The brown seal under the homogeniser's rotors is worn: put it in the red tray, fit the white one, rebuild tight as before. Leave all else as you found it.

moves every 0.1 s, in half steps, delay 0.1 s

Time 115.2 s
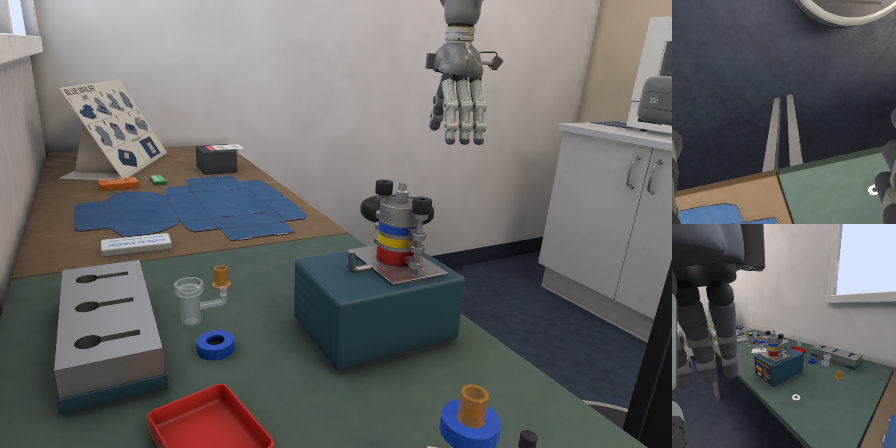C520 R561539522500600500514500401152t500408676i530590678m500590678r470590678e619398488

hold
Ri500503499r500503499
Ri500513494r500513494
Ri500520490r500520490
Ri500527483r500527483
Ri500521485r500521485
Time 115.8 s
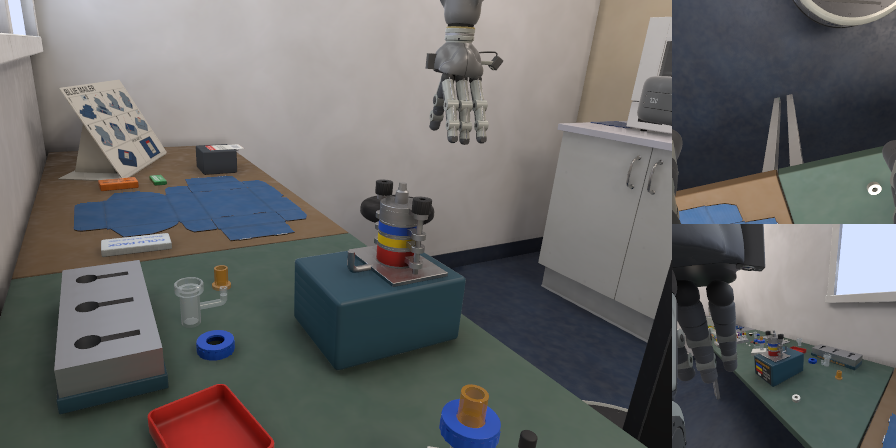C520 R561539522500600500514500401152t500408676i530606671m500590678r470606671e619398488

Ri500513490r500513490
Ri500507494r500507494
hold
Rt500501500i500501499m500499500r500501499
R500490500t500509500m500491500
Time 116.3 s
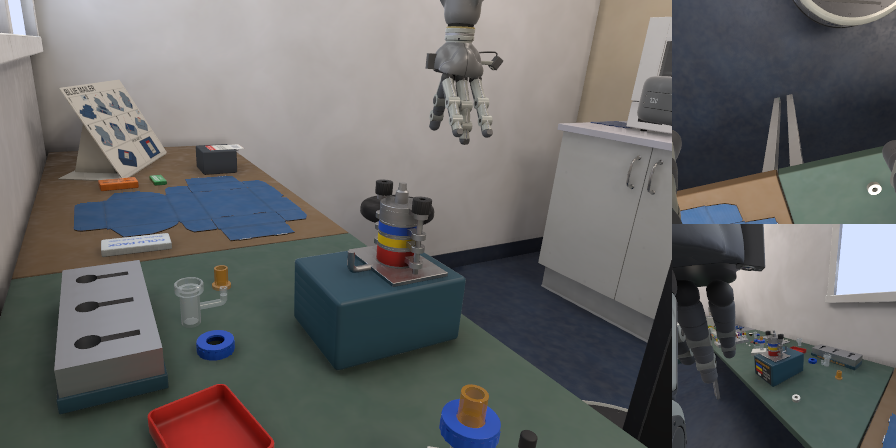C520 R561539522500600500514500401152t500407676i530624657m500590678r470624657e619398488

R500472500t500512500m500488500
R500452500t500511499m500489499
R502434500t500509499m500490499
R500424498500502500500t500507500m500489500
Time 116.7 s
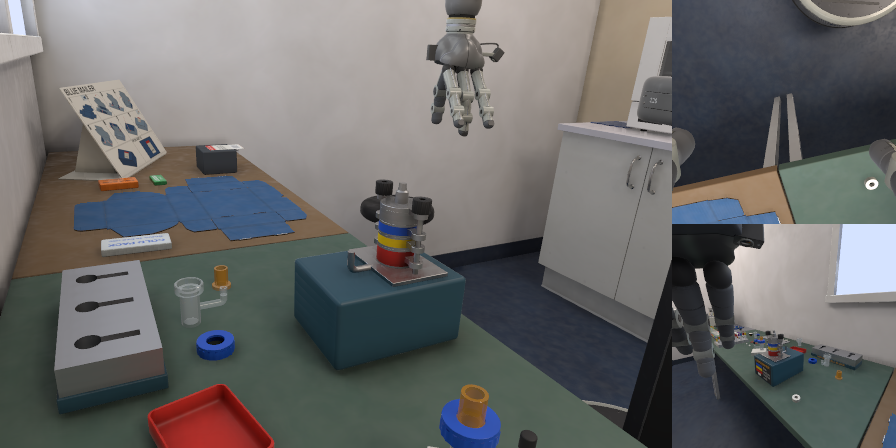C520 R561531522500600500514500401133t500420676i530625657m500576678r470625657e625394486

R500422496500508500500t500507500m500488500
R499438480500518498500t500507500m500488500
R499460458500532498500t500507500m500488500
R498480440500548500500t500508500m500488500
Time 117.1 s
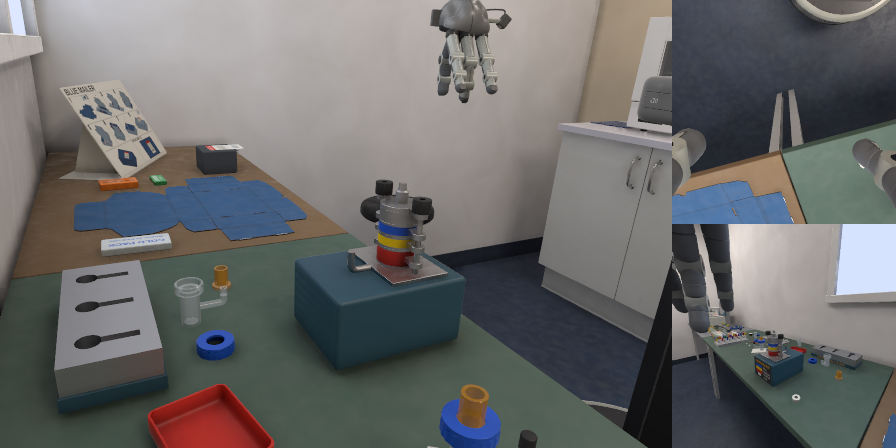C520 R561517520500600500507500400113t500427676i530625657m500563678r470625657e632391483

R500494426498562500500t500508499m500488500
R501498420498570500500t500509500m500488500
R501500422500574498500t500509500m500488500
R500500426500576498500t500510500m500488500
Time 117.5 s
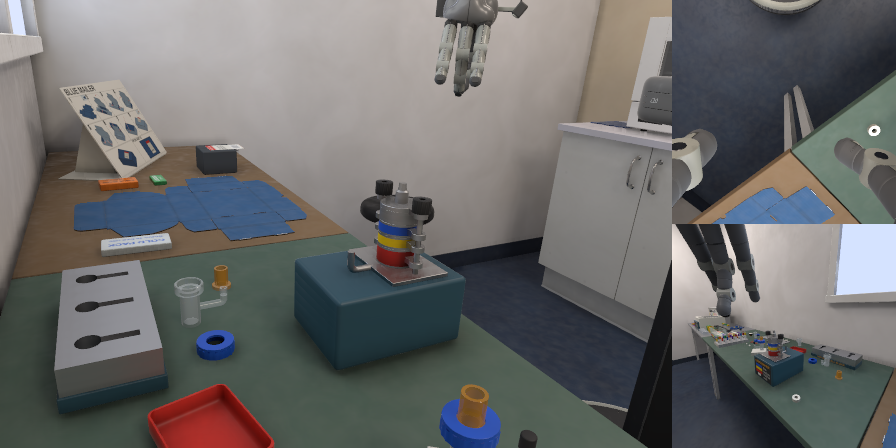C520 R561515503500600500456500410087t500437676i530625657m500547678r470625657e637388475

R500502428498576500500t500510500m500488500
R500500432498576500500t500510500m500489500
R500500434498578500500t500511500m500495500
R500500432500578500500t500511500m500496500
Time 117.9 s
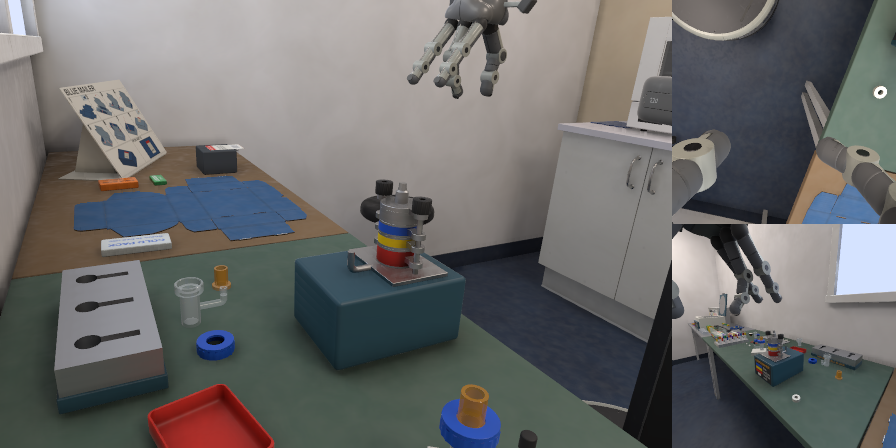C520 R561515489500600500417500444064t500447676i530625657m500534678r470625657e639388472

R500500432500576500500t500512500
R500500432498576502500t500512500
R500500430498576502500t500504500m500498500
R500500426500576500500t500511497i500496503m500482495r500496503
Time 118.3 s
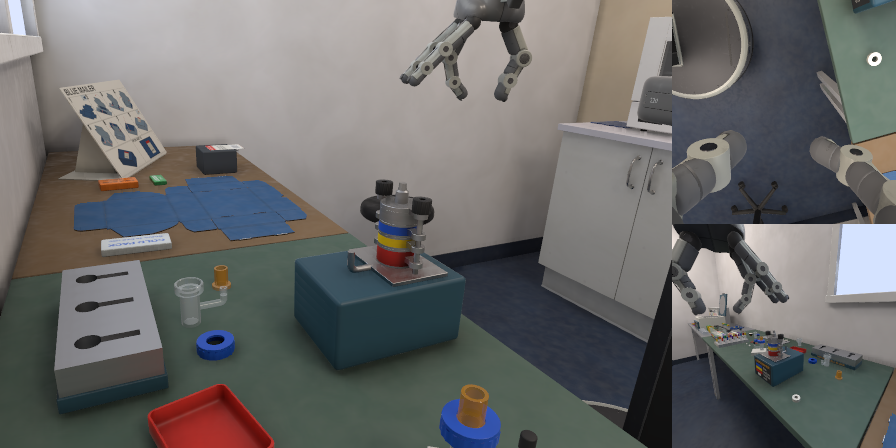C520 R561515474500600500400500500048t500460676i530625657m500531678r470625657e640387468

R501500422500574500500t500505500i500499500m500499500r500499500
R500500422498570500500t500510498i500499501m500491497r500499501
R500498424498562500500t500501501i500503498m500509502r500503498
R500500434498548500500
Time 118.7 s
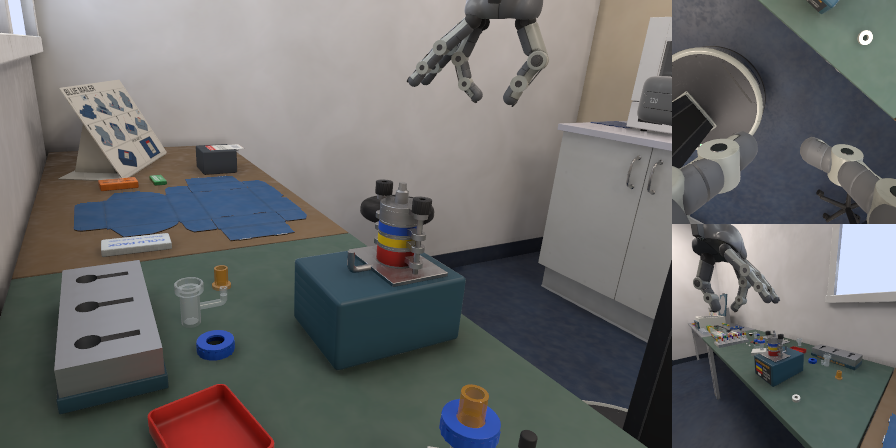C520 R561515457500600500416500554032t500468675i530623658m500523676r470623658e641388463

R500500448500532500500
R501500466500520500500
R500500486
hold
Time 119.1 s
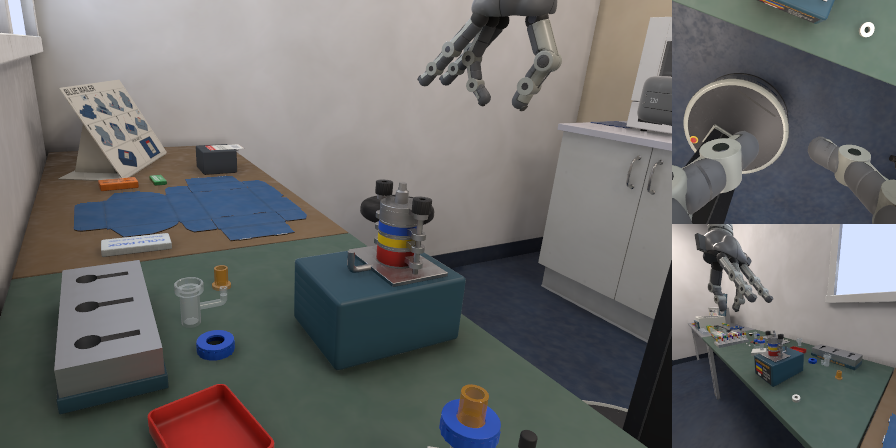C520 R561515445500600501434499575039t500468676i530625657m500530678r470625657e640388460

hold
hold
B502500501
B511500505
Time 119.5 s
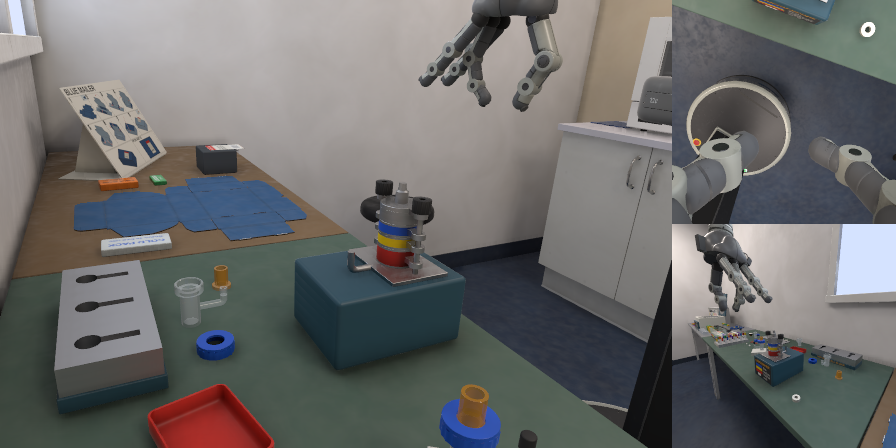C520 R561515445500600500434500575039t500468676i530625657m500530678r470625657e640388460

B524500511
B537501518
B548501523
R498500498 B556501526
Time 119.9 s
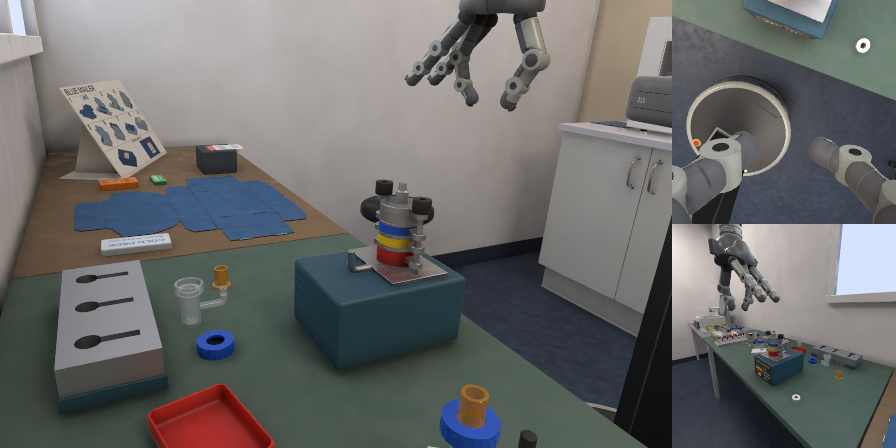C520 R552515439500600500432500573039t500468676i530625657m500530678r470625657e631388457

R498500498 B559501528
B559502528
B555501526
B548501522
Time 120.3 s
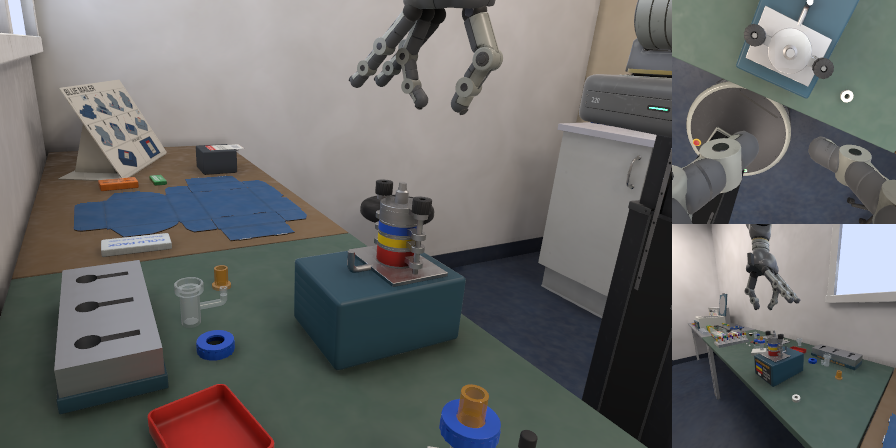C520 R530515424500600500426500567039t500468676i530625657m500530678r470625657e607388448

B537501518
R504498503 B525501513
B512500505
hold
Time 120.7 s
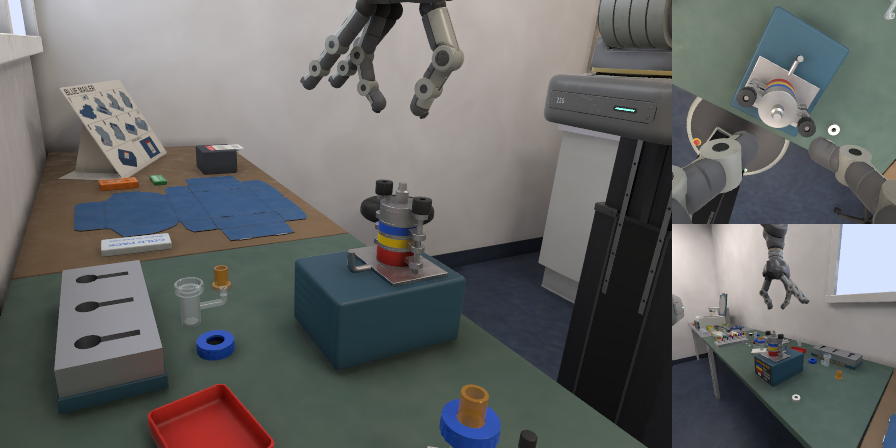C520 R516515412500600500422500562039t500468676i530625657m500530678r470625657e591388441

hold
hold
hold
R498514508t500501500m500499500
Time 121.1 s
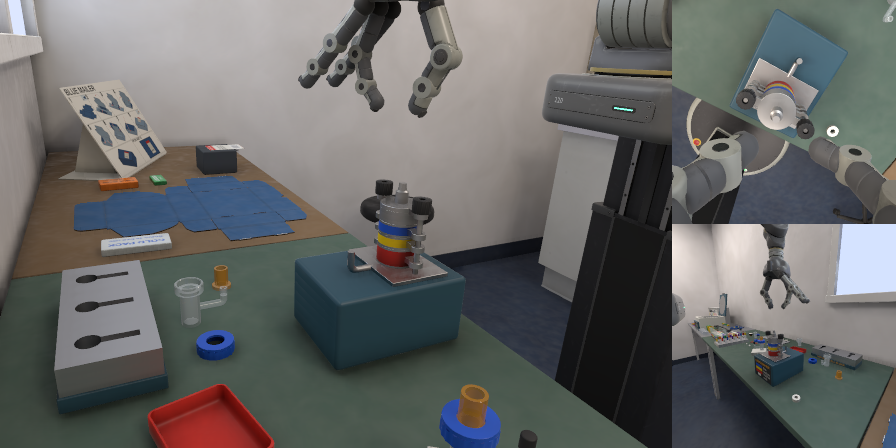C520 R516515412500600500422500563039t500468676i530625657m500530678r470625657e591388441

R500528520t500504499i500499501m500495499r500499501
R499544533t500501500i500499500m500499500r500499500
R500556539500502500500t500505499i500498501m500493499r500498501
R500558541t500499500i500502498m500501500r500502498
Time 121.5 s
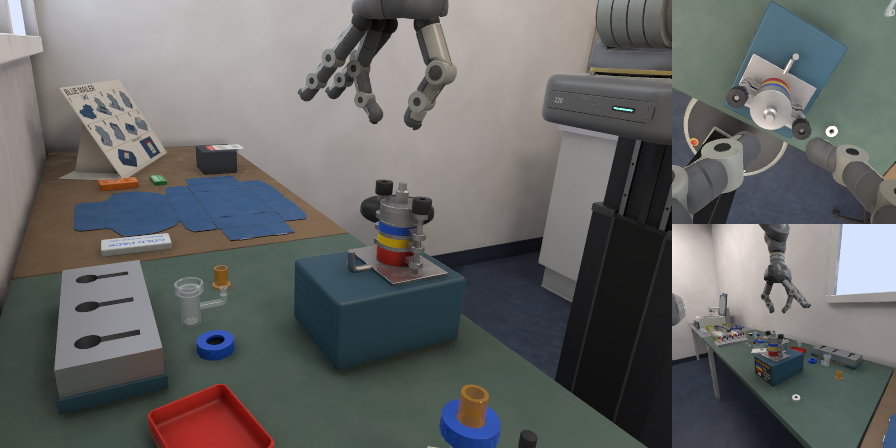C520 R516521416500600500422500563034t500470676i530624658m500527677r470624658e588389440

R500556539t500499500
R498544528i500505496m500503501r500505496
R498532518i500504496r500504496
R500516508i500502498r500502498
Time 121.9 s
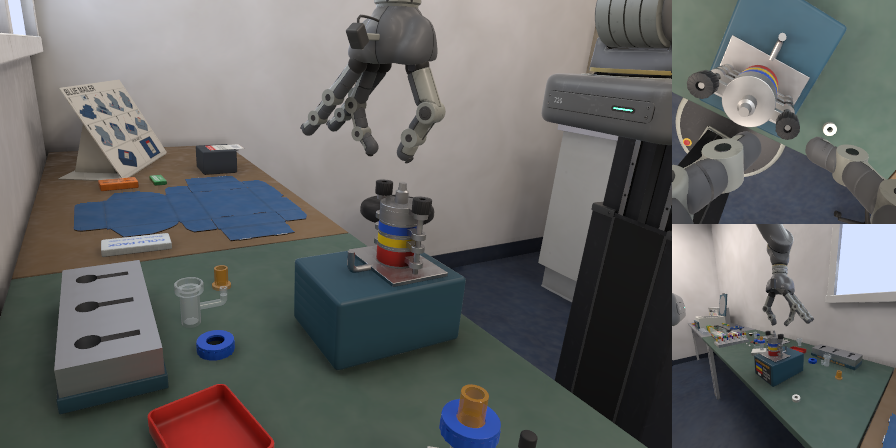C520 R515533424500600500422500563035t500470675i530623659m500528678r470623659e581392439

hold
hold
hold
R500512502
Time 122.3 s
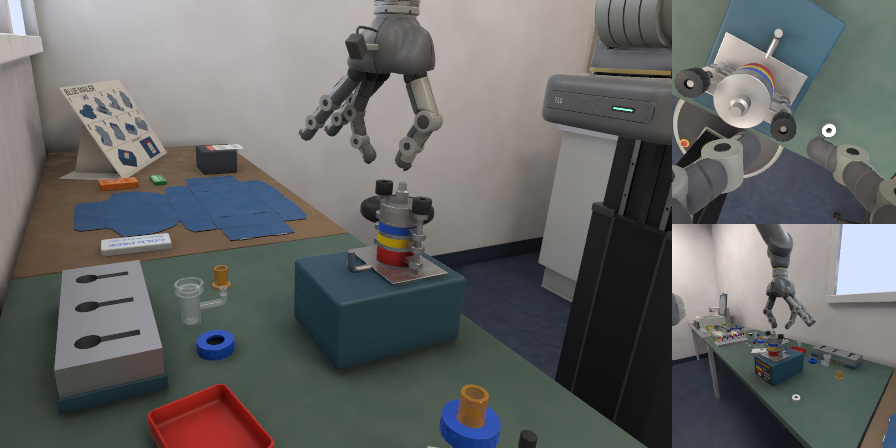C520 R516535425500600500422500563036t500470675i530625657m500528678r470625657e580392439

R502524502
R502532500
R500534500t500503500m500496500
R500528500t500504500m500495500
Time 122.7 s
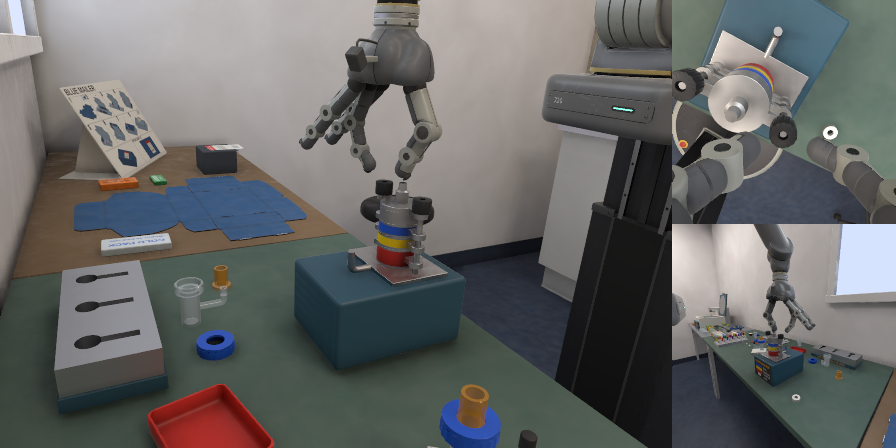C520 R516539425500600500422500563036t500470675i530625657m500528678r470625657e577394437

R500520500m500495500
R500510500t500504501m500495500
R500504500t500504501m500495500
Rt500504500m500495500
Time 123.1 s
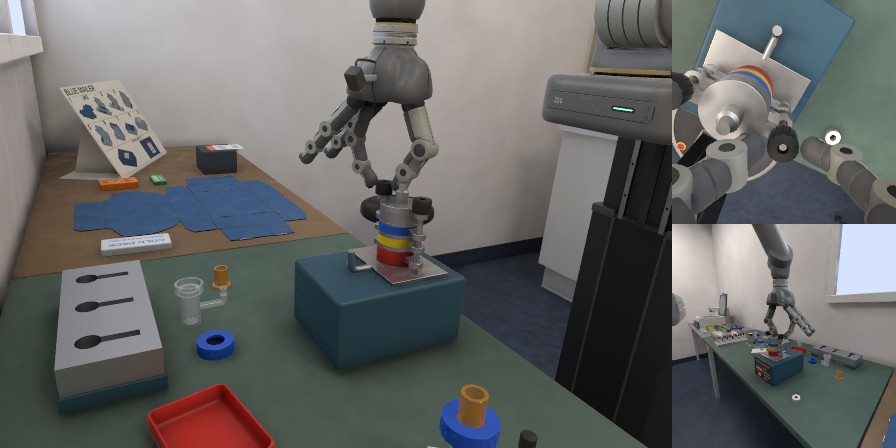C520 R516544425500600500422500563026t500473676i530625657m500523678r470625657e574396436

Rt500506500m500495500
Rt500507497i500499501m500489496r500499501
Rt500521491i500494505m500469484r500494505
Rt500533483i500493506m500452469r500493506
Rt500536480i500492506m500449465r500492506
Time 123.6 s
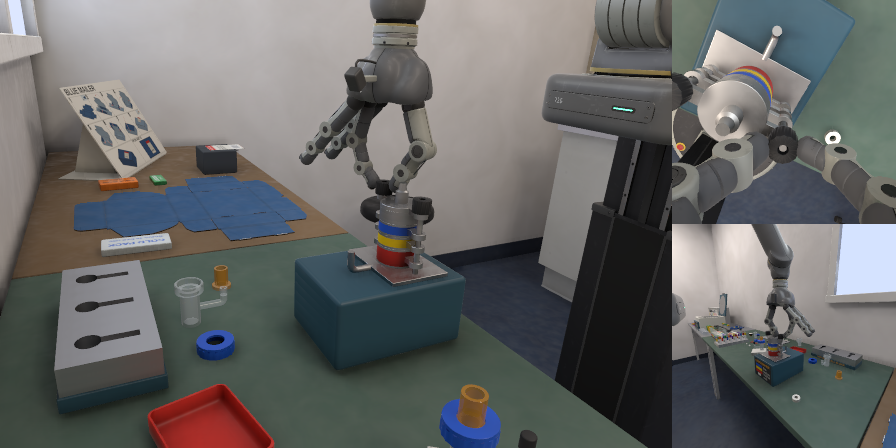C520 R516544425500600500422500563018t500478676i530622660m500518678r470622660e574396436

Ri500492506m500449466r500492506
Rt500535481i500492506r500492506
Ri500492505r500492505
R500496502i500492505r500492505
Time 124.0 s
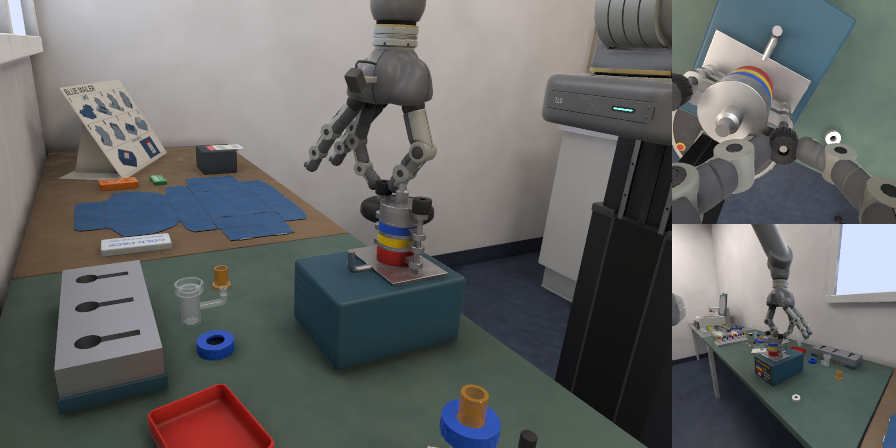C520 R516544425500600500423500563017t500479675i530613666m500518677r470613666e574396436

Ri500492505r500492505
Ri500492505r500492505
Ri500492505r500492505
hold
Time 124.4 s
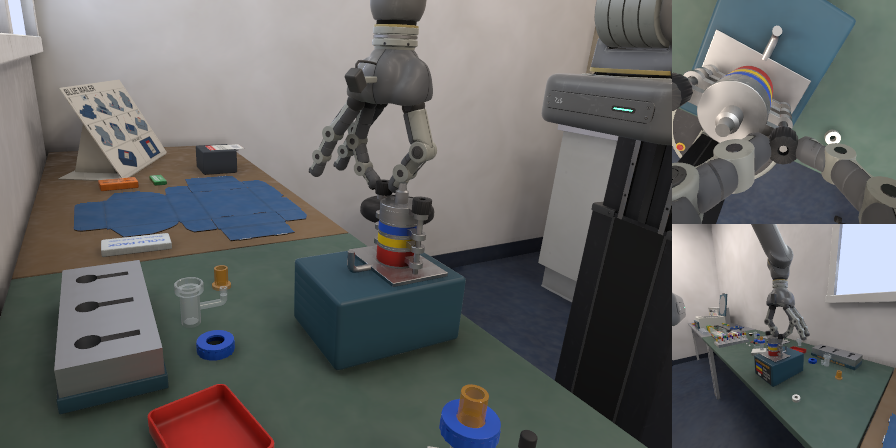C520 R516544425500600501422500563017t500479675i530603672m500518677r470603672e574396436

R500496502498490500500
R500496502498472500500
R500496502500452500500
R500496500500438500500
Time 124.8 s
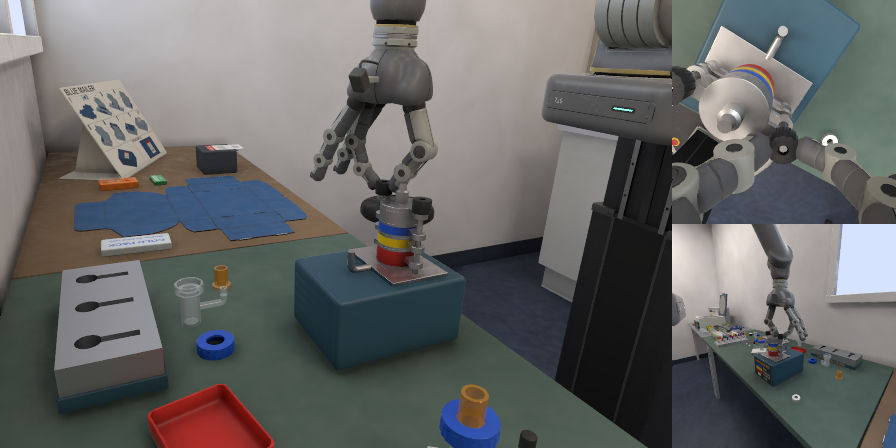C520 R516544425500600500417500555017t500479675i530598676m500518677r470598676e573396437

R500496502500424500500
R500496502500410500500
R500496502500400500500
R500496502500396500500
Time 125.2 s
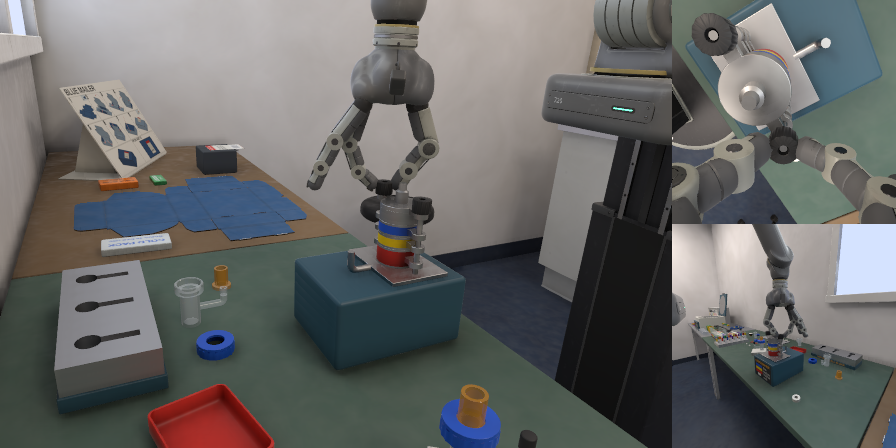C520 R516544425499600500400499501017t500479675i530598676m500518677r470598676e572395441

R500496502500394498500
R500496502500392498500
R500496502500392500500
R500496502500392500500
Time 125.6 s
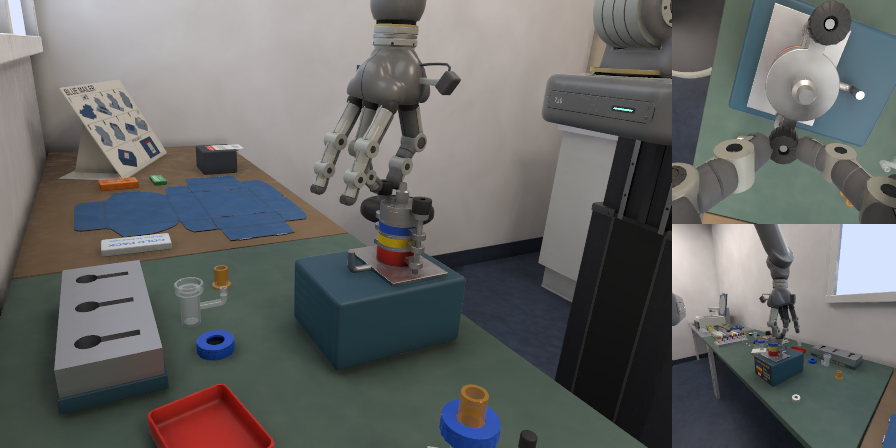C520 R516544425500600500431500427017t500479675i530598676m500518677r470598676e570395447

R500496502500418500500
R498496502500462500500
hold
hold
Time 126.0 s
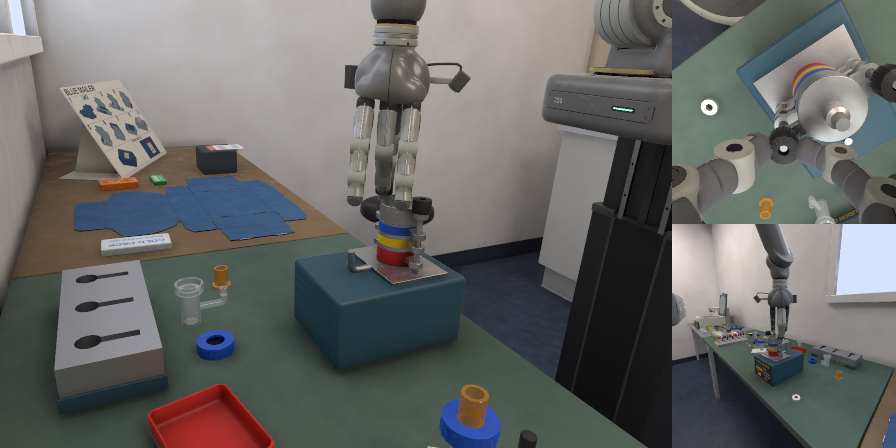C520 R516544425500600499483499401017t500479675i530598676m500518677r470598676e569396451

R500500500500500500500
hold
hold
hold
R500498502t500530485m500454472r500500499
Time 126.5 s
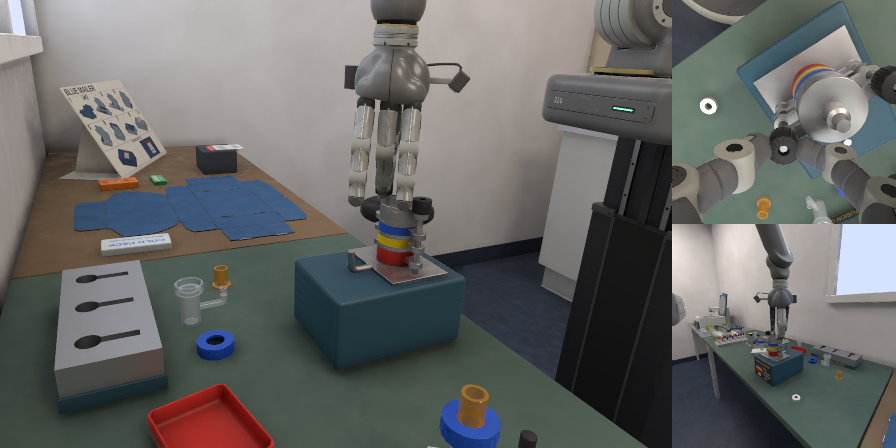C520 R516544425500600499484499401017t500479675i530598676m500518677r470598676e569396451

R498496502502508498500t500513495m500479491r500500499
R498496502502546498500t500499500m500500501r500501500
R500496502500588500500t500498500m500501500r500501500
R500498502500606500500t500497500m500502500
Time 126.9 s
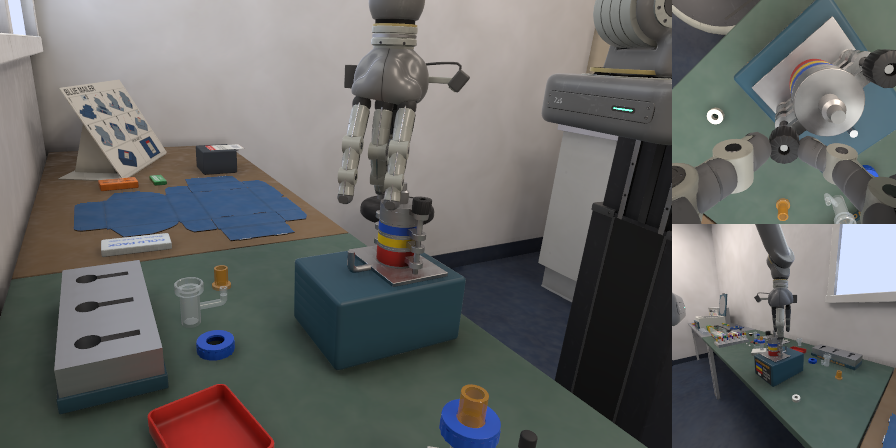C520 R516544425500600500461500408020t500477675i530598676m500520678r470599675e569396450

R500500502500610500500t500497500m500503499
R500500500500610500500t500497500
R502500498500608500500
R502500500500608500500i500509495m500502500r500509495
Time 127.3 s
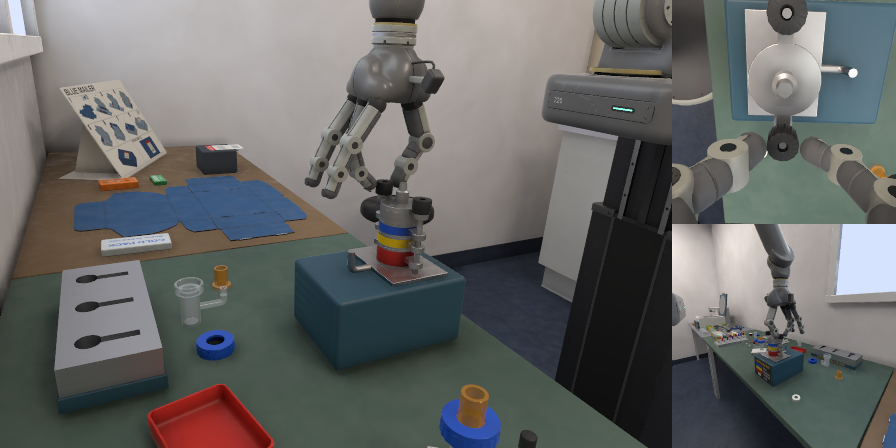C520 R515544426500600500405500469026t500474675i530598676m500523678r470598675e571395445

R500500500500608500500t500503501i500527481m500497501r500527482
R500500500500608500500
R500500500500600500500t500504500m500496500
R500500500500560500500t500500499m500494500
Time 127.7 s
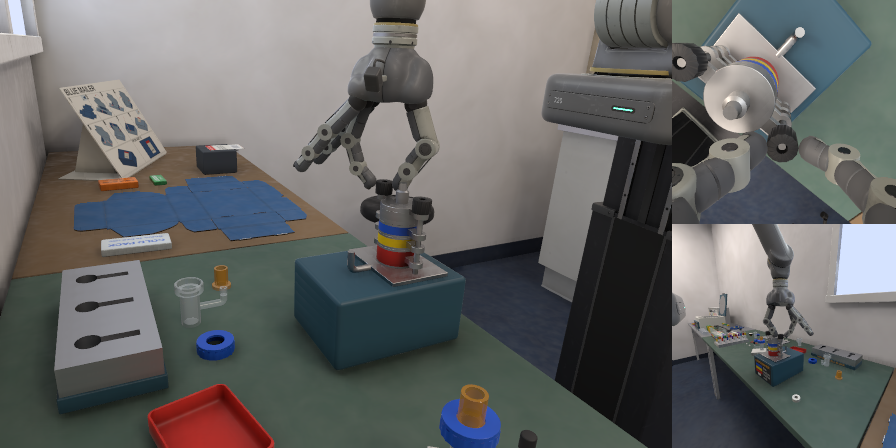C520 R516544426500600500413500549024t500475676i530622660m500521678r470622660e573395438

R500500500500512500500m500494500
R500500500500456500500t500504499m500496498
R500500500500412500500t500510497i500495504m500489495r500499501
R500500500500394500500t500515495i500493506m500481491r500495505
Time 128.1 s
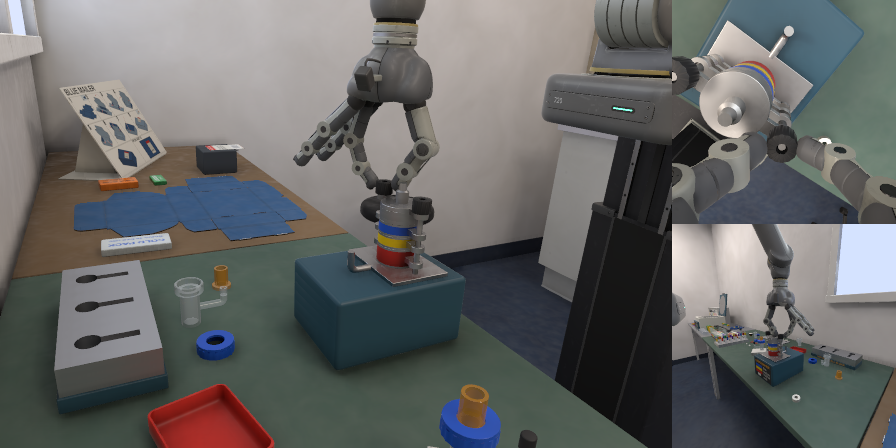C520 R516544426500600500410500543021t500475676i530624657m500519678r470623658e574395437

R500498500500390500500t500515495i500492506m500479491r500491507
R500498500500392500500i500492506r500492506
R500498500500392500500i500492506m500479491r500492506
R500498502500392500500i500492505r500492505
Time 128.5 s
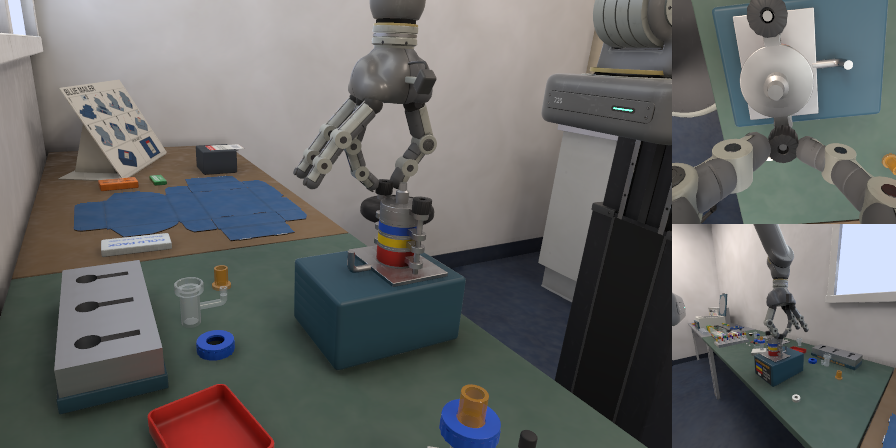C520 R516544425500600500408500461018t500477675i530615665m500519678r470614665e572395443

R500498502500392500500t500510497i500495503m500484494r500495503
R500498502500394500500t500503499i500502499m500494498r500502499
R500498502500408500500t500499500i500506496m500501500r500506496
R500500502500484500500t500498500m500502500
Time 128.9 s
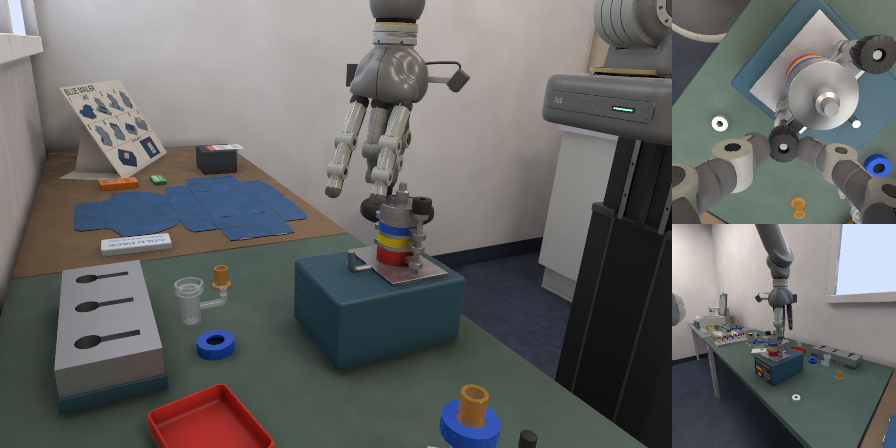C520 R516544425500600500465500406020t500477675i530611667m500520678r470611668e570395449

R500500502500568500500t500497500m500502500
R500500500500604500500t500496500m500502499
R502500498500608500500t500498500
R502500500500608500500t500499500i500502498m500503500r500503498
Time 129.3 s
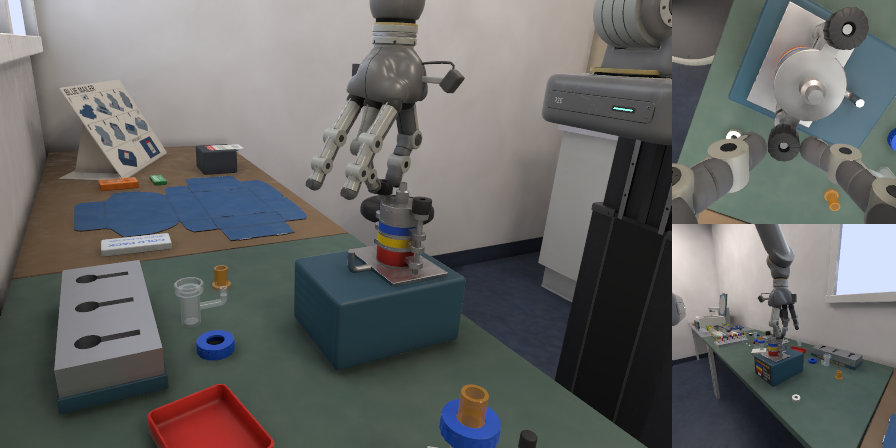C520 R515544426500600500426500433026t500474676i530614665m500523678r470614666e571395447

R500500500500608500500t500499500i500506496r500506495
R500500500500608500500i500507495r500508494
R500500500500608500500t500504500i500508494m500496500r500508493
R500500500500608500500m500495500
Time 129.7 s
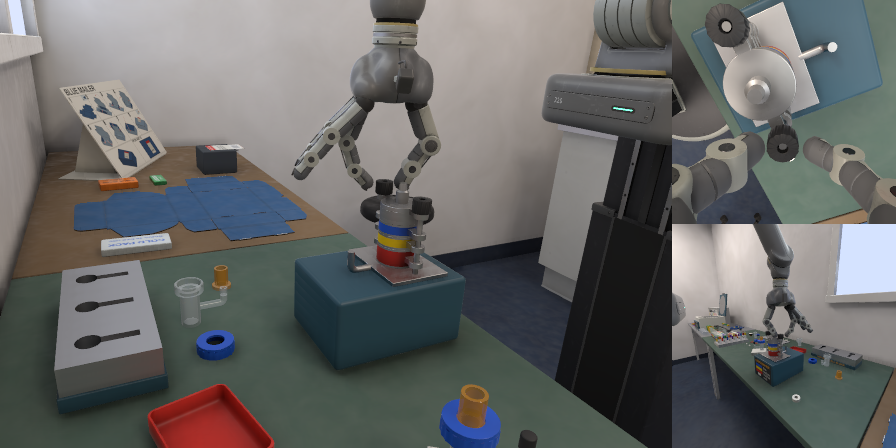C520 R516544426500600500400500510029t500473676i530621660m500525678r470622660e572395441

R500500500500600500500t500504500m500495500
R500498500500560500500t500499500m500495500
R500498500500512500500m500495500
R500500500500456500500t500503499m500496498r500504496
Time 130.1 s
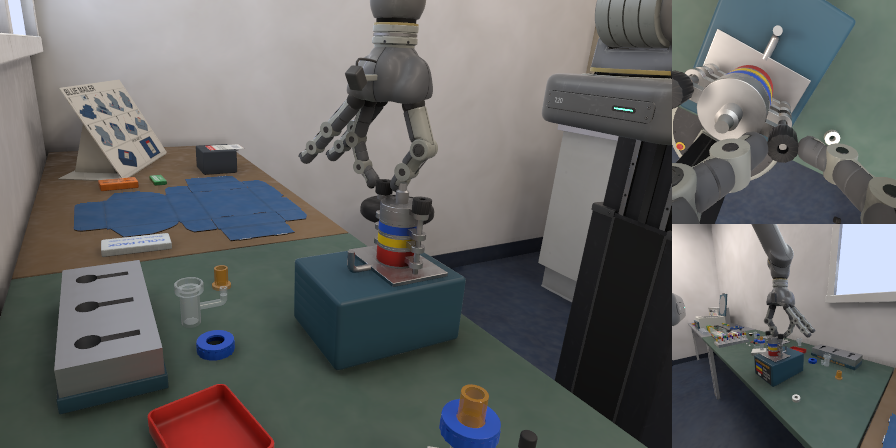C520 R516544426500600500422500563022t500475676i530625657m500520678r470620661e574395436

R500500500500410500500t500509497i500497503m500489495r500501499
R500500500500392500500t500514496i500493506m500481492r500498502
R500498500500392500500t500514495i500491508m500479491r500494504
R500498500500392500500t500514495i500492506r500493505
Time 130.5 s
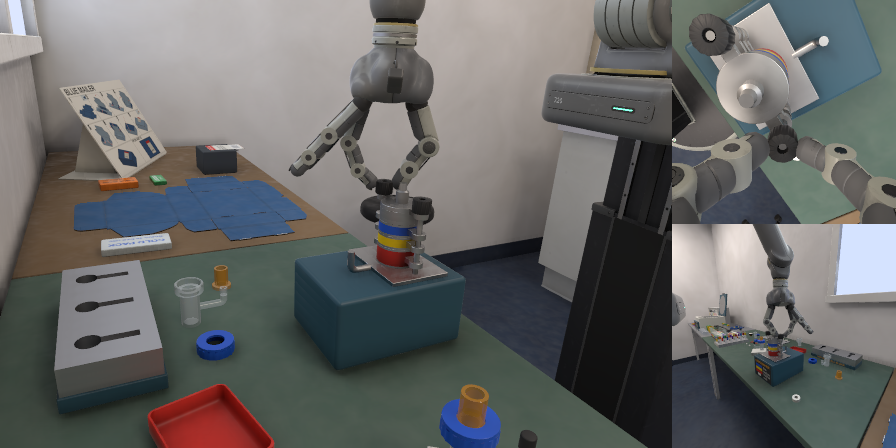C520 R516544426500600500400500492019t500477675i530619662m500519678r470617664e572395442

R500498500500392500500i500492506m500479491r500493505
R500498500500394500500i500492506r500492505
R500498500500392500500t500510497i500495504m500484494r500495503
R500498502500392500500t500503499i500501499m500494498r500501499
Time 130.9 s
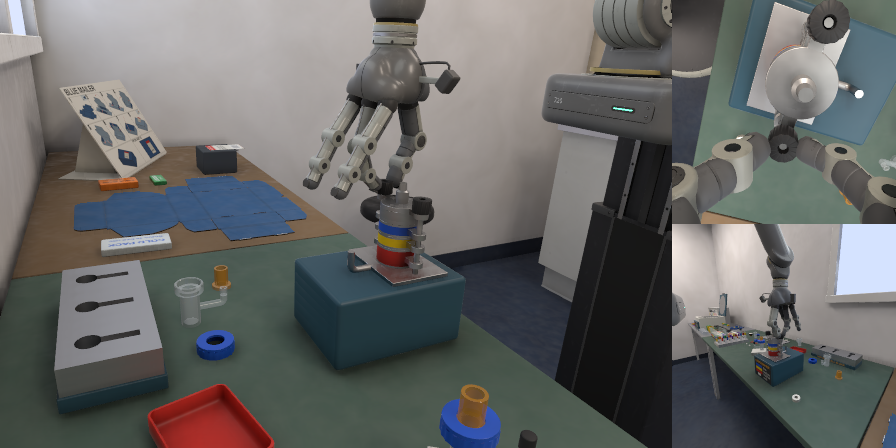C520 R515544425500600500440500420019t500477675i530610669m500519678r470607670e571395447

R502498502500408500500t500499500i500504497m500501500r500506496
R502500502500486500500t500498500i500503497m500502500r500505497
R500500502500568498500t500496500i500502498m500502500
R500500500500602498500i500502498m500502499
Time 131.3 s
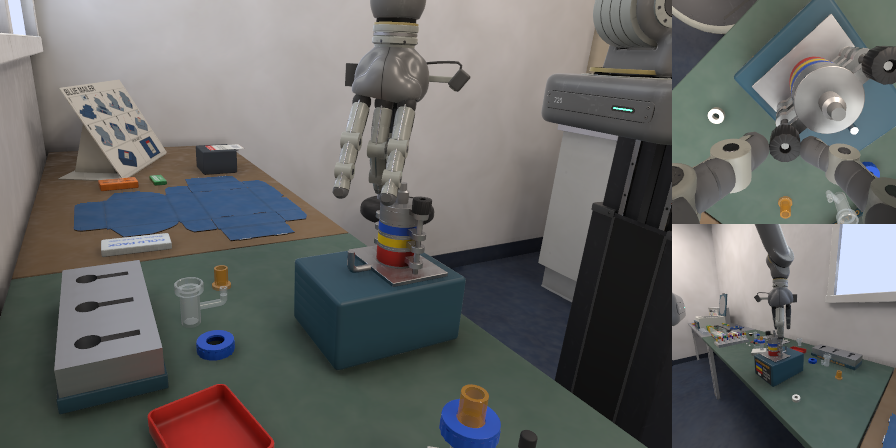C520 R516544426500600500460500408024t500476675i530610669m500522678r470613667e570395450

R500500500500608500500t500498500i500506495
R500500500500610500500i500508494m500502500r500501499
R500500500500608500500i500509493r500506495
R500500498500608500500t500499500i500508494m500502500r500509493
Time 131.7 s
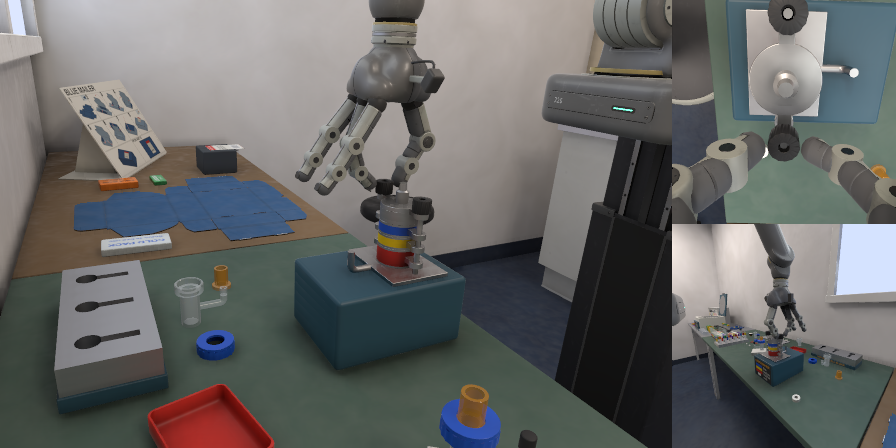C520 R516544426500600500405500469028t500473676i530609670m500524678r470613666e571395444

R500500498500608500500t500503500i500516487m500497500r500510492
R502500500500606500500t500504500m500496500r500507494
R500500500500600500500
R500498500500562500500t500499500i500506495m500496500
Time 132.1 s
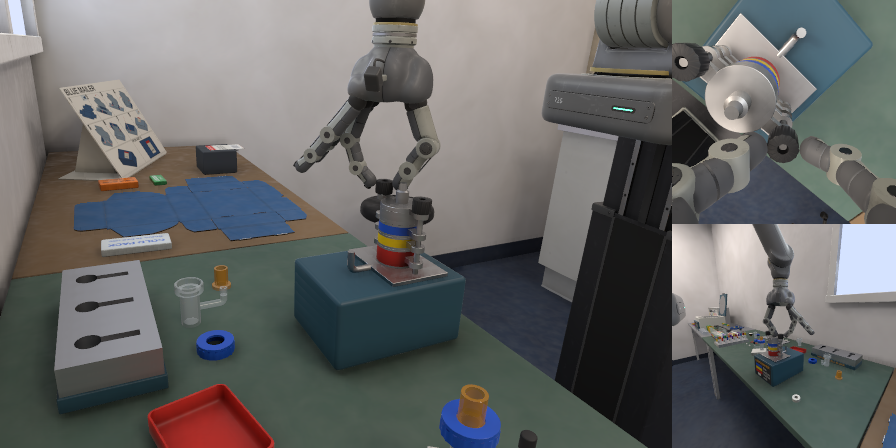C520 R516544426500600500413500549024t500475676i530620661m500522678r470624658e573395438

R500498500502512500500m500496500
R500500502500454500500t500500501m500501500
R500500500500410500500t500506498i500499500m500493497r500498502
R500500500500394502500t500512497i500495504m500484494r500493506
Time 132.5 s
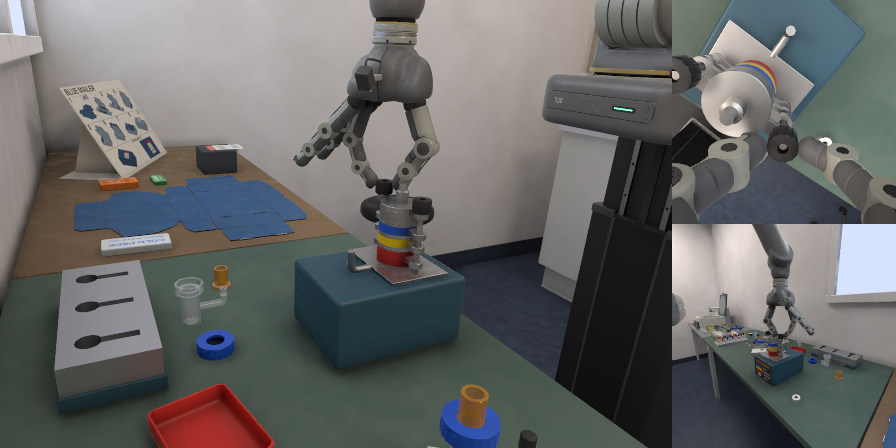C520 R516544426500600500409500542023t500474676i530624657m500521678r470625657e574395437

R500500500500392500500t500515494i500493506m500479491r500493506
R500498500500392500500t500513495i500492506m500480492r500492506
R500498500500392500500t500513495i500492506m500479492r500492506
R500498502500392500500i500492506r500492506
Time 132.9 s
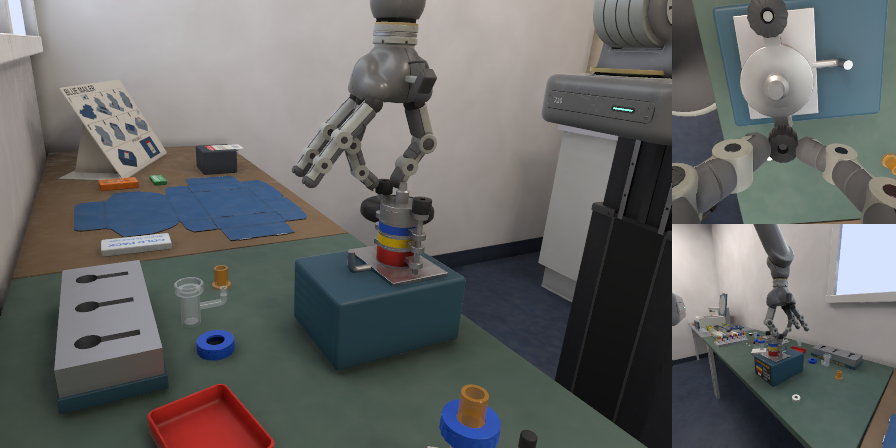C520 R516544425500600500412500452018t500477675i530614665m500519677r470615665e572395445

R500500502500392500500t500510497i500495503m500484495r500495503
R500500502500394500500t500503499i500501499m500495498r500502499
R500498502500410500500t500499500i500505497m500501500r500505496
R500500502500486498500t500498500m500502500
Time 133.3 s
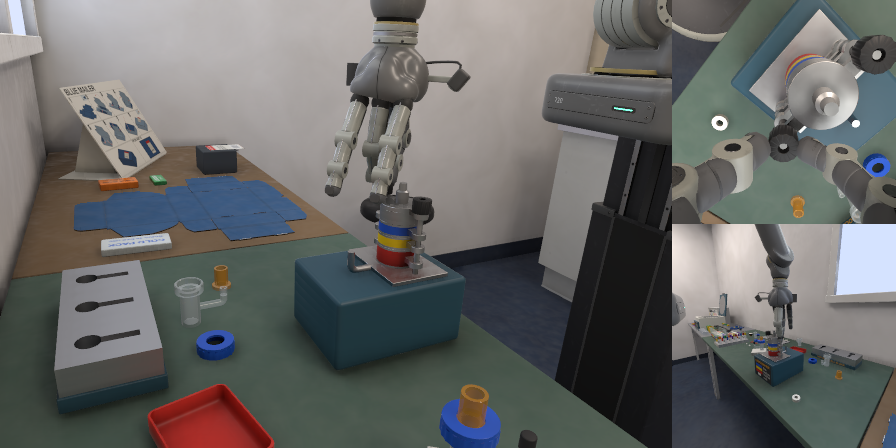C520 R515543425500600500472500404021t500477675i530614666m500521678r470614666e570395450

R502500502500566498500t500496500m500502500r500502498
R500500500500602500500i500501499m500501499
R500500500500610500500t500498500i500499500
R500500500500610500500i500501498m500502500r500503498
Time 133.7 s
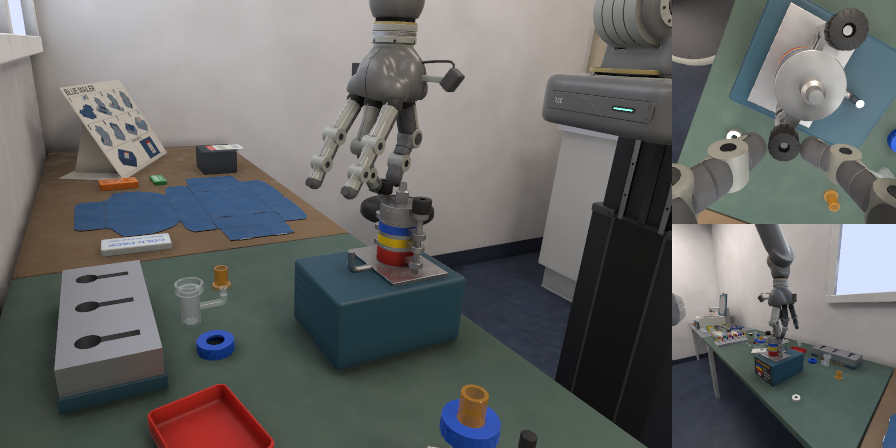C520 R516544426500600500419500441026t500473675i530614666m500523677r470616664e571395446

R500500500500608500500t500499500r500506496
R502500498500606500500i500507495m500503500r500506495
R502500498500606500500t500503501i500513489m500497501r500506495
R500500500500608500500t500504500
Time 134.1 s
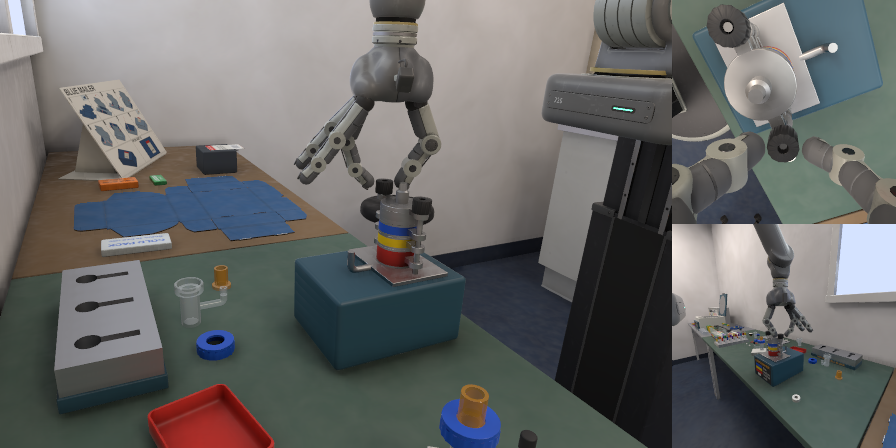C520 R516544425500600500400500509029t500473676i530614666m500525677r470621660e573395441

R500500500500600500500t500505500i500509492
R500500500500560500500t500505500m500495500
R500500500500520500500t500499500m500494500
Rt500502499m500495498
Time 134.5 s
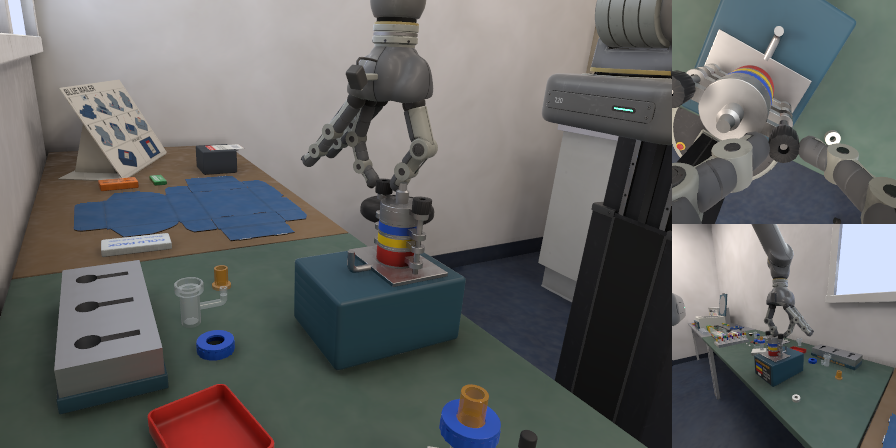C520 R516544425500600500423500563021t500477676i530620661m500521679r470625657e574395436

Rt500508497i500501499m500488495r500497503
R500500500t500514495i500497502m500481492r500493506
Rt500515494i500494505m500479491r500491508
Rt500515495i500494505m500479491r500492506
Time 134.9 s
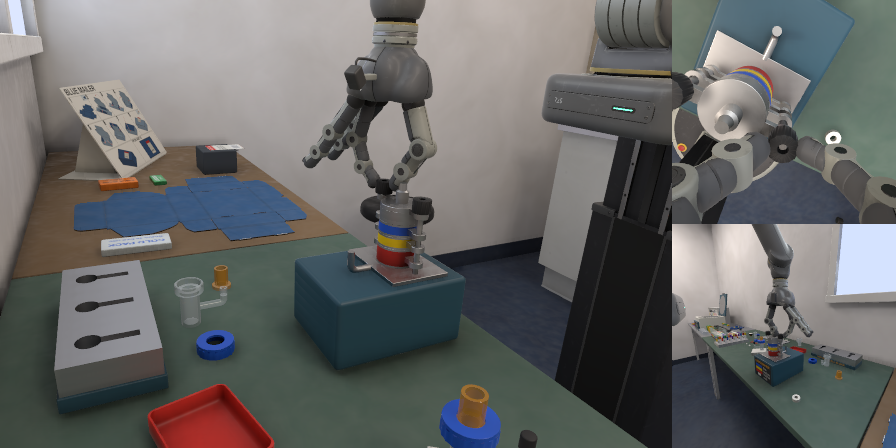C520 R516544426500600500423500563019t500477676i530616664m500519678r470620661e574395436

R500500500i500495503r500492506
Ri500496503r500492506
Ri500496503r500492505
Ri500495503r500494504
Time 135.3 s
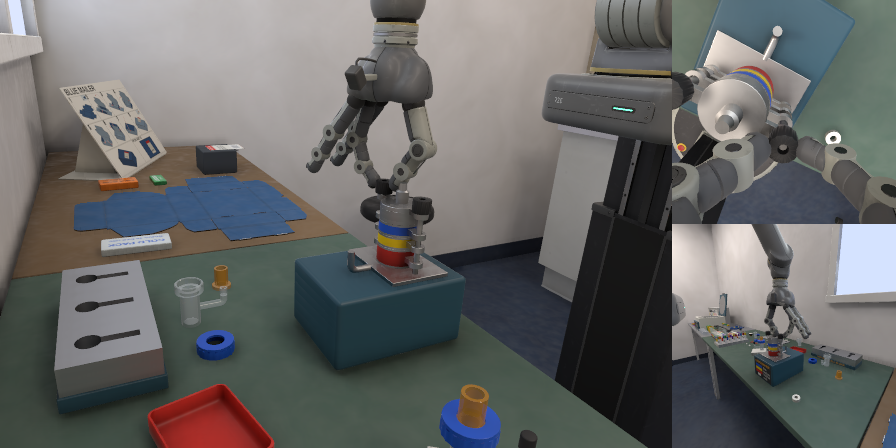C520 R516544426500600500423500563018t500478676i530610669m500519678r470611668e574395436

Ri500498501r500496502
R500500500500476500500r500495503
R500500500500432500500i500497501
R500500500500402500500i500496502r500496502
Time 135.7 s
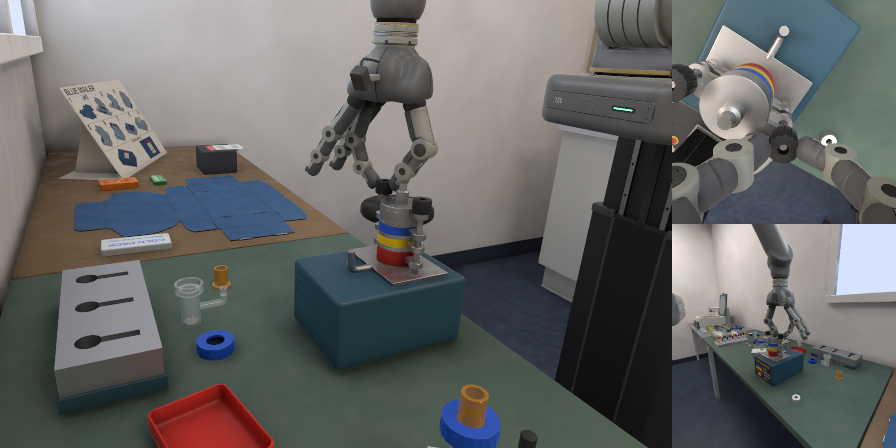C520 R516544425500600500414500551018t500478676i530607671m500519678r470604672e574395437

R500500500500392500500i500495503
R500500500500392500500i500494503r500498501
R500500502500392500500i500496502r500497501
R500500502500392500500
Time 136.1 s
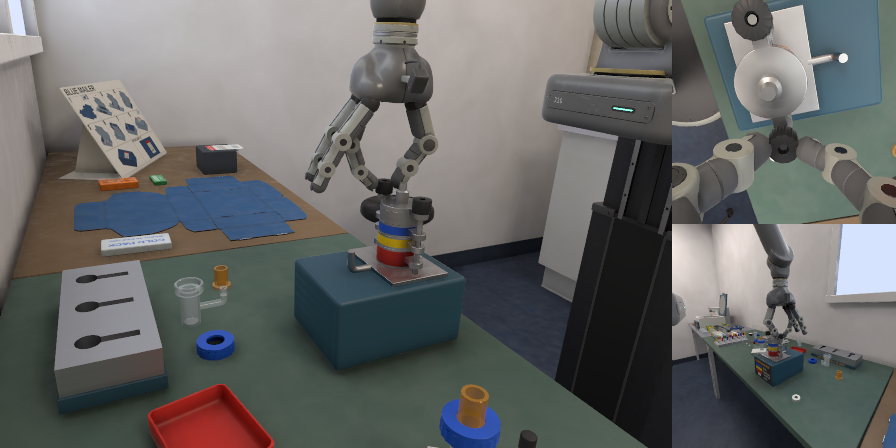C520 R516544425500600500404500471018t500478676i530600674m500519678r470600674e572395442

R500500502500392500500i500497501r500497501
R500500502500392500500t500507498i500499501m500489496r500501500
R500500502500394500500t500499500i500501500m500499500
R500500502500444500500t500498500m500501500
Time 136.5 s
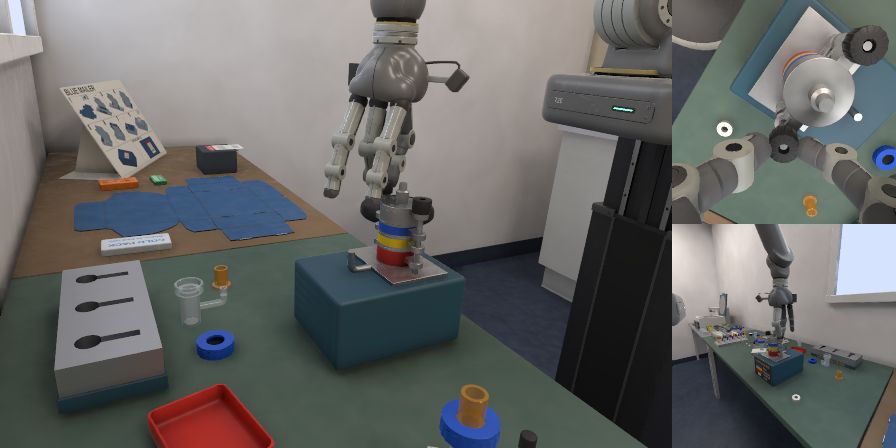C520 R516544425500600500457500410019t500478676i530598675m500520678r470599675e570395448

R500502502500530500500t500497500m500502500
R500502500500590498500t500496500m500503500
R500500498500608498500i500507496m500504499r500507496
R500500500500608500500t500497500i500513492r500514491
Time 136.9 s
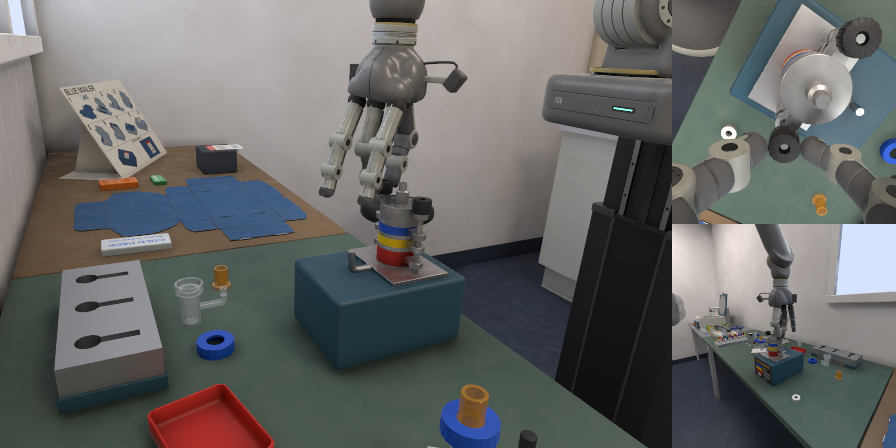C520 R516544425500600500434500425026t500474676i530600675m500523678r470599675e570395448

R500500500500608500500i500518488m500502500r500515490
R502500500500608500500i500516488r500515490
R500500500500608500500i500512491r500512490
R500498500500608500500t500505500i500508493m500495500r500509492
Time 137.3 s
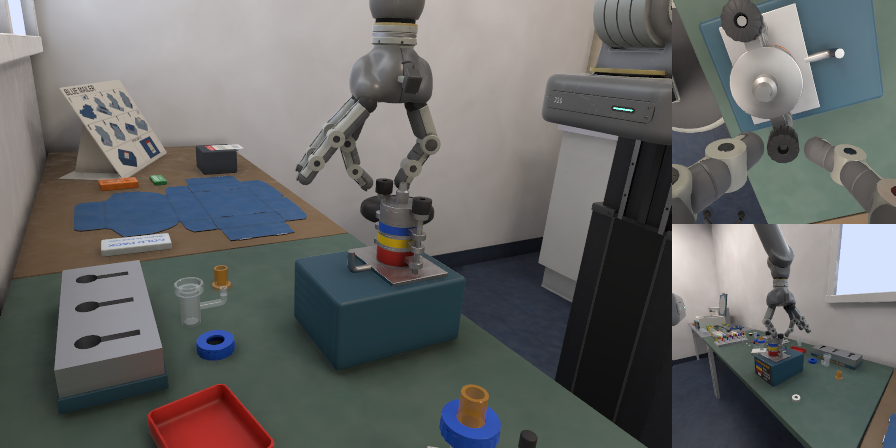C520 R516544426500600500400500499031t500472676i530619662m500526678r470618663e572395442

R500498500500608500500
R500500500500582500500t500505500m500495500
R500500500500536500500t500499500m500495500
R500500500500482500500t500499500m500495500r500501500
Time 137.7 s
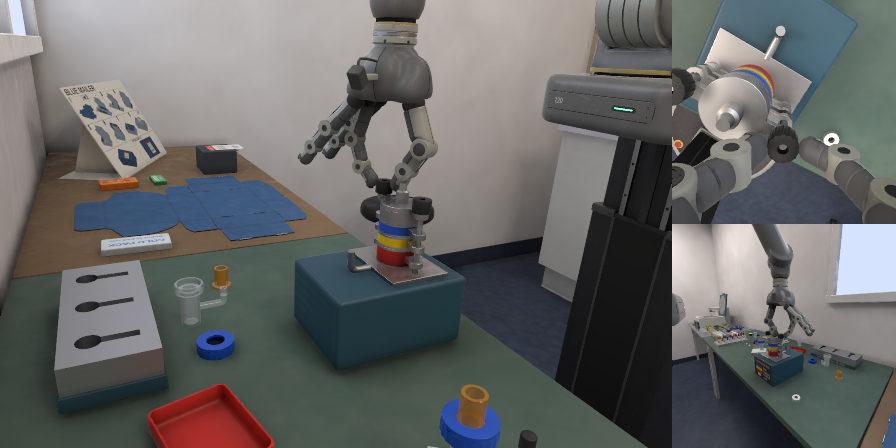C520 R516544426500600500422500563022t500476676i530624657m500521678r470624657e574395436

R500500500502430500500t500503499m500496499
R500500500500400500500t500509497i500495504m500489495r500495504
R500500498500392500500t500515495i500493506m500481491r500493506
R500500500500392500500t500515495i500492506m500479491r500493506
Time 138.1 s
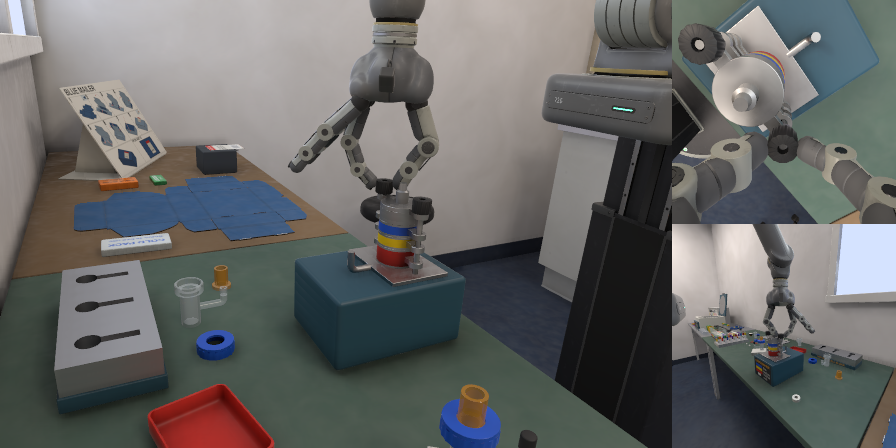C520 R516544426500600500401500513019t500477676i530622659m500519678r470622659e573395439

R500498500500392500500i500492506m500479491r500492506
R500498500500392500500i500492506r500492506
R500498500500392500500i500492505r500492506
R502498500500394500500t500507498i500498501m500489496r500499501
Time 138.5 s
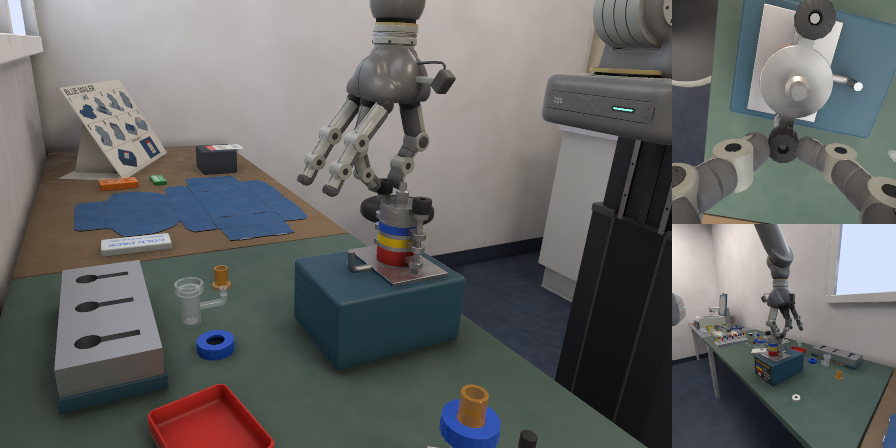C520 R516544425500600500424500434018t500477675i530612666m500519678r470613666e571395445

R502498502500394500500t500499500i500505497m500499500r500505497
R500498502500442500500t500498500i500506496m500501500
R500500502500530500500t500497500m500502500
R500500500500590500500t500496500m500502499
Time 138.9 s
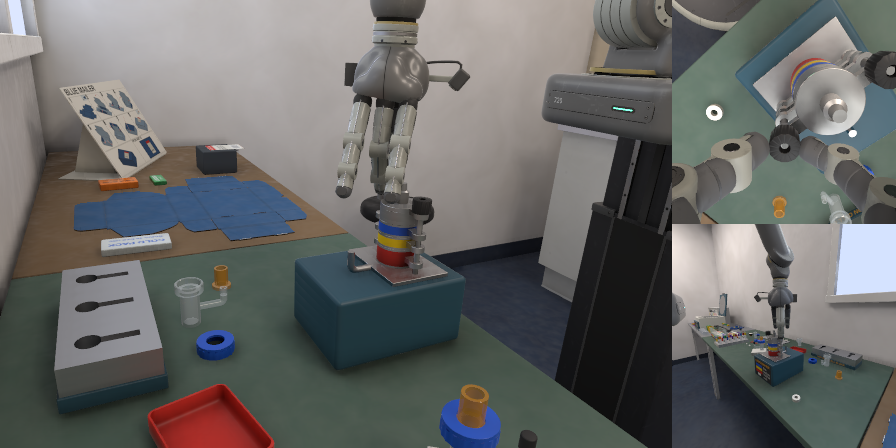C520 R516544426500600500468500405023t500476676i530615665m500522678r470616664e570395450

R500500498500608500500t500497500m500502499
R500500500498610500500
R500500500498608500500i500504497m500502500r500503497
R502500500500606500500t500499500i500506495m500502500r500506495
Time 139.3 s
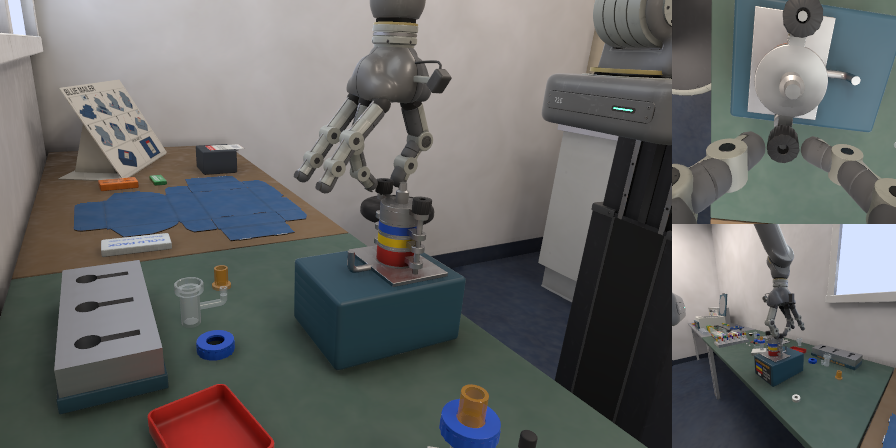C520 R516544426500600500409500459028t500473676i530615664m500524677r470617664e571395445

R500500500500608500500i500507495r500506494
R500500500500608500500t500505500i500506495m500496500r500506495
R500500500500608500500t500505500m500496500
R500498500500582500500
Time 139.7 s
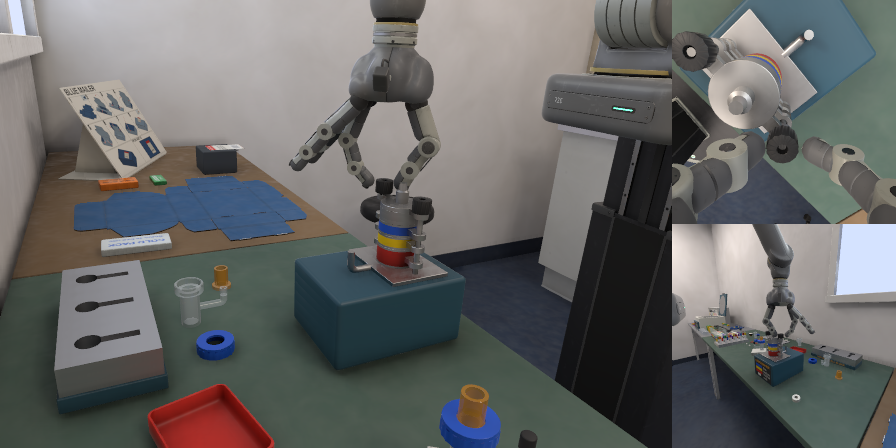C520 R516544426500600500408500540026t500474676i530623658m500523678r470624657e573395439

R500498500500536500500t500499500m500496500
R500500500500482500500
R500500500500430500500m500500501
R500500500500400500500t500506498i500498502m500494498r500498501
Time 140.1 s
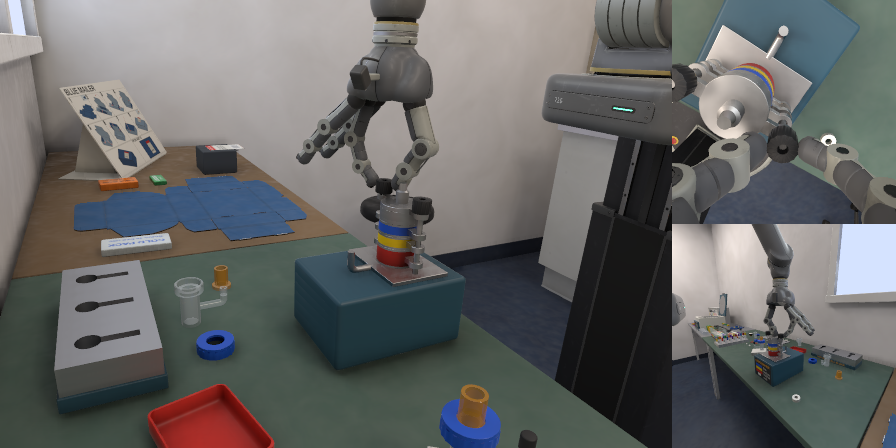C520 R516544426500600500414500551023t500474676i530624657m500521678r470625657e574395437

R500500500500392500500t500512496i500495504m500485494r500495505
R500500500500392500500t500516495i500493506m500479491r500493506
R500498500500392500500i500492506r500492506
R500498500500392500500i500492506m500480492r500492506
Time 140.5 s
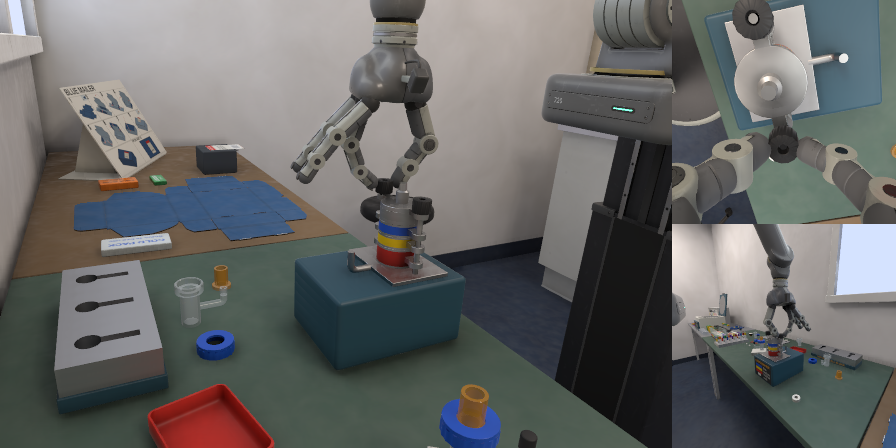C520 R516544425500600500404500471018t500478675i530619661m500519677r470619662e572395442

R500498500500394500500i500492506r500492506
R500498500500394500500t500506498i500499501m500489496r500499501
R500500500500392500500t500500499i500505497m500499500r500504497
R500500500500442500500t500498500m500501500
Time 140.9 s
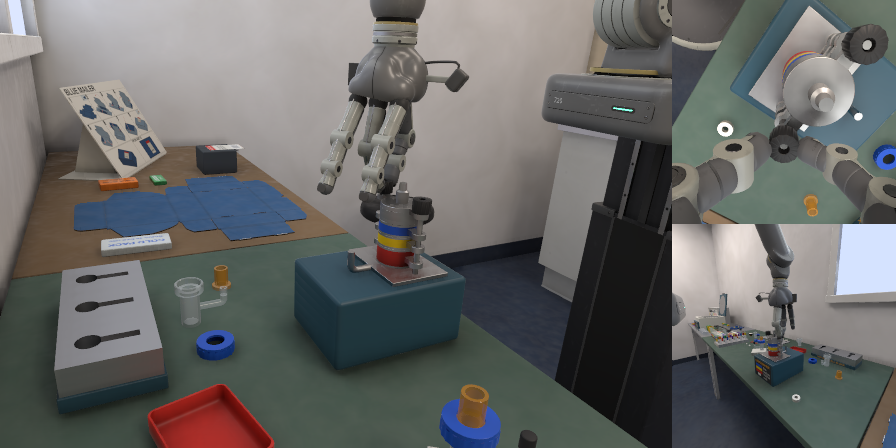C520 R516544425500600500457500410019t500478675i530613666m500520678r470613667e571395448

R500500502500530500500t500497500m500502500
R500500500500590500500t500497500i500500499m500503500
R502500500500608500500i500500499
R502500500500610500500i500500499
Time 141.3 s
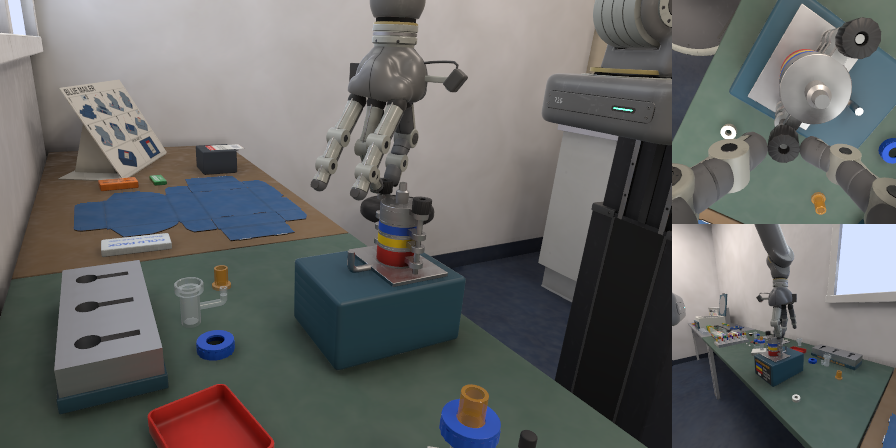C520 R516544425500600500434500425026t500474675i530617663m500523678r470617663e571395448

R500498500500608500500t500499500i500503498m500502500r500503498
R500498500500608500500t500499500i500505496r500505496
R500500500500608500500t500498500i500505496r500505496
R500500500500606500500t500504501i500505496m500495500r500504496
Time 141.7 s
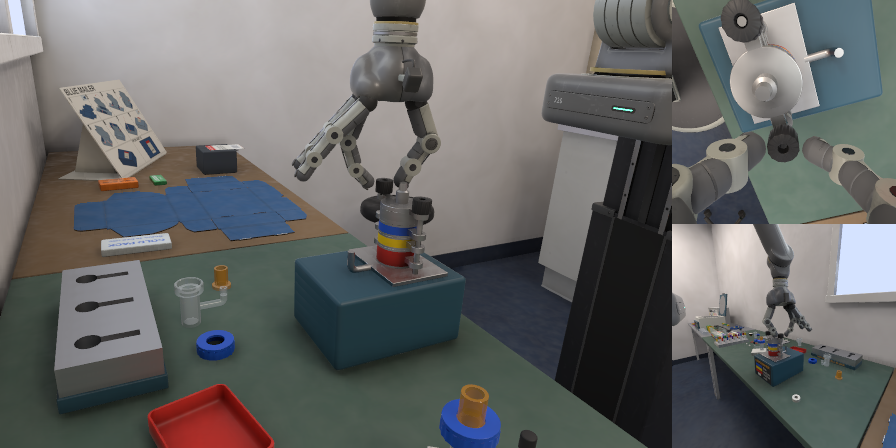C520 R516543426500600500400500499029t500473675i530621660m500525678r470621661e573395442

R500500500500608500500t500504500m500495500
R500500500500582500500t500504500m500495500
R500500500500538500500t500499500m500495500
Rt500502500m500497499
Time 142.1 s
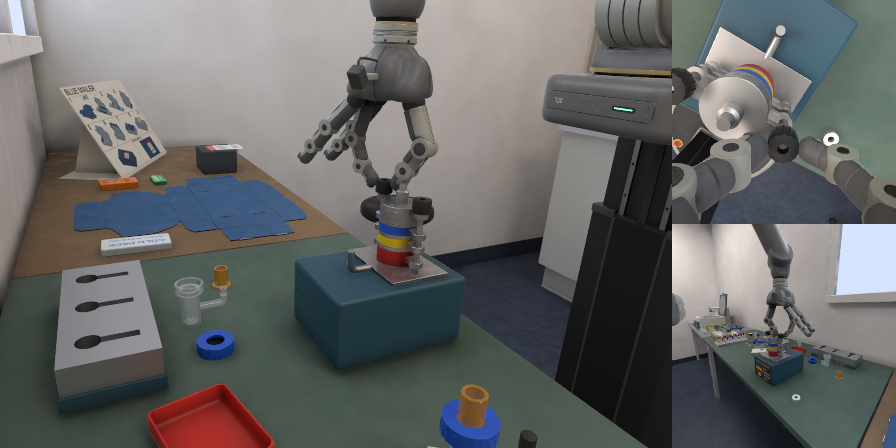C520 R516543426500600500423500564022t500475676i530625657m500521678r470621661e574395436

Rt500508498i500495504m500489496r500501499
Rt500514495i500493506m500482492r500497502
R500500500500474500500t500515494i500493506m500480491r500494505
R500500500500430500500i500492506m500479492r500494505
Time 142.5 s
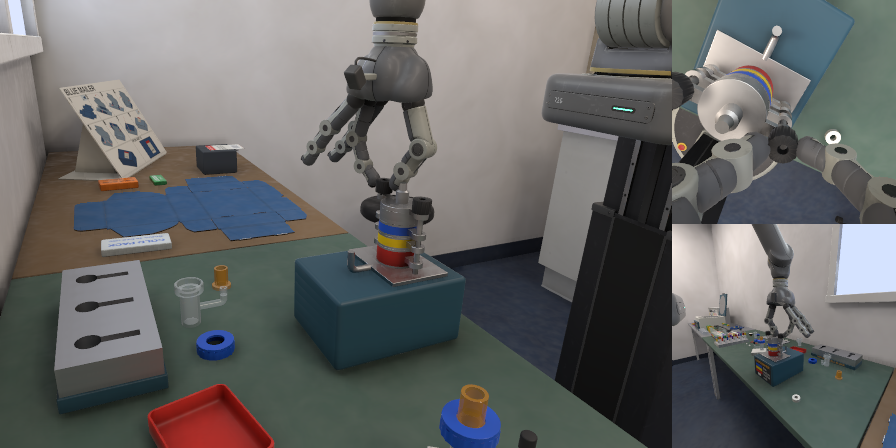C520 R516544426500600500421500561019t500477675i530620661m500519677r470616664e574395436

R500500500500402500500t500514495i500492506m500479492r500496503
R500498500500394500500i500492505r500496503
R500498500500392500500i500492505
R500500500500392500500i500492505r500497502
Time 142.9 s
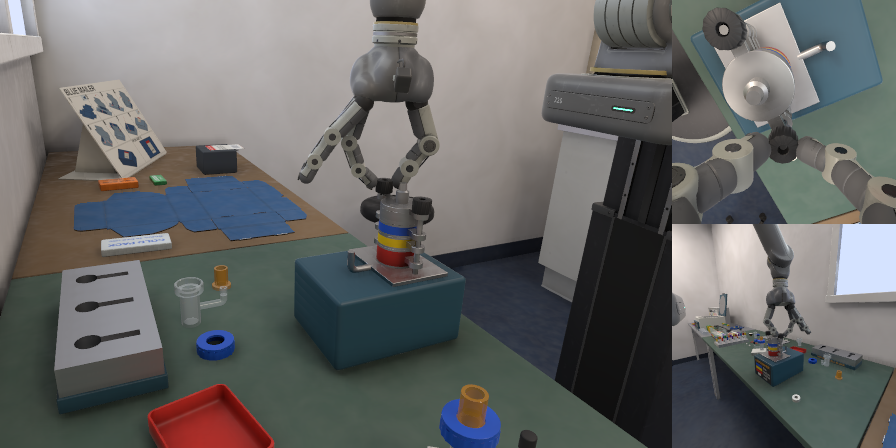C520 R516544425500600500400500492018t500478675i530610668m500519678r470610669e573395440

R500500502500392500500i500492505
R500500502500392500500i500492505
R500500502500392500500t500507498i500498501m500489496
R500500502500394498500t500499500i500505497m500499500r500501499
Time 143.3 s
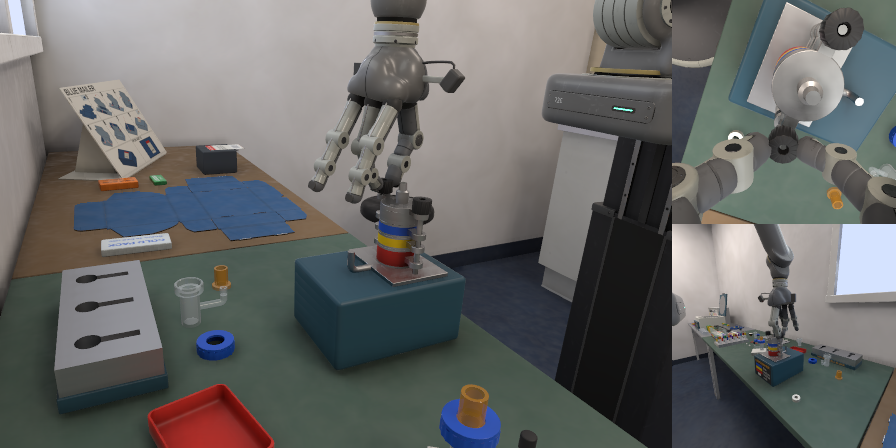C520 R516544425499600500439500420018t500478675i530601674m500519678r470608670e571395446

Rt500498500m500501500
R500500502500530500500t500497500m500502500
R502500500500590500500t500496500m500503500
R502500500500608500500t500497500
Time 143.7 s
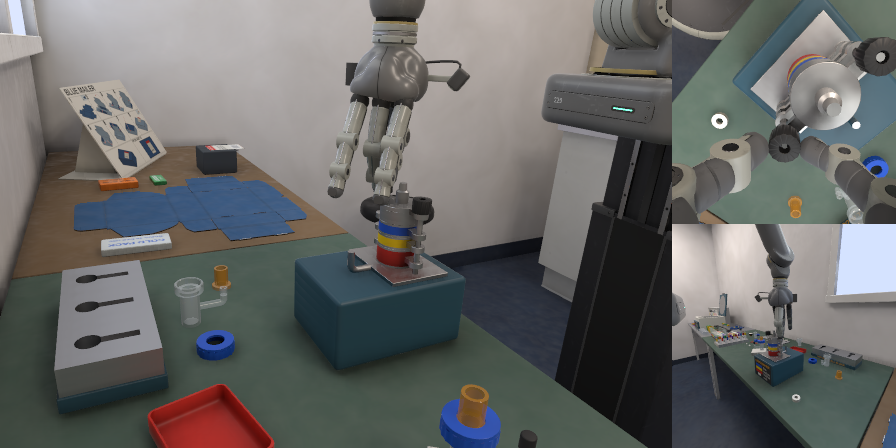C520 R516544426500600500451500413024t500475675i530606670m500523678r470609670e570395449

R500500500500610500500t500499500m500501499r500500501
R500500500500608500500t500499500i500508495m500502500r500507496
R500500500500608500500i500513491r500510492
R500500500500608500500t500499500i500513490r500508493
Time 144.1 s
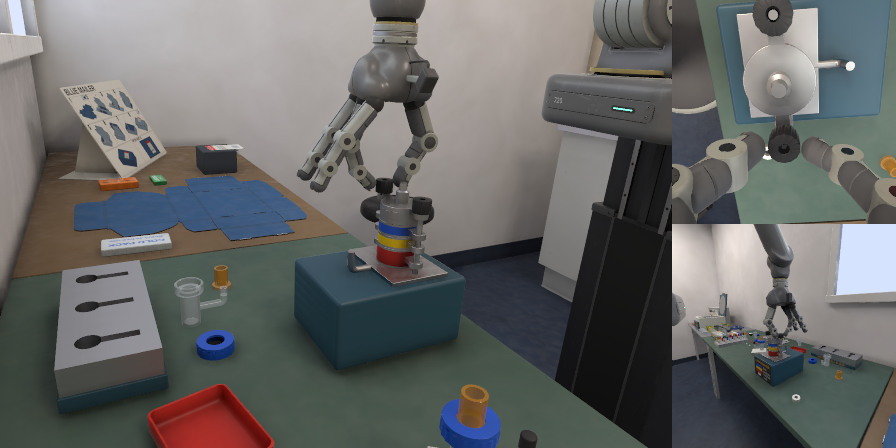C520 R516544426500600500402500478028t500473675i530611668m500524678r470612667e572395443

R500500500500608500500t500504500i500511491m500495500r500511491
R500500500500606500500
R500500498500582500500m500495500
R500498500500538500500t500499500m500495500
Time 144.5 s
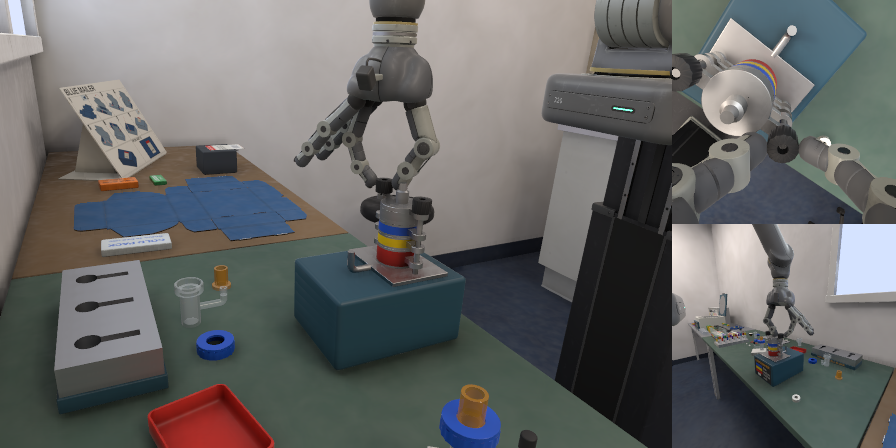C520 R516544426500600500417500556023t500475676i530624658m500521678r470624657e574395437

R500498500500482500500t500502500m500496499
R500500500500430502500t500507498i500496504m500488496r500497503
R500500500500400502500t500513496i500493506m500481492r500493506
R500500500500392500500t500514495i500493506m500479491r500491508
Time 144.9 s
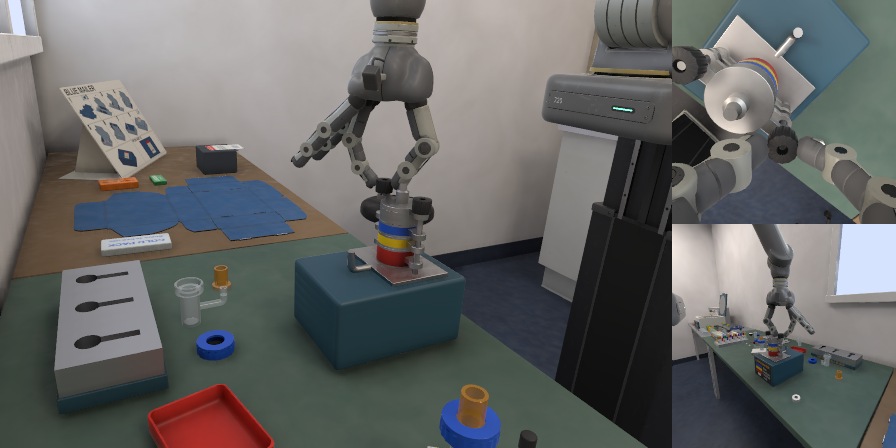C520 R516544425500600500406500533019t500476676i530623659m500519678r470623658e574395438

R500500500500392500500t500514495i500492506m500478491r500492506
R500498500500392500500i500492506r500492506
R500498502500392500500i500492506r500493505
R500500502500392500500i500492505
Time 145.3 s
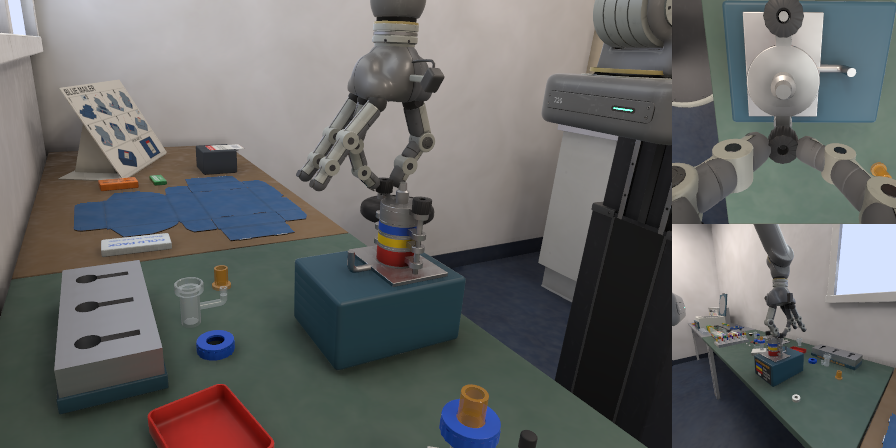C520 R516543425500600500413500452018t500477675i530613667m500519678r470609669e572395444

R500500502500394500500t500507498i500498501m500489496r500501499
R500500502500394500500t500499500i500505497m500499500r500504497
R500500502500442500500t500498500m500501500
R500500502500530500500t500497500m500502500
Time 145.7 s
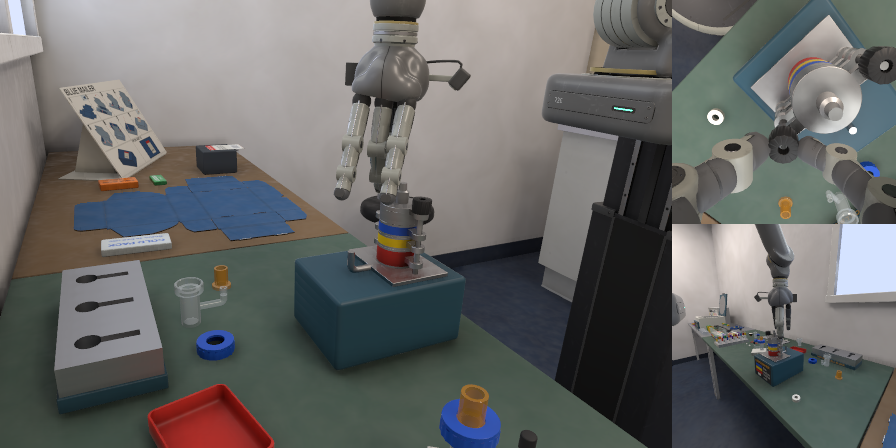C520 R516543425500600499472499404021t500477676i530613667m500520678r470605672e570395450

R500500500500590500500t500496500i500501499m500503500
R500500500500608498500t500497500i500502498m500502499
R502500500500610498500i500504497m500503499r500506496
R500500500500608500500m500503500r500512492
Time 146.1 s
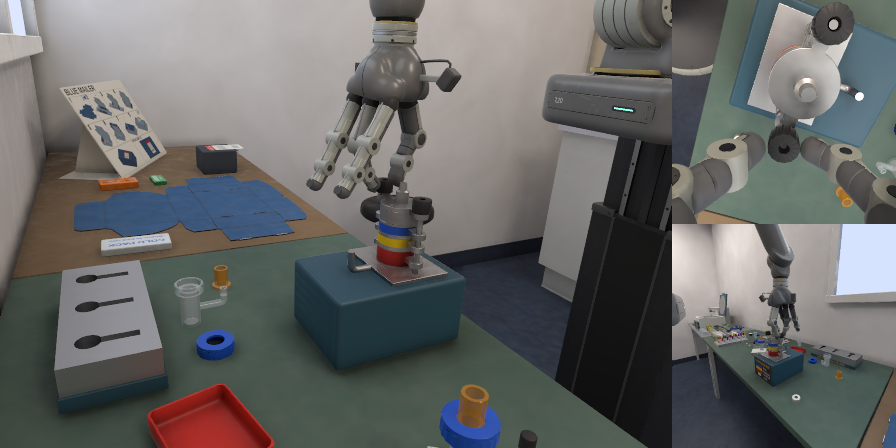C520 R516543426500600500419500441027t500473676i530612668m500523678r470606672e571395446

R500500500500608500500t500499500r500508494
R500500500500608500500i500505496r500511491
R500500500500606500500t500504500i500508493m500495500r500511491
R500500500500606500500
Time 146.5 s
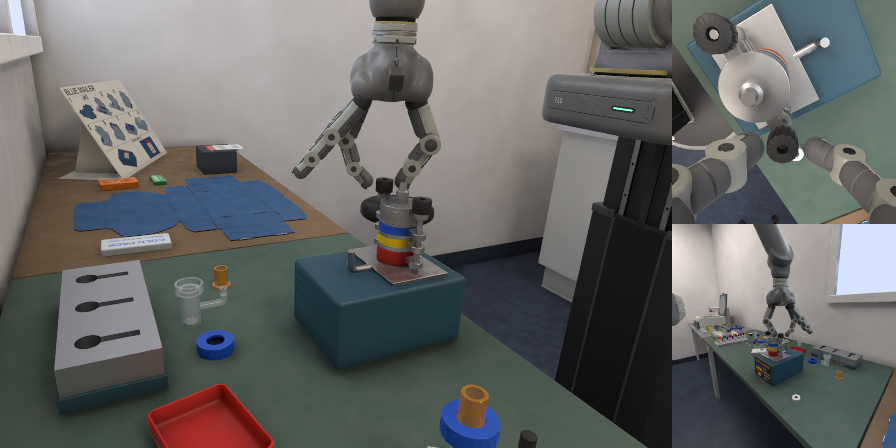C520 R515544426500600500402500520030t500472676i530618663m500526678r470618663e573395440

R500498500500584500500t500504500i500505495m500495500
R500498500500538500500t500499500m500495500
R500500500500482500500m500495500
R500500500502430500500t500503499m500496498
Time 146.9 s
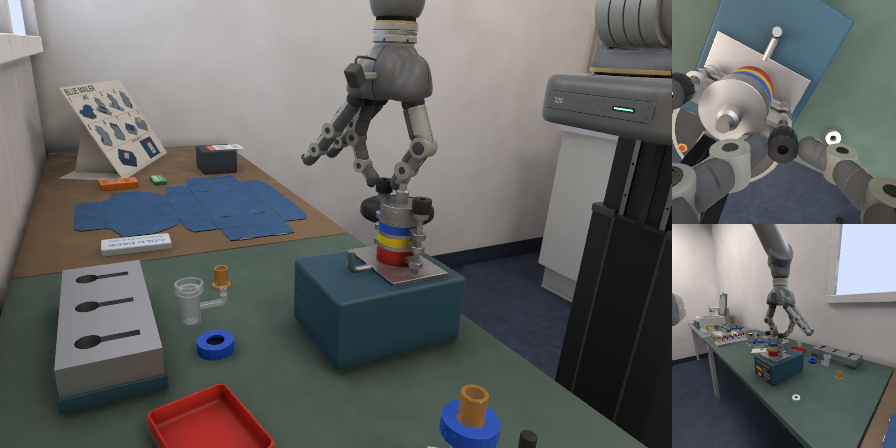C520 R516543426500600500421500562022t500475676i530620661m500520678r470625657e574395436

R500500500500400500500t500509497i500502498m500489495r500497502
R500500498500392500500t500514496i500498502m500481492r500493506
R500498500500392500500t500514495i500495504m500479491r500493506
R500498500500392500500i500494505m500479491r500492506
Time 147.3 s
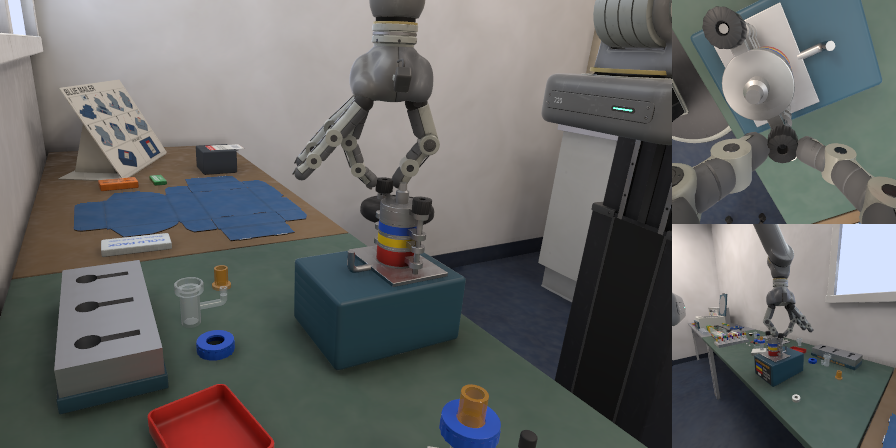C520 R516543426500600500400500492019t500477675i530617664m500519678r470620661e573395441

R500498500500392500500i500493505r500492506
R502498500500392500500r500492506
R502498500500394500500t500507498i500501500m500489496r500499501
R502498502500394500500t500499500i500506496m500499500r500504497
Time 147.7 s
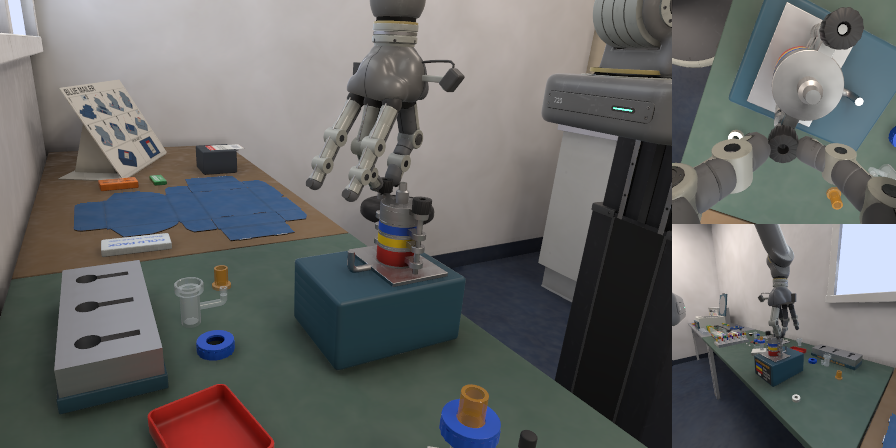C520 R516543425500600500440500420019t500477675i530608671m500519678r470611668e571395446

R502500502500442500500t500498500m500501500
R500500502500530500500t500497500m500502500
R500500500500590498500t500496500m500502499
R500500500500608500500t500498500i500501499
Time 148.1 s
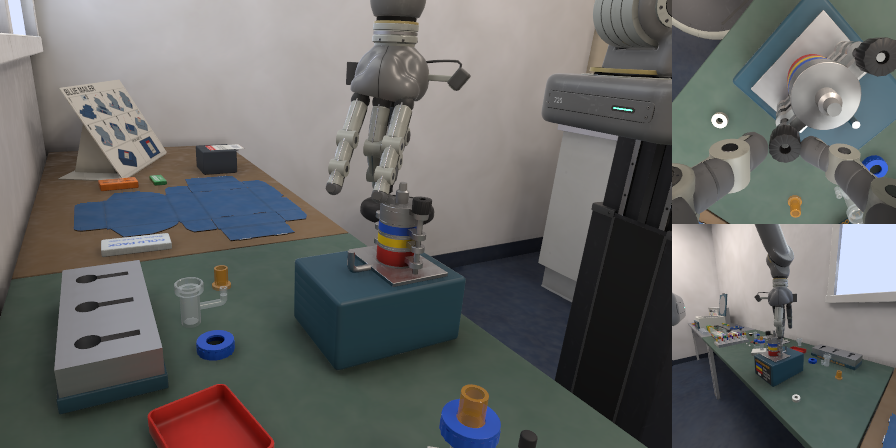C520 R516543426500600500451500413025t500475675i530614666m500522678r470616665e571395449

R500500500500610500500
R500500500500608500500i500504497m500502500r500503498
R500500500500608500500t500499500i500507494m500502500r500506495
R500500498500608500500i500507494r500506495
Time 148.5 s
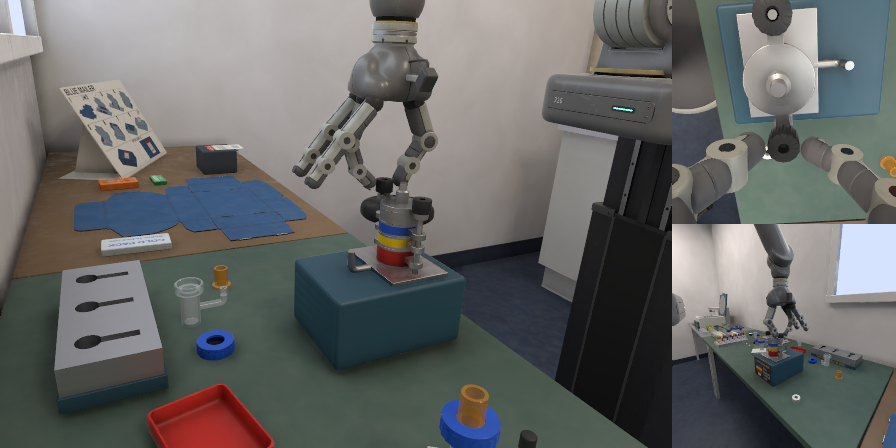C520 R516543426500600500402500479028t500473675i530617664m500524677r470618663e572395443

R500498500500608500500t500504501i500506494m500496501r500506495
R500498500500606500500m500496501
R500500500500582500500t500504500m500496500
R500502500500538500500t500499500m500494500
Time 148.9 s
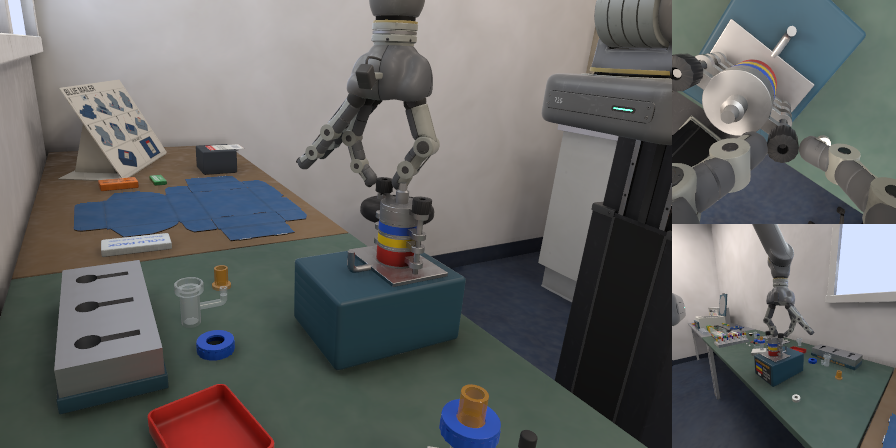C520 R516543425500600500417500556023t500475676i530619662m500522678r470624658e574395437

hold
R500500500t500504499m500496499
Rt500511497i500503497m500490496r500498502
R502500498500474500500t500516495i500499501m500482492r500494505
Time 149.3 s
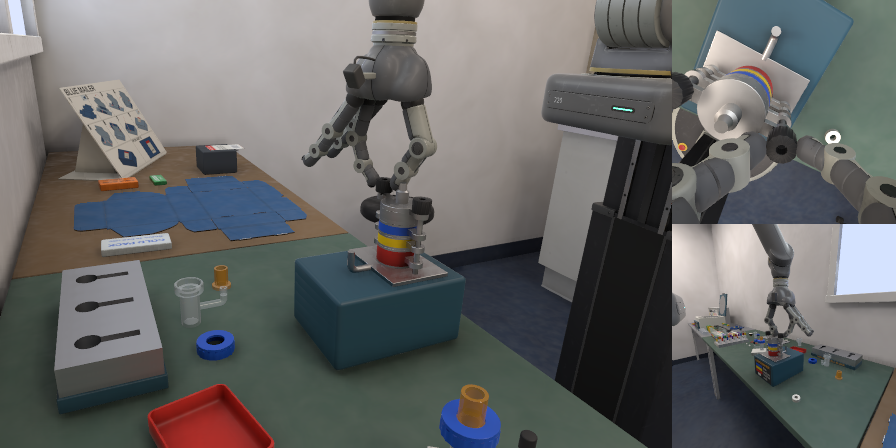C520 R516543426500600500423500564021t500475676i530619662m500519679r470624658e574395436

R500500500500430500500t500516494i500496503m500478490r500491508
R500500502500402500500t500516494i500495504m500476489r500492507
R500500502500394500500i500494504r500492506
R500498502500392500500i500494504r500493505
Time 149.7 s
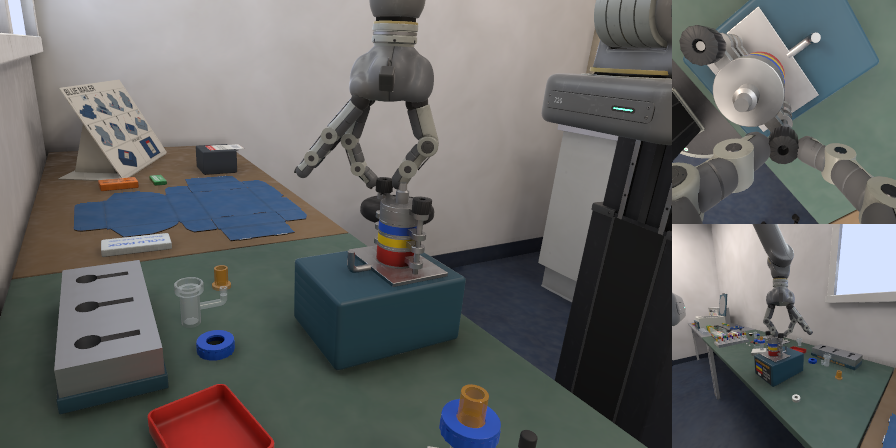C520 R516543425500600500401500513018t500478676i530614666m500519678r470615666e573395439

R500498502500392500500i500495503r500494504
R500500502500392500500i500494504r500495503
R500500502500392500500i500494504r500496502
R500500502500392500500t500508498i500498501m500488496r500499500
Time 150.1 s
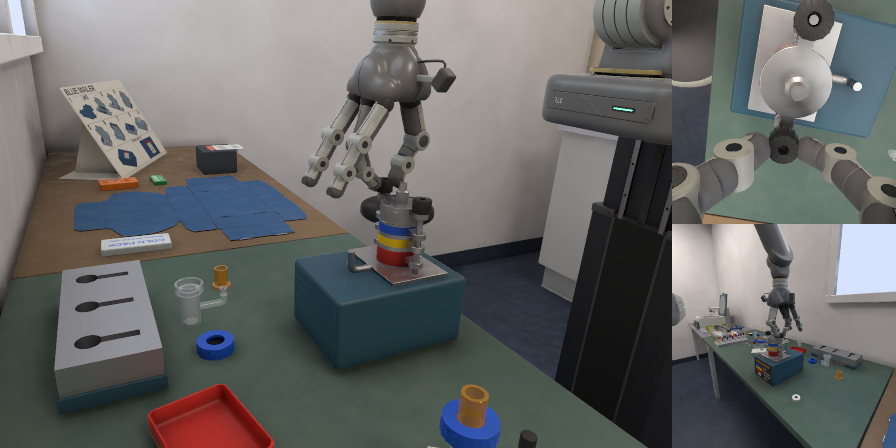C520 R516543425500600500424500435018t500478676i530606671m500519678r470607671e572395445

R500500502500394500500t500499500i500503498m500499500r500503498
Rt500498500m500501500
R500500502500530500500t500497500m500502500
R500500500500590500500t500496500m500502500
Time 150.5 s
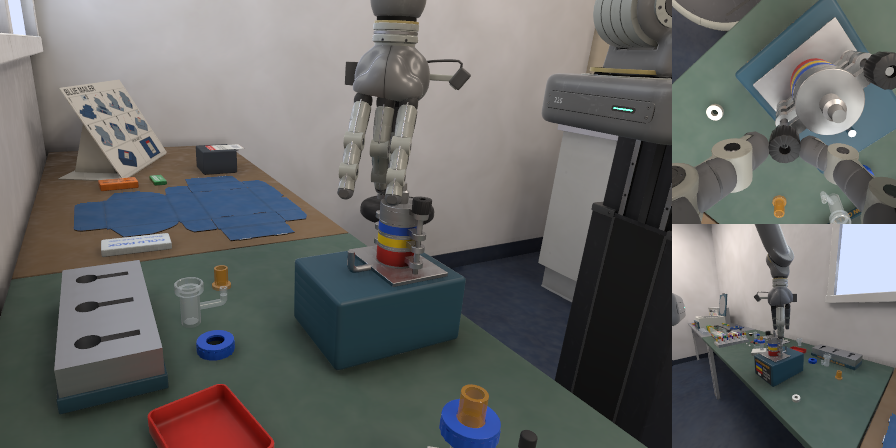C520 R516543426500600500468500405022t500476676i530607670m500522679r470609669e570395450

R500500500500610500500t500496500i500505496m500504499r500505497
R500500500498610500500i500511492m500504499r500510493
R500500500498608500500i500512491r500511492
R500500500500608500500i500510492m500501500
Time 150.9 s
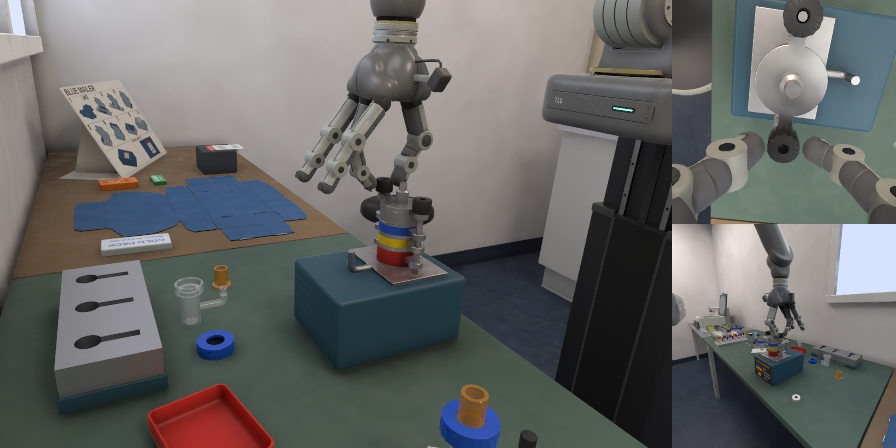C520 R516543426500600500409500459030t500472676i530615665m500526678r470616664e572395445

R500498500500608500500i500507494r500506495
R500500500500608500500t500505500i500505496m500496500r500505496
R502500500500606500500
R500500500500582500500t500505500m500496500
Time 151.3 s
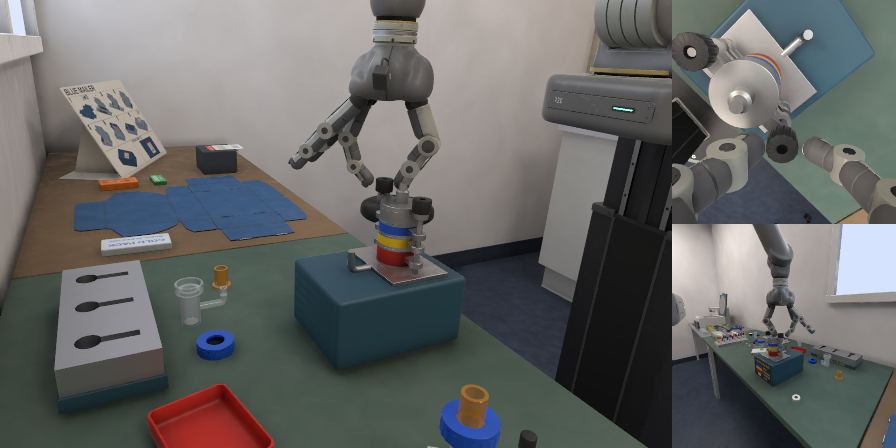C520 R516543426500600500408500540027t500474676i530624657m500524678r470624658e574395439

R500498500500538500500t500500499m500496500
R500500500500482500500t500499499m500496500
R500500500500430500500t500499500m500496500
R500500500500400500500t500503500m500497499
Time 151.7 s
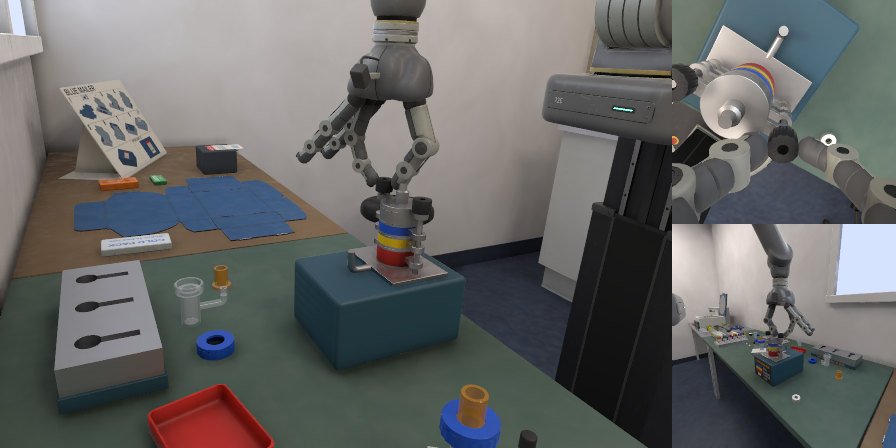C520 R516543426500600500414500551023t500475676i530625657m500521678r470623659e574395437

R500500500500392500500t500509498i500497503m500488496r500499501
R500500500500392500500t500514495i500493506m500480491r500495504
R500498500500392500500t500514494i500492507m500478490r500491507
R500498500500392500500t500515494i500492506m500477490r500492506
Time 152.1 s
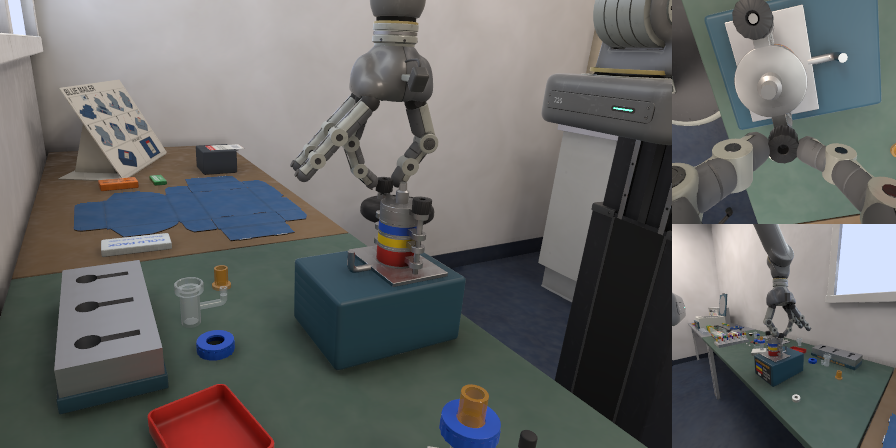C520 R516543426500600500404500471018t500477675i530620661m500519677r470619662e573395442

R500498500500392500500t500514495i500492506r500492506
R500498500500394500500t500507498i500499501m500488496r500499501
R500498500500394500500t500499500i500505496m500499500r500504497
R502498502500442500500t500498500m500501500
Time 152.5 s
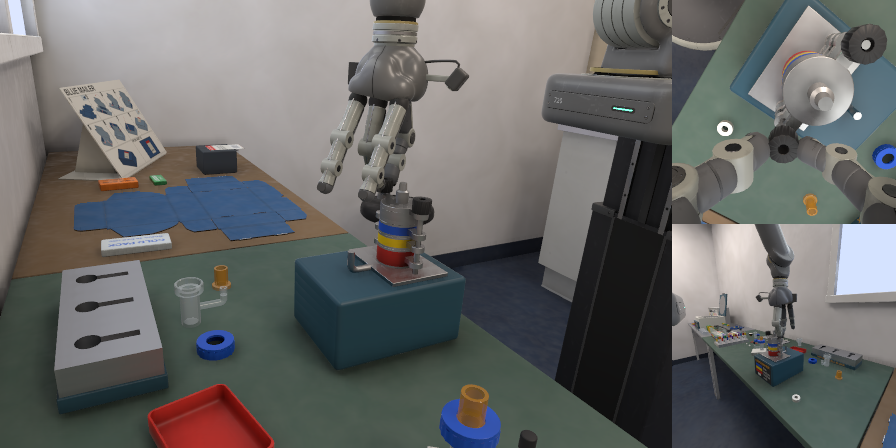C520 R516543425500600500457500410019t500477675i530615665m500519678r470613667e571395448

R502500502500530500500t500497500m500502500
R500500500500590498500t500496500m500503499
R500500500500608498500t500498500
R500500500500610500500
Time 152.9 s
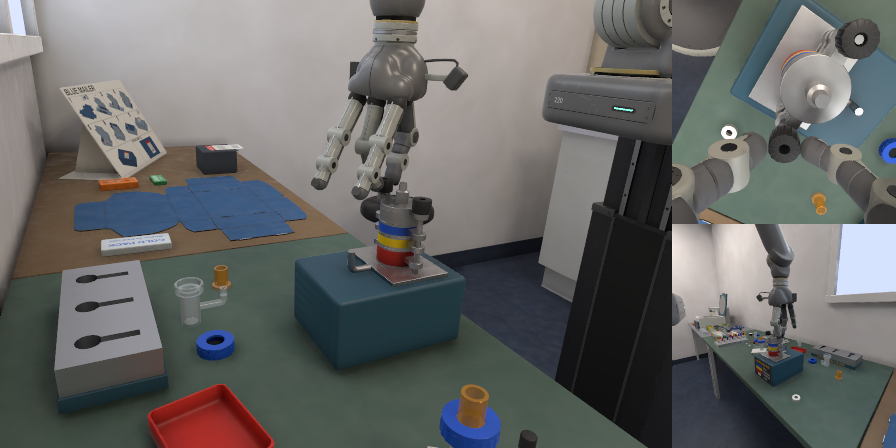C520 R516543425500600500434500425026t500474676i530615665m500523678r470617664e571395447

R500500500500608500500t500499500i500505496m500502500r500504497
R500500500500608500500r500506495
R500500500500608500500i500505496r500505495
R500500500500606500500t500504501i500508493m500497501r500504497
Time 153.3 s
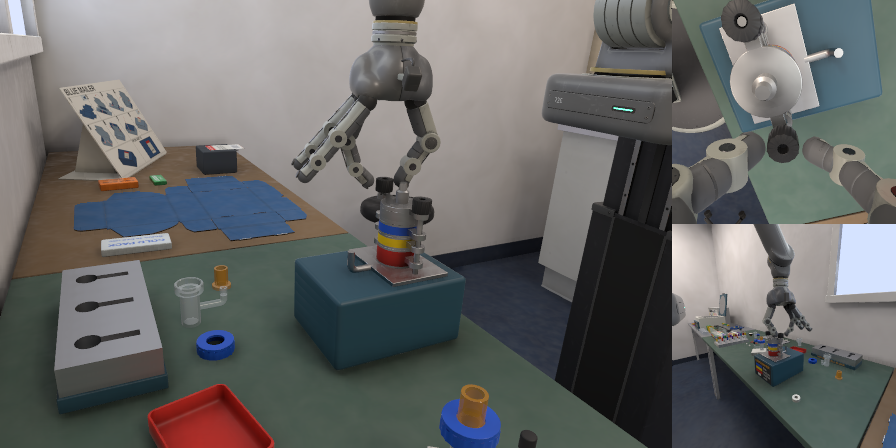C520 R516543426500600500400500500029t500473676i530618663m500525677r470621660e573395442

R500500500500606500500t500504500
R500498498500582500500t500505500m500496500
R500498500502538500500t500500499i500502498m500495500
R500500502502484500500t500499500m500495500
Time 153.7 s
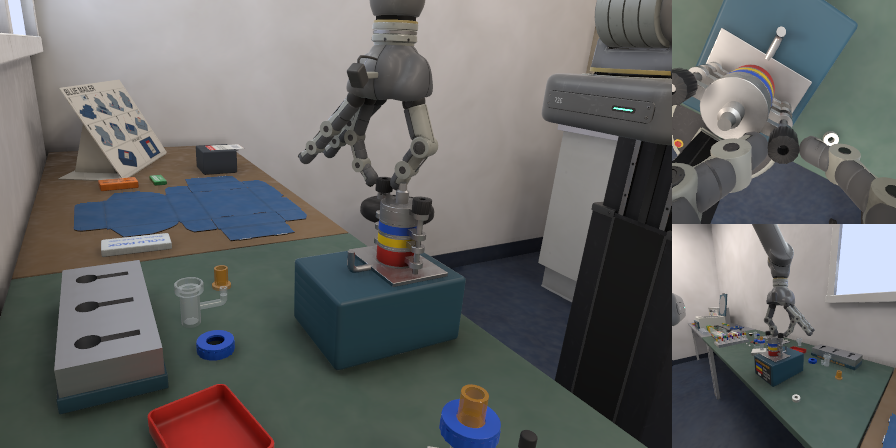C520 R516543425500600500422500563023t500476676i530624658m500522678r470624657e574395436

R500500500500430500500m500499500
R500500500500400500500t500507498i500501499m500493497r500498502
R500500500500392500500t500513496i500497502m500484493r500493506
R500500500500392500500t500517494i500494505m500477490r500493506
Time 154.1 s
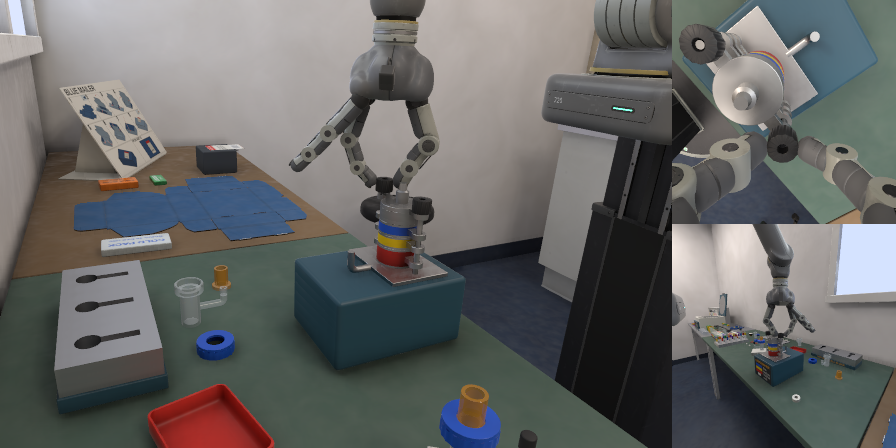C520 R516543426500600500401500513021t500476676i530622660m500520678r470624658e574395439

R500498500500392500500i500492506r500492506
R500498500500392500500i500494504r500492506
R500498500500392500500i500496503r500492506
R500498500500392500500t500508498i500502499m500488496r500498501
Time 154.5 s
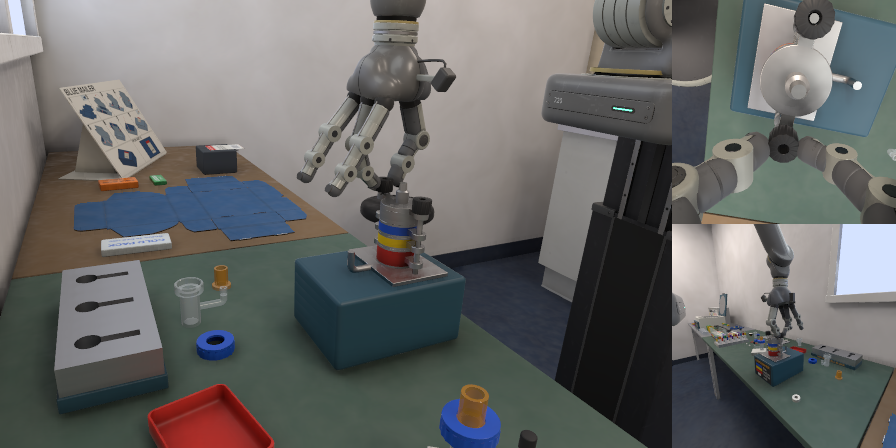C520 R516543425500600500424500435019t500477675i530608670m500520678r470614666e572395445

R502498500500394498500t500499500i500506496m500499500r500505496
Rt500498500m500501500
R500500500500530500500t500497500m500502500r500504497
R502500500500590500500t500496500m500503499
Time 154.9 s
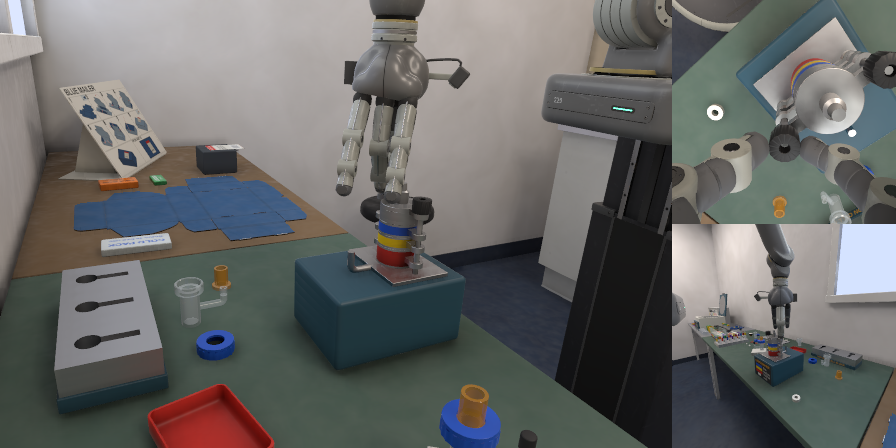C520 R516543426500600500468500405023t500476676i530612668m500522679r470616664e570395450

R500500500500608500500
R500500500500610500500i500504497m500503500r500502498
R500500500500608500500i500508494r500505496
R500500500500608500500r500506495
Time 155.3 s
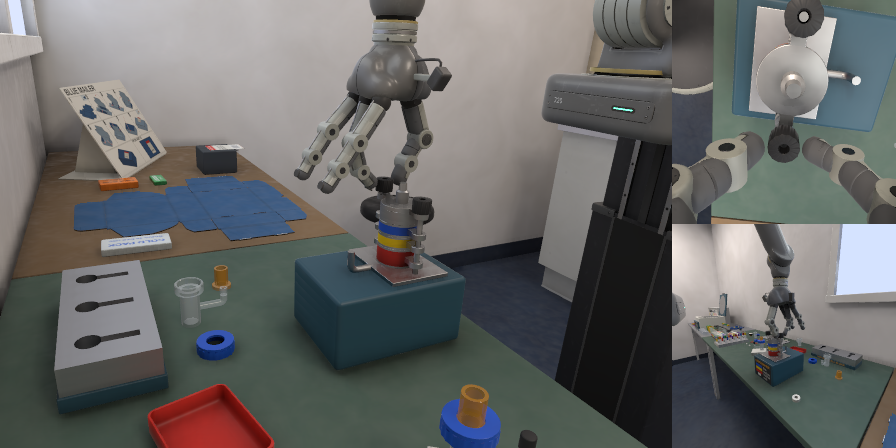C520 R516543426500600500409500459029t500472676i530615666m500525678r470618662e572395444

R500500500500608500500i500506495r500505496
R500500500500608500500t500505500i500507494m500495500r500504497
R500500500500608502500
R500500500500582502500t500505500m500495500
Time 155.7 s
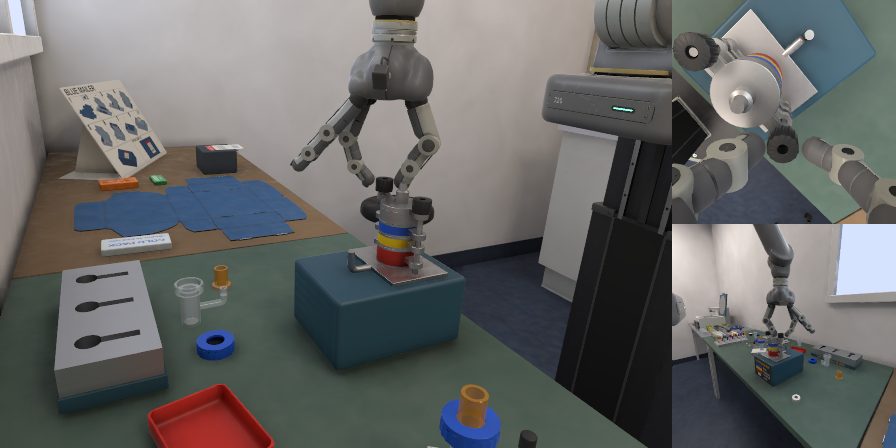C520 R516543426500600500408500540026t500474676i530622659m500523678r470625657e574395439

R500498500500538500500t500499500m500495500
R500498500500482500500t500503499m500496499r500499501
R500500500500430500500t500509497i500497502m500487495r500496503
R500500500500400500500t500515494i500493506m500480491r500493506
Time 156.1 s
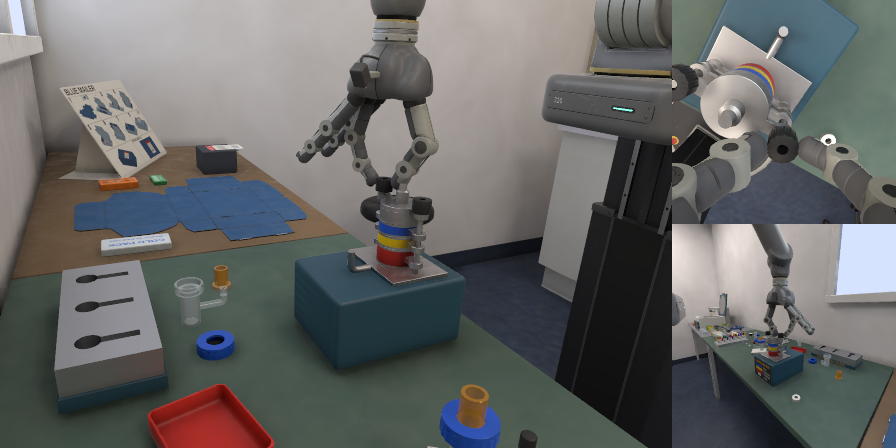C520 R516543425500600500414500551022t500475676i530624658m500520678r470625657e575395437

R500500500500392500500t500515494i500493506m500478490r500493506
R500498500500392500500t500515495i500492506m500478491r500492506
R500498500500392500500i500492506r500492506
R500498502500392500500i500492506r500492506
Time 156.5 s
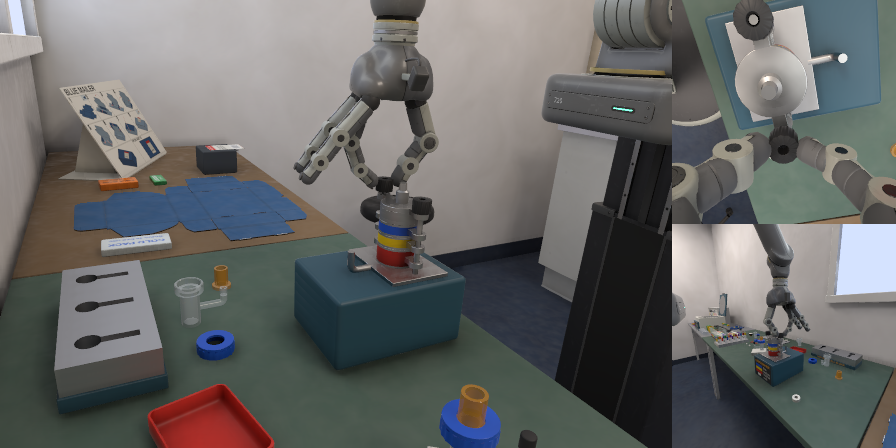C520 R516543425500600500404500471018t500478675i530615665m500519677r470615665e573395442

R500498502500392500500i500492505r500492505
R500498500500394500500r500492505
R500498500500392500500
R500498502500416500500i500495503r500493504
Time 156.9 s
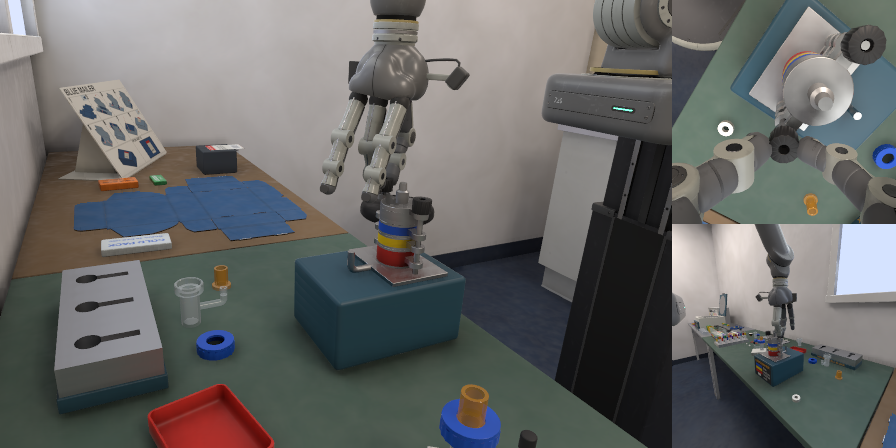C520 R516543425500600500457500410018t500478675i530606671m500519678r470606671e571395448

R500496502500462500500i500493503
R500494502
R500492500i500496502m500477490r500497501
Ri500496502
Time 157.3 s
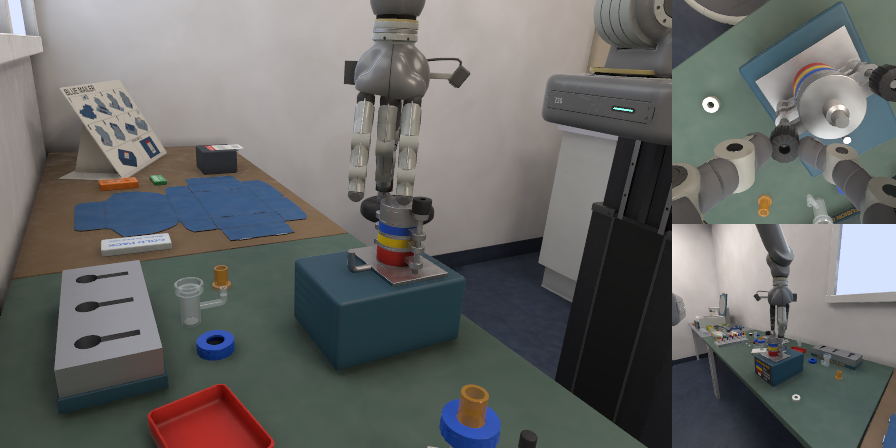C520 R516543425500600500484500401018t500479675i530598674m500520678r470600675e570395451

hold
Ri500497501r500497501
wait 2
R500496502t500507498m500488496
R500500502500508500500t500501500m500499500r500501499
R500500502500546500500t500498500m500501500
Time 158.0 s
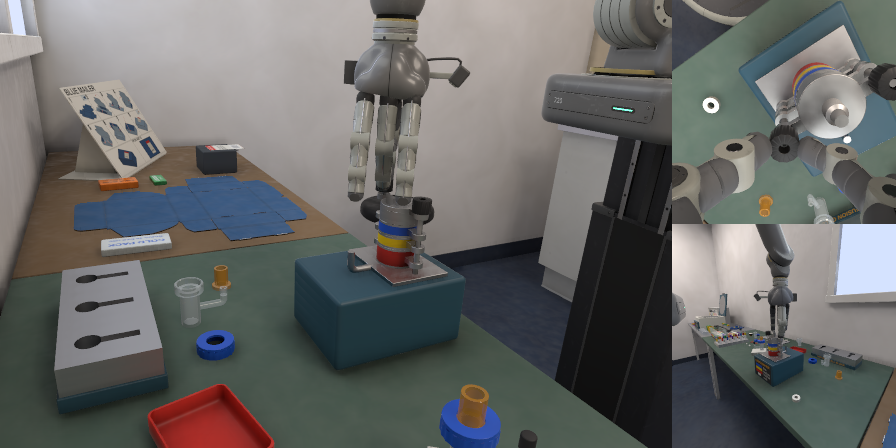C520 R516543425500600500483500401019t500478676i530594676m500520678r470595676e570395451

R500500500500588500500t500497500m500502500
R500502500500606500500t500496499m500503499r500501500
R502500500500608500500t500496499i500509496m500504499r500508496
R502500500500608500500t500497500i500517491m500503500r500514492
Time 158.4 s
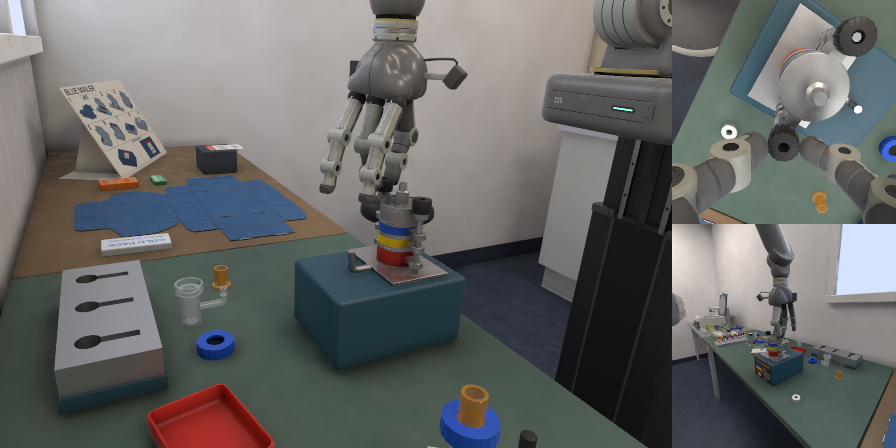C520 R515543426500600500433500426025t500475676i530594676m500523678r470597675e571395447

R502500500500608500500i500517490r500516490
R500500500500608500500i500516489r500514491
R500500500500606500500t500504500i500516488m500496500r500516489
R500500498500606500500t500505500m500495500
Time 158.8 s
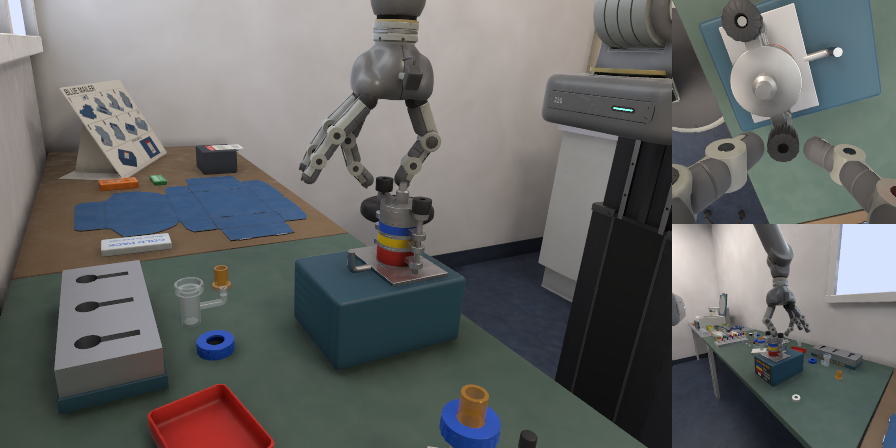C520 R516543426500600500401500510030t500472676i530616664m500526678r470615664e574395439

R500500500500600500500m500495500
R500500500500562500500t500505500m500495500
R500500500500512500500t500499500m500495500
R500500500500456500500t500503499m500494498
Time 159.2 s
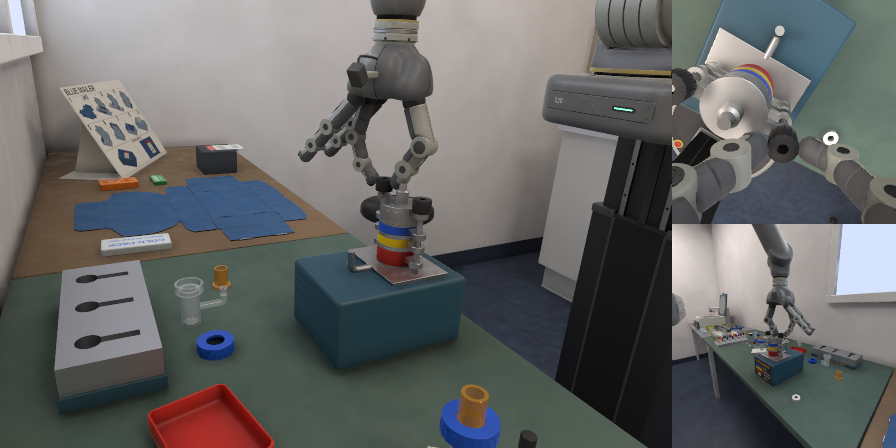C520 R516543425500600500422500563022t500476676i530625657m500521678r470624657e575395436

R500500500500412500500t500511496i500497503m500483493r500497502
R500500500500394500500t500519492i500493506m500473487r500493506
R500500500500392500500t500521491i500492507m500470485r500491507
R500498500500392500500i500492506r500493505
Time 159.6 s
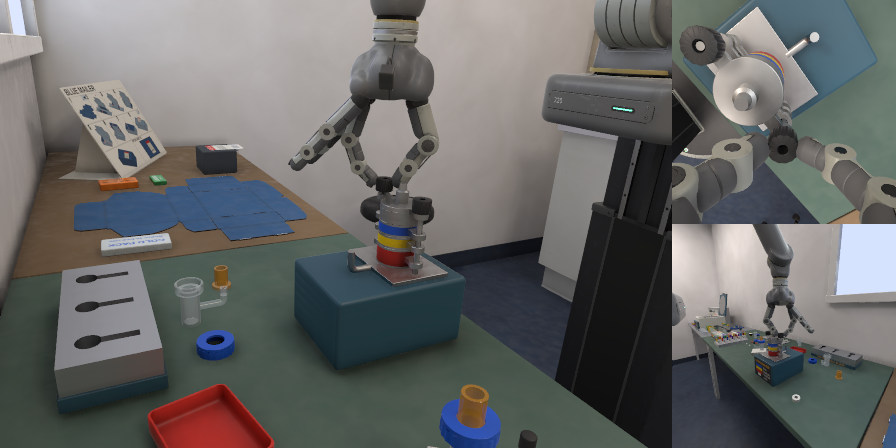C520 R516543425500600500401500513018t500477675i530622660m500519678r470619662e574395440

R500498500500392500500i500492506m500470486r500495504
R500498502500392500500t500520492i500492506r500498501
R500498502500392500500i500492505
R500498502500392498500
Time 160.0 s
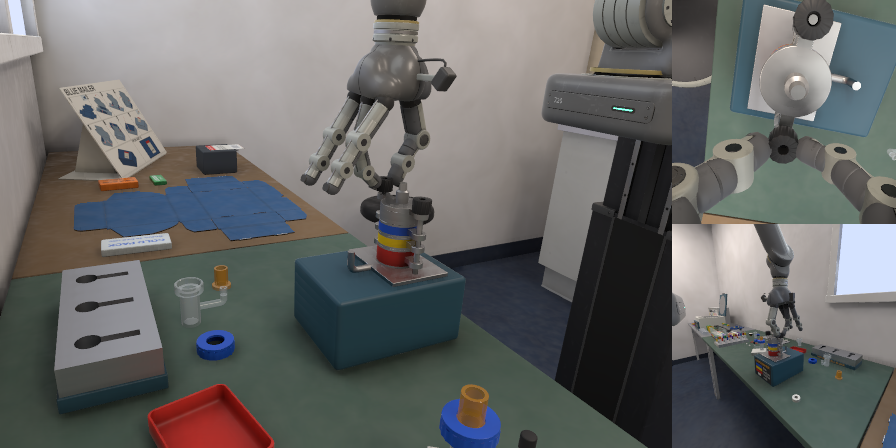C520 R516543425500600500424500435018t500478675i530612667m500519677r470608670e572395446

R500498500500400498500r500495503
R500498502500440500500i500495503r500494504
R502496502500480500500i500493503r500494503
hold
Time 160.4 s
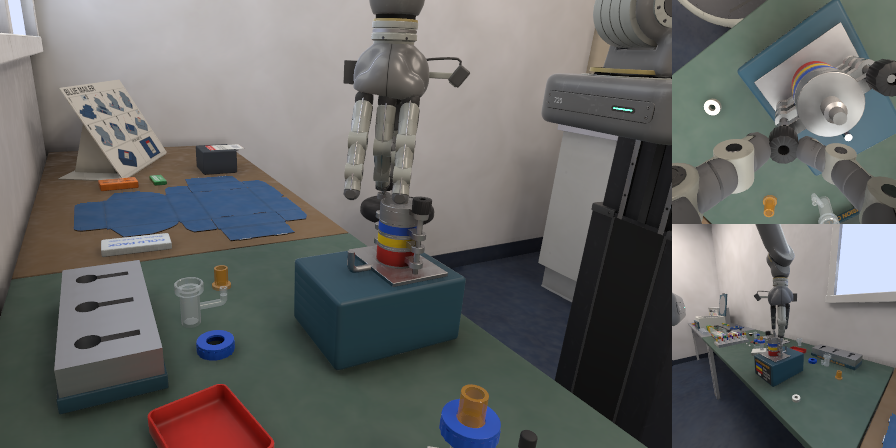C520 R516543425500600500482500402017t500478675i530605672m500519678r470605672e570395450

R500496500i500496502m500469485
R500496500i500495502r500496502
hold
Rr500495502
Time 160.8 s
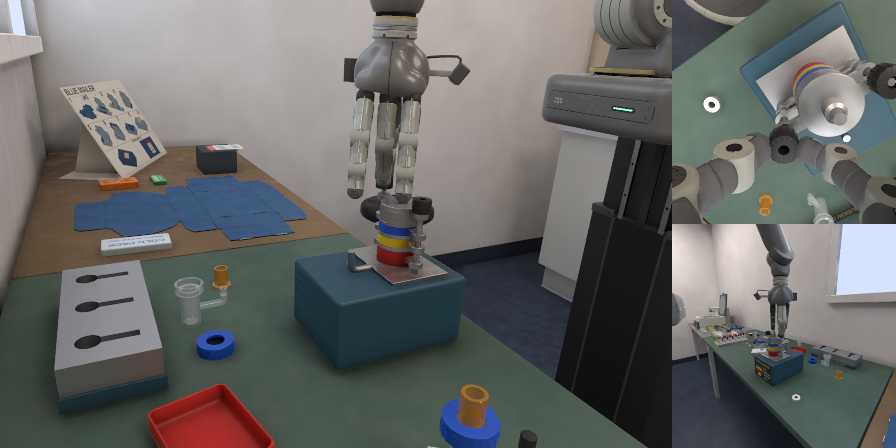C520 R516542425500600500483500401017t500478675i530597675m500519678r470601674e571395451

hold
R500496502500502500500
R500484500500506500500
R498470500500518500500
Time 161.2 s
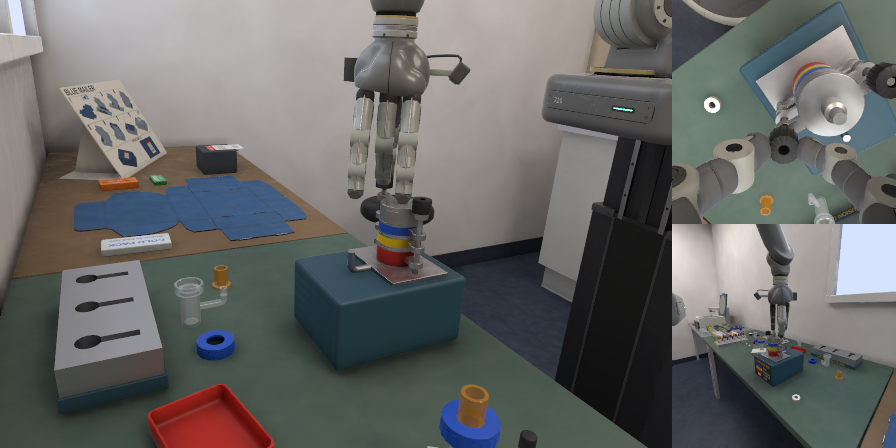C520 R516541425500600500482500402017t500478675i530594676m500519678r470595676e572394451

R490466498500546500500
R481470494500574500500
R471482490500588500500
R468492489500590500500
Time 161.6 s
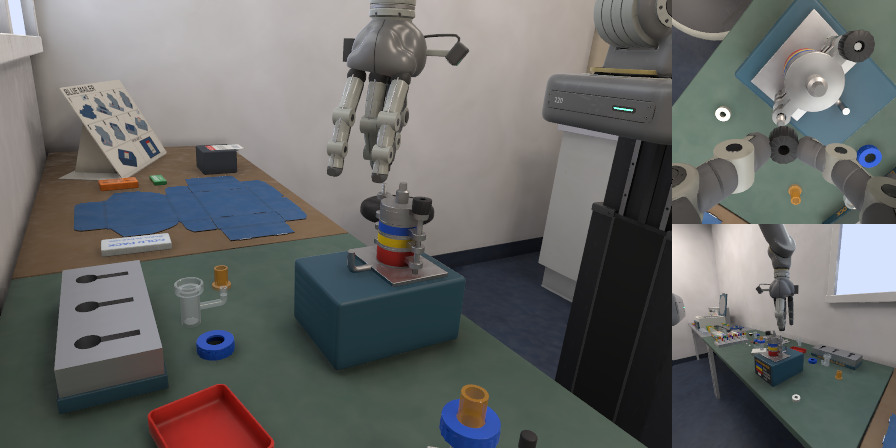C520 R513535425500600500450500413017t500478675i530594676m500519678r470595676e575393449

R470498490500590500500
R471500490500588500500
R474500488500588500500
R473500490500588500500e487510483
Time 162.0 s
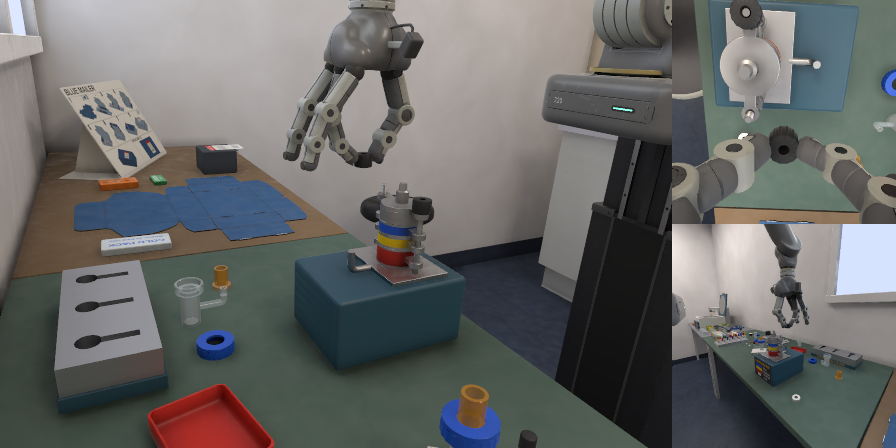C520 R507534422500600500406500465017t500478675i530594676m500519678r470595676e573395444

R475500491500588500500
R475500493500588502500
R473500490500588502500
R474500488500588500500
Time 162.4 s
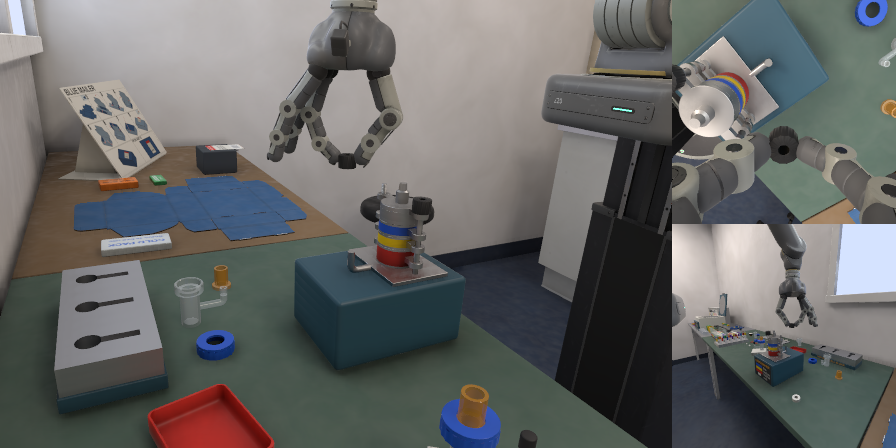C520 R500534420500600500408500540017t500478675i530594676m500519678r470595676e569398438

R471500490500590500500
R471500490500590502500
R471502490500588502500
R470506490500588502500
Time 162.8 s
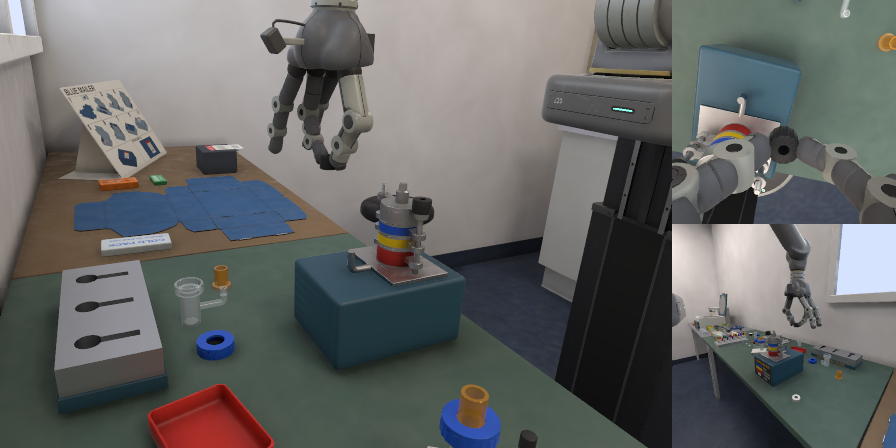C520 R494534418500600500455500590017t500478675i530594676m500519678r470595676e567401431

R473524490500586500500
R481540494500576500500
R491558496500546502500
R498574500
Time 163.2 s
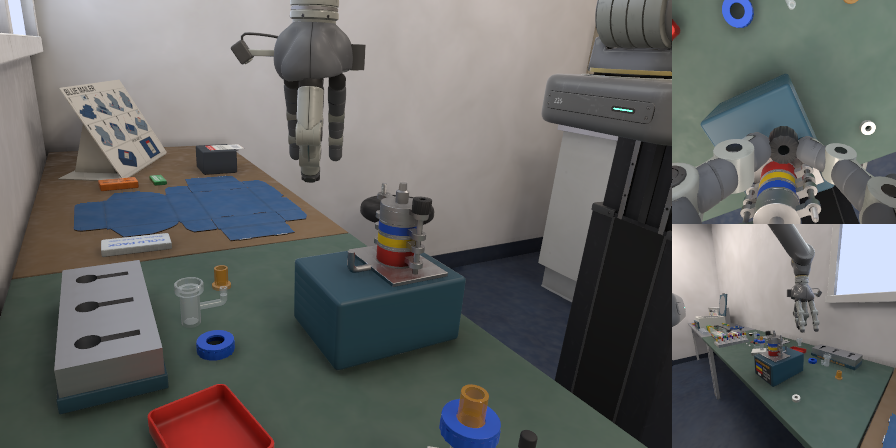C520 R489539416500600500510500600017t500478675i530594676m500519678r470595676e563405425

R502584502
R500586500500500500500
R500576500
R502560500
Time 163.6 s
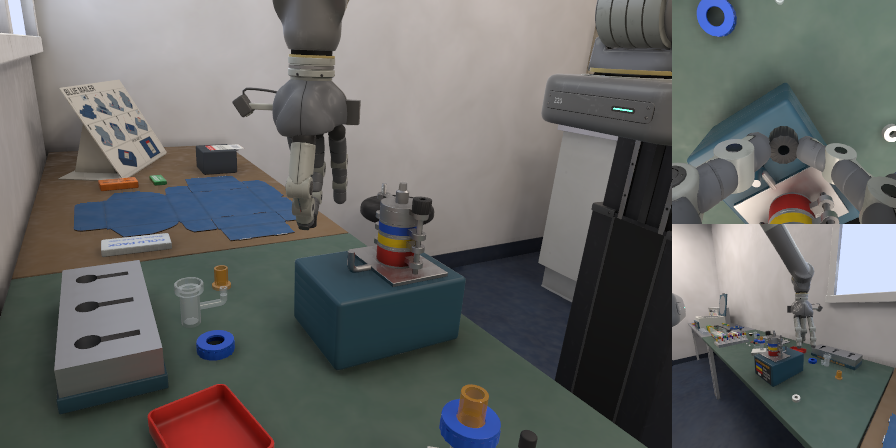C520 R489557416500600500517500599017t500478675i530594676m500519678r470595676e555414420

R502542500
R500528500
R500514500
hold
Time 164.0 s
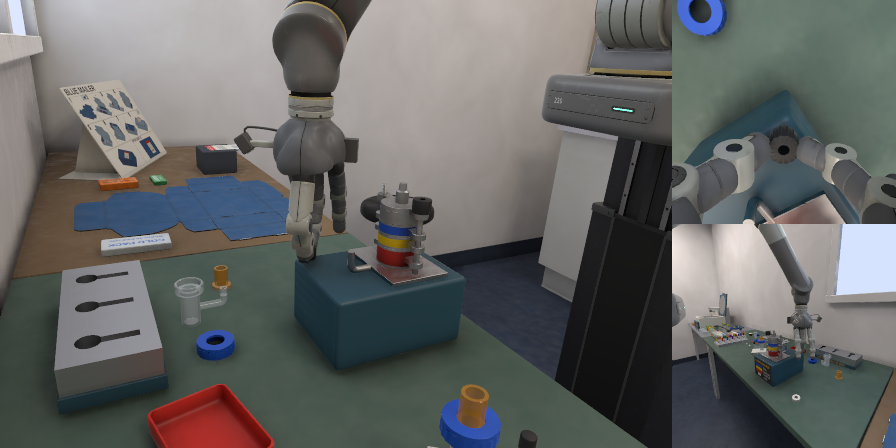C520 R489568416500600500517500599017t500478675i530594676m500519678r470595676e549420419

hold
Rt500510497m500483494
R500502500500498500500t500501500m500499500
Rt500499500m500501500
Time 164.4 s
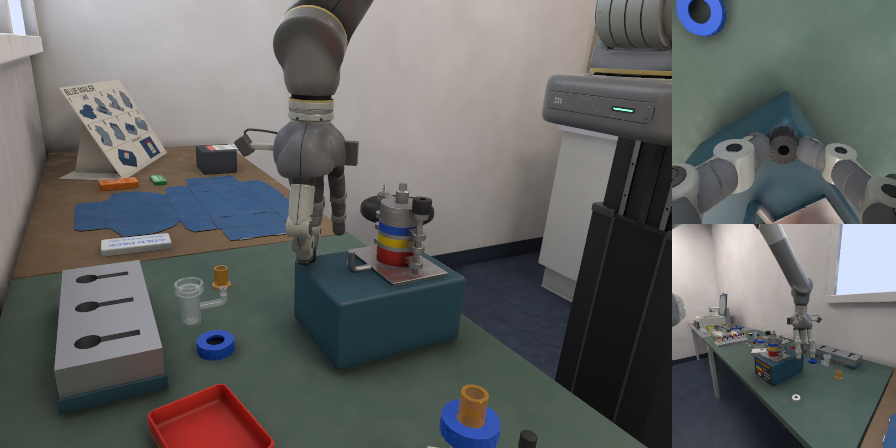C520 R489568416500600500517500599018t500478675i530594676m500519678r470595676e549420419

Rt500498500m500502500
Rt500497500m500503500
R500500500t500493500i500509496m500507500r500508496
Rt500493500i500519490m500507500r500518490
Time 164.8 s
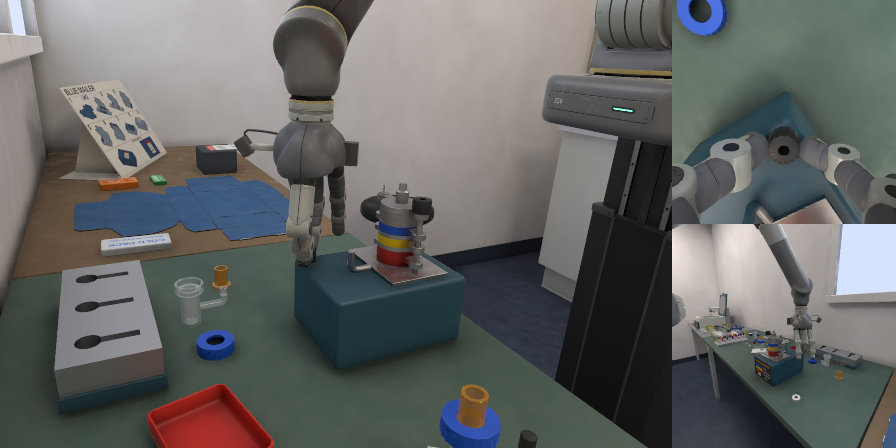C520 R489568416500600500516500599023t500475676i530594676m500522678r470595676e549421419

Rt500496500i500520489r500520488
R500496500i500516489m500502500r500518488
R500484500i500511491r500512491
R500468500i500505496r500507494
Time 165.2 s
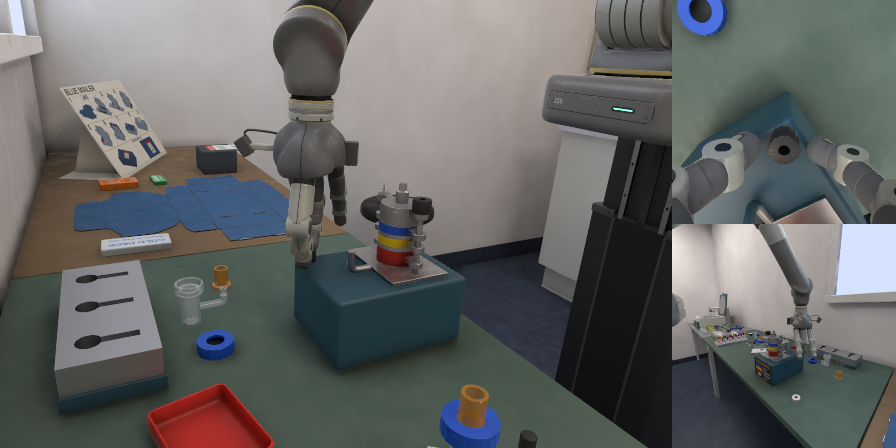C520 R489568416500600500516500599036t500470676i530617664m500529678r470617664e549420419

R500446500i500510491r500503497
R500430500i500509492r500503497
R500414500i500505496r500505496
R502406500i500504496e544452524
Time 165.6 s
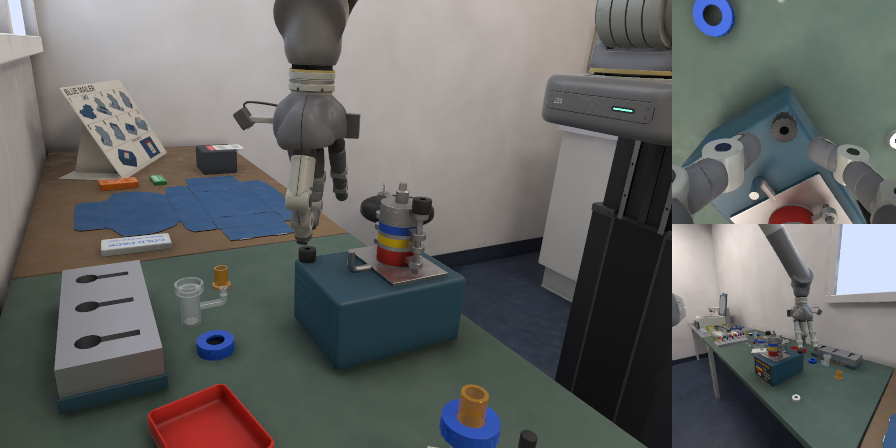C520 R489557416499600500516500599036t500470676i530622660m500529678r470621661e555414420

R504412501500492498500i500501498r500503497e540456525
R511426498500482498500
R527450489500468498500
R548472484500452498500i500501500
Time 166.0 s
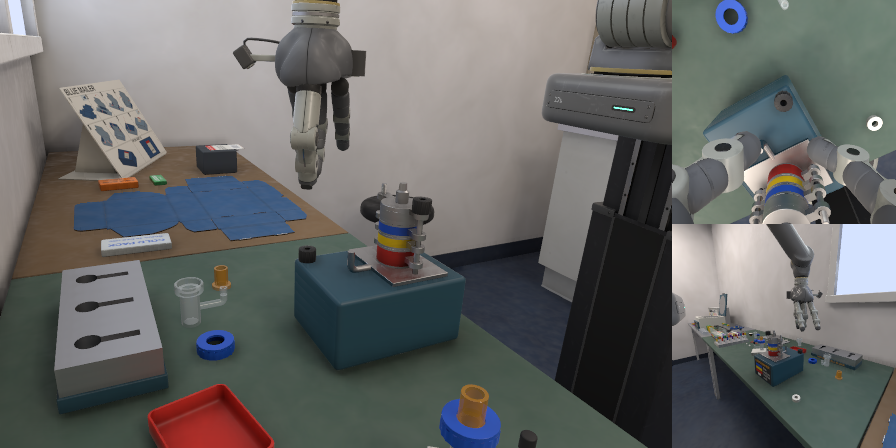C520 R490538416499600500510500600036t500470676i530624657m500529678r470625657e565404425

R568488479500434500500i500500501
R581496474500420500500i500500501
R585500473500414500500
R583500473500416498500
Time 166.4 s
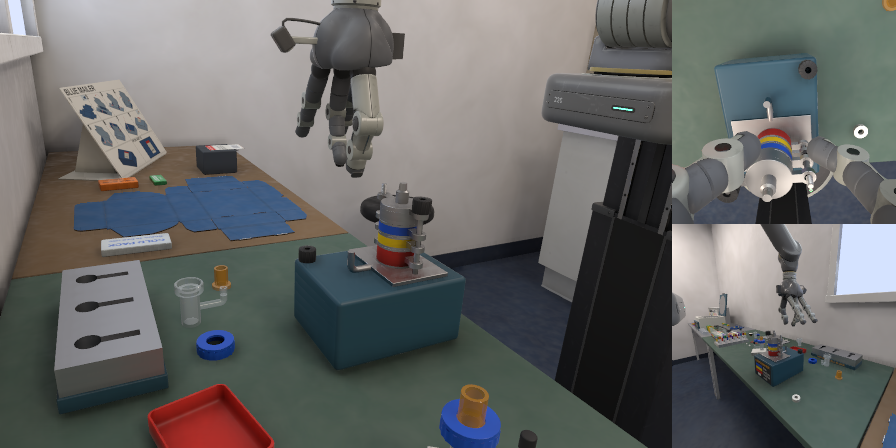C520 R504534411499600500462500592036t500470676i530625657m500529678r470625657e574397430

R577500475500428498500i500501499
R568500479500444498500
R552502484500462500500
R535506489500478498500
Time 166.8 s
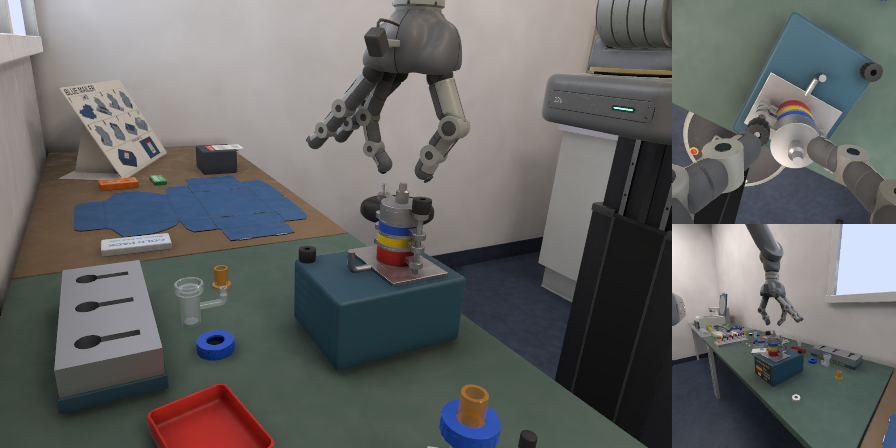C520 R521534406499600500418499558036t500470676i530623658m500529678r470625657e582392434

R515504495
hold
R500500500498500500500
hold
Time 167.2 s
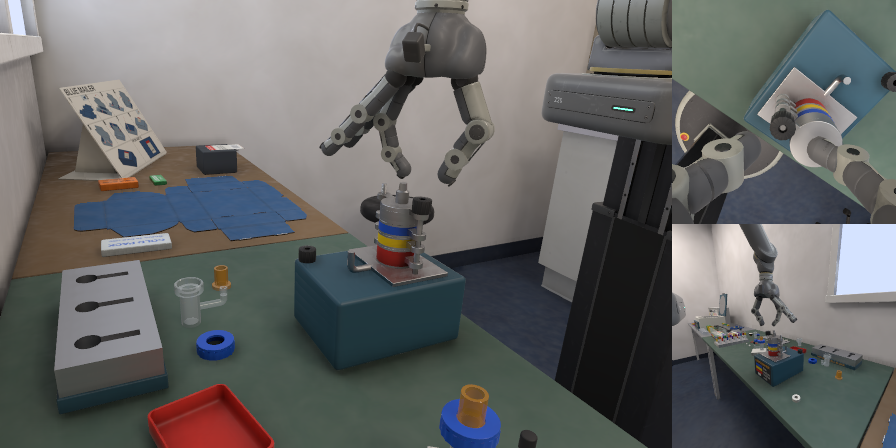C520 R526535404500600500413500549036t500470676i530623658m500529678r470625657e584391435

hold
R500512500
R500524500502500500500
R500532500
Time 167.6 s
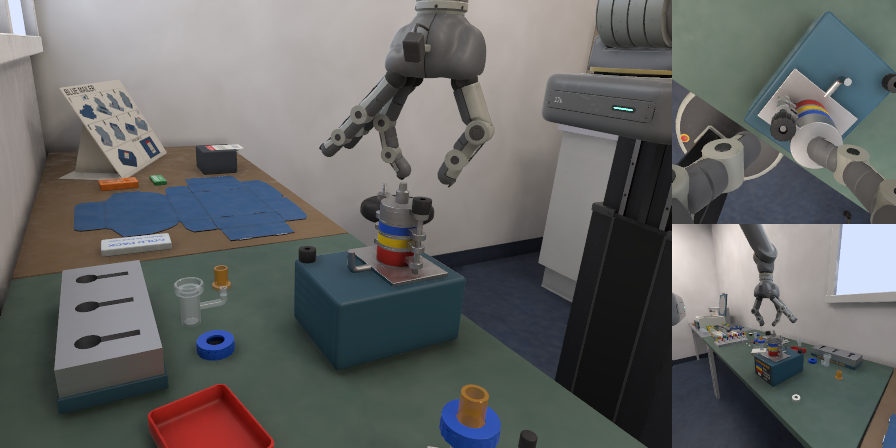C520 R526536404500600500413500549036t500470676i530623658m500529678r470625657e583392434

R498534500t500504500m500496500
R500530500t500505500m500495500
R500520500m500495500
R500510500t500505500m500495500
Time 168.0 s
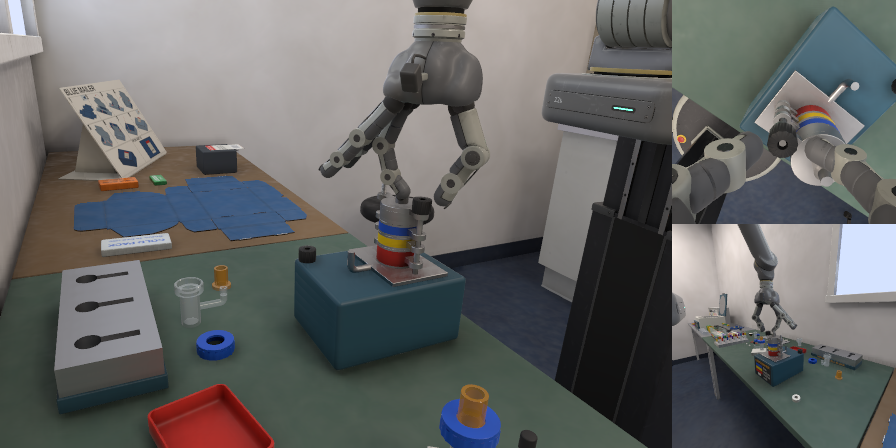C520 R526543404500600501413500549030t500472676i530623658m500526678r470625657e579395431

Rt500505500m500495500
Rt500499500m500495500
R500500502t500501500m500499500
Rt500514495i500499500m500479491r500496503
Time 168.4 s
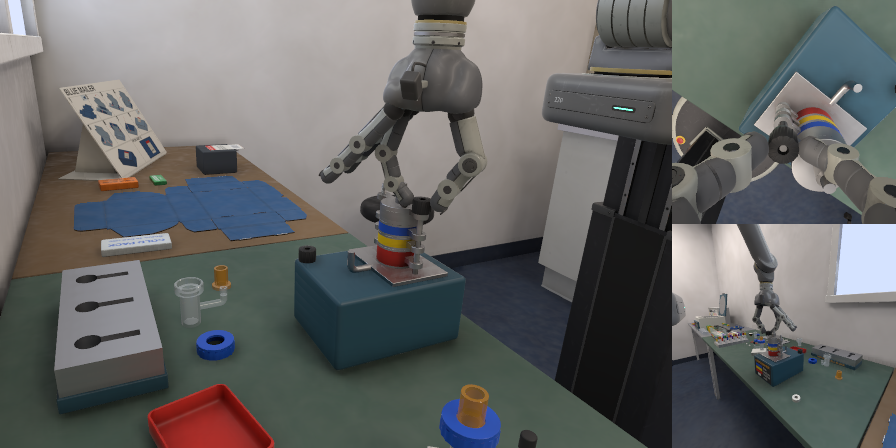C520 R526544404500600500413500549023t500476676i530623658m500521679r470625657e578395430

Rt500528487i500496503m500460478r500493506
Rt500537480i500493506m500449466r500492506
Ri500494505r500492506
R500500500500498500500i500495504r500492506
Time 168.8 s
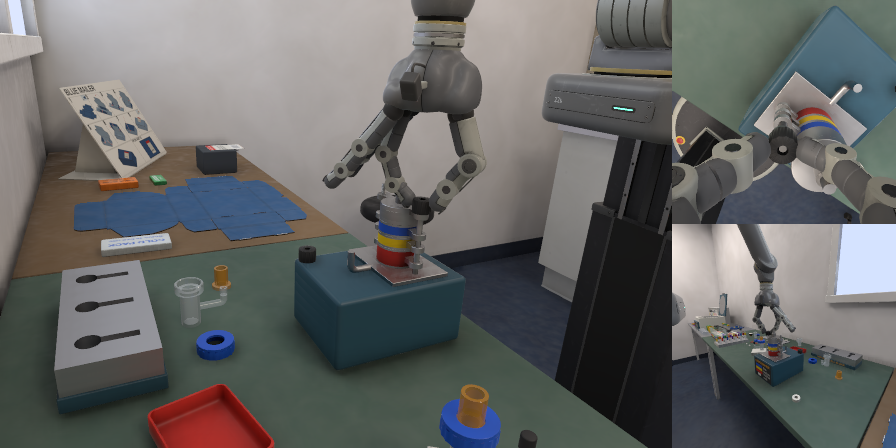C520 R526544404500600500413500549018t500478675i530616665m500519677r470619662e578395430

R500498502500482500500i500495503r500492505
R500498502500462500500t500535482i500496503r500492505
R500498502500444500500r500492505
R500498502500430500500i500501499r500492505
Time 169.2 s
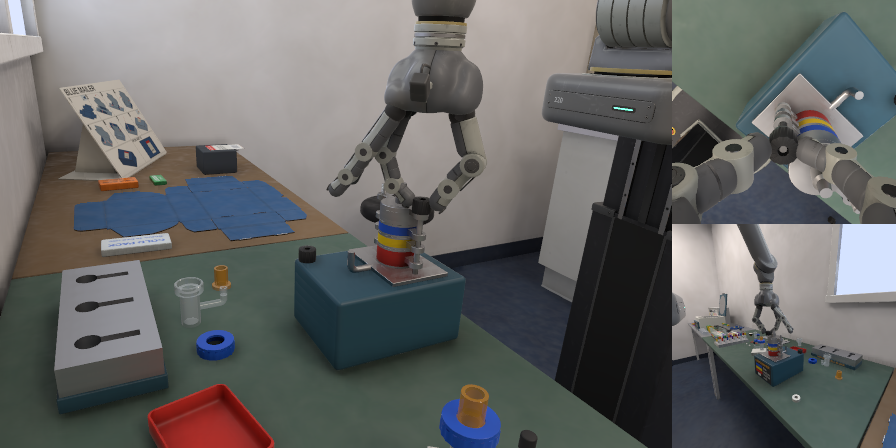C520 R526544404499600501407499536018t500478675i530607671m500519677r470609668e577395431

R500498502500416498500r500492504
R500498502500404498500r500491504
R500498502500396500500
R500498502500392500500
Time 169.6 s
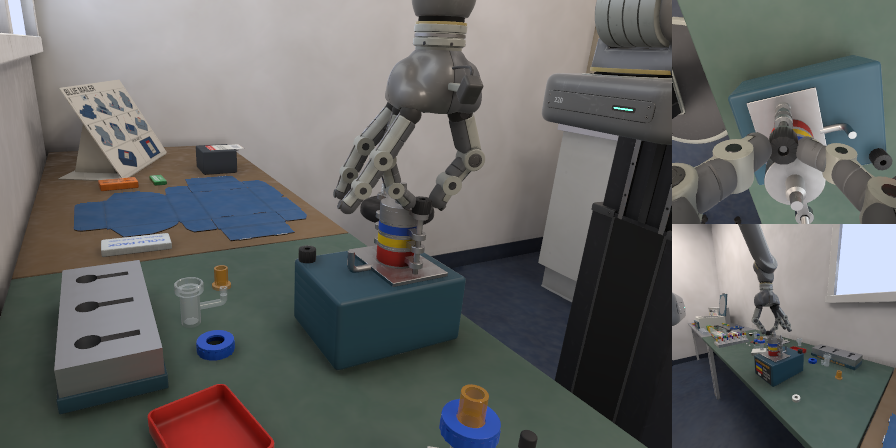C520 R526544404500600501403500474018t500478675i530604673m500519677r470599674e575395435

R498500502500392498500
R498500502500392498500
R498498502500390500500
R498498502500398500500
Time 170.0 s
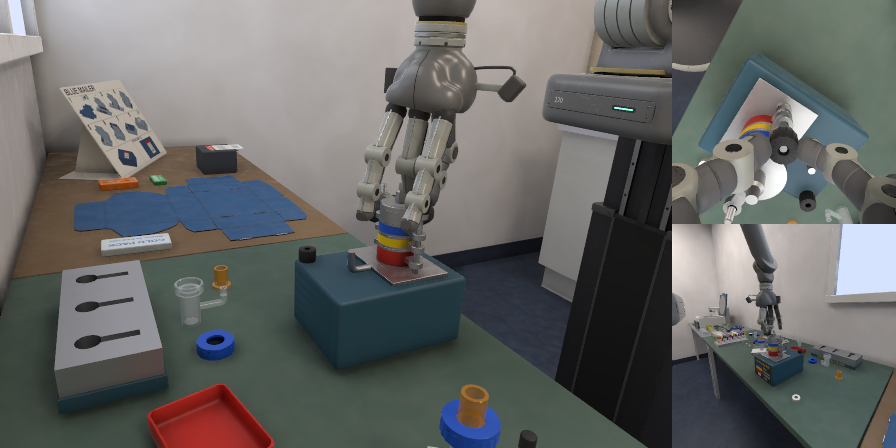C520 R526544404500600500453500412018t500478675i530603673m500519677r470595675e572395441

R498500502500438500500
hold
hold
R498498502500500500500
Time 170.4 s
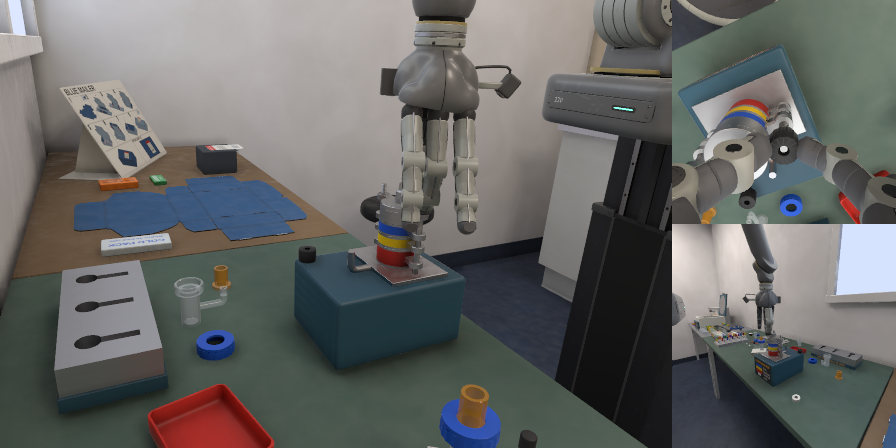C520 R526544404500600499500499400018t500478675i530603673m500519677r470595675e570396444

hold
hold
R500500500500500500500
hold
hold
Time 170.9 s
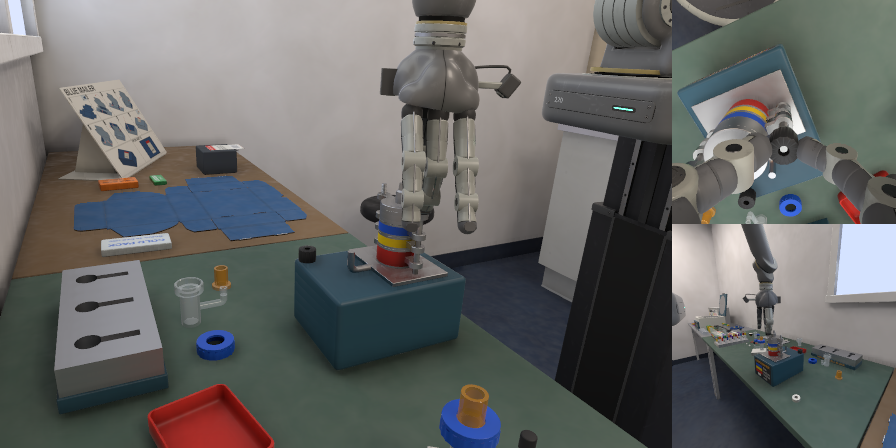C520 R526544404500600499500499400018t500478675i530603673m500519677r470595675e570396444

hold
R498500502t500530485m500455473r500499501
R496498501502506500500t500513495i500502499m500479492
R498498502502546500500t500499500i500501500m500500501r500500499
R498500502500588500500t500498500m500501500r500500499
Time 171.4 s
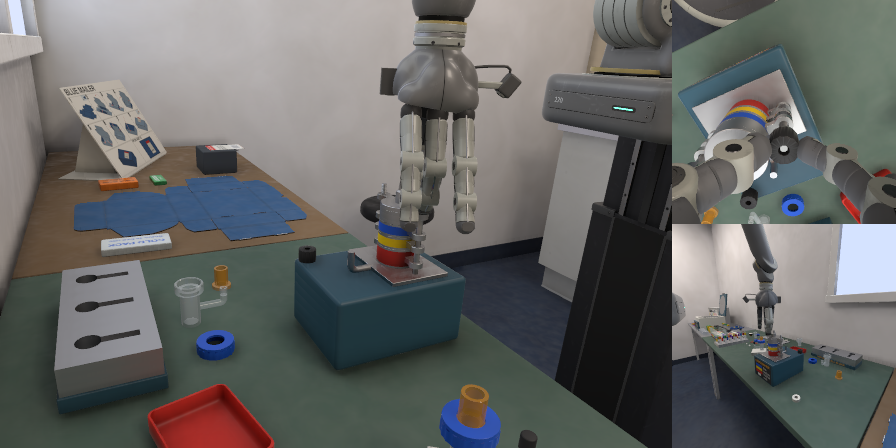C520 R526544404500600500485499401020t500477675i530603673m500520678r470594676e571396443

R498500500500606500500t500497500m500502500
R500500500500608498500t500497500i500499501m500502499r500501500
R500500500500608500500i500501499m500503499r500504499
R500500500500608500500t500498500i500502499
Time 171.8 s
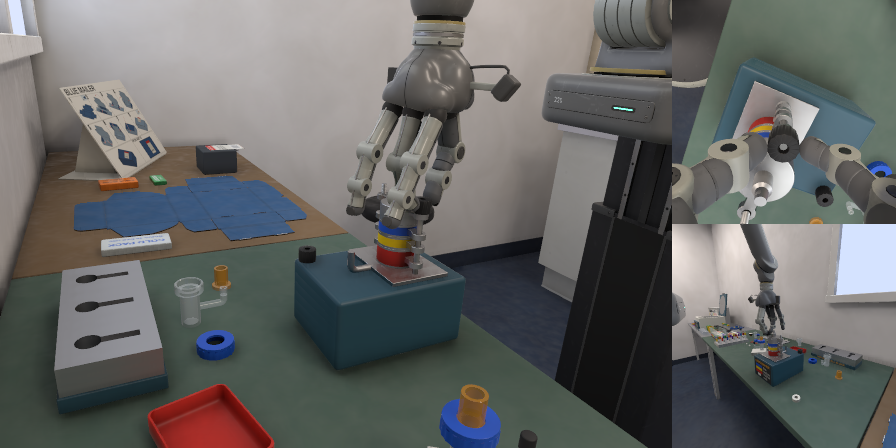C520 R526544404500600500417500444026t500474675i530603673m500523677r470596675e574395438

R502500500500608500500t500499500i500511493m500502500r500512494
R500500500500608500500t500503501i500521484m500497501r500527483
R500500500500606500500m500497501
R500500500500600500500t500504501m500496501
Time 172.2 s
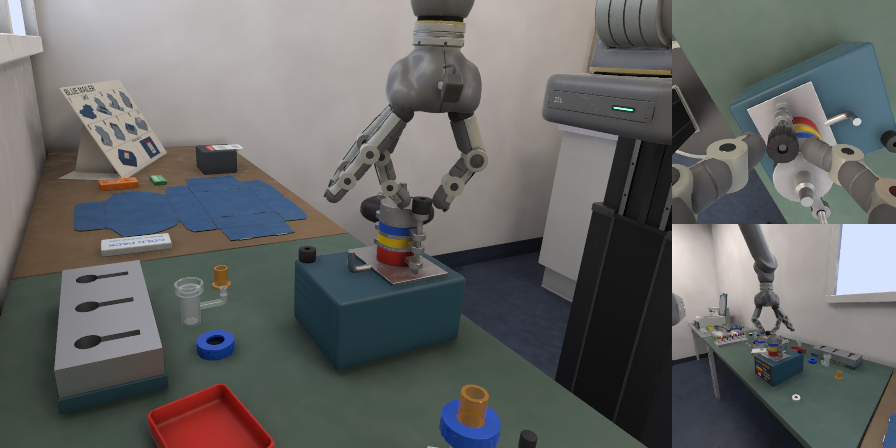C520 R526544404500600500403500524025t500475676i530619662m500523678r470621661e577395432

R500500500500562500500t500500501m500495500
R500500500500512500500t500499500m500494500
R500500500500454500500t500505498i500502498m500494498r500501499
R500500500500410500500t500511496i500499501m500487495r500498501
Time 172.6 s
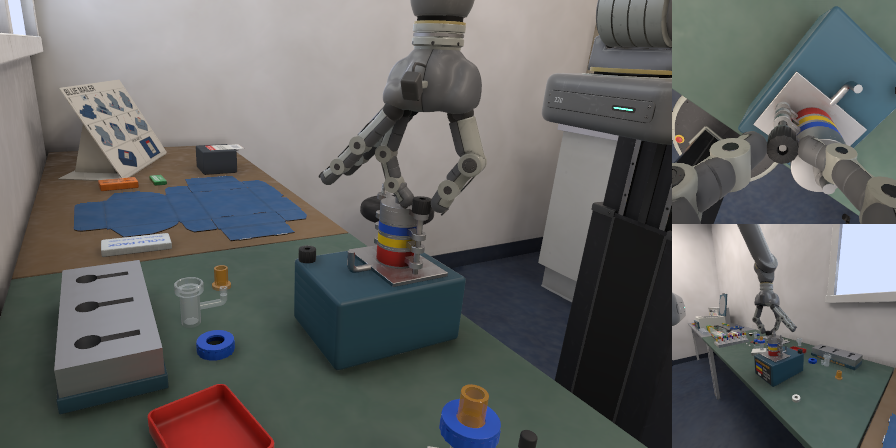C520 R526544404500600500410500543022t500475677i530622659m500520679r470623658e578395430

R500500500500394500500t500516494i500495504m500480491r500494505
R500500500500392500500t500515494i500492506m500479490r500492506
R500498500500392500500t500515495i500491507m500478491r500493505
R500498500500392500500i500492506r500496503
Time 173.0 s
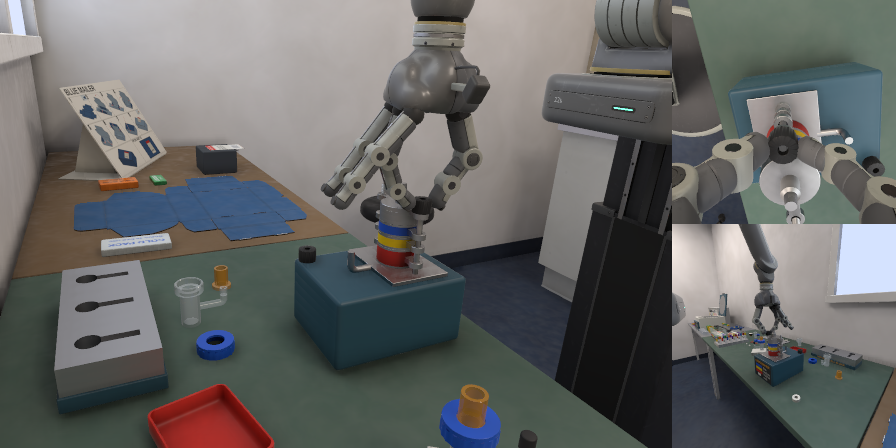C520 R526544404500600500406500465018t500477675i530616664m500519678r470612667e575395435

R500498500500392500500i500492505r500499501
R500498502500394500500t500511496i500496503m500484493
R500500502500394500500t500504499i500502499m500494498
R500500502500408500500t500499500i500505497m500501500
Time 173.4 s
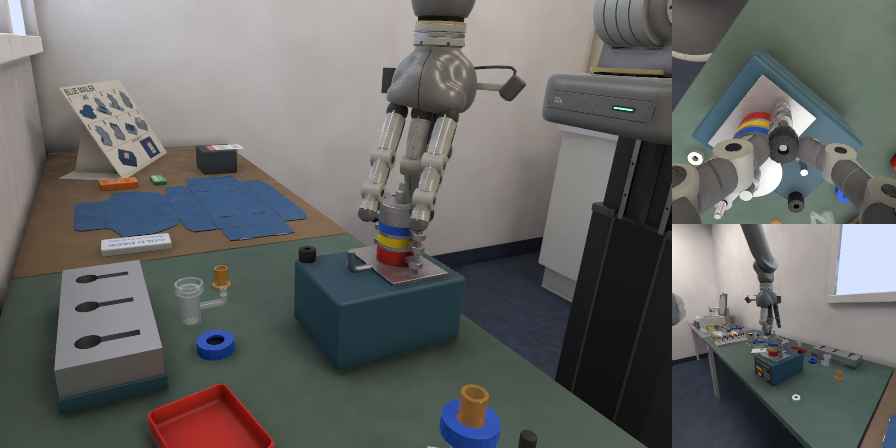C520 R526544404500600500463500407019t500478676i530609670m500519678r470609670e572395440

R500498502500484500500t500497500m500501500
R500500500500568500500t500496500m500502500
R500500498500604500500t500495500m500503500
R500500500500608500500
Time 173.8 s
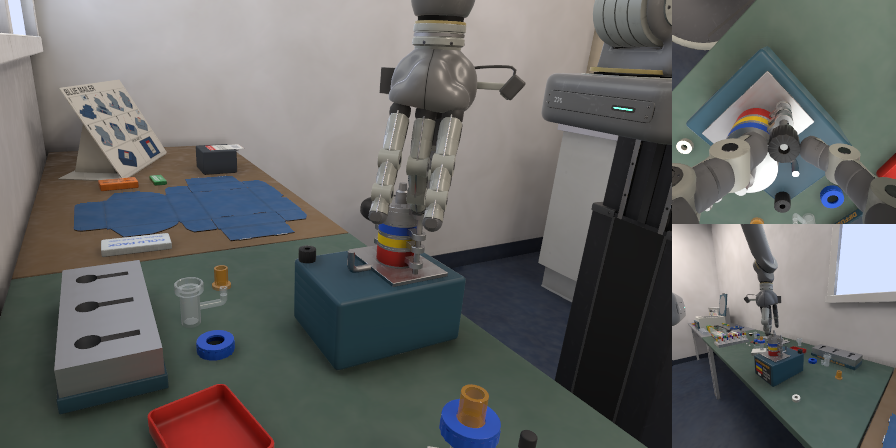C520 R526544404499600500456500410025t500474676i530612667m500522678r470609670e572395441

R500500502500608500500t500499500i500505496m500503500r500506496
R500500500500608500500r500509494
R500500498500608500500i500505496r500507495
R500500500500608500500t500504500i500511490m500494499r500512490
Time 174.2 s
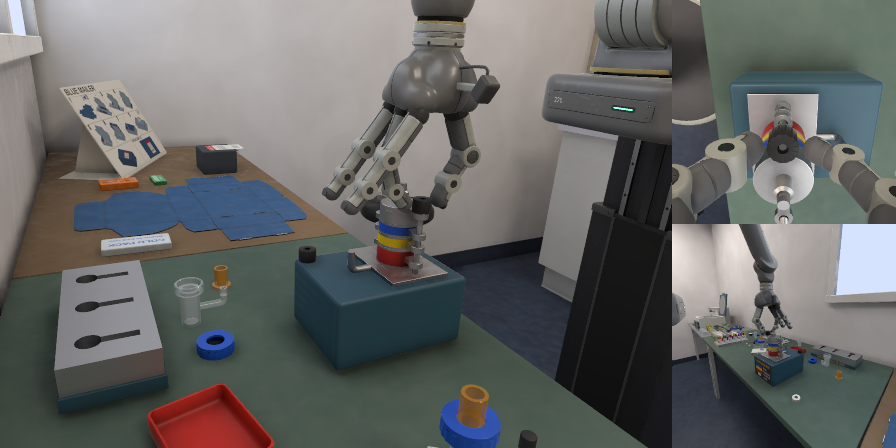C520 R526544404500600500404500472030t500472676i530614666m500526679r470614666e575395436

R500500500500608500500t500505500
R500500500500600500500t500505500m500494500
R500498500500560500500t500501500m500495500
R500498500500512500500t500502499m500497499
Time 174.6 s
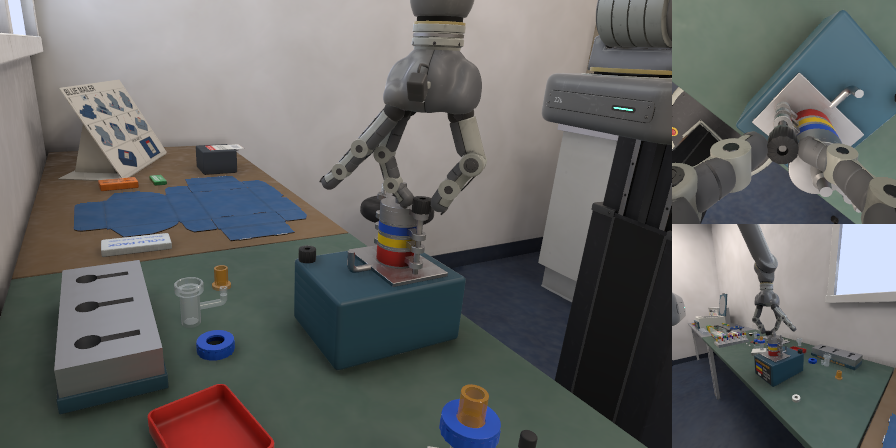C520 R526544404500600500411500546022t500476676i530619662m500521678r470624657e578395430

R500500500500454500500t500508497i500503497m500489495r500498502
R500500500500410500500t500513495i500499501m500481492r500493506
R500498500500394500500t500515495i500496503m500479491r500491508
R500498500500392500500i500494504r500491507
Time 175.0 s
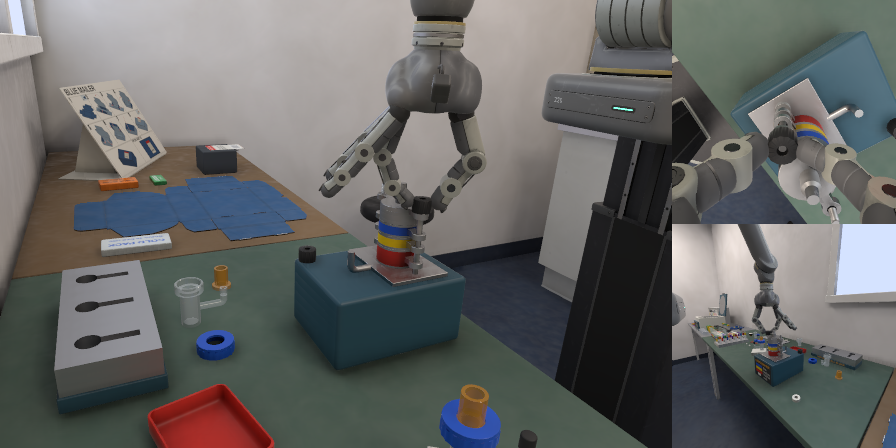C520 R526544404500600501400500506019t500477675i530617664m500519677r470620661e577395432

R500498502500392500500i500494504r500491507
R500498502500392500500i500492505r500494504
R500498502500392500500i500492505r500497502
R500498502500394500500t500510496i500495503m500484494
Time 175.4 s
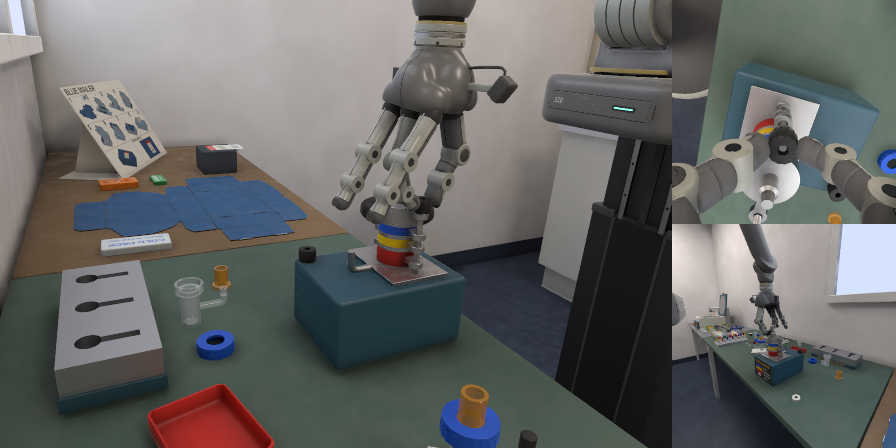C520 R526544404499600500429500430018t500477675i530608670m500519677r470609670e574395437

R500498502500394500500t500503499i500502499m500494498r500501499
R500498502500408498500t500499500i500506497m500501500
R498500502500484498500t500498500m500502500r500502499
R498500502500566500500t500497500m500502500r500500501
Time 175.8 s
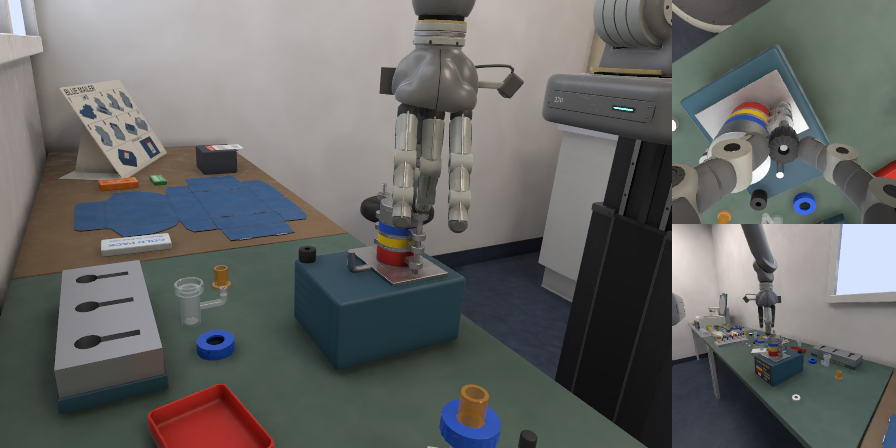C520 R526544404500600500490500401021t500476676i530610669m500521678r470609669e571396443

R500500500500604500500t500496500m500502499r500500501
R502500500500610500500
R500500500500608500500i500503498m500503500r500504497
R502500500500608500500i500506495r500510493
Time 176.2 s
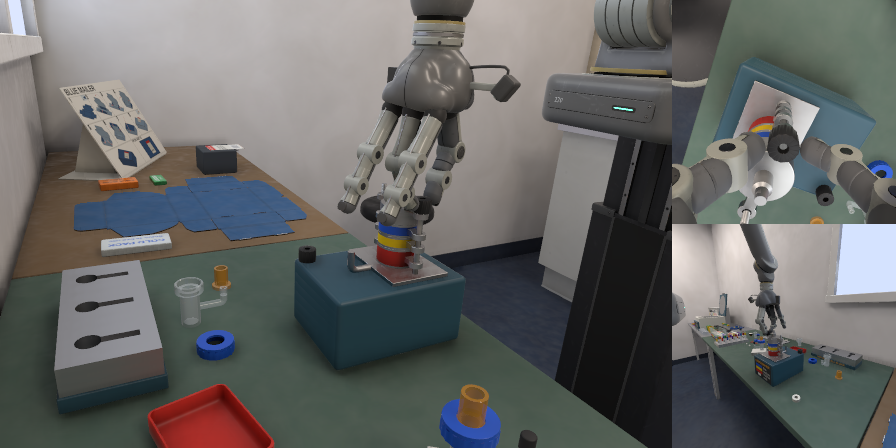C520 R526544404500600500424500435027t500473676i530611668m500523677r470609669e573395438

R502500500500608500500i500510492r500511491
R500498500500608500500t500504500i500511491m500497500r500511490
R500498500500608500500m500496500
R500500500500598500500t500504500r500505496
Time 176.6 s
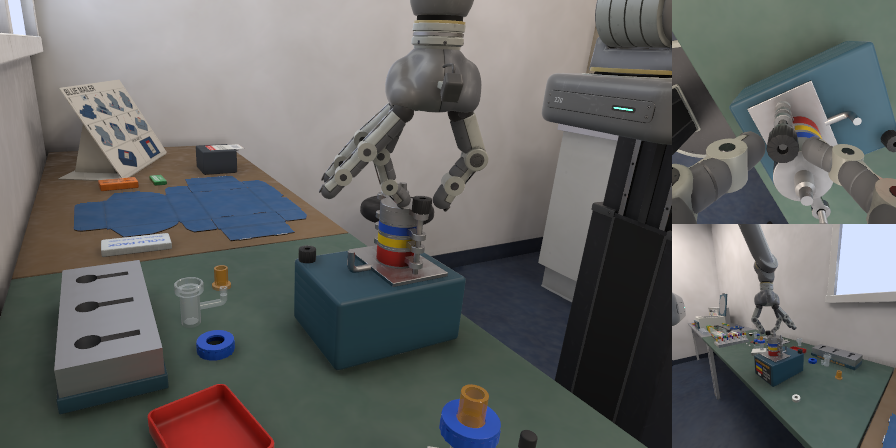C520 R526544404500600500401500514026t500474676i530621660m500523678r470621659e576395433

R500500500500560500500t500499500m500496500
R500500500500512502500m500496500
R500500500500456502500t500501500m500501500
R500500500500412500500t500506498i500499501m500493497r500498502
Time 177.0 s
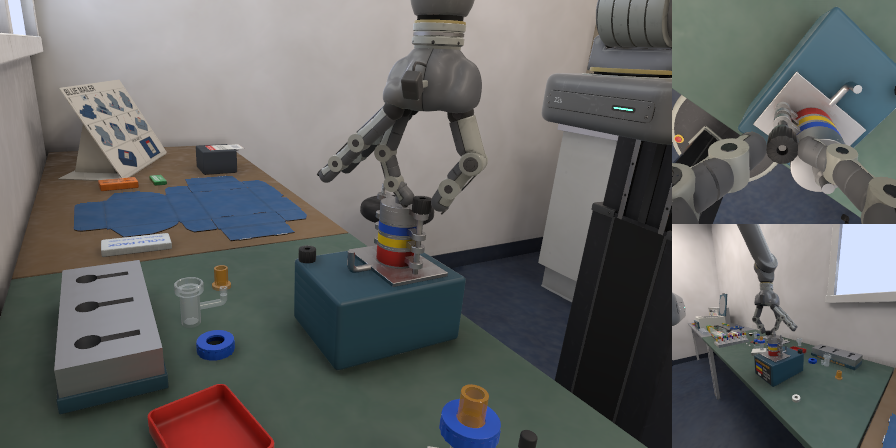C520 R526544404500600500410500543023t500474676i530625657m500520678r470625656e578395430

R500500500500394500500t500512496i500495504m500485494r500494505
R500500500500392500500t500515495i500492507m500479492r500492507
R500498500500392500500i500493506r500493506
R500498500500392500500i500492506r500492506
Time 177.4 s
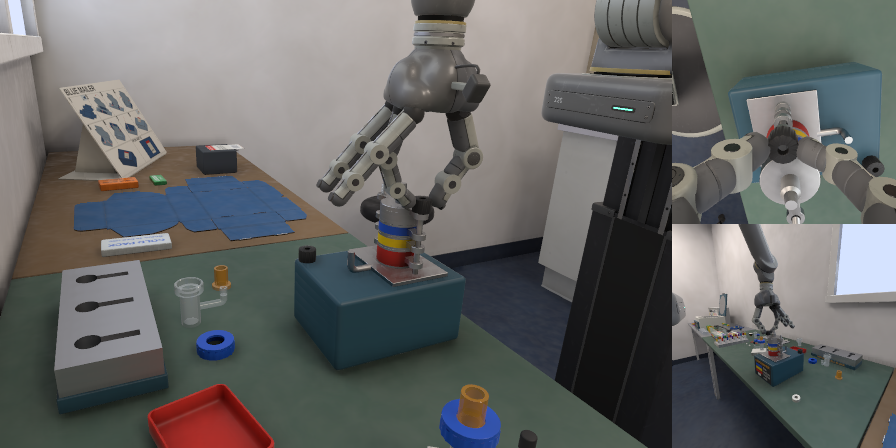C520 R526544404500600500406500465019t500477675i530619662m500519677r470619662e576395435

R500498500500392500500i500491506m500480492r500491506
R500498500500392500500t500510497i500495503m500485495r500495503
R500500502500392500500t500503499i500503498m500495498r500503498
R500500502500408500500t500499500i500504498m500501500r500504498
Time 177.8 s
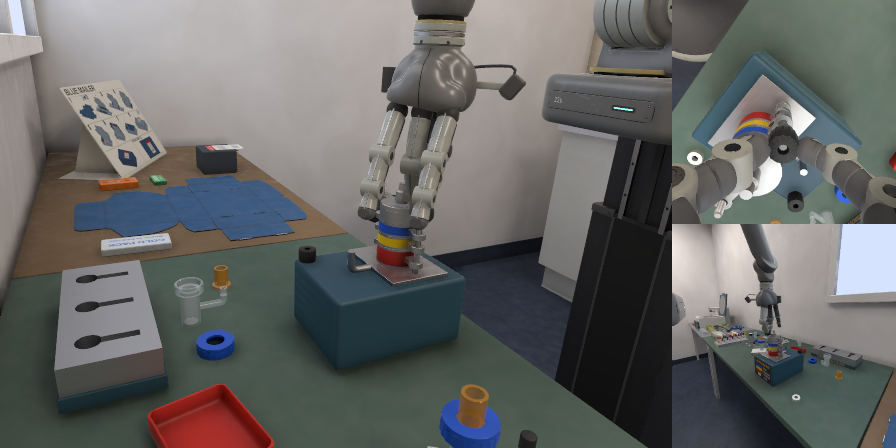C520 R526544404500600500464499407019t500477675i530610668m500519677r470611668e573395440

R500500502500486500500t500498500i500504498m500502500r500504498
R500500500500568500500t500497500i500502498m500502500r500502498
R500500498500604500500t500497500i500502498r500502498
R500500500500608500500t500498500
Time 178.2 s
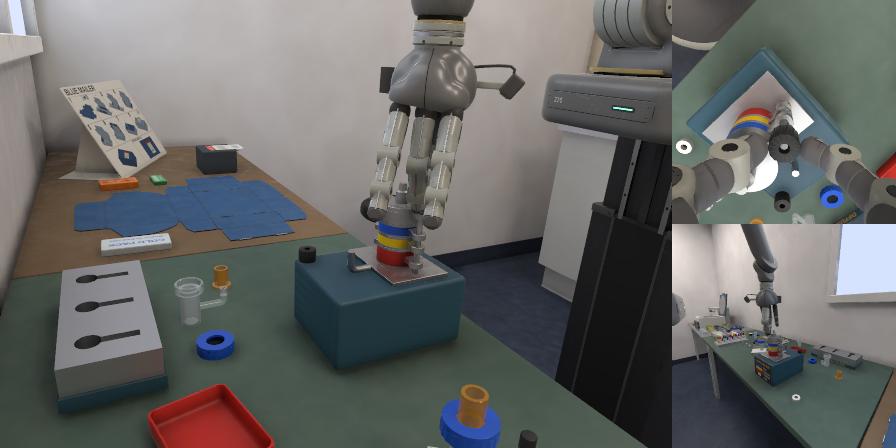C520 R526544404500600500457499410025t500475675i530615665m500522678r470615665e572395441

R500500502500608500500i500504497m500502500r500504497
R500498500500608500500t500499500i500506495m500503500r500506496
R500498498500608500500t500499500i500506495r500506495
R500500498500608500500t500503500i500505495m500496500r500505496
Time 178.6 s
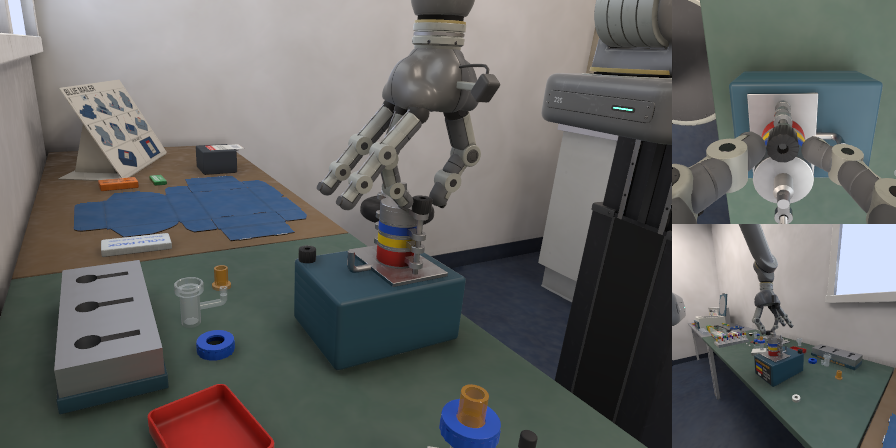C520 R526544404500600500404500472028t500473675i530620661m500525678r470621660e575395436

R500500500500608500500t500504500m500496500
R500500500500600500500m500496500
R500500500500560500500t500499500m500496500
R500500500500520500500m500496500
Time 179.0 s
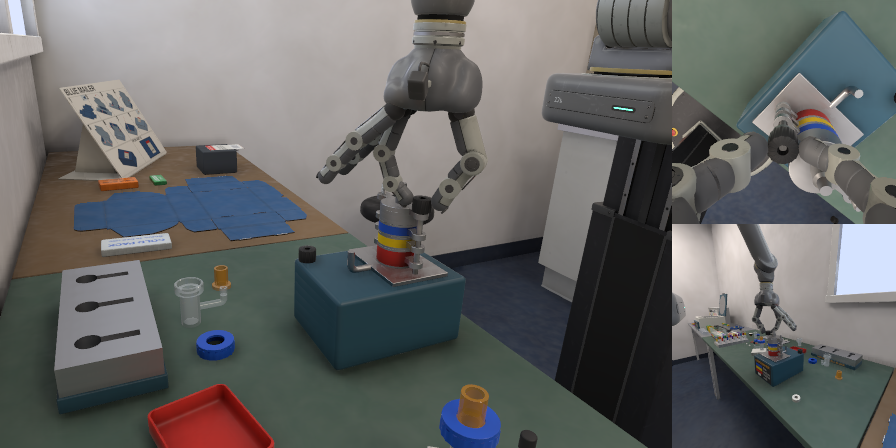C520 R526544404500600500411500546023t500475676i530624657m500521678r470624657e578395430

Rt500502500m500497499
Rt500508498i500498502m500489496r500496503
Rt500514495i500495504m500482492r500493506
Rt500514495i500492506m500480491r500493506
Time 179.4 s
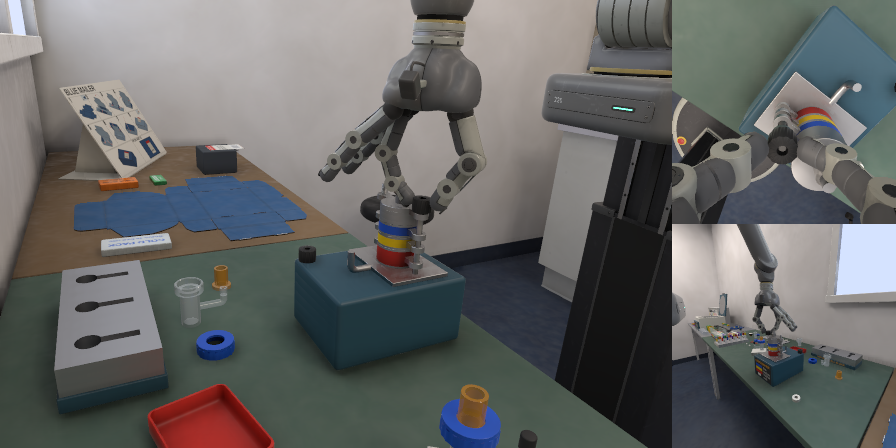C520 R526544404500600500413500550020t500476675i530623658m500519678r470622659e578395430

R500500500500474500500t500514495i500492506m500479491r500492506
R500498500500430500500i500492506r500492506
R500498502500400500500i500492505r500492506
R500500502500392500500i500492505r500492505
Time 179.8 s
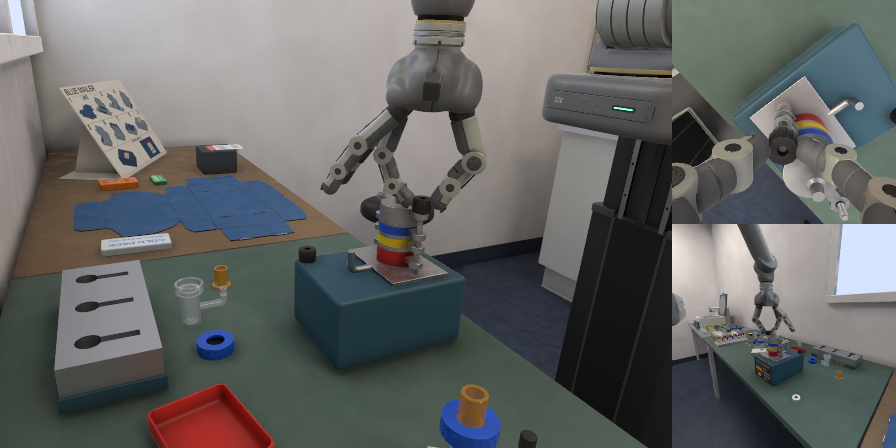C520 R526544404500600500401500516018t500477675i530614665m500519677r470613667e578395431

R500498502500392500500i500493505r500492505
R500498502500392500500i500495504r500493504e483500533
R500500502500394500500i500494504r500493504
R500500502500394500500i500492504
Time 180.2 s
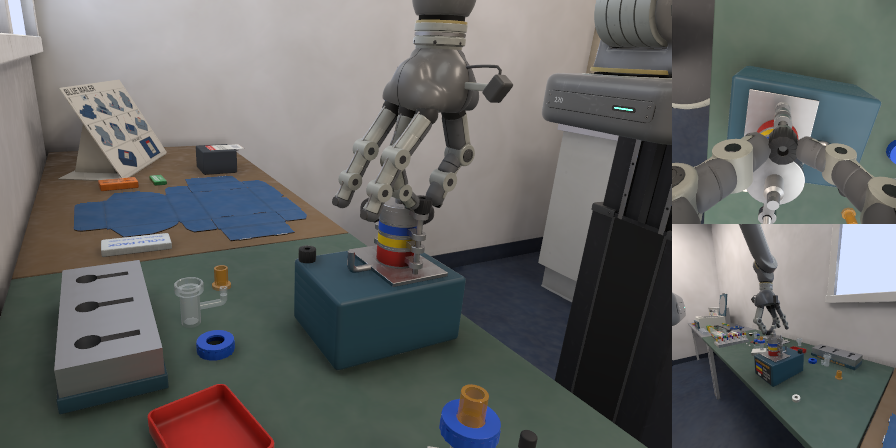C520 R526544404499600500422500438018t500477675i530606670m500519677r470604672e574395437

R500500502500392500500t500507498i500498501m500489496r500499500
R498500502500392500500t500499500i500504498m500499500r500504498
R498500502500442500500t500498500m500501500
R498500502500530500500t500497500m500502500
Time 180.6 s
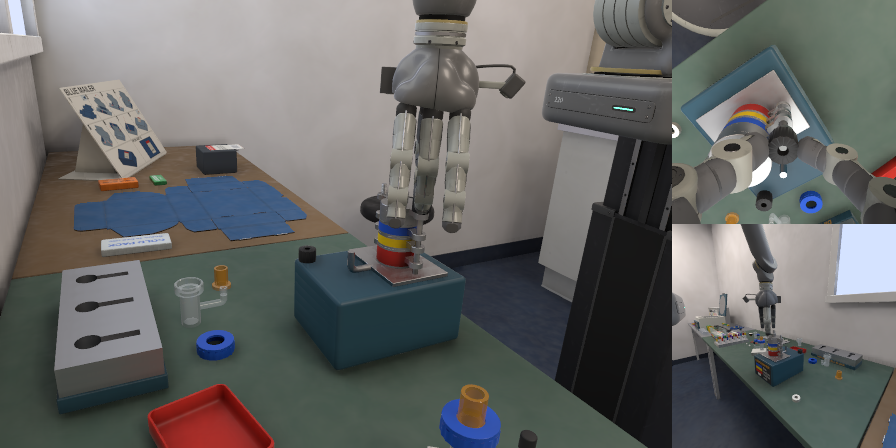C520 R526544404499600500488500401021t500476675i530604671m500520678r470603673e571395443

R500500502500590498500t500497500m500503500
R500500500500608498500
R500500500500610500500t500499500
R500500500500608500500i500507495m500502500r500507495
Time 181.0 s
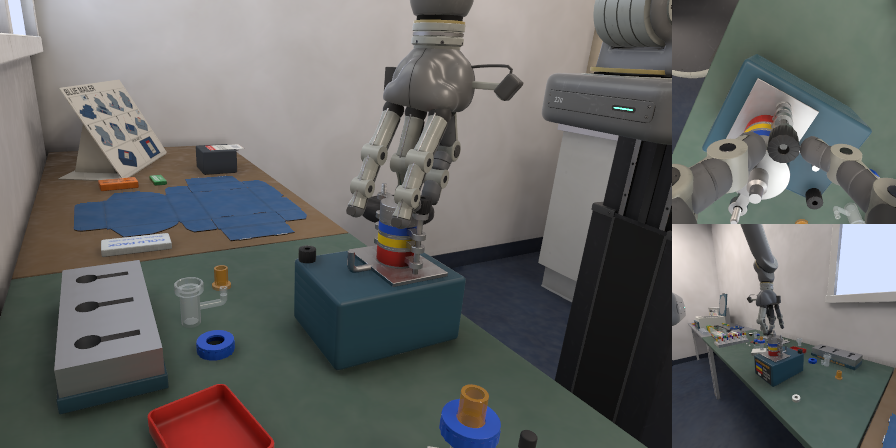C520 R526544404500600500431500428027t500473675i530606671m500523678r470605672e572395440

R502500500500608500500t500499500i500513491m500502500r500512492
R500498500500608500500i500513491r500513490
R500498500500606500500t500504500i500513491m500496500r500514489
R500500500500606500500
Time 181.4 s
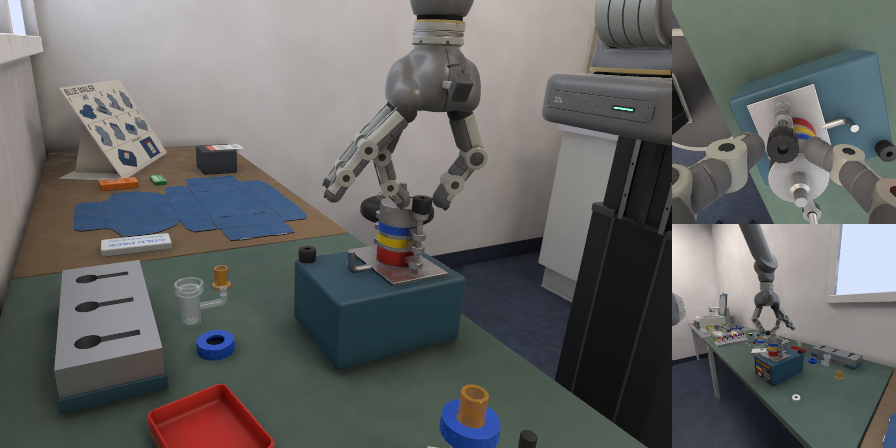C520 R526544404500600500400500503029t500473675i530619662m500525678r470617663e576395434

R500500500500582500500m500496500
R500500500500538500500t500499500m500495500
R500500500500484500500
R500500500500430500500t500503499m500496498r500499501
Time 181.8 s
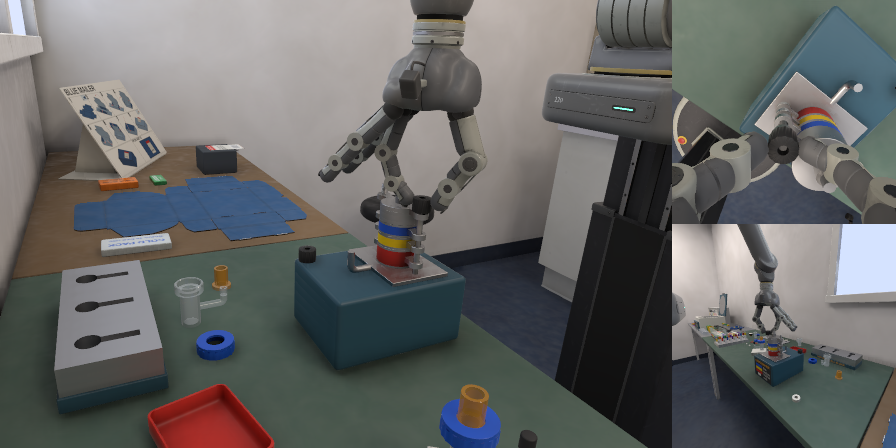C520 R526544404500600500410500543022t500475676i530624657m500520678r470625657e578395431

R500500500500400500500t500509497i500495505m500489495r500496503
R500500500500392502500t500514496i500493506m500481492r500492506
R500498500500392502500t500514495i500493506m500480491r500493506
R500498500500392500500i500492506m500480492r500492506
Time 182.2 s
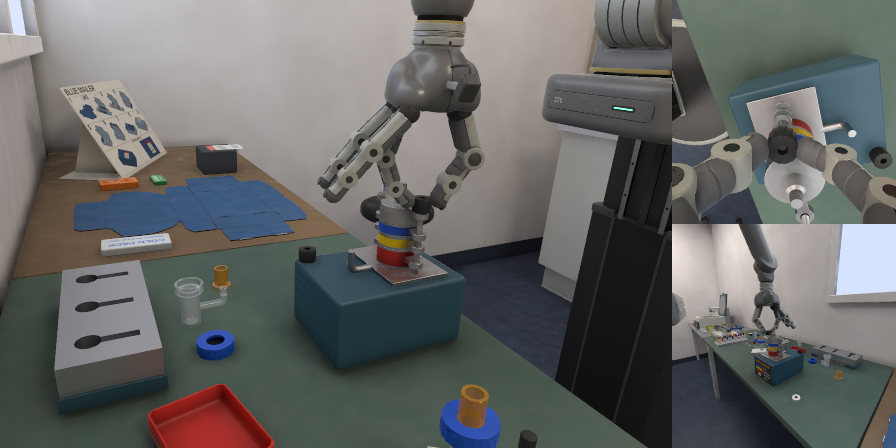C520 R526544404500600500403500475019t500477675i530619662m500519677r470619662e576395435

R500498500500392500500i500492506r500492506
R500498500500392500500i500492506r500492506
R500498500500392500500t500507498i500499501m500490496r500499501
R500498502500394500500t500501500i500505497m500499500r500505497
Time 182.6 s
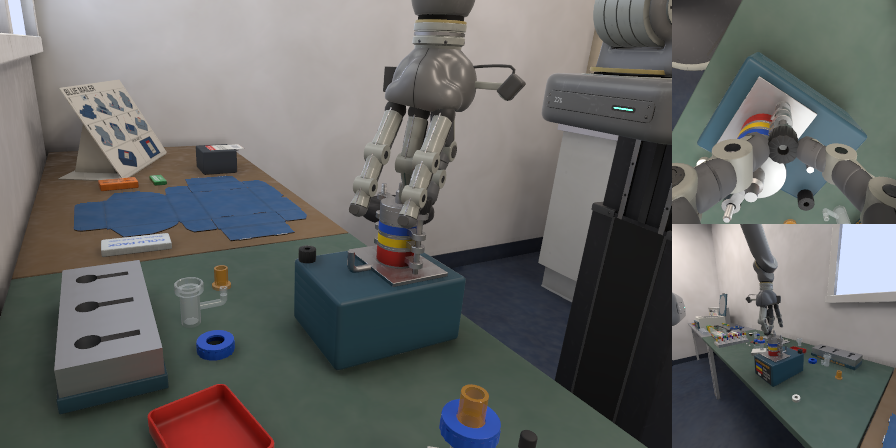C520 R526544404500600500454500411019t500477675i530611668m500519677r470611668e573395440

Rt500498500m500501500
R500500500500530500500t500497500m500502500
R500500500500592500500t500496500i500502498m500502500
R500500500500608498500t500498500
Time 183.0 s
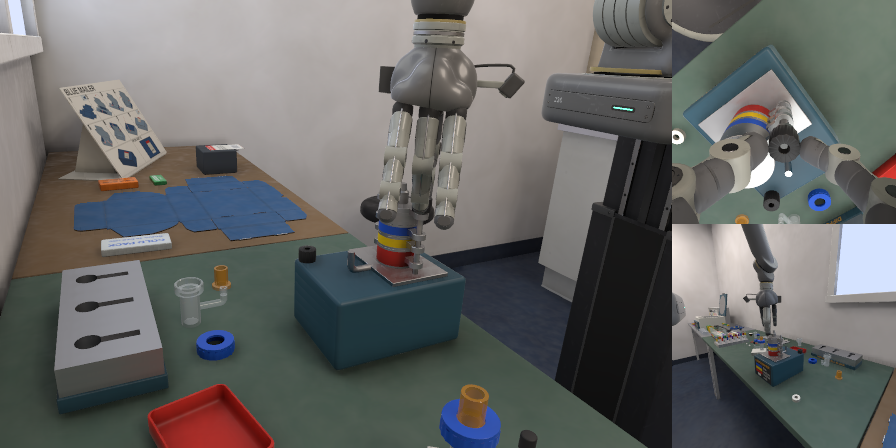C520 R526544404499600499467499406024t500475675i530615665m500522678r470616665e571395442

R502500500500608498500i500502498m500502500r500501499
R500500500500608500500t500499500i500507494m500502500r500505496
R500500500500608500500i500509493m500502500r500506494
R500500500500608500500m500502500r500506495
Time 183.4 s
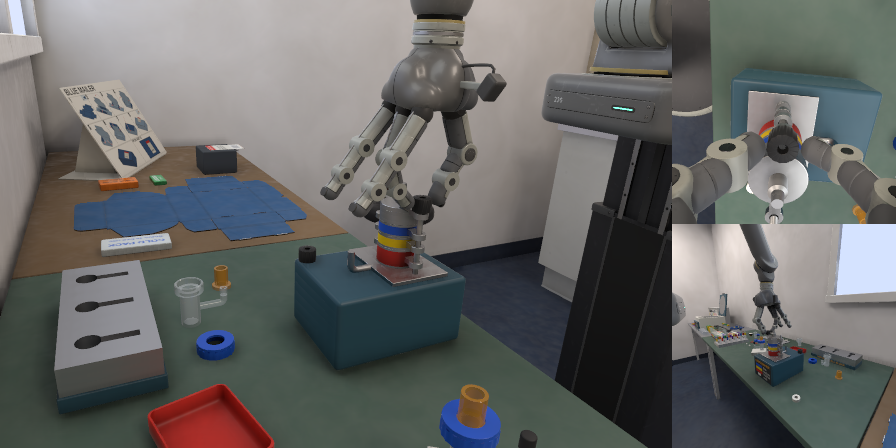C520 R526544404500600500407500462028t500473676i530613666m500524678r470619662e574395437

R500500500500608500500t500504500i500510492m500495500r500504496
R500498500500608500500m500495500
R500498500500582500500t500504500m500495500
R500500500500536500500t500499500m500495500
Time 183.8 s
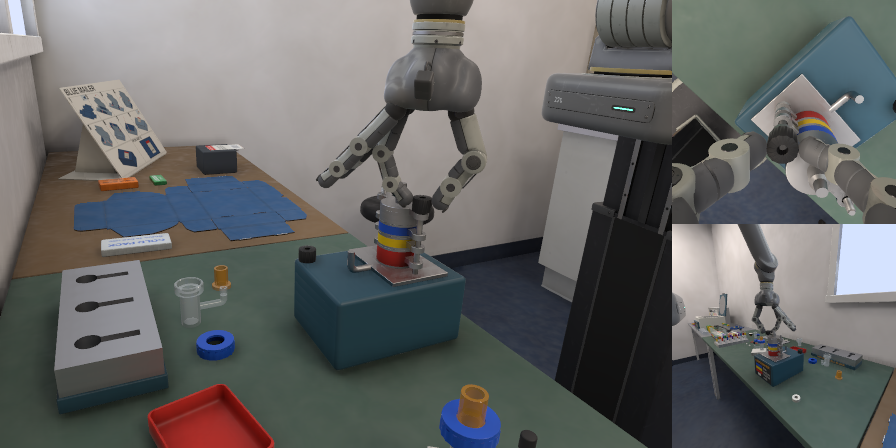C520 R526544404500600500409500541023t500475676i530622659m500521678r470620661e577395431

R500500500502482500500t500501500m500498500
R500500500502430500500t500506498i500501499m500491497r500503497
R500500500500400500500t500512496i500497503m500484493r500499501
R500500500498392500500t500515495i500493506m500479491r500495504
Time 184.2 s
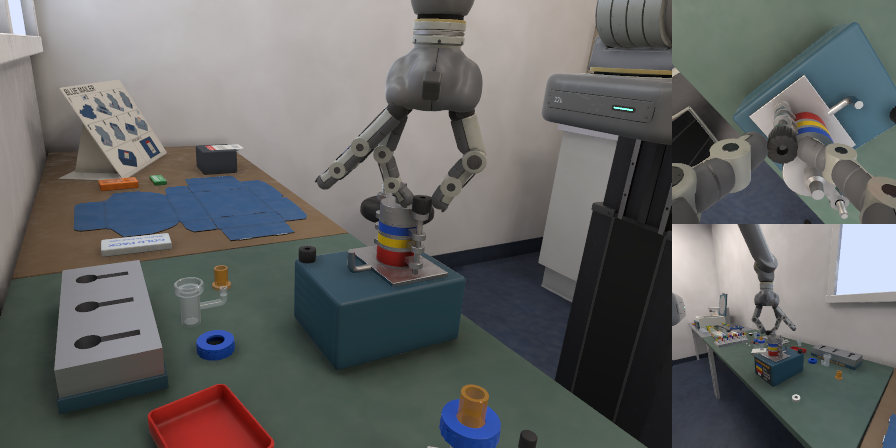C520 R526544404500600501401500516020t500476676i530622660m500519678r470619662e577395432

R500498500500392500500i500491507r500493505
R500498500500392500500i500491506m500479491r500493505
R500500502500392500500i500493505r500493505
R500498502500394500500i500493505r500492505
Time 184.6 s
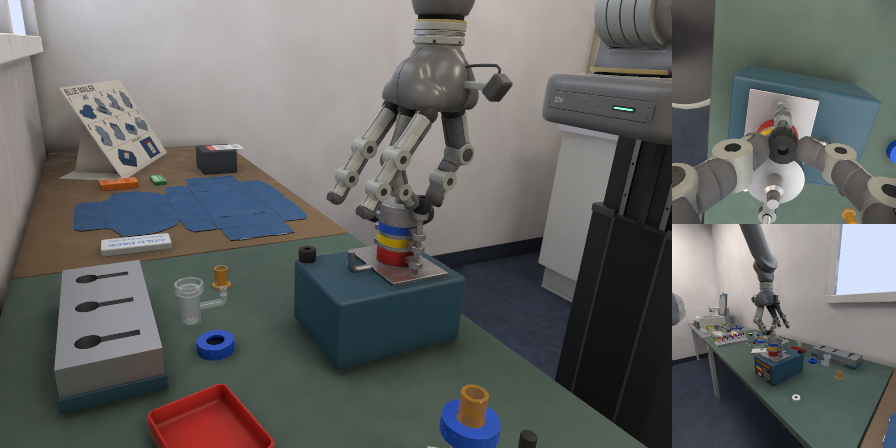C520 R526544404500600500422500437018t500477675i530611668m500519678r470612667e574395437

R500498502500394500500t500507498i500498501m500489496r500498502
R500500502500392500500t500499500i500503498m500499500r500504497
R500500502500442500500t500498500m500501500
R500500502500532500500t500497500m500502500
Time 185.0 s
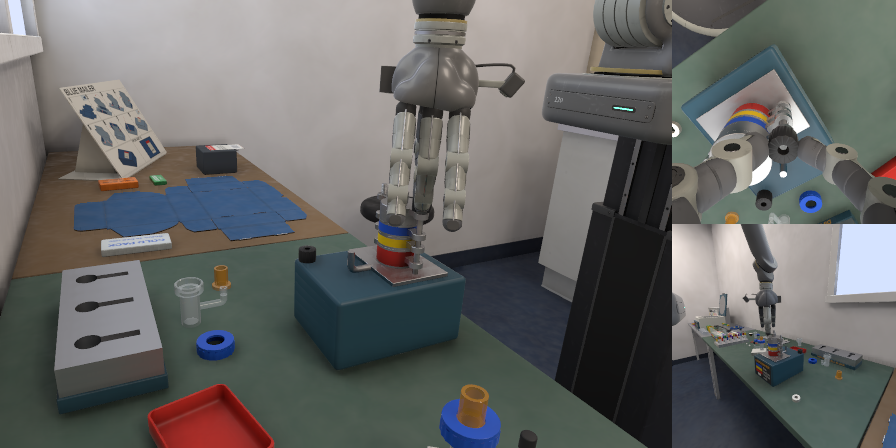C520 R526544404499600500489500401021t500476676i530610669m500520678r470610669e571395442

R500500500500590500500t500496500m500503500
R500500500500608498500t500498500
R500500500500610500500m500503500r500501499
R500500500500608500500t500499500i500506495r500507495
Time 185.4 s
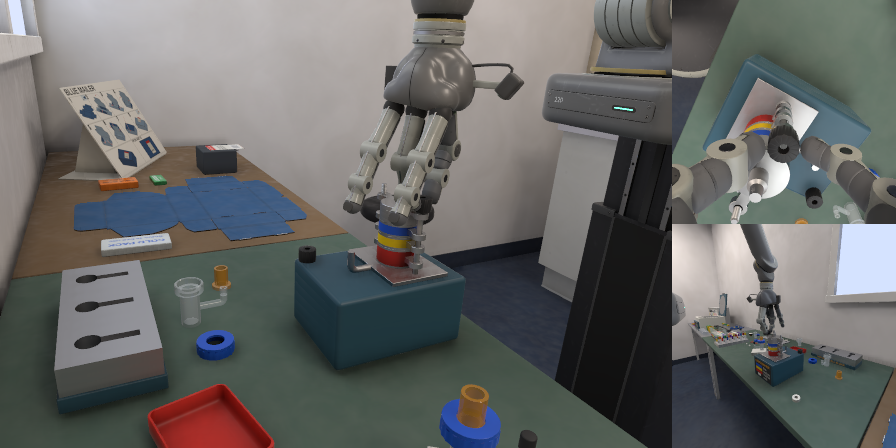C520 R526544404500600500431500428027t500473676i530613667m500524678r470612667e573395439

R502500500500608500500r500509493
R500500500500608500500i500508493m500501500r500509493
R500500500500606500500t500505500i500508493m500495500r500507494
R500498500500606500500t500505500
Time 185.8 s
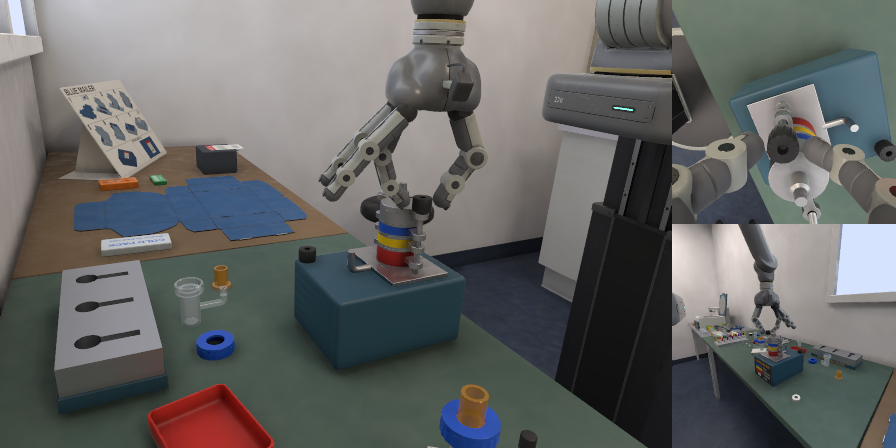C520 R526544404500600500400500503030t500473676i530620661m500525678r470622660e576395434

R500498500500582500500i500504497m500494500
R500500500500538500500t500499500m500494500
Rt500502499m500496498
Rt500508497i500497503m500488495r500498501
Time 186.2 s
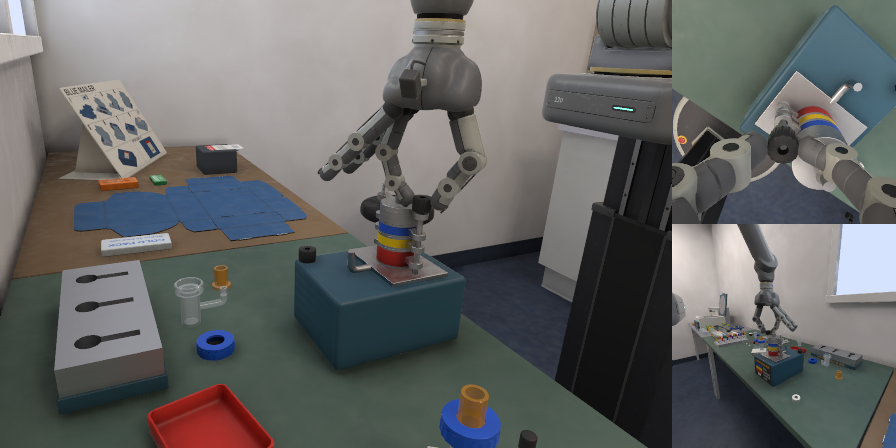C520 R526544404500600500413500549022t500475676i530625657m500520679r470624658e578395430

Rt500514495i500493506m500482492r500494505
Rt500515495i500491508m500480492r500492507
R500498500500492500500i500492506m500479491r500493505
R500498500500454502500i500492506r500494504
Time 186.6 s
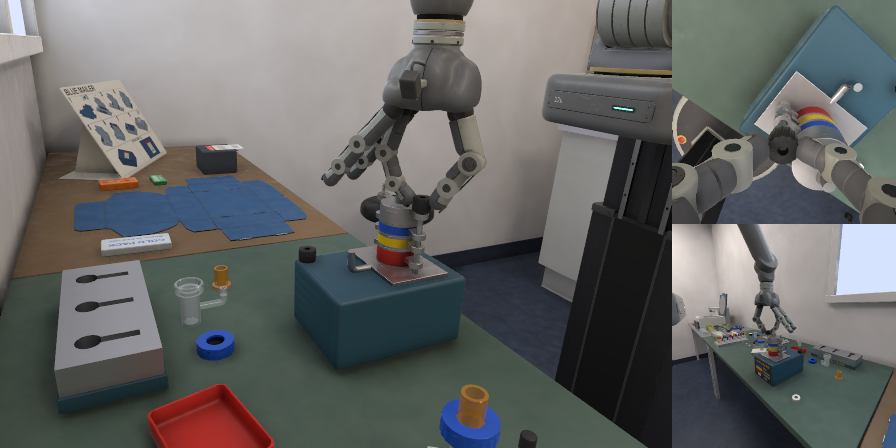C520 R526544404500600500412500548018t500477675i530618663m500519678r470615666e578395430

R500500500500414502500i500492506r500495503
R500498500500396500500i500492505r500493504
R500498500500392498500i500494504r500493504
R500500500500392500500r500492504
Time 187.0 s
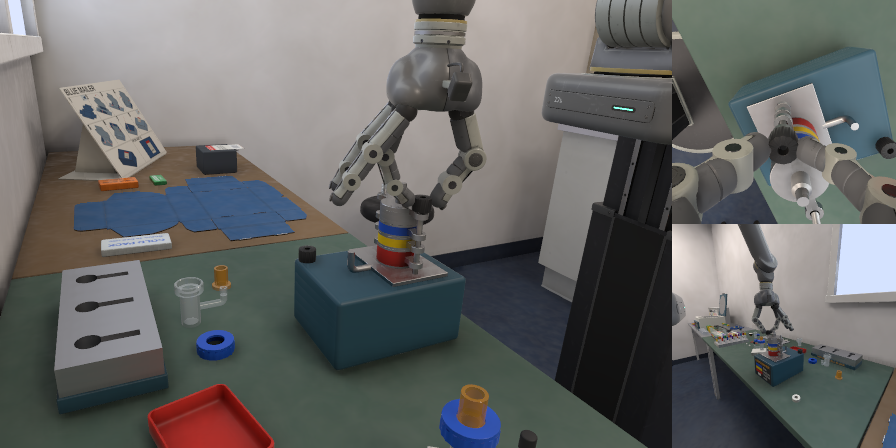C520 R526544404500600500403500475018t500478675i530607671m500519678r470605671e576395435

R500500502500392500500i500495503r500493504
R500498502500392500500i500497502r500494503
R500500502500392500500t500510497m500484494
R500500502500392500500t500503499i500502499m500494498r500501499
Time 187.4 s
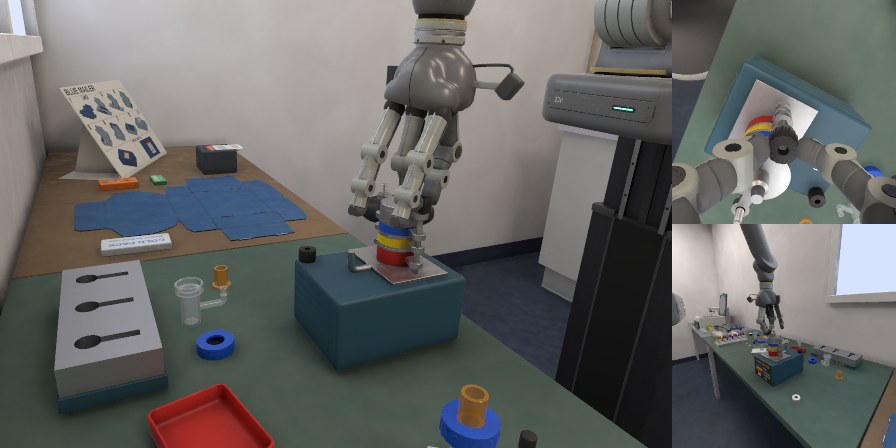C520 R526544404500600500445500417018t500478675i530604673m500519678r470598675e574395439

R500500502500408500500t500499500m500501500r500504498
R500500502500486500500t500498500i500502499m500502500
R500500500500568498500t500497500m500503500
R500500500500602498500t500496500
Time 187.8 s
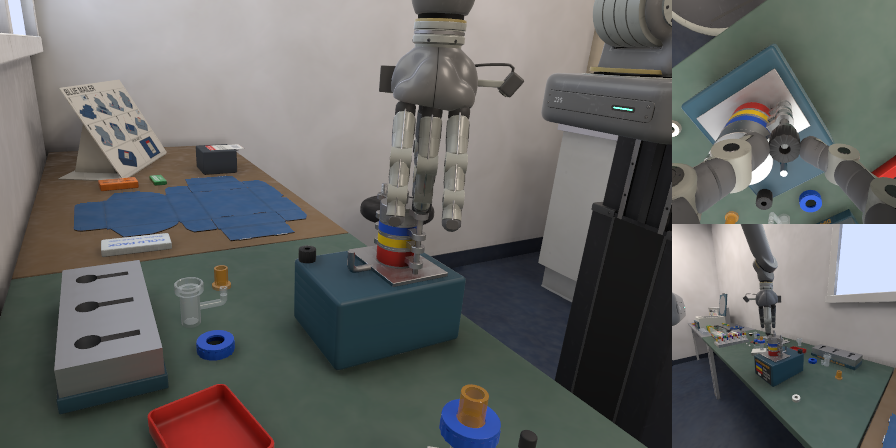C520 R526544404500600500476499403023t500476675i530606671m500522678r470601673e572395442

R500500500500608500500m500502500
R500500500500608500500t500499500i500505496m500502500r500507496
R500500500500608500500t500499500m500502500r500514491
R500500500500608500500i500513490m500502500r500516489
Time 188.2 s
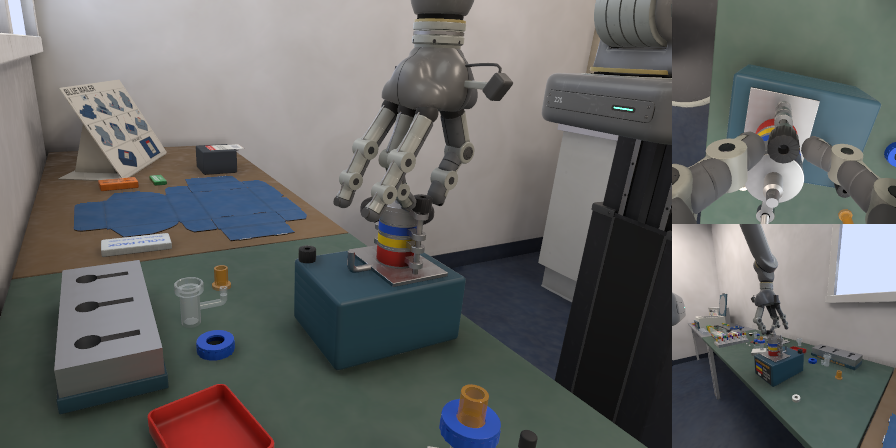C520 R526544404500600500412500453028t500473675i530607671m500524678r470605671e574395437

R500500500500608500500t500503500i500518486m500495500r500517487
R500500500500608500500t500504500m500495500r500511491
R500500500500600500500t500504500m500495500
R500498500500560500500t500499500m500495500
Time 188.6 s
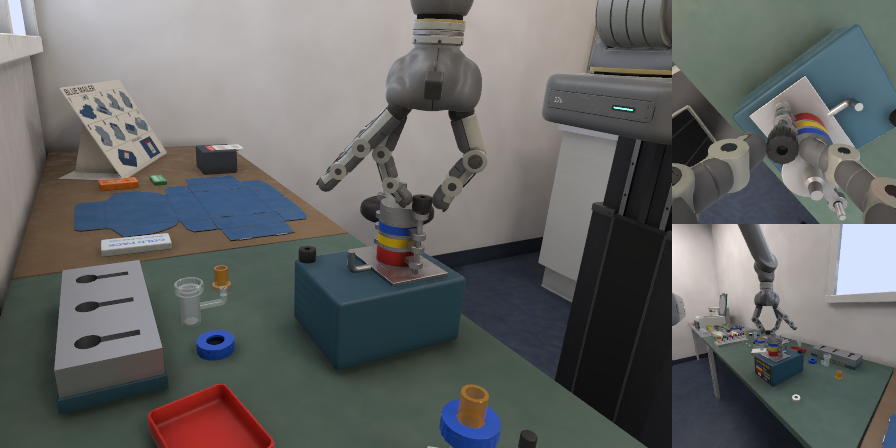C520 R526544404500600500409500541023t500475676i530623659m500521678r470624657e578395430

R500498500500512500500m500495500
R500500500500456500500t500503499m500496498
R500500500500412500500t500509498i500498502m500488495r500495505
R500500500500394500500t500514495i500494505m500480491r500493506
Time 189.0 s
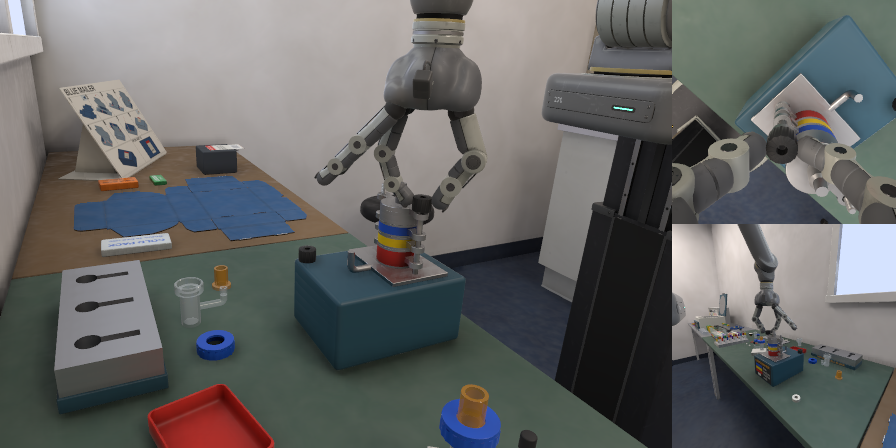C520 R526544404500600500404500527021t500475675i530624658m500519678r470625657e578395431

R500498500500390500500t500514495i500490508m500478490r500493506
R500498500500392500500m500478491r500492506
R500498500500392500500i500492506r500492506
R502498502500392500500i500492505m500479491r500492506e485502532
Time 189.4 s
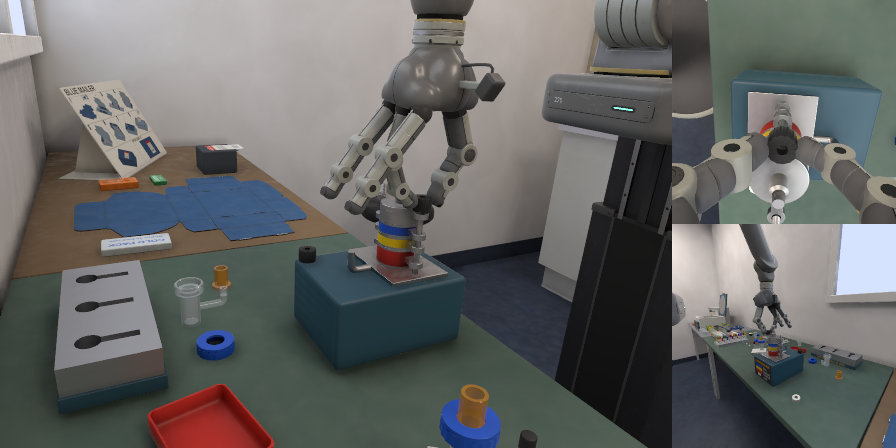C520 R526544404500600500416500446018t500477675i530614665m500518678r470615665e575395436

R502498502500394500500t500510497i500495503m500484494r500495503
R500498502500394500500t500503499i500502499m500494498r500502499
R500500502500408500500t500499500i500506496m500501500r500505496
R500500502500486500500t500498500m500502500
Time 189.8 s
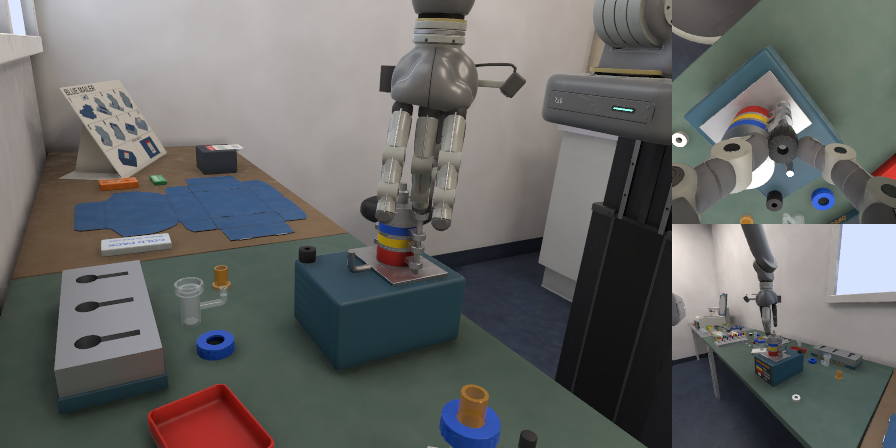C520 R526543404500600500482500402020t500476675i530612668m500519678r470613667e572395442

R500500502500568500500t500496500i500501499m500502500r500503497
R500500500500602500500t500496500m500502499r500504497
R500500500500608500500t500499500i500503498r500507495
R500500500500608500500m500502500r500507495
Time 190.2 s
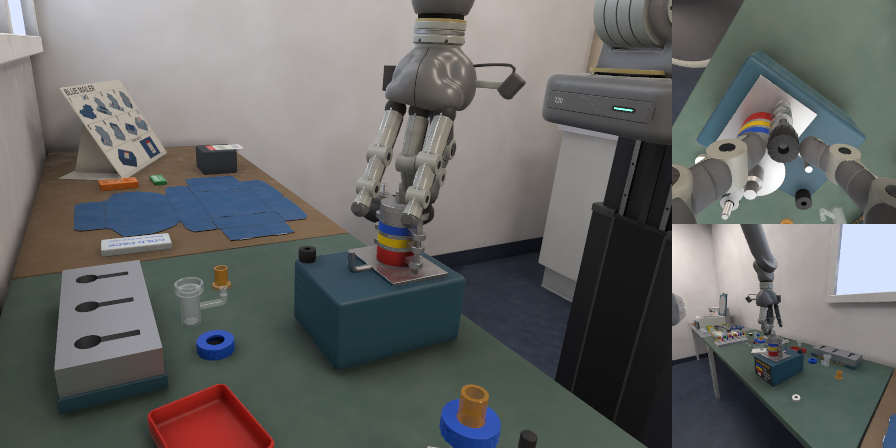C520 R526544404500600500439500421027t500473675i530610669m500523678r470612668e573395440

R500500500500608500500t500500501i500505496m500503500r500509493
R502498498500608500500t500499500i500505496r500505496
R502498500500608500500t500503500i500512490m500496500r500508493
R500500500500608500500t500505500m500496500
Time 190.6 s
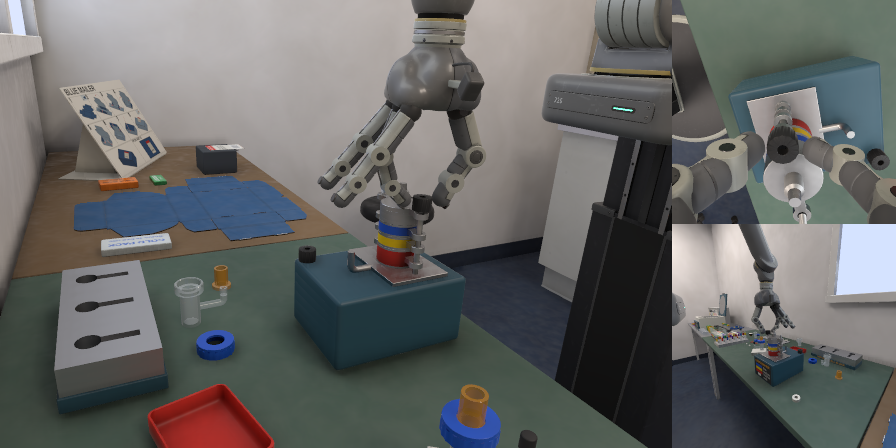C520 R526543404500600500400500493029t500473676i530613667m500525678r470620661e576395435

R500500500500600500500m500496500r500504496
R500500500500560500500t500499500m500496500
R500500500500512502500t500499500m500496500
R498500500500456502500t500503499m500496499r500502498
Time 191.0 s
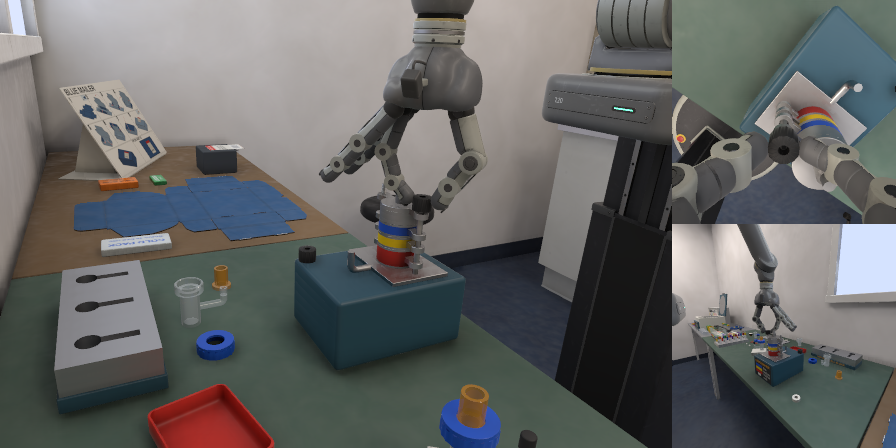C520 R526543404500600500413500549022t500475676i530623658m500521678r470622660e578395431

R500498500500412500500t500510497i500498502m500489495r500500499
R500500500500394500500t500515495i500494505m500481492r500496503
R500500500500390500500t500515495i500491508m500480491r500494505
R500498502500390500500i500491507m500480492r500494504
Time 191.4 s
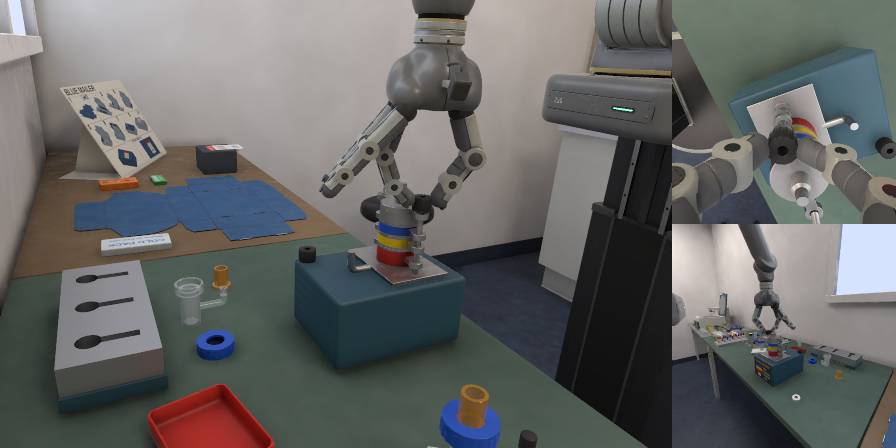C520 R526544404499600500401499485019t500477675i530620662m500519677r470615665e577395434

R500498502500392500500i500492506r500496503
R500498502500392500500i500494504r500496502
R500498502500394500500t500510496i500499501m500484494r500496502
R500500502500394500500t500503499i500503498m500494498r500499500
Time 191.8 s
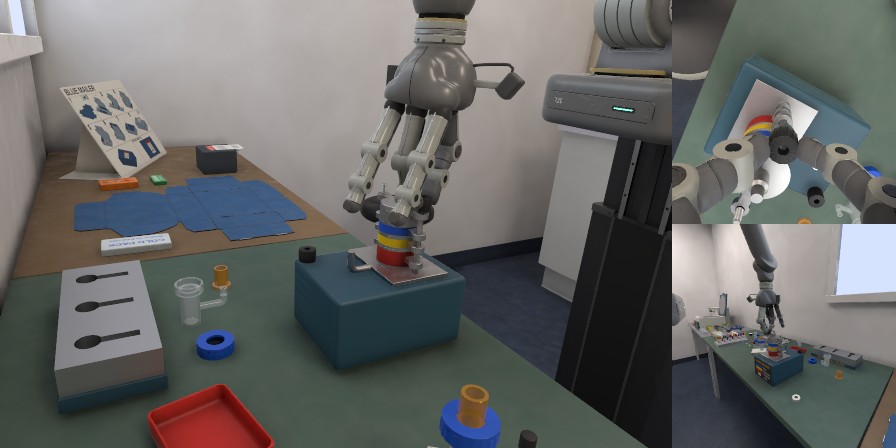C520 R526543404499600500445499416018t500478675i530607671m500519677r470609669e574395439

R498500502500408500500t500499500i500506496m500501500r500503498
R498498502500484500500t500498500m500502500
R500500500500568500500t500497500m500503500
R502500498500604498500t500496500
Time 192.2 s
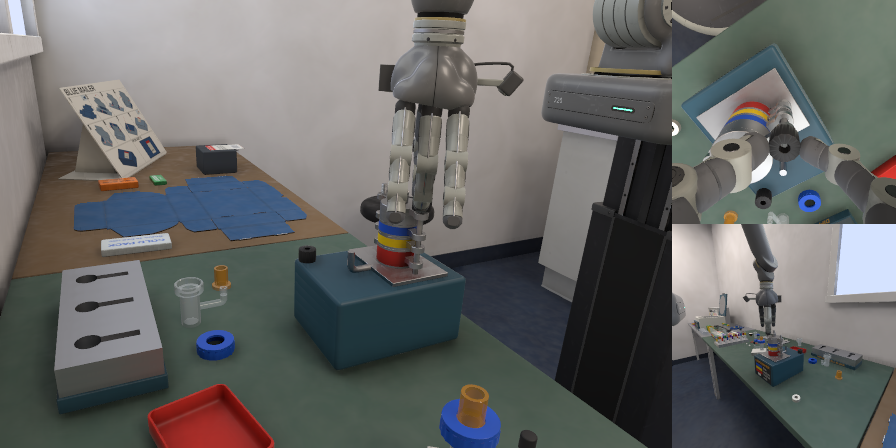C520 R525543404499600499476499403023t500476676i530612668m500522678r470610668e572395443

R502500500500610498500
R500500502500608500500i500502498m500502500r500503498
R500500500500608500500i500507494m500502500r500508494
R500500498500608500500i500506495m500502500r500510492
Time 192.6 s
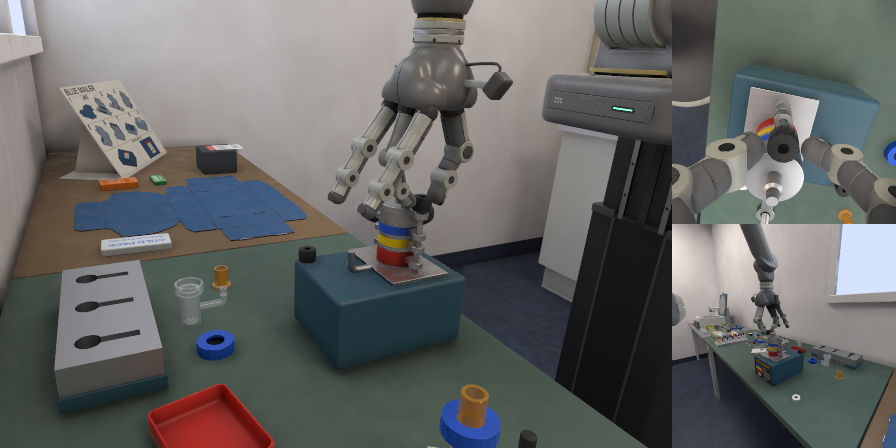C520 R526543404500600500412500453028t500472676i530612668m500524678r470612667e575395438

R500500500500608500500t500504500i500513489m500496500r500511491
R500500500500608500500
R500500500500600500500t500505500
R500500500500560500500t500499500m500495500
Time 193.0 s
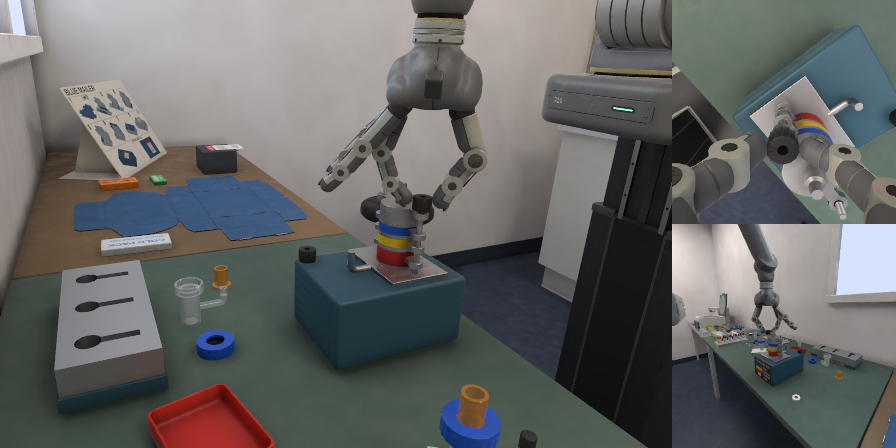C520 R526543404500600500406500534024t500475676i530619662m500522678r470624658e578395432

Rt500499500
Rt500503499i500504496m500496499
Rt500509497i500501499m500489495r500495504
R502500500500500500500t500515495i500497502m500481492r500493506
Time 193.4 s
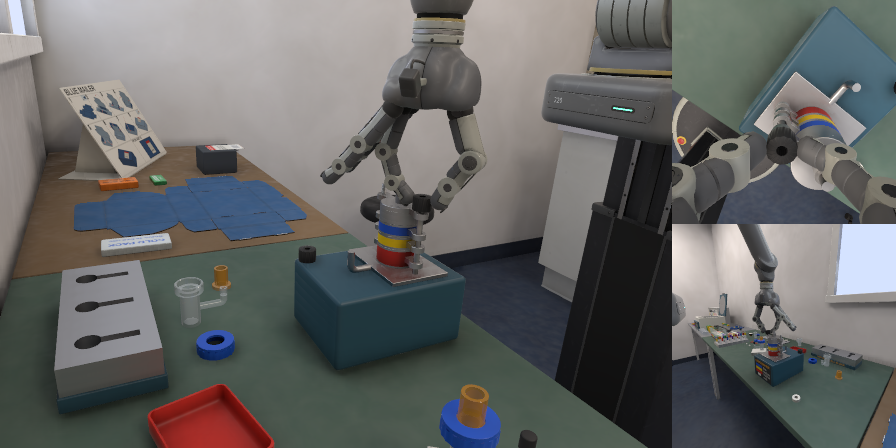C520 R526543404500600500413500549021t500475676i530620662m500519678r470624657e578395431

Rt500514495i500495504m500480491r500493506
R500498500500476500500t500515495i500494504m500478491r500492506
R500498500500430500500i500496503r500492506
R500498500500400500500i500498501r500492506
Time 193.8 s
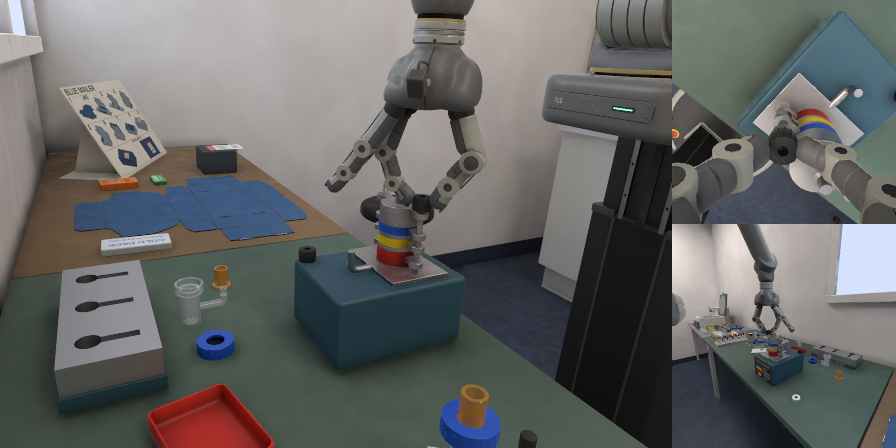C520 R526544404500600500407500536018t500478675i530609669m500519677r470615665e578395431

R500498502500392500500r500492505
R500498502500392500500r500492505
R500498502500392500500i500496502r500494504
R500498502500394500500i500494504r500494503
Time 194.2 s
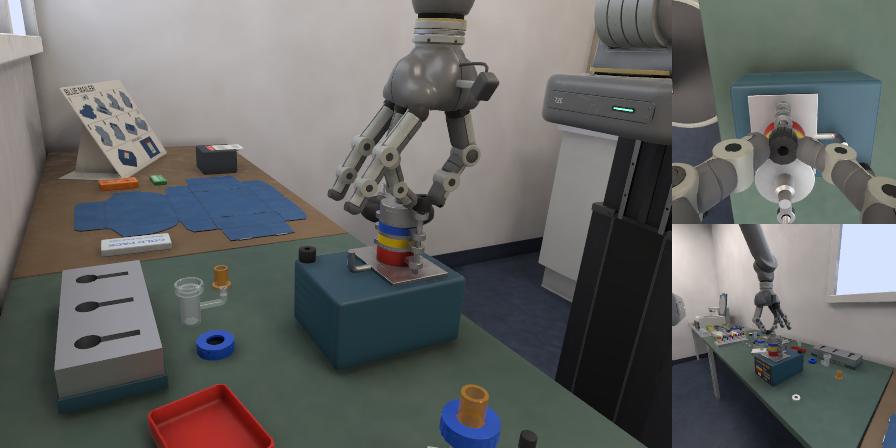C520 R526543404500600500411500455018t500478675i530608670m500519677r470605671e575395436

R500500502500394500500i500494504r500496502
R500500502500392500500t500507498i500499501m500488496r500499500
R498498502500392500500t500499500i500504497m500499500r500504498
R498500502500442500500t500498500i500504497m500501500
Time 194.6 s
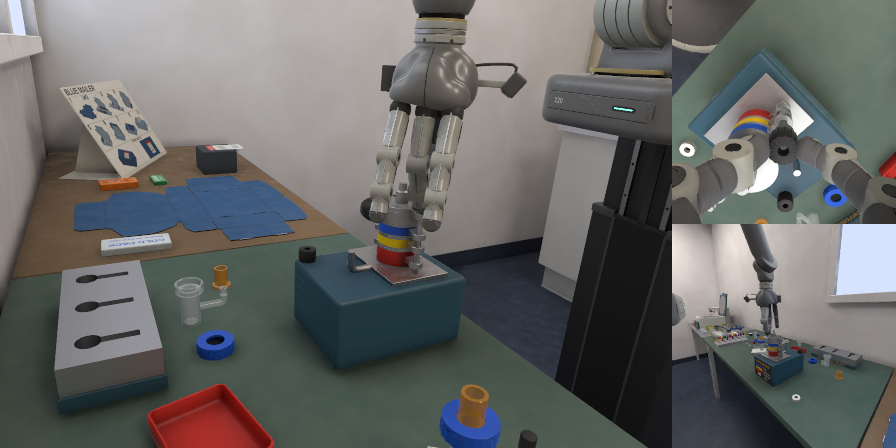C520 R526543404500600500473500404019t500477676i530603673m500519678r470601674e573395441

R498500502500532500500t500497500m500502500
R500500500500590500500t500496500m500503500
R502500500500608500500t500497500m500502499
R502500500500610500500t500499500
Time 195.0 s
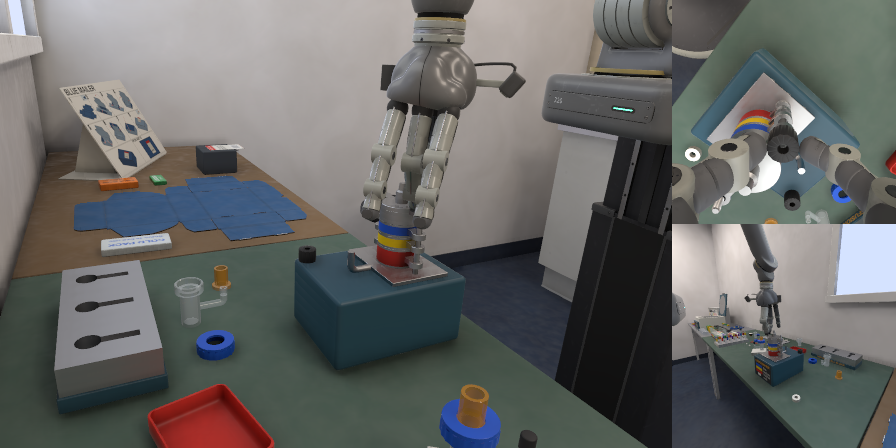C520 R526543404500600500448500415026t500474676i530607670m500523678r470605672e573395441

R500500500500608500500t500499500i500509494m500502500r500509494
R500500500500608500500i500513491m500502500r500513491
R500500500500608500500i500513490r500513490
R500500500500608500500t500505500i500510491m500496500r500513490
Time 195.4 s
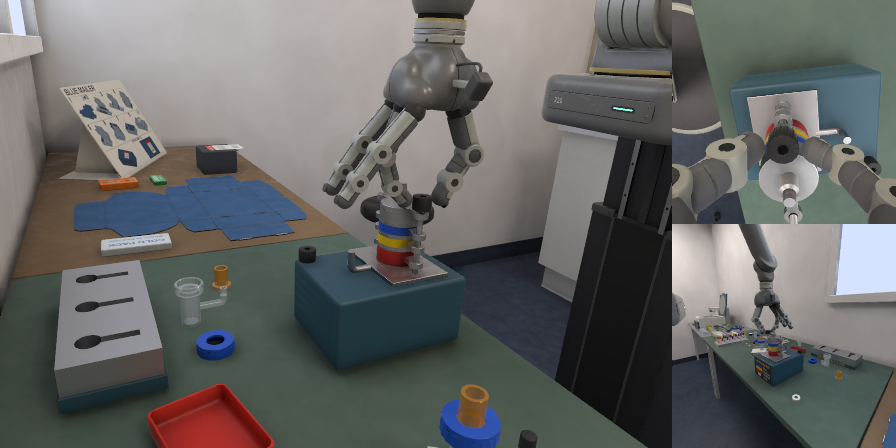C520 R526543404500600500402500483029t500473676i530617664m500525678r470614665e576395435

R500500500500606500500t500505500
R500498500500582500500i500504497
R500498500500538500500t500499500m500496500
R500500500500482500500m500496500
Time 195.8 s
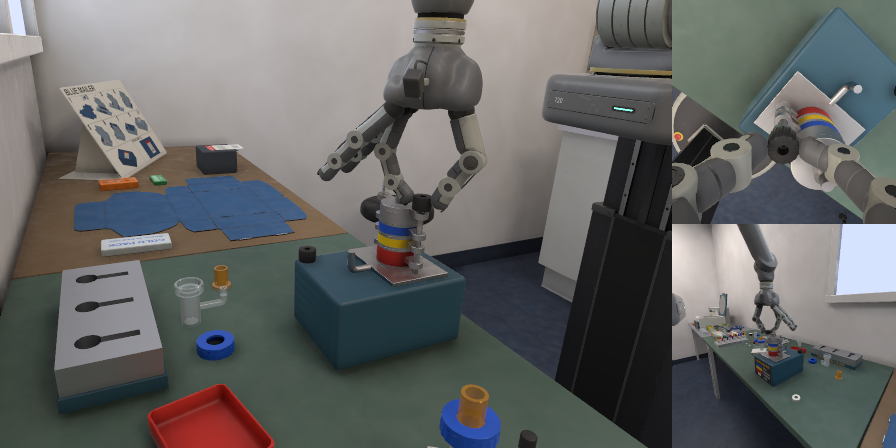C520 R526543404500600500413500549022t500476676i530625656m500521678r470624657e579395430

R498500500500430500500t500503499i500499501m500496499
R500500500500400500500t500510497i500496503m500488495r500496503
R500500500500392500500t500516495i500493506m500480492r500493506
R500498500500392500500t500516494i500493506m500479490r500493506
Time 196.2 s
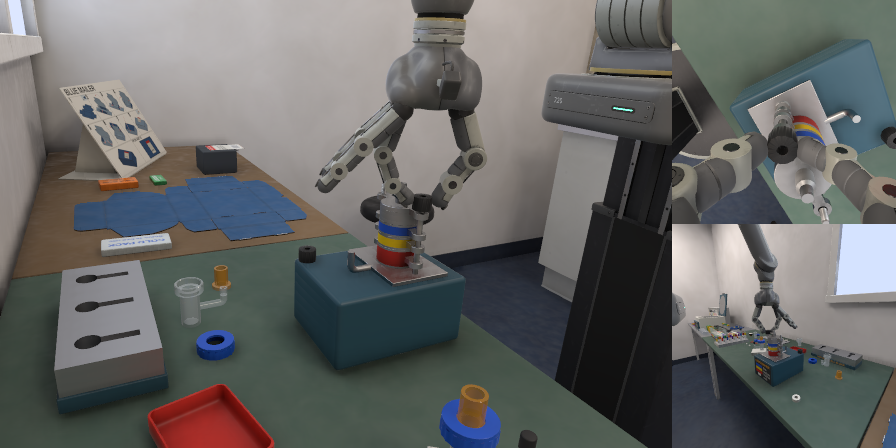C520 R526543404500600500400500496020t500477676i530622659m500519677r470622659e577395433

R500498500500392500500i500492506m500478491r500492506
R500498500500392500500i500492506r500492506
R500498502500392500500i500492506r500492506
R500498502500392500500t500508498i500499501m500489496r500499501
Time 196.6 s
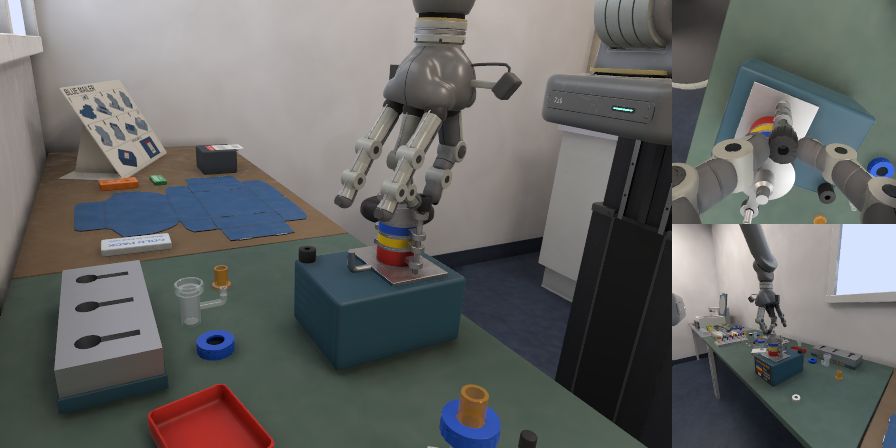C520 R526543404499600500436500423018t500477675i530613666m500519677r470613667e574395438

R500498502500392500500t500499500i500504497m500499500r500504497
R500500502500442498500t500498500m500501500r500505496
R500500502500532498500t500497500m500502500
R500500500500592500500t500496500m500502500
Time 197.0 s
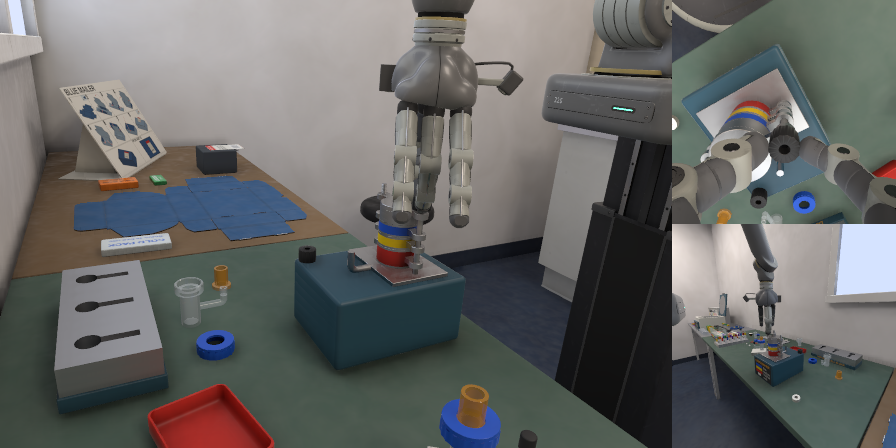C520 R526543404500600500485500401023t500476676i530615665m500522678r470615665e572395443

R500500500500608500500t500497500m500502499
R500500500500608500500
R500500500500608500500i500504497m500502500r500504497
R500500498500608500500i500506495r500506495
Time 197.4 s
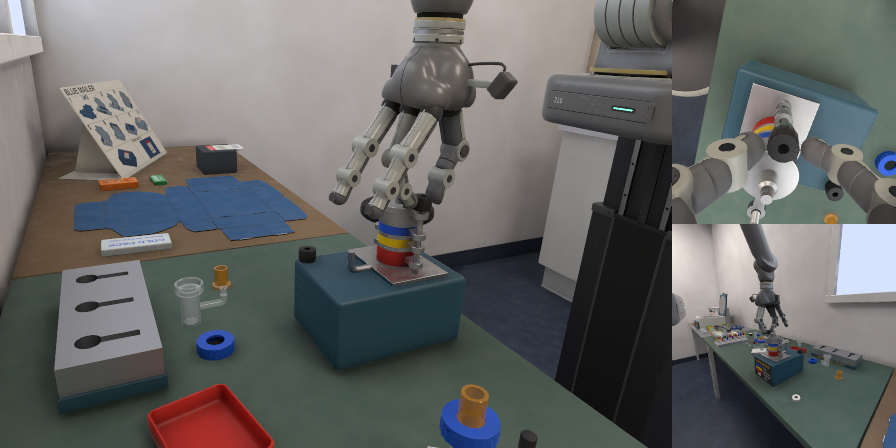C520 R526543404500600500417500444028t500473676i530616664m500524677r470616664e574395438

R502500500500608500500t500499500i500507494m500502501r500507494
R500500500500608500500t500505500i500506495m500496500r500506495
R500498500500608500500t500505500
R500498500500582500500t500505500m500495500
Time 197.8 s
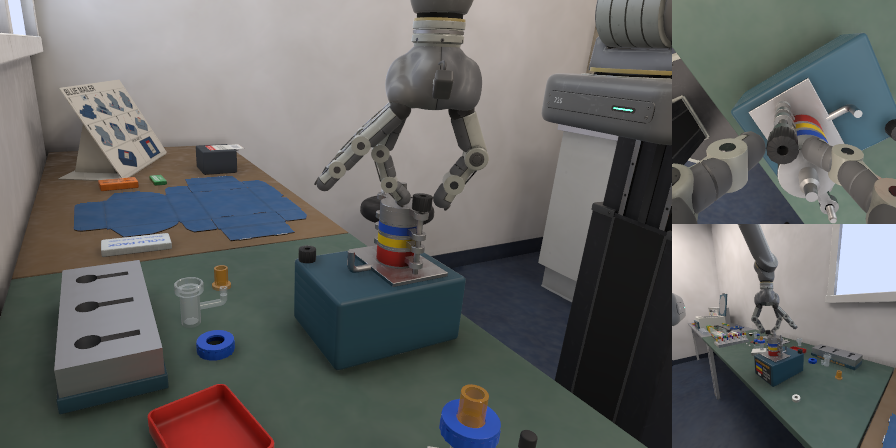C520 R526543404500600500403500524026t500474676i530624657m500523678r470624657e577395432

R500500500500536502500t500499500m500496500
R500500500500482500500t500503499m500497499
R500500502500430500500t500509497i500497503m500488495r500497503
R500500500500400500500t500515495i500493506m500481492r500493506
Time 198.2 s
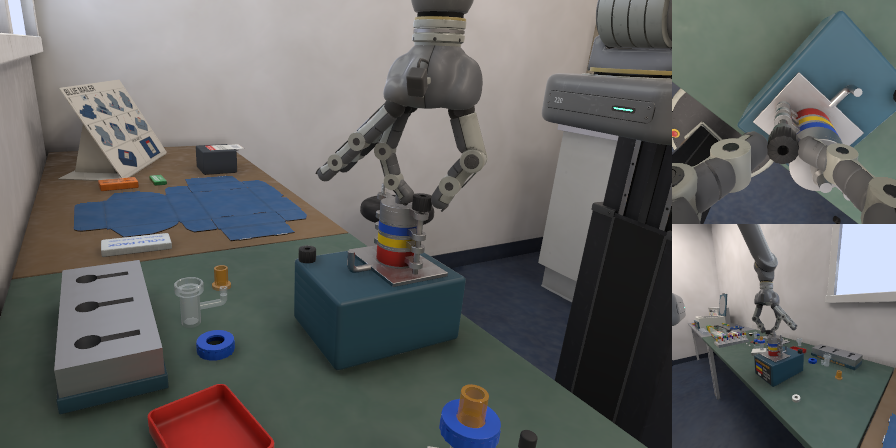C520 R526543404500600500407500535021t500476676i530625657m500520678r470625657e579395431

R500498500500392500500t500516494i500491508m500479491r500492507e484498529
R500498500500392500500i500492506m500478491r500492506
R500500502500392500500i500492506r500492506
R500498502500394500500i500492506r500492506
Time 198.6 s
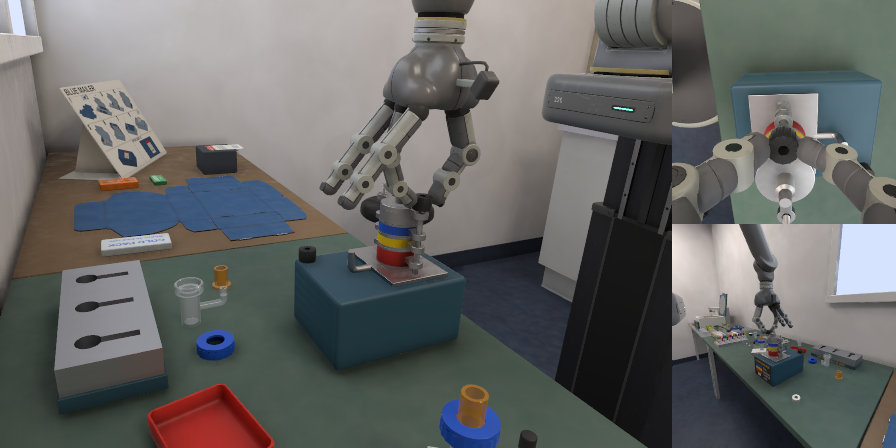C520 R526543404500600500411500455018t500478675i530615665m500519677r470615665e575395436

R500498500500392500500i500492505r500492505
R500500502500392500500t500507497i500498501m500489496r500498501
R500498502500392500500t500501500i500505496m500499500r500504497
R498498502500442500500t500498500m500501500
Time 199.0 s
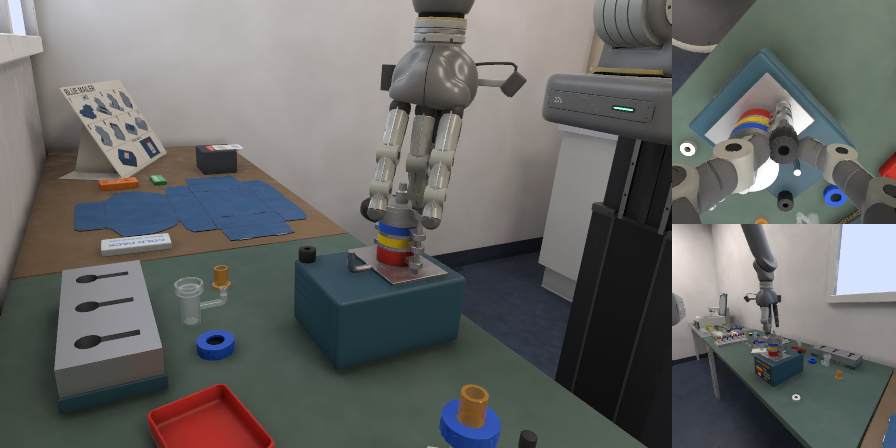C520 R526543404500600500473500404019t500478675i530608669m500520677r470609669e572395441

R498500500500532500500t500497500m500502500
R500500500500592500500t500496500m500502500
R502500500500608500500r500501499
R502500500500608500500i500501499m500502500r500502498
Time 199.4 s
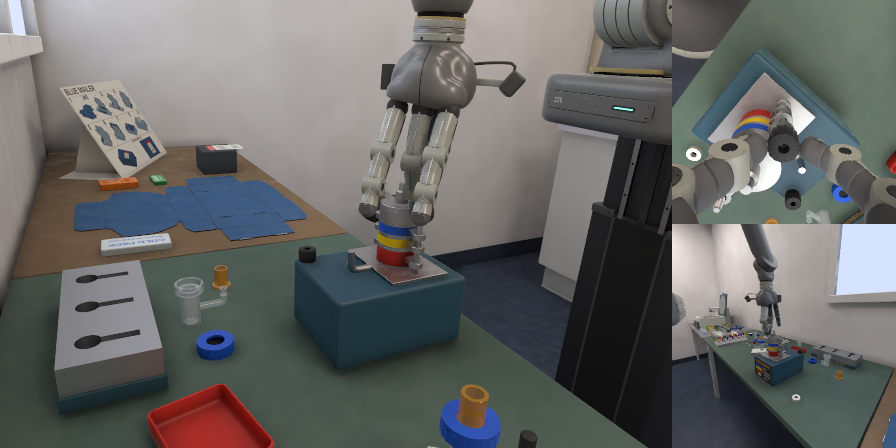C520 R526543404500600500447500415026t500474676i530614666m500523678r470613666e573395441

R500500500500608500500i500506496m500502500r500506495
R500500500500608500500t500499500i500508494m500502500r500508493
R500500500500608500500t500499500i500507494r500508494
R500500500500608500500t500505500i500505496m500495500r500506495
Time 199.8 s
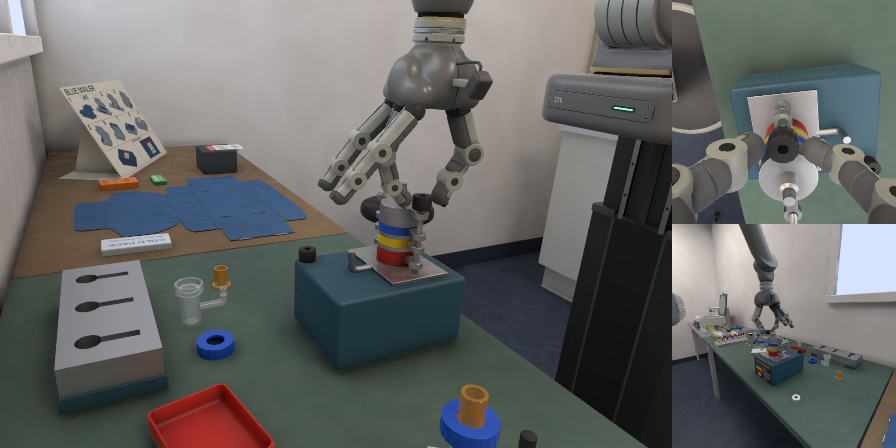C520 R526543404500600500402500482029t500473676i530621661m500525678r470620661e576395436

R500500500500608500500t500505500m500495500
R500500498500582500500t500505500m500495500
R500498498500536500500t500499500m500495500
R500498502500482500500t500502499m500496499
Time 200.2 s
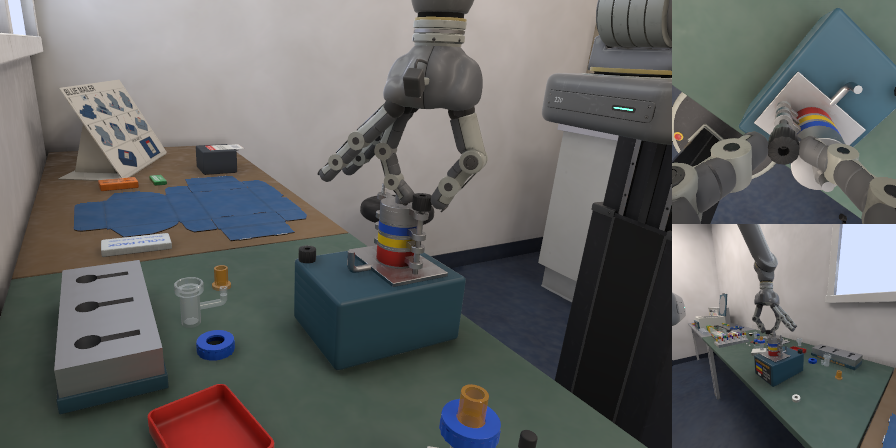C520 R526543404500600500413500549022t500476676i530624657m500521678r470620661e578395431

R500500502500430500500t500508497i500496503m500488495r500502498
R500500500500400500500t500514495i500493506m500480491r500498501
R500498500500392500500t500516494i500492506m500478490r500495504
R500498500500392500500i500492506r500494504
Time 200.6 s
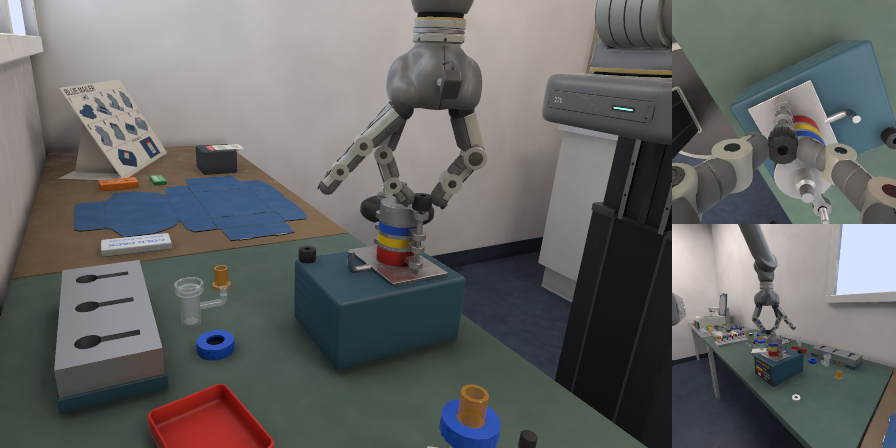C520 R526543404500600500400500495019t500477675i530620661m500519677r470615665e577395433

R500498500500392500500i500492506r500496503
R500498502500392500500i500492505m500478491r500498501
R500498502500394500500i500492505
R500498502500394500500i500492505r500501500
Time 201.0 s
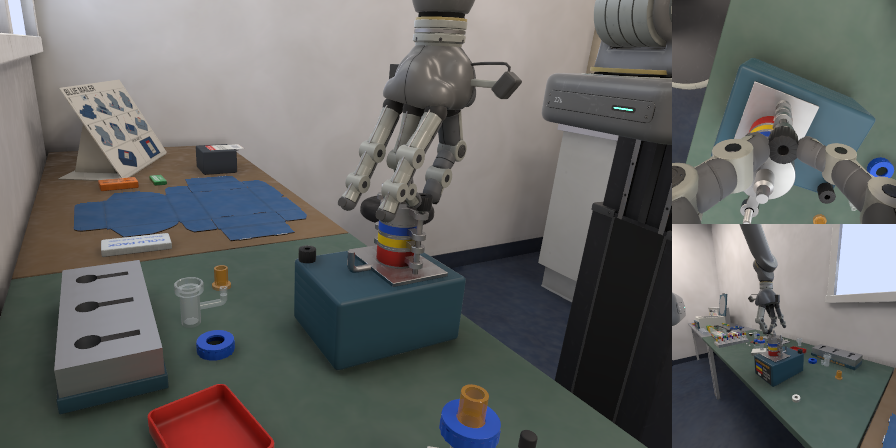C520 R526543404500600500437500423018t500478675i530609668m500519677r470607671e574395438

R500500502500392500500i500492505
R500500500500416500500t500514495i500492505
R500498500500462498500i500493504r500499500
R500496502r500496502
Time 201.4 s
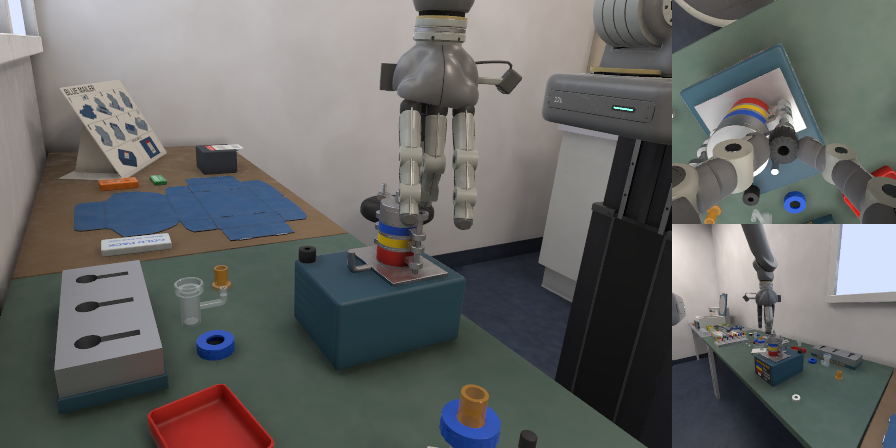C520 R526543404500600500501500400018t500478675i530599675m500519678r470607670e571395444

R500494502r500495503
Ri500499500r500494503
hold
hold
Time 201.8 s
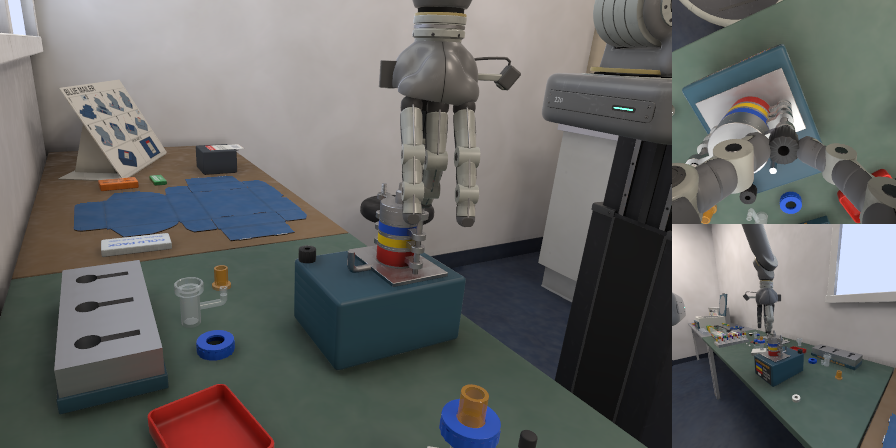C520 R526542404500600500500500400018t500478675i530596676m500519678r470601674e572395444

R500482500500508500500i500498500r500496501
R498468502500520500500
R488464508500548502500r500496502
R479470514500576500500
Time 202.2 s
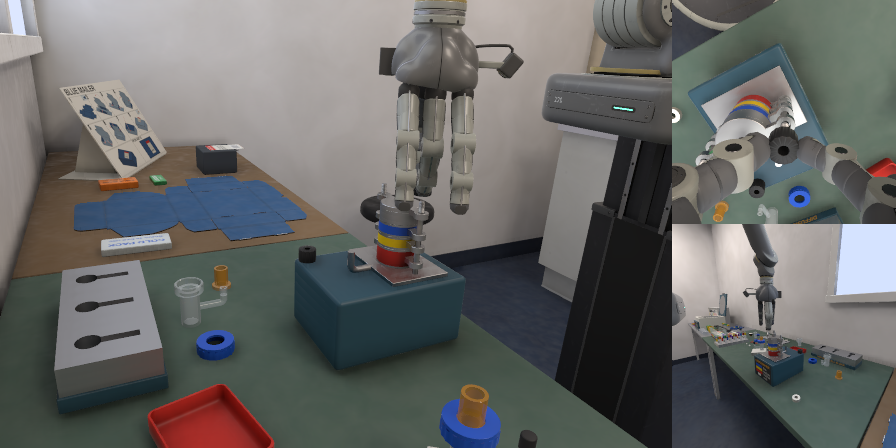C520 R525537405500600500488500401018t500478675i530594676m500519678r470596675e575393445

R472480517500590500500
R472494519500592500500
R472498519500592500500
R474500517500592500500
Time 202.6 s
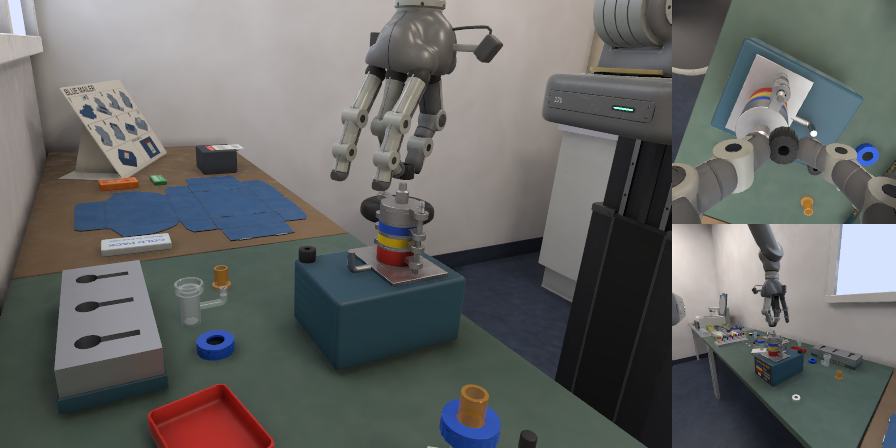C520 R519534408500600500428500431018t500478675i530594676m500519678r470594677e577392443

R476500517500592500500
R476500517500592500500
R476500517500592500500
R474500515500592500500
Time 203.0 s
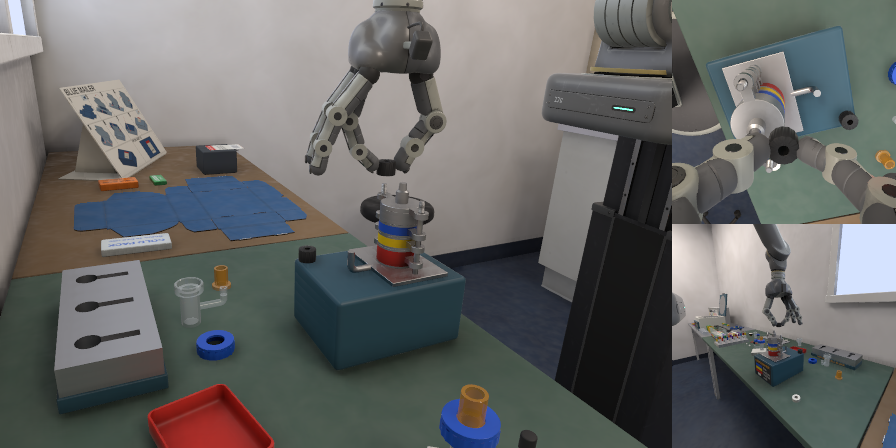C520 R514534412500600500400500495018t500478675i530594676m500519678r470594677e576393441

R474500515500592500500
R476500517500592500500
R474500517500592502500
R474500517500592502500
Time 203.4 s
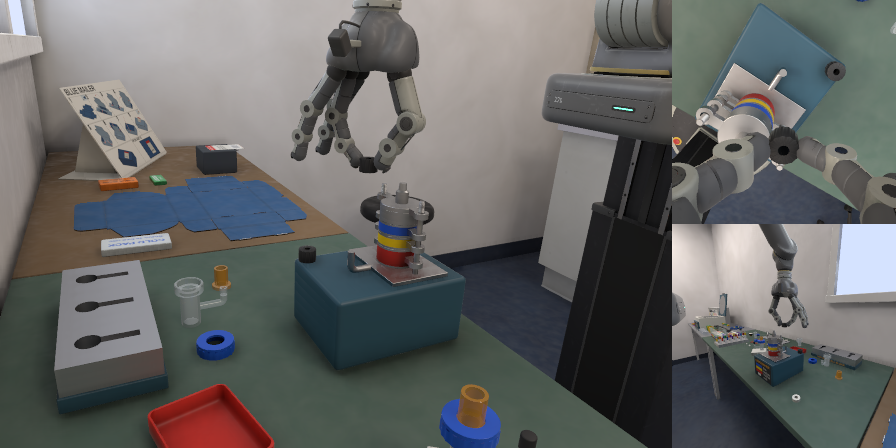C520 R508534416500600500422500562018t500478675i530594676m500519678r470594677e574395438

R472500519502592500500e488508487
R472504519502592500500
R474518517500592500500
R479534514500584502500
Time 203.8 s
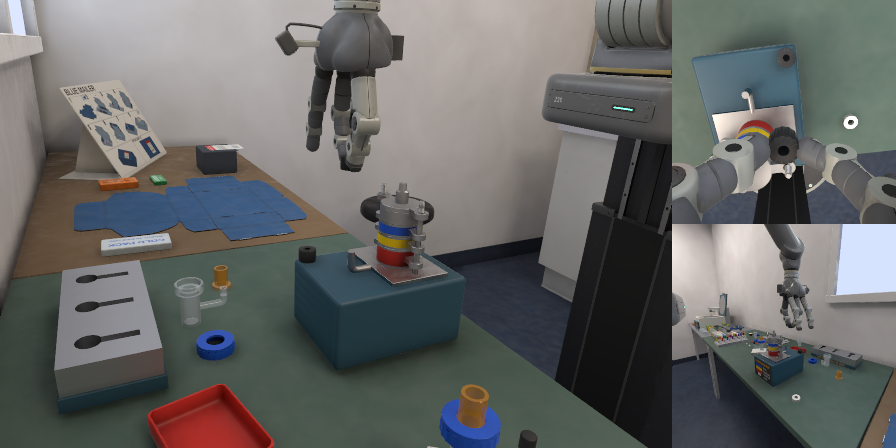C520 R502535420500600500482500598018t500478675i530594676m500519678r470594677e572397434

R486554509500554502500
R495572503500522500500
R500586500500506500500
R500590500
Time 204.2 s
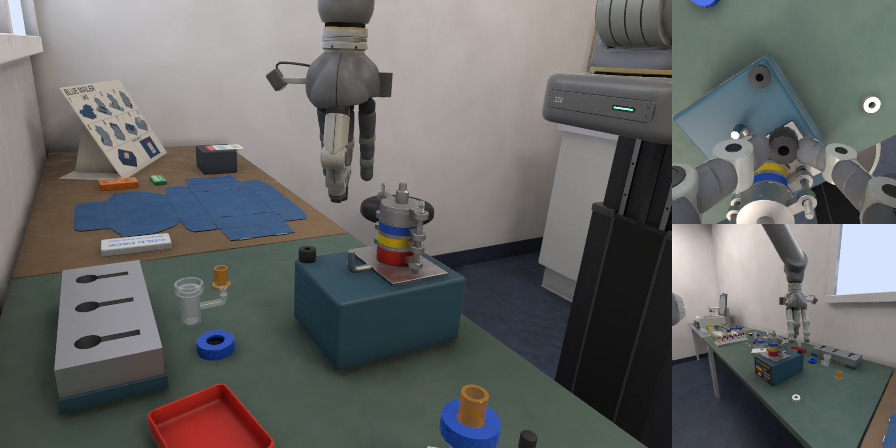C520 R499548421501600500517500599018t500478675i530594676m500519678r470594677e564403429

R500580500500500502500
R502564500
R502546500
R500530500
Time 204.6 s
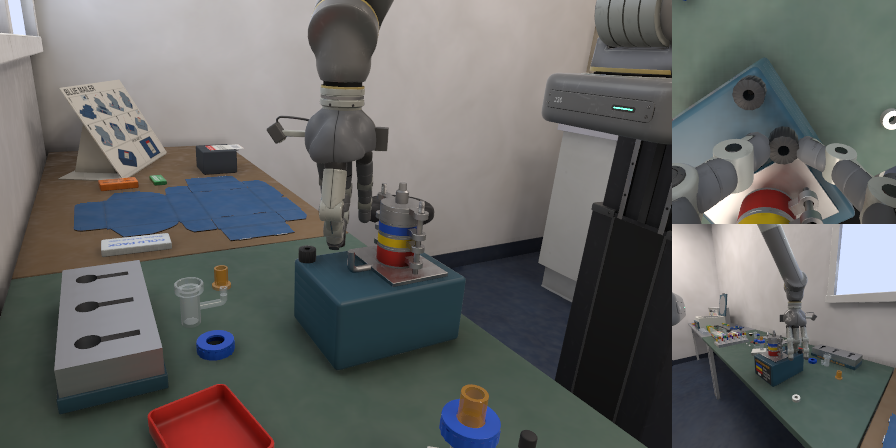C520 R499566422500600500517500599018t500478675i530594676m500519678r470594677e552414425

R500514500
hold
R502500500
hold
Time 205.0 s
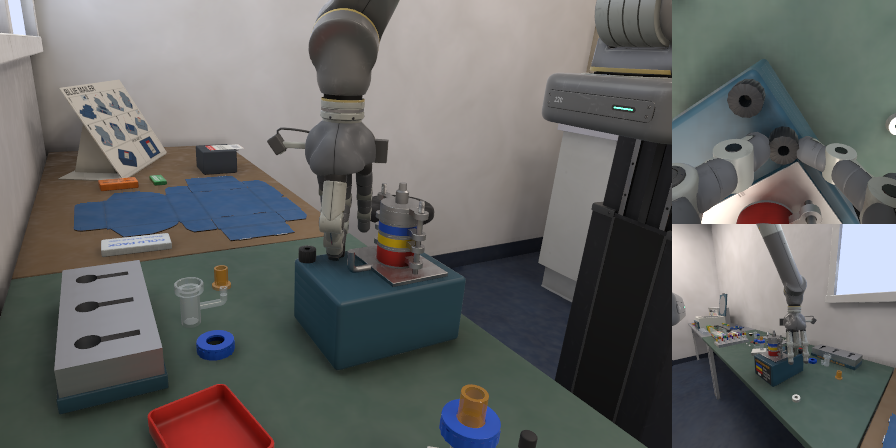C520 R499568421500600500517500599018t500478675i530594676m500519678r470594677e551415425

hold
hold
Rt500507498m500488496
Rt500501500m500499500
Rt500499500m500501500
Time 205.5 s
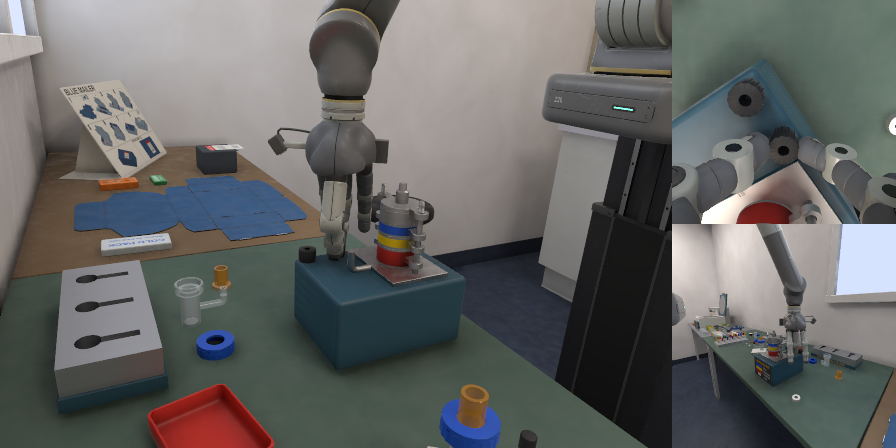C520 R499568421500600500517500599018t500478675i530594676m500519678r470594677e551415425

Rt500497500m500502500
Rt500496500m500503500
Rt500493500i500509496m500507500r500509496
Rt500495500i500519490r500517491
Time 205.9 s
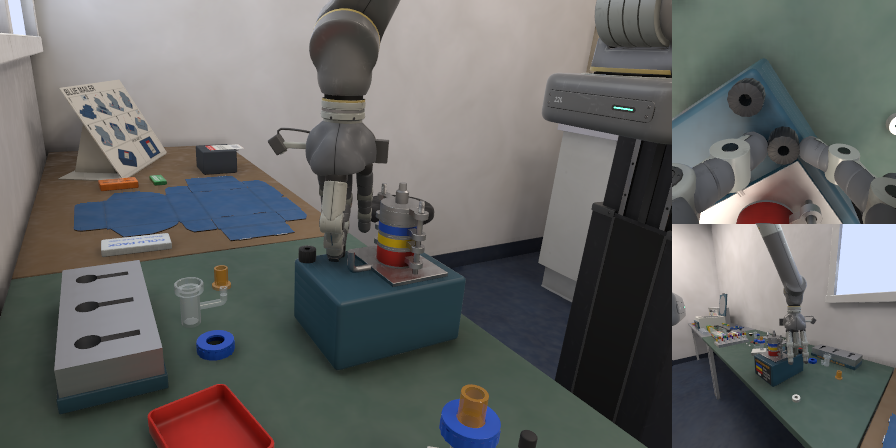C520 R499568421500600500517500599024t500475676i530594676m500522678r470594677e551415425

Ri500517490r500517490
R500496500t500497500i500516490m500504500r500514490
R500482500t500495500i500512491m500505500r500513490
R500464500i500510492r500511491
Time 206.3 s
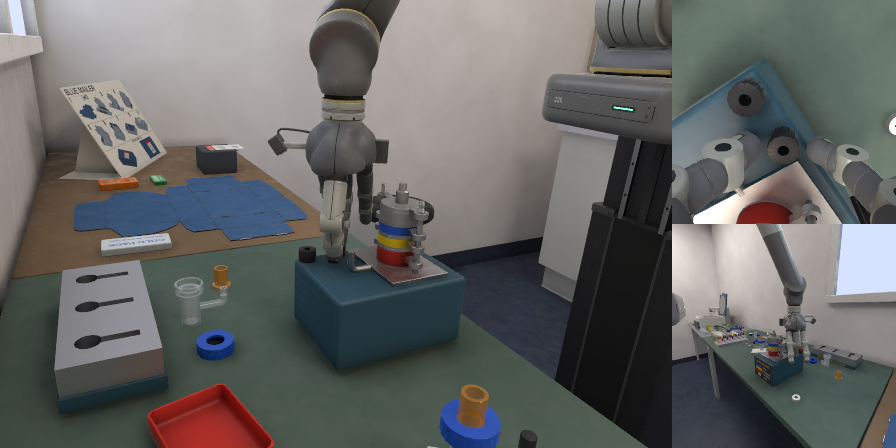C520 R499568421500600500517500599036t500470676i530614665m500529678r470613667e552415425

R500442500r500508494
R500422500i500503497
R500406500i500503497
R502400500500508498500
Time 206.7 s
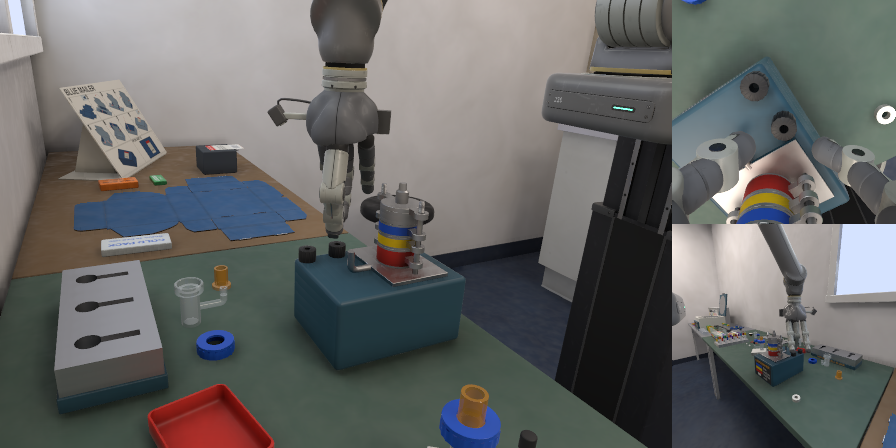C520 R499553421500600500517500599044t500465676i530619662m500533678r470625657e563405427

R506412499500530498500i500503497
R515430495500552498500i500503497e552468507
R539456488500570498500i500503497
R559478482500580498500
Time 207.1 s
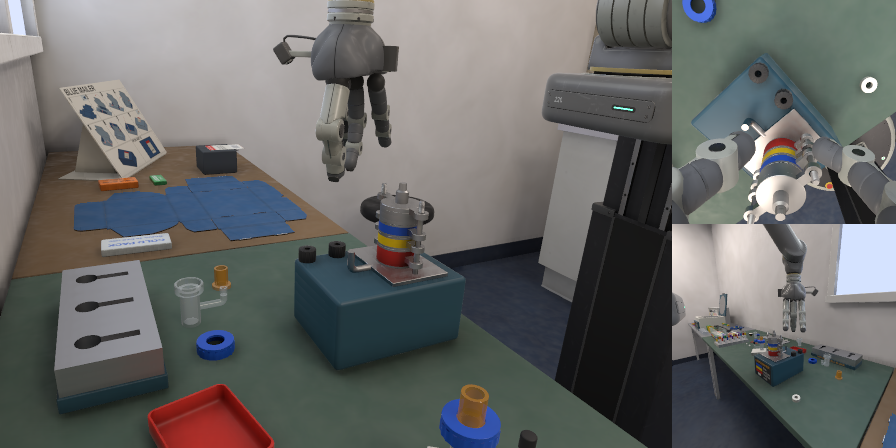C520 R501536421500600500538500593044t500465676i530617664m500533678r470624657e572398429

R570492476500580500500
R570500476500572500500
R557502483500552498500
R537500489500532498500i500506495
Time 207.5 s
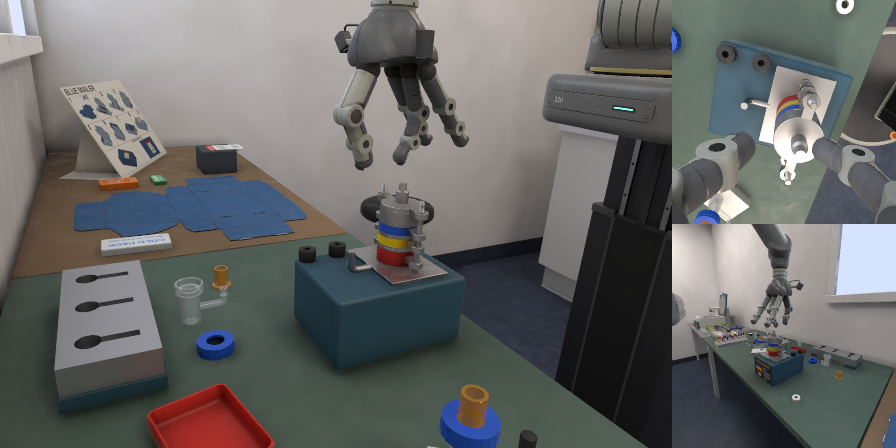C520 R515533416500600499583501556044t500465676i530616665m500533678r470624657e584393427

R518500494500514498500
R507500497i500505496
R500500500500500500500i500505496
Ri500505496
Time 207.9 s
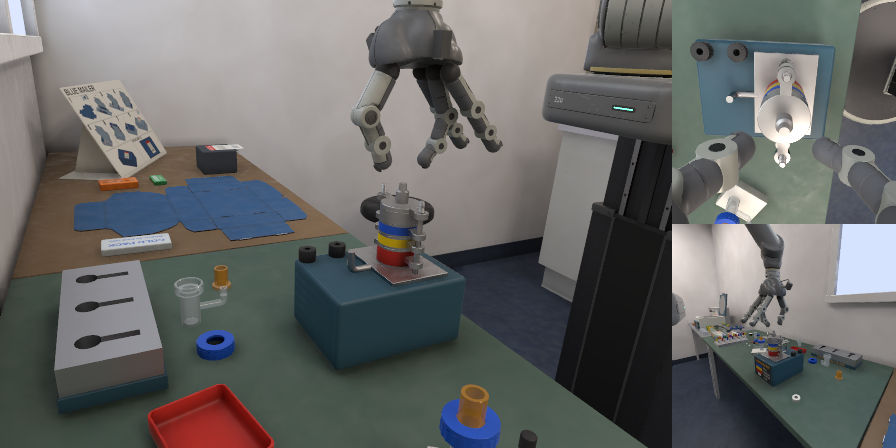C520 R521533415500600500590500543044t500465676i530618663m500533678r470624657e588392427

Ri500505496
hold
Rt500492503i500497502m500508502r500496503
Rt500473506i500487509m500523504r500485511
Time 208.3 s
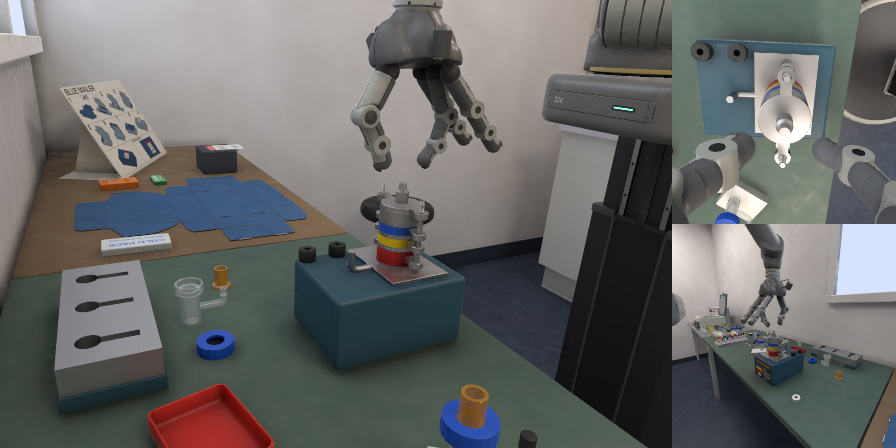C520 R521533415500600499590500543044t500465676i530623658m500533678r470624657e588392427

Rt500455503i500476515m500543503r500476516
Rt500452498i500480512m500543499r500473516
Rt500466495i500489505m500529496r500480510
Rt500482495i500499500m500517496r500489505
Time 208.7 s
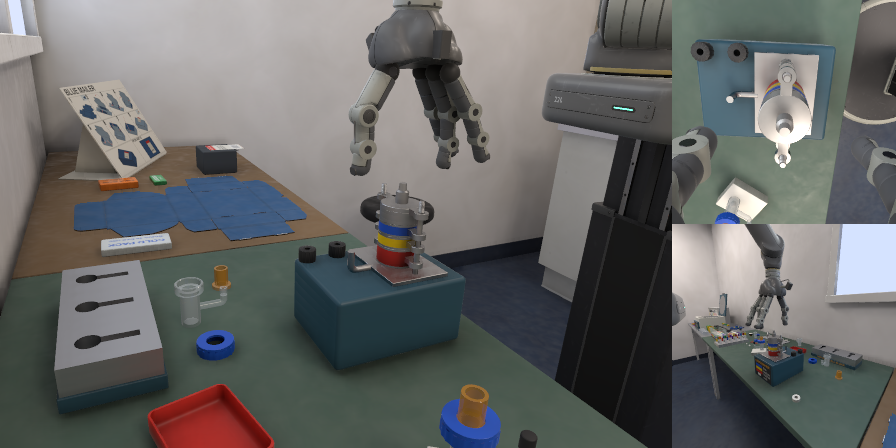C520 R521533415500600499590500543124t500426681i530596677m500573682r470601673e588392427

Rt500492497i500504497
Rt500496498
R500502500t500502498i500497497m500497499r500495500
R502506500502500500500t500511499i500489497m500489499r500488500
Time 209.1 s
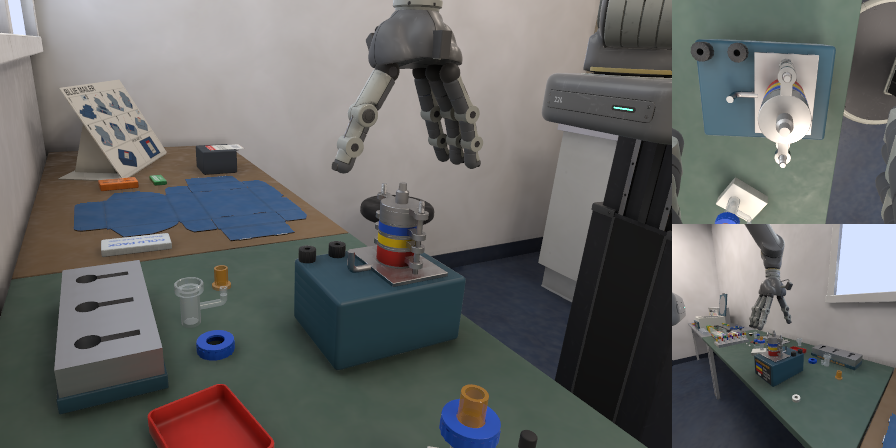C520 R521533415500600499590500543152t500408677i530589681m500590678r470591678e588392427

R502512500t500511500m500489500r500488500
R502518500t500510500i500494498m500489500r500489500
R502522500t500508500i500490500m500489500r500489500
R502526500t500507500i500488500m500489500r500489500
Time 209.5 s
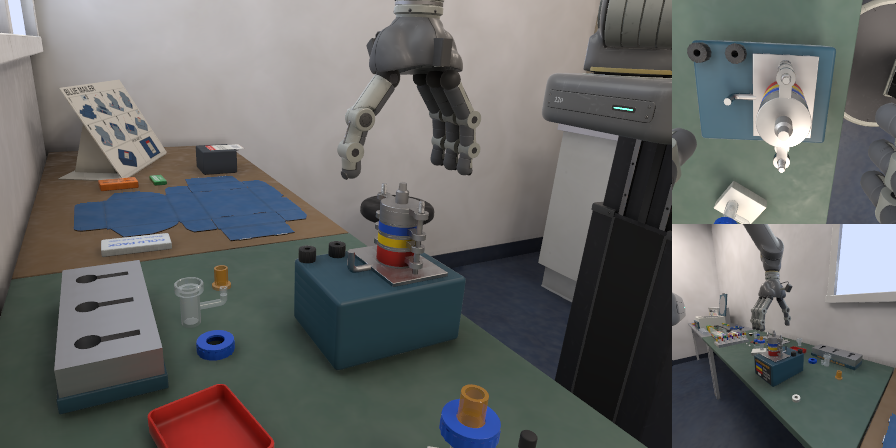C520 R521536415500600500590500543134t500420676i530577678m500577678r470576678e586393425

R500530500t500506500i500489500m500489500r500489500
R500536500t500507500i500489500m500489500r500489500
R500540500t500507499i500489500m500489500r500489500
R500542500t500508499i500489500m500489500r500489500
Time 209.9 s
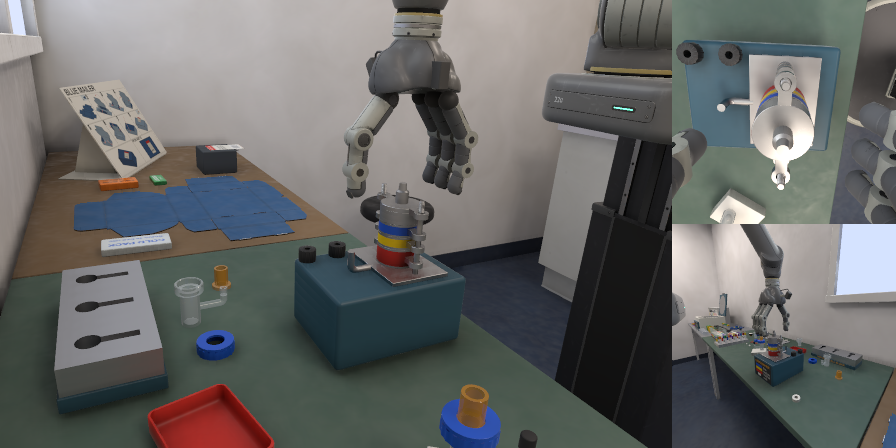C520 R521543415500600500590500543112t500428677i530564678m500563678r470562678e582396422

R500544500t500509499i500489500m500488500r500489500
R500544500t500510500i500489500m500490500r500490500
R500544502t500510500i500495500m500495500r500495500
R500540502t500511500i500496500m500497500r500496500
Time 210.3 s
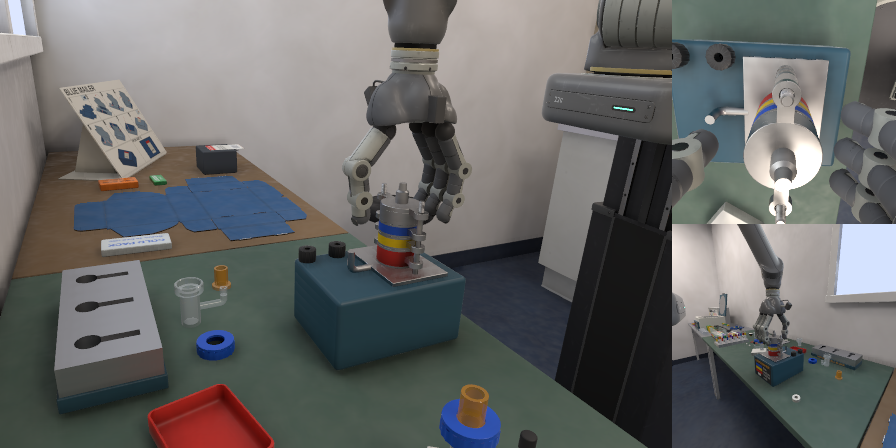C520 R521553415500600501590500543088t500438676i530550678m500549678r470549678e575401418

R502536500t500510500r500498500
R502530500t500502500i500497500m500497500r500497500
R500526500t500513499i500491499m500491499r500491499
R500522500t500501500i500499500m500499500r500499500
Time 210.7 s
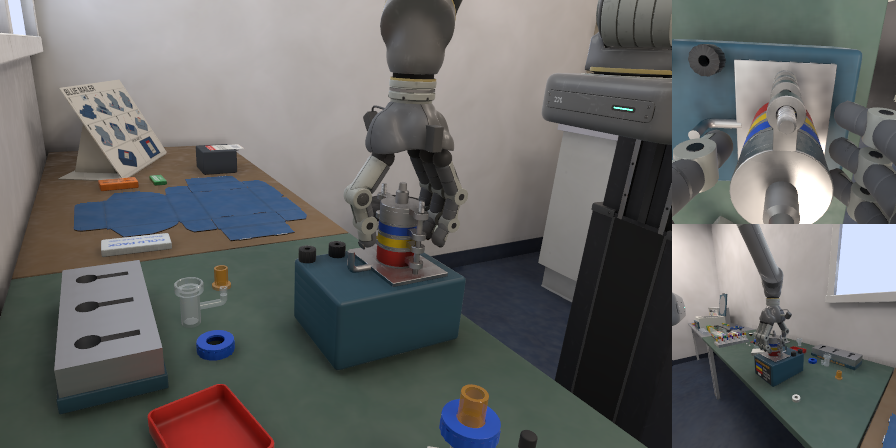C520 R521561415500600501590500543075t500448676i530546678m500546678r470546678e569405416

R500518500t500512498i500494499m500494499r500494499
R500514500t500503500i500497500m500497500r500497500
R500510500t500505500i500495500m500495500r500495500
R500506500t500504501i500496501m500496501r500496501
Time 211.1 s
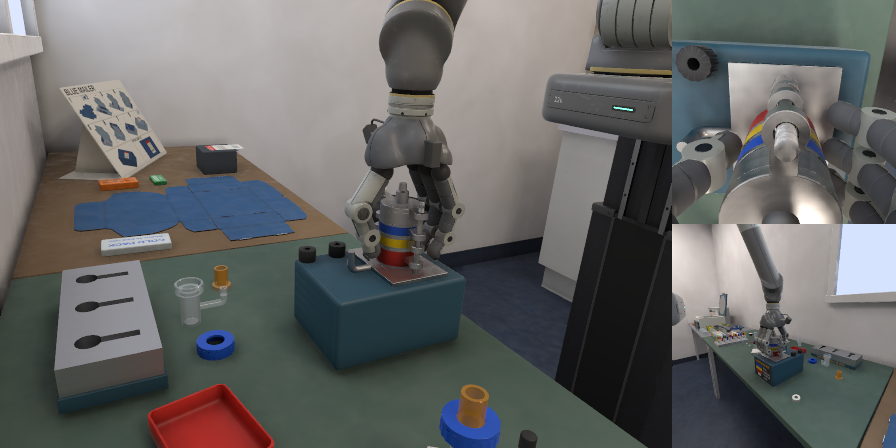C520 R521565415500600501590500543060t500456675i530540678m500540678r470539678e566408415

R500502500i500495500m500496500r500495500
Rt500500501i500495500m500501500r500495500
Rt500499500i500495500m500501500r500495500
Ri500495500r500495500
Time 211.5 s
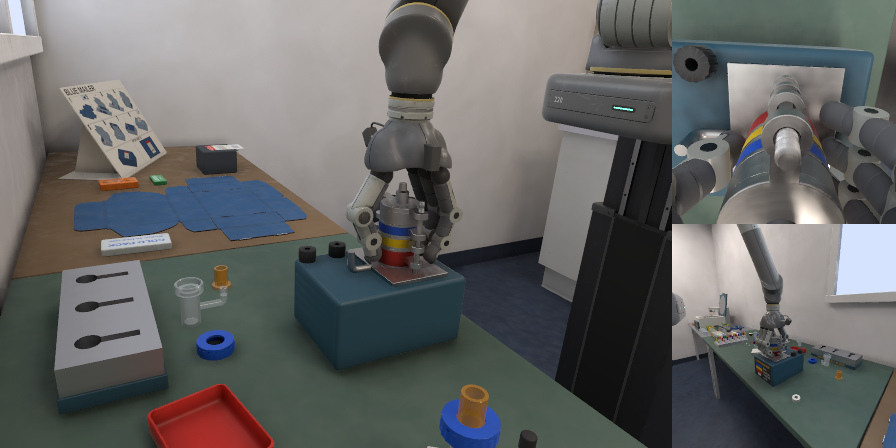C520 R521566415500600500590500543056t500458676i530534678m500538678r470534678e565408415

Ri500495500r500495500
R500500500i500495500r500495500
Ri500495500r500495500
Ri500495500r500495500
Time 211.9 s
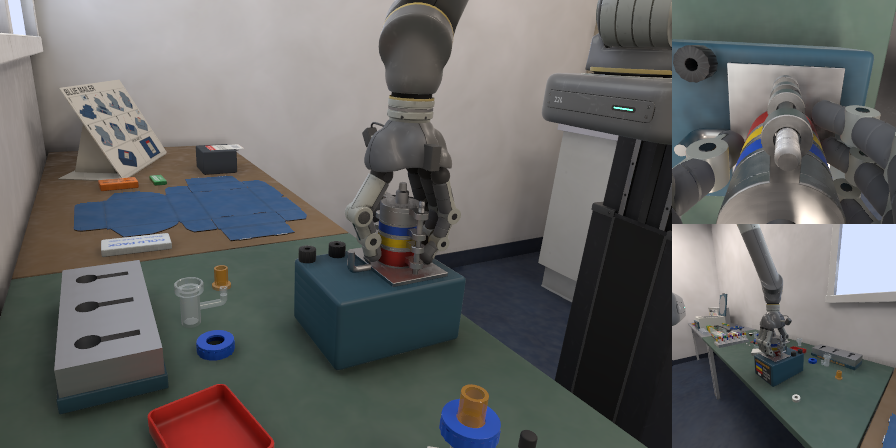C520 R521566415500600500590500543058t500457676i530528678m500538678r470528678e565408415

Ri500495500r500495500
Ri500495500r500495500
Ri500495500r500495500
Ri500499500r500495500
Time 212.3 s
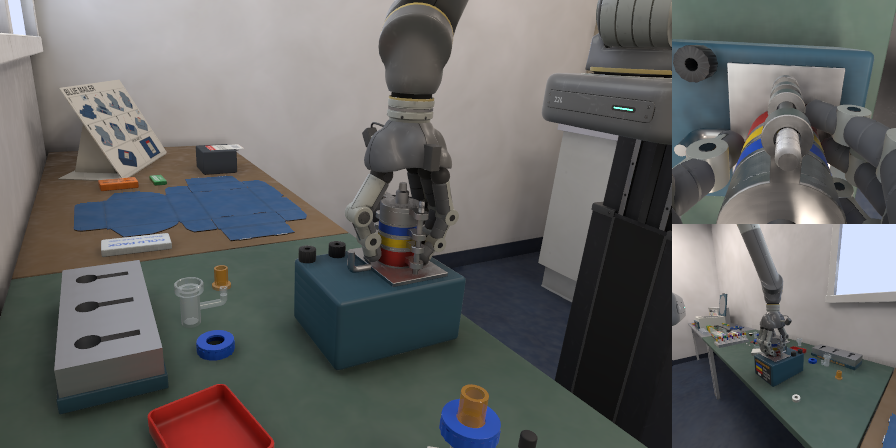C520 R521566415500600500590500543058t500457676i530523678m500538678r470522678e565408415

Rt500514497i500493498m500492499r500494498
Rt500529492i500486495m500485497r500487495
Rt500540485i500480491m500479494r500481491
R500500500t500537486i500481492
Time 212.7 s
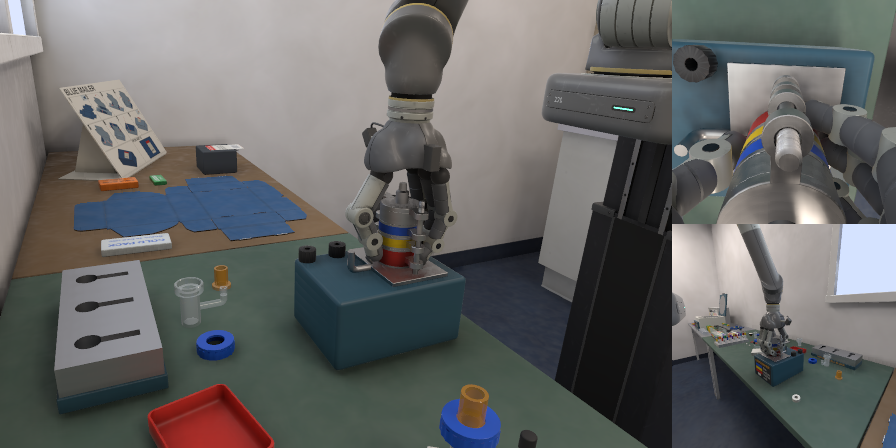C520 R521566415500600500590500543052t500461675i530520678m500536678r470519678e565408415

Rt500538485i500479492m500477494r500480492
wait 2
R500486500
R500470500
R500450500
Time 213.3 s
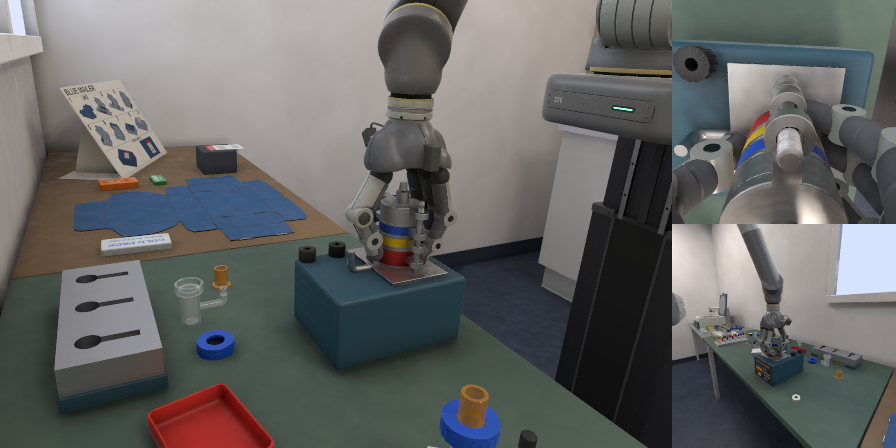C520 R521566415500600501590499543051t500462675i530520678m500536678r470519677e566408415

R502434502500500500500
R500430500e544466524
R500434500
R500434502
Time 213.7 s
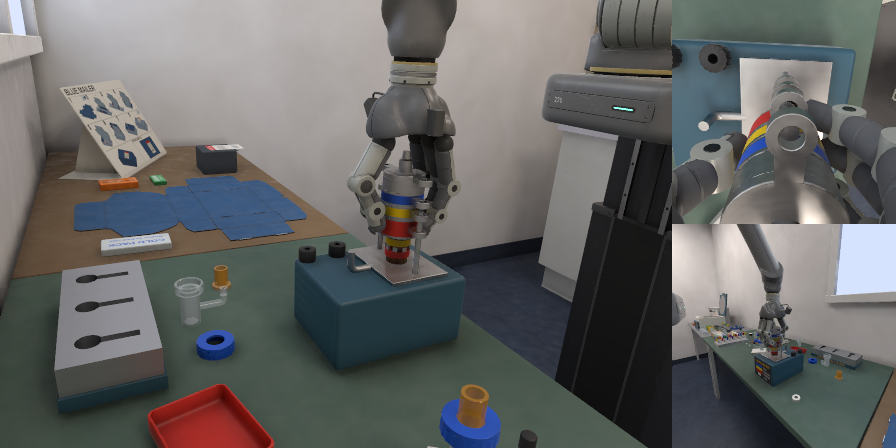C520 R521554415500600500590500543051t500462675i530520678m500536678r470519677e575401418

R502434500
R503438496
R506444493
R514458482
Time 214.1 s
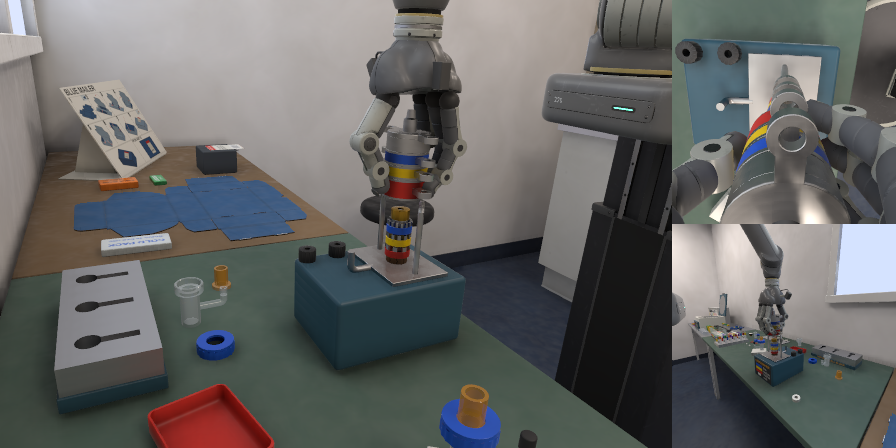C520 R521540415500600500590500543051t500462675i530520678m500536678r470519677e584395423

R525472468
R538486455
R546492444
R554496436
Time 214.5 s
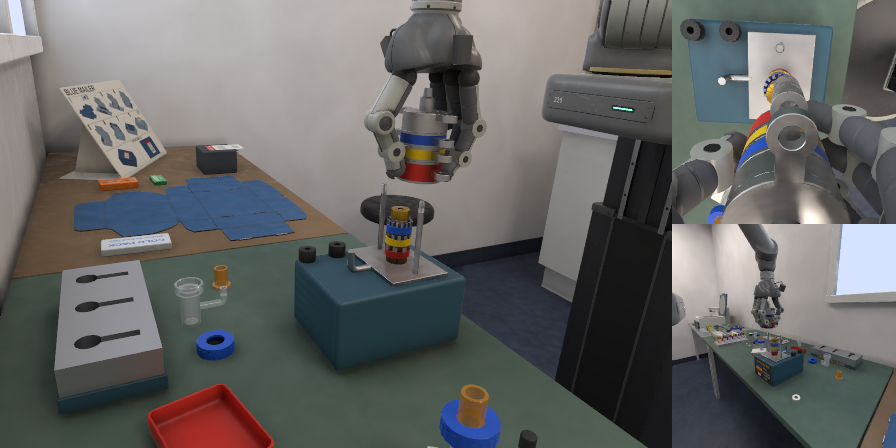C520 R528534406500600501590500543051t500462675i530520678m500536678r470519677e593392425

R558496430
R560496429
R557494432
R551494441e531504478
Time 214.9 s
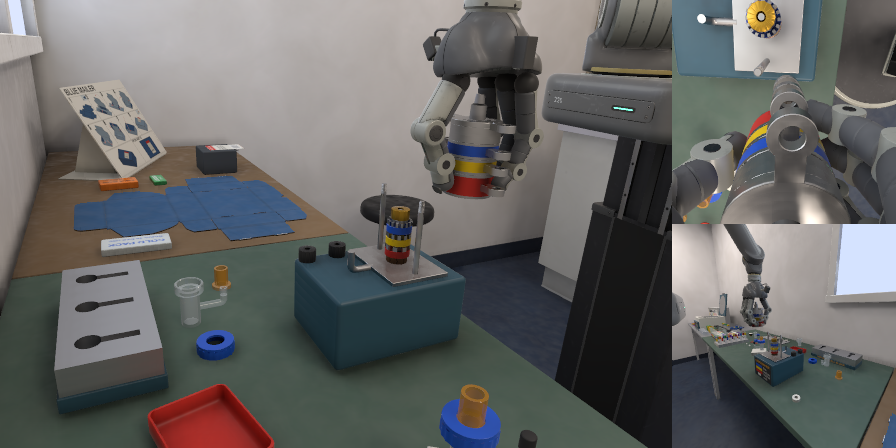C520 R539535393500600501590500543051t500462675i530520678m500536678r470519677e598391422

R543498452e538510467
R532512464e526516463
R521526476e513520460
R509542488e507528446
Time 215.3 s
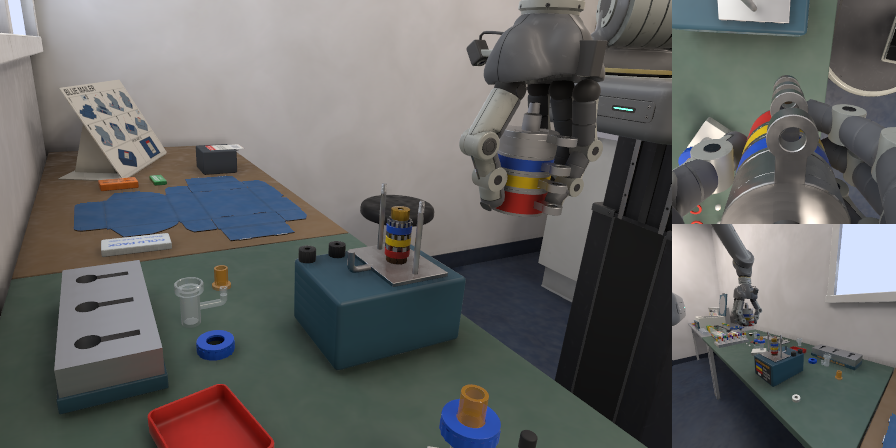C520 R549536382500600501590500543051t500462675i530520678m500536678r470519678e605393416

R503556496e499538436
R502572500e495550425
R500582502e483554427
R499588504e464556439
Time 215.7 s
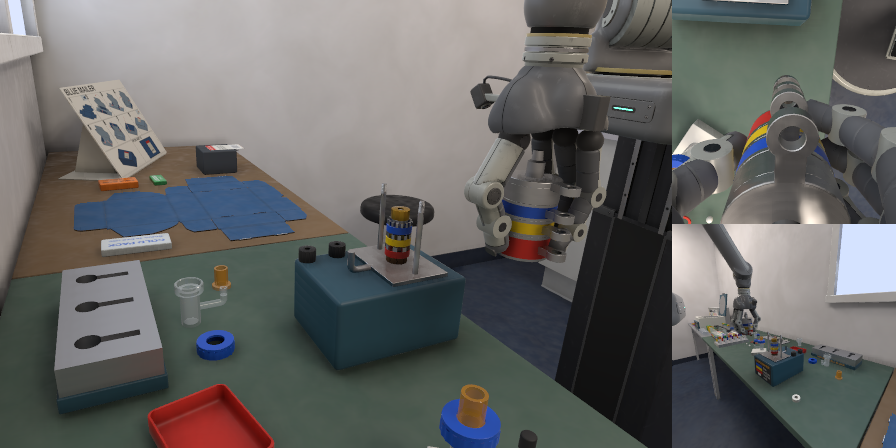C520 R550550380500600501590499543051t500462675i530520678m500536678r470519678e605401401

R497588504
R499588504
R500588502
R502580502
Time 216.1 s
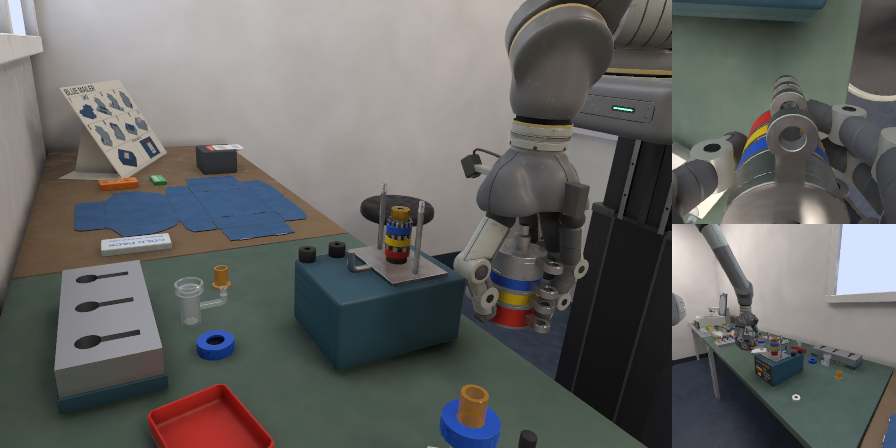C520 R550571380500600501590499543051t500462675i530520678m500536678r470519678e596414388

R500570502
R500558502
R502546502
R502530500
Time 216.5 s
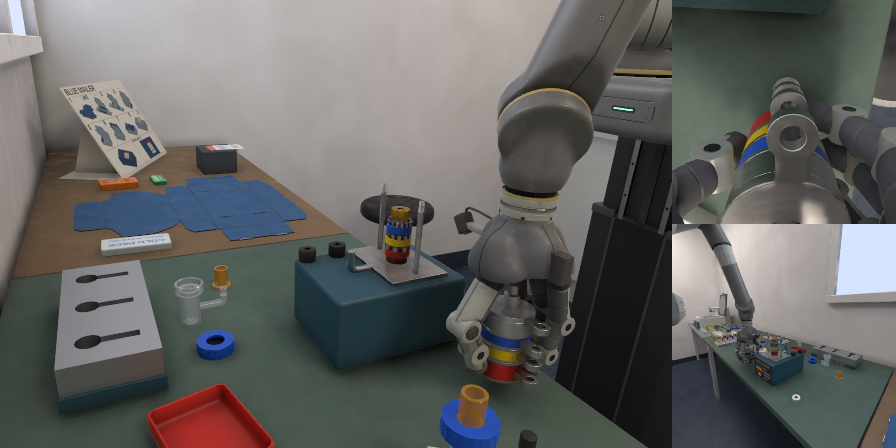C520 R550588380500600501590499543051t500462675i530520678m500536678r470519678e583426383

R502518500
R500506500
hold
R500498502
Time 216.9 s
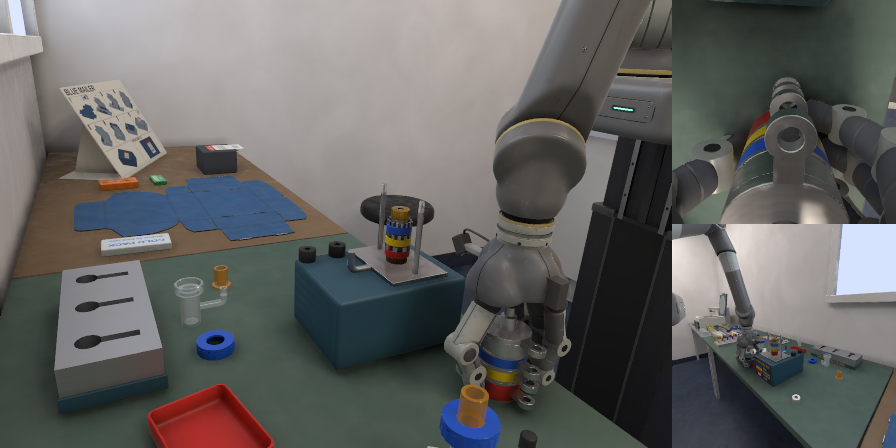C520 R550594380500600501590500543051t500462675i530520678m500536678r470519678e578430382

hold
R500494500500500500500
hold
hold
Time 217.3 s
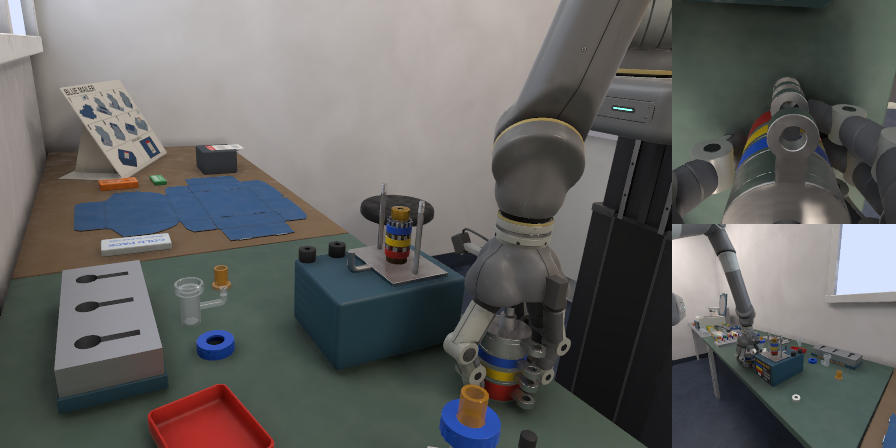C520 R550594380501600501590499543051t500462675i530520678m500536678r470519678e579430382

Rt500537487m500476493r500481493
R500500500t500532489i500482493m500479494r500484494
R500502502t500514497i500492498m500491498r500493498
R500502502500498500500t500499500i500501500m500501500r500501500
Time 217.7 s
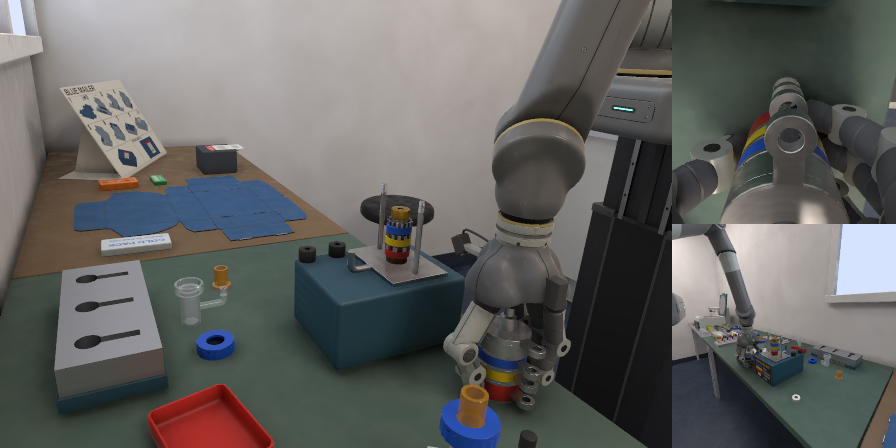C520 R550594380501600501590499543052t500462675i530520678m500536678r470519678e578430382

Rt500498500i500502500m500502500r500502500
Rt500498500i500503500m500503500r500503500
Rt500497500i500504500m500504500r500504500
Rt500490500i500518500m500510500r500518500
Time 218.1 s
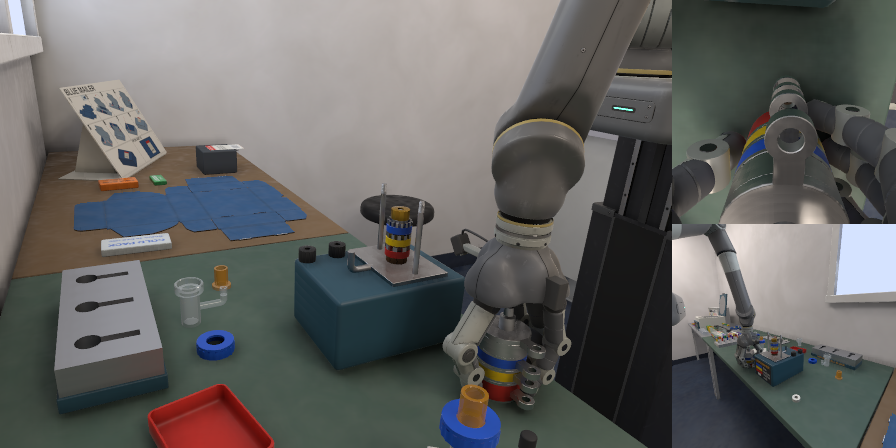C520 R550594380501600501590499544058t500459675i530523678m500539678r470522678e578430382

Rt500487500i500525499r500525499
Rt500492501i500519500m500504500r500521500
Rt500499501i500509500m500499500r500510500
Rt500504500i500502500
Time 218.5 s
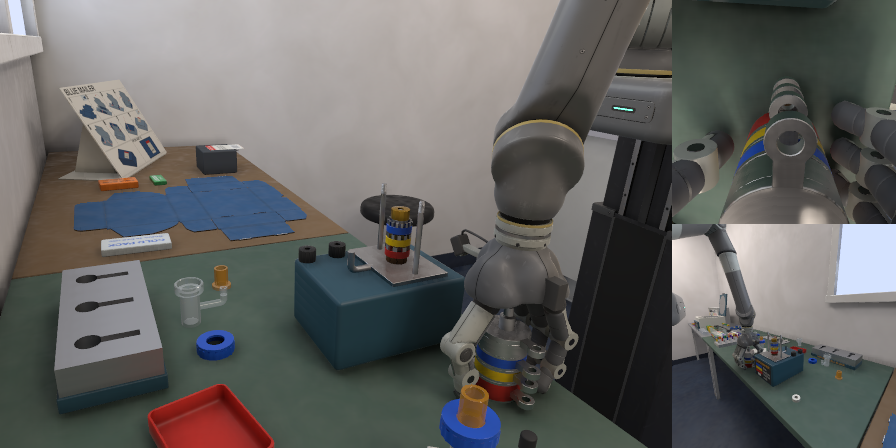C520 R550594380500600501590499543076t500448676i530545678m500547678r470545678e578430382

hold
hold
R500480500t500501500
R500458500
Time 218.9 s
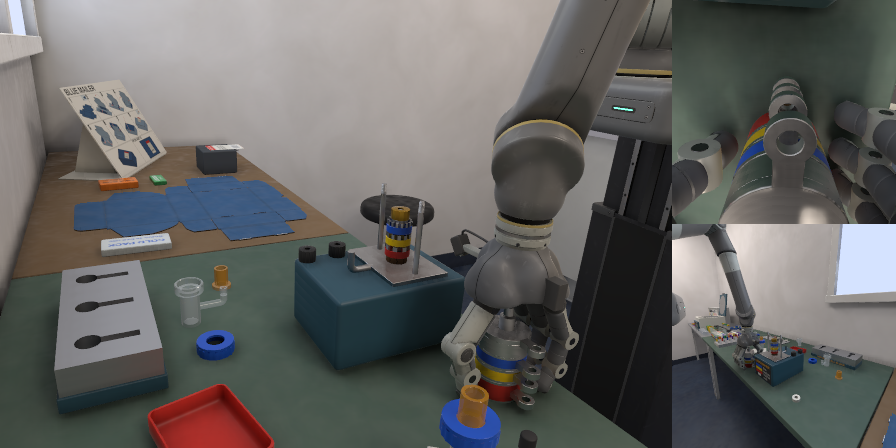C520 R550594380501600501590499543071t500452676i530546678m500546678r470546678e578430382

R502434500
R502416502
R500406500
R500406500500500500500
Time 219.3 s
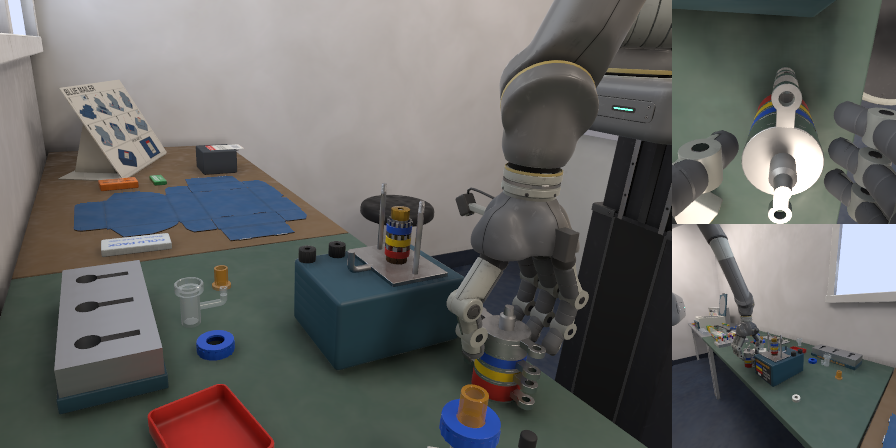C520 R550578380500600500590500543070t500452676i530546678m500546678r470546678e588420385

R500422500
R500444502
R500472500
R500492500
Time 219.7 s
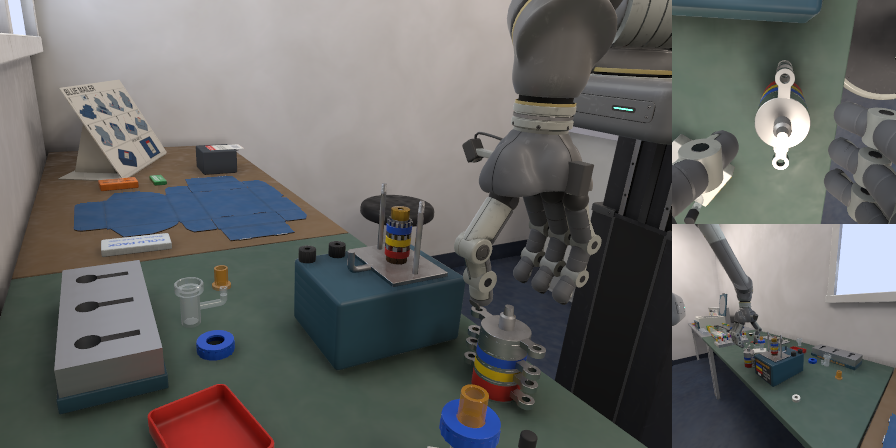C520 R550562380500600500590500544070t500452676i530546678m500546678r470546678e601409392

hold
hold
hold
Rt500493503i500510502m500506502r500510502
Rt500479505i500532501m500521504r500532501
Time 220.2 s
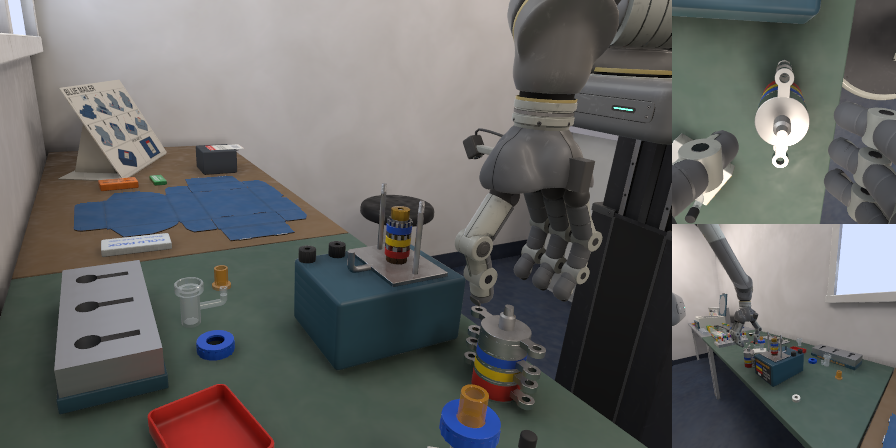C520 R550562380500600500590500544071t500452676i530546678m500546678r470546678e601409392

Rt500465502i500552494m500535501r500552494
Rt500464498i500556484m500536498r500556484
Rt500476496i500541482m500524496r500541482
Rt500487496
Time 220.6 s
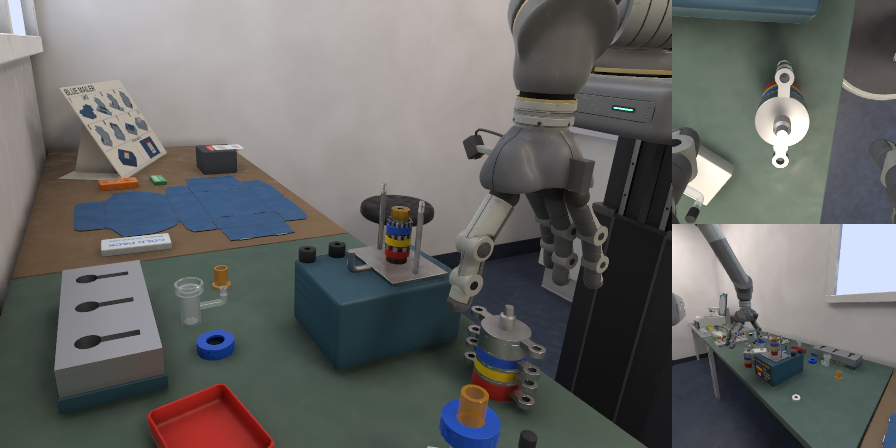C520 R550562380500600500590500544146t500416679i530605670m500585680r470605670e601409392

Rt500494498i500511492r500511492
Ri500507494r500508494
R500496500t500503500i500506495m500496500r500506495
R500484500t500512500m500488500
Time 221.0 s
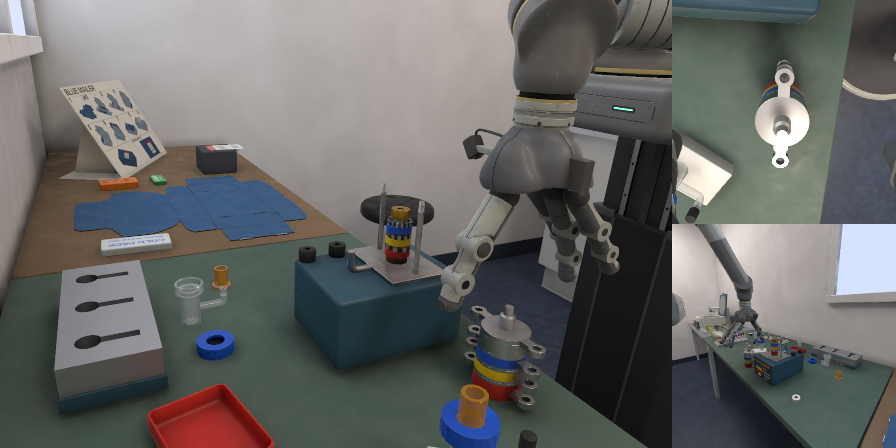C520 R550562380500600500590500544152t500408676i530622659m500590678r470623658e601409392

R500466500m500488500
R500446500t500510499m500490499
R500430500500498500500t500507499m500489499
R500420502500492500500t500507500m500489500
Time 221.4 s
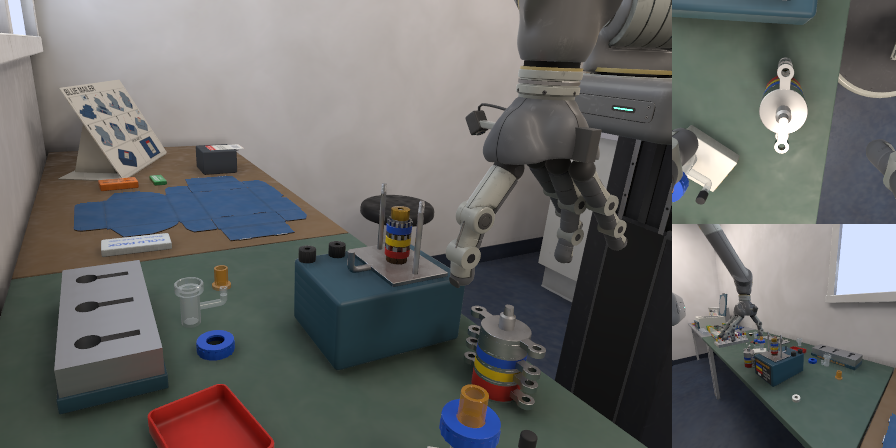C520 R550553380500600500590500544130t500421676i530624657m500575678r470624657e605405396

R497418505500482500500t500506500m500488500
R484436519502462500500t500507499m500487500
R471456533502442500500t500508499m500488500
R460478545502426500500t500508500m500488500
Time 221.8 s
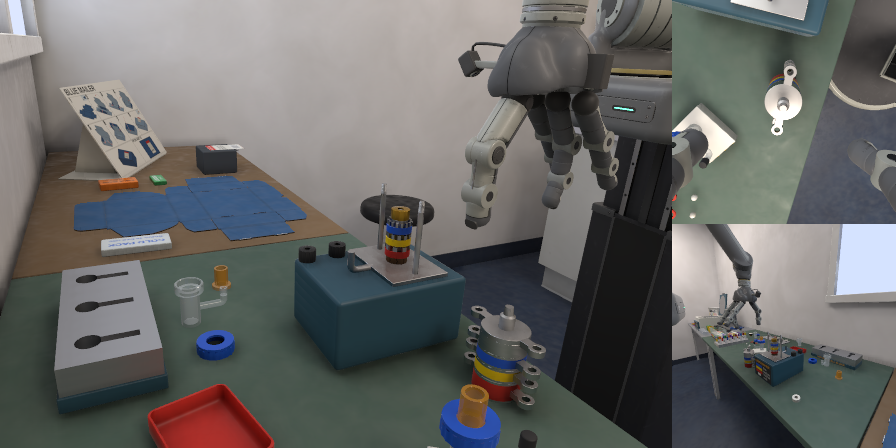C520 R548537383500600500578500562107t500429676i530624657m500559678r470625657e610396409

R456492552500414500500t500509500m500488500
R456498552500410500500t500509500m500488500
R457500550500410500500t500510500m500488500
R460500547502412500500t500510500m500495500
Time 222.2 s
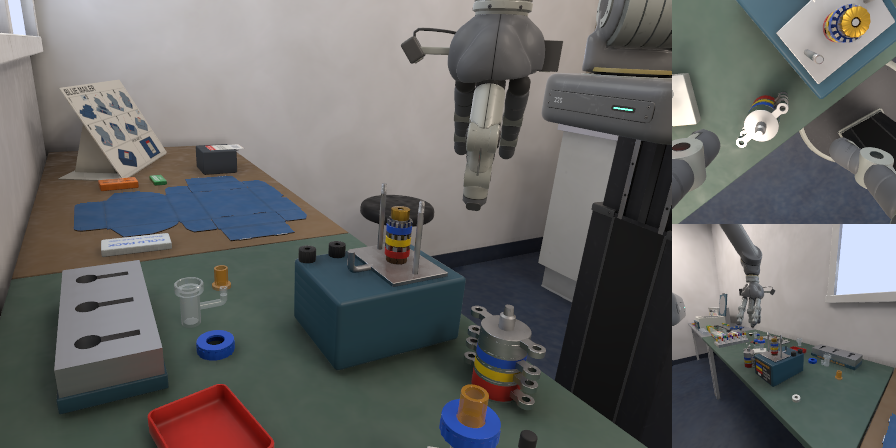C520 R538535394500600500523500597083t500439676i530624657m500545678r470625657e601393418

R461500547502414500500t500510500m500496500
R461500549500416500500t500509500
R459500549500418500500t500512500
R457502550500422500500t500501500m500497500
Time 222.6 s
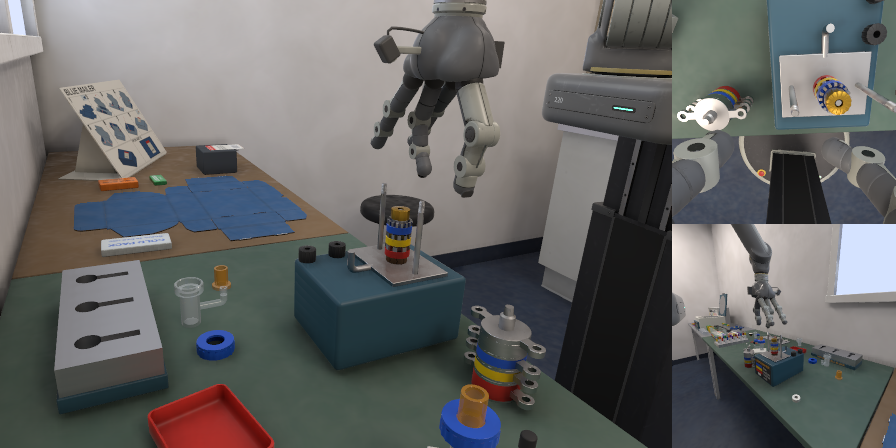C520 R529535405500600500458500591067t500450676i530624657m500540678r470625657e593392424

R457508550500428500500t500511499i500497503m500480496r500496503
R467516538500444500500t500505500i500501500m500499500r500501500
R483522523500464500500t500505500m500505501r500501499
R494518509500482502500i500501499
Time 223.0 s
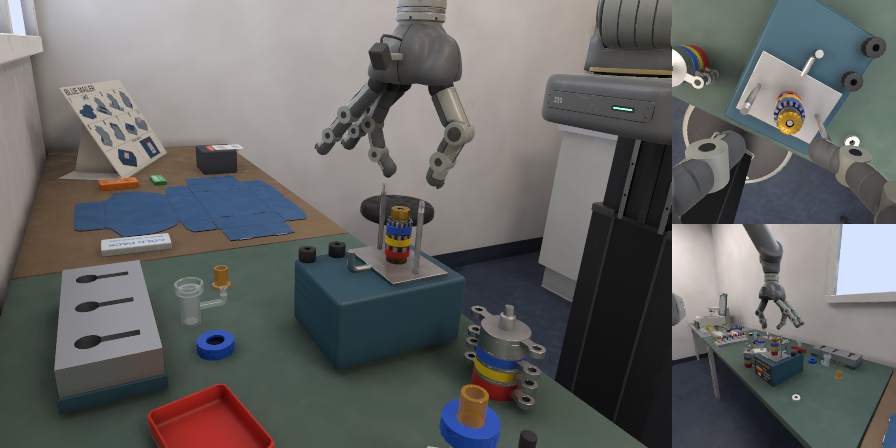C520 R521538414500600500420500561051t500458676i530624657m500532677r470624657e584393428

R497508504500494502500
hold
R500498500
hold
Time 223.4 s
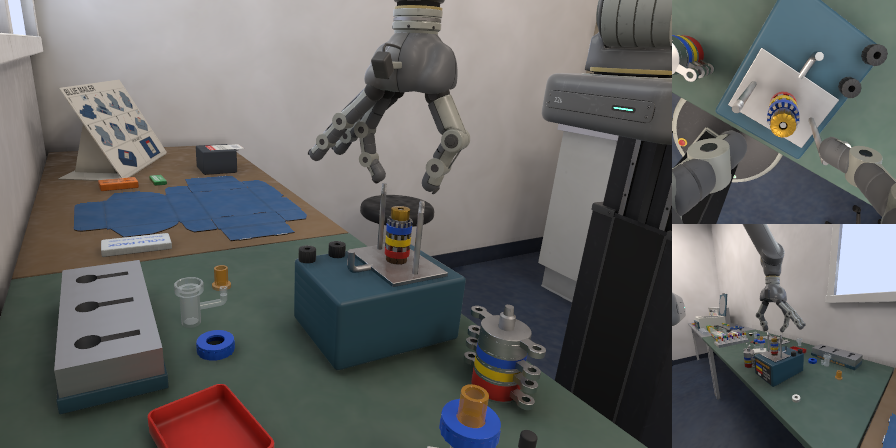C520 R521540415500600500417500556056t500459676i530624657m500538678r470624657e582394428

hold
R500514500t500506500m500495500
R500530500t500510500
R500540500t500505500m500495500
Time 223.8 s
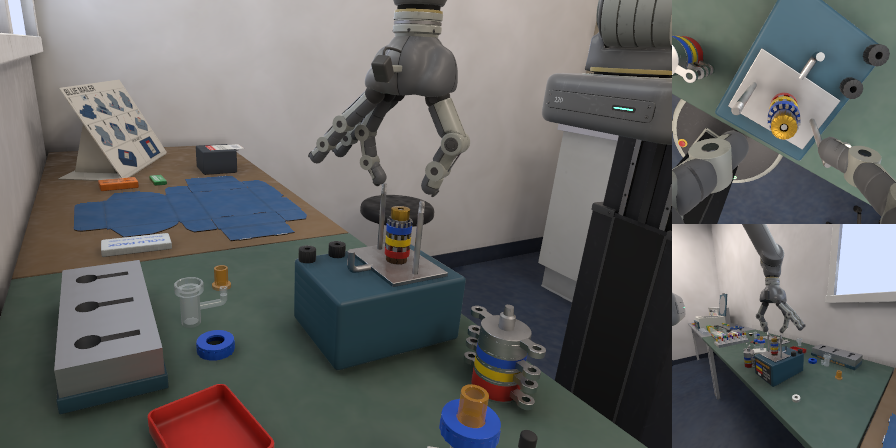C520 R521542415500600500417500556052t500461676i530625657m500536678r470624657e582394428

R500542500t500505500m500495500
R502536500500500500500t500505500m500495500
R500524502t500505500m500495500
R500512500t500505500m500495500
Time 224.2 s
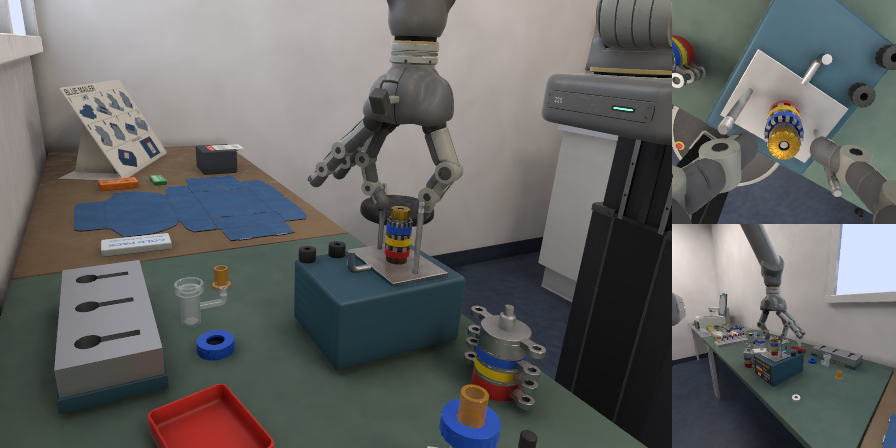C520 R521550415500600500417500556037t500469676i530625657m500529678r470624657e575399424

R500504500t500505500m500495500
Rt500505500m500495500
Rt500505500m500495500
Rt500505500m500495500
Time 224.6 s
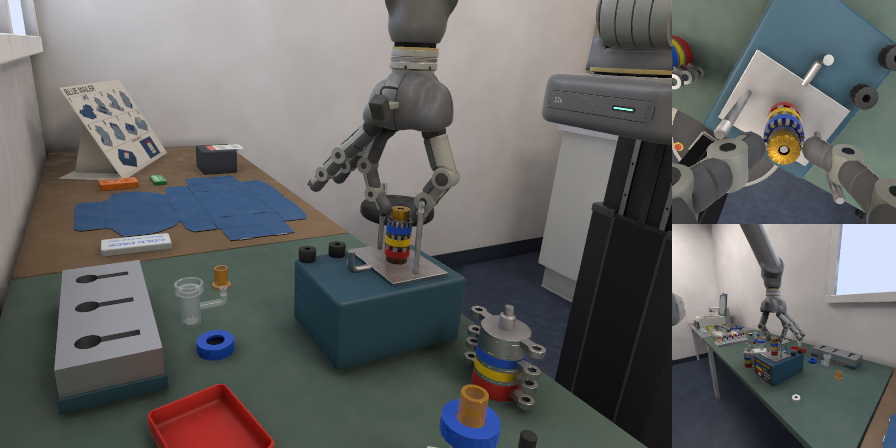C520 R521551415500600500417500556026t500475676i530625657m500523678r470624657e574399423

Rt500505500m500495500
R500500500t500506498i500499501m500490497r500499501
Rt500520492i500494505m500470486r500497503
R500500500500496500500t500532483i500493506m500453471r500494505
R500500500500480500500t500536481i500492506m500448466r500492506
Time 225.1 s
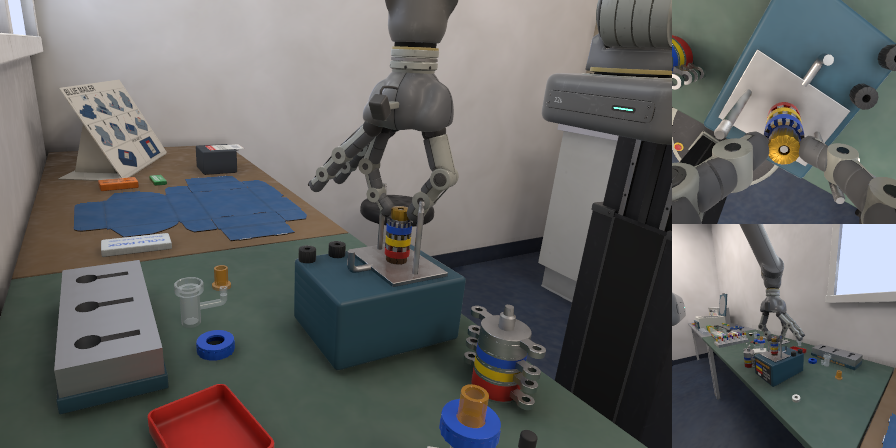C520 R521551415500600500417500556020t500477676i530623658m500520678r470623658e574399423

R500498500500462500500t500536481i500492506m500448466r500492506
R500498500500444500500i500492506r500492506
R500498500500430500500i500492505r500492505
R501498504500416500500i500492505r500492505
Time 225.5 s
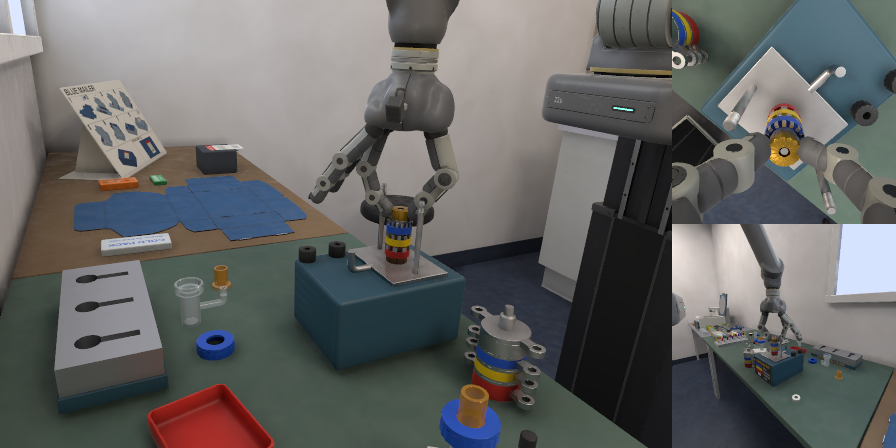C520 R521551414500600500405500533018t500478675i530613666m500519677r470614665e573399426

R501498504500404500500i500492505r500492505
R500498502500396500500i500492505r500493504
R500498502500392500500i500492504r500493504
R500498502500392500500i500494503r500493504
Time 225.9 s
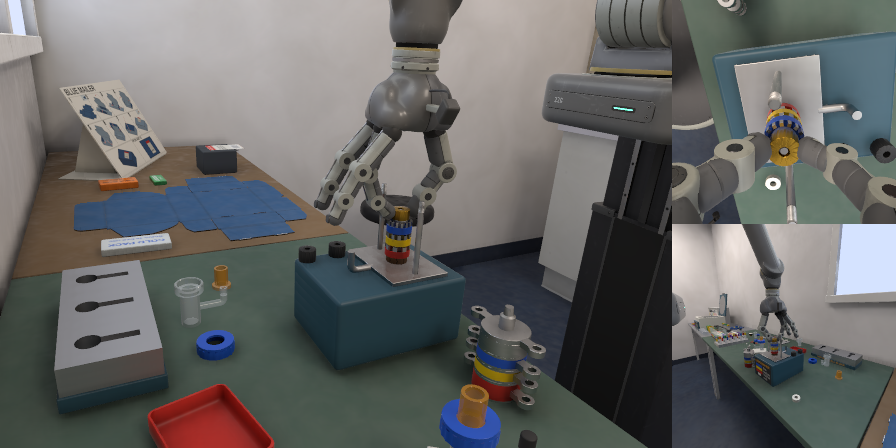C520 R521551415499600500411499454017t500479675i530602673m500519677r470603671e570398434

R498498502500392500500i500495502r500494503
R498498502500392500500i500496502r500494503
R498498502500400500500
R498498500500438500500
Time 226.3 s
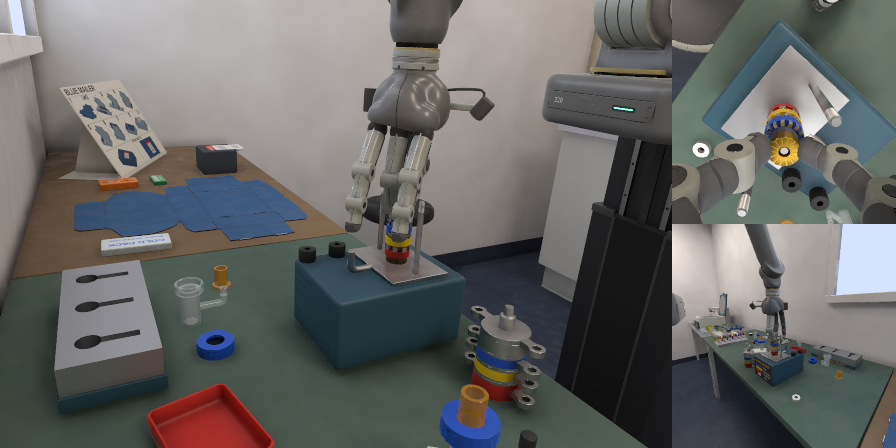C520 R521551415499600499474499403017t500479675i530596676m500519677r470596675e567398441

hold
R498500500502498500500
hold
hold
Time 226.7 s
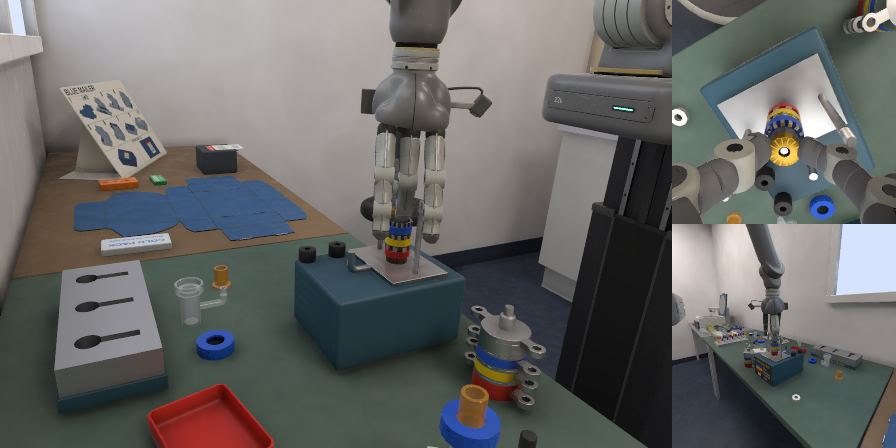C520 R521551415499600500492500400017t500479675i530595676m500519677r470595676e567398441

Rt500527487m500459477
R498498500500508500500t500510497m500485495
R498498500500546500500t500499500m500501500
R498500500500588500500t500498500m500502500
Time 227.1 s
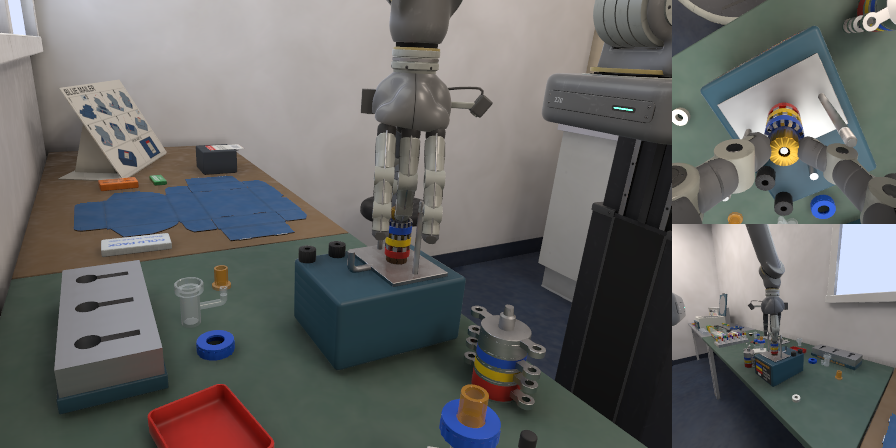C520 R521551415499600500490500400018t500478675i530595676m500520678r470595676e567398441

R498500500500608500500t500497500m500502500
R500500500500610498500t500497500m500502500
R502500500500608500500t500498499
R502500500500608500500i500504498r500504498
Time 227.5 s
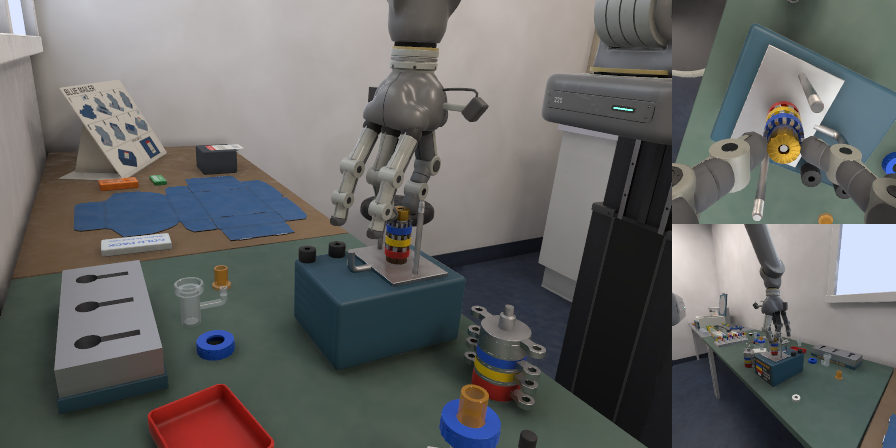C520 R521551415500600500425500434025t500475676i530595676m500523678r470595676e569398435

R500500500500608500500t500499500i500516491m500502500r500515492
R500500500500608500500t500503501i500529481m500496500r500529481
R500500500500608500500m500495500
R500500500500600500500t500504500i500514489m500495500r500515489
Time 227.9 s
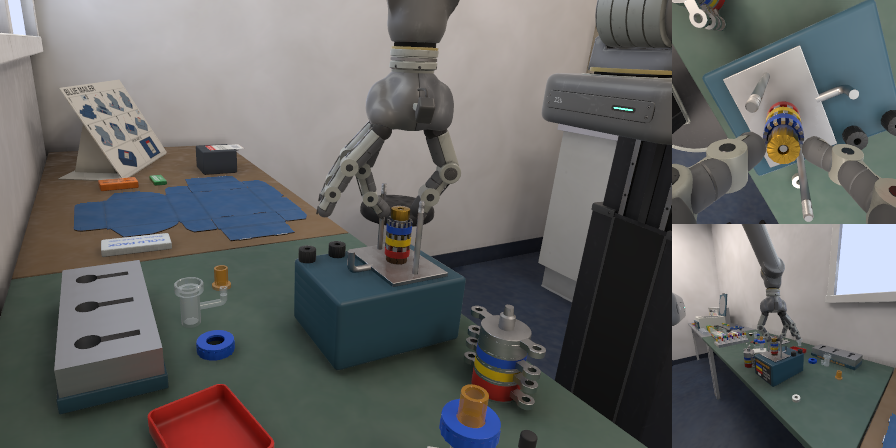C520 R521551415500600500401500512027t500474675i530610668m500524678r470610668e572398428

R500500500500560500500t500502500m500497499r500505496
R500500500500512500500t500507498i500497503m500489496r500497503
R502500500500456500500t500512495i500493506m500481492r500493506
R502500500500412500500t500513494m500479491r500493506
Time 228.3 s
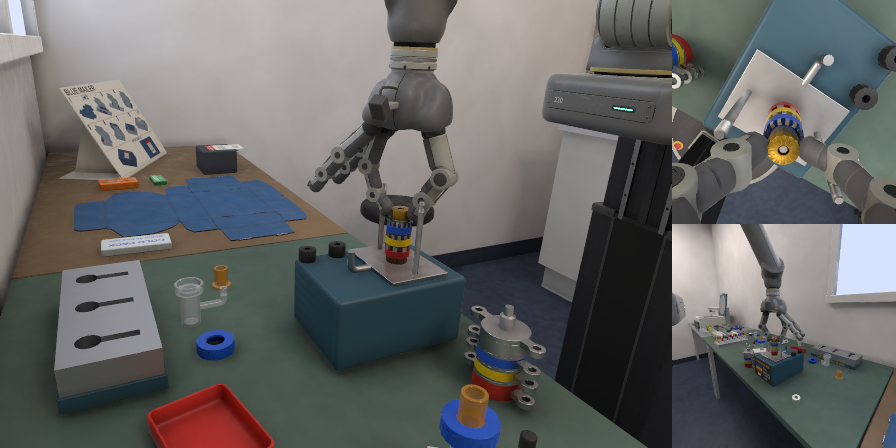C520 R521551415500600500416500555021t500476676i530624658m500521678r470624658e574399424

R500500500500394500500t500514495i500492506m500478491r500492506
R500498500500390500500i500492506r500492506
R500498500500392500500i500492505r500492506
R500500500500392500500i500492505r500492505
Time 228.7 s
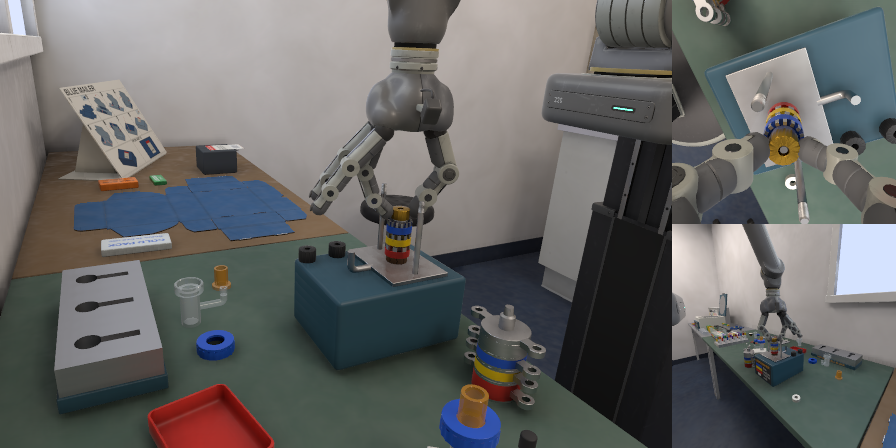C520 R521551415500600500401500483019t500478675i530614666m500520677r470614666e571398431

R500498500500392500500i500492505r500492505
R500498500500394500500t500510497i500495503m500484494r500496503e490500527
R500500500500394500500t500503499i500501499m500494498r500502499
R500500500500408500500t500499500i500505497m500501500r500505497
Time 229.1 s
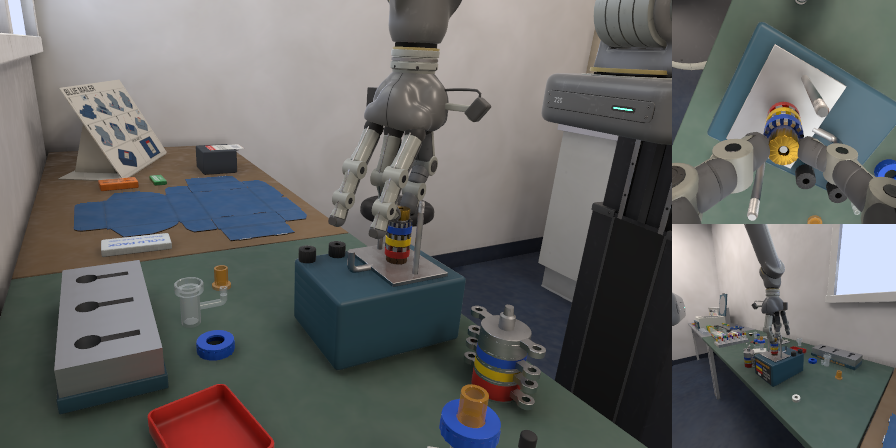C520 R521551415499600500447500415019t500477675i530605672m500520677r470606671e568398437

R500500502500484500500t500498500m500502500
R500500502500568498500t500497500m500503500
R500500498500604498500
R500500498500608500500m500501500
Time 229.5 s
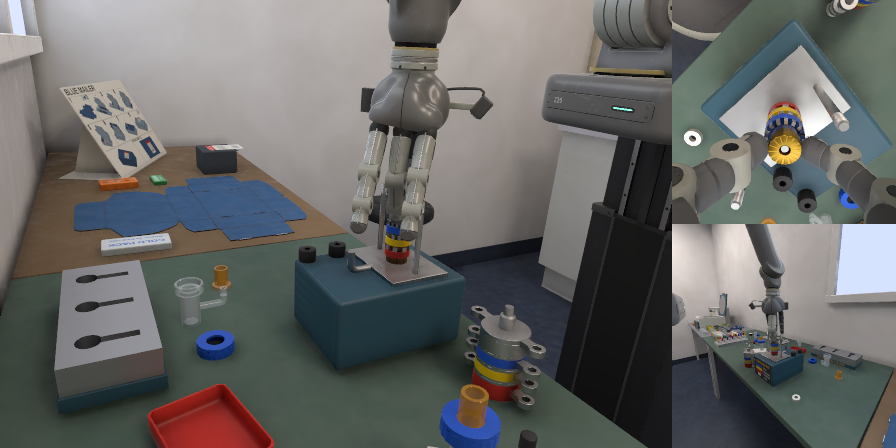C520 R521551415500600500458500409025t500475676i530609669m500523678r470610669e568398439

R500500500500608502500i500501499m500501500r500501499
R502500502500608500500t500499500i500508494m500502500r500507494
R502500500500608500500t500499500i500511492r500510492
R500500500500608500500t500504500i500513490m500496500r500513490
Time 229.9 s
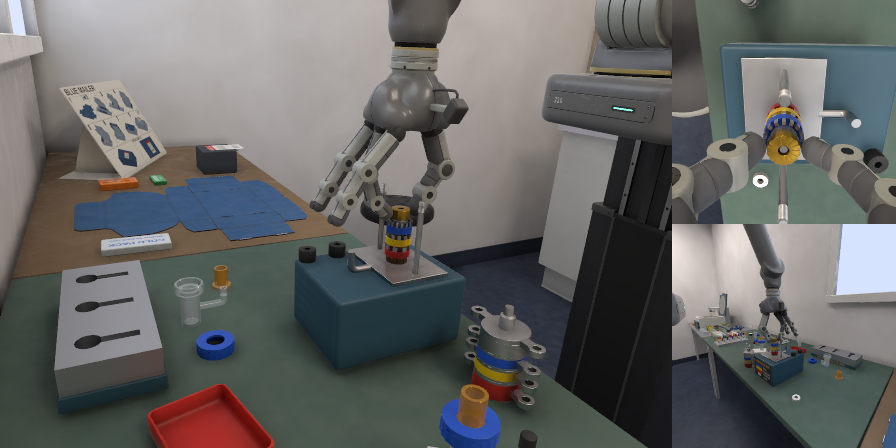C520 R521551415500600500405500470028t500473676i530611667m500524678r470612667e571398432

R500500500500608500500
R500500500500598500500t500505500
R500500500500560500500t500501500m500499500
R500500500500512500500t500505498i500498502m500491497r500499501
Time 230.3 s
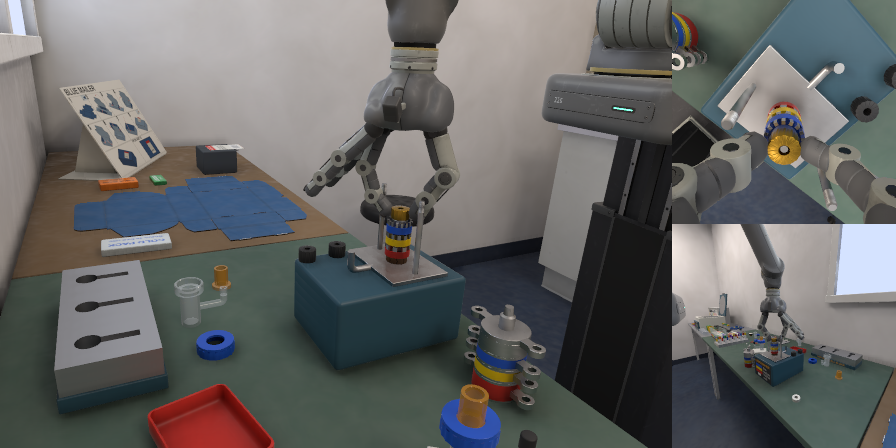C520 R521551415500600500413500549023t500476676i530624658m500522678r470624657e574399425

R500500500500454500500t500510496i500493506m500483493r500495504
R500498500500410500500t500513495m500479491r500492507
R500498500500394500500i500492506m500480492r500492506
R500498500500392500500t500513495i500492506m500479492r500492506
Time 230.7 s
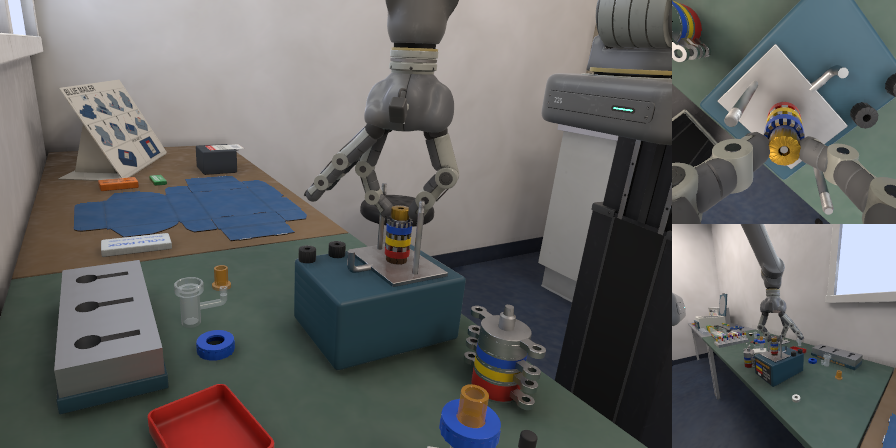C520 R521551415500600500403500524020t500478675i530619662m500520677r470620661e573399427

R500498500500392500500i500492506r500492506
R500498500500392500500i500492505m500480492r500492505
R500498500500392500500i500492505r500492505
R500498500500392500500t500510497i500495503m500485495r500496502
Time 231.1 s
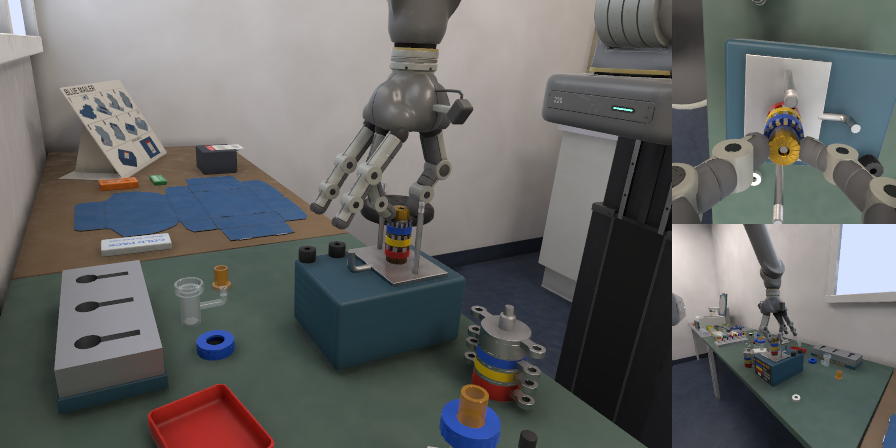C520 R521551415500600501417500444019t500478675i530609669m500520677r470610669e570398434

R500498500498394500500t500503499i500502499m500495498r500503499
R500498500500410500500t500499500i500505497m500501500r500505497
R502500500500486500500t500498500m500502500
R502500500500566500500t500497500m500503500r500502499e509498475
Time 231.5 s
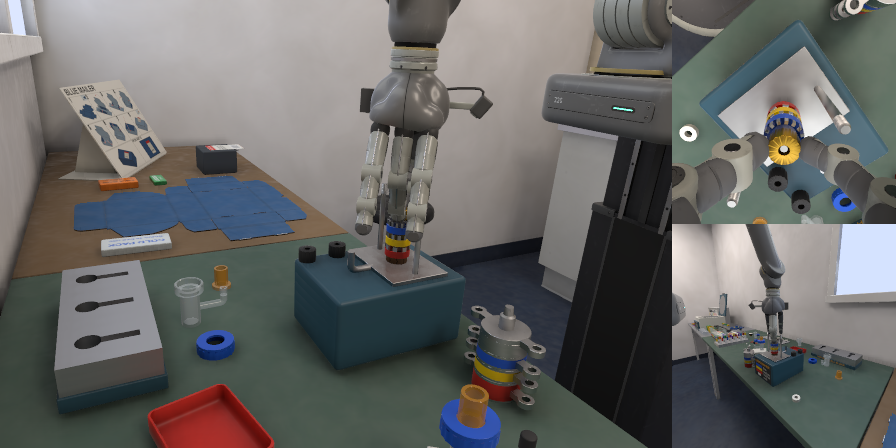C520 R521551415499600500481500402022t500477675i530608670m500521678r470609669e567398441

R500500500500604500500
R500500500500610500500
R500500500500608500500t500499500i500505497m500501500r500503498
R500498500500608500500t500498500i500510493m500501500r500505496
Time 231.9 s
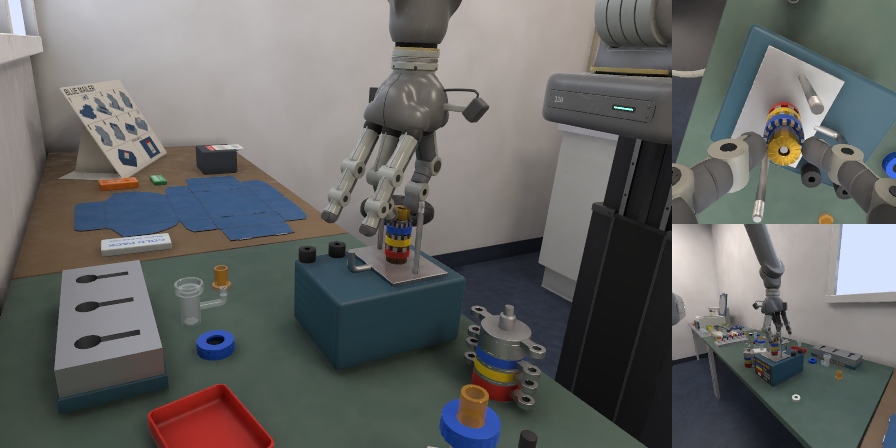C520 R521551415500600500418500442027t500474676i530610668m500524678r470612668e570398433

R500500500500608500500i500510492m500501500r500505496
R500500500500608500500t500504500i500509492m500496500r500511490
R500500500500606500500
R500500500500598500500i500506495m500496500
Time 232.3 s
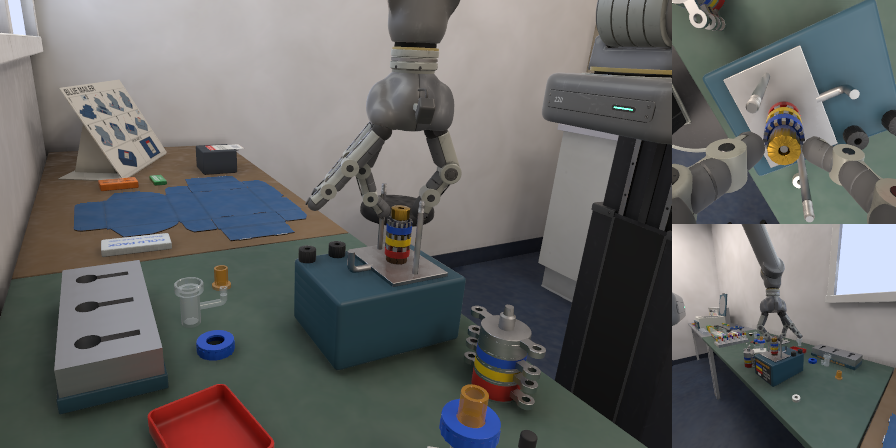C520 R521551415500600501401500512028t500473676i530619662m500524678r470615665e572398428

R500500500500560500500t500499500m500499500
R500500500500512500500t500504498i500503497m500492497r500505496
R500500500500456500500t500510496i500497502m500484494r500501499
R500500500500412500500t500514495i500493506m500479492r500496503
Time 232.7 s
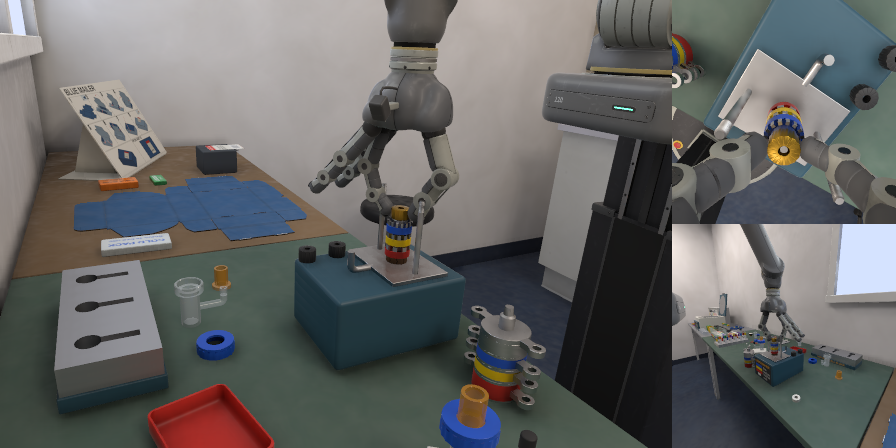C520 R521551415500600500416500555022t500476675i530623659m500521678r470619662e574399424

R502498500500394500500i500493506r500492506
R502498500500392500500i500494504r500494505
R500498500500392500500i500495504r500497502
R500498500498392500500i500495503m500480492r500499501
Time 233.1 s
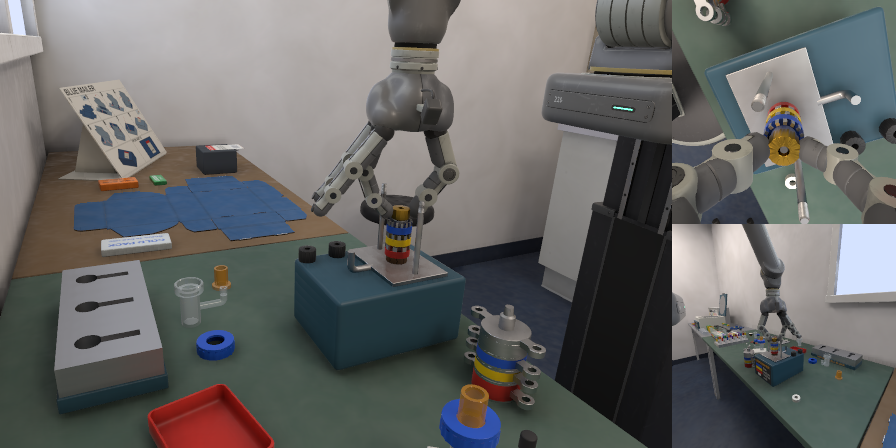C520 R521551415500600501401500483019t500478675i530612667m500520677r470610669e571398430

R500498500498392500500i500494504r500498501
R500498500500392500500t500509497i500497502m500485494
R500498500500394500500t500503499i500502499m500495498r500500499
R500498500500408500500t500499500i500504498m500501500r500505497
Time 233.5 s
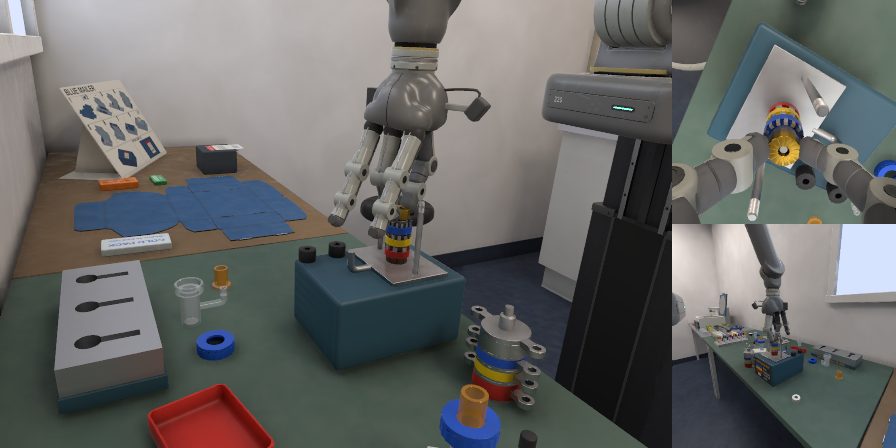C520 R521551415500600500447500415019t500477675i530606671m500520677r470605672e568398438

R500500502500484500500t500498500m500502500r500506496
R500500500500568500500t500497500m500503500
R500500498500604500500i500502499
R502500500500610500500e518500461
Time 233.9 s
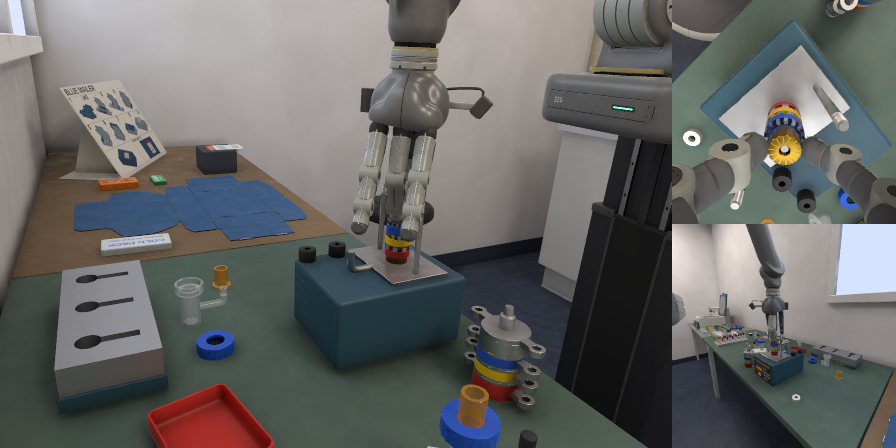C520 R521551415500600500450500414026t500474675i530608670m500523678r470606672e568398438

R500500502500610500500i500503497m500501500r500505496
R500500500500608500500t500499500i500507494m500501500r500510493
R500500500500606500500i500510492m500502500r500516488
R500500500500606500500t500503501i500513490m500497501r500517486
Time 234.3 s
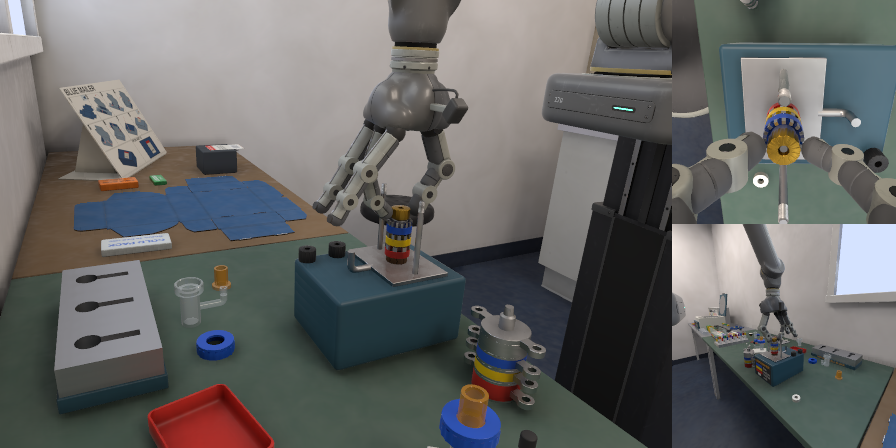C520 R521551415500600500404500471028t500473675i530611667m500524678r470607671e571398431

R500500500500608500500
R500500500500600500500t500504500i500505496m500495500
R500500500500560500500t500505500m500494500
R500500500500520500500t500501499m500498499
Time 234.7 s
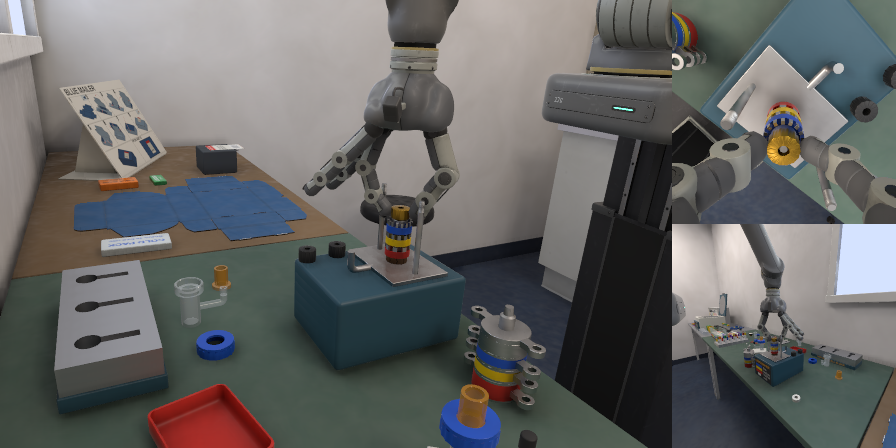C520 R521551415500600500413500549023t500475676i530624657m500522678r470619662e574399424

Rt500506498i500498501m500491497r500504496
Rt500511496i500495505m500483493r500501500
R500498500500490500500t500515495i500493506m500478491r500496503
R502498500500452500500i500492506r500494505
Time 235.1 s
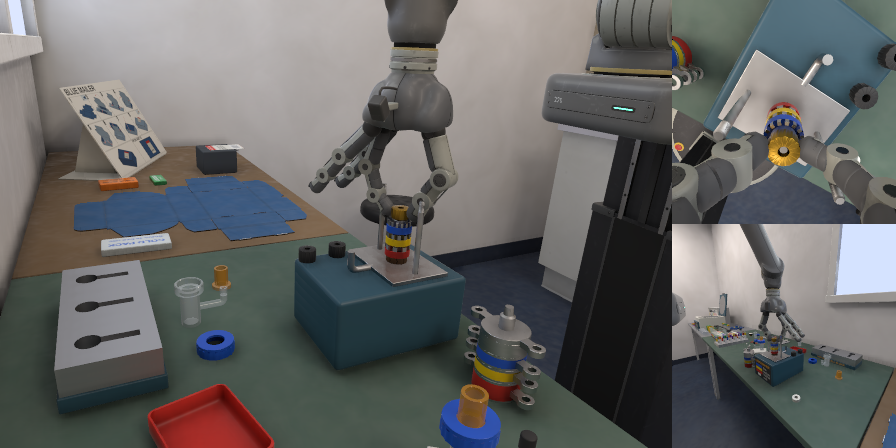C520 R521551415500600500418500557020t500477676i530622659m500520678r470619662e574399423

R502498500500412500500t500514495i500492506m500478491r500492506
R500498500500396500500i500492506r500492505
R500498500500392500500i500492505r500494504
R500498500500392500500i500492505r500494504
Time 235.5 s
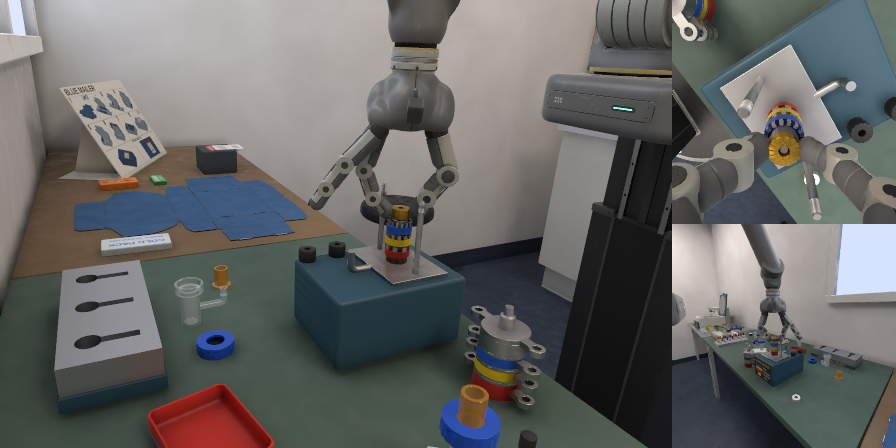C520 R521551415500600500400500504019t500478676i530613667m500520678r470610669e572398428

R500498500500392500500i500492505r500493504
R500498500500392500500i500492505r500495503
R500498500500392500500t500510496i500495503m500483493r500499500
R500498500500394500500t500504499i500501499m500494498r500503499
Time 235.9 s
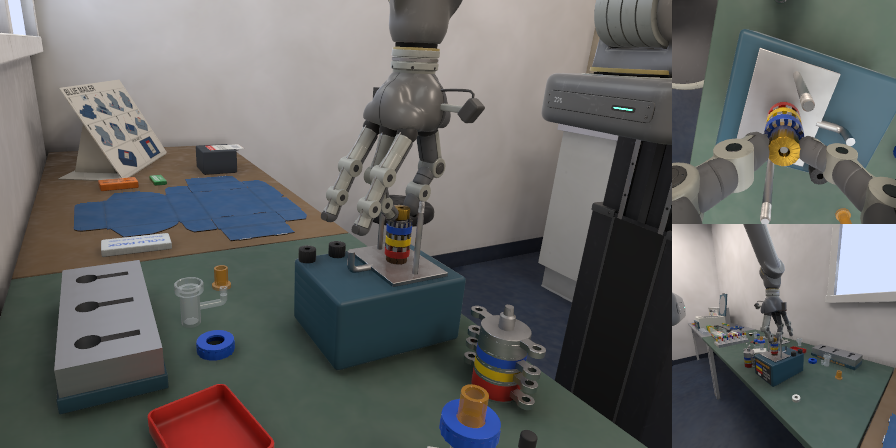C520 R521551415499600500430500428019t500478676i530603673m500520678r470603673e569398436

R500500500500408498500t500499500i500505497m500501500r500503498
R500500500500486498500t500498500i500505497m500502500
R500500500500568500500t500497500m500503500
R500500500500602500500t500496500m500503500r500501499
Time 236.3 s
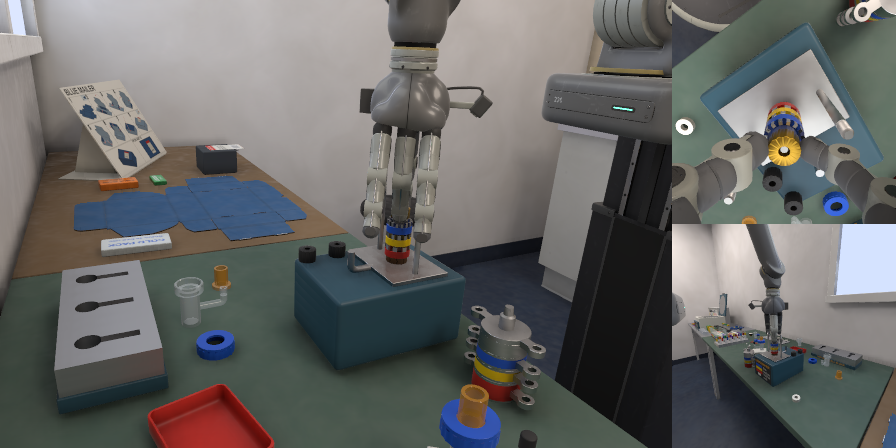C520 R521551415500600500476500403023t500476676i530605672m500522678r470603674e567398440

R502500500500610500500m500503500r500501499
R500500500500610500500i500506496r500512493
R500500500500608500500i500512492r500515491
R500500500500606500500i500514490r500521485
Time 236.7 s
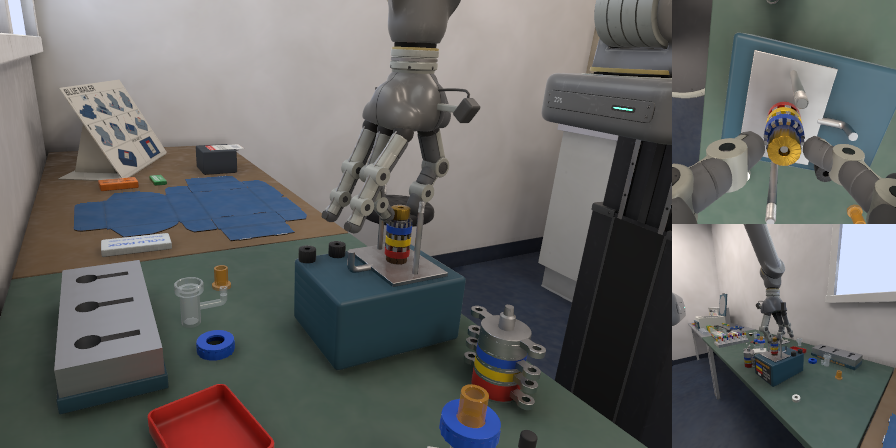C520 R521551415500600500413500451030t500472676i530607670m500526678r470599676e570398434

R500500500500608500500t500505500i500513489m500495500r500519485
R500500500500608500500
R500500500500600500500t500505500i500505496m500494500
R500500500500560500500t500505500m500494500
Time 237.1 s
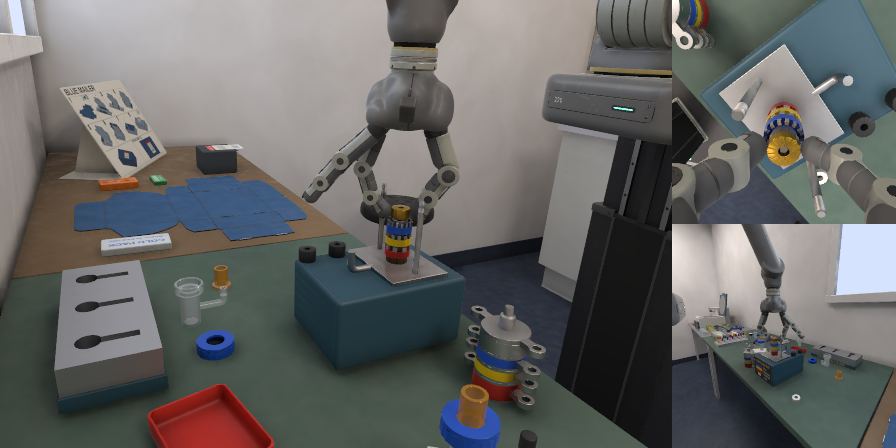C520 R521551415500600500405500532024t500475676i530622658m500523678r470622659e573399427

R500498500500510500500t500503499m500495498
R500500502500454500500t500508497i500496503m500487495r500495504
R500500500500412500500t500513495i500492506m500480491r500493506
R500498500500394500500t500514494i500493506m500478490r500492506
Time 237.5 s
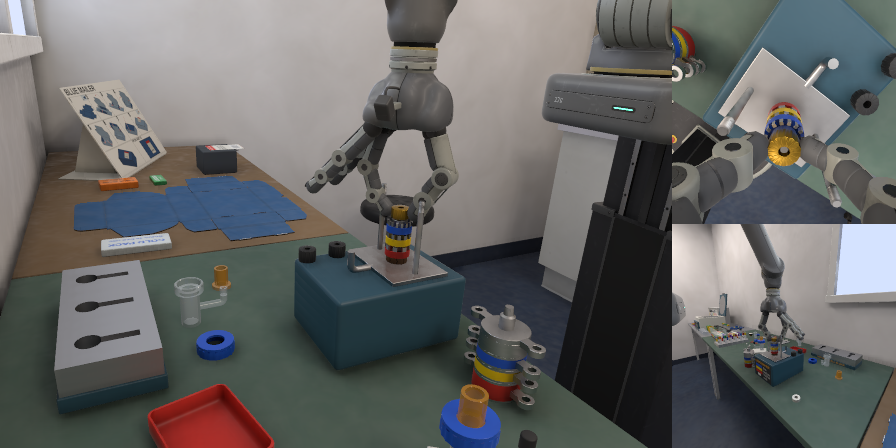C520 R521551415500600500410500543021t500477676i530624658m500521678r470623658e573399426

R500498500500392502500t500515495i500492506m500477491r500492506
R500498500500392502500i500492506m500478491r500492506
R500498500500392500500i500492506r500492505
R500498502500392500500i500492505r500492505e488500526
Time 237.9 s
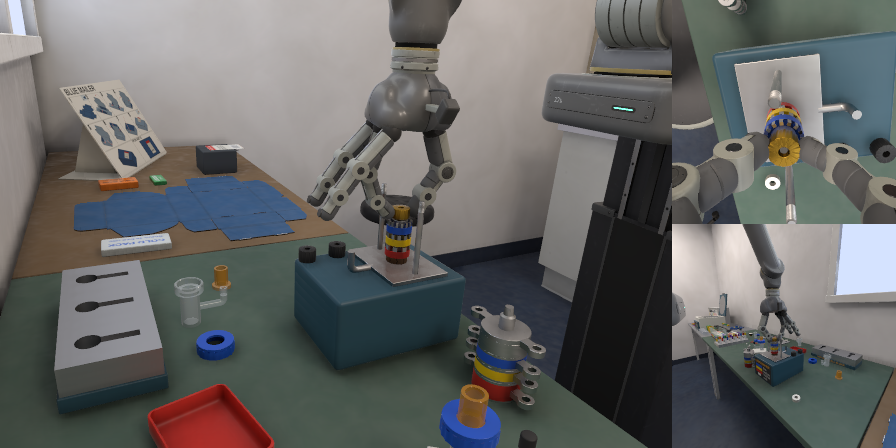C520 R521551415499600500407499463019t500478676i530614666m500520678r470613666e570398433

R500498502500394500500t500511496i500495503m500483494r500495503
R500498500500394500500t500504499i500501499m500494498r500502499
R500498500500408500500t500499500i500506496m500501500r500505497
R500500500500484500500t500498500m500502500
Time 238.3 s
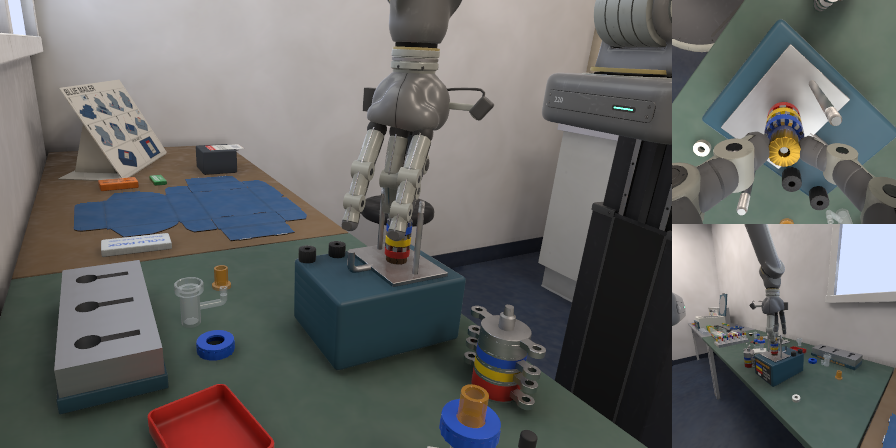C520 R521551415499600500465500406020t500478676i530607670m500521678r470607670e568398439

R500500500500566500500t500497500i500503498m500503500
R500500498500604498500t500496500m500503500
R500500500500610498500t500496499m500503499
R500500502500608500500i500502499r500502499
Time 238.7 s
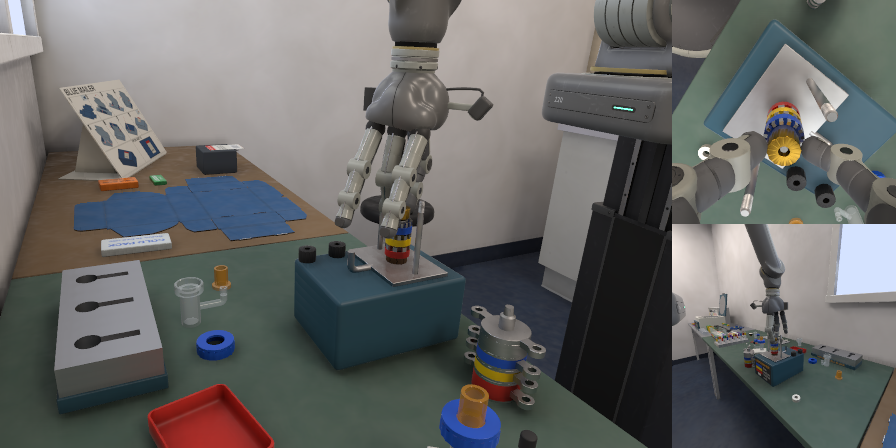C520 R521551415500600500440500420027t500474676i530612667m500524678r470611667e568398437

R502500500500608500500t500499500i500507495m500501500r500508495
R502500498500608500500i500509493r500509493
R500500500500608500500t500503500i500510492m500497500r500510492
R500500500500606500500t500505500m500495500
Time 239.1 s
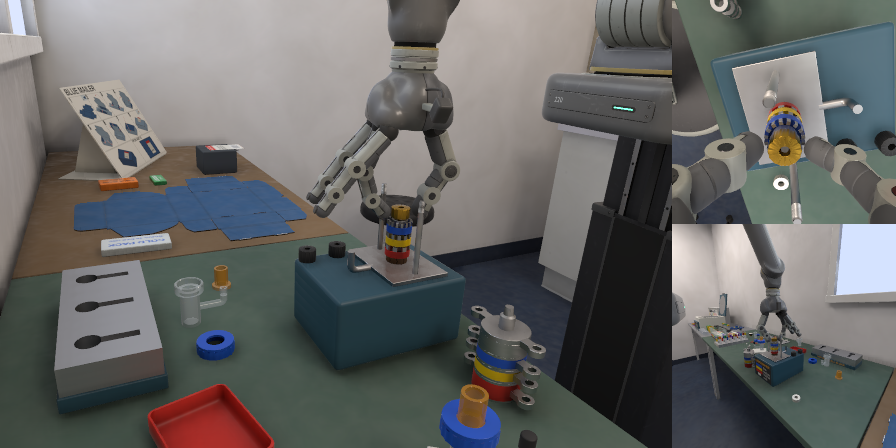C520 R521551415500600500400500491031t500472676i530618662m500526678r470618663e571398430

R500500500500598500500t500505500m500495500
R500500500500560500500t500505500m500495500
R500500500502512500500t500502500m500499500
R500500500502456500500t500504498i500499501m500492497r500499501
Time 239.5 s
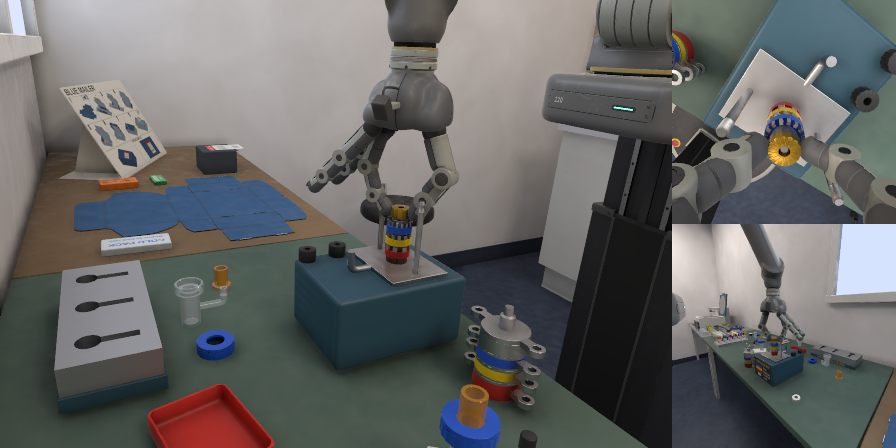C520 R521551415500600500417500555023t500476676i530625657m500522678r470625657e574399424

R500500500500412500500t500510496i500495504m500484494r500495504
R500500502498394500500t500514495i500491507m500478491r500491507
R500498502500390500500t500513495i500493506r500492506
R500498500500392500500t500514495i500492506m500479492r500492506
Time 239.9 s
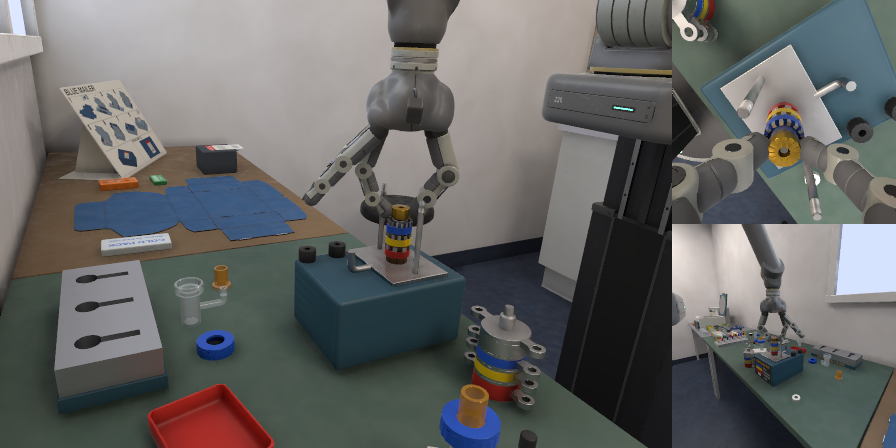C520 R521551415500600500400500493019t500478675i530618662m500520678r470618663e571398431

R500498500500394500500i500492506r500492505
R500498502500394500500i500492506r500492505
R500498500500392500500t500510496i500495503m500484494
R500498500500392500500t500503499i500501499m500494498r500502499
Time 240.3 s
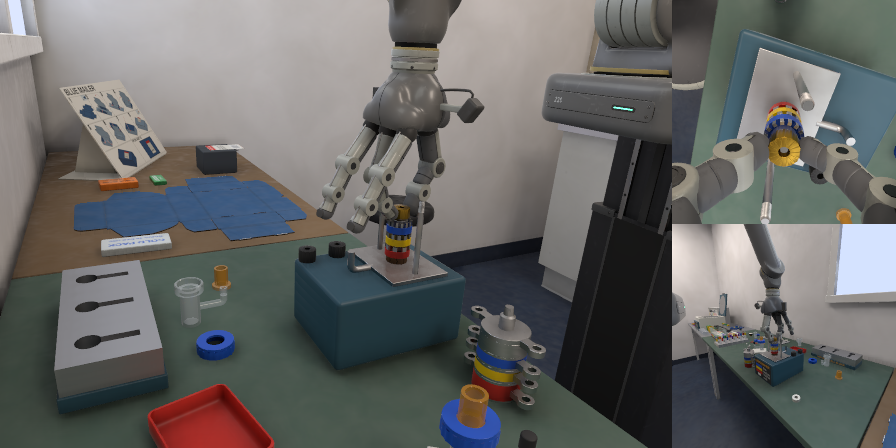C520 R521551415500600500430500428019t500478675i530611668m500520678r470609668e569398436

R500498500500408500500t500499500i500505496m500501500r500505497
R500500500500486500500t500498500i500506496m500502500
R500500500500568500500t500497500m500503500
R500500500500604500500t500497500i500505496
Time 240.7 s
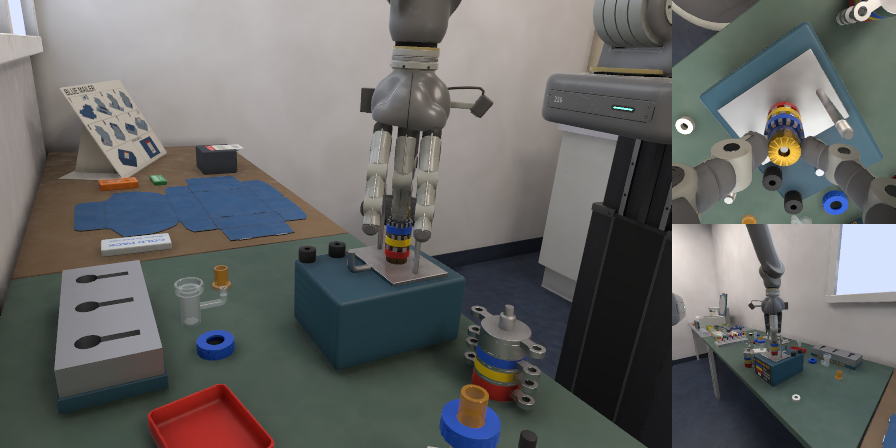C520 R521551415499600500468500405024t500476676i530609669m500523678r470612667e568398439

R500500500500610500500t500497500i500505496m500502500
R500500500498608500500i500505496r500503498
R500500500498606500500i500510493m500502500r500507495
R502500500500608500500i500508494r500509493e518502461
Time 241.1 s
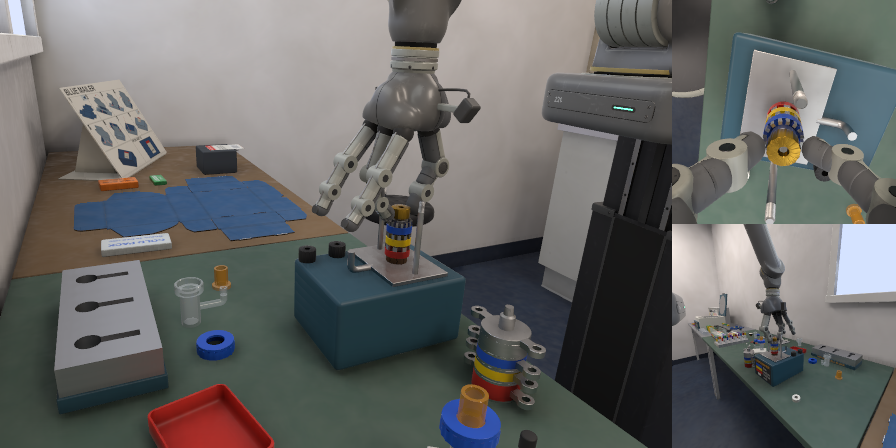C520 R521551415499600500413499451029t500473676i530610669m500525678r470613666e570398434

R502500500500608500500t500504500i500512490m500496500r500509493
R500500500500606500500m500495500r500506495
R500500500500600500500t500505500m500495500
R500500500500562500500t500505500m500500499
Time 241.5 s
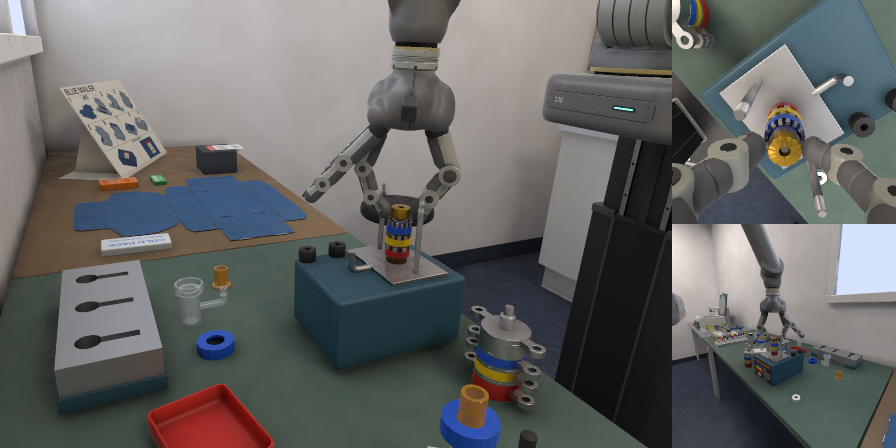C520 R521551415500600500409500541024t500475676i530624658m500522678r470624657e574399424

Rt500502499m500496498
Rt500506497i500497503m500487495r500497503
Rt500511495i500493506m500479492r500493506
R500498500500492500500t500513495i500491508m500478492r500492506
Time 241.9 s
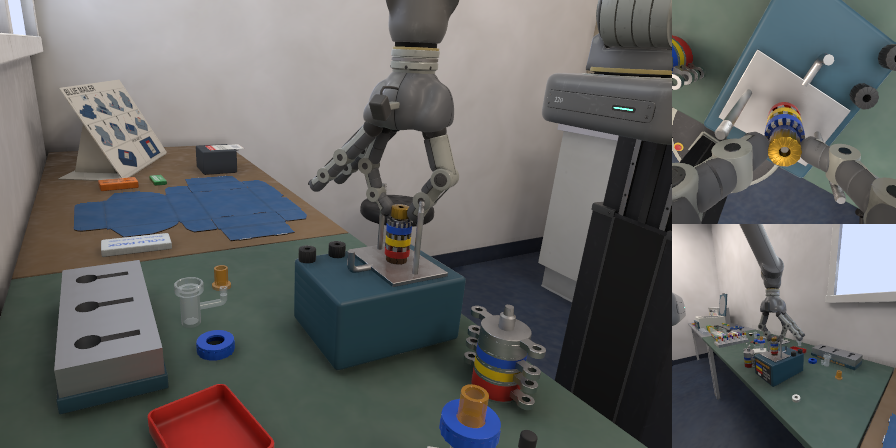C520 R521551415500600500417500556020t500477675i530623659m500521677r470623659e574399424

R500498500500454500500i500492506r500492506
R500498500500412500500i500492506r500492506
R500498500500394500500i500494504r500492505
R500498500500392500500i500498501m500480492r500492505
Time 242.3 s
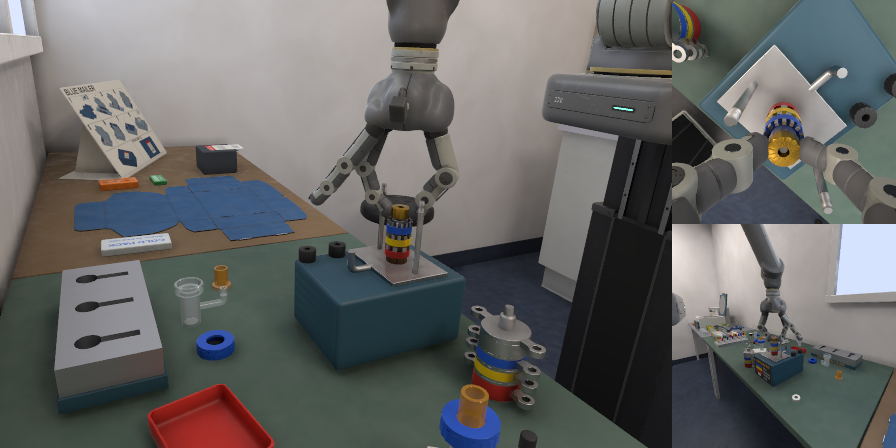C520 R521551415500600500401500514019t500477675i530609669m500520677r470613667e572398429

R502498500500392500500r500492505
R502498500500394500500i500503498r500492505
R500498500500394500500r500492505
R500498500500392500500t500509497i500503498m500485495r500496502
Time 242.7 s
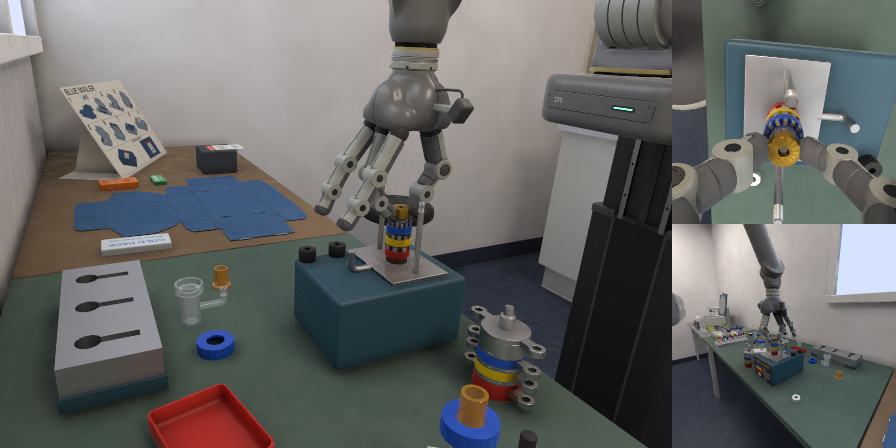C520 R521551415499600500417499444019t500477675i530604673m500520677r470604672e570398434

R500498500500392500500t500503499i500501500m500495498r500502499
R500500500500408500500t500499500i500499500m500501500r500505497
R500500500500486498500t500498500m500502500
R500500500500568498500t500497500m500503500
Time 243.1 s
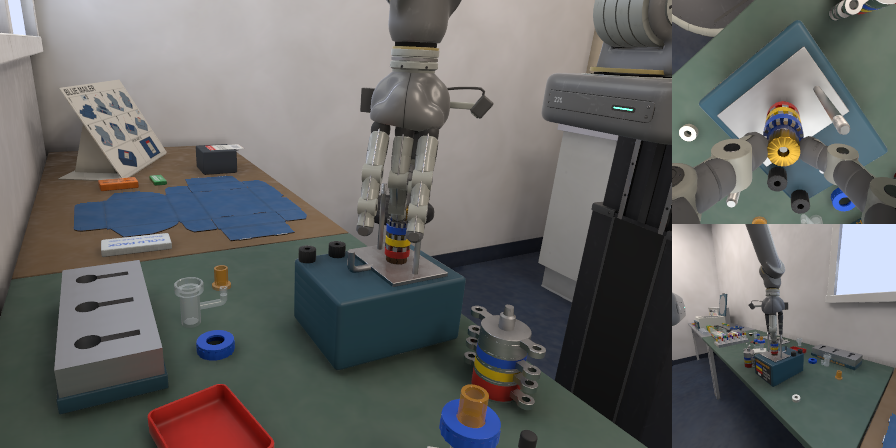C520 R521551415499600499481499402022t500476675i530604673m500521678r470602673e567398441

R502500500500604500500i500501500
R502500500500608500500t500498500i500503498m500502500r500503498
R500500500500608500500t500499500i500507496r500507496
R500500500500608500500t500499500i500508494m500502500r500513491
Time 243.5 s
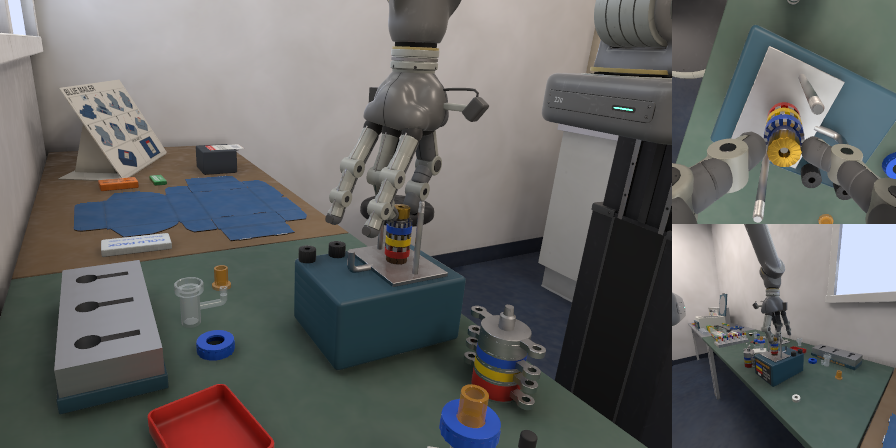C520 R521551415500600500425500434027t500473675i530606672m500524678r470605671e569398436

R500500500500608500500i500516489r500513490
R500500500500608500500t500503500i500518486m500496500r500513489
R500500500500608500500t500504500
R500500500500598500500r500505496
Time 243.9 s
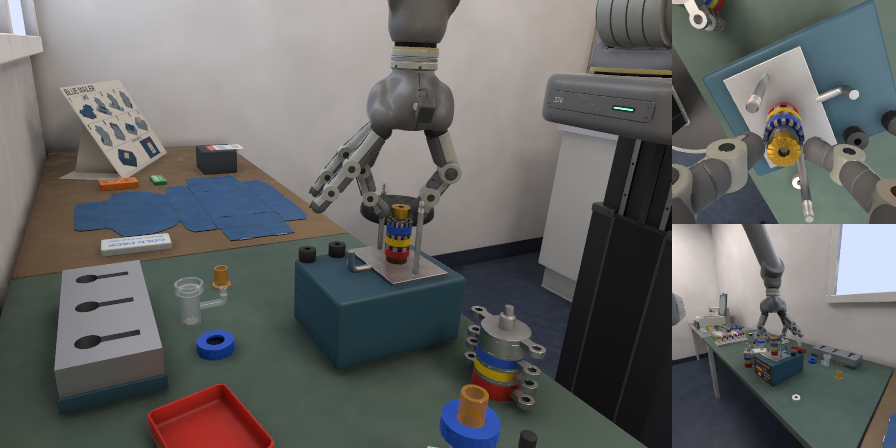C520 R521551415500600500401500512028t500473675i530617664m500525678r470620661e572398429

R500500500500560500500t500504500i500503497m500496500
R500498500500512500500t500499500m500499500
R500498502500456500500t500504499i500499500m500492497r500497503
R500500502500410500500t500510497i500497502m500484494r500493506
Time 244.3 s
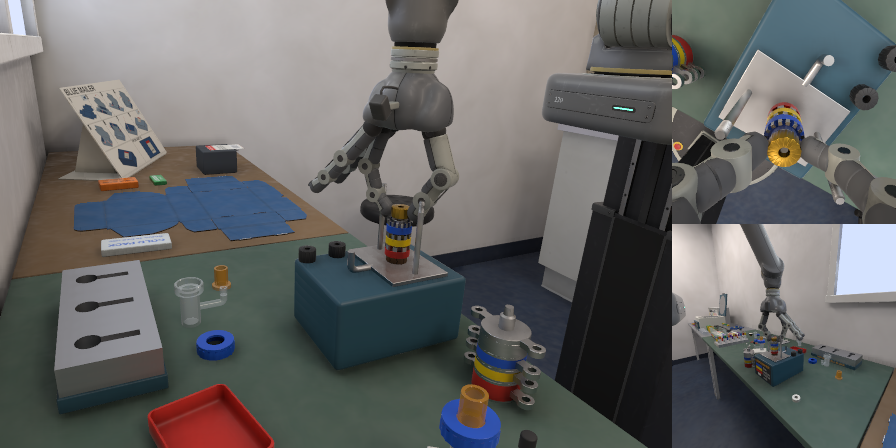C520 R521551415500600500416500555023t500476676i530622659m500522678r470625656e574399425

R500500500500394500500t500514495i500494505m500479491r500493506
R500500500500392500500i500494504r500492506
R502500500500392500500t500514495i500495503m500479492r500492506
R500498500500392500500i500497502r500492506
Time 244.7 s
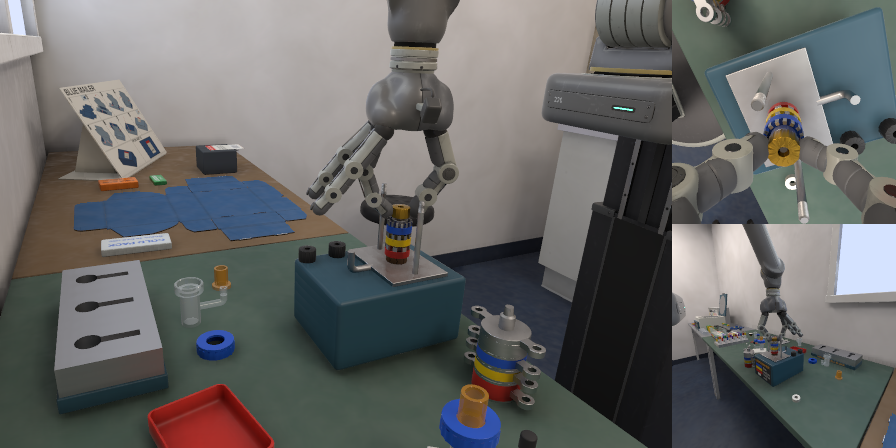C520 R521551415500600500401500483019t500477675i530613667m500520677r470617663e571398431

R500500500500392500500i500500499r500492505
R500500500500392500500t500510496i500502499m500484494r500495503
R500500500500394500500t500503499i500502499m500495498r500502499e491500525
R500500500500410500500t500499500m500501500r500506496
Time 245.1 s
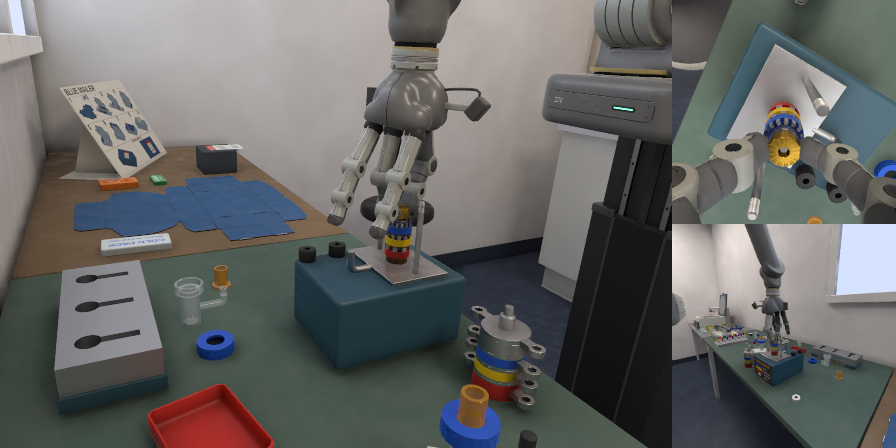C520 R521551415500600500447500415019t500478675i530605672m500520677r470608670e568398438

R500500500500486500500t500498500m500502500
R500500500500566500500t500497500m500503500
R500500500500602500500t500497500
R500500500500610500500
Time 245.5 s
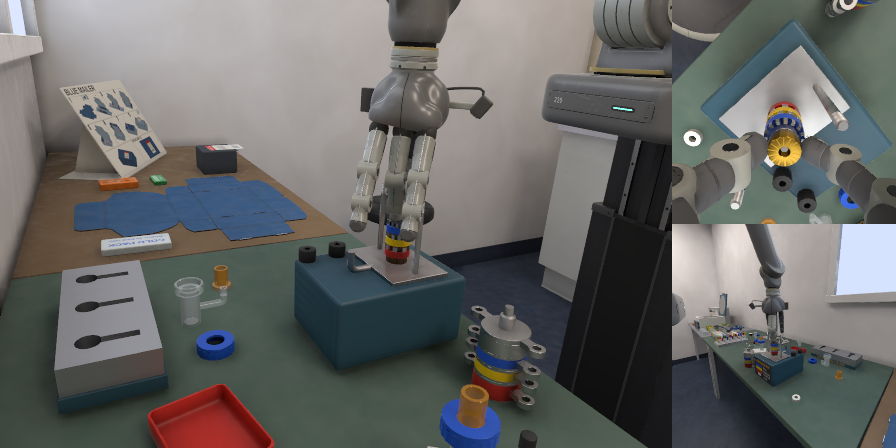C520 R521551415500600500459500409025t500475676i530607671m500523678r470613666e568398439

R500500500500610500500i500503498m500501500r500502499
R500500500500608500500t500499500i500510493m500502500r500506495
R502500500500608500500t500499500i500512491r500508494
R502500500500608500500t500504500i500514489m500496500r500509493
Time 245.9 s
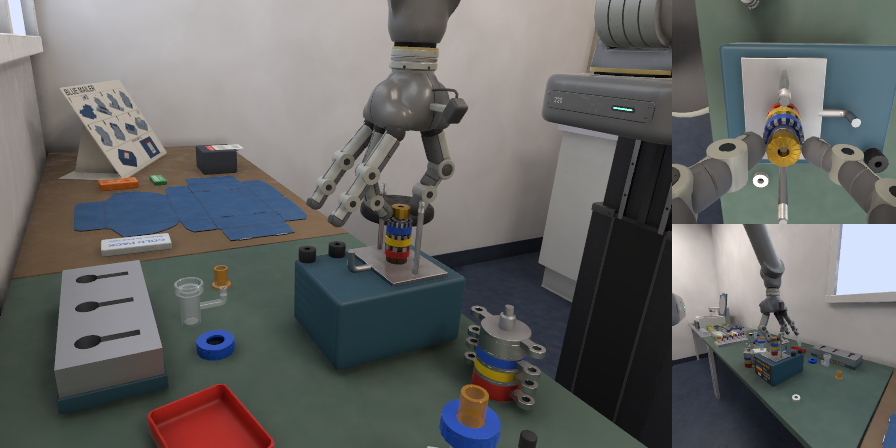C520 R521551415500600500404500470028t500473676i530611668m500525678r470616664e571398432

R500500500500606500500m500496500
R500500500500598500500t500504500m500496500
R500500500500560500500t500499500m500500501
R500498500500512500500t500504499i500501499m500493498r500499500
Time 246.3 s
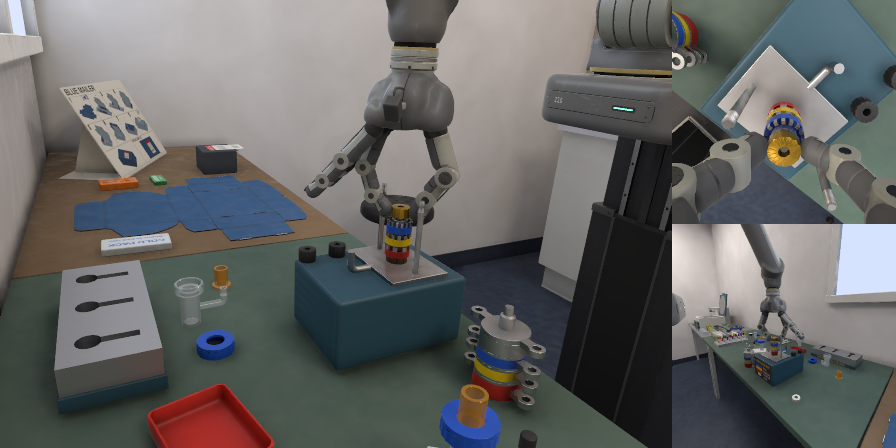C520 R521551415500600500413500549023t500476676i530622660m500522678r470624658e574399425

R500498500500456500500t500510497i500497502m500484494r500496503
R500500500500412500500t500514495i500493505m500479491r500493506
R500500500500394500500i500492506r500493505
R500498500500390500500t500514495i500495504m500479492r500494504
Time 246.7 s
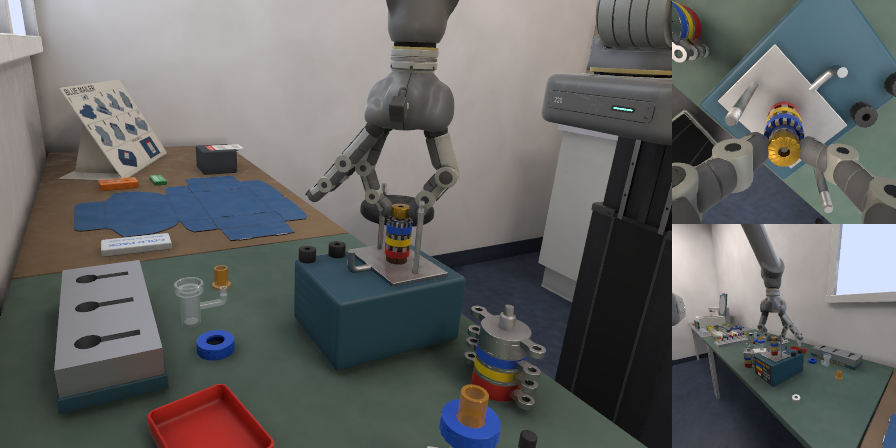C520 R521551415500600500403500525020t500478675i530615665m500520677r470616664e573399427

R500498500500392500500t500513495i500498501r500495503
R500500500500394500500r500492505
R500500500500392500500r500492505
R500498500500392500500t500510496i500503498m500484494r500495503
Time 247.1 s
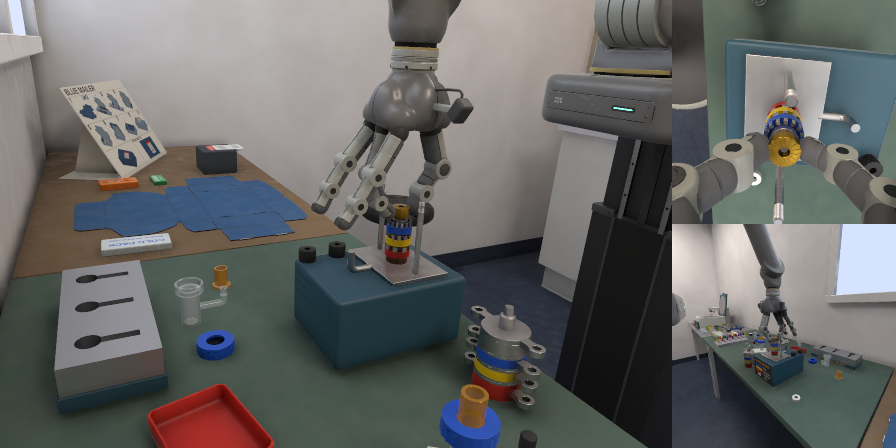C520 R521551415500600500417500444019t500478675i530606672m500520677r470609669e570398434

R500498500500392500500t500503499i500503498m500495498r500502499
R500500500500408500500t500499500m500501500r500506496
R500500500500486500500t500498500m500502500r500505497
R500500500500568500500t500497500m500503500
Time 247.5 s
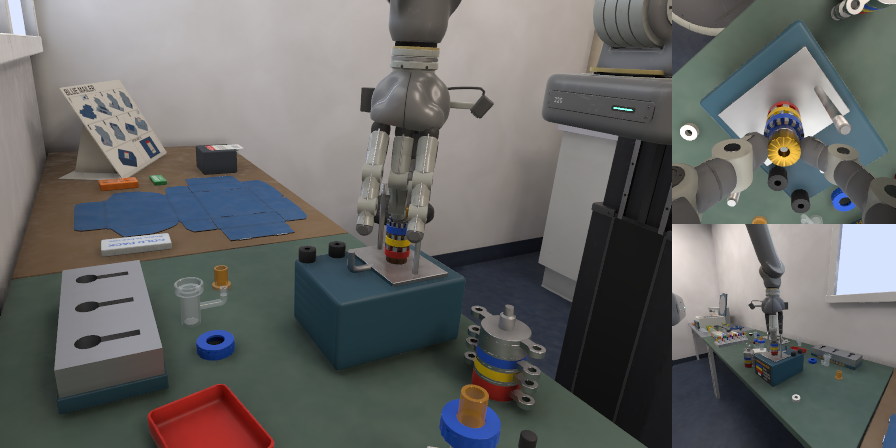C520 R521551415499600500481500402021t500477675i530604673m500521678r470607671e567398441

R500500498500604500500t500497500
R500500500498610500500
R500500502498608500500
R502500502500608500500t500499500i500508495m500501500r500507495
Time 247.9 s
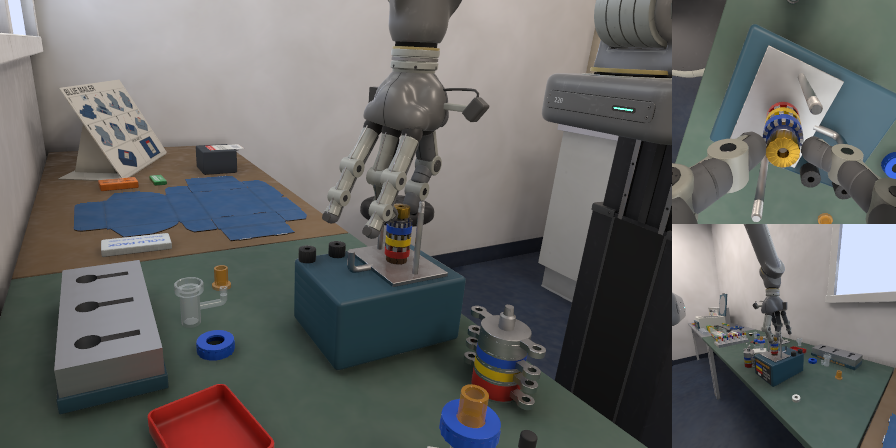C520 R521551415499600500425499434027t500474675i530603673m500524678r470610669e569398436

R502500498500608500500t500499500i500515490r500511492
R500500498500608500500t500503500i500520484m500496500r500514489
R500500500500606500500t500504500e516504461
R500500500500598500500m500496500
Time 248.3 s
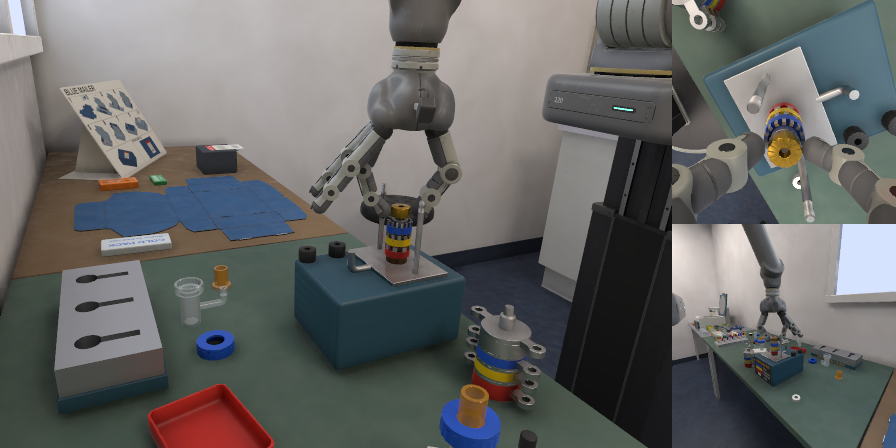C520 R521551415500600500401500512028t500473675i530616664m500524678r470620661e572398429

R500500500500560500500t500501500m500501500
R500500500500520500500t500503499i500499501m500493498r500499500
Rt500509497i500496504m500484494r500496504
Rt500513495i500492506m500478491r500492506
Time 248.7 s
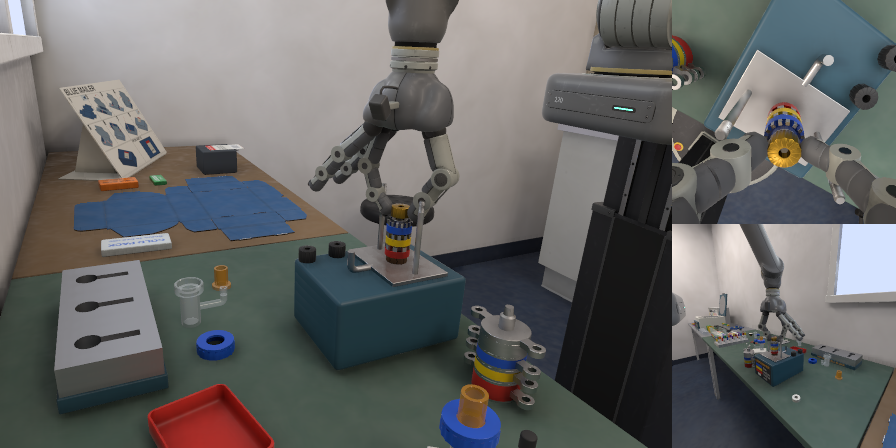C520 R521551415500600500418500557023t500476675i530624657m500522678r470623658e574399424

R500498500500490500500t500513495i500492506r500492506
R502498500500452500500t500514495i500492506m500478491r500492506
R502498500500414500500i500492505r500492505
R500498500500396500500i500492505r500492505
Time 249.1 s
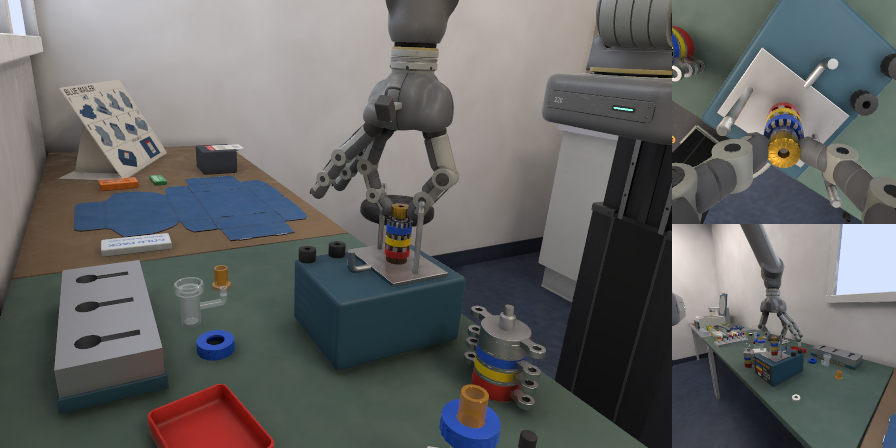C520 R521551415500600500410500543019t500478675i530615664m500520677r470614666e574399425

R500498500500392500500i500492505r500492505
R500498502500392500500i500493504r500492505
R500498502500392500500i500493504r500493504
R500498500500392500500i500493504
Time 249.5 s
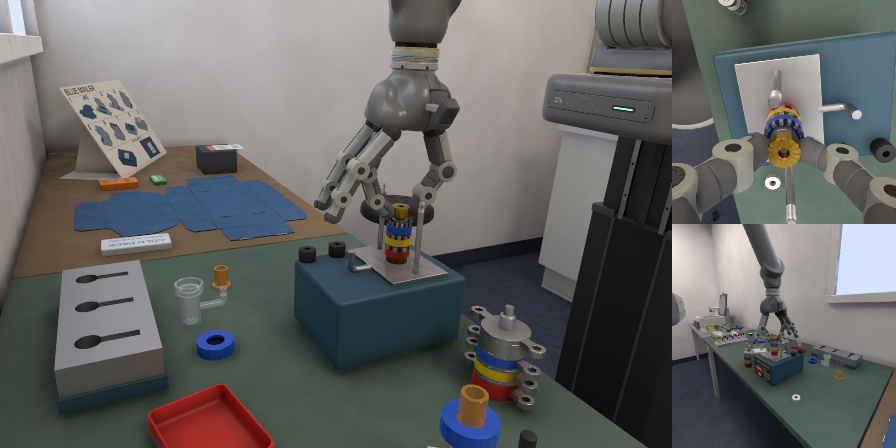C520 R521551415499600500407500463019t500478675i530605670m500520677r470603672e571398432

R500498500500394500500t500510497i500496502m500483494r500498501
R500498502500394500500t500503499i500501499m500494498r500501499
R500500500500408500500t500499500i500504498m500501500r500502499
R500500500500484500500t500498500i500504498m500502500
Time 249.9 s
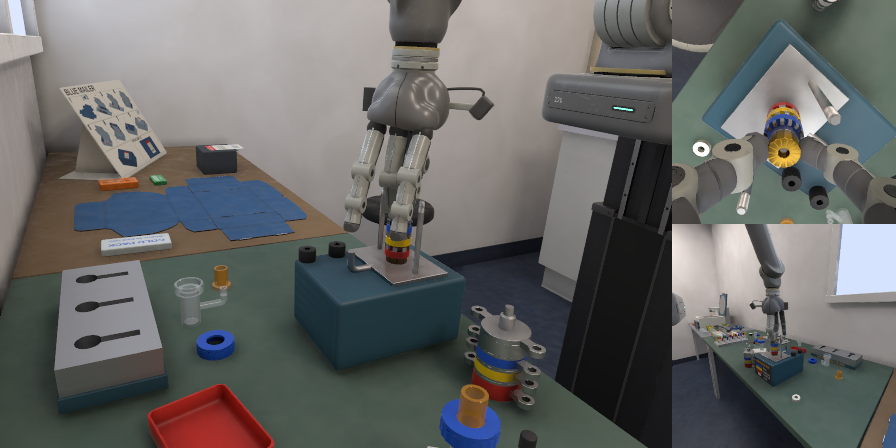C520 R521551415499600500465500406020t500477675i530600673m500520678r470600674e568398440

R500500500500568498500t500497500m500503500
R500500500500604498500
R500500500500608500500
R500500500500608500500i500505497m500501500r500506497
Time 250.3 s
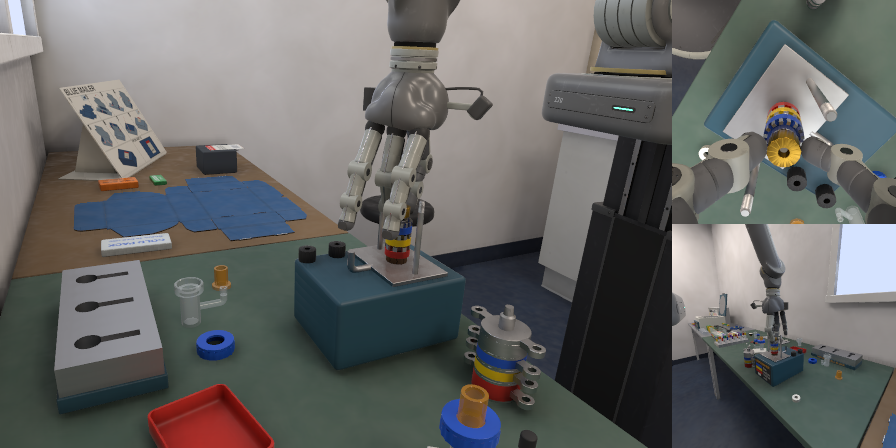C520 R521551415500600500440500420026t500474675i530603671m500524678r470602673e568398437

R502500500500608500500t500499500i500512493m500501500r500514491
R500500500500608500500t500498500i500516490m500502500r500513491
R500500500500606500500t500503500i500516488m500496500r500516487
R500500500500606500500
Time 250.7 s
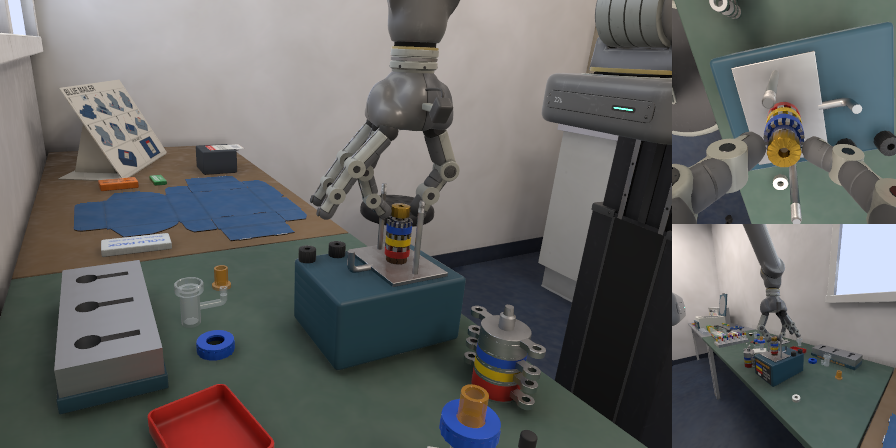C520 R521551415500600500400500491029t500473675i530615665m500525678r470613666e571398431

R500500500500600500500i500505496
R500500500500560500500t500504500m500495500
R500500500500512500500t500502500m500496499
R500500500502456500500t500507497i500496504m500487495r500496504
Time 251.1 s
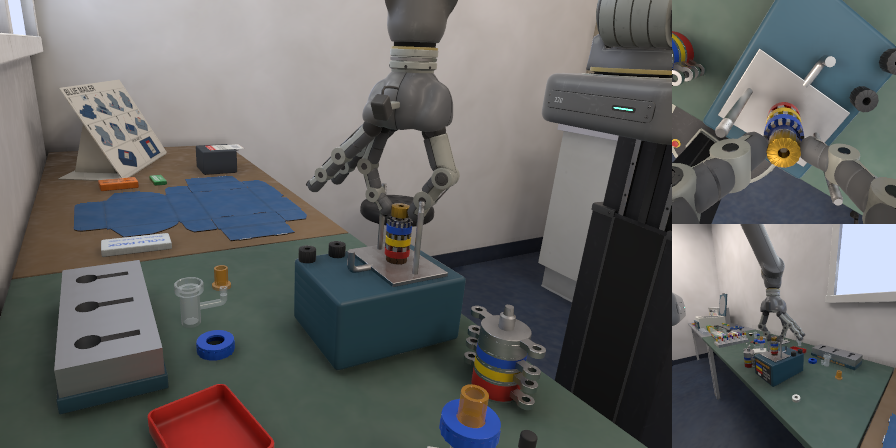C520 R521551415500600500417500555023t500476676i530625657m500522678r470624657e574399425

R500500500502412500500t500512495i500493506m500479491r500493506
R500498500500394500500t500514495i500492506m500478491r500492506
R502498500498392500500i500492506m500478491r500492506
R502498500500392500500i500492506m500478491r500492506
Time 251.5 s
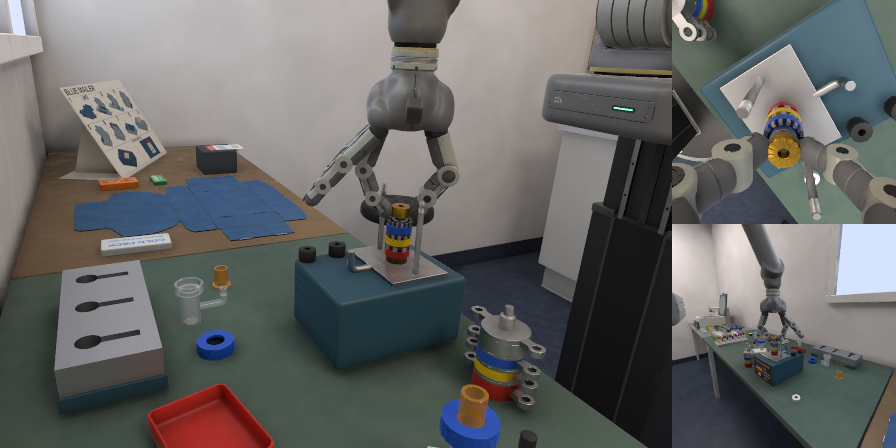C520 R521551415500600501400500504019t500477675i530618662m500520677r470618663e572398429

R500498500500392500500i500492505r500492505
R500498500500392500500i500492505r500492505
R500498502500392500500t500510497m500483494r500495503
R500498500500392500500t500504499i500502499m500494498r500502499e489500524
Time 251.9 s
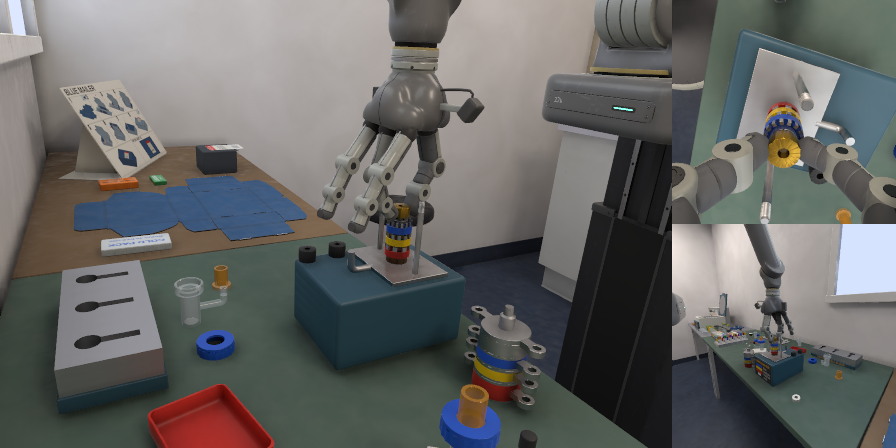C520 R521551415499600500430500428019t500477675i530608669m500520677r470608669e569398437

R500498500500408500500t500499500i500505497m500501500r500505497
R500500500500486500500t500498500m500502500
R500500502500568498500t500497500m500503500
R500500500500604498500
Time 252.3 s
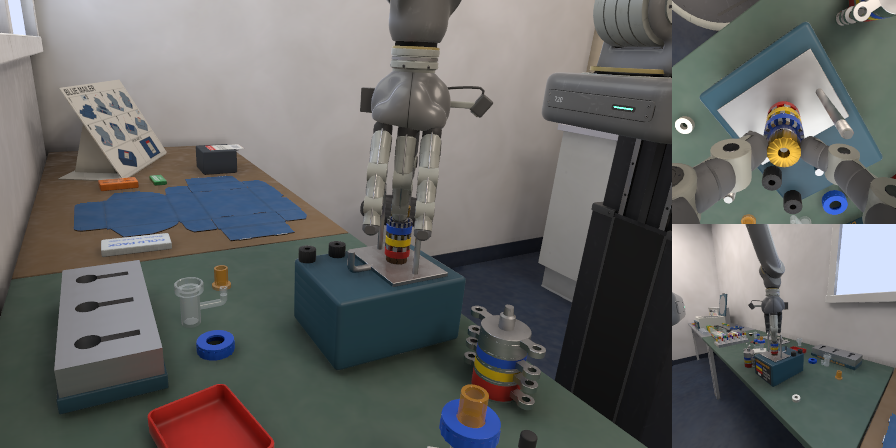C520 R521551415499600500476500403023t500476675i530611668m500522678r470611668e567398440

R500500500500610500500
R502500500500608500500i500505497m500502500r500505497
R502500500500606500500t500499500i500509494r500509494
R500500500500608500500t500499500i500509493r500509493
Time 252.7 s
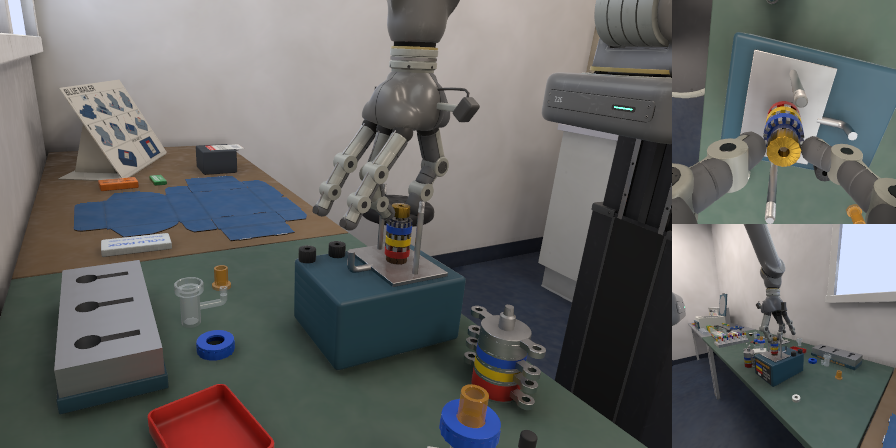C520 R521551415500600500413500451027t500473676i530614666m500524678r470613666e570398434

R500500500500608500500t500504500i500507493m500496500r500508493
R500500500500608500500
R500500500500598500500t500504500m500495500
R500500500500560500500t500499500m500495500
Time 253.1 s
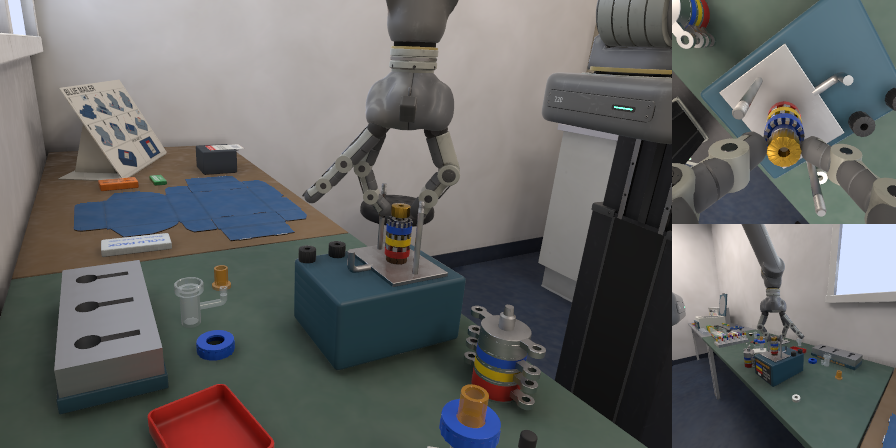C520 R521551415500600500405500532024t500475676i530620661m500523678r470621661e573398427

R500500500502512500500t500502499i500505496m500496498
R500500500502456500500t500508497i500502498m500487495r500500499
R502500498500410500500t500515495i500498502m500480492r500496503
R500498500498394500500t500515495i500493505m500478491r500493505
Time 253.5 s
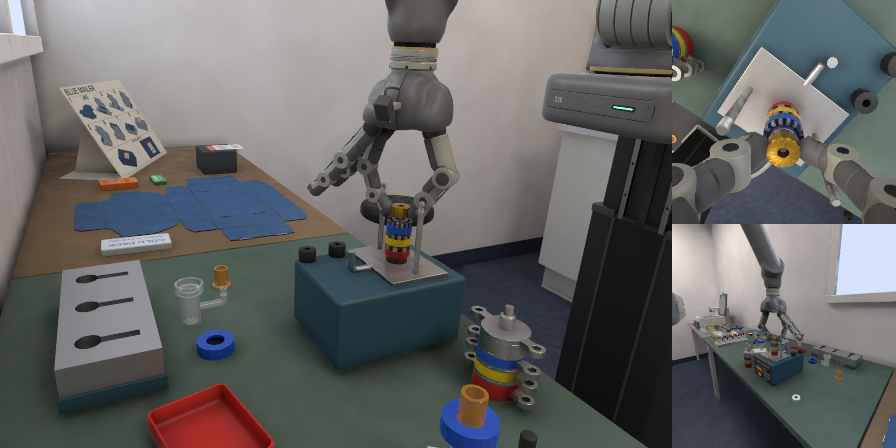C520 R521551415500600501410500543021t500476675i530620661m500520678r470621661e573399425

R500498500500392500500i500493505r500494504
R500498500500392500500i500493505m500478491r500497502
R500498500500392500500i500492505r500499500
R500498500500392500500i500492505
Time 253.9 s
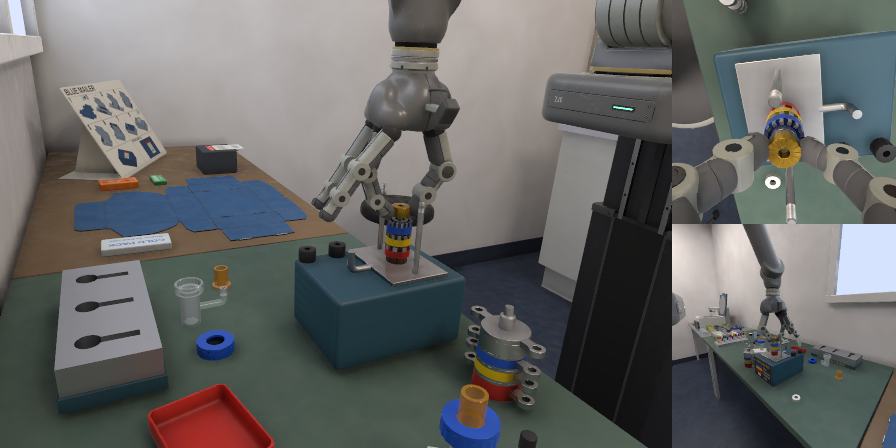C520 R521551415500600500412500453019t500478675i530611668m500520677r470606671e570398434

R500498500500394500500t500511497i500496503m500483494r500503498
R500498500500394500500t500504499i500502499m500494498r500503498
R500498500500408500500t500499500i500505497m500501500
R500500500500484500500t500498500m500502500
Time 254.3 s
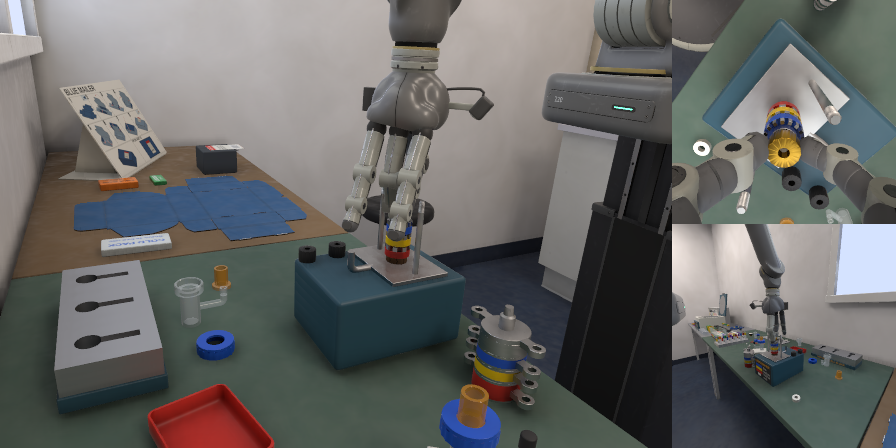C520 R521551415499600500465500406020t500477676i530607671m500520678r470604673e567398440

R500500500500568498500t500497500m500503500
R500500500500604498500
R500500500500610500500t500498499i500501499m500502499r500505497
R500500500500608502500i500504497m500501500r500508495
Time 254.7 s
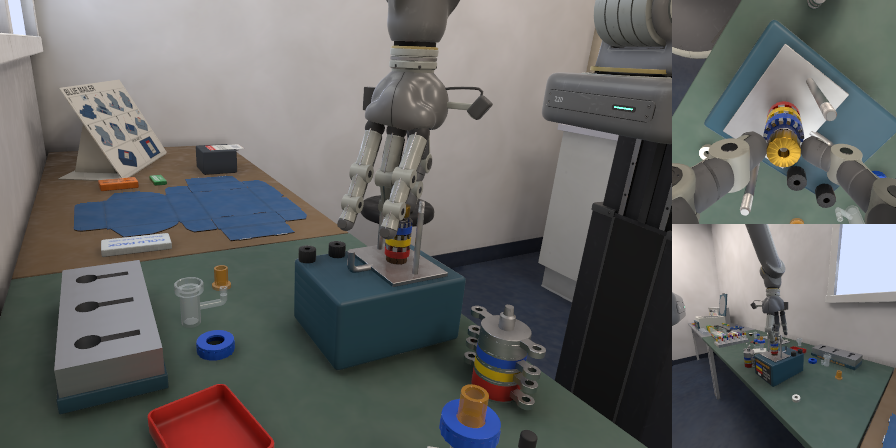C520 R521551415500600500440500420026t500474676i530610668m500524678r470603674e568398438

R502500500500608500500t500499500i500508493m500502500r500508495
R502500500500608500500t500499501i500510492r500510493
R500500500500608500500t500502501i500511491m500497501r500516487e518504463
R500500500500606500500t500504500m500496500
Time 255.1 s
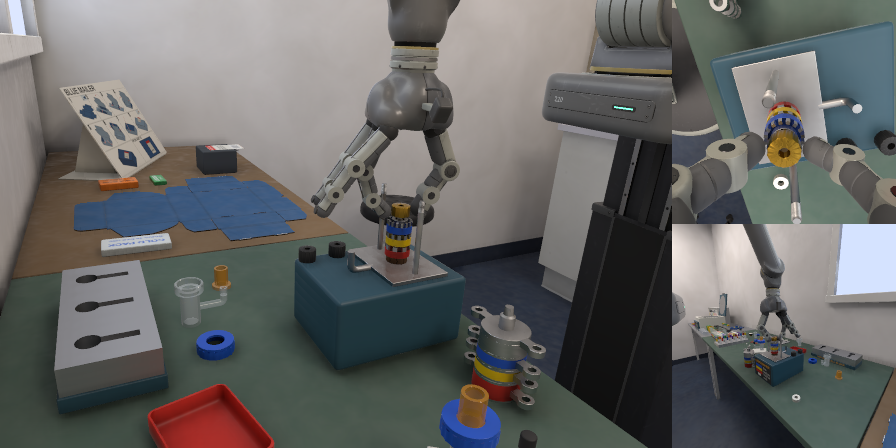C520 R521551415500600500400500491029t500473675i530617663m500525678r470611668e571398431

R500500500500598500500t500505500m500495500
R500500500500560500500t500505500i500501499m500495500
R500500500500512500500t500499500m500499500
R500500500500456500500t500505498i500498502m500491497r500501499
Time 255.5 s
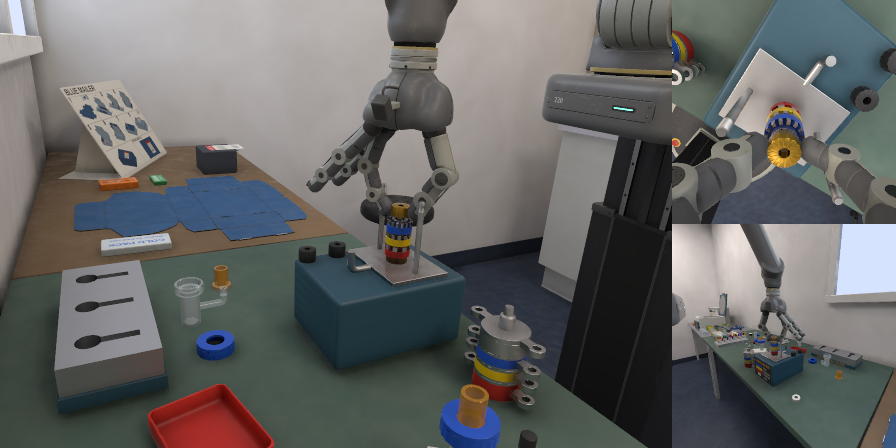C520 R521551415500600500417500556022t500477676i530625657m500522679r470622659e574399424

R500500500500412500500t500511496i500493506m500483493r500497502
R500500500500394500500t500515494m500476490r500493505
R500498500500390500500i500492506m500478491r500492506
R500498500500392500500t500515495i500492506m500477491r500495504
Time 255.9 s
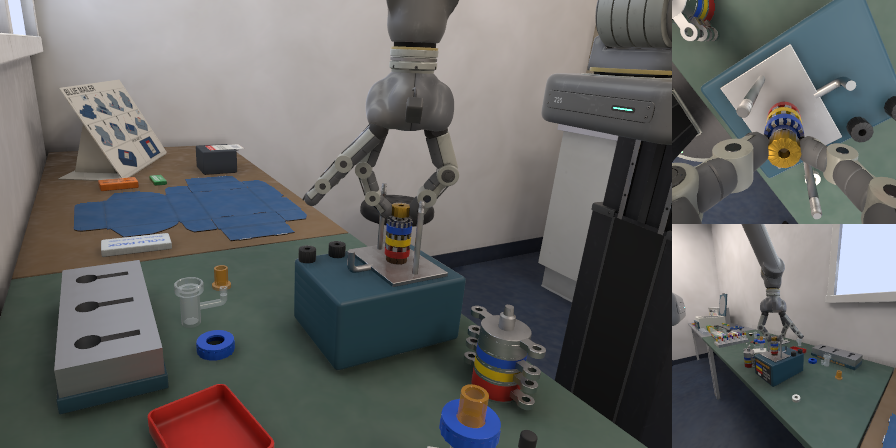C520 R521551415500600500400500504019t500478675i530619662m500520678r470616665e572398429

R500498500500392500500i500492506r500498501
R500498500500392500500i500492505
R500500500500394500500i500492505r500499500
R500500500500394500500i500492505r500495503
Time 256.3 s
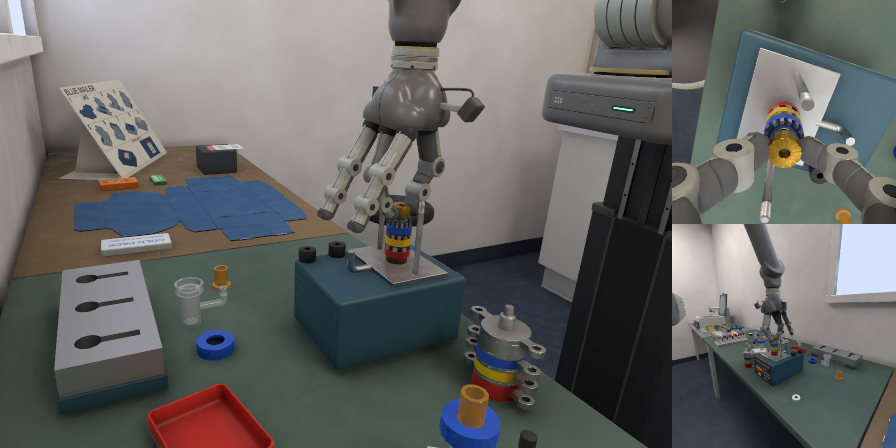C520 R521551415500600500431500428019t500478675i530610669m500520678r470609670e569398436

R500500500500400500500i500492505r500493504
R500498500498440500500
R500496500500480500500r500495502
R500494500i500499500r500496502
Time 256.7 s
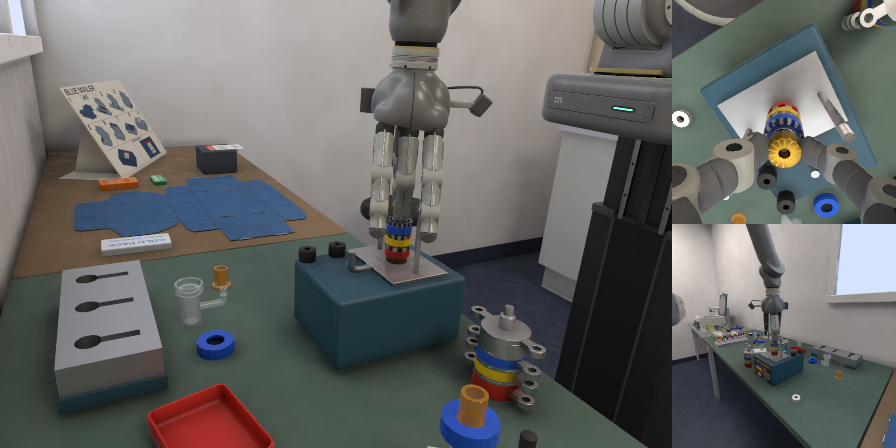C520 R521551415499600500491500400019t500478675i530600674m500520678r470603673e567398442

R500494500m500477490r500496502
Ri500499500r500495502
Ri500497501
hold
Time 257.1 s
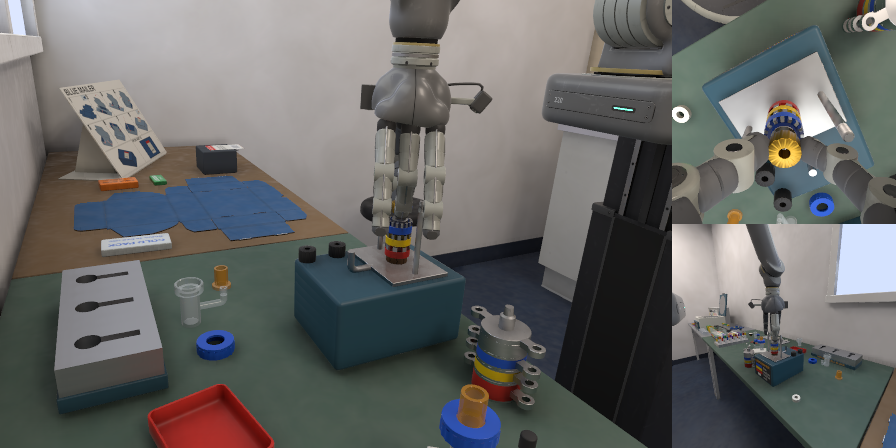C520 R521550415499600500492500400019t500478675i530598675m500520678r470596676e567398442

Ri500497501
R500496500
R500482500
R502466500500502500500
R502452500500514498500
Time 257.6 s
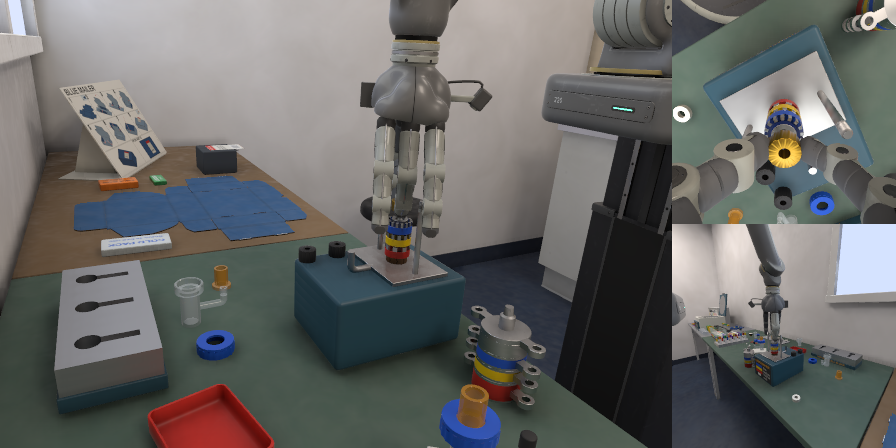C520 R521548415499600500492500400019t500478675i530595676m500520678r470595676e569397443

R498448502498530498500
R489456504500558500500
R482470506500582500500
R476484505500592500500
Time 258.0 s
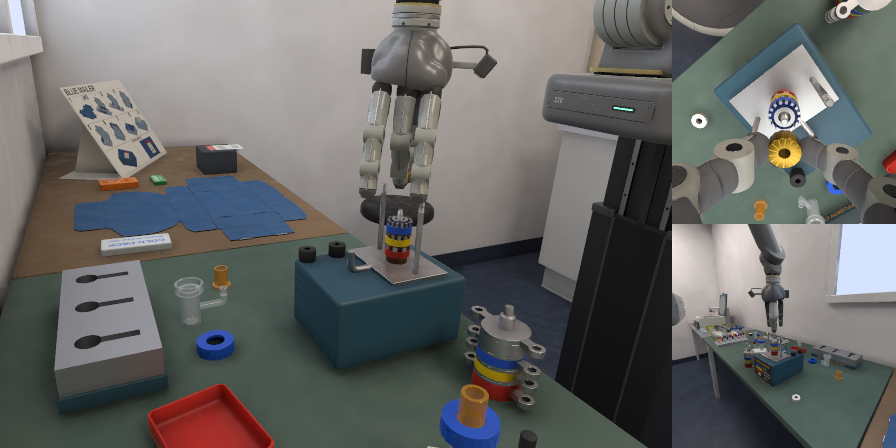C520 R520538415500600500467500406019t500478675i530595676m500520678r470595676e577393444

R474494507500596500500
R474498509500596500500
R476500507500596500500
R478500508500594500500
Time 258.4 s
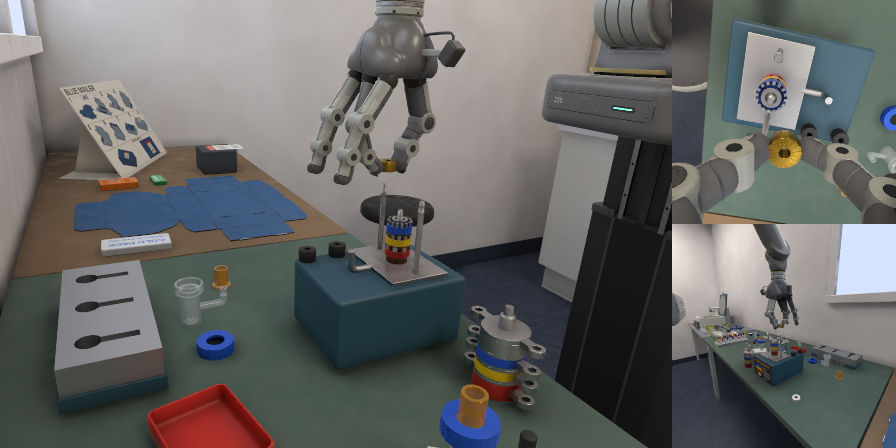C520 R514536417500600500413500452019t500478675i530595676m500520678r470595676e577393441

R476500507500594500500
R478500508500596500500
R476500507500594500500
R478498506500594502500
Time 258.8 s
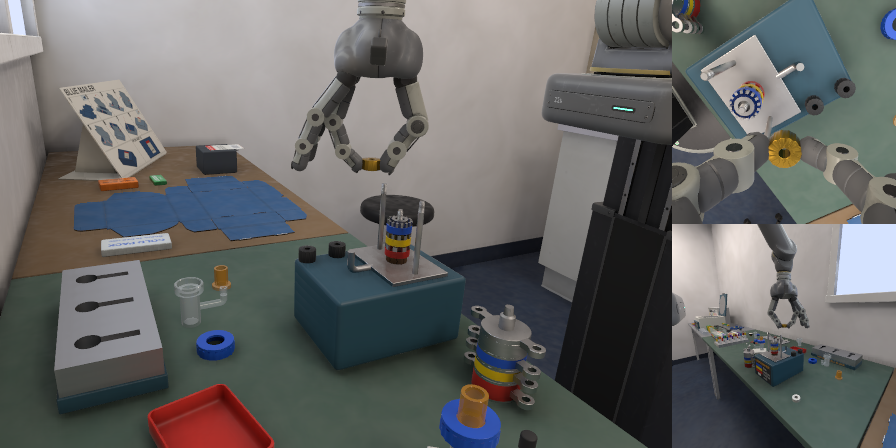C520 R509536419500600500405500532019t500478675i530595676m500520678r470595676e574395435

R478500508500594502500
R476500507500594500500
R474502507500594500500
R474512507500594500500
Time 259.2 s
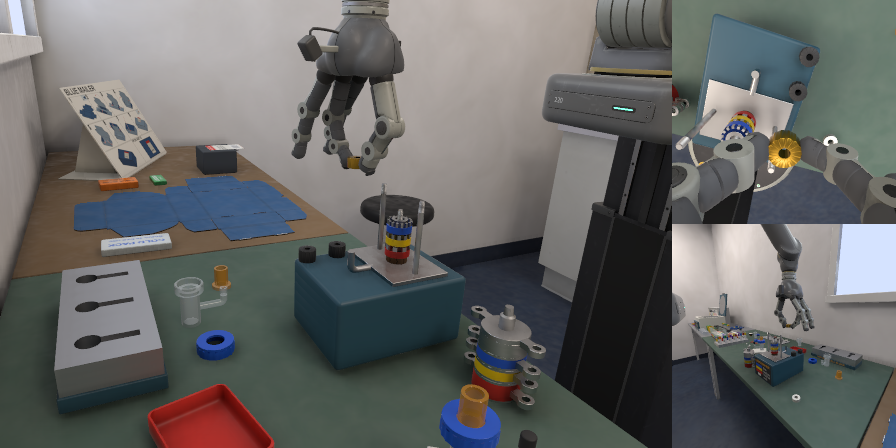C520 R504536420500600500443500582019t500478675i530595676m500520678r470595676e573397431

R478522508500590502500
R487536505500572502500
R495552503500548500500
R498570502502524500500
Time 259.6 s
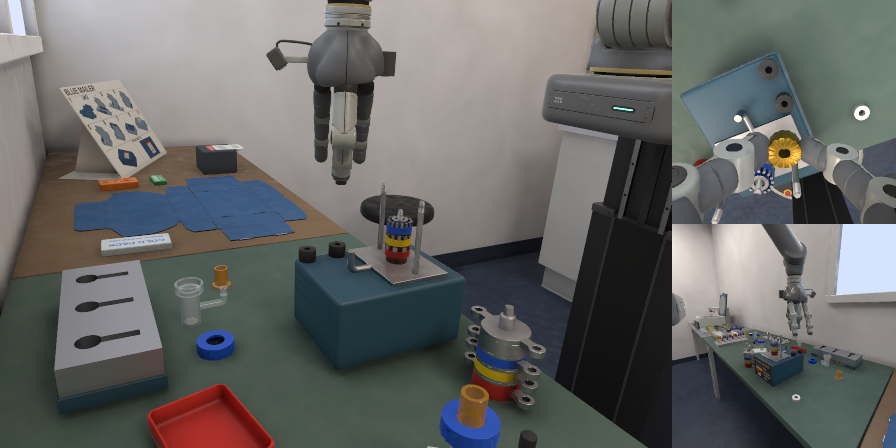C520 R500541421500600500506500600019t500478675i530595676m500520678r470595676e569401424

R498582500
R500578500
R502566500
R502548500
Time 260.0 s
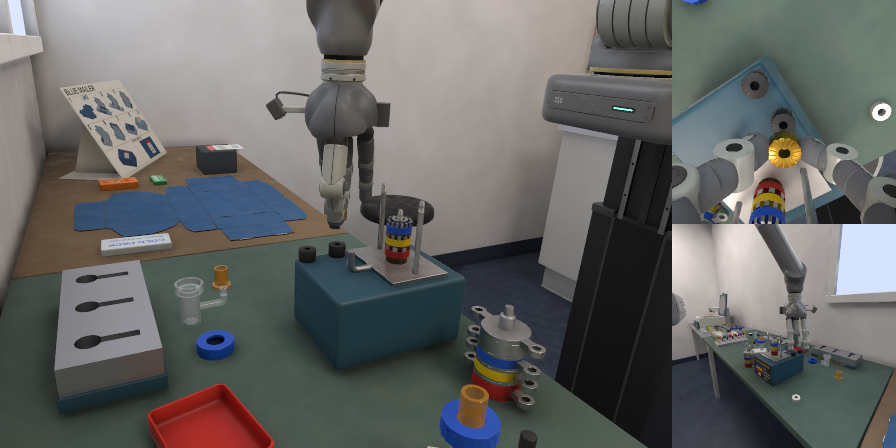C520 R499559421501600501517499599019t500478675i530595676m500520678r470595676e558412419

R500532500
R500516500
hold
hold
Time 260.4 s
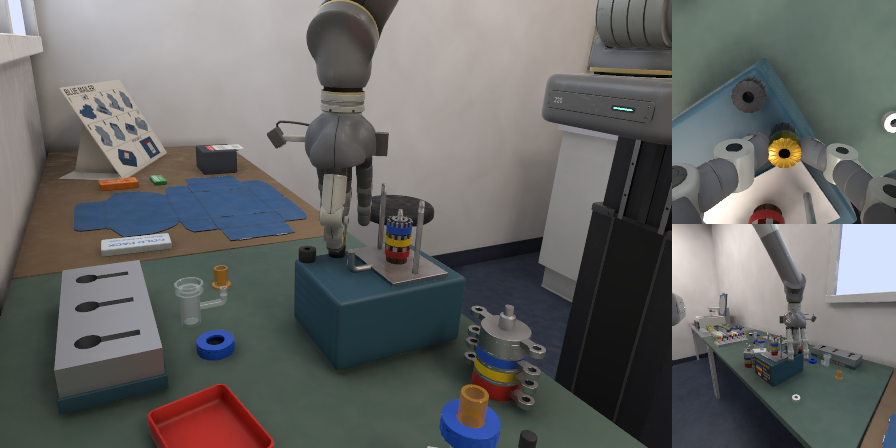C520 R499565421500600501516499599019t500478675i530595676m500520678r470595676e555415418

hold
R500500500498500500500t500511496m500482493
Rt500504499m500494498
Rt500499500m500501500
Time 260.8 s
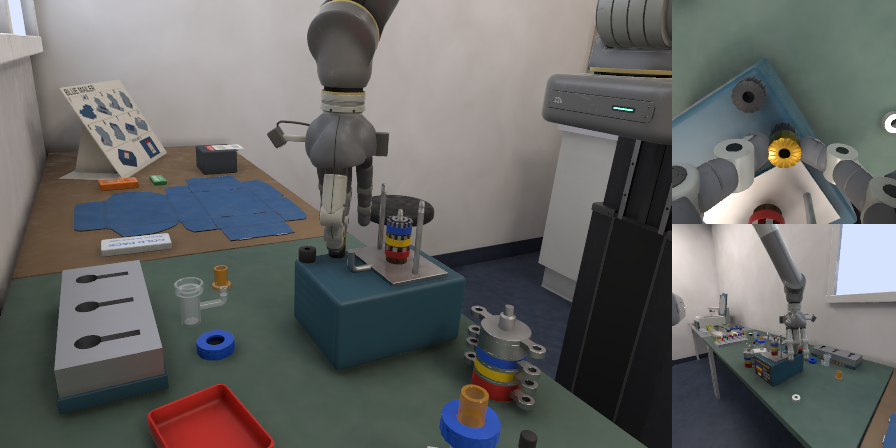C520 R499565421500600500516500599019t500478675i530595676m500520678r470595676e555415419

Rt500498500m500502500
Rt500497500m500502500
Rt500496500m500503500
Rt500493500i500514493m500506500r500514492
Ri500520489r500520489
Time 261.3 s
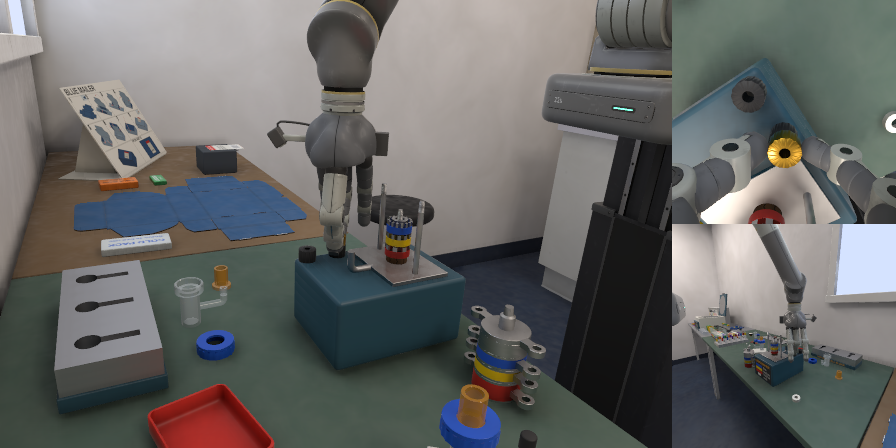C520 R499565421500600500516500599026t500475676i530595676m500524678r470595676e555415419

Ri500522486r500520488
R500494500t500495500i500515489m500504500r500516489
R500478500t500494500i500510492m500506500r500510492
R500460500i500506495r500506495
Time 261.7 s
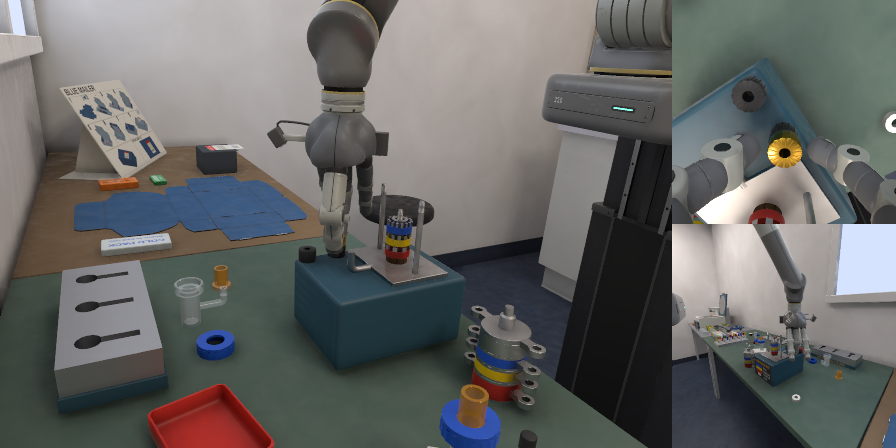C520 R499565421500600500516500599038t500469676i530618662m500529678r470618663e555414419

R500440500r500503497
R500424500t500498500i500502498r500502498
R502414500
R504414499r500501499
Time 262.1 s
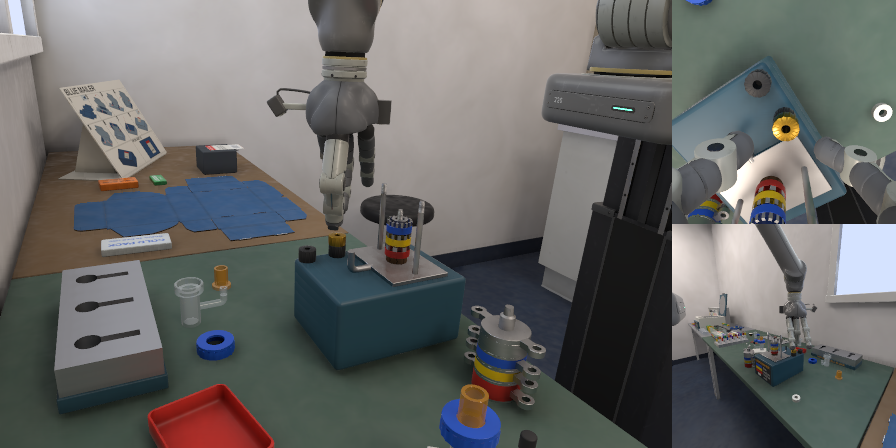C520 R499552421500600500516500599047t500464676i530624658m500534678r470624658e563407421

R513430497500506498500
R528452492500512498500
R552476484502518498500
R570492478502522500500
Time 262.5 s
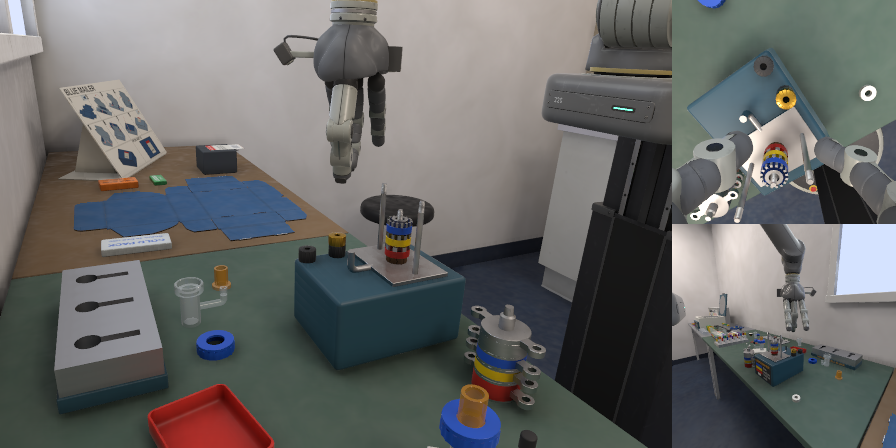C520 R503537420500600500521500598048t500463676i530624657m500534678r470624657e574399424

R574502477500524500500
R565512481500522498500
R544534487500516498500
R522556492500510500500
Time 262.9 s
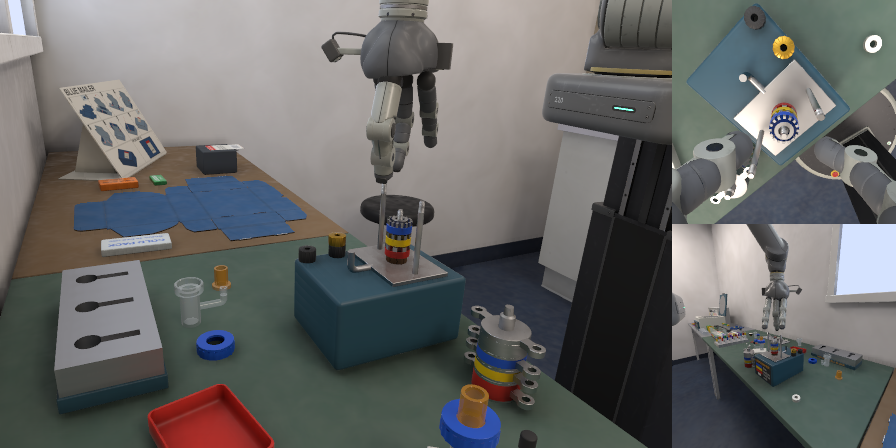C520 R518537416500600500538500593048t500463676i530624657m500534678r470624657e584395424

R509578498
R502586500
R500584500
R500570500t500505500m500495500
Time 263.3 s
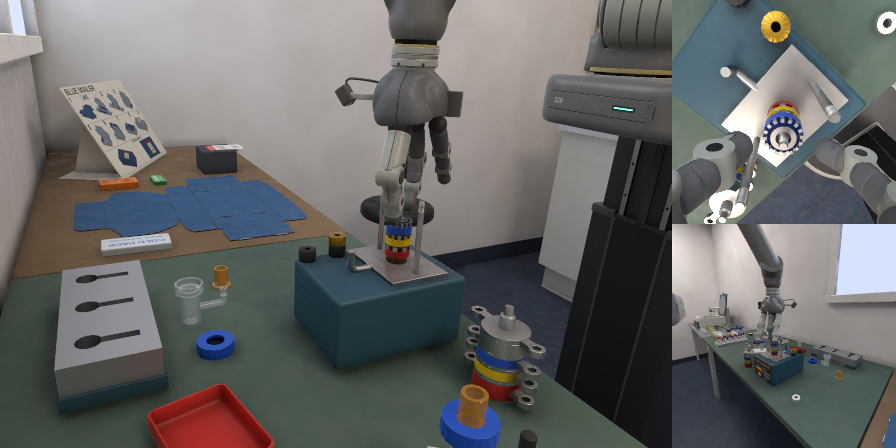C520 R521555415500600501542499591048t500463676i530624657m500534678r470624657e572404416

R500550502
R500532502t500505500m500495500
R500514500t500505500m500495500
Rt500505500m500495500
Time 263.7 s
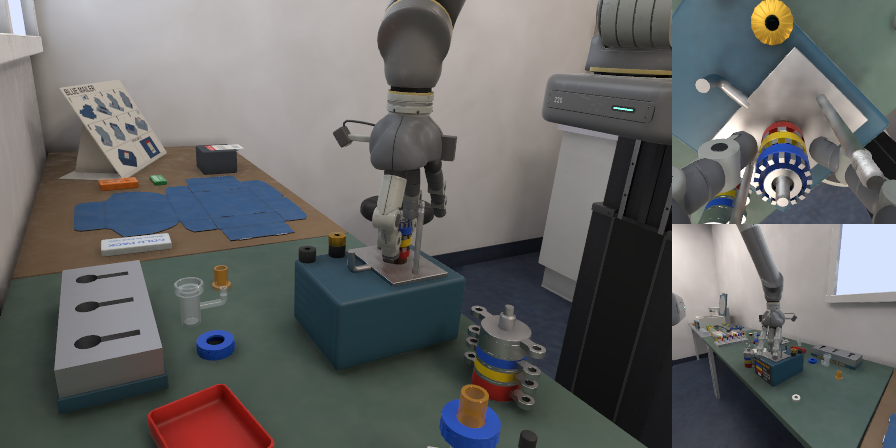C520 R521565415500600500542500591038t500468676i530624657m500529678r470624657e566408414

R500500500t500505500m500495500
Rt500501499m500497499
Rt500515495i500496504m500476491r500496504
Rt500529488i500493506m500458478r500493506
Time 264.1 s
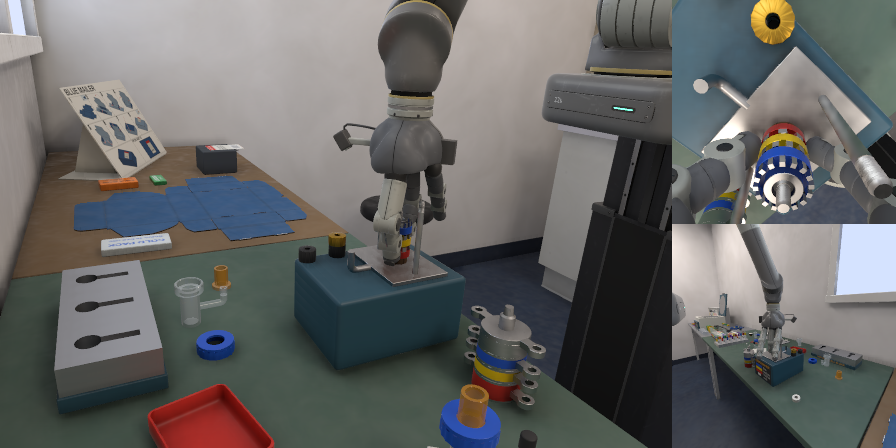C520 R521565415500600500542500591032t500471676i530624657m500526678r470624657e566408414

Rt500536483i500493506m500449469r500493506
Ri500492506r500492506
R500494500t500536483i500492506m500449470r500492506
R500482500t500535483i500492506r500492506
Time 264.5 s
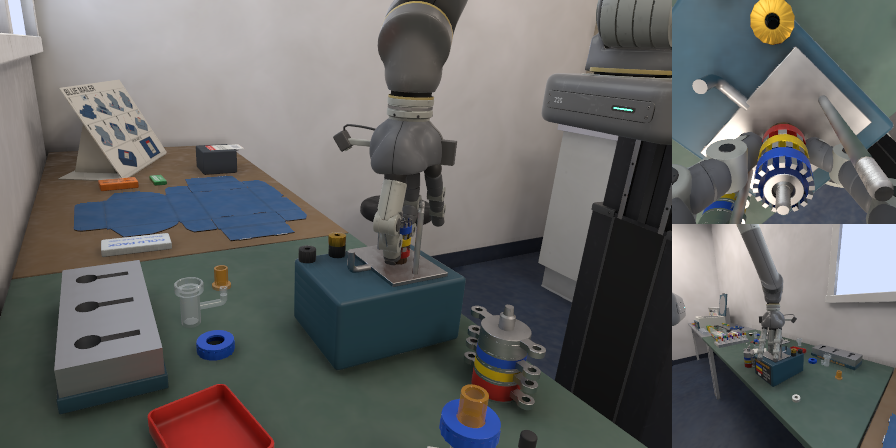C520 R521566415500600500542500591028t500473675i530615664m500524677r470616664e566408414

R500468500i500492505r500492505
R502458500i500492505r500492505
R502450500i500492505r500493504
R502446500i500492504r500493504
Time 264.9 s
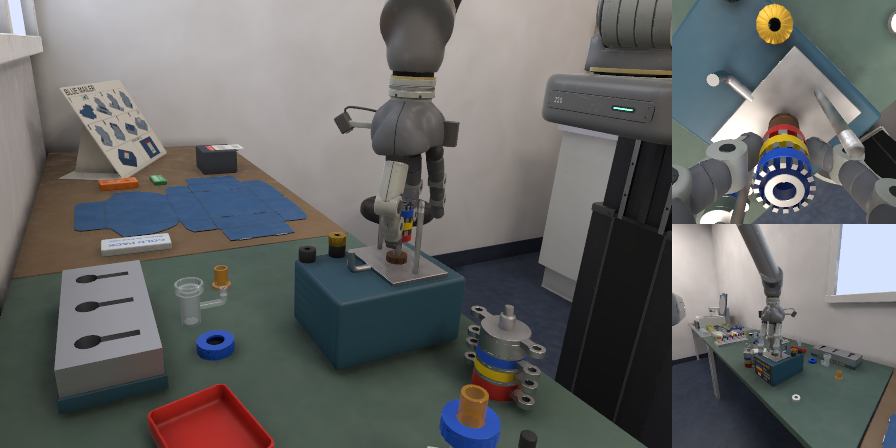C520 R521558415500600500542500591028t500474675i530606671m500524677r470606671e571405415

R500446500
R500444500r500495502
R498440500i500496502
R498442502500498498500i500496502r500497501
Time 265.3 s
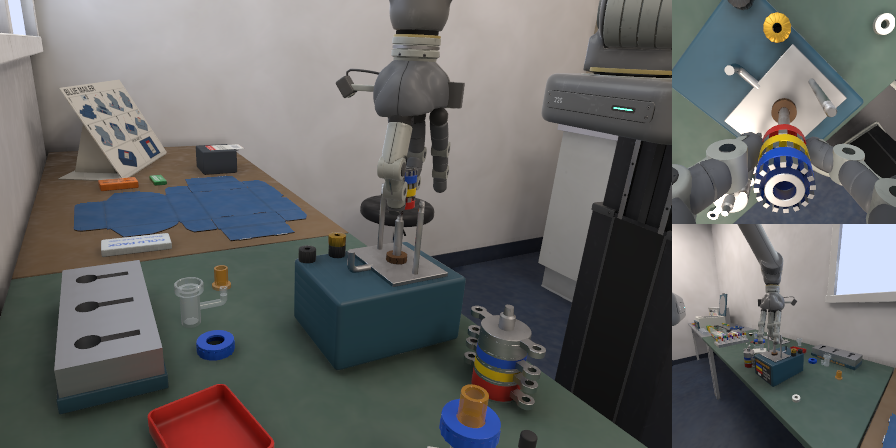C520 R521546415500600500542500591028t500474675i530598675m500524677r470598675e580399419

R493448503m500448469r500497501
R480462500500496500500
R463476500500492500500
R451490502500488498500
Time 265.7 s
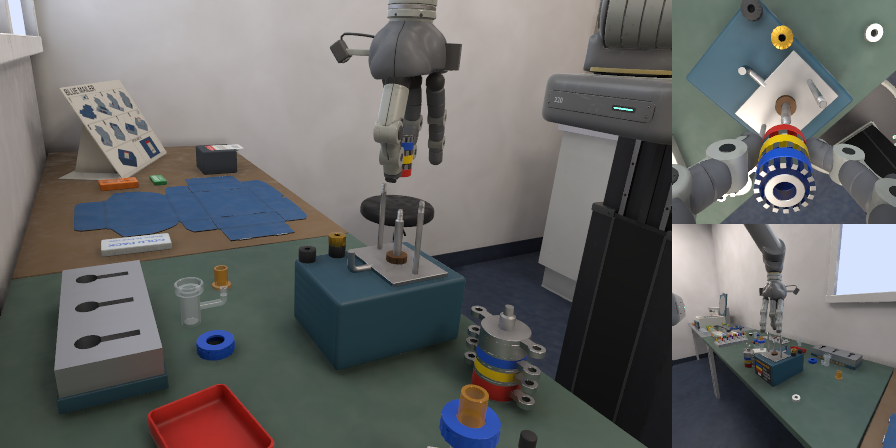C520 R518536415500600500539500592028t500474675i530595676m500524677r470595676e585395423

R438498501500486500500
R430500502500484500500
R428500503500484500500
R430500504500484502500
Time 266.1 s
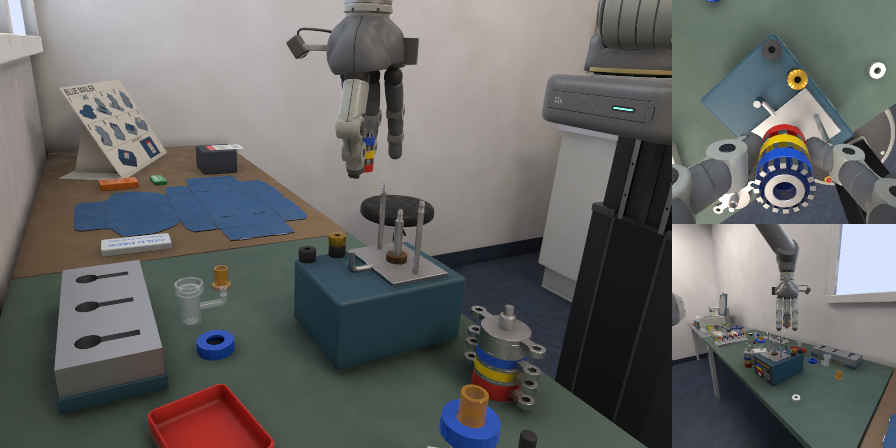C520 R504535415501600500528499596028t500474675i530595676m500524677r470595676e577399421

R436500503500486502500
R449506501500490500500
R461516502500492500500
R477532501500494502500
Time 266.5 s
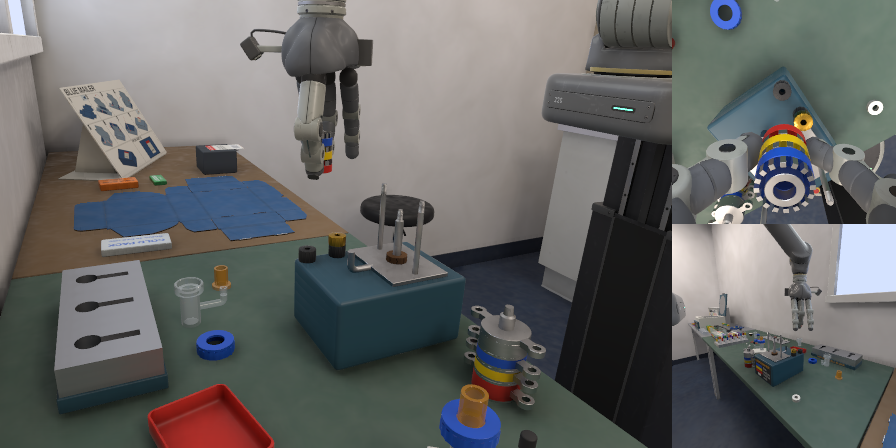C520 R491537416501600501519499598028t500474675i530595676m500524677r470595676e568405419

R492546500
R498558500
R500566500
R500566500
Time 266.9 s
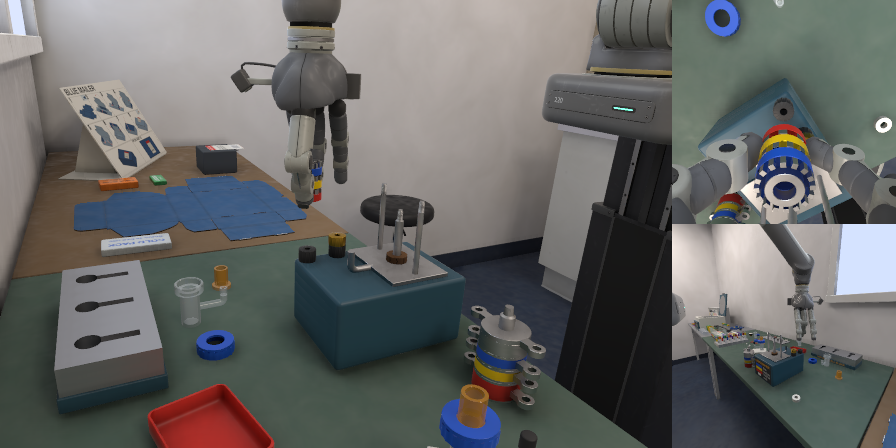C520 R489548416501600501517499599028t500474675i530595676m500524677r470595676e561411417

R502560500
R502550500
R502540500
R500528500
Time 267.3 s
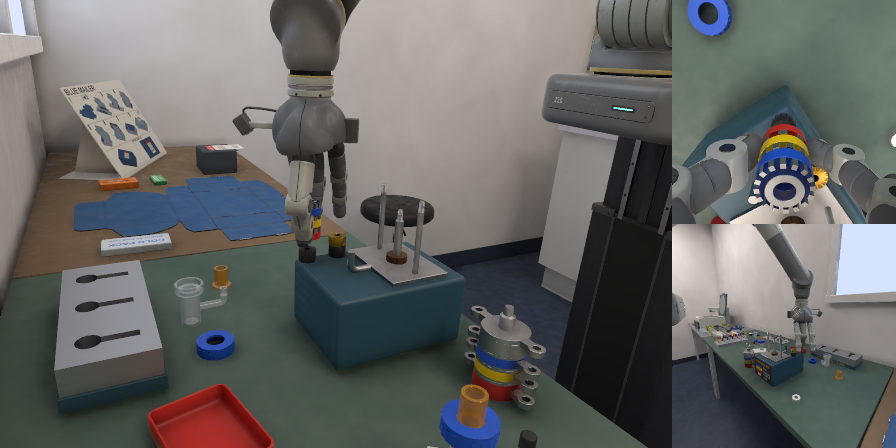C520 R489561416500600501517499599028t500474675i530595676m500524677r470595676e554418415

R500518500
hold
hold
hold
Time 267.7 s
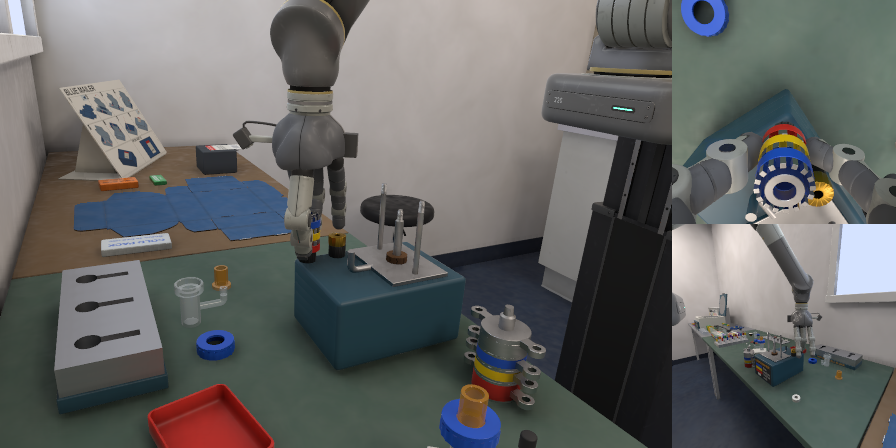C520 R489565416500600500517500599028t500474675i530595676m500524677r470595676e552420414

hold
R500500500500498500500t500523491m500464483
Rt500506498m500491497
Rt500499500m500501500
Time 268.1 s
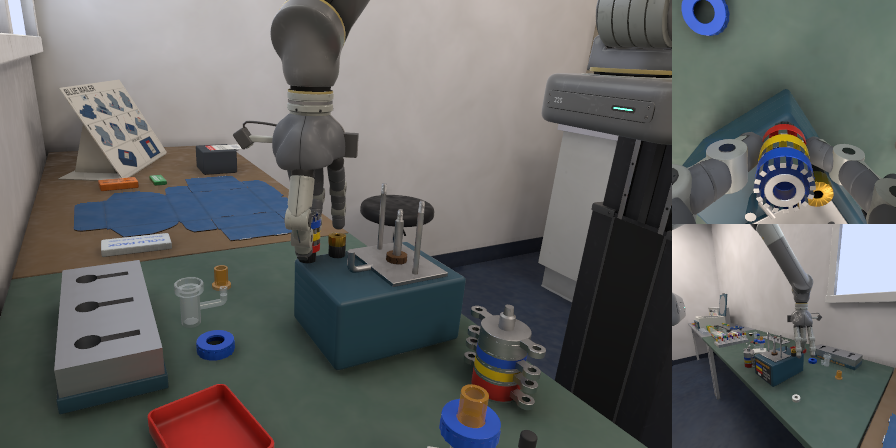C520 R489565416500600500516500599028t500473675i530595676m500525677r470595676e552420414

Rt500498500m500502500
Rt500497500m500502500
Rt500495500i500504498m500505500r500504498
Rt500492500i500516491m500507500r500515492
Rt500494500i500522487r500517491
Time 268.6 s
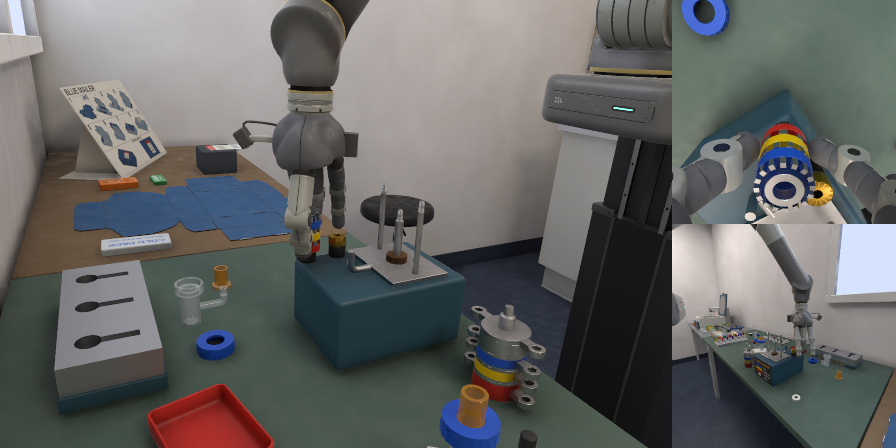C520 R489565416500600500516500599039t500468675i530597675m500530678r470597675e552420414

Ri500519488r500516490
Ri500514490r500514490
R500496500i500508493r500512491
R500482500t500500501i500505495
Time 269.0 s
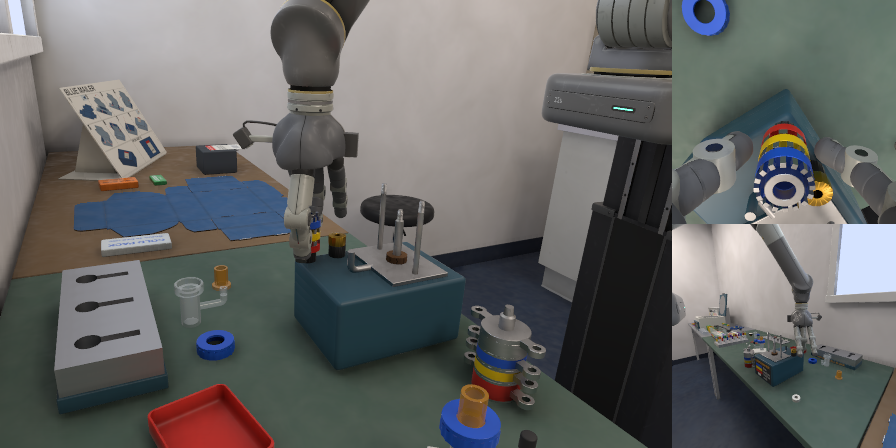C520 R489565416500600500516500599048t500464675i530621661m500535678r470618662e552420414

R500462500r500504497
R502440500i500502498
R500428500
R500434500
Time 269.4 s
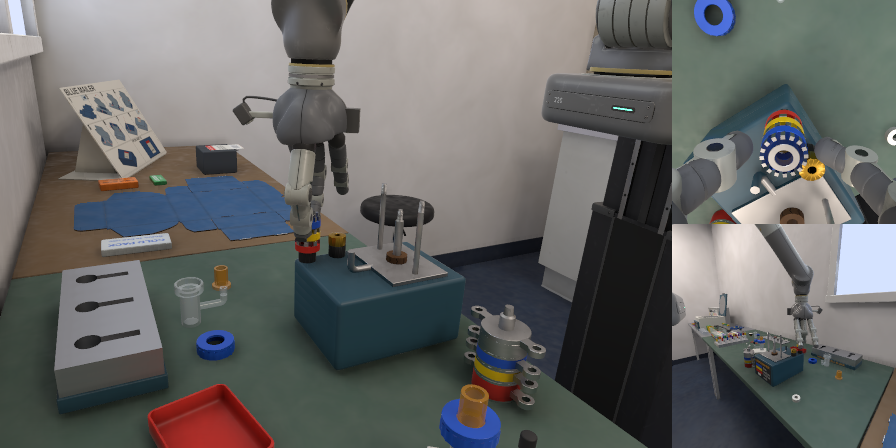C520 R489555416500600500516500599048t500463676i530624657m500535678r470623658e556416415

R500450500r500502498
R500474500
R500492500
hold
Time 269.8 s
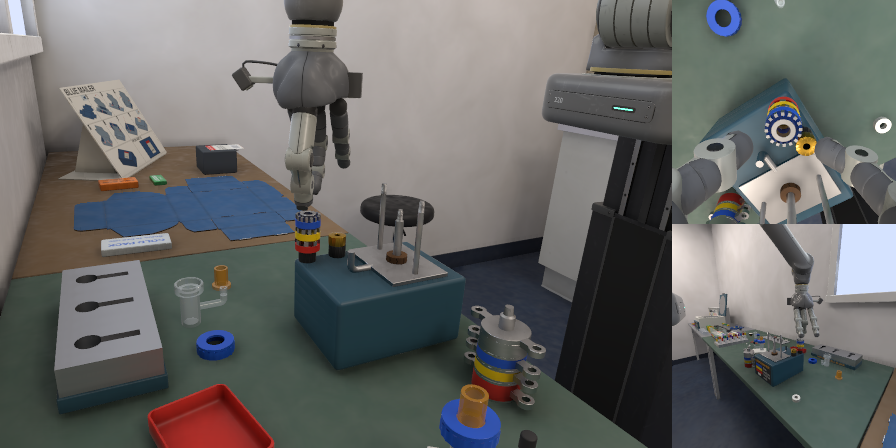C520 R489546416500600500516500599048t500464676i530624657m500535678r470623659e562410417

hold
Rt500499500
Rt500492503m500508503
Rt500473506m500526505
Rt500457503m500543502
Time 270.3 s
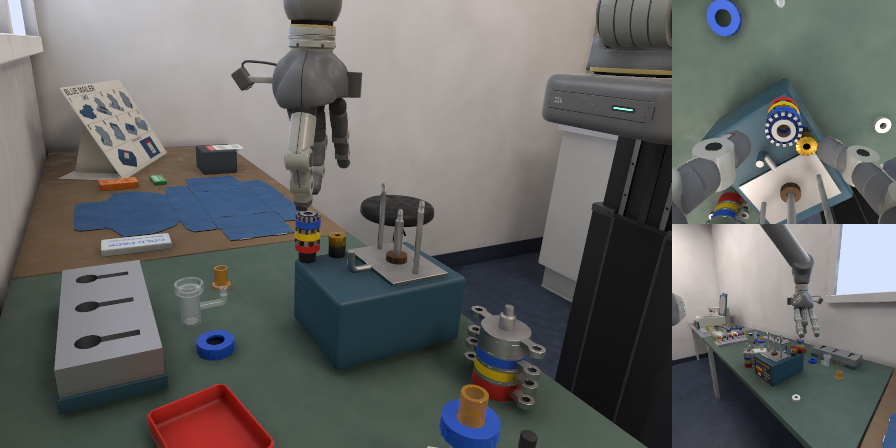C520 R489546416500600500516500599057t500459678i530624657m500540680r470623659e562410417

Rt500454497m500545497
Rm500530495
Rt500482495
hold
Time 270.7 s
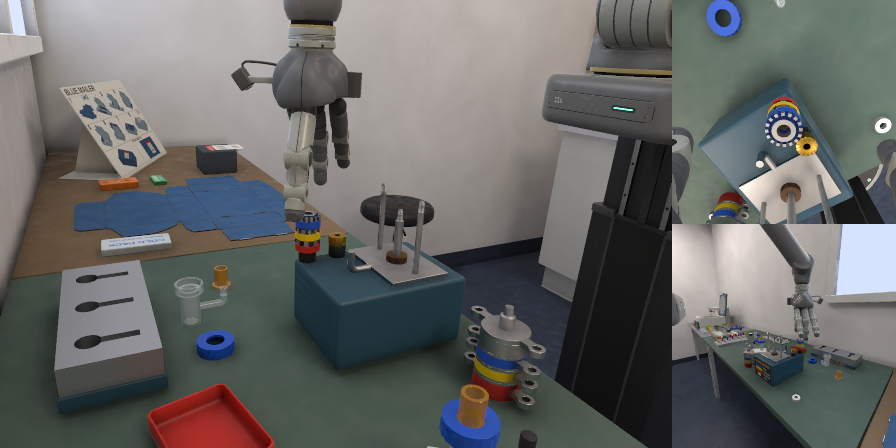C520 R489546416500600500516500599152t500413678i530624657m500588679r470623659e562410417

hold
R502486500500502500500t500502499m500496500r500502498
R506472501500506500500t500511499m500488500
R520468500500514500500m500489500
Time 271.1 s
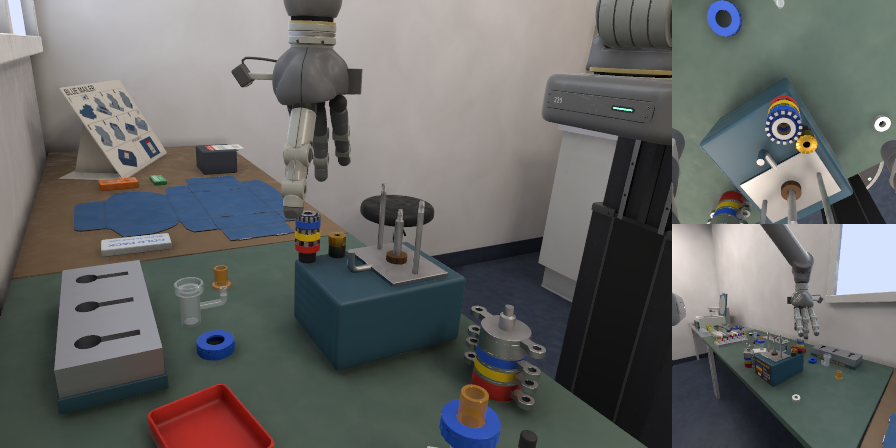C520 R489544416500600500518500598152t500411677i530624657m500587679r470622659e562410417

R539476500500524500500t500510499m500490499
R560486498500538500500t500508499m500490499
R578496498500548500500t500507500m500489500
R588500498500556500500t500507500m500488500
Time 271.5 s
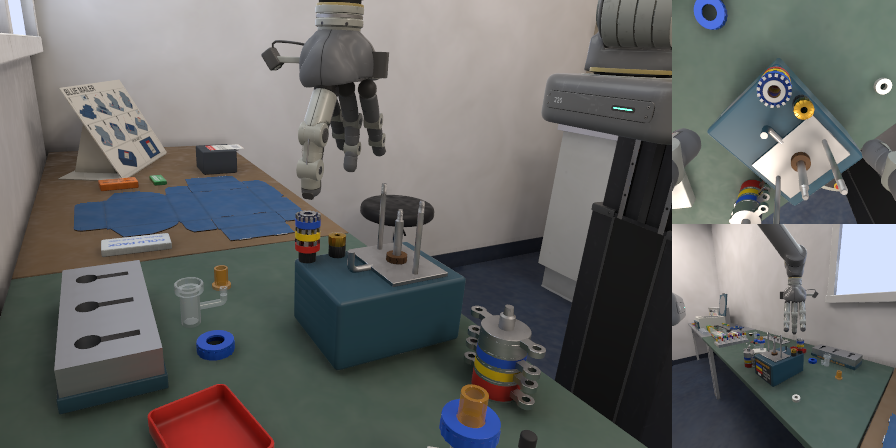C520 R499540416500600500540500592124t500424676i530624657m500571678r470622659e570404417

R588500498500558498500t500507500m500488500
R578504498500548498500t500507500m500495500
R562508499500536498500t500508500m500496500
R539516500500524498500t500508500
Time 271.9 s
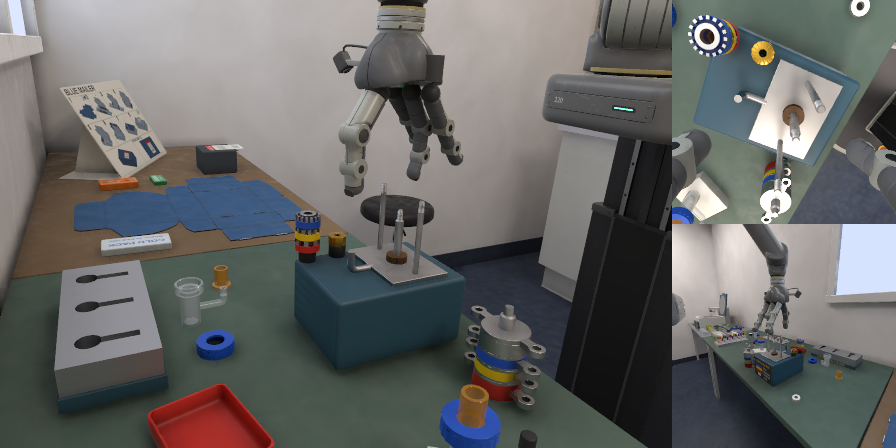C520 R517540415500600500572501569106t500431676i530624657m500560678r470622659e583398416

R518522500500512498500t500501500m500493500
R504516499500504500500t500513500i500497503m500474498r500499500
Rt500503500i500501500m500501500r500503497
R502500502m500506501
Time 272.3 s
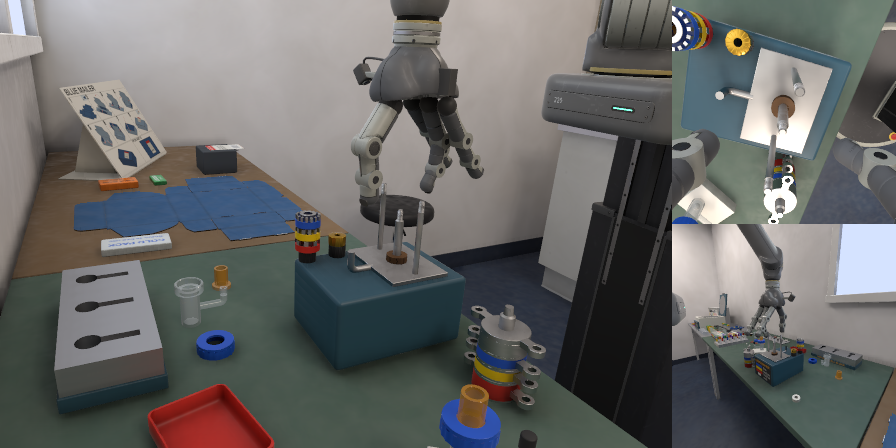C520 R521544415500600500578500562082t500440676i530623658m500545677r470619662e585398415

Rt500499499m500513500r500505496
R500502500t500502499m500493498r500505496
R500510500t500511499m500488495
R500520500502500498500t500513498m500488493
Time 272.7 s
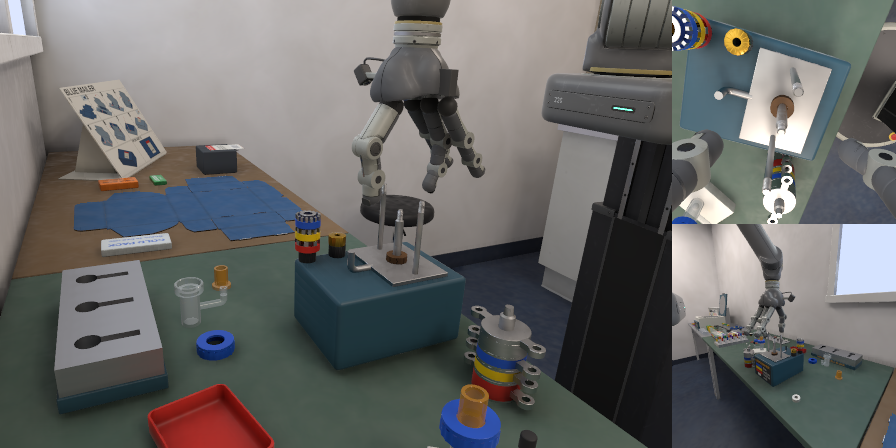C520 R521544415500600500578500562086t500441676i530625657m500550677r470623658e585398415

R500532500t500512495m500486484
R500542500500500500500t500511490m500488487
R502550502t500512485m500491491
R500556500t500512487m500498497e457526491
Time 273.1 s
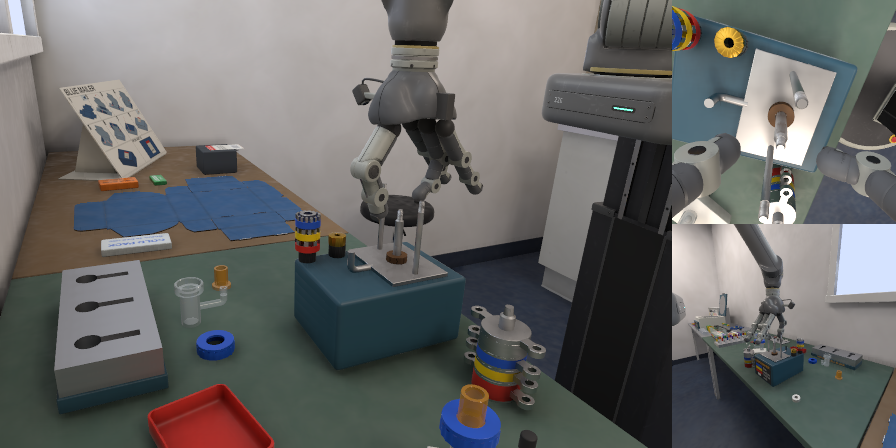C520 R521552415500600501578499562053t500457669i530625657m500533661r470623658e580402411

R500558500t500509492m500499499
R500554500t500506503i500498502m500490497r500499500
R500546500t500492508i500499500m500499500r500501498
R500536500t500495502
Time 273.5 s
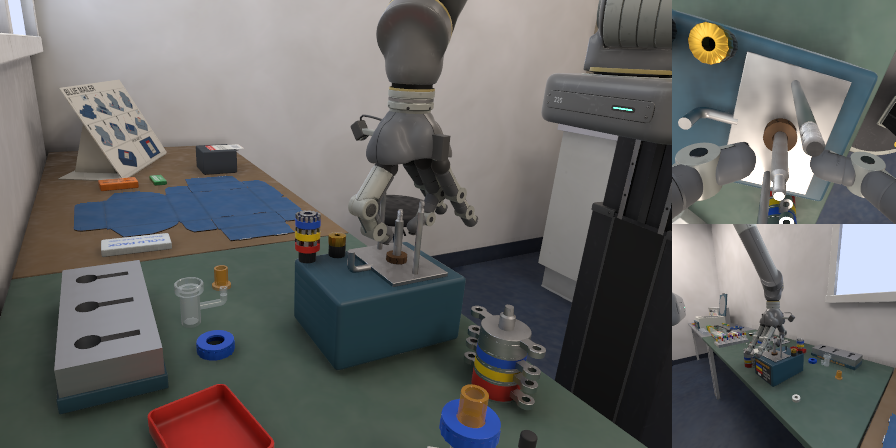C520 R521566415501600501578499562036t500466662i530624658m500526659r470620661e569410408

R500526500t500500496i500501499
R500518500t500504495
R500510500
Rt500501498m500498499
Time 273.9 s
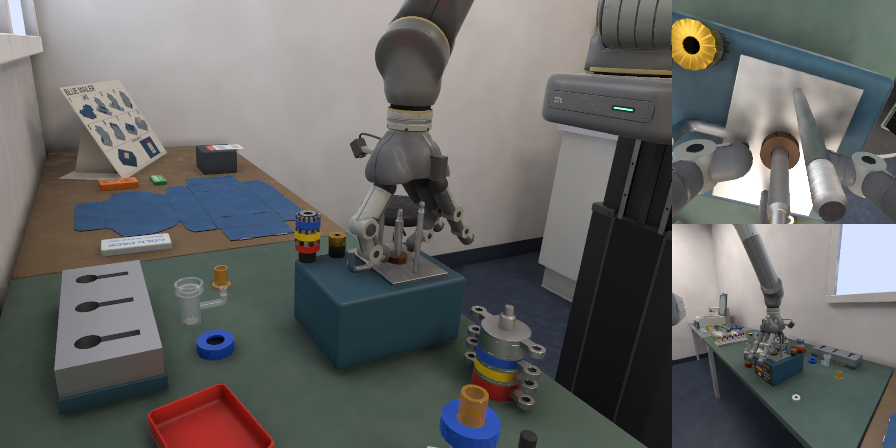C520 R521570415500600500578499563040t500466659i530622659m500530660r470619662e565413408

Rt500501499i500503497m500501500r500505496
Rt500505500i500502498m500496501r500505495
Rt500505500m500496501
Rt500505500m500495500
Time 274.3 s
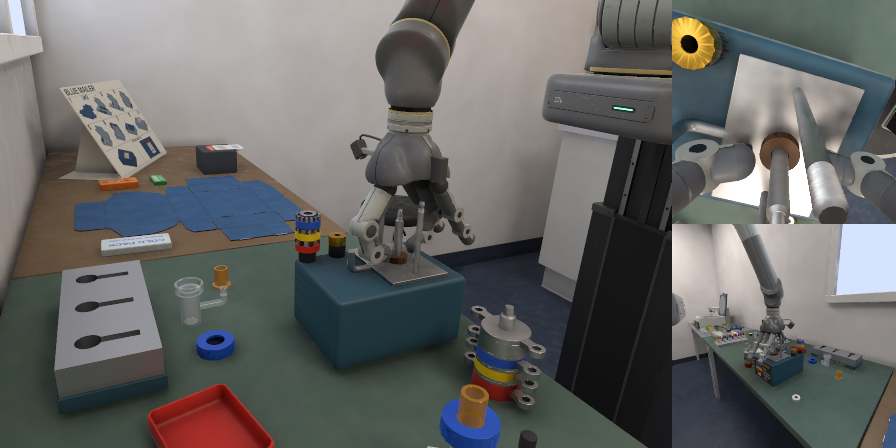C520 R521570415500600500578500562036t500469658i530622659m500528660r470621661e565413408

Rt500504500m500495500
Rm500495500
Rt500503500m500495500
Rt500503500m500495500
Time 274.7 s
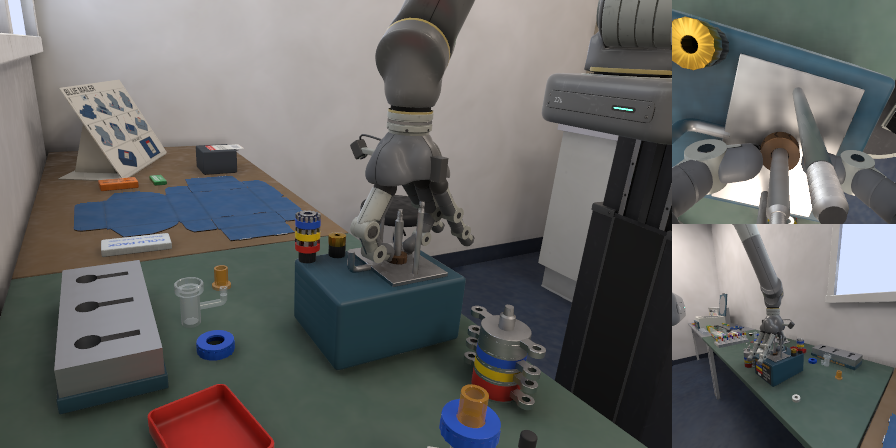C520 R521570415500600500578500562026t500473658i530622660m500522660r470619662e565413408

Rt500499500m500495500
Rm500495500
Rt500508495i500501499m500487493r500504497
Rt500518490i500498502m500476484r500501500
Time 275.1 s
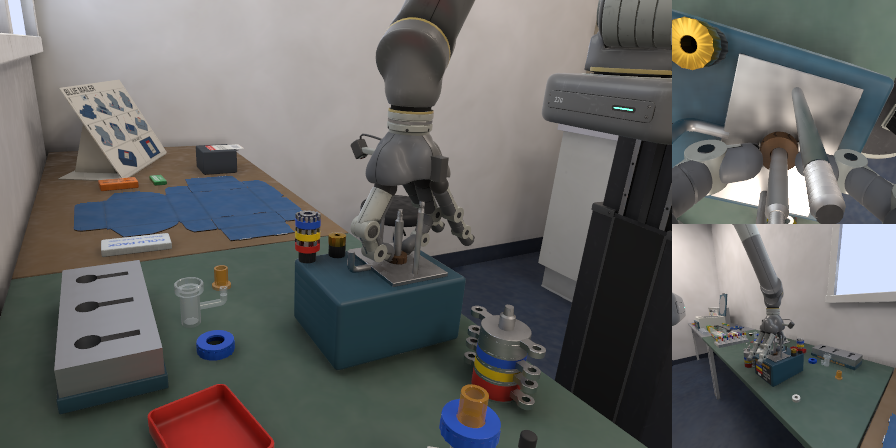C520 R522570415500600500578499562022t500473659i530622660m500518661r470619662e565413408

Rt500525485i500494505m500467474r500496503
Ri500492506r500492507
Rt500526485i500492506m500464474r500492506
Ri500493505r500495504
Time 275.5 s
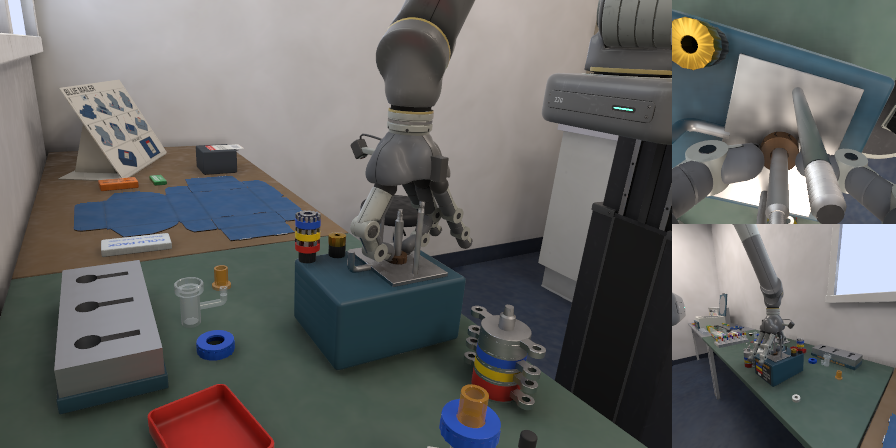C520 R521570415500600500578500562021t500474659i530614666m500518661r470613666e565413408

Ri500493505m500464473r500495503
hold
hold
R500496500i500500499
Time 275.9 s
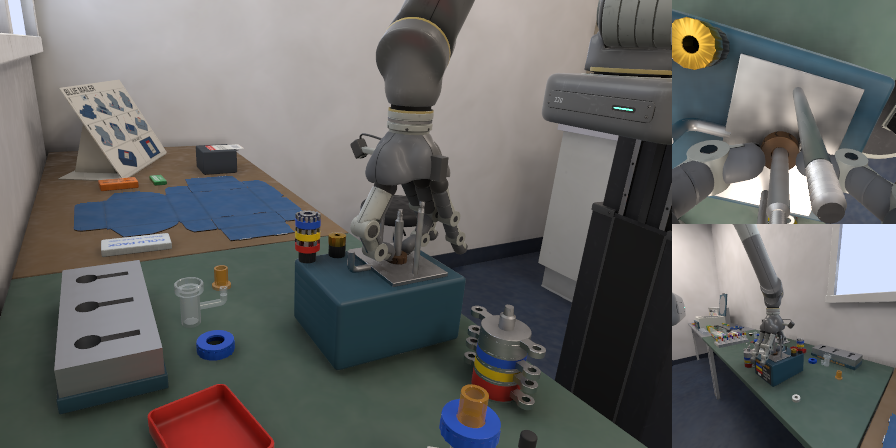C520 R521570415500600500578500562021t500474659i530607671m500519661r470603673e566412408

R500490500
R500480500i500499500r500506496
R500468500t500526483i500493504
R500458500
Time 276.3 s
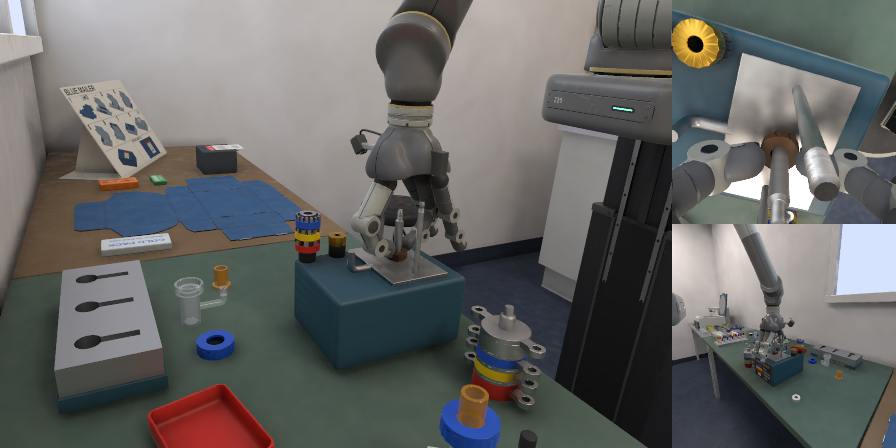C520 R521567415500600500578499562021t500474660i530606671m500518661r470602674e567412408

R500448500
R500444500
R500444502
R500440502
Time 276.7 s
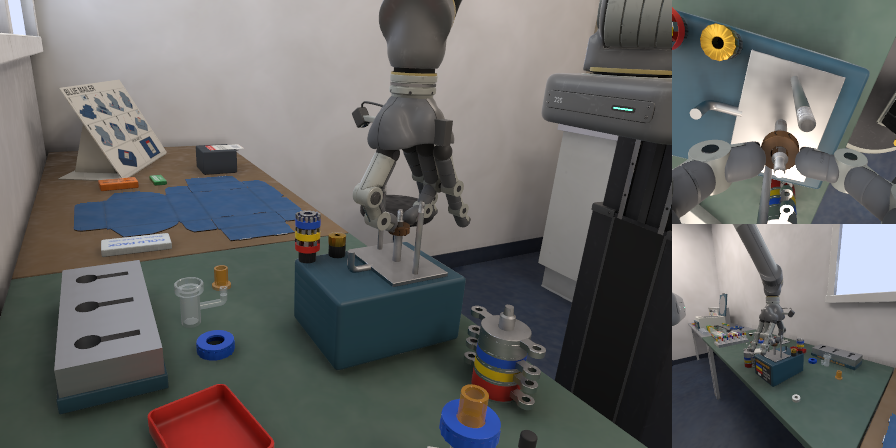C520 R521556415500600500578500563020t500475661i530600675m500518661r470602674e576404411

R500436500
R500432498
R495444493
R484460480500502498500
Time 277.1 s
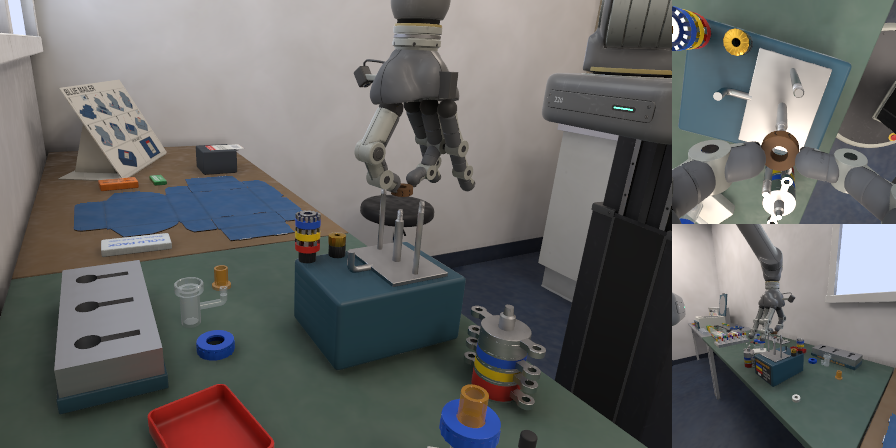C520 R521543415500600500578500562021t500475660i530600675m500518661r470602674e584399414

R471474465
R453488449500504500500
R444498437500506500500
R436502425500506500500
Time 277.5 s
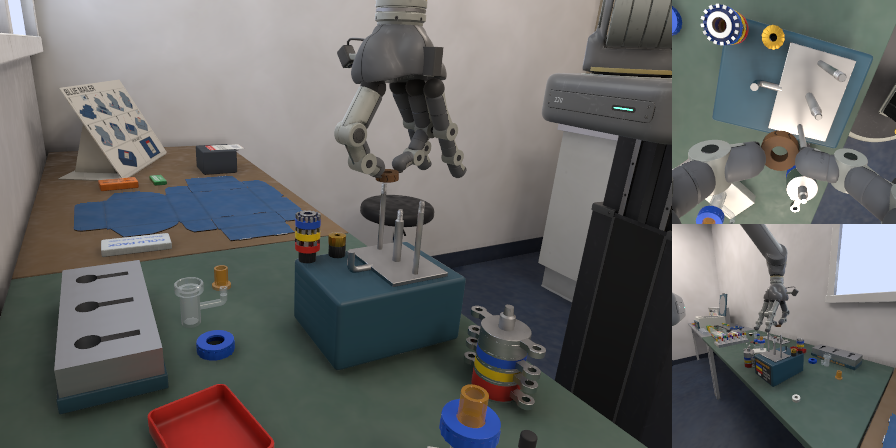C520 R513538406500600500580500560021t500475660i530600675m500518661r470602674e585400412

R429500418500506500500
R427500417500506502500
R427500417500506502500
R427500417498508502500
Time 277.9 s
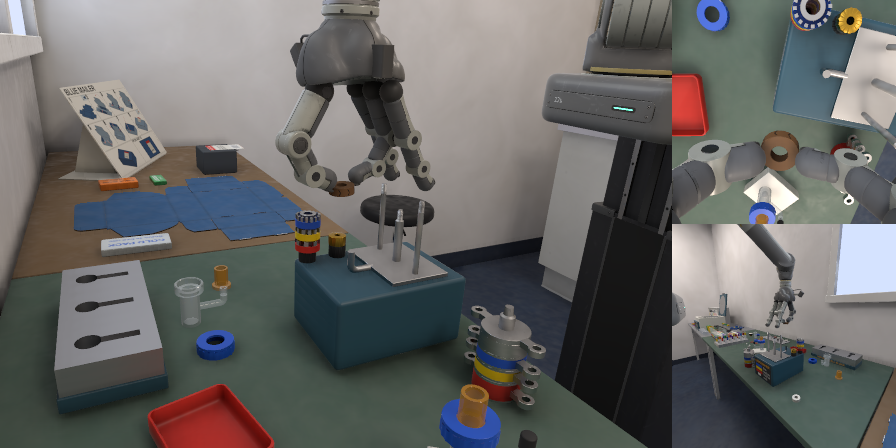C520 R498538388501600501583499556021t500475660i530600675m500518661r470602674e578410401

R426500417498508502500
R426500417498506502500
R427500417498506502500
R433500422498506502500
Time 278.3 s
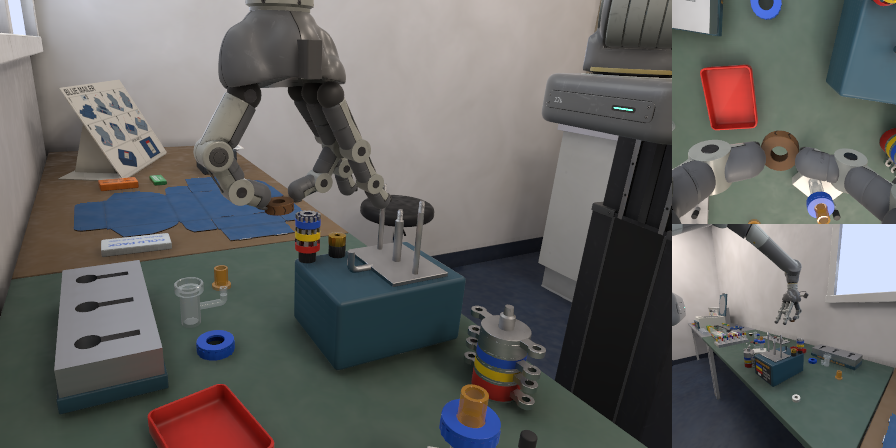C520 R482538369501600501586499552020t500475660i530600675m500518661r470602674e569425392

R437502432498506502500
R448508444
R460518457498502502500
R475536474
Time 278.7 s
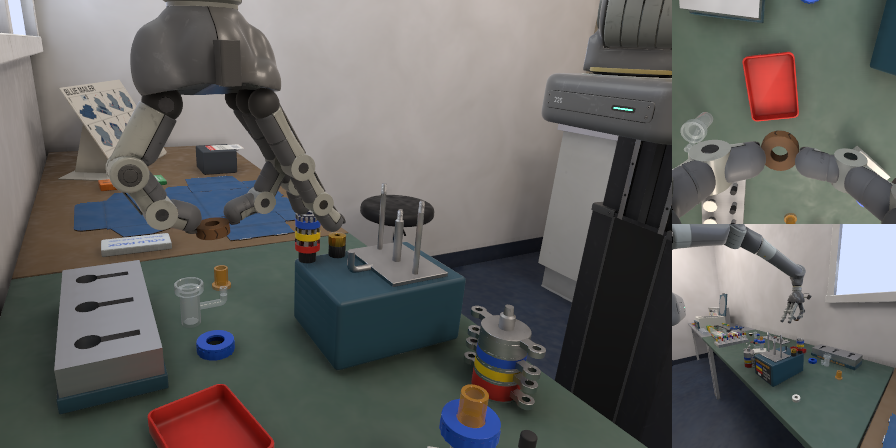C520 R469539355501600501587499549020t500475660i530600675m500518661r470602674e558441388

R486556489500502502500
R495574497
R498584500t500526481i500498500m500464474
R500578502498500502500
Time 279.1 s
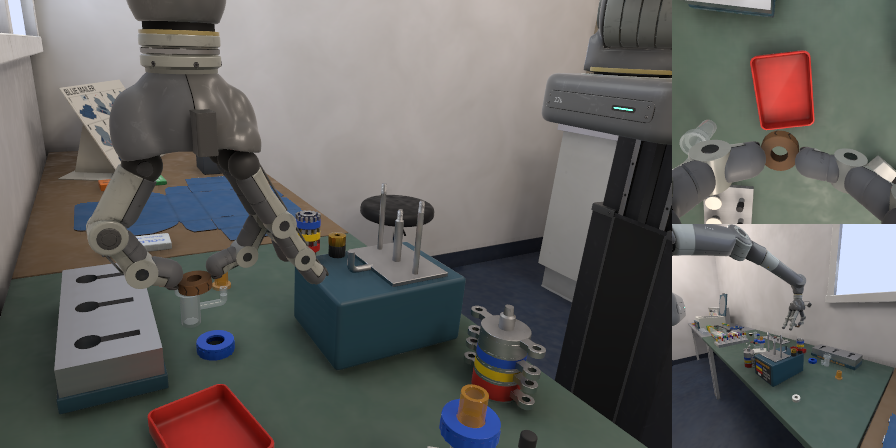C520 R467553352501600501588499548020t500475660i530599675m500518661r470602674e553452387

R500564502i500498501
R500548502i500497501
R500534500
R500516500
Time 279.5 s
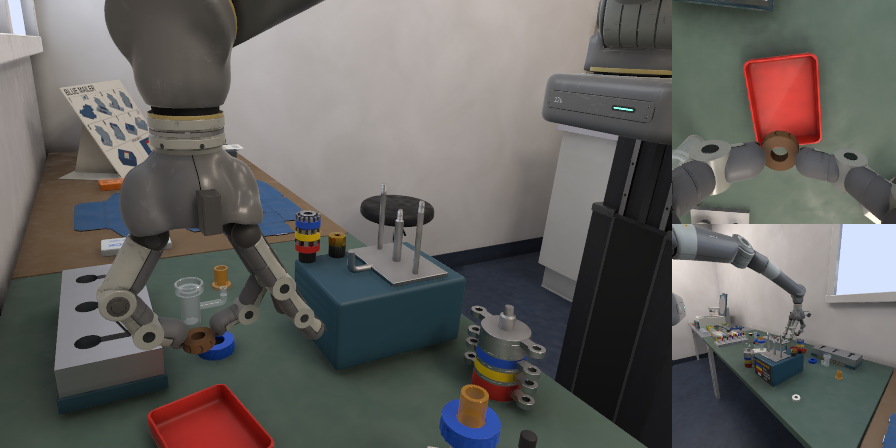C520 R466566352501600500588499548020t500475660i530595676m500518661r470602674e551459386

hold
hold
R500500500
hold
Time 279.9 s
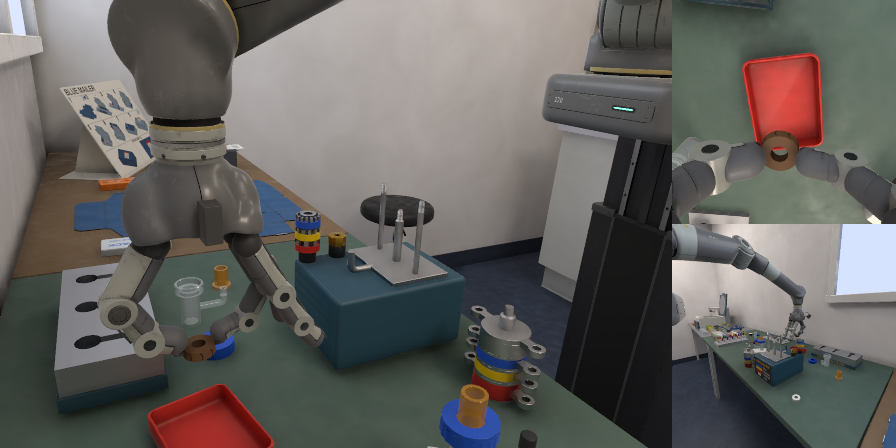C520 R467568352500600500588500548020t500475660i530594676m500518661r470602674e551460386

hold
R501516504
R503536507
R503558507
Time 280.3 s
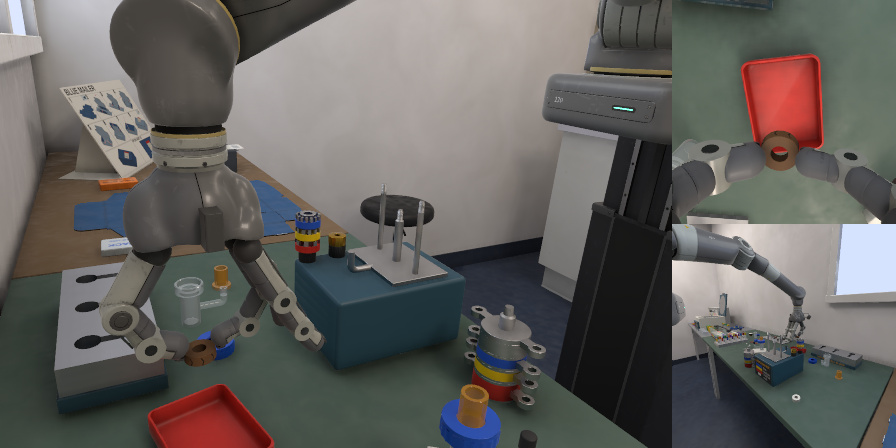C520 R467570353500600500588500548020t500475660i530594676m500518661r470602674e551461386

R500568502
R500574500
R500570498
R500554500
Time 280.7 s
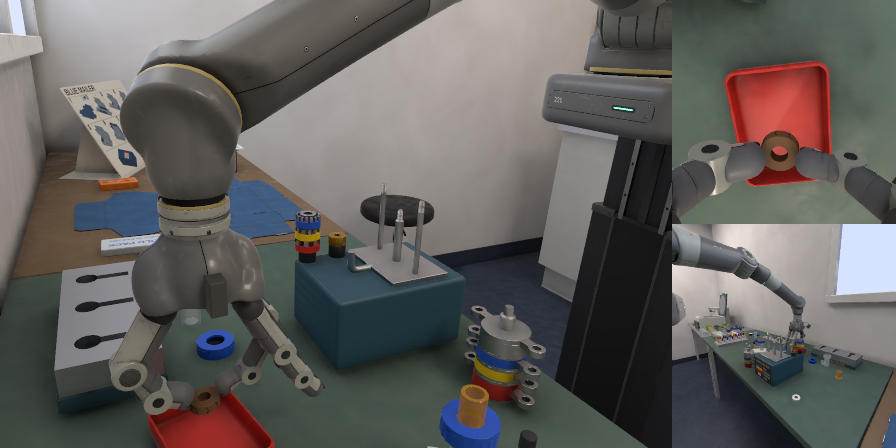C520 R467586353501600501588499548020t500475660i530594676m500518661r470602674e549470386

R500536502
R500518500
hold
hold
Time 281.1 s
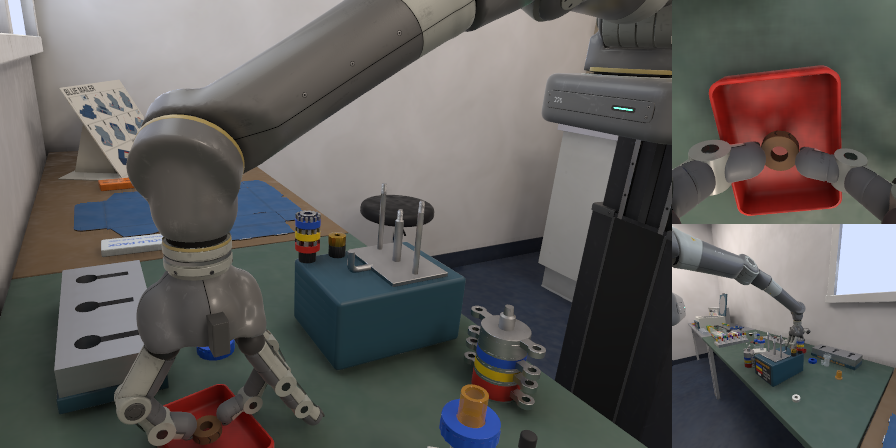C520 R467593353500600500588500548020t500475660i530594676m500518661r470602674e547477387

hold
Rt500521487m500472482r500504497
R500500500500498500500t500508496m500489495r500502499
Rt500499500m500501500r500501500
Rt500498500m500502500
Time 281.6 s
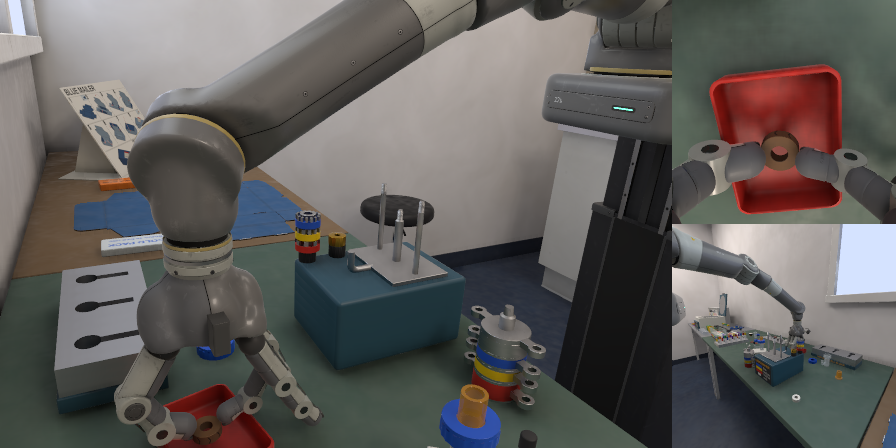C520 R467593353500600500588500548021t500474660i530594676m500518661r470601674e547477387

Rt500496500m500504500
Rt500494500i500506498m500507500r500504497
Rt500492498i500516492m500511499r500513491
Rt500495498i500517491r500513491
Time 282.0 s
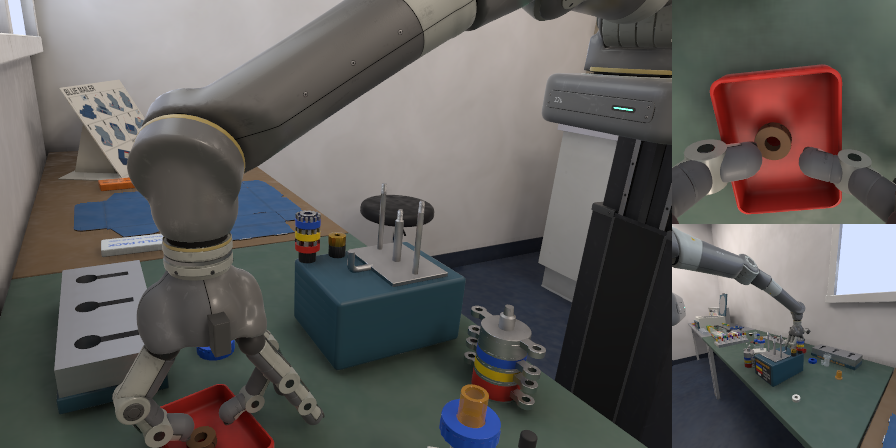C520 R467593353500600500588500548030t500470660i530598675m500523661r470604672e547477387

Rt500498498i500516490m500505499r500514490
Ri500514490r500511491
R500496500t500497500i500511491m500504500r500508493
R500480500i500507494
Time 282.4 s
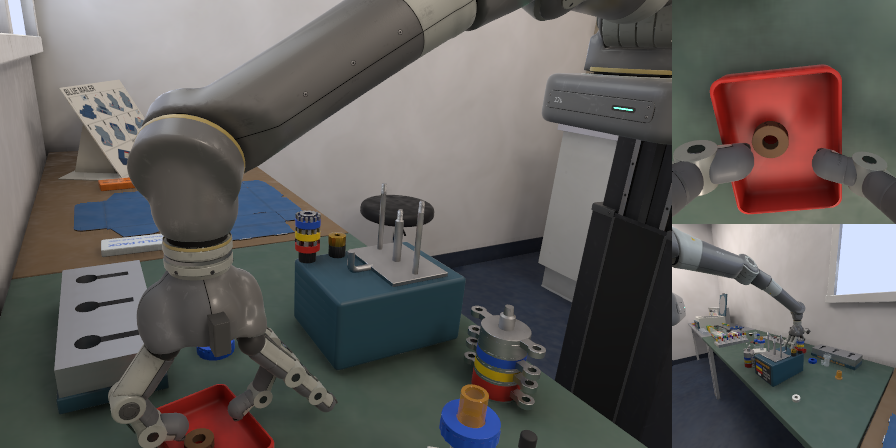C520 R467593353500600500588500548040t500467658i530617664m500530660r470620661e547477387

R500462502t500498500i500504496
R500438502i500504496m500501500
R500418500r500501499
R500396500i500505496
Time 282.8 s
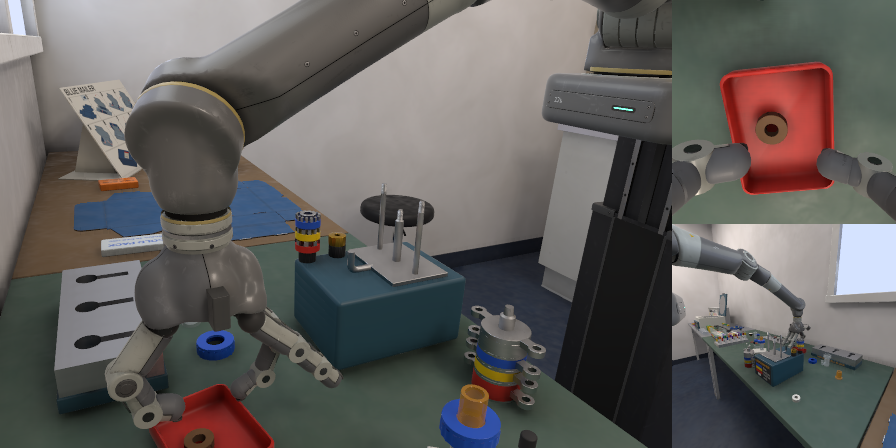C520 R467584353500600500588500548046t500465658i530621660m500534660r470624657e549470386

R502380500
R502370502i500503497
R503370507
R508386522
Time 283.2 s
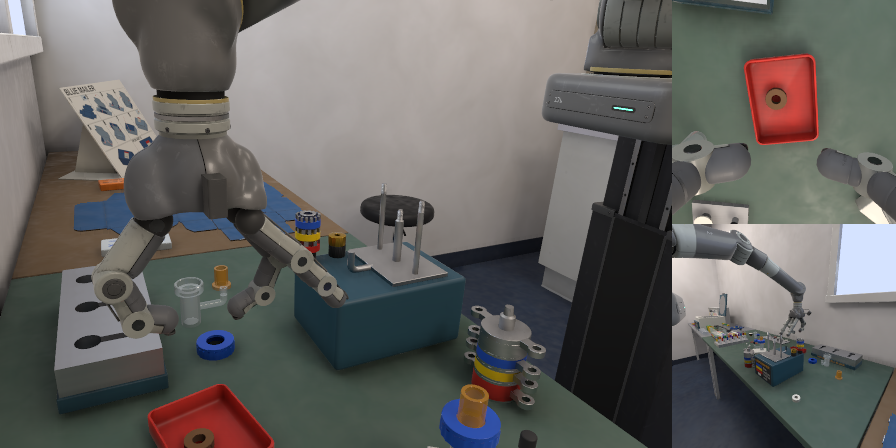C520 R467555354500600500588501548046t500465658i530625656m500534660r470625657e554449387

R516408542
R528438569502498498500
R538464592500496498500
R546484612500492498500
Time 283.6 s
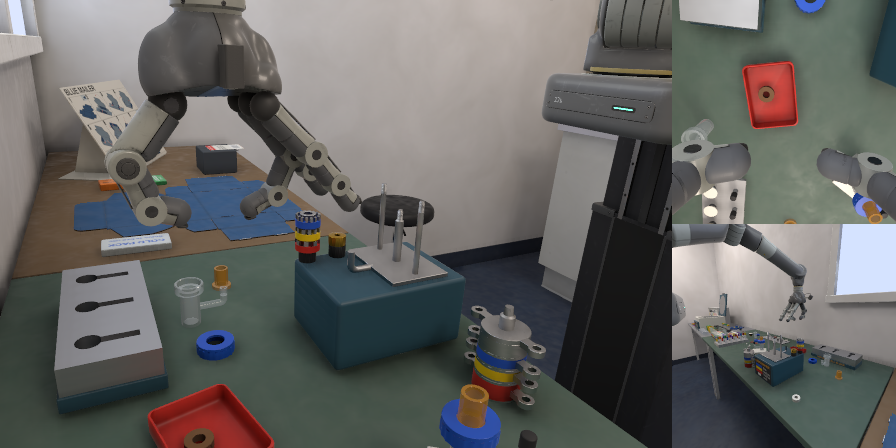C520 R471538363500600500587500549046t500465658i530625656m500534660r470625657e560436390

R549494625502490498500
R552500630502490500500
R552500630502488500500e521434557
R552500630502488498500
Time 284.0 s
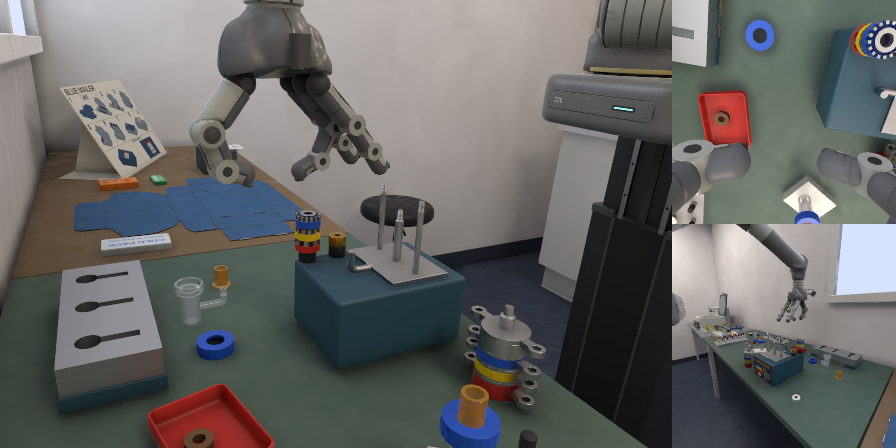C520 R481536389499600499584501555046t500465658i530625656m500534660r470625657e567418399

R551500629502486498500
R551500629502486498500
R552500630502488498500
R551502629500488498500
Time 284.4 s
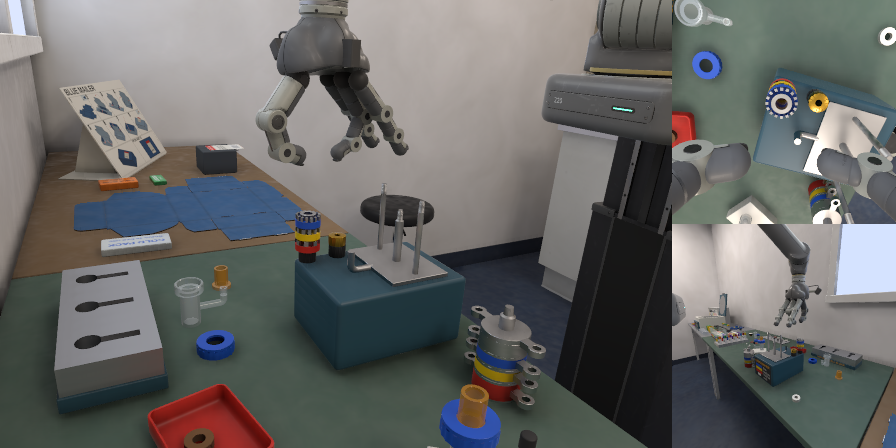C520 R493536417499600500577501564046t500465658i530625656m500534660r470625657e571406413

R551510627500488498500
R547530616502488498500
R540552600502490498500
R531580578502492498500
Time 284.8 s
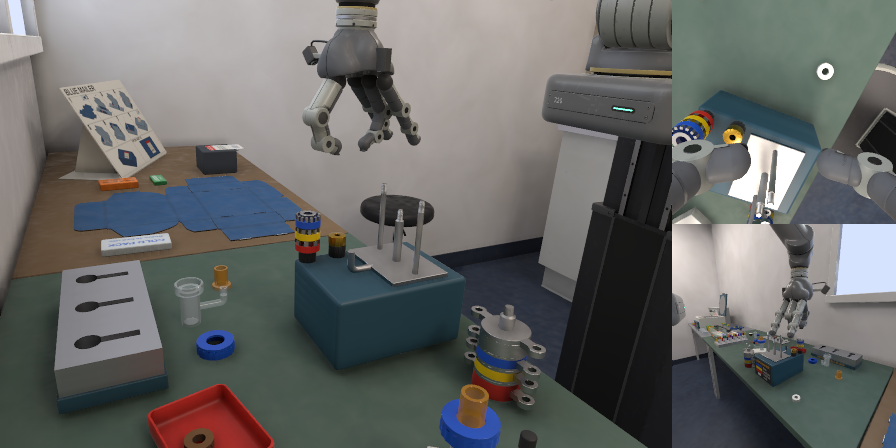C520 R504540445500600499571501571046t500465658i530625656m500534660r470625657e571400427

R523604558502492500500
R515618538
R508618522500498500500
R504604509
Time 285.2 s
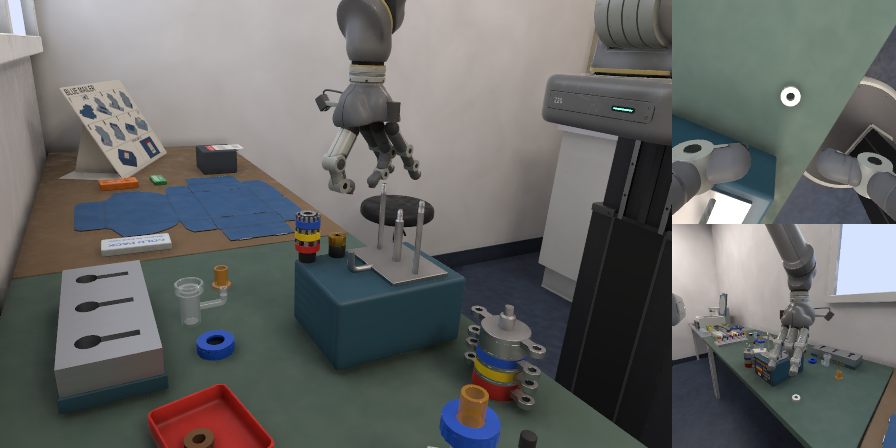C520 R510561459500600500567500575046t500465658i530625656m500534660r470625657e555408433

R502586502
R500562500
R500542500
R498520500
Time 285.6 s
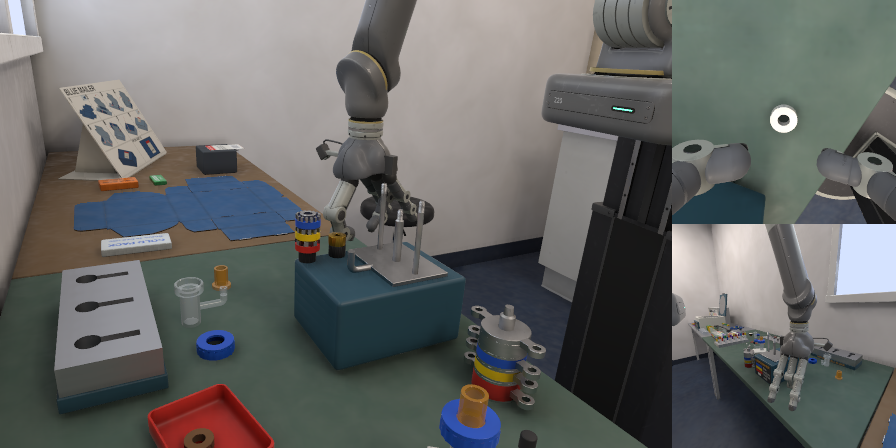C520 R511581460501600500566499575046t500465658i530625656m500534660r470625657e542420438

hold
hold
hold
R506508501t500502500m500496500
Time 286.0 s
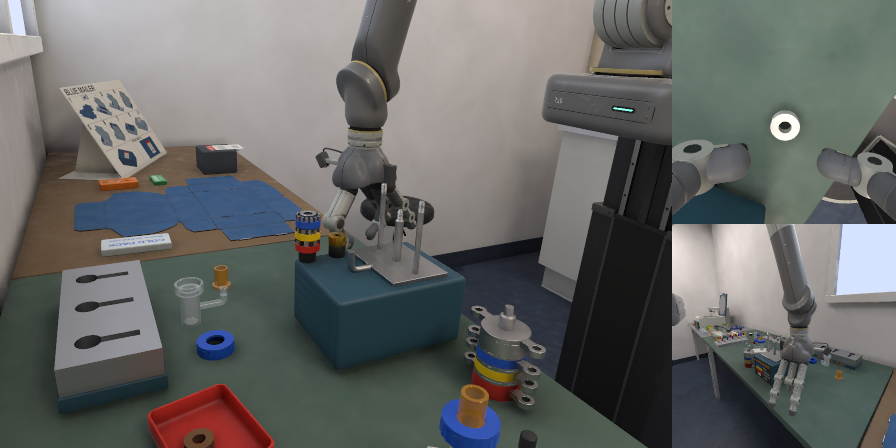C520 R510583460500600500566500575046t500465658i530625656m500534660r470625657e540422440

R510520502t500500501i500499501m500497499r500499501
R508534500t500505499i500494505m500491498r500495505
R502542500t500503499i500499501m500498499r500500501
R498544500t500502500i500501499m500501501r500501499
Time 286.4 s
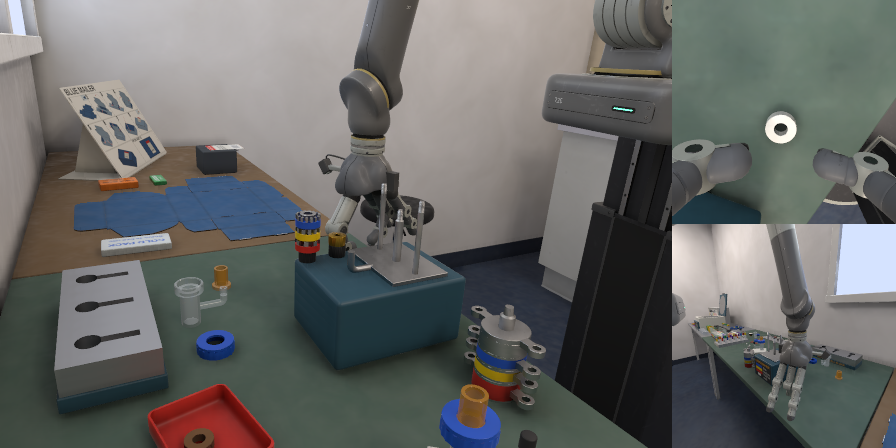C520 R512588460500600500566500575040t500466658i530624658m500529659r470624658e537425442

R500540500
R500532500r500502498
R500522500r500503497
R500510500
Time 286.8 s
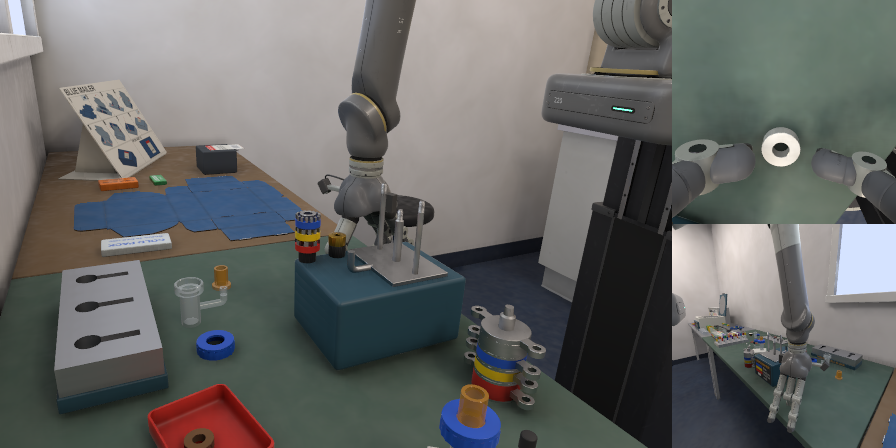C520 R512597460501600500566500575039t500468658i530624657m500530660r470622659e532433447

R500502500
Rr500504496
R500500500
hold
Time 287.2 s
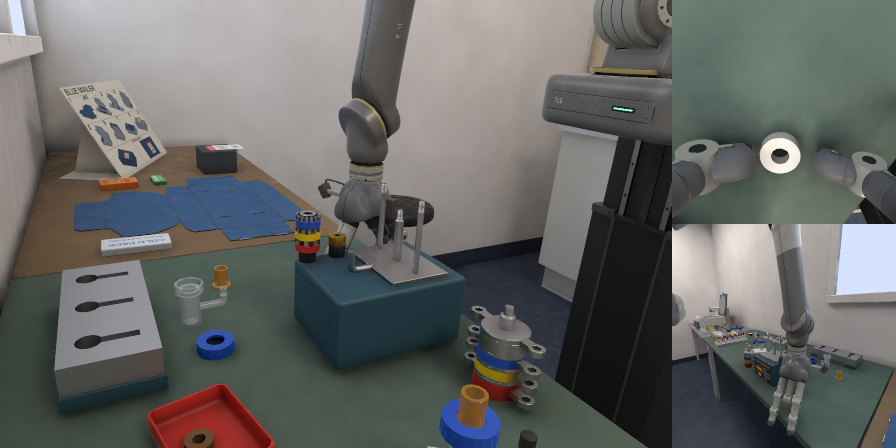C520 R512598460500600500566500575039t500468658i530624657m500530660r470622659e532433447

Rt500505500m500495500r500503497
hold
Rt500505500m500495500
Rm500495500r500503497
Rt500503500m500495500
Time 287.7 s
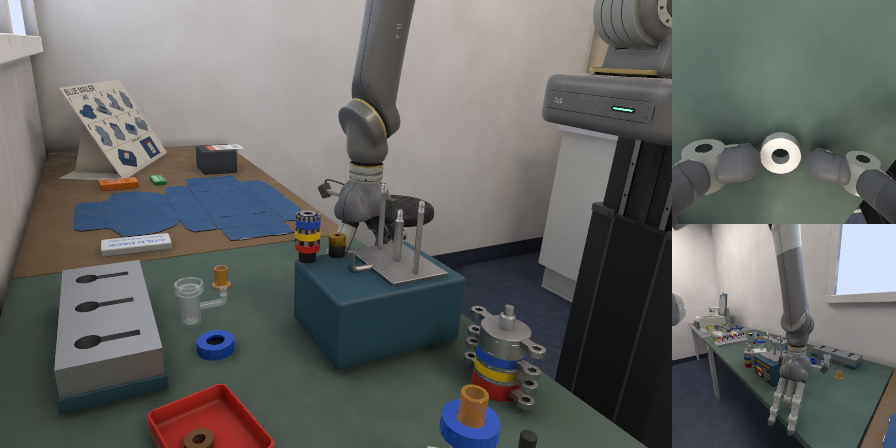C520 R512598460500600500566500575030t500472658i530624657m500525660r470621660e532433447

Rt500503500m500495500
Rt500503500m500495500
Rt500500499m500497499
Rt500502498i500496504m500495497r500502498
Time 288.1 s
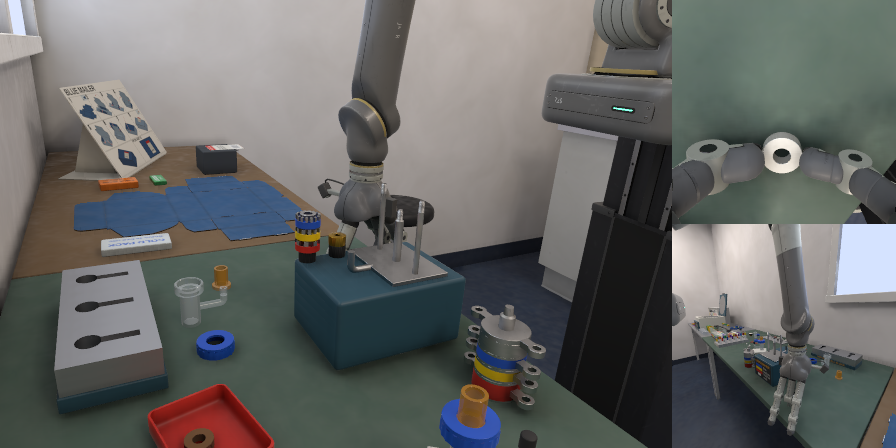C520 R512598460500600500566500575024t500474659i530624657m500521661r470621661e532433447

Rt500503498i500494505m500494497r500500499
Ri500493506r500499500
Ri500496503
Rt500503499i500496503r500503498
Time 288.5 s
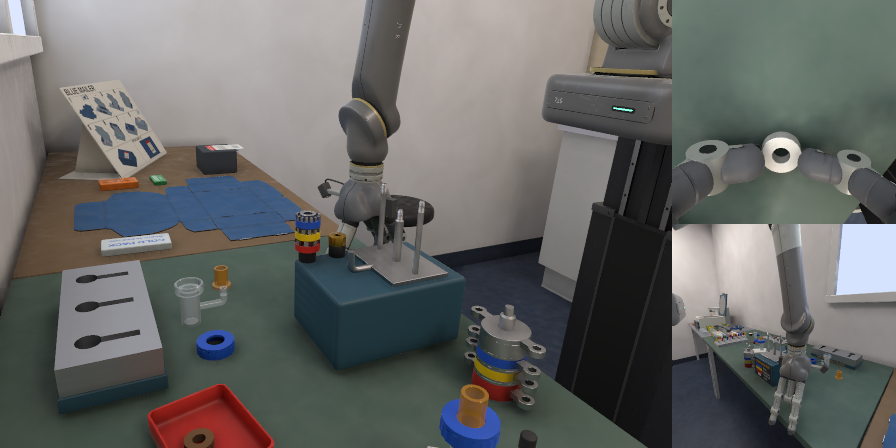C520 R512598460500600500566500575022t500474658i530618663m500520659r470615665e532433447

Rr500504497
hold
R500494500i500498501
R500482500
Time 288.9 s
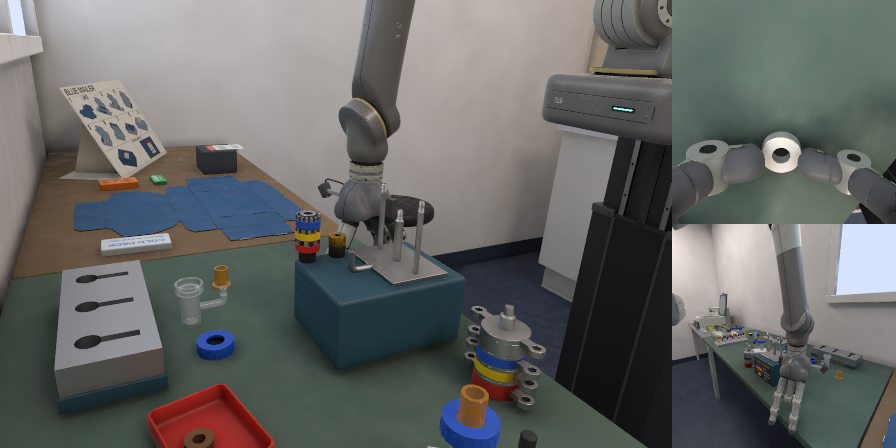C520 R512598460500600500566500575022t500474658i530615665m500520660r470618663e532433447

R500474500e513478495
R502474500t500505498i500498502m500494498r500499501
R502482500i500497503r500498501
Rt500506498i500495503m500493497r500497502
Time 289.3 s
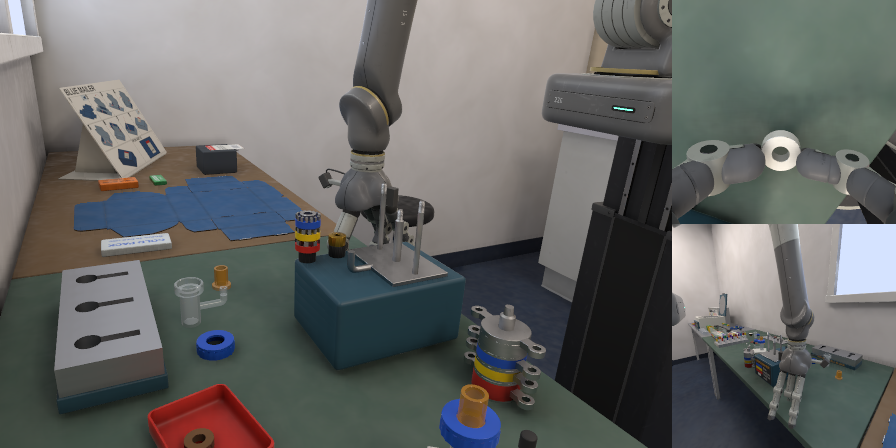C520 R512593460500600500566500575021t500475658i530613666m500519660r470618663e534429446

R500498500i500497502m500491496r500498502
Rt500507497i500497501m500490496r500494504
Ri500496503m500489495
R500492500t500508496i500494503r500495503
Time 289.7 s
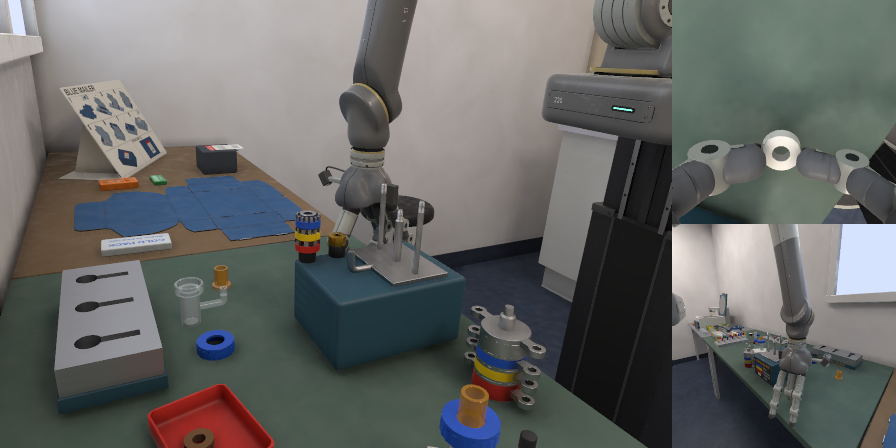C520 R512592460500600500566500575021t500475658i530608669m500519660r470612667e535428446

R498478500t500509496i500494503m500487494r500494504
R500462500i500496502r500493504
R500446500502500500500i500496502m500486493r500493504
R500432498t500510495i500496502m500485492r500495503
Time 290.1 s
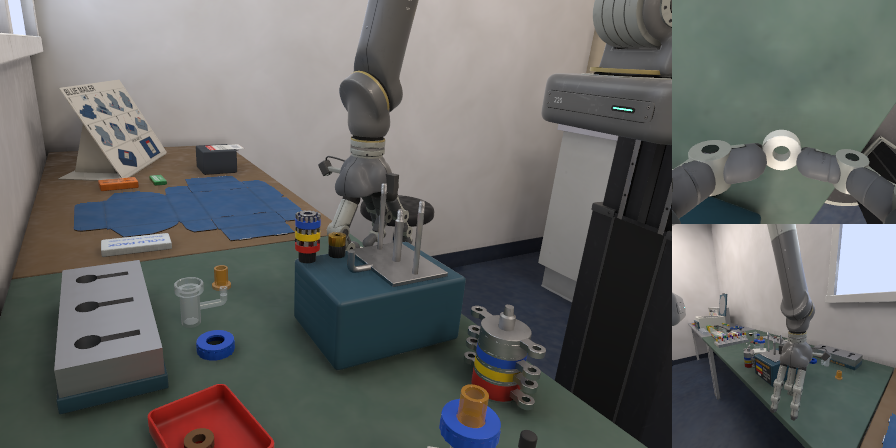C520 R512584460500600500566500575020t500476658i530602673m500519661r470604672e540422442

R500416500i500495503m500484492r500494503
R502404500
R500394500500502500500i500496502r500496502
R500392498500506500500r500496502
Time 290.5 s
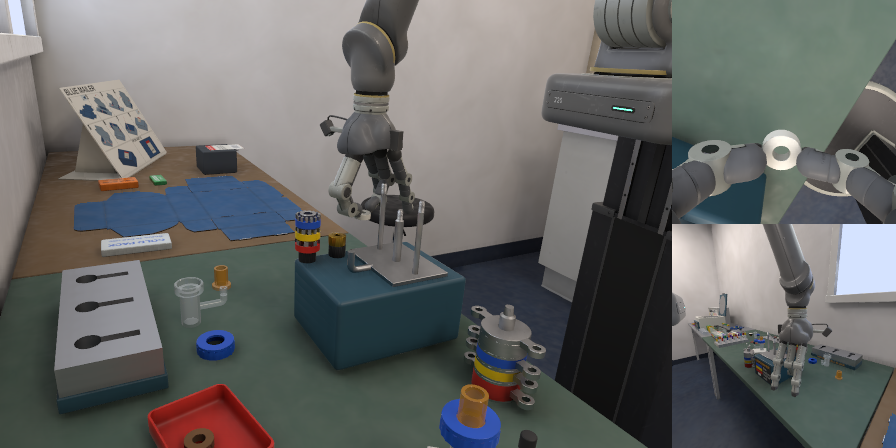C520 R512566460499600500567500575020t500475658i530597675m500519661r470598675e550412436

R501396494500510498500
R503410484500512498500
R507426469500512498500
R511448447500510498500
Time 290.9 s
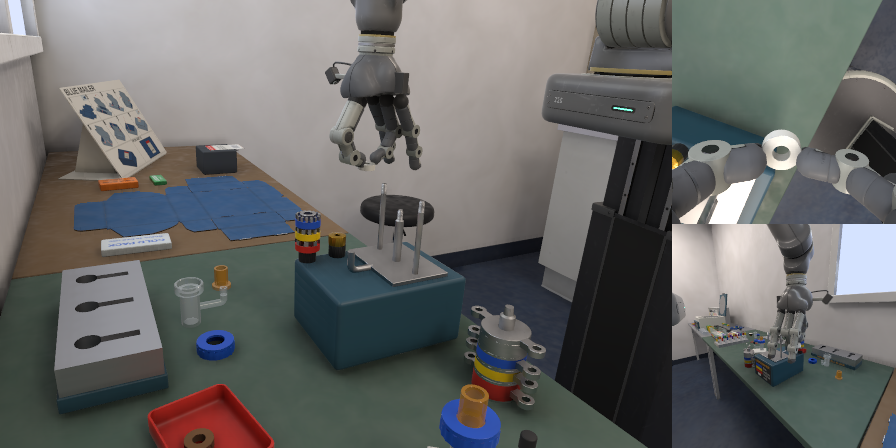C520 R512545457499600500572501569020t500475658i530595676m500519661r470595676e568400432

R516470426500510498500
R519486408500510498500
R522494396500508500500
R522500396500506500500
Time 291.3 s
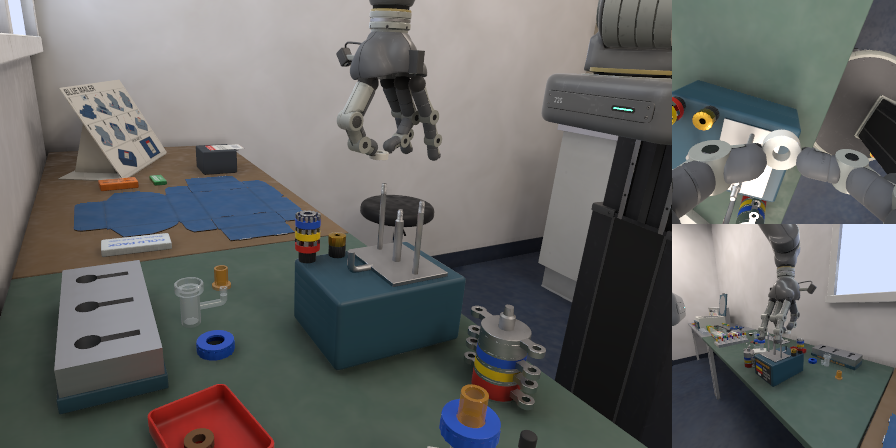C520 R516538440500600500577500564020t500475658i530595676m500519661r470595676e580396427

R520500406
R517504420
R514508435
R510518453
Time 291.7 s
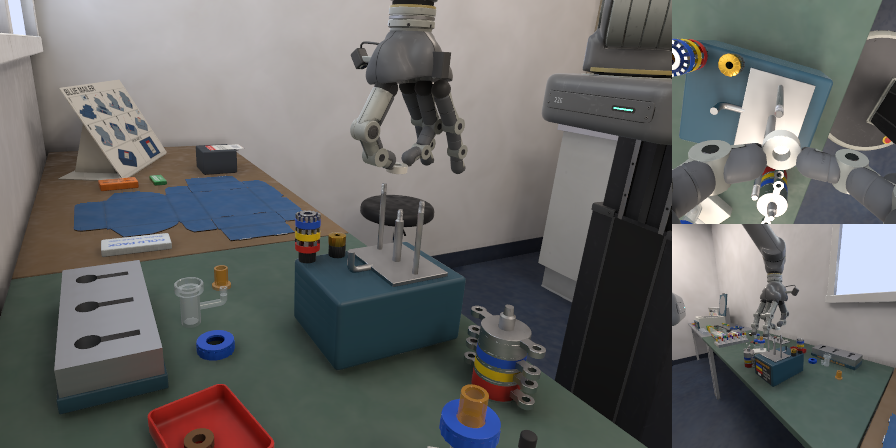C520 R521539419500600501578500562020t500475658i530595676m500519661r470595676e587397417

R506534473e481514484
R502542488
R500536498
R500524500
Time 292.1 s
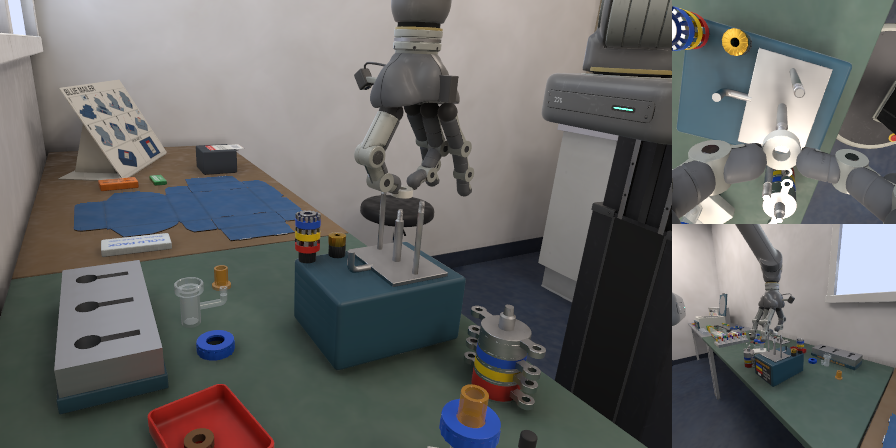C520 R521547415500600501578500562020t500475658i530595676m500519661r470595676e582400413

hold
hold
hold
hold
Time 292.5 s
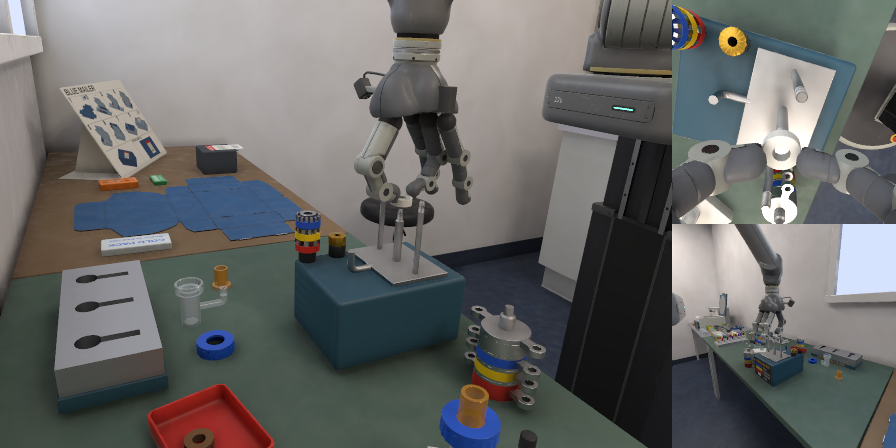C520 R521548415500600500578500562020t500475658i530595676m500519661r470595676e582401413

R502510500
R502520500
R500524502
R500526500
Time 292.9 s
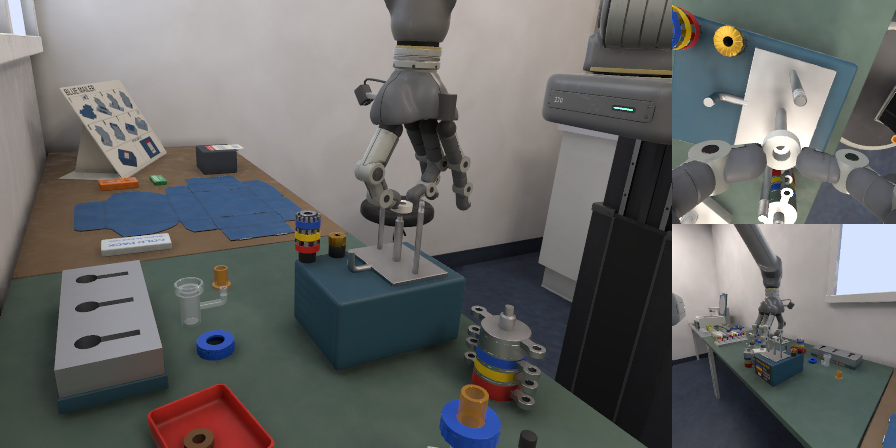C520 R522551415500600501578500562020t500475658i530595676m500519661r470595676e580402412

R500526500
R500526500
R500526500
R500532500
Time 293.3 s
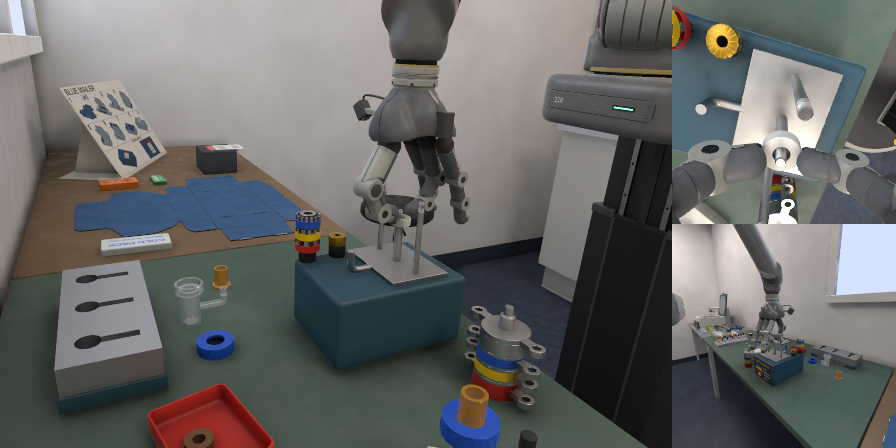C520 R521556415500600500578500562021t500475658i530595676m500519660r470595676e576404410

R500544500
R500552500
R502552502
R502550502
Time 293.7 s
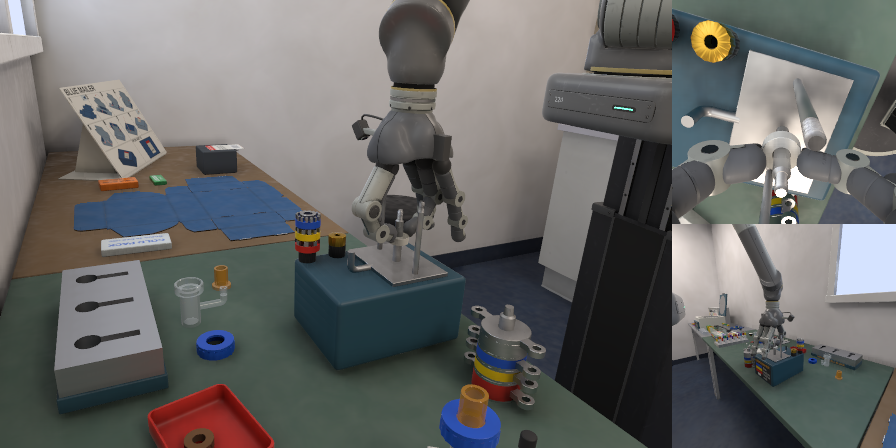C520 R521564415499600500578500562021t500475658i530595676m500519660r470595676e571408409

R502544500
R502536500
R500524500
hold
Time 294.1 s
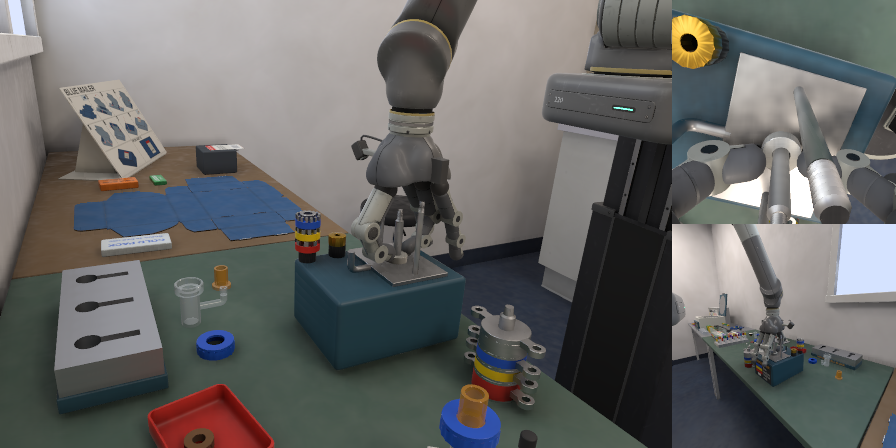C520 R521571415499600500578500562021t500475658i530595676m500519659r470595676e565413408

hold
R500508500t500505498m500492497
R500502500t500500501m500499500
R500500500t500498500m500501500
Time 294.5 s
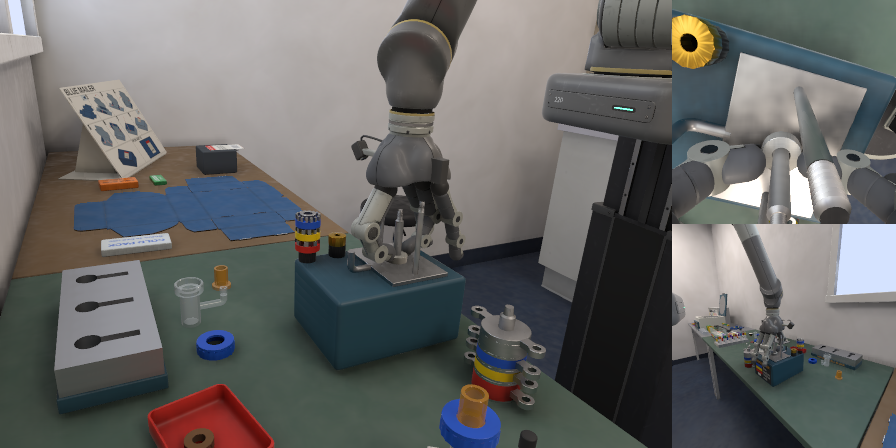C520 R521570415500600500578500562021t500475658i530595676m500519659r470595676e565413408

R500498500t500497500m500503500
Rt500495500m500504500
Rt500493500i500510495m500509501r500510495
Rt500496500i500519490r500517491
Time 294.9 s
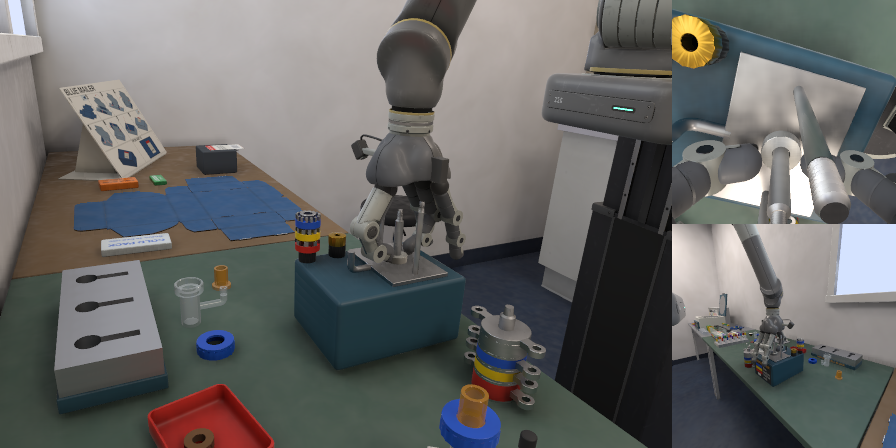C520 R521570415500600500578500562028t500471658i530595676m500523659r470595676e566413408

Ri500519488r500522486
Ri500514490r500517487
Rr500510492
R500498500i500507495r500507494
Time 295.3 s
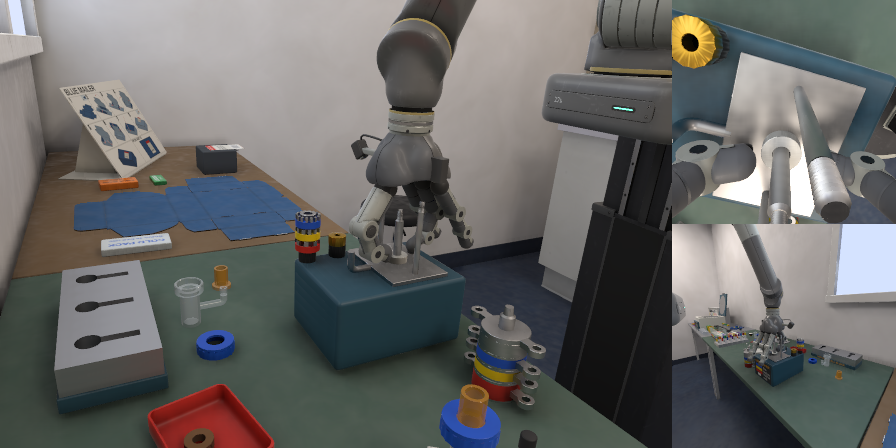C520 R521570415500600500578500562037t500468657i530613666m500529660r470618662e566413408

R500482500r500505496
R502460500
R502434500i500507494
R500416500
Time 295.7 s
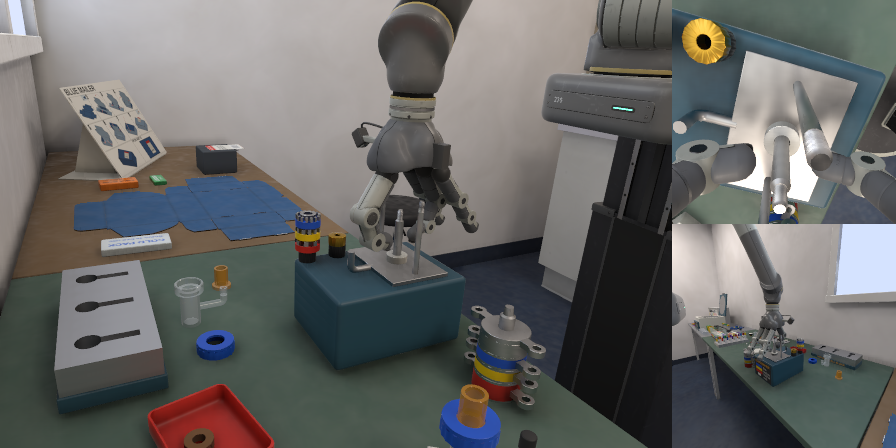C520 R522564415500600500578500562038t500468658i530620662m500529660r470625657e569410408

R500408500
R500408500
R500422502500500498500
R500444502
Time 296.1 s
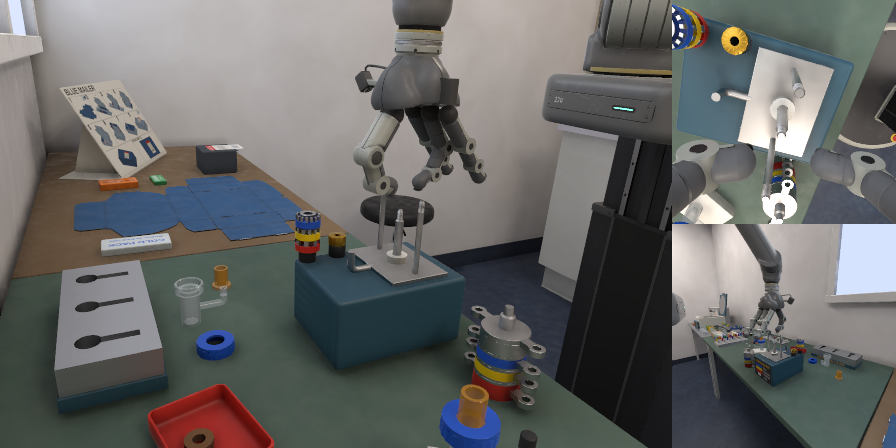C520 R522544415499600500578501562038t500468658i530624657m500529660r470625657e583400414

R500472500
hold
hold
hold
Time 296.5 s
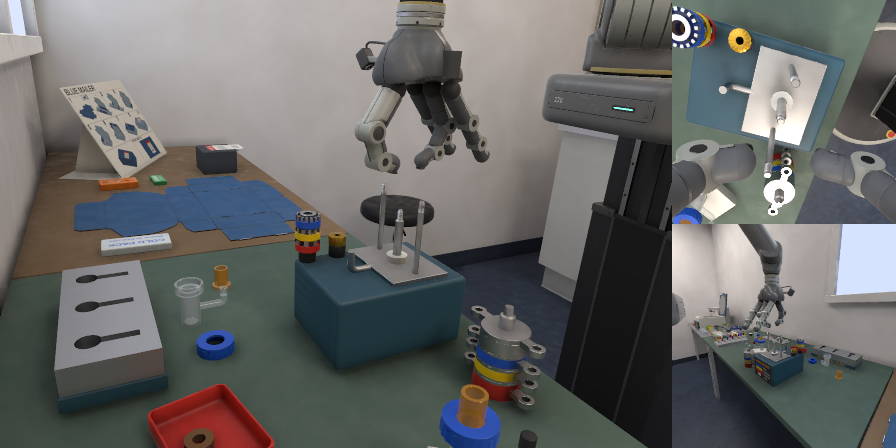C520 R522539415500600500578500562038t500468658i530625657m500529660r470625657e588396417

Rt500500501
Rt500493508m500508507
Rt500477517m500526517
Rt500458519m500547518
Rt500450510m500550509
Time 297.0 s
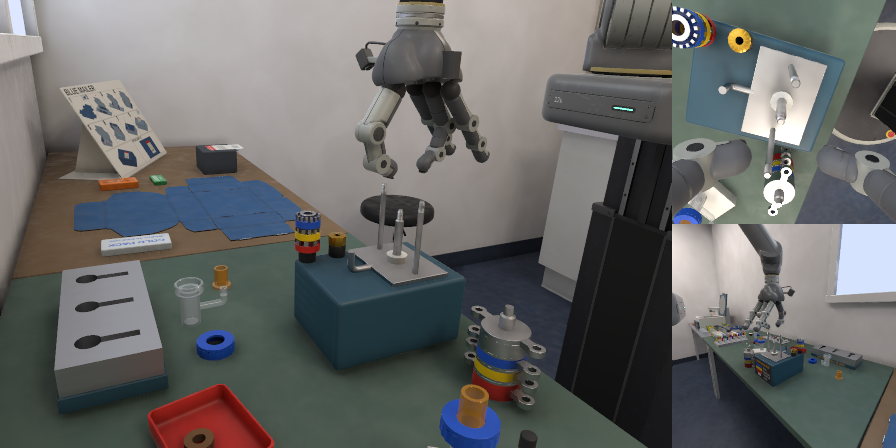C520 R522539415500600500578500562056t500460667i530625657m500540669r470625657e588396417

Rt500466503
Rt500478497m500514498
Rm500504499
hold
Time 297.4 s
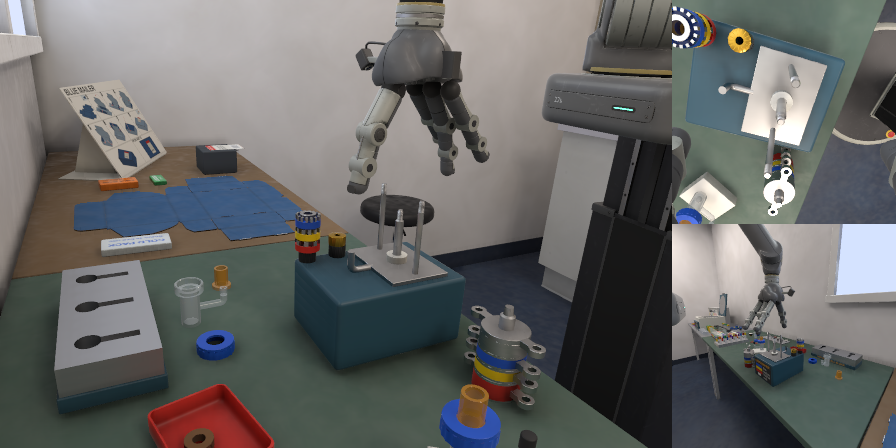C520 R522539415500600500578500562152t500412677i530625657m500589678r470625657e588396417

R496498499t500503499m500496500
R484498501500494500500t500512500m500488500
R469500502500488500500m500489500
R453502502500476500500t500510499m500490499
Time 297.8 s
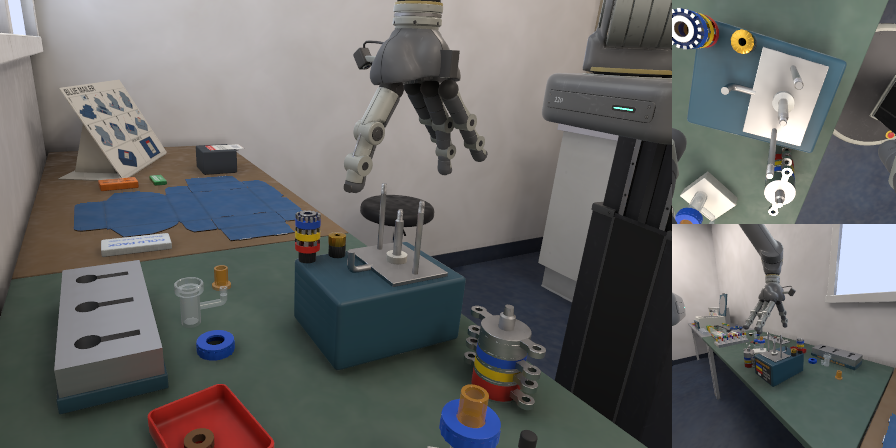C520 R520538415500600500577500564148t500413677i530625657m500584679r470625657e587397416

R438500503500466500500t500508499m500489499
R422500504500452500500t500507500m500489500
R413500504500442500500t500506500m500488500
R416502503500444502500t500507500m500489500
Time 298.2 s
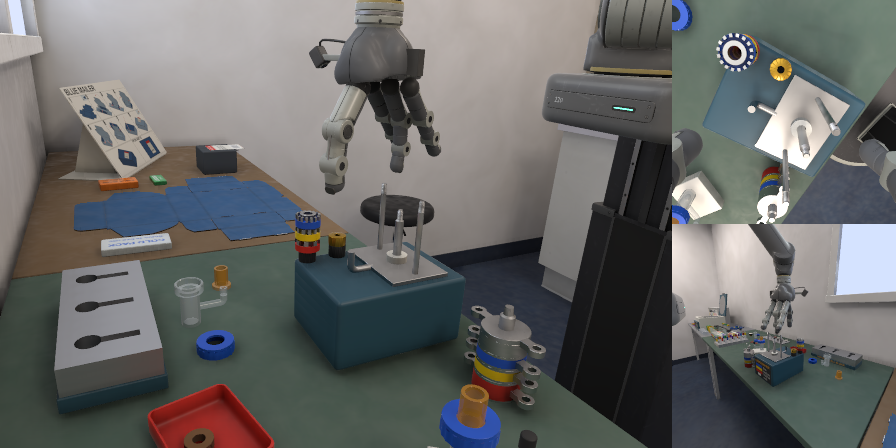C520 R507538415500600501558499582122t500425676i530625657m500569678r470625657e578401416

R426506503498452502500t500507500m500495500
R447520501498462502500t500508499m500496500
R467534501500474502500t500509499
R485536501500486502500t500498500m500497500
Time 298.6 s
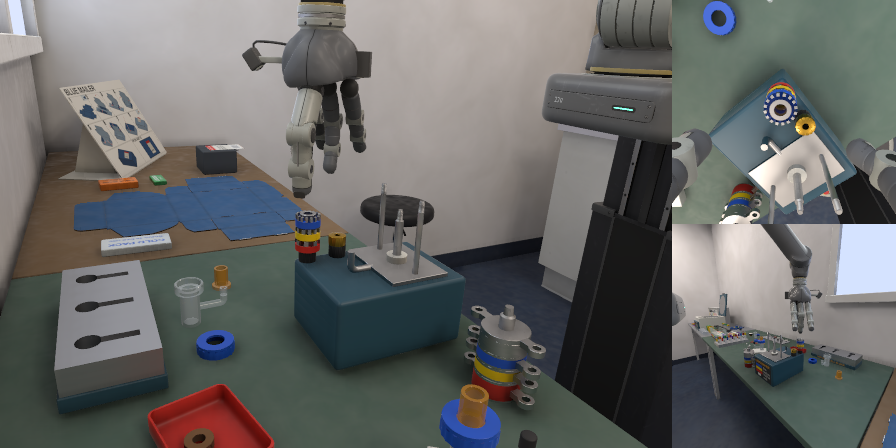C520 R490542416500600500521500598103t500434676i530625657m500559678r470625657e564409417

R496528501500494502500t500502501i500498501m500489500r500497503
R500516500t500503500i500500499m500499500r500499500
R502504500500500500500t500506500i500501499m500502500r500500499
R502500500r500502498
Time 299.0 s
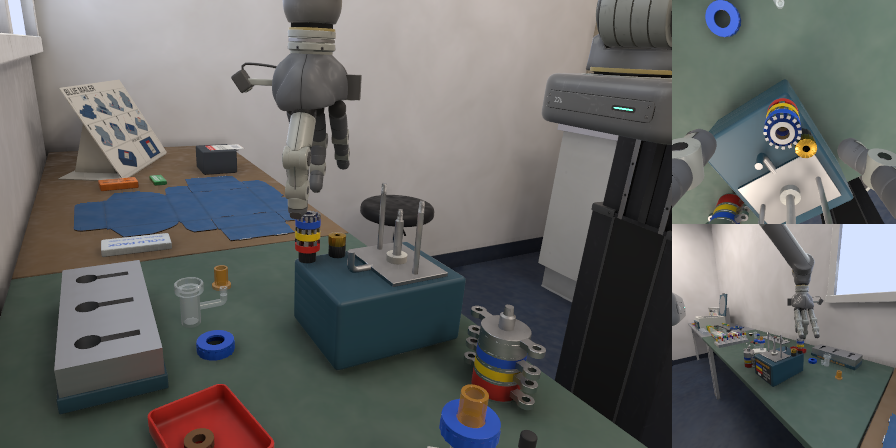C520 R488547416500600500516500599094t500435676i530623658m500553678r470623658e561411416

hold
R500502500t500503500m500495500r500504496
R500510500t500511500m500488500
R500520500t500512500m500488500
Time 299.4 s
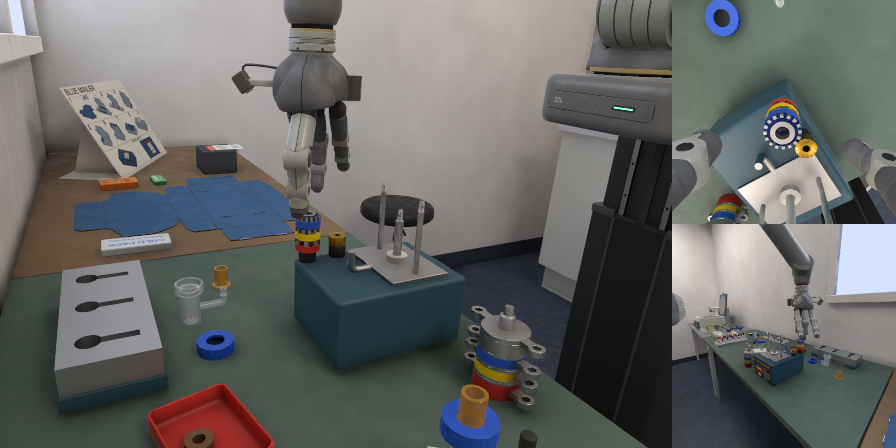C520 R489547416500600500516500599094t500439676i530625657m500556678r470622660e561411416

R500530500m500488500
R500536500t500510500m500488500
R500542500t500511500m500495500
R500546500t500512500m500495500
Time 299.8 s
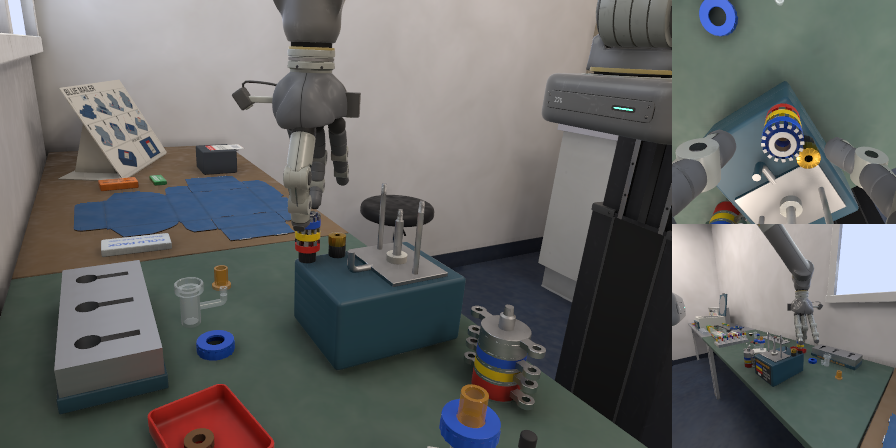C520 R489553416500600500516500599066t500451676i530625657m500541678r470620661e558414415

R500540500t500503499i500499501m500493499
R500534500t500512497i500495505m500477494r500502499
R500524500t500505500i500500499m500495500r500505495
R500518500i500501499m500498502
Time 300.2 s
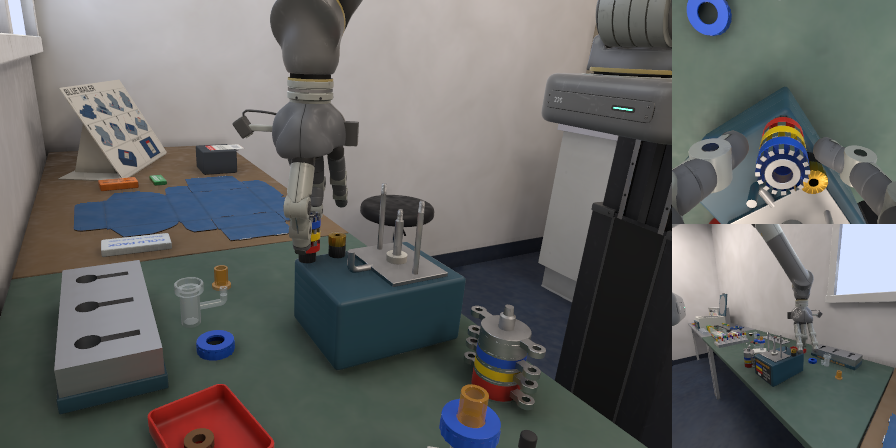C520 R489562416500600500516500599045t500461675i530624658m500529676r470620661e554419414

Rt500503501m500506503
Rt500504500
Rt500505500
Rt500505500
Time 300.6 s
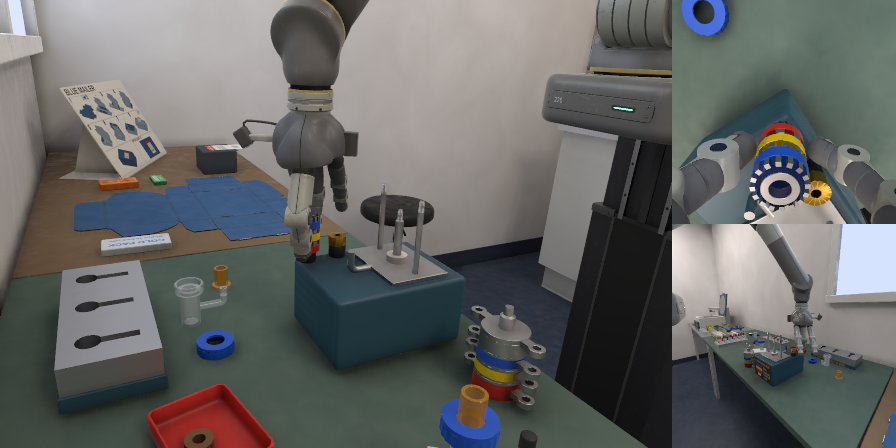C520 R489565416500600500516500599039t500467676i530622659m500529678r470624657e552420414

R500502500t500501500
Rt500512496i500500499m500479493r500498502
Rt500525490i500497502m500460482r500495504
Rt500535484i500494505m500450471r500493506
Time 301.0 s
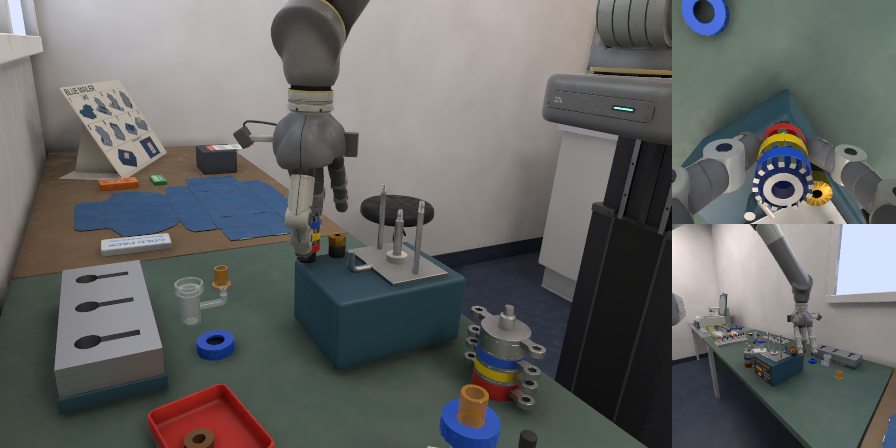C520 R489565416500600500516500599030t500471675i530620661m500525677r470624658e552420414

R500496500i500494505m500452473r500492506
R500484500t500535484i500495503m500451472r500492506
R500472502i500496503r500492506
R502458500i500497502r500492505
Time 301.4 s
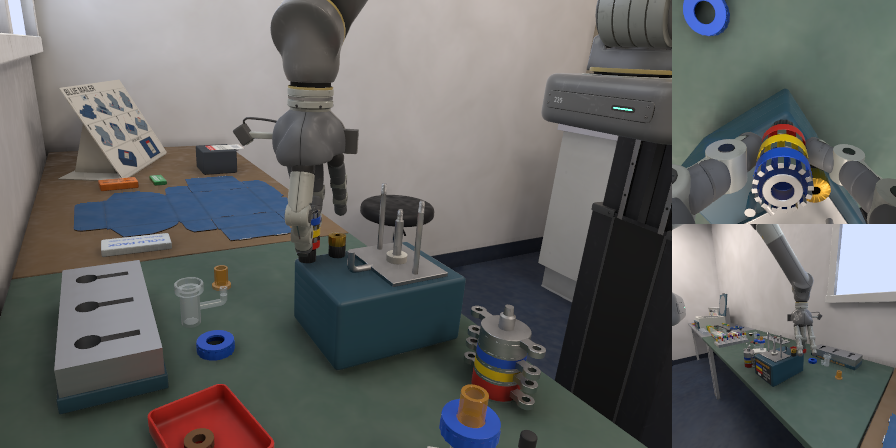C520 R489562416500600500517500599028t500473675i530608670m500524676r470613666e554419414

R500446500r500492505
R500436500r500492505e527466516
R500430500i500499501r500492504
R500430502i500498501r500492504
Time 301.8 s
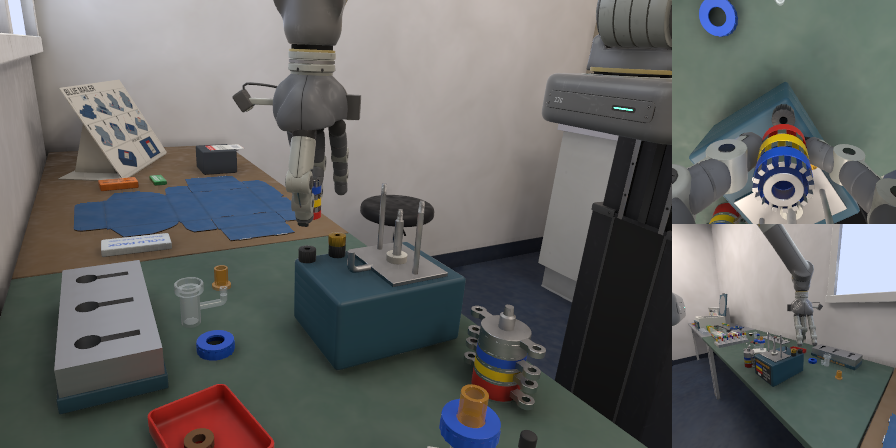C520 R489551416500600500516500599028t500473675i530608670m500524676r470604671e558413416

R502436500i500499500r500493504
R509448498500502500500
R516460499500506500500r500496502
R531474500500508500500
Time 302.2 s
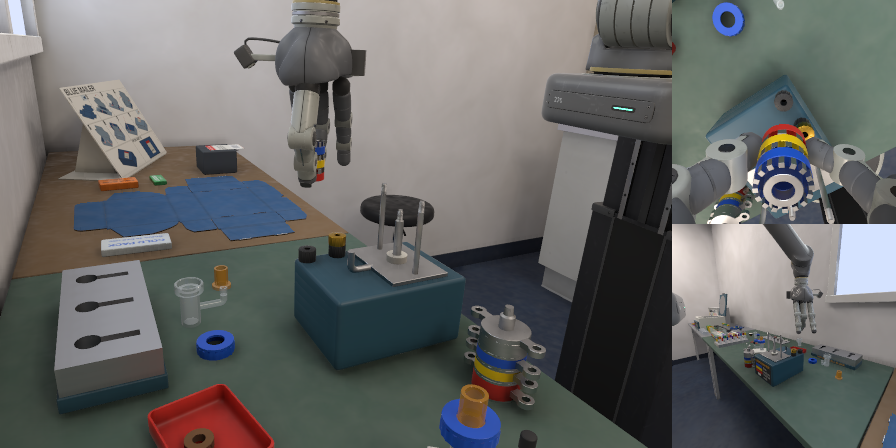C520 R490538416499600500518500598028t500473675i530602674m500524676r470597675e565406419

R544486497500508500500
R558494498500512498500
R568498498500516498500
R572500497500516500500
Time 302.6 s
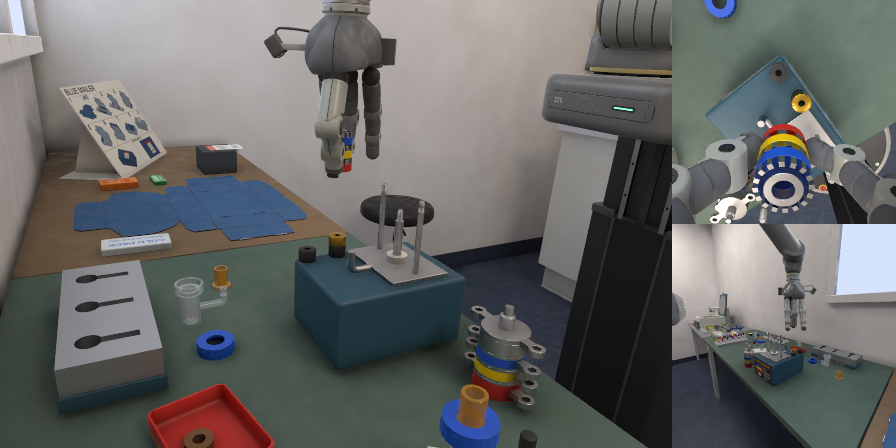C520 R501536416500600500526500597028t500473675i530602674m500524676r470594676e573401420

R572498499500516500500
R566498498500516498500
R556504497500512498500
R541516498500508498500
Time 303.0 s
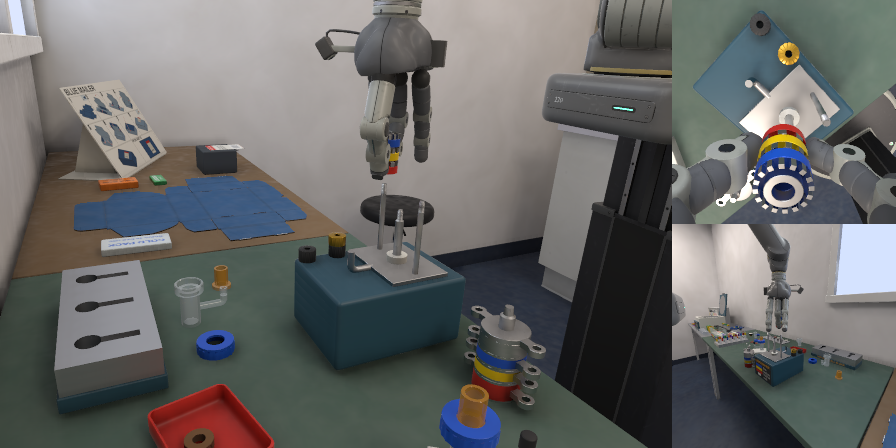C520 R516536415500600500538500593028t500473675i530602674m500524676r470594676e583396422

R527526499500506500500
R515534499500504498500
R504536499500502498500
R500532500
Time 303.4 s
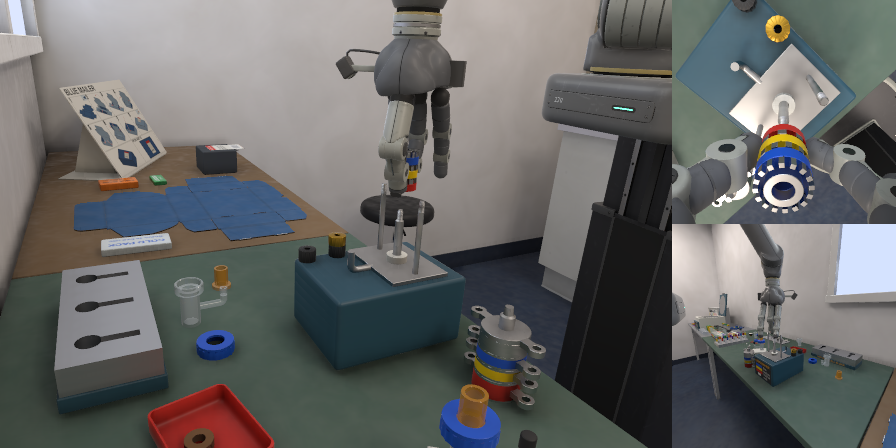C520 R521542415500600500541500591028t500473675i530602674m500524676r470594676e584396421

R500522502
R500510502
hold
hold
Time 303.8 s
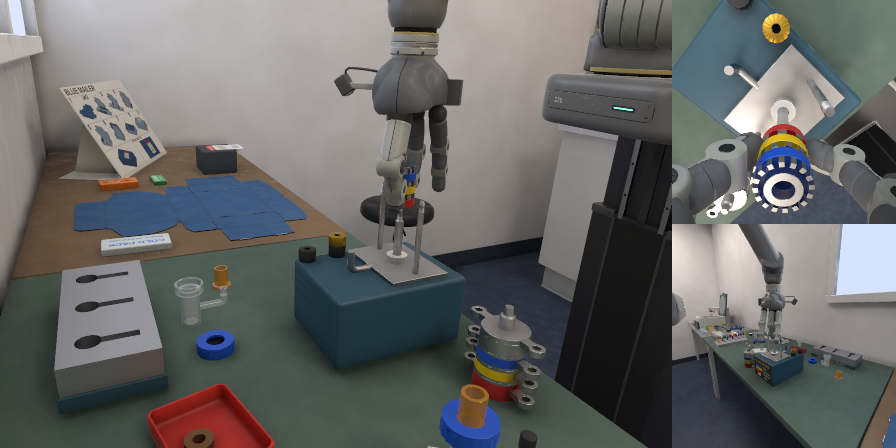C520 R521547415500600500541500591028t500473675i530602674m500524676r470594676e580399418

R502506498500500502500
R502518498
R500526500
R500528500
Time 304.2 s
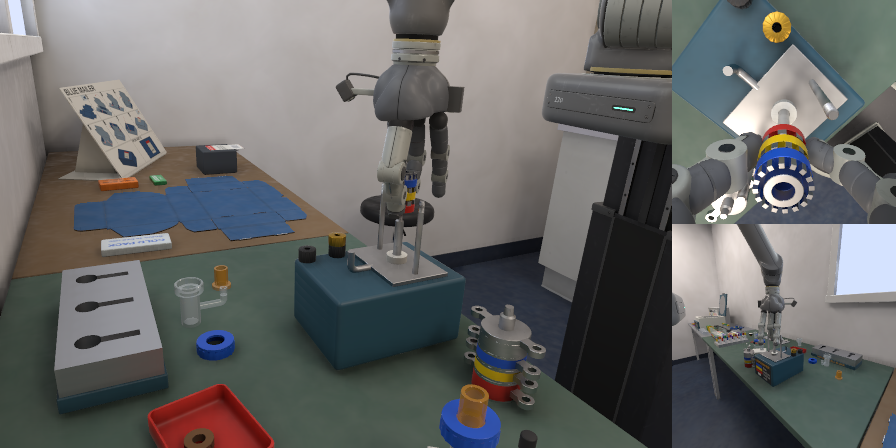C520 R521550415500600500541500591028t500473675i530602674m500524676r470594676e579399418

R500528502
R500530500
R500530500
R500530500
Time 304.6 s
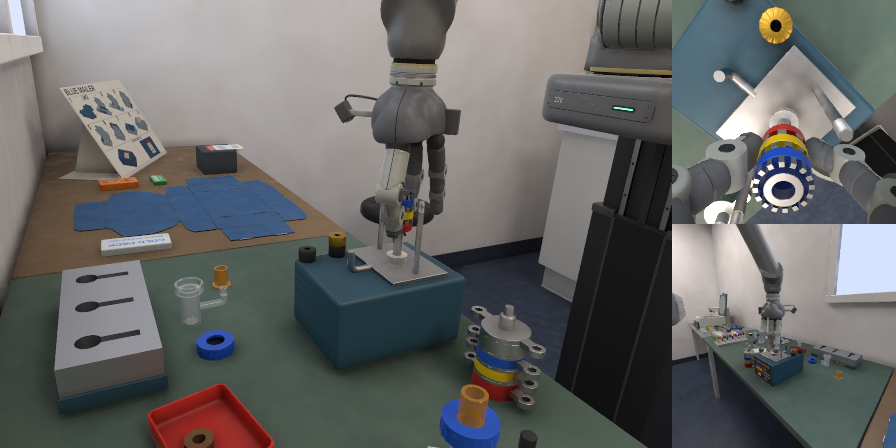C520 R521558415500600500541500591028t500473675i530602674m500524676r470594676e573404415

R500530500
R500528500
R500524500
R500518500
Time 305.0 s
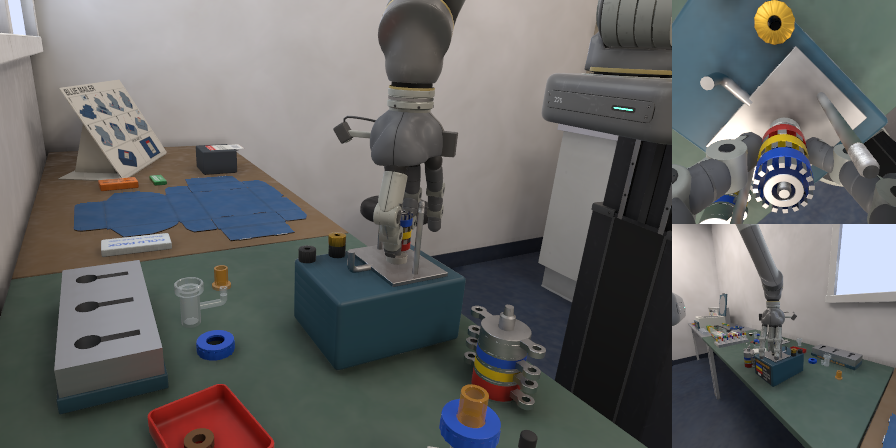C520 R521564415500600500541500591028t500473675i530602674m500524677r470594676e569407414

R500508502
hold
R502498500
hold
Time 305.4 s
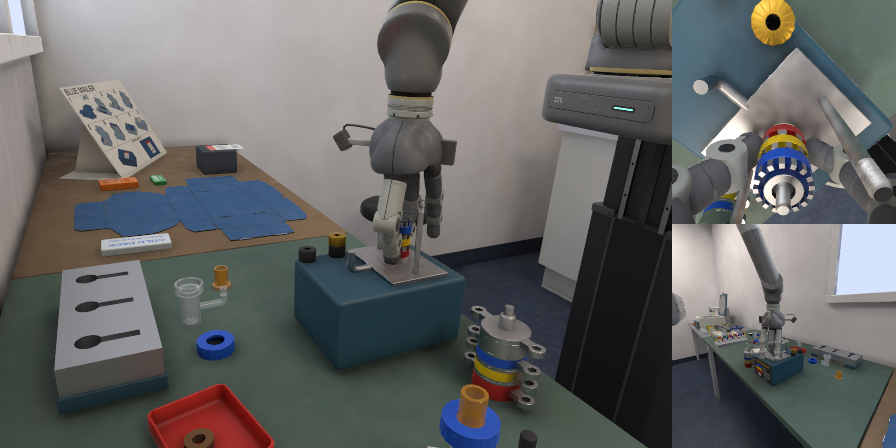C520 R521566415500600500541500591028t500473675i530602674m500524677r470594676e566409413

R500500500t500526489i500505497m500461481
Rt500509497i500502499m500485495
Rt500499500i500501500m500501500
Rt500498500i500499500m500502500
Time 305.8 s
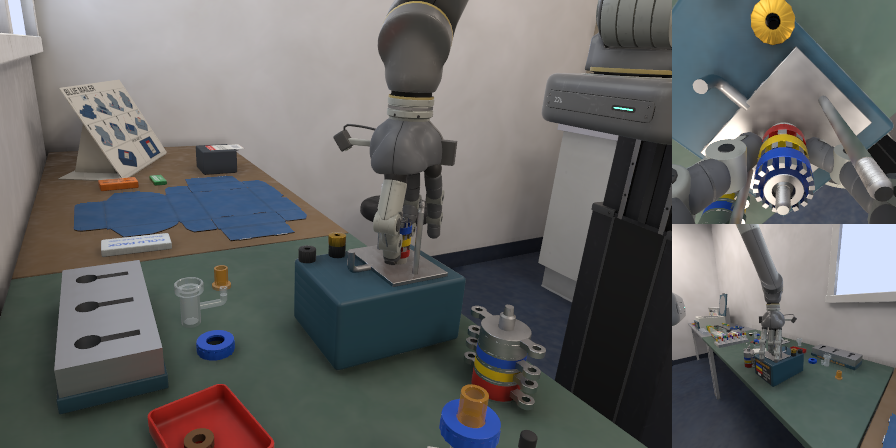C520 R521566415500600500541500591030t500472675i530603674m500525677r470594676e566409413

Rt500497500m500502500
Rt500497500i500497502m500503500
Rt500493500i500510494m500507500r500514493
Rt500494501i500515490m500506501r500517491
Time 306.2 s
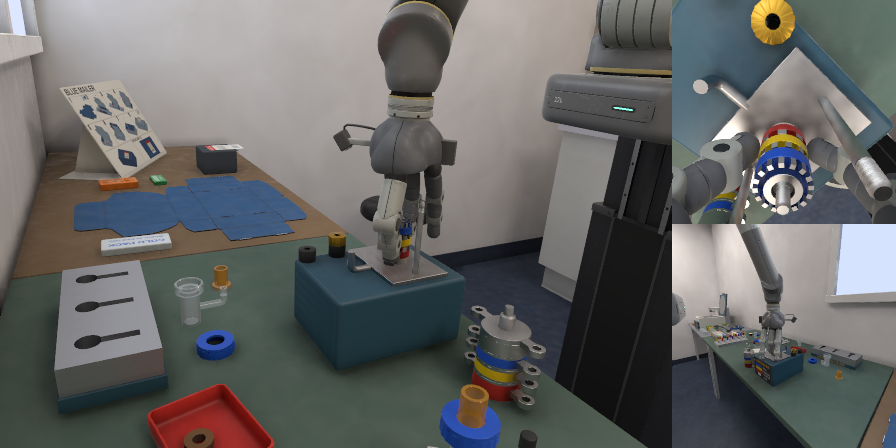C520 R521566415500600500541500591037t500469675i530602674m500529677r470595676e567409413

Ri500518487r500517490
Rr500516489
Ri500506495m500501500r500513490
R500496500t500504500i500507494m500496500r500510492
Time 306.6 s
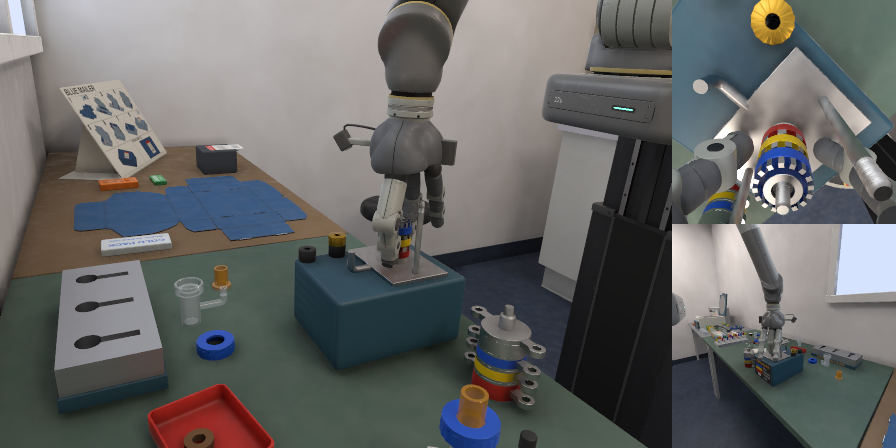C520 R521566415500600500541500591047t500464676i530619662m500534678r470618663e566409413

R500482500t500508498i500504496m500487497r500503498
R500464500t500503500i500505495m500497500r500502498
R502442500t500510498i500501499m500486497r500499501
R500426500t500499501i500502498m500503501r500502498
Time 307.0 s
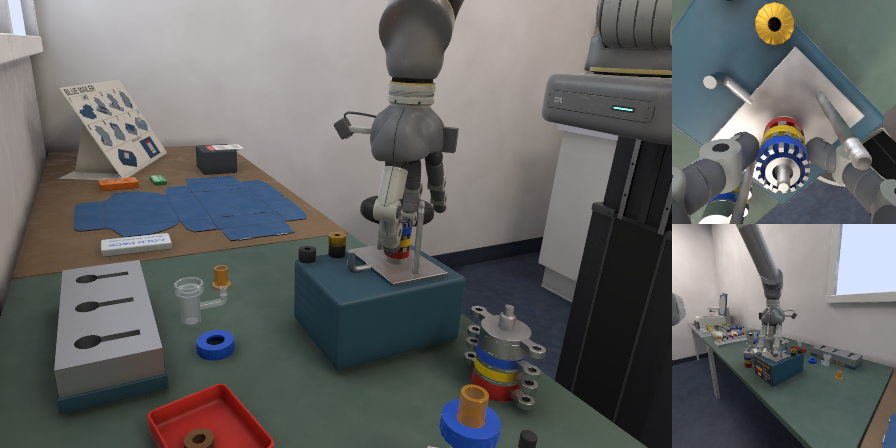C520 R521560415499600500541500591035t500469675i530623658m500527677r470622659e570406414

R500414500
R498410502500498500500m500505501
R489424504500494500500
R474446509502490498500m500501500r500503497
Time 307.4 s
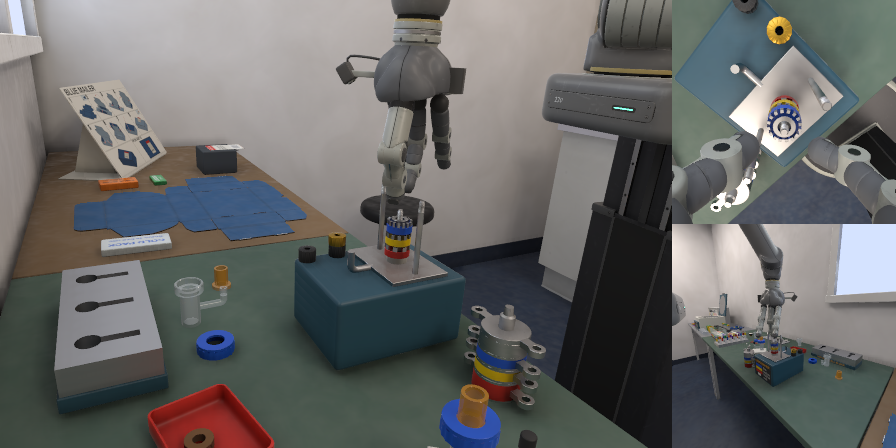C520 R520541415499600499540501592038t500468676i530624657m500530678r470623659e583397420

R448474516502482498500
R428492522500478500500
R423502525500478500500
R432510522500480500500
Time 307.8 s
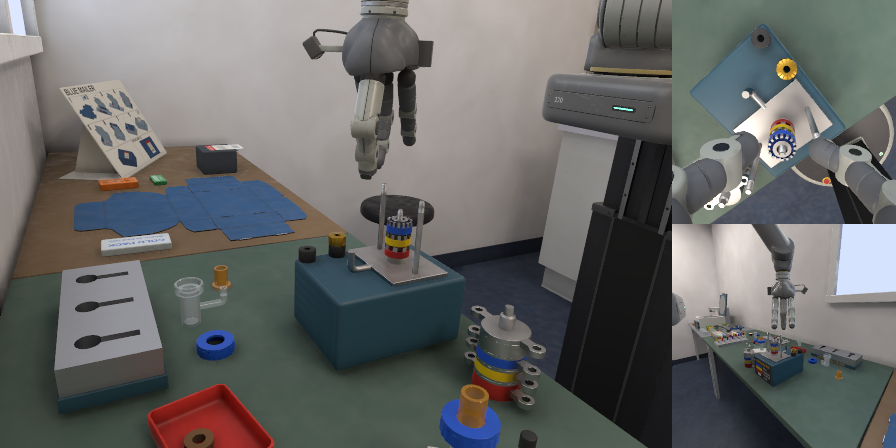C520 R506536419499600500525500597039t500468676i530624657m500530678r470622659e578398422

R454532515500484500500
R476554507500490500500
R491568504500496502500
R498570502
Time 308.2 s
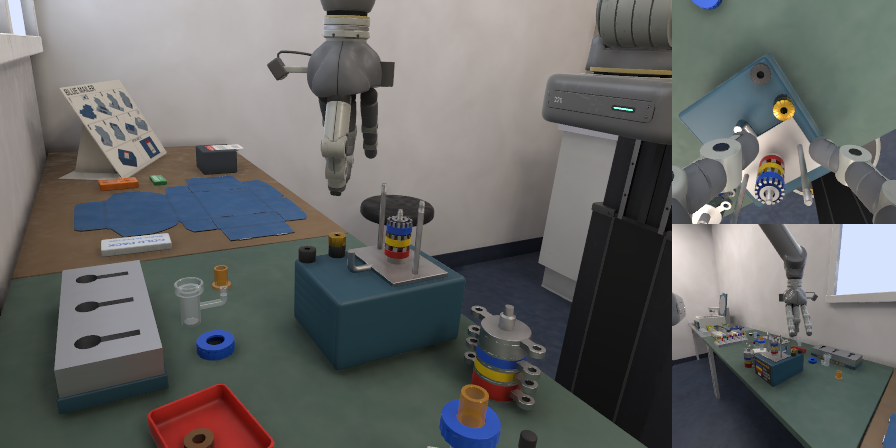C520 R499545422500600500517500599039t500468676i530624657m500530678r470622659e569403420

R502556500
R502540500
R502520500
hold
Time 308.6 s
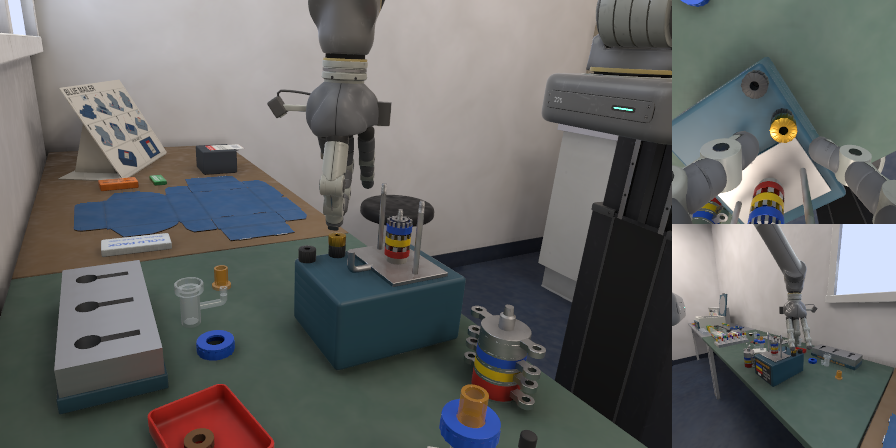C520 R499556422500600500517500599039t500468676i530624657m500530678r470622659e562409418

hold
R500510500t500501500r500502498
R498522500500500498500m500499500r500504497
R498530500
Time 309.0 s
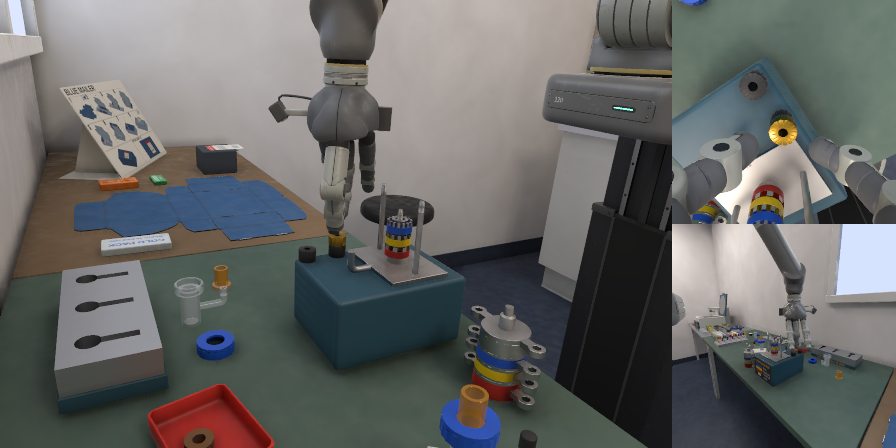C520 R499558422499600500517500599038t500468676i530624657m500530678r470622660e561410418

R500532500t500504500m500496500r500502498
R502528500t500505500m500496500
R500520500t500505500m500496500
R500510500t500505500m500496500
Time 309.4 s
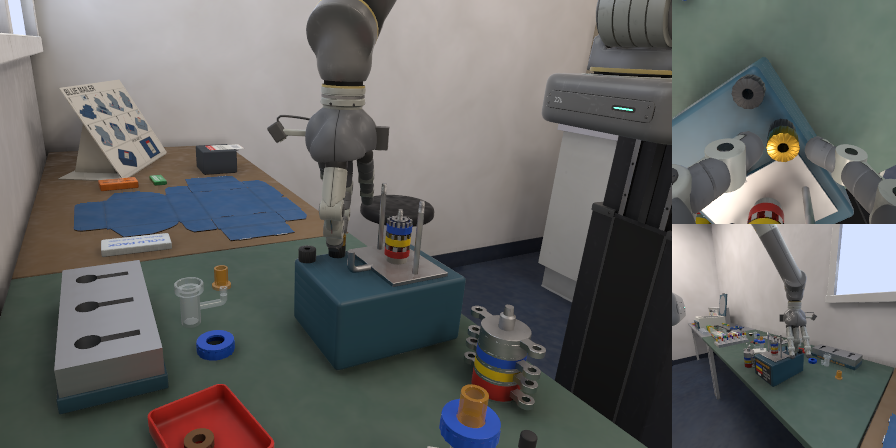C520 R499564422500600500517500599031t500472676i530624657m500526678r470625657e557414417

Rt500505500m500496500
R500500502t500505500m500496500
Rt500505500m500496500
Rt500502499m500496499
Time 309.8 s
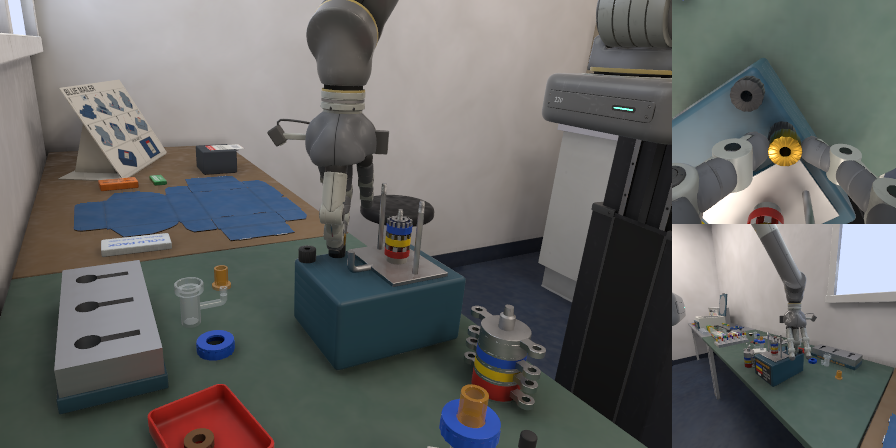C520 R499565422500600500517500599023t500477676i530624657m500523678r470625657e556415417

Rt500508497i500496504m500486495r500495504
Rt500514494i500493506m500477490r500493506
Rt500516493i500493506m500475489r500493506
R500498500t500517494i500492506m500475490r500492506
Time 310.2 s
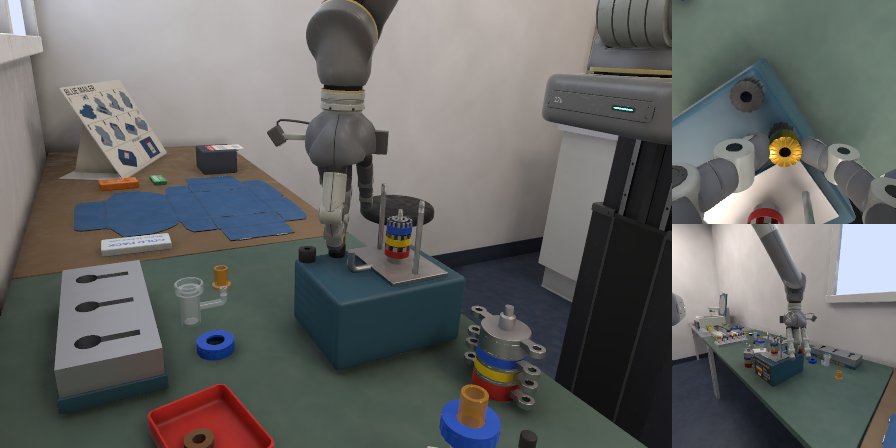C520 R499565422500600500517500599019t500479675i530620661m500521677r470620661e556415417

R500484500t500516494i500492506r500492506
R500466500i500492506r500492506
R502448500i500492505r500492505
R502434500i500492505r500492505
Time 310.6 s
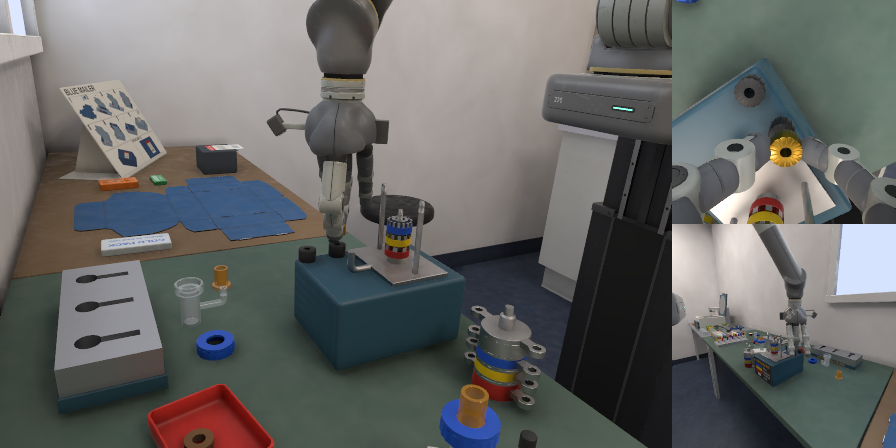C520 R499560422500600500517500599019t500479675i530611668m500521677r470610668e558413417

R500424500i500492505r500493504
R500420500500496500500i500492504r500493504
R502430498500478500500
R506446499500456498500i500496502r500496502
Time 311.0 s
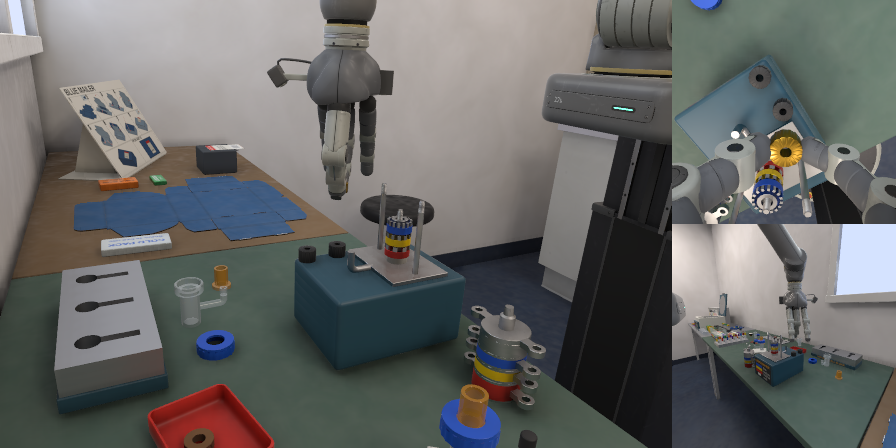C520 R499541422499600500510500600019t500479675i530599674m500521677r470601674e570402422

R511464496500432498500i500495502r500497501
R518478494500416500500
R524488493500410500500r500497501
R526494491500410500500
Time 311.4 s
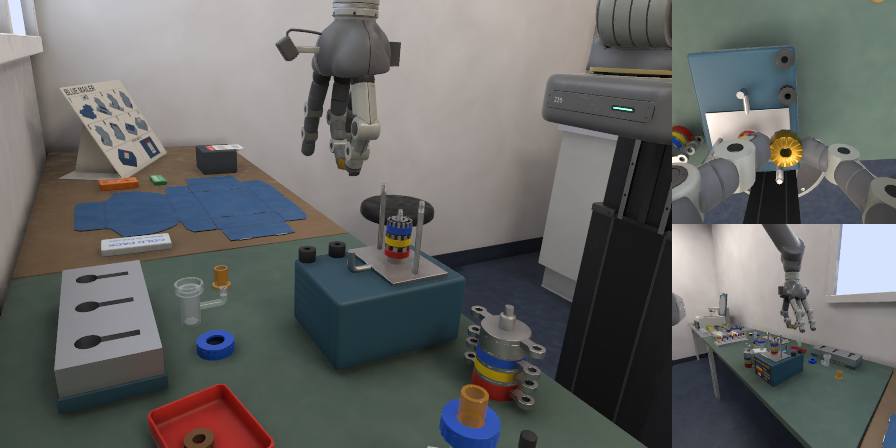C520 R503536421499600500460500592019t500479675i530595676m500521677r470597675e573398427

R524498491500408498500
R522500492500408498500
R522500494500410500500
R522500494500410500500
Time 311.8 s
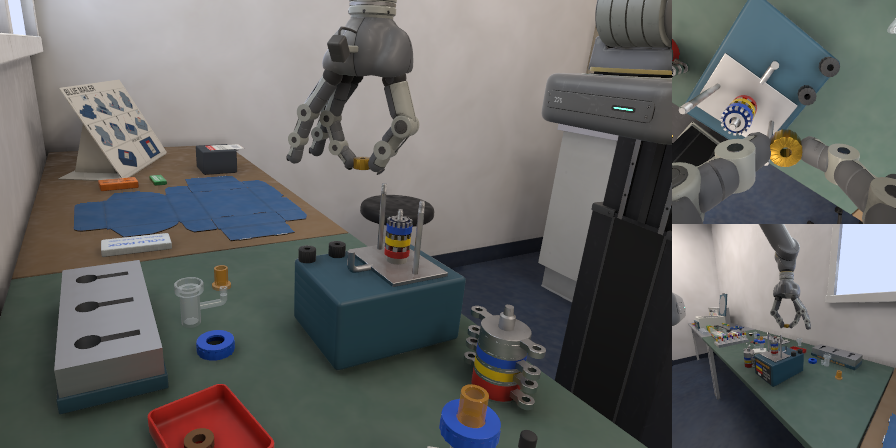C520 R508536419500600500410500543019t500479675i530594676m500521677r470596676e575396433

R522500492500408500500
R522500492498408498500
R522498492500408498500
R524500493500408500500
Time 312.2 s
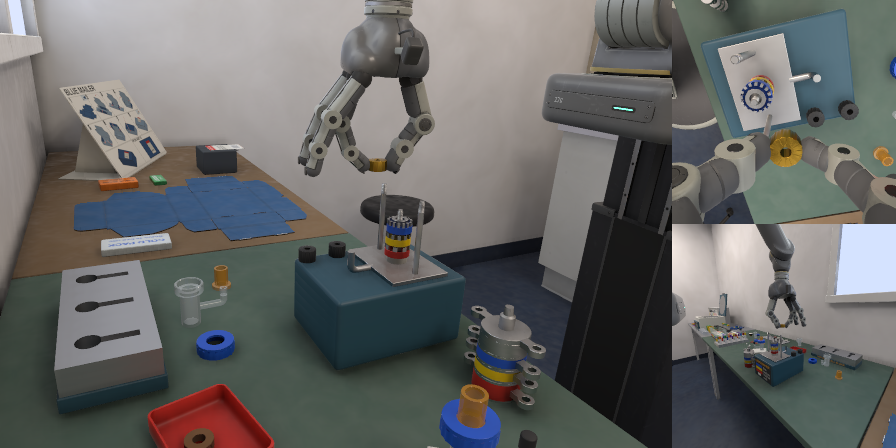C520 R513536417500600500406500465019t500479675i530594676m500521677r470596676e576394439

R524500493500410500500
R524502493500410500500
R524510493500408500500
R522518494500412500500
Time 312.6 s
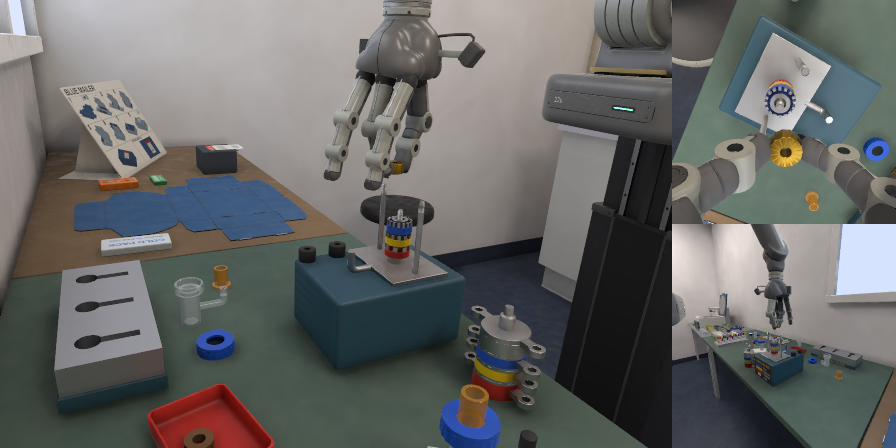C520 R518536416500600500444500417019t500479675i530594676m500521677r470596676e578393442

R515532495500428498500
R507542497500448498500
R500540498500472500500
R500532500
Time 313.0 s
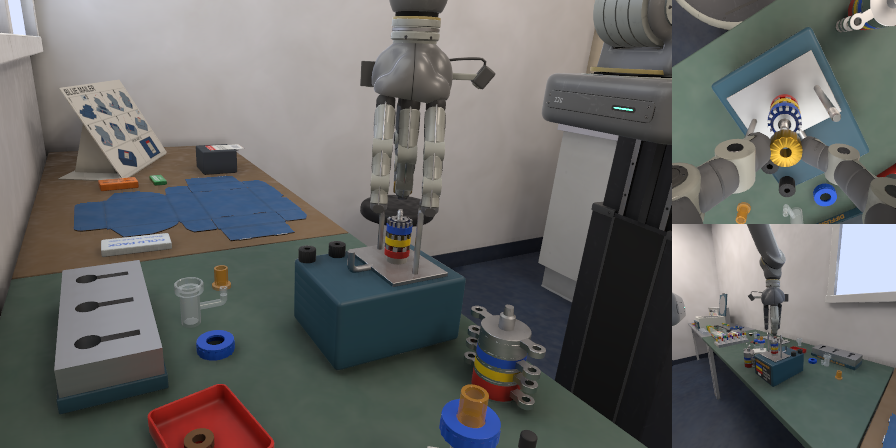C520 R521544415501600501491501400019t500479675i530594676m500521677r470596676e573394443

R502516500
hold
hold
R500508502
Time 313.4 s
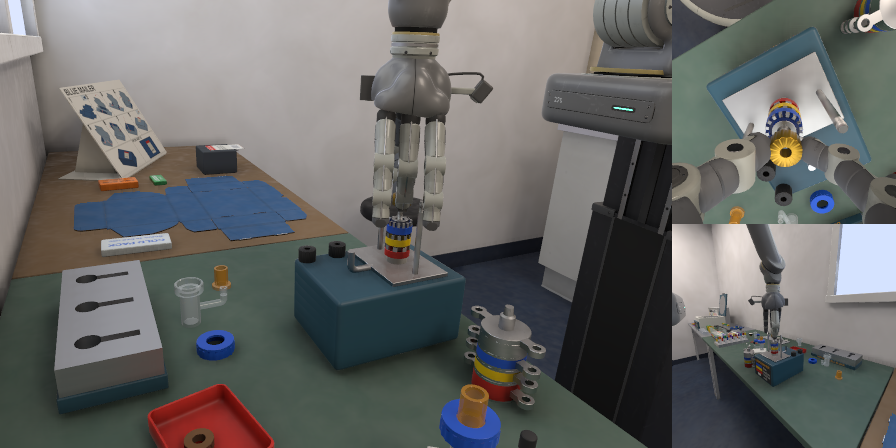C520 R521547415500600500492500400019t500479675i530594676m500521677r470596676e570396442

R499518504498500502500
R500520502
R502516502500500500500
R500510500
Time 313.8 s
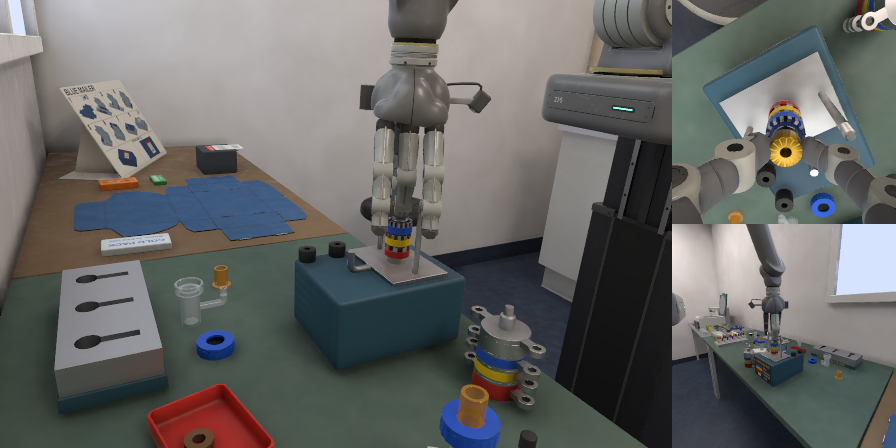C520 R521550415500600499492499400019t500479675i530594676m500521677r470596676e568397441

hold
hold
R500502500500546500500
R500502500500592500500t500514495m500477491r500499501
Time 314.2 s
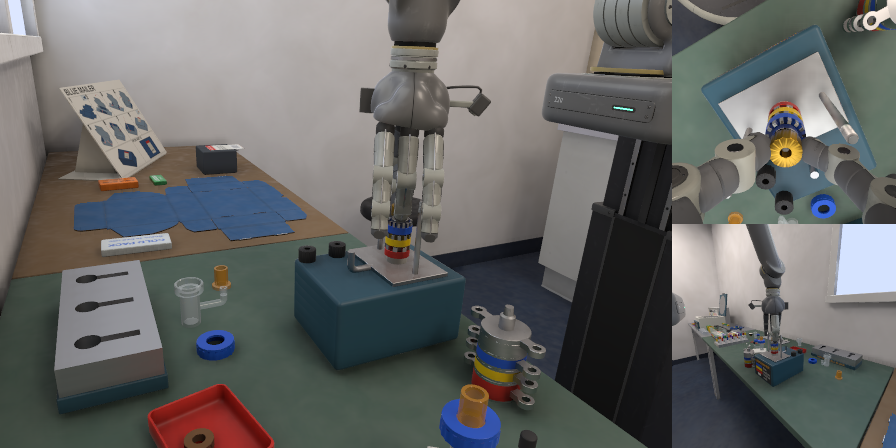C520 R521551415500600499487499401019t500479675i530594676m500521677r470596676e567398441

R500502500500608500500
R500502502500610500500t500513495
R500502502500610498500m500478491r500499500
R500502500500610498500
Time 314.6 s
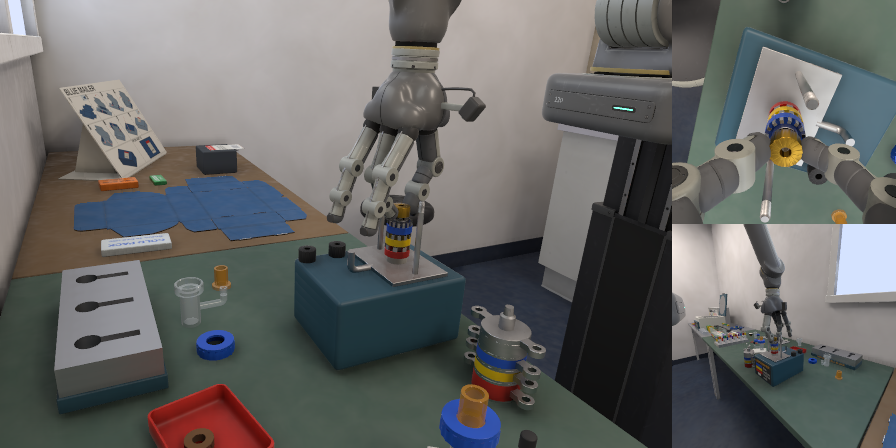C520 R521551415500600500419499442019t500479675i530594676m500521677r470595677e570398435

R500502502500610500500
R500502502500608500500t500510496m500484494
R500502502500608500500t500504499m500494499
R500502502502594500500t500499500m500501500
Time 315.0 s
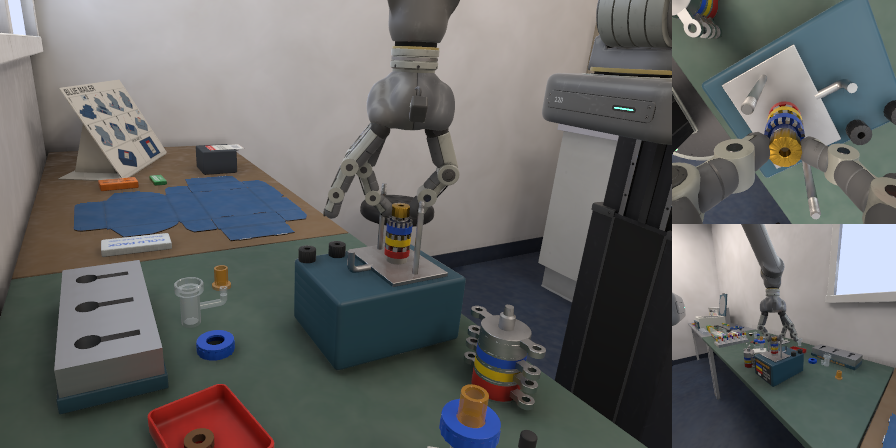C520 R521551415500600500402500521019t500478675i530594676m500521677r470594676e573398428

R500502502502518500500t500498500m500502500
R500502502500434500500t500498500m500503500
R498500502500398500500t500498500m500503500
R500498502500392500500t500498500
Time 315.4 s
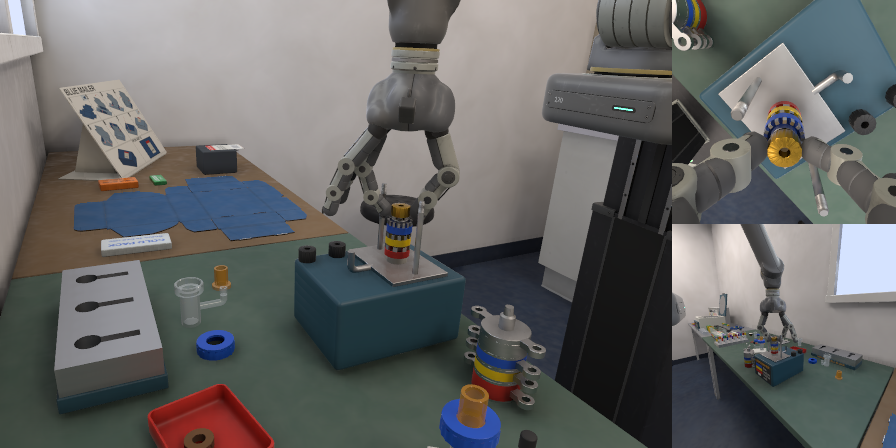C520 R521551415499600500400499504026t500475676i530594676m500524678r470594676e572398428

R500500500500392500500m500501500
R500500500500392500500t500498500i500509496r500509496
R500500500500392500500i500517491r500519489
R500500500500392500500t500504500i500528481m500497500r500528481
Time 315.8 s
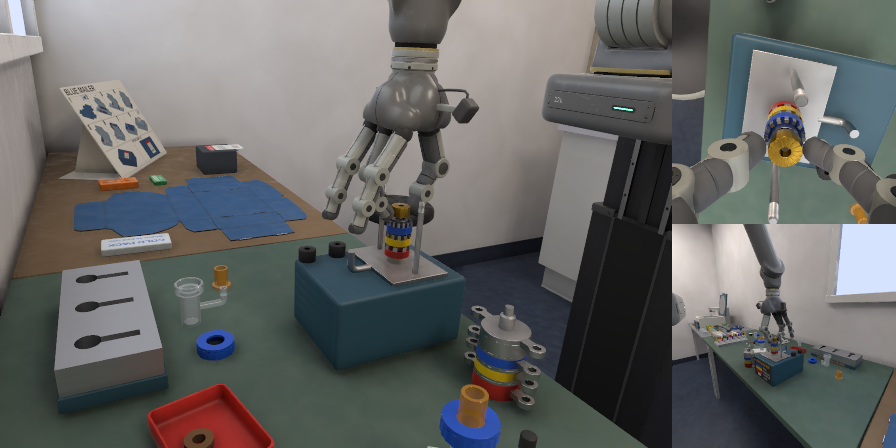C520 R521551415499600500423499436029t500473676i530599674m500525678r470600674e570398434

R500500500500394500500t500505500m500496500
R500500500500402500500t500505500
R500500502500440498500t500505500i500505496m500501500
R500500500500488498500t500502499m500497499r500501499
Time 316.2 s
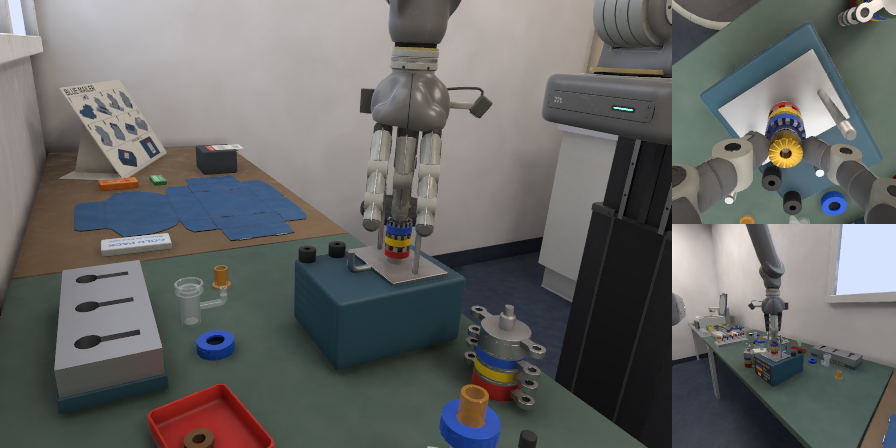C520 R521551415500600500489499401023t500477676i530623657m500523678r470624657e567398441

R500500500500544500500t500506498i500497503m500487496r500497503
R500500500500588500500t500511495i500493506m500479492r500495505
R502500500500606500500t500513495i500493506m500478492r500492506
R500498500500608500500t500514495i500492506m500478492r500492506
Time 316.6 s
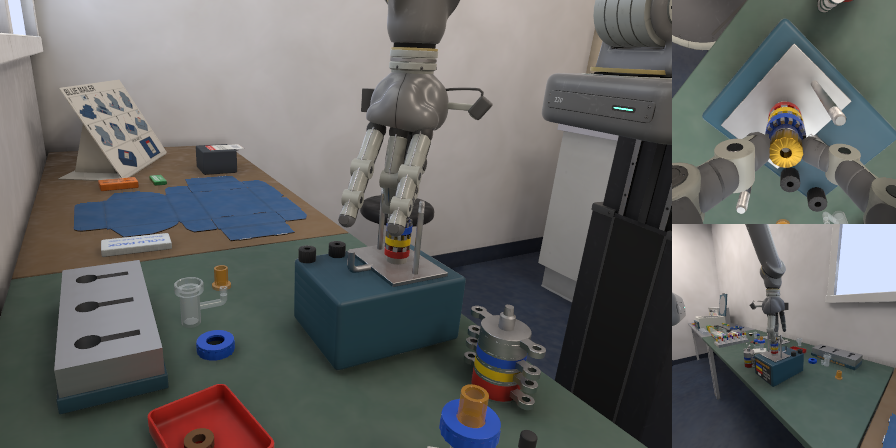C520 R521551415500600500449500414019t500479675i530620661m500521677r470621660e567398439

R500498500500608500500i500492506r500492506
R500498500500608500500i500492506m500479492r500492505
R500498500500608500500i500492505r500492505
R500498500500608500500t500510496i500495503m500484494r500495503e519504459
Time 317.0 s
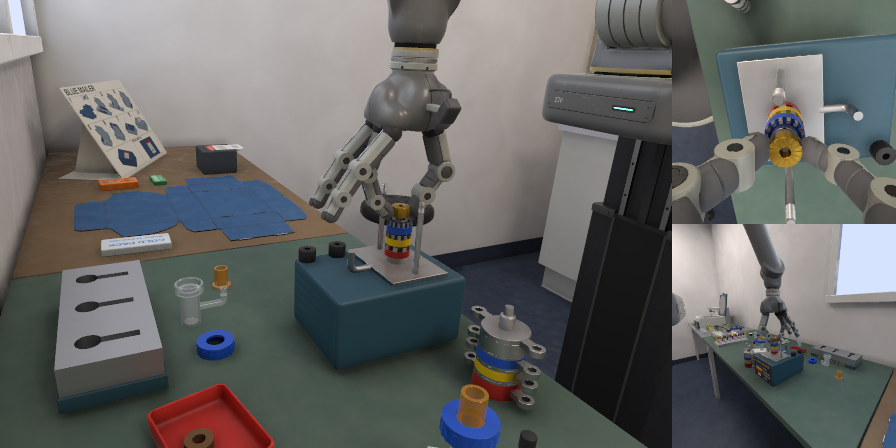C520 R521551415500600500402500480019t500479676i530611668m500521678r470610668e570398432

R500498502500606500500t500504499i500501499m500495499r500502499
R498498502502592500500t500499500i500506496m500501500r500505497
R498500502502516500500t500498500i500505497m500502500r500505497
R500500502500432500500t500498500m500503500
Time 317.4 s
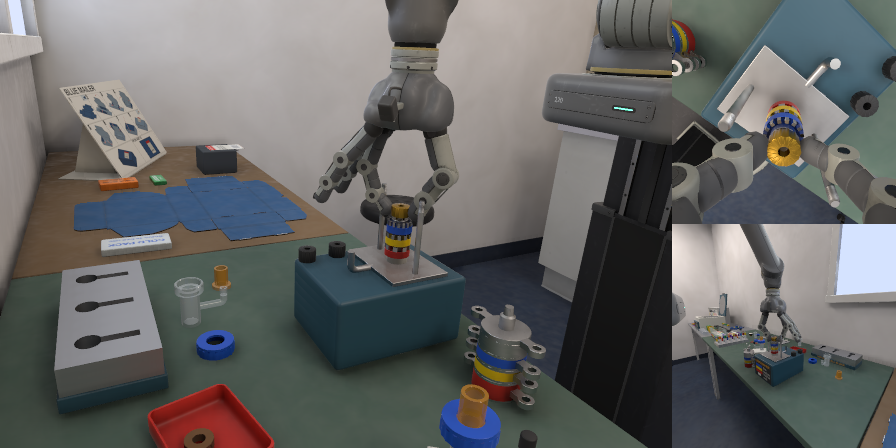C520 R521551415500600501412500548022t500476676i530611667m500522678r470611667e574399424

R500500502500396500500t500498500m500504500
R500500502500390500500t500498499m500502500
R500500498500392500500
R500500498500392500500t500498500i500505496r500505496
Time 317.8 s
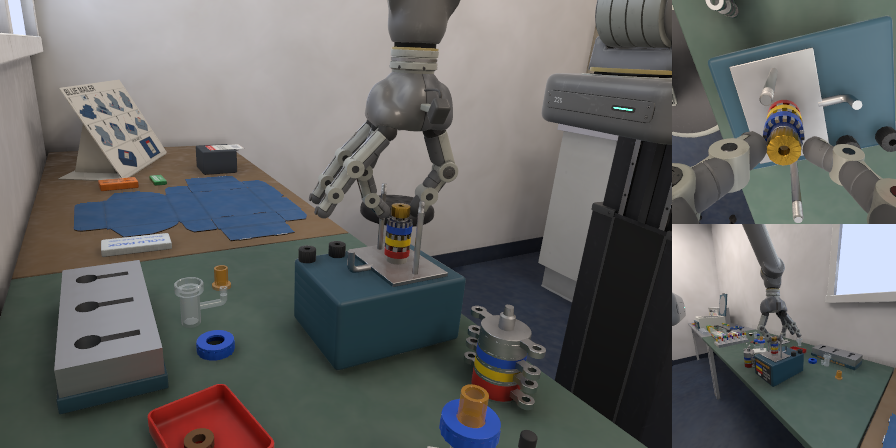C520 R521551415499600500404500473028t500474676i530613666m500525678r470613666e572398430

R502500502500392500500i500508494m500501500r500508494
R500500502500392500500t500504500i500511491m500496500r500511491
R500498500500394500500r500508494
R500500500500402498500t500505500m500495500
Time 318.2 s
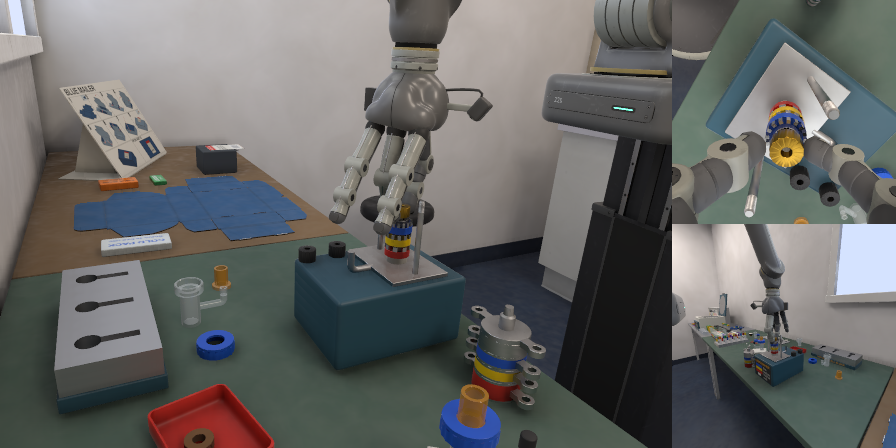C520 R521551415499600500456500410026t500475676i530622659m500524678r470622659e569398437

R500500500500440498500t500504500m500501500
R500500500500488500500t500504500m500501500
R502500500500544500500t500502499m500494498
R502500500500588500500t500507497i500495505m500485495r500497503
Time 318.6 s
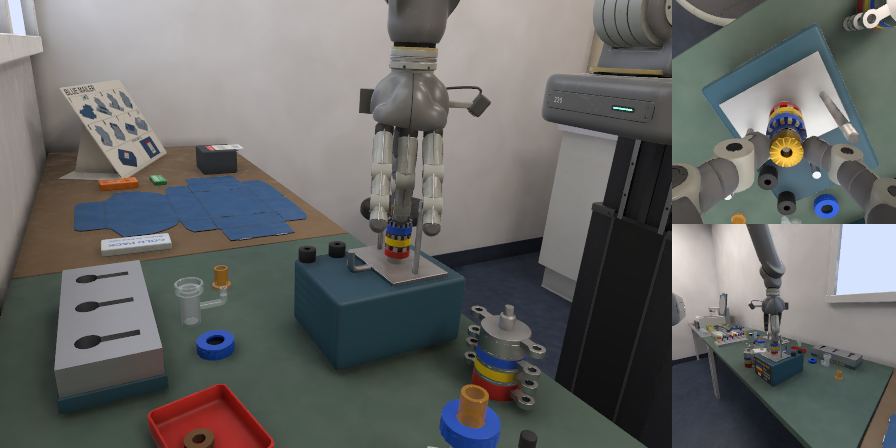C520 R521551415500600500477500403022t500478676i530625657m500524678r470625657e567398440

R500500500500606500500t500512495i500493506m500478492r500493506
R500500500500608500500t500513495i500493506m500477492r500491508
R500498500500608500500t500513495i500490508r500492506
R500498502500608500500i500494505r500492506
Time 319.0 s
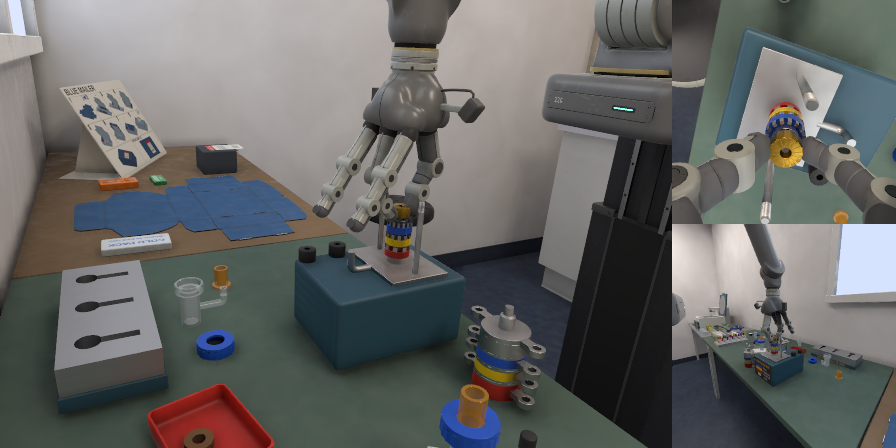C520 R521551415500600500418500442019t500479675i530615665m500521678r470618663e569398435

R500500502500608500500i500495503r500493505
R500498502500608500500t500510496i500498501m500484494r500499501
R500498502500608500500t500503499i500502499m500494498r500504498
R498500502500592500500t500499500i500504498m500501500r500506496
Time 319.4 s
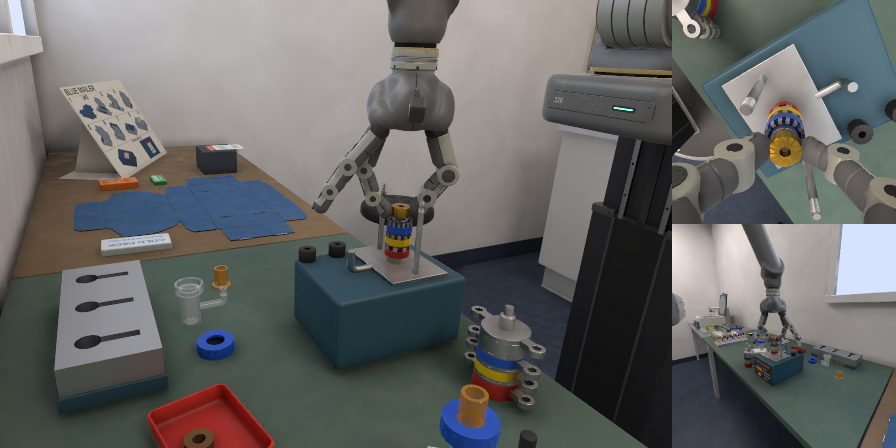C520 R521551415500600500402500522020t500478675i530609669m500521678r470608671e572398428

R500500502500514500500t500498500i500502499m500502500
R500500502500432500500t500498500m500504500
R500500502500396500500t500497500m500504500
R500498500500390502500m500503500
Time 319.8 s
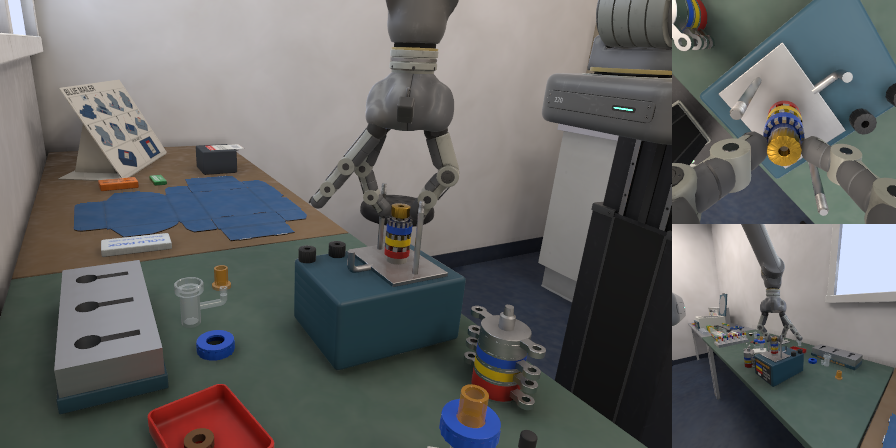C520 R521551415500600500401500515026t500475676i530612668m500524678r470613667e573399427

R500500500500392502500
R500500500500392500500t500498500i500506495r500505496
R500500500500392500500i500507495r500507494
R500500500500394500500t500504500i500512490m500495500r500511491
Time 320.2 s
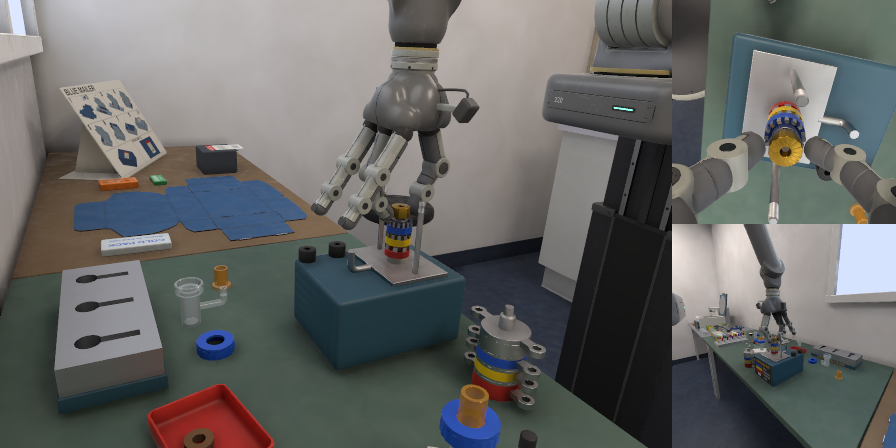C520 R521551415500600500423499436030t500473676i530613666m500526678r470615666e570398435

R500500500500394500500t500505500
R500498500500400500500t500505500m500495500e490502520
R500500502500438500500t500505500m500500499
Rt500505500
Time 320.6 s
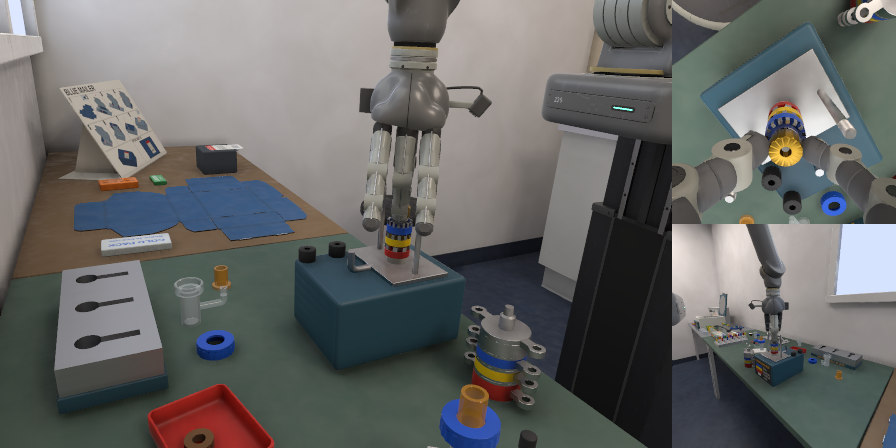C520 R521551415500600499489499401023t500477676i530624658m500523679r470623659e567398441

Rt500503499m500493498r500501499
Rt500507497i500497503m500484495r500498502
R500500498500508500500t500512495i500493506m500476492r500494505
R500500500500546500500t500513494i500492507m500477491r500491507
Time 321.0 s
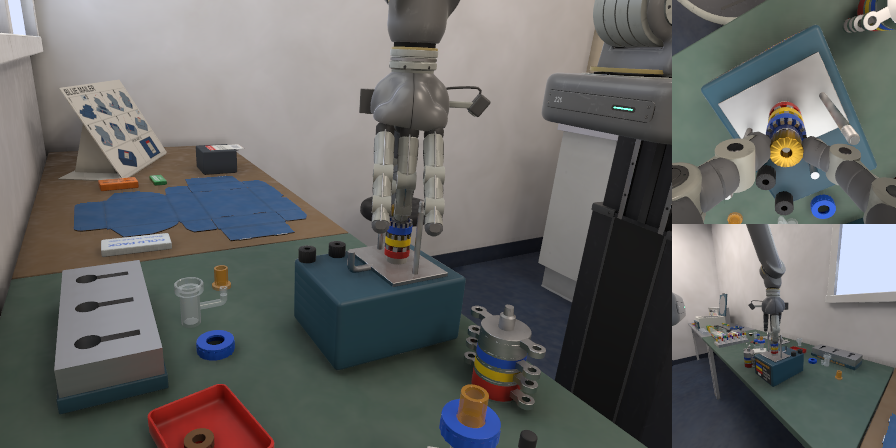C520 R521551415500600499491499400020t500479676i530623659m500522678r470622660e567398441

R500498502500588500500i500492506r500491507
R500498500500606500500i500492506r500494504
R500498500500608500500t500513495i500492506r500498502
R500498500500608500500i500492505
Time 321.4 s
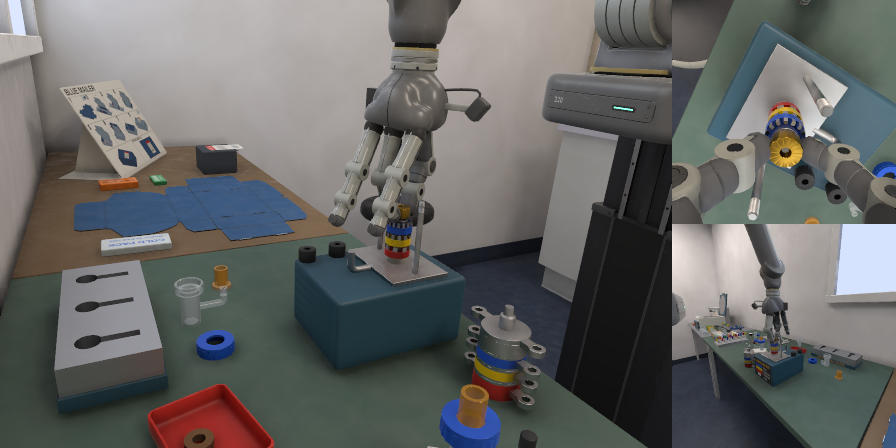C520 R521551415500600500432499427019t500479675i530613667m500521678r470608670e569398437

R500498500500608500500
R500498502500606500500r500499501
R500498502500606500500t500510496i500498501m500483494r500498501
R500498502500608500500t500504499i500501500m500494499r500499501
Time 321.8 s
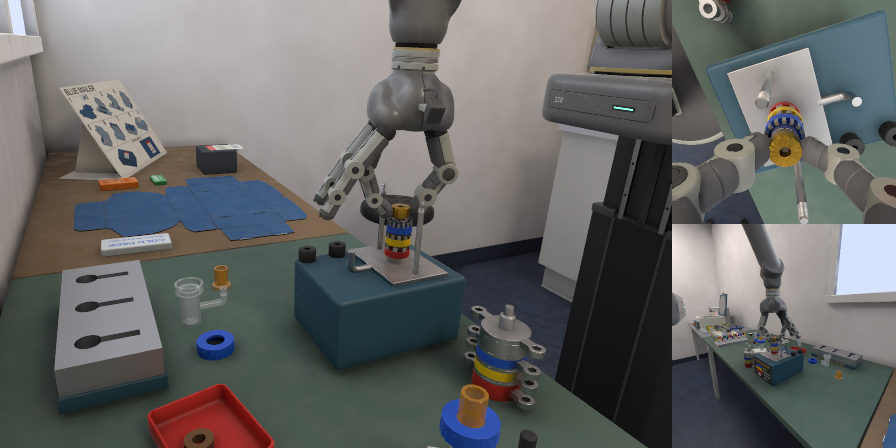C520 R521551415499600500400499501019t500479675i530605671m500521678r470608670e572398430

R498498502500592500500t500499500m500501500r500501499
R500500502500514500500t500498500m500502500r500501499
R500500502500434500500t500498499m500504499
R500500502500398500500t500498500m500504500
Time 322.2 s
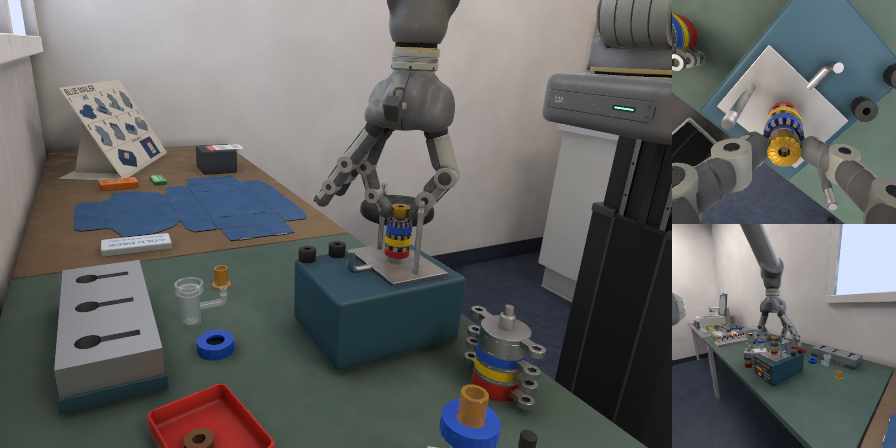C520 R521551415499600500406499534024t500476676i530607671m500523678r470608670e574399425

R500500502500390500500t500498499m500502500
R500500500500390500500
R500500500500392500500t500498500i500507495r500508495
R500500500500392500500i500508494m500501500r500512491
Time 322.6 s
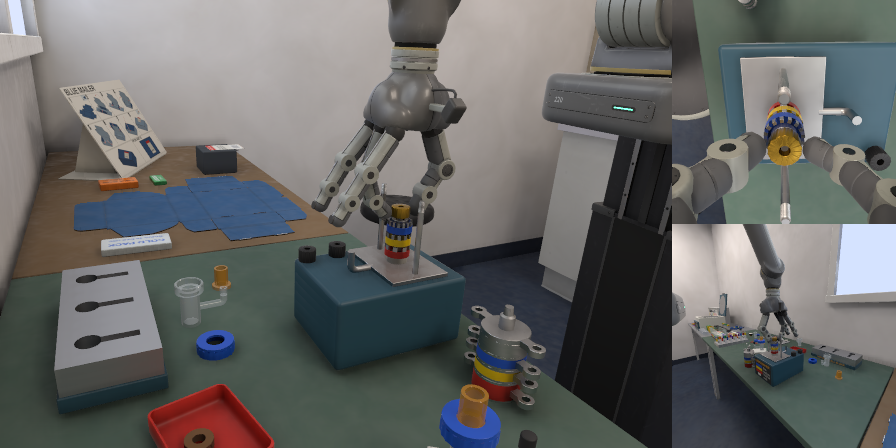C520 R521551415499600500417499444029t500473675i530608670m500525678r470611668e570398434

R500498500500392500500t500503501i500517487m500497501r500514488
R500498500500394500500m500496500r500509492
R500500500500402500500t500504500m500495500
R500502500500440500500t500505500m500499500
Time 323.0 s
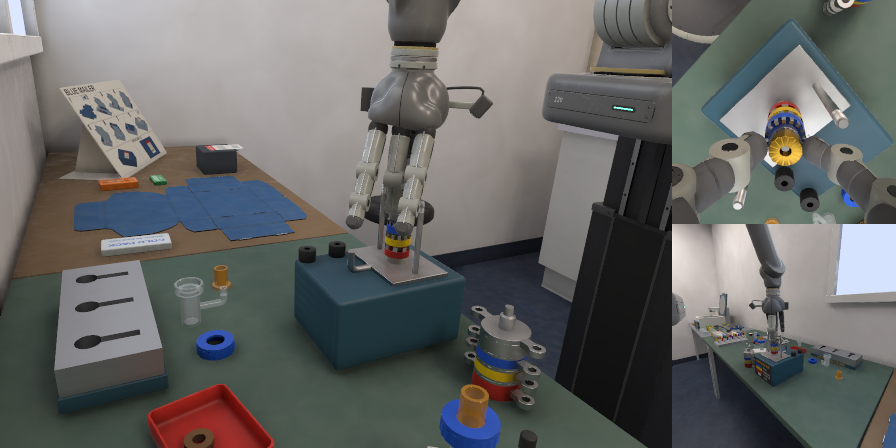C520 R521551415500600499475499403025t500475676i530622659m500523678r470619662e567398440

R502500502500488500500t500505500
R502500500500544500500t500501500m500498500
R500500500500588500500t500504498i500501499m500489496r500503498
R500500500500606500500t500509496i500497502m500480493r500499501
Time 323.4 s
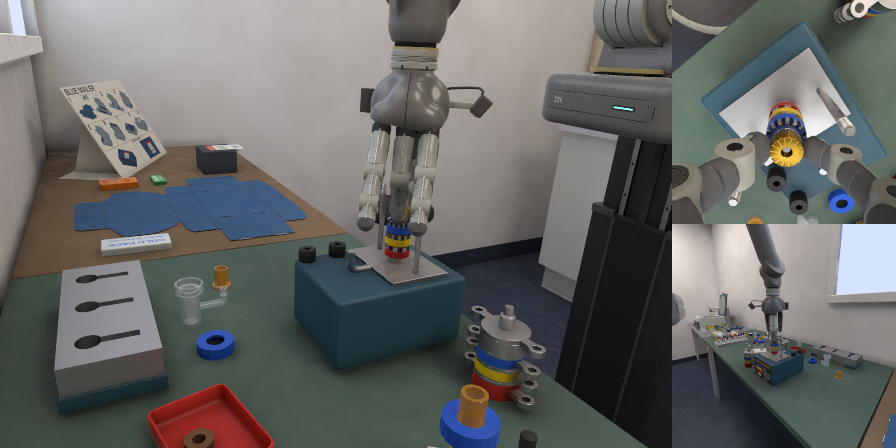C520 R521551415500600499468499405022t500478676i530622659m500524679r470621661e567398441

R500500500500610500500t500513494i500493506m500476490r500494505
R500498500500608500500t500513495i500492506r500492506
R500498500500608500500t500513495i500494504r500491507
R500498502500608500500i500495503m500478491r500493505
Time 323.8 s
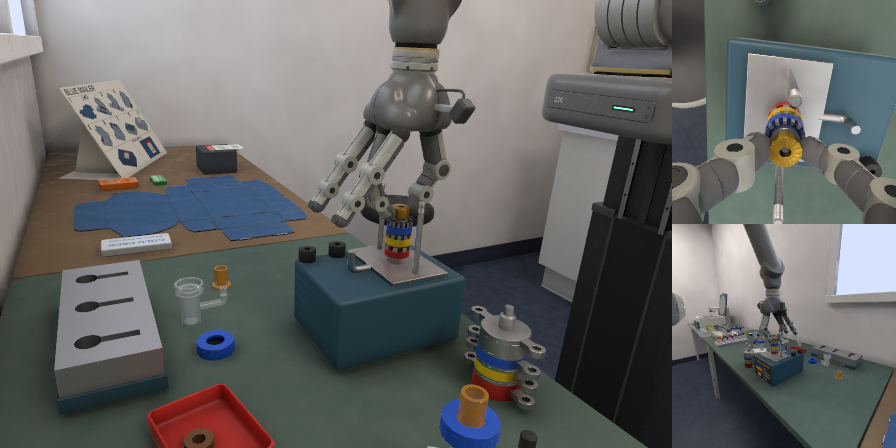C520 R521551415499600500408499460019t500479675i530613667m500521678r470615665e570398434

R500498502500606500500t500510496i500497502m500483494
R500498502500606500500t500504499i500501500m500494498r500501499
R500498502500592500500t500499500i500503498m500501500r500504497e516506464
R500498502500516500500t500498500m500502500
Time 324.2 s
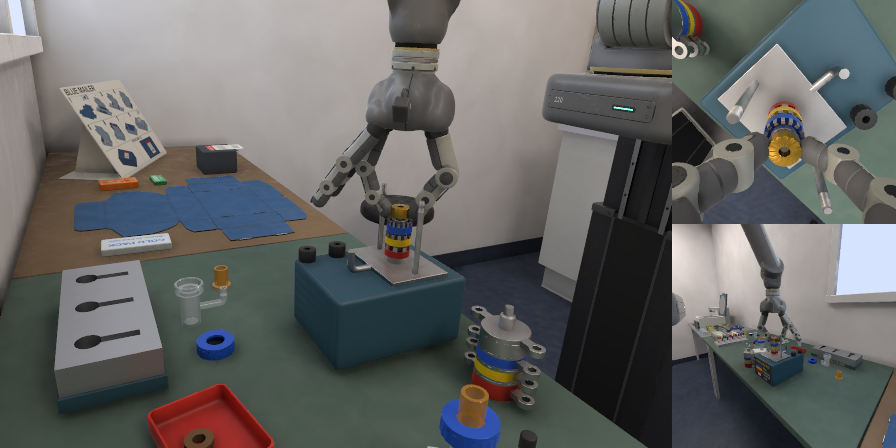C520 R521551415500600500408500540021t500477676i530611668m500521678r470611668e573398427

R500500502500432500500t500498500m500503500
R500500502500396500500t500498500m500503500
R500500502500390500500t500498500
R500500500500392500500t500498499
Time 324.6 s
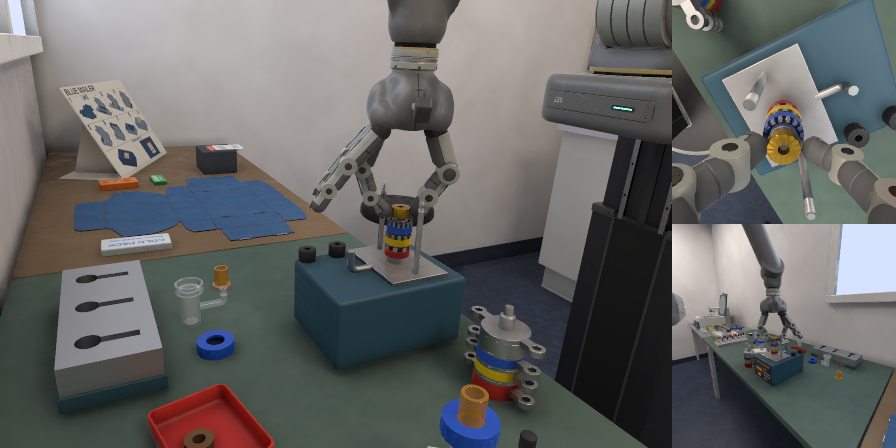C520 R521551415499600500400499494027t500475676i530613667m500525678r470614666e572398428

R500500500500392500500i500504497r500504497
R500500500500392500500t500498500i500508494r500508494
R500500500500394500500t500504501i500511491m500496500r500510491
R500500500500392500500t500504501m500495500
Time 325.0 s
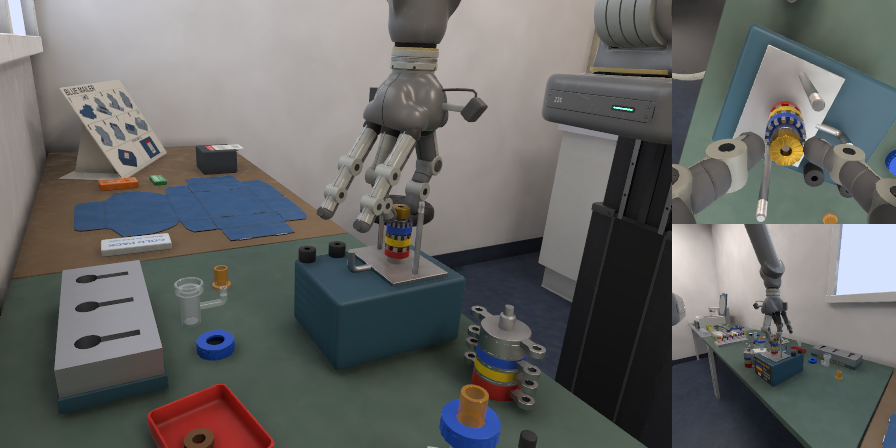C520 R521551415500600500438499421029t500473675i530619662m500525678r470619662e569398436

R500500500500400500500t500505500m500495500r500504496
R500500500500440500500t500506500m500500499
R502500500500488500500t500506500
R502500500500544500500t500503499m500493498r500500501
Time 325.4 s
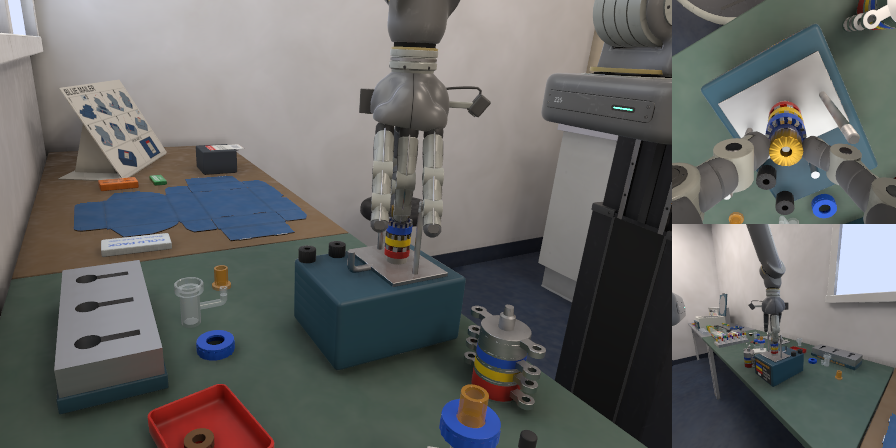C520 R521551415500600499491499400023t500478676i530622659m500524678r470624657e567398442

R500500500500590500500t500507497i500499500m500484495r500496504
R500500498500606500500t500511495i500495504m500476492r500493506
R500498500500608500500t500513494i500493506m500476491r500493506
R500498502500608500500t500514494i500494504r500492506
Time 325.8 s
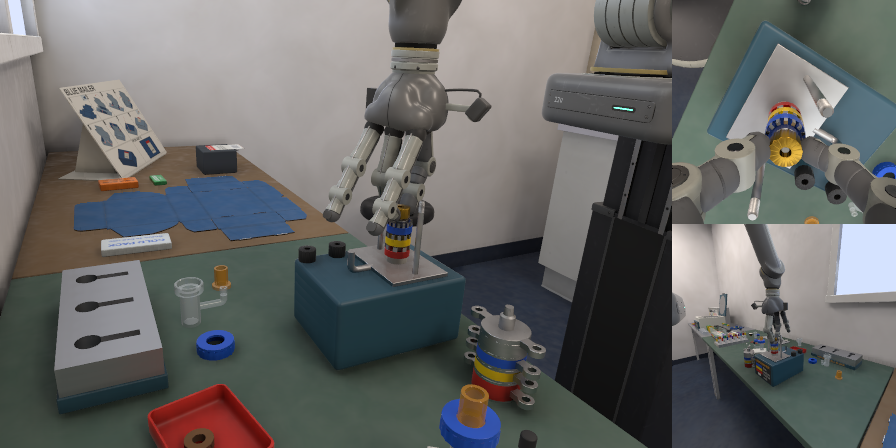C520 R521551415499600500425500434019t500479676i530615666m500521678r470619662e569398435

R500498500500608500500i500495503r500492506
R500498500500608500500i500495503r500492506
R500498502500608500500t500510496i500496503m500483494r500495503
R500498502500606500500t500504499i500501500m500494499r500501499
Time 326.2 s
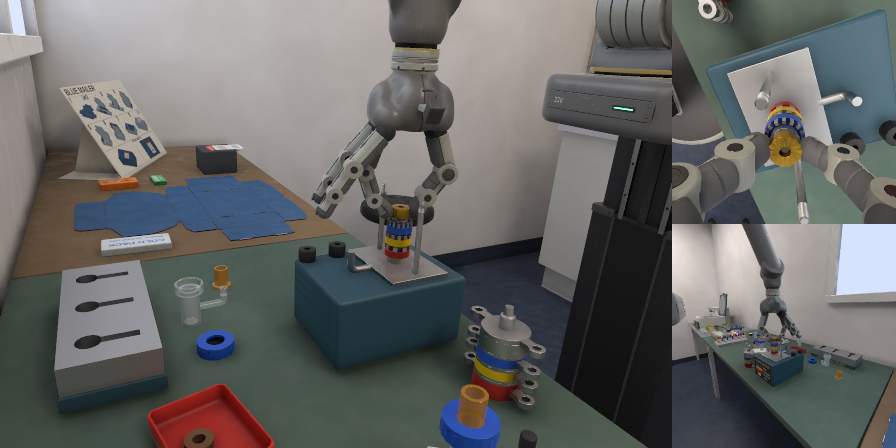C520 R521551415500600500400500501019t500479676i530609669m500521678r470611668e571398430

R500498502500592500500t500499500i500503498m500501500r500505496
R500498502500516500500t500498500m500502500
R500500502500432500500t500498500i500502498m500504500
R500500502500396500500t500497500i500502498m500504500
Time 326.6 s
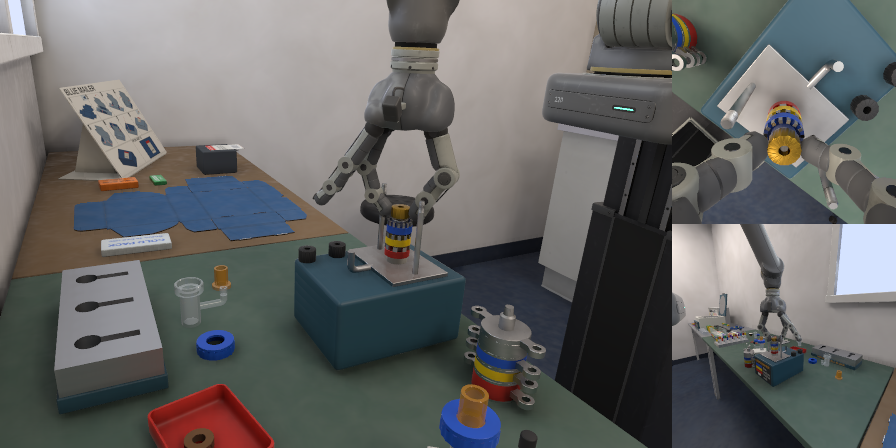C520 R521551415500600500406500535024t500476676i530608670m500523678r470614665e573399425

R500500500500390500500i500502498m500502500
R500500500500392500500t500498499i500502499
R500500500500392500500i500514490r500505497
R500500500500392500500t500498500i500512491r500507495
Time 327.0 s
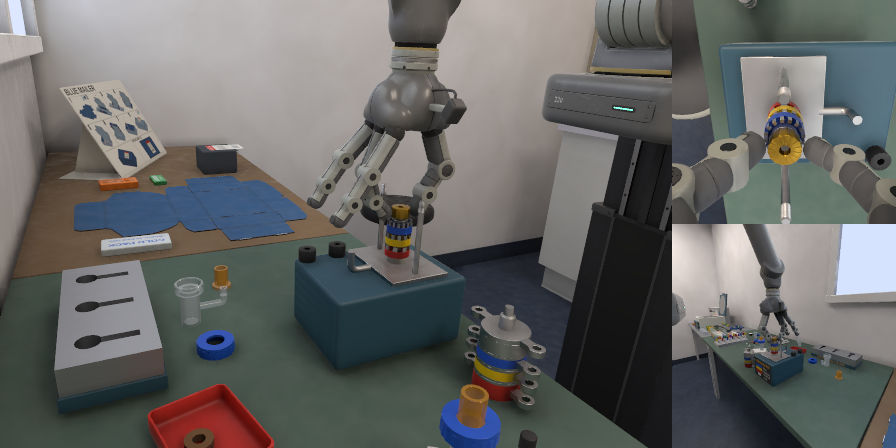C520 R521551415499600500412500453029t500473676i530606672m500526678r470615665e570398433

R500500500500394500500t500504500i500516487m500496500r500508493
R500500500500394500500m500495500e489502524
R500500500500400500500t500505500m500495500
R500500500500438500500t500505500m500500499
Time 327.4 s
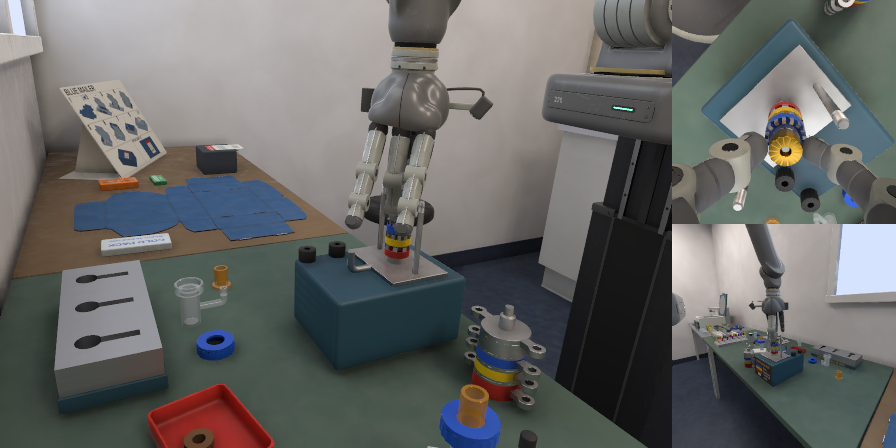C520 R521551415499600500474500403024t500476676i530623658m500523679r470621661e568398439

Rt500501500m500498499
Rt500505498i500497502m500489496r500503497
Rt500509496i500494505m500481493r500499501
R500498500500508500500t500513495i500493506m500476491r500495504
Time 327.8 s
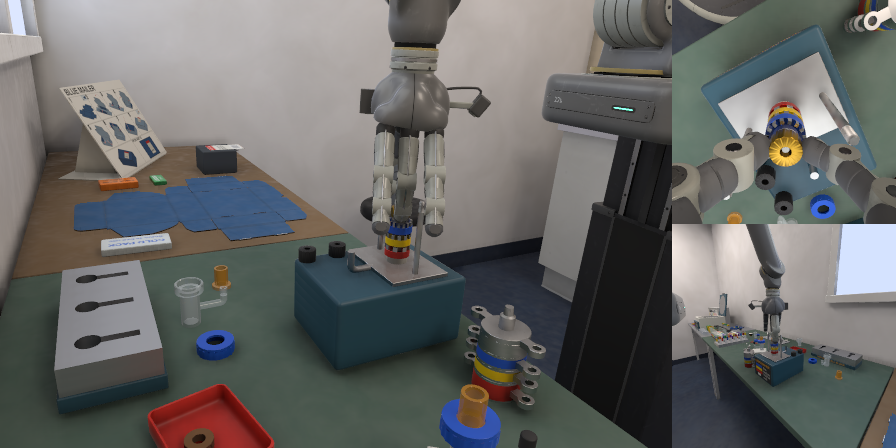C520 R521551415500600500492500400021t500478676i530623659m500522678r470620662e567398441

R500498502500546500500i500492506m500478492r500493505
R502498502500588500500t500513495i500492506r500493505
R502498502500606500500i500492506r500492505
R500498502500608500500i500492505r500492505
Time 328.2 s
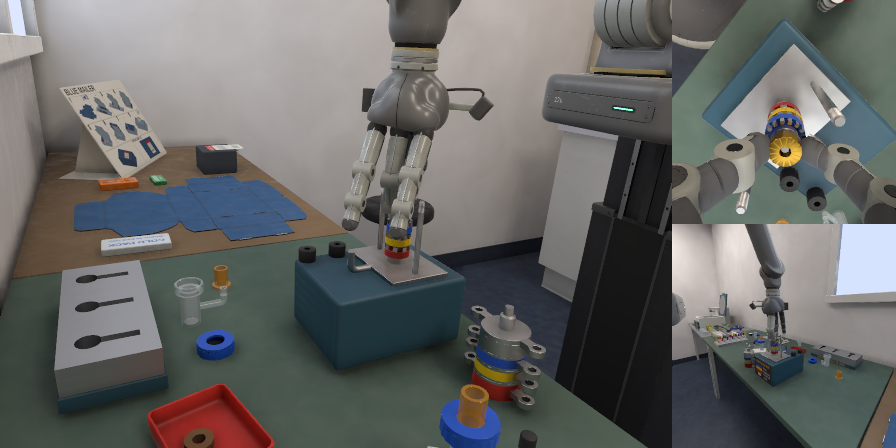C520 R521551415499600500440499420019t500479675i530612667m500521678r470611668e569398437

R500498502500608500500i500492505r500492505
R500498502500608500500i500492505r500493504
R500498502500608500500i500492505r500494503
R500498502500608500500t500510496i500495503m500483494r500498501
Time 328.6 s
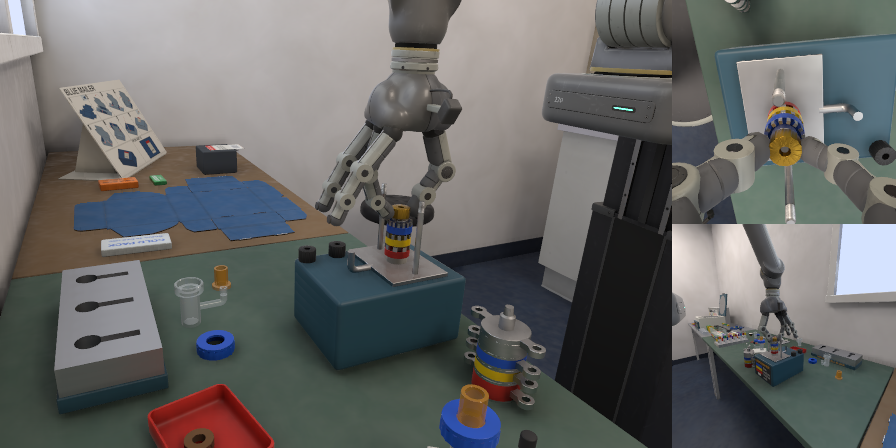C520 R521551415500600500402500480019t500478675i530604672m500521678r470602673e571398432

R500498502500608500500t500503499i500501499m500494498r500502499
R500498502500592500500t500499500i500505497m500501500r500504498
R500498502500514500500t500499500m500503500
R500500502500432500500t500498500m500504500
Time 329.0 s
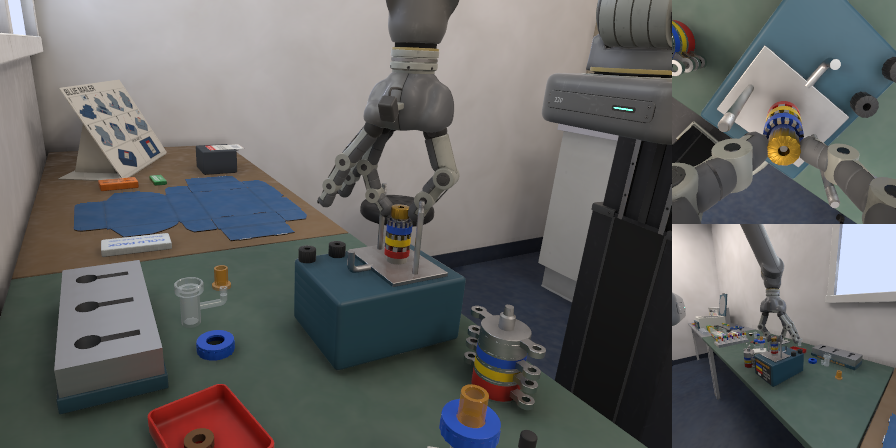C520 R521551415500600500412500547022t500476676i530604672m500522678r470603673e574399425

R500500502500398500500t500497500m500503500
R500500500500392500500
R500500500500390500500i500502499r500501499
R500500500500392500500t500498500i500510493m500501500r500511493
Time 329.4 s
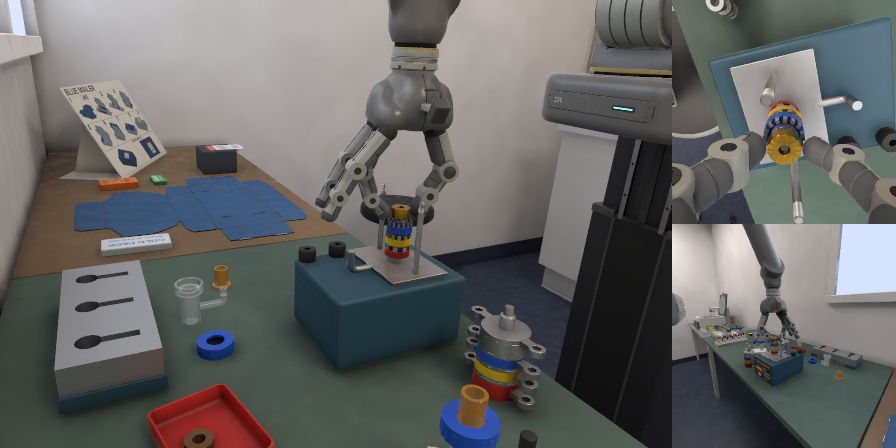C520 R521551415500600500404500473028t500474676i530605671m500525678r470604672e571398431

R500498500500394500500i500514490r500515490
R500498500500394500500t500504500i500516487m500496500r500517487
R500500500500392500500t500505500i500511491m500495500r500511491
R500500500500400500500t500505500m500495500
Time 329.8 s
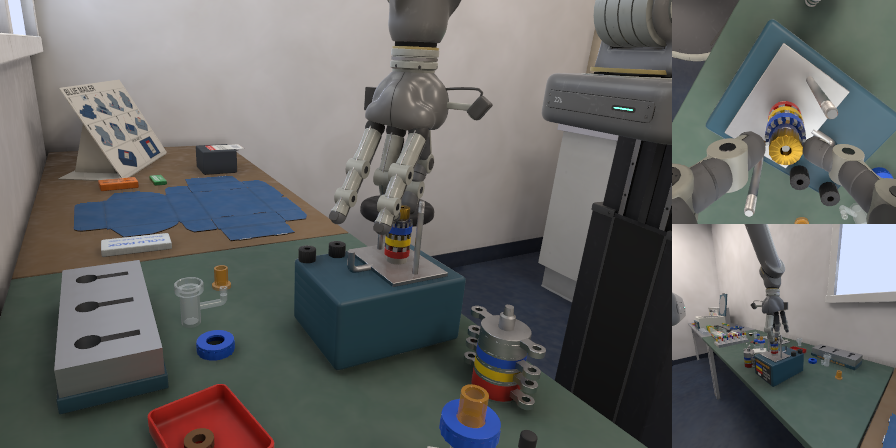C520 R521551415499600500466499406025t500475676i530622659m500524678r470621660e567398440

R500500502500440500500t500505500m500500499
R500500502500488500500t500502500m500501500
R502500500500546498500t500504498i500498502m500490497r500499500
R500500498500590498500t500509496i500494505m500481493r500495504
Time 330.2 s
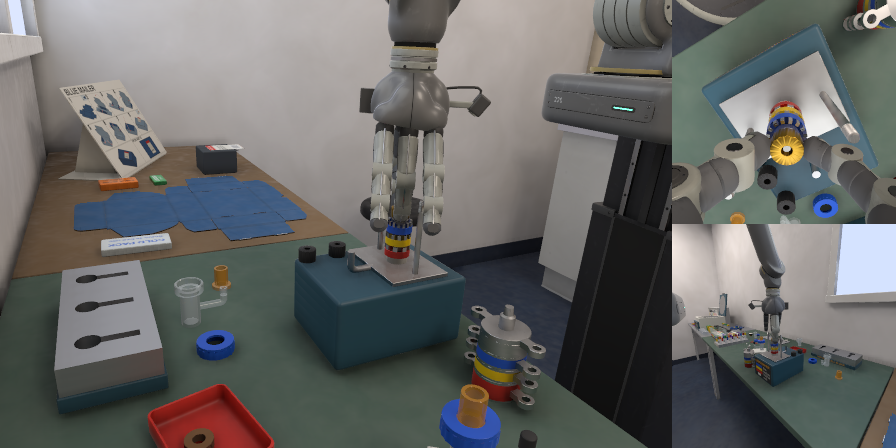C520 R521551415500600500485500401023t500478676i530624657m500524678r470624657e567398442

R500500498500606500500t500513495i500493506m500475491r500493506
R500500500500608500500i500492506r500492506
R500500502500608500500t500513495i500492506m500478492r500492506e518500463
R500500502500608500500i500492506r500492506
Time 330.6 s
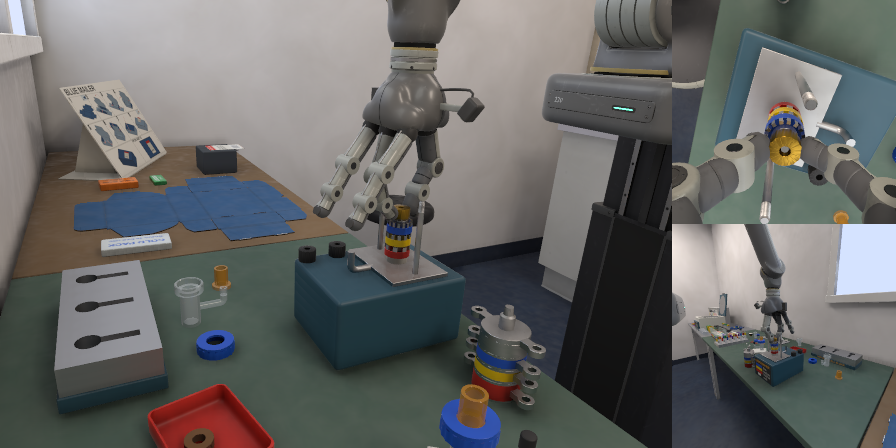C520 R521551415500600500418500442019t500478675i530616664m500521678r470616664e569398436

R500498502500608500500i500492505r500492505
R500500502500606500500t500510496i500495503m500484494r500495503
R500500502502606500500t500503499i500502499m500494498r500501499
R500498502502592500500t500499500i500506496m500501500r500506496
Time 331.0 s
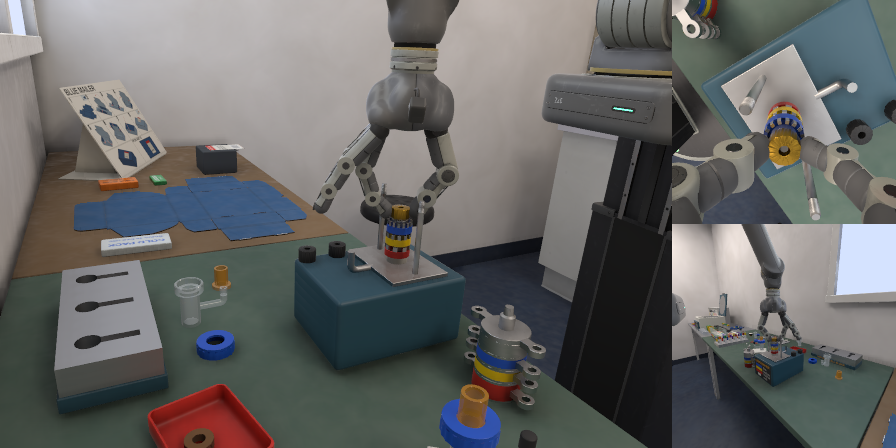C520 R521551415500600500402500522020t500478676i530608669m500521678r470608670e572399428

R500500502500516500500t500498500m500502500
R500500502500432500500t500498500m500503500
R500500502500396500500t500497500m500503500
R500500500500390500500
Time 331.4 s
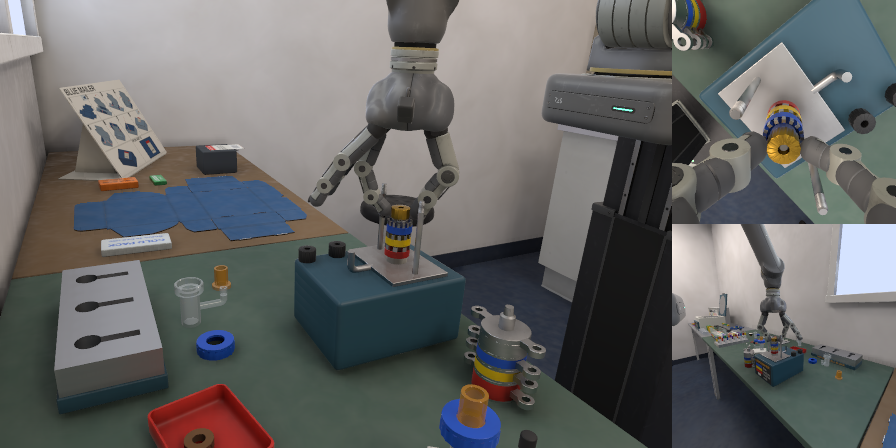C520 R521551415500600500401500515025t500475676i530614666m500523678r470613666e573399427

R500500500500392500500r500501499
R500500500500392500500t500499500i500505496m500501500r500506496
R500500500500392500500t500499500i500508494r500508494
R500498500500392500500t500504500i500510492m500496500r500509492
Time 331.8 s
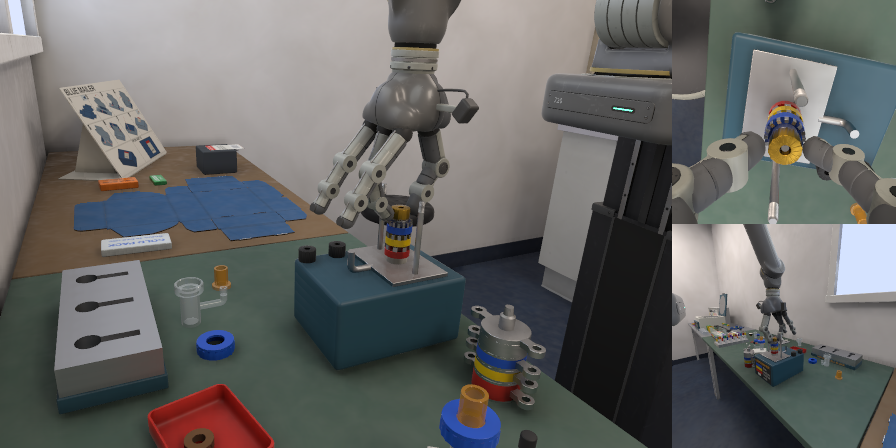C520 R521551415500600500423500436029t500473676i530616663m500525678r470617663e570398434

R500498500500394500500t500505500m500495500r500506495
R500500500500402500500t500505500m500495500
R500502502500440500500t500505500m500500499
R500500502500488500500t500502499m500495498
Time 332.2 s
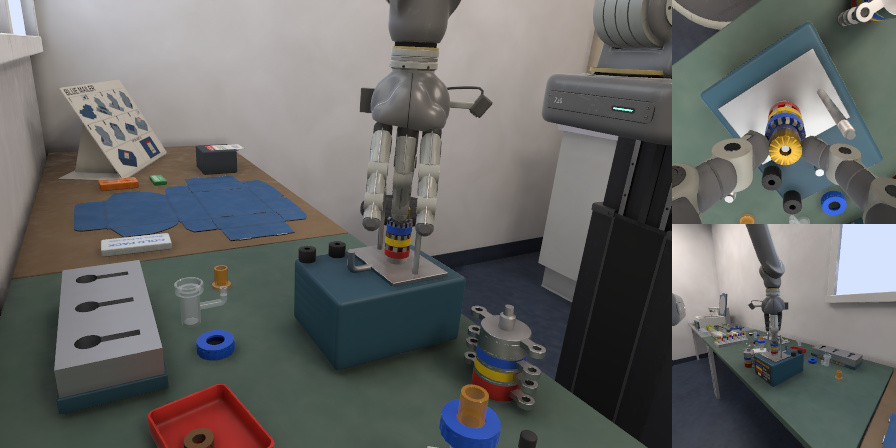C520 R521551415499600500489500401023t500477676i530624657m500523679r470625657e567398441

R502500500500544498500t500506497i500496504m500486495r500497503
R502500498500588498500t500511495i500493506m500478492r500493506
R500500500500608500500t500513495i500493506m500476491r500491508
R500498500500610500500i500492506m500478491r500492506
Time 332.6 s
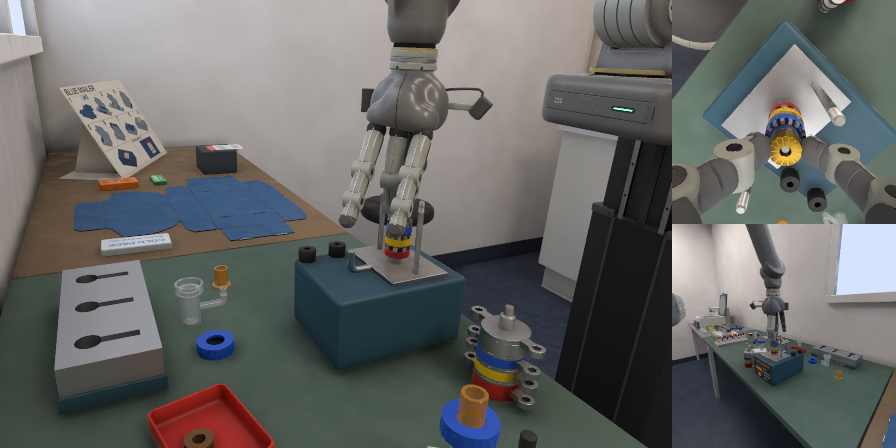C520 R521551415500600500449500414019t500479675i530620661m500521678r470620661e568398439

R500498502500608500500i500492506r500492506
R500500502500606500500i500492506r500494505
R500498500500608500500i500492505
R500498502500608500500t500510496i500495503m500484494
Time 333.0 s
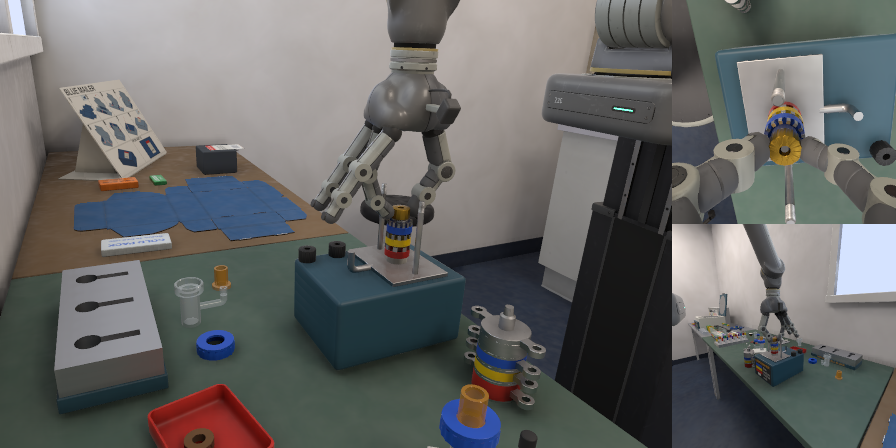C520 R521551415500600500402500480019t500478675i530611668m500521678r470609670e570398432

R500498502500606500500t500503499i500501499m500494498
R500498502502592500500t500499500i500506496m500501500r500499501e516504463
R500500502502516500500t500498500i500505497m500502500
R500500500500432502500t500498500m500504500r500500501
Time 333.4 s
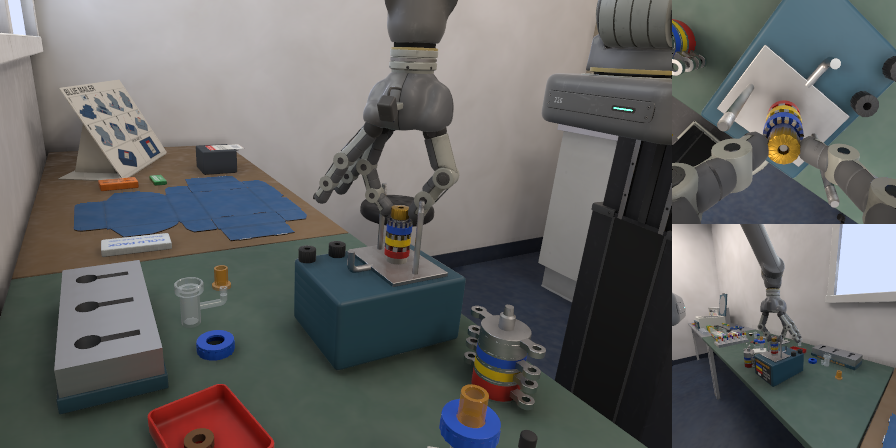C520 R521551415500600501412500547023t500476676i530611668m500522678r470609670e574399425

R500500502500396500500t500498500r500501500
R500498502500390500500
R500500498500392500500t500498500i500501499r500502499
R500500500500392500500i500506495r500509494
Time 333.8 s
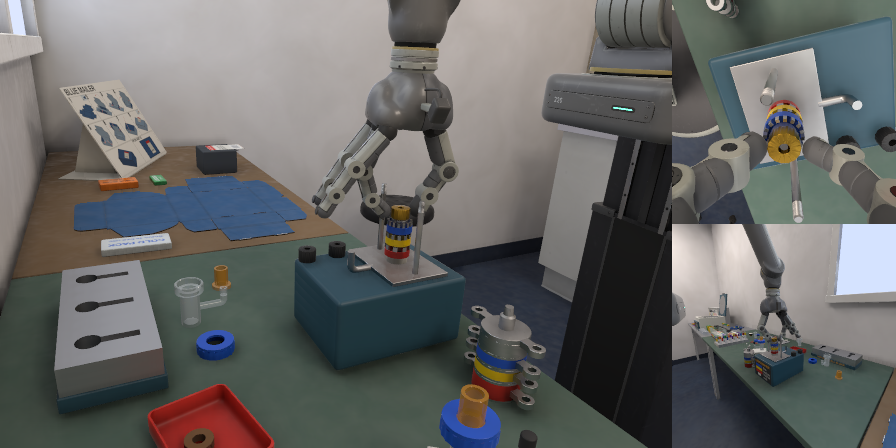C520 R521551415499600500407500463028t500474676i530613667m500525678r470609669e571398432

R500500502500392500500t500498500i500509493m500501500r500512491
R500500500500392500500t500504500i500510492m500496500r500513489
R500500500500394500500t500505500i500507494
R500500500500402500500t500505500m500496500
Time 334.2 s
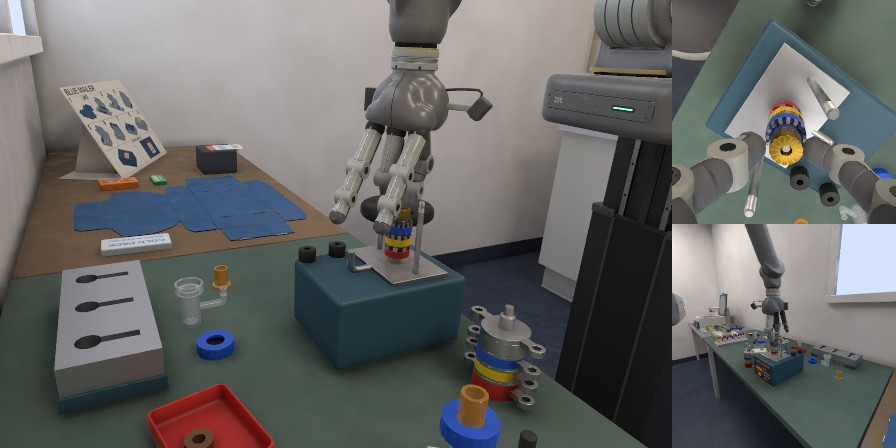C520 R521551415499600500456500410026t500474676i530622659m500524678r470621661e568398438

R500500500500440498500t500505500m500501500
R500500500500480498500t500502500
R500500500500498500500t500504498i500498502m500491497r500503497
Rt500509496i500493506m500482494r500499500
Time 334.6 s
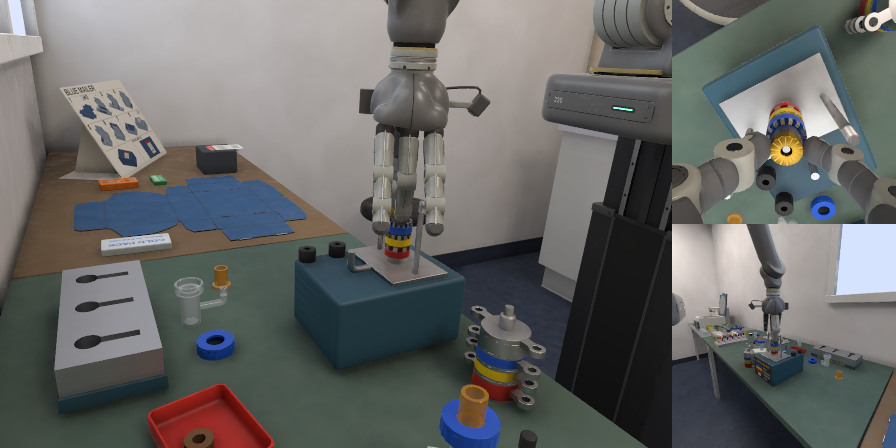C520 R521551415500600500492500400023t500478676i530625657m500524678r470620661e566398442

R500500500500508500500t500514494i500493506m500477491r500496503
R500498500500548500500i500492506m500479492r500494504
R500498500500588500500i500492506m500479492r500496503
R500498500500606500500i500492506r500498502
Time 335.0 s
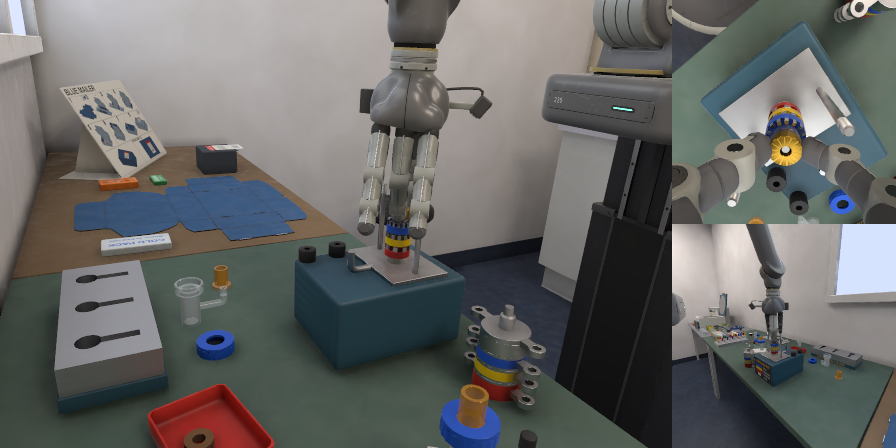C520 R521551415500600500468500405019t500479675i530616664m500521677r470610669e567398441

R500498500500608500500i500492505
R500498502500608500500i500492505r500500499
R500498502500608500500i500492505r500499500
R500498502500608500500i500492505r500496502
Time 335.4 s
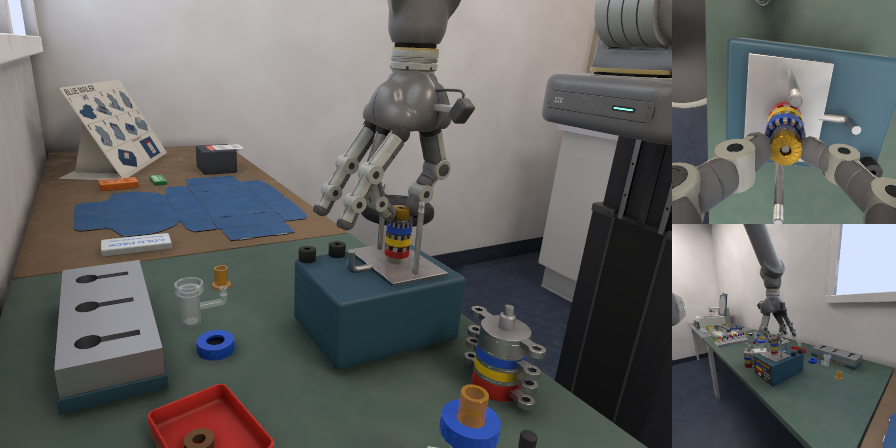C520 R521551415500600500405500470019t500479675i530605671m500521677r470608670e570398432

R498498502500606500500t500510496i500495503m500484494r500495503
R498498502500608500500t500503499i500501499m500495499r500499501e519504459
R500498502500594500500t500499500i500505497m500501500r500503499
R500498502502514500500t500499500m500503500r500503498
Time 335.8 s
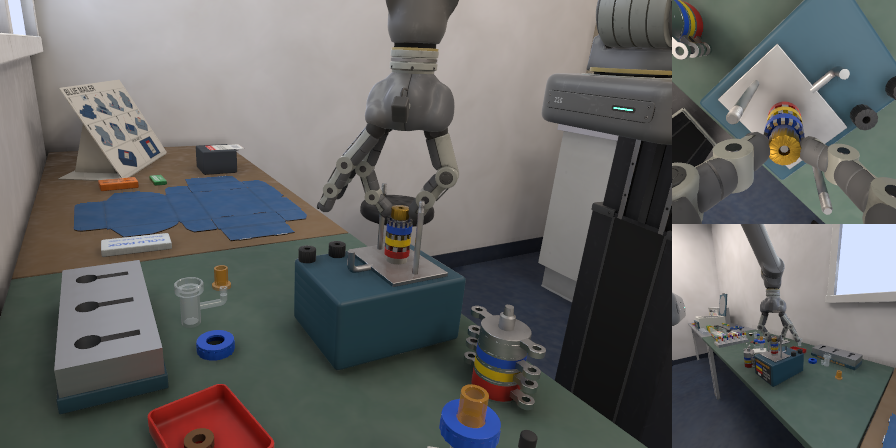C520 R521551415500600500412500547022t500477676i530603672m500522678r470607671e574399425

R500500502502432500500t500498500m500504500
R500500502500396500500
R500500502500390500500t500499499m500501500
R500500500500392500500t500499499
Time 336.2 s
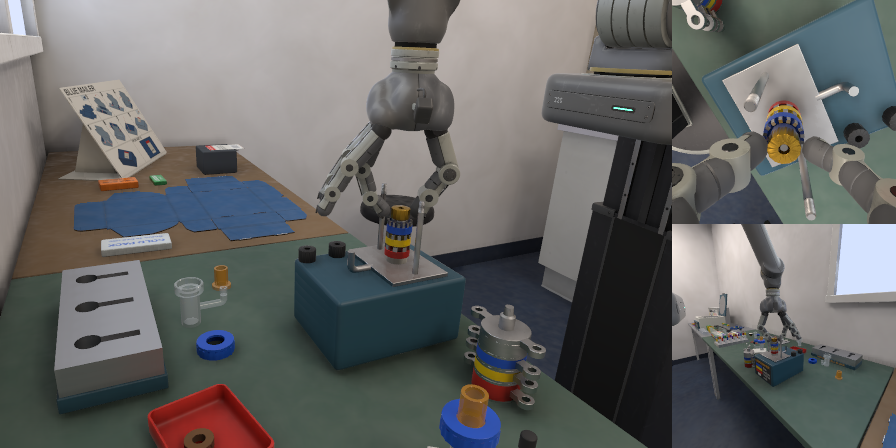C520 R521551415500600500400500493027t500475676i530605671m500525678r470607670e572398428

R500500500500392500500
R500500500500392500500t500498500i500505497r500504497
R500500500500392500500t500502501i500519486m500497500r500517487
R500500500500394500500t500503501m500496500
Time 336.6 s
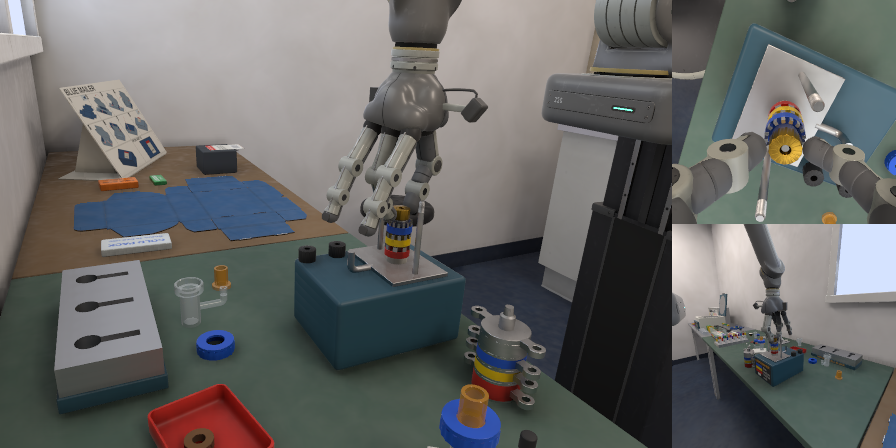C520 R521551415499600500438500421028t500474675i530609669m500525678r470610668e569398436

R500500502500402498500m500496500
R500500502500440498500t500505500m500501500
R500500500500488500500t500505500m500501500
R502500500500544500500t500505500
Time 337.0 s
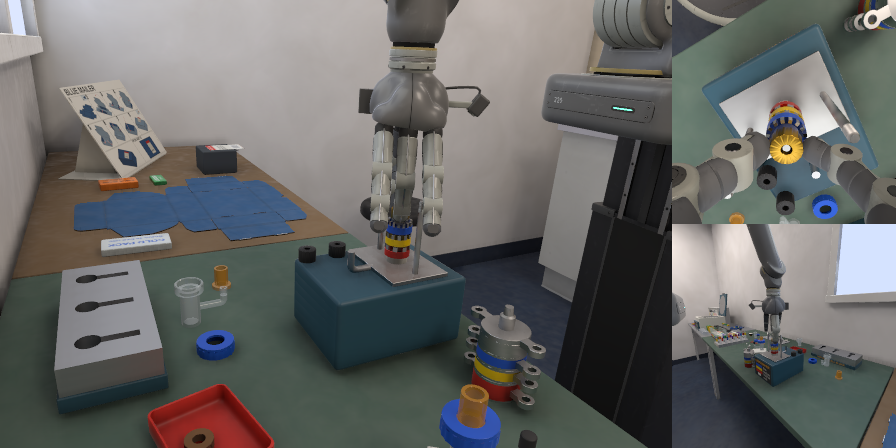C520 R521551415500600500491500400023t500478676i530624658m500524678r470624657e566398442

R502500498500588500500t500503499m500494498
R500500498500606500500t500507496i500495504m500485495r500494505
R500500498500610500500t500512494i500493506m500478492r500493506
R500498500500608500500t500514494i500492506m500478492r500492506
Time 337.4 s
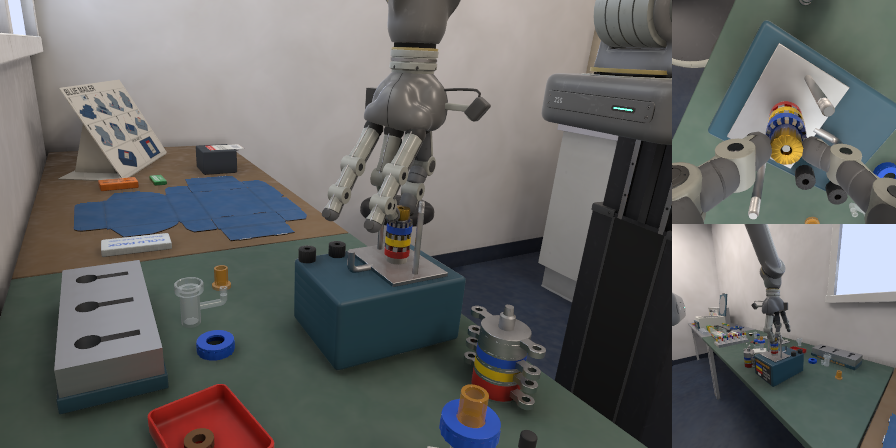C520 R521551415500600500432500426020t500479676i530622660m500522678r470621660e568398437

R500498500500608500500i500492506r500492506
R500498500500608500500i500492506r500492506
R500498500500606500500t500511496i500495503m500485495r500495503
R498498500500606500500t500504499i500501499m500495499r500501499
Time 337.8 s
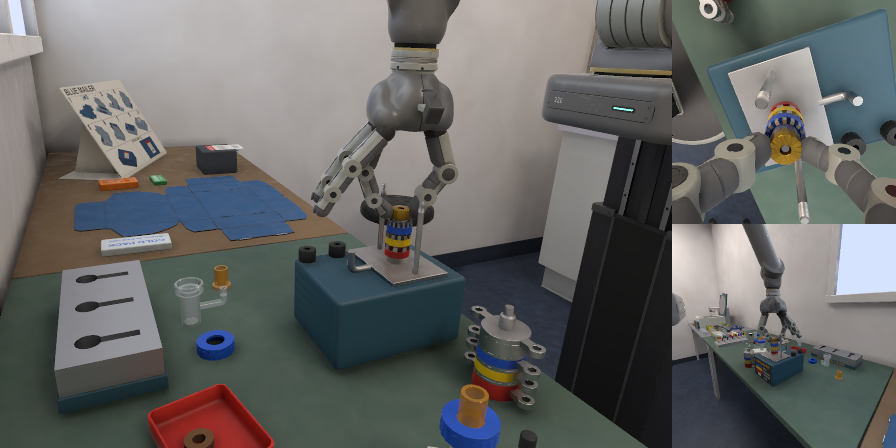C520 R521551415500600500401500511019t500479675i530611668m500521677r470611668e572398429

R498498502500592500500t500499500i500505496m500501500r500505496
R498498502500516502500t500498500m500502500
R500500502500432502500t500498500m500503500
R500500502502396500500t500498499m500503500
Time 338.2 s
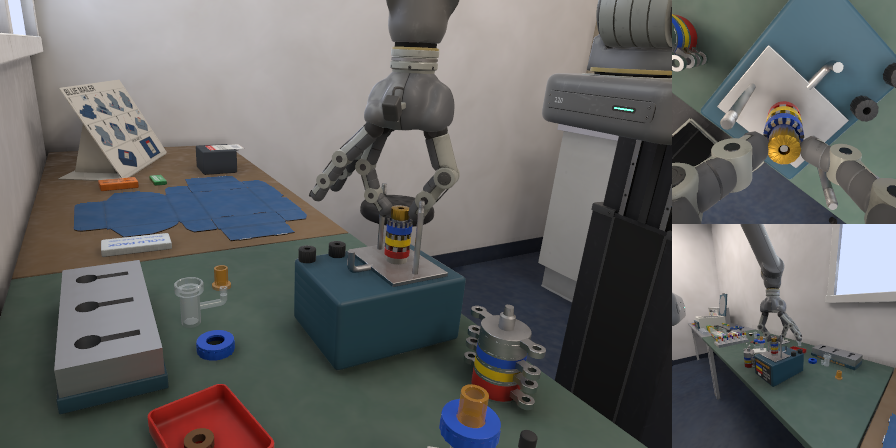C520 R521551415499600500406500535024t500476676i530615664m500523678r470615664e573399426

R500500502502392500500m500501500
R500500498500392500500
R500500500500392498500t500498500i500502499r500502499
R500498502500392500500i500505496m500501500r500506496
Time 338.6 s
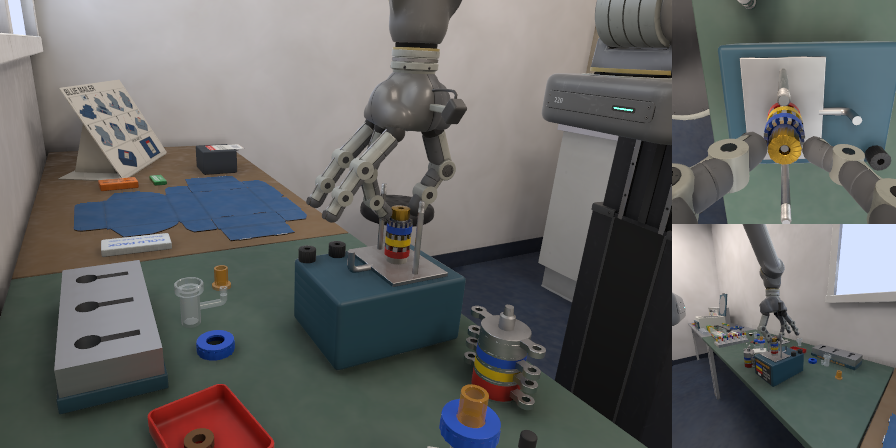C520 R521551415499600500411500454027t500474675i530616664m500525678r470616664e570398433

R500500500500392500500t500503500i500508494m500496500r500508494
R502500500500392500500r500506495
R500500500500400500500m500496500
R500500502500440498500t500504501m500501500
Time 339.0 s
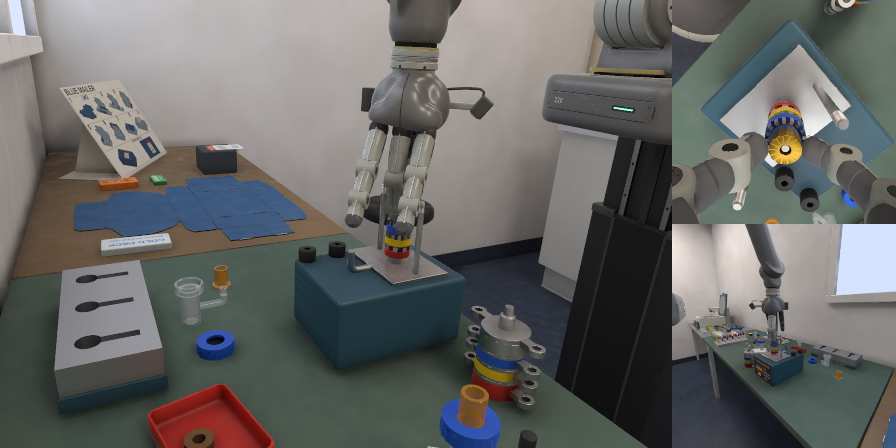C520 R521551415499600500475500403024t500476675i530625657m500523678r470624658e567398440

R500500502500490498500
R502500500500546500500t500504501
R502500498500588500500t500501499m500497499
R500500498500606500500t500505498i500498501m500489497r500497503e516498463
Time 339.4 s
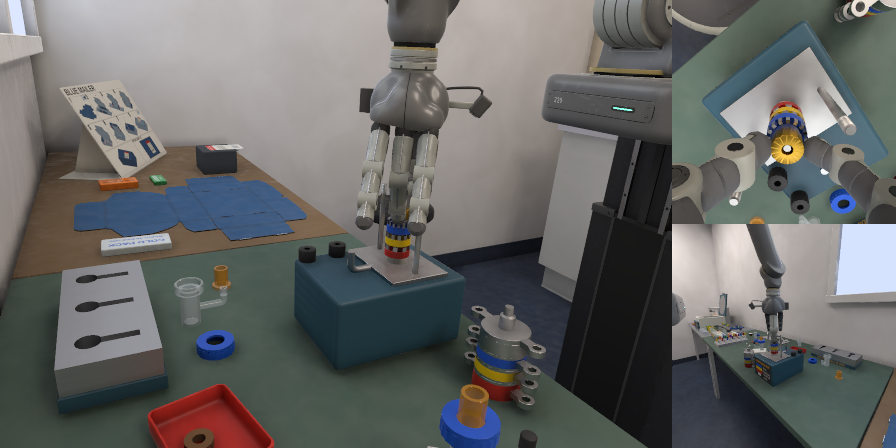C520 R521551415500600500468500405023t500478677i530625657m500525678r470625657e567398441

R498500498500608500500t500511495i500494505m500481493r500493506
R500500498500608500500t500515494i500493506m500478492r500493506
R500498500500608500500i500492506r500492506
R500498500500608500500t500515494i500492506r500492506
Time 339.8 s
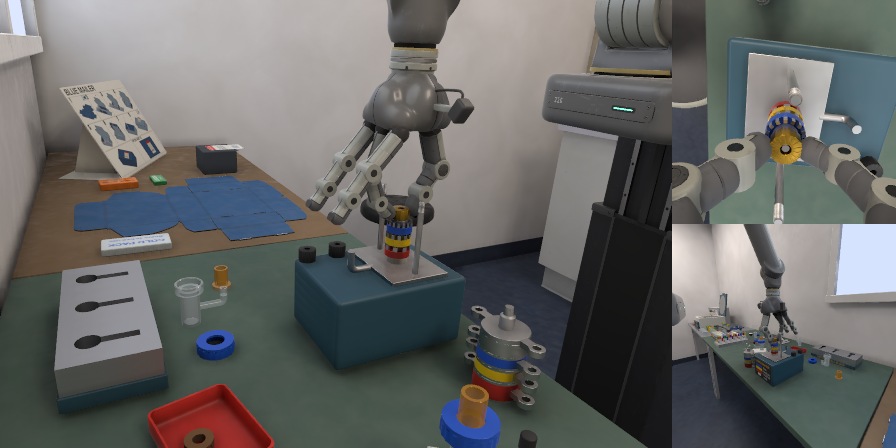C520 R521551415500600500404500471019t500479676i530617663m500521677r470617663e571398432

R498498500500606500500t500511496i500496503m500485495r500495504
R498498500500606500500t500504499i500502499m500495499r500502499
R498498500502592502500t500499500i500505496m500501500r500505496
R498498502502516502500t500498500m500502500
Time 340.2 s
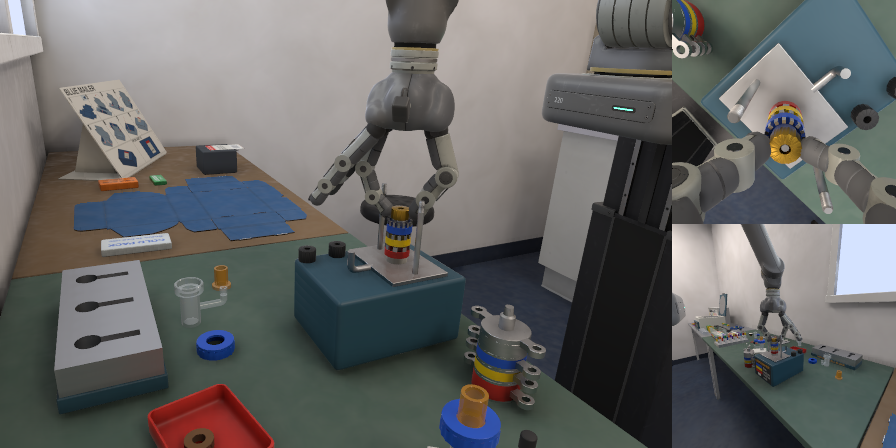C520 R521551415500600500408500540021t500478676i530615665m500522678r470615665e573399427

R498500502500432500500t500498500m500504500
R500500502500396500500t500497500r500505496
R500500502500390500500t500498499r500505496
R502500500500392500500m500500499
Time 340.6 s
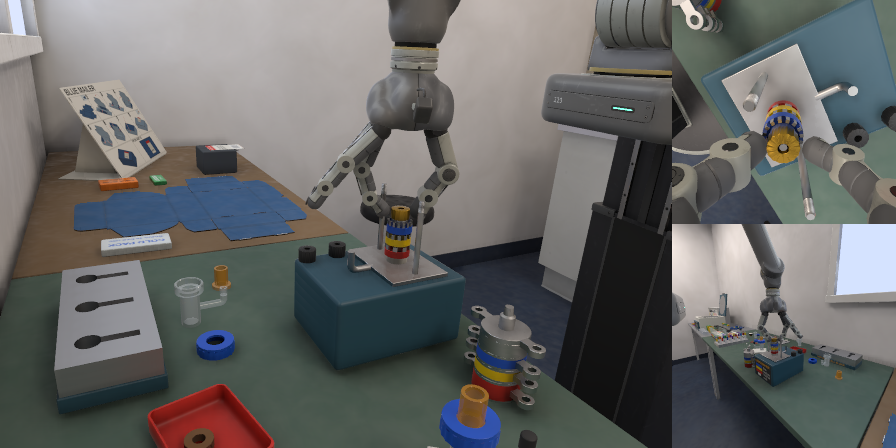C520 R521551415499600500400499493028t500474676i530618662m500525678r470616665e572398429

R500500500500392500500t500498500i500503498m500499500r500505496
R500500502500392500500t500498500i500505496m500501500
R500500500500392500500t500504500i500505495m500497501r500507493
R500500500500394500500t500505500m500496501
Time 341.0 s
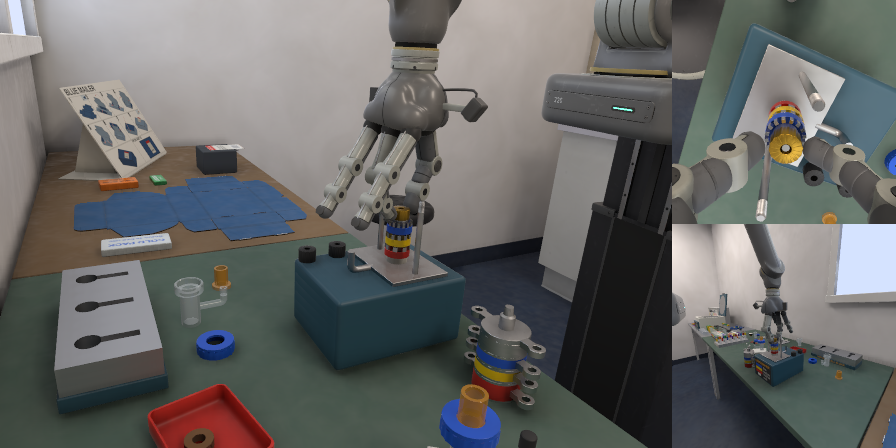C520 R521551415499600500438499421029t500473676i530622660m500525678r470620661e569398436

R500500500500402498500t500505500
R500500500500438498500t500505500m500500499
R500500502500480500500t500501500i500501500m500498499
Rt500505498i500500501m500489496r500504496
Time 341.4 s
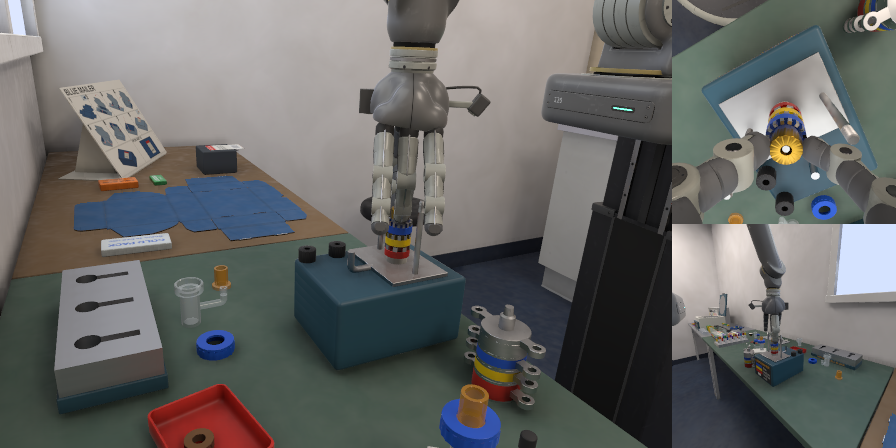C520 R521551415500600500493500400023t500478676i530624657m500524678r470619662e566398442

Rt500509496i500494505m500480493r500501500
R500500500500510500500t500514495i500493506m500475491r500496503
R500498500500548500500t500513495i500493506m500477491r500494505
R500498500500588500500i500492506r500492506
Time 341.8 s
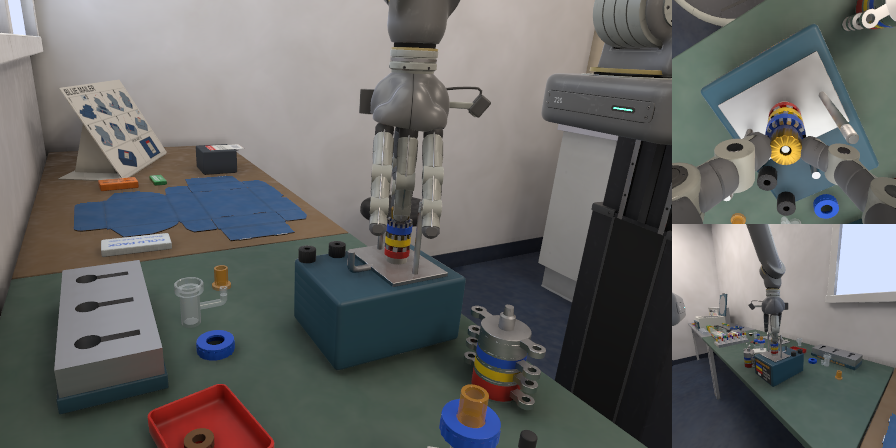C520 R521551415500600500484500401019t500479675i530619661m500521678r470617664e566398442

R500500500500604500500i500492506r500492506
R500498502500608500500i500492506r500494504
R500498500500608500500i500492505
R500498500500608500500i500492505e516500461
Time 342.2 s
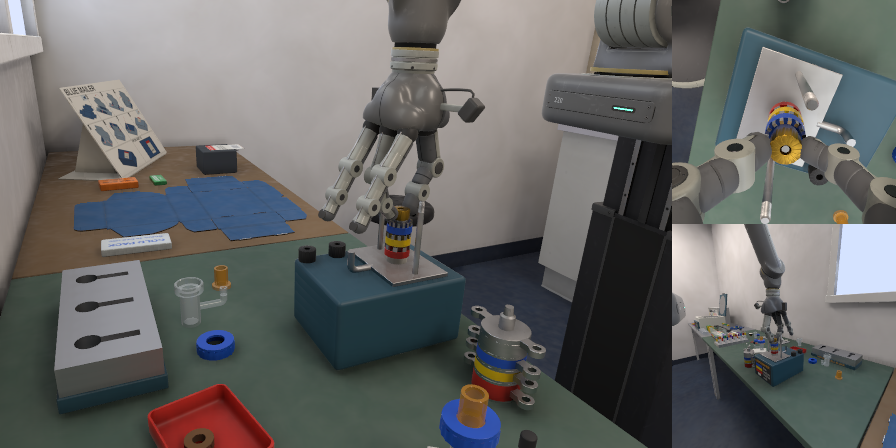C520 R521551415500600500418500442019t500479675i530611668m500521678r470608670e569398436

R500498502500608500500i500495503r500497502
R500500502500606500500t500510496i500497502m500483494
R500498502500606500500t500504499i500501500m500494498r500499500
R500498502500592500500t500499500i500503498m500501500r500502499
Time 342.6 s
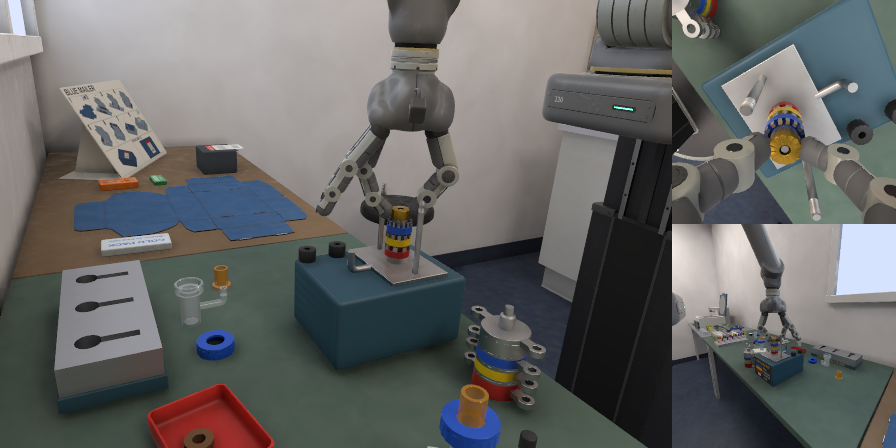C520 R521551415500600500402500522020t500478676i530604672m500521678r470605672e572398428

R500500502500514500500t500498500m500503500
R500500502500432500500t500498500i500504497m500504500
R498500502500396500500t500497500i500504498m500504500
R500500500500392500500i500506496m500502500
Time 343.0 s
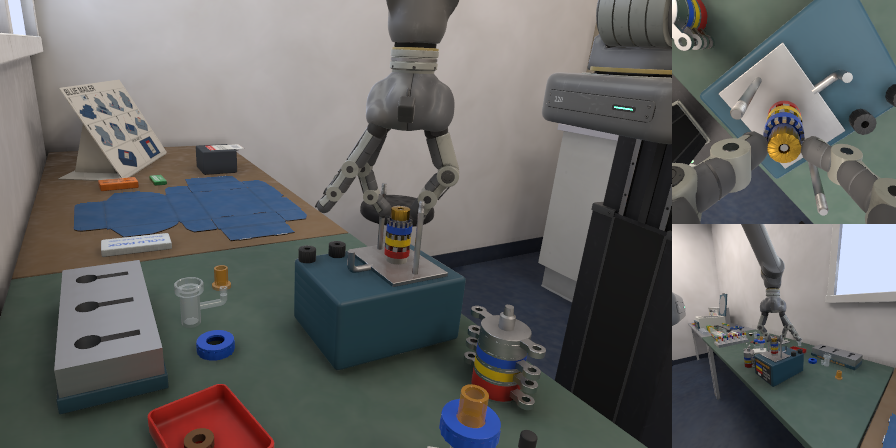C520 R521551415500600500401500515026t500475676i530604673m500524678r470608670e573398427

R500500500500392500500i500505497
R500500500500392500500t500498500i500506495r500505496
R500500500500392500500i500508494
R500500500500392500500t500505500i500515488m500496500r500516487
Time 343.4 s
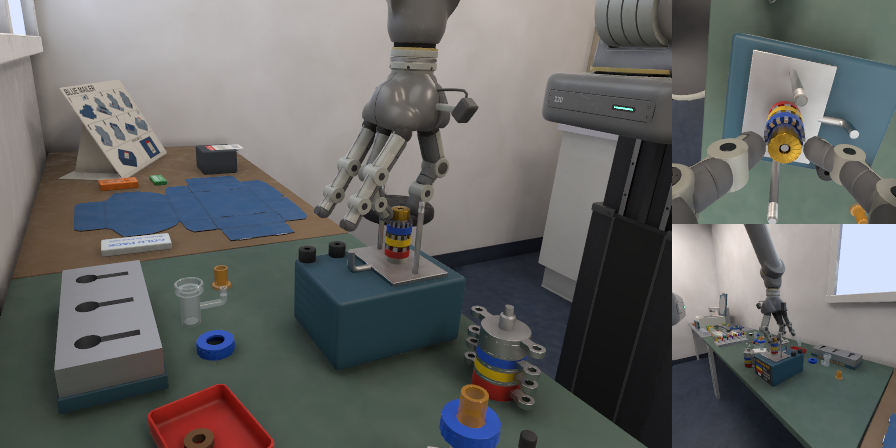C520 R521551415500600500423500436030t500473676i530610668m500526678r470608670e569398434

R502498500500394500500m500495500
R500498500500402500500t500506500m500495500
R500500502500440500500t500506500m500500499r500508493
R500502502500480500500t500503499m500495499
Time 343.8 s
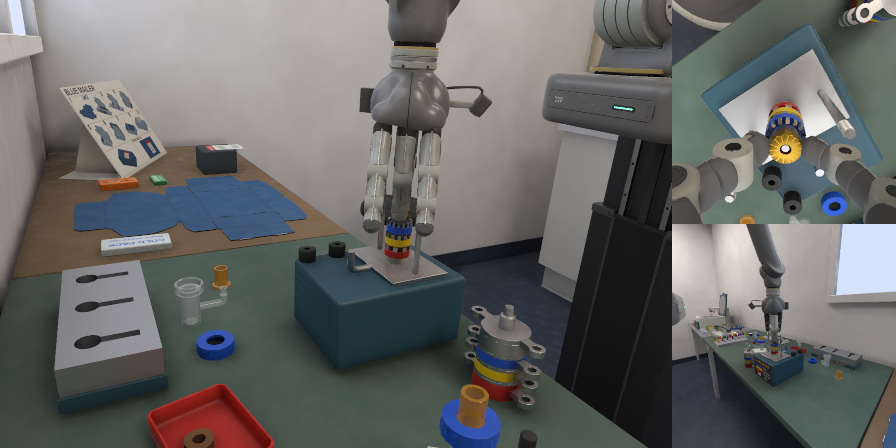C520 R521551415500600500488500401022t500477676i530624658m500523679r470620661e567398441

Rt500507497i500496503m500486495r500502498
Rt500511495i500493506m500478492r500497503
Rt500513495i500492506m500477491r500493505
Rt500514494i500492506m500477491r500492506
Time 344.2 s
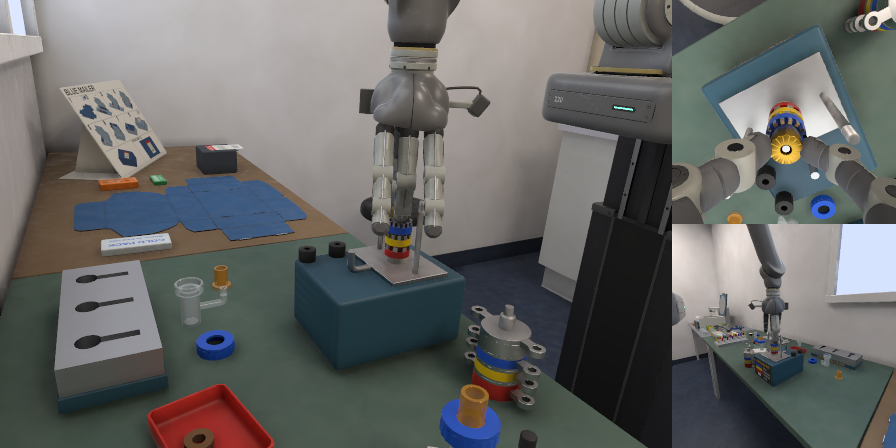C520 R521551415500600500492500400019t500479676i530619662m500522678r470618663e566398442

Rt500520491i500492506m500468485r500493505
Rt500523489i500492505m500463481r500492505
R502498500500512500500t500524489i500492505m500462481r500493504
R502498500500534500500i500492505r500493504
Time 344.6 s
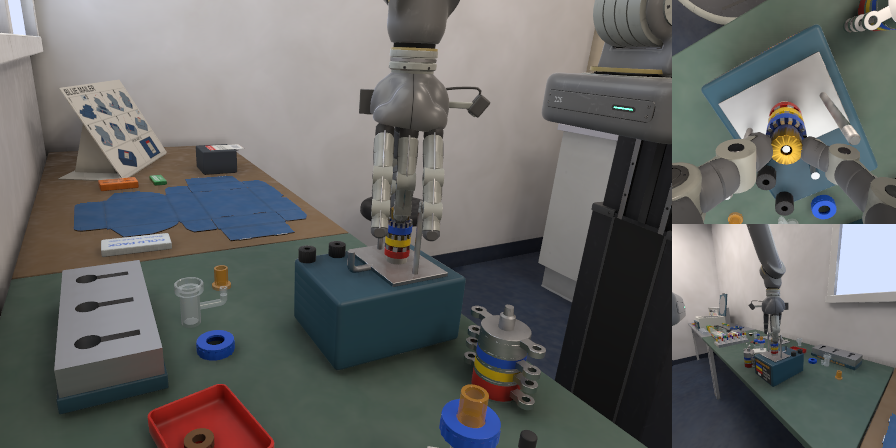C520 R521551415500600500490500400018t500480675i530609669m500521677r470608670e566398442

R500498500500550500500i500492505r500493504
R500498500500554500500i500492505r500493504
R500498500500554500500
R500498500500554500500
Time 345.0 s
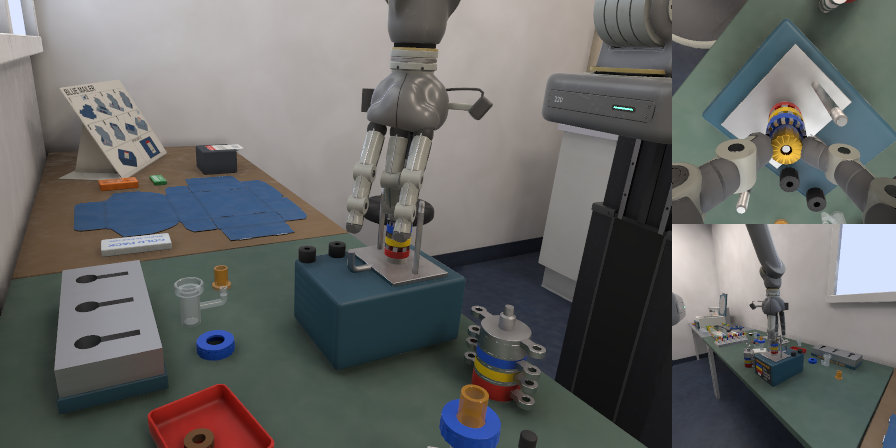C520 R521551415500600500455499411018t500480675i530600675m500521677r470600674e567398439

R500498500500552500500
R500498500500552500500
R500498500500552500500
R498498500500554500500
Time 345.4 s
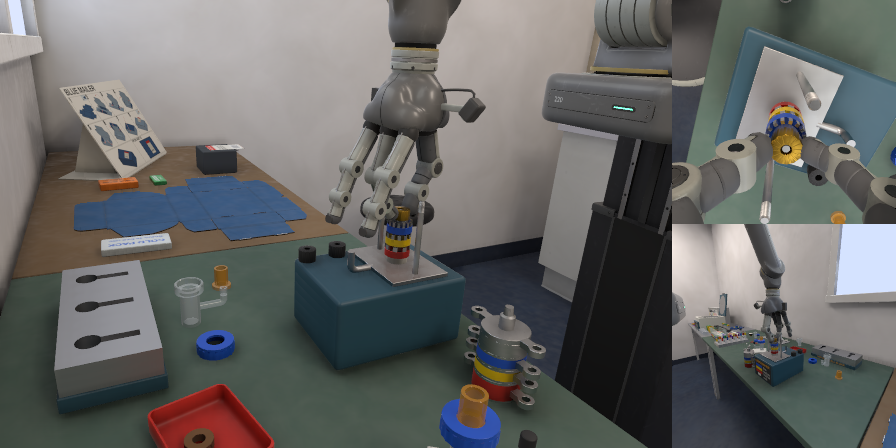C520 R521551415500600499423499436018t500480675i530598676m500521677r470599675e569398436

R498498500500554500500
R498498500500552500500
R498498500500552500500
R498498500500554500500
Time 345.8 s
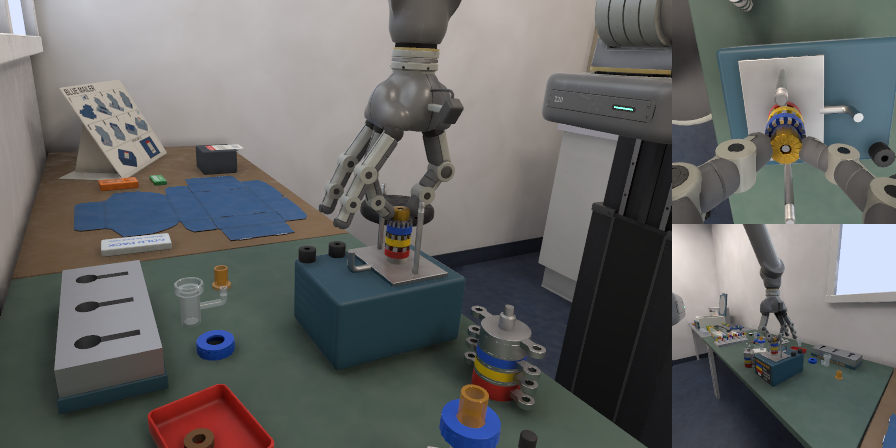C520 R521551415500600500404500472018t500480675i530598676m500521677r470598675e570398433

R498498500500554500500
R498498500500554500500
R498498502500556500500
R498498498500556500500
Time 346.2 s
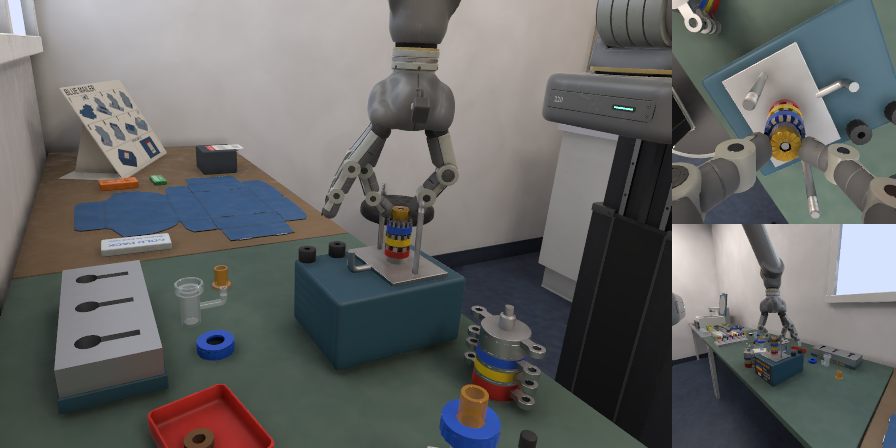C520 R521551416500600500401500514017t500479675i530598676m500520677r470598675e572398429

R497500493500554500500
R495500493500554500500
R493498492500542500500
Ri500501499m500468484r500499500
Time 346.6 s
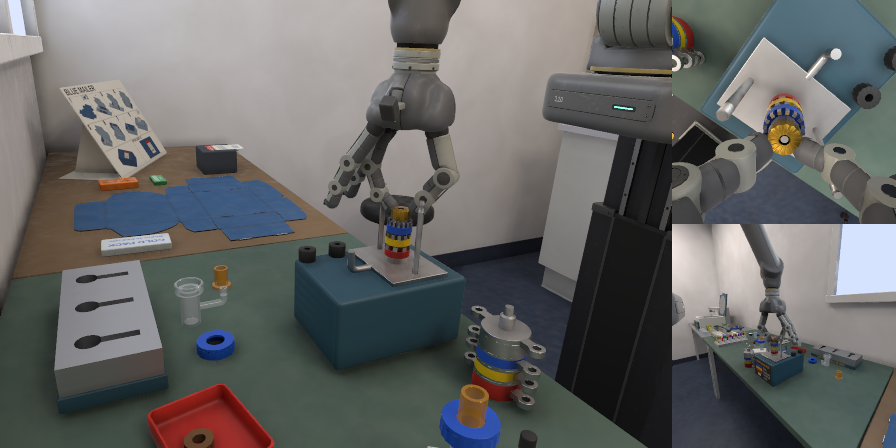C520 R522551417500600500415500552014t500480675i530598676m500517676r470598675e573399426

R490498488500504502500
Ri500500499r500498500
Ri500498501r500497501
R498500498500500500500i500497501
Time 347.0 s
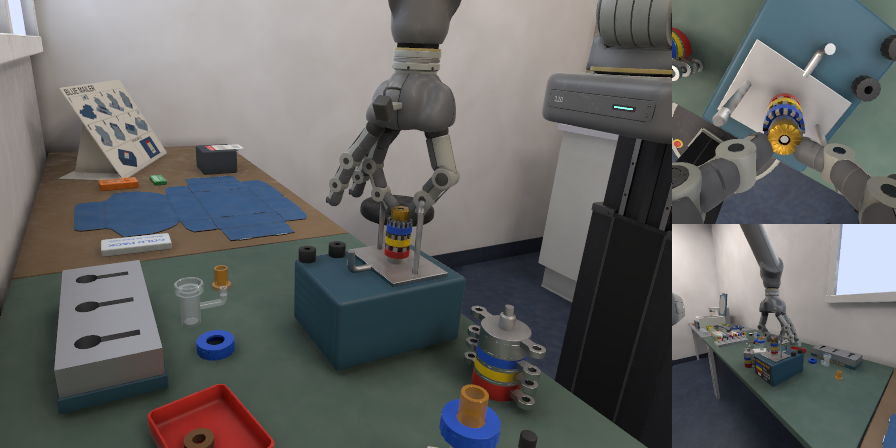C520 R522551417500600501417500556014t500480675i530598675m500517677r470596676e574399425

hold
hold
hold
R500500500500500500500
hold
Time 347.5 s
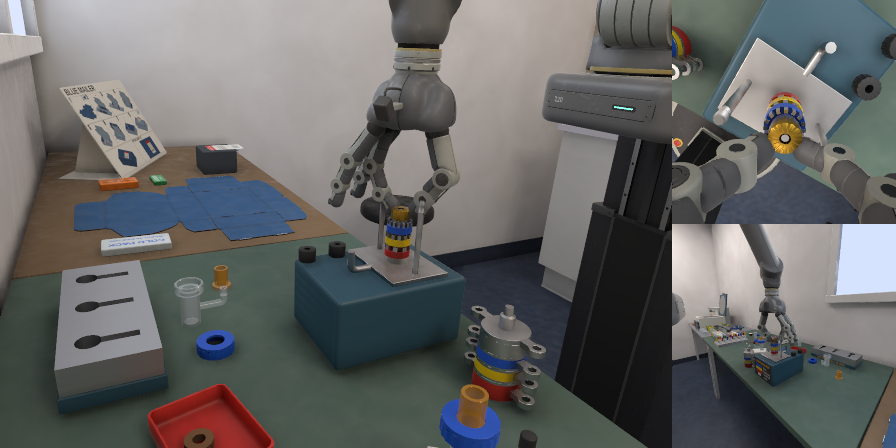C520 R522551417500600501417500556013t500481675i530595676m500517677r470595676e574399425

hold
hold
R493500492498500500500t500516493m500477490
R488498487498498502500t500505498m500493497
R488498487t500499500m500501500
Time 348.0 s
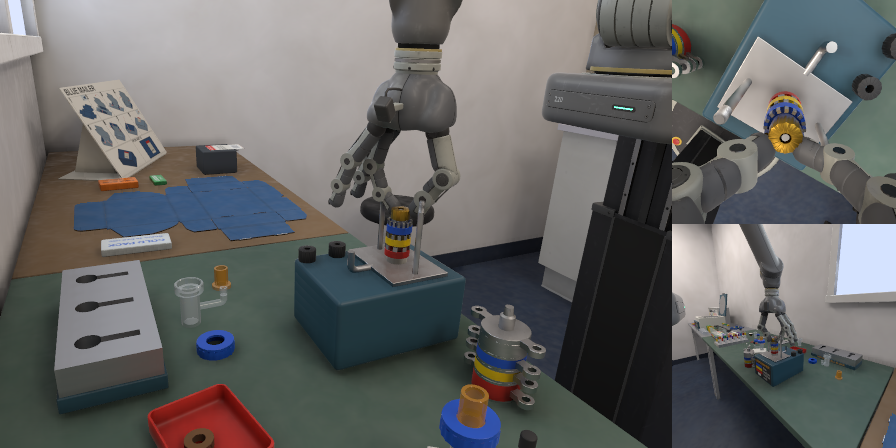C520 R522551417501600502417500555013t500481675i530595676m500517677r470595676e574399424

R490498488498500502500t500498500m500502500
Rt500498500m500502500
R495498495t500497499i500502499m500502499r500502499
R498484500t500493500i500515492m500507500r500515492
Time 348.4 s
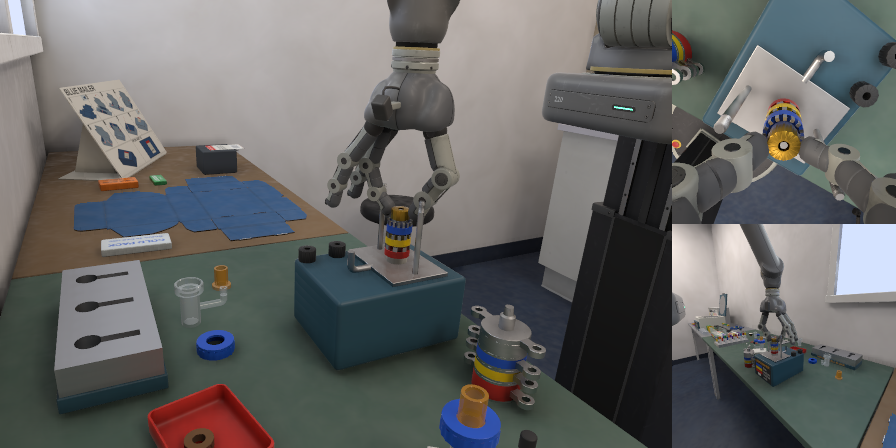C520 R521551415500600501417499555022t500476676i530595676m500522677r470595676e574399424

R500468502t500492500i500517491m500508501r500517491
R502452500t500494500i500516490m500505501r500516490
R502442500t500498500i500515489r500515489
R500446500i500512490r500513490
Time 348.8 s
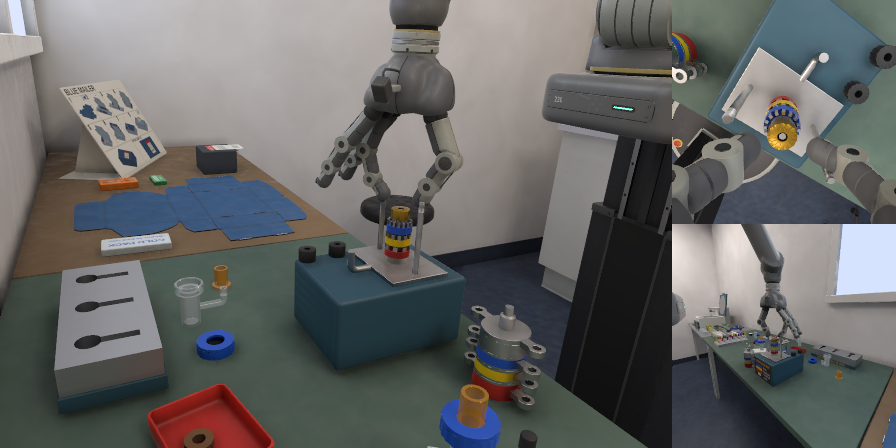C520 R521543415499600500417499555037t500469676i530613666m500528678r470613666e581394428

R500458500t500501500i500509493
R500478500r500505496
R500492500
R500500500
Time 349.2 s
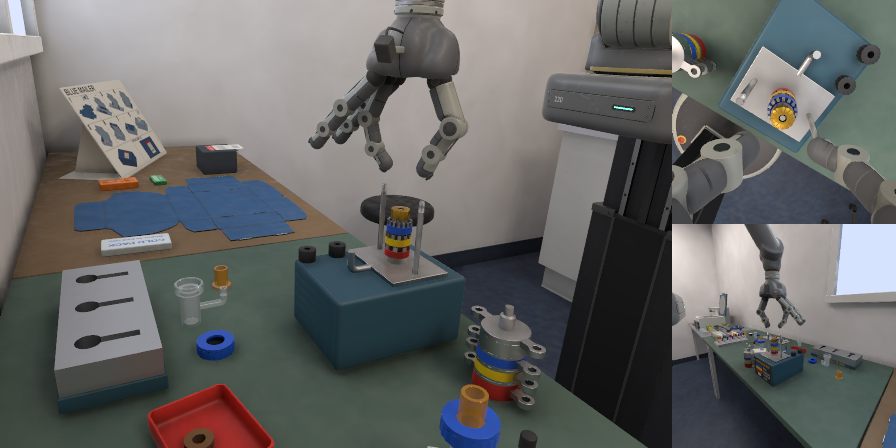C520 R521535415499600500417499555036t500469676i530624657m500528678r470624658e585392431

hold
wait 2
Rt500497501i500499501m500503501r500498501
Rt500482506i500491508m500518505r500490508
Rt500460506i500479515m500540505r500479515
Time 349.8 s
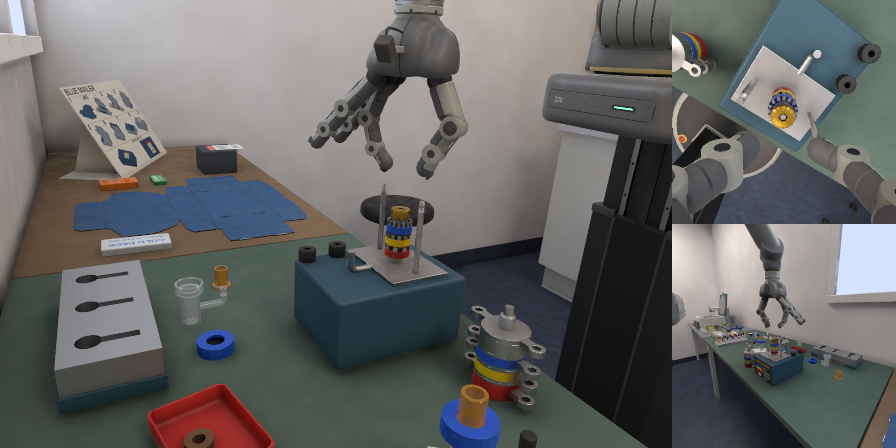C520 R521535415500600500417500555037t500469676i530624657m500529678r470624657e585392431

Rt500447500i500475517m500547501r500472518
Rt500458496i500480511m500542495r500476513
Rm500525494r500485507
Rt500487495
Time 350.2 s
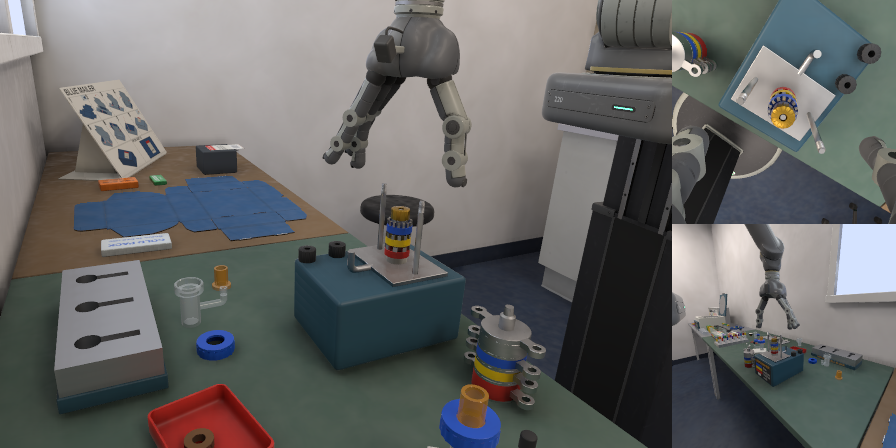C520 R521535415500600500417500555135t500421680i530597677m500579682r470597675e585392431

Rt500492497i500496501r500498501
Rt500495498
R505500495500506500500t500506499i500488501m500492500r500491500
R514500482500516500500t500511499i500487500m500488500r500488500
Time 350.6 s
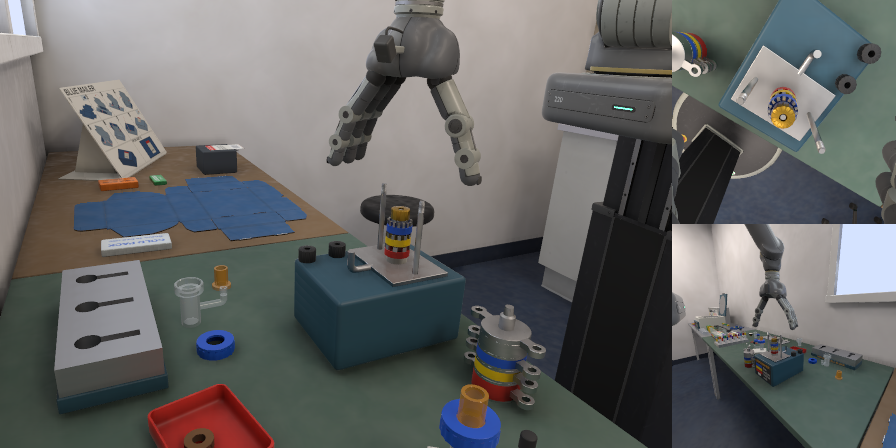C520 R521535415500600500417500555152t500408676i530592678m500590678r470591678e585392431

R527500467500534500500t500511500i500489500m500488500r500489500
R538500455500554500500t500509500i500489500m500489500r500489500
R541498449500570500500t500507500i500489500m500489500r500489500
R541498449500578500500t500507500i500489500m500489500r500489500
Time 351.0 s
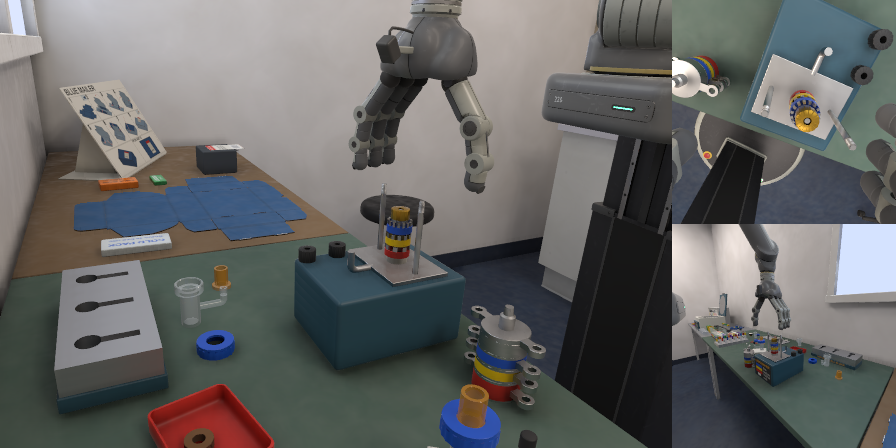C520 R526535409500600500434500575131t500421677i530576678m500575678r470576678e588392428

R541500451500584500500t500506499i500489500m500489500r500489500
R539500453500586500500t500507499i500489500m500489500r500489500
R539500453500586500500t500508500i500490500m500496500r500490500
R539500453498588500500t500509500i500496500m500495500r500496500
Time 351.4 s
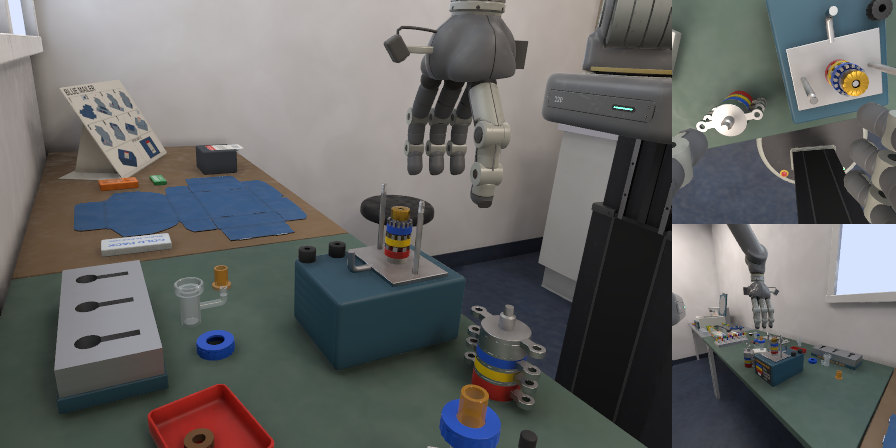C520 R535535398500600501491499600109t500429676i530562678m500561678r470562678e595392423

R539502453498588500500t500510500i500497500r500497500
R541504451500588500500t500502500i500499500m500499500r500499500
R539514453500584500500t500507500i500493500m500495500r500493500
R535532458500578500500t500504500i500499500m500499500r500499500
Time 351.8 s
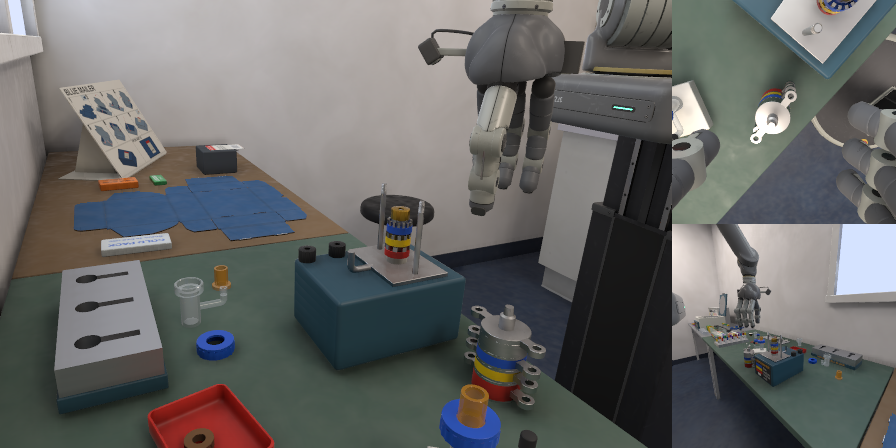C520 R545536385500600500562500578097t500437676i530556678m500557678r470556678e605394414

R525554470500564500500i500499500m500499500r500499500
R512574484498544500500t500512500i500496500m500494500r500496500e500546424
R503582495498524500500t500502500i500502500m500501500r500502500e489552424
R500576500
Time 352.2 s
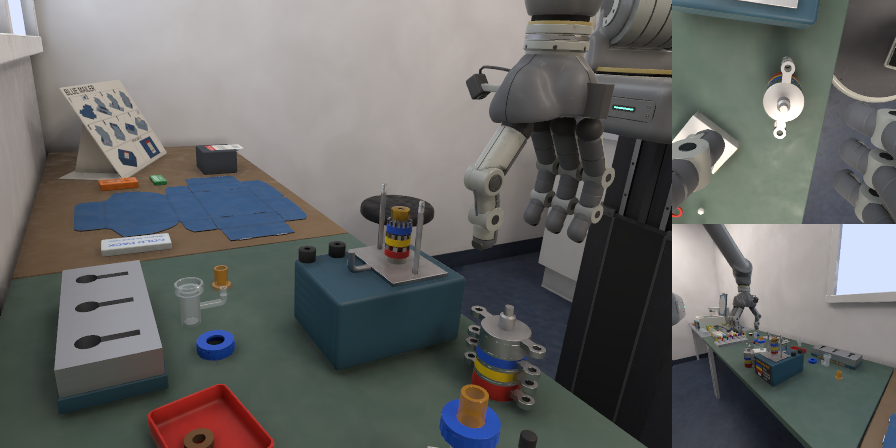C520 R550547380500600500588500547088t500443676i530553678m500554678r470553678e607400402

R500562502i500503500m500503500
R500544502498500500500
R500526502
R502510500
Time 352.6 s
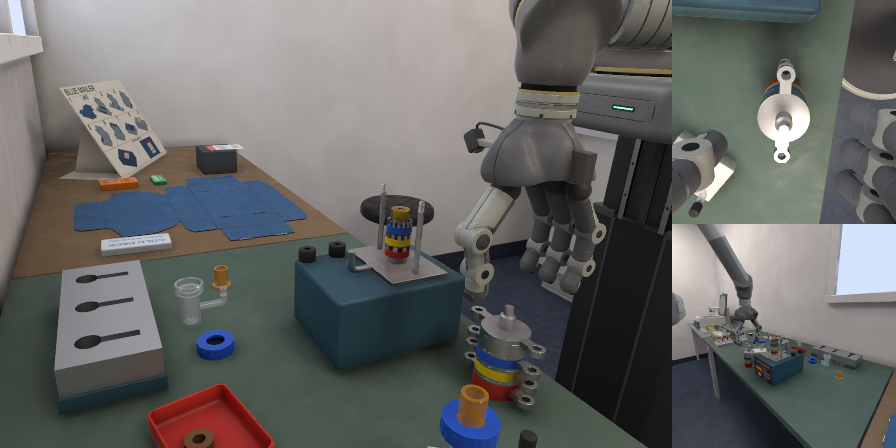C520 R550562380500600500590499543089t500443676i530555678m500555678r470555678e600409392

hold
hold
hold
R500516502t500504500i500495500m500495500r500493500
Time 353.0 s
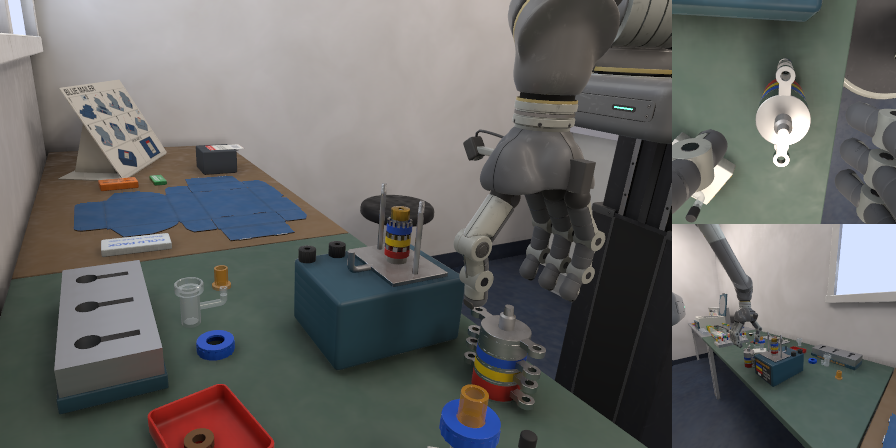C520 R550562380500600500590500543089t500443676i530555678m500555678r470555678e600409392

R500534502r500490500
R500552500t500504500i500495500m500495500r500495500
R500564500t500504500i500495500m500495500r500496500
R500574502t500504500i500495500m500495500
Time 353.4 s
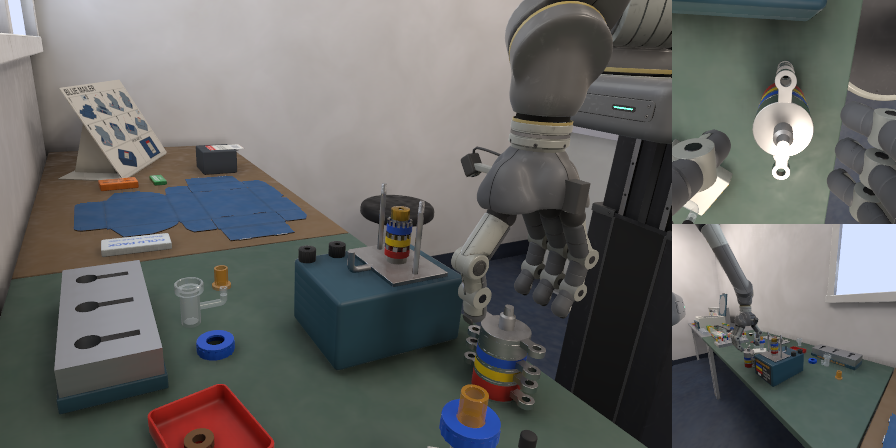C520 R550569380500600500590500543081t500446676i530551678m500551678r470548678e596413389

R500580502t500504500
R500574500i500499500m500499500r500498500
R500560500t500511498i500494499m500494499r500493499
R500542500t500505500i500495500m500495500r500495500
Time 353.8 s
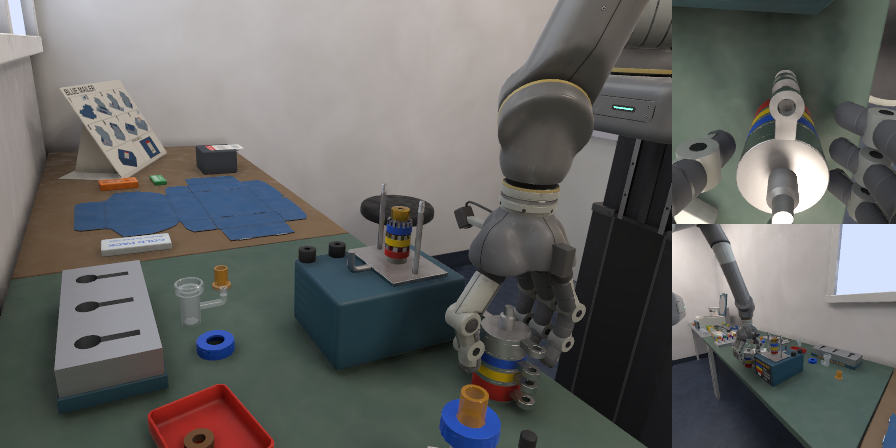C520 R550588380501600500590499543073t500451676i530546678m500546678r470546678e582427382

R500528500t500505500i500495500m500495500r500495500
R500514500t500505500i500495500m500495500r500495500
R500504500t500505500i500495500m500495500r500495500
Rt500505500i500495500m500495500r500495500
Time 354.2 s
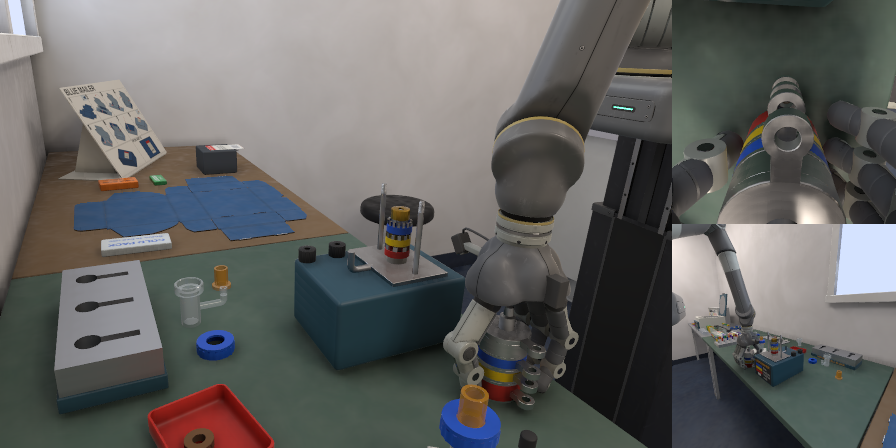C520 R550593380500600500590500543060t500457676i530540678m500540678r470540678e578430382

Rt500499500i500495500m500495500r500495500
Rt500499500i500495500m500501500r500495500
R500500500i500495500m500501500r500495500
Ri500495500r500495500
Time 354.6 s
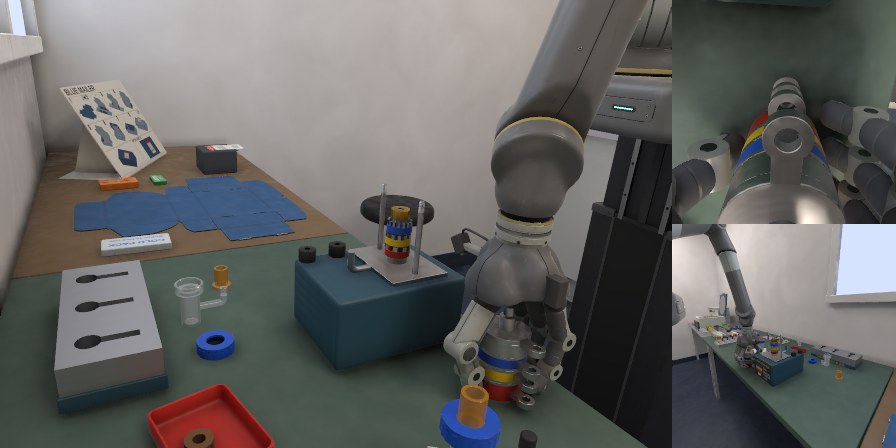C520 R550593380500600500590500543056t500458676i530534678m500538678r470534678e578429382

Ri500495500r500495500
Ri500495500r500495500
Ri500495500r500495500
Ri500495500r500495500
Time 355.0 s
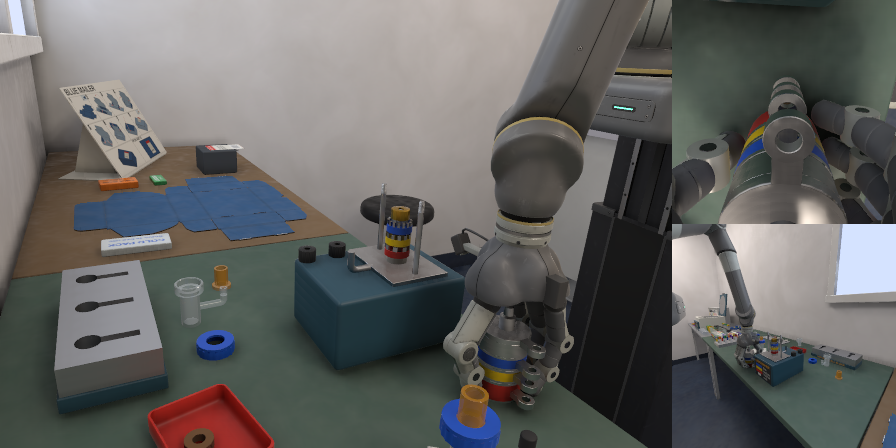C520 R550594380500600500590500543057t500458676i530528678m500539678r470528678e578430382

Ri500495500r500495500
Ri500495500r500495500
Ri500495500r500495500
Rt500504499i500498499m500498499r500498499
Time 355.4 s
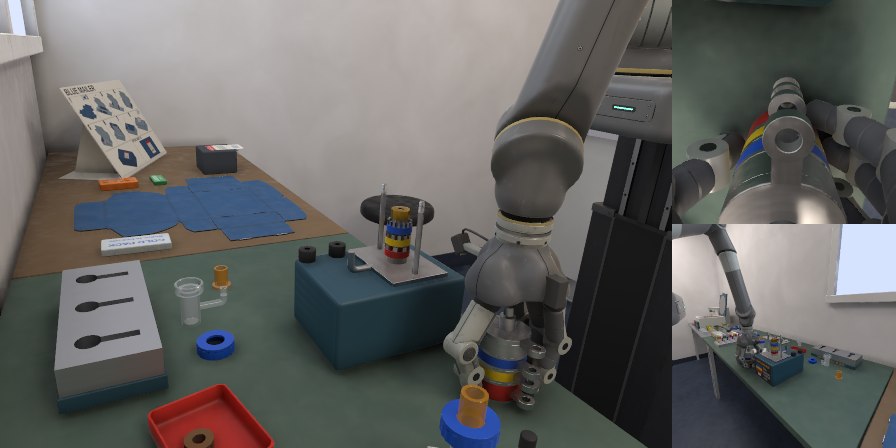C520 R550594380500600500590500543057t500458676i530523678m500539678r470522678e578430382

Rt500519496i500492497m500490498r500492497
Rt500533490i500485494m500483496r500485494
R500500500t500538485i500481492m500479495r500481492
Rt500537486
Rt500537486i500479493m500477495r500480493
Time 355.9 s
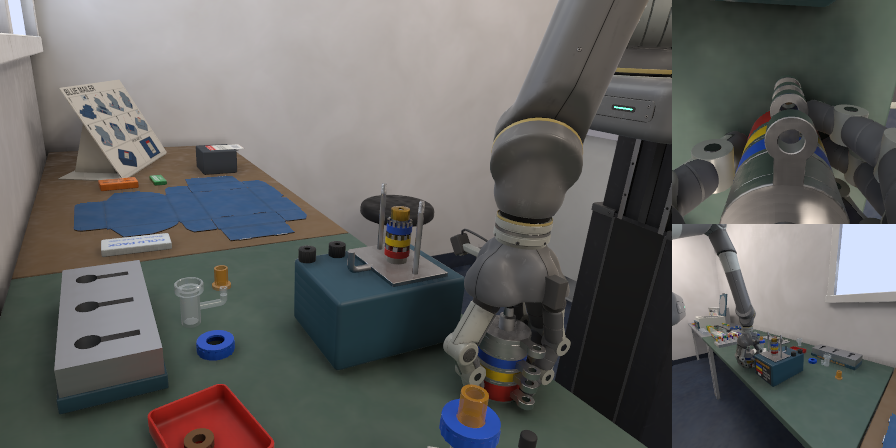C520 R550594380500600500590500543052t500462675i530521677m500537678r470519677e578430382

hold
Rt500537486r500481493
R500498500
R500486500
R500470500
R498452500
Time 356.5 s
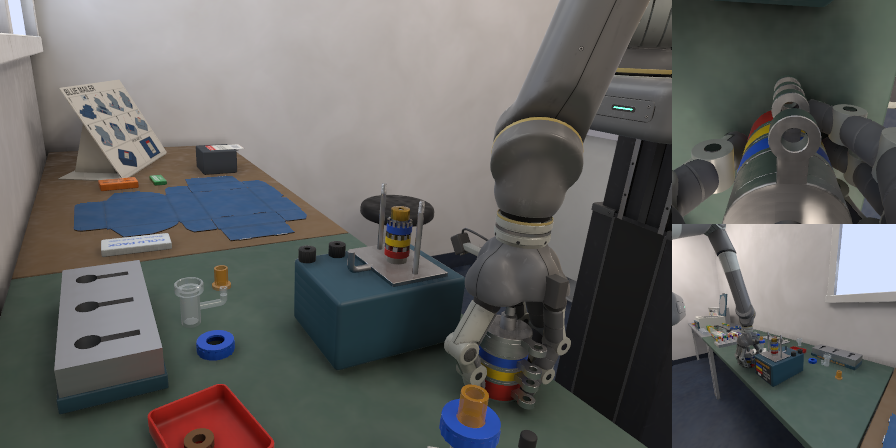C520 R550593380501600500590499544051t500462675i530521678m500537678r470519678e579429382

R500434500
R502424502
R502416500
R500408500
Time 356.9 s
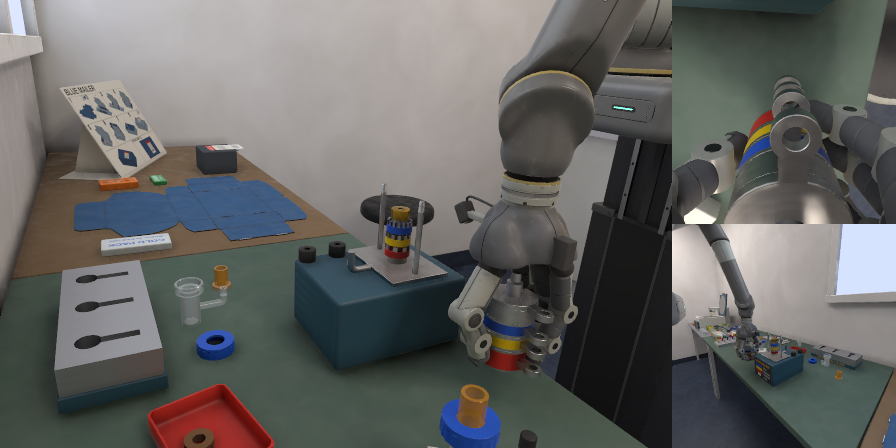C520 R550578380500600500590500543051t500462675i530521678m500537678r470519678e591417386

R498402500
R500402502
R500402500
R500406500
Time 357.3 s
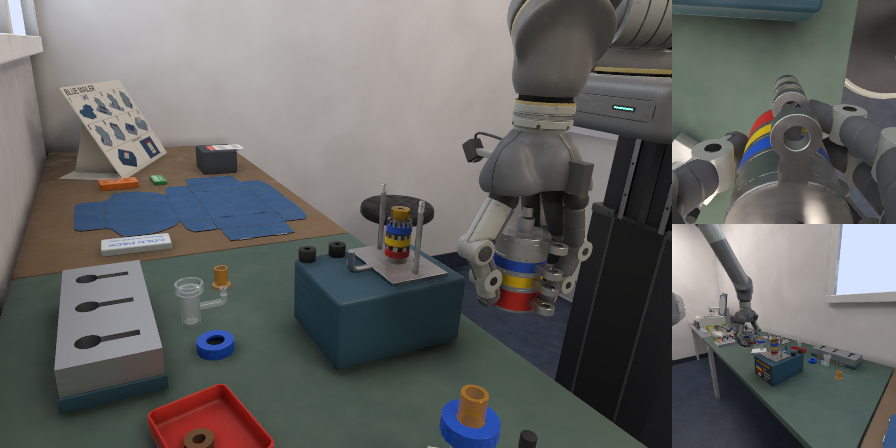C520 R550560380500600499590500543051t500462675i530520678m500537678r470519678e602408393

R500412502
R498422502e542476535
R493434505
R487452514
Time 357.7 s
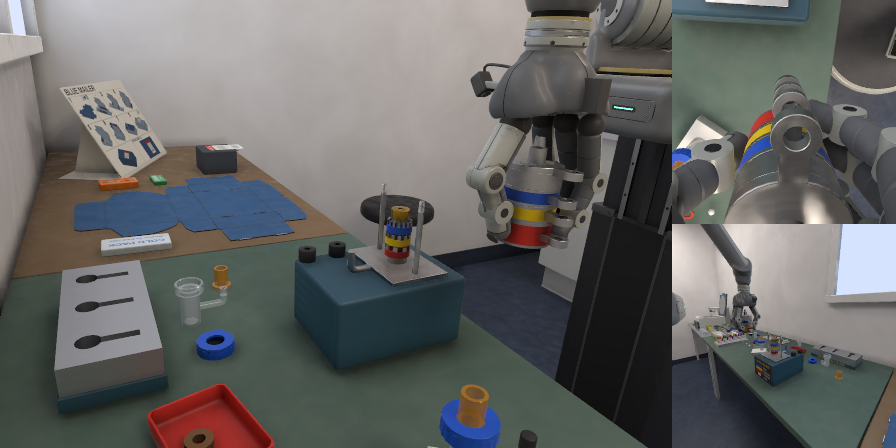C520 R550542380500600499590500543051t500462675i530520678m500537678r470519678e612399403

R476468528
R465482542
R457492550
R448496561i500479491m500476493
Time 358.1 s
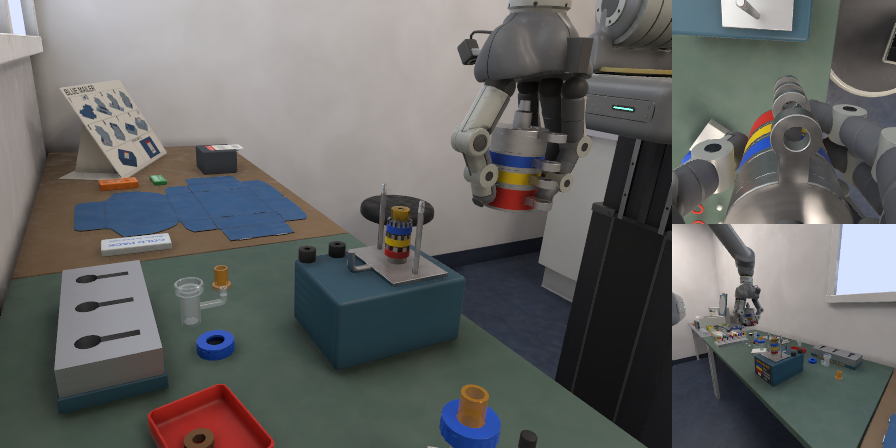C520 R545535386500600500590500543051t500462675i530520678m500537678r470519678e611396409

R443496568
R442496572
R445494568
R448494561
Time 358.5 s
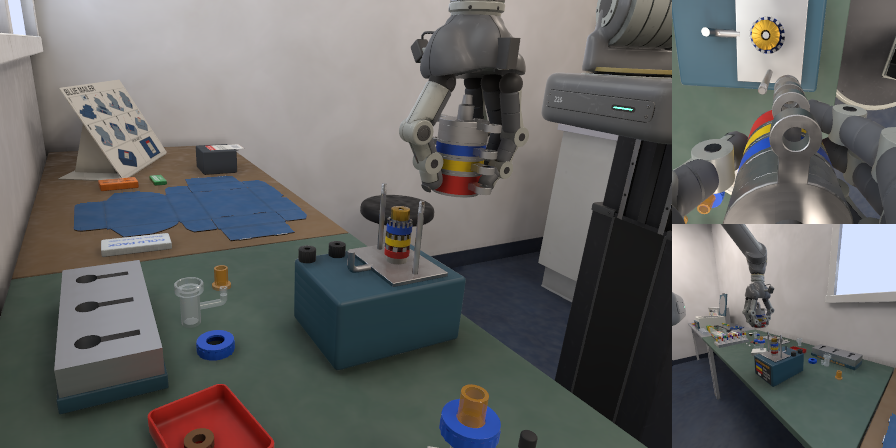C520 R533535400501600500590500543051t500462675i530520678m500537678r470519678e602396410

R456496554
R465500542
R475506532
R486514518
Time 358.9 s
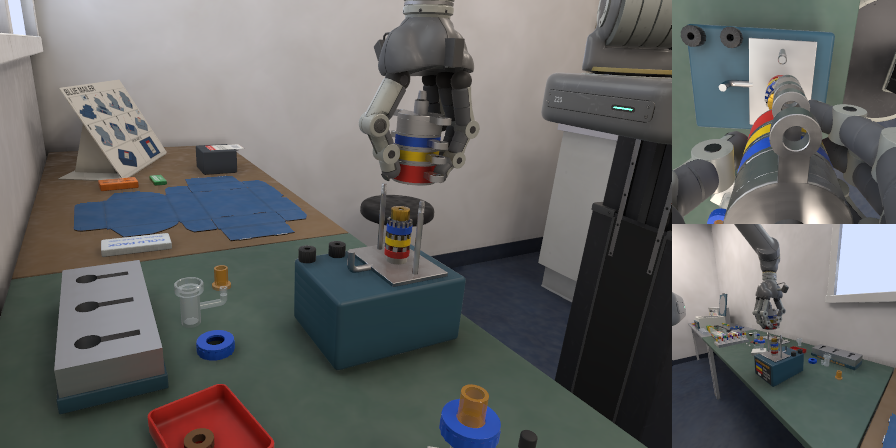C520 R523536412501600500590500543051t500462675i530520678m500537678r470519678e594398411

R494516509
R499508504
hold
hold
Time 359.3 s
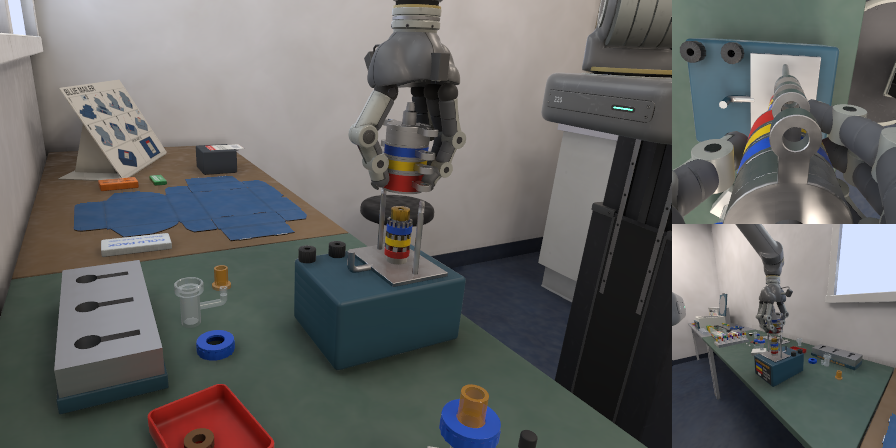C520 R521539415501600500590500543051t500462675i530520678m500537678r470519678e590400409

R500494500
hold
R500502500502502500500
R502512500
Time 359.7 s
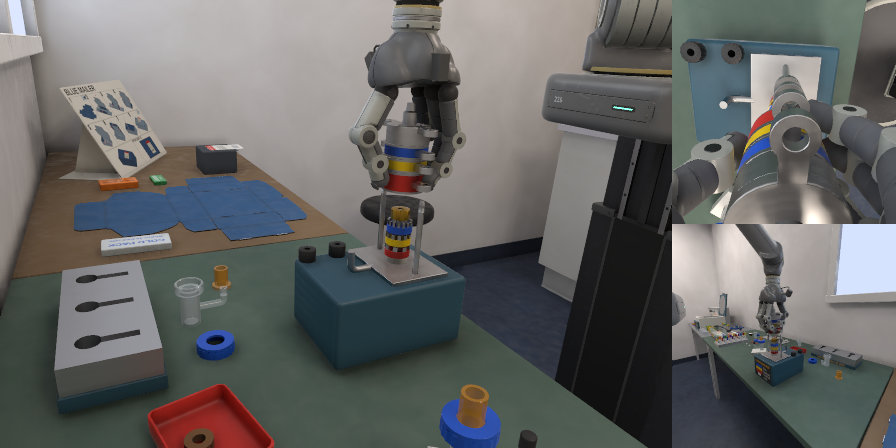C520 R521540415500600500590500543051t500462675i530520678m500537678r470519678e589400408

R500520498
R500524500
R500528500
R502528500
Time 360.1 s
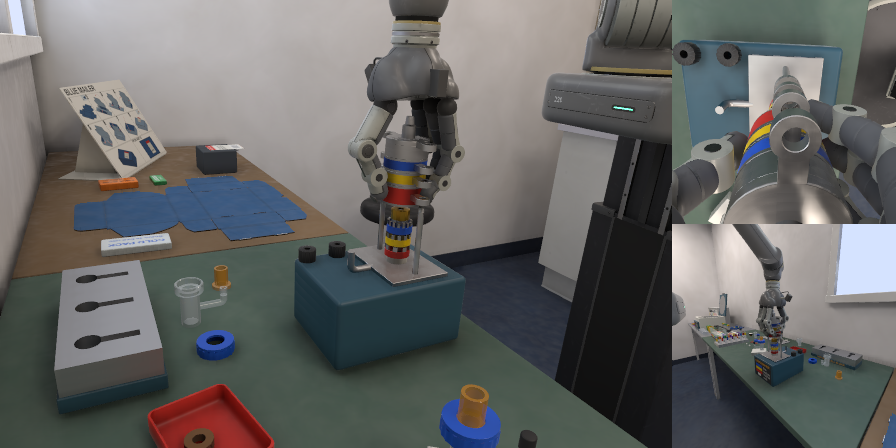C520 R521545415500600501590499543051t500462675i530520678m500537678r470519678e587402406

R502526500
R502526500
R500528502
R500526500
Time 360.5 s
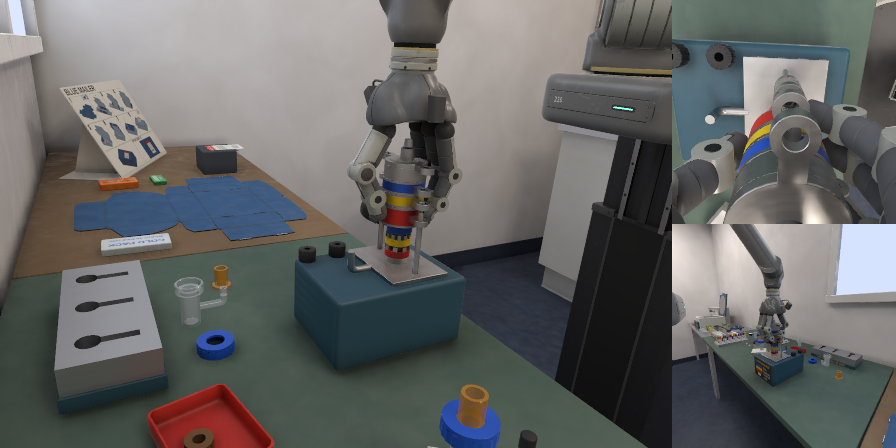C520 R521553415500600501590499543051t500462675i530520678m500537678r470519678e581407403

R500522500
R502518500
R502508502
hold
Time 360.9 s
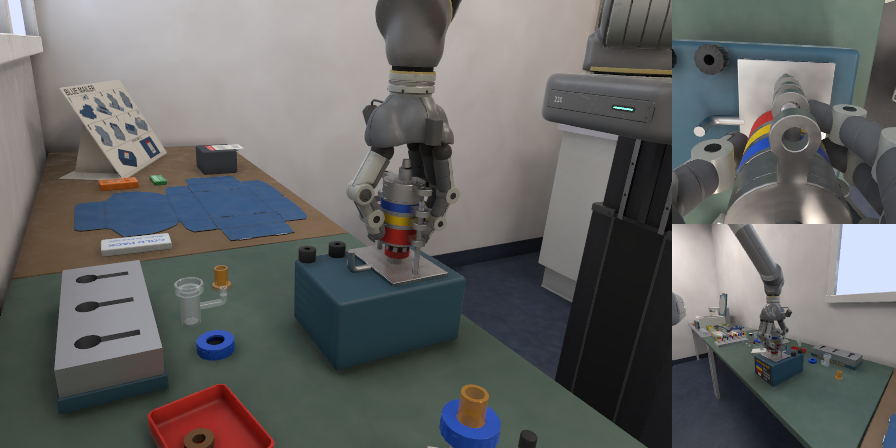C520 R521559415500600501590499543051t500462675i530520678m500537678r470519678e578410401

hold
hold
hold
R500504500
R500512500
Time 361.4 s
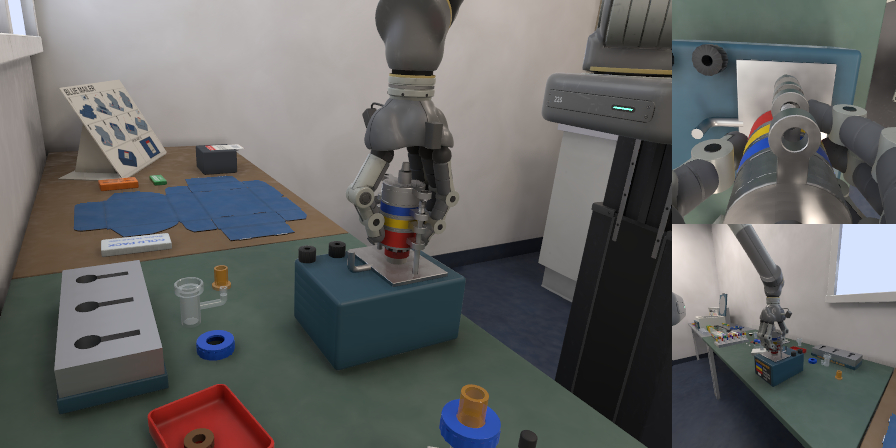C520 R521559415500600501590499543051t500462675i530520678m500537678r470519678e577410401

R500518500
R500520500
R500518500
R500512500
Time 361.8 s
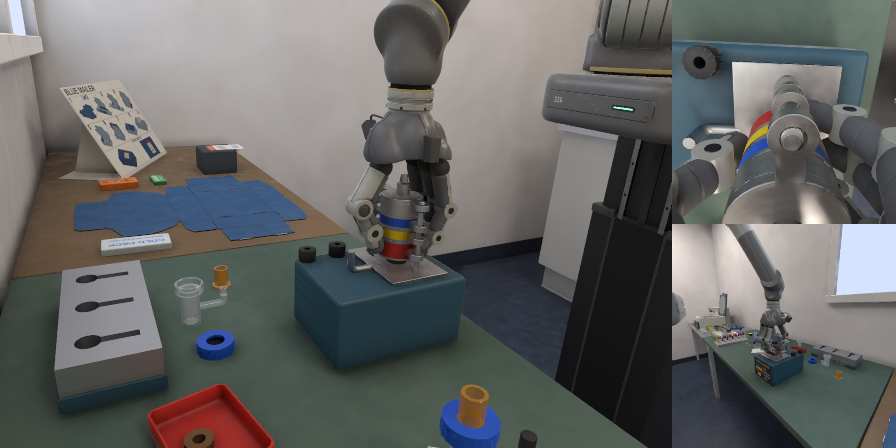C520 R521564415500600501590499543051t500462675i530520678m500537678r470519678e574413400

R500504502
hold
hold
hold
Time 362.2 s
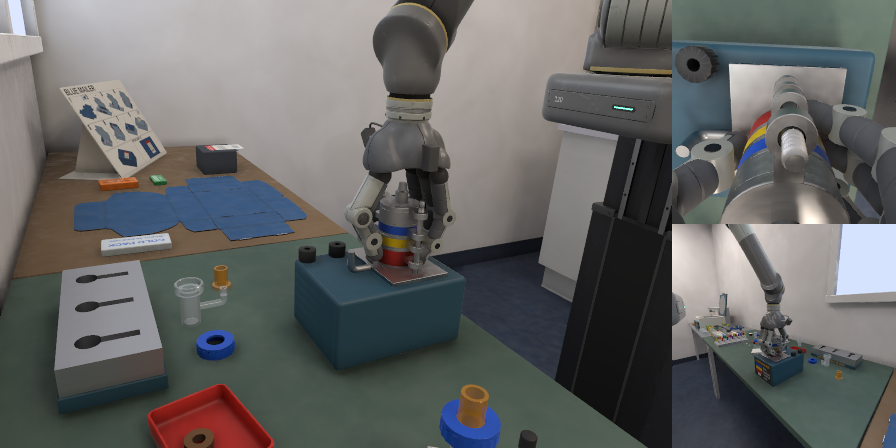C520 R521566415500600501590499543051t500462675i530520678m500537678r470519678e572414400

R500494500
hold
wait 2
R500496500t500533488i500481492m500478493r500484494
R500502500500498502500t500516496i500491497m500490498r500493498
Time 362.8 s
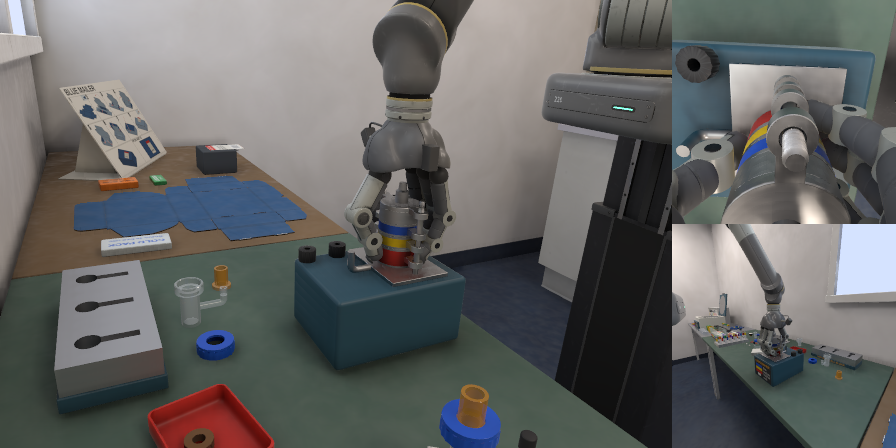C520 R521566415500600501590499543051t500462675i530520678m500537678r470519678e573414400

Rt500499500i500501500m500501500r500501500
Rt500498500i500502500m500502500r500502500
R500502500t500498500i500503500m500503500r500503500
Rt500497500i500503500m500503500r500504500
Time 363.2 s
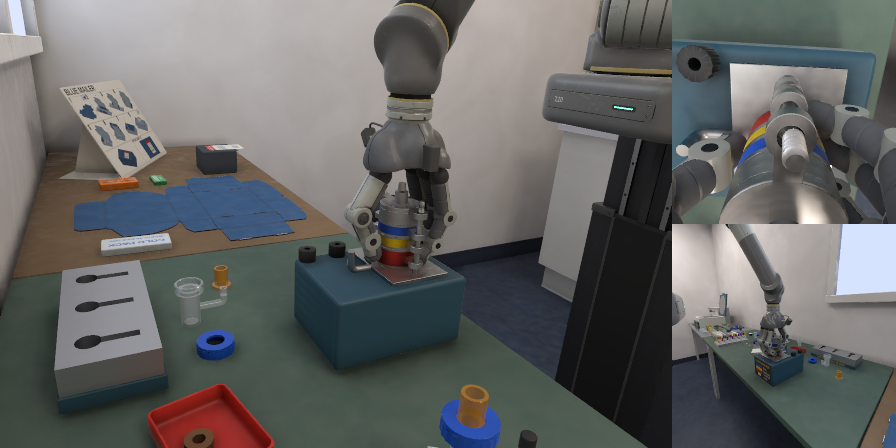C520 R521566415500600501590500543056t500460675i530522678m500539678r470521678e572414400

Rt500491500i500515500m500509500r500516500
Rt500487500i500524499m500510500r500525500
Rt500491500m500505500
Rt500498500i500510500m500499500r500511500
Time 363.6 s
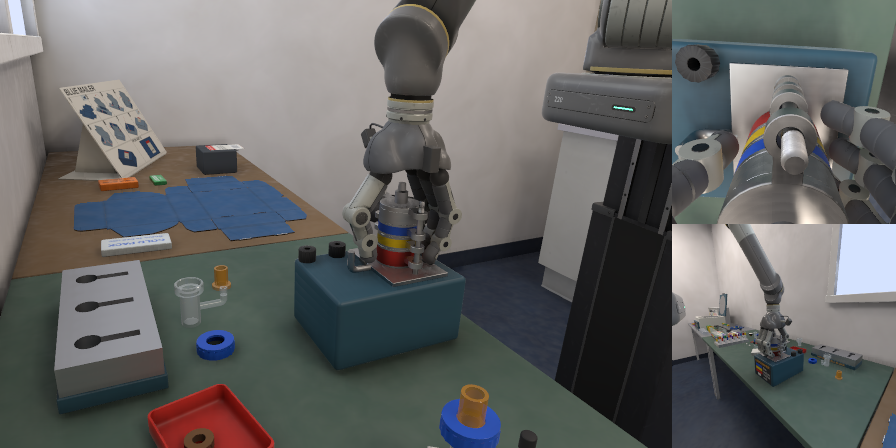C520 R521566415500600501590500543074t500450675i530540678m500548678r470540678e572414400

Rt500503500r500503500
hold
R500496500
R500480500
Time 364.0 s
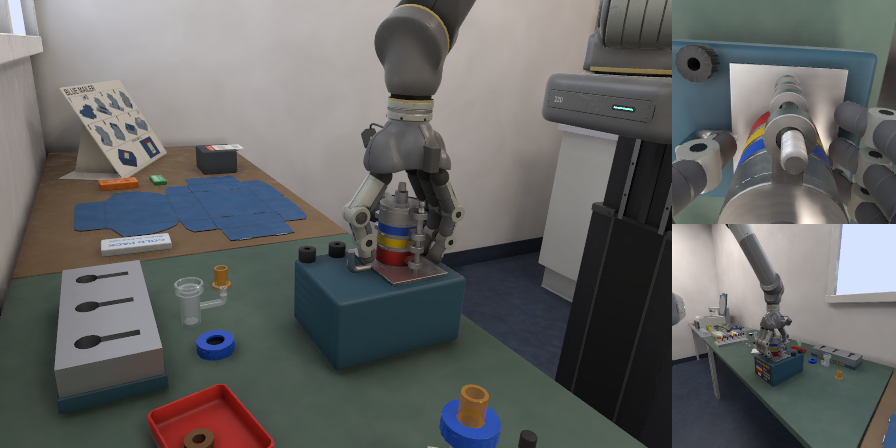C520 R521566415500600501590500543072t500451675i530546678m500546678r470546678e572414400

R500460500
R502434500
R502414500
R500404500
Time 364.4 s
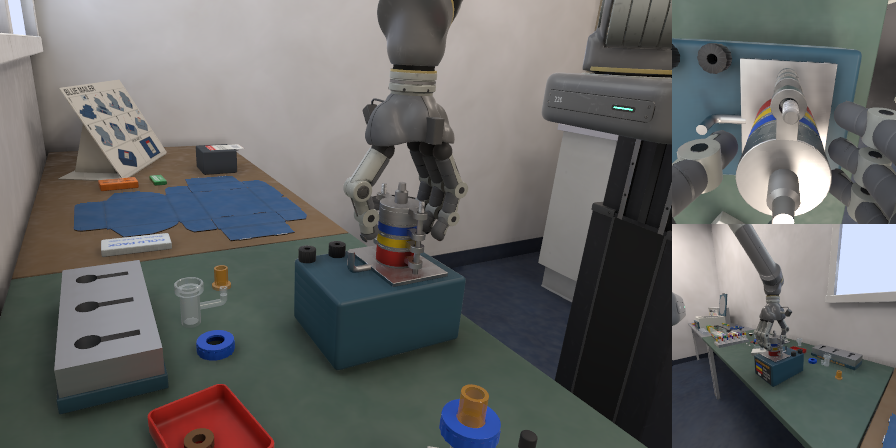C520 R521555415499600500590501543071t500452675i530546678m500546678r470546678e579409402

R500404500
R500422502500500498500
R500444502
R500470500
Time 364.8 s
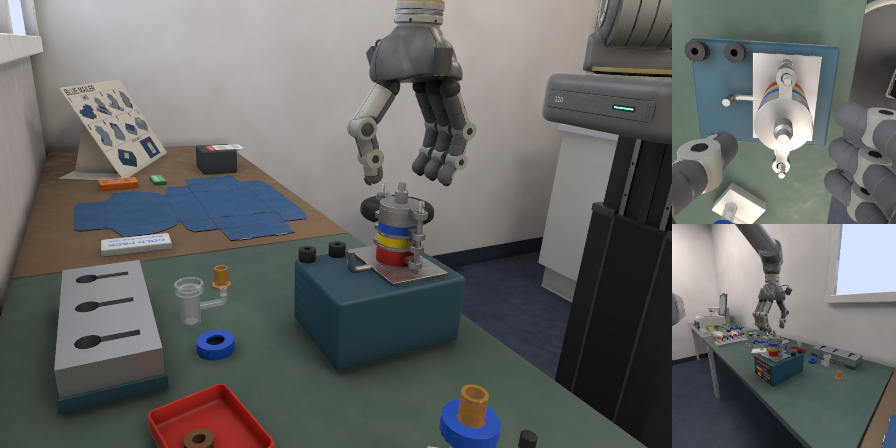C520 R521536415500600500590500543071t500452675i530546678m500546678r470546678e591399409

hold
hold
hold
Rt500500501
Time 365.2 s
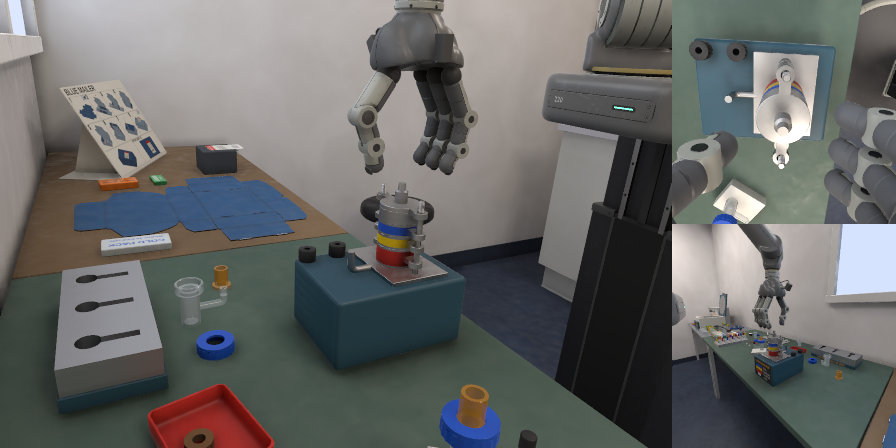C520 R521534415500600500590500543071t500452675i530546678m500546678r470546678e593398411

Rt500494503i500511501m500506502r500510502
Rt500479505i500532501m500521504r500532501
Rt500466502i500552494m500535501r500552494
Rt500464498i500556484m500536498r500556484
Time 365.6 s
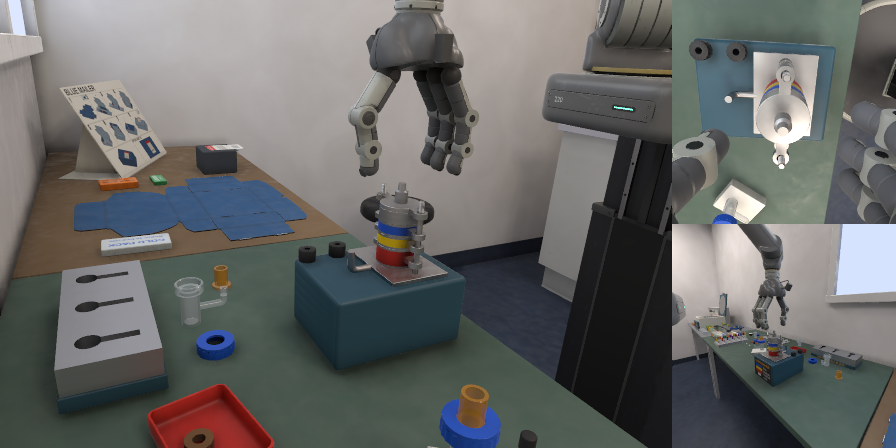C520 R521534415500600500590500543111t500433680i530578679m500567682r470578679e593398411

Ri500541482m500524496r500541482
Rt500487496
Rt500494498i500511492r500511492
Ri500508494r500508494
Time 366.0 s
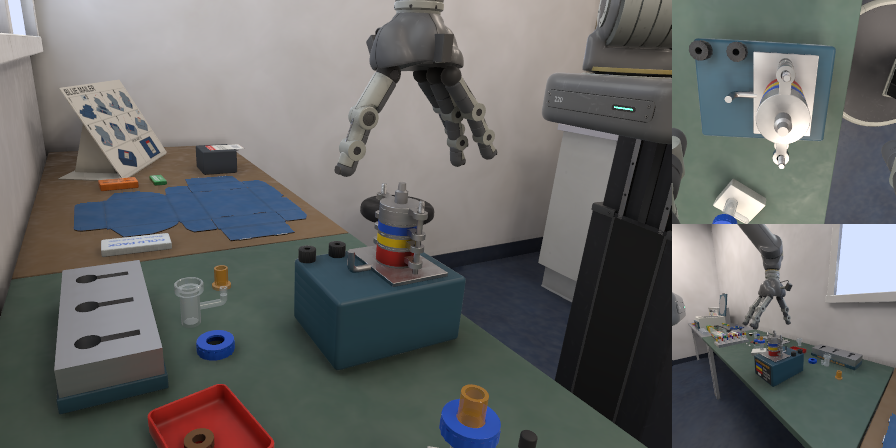C520 R521534415500600500590500543152t500409677i530619661m500590678r470619662e593398411

R498500502t500503499m500496500r500506495
R485500505500490500500t500512500m500488500
R469500510500476500500m500488500
R454500515500456500500t500510499m500489499
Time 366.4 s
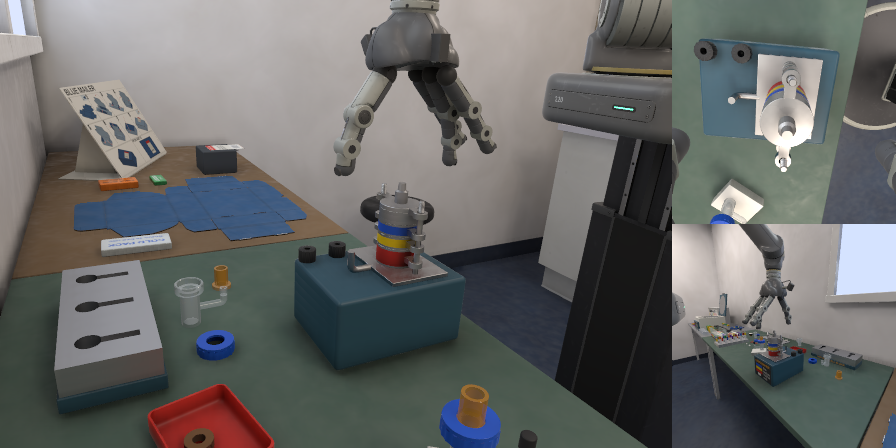C520 R519534415500600500587500549142t500416677i530625657m500581679r470624657e592398411

R445500517500436500500t500508499m500489499
R441500520500424500500t500507500m500489500
R439502520500420500500t500506500m500488500
R448516516500428502500t500507500m500487500
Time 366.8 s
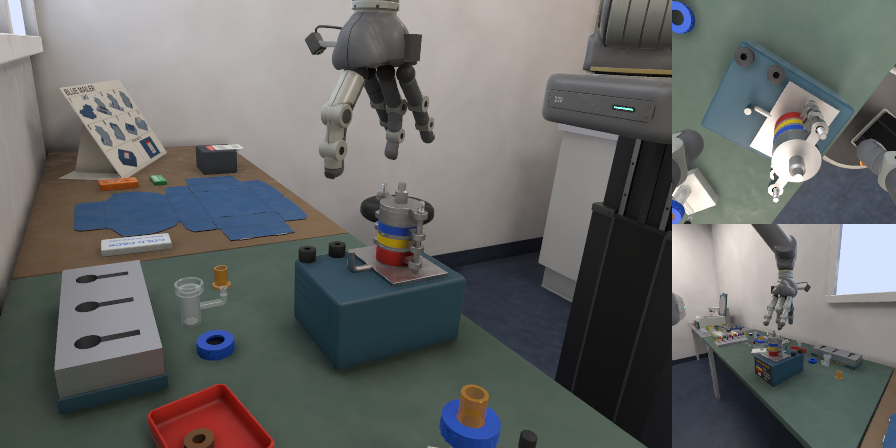C520 R505534420500600501546499589116t500426676i530625657m500565678r470624657e579400415

R463534513498444502500t500508500m500488500
R480554506500466502500t500508499m500495500
R493568503500482500500t500509499m500496500
R500570500t500509500
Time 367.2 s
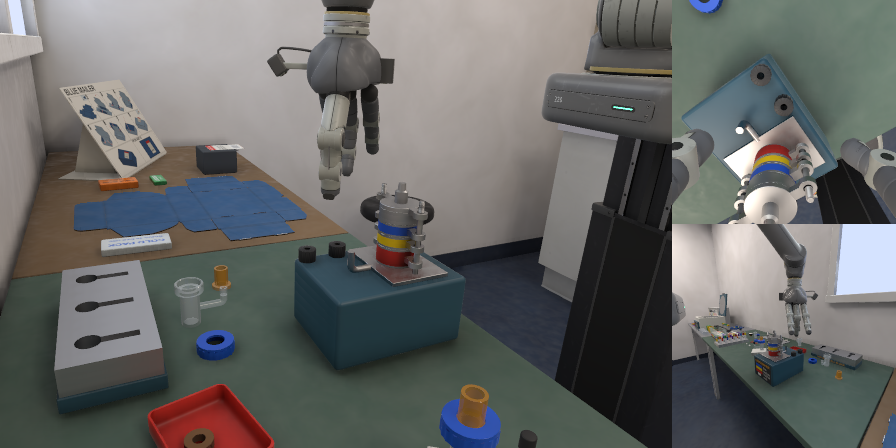C520 R499544421500600500518500598098t500434676i530625657m500556678r470624657e571404416

R502564500t500509500
R502548500i500498501m500484499r500498502
R500532500t500501500i500500499m500499500r500501500
R500516498500500502500t500502500i500501499
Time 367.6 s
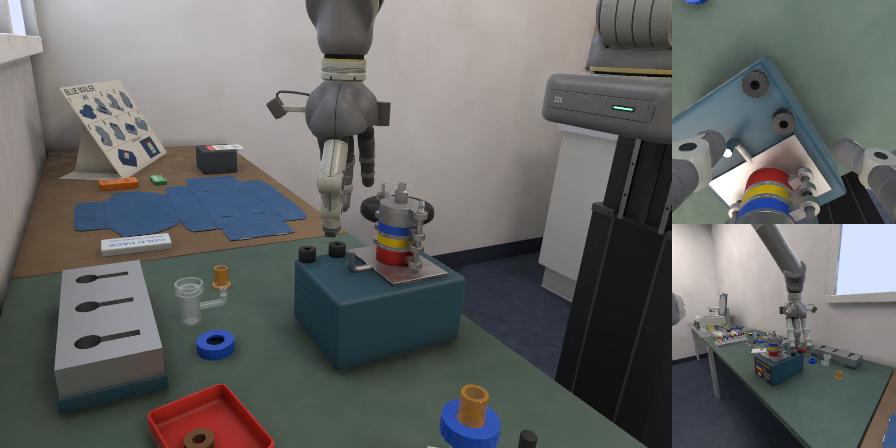C520 R499556421500600500517500599080t500443676i530623658m500546678r470624657e563411414

Rt500502500
hold
hold
R500506502t500504500m500496500
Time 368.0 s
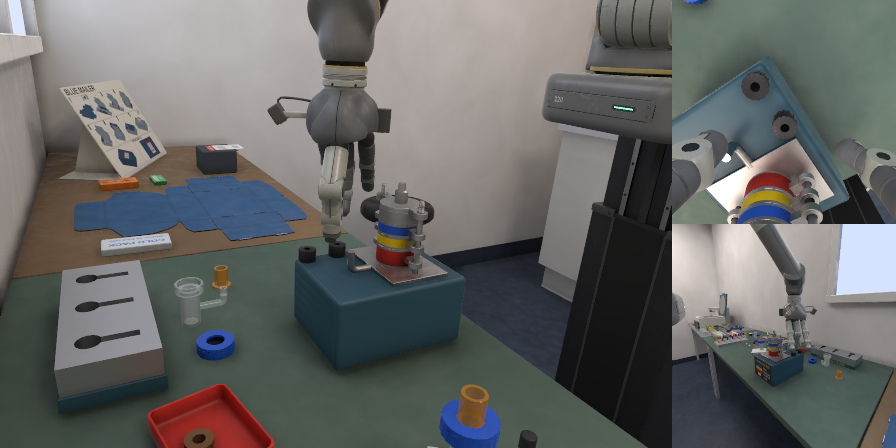C520 R499557421500600500517500599085t500444676i530625657m500552678r470625656e562412414

R502510502t500512500m500488500
R502514502t500512500m500488500
R502516502t500512500m500488500
R500520502t500512500m500488500
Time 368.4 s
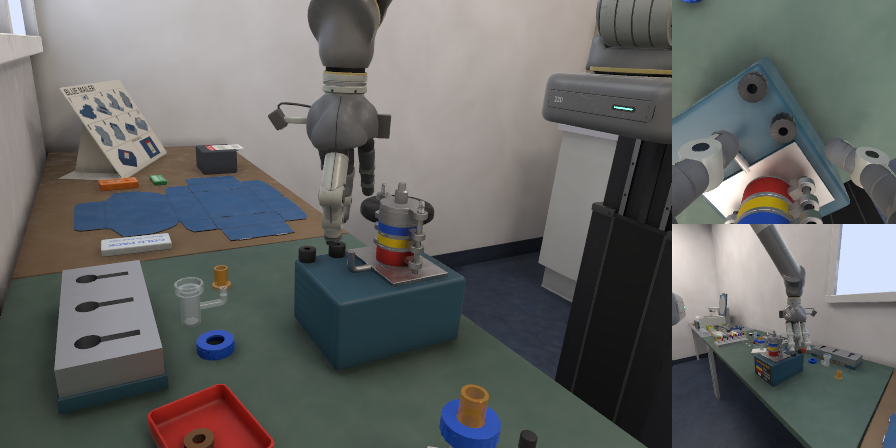C520 R499560422500600500517500599065t500454676i530625657m500542678r470625656e561413414

R500522500t500512500m500488500
R500520500t500511500m500495500
R500518500t500505500m500496500
R500516500m500497500r500499501
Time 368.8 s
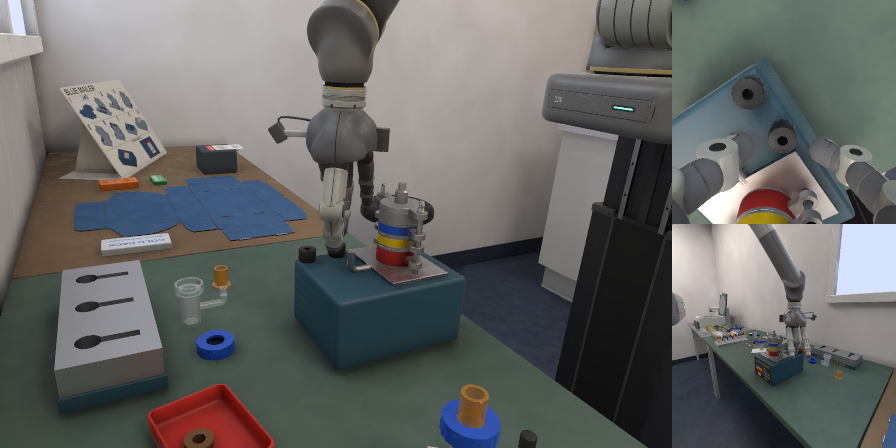C520 R499564422500600500517500599041t500467676i530625657m500531678r470625656e558415413

R500514500t500505499i500496504m500490498r500496504
R500510500t500505500i500500501m500495500r500499500
R500508500t500505500m500496501
Rt500505500m500497501r500502498
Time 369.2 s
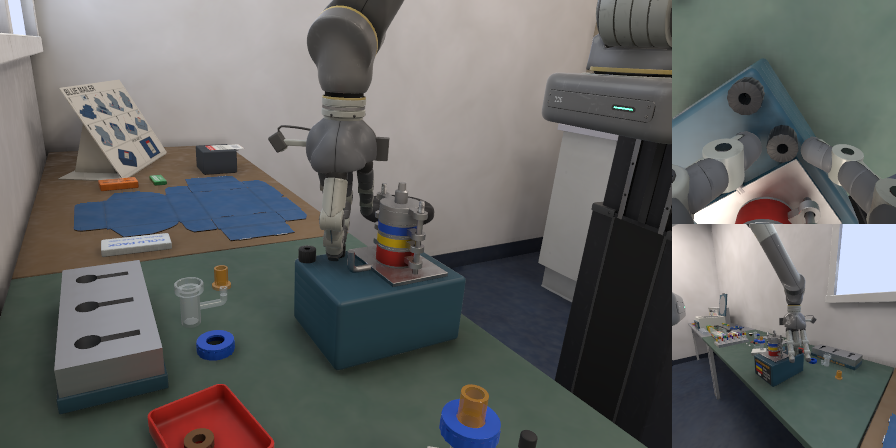C520 R499567422500600500517500599030t500471676i530624658m500524677r470622659e556417413

R500502500t500505500m500496500
Rt500505500m500495500
Rt500505500m500495500
Rt500502499m500496498
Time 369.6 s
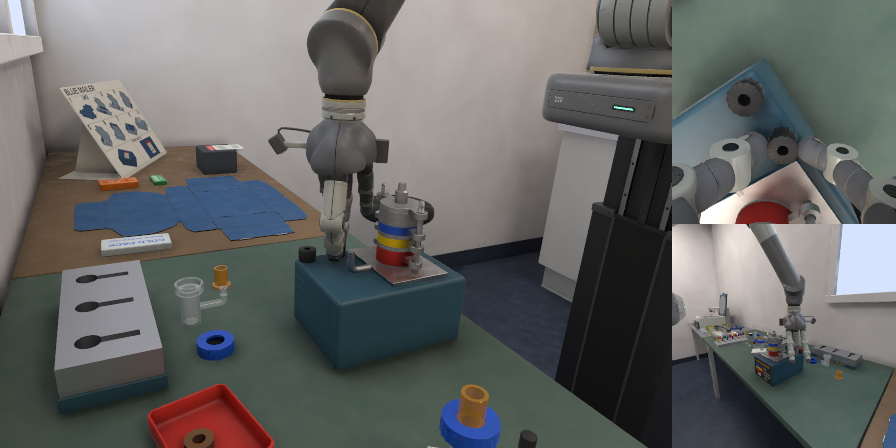C520 R499568422500600500517500599022t500476676i530623659m500520678r470625657e556418413

Rt500508497i500499501m500486494r500495505
Rt500514494i500495504m500477490r500493506
Rt500517493i500491507m500475489r500493506
R500498500i500492506r500490508
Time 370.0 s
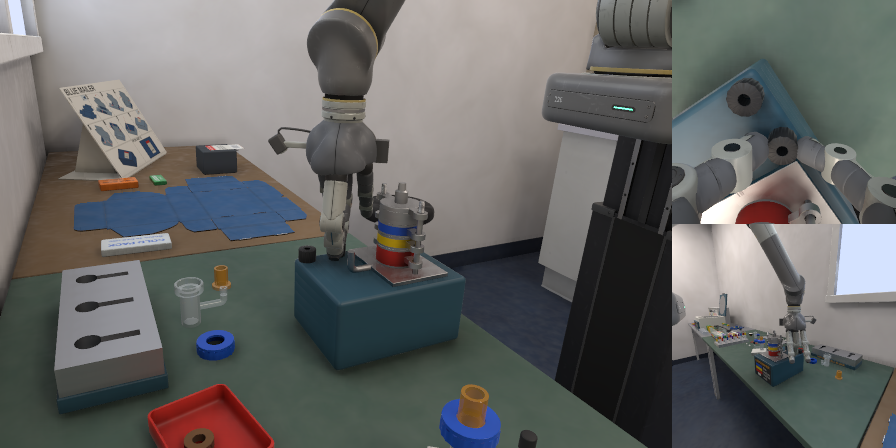C520 R499568422500600500517500599018t500477675i530619662m500518677r470619662e556418413

R500484500t500516494i500492506r500494505
R500468500i500492505r500495503
R500448500i500492505r500497502
R500434500i500492505r500496502
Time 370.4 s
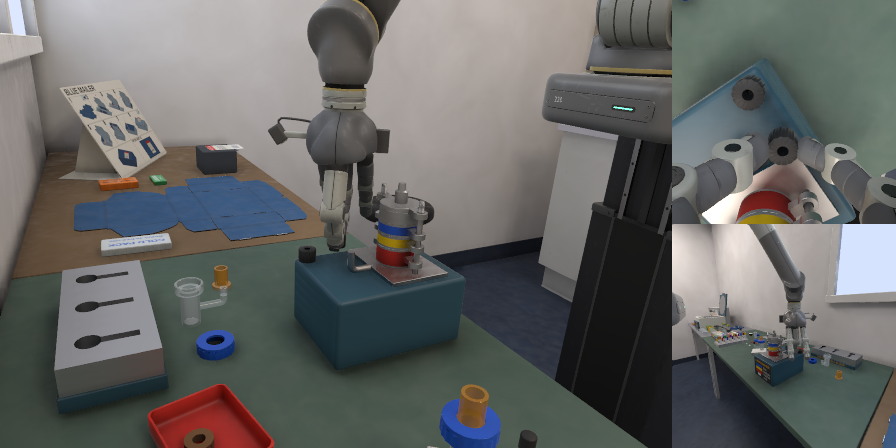C520 R499563422500600500517500599018t500477675i530609669m500518677r470609669e558415413

R500420500i500492505r500495503
R502410500
R502414500500496498500r500495503
R505428497500486498500
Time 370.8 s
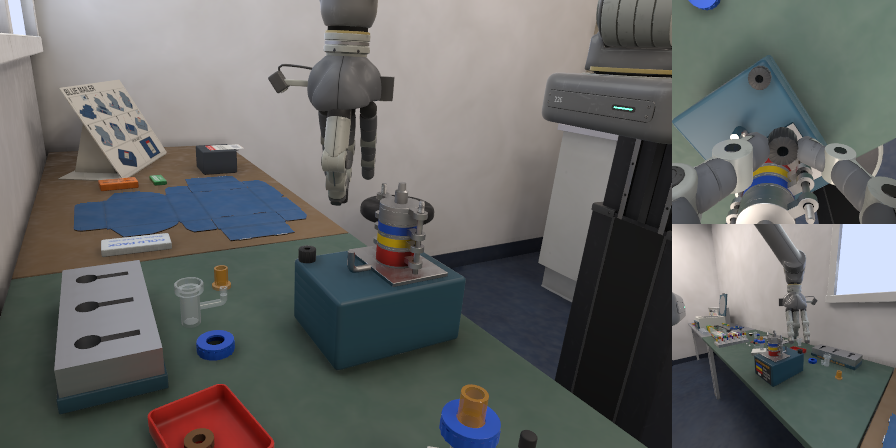C520 R500545422499600500516500599018t500477675i530600674m500518677r470604672e568406416

R512450490500456498500
R524468485500426500500
R528484481500412500500
R528496481500408498500
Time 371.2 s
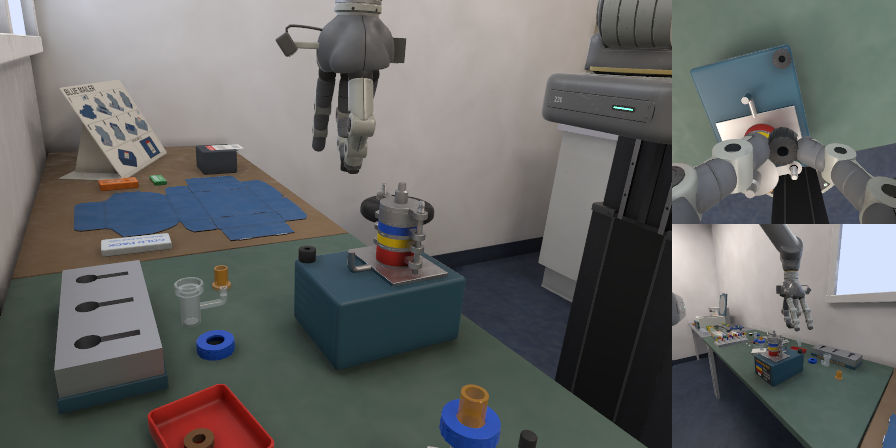C520 R504534419499600500467500594018t500477675i530600675m500518677r470601674e577398424

R526502483500408498500
R524500483500410500500
R526498485500410500500
R526500485500410500500
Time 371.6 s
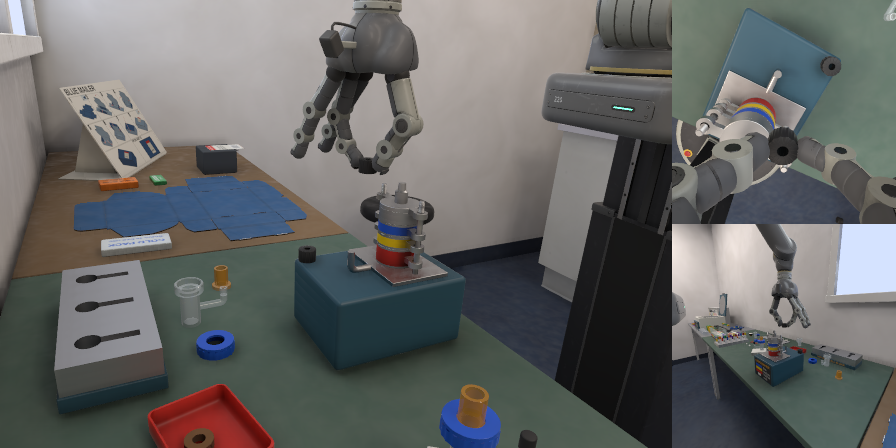C520 R509534415500600500418500558018t500477675i530600675m500518677r470601674e578396428

R522500484500408500500
R522500484500408498500
R521498486500410498500
R523500487498410500500
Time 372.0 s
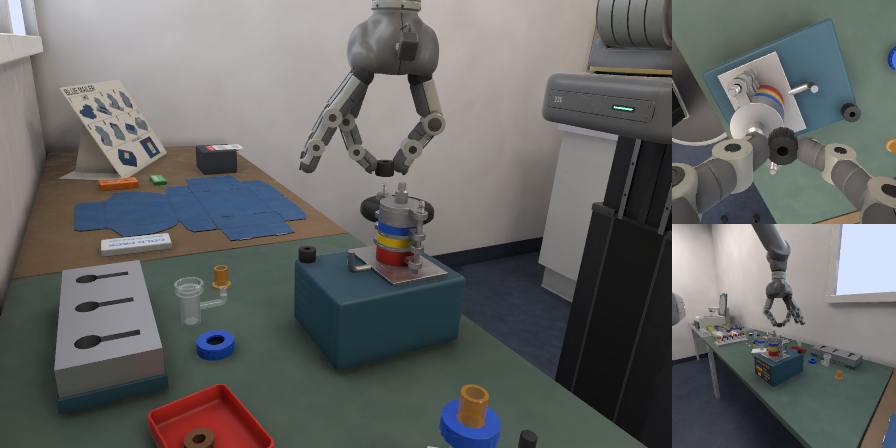C520 R514534412500600500400500490018t500477675i530600675m500518677r470601674e579394433

R524500485498408500500
R524500485500410500500
R526500483500410500500
R528502481500408500500
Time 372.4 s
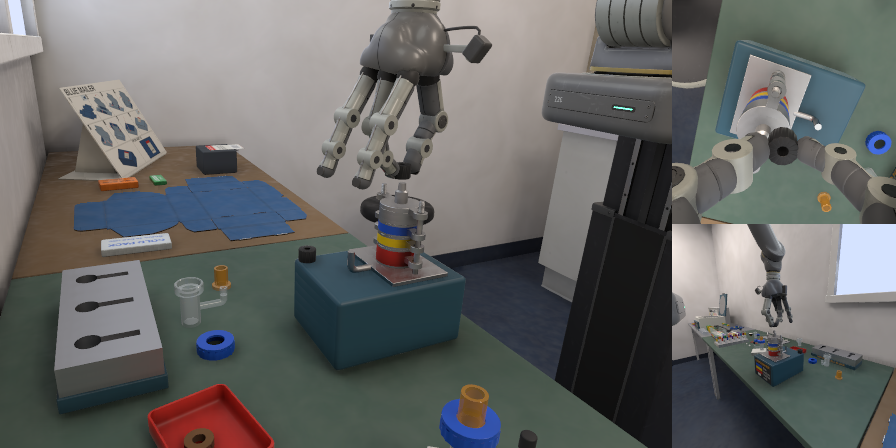C520 R520534408500600500431500428018t500477675i530600675m500518677r470601674e580392436

R528506481500410500500
R526512483500418500500
R517520489500440500500
R507524495500464500500
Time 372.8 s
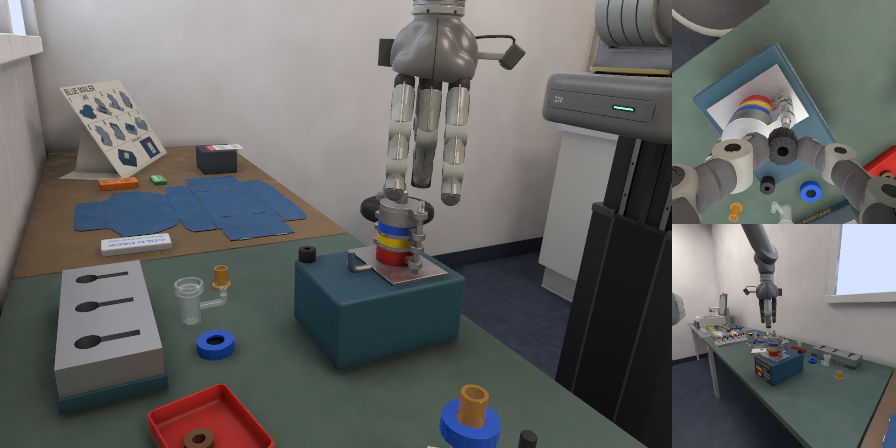C520 R526537404500600500493500400018t500477675i530600675m500518677r470601674e579392438

R500516498500484500500
R500506500
hold
hold
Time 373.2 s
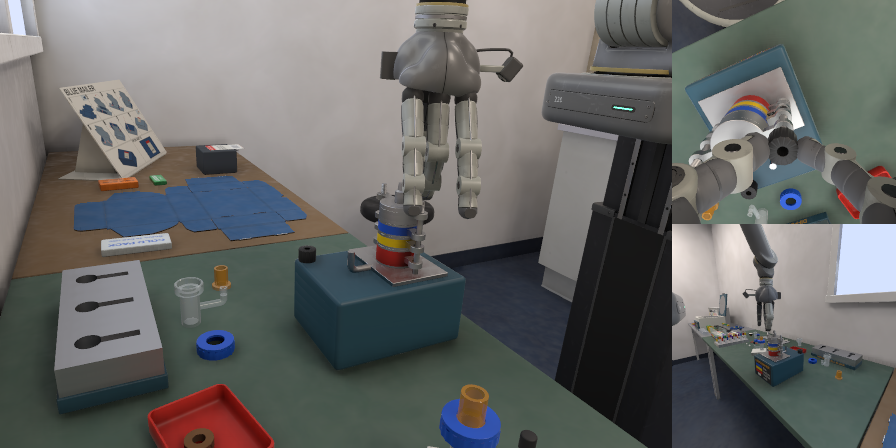C520 R526539404500600500500500400018t500477675i530600675m500518677r470601674e578393438

R500508500
R500518500
R500520500
R500518500
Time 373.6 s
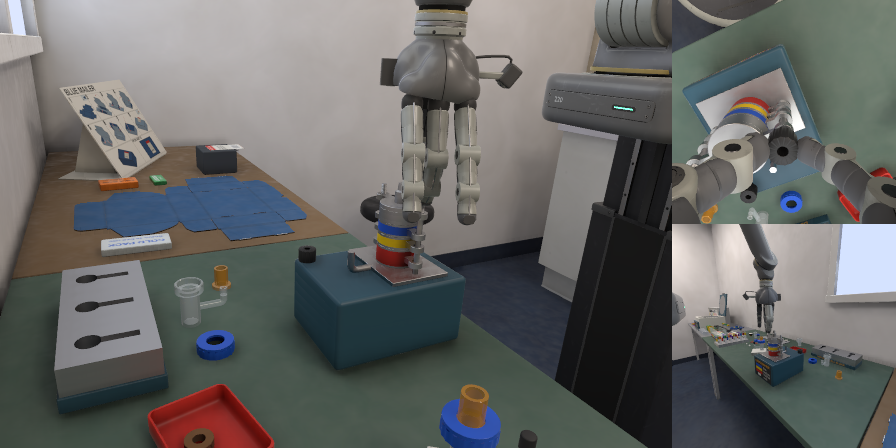C520 R526542404500600500500500400018t500477675i530600675m500518677r470601674e576394437

hold
hold
R500502502500544500500
R500502502500592500500t500515495m500477491r500499500
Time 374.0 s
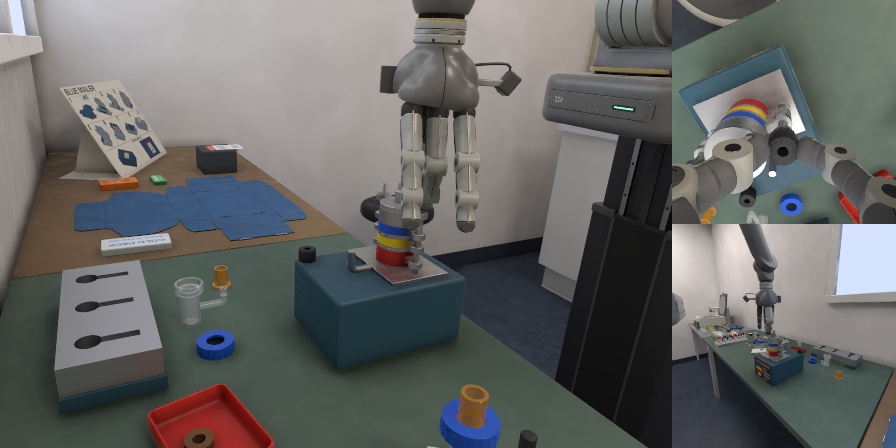C520 R526543404500600500487500401018t500478675i530600675m500519677r470601674e575395435

R500502500500608500500
R500502500500610500500t500514495m500478491r500498500
R500502500500610500500r500497501
R502502500500610500500t500513495m500479491r500496502
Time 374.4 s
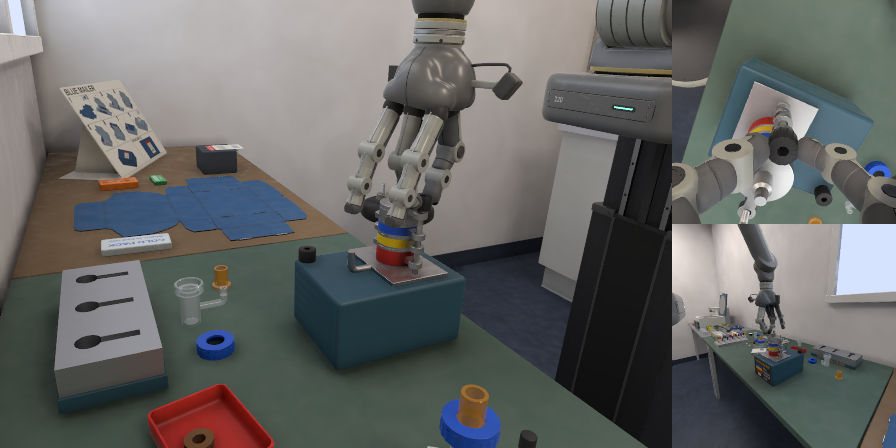C520 R526543404500600500424500435018t500477675i530600675m500519677r470599674e578395432

R502502500500610500500r500496502
R502502500500608498500t500510497m500484494r500498501e515504468
R502502500500608498500t500503499m500494498r500501499
R502502500500594500500t500499500m500501500r500502499
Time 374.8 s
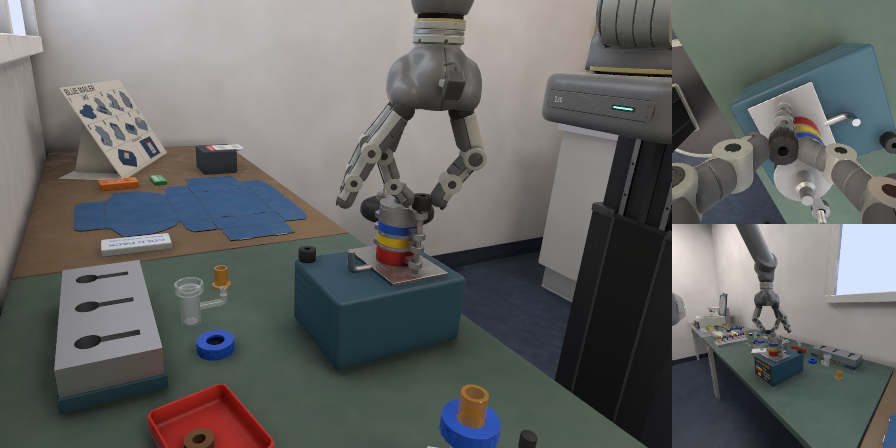C520 R526544404500600500403500523019t500477675i530600675m500519677r470596676e582395424

R500502500500518502500t500498500m500502500r500502499
R500502500500436500500t500497500m500502500
R500500500500398500500t500496500m500502500
R500500500500392500500
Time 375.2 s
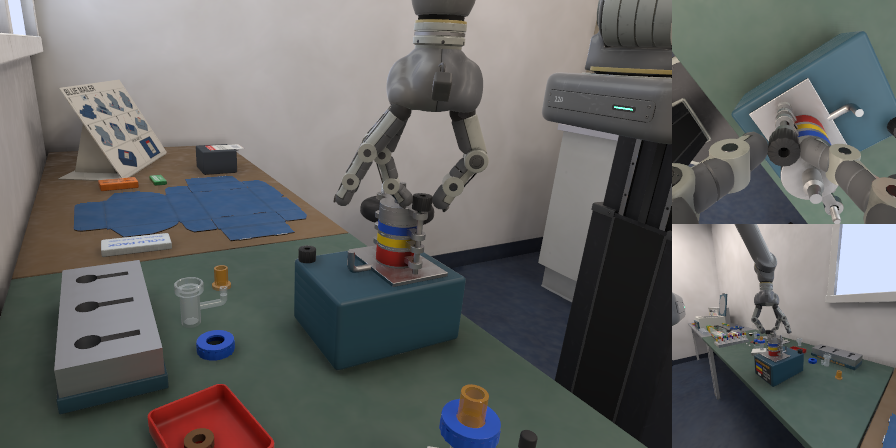C520 R526544404500600500400500506024t500475675i530600675m500522678r470597675e581395425

R502500500500392500500t500499500i500506497m500503500r500507496
R500500500500392500500i500514491r500516491
R498500500500392500500t500499500i500513492r500516490
R500498500500392500500t500503500i500519485m500496500r500520486
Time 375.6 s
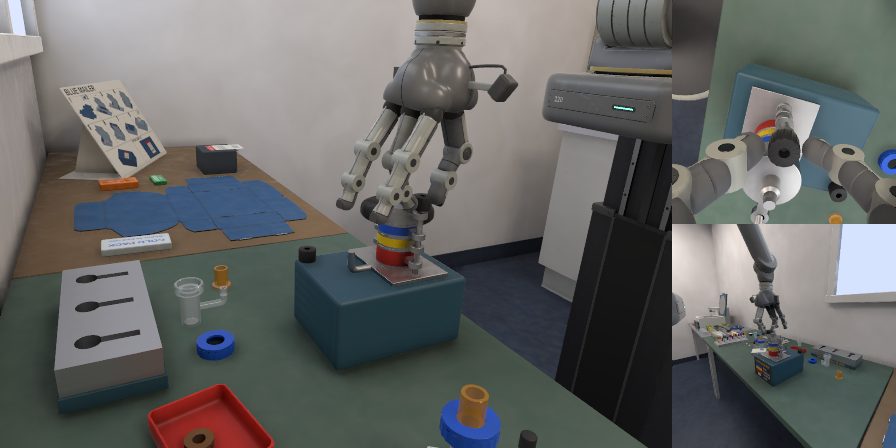C520 R526544404500600500429500430029t500473675i530609669m500525678r470608669e578395431

R500498500500392500500
R500500502500400500500t500504500i500509492m500496500
R500502502500440500500t500504500m500496500
R500502500500490500500m500501500
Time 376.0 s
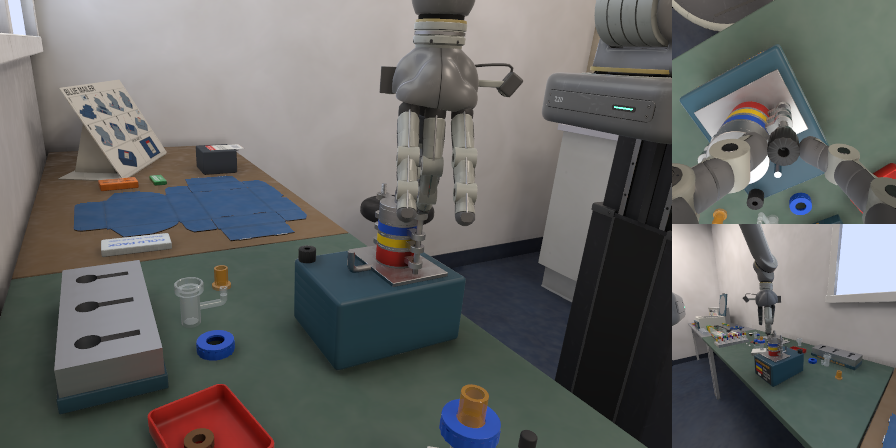C520 R526544404500600500497500400023t500476675i530624657m500521678r470624657e575395436

R500502500500546498500t500501500m500497499
R500502500500588498500t500506498i500495504m500488496r500498502
R500500498500606500500t500511496i500493506m500480492r500494505
R500500500500608500500t500513495i500492506m500479491r500491508e519500469
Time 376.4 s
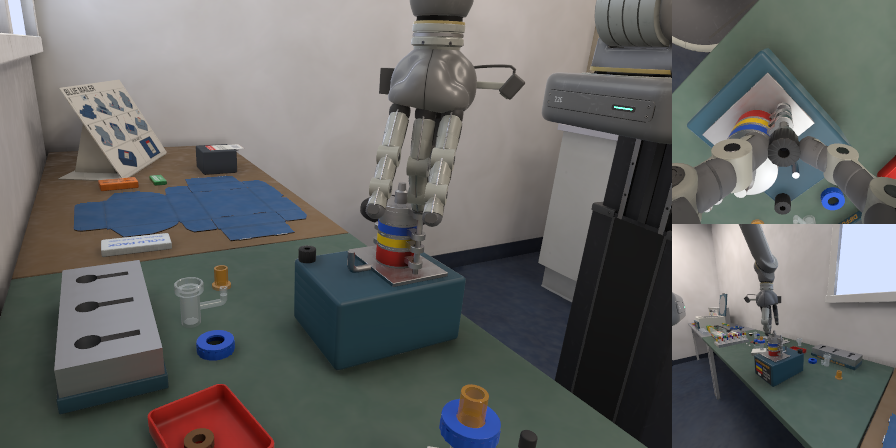C520 R526544404500600500456500410020t500477675i530622659m500520678r470623658e575395434

R502500500500608500500t500514495i500492506m500479492r500492507
R502498500500608500500i500492506r500492506
R502498500500608500500i500492505r500492505
R500500500500606500500t500510497i500495503m500484494r500497502
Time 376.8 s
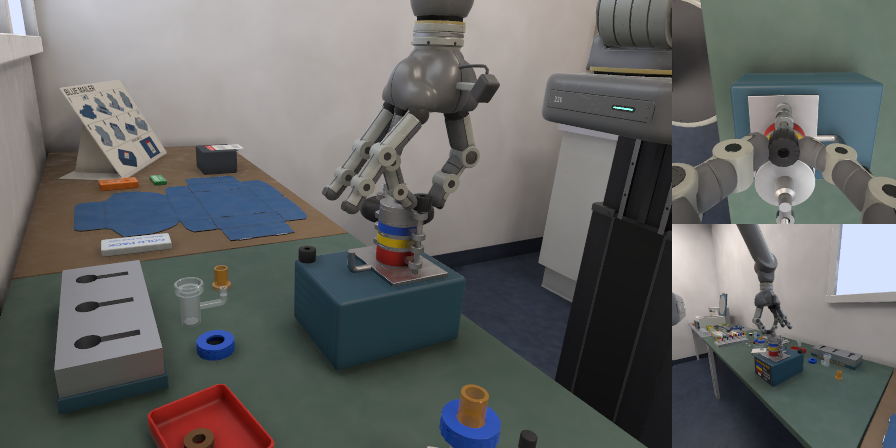C520 R526544404500600500404500472018t500478675i530612666m500519678r470611668e579395428

R500500500500606500500t500503499i500502499m500494498r500505496
R500498498500592500500t500499500i500506496m500501500r500509494
R500500498500516500500t500498500m500502500r500509494
R500500500500434500500t500497500m500503500
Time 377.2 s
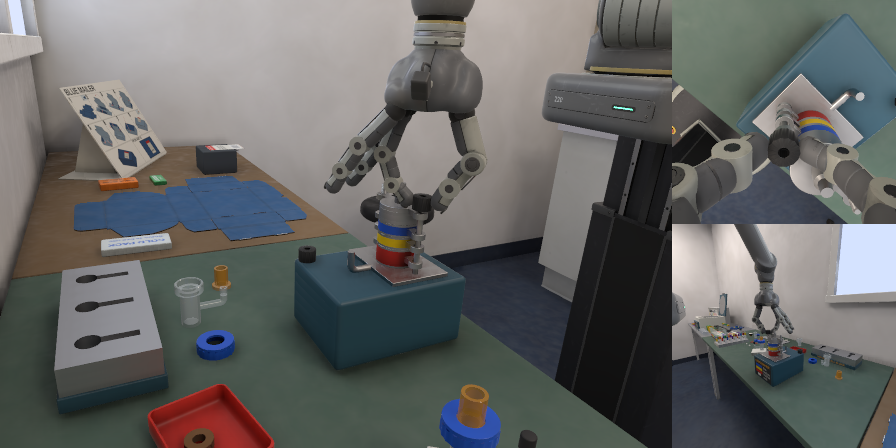C520 R526544404500600500408500540022t500476675i530613666m500521678r470610669e582396423

R500500502500396500500t500497500
R500500500500390500500
R500500500500392500500i500501499m500502500r500502499
R500498500500392500500t500499500i500505496m500502500r500505496
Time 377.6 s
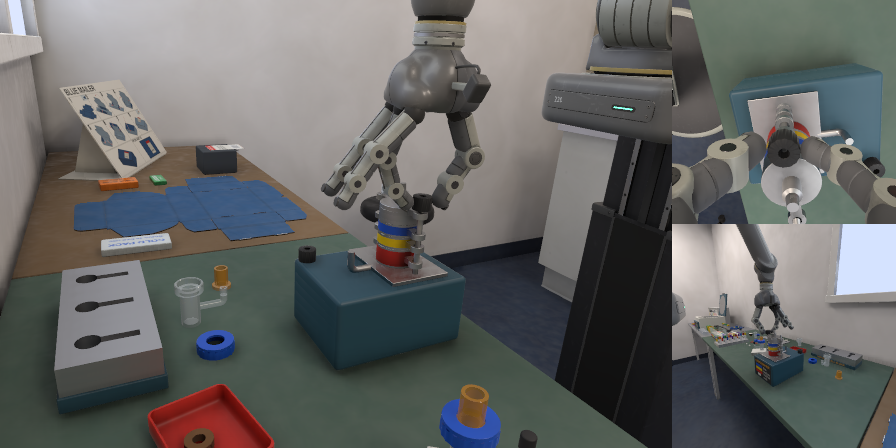C520 R526544404500600500411500455027t500474675i530615664m500524678r470616665e578395429

R500498502500392500500t500499500i500507495m500502500r500507494
R500500502500394500500t500503500i500509494m500496500r500508493
R500500500500394500500t500504500
R500500500500400500500t500504500m500495500
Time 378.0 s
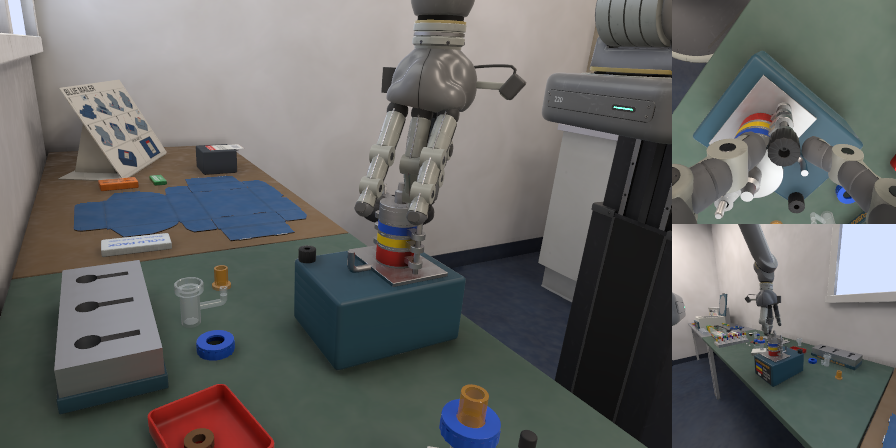C520 R526544404500600500463500407026t500474676i530623658m500523678r470621660e576395433

R500502500500438500500t500501500m500495500
R500502500500488500500m500499500
R500502500500546500500t500505499i500497503m500491497r500500499
R500500500500590500500t500511496i500493506m500484493r500496503
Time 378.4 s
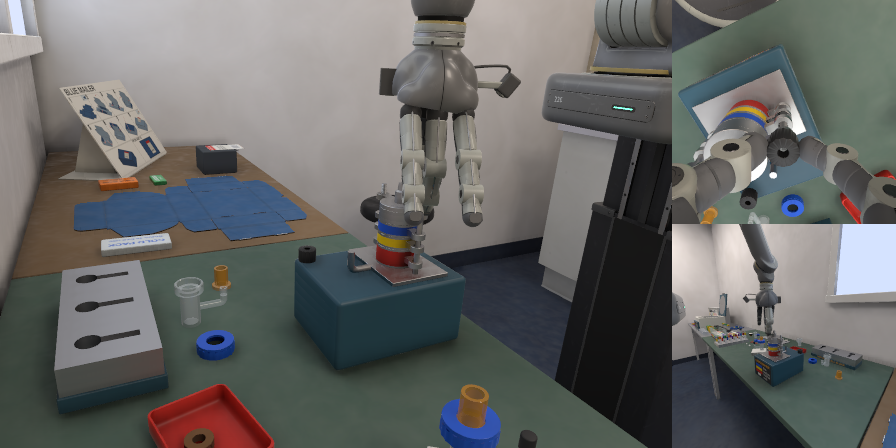C520 R526544404500600500493500400022t500476676i530625657m500521678r470623659e574395436

R500500500500606500500t500514495i500493506m500479491r500493506
R500500500500608500500i500492506r500493505e517500469
R500500500500608500500t500514495i500492506m500479492r500495504
R500500500500608500500i500492506r500496503
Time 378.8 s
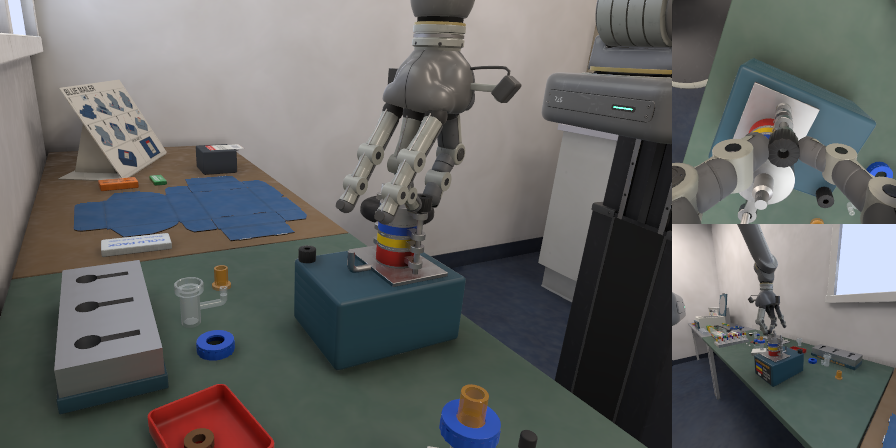C520 R526544404500600500423500436018t500478675i530616664m500519677r470613667e577395431

R502498500500608500500i500492505r500494504
R502498500500606500500t500510496i500495503m500484494r500497502
R500500500500608500500t500503499i500502499m500494498r500501499
R500500500500592500500t500499500i500506496m500501500r500504497
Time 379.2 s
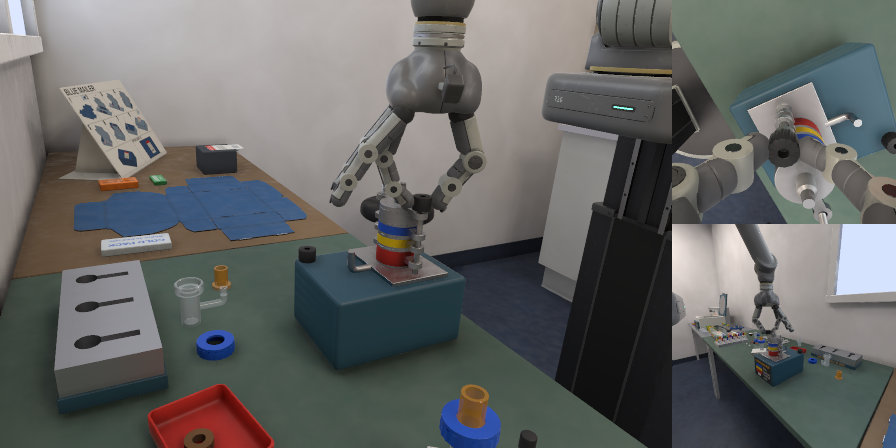C520 R526544404500600500401500513019t500478675i530608670m500519678r470608670e580395425

R500498500500514500500t500498500m500502500
R500500500500432500500t500497500m500503500
R500500500500398500500t500496500
R500500500500392500500t500497500m500502500
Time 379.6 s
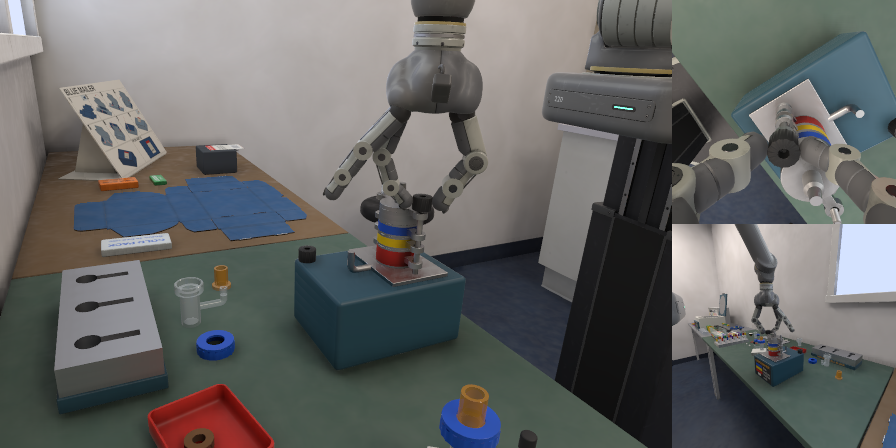C520 R526544404500600500400500506025t500475675i530613666m500523678r470611668e581395424

R500500500500390500500t500499500i500503498m500502500r500503498
R500500500500392500500t500499500i500507495m500502500r500508494
R500500502500394500500i500508494m500502500r500510492
R500500502500392500500t500503500i500508493m500496500r500510491
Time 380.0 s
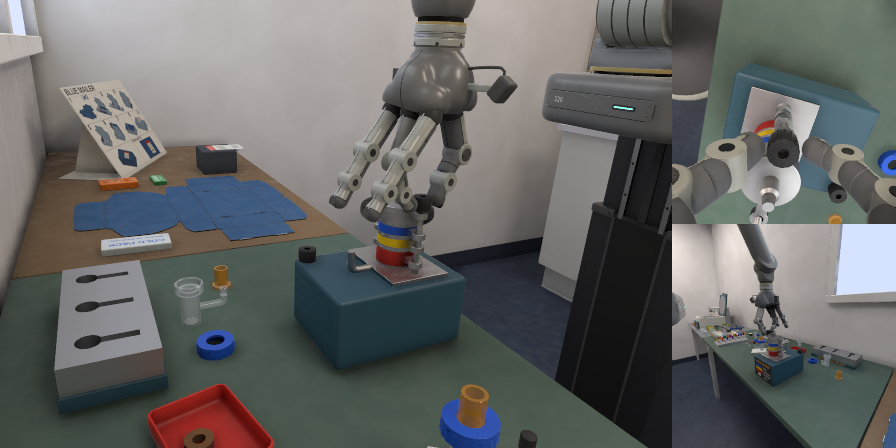C520 R526544404500600500429500430029t500473676i530619662m500525678r470616664e577395430

R500500500500392500500t500504500
R500500500500400500500t500504500m500495500r500504497
R500500500500440500500t500504500m500495500
R500500500500480500500t500504500m500499500
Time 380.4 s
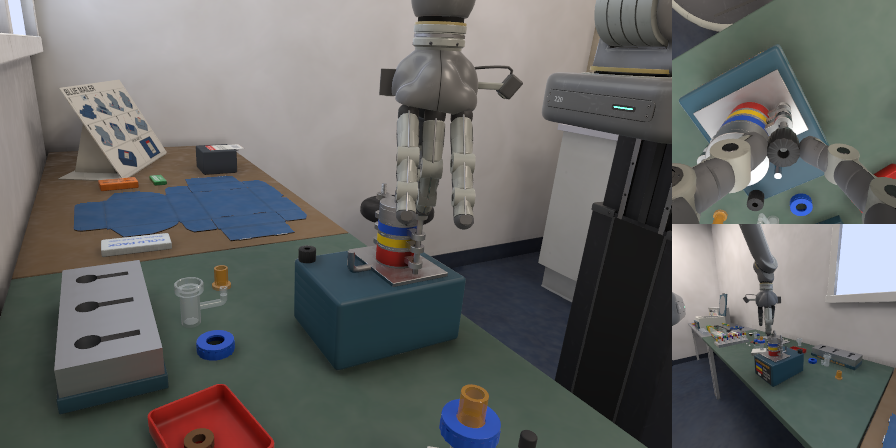C520 R526544404500600500497500400022t500476676i530622659m500521678r470625656e574395436

Rt500502499i500502498m500495498r500499501
Rt500507497i500499501m500487495r500496504
R500500500500510500500t500512495i500495504m500479491r500493506
R500498500500548500500t500513495i500492506m500479491r500492507
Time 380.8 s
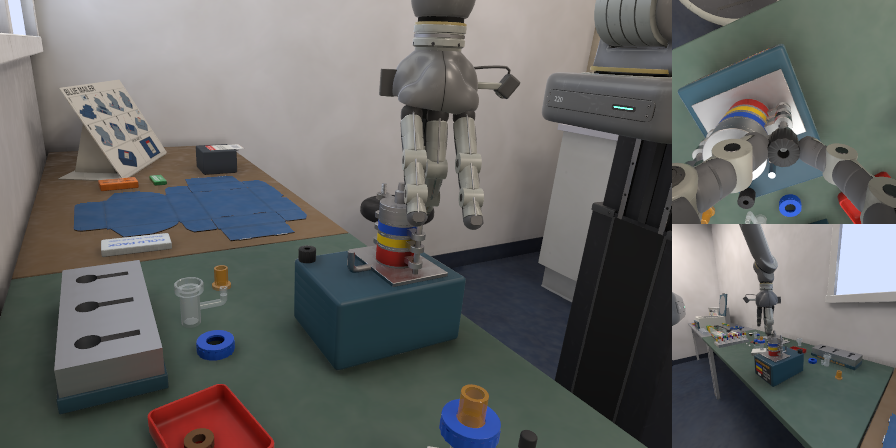C520 R526544404500600500500500400019t500477675i530621661m500520678r470623658e574395436

R500498500500588500500t500513495i500492506m500479491r500490508e516500475
R500498500500604500500i500492506r500493505
R502498500500608500500i500492505r500494504
R502498500500608500500i500493504m500479492r500496503
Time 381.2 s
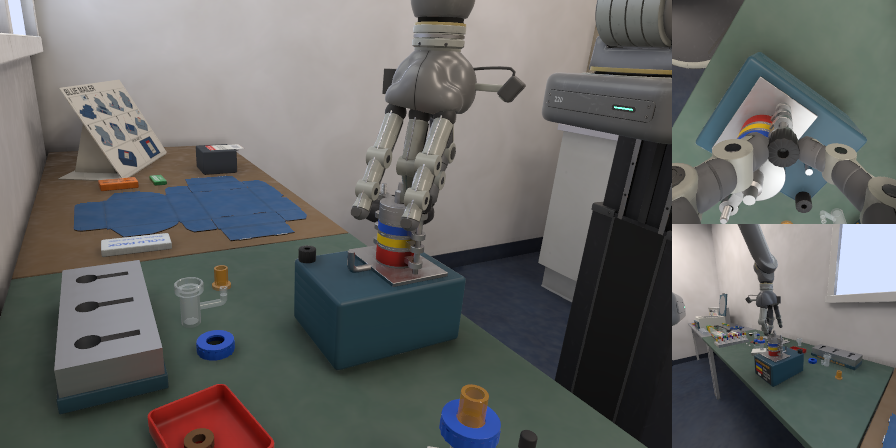C520 R526544404500600500439500421018t500478675i530611668m500519677r470611668e576395432

R502498500500608500500i500495503r500495503
R502498500500608500500i500494504
R502498500500606500500t500510497i500495503m500484494r500499501
R502498500500606500500t500503499i500499500m500494498r500503498
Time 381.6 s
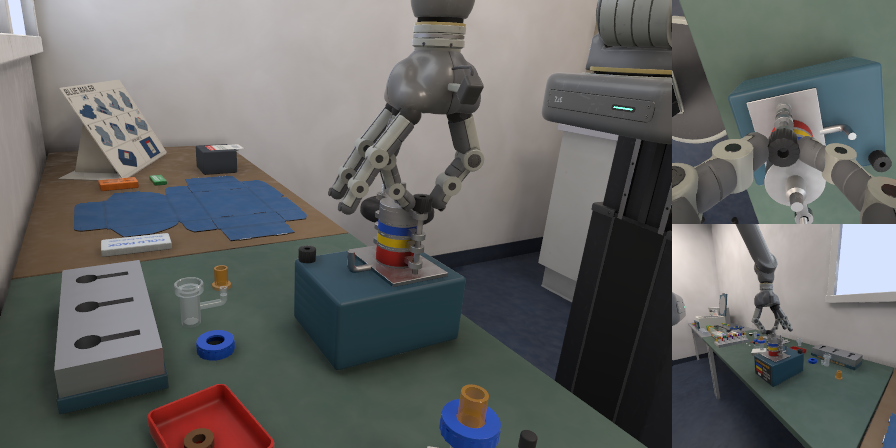C520 R526544404500600500400500493018t500478675i530603673m500519678r470606672e579395427

R500498500500592500500t500499500i500504497m500501500r500503498
R500498498500516500500t500498500m500502500
R500500500500434500500t500497500m500503500
R500500502500396500500t500496500
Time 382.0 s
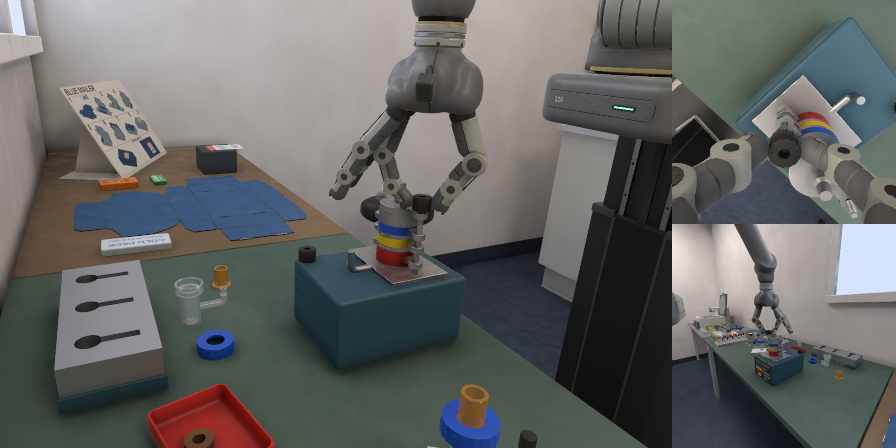C520 R526544404500600500404500527023t500476675i530605671m500522678r470609670e582396423

R500500500500390500500t500497500
R500500500500392500500t500499500i500505497m500502500r500505497
R500500500500392500500i500512492m500503500r500510493
R500500502500392500500t500499500i500514490r500511492
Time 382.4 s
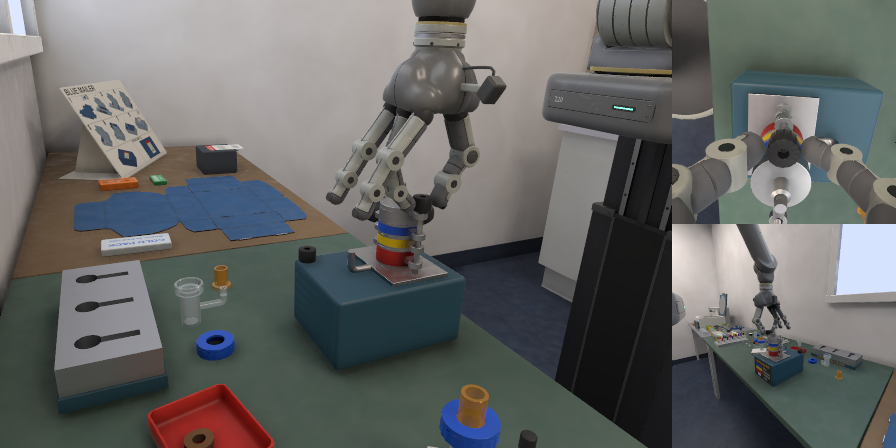C520 R526544404500600500416500446028t500473675i530609669m500524678r470612668e578395429

R500500502500394500500t500503500i500514489m500495500r500511491
R500500500500394500500t500504500m500495500e488500518
R500498500500400500500m500495500
R500500500500438498500t500504501i500501499m500499500
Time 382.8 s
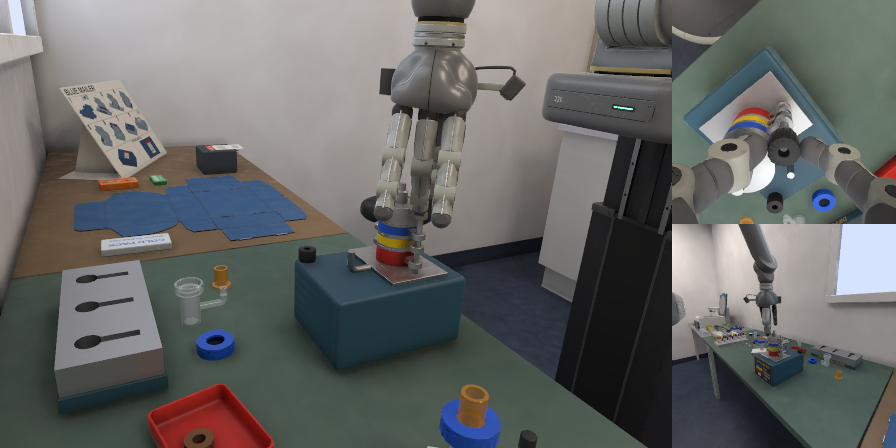C520 R526544404500600500483500402023t500475675i530624657m500522678r470623658e575395434

R500500500500488498500t500501500m500496499
R500500500500546500500t500506498i500496504m500487495r500497502
R500500500500588500500t500511495i500493506m500479491r500493506
R502500500500606500500t500513495i500493506m500478491r500493506
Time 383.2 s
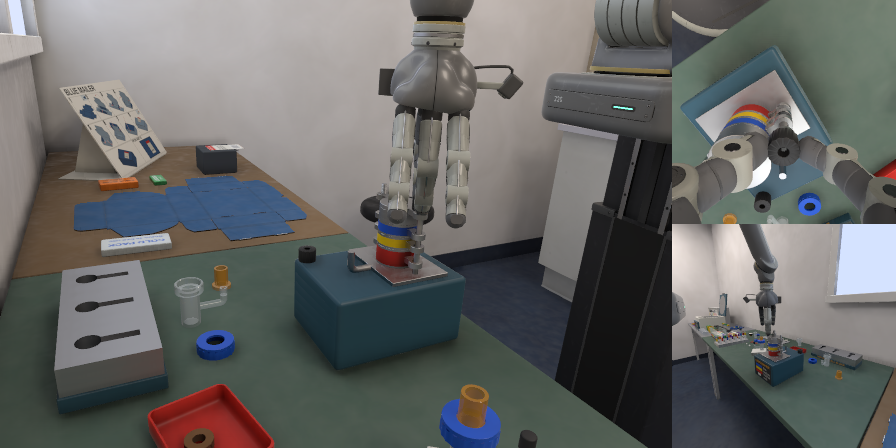C520 R526544404500600500476500403019t500477676i530623659m500520678r470622659e575395435

R502500500500610500500t500513495i500492506r500492506
R502498500500608500500i500492506r500492506
R502498500500608500500i500492506r500492506
R500498500500608500500i500492505r500492505
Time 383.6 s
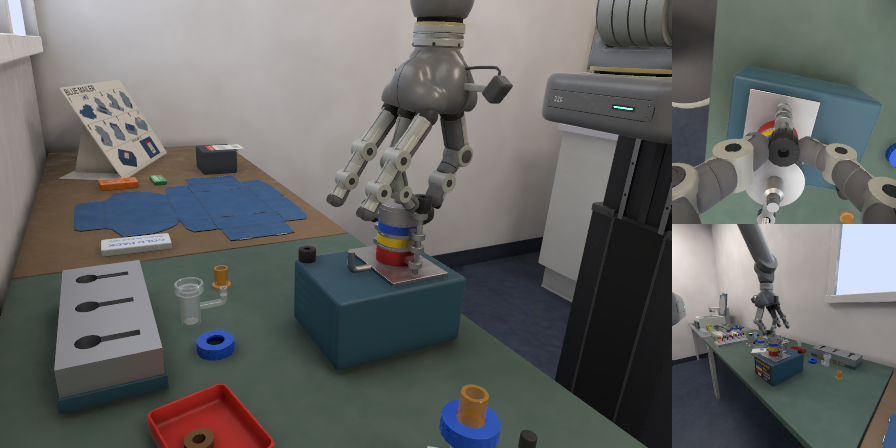C520 R526544404500600500407500463018t500478675i530612667m500519677r470612667e578395429

R502498500500606500500t500510497i500495503m500484494r500495503
R502498498500606500500t500503499i500501499m500494498r500501499
R500498498500592500500t500499500i500506496m500501500r500506496
R500498498500516500500t500498500m500502500
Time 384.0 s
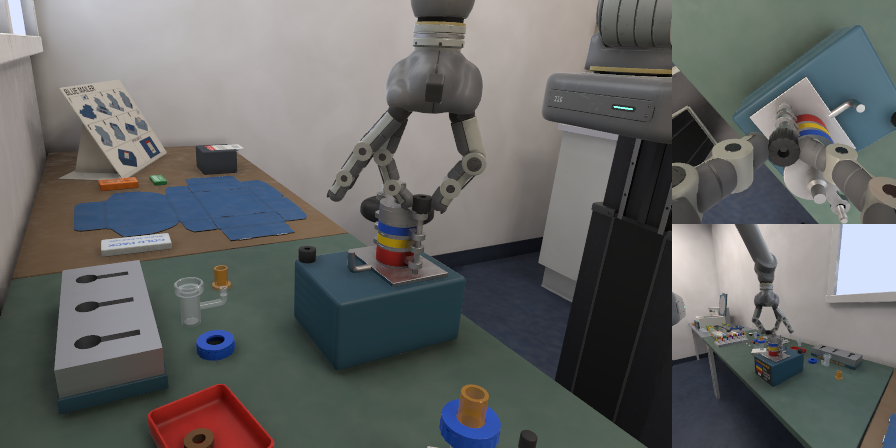C520 R526544404500600500405500532020t500477675i530608669m500520678r470608670e581395424

R500500500500434500500t500497500i500503498m500503500
R500500502500396500500t500496500
R500500502500390500500t500497500
R500500500500392500500t500499500i500503498m500502500r500503498
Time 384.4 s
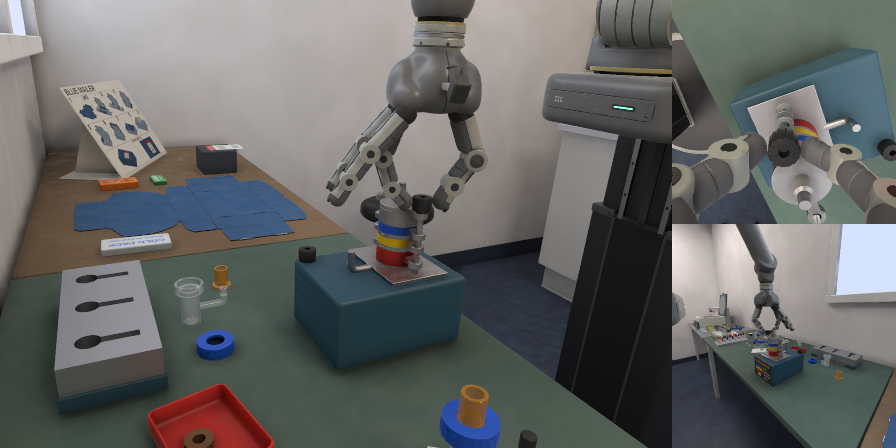C520 R526544404500600500403500475027t500473676i530612667m500523678r470612667e579395428

R500500500500392500500t500499500i500507494m500502500r500508494e490500518
R500500500500392500500i500509493m500502500r500509493
R500500500500392500500t500503500i500510492m500496500r500509492
R500498500500392500500t500504500
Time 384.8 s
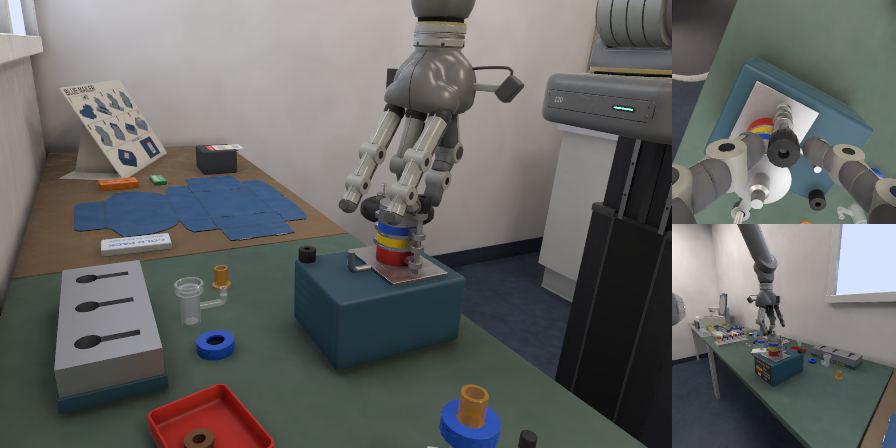C520 R526544404500600500454500411028t500473676i530622659m500524678r470621660e576395433

R500498500500400500500t500504500m500495500
R500500500500440500500t500504500m500495500
R500500500500488500500t500499500m500499500
R500500500500544500500t500504499i500498501m500492497r500498502
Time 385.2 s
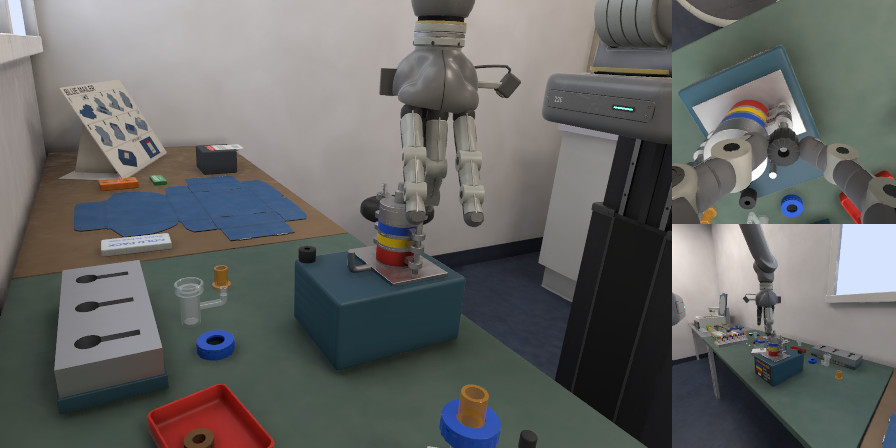C520 R526544404500600500500500400021t500476676i530625657m500521678r470624657e575395436

R500502500500590500500t500510496i500494505m500484493r500494505
R500500500500608500500t500514495i500493506m500479491r500493506
R500500502500608500500i500492506r500492506
R500500502500608500500t500513495i500492506m500480492r500492506
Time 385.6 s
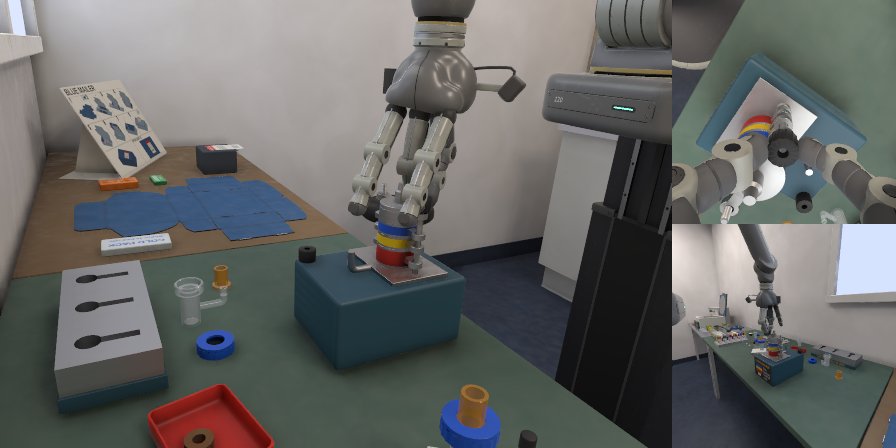C520 R526544404500600500438500421018t500477675i530619662m500519677r470618662e576395432

R500498500500608500500i500492506r500492506
R500498500500608500500i500492505r500492505
R502500500500608500500t500510497i500495503m500484495r500495503
R502498500500608500500t500503499i500501499m500495498r500502499
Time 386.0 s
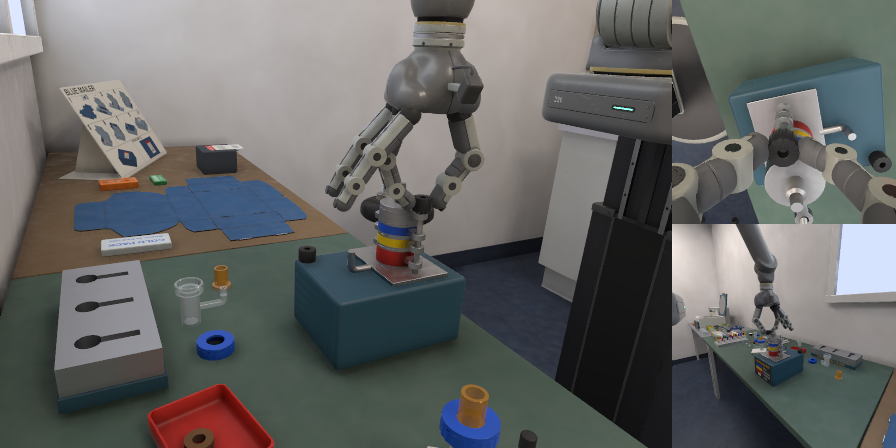C520 R526544404500600500400500493018t500478675i530609669m500519677r470608669e579395427

R500498500500592500500t500499500i500506496m500501500r500506496
R500500500500514500500t500498500m500502500
R500500500500432500500t500497500m500502500
R500500502500396500500t500497500m500502500
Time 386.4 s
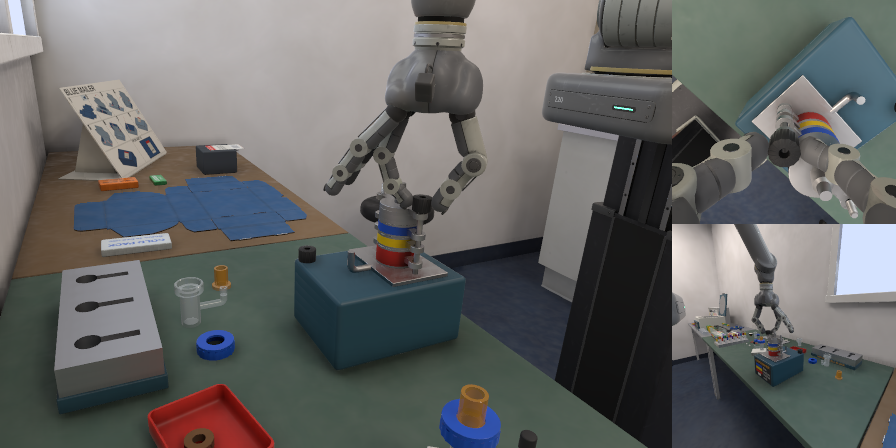C520 R526544404500600500404500527023t500476675i530613666m500522678r470613666e581396423

R500500500500390500500
R500500500500392500500i500502499m500502500r500501499
R500498500500392500500t500499500i500506495m500502500r500506496
R500498502500392500500t500499500i500508494m500502500r500508494
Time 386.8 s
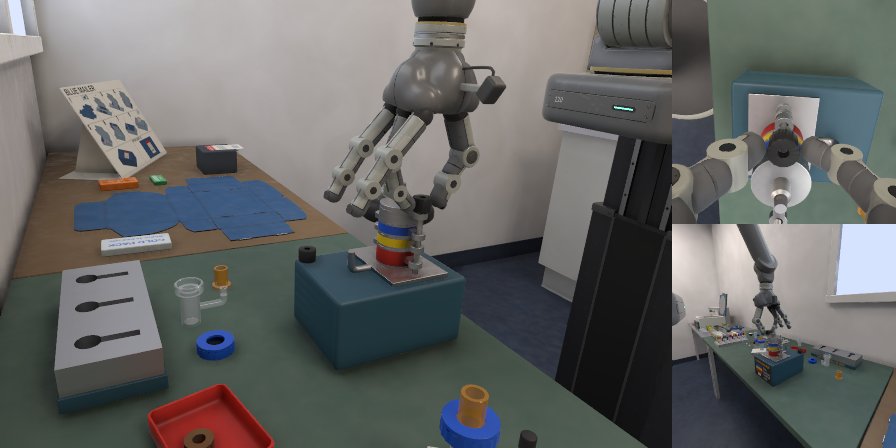C520 R526544404500600500416500446027t500473675i530615665m500524678r470614665e578395429

R500500502500392500500t500503500i500509493m500496500r500509493e488500518
R500500500500394500500t500504500
R500500498500400500500m500495500
R500500500500440500500t500501500m500495500
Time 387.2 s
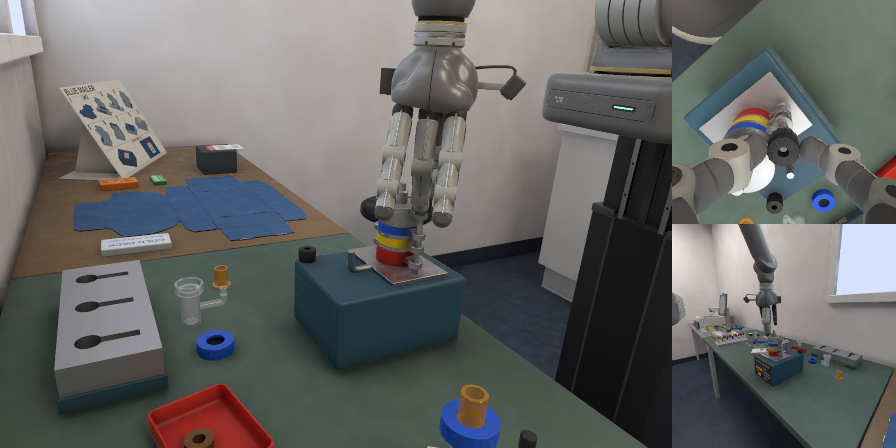C520 R526544404500600500492500400022t500476676i530625657m500521678r470624657e575395435

R500500500500480500500t500499500m500499500
R500500500t500504499i500499501m500492497r500498501
Rt500510497i500495504m500484494r500494505
Rt500515495i500491507m500479491r500493506
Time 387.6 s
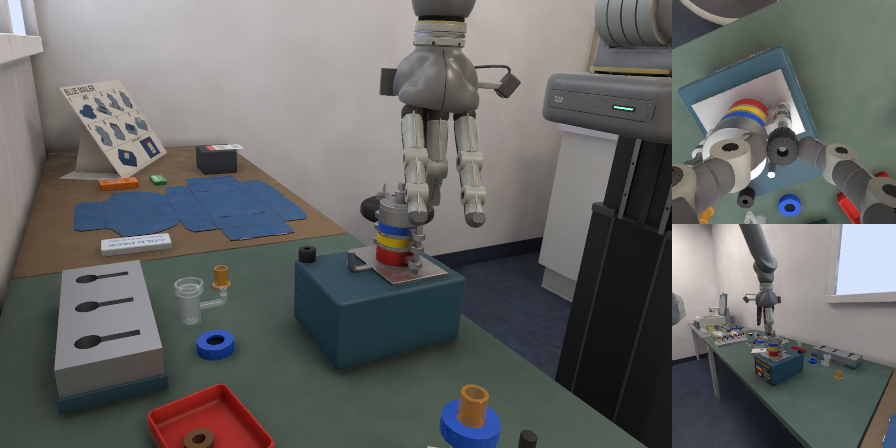C520 R526544404500600500501500400020t500476676i530624658m500519678r470623659e574395436

Ri500492506r500492506
R500500500500526500500t500514495i500492506m500479491r500492506
R500500500500570500500i500492505r500492506
R500500500500598500500i500492505r500492505
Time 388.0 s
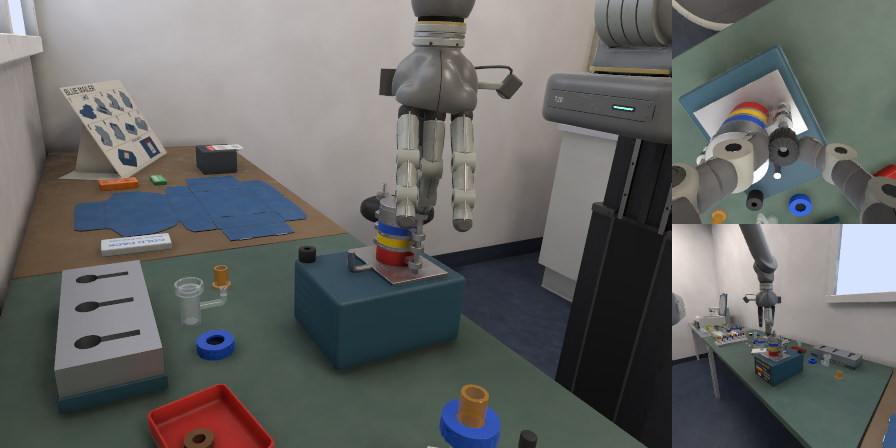C520 R526544404500600500485500401018t500478675i530613666m500519678r470613666e575395435

R500500500500606500500i500492505r500492505
R500500500500608500500i500492505r500492505
R502500500500608500500i500492505r500492505
R502500500500608500500i500492504r500493504
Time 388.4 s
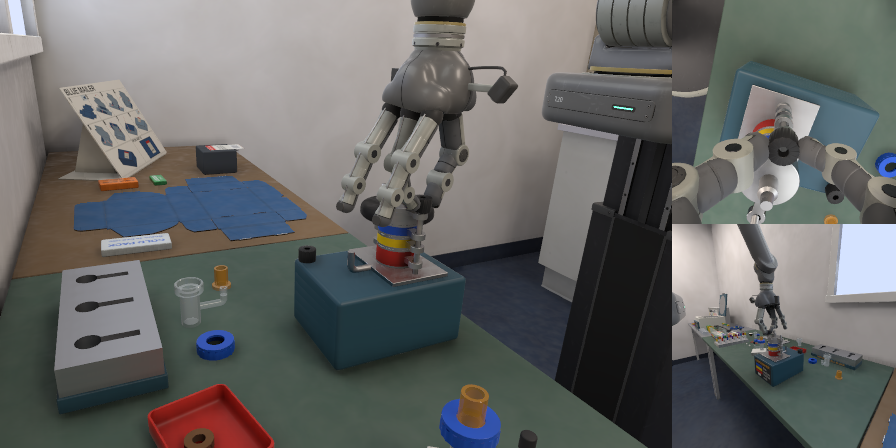C520 R526544404500600500412500452018t500478675i530602673m500519678r470602673e578395429

R500500500500608500500
R500500500500608500500t500507498i500499500m500489496r500500499
R500500500500608500500t500499500i500504498m500499500r500503498
R500498498500558500500t500498500m500501500
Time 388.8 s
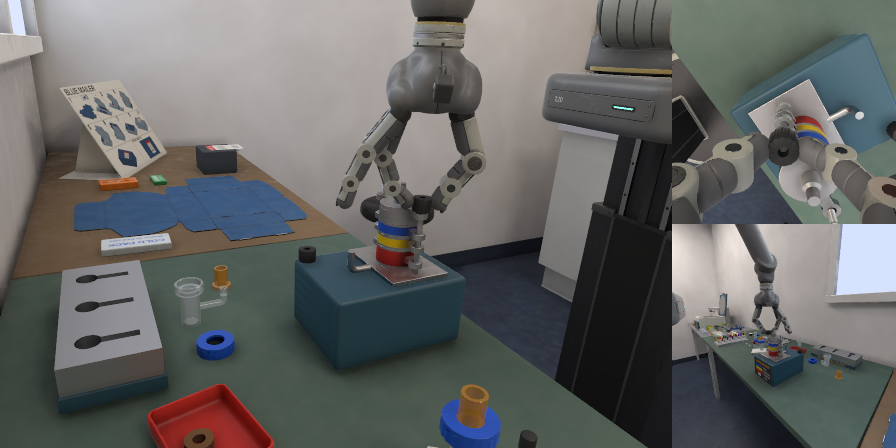C520 R526544404500600500403500524019t500477675i530598675m500519678r470599675e581395425

R500500498500470500500t500497500m500502500
R500500500500410500500t500497500m500503500
R500500502500392500500t500497500r500501500
R500500502500390500500
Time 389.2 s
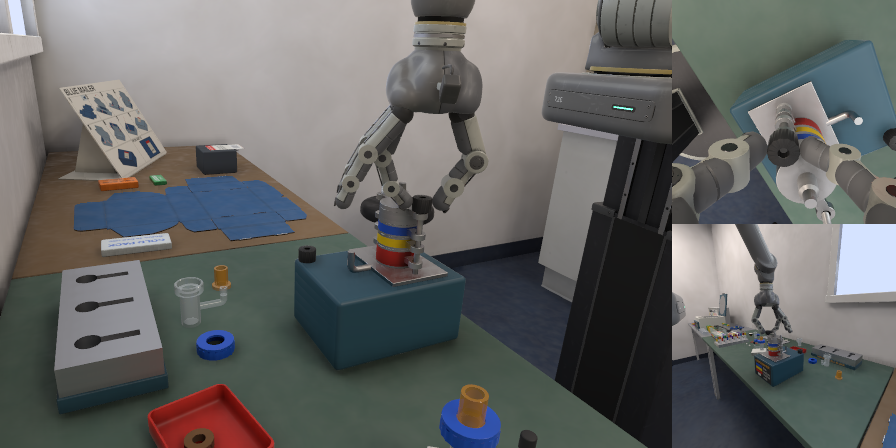C520 R526544404500600500400500496026t500474676i530601673m500523678r470601673e580395425

R500500500500392500500i500511494m500502500r500510494
R500500500500392500500t500499500i500516490m500502500r500515490
R500500500500392500500i500516489r500514490
R500500500500394500500t500504500i500514489m500495500r500514489e490500520
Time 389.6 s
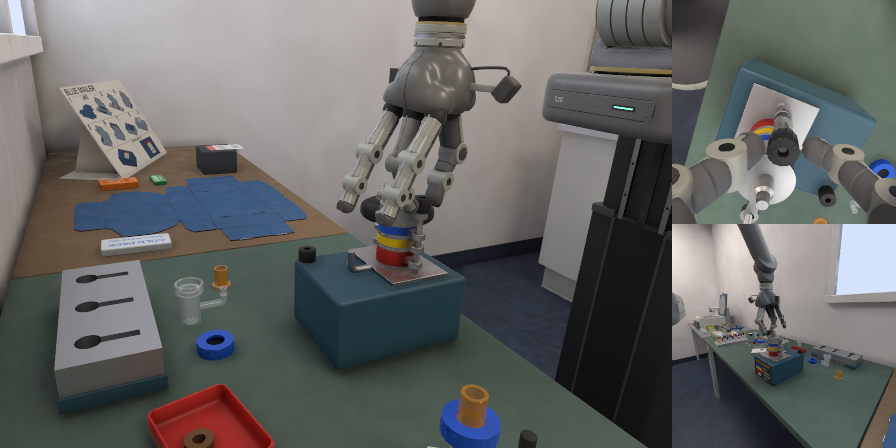C520 R526544404500600500437500423029t500473676i530613666m500525678r470613666e577395431

R500500500500392500500
R500500500500418498500t500504500m500495500r500506495
R500498502500462498500t500499500m500495500
R500500500500516500500t500501500m500498499
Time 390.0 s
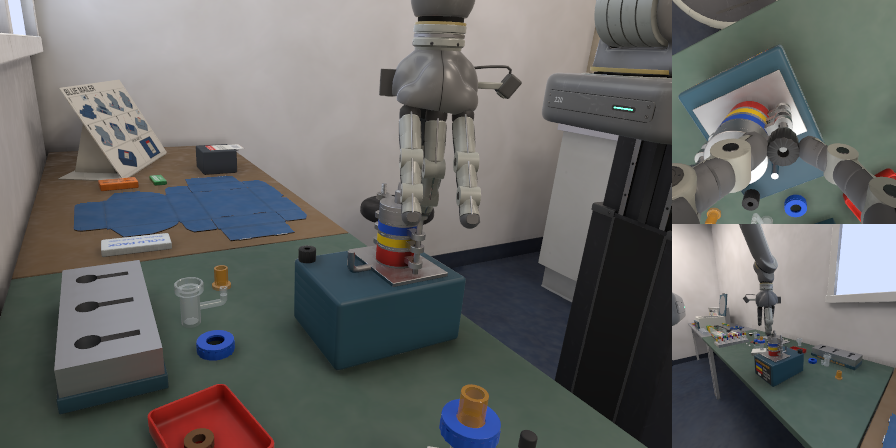C520 R526544404500600500499500400022t500476676i530624657m500521679r470624657e574395436

R500500500500570500500t500506498i500499501m500490496r500497502
R500500500500600500500t500512496i500495504m500483493r500494505
R500500502500608500500t500514495i500491508m500478491r500493506
R500498502500608500500r500492506
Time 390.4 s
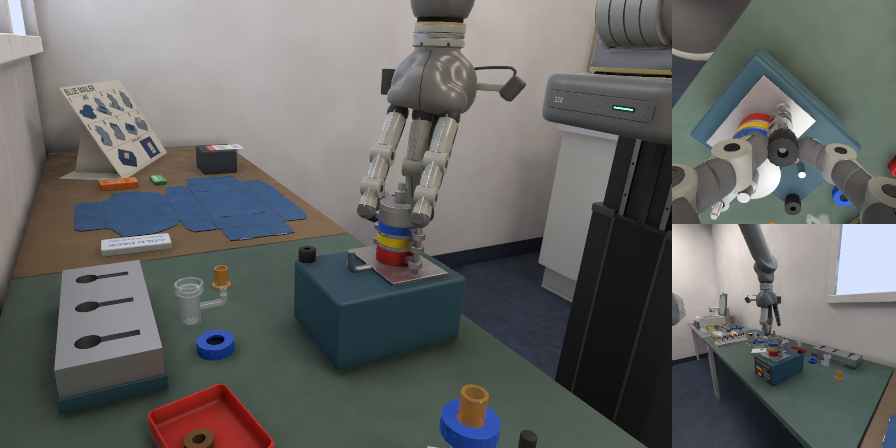C520 R526544404500600500439500421019t500477675i530619662m500519678r470619661e576395432

R500498500500608500500t500513495i500492506r500492506
R500498500500608500500i500492506r500492506
R502498500500608500500i500492505r500492505
R502498500500608500500t500507498i500498501m500489496r500498501e521502468
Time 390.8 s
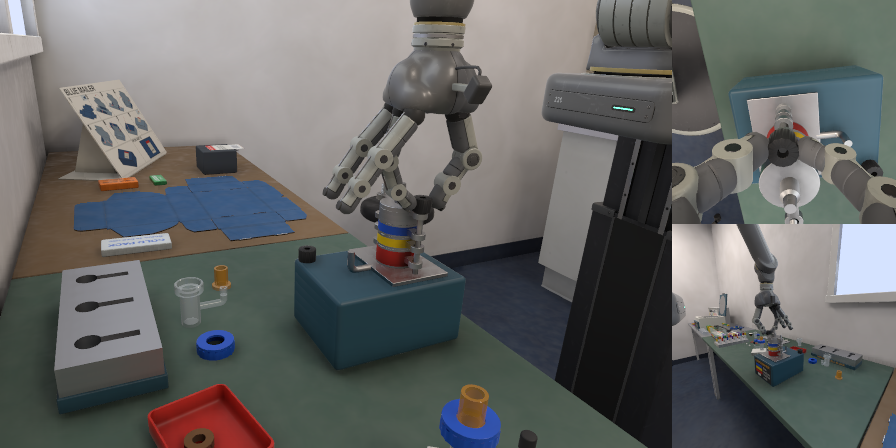C520 R526544404500600500402500482018t500477675i530611668m500519678r470611668e579395428

R502498500500608500500t500499500i500505496m500499500r500504497
R502498500500558500500t500498500m500501500r500506496
R502498500500468500500t500497500i500504497m500502500
R500500502500408500500t500496500m500502499
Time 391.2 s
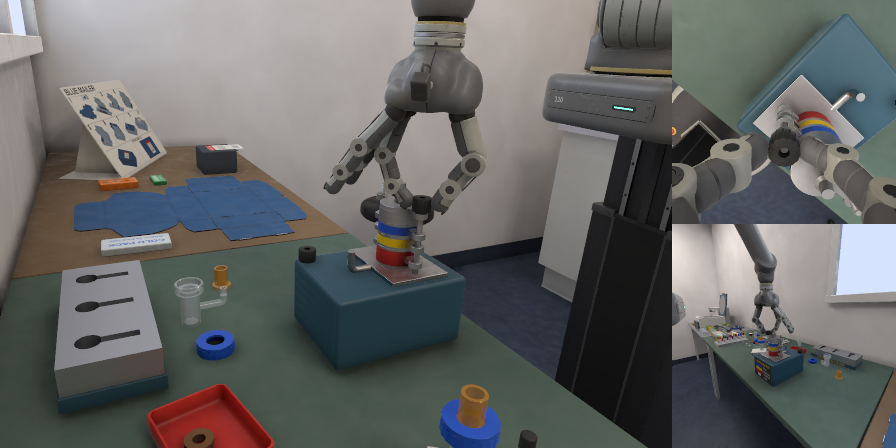C520 R526544404500600500406500535023t500476675i530614666m500522678r470613666e582396423

R500500500500392500500t500498500m500502499
R500500500500392500500
R500500500500392500500i500502499m500503500r500502498
R500500500500392500500t500499500i500506496r500507495
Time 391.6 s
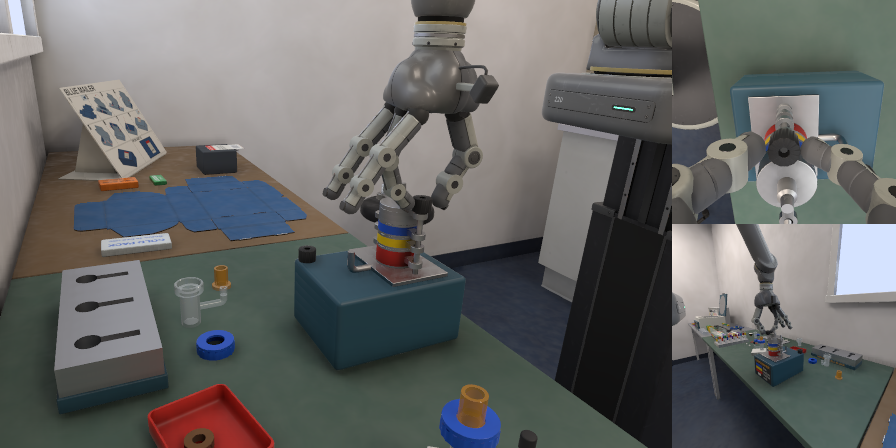C520 R526544404500600500410500455027t500473676i530614665m500524678r470614666e579395428

R500500500500392500500i500507494r500508494
R500500500500392500500t500504500i500507494m500496500r500508493
R500500502500394500500
R498500502500418500500i500503497
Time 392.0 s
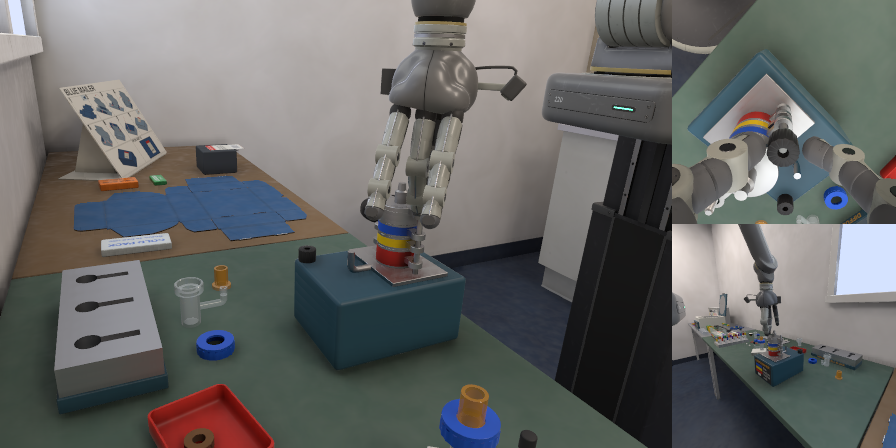C520 R526544404500600500483500401024t500475676i530624658m500523678r470623658e575395435

R498500500500462500500t500504500m500496500r500502499
R500500498500516500500t500504500m500501500
R500500500500570500500t500504499i500499501m500494498r500498502
R502500500500600500500t500509497i500494505m500486495r500494505
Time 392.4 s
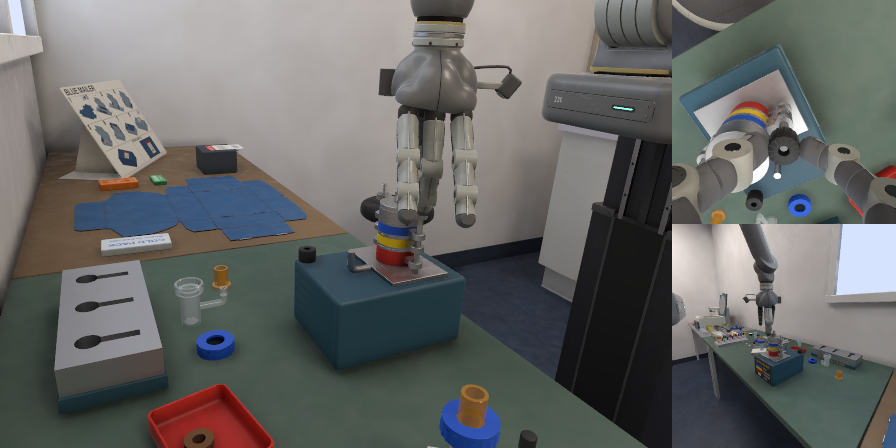C520 R526544404500600500486500401022t500477676i530624657m500522678r470625656e574395436

R502500498500608500500t500513494i500493506m500478491r500491507
R500500498500610500500t500513495i500492506m500480492r500492506
R500498498500610500500t500514495i500492506m500479492r500495504
R500498498500608500500i500492506r500498501
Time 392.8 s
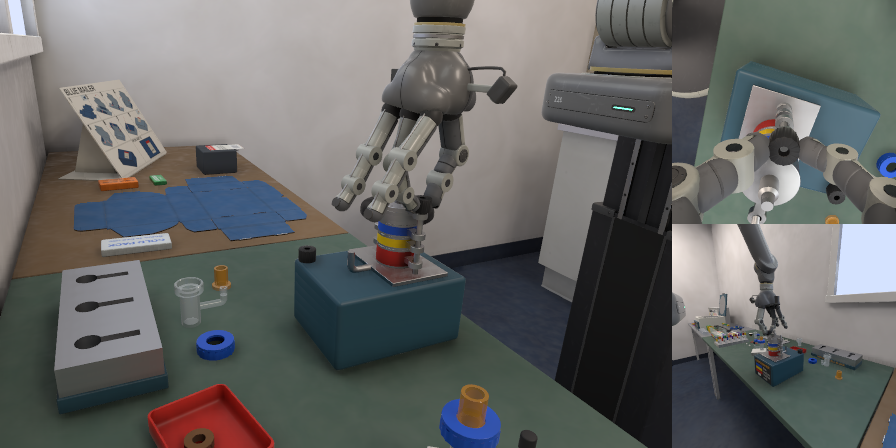C520 R526544404500600500417500444018t500478675i530616664m500520677r470610669e577395431

R500498498500608500500i500492505r500499500
R500498498500608500500t500507498i500498501m500490497r500499500e521502470
R500498498500608500500t500501500i500505497m500500499r500498502
R500498498500558502500t500499500i500506496m500501500r500498502
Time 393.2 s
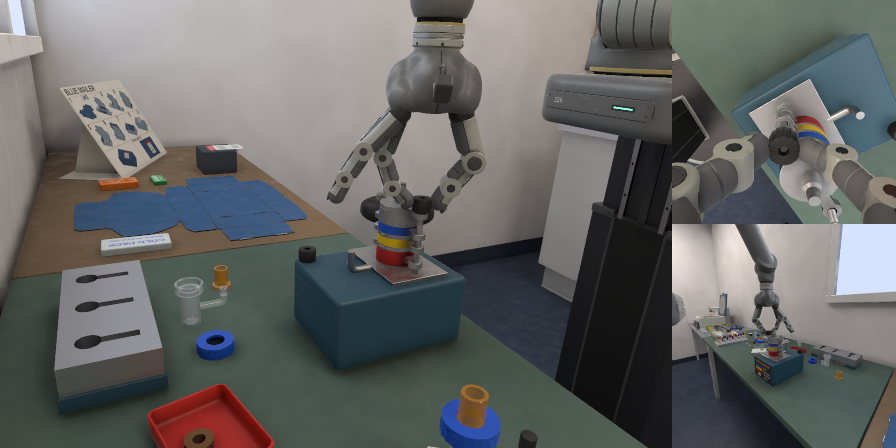C520 R526544404500600500403500524019t500478676i530609668m500520678r470608670e581396425

R500500500500468502500t500497500m500502500
R500500500500410500500t500496500m500503500r500502499
R500500500500392500500
R500500500500390500500
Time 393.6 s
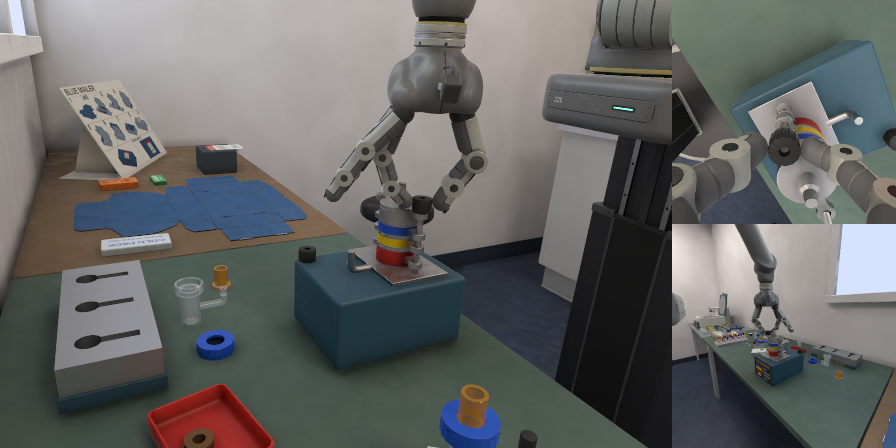C520 R526544404500600500401500485027t500474676i530614665m500524678r470608670e580395427

R500500502500392500500t500498500i500505496r500508494
R500498502500394500500i500508494m500501500r500511492
R500498500500394500500i500508494r500508494
R500500500500392500500t500505500i500506495m500496500r500513489
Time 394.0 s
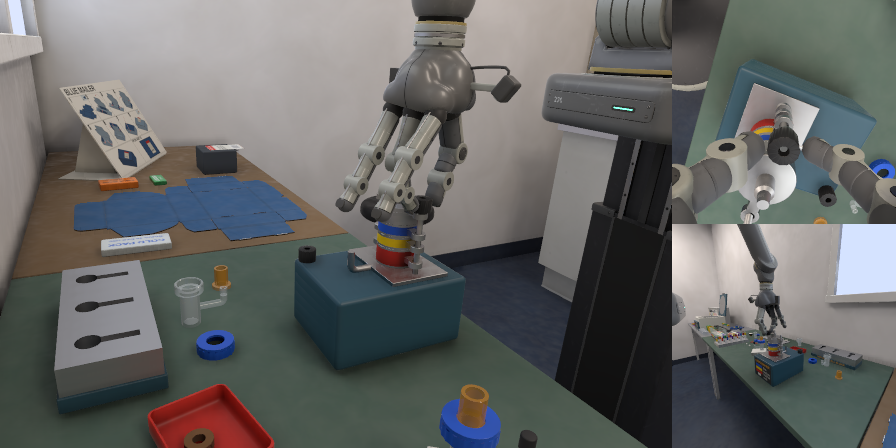C520 R526544404500600500436500423029t500472676i530620660m500525678r470614666e577395432

R500500500500392500500
R500500500500418500500t500505500m500496500r500508493
R500500500500462500500t500500499m500496500
Rt500499500m500496500
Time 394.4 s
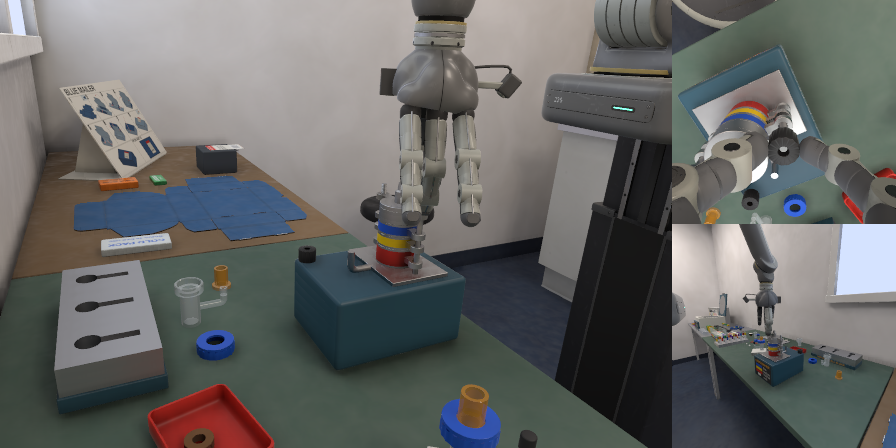C520 R526544404500600500500500400022t500476676i530624657m500521678r470622660e574395437

Rt500504499i500499501m500496499
Rt500510497i500494505m500489496r500499501
R500500502500526500500t500515495i500493506m500482492r500495504
R500500500500570500500t500515494i500492506m500480491r500492506
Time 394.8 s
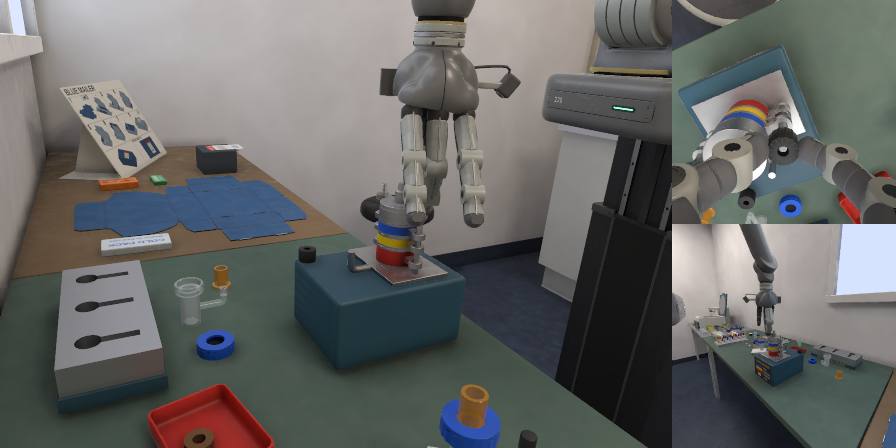C520 R526544404500600500497500400019t500477676i530621660m500520678r470621660e574395437

R500500500500598500500t500515495i500492506m500479492r500492507
R500500500500606500500i500492506r500492506
R500498500500608500500i500492505m500480492r500492505
R500500500500608500500i500492505r500495503
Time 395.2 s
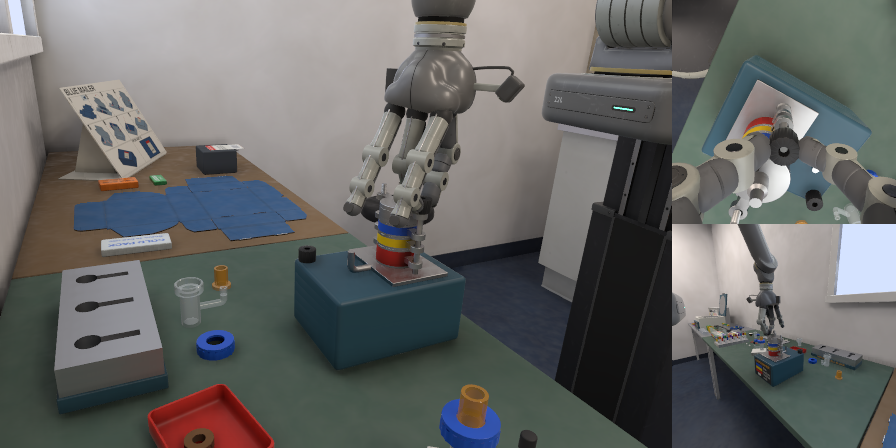C520 R526544404500600500424500436018t500478676i530610668m500519678r470608670e577395431

R500500500500608500500i500492505m500479491e517502469
R500498500500608500500i500492505
R500500500500606500500t500507497i500498501m500489496r500503498
R500500500500608500500t500500499i500504497m500499500r500502499
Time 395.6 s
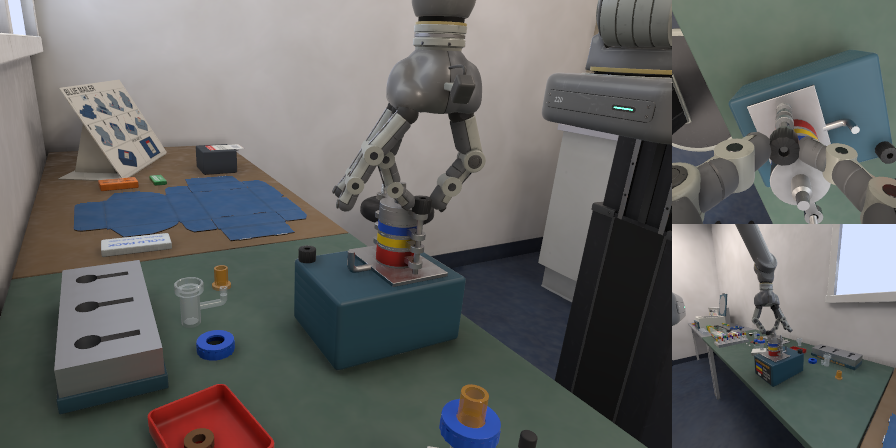C520 R526544404500600500400500503018t500478676i530602673m500520678r470602674e580395426

R500498500500558500500t500498500m500501500
R500500500500468500500t500498500m500503500
R500500500500410500500t500497500i500502499m500503500
R500500502500392500500t500496500i500502499m500503500r500502499
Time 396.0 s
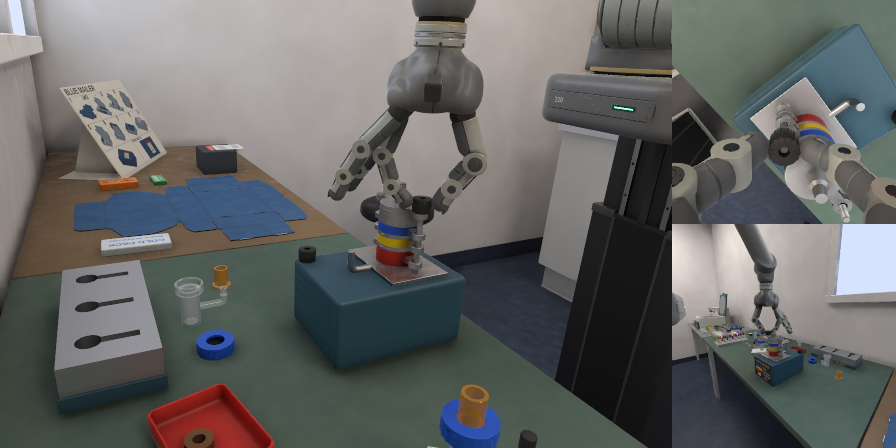C520 R526544404500600500401500517024t500476676i530607670m500522678r470604673e581396424

R500500500500390500500i500503499r500503498
R500500500500392500500i500506496r500507495
R500500500500392500500i500510493m500501500r500508495
R500500502500392500500i500511492m500501500r500514490
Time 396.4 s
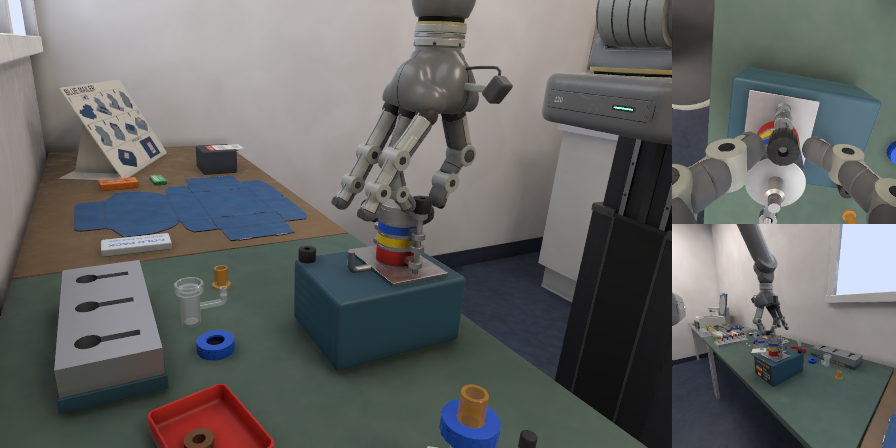C520 R526544404500600500422500437029t500472676i530612667m500525678r470606672e578395430

R500500500500394500500t500505500i500511491m500495500r500517486
R500500500500394500500
R500500500500418500500m500495500
R500498500500462500500t500499500m500495500
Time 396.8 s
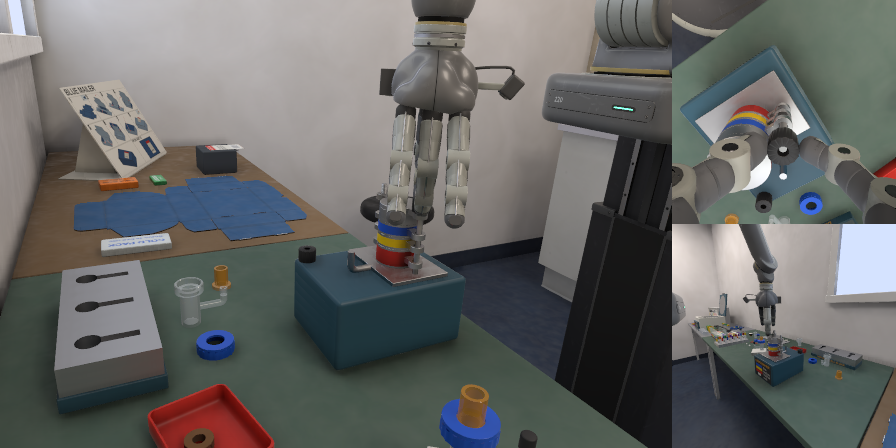C520 R526544404500600500491500400023t500476676i530624657m500521678r470619662e575395436

R500500500500516500500t500502499m500496498
R500500500500570498500t500508497i500496504m500487495r500503498
R500500500500600498500t500514495i500493506m500480491r500499501
R500500500500608500500t500514495i500493506m500479491r500495504e519498469
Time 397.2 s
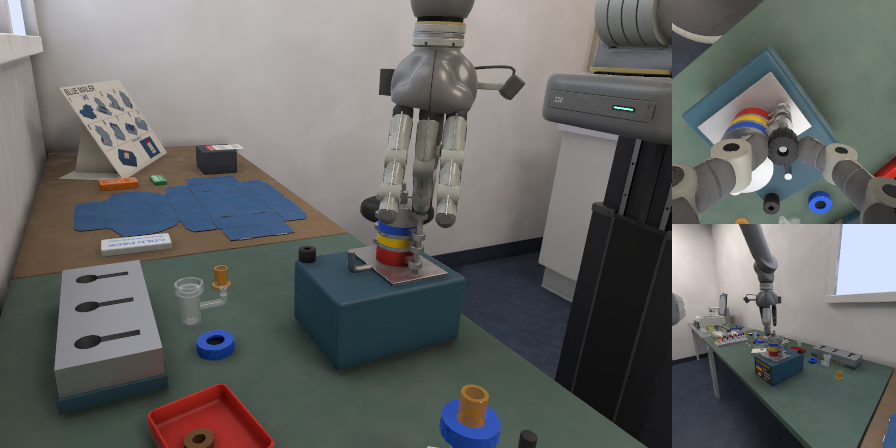C520 R526544404500600500466500406019t500477675i530623658m500519678r470620661e575395435

R500498502500608500500i500492506r500492506
R502498500500608500500i500492506r500492506
R500498500500608500500i500492506r500494504
R502498500500608500500i500492505r500494504
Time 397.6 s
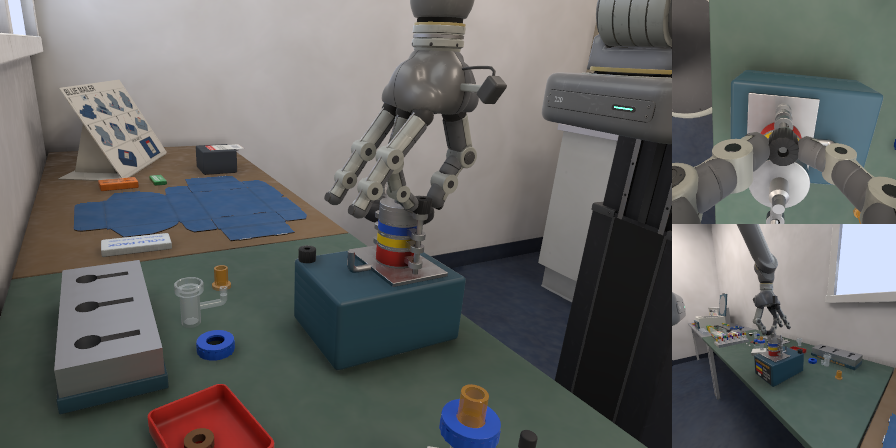C520 R526544404500600499407500462018t500477675i530613666m500519677r470612668e578395429

R502498500500608500500t500507498i500498501m500489496r500499501
R502498500500606500500t500499500i500505497m500499500r500503498
Rt500498500i500506496m500501500
R500498500500470500500t500497500m500502500
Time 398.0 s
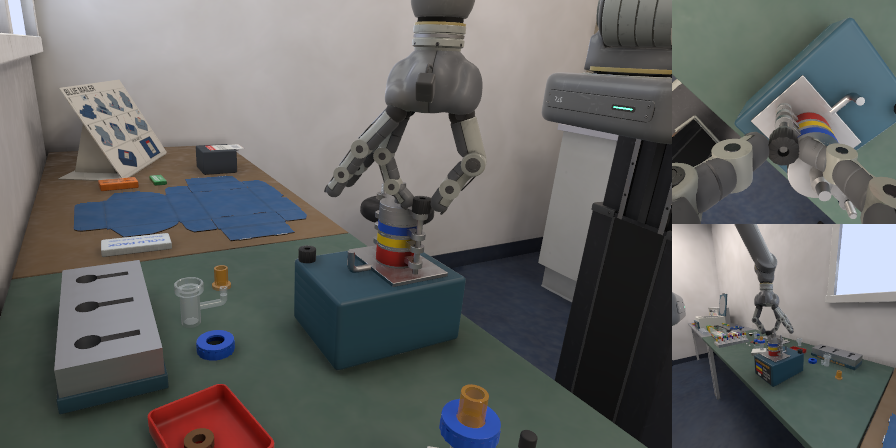C520 R526544404500600499408500539021t500476675i530613667m500521678r470610669e581396424

R500500500500410500500t500497500m500502500
R500500500500392500500t500498500m500502499r500503498
R500500500502390500500
R500500500500390500500i500503498m500502500r500505496
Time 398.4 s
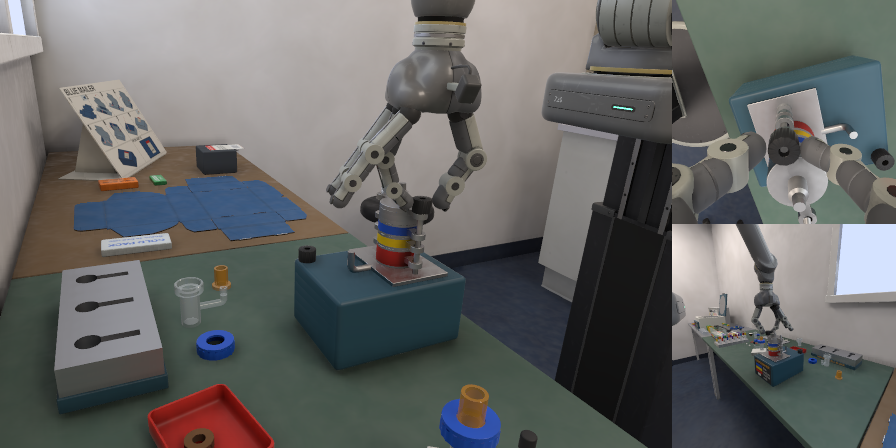C520 R526544404500600500403500475026t500474675i530614666m500523678r470610669e579395427

R500500500500392500500t500499500i500507495r500506496
R500500502500394500500i500508494m500502500
R500500500500392500500t500504500i500508493m500496500r500512489
R500500500500392500500r500510491
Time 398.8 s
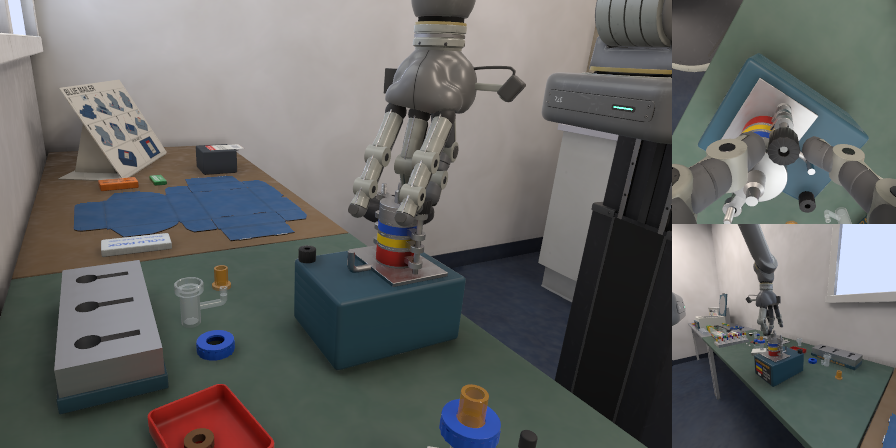C520 R526544404500600500454500411029t500473675i530621660m500525678r470615665e576395433

R500500502500418500500
R500500502500462500500t500499500i500501499m500496500
R500500500500518500500t500502499m500497499
R500500498500570500500t500507498i500495504m500489496r500497503
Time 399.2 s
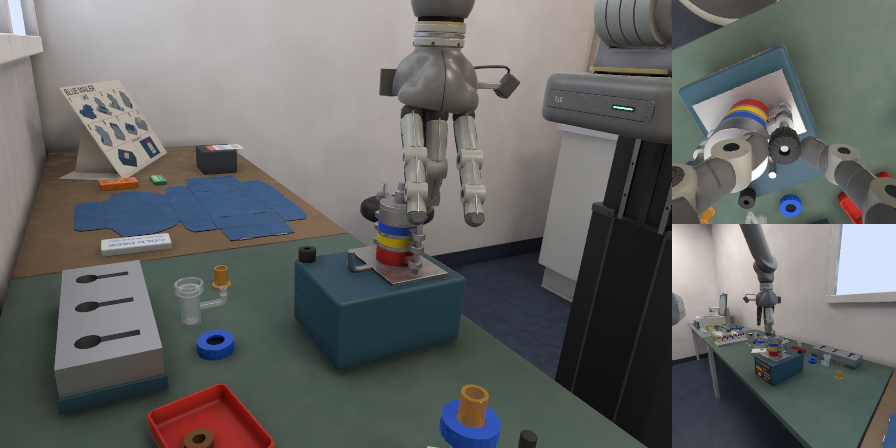C520 R526544404500600500498500400022t500476676i530625657m500521678r470624657e574395437

R500500500500600500500t500512496i500493506m500481493r500494505
R500498500500608500500t500514495i500492506m500480492r500492506e516500471
R500498500500608500500i500492506m500480492r500492506
R500498500500608500500i500492506m500480492r500492506
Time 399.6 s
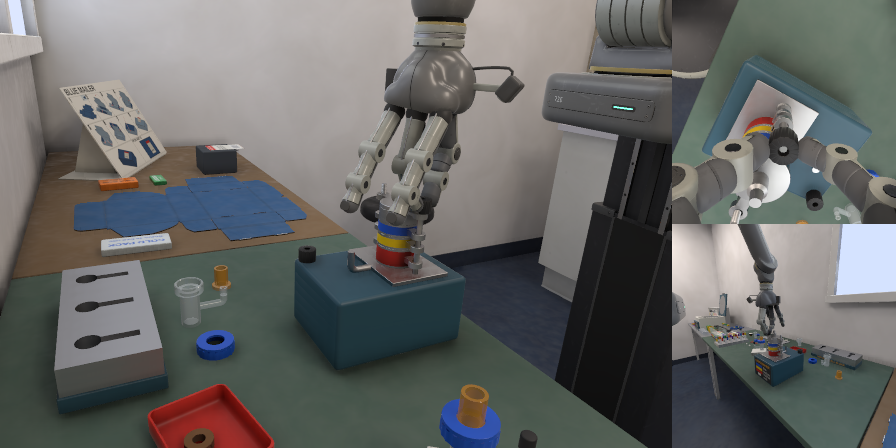C520 R526544404500600500431500428019t500478675i530617663m500519677r470617662e576395432

R500498500500608500500i500492505r500492505
R500498500500608500500i500492505r500492505
R500498500500608500500t500507498i500498501m500490497r500499501
R502498500500606500500t500501500i500505497m500500501r500505497
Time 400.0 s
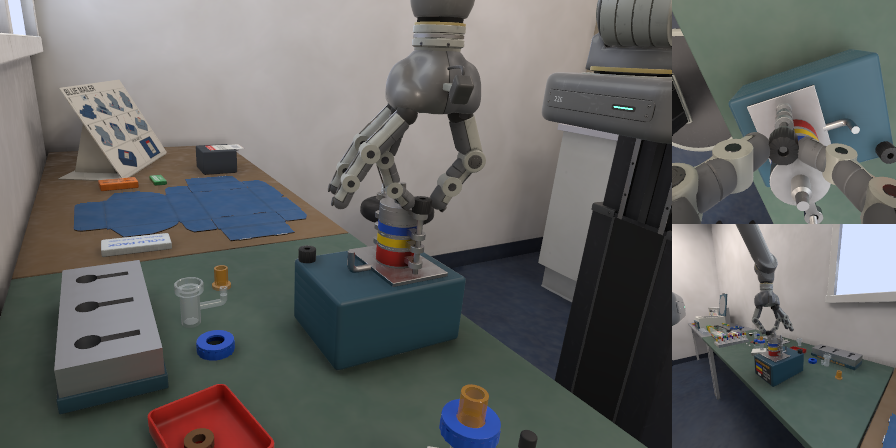C520 R526544404500600500401500514019t500477675i530608669m500519677r470608669e580395425

Rt500498500m500501500
R500500500500470500500t500497500m500502500
R500500500500410500500t500496500m500502499
R500500500500392500500t500498500
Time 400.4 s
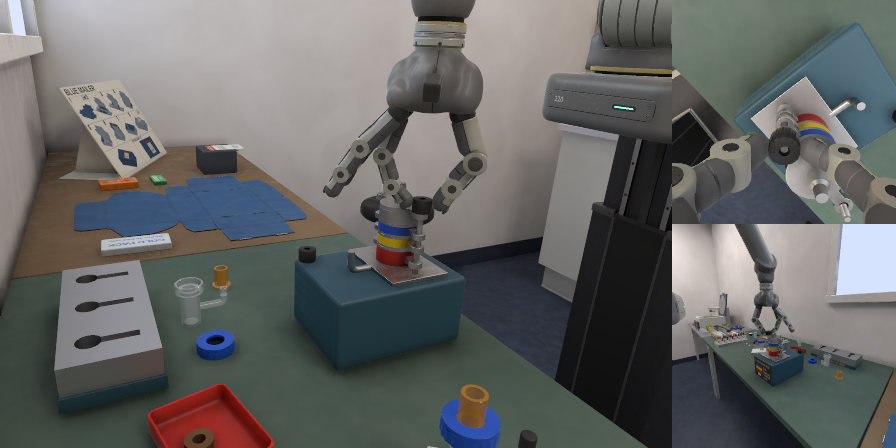C520 R526544404500600500401500517024t500475675i530613666m500522678r470613666e581395424

R500500500500390500500
R500500502500392500500t500499500i500504497m500502500r500504497
R500500502500392500500i500508494r500508495
R500500500500392500500t500498500i500509493m500502500r500508494
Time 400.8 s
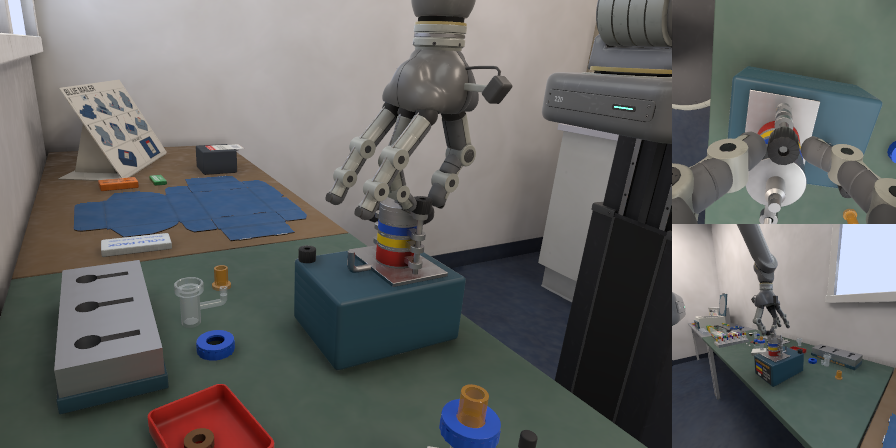C520 R526544404500600500422500438028t500473676i530615664m500524678r470616664e578395430

R500500500500392500500t500504500i500508494m500496500r500507494e490500518
R500500500500392500500
R500500500500418500500
R500500502500464500500t500499500m500496500
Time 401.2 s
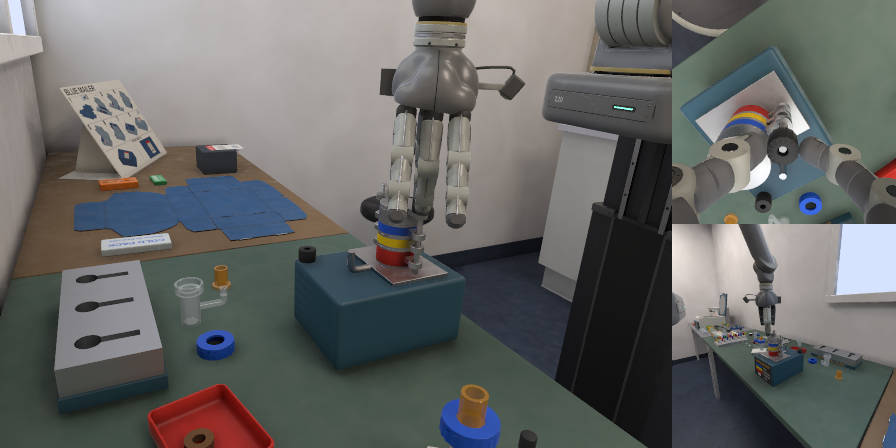C520 R526544404500600500492500400023t500475676i530625657m500522678r470624657e575395435

R500500500500492500500t500500501m500501500
Rt500505498i500499501m500493497r500498502
Rt500511496i500495504m500485494r500494505
R500500502500526498500t500515495i500491507m500479492r500493506
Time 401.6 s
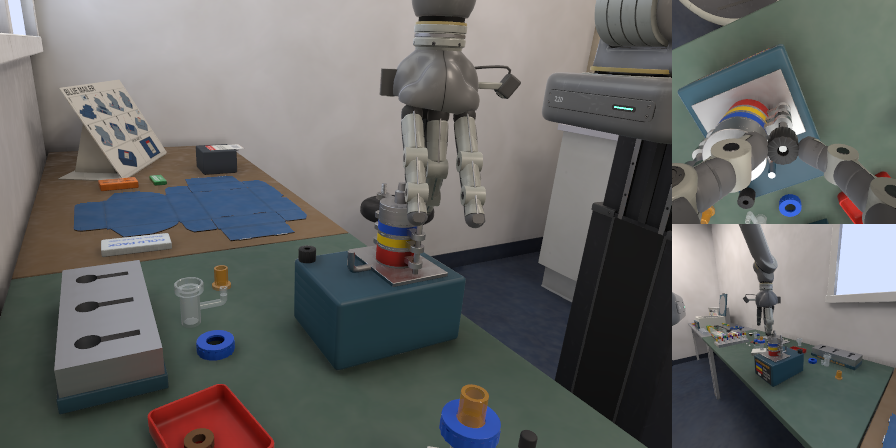C520 R526544404500600500501500400020t500476676i530624658m500520677r470624658e574395436

R500498500500570498500t500513495r500492506
R500498500500600500500i500492506r500492506
R500498500500608502500i500492505r500492506
R500498500500608500500i500492505r500492505
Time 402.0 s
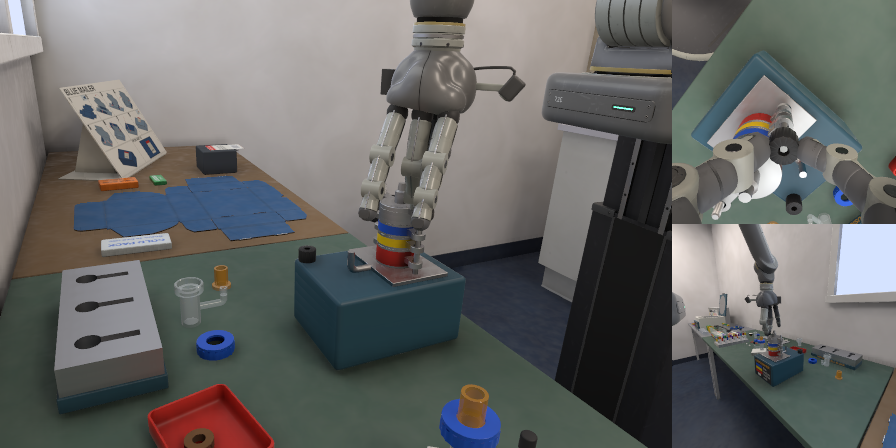C520 R526544404500600500447500415018t500478675i530614666m500519677r470614665e576395433

R500498500500608500500i500492505r500492505
R500498500500606500500i500492505r500492505
R500498500500606500500i500492505r500492505
R500498500500608500500t500506498i500498501m500490497r500498501
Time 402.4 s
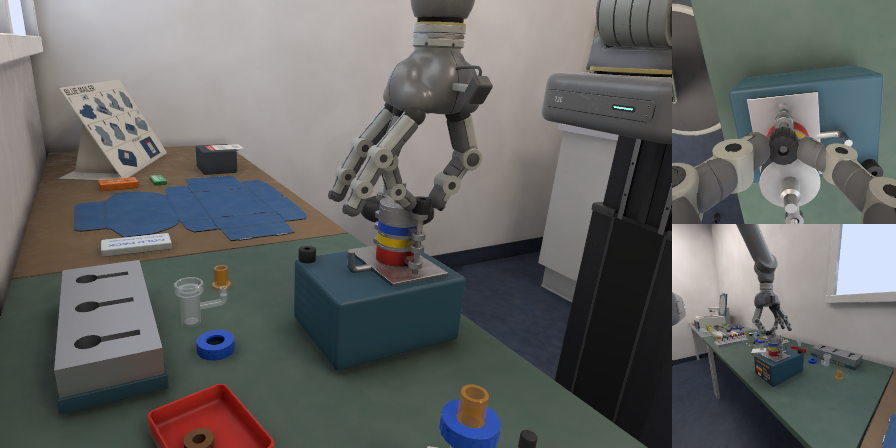C520 R526544404500600500402500482018t500478675i530604672m500519677r470604672e579395428

R502498500500608500500t500501500i500505497m500499500r500505497
R502498500500582500500t500499500m500501500
R500500500500538500500t500497500m500502500
R500500500t500497499m500502499r500501499
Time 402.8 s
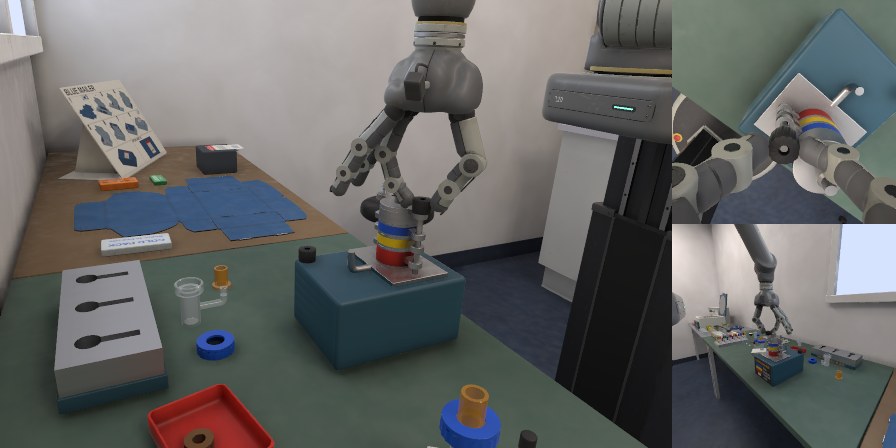C520 R526544404500600500412500548022t500476676i530606670m500521678r470607670e582396423

Rt500497500
Rt500499500
Rt500497500i500509494m500504500r500509494
Rt500496500i500513491m500505501r500512492
Ri500513491r500512492
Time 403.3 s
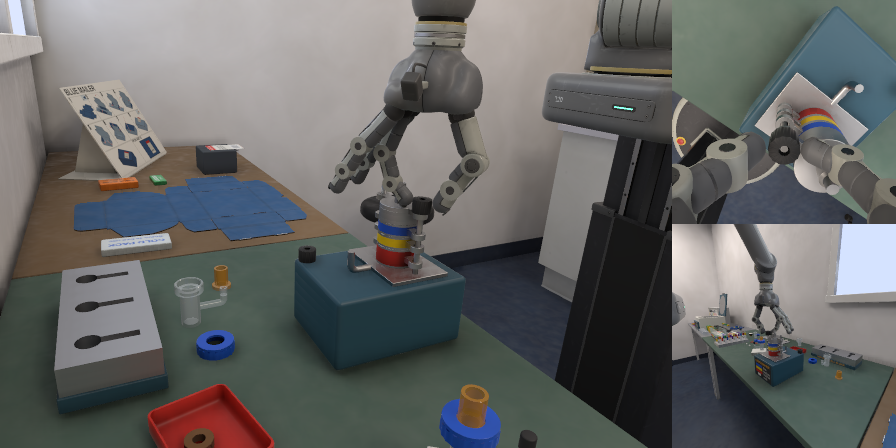C520 R526544404500600500413500549029t500473675i530612667m500525677r470612667e582396423

Ri500509493r500509493
Ri500505496r500506495
hold
hold
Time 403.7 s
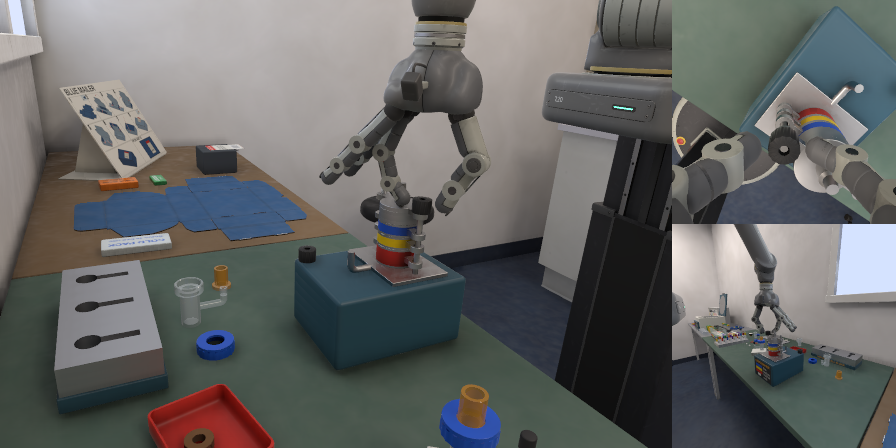C520 R526544404500600500413500549034t500470675i530624658m500527678r470623658e582396423

R500484500i500501499m500501500
R498466500500502500500
R489456504500512500500
R476456509500528500500
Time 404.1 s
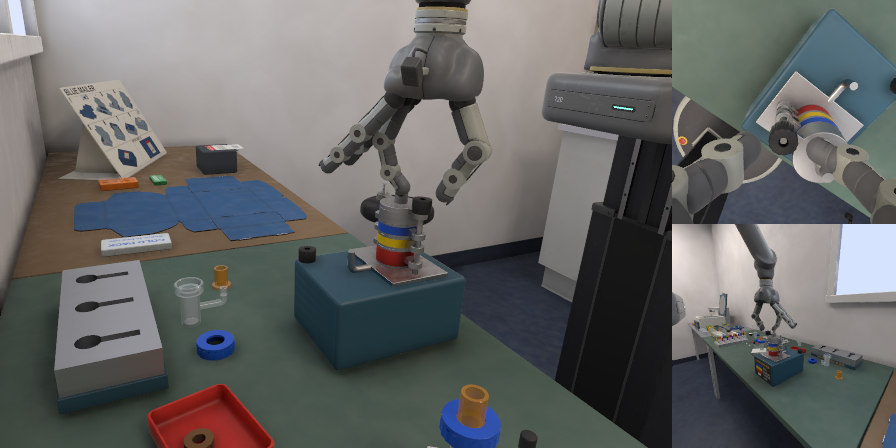C520 R526539404500600500414500551035t500470675i530624658m500528678r470624658e584394425

R452470514500544500500
R432488521500558498500
R417498527500574498500e463528462
R410500530500584500500
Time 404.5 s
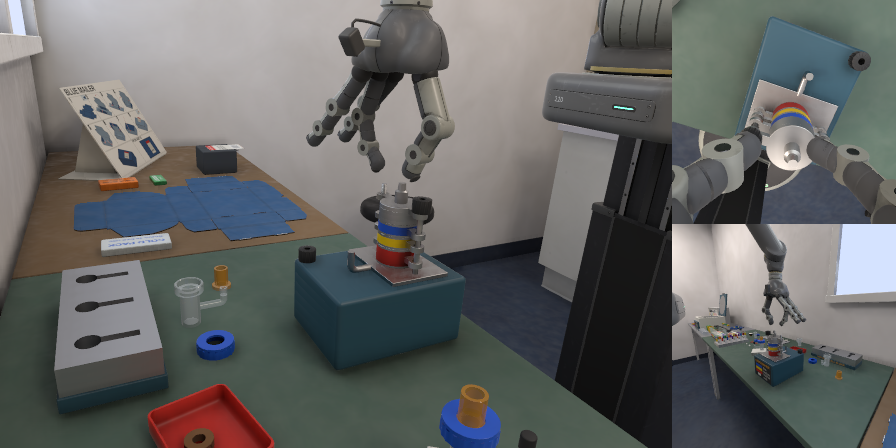C520 R514534408500600500439500579035t500470675i530623658m500528678r470624658e583395424

R410500528500584500500
R414502529502578500500
R428512524502562502500
R447526518500544502500
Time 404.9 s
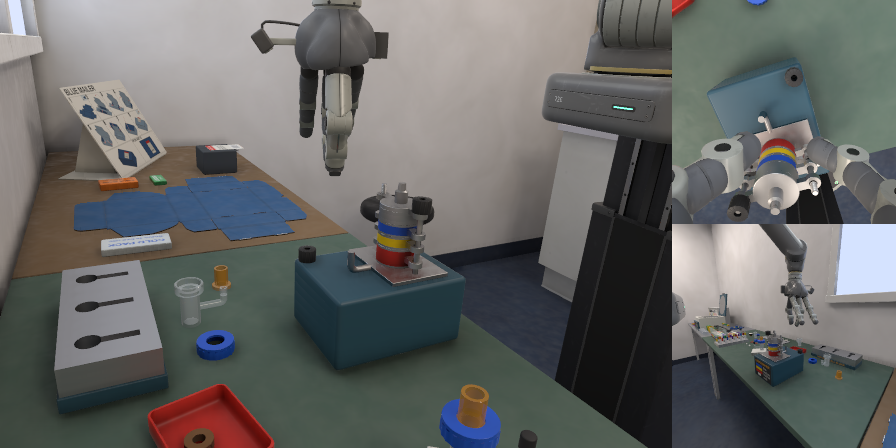C520 R494534414501600500497500600035t500470675i530623658m500528678r470624657e573403415

R471550510500528502500
R489570504500516502500
R498574500500508502500
R500568500
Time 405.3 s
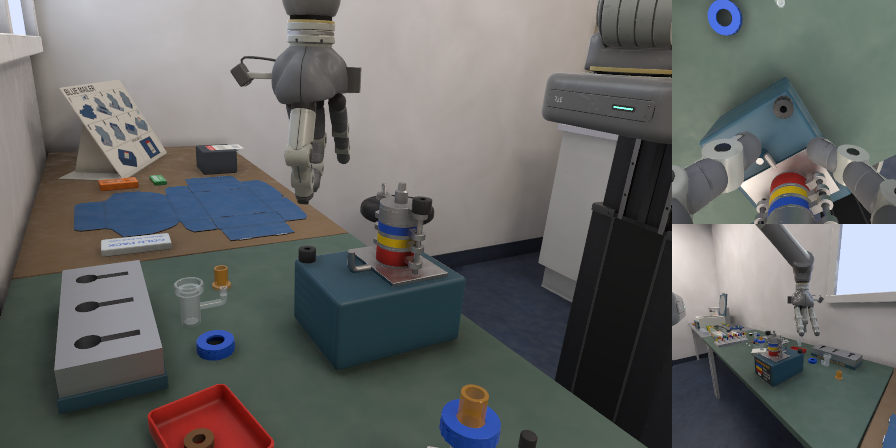C520 R489547416501600500517500599035t500470675i530623658m500528678r470624657e564412410

R502554500
R502538500
R502518500
hold
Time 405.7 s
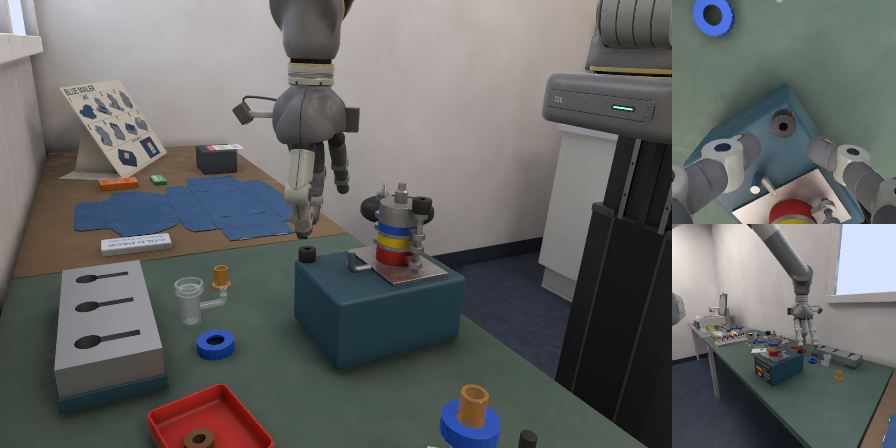C520 R489557416500600500517500599035t500470675i530623658m500528678r470624657e558418408

hold
R498512500
R498526500
R500536502
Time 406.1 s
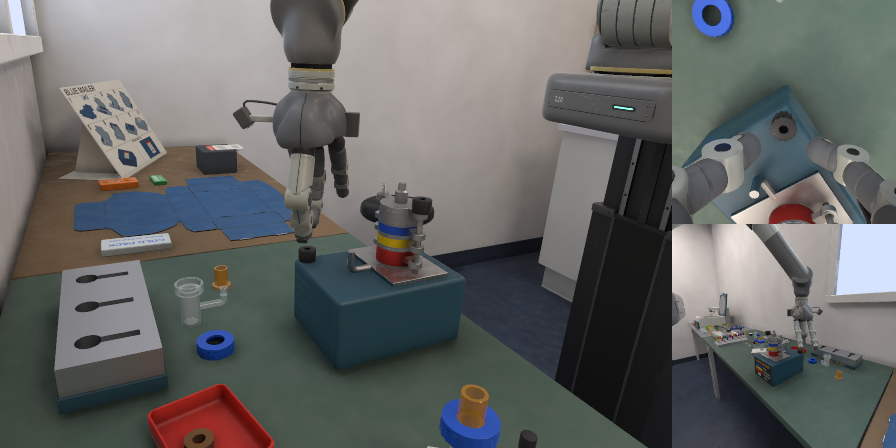C520 R489559416500600500517500599035t500470675i530623658m500528678r470624657e558419408

R500536502t500503500m500496500
R500530500t500504500
R500524500m500496500
R500512500t500504500m500496500
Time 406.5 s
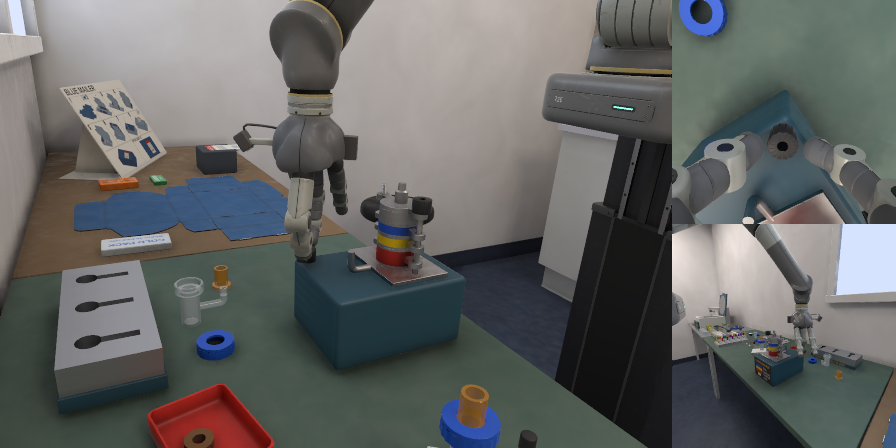C520 R488567416500600500517500599029t500473675i530623658m500525678r470624657e554423407

Rt500504500m500496500
Rm500496500
R500500500t500504500m500496500
Rt500499500m500499500
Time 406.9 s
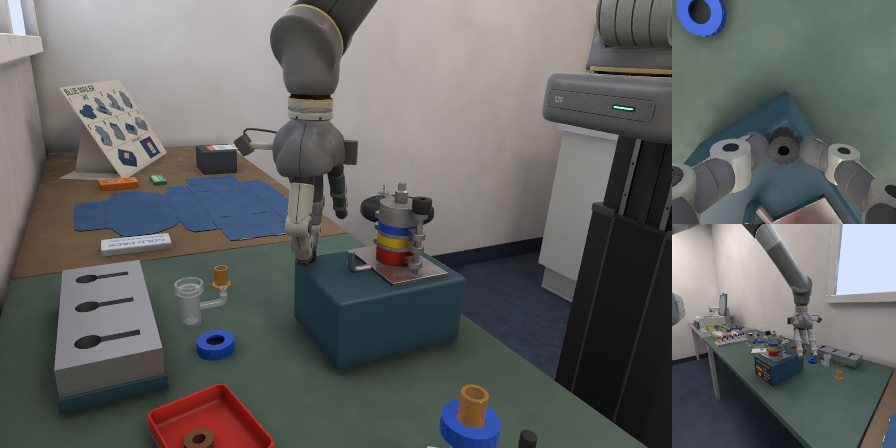C520 R489568416500600500517500599022t500476675i530623658m500521678r470624657e553424407

Rt500505498i500499500m500490496r500498502
Rt500511496i500496503m500481492r500494505
Rt500516494i500493506m500476489r500493506
R500498500t500516494i500494505m500477490r500492506
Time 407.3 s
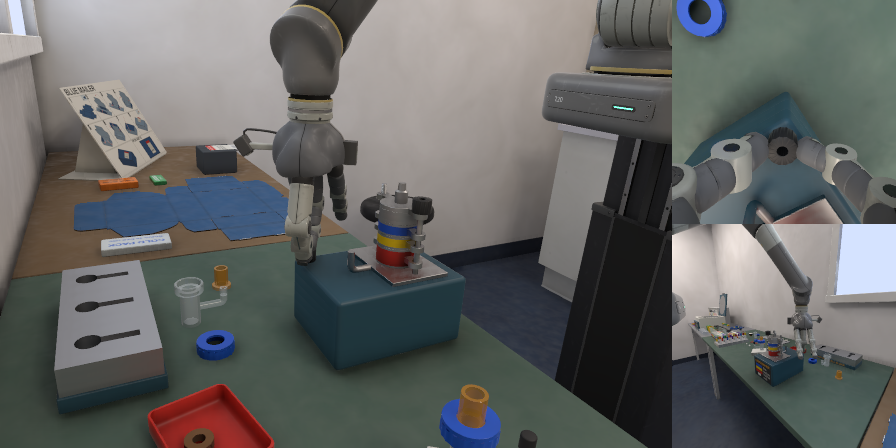C520 R488568416500600500517500599019t500477675i530617664m500519677r470620661e553424407

R500484502t500516494i500495504r500492506
R500468502i500495504r500492506
R502448500i500496503r500492505
R500434498i500497502r500492505
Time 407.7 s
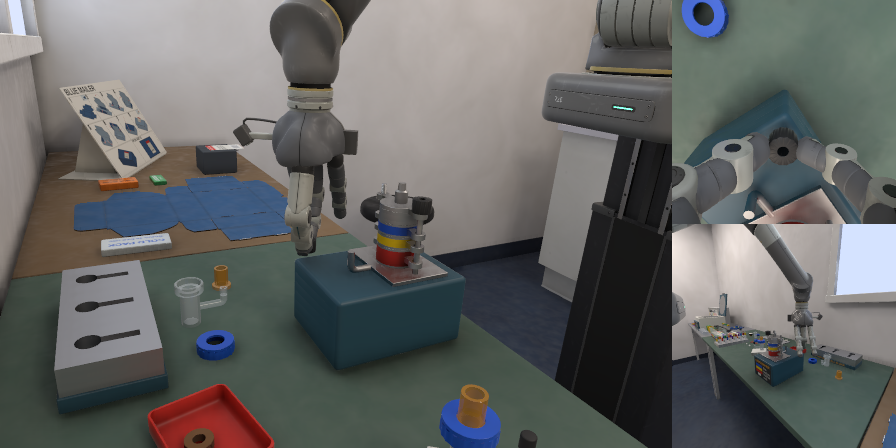C520 R488563416500600500517500599018t500478675i530610669m500519677r470611668e555422407

R500420498r500493504
R502414500500498498500i500499500r500493504
R504420503500486498500
R505432503500470500500i500497502r500495502
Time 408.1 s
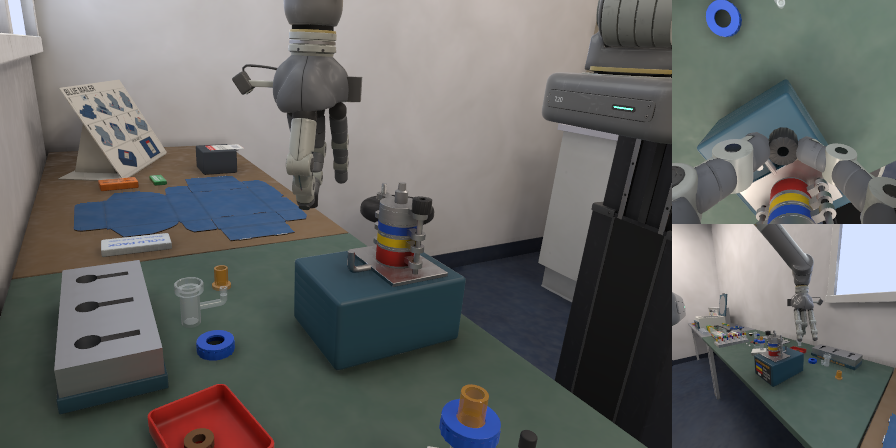C520 R489545416500600500515500599018t500478675i530607670m500519677r470602673e563413410

R515454505500444500500i500494503r500496502
R527474508502420500500
R529488510502410500500i500497501r500496501
R529494510500410498500i500496502r500497501
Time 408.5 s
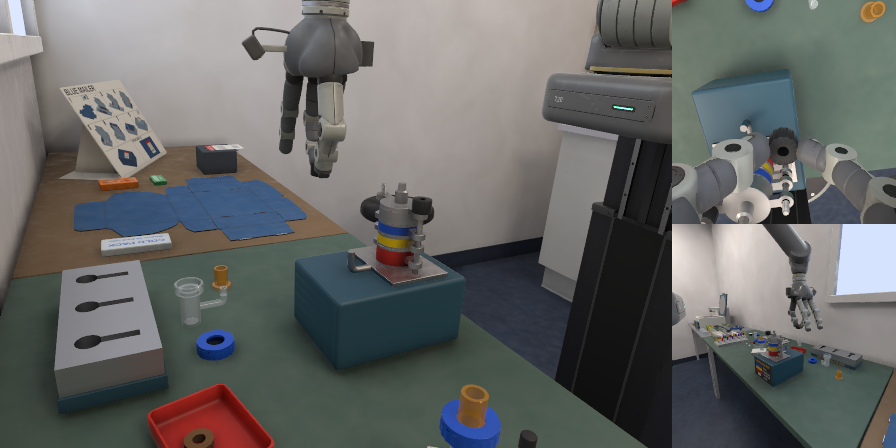C520 R493536418499600500467499594018t500478675i530601673m500519677r470598675e569404418

R528498512500410498500i500495502
R529500510500410498500
R529500510500410498500i500496502
R527500510500410498500
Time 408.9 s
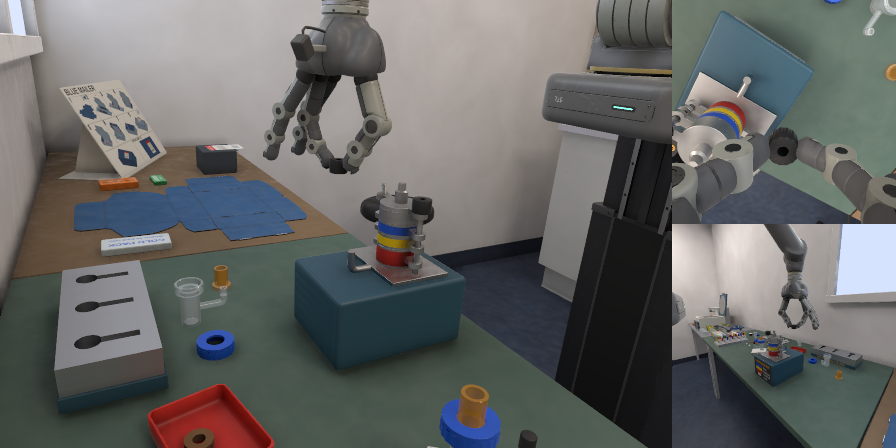C520 R499536420500600500414500550018t500478675i530596675m500519677r470595676e571399427

R525500509500410500500
R525500509498410500500
R525498509498410500500
R527500510500410500500
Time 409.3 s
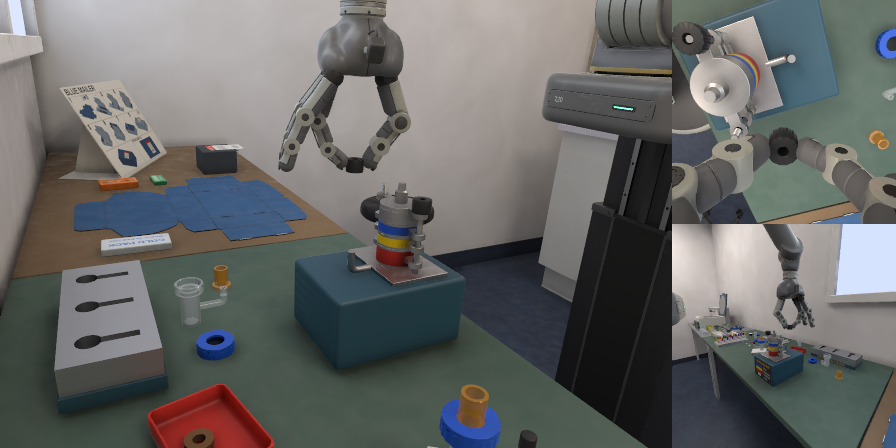C520 R505536422500600499401500483018t500478675i530595677m500519677r470595676e573396435

R529500508500408500500
R529500510500408498500
R532502513500410498500
R532506511500414500500
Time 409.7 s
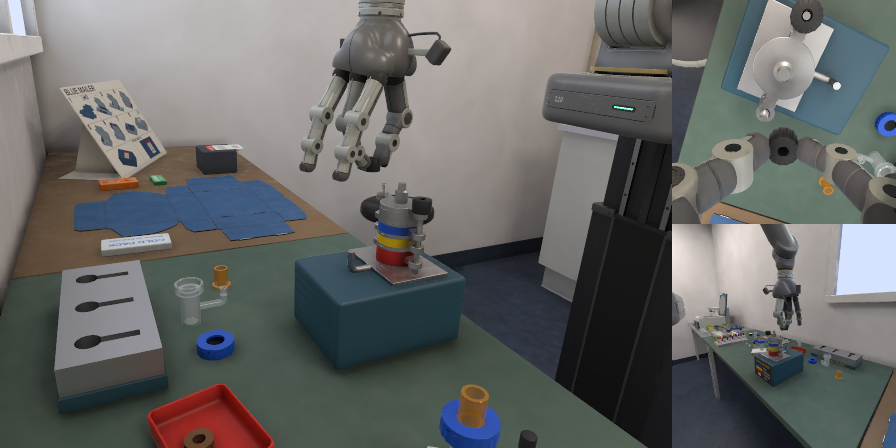C520 R511536424500600500437500423018t500478675i530595677m500519677r470595676e575394441

R523514507500428500500
R515520505500446500500
R506516501500470500500
hold
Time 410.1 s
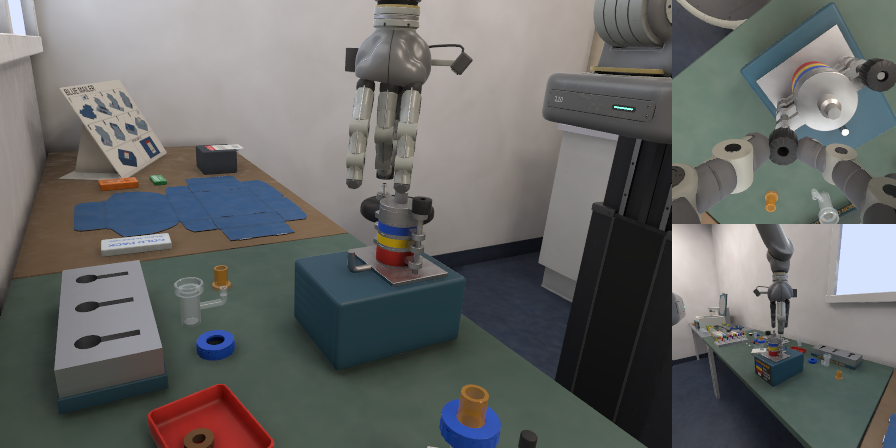C520 R516539426500600500481500402018t500478675i530595677m500519677r470595676e575393445

hold
hold
R498508500
R498518500
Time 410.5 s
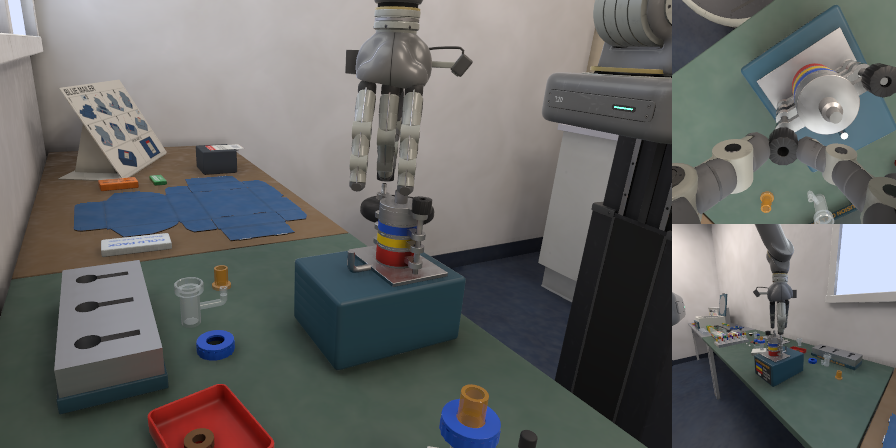C520 R516539425500600500483500402018t500478675i530595677m500519677r470595676e575393445

R498520500
R500518500
R500510500
hold
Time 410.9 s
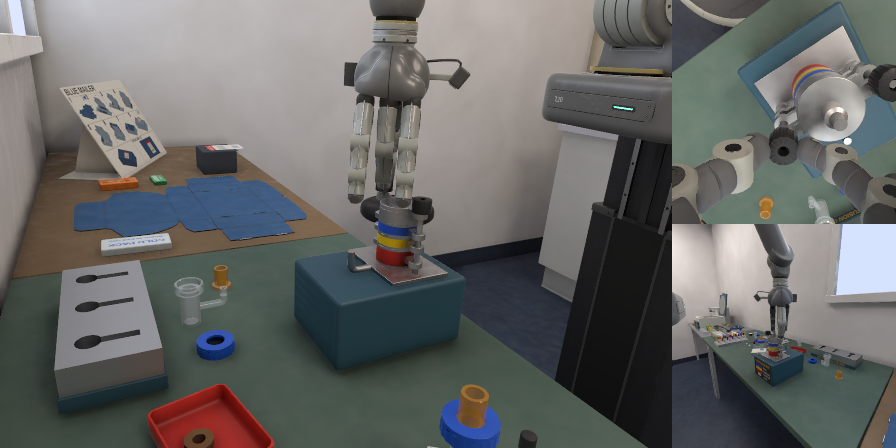C520 R516543425500600500483500402018t500478675i530595677m500519677r470595676e572395444

hold
R500502500500546500500
R500502500500592500500t500514495m500479492
R500502500502606500500
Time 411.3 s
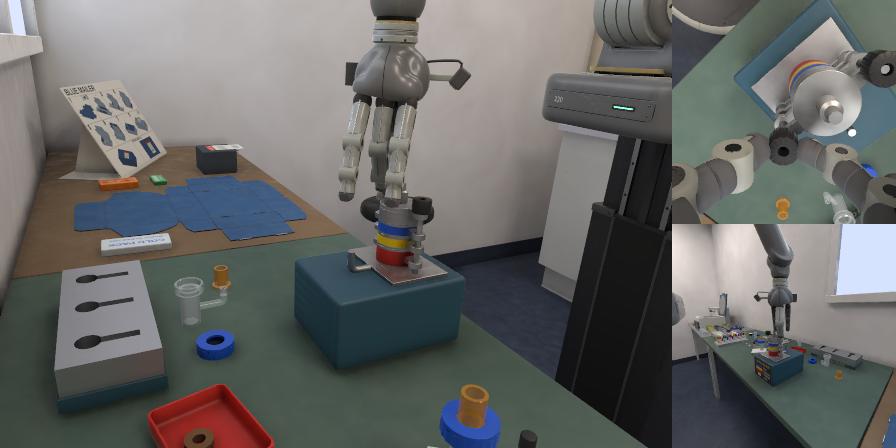C520 R516543425500600500460500409018t500478675i530595677m500519677r470595676e572395443

R500502500502608500500m500480492
R500502500500610500500t500513495e509504465
R500502500500610500500
R500502500500610500500m500481493
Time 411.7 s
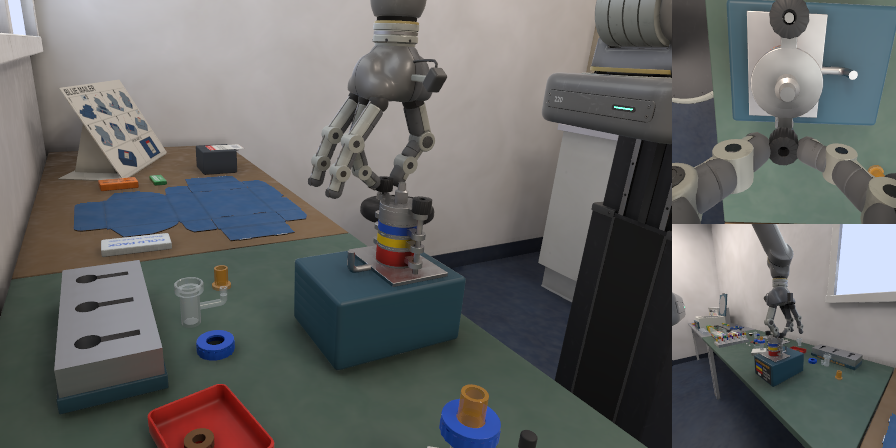C520 R516543425500600500405500468018t500478675i530595677m500519677r470595676e574395437

R502502500500610500500t500510497m500485495
R502502500500608500500t500503499m500495499
R500502500500594500500t500499500m500501500
R500502500500518500500t500498500m500502500
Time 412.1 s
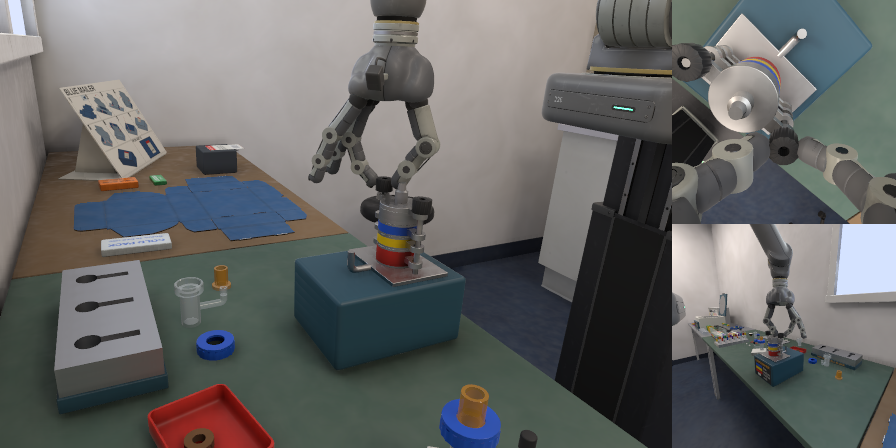C520 R516543425500600500412500547020t500477675i530595677m500520678r470595676e576396430

R502504500500434500500t500497500m500503500
R502502502500398500500t500497500
R500498500500392500500
R500498500500392500500t500499500i500504498m500501500r500504498
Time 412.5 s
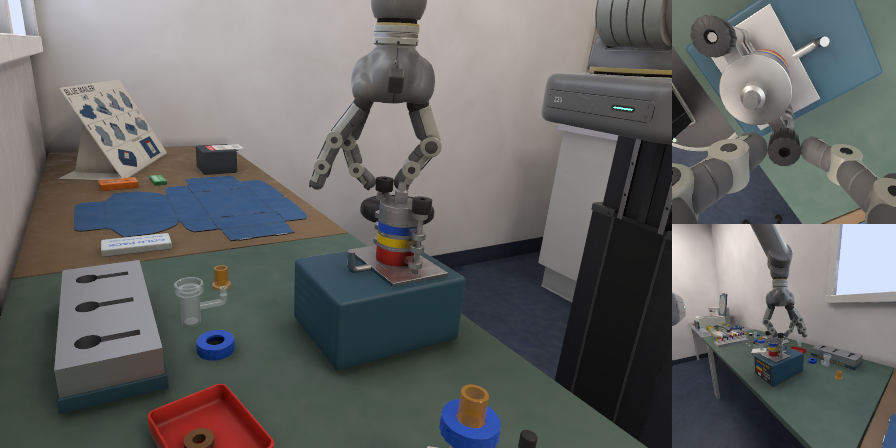C520 R516544425500600500400500502026t500474675i530595677m500523678r470595676e575396432

R500500500500392500500t500499500i500516491m500502500r500516492
R500500500500392500500i500522487r500517491
R500500500500394500500t500502501i500524483m500496500r500524483
R500500500500394500500t500503501
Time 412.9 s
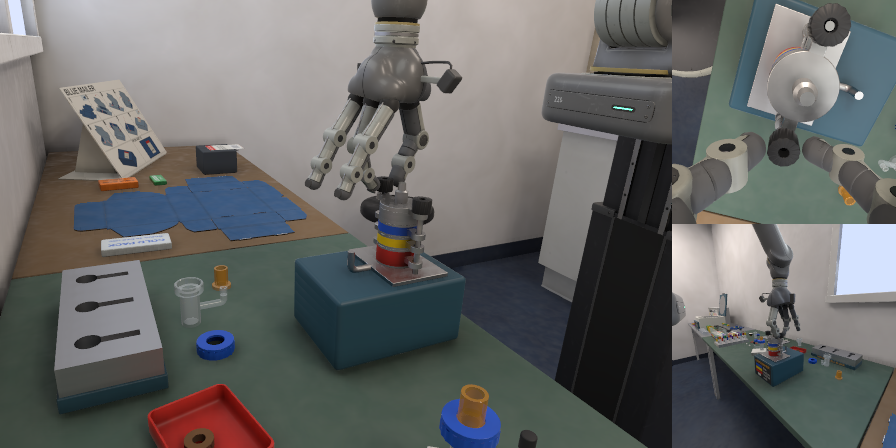C520 R516544425500600500432500427028t500473675i530613666m500525678r470611668e573395439

R500500502500400500500
R500500502500438500500t500505500m500496500
R500502500500488500500t500505500m500501500
R500502498500546498500t500501500m500499500
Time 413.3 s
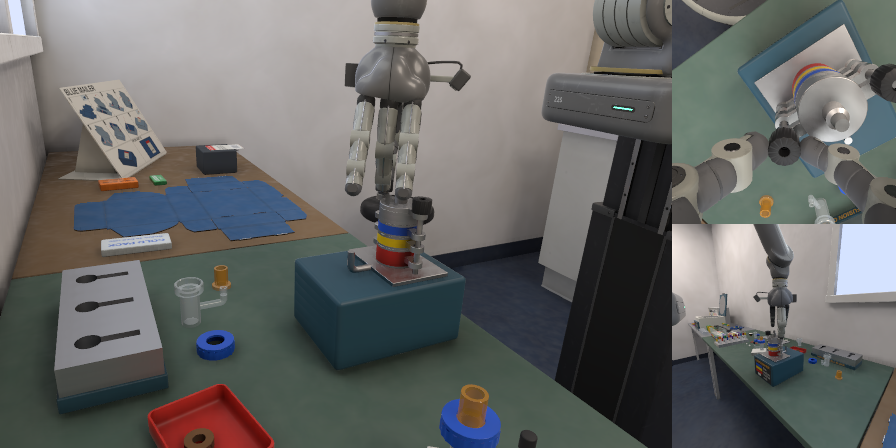C520 R516544425500600500483500401021t500477676i530624657m500521678r470624657e572395444

R500500498500590498500t500505498i500498502m500491497r500498502e507502469
R500500500500606500500t500510496i500495505m500482494r500493506
R500500500500608500500t500514494i500493506m500477491
R500500500500608500500i500492506m500479491r500492506
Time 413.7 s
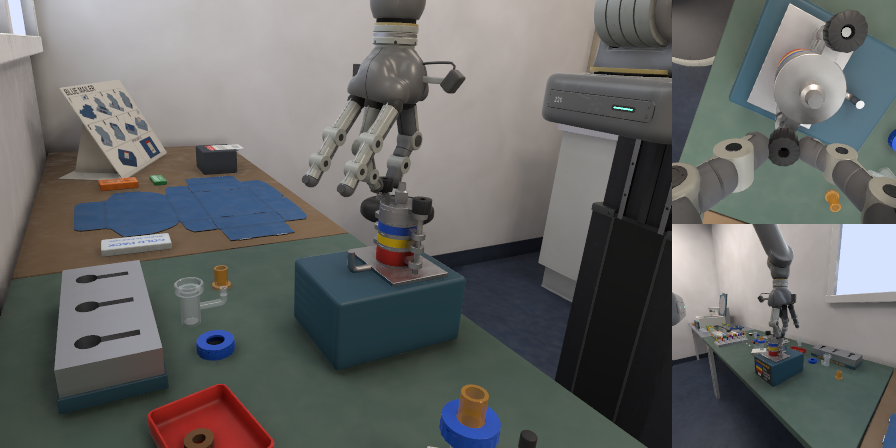C520 R516544425500600500426500433019t500478676i530622660m500520678r470621660e573395439

R500500500500608500500t500515494i500492506m500479491r500492506
R500500500500606500500i500492506r500492506
R500500498500608500500t500511496i500495504m500484494r500495503
R500498500500608500500t500504499i500501499m500494498r500502499
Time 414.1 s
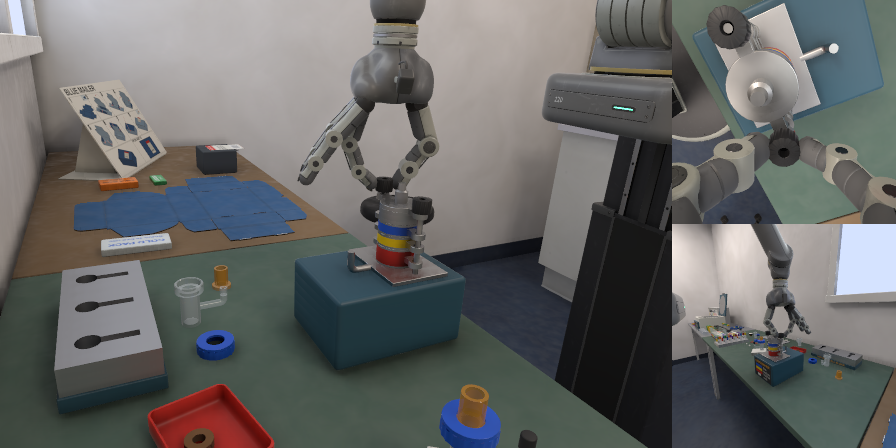C520 R516544425500600500400500510018t500478676i530612667m500519678r470611667e574396433

R500498500500592500500t500499500i500505496m500501500r500505496
R500500500500514500500t500498500m500502500
R500500500500432500500t500497500m500503500r500502498
R500500500500396500500t500496500m500503500
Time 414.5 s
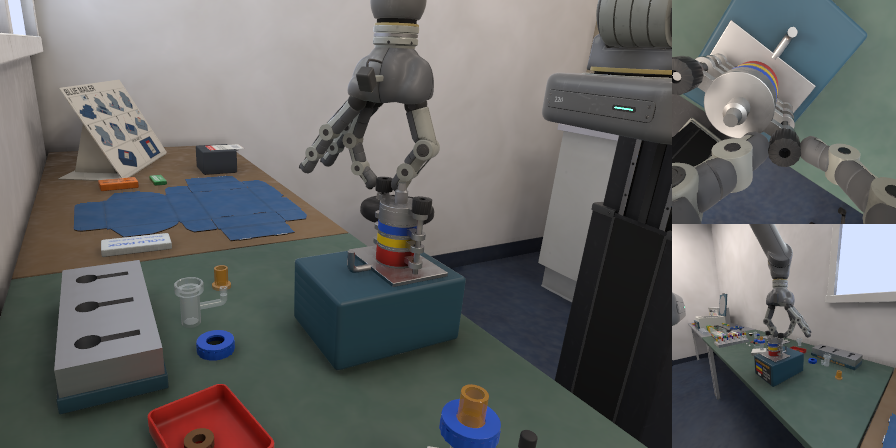C520 R516544425500600500410500543023t500476676i530615664m500522678r470615665e576396429

R500500500500392500500
R500500500500392500500i500502498r500503498
R500498500500392500500i500505496m500501500r500506496
R500498502500392500500t500499500i500507495m500501500r500507495
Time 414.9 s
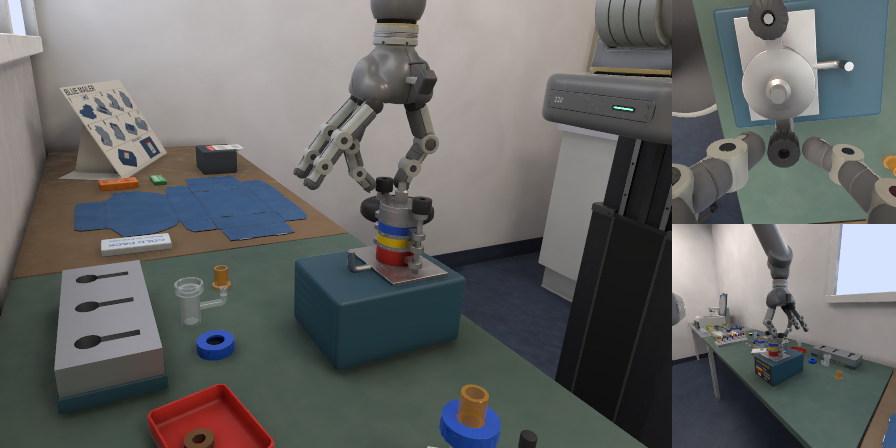C520 R516544425500600500412500452029t500473676i530618662m500525678r470619662e573395437

R500500500500392500500t500505500i500507494m500496500r500506495
R500502500500394500500m500495500r500503497
R500500500500400500500t500505500i500501499m500495500
R500500500500438500500t500500499m500495500
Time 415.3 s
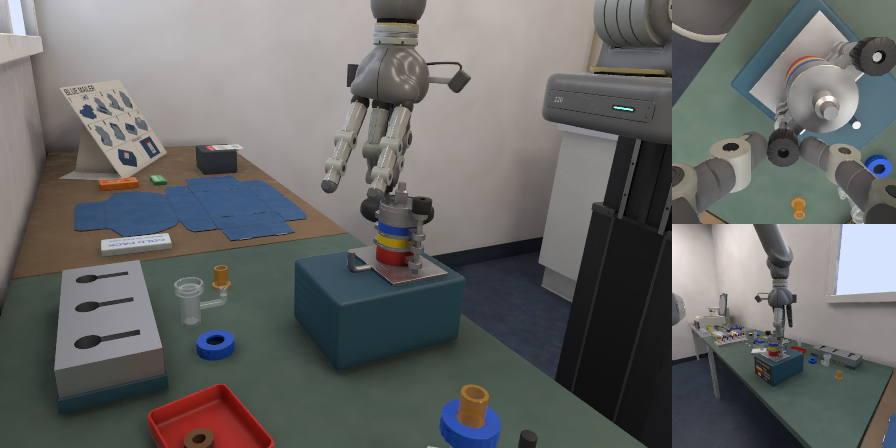C520 R516544425500600500466500406023t500476676i530621660m500522678r470624658e572395442

R500502500500488500500t500503499m500496499
R500502500500546500500t500508497i500500499m500489495r500496504e504500480
R500500500500590500500t500514495i500496504m500481492r500493506
R500500500500606500500t500515495i500492506m500479491r500493506
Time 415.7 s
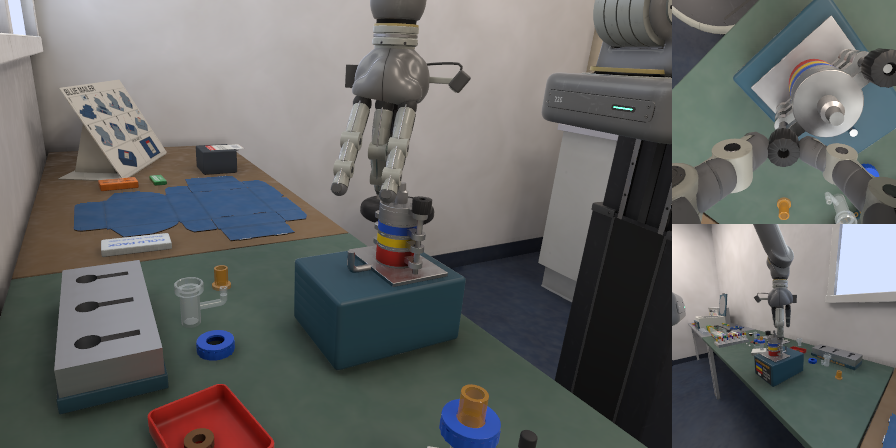C520 R516544425500600500459500409019t500477675i530620661m500520678r470623659e572395442

R500500500500608500500i500492506r500492506
R500500500500608500500i500492506r500492506
R500500500500608500500i500492505r500492506
R500498500500608500500i500494504r500492505
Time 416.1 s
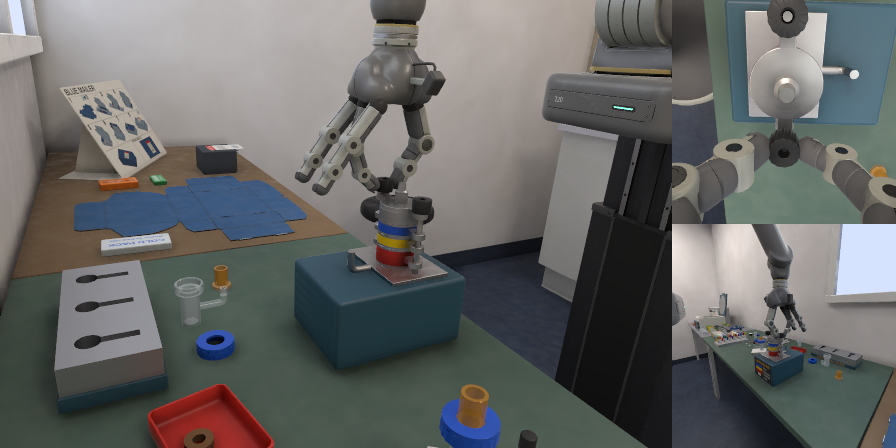C520 R516544425500600500405500469018t500478675i530611668m500519677r470613667e573395436

R500498500500606500500t500510496i500498501m500484494r500495503
R500500500500606500500t500503499i500503499m500494498r500501499
R500500500500592500500t500499500i500504498m500501500r500506496
R500500500500516500500t500498500m500502500
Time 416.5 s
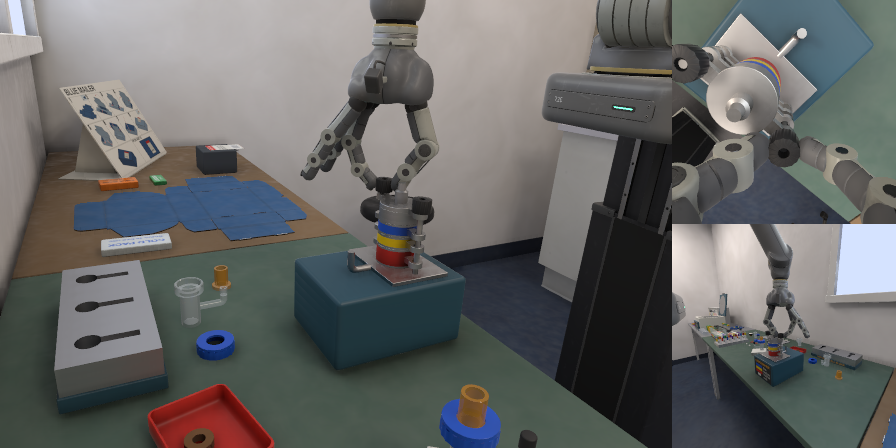C520 R516544425500600500412500548020t500477676i530608670m500520678r470608669e575396430

R500500500500432500500t500497500m500503500r500503498
R500500500500396500500t500496500m500503500
R500500500500390500500
R500498500500392500500i500503498m500502500r500503498
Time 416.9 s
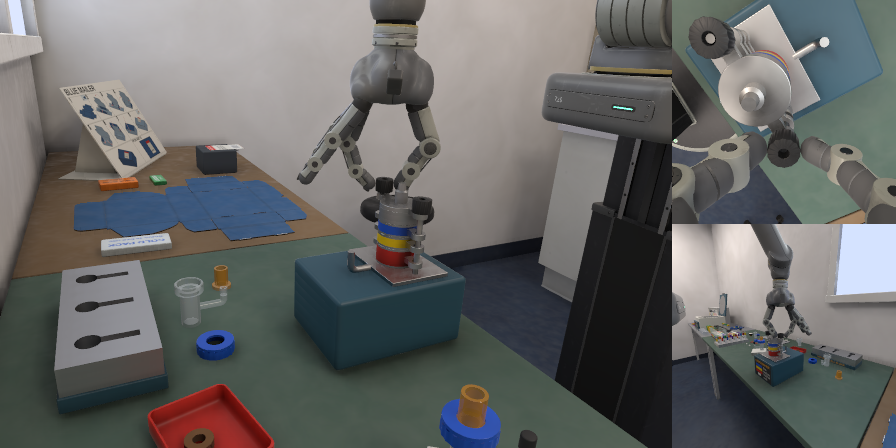C520 R516544425500600500400500502027t500474676i530611668m500524678r470612667e574396432

R500498500500392500500i500508494r500507494
R502500502500392500500t500499500m500501500r500509493
R502500500500394500500t500504500i500511491m500496500r500510492
R500500500500394500500m500495500
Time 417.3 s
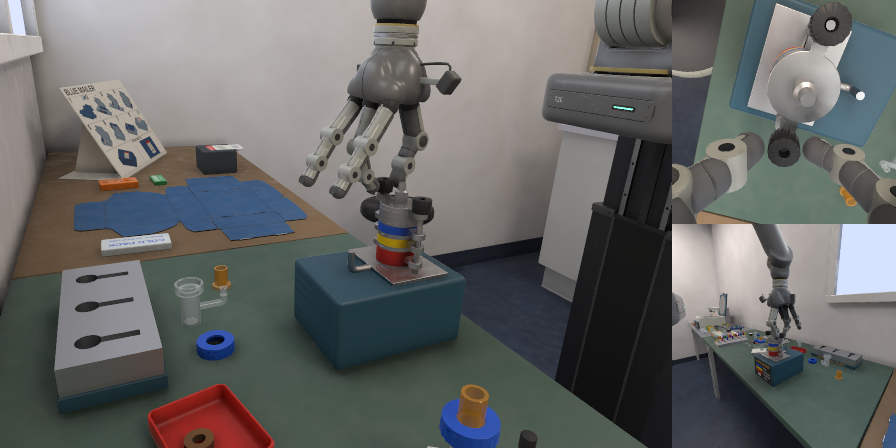C520 R516544425500600500431500427029t500473676i530618663m500525678r470620661e573395439

R500500500500400500500t500505500m500495500e494500519
R500500502500438500500t500505500m500495500
R500500500500480500500t500499500m500499500
Rt500504498i500500499m500491497r500498502
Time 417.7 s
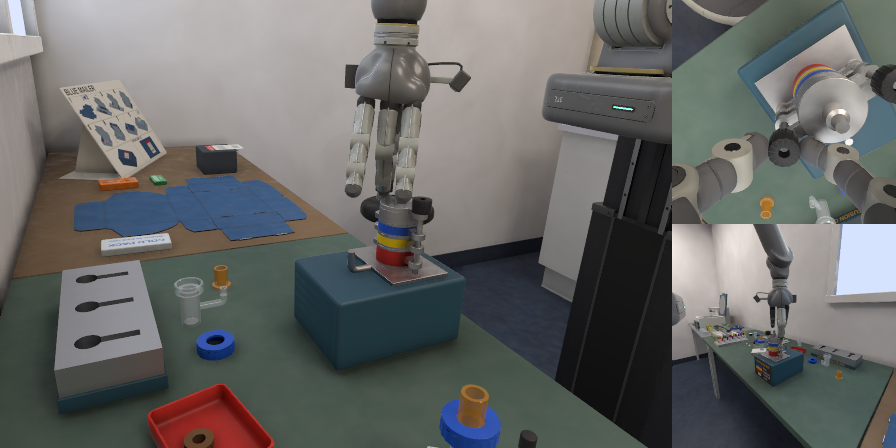C520 R516544425500600500484500401021t500477676i530623658m500521679r470625657e571395443

Rt500510496i500496503m500483493r500494505
R500500500500508500500t500514495i500493506m500478491r500491508
R500500502500546500500i500493505r500492506
R500500502500588500500t500514495i500495504r500492506
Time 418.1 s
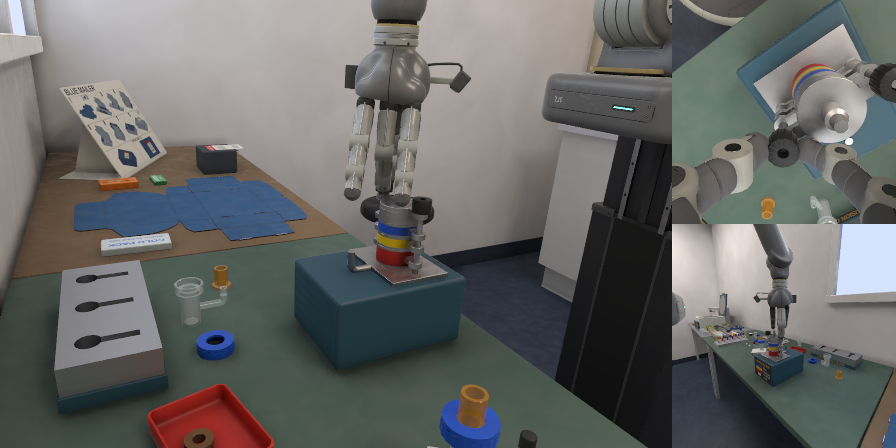C520 R516544425500600500476500403018t500478675i530615665m500519678r470618663e571395443

R500498500500606500500i500495503r500492506
R500498500500608500500i500494504r500492505
R500500500500608500500i500495503r500492505
R500500500500608500500i500494504r500494504
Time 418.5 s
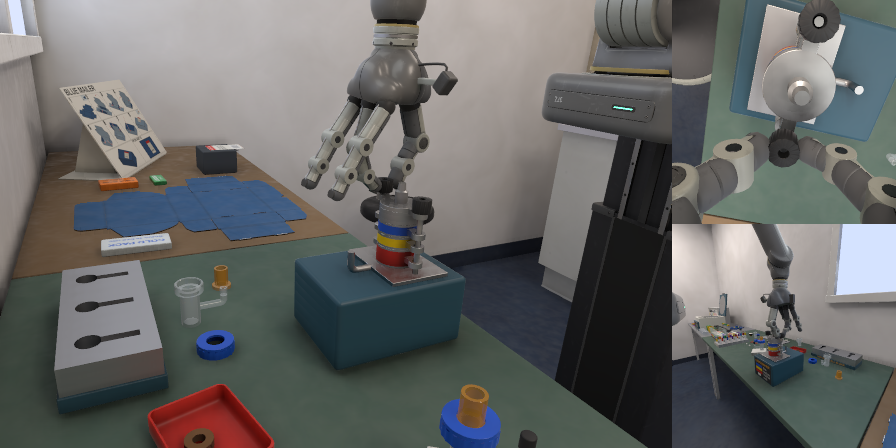C520 R516544425500600500414500449018t500478675i530608670m500519678r470608670e573395438

R500498500500608500500i500495503r500493504
R500498500500608500500t500510497i500497502m500484494r500496502
R502500500500608500500t500503499i500501499m500494498r500501499
R502498500500592500500t500499500i500503498m500501500r500505497
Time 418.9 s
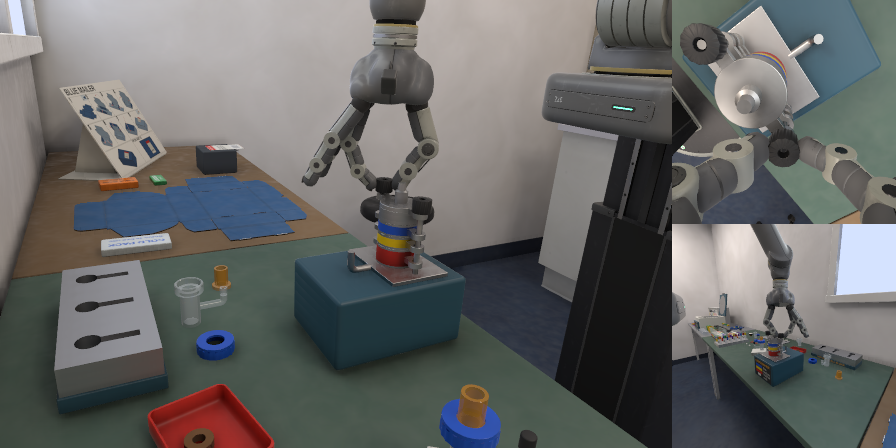C520 R516544425500600500405500531019t500478675i530604673m500519678r470601674e575396432

R500500500500514500500t500498500i500503498m500502500
R500500500500432500500t500497500m500502500
R500500502500396500500t500496500m500503500
R500500500500392500500
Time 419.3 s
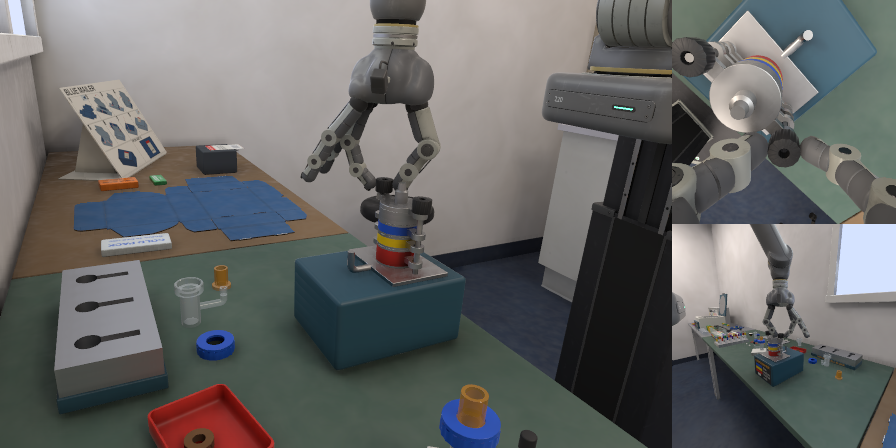C520 R516544425500600500403500523025t500475676i530606671m500523678r470606671e575396431

R500498500500392500500i500505497m500502500r500504497e495496523
R500498500500392500500i500511492m500502500r500511492
R502500500500392500500i500512491r500514490
R500500502500392500500t500504500i500514489m500495500r500515489
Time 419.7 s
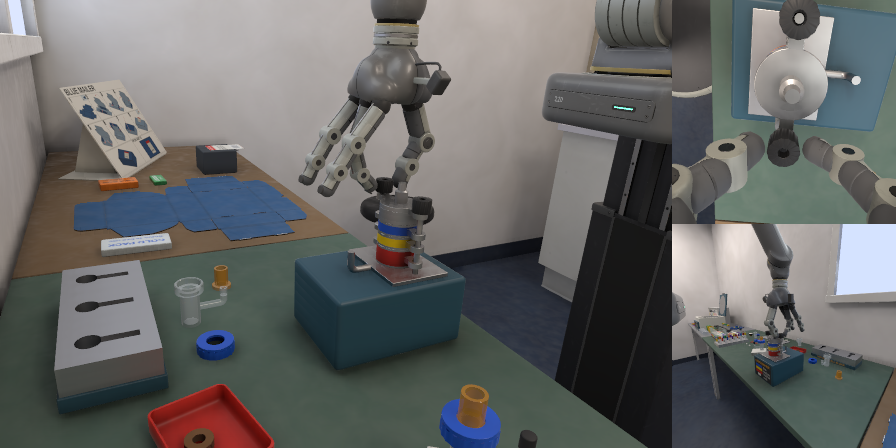C520 R516544425500600500418500443030t500473676i530613666m500525678r470613666e573395437

R500500500500392500500
R500500500500400500500t500504500m500495500
R500500500500440500500t500504500i500501499m500494500
R500500500500488500500t500499500m500499499
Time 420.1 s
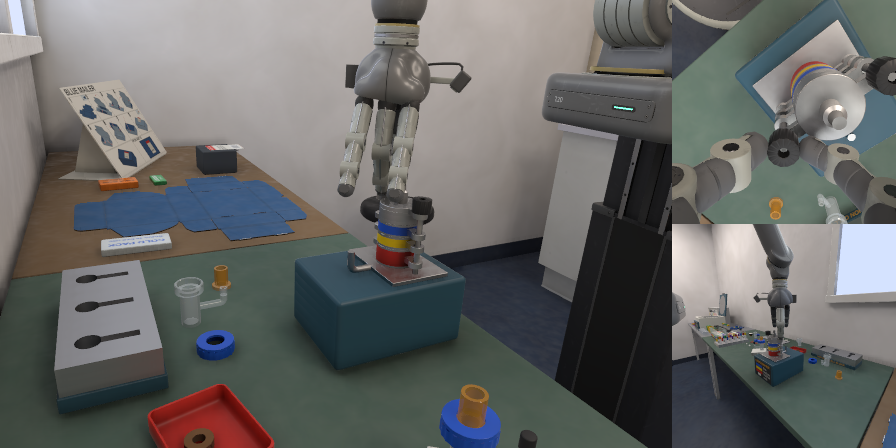C520 R516544425500600500480500402022t500476676i530625657m500521679r470625657e572395443

R500500500500544500500t500504498i500499501m500491496r500499501
R500500500500588500500t500510496i500496503m500483493r500495504
R500500500500606500500t500514495i500492506m500478491r500492507
R500500502500610500500i500492506r500493506
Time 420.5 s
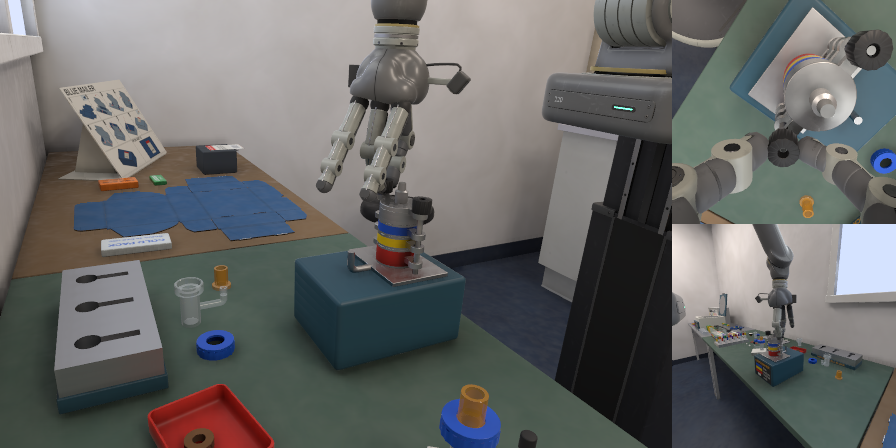C520 R516544425500600500434500425019t500477675i530619662m500519677r470620661e572395440

R500498500500610500500i500492506r500492506
R500498500500608500500i500492505r500491506
R502500500500606500500i500492505r500493505
R502498500500608500500t500510497i500495503m500484494r500496503
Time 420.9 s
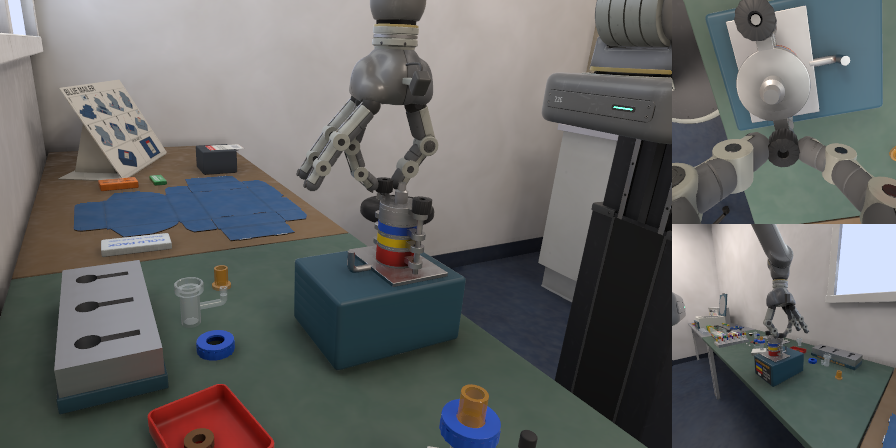C520 R516544425500600500401500489018t500478675i530610668m500519677r470611668e574396435

R502498500500608500500t500503499i500502499m500494498r500501499
R500500500500592500500t500499500i500505497m500501500r500504497e511506468
R500500500500514500500t500498500m500502500
R502500500500432500500t500497500m500503500
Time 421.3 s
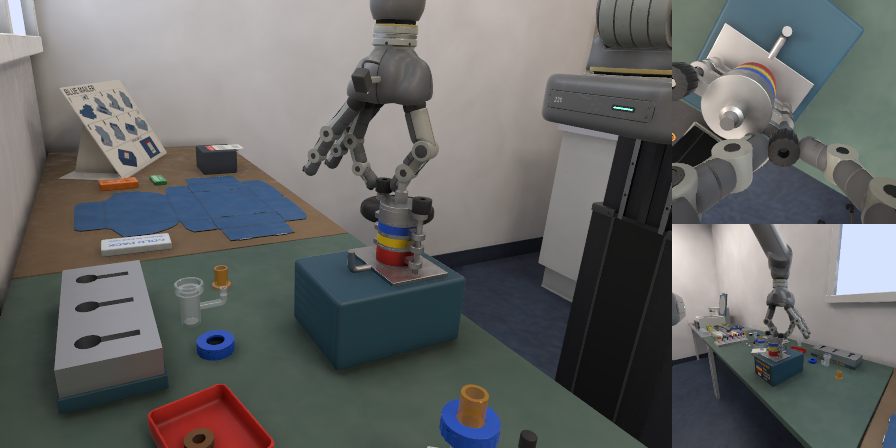C520 R516544425500600500417500555021t500477675i530611667m500521678r470612667e576397428

R500500502500396500500t500496500
R500498502500390500500t500498500
R500498498500392500500i500502499m500502500r500502499
R500500500500392500500t500499500i500507495r500506495
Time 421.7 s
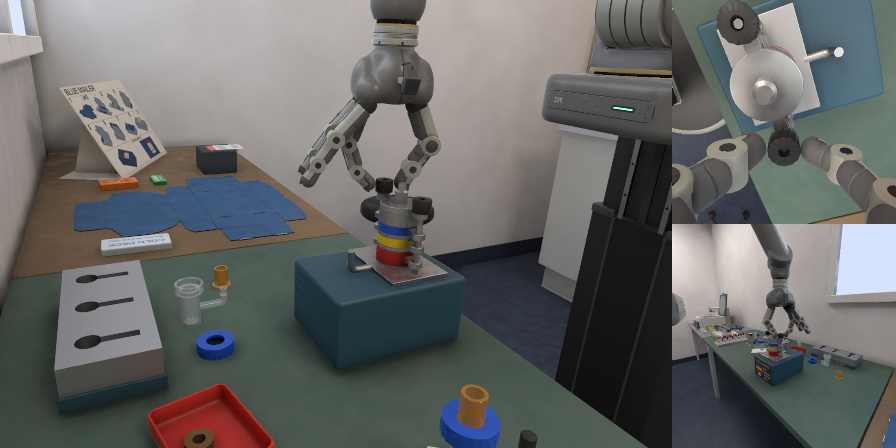C520 R516544425500600500404500471027t500474675i530613666m500524678r470614666e574395435

R500500502500392500500i500509493m500502500r500508494
R500500500500394500500t500503500i500510492m500496500r500508493
R500500500500394500500m500495500
R500500500500400500500t500504500m500495500
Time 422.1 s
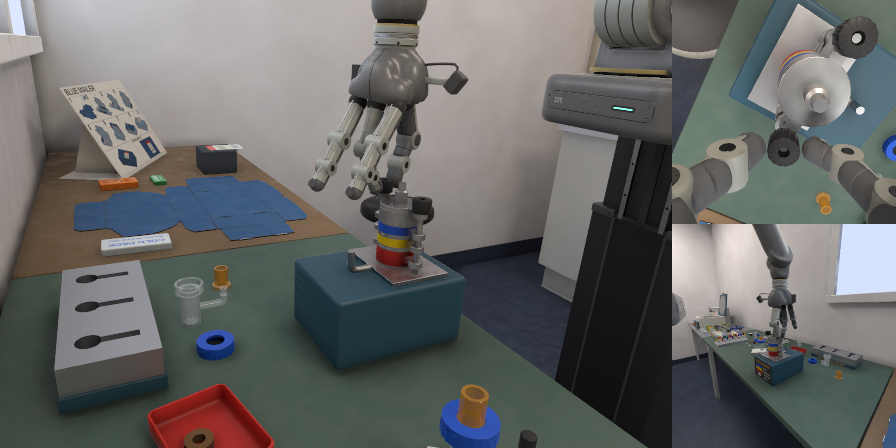C520 R516544425500600500457500410024t500475675i530624658m500522678r470621660e572395442

R500500500500438500500t500504501m500495500
R500500500500488500500t500499500m500498499
R500500500500546500500t500504498i500498501m500491496r500500499
R500500500500588500500t500510496i500495505m500483493r500496503
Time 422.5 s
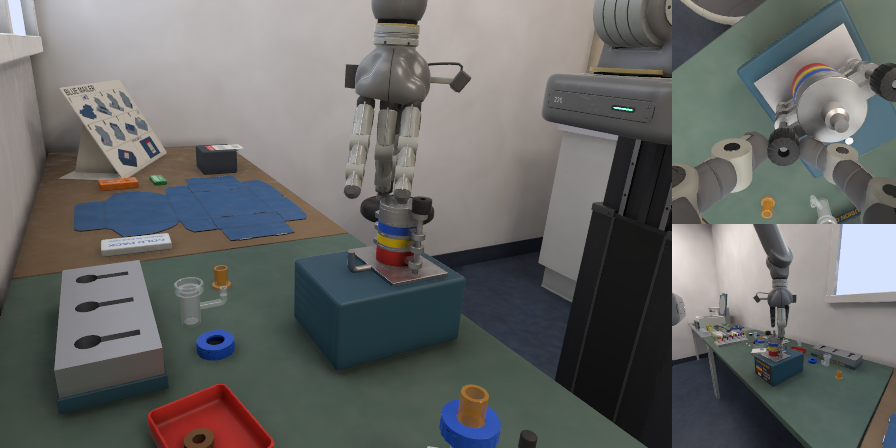C520 R516544425499600500476500403022t500476676i530625657m500521678r470623659e572395444

R500500500500606500500t500513495i500493506m500479491r500493506
R500498502498608500500i500492506r500494505
R500498502498608500500t500513495i500492506m500480492r500495504e509500467
R502498500500608500500i500492506r500495503
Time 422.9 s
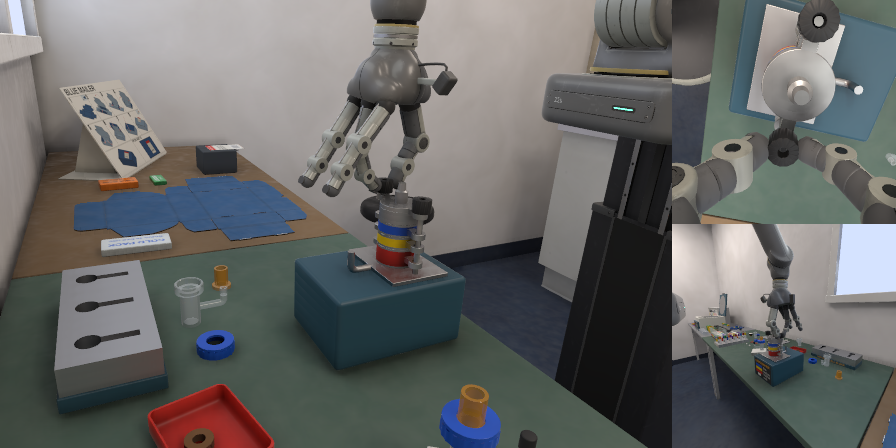C520 R516544425500600500414500450018t500477675i530616664m500519677r470614666e573395439

R502498500500608500500i500492505r500496503
R502498500500608500500t500509497i500495503m500484494
R502498500500608498500t500503499i500502499m500494498r500504497
R500498500500592500500t500499500i500506496m500501500r500504497
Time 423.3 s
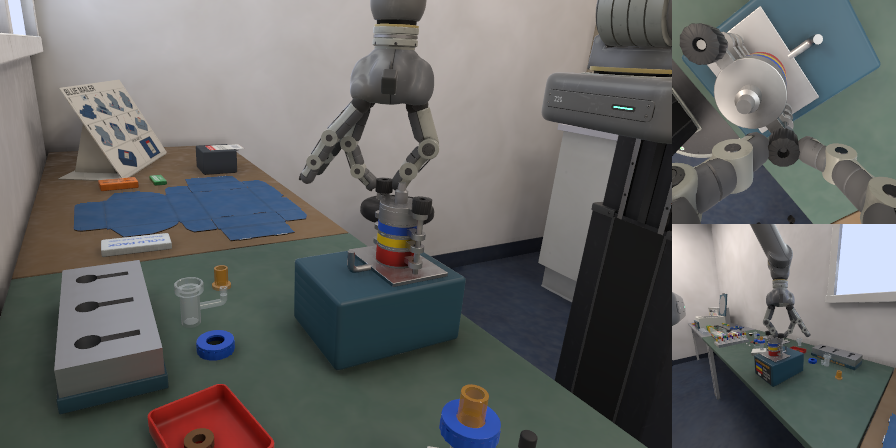C520 R516544425500600500405500531019t500477675i530608670m500519678r470608671e575396431

R500498500500514500500t500498500m500502500
R502498500500432500500t500497500m500503500
R500500502500396500500t500497500
R500500500500390500500t500498500
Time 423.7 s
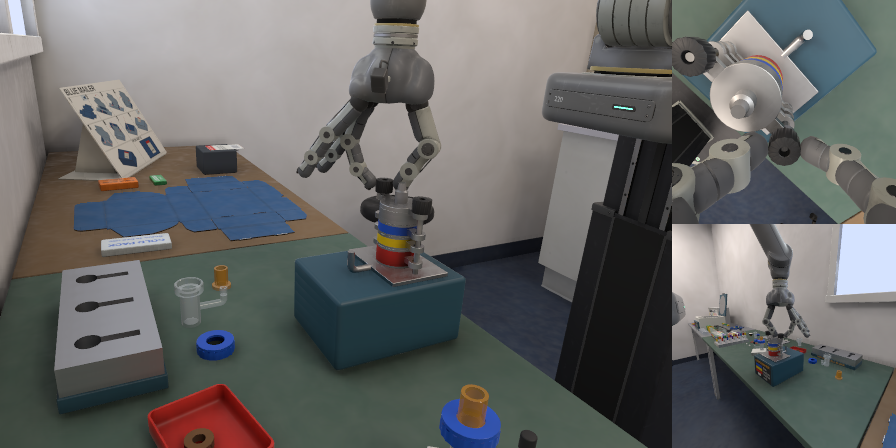C520 R516544425500600500403500524025t500475675i530613666m500523678r470607671e575396430

R500500498500392500500m500501500r500505497
R500500500500392500500t500499500i500506496m500502500r500507495
R500500502500392500500i500508494m500502500r500513490
R500500502500392500500t500503500i500509492m500496500r500514488
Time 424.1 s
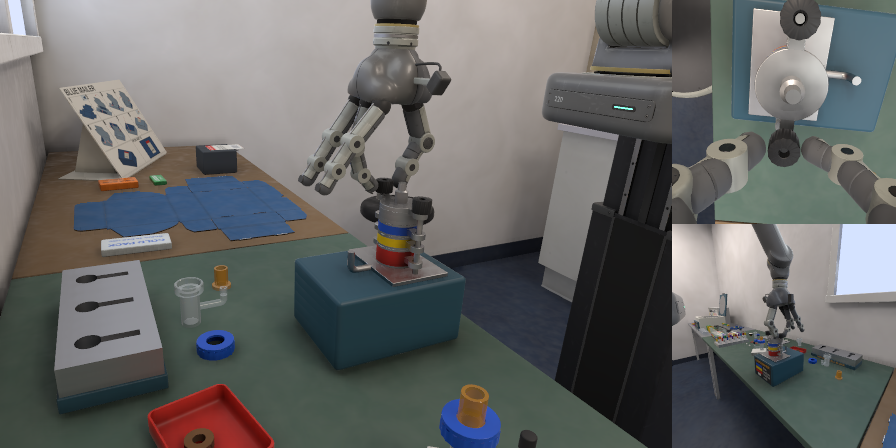C520 R516544425500600500418500443028t500473675i530618663m500524678r470612667e573395437

R500500500500394500500
R500500500500400500500
R500500500500440500500t500504501m500501500
R500500500500482500500m500501500
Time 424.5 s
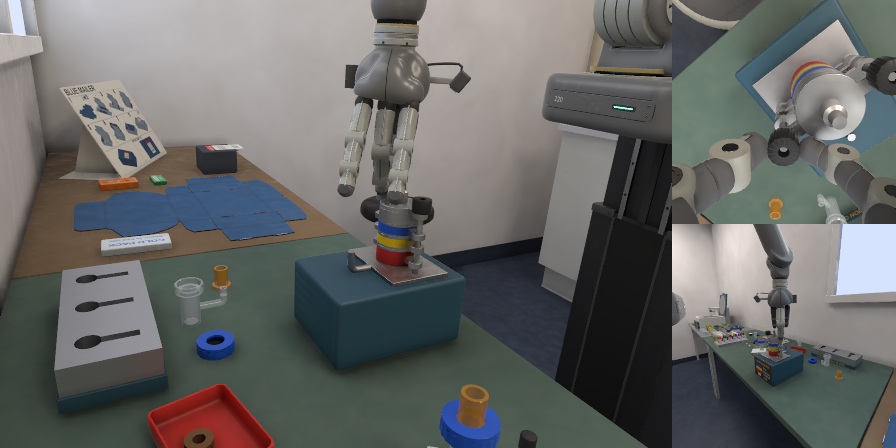C520 R516544425500600500482500402022t500476676i530619662m500522678r470624657e571395444

R500500500500498500500t500499500m500499499
Rt500504498i500504497m500490497r500497503
R500500500500508500500t500509496i500500499m500482494r500495505
R500500500500548500500t500513495i500495504m500478492r500493506
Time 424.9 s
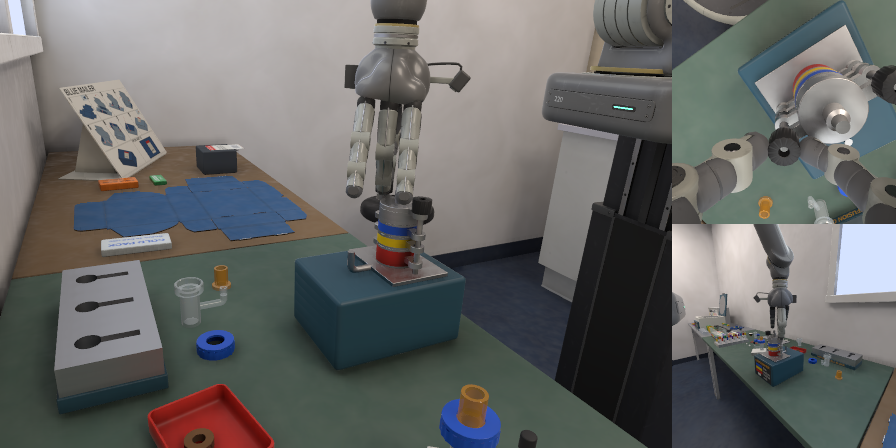C520 R516544425500600500483500402020t500477676i530621661m500520677r470623658e571395444

R500500500500588500500t500513495i500492506m500480492r500492506
R500498500500604500500t500513495i500492506m500480492r500492506
R500498500500608500500i500492506r500492506
R500500500500608500500i500492505r500492505
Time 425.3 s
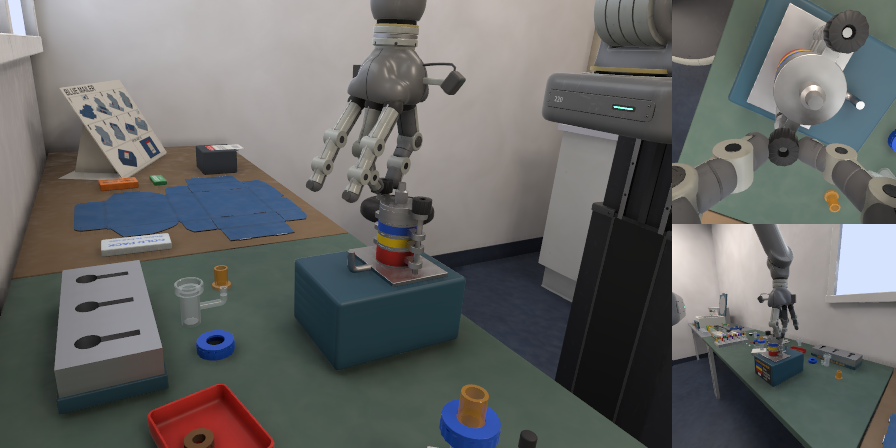C520 R516544425500600500426500433018t500478675i530612667m500519677r470614665e572395440

R502498500500608500500i500492505r500492505e511502466
R502498500500608500500r500492505
R502500500500608500500t500510497i500497502m500485495r500495503
R502498500500608500500t500503499i500501499m500495498r500501499
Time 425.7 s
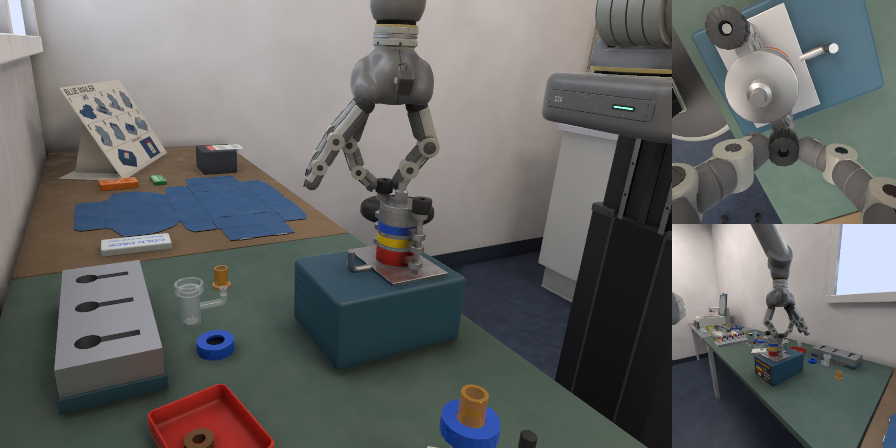C520 R516544425500600500402500520018t500478675i530604672m500519677r470603672e575396431

R500498500500592500500t500499500i500503498m500501500r500505497
R500500500500514500500t500498500m500502500
R500500500500432500500t500497500m500502500
R500500500500396500500t500497500m500502500
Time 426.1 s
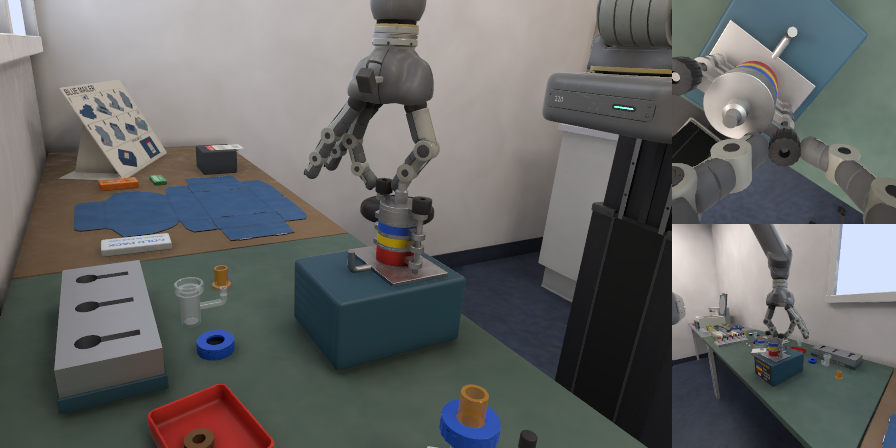C520 R516544425500600500410500543023t500476675i530606671m500522678r470608670e575396429

R500500500500390500500
R500498500500392500500i500504497m500502500r500504497
R500498500500392500500t500499500i500511492m500502500r500510493
R500500502500392500500t500499500i500514490r500512491
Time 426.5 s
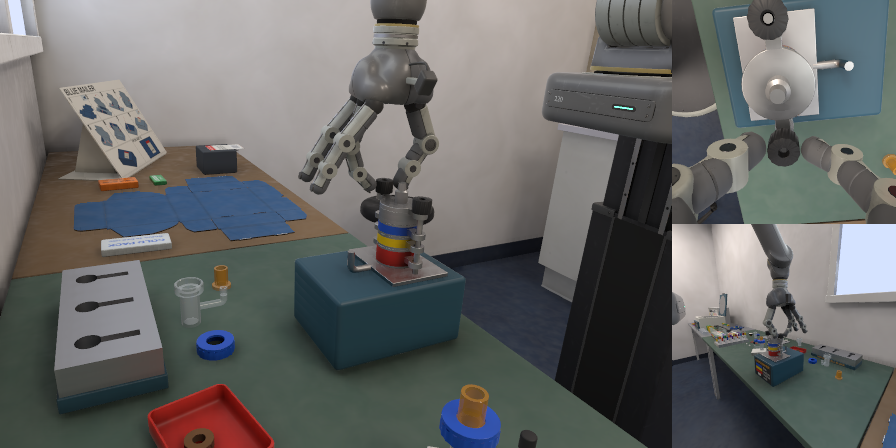C520 R516544425500600500408500461027t500474675i530609669m500524678r470610668e573395436

R500500500500394500500t500503500i500514489m500496500r500512490
R500500500500394500500t500504500
R500500500500400500500m500495500
R500500500500438500500t500504500m500495500
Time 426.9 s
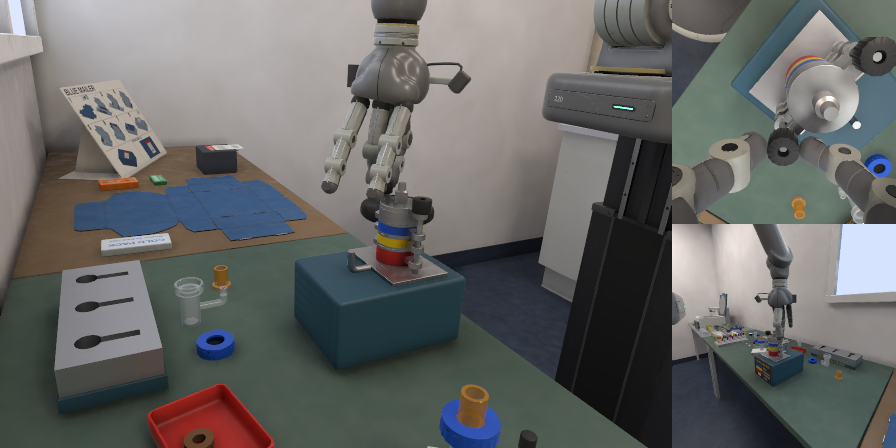C520 R516544425500600500466500406023t500476676i530624658m500522678r470623658e572395442

R500500500500488500500t500499500m500499500
R500500500500546500500t500504498i500498502m500492497r500499502
R500500500500590500500t500510496i500493506m500484493r500496504
R500500500500606500500t500514495i500493506m500479491r500493506e509502467
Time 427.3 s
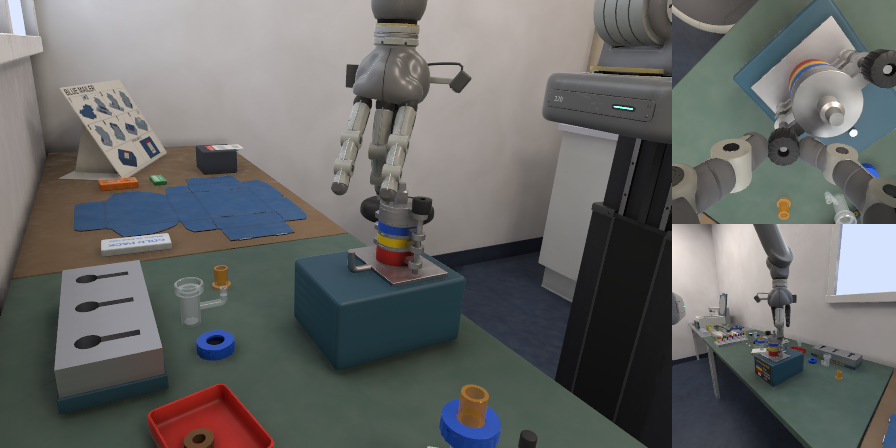C520 R516544425500600500459500409020t500477675i530624658m500520678r470624657e571395443

R500500502500608500500i500492506r500493506
R500498500500608500500i500492506r500492506
R500498500500608500500i500492506r500492506
R500498500500608500500i500492505r500492506
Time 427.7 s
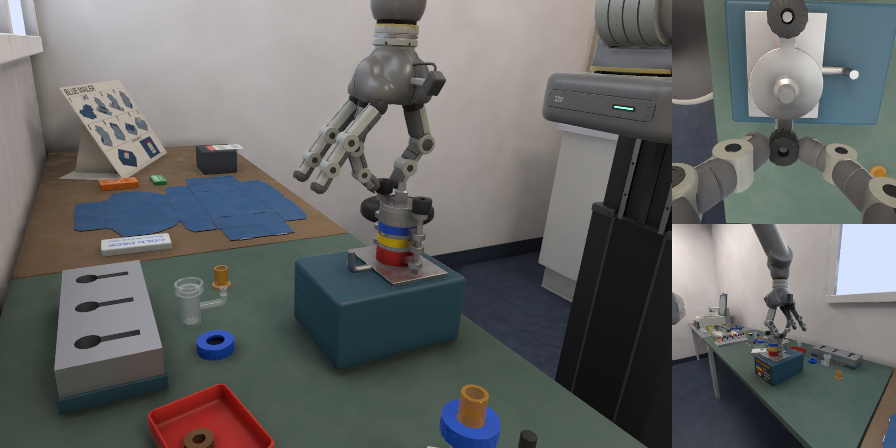C520 R516544425500600500405500469018t500478675i530614666m500519677r470615665e573395436

R502498500500606500500t500510497i500495503m500485494r500495503
R502498500500606500500t500503499i500502499m500495498r500501499
R500498500500592500500t500499500i500506496m500501500r500505496
R500500500500516500500t500498500m500502500
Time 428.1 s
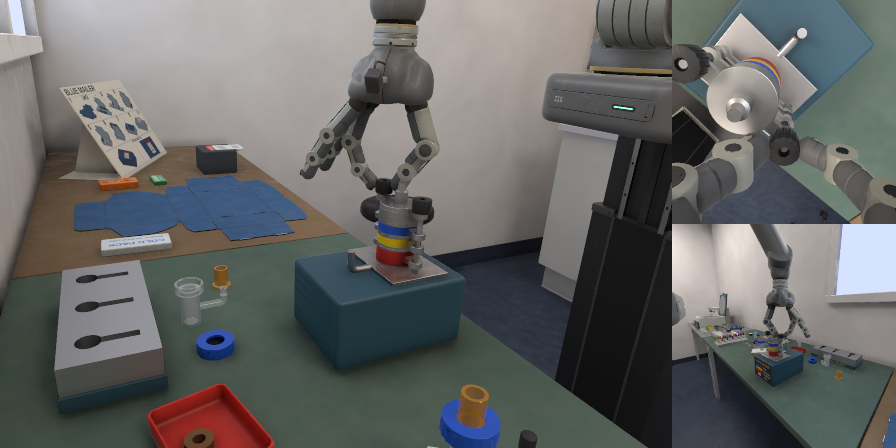C520 R516544425500600500412500548020t500477675i530610668m500520678r470610668e575396430

R500500500500432500500t500497500m500502500
R500500502500396500500t500497500m500502500
R500500502500392500500
R502498500500392500500m500502500r500501500
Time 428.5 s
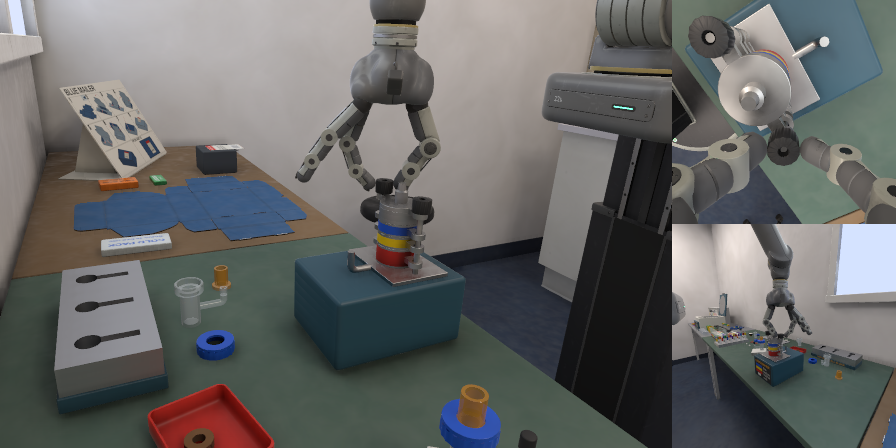C520 R516544425500600500400500502026t500474675i530613666m500523678r470614665e574396432

R500498500500392500500t500499500i500506496m500502500r500505496
R500500500500392500500t500499500i500508494r500507495
R500500500500392500500t500503500i500509492m500496500r500508493e494500521
R500500500500392500500i500506495
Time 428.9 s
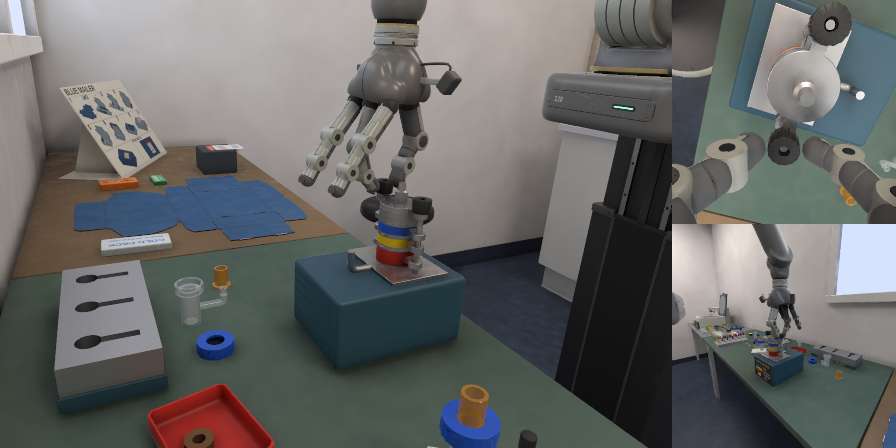C520 R516544425500600500432500427029t500473675i530620661m500525678r470620661e572395439

R500500500500400500500t500504500m500496500
R500500502500440500500t500500501m500496500
R500500500500488500500m500499500
R500500498500546498500t500504498i500498501m500492497r500498502
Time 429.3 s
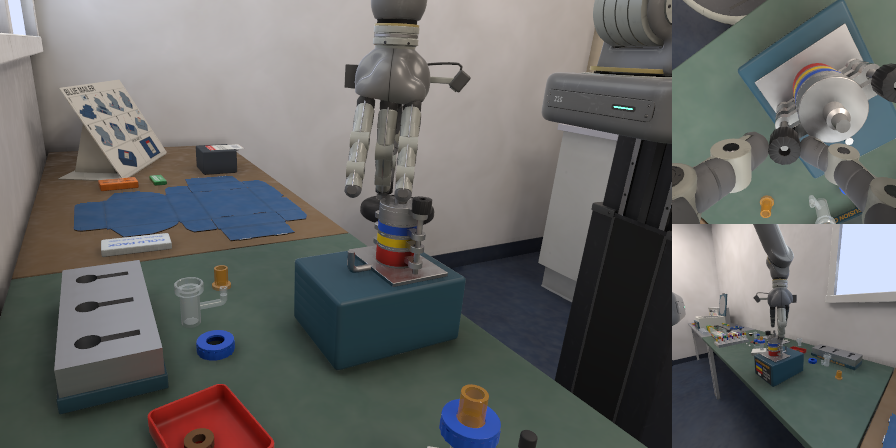C520 R516544425499600500483500401023t500476676i530625657m500521678r470624657e571395444

R500500500500590498500t500510496i500495505m500484494r500493506
R500500502500606500500t500514495i500493506m500479491r500493506
R500500502500608502500i500492506r500492506
R502498500500608500500i500492506m500480492r500492506
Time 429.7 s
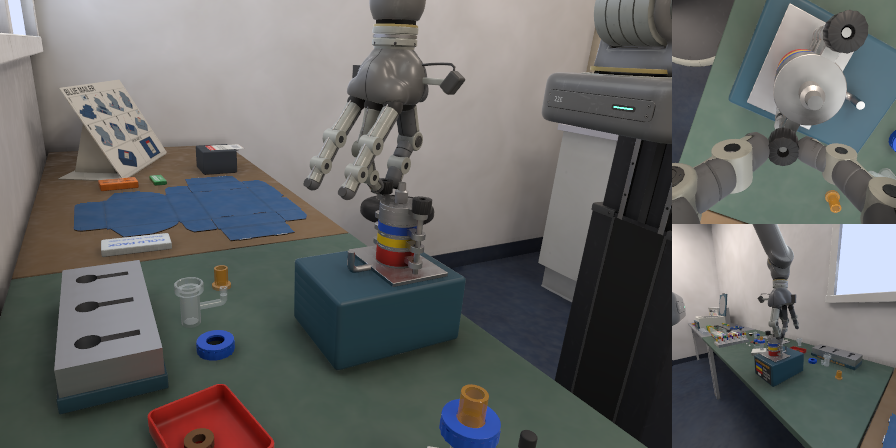C520 R516544425500600500419500441018t500477675i530618663m500519677r470617663e573395438

R502498500500608500500i500492506r500492506
R500500500500608500500i500492505m500479492r500492505
R502498500500606500500t500509497i500495503m500484494r500495503
R502498500500606500500t500503499i500502499m500495498r500502499
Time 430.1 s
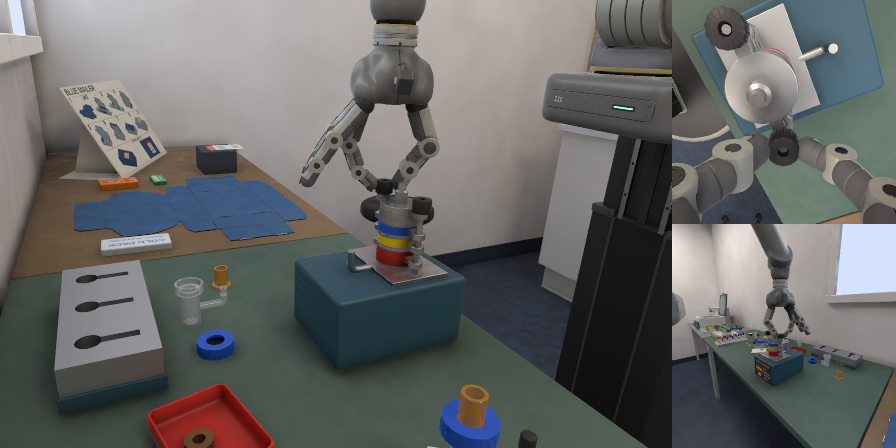C520 R516544425500600500401500510018t500478675i530608669m500519677r470608669e574396433

R500500500500592500500t500499500i500506496m500501500r500506496
R500500500500516500500t500498500m500502500
R500500500500434500500t500497500m500502500
R500500502500396500500t500497500m500502500
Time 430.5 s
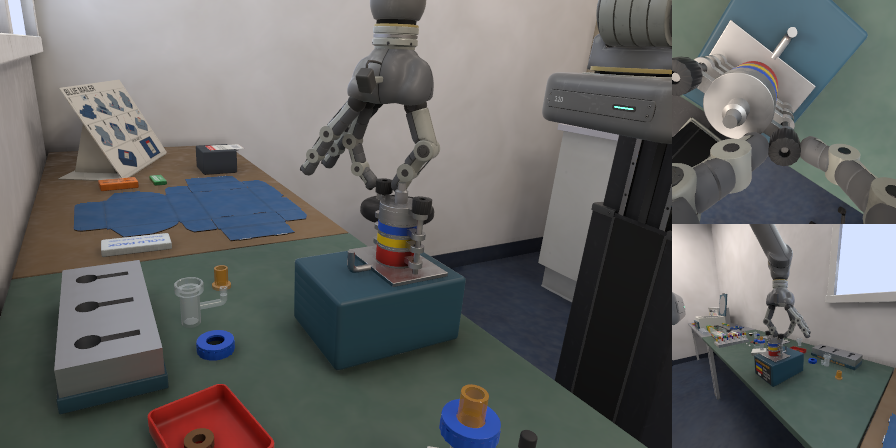C520 R516544425500600500410500543023t500476675i530613666m500522678r470613666e575396429

R500498500500390500500
R500498500500392500500i500502499m500502500r500501499e495498523
R500500500500392500500t500499500i500506496m500502500r500506496
R500500500500392500500t500499500i500508494m500502500r500508494
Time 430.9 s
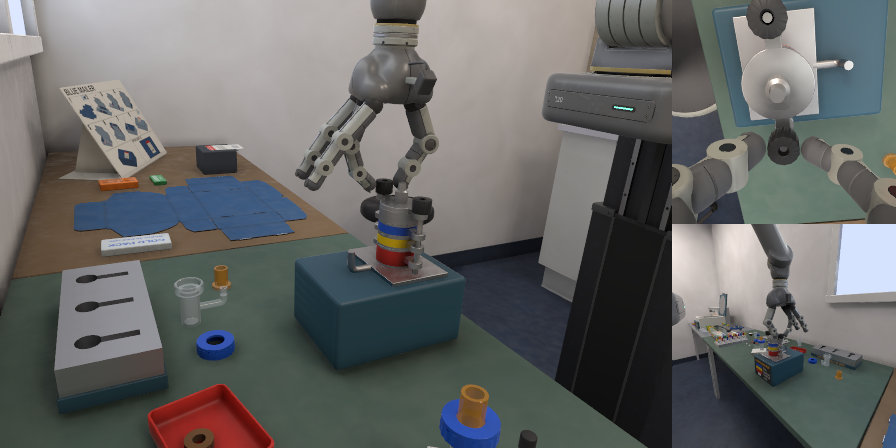C520 R516544425500600500408500462027t500473675i530615665m500524678r470614665e574395435

R500500502500392500500t500503500i500508493m500496500r500509493
R500500500500392500500r500506495
R500500500500400500500t500504500m500495500
R500500500500440500500t500500501m500495500
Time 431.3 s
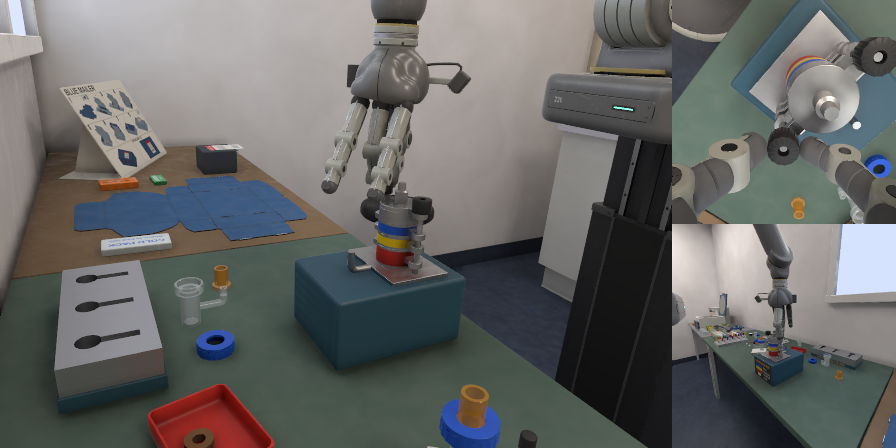C520 R516544425500600500466500406023t500475675i530622659m500522678r470624657e572395442

R500500500500480500500m500499500
Rt500504499i500501499m500492497r500499501
Rt500510496i500498502m500484493r500495504
R502500502500510500500t500514495i500494505m500479491r500491508
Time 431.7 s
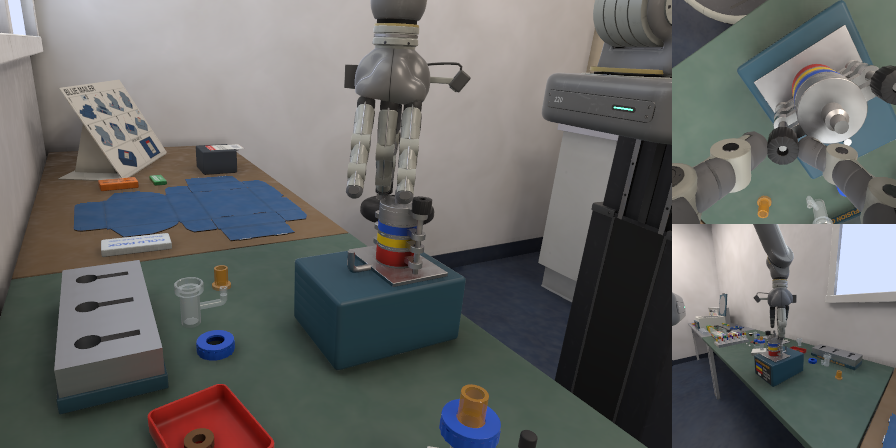C520 R516544425500600500484500401020t500476676i530621660m500519678r470624658e571395444

R502500502500548500500i500492506
R500498500500588500500i500492506m500479492r500492506
R500498500500606500500i500494504r500492506
R502498500500608500500i500498501r500492505
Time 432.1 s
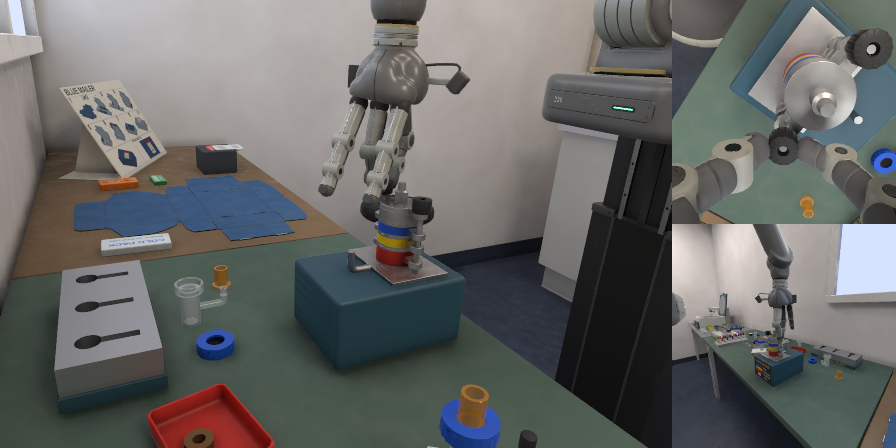C520 R516544425500600500442500419018t500477675i530609669m500519677r470614666e572395441

R502498500500608500500r500493505
R502498500500608500500
R502498500500608500500i500504497r500495503
R502498500500608500500t500509497i500504498m500484494r500499500
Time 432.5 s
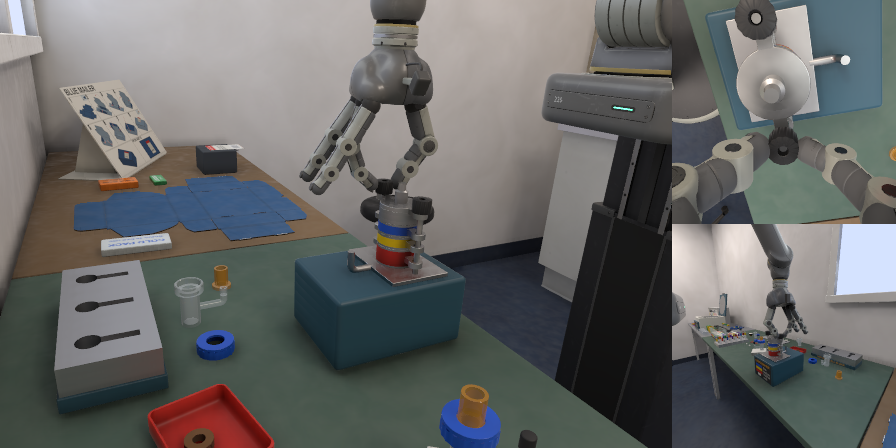C520 R516544425500600500401500489018t500478675i530603673m500519677r470607671e574396435

R502498500500608500500t500503499i500502499m500494498r500502499
R500498498500592500500t500499500i500501500m500501500e509504467
R500498498500514500500t500498500m500502500r500502499
R500500500500432500500t500497500m500503500
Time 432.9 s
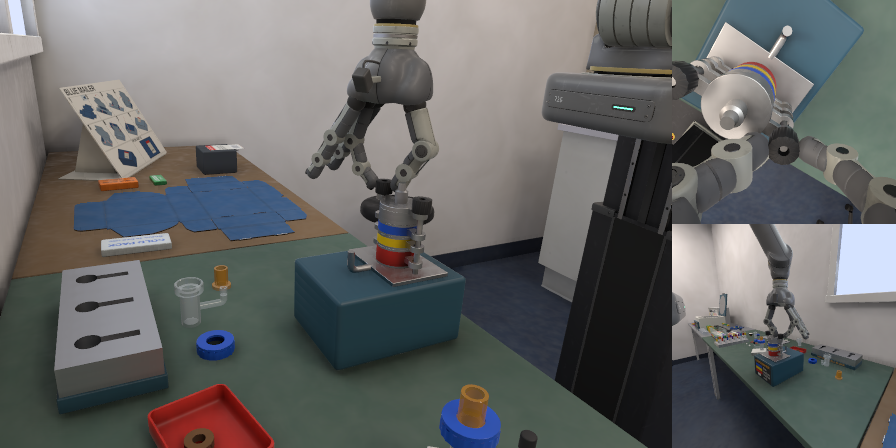C520 R516544425500600500416500555022t500476675i530604673m500521678r470608670e576396429

R500500502500398500500t500496500
R500500500500392500500t500498500i500503498m500503500r500502499
R500500498500392500500t500499500i500507496r500506496
R500500500500392500500t500499500i500513491r500510492
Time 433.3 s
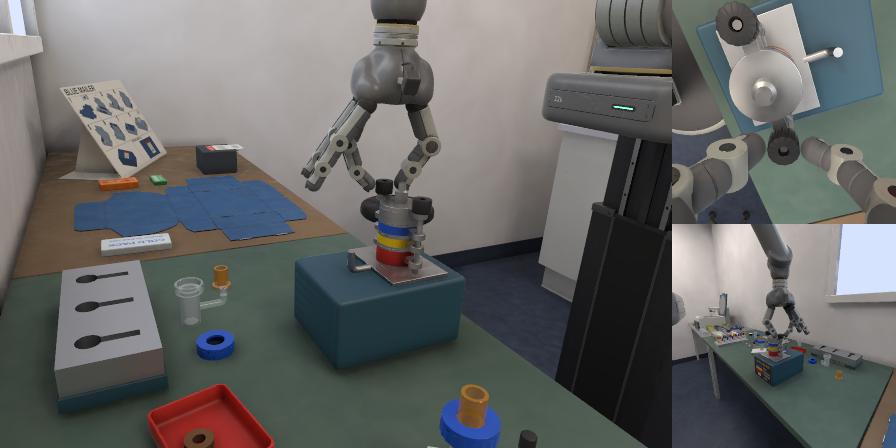C520 R516544425500600500402500482028t500473676i530605672m500524678r470609669e574396434

R500498502500392500500i500513491m500501500r500510493
R500498502500392500500t500504500i500514489m500496500r500513489
R500500500500392500500m500495500
R500502500500400498500t500504500m500495500
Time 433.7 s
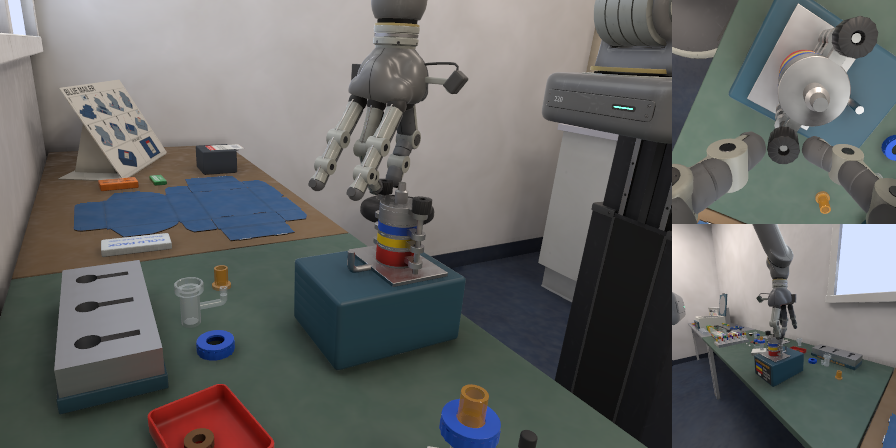C520 R516544425499600500448500414026t500474676i530620661m500524678r470621660e572395441

R500500500500440498500t500499500m500495500
R500500500500488500500t500500501m500499500
R500500500500544500500t500505499i500501499m500491497r500497502
R502500500500590500500t500511496i500497503m500483493r500493506
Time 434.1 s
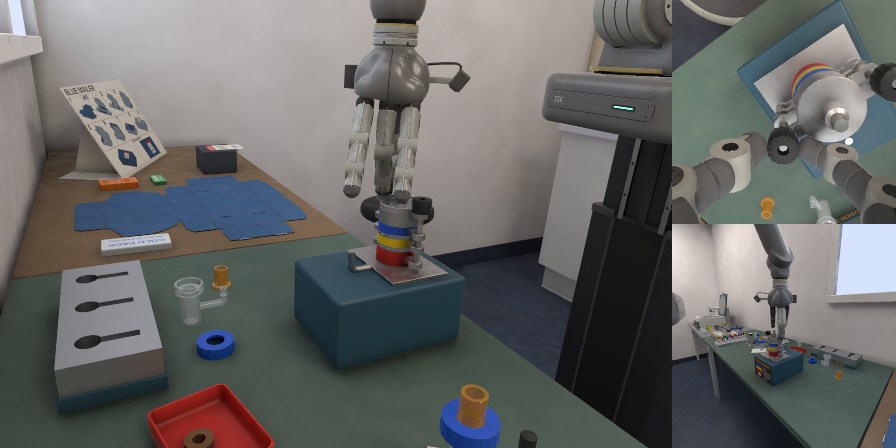C520 R516544425500600500477500403022t500475676i530623659m500521679r470625657e571395444

R500500500500606500500t500514494i500493506m500478490r500493506e511500468
R500500500500608500500t500513495i500491507m500479491r500492506
R500498500500608500500t500514495i500491507m500478491r500492506
R502498500500608500500i500493505r500492505
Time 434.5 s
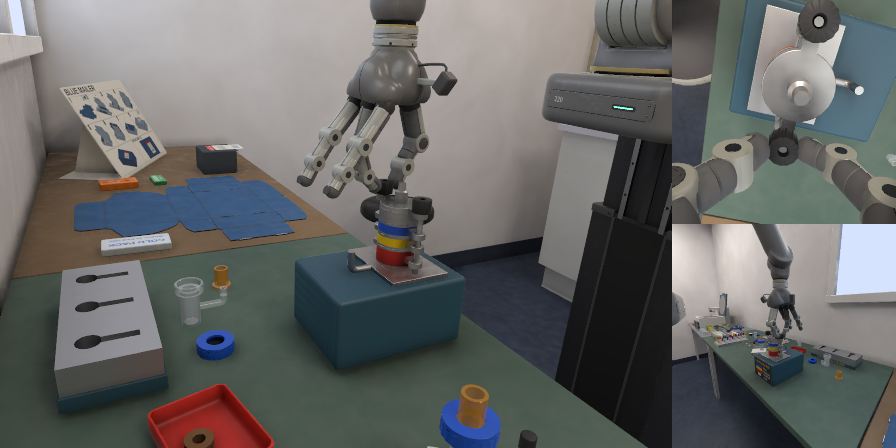C520 R516544425500600500414500449018t500478675i530615665m500519677r470616664e573395438

R502498500500608500500i500494504r500492505
R502498500500608500500t500510497i500498501m500484494r500495503
R500498500500608500500t500503499i500502499m500494498r500502499
R500498500500592500500t500499500i500504497m500501500r500505497
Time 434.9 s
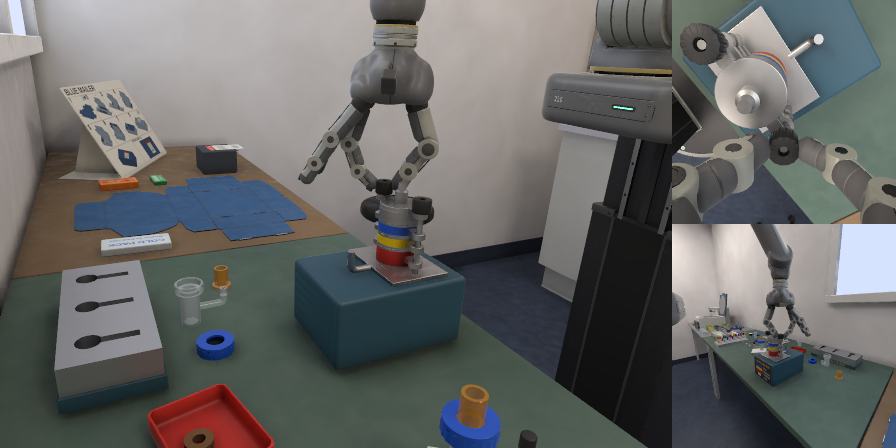C520 R516544425500600500405500531019t500478675i530609669m500519678r470608669e574396432

R502498500500514500500t500498500i500503498m500502500
R502500500500432500500t500497500m500502500
R500500502500396500500t500496500m500502500
R498500500500392500500t500498500
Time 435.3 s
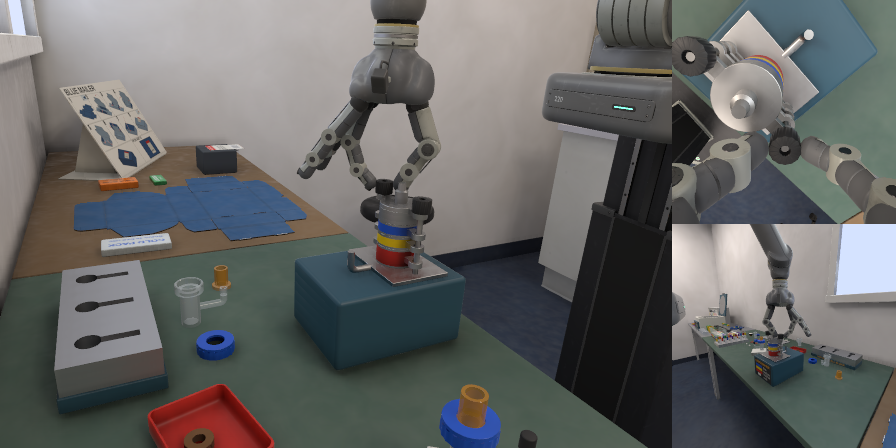C520 R516544425500600500403500523025t500475676i530613667m500523678r470612666e575396431

R500498498500392500500m500501499
R500498500500392500500t500499500i500505496m500502500r500506496
R500500502500392500500i500508493m500502500r500509493
R500500502500392500500t500504500i500511491m500496500r500511491
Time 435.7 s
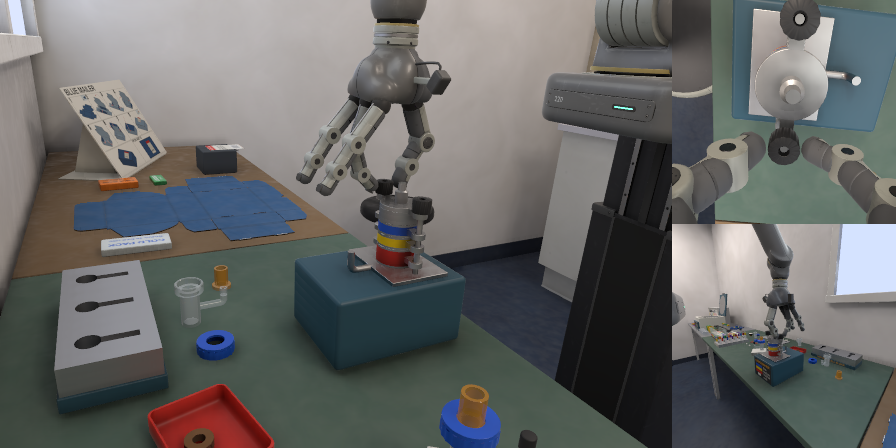C520 R516544425500600500418500443028t500473676i530615665m500525678r470616664e573395438

R500500500500392500500r500507494
R500500500500400500500t500505500m500495500
R500500500500440500500t500499500m500499500
R500500500500490500500t500504499i500499501m500493498r500499501e501500496
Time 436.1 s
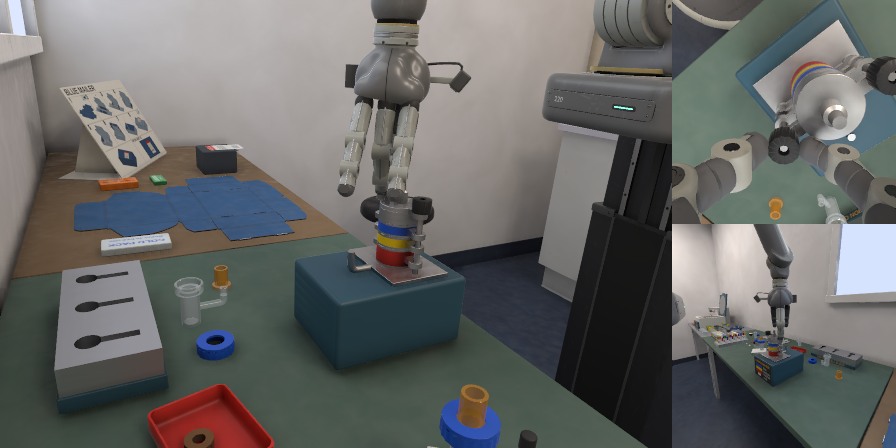C520 R516544425500600500482500402022t500476676i530625657m500521678r470624657e571395444

R500500500500544500500t500509496i500495504m500485494r500493506e506500481
R500500500500588500500t500514495i500491507m500479491
R500500500500606500500i500492506r500492506
R500500500500608500500t500513495i500492506m500480492r500492506
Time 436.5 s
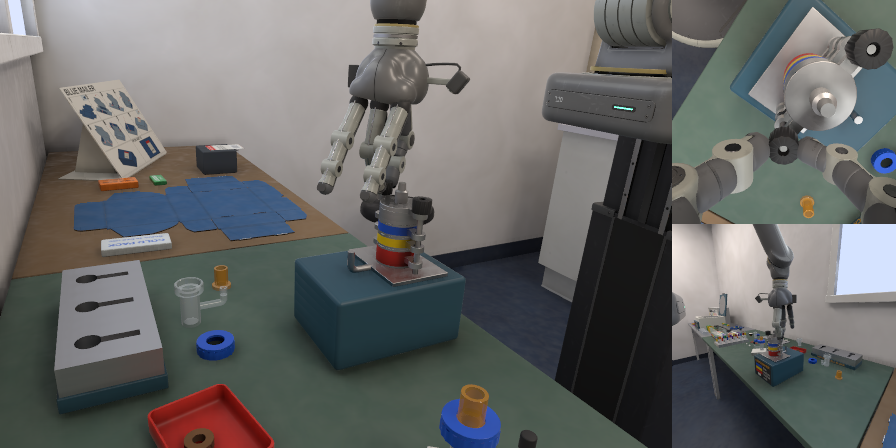C520 R516544425500600500442500419018t500478675i530618663m500519677r470618662e572395441

R500498500500608500500i500492505r500492506
R500498500500608500500i500492505r500492505
R500500500500608500500i500492505r500492505
R502498500500608500500t500510497m500485495r500495503
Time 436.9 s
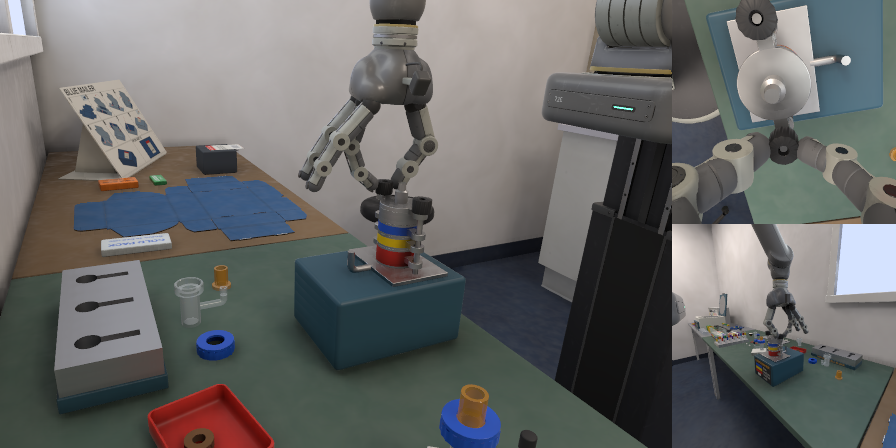C520 R516544425500600500401500489018t500478675i530608669m500519677r470608669e574396435

R500498500500608500500t500503499i500501500m500495498r500502499
R500500500500592500500t500499500i500505497m500501500r500505497
R500500500500514500500t500498500m500502500
R500500500500432500500t500497500m500503500
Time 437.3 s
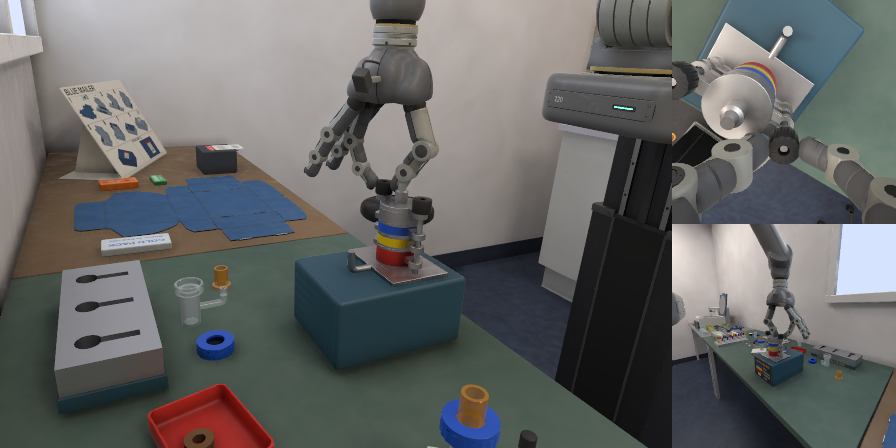C520 R516544425500600500413500550022t500476675i530609669m500522678r470609669e575396429

R500500500500398500500t500497500
R500500500500392500500
R500498500500390500500i500503498m500501500r500503498
R500498500500392500500t500499500i500508494m500502500r500509494
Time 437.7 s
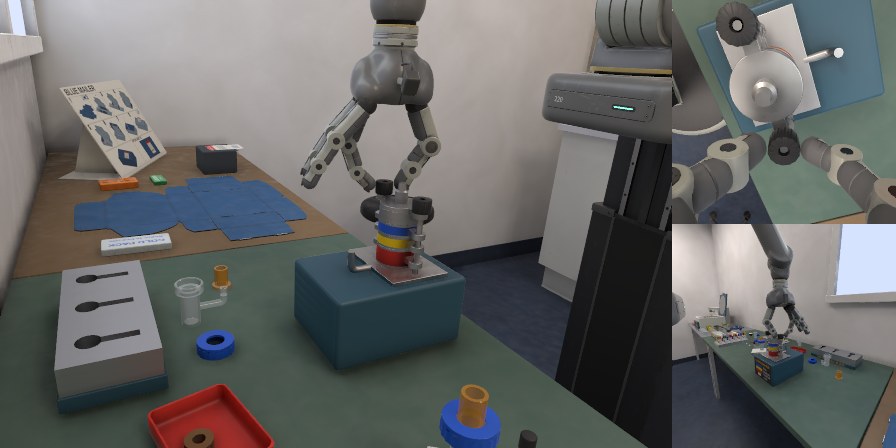C520 R516544425500600500404500471027t500474675i530611668m500524678r470611668e573395436

R502500502500392500500t500499500i500511492r500511492
R500500502500392500500t500503500i500511491m500496500r500510491
R500500500500394500500t500504500i500507494m500496500
R500500500500402500500m500496500
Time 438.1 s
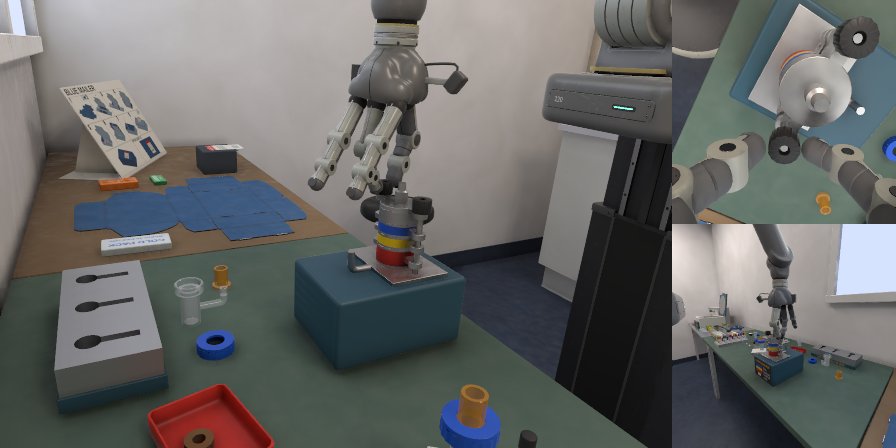C520 R516544425500600500448500414025t500474675i530622659m500523678r470621660e572395441

R500500500500440500500t500504500m500496500
R500500500500480500500t500501500m500501500
Rt500504499i500499501m500493498r500504496
Rt500509497i500494505m500484494r500501499
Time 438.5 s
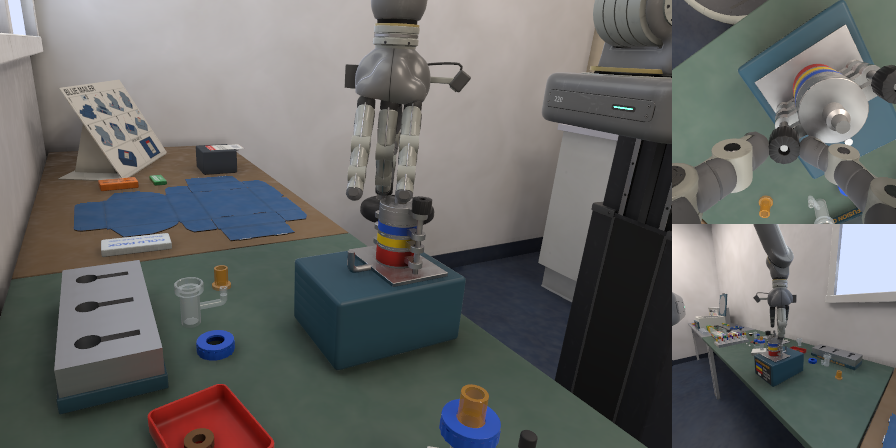C520 R516544425500600500483500401022t500477676i530624657m500522678r470619662e571395444

R500500500500508500500t500513495i500493506m500478491r500497503
R500500500500546500500i500492506m500480492r500495504e506500483
R500500500500588500500t500514495i500492506m500479492r500494504
R500498500500606500500i500492506r500494504
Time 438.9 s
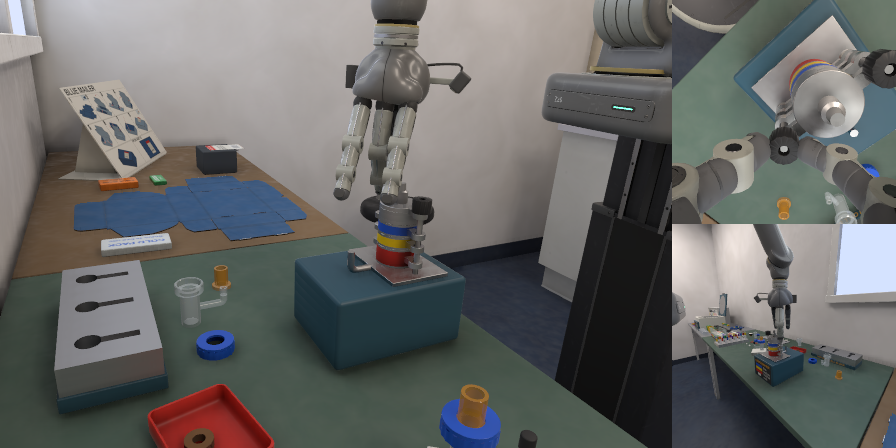C520 R516544425500600500450500413018t500478675i530615664m500519677r470613667e572395441

R500500500498608500500i500492505r500494504
R500500500500608500500i500492505r500493504
R500498500500608500500i500492505r500494504
R500500500500608500500i500492505r500495503
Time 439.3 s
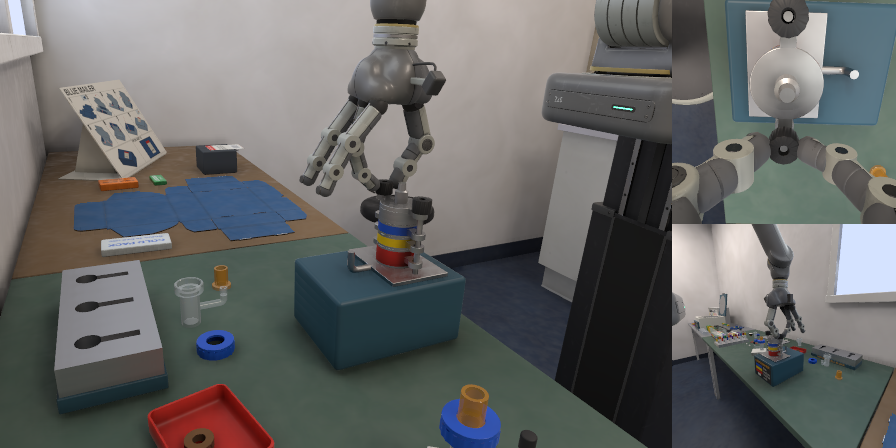C520 R516544425500600500405500469018t500478675i530606670m500519678r470606671e573395437

R500500500500606500500t500510496i500495503m500484494
R500498500500606500500t500503499i500501499m500494498r500500499
R500498500500592500500t500499500i500505497m500501500r500503498
R500500500500516500500t500498500m500502500
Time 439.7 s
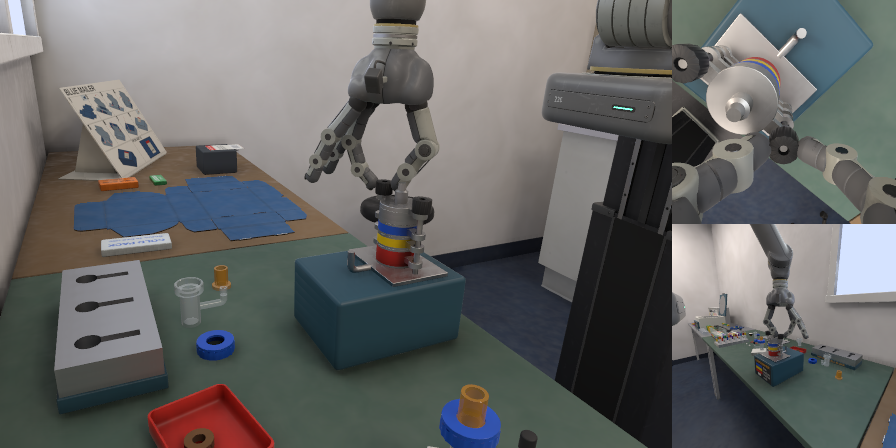C520 R516544425500600500412500548020t500477675i530602673m500520678r470603673e575396431

R500500500500432500500t500497500m500503500r500502499
R500500502500396500500t500496500m500503500
R500500500500392500500
R500498500500392500500i500504498r500503498
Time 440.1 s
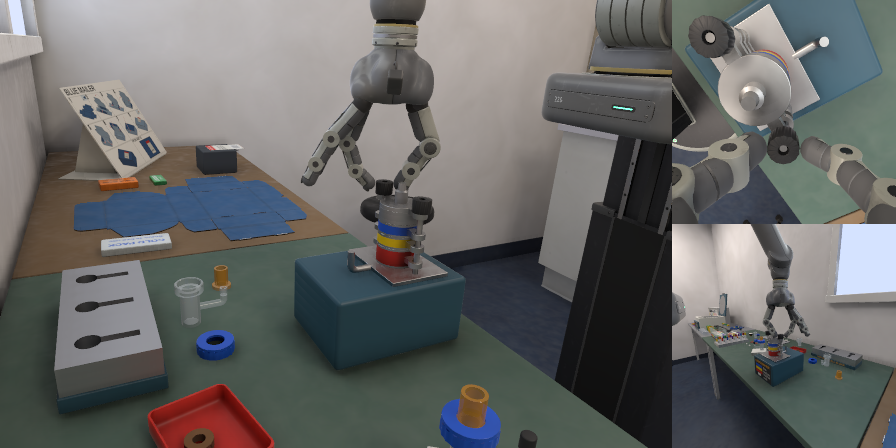C520 R516544425500600500400500502027t500474676i530606671m500524678r470606671e574396433

R500498500500392500500i500511493m500501500r500511493e495498523
R502500500500392500500i500514490m500501500r500514490
R502502500500392500500t500504500i500514489m500496500r500515488
R500500500500394500500m500495500
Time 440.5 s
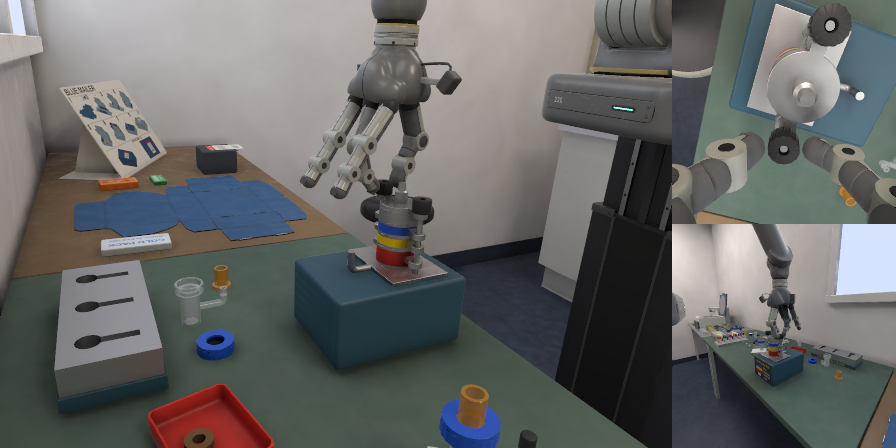C520 R516544425500600500431500427029t500473676i530618663m500525678r470617663e573395439

R500500500500400500500t500504500m500495500
R500500502500438500500t500504500m500495500
R500500500500488500500t500501500m500498499
R500500500500546500500t500505498i500498501m500490496r500501499
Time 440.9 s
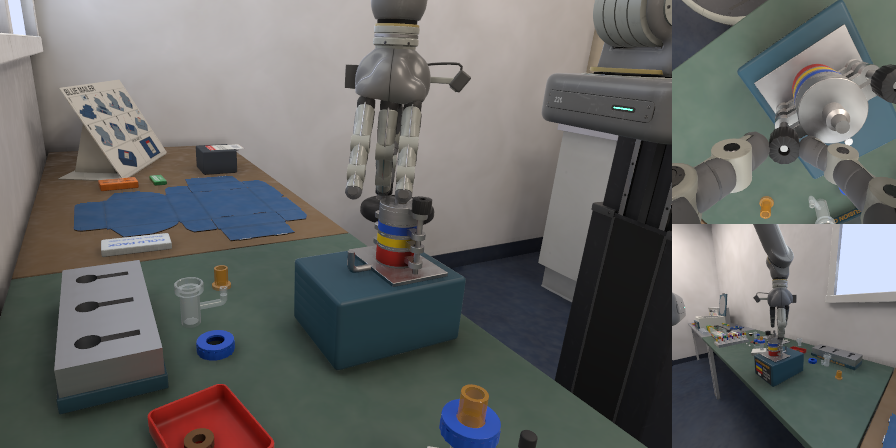C520 R516544425500600500483500402021t500477676i530624657m500521679r470622660e571395444

R500500500500590500500t500510496i500494505m500482493r500497502
R500500500500606500500t500513495i500493506m500478491r500494505
R500498500500608500500i500492506r500493505
R500498500500608500500t500513495i500492506r500495504
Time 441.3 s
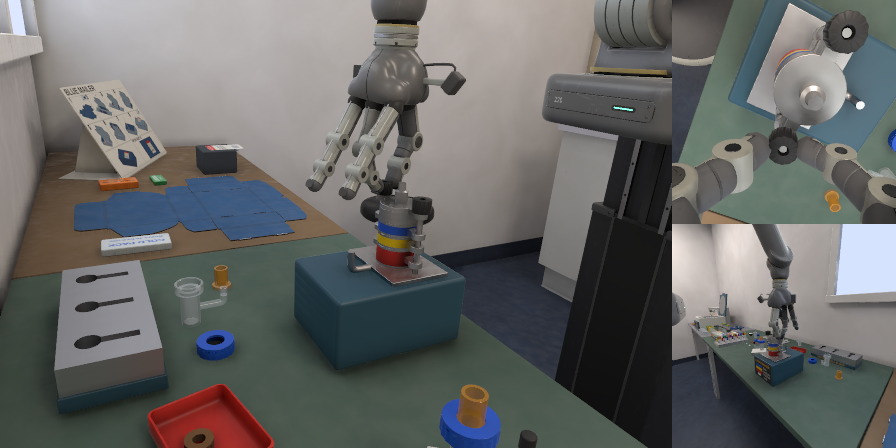C520 R516544425500600500426500433018t500478675i530618662m500519678r470615665e572395440

R500498500500608500500i500492506r500496503
R502498500500608500500i500492505
R502498500500606500500t500510497i500495503m500484494
R502498500500606500500t500503499i500502499m500494498e509504465
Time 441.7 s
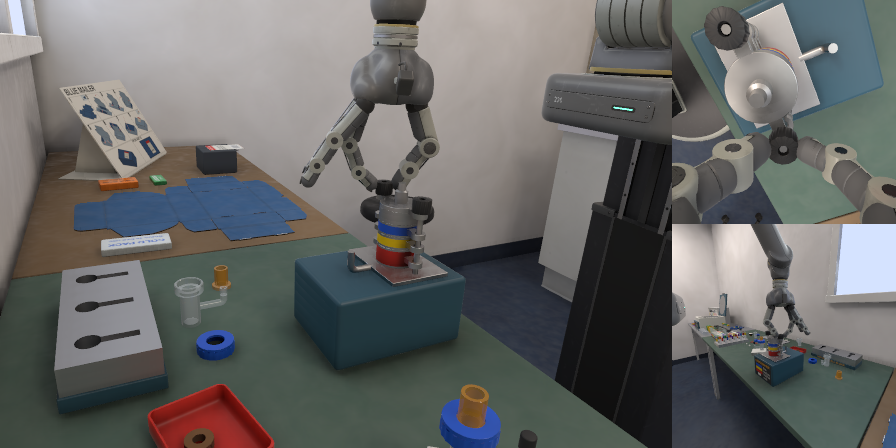C520 R516544425500600500401500510018t500478675i530608670m500519678r470609670e574396434

R502498500500592500500t500499500i500506496m500501500
R500500500500516500500t500498500m500502500
R500500500500434500500t500496500m500502500
R500500502500396500500t500496500m500502500
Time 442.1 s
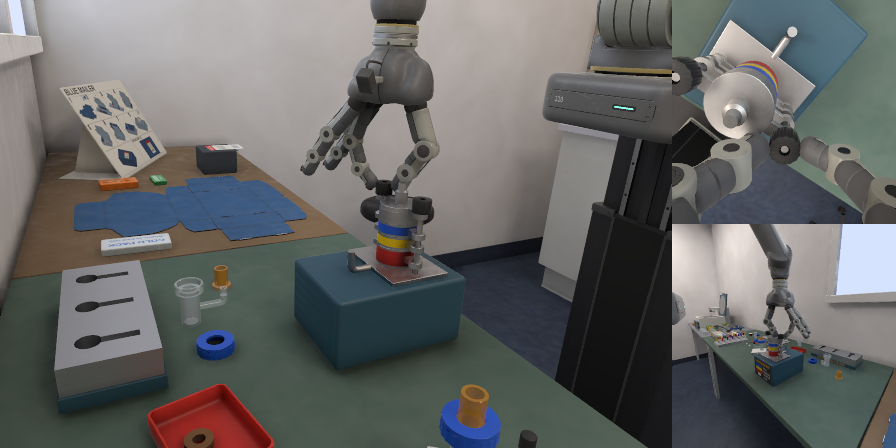C520 R516544425500600500406500534024t500475675i530613666m500522678r470609670e575396431

R500500500500390500500
R500498500500392500500t500499500i500502499m500502500r500503498
R500498500500392500500i500507495m500502500r500508494
R500500500500392500500t500499500i500508494m500502500r500511492
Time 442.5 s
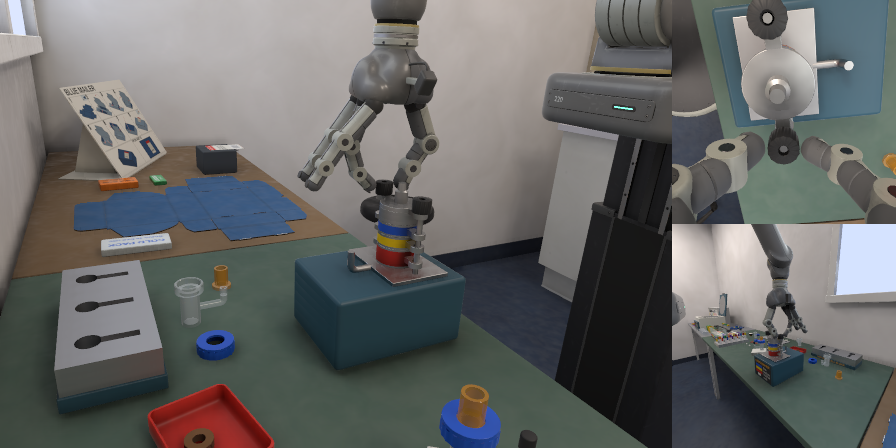C520 R516544425500600500408500462028t500473675i530615665m500524678r470611669e573395436

R500500500500392500500t500503501i500509493m500495500r500513489
R500500500500392500500t500504501
R500500502500400500500t500504500m500494500
R500500502500440500500t500506500m500494500
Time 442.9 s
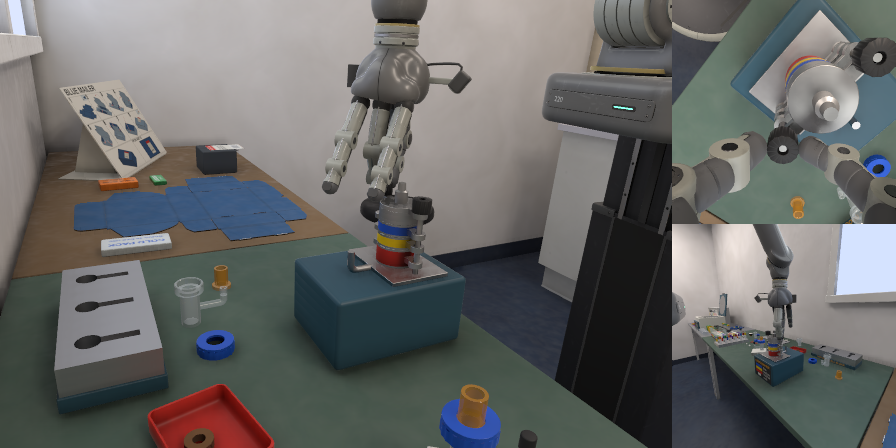C520 R516544425500600500466500406023t500475676i530623659m500521678r470624658e572395442

R500500500500480498500t500504499i500501499m500494498r500499500
Rt500508497i500498501m500486494r500494505
R502500500500502500500t500513494i500494505m500479490r500493506
R502500500t500514494i500492506m500478490r500492506
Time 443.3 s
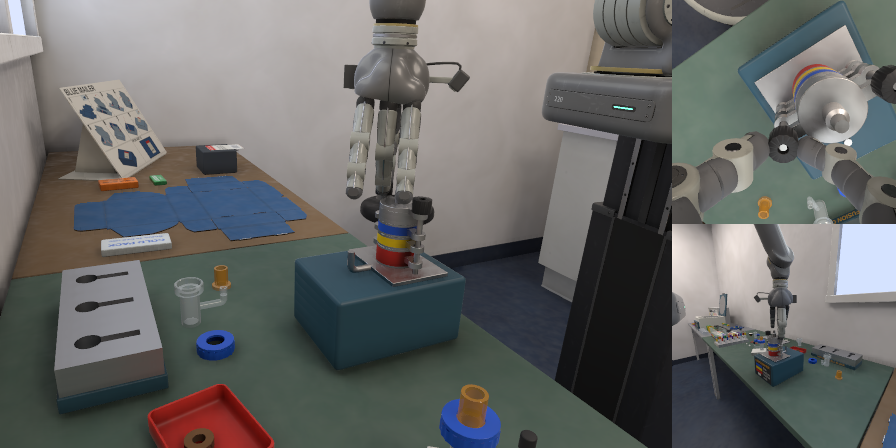C520 R516544425500600500484500401019t500477676i530619662m500519678r470621660e571395445

Rt500514495i500494505m500478491r500492506
Rt500517494i500496503m500474489r500492506
Rt500524490m500464482r500492505
R500498500500504500500t500524489i500498501m500463480r500492505
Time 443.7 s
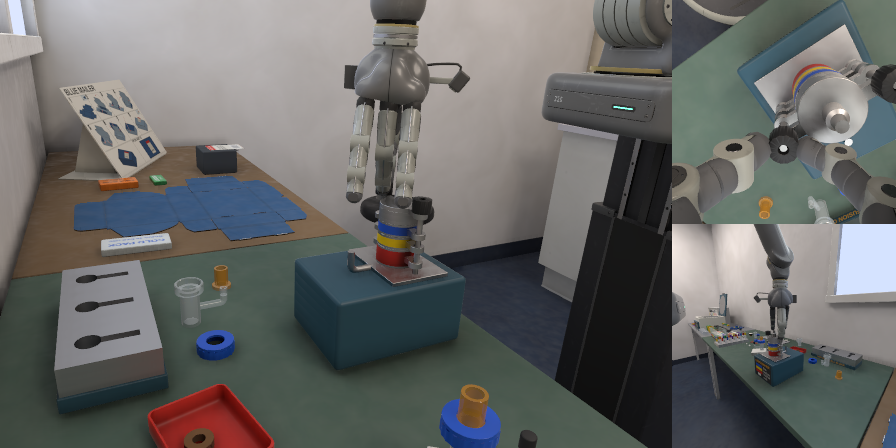C520 R516544425500600500483500401018t500478675i530610669m500519678r470611667e571395444

R500498500500524500500t500524489m500462480r500492505
R502498500500544500500r500492505
R502498500500552500500i500496502r500491504
R500498500500554500500i500495503r500494503
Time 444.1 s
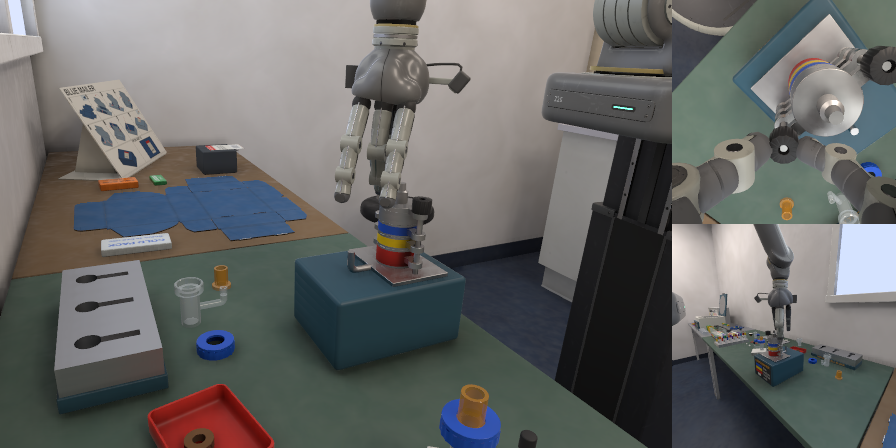C520 R516544425500600500461500408017t500479675i530608670m500519678r470601673e571395443

R500498500500554500500i500494503r500495502
R502498500500554500500i500495503e508500479
R502498500500554500500
R500498498500554500500i500496502
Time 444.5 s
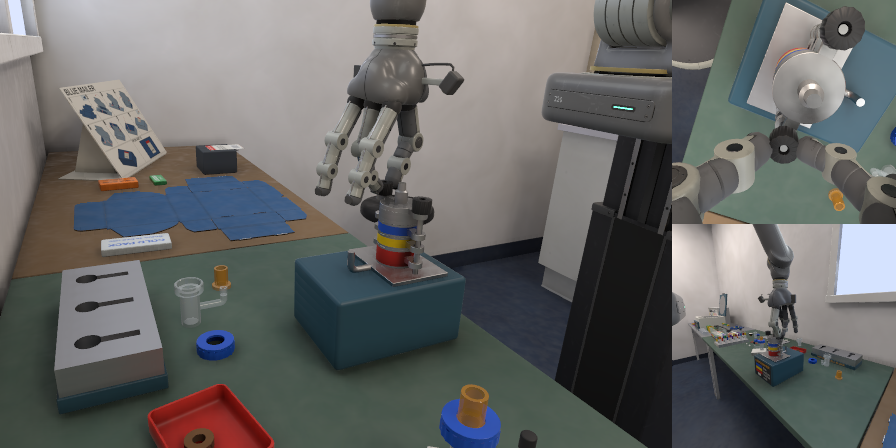C520 R516544425500600500427500432017t500479675i530601674m500519678r470595676e572395440

R500498498500552500500i500498501
R500498500500552500500
R500498500500554500500i500499500
R500498498500554500500
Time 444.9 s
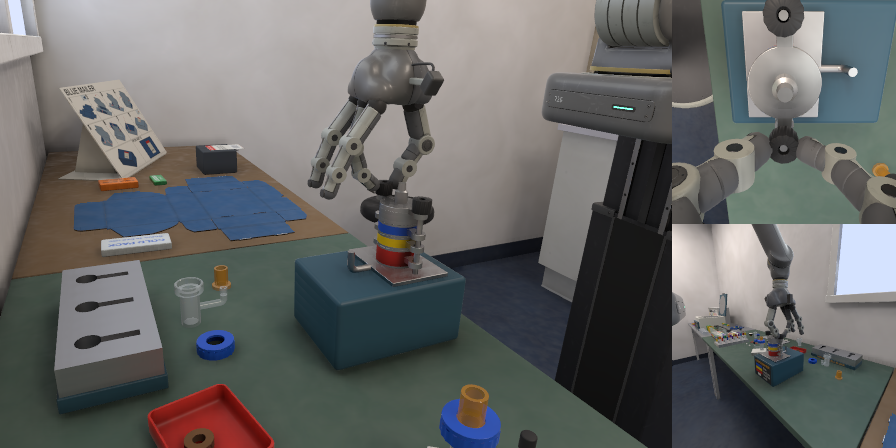C520 R516544425500600500406500466017t500478675i530599675m500519678r470595676e573395437

R500498498500554500500
R500498498500554500500i500497501
R500498498500554498500
R500498498500554498500
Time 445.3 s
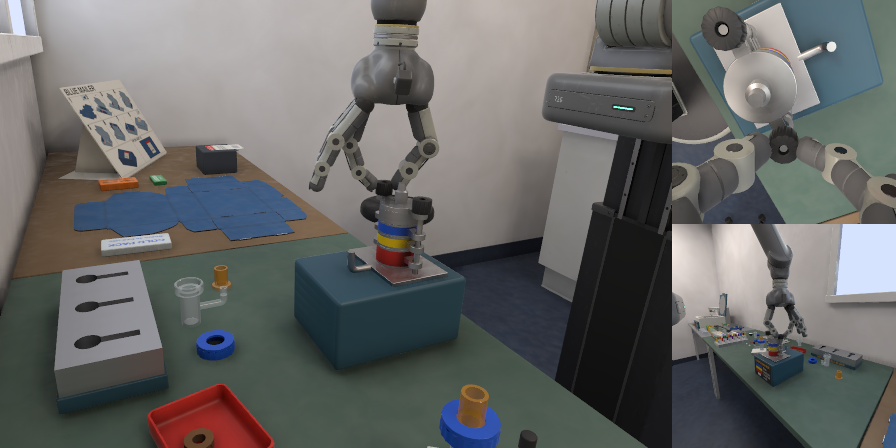C520 R516544425500600500400500508017t500479675i530596676m500519678r470595676e574396433

R500498498500554500500
R500498498500552500500
R500498498500538500500
R500498498500524500500
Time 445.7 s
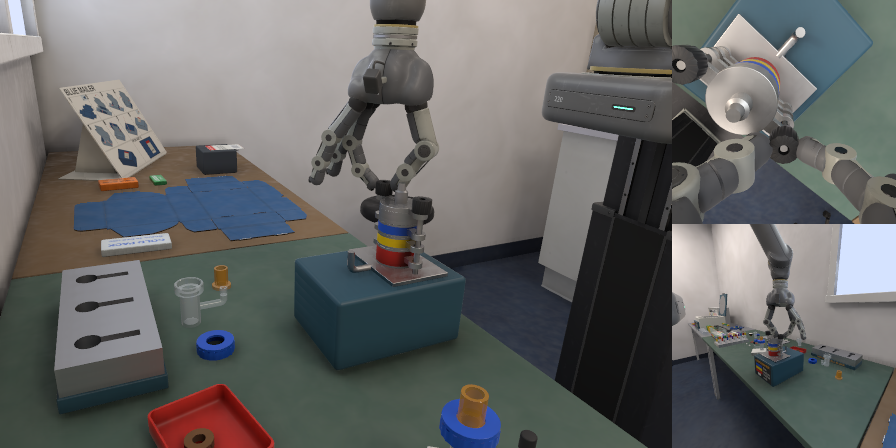C520 R516544425500600500411500545017t500478675i530595676m500519678r470595676e575396430

R500500500500500500500
hold
hold
R500500500500500500500
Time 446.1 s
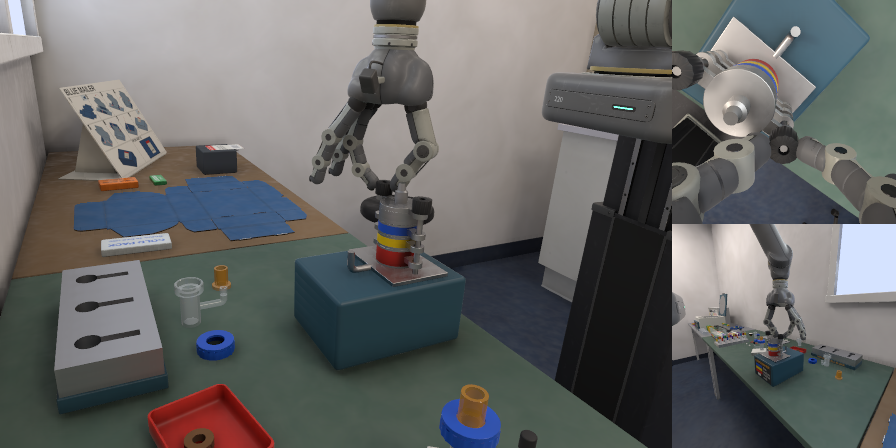C520 R516544425500600500411500546017t500479675i530595676m500519678r470595676e575396430

hold
Rt500522490m500466483
Rt500510496m500484494
R500500500500500500500t500499500m500500501
Rt500498500m500501500
Rt500497500m500502500
Rt500497500m500503499
Rt500493500i500511494m500508499r500511494
Rt500495500i500519489m500507500r500520489
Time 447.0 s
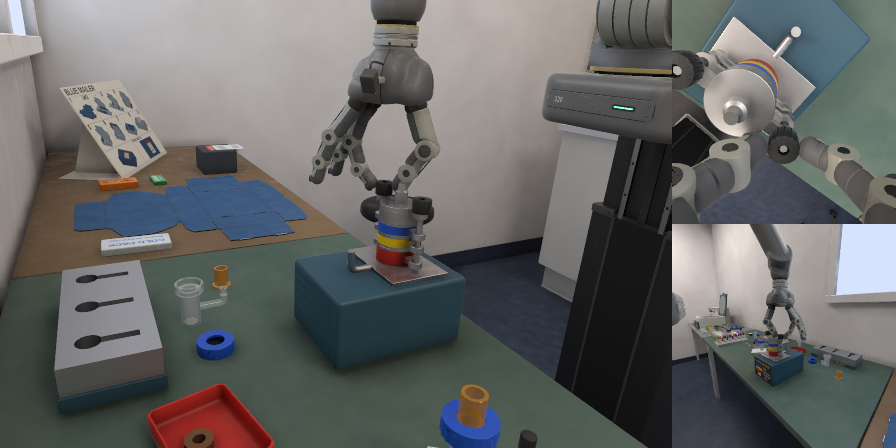C520 R516544425500600500411500546024t500475676i530595676m500522678r470595676e575396430

Rt500496500i500520488r500520488
R500498500i500517488r500517488
R500488500i500511492r500511492
R500472500i500507494r500507494
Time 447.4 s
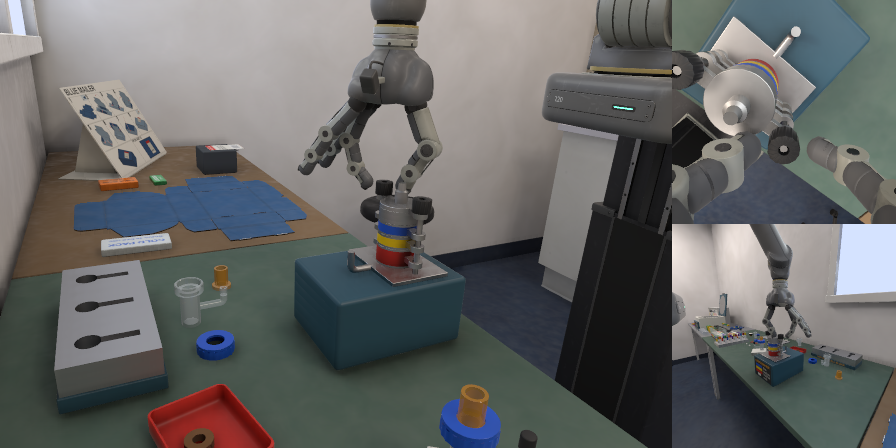C520 R516544425500600500411500546036t500470676i530617663m500528678r470617663e575396430

R503460496500486500500i500504497r500503497
R506454493500466498500r500502498
R508466481500444498500
R512484470500424500500
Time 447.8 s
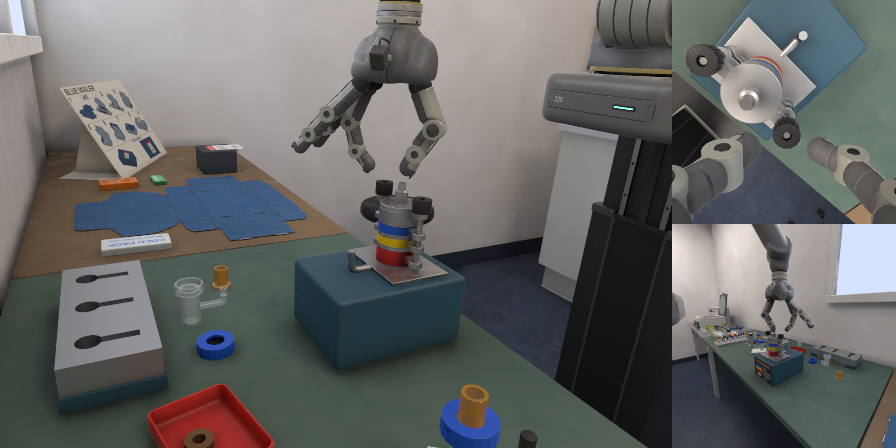C520 R517535424500600500404500529036t500469676i530625657m500529678r470624657e582392434

R516496464500412500500
R518500465500410500500
R517500469500410500500
R515500468500410500500
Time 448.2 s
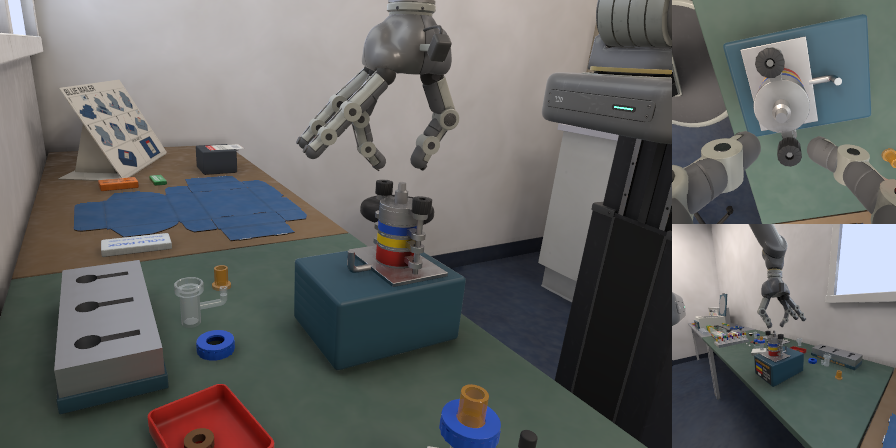C520 R520534416500600500407500463036t500469676i530625657m500529678r470625657e583391436

R515500468500410498500
R515500468500412498500
R515502466500412500500
R518506465500412500500
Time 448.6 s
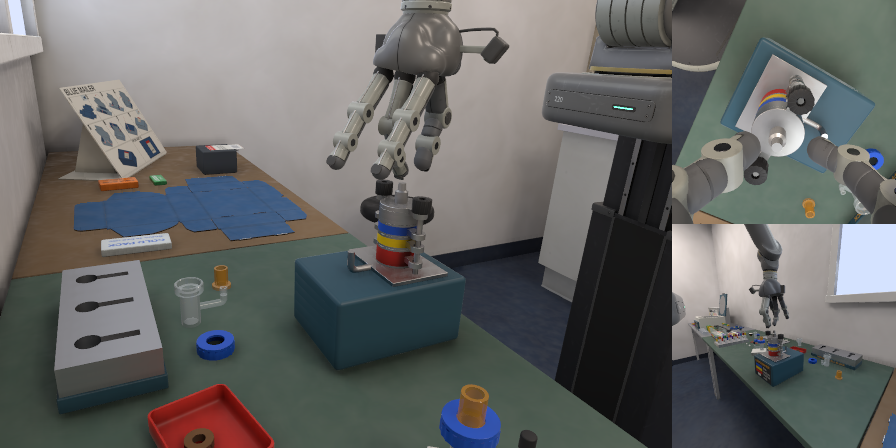C520 R523534410500600501445501417036t500469676i530625657m500529678r470625657e583391437

R514520472500430500500
R507538485498452500500t500501500m500498500
R501542494498474500500t500505500m500495500
R500534500
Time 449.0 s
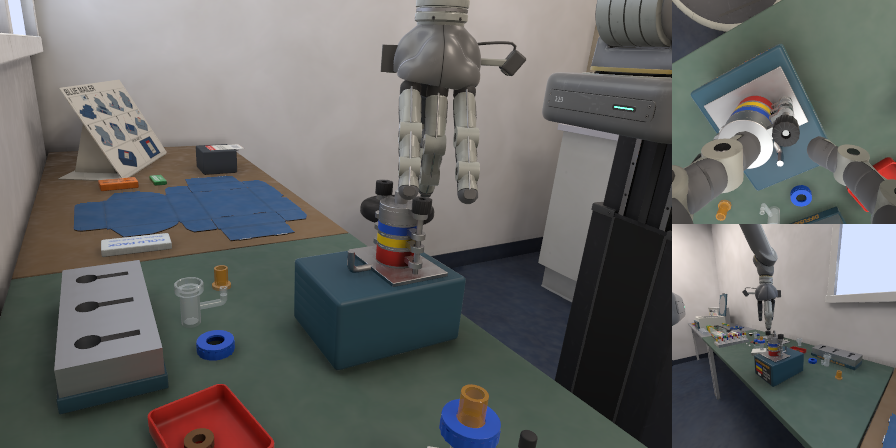C520 R526539404500600500496500400036t500469676i530625657m500528678r470625657e579393436

R502520500500500500500t500505500m500495500
R502508500t500505500m500495500
Rt500504500m500495500
Rt500504500m500495500
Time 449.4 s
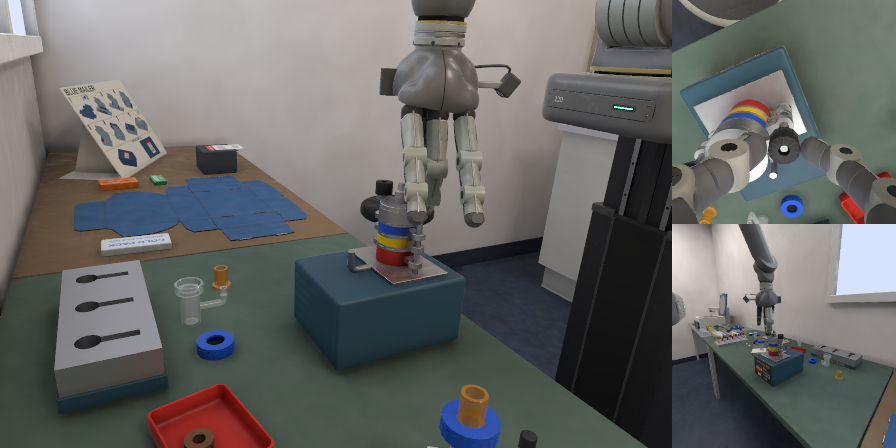C520 R526544404500600500500500400023t500476676i530625657m500522678r470625657e575395434

R500500500t500501500m500497499
Rt500510496i500498502m500483493r500496504
Rt500519492i500494505m500469485r500493506
Rt500524489i500491507m500463481r500493506
Ri500492506r500492506
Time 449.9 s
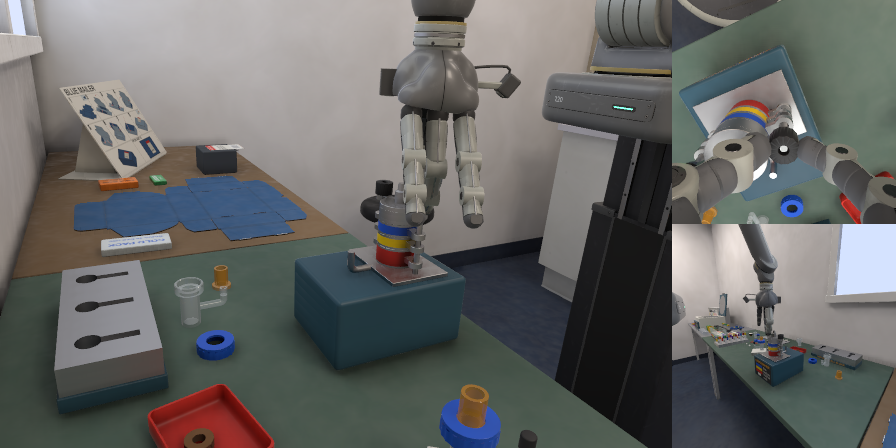C520 R526544404500600500500500400018t500478675i530620661m500519677r470620661e575395434

Rt500524489i500492506r500492506
Ri500492505r500492506
R500498500500516500500i500492505r500492505
R500498500500538500500i500492505r500492505
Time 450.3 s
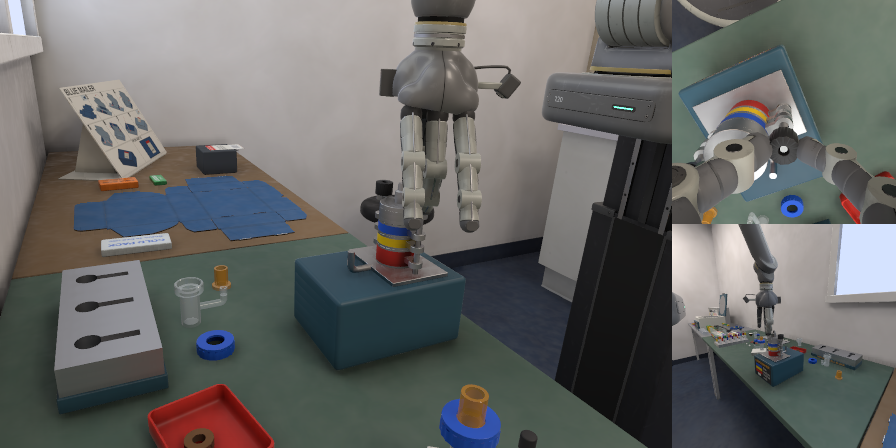C520 R526544404500600500500500400017t500479675i530611667m500519677r470612667e575395434

R500498500500550500500i500492505r500492505
R500498500500554500500i500492505r500492505
R500498500500554500500i500493503r500494503
R500498500500554500500
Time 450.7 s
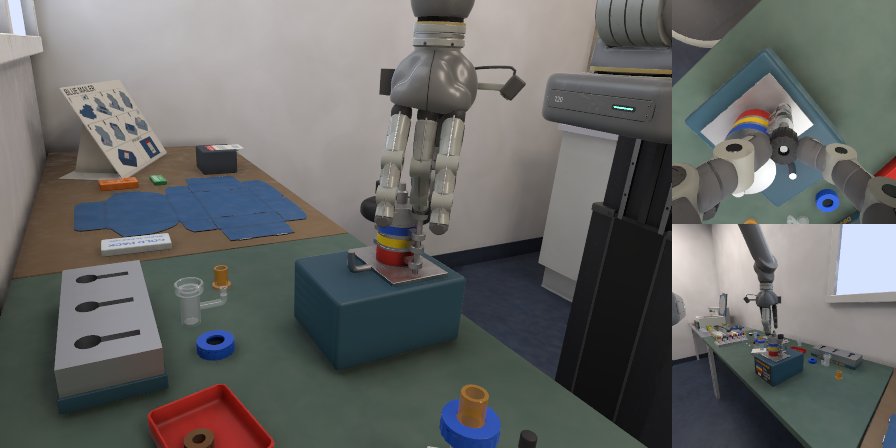C520 R526544404500600500465500406017t500479675i530602673m500519677r470602673e576395432

R500498500500554500500i500497501e512500480
R500498500500554500500i500497501r500497501
R500498500502552500500
R500498502502552500500
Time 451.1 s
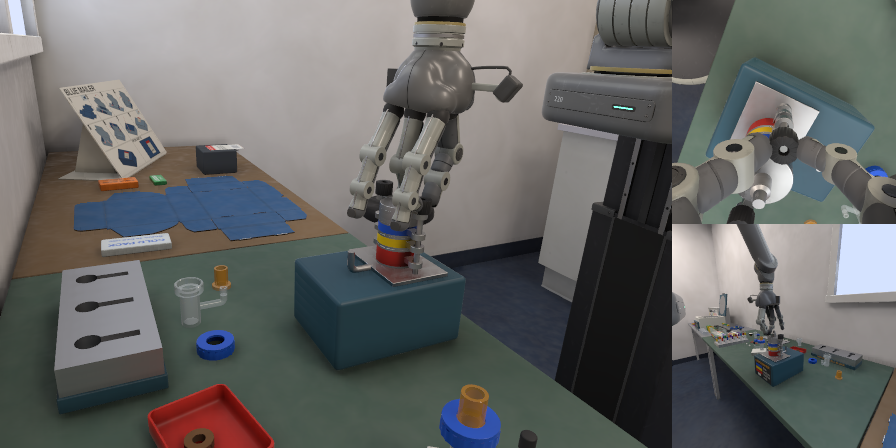C520 R526544404500600500430500428017t500478675i530596675m500519677r470598675e578395429

R500498500500554500500r500498501
R500498500500554500500
R500498500500554500500
R500498500500554500500
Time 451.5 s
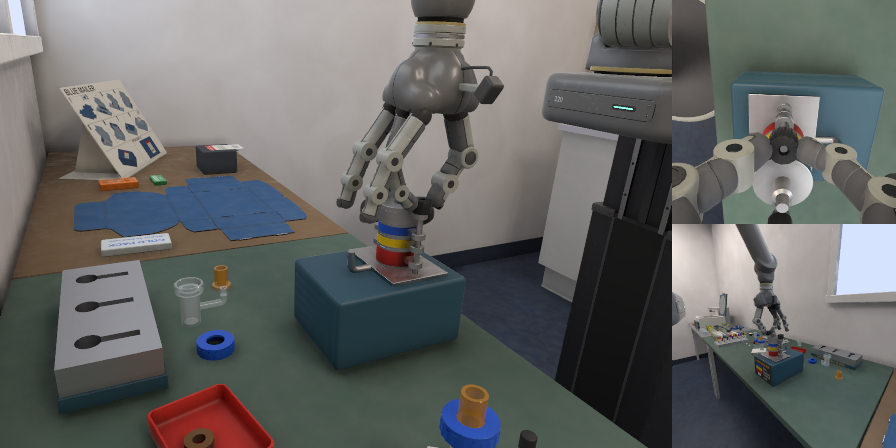C520 R526544404500600500407500462017t500479675i530594676m500519677r470595676e580395426

R500498500500554500500
R500498500500552500500
R502498500500552500500
R502498500500554500500
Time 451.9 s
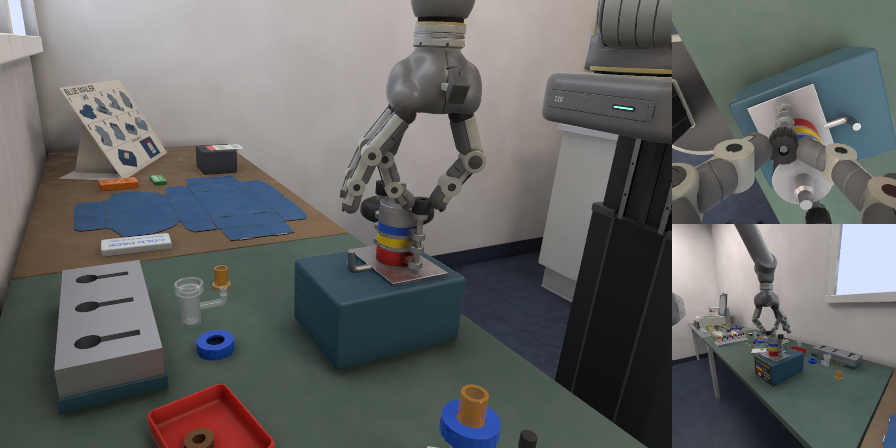C520 R526544404500600500400500503017t500478675i530594676m500519677r470594677e582396423

R500498500500554500500
R500498500500554498500
R500498500500538500500
hold
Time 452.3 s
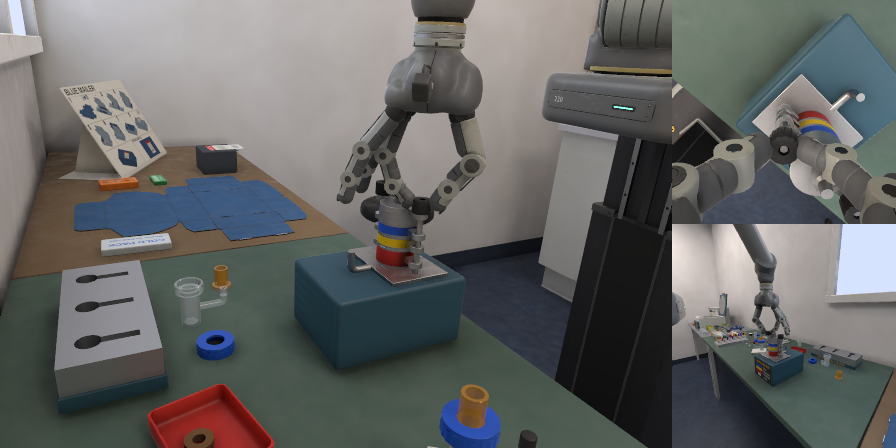C520 R526544404500600500410500543017t500479675i530594676m500519677r470594677e583396420

hold
Rt500521491m500467484
Rt500510496m500484494
Rt500499500m500500501
Rt500498500m500501500
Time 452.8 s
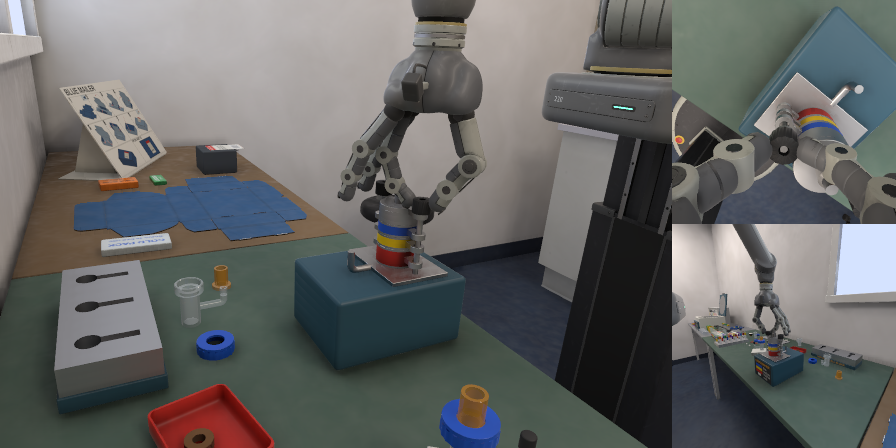C520 R526544404500600500412500548018t500478675i530594676m500520678r470594677e584396419

Rt500497500m500502500
R502498502t500501500m500499499
R502484502t500499500i500502499m500502499r500502499
R500468500t500489500i500513493m500512499r500514493
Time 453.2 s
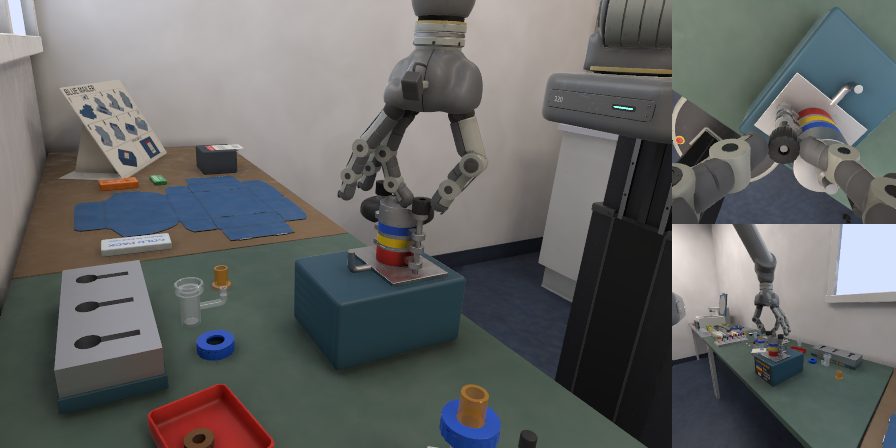C520 R526544404500600500412500548023t500476675i530595676m500522678r470594677e585396420

R502448500t500481501i500517491m500521500r500519489
R502432502i500521487m500517501r500518489
R504418511t500489500i500517489r500515489
R506410518500500498500i500511492m500503500r500512491
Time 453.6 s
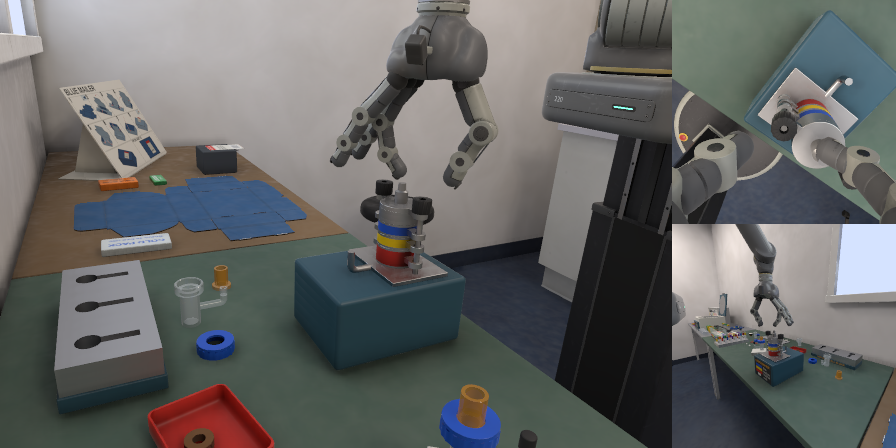C520 R526533404499600500412500548054t500462676i530612667m500539678r470612667e591392426

R510416522i500506495
R511430527i500503497r500504496
R511448525
R508464518r500501499
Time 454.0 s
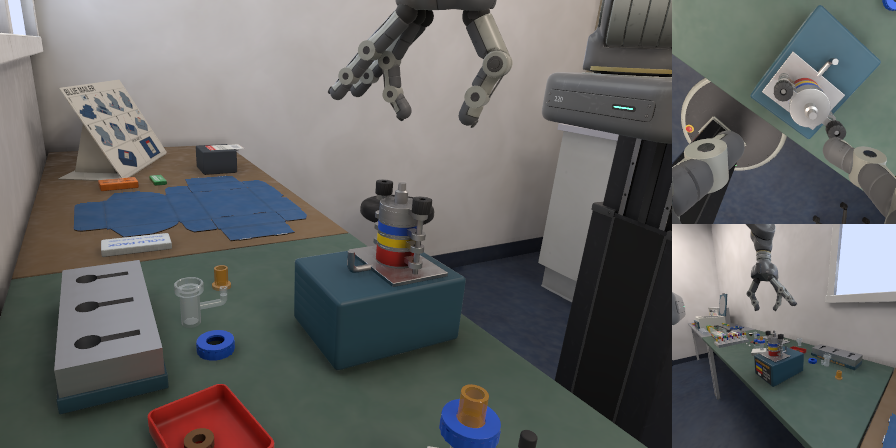C520 R528515409500600499412500548062t500457676i530623658m500541678r470623658e600386441

R504482509i500501499
hold
R500500500
hold
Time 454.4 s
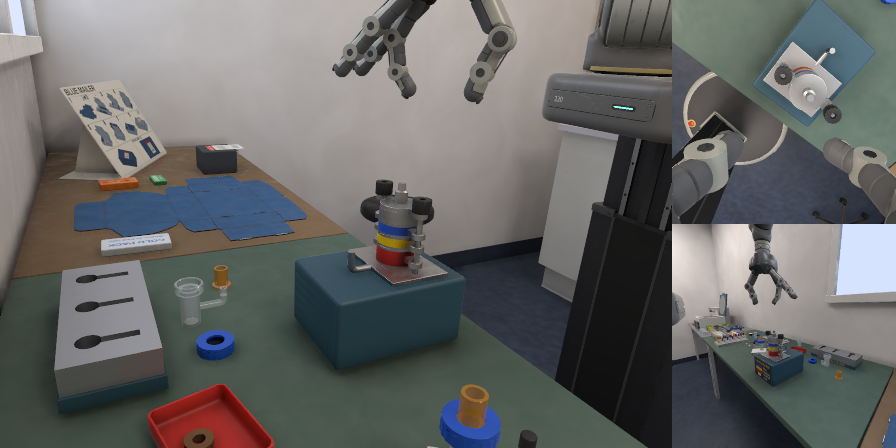C520 R529510412500600500412500548062t500456676i530624657m500541678r470625657e603385446

hold
hold
hold
hold
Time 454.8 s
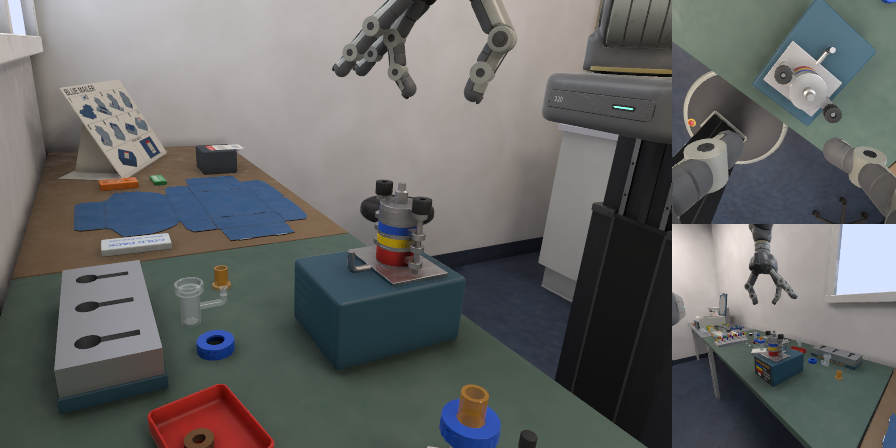C520 R529510412500600500412500548062t500456676i530625657m500541678r470624657e603385446

hold
hold
hold
hold
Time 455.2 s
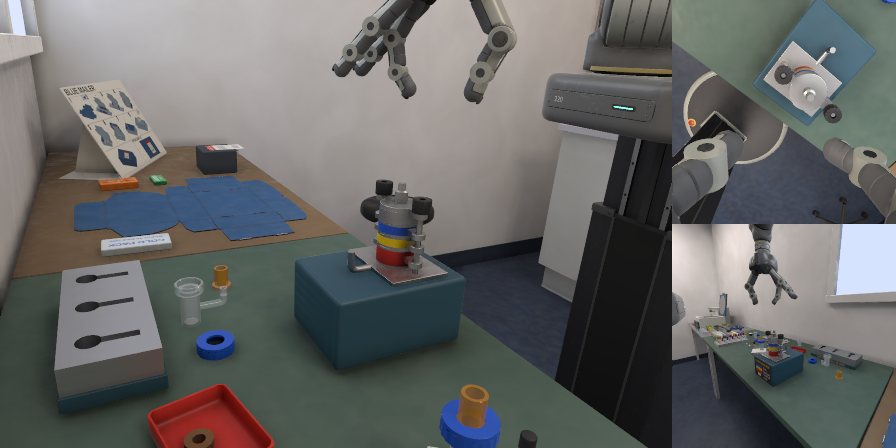C520 R529510412500600500412500548062t500456676i530625657m500541678r470624657e603385446

hold
hold
hold
hold
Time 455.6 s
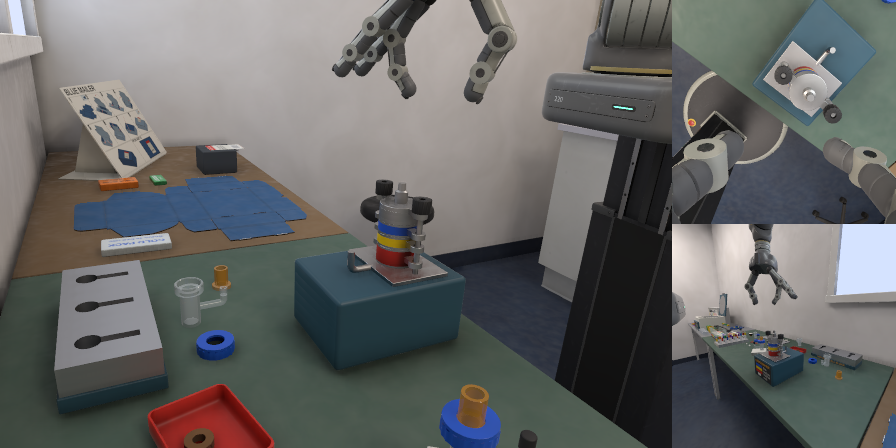C520 R529510412500600500412500548062t500456676i530625657m500541678r470624657e603385446

done
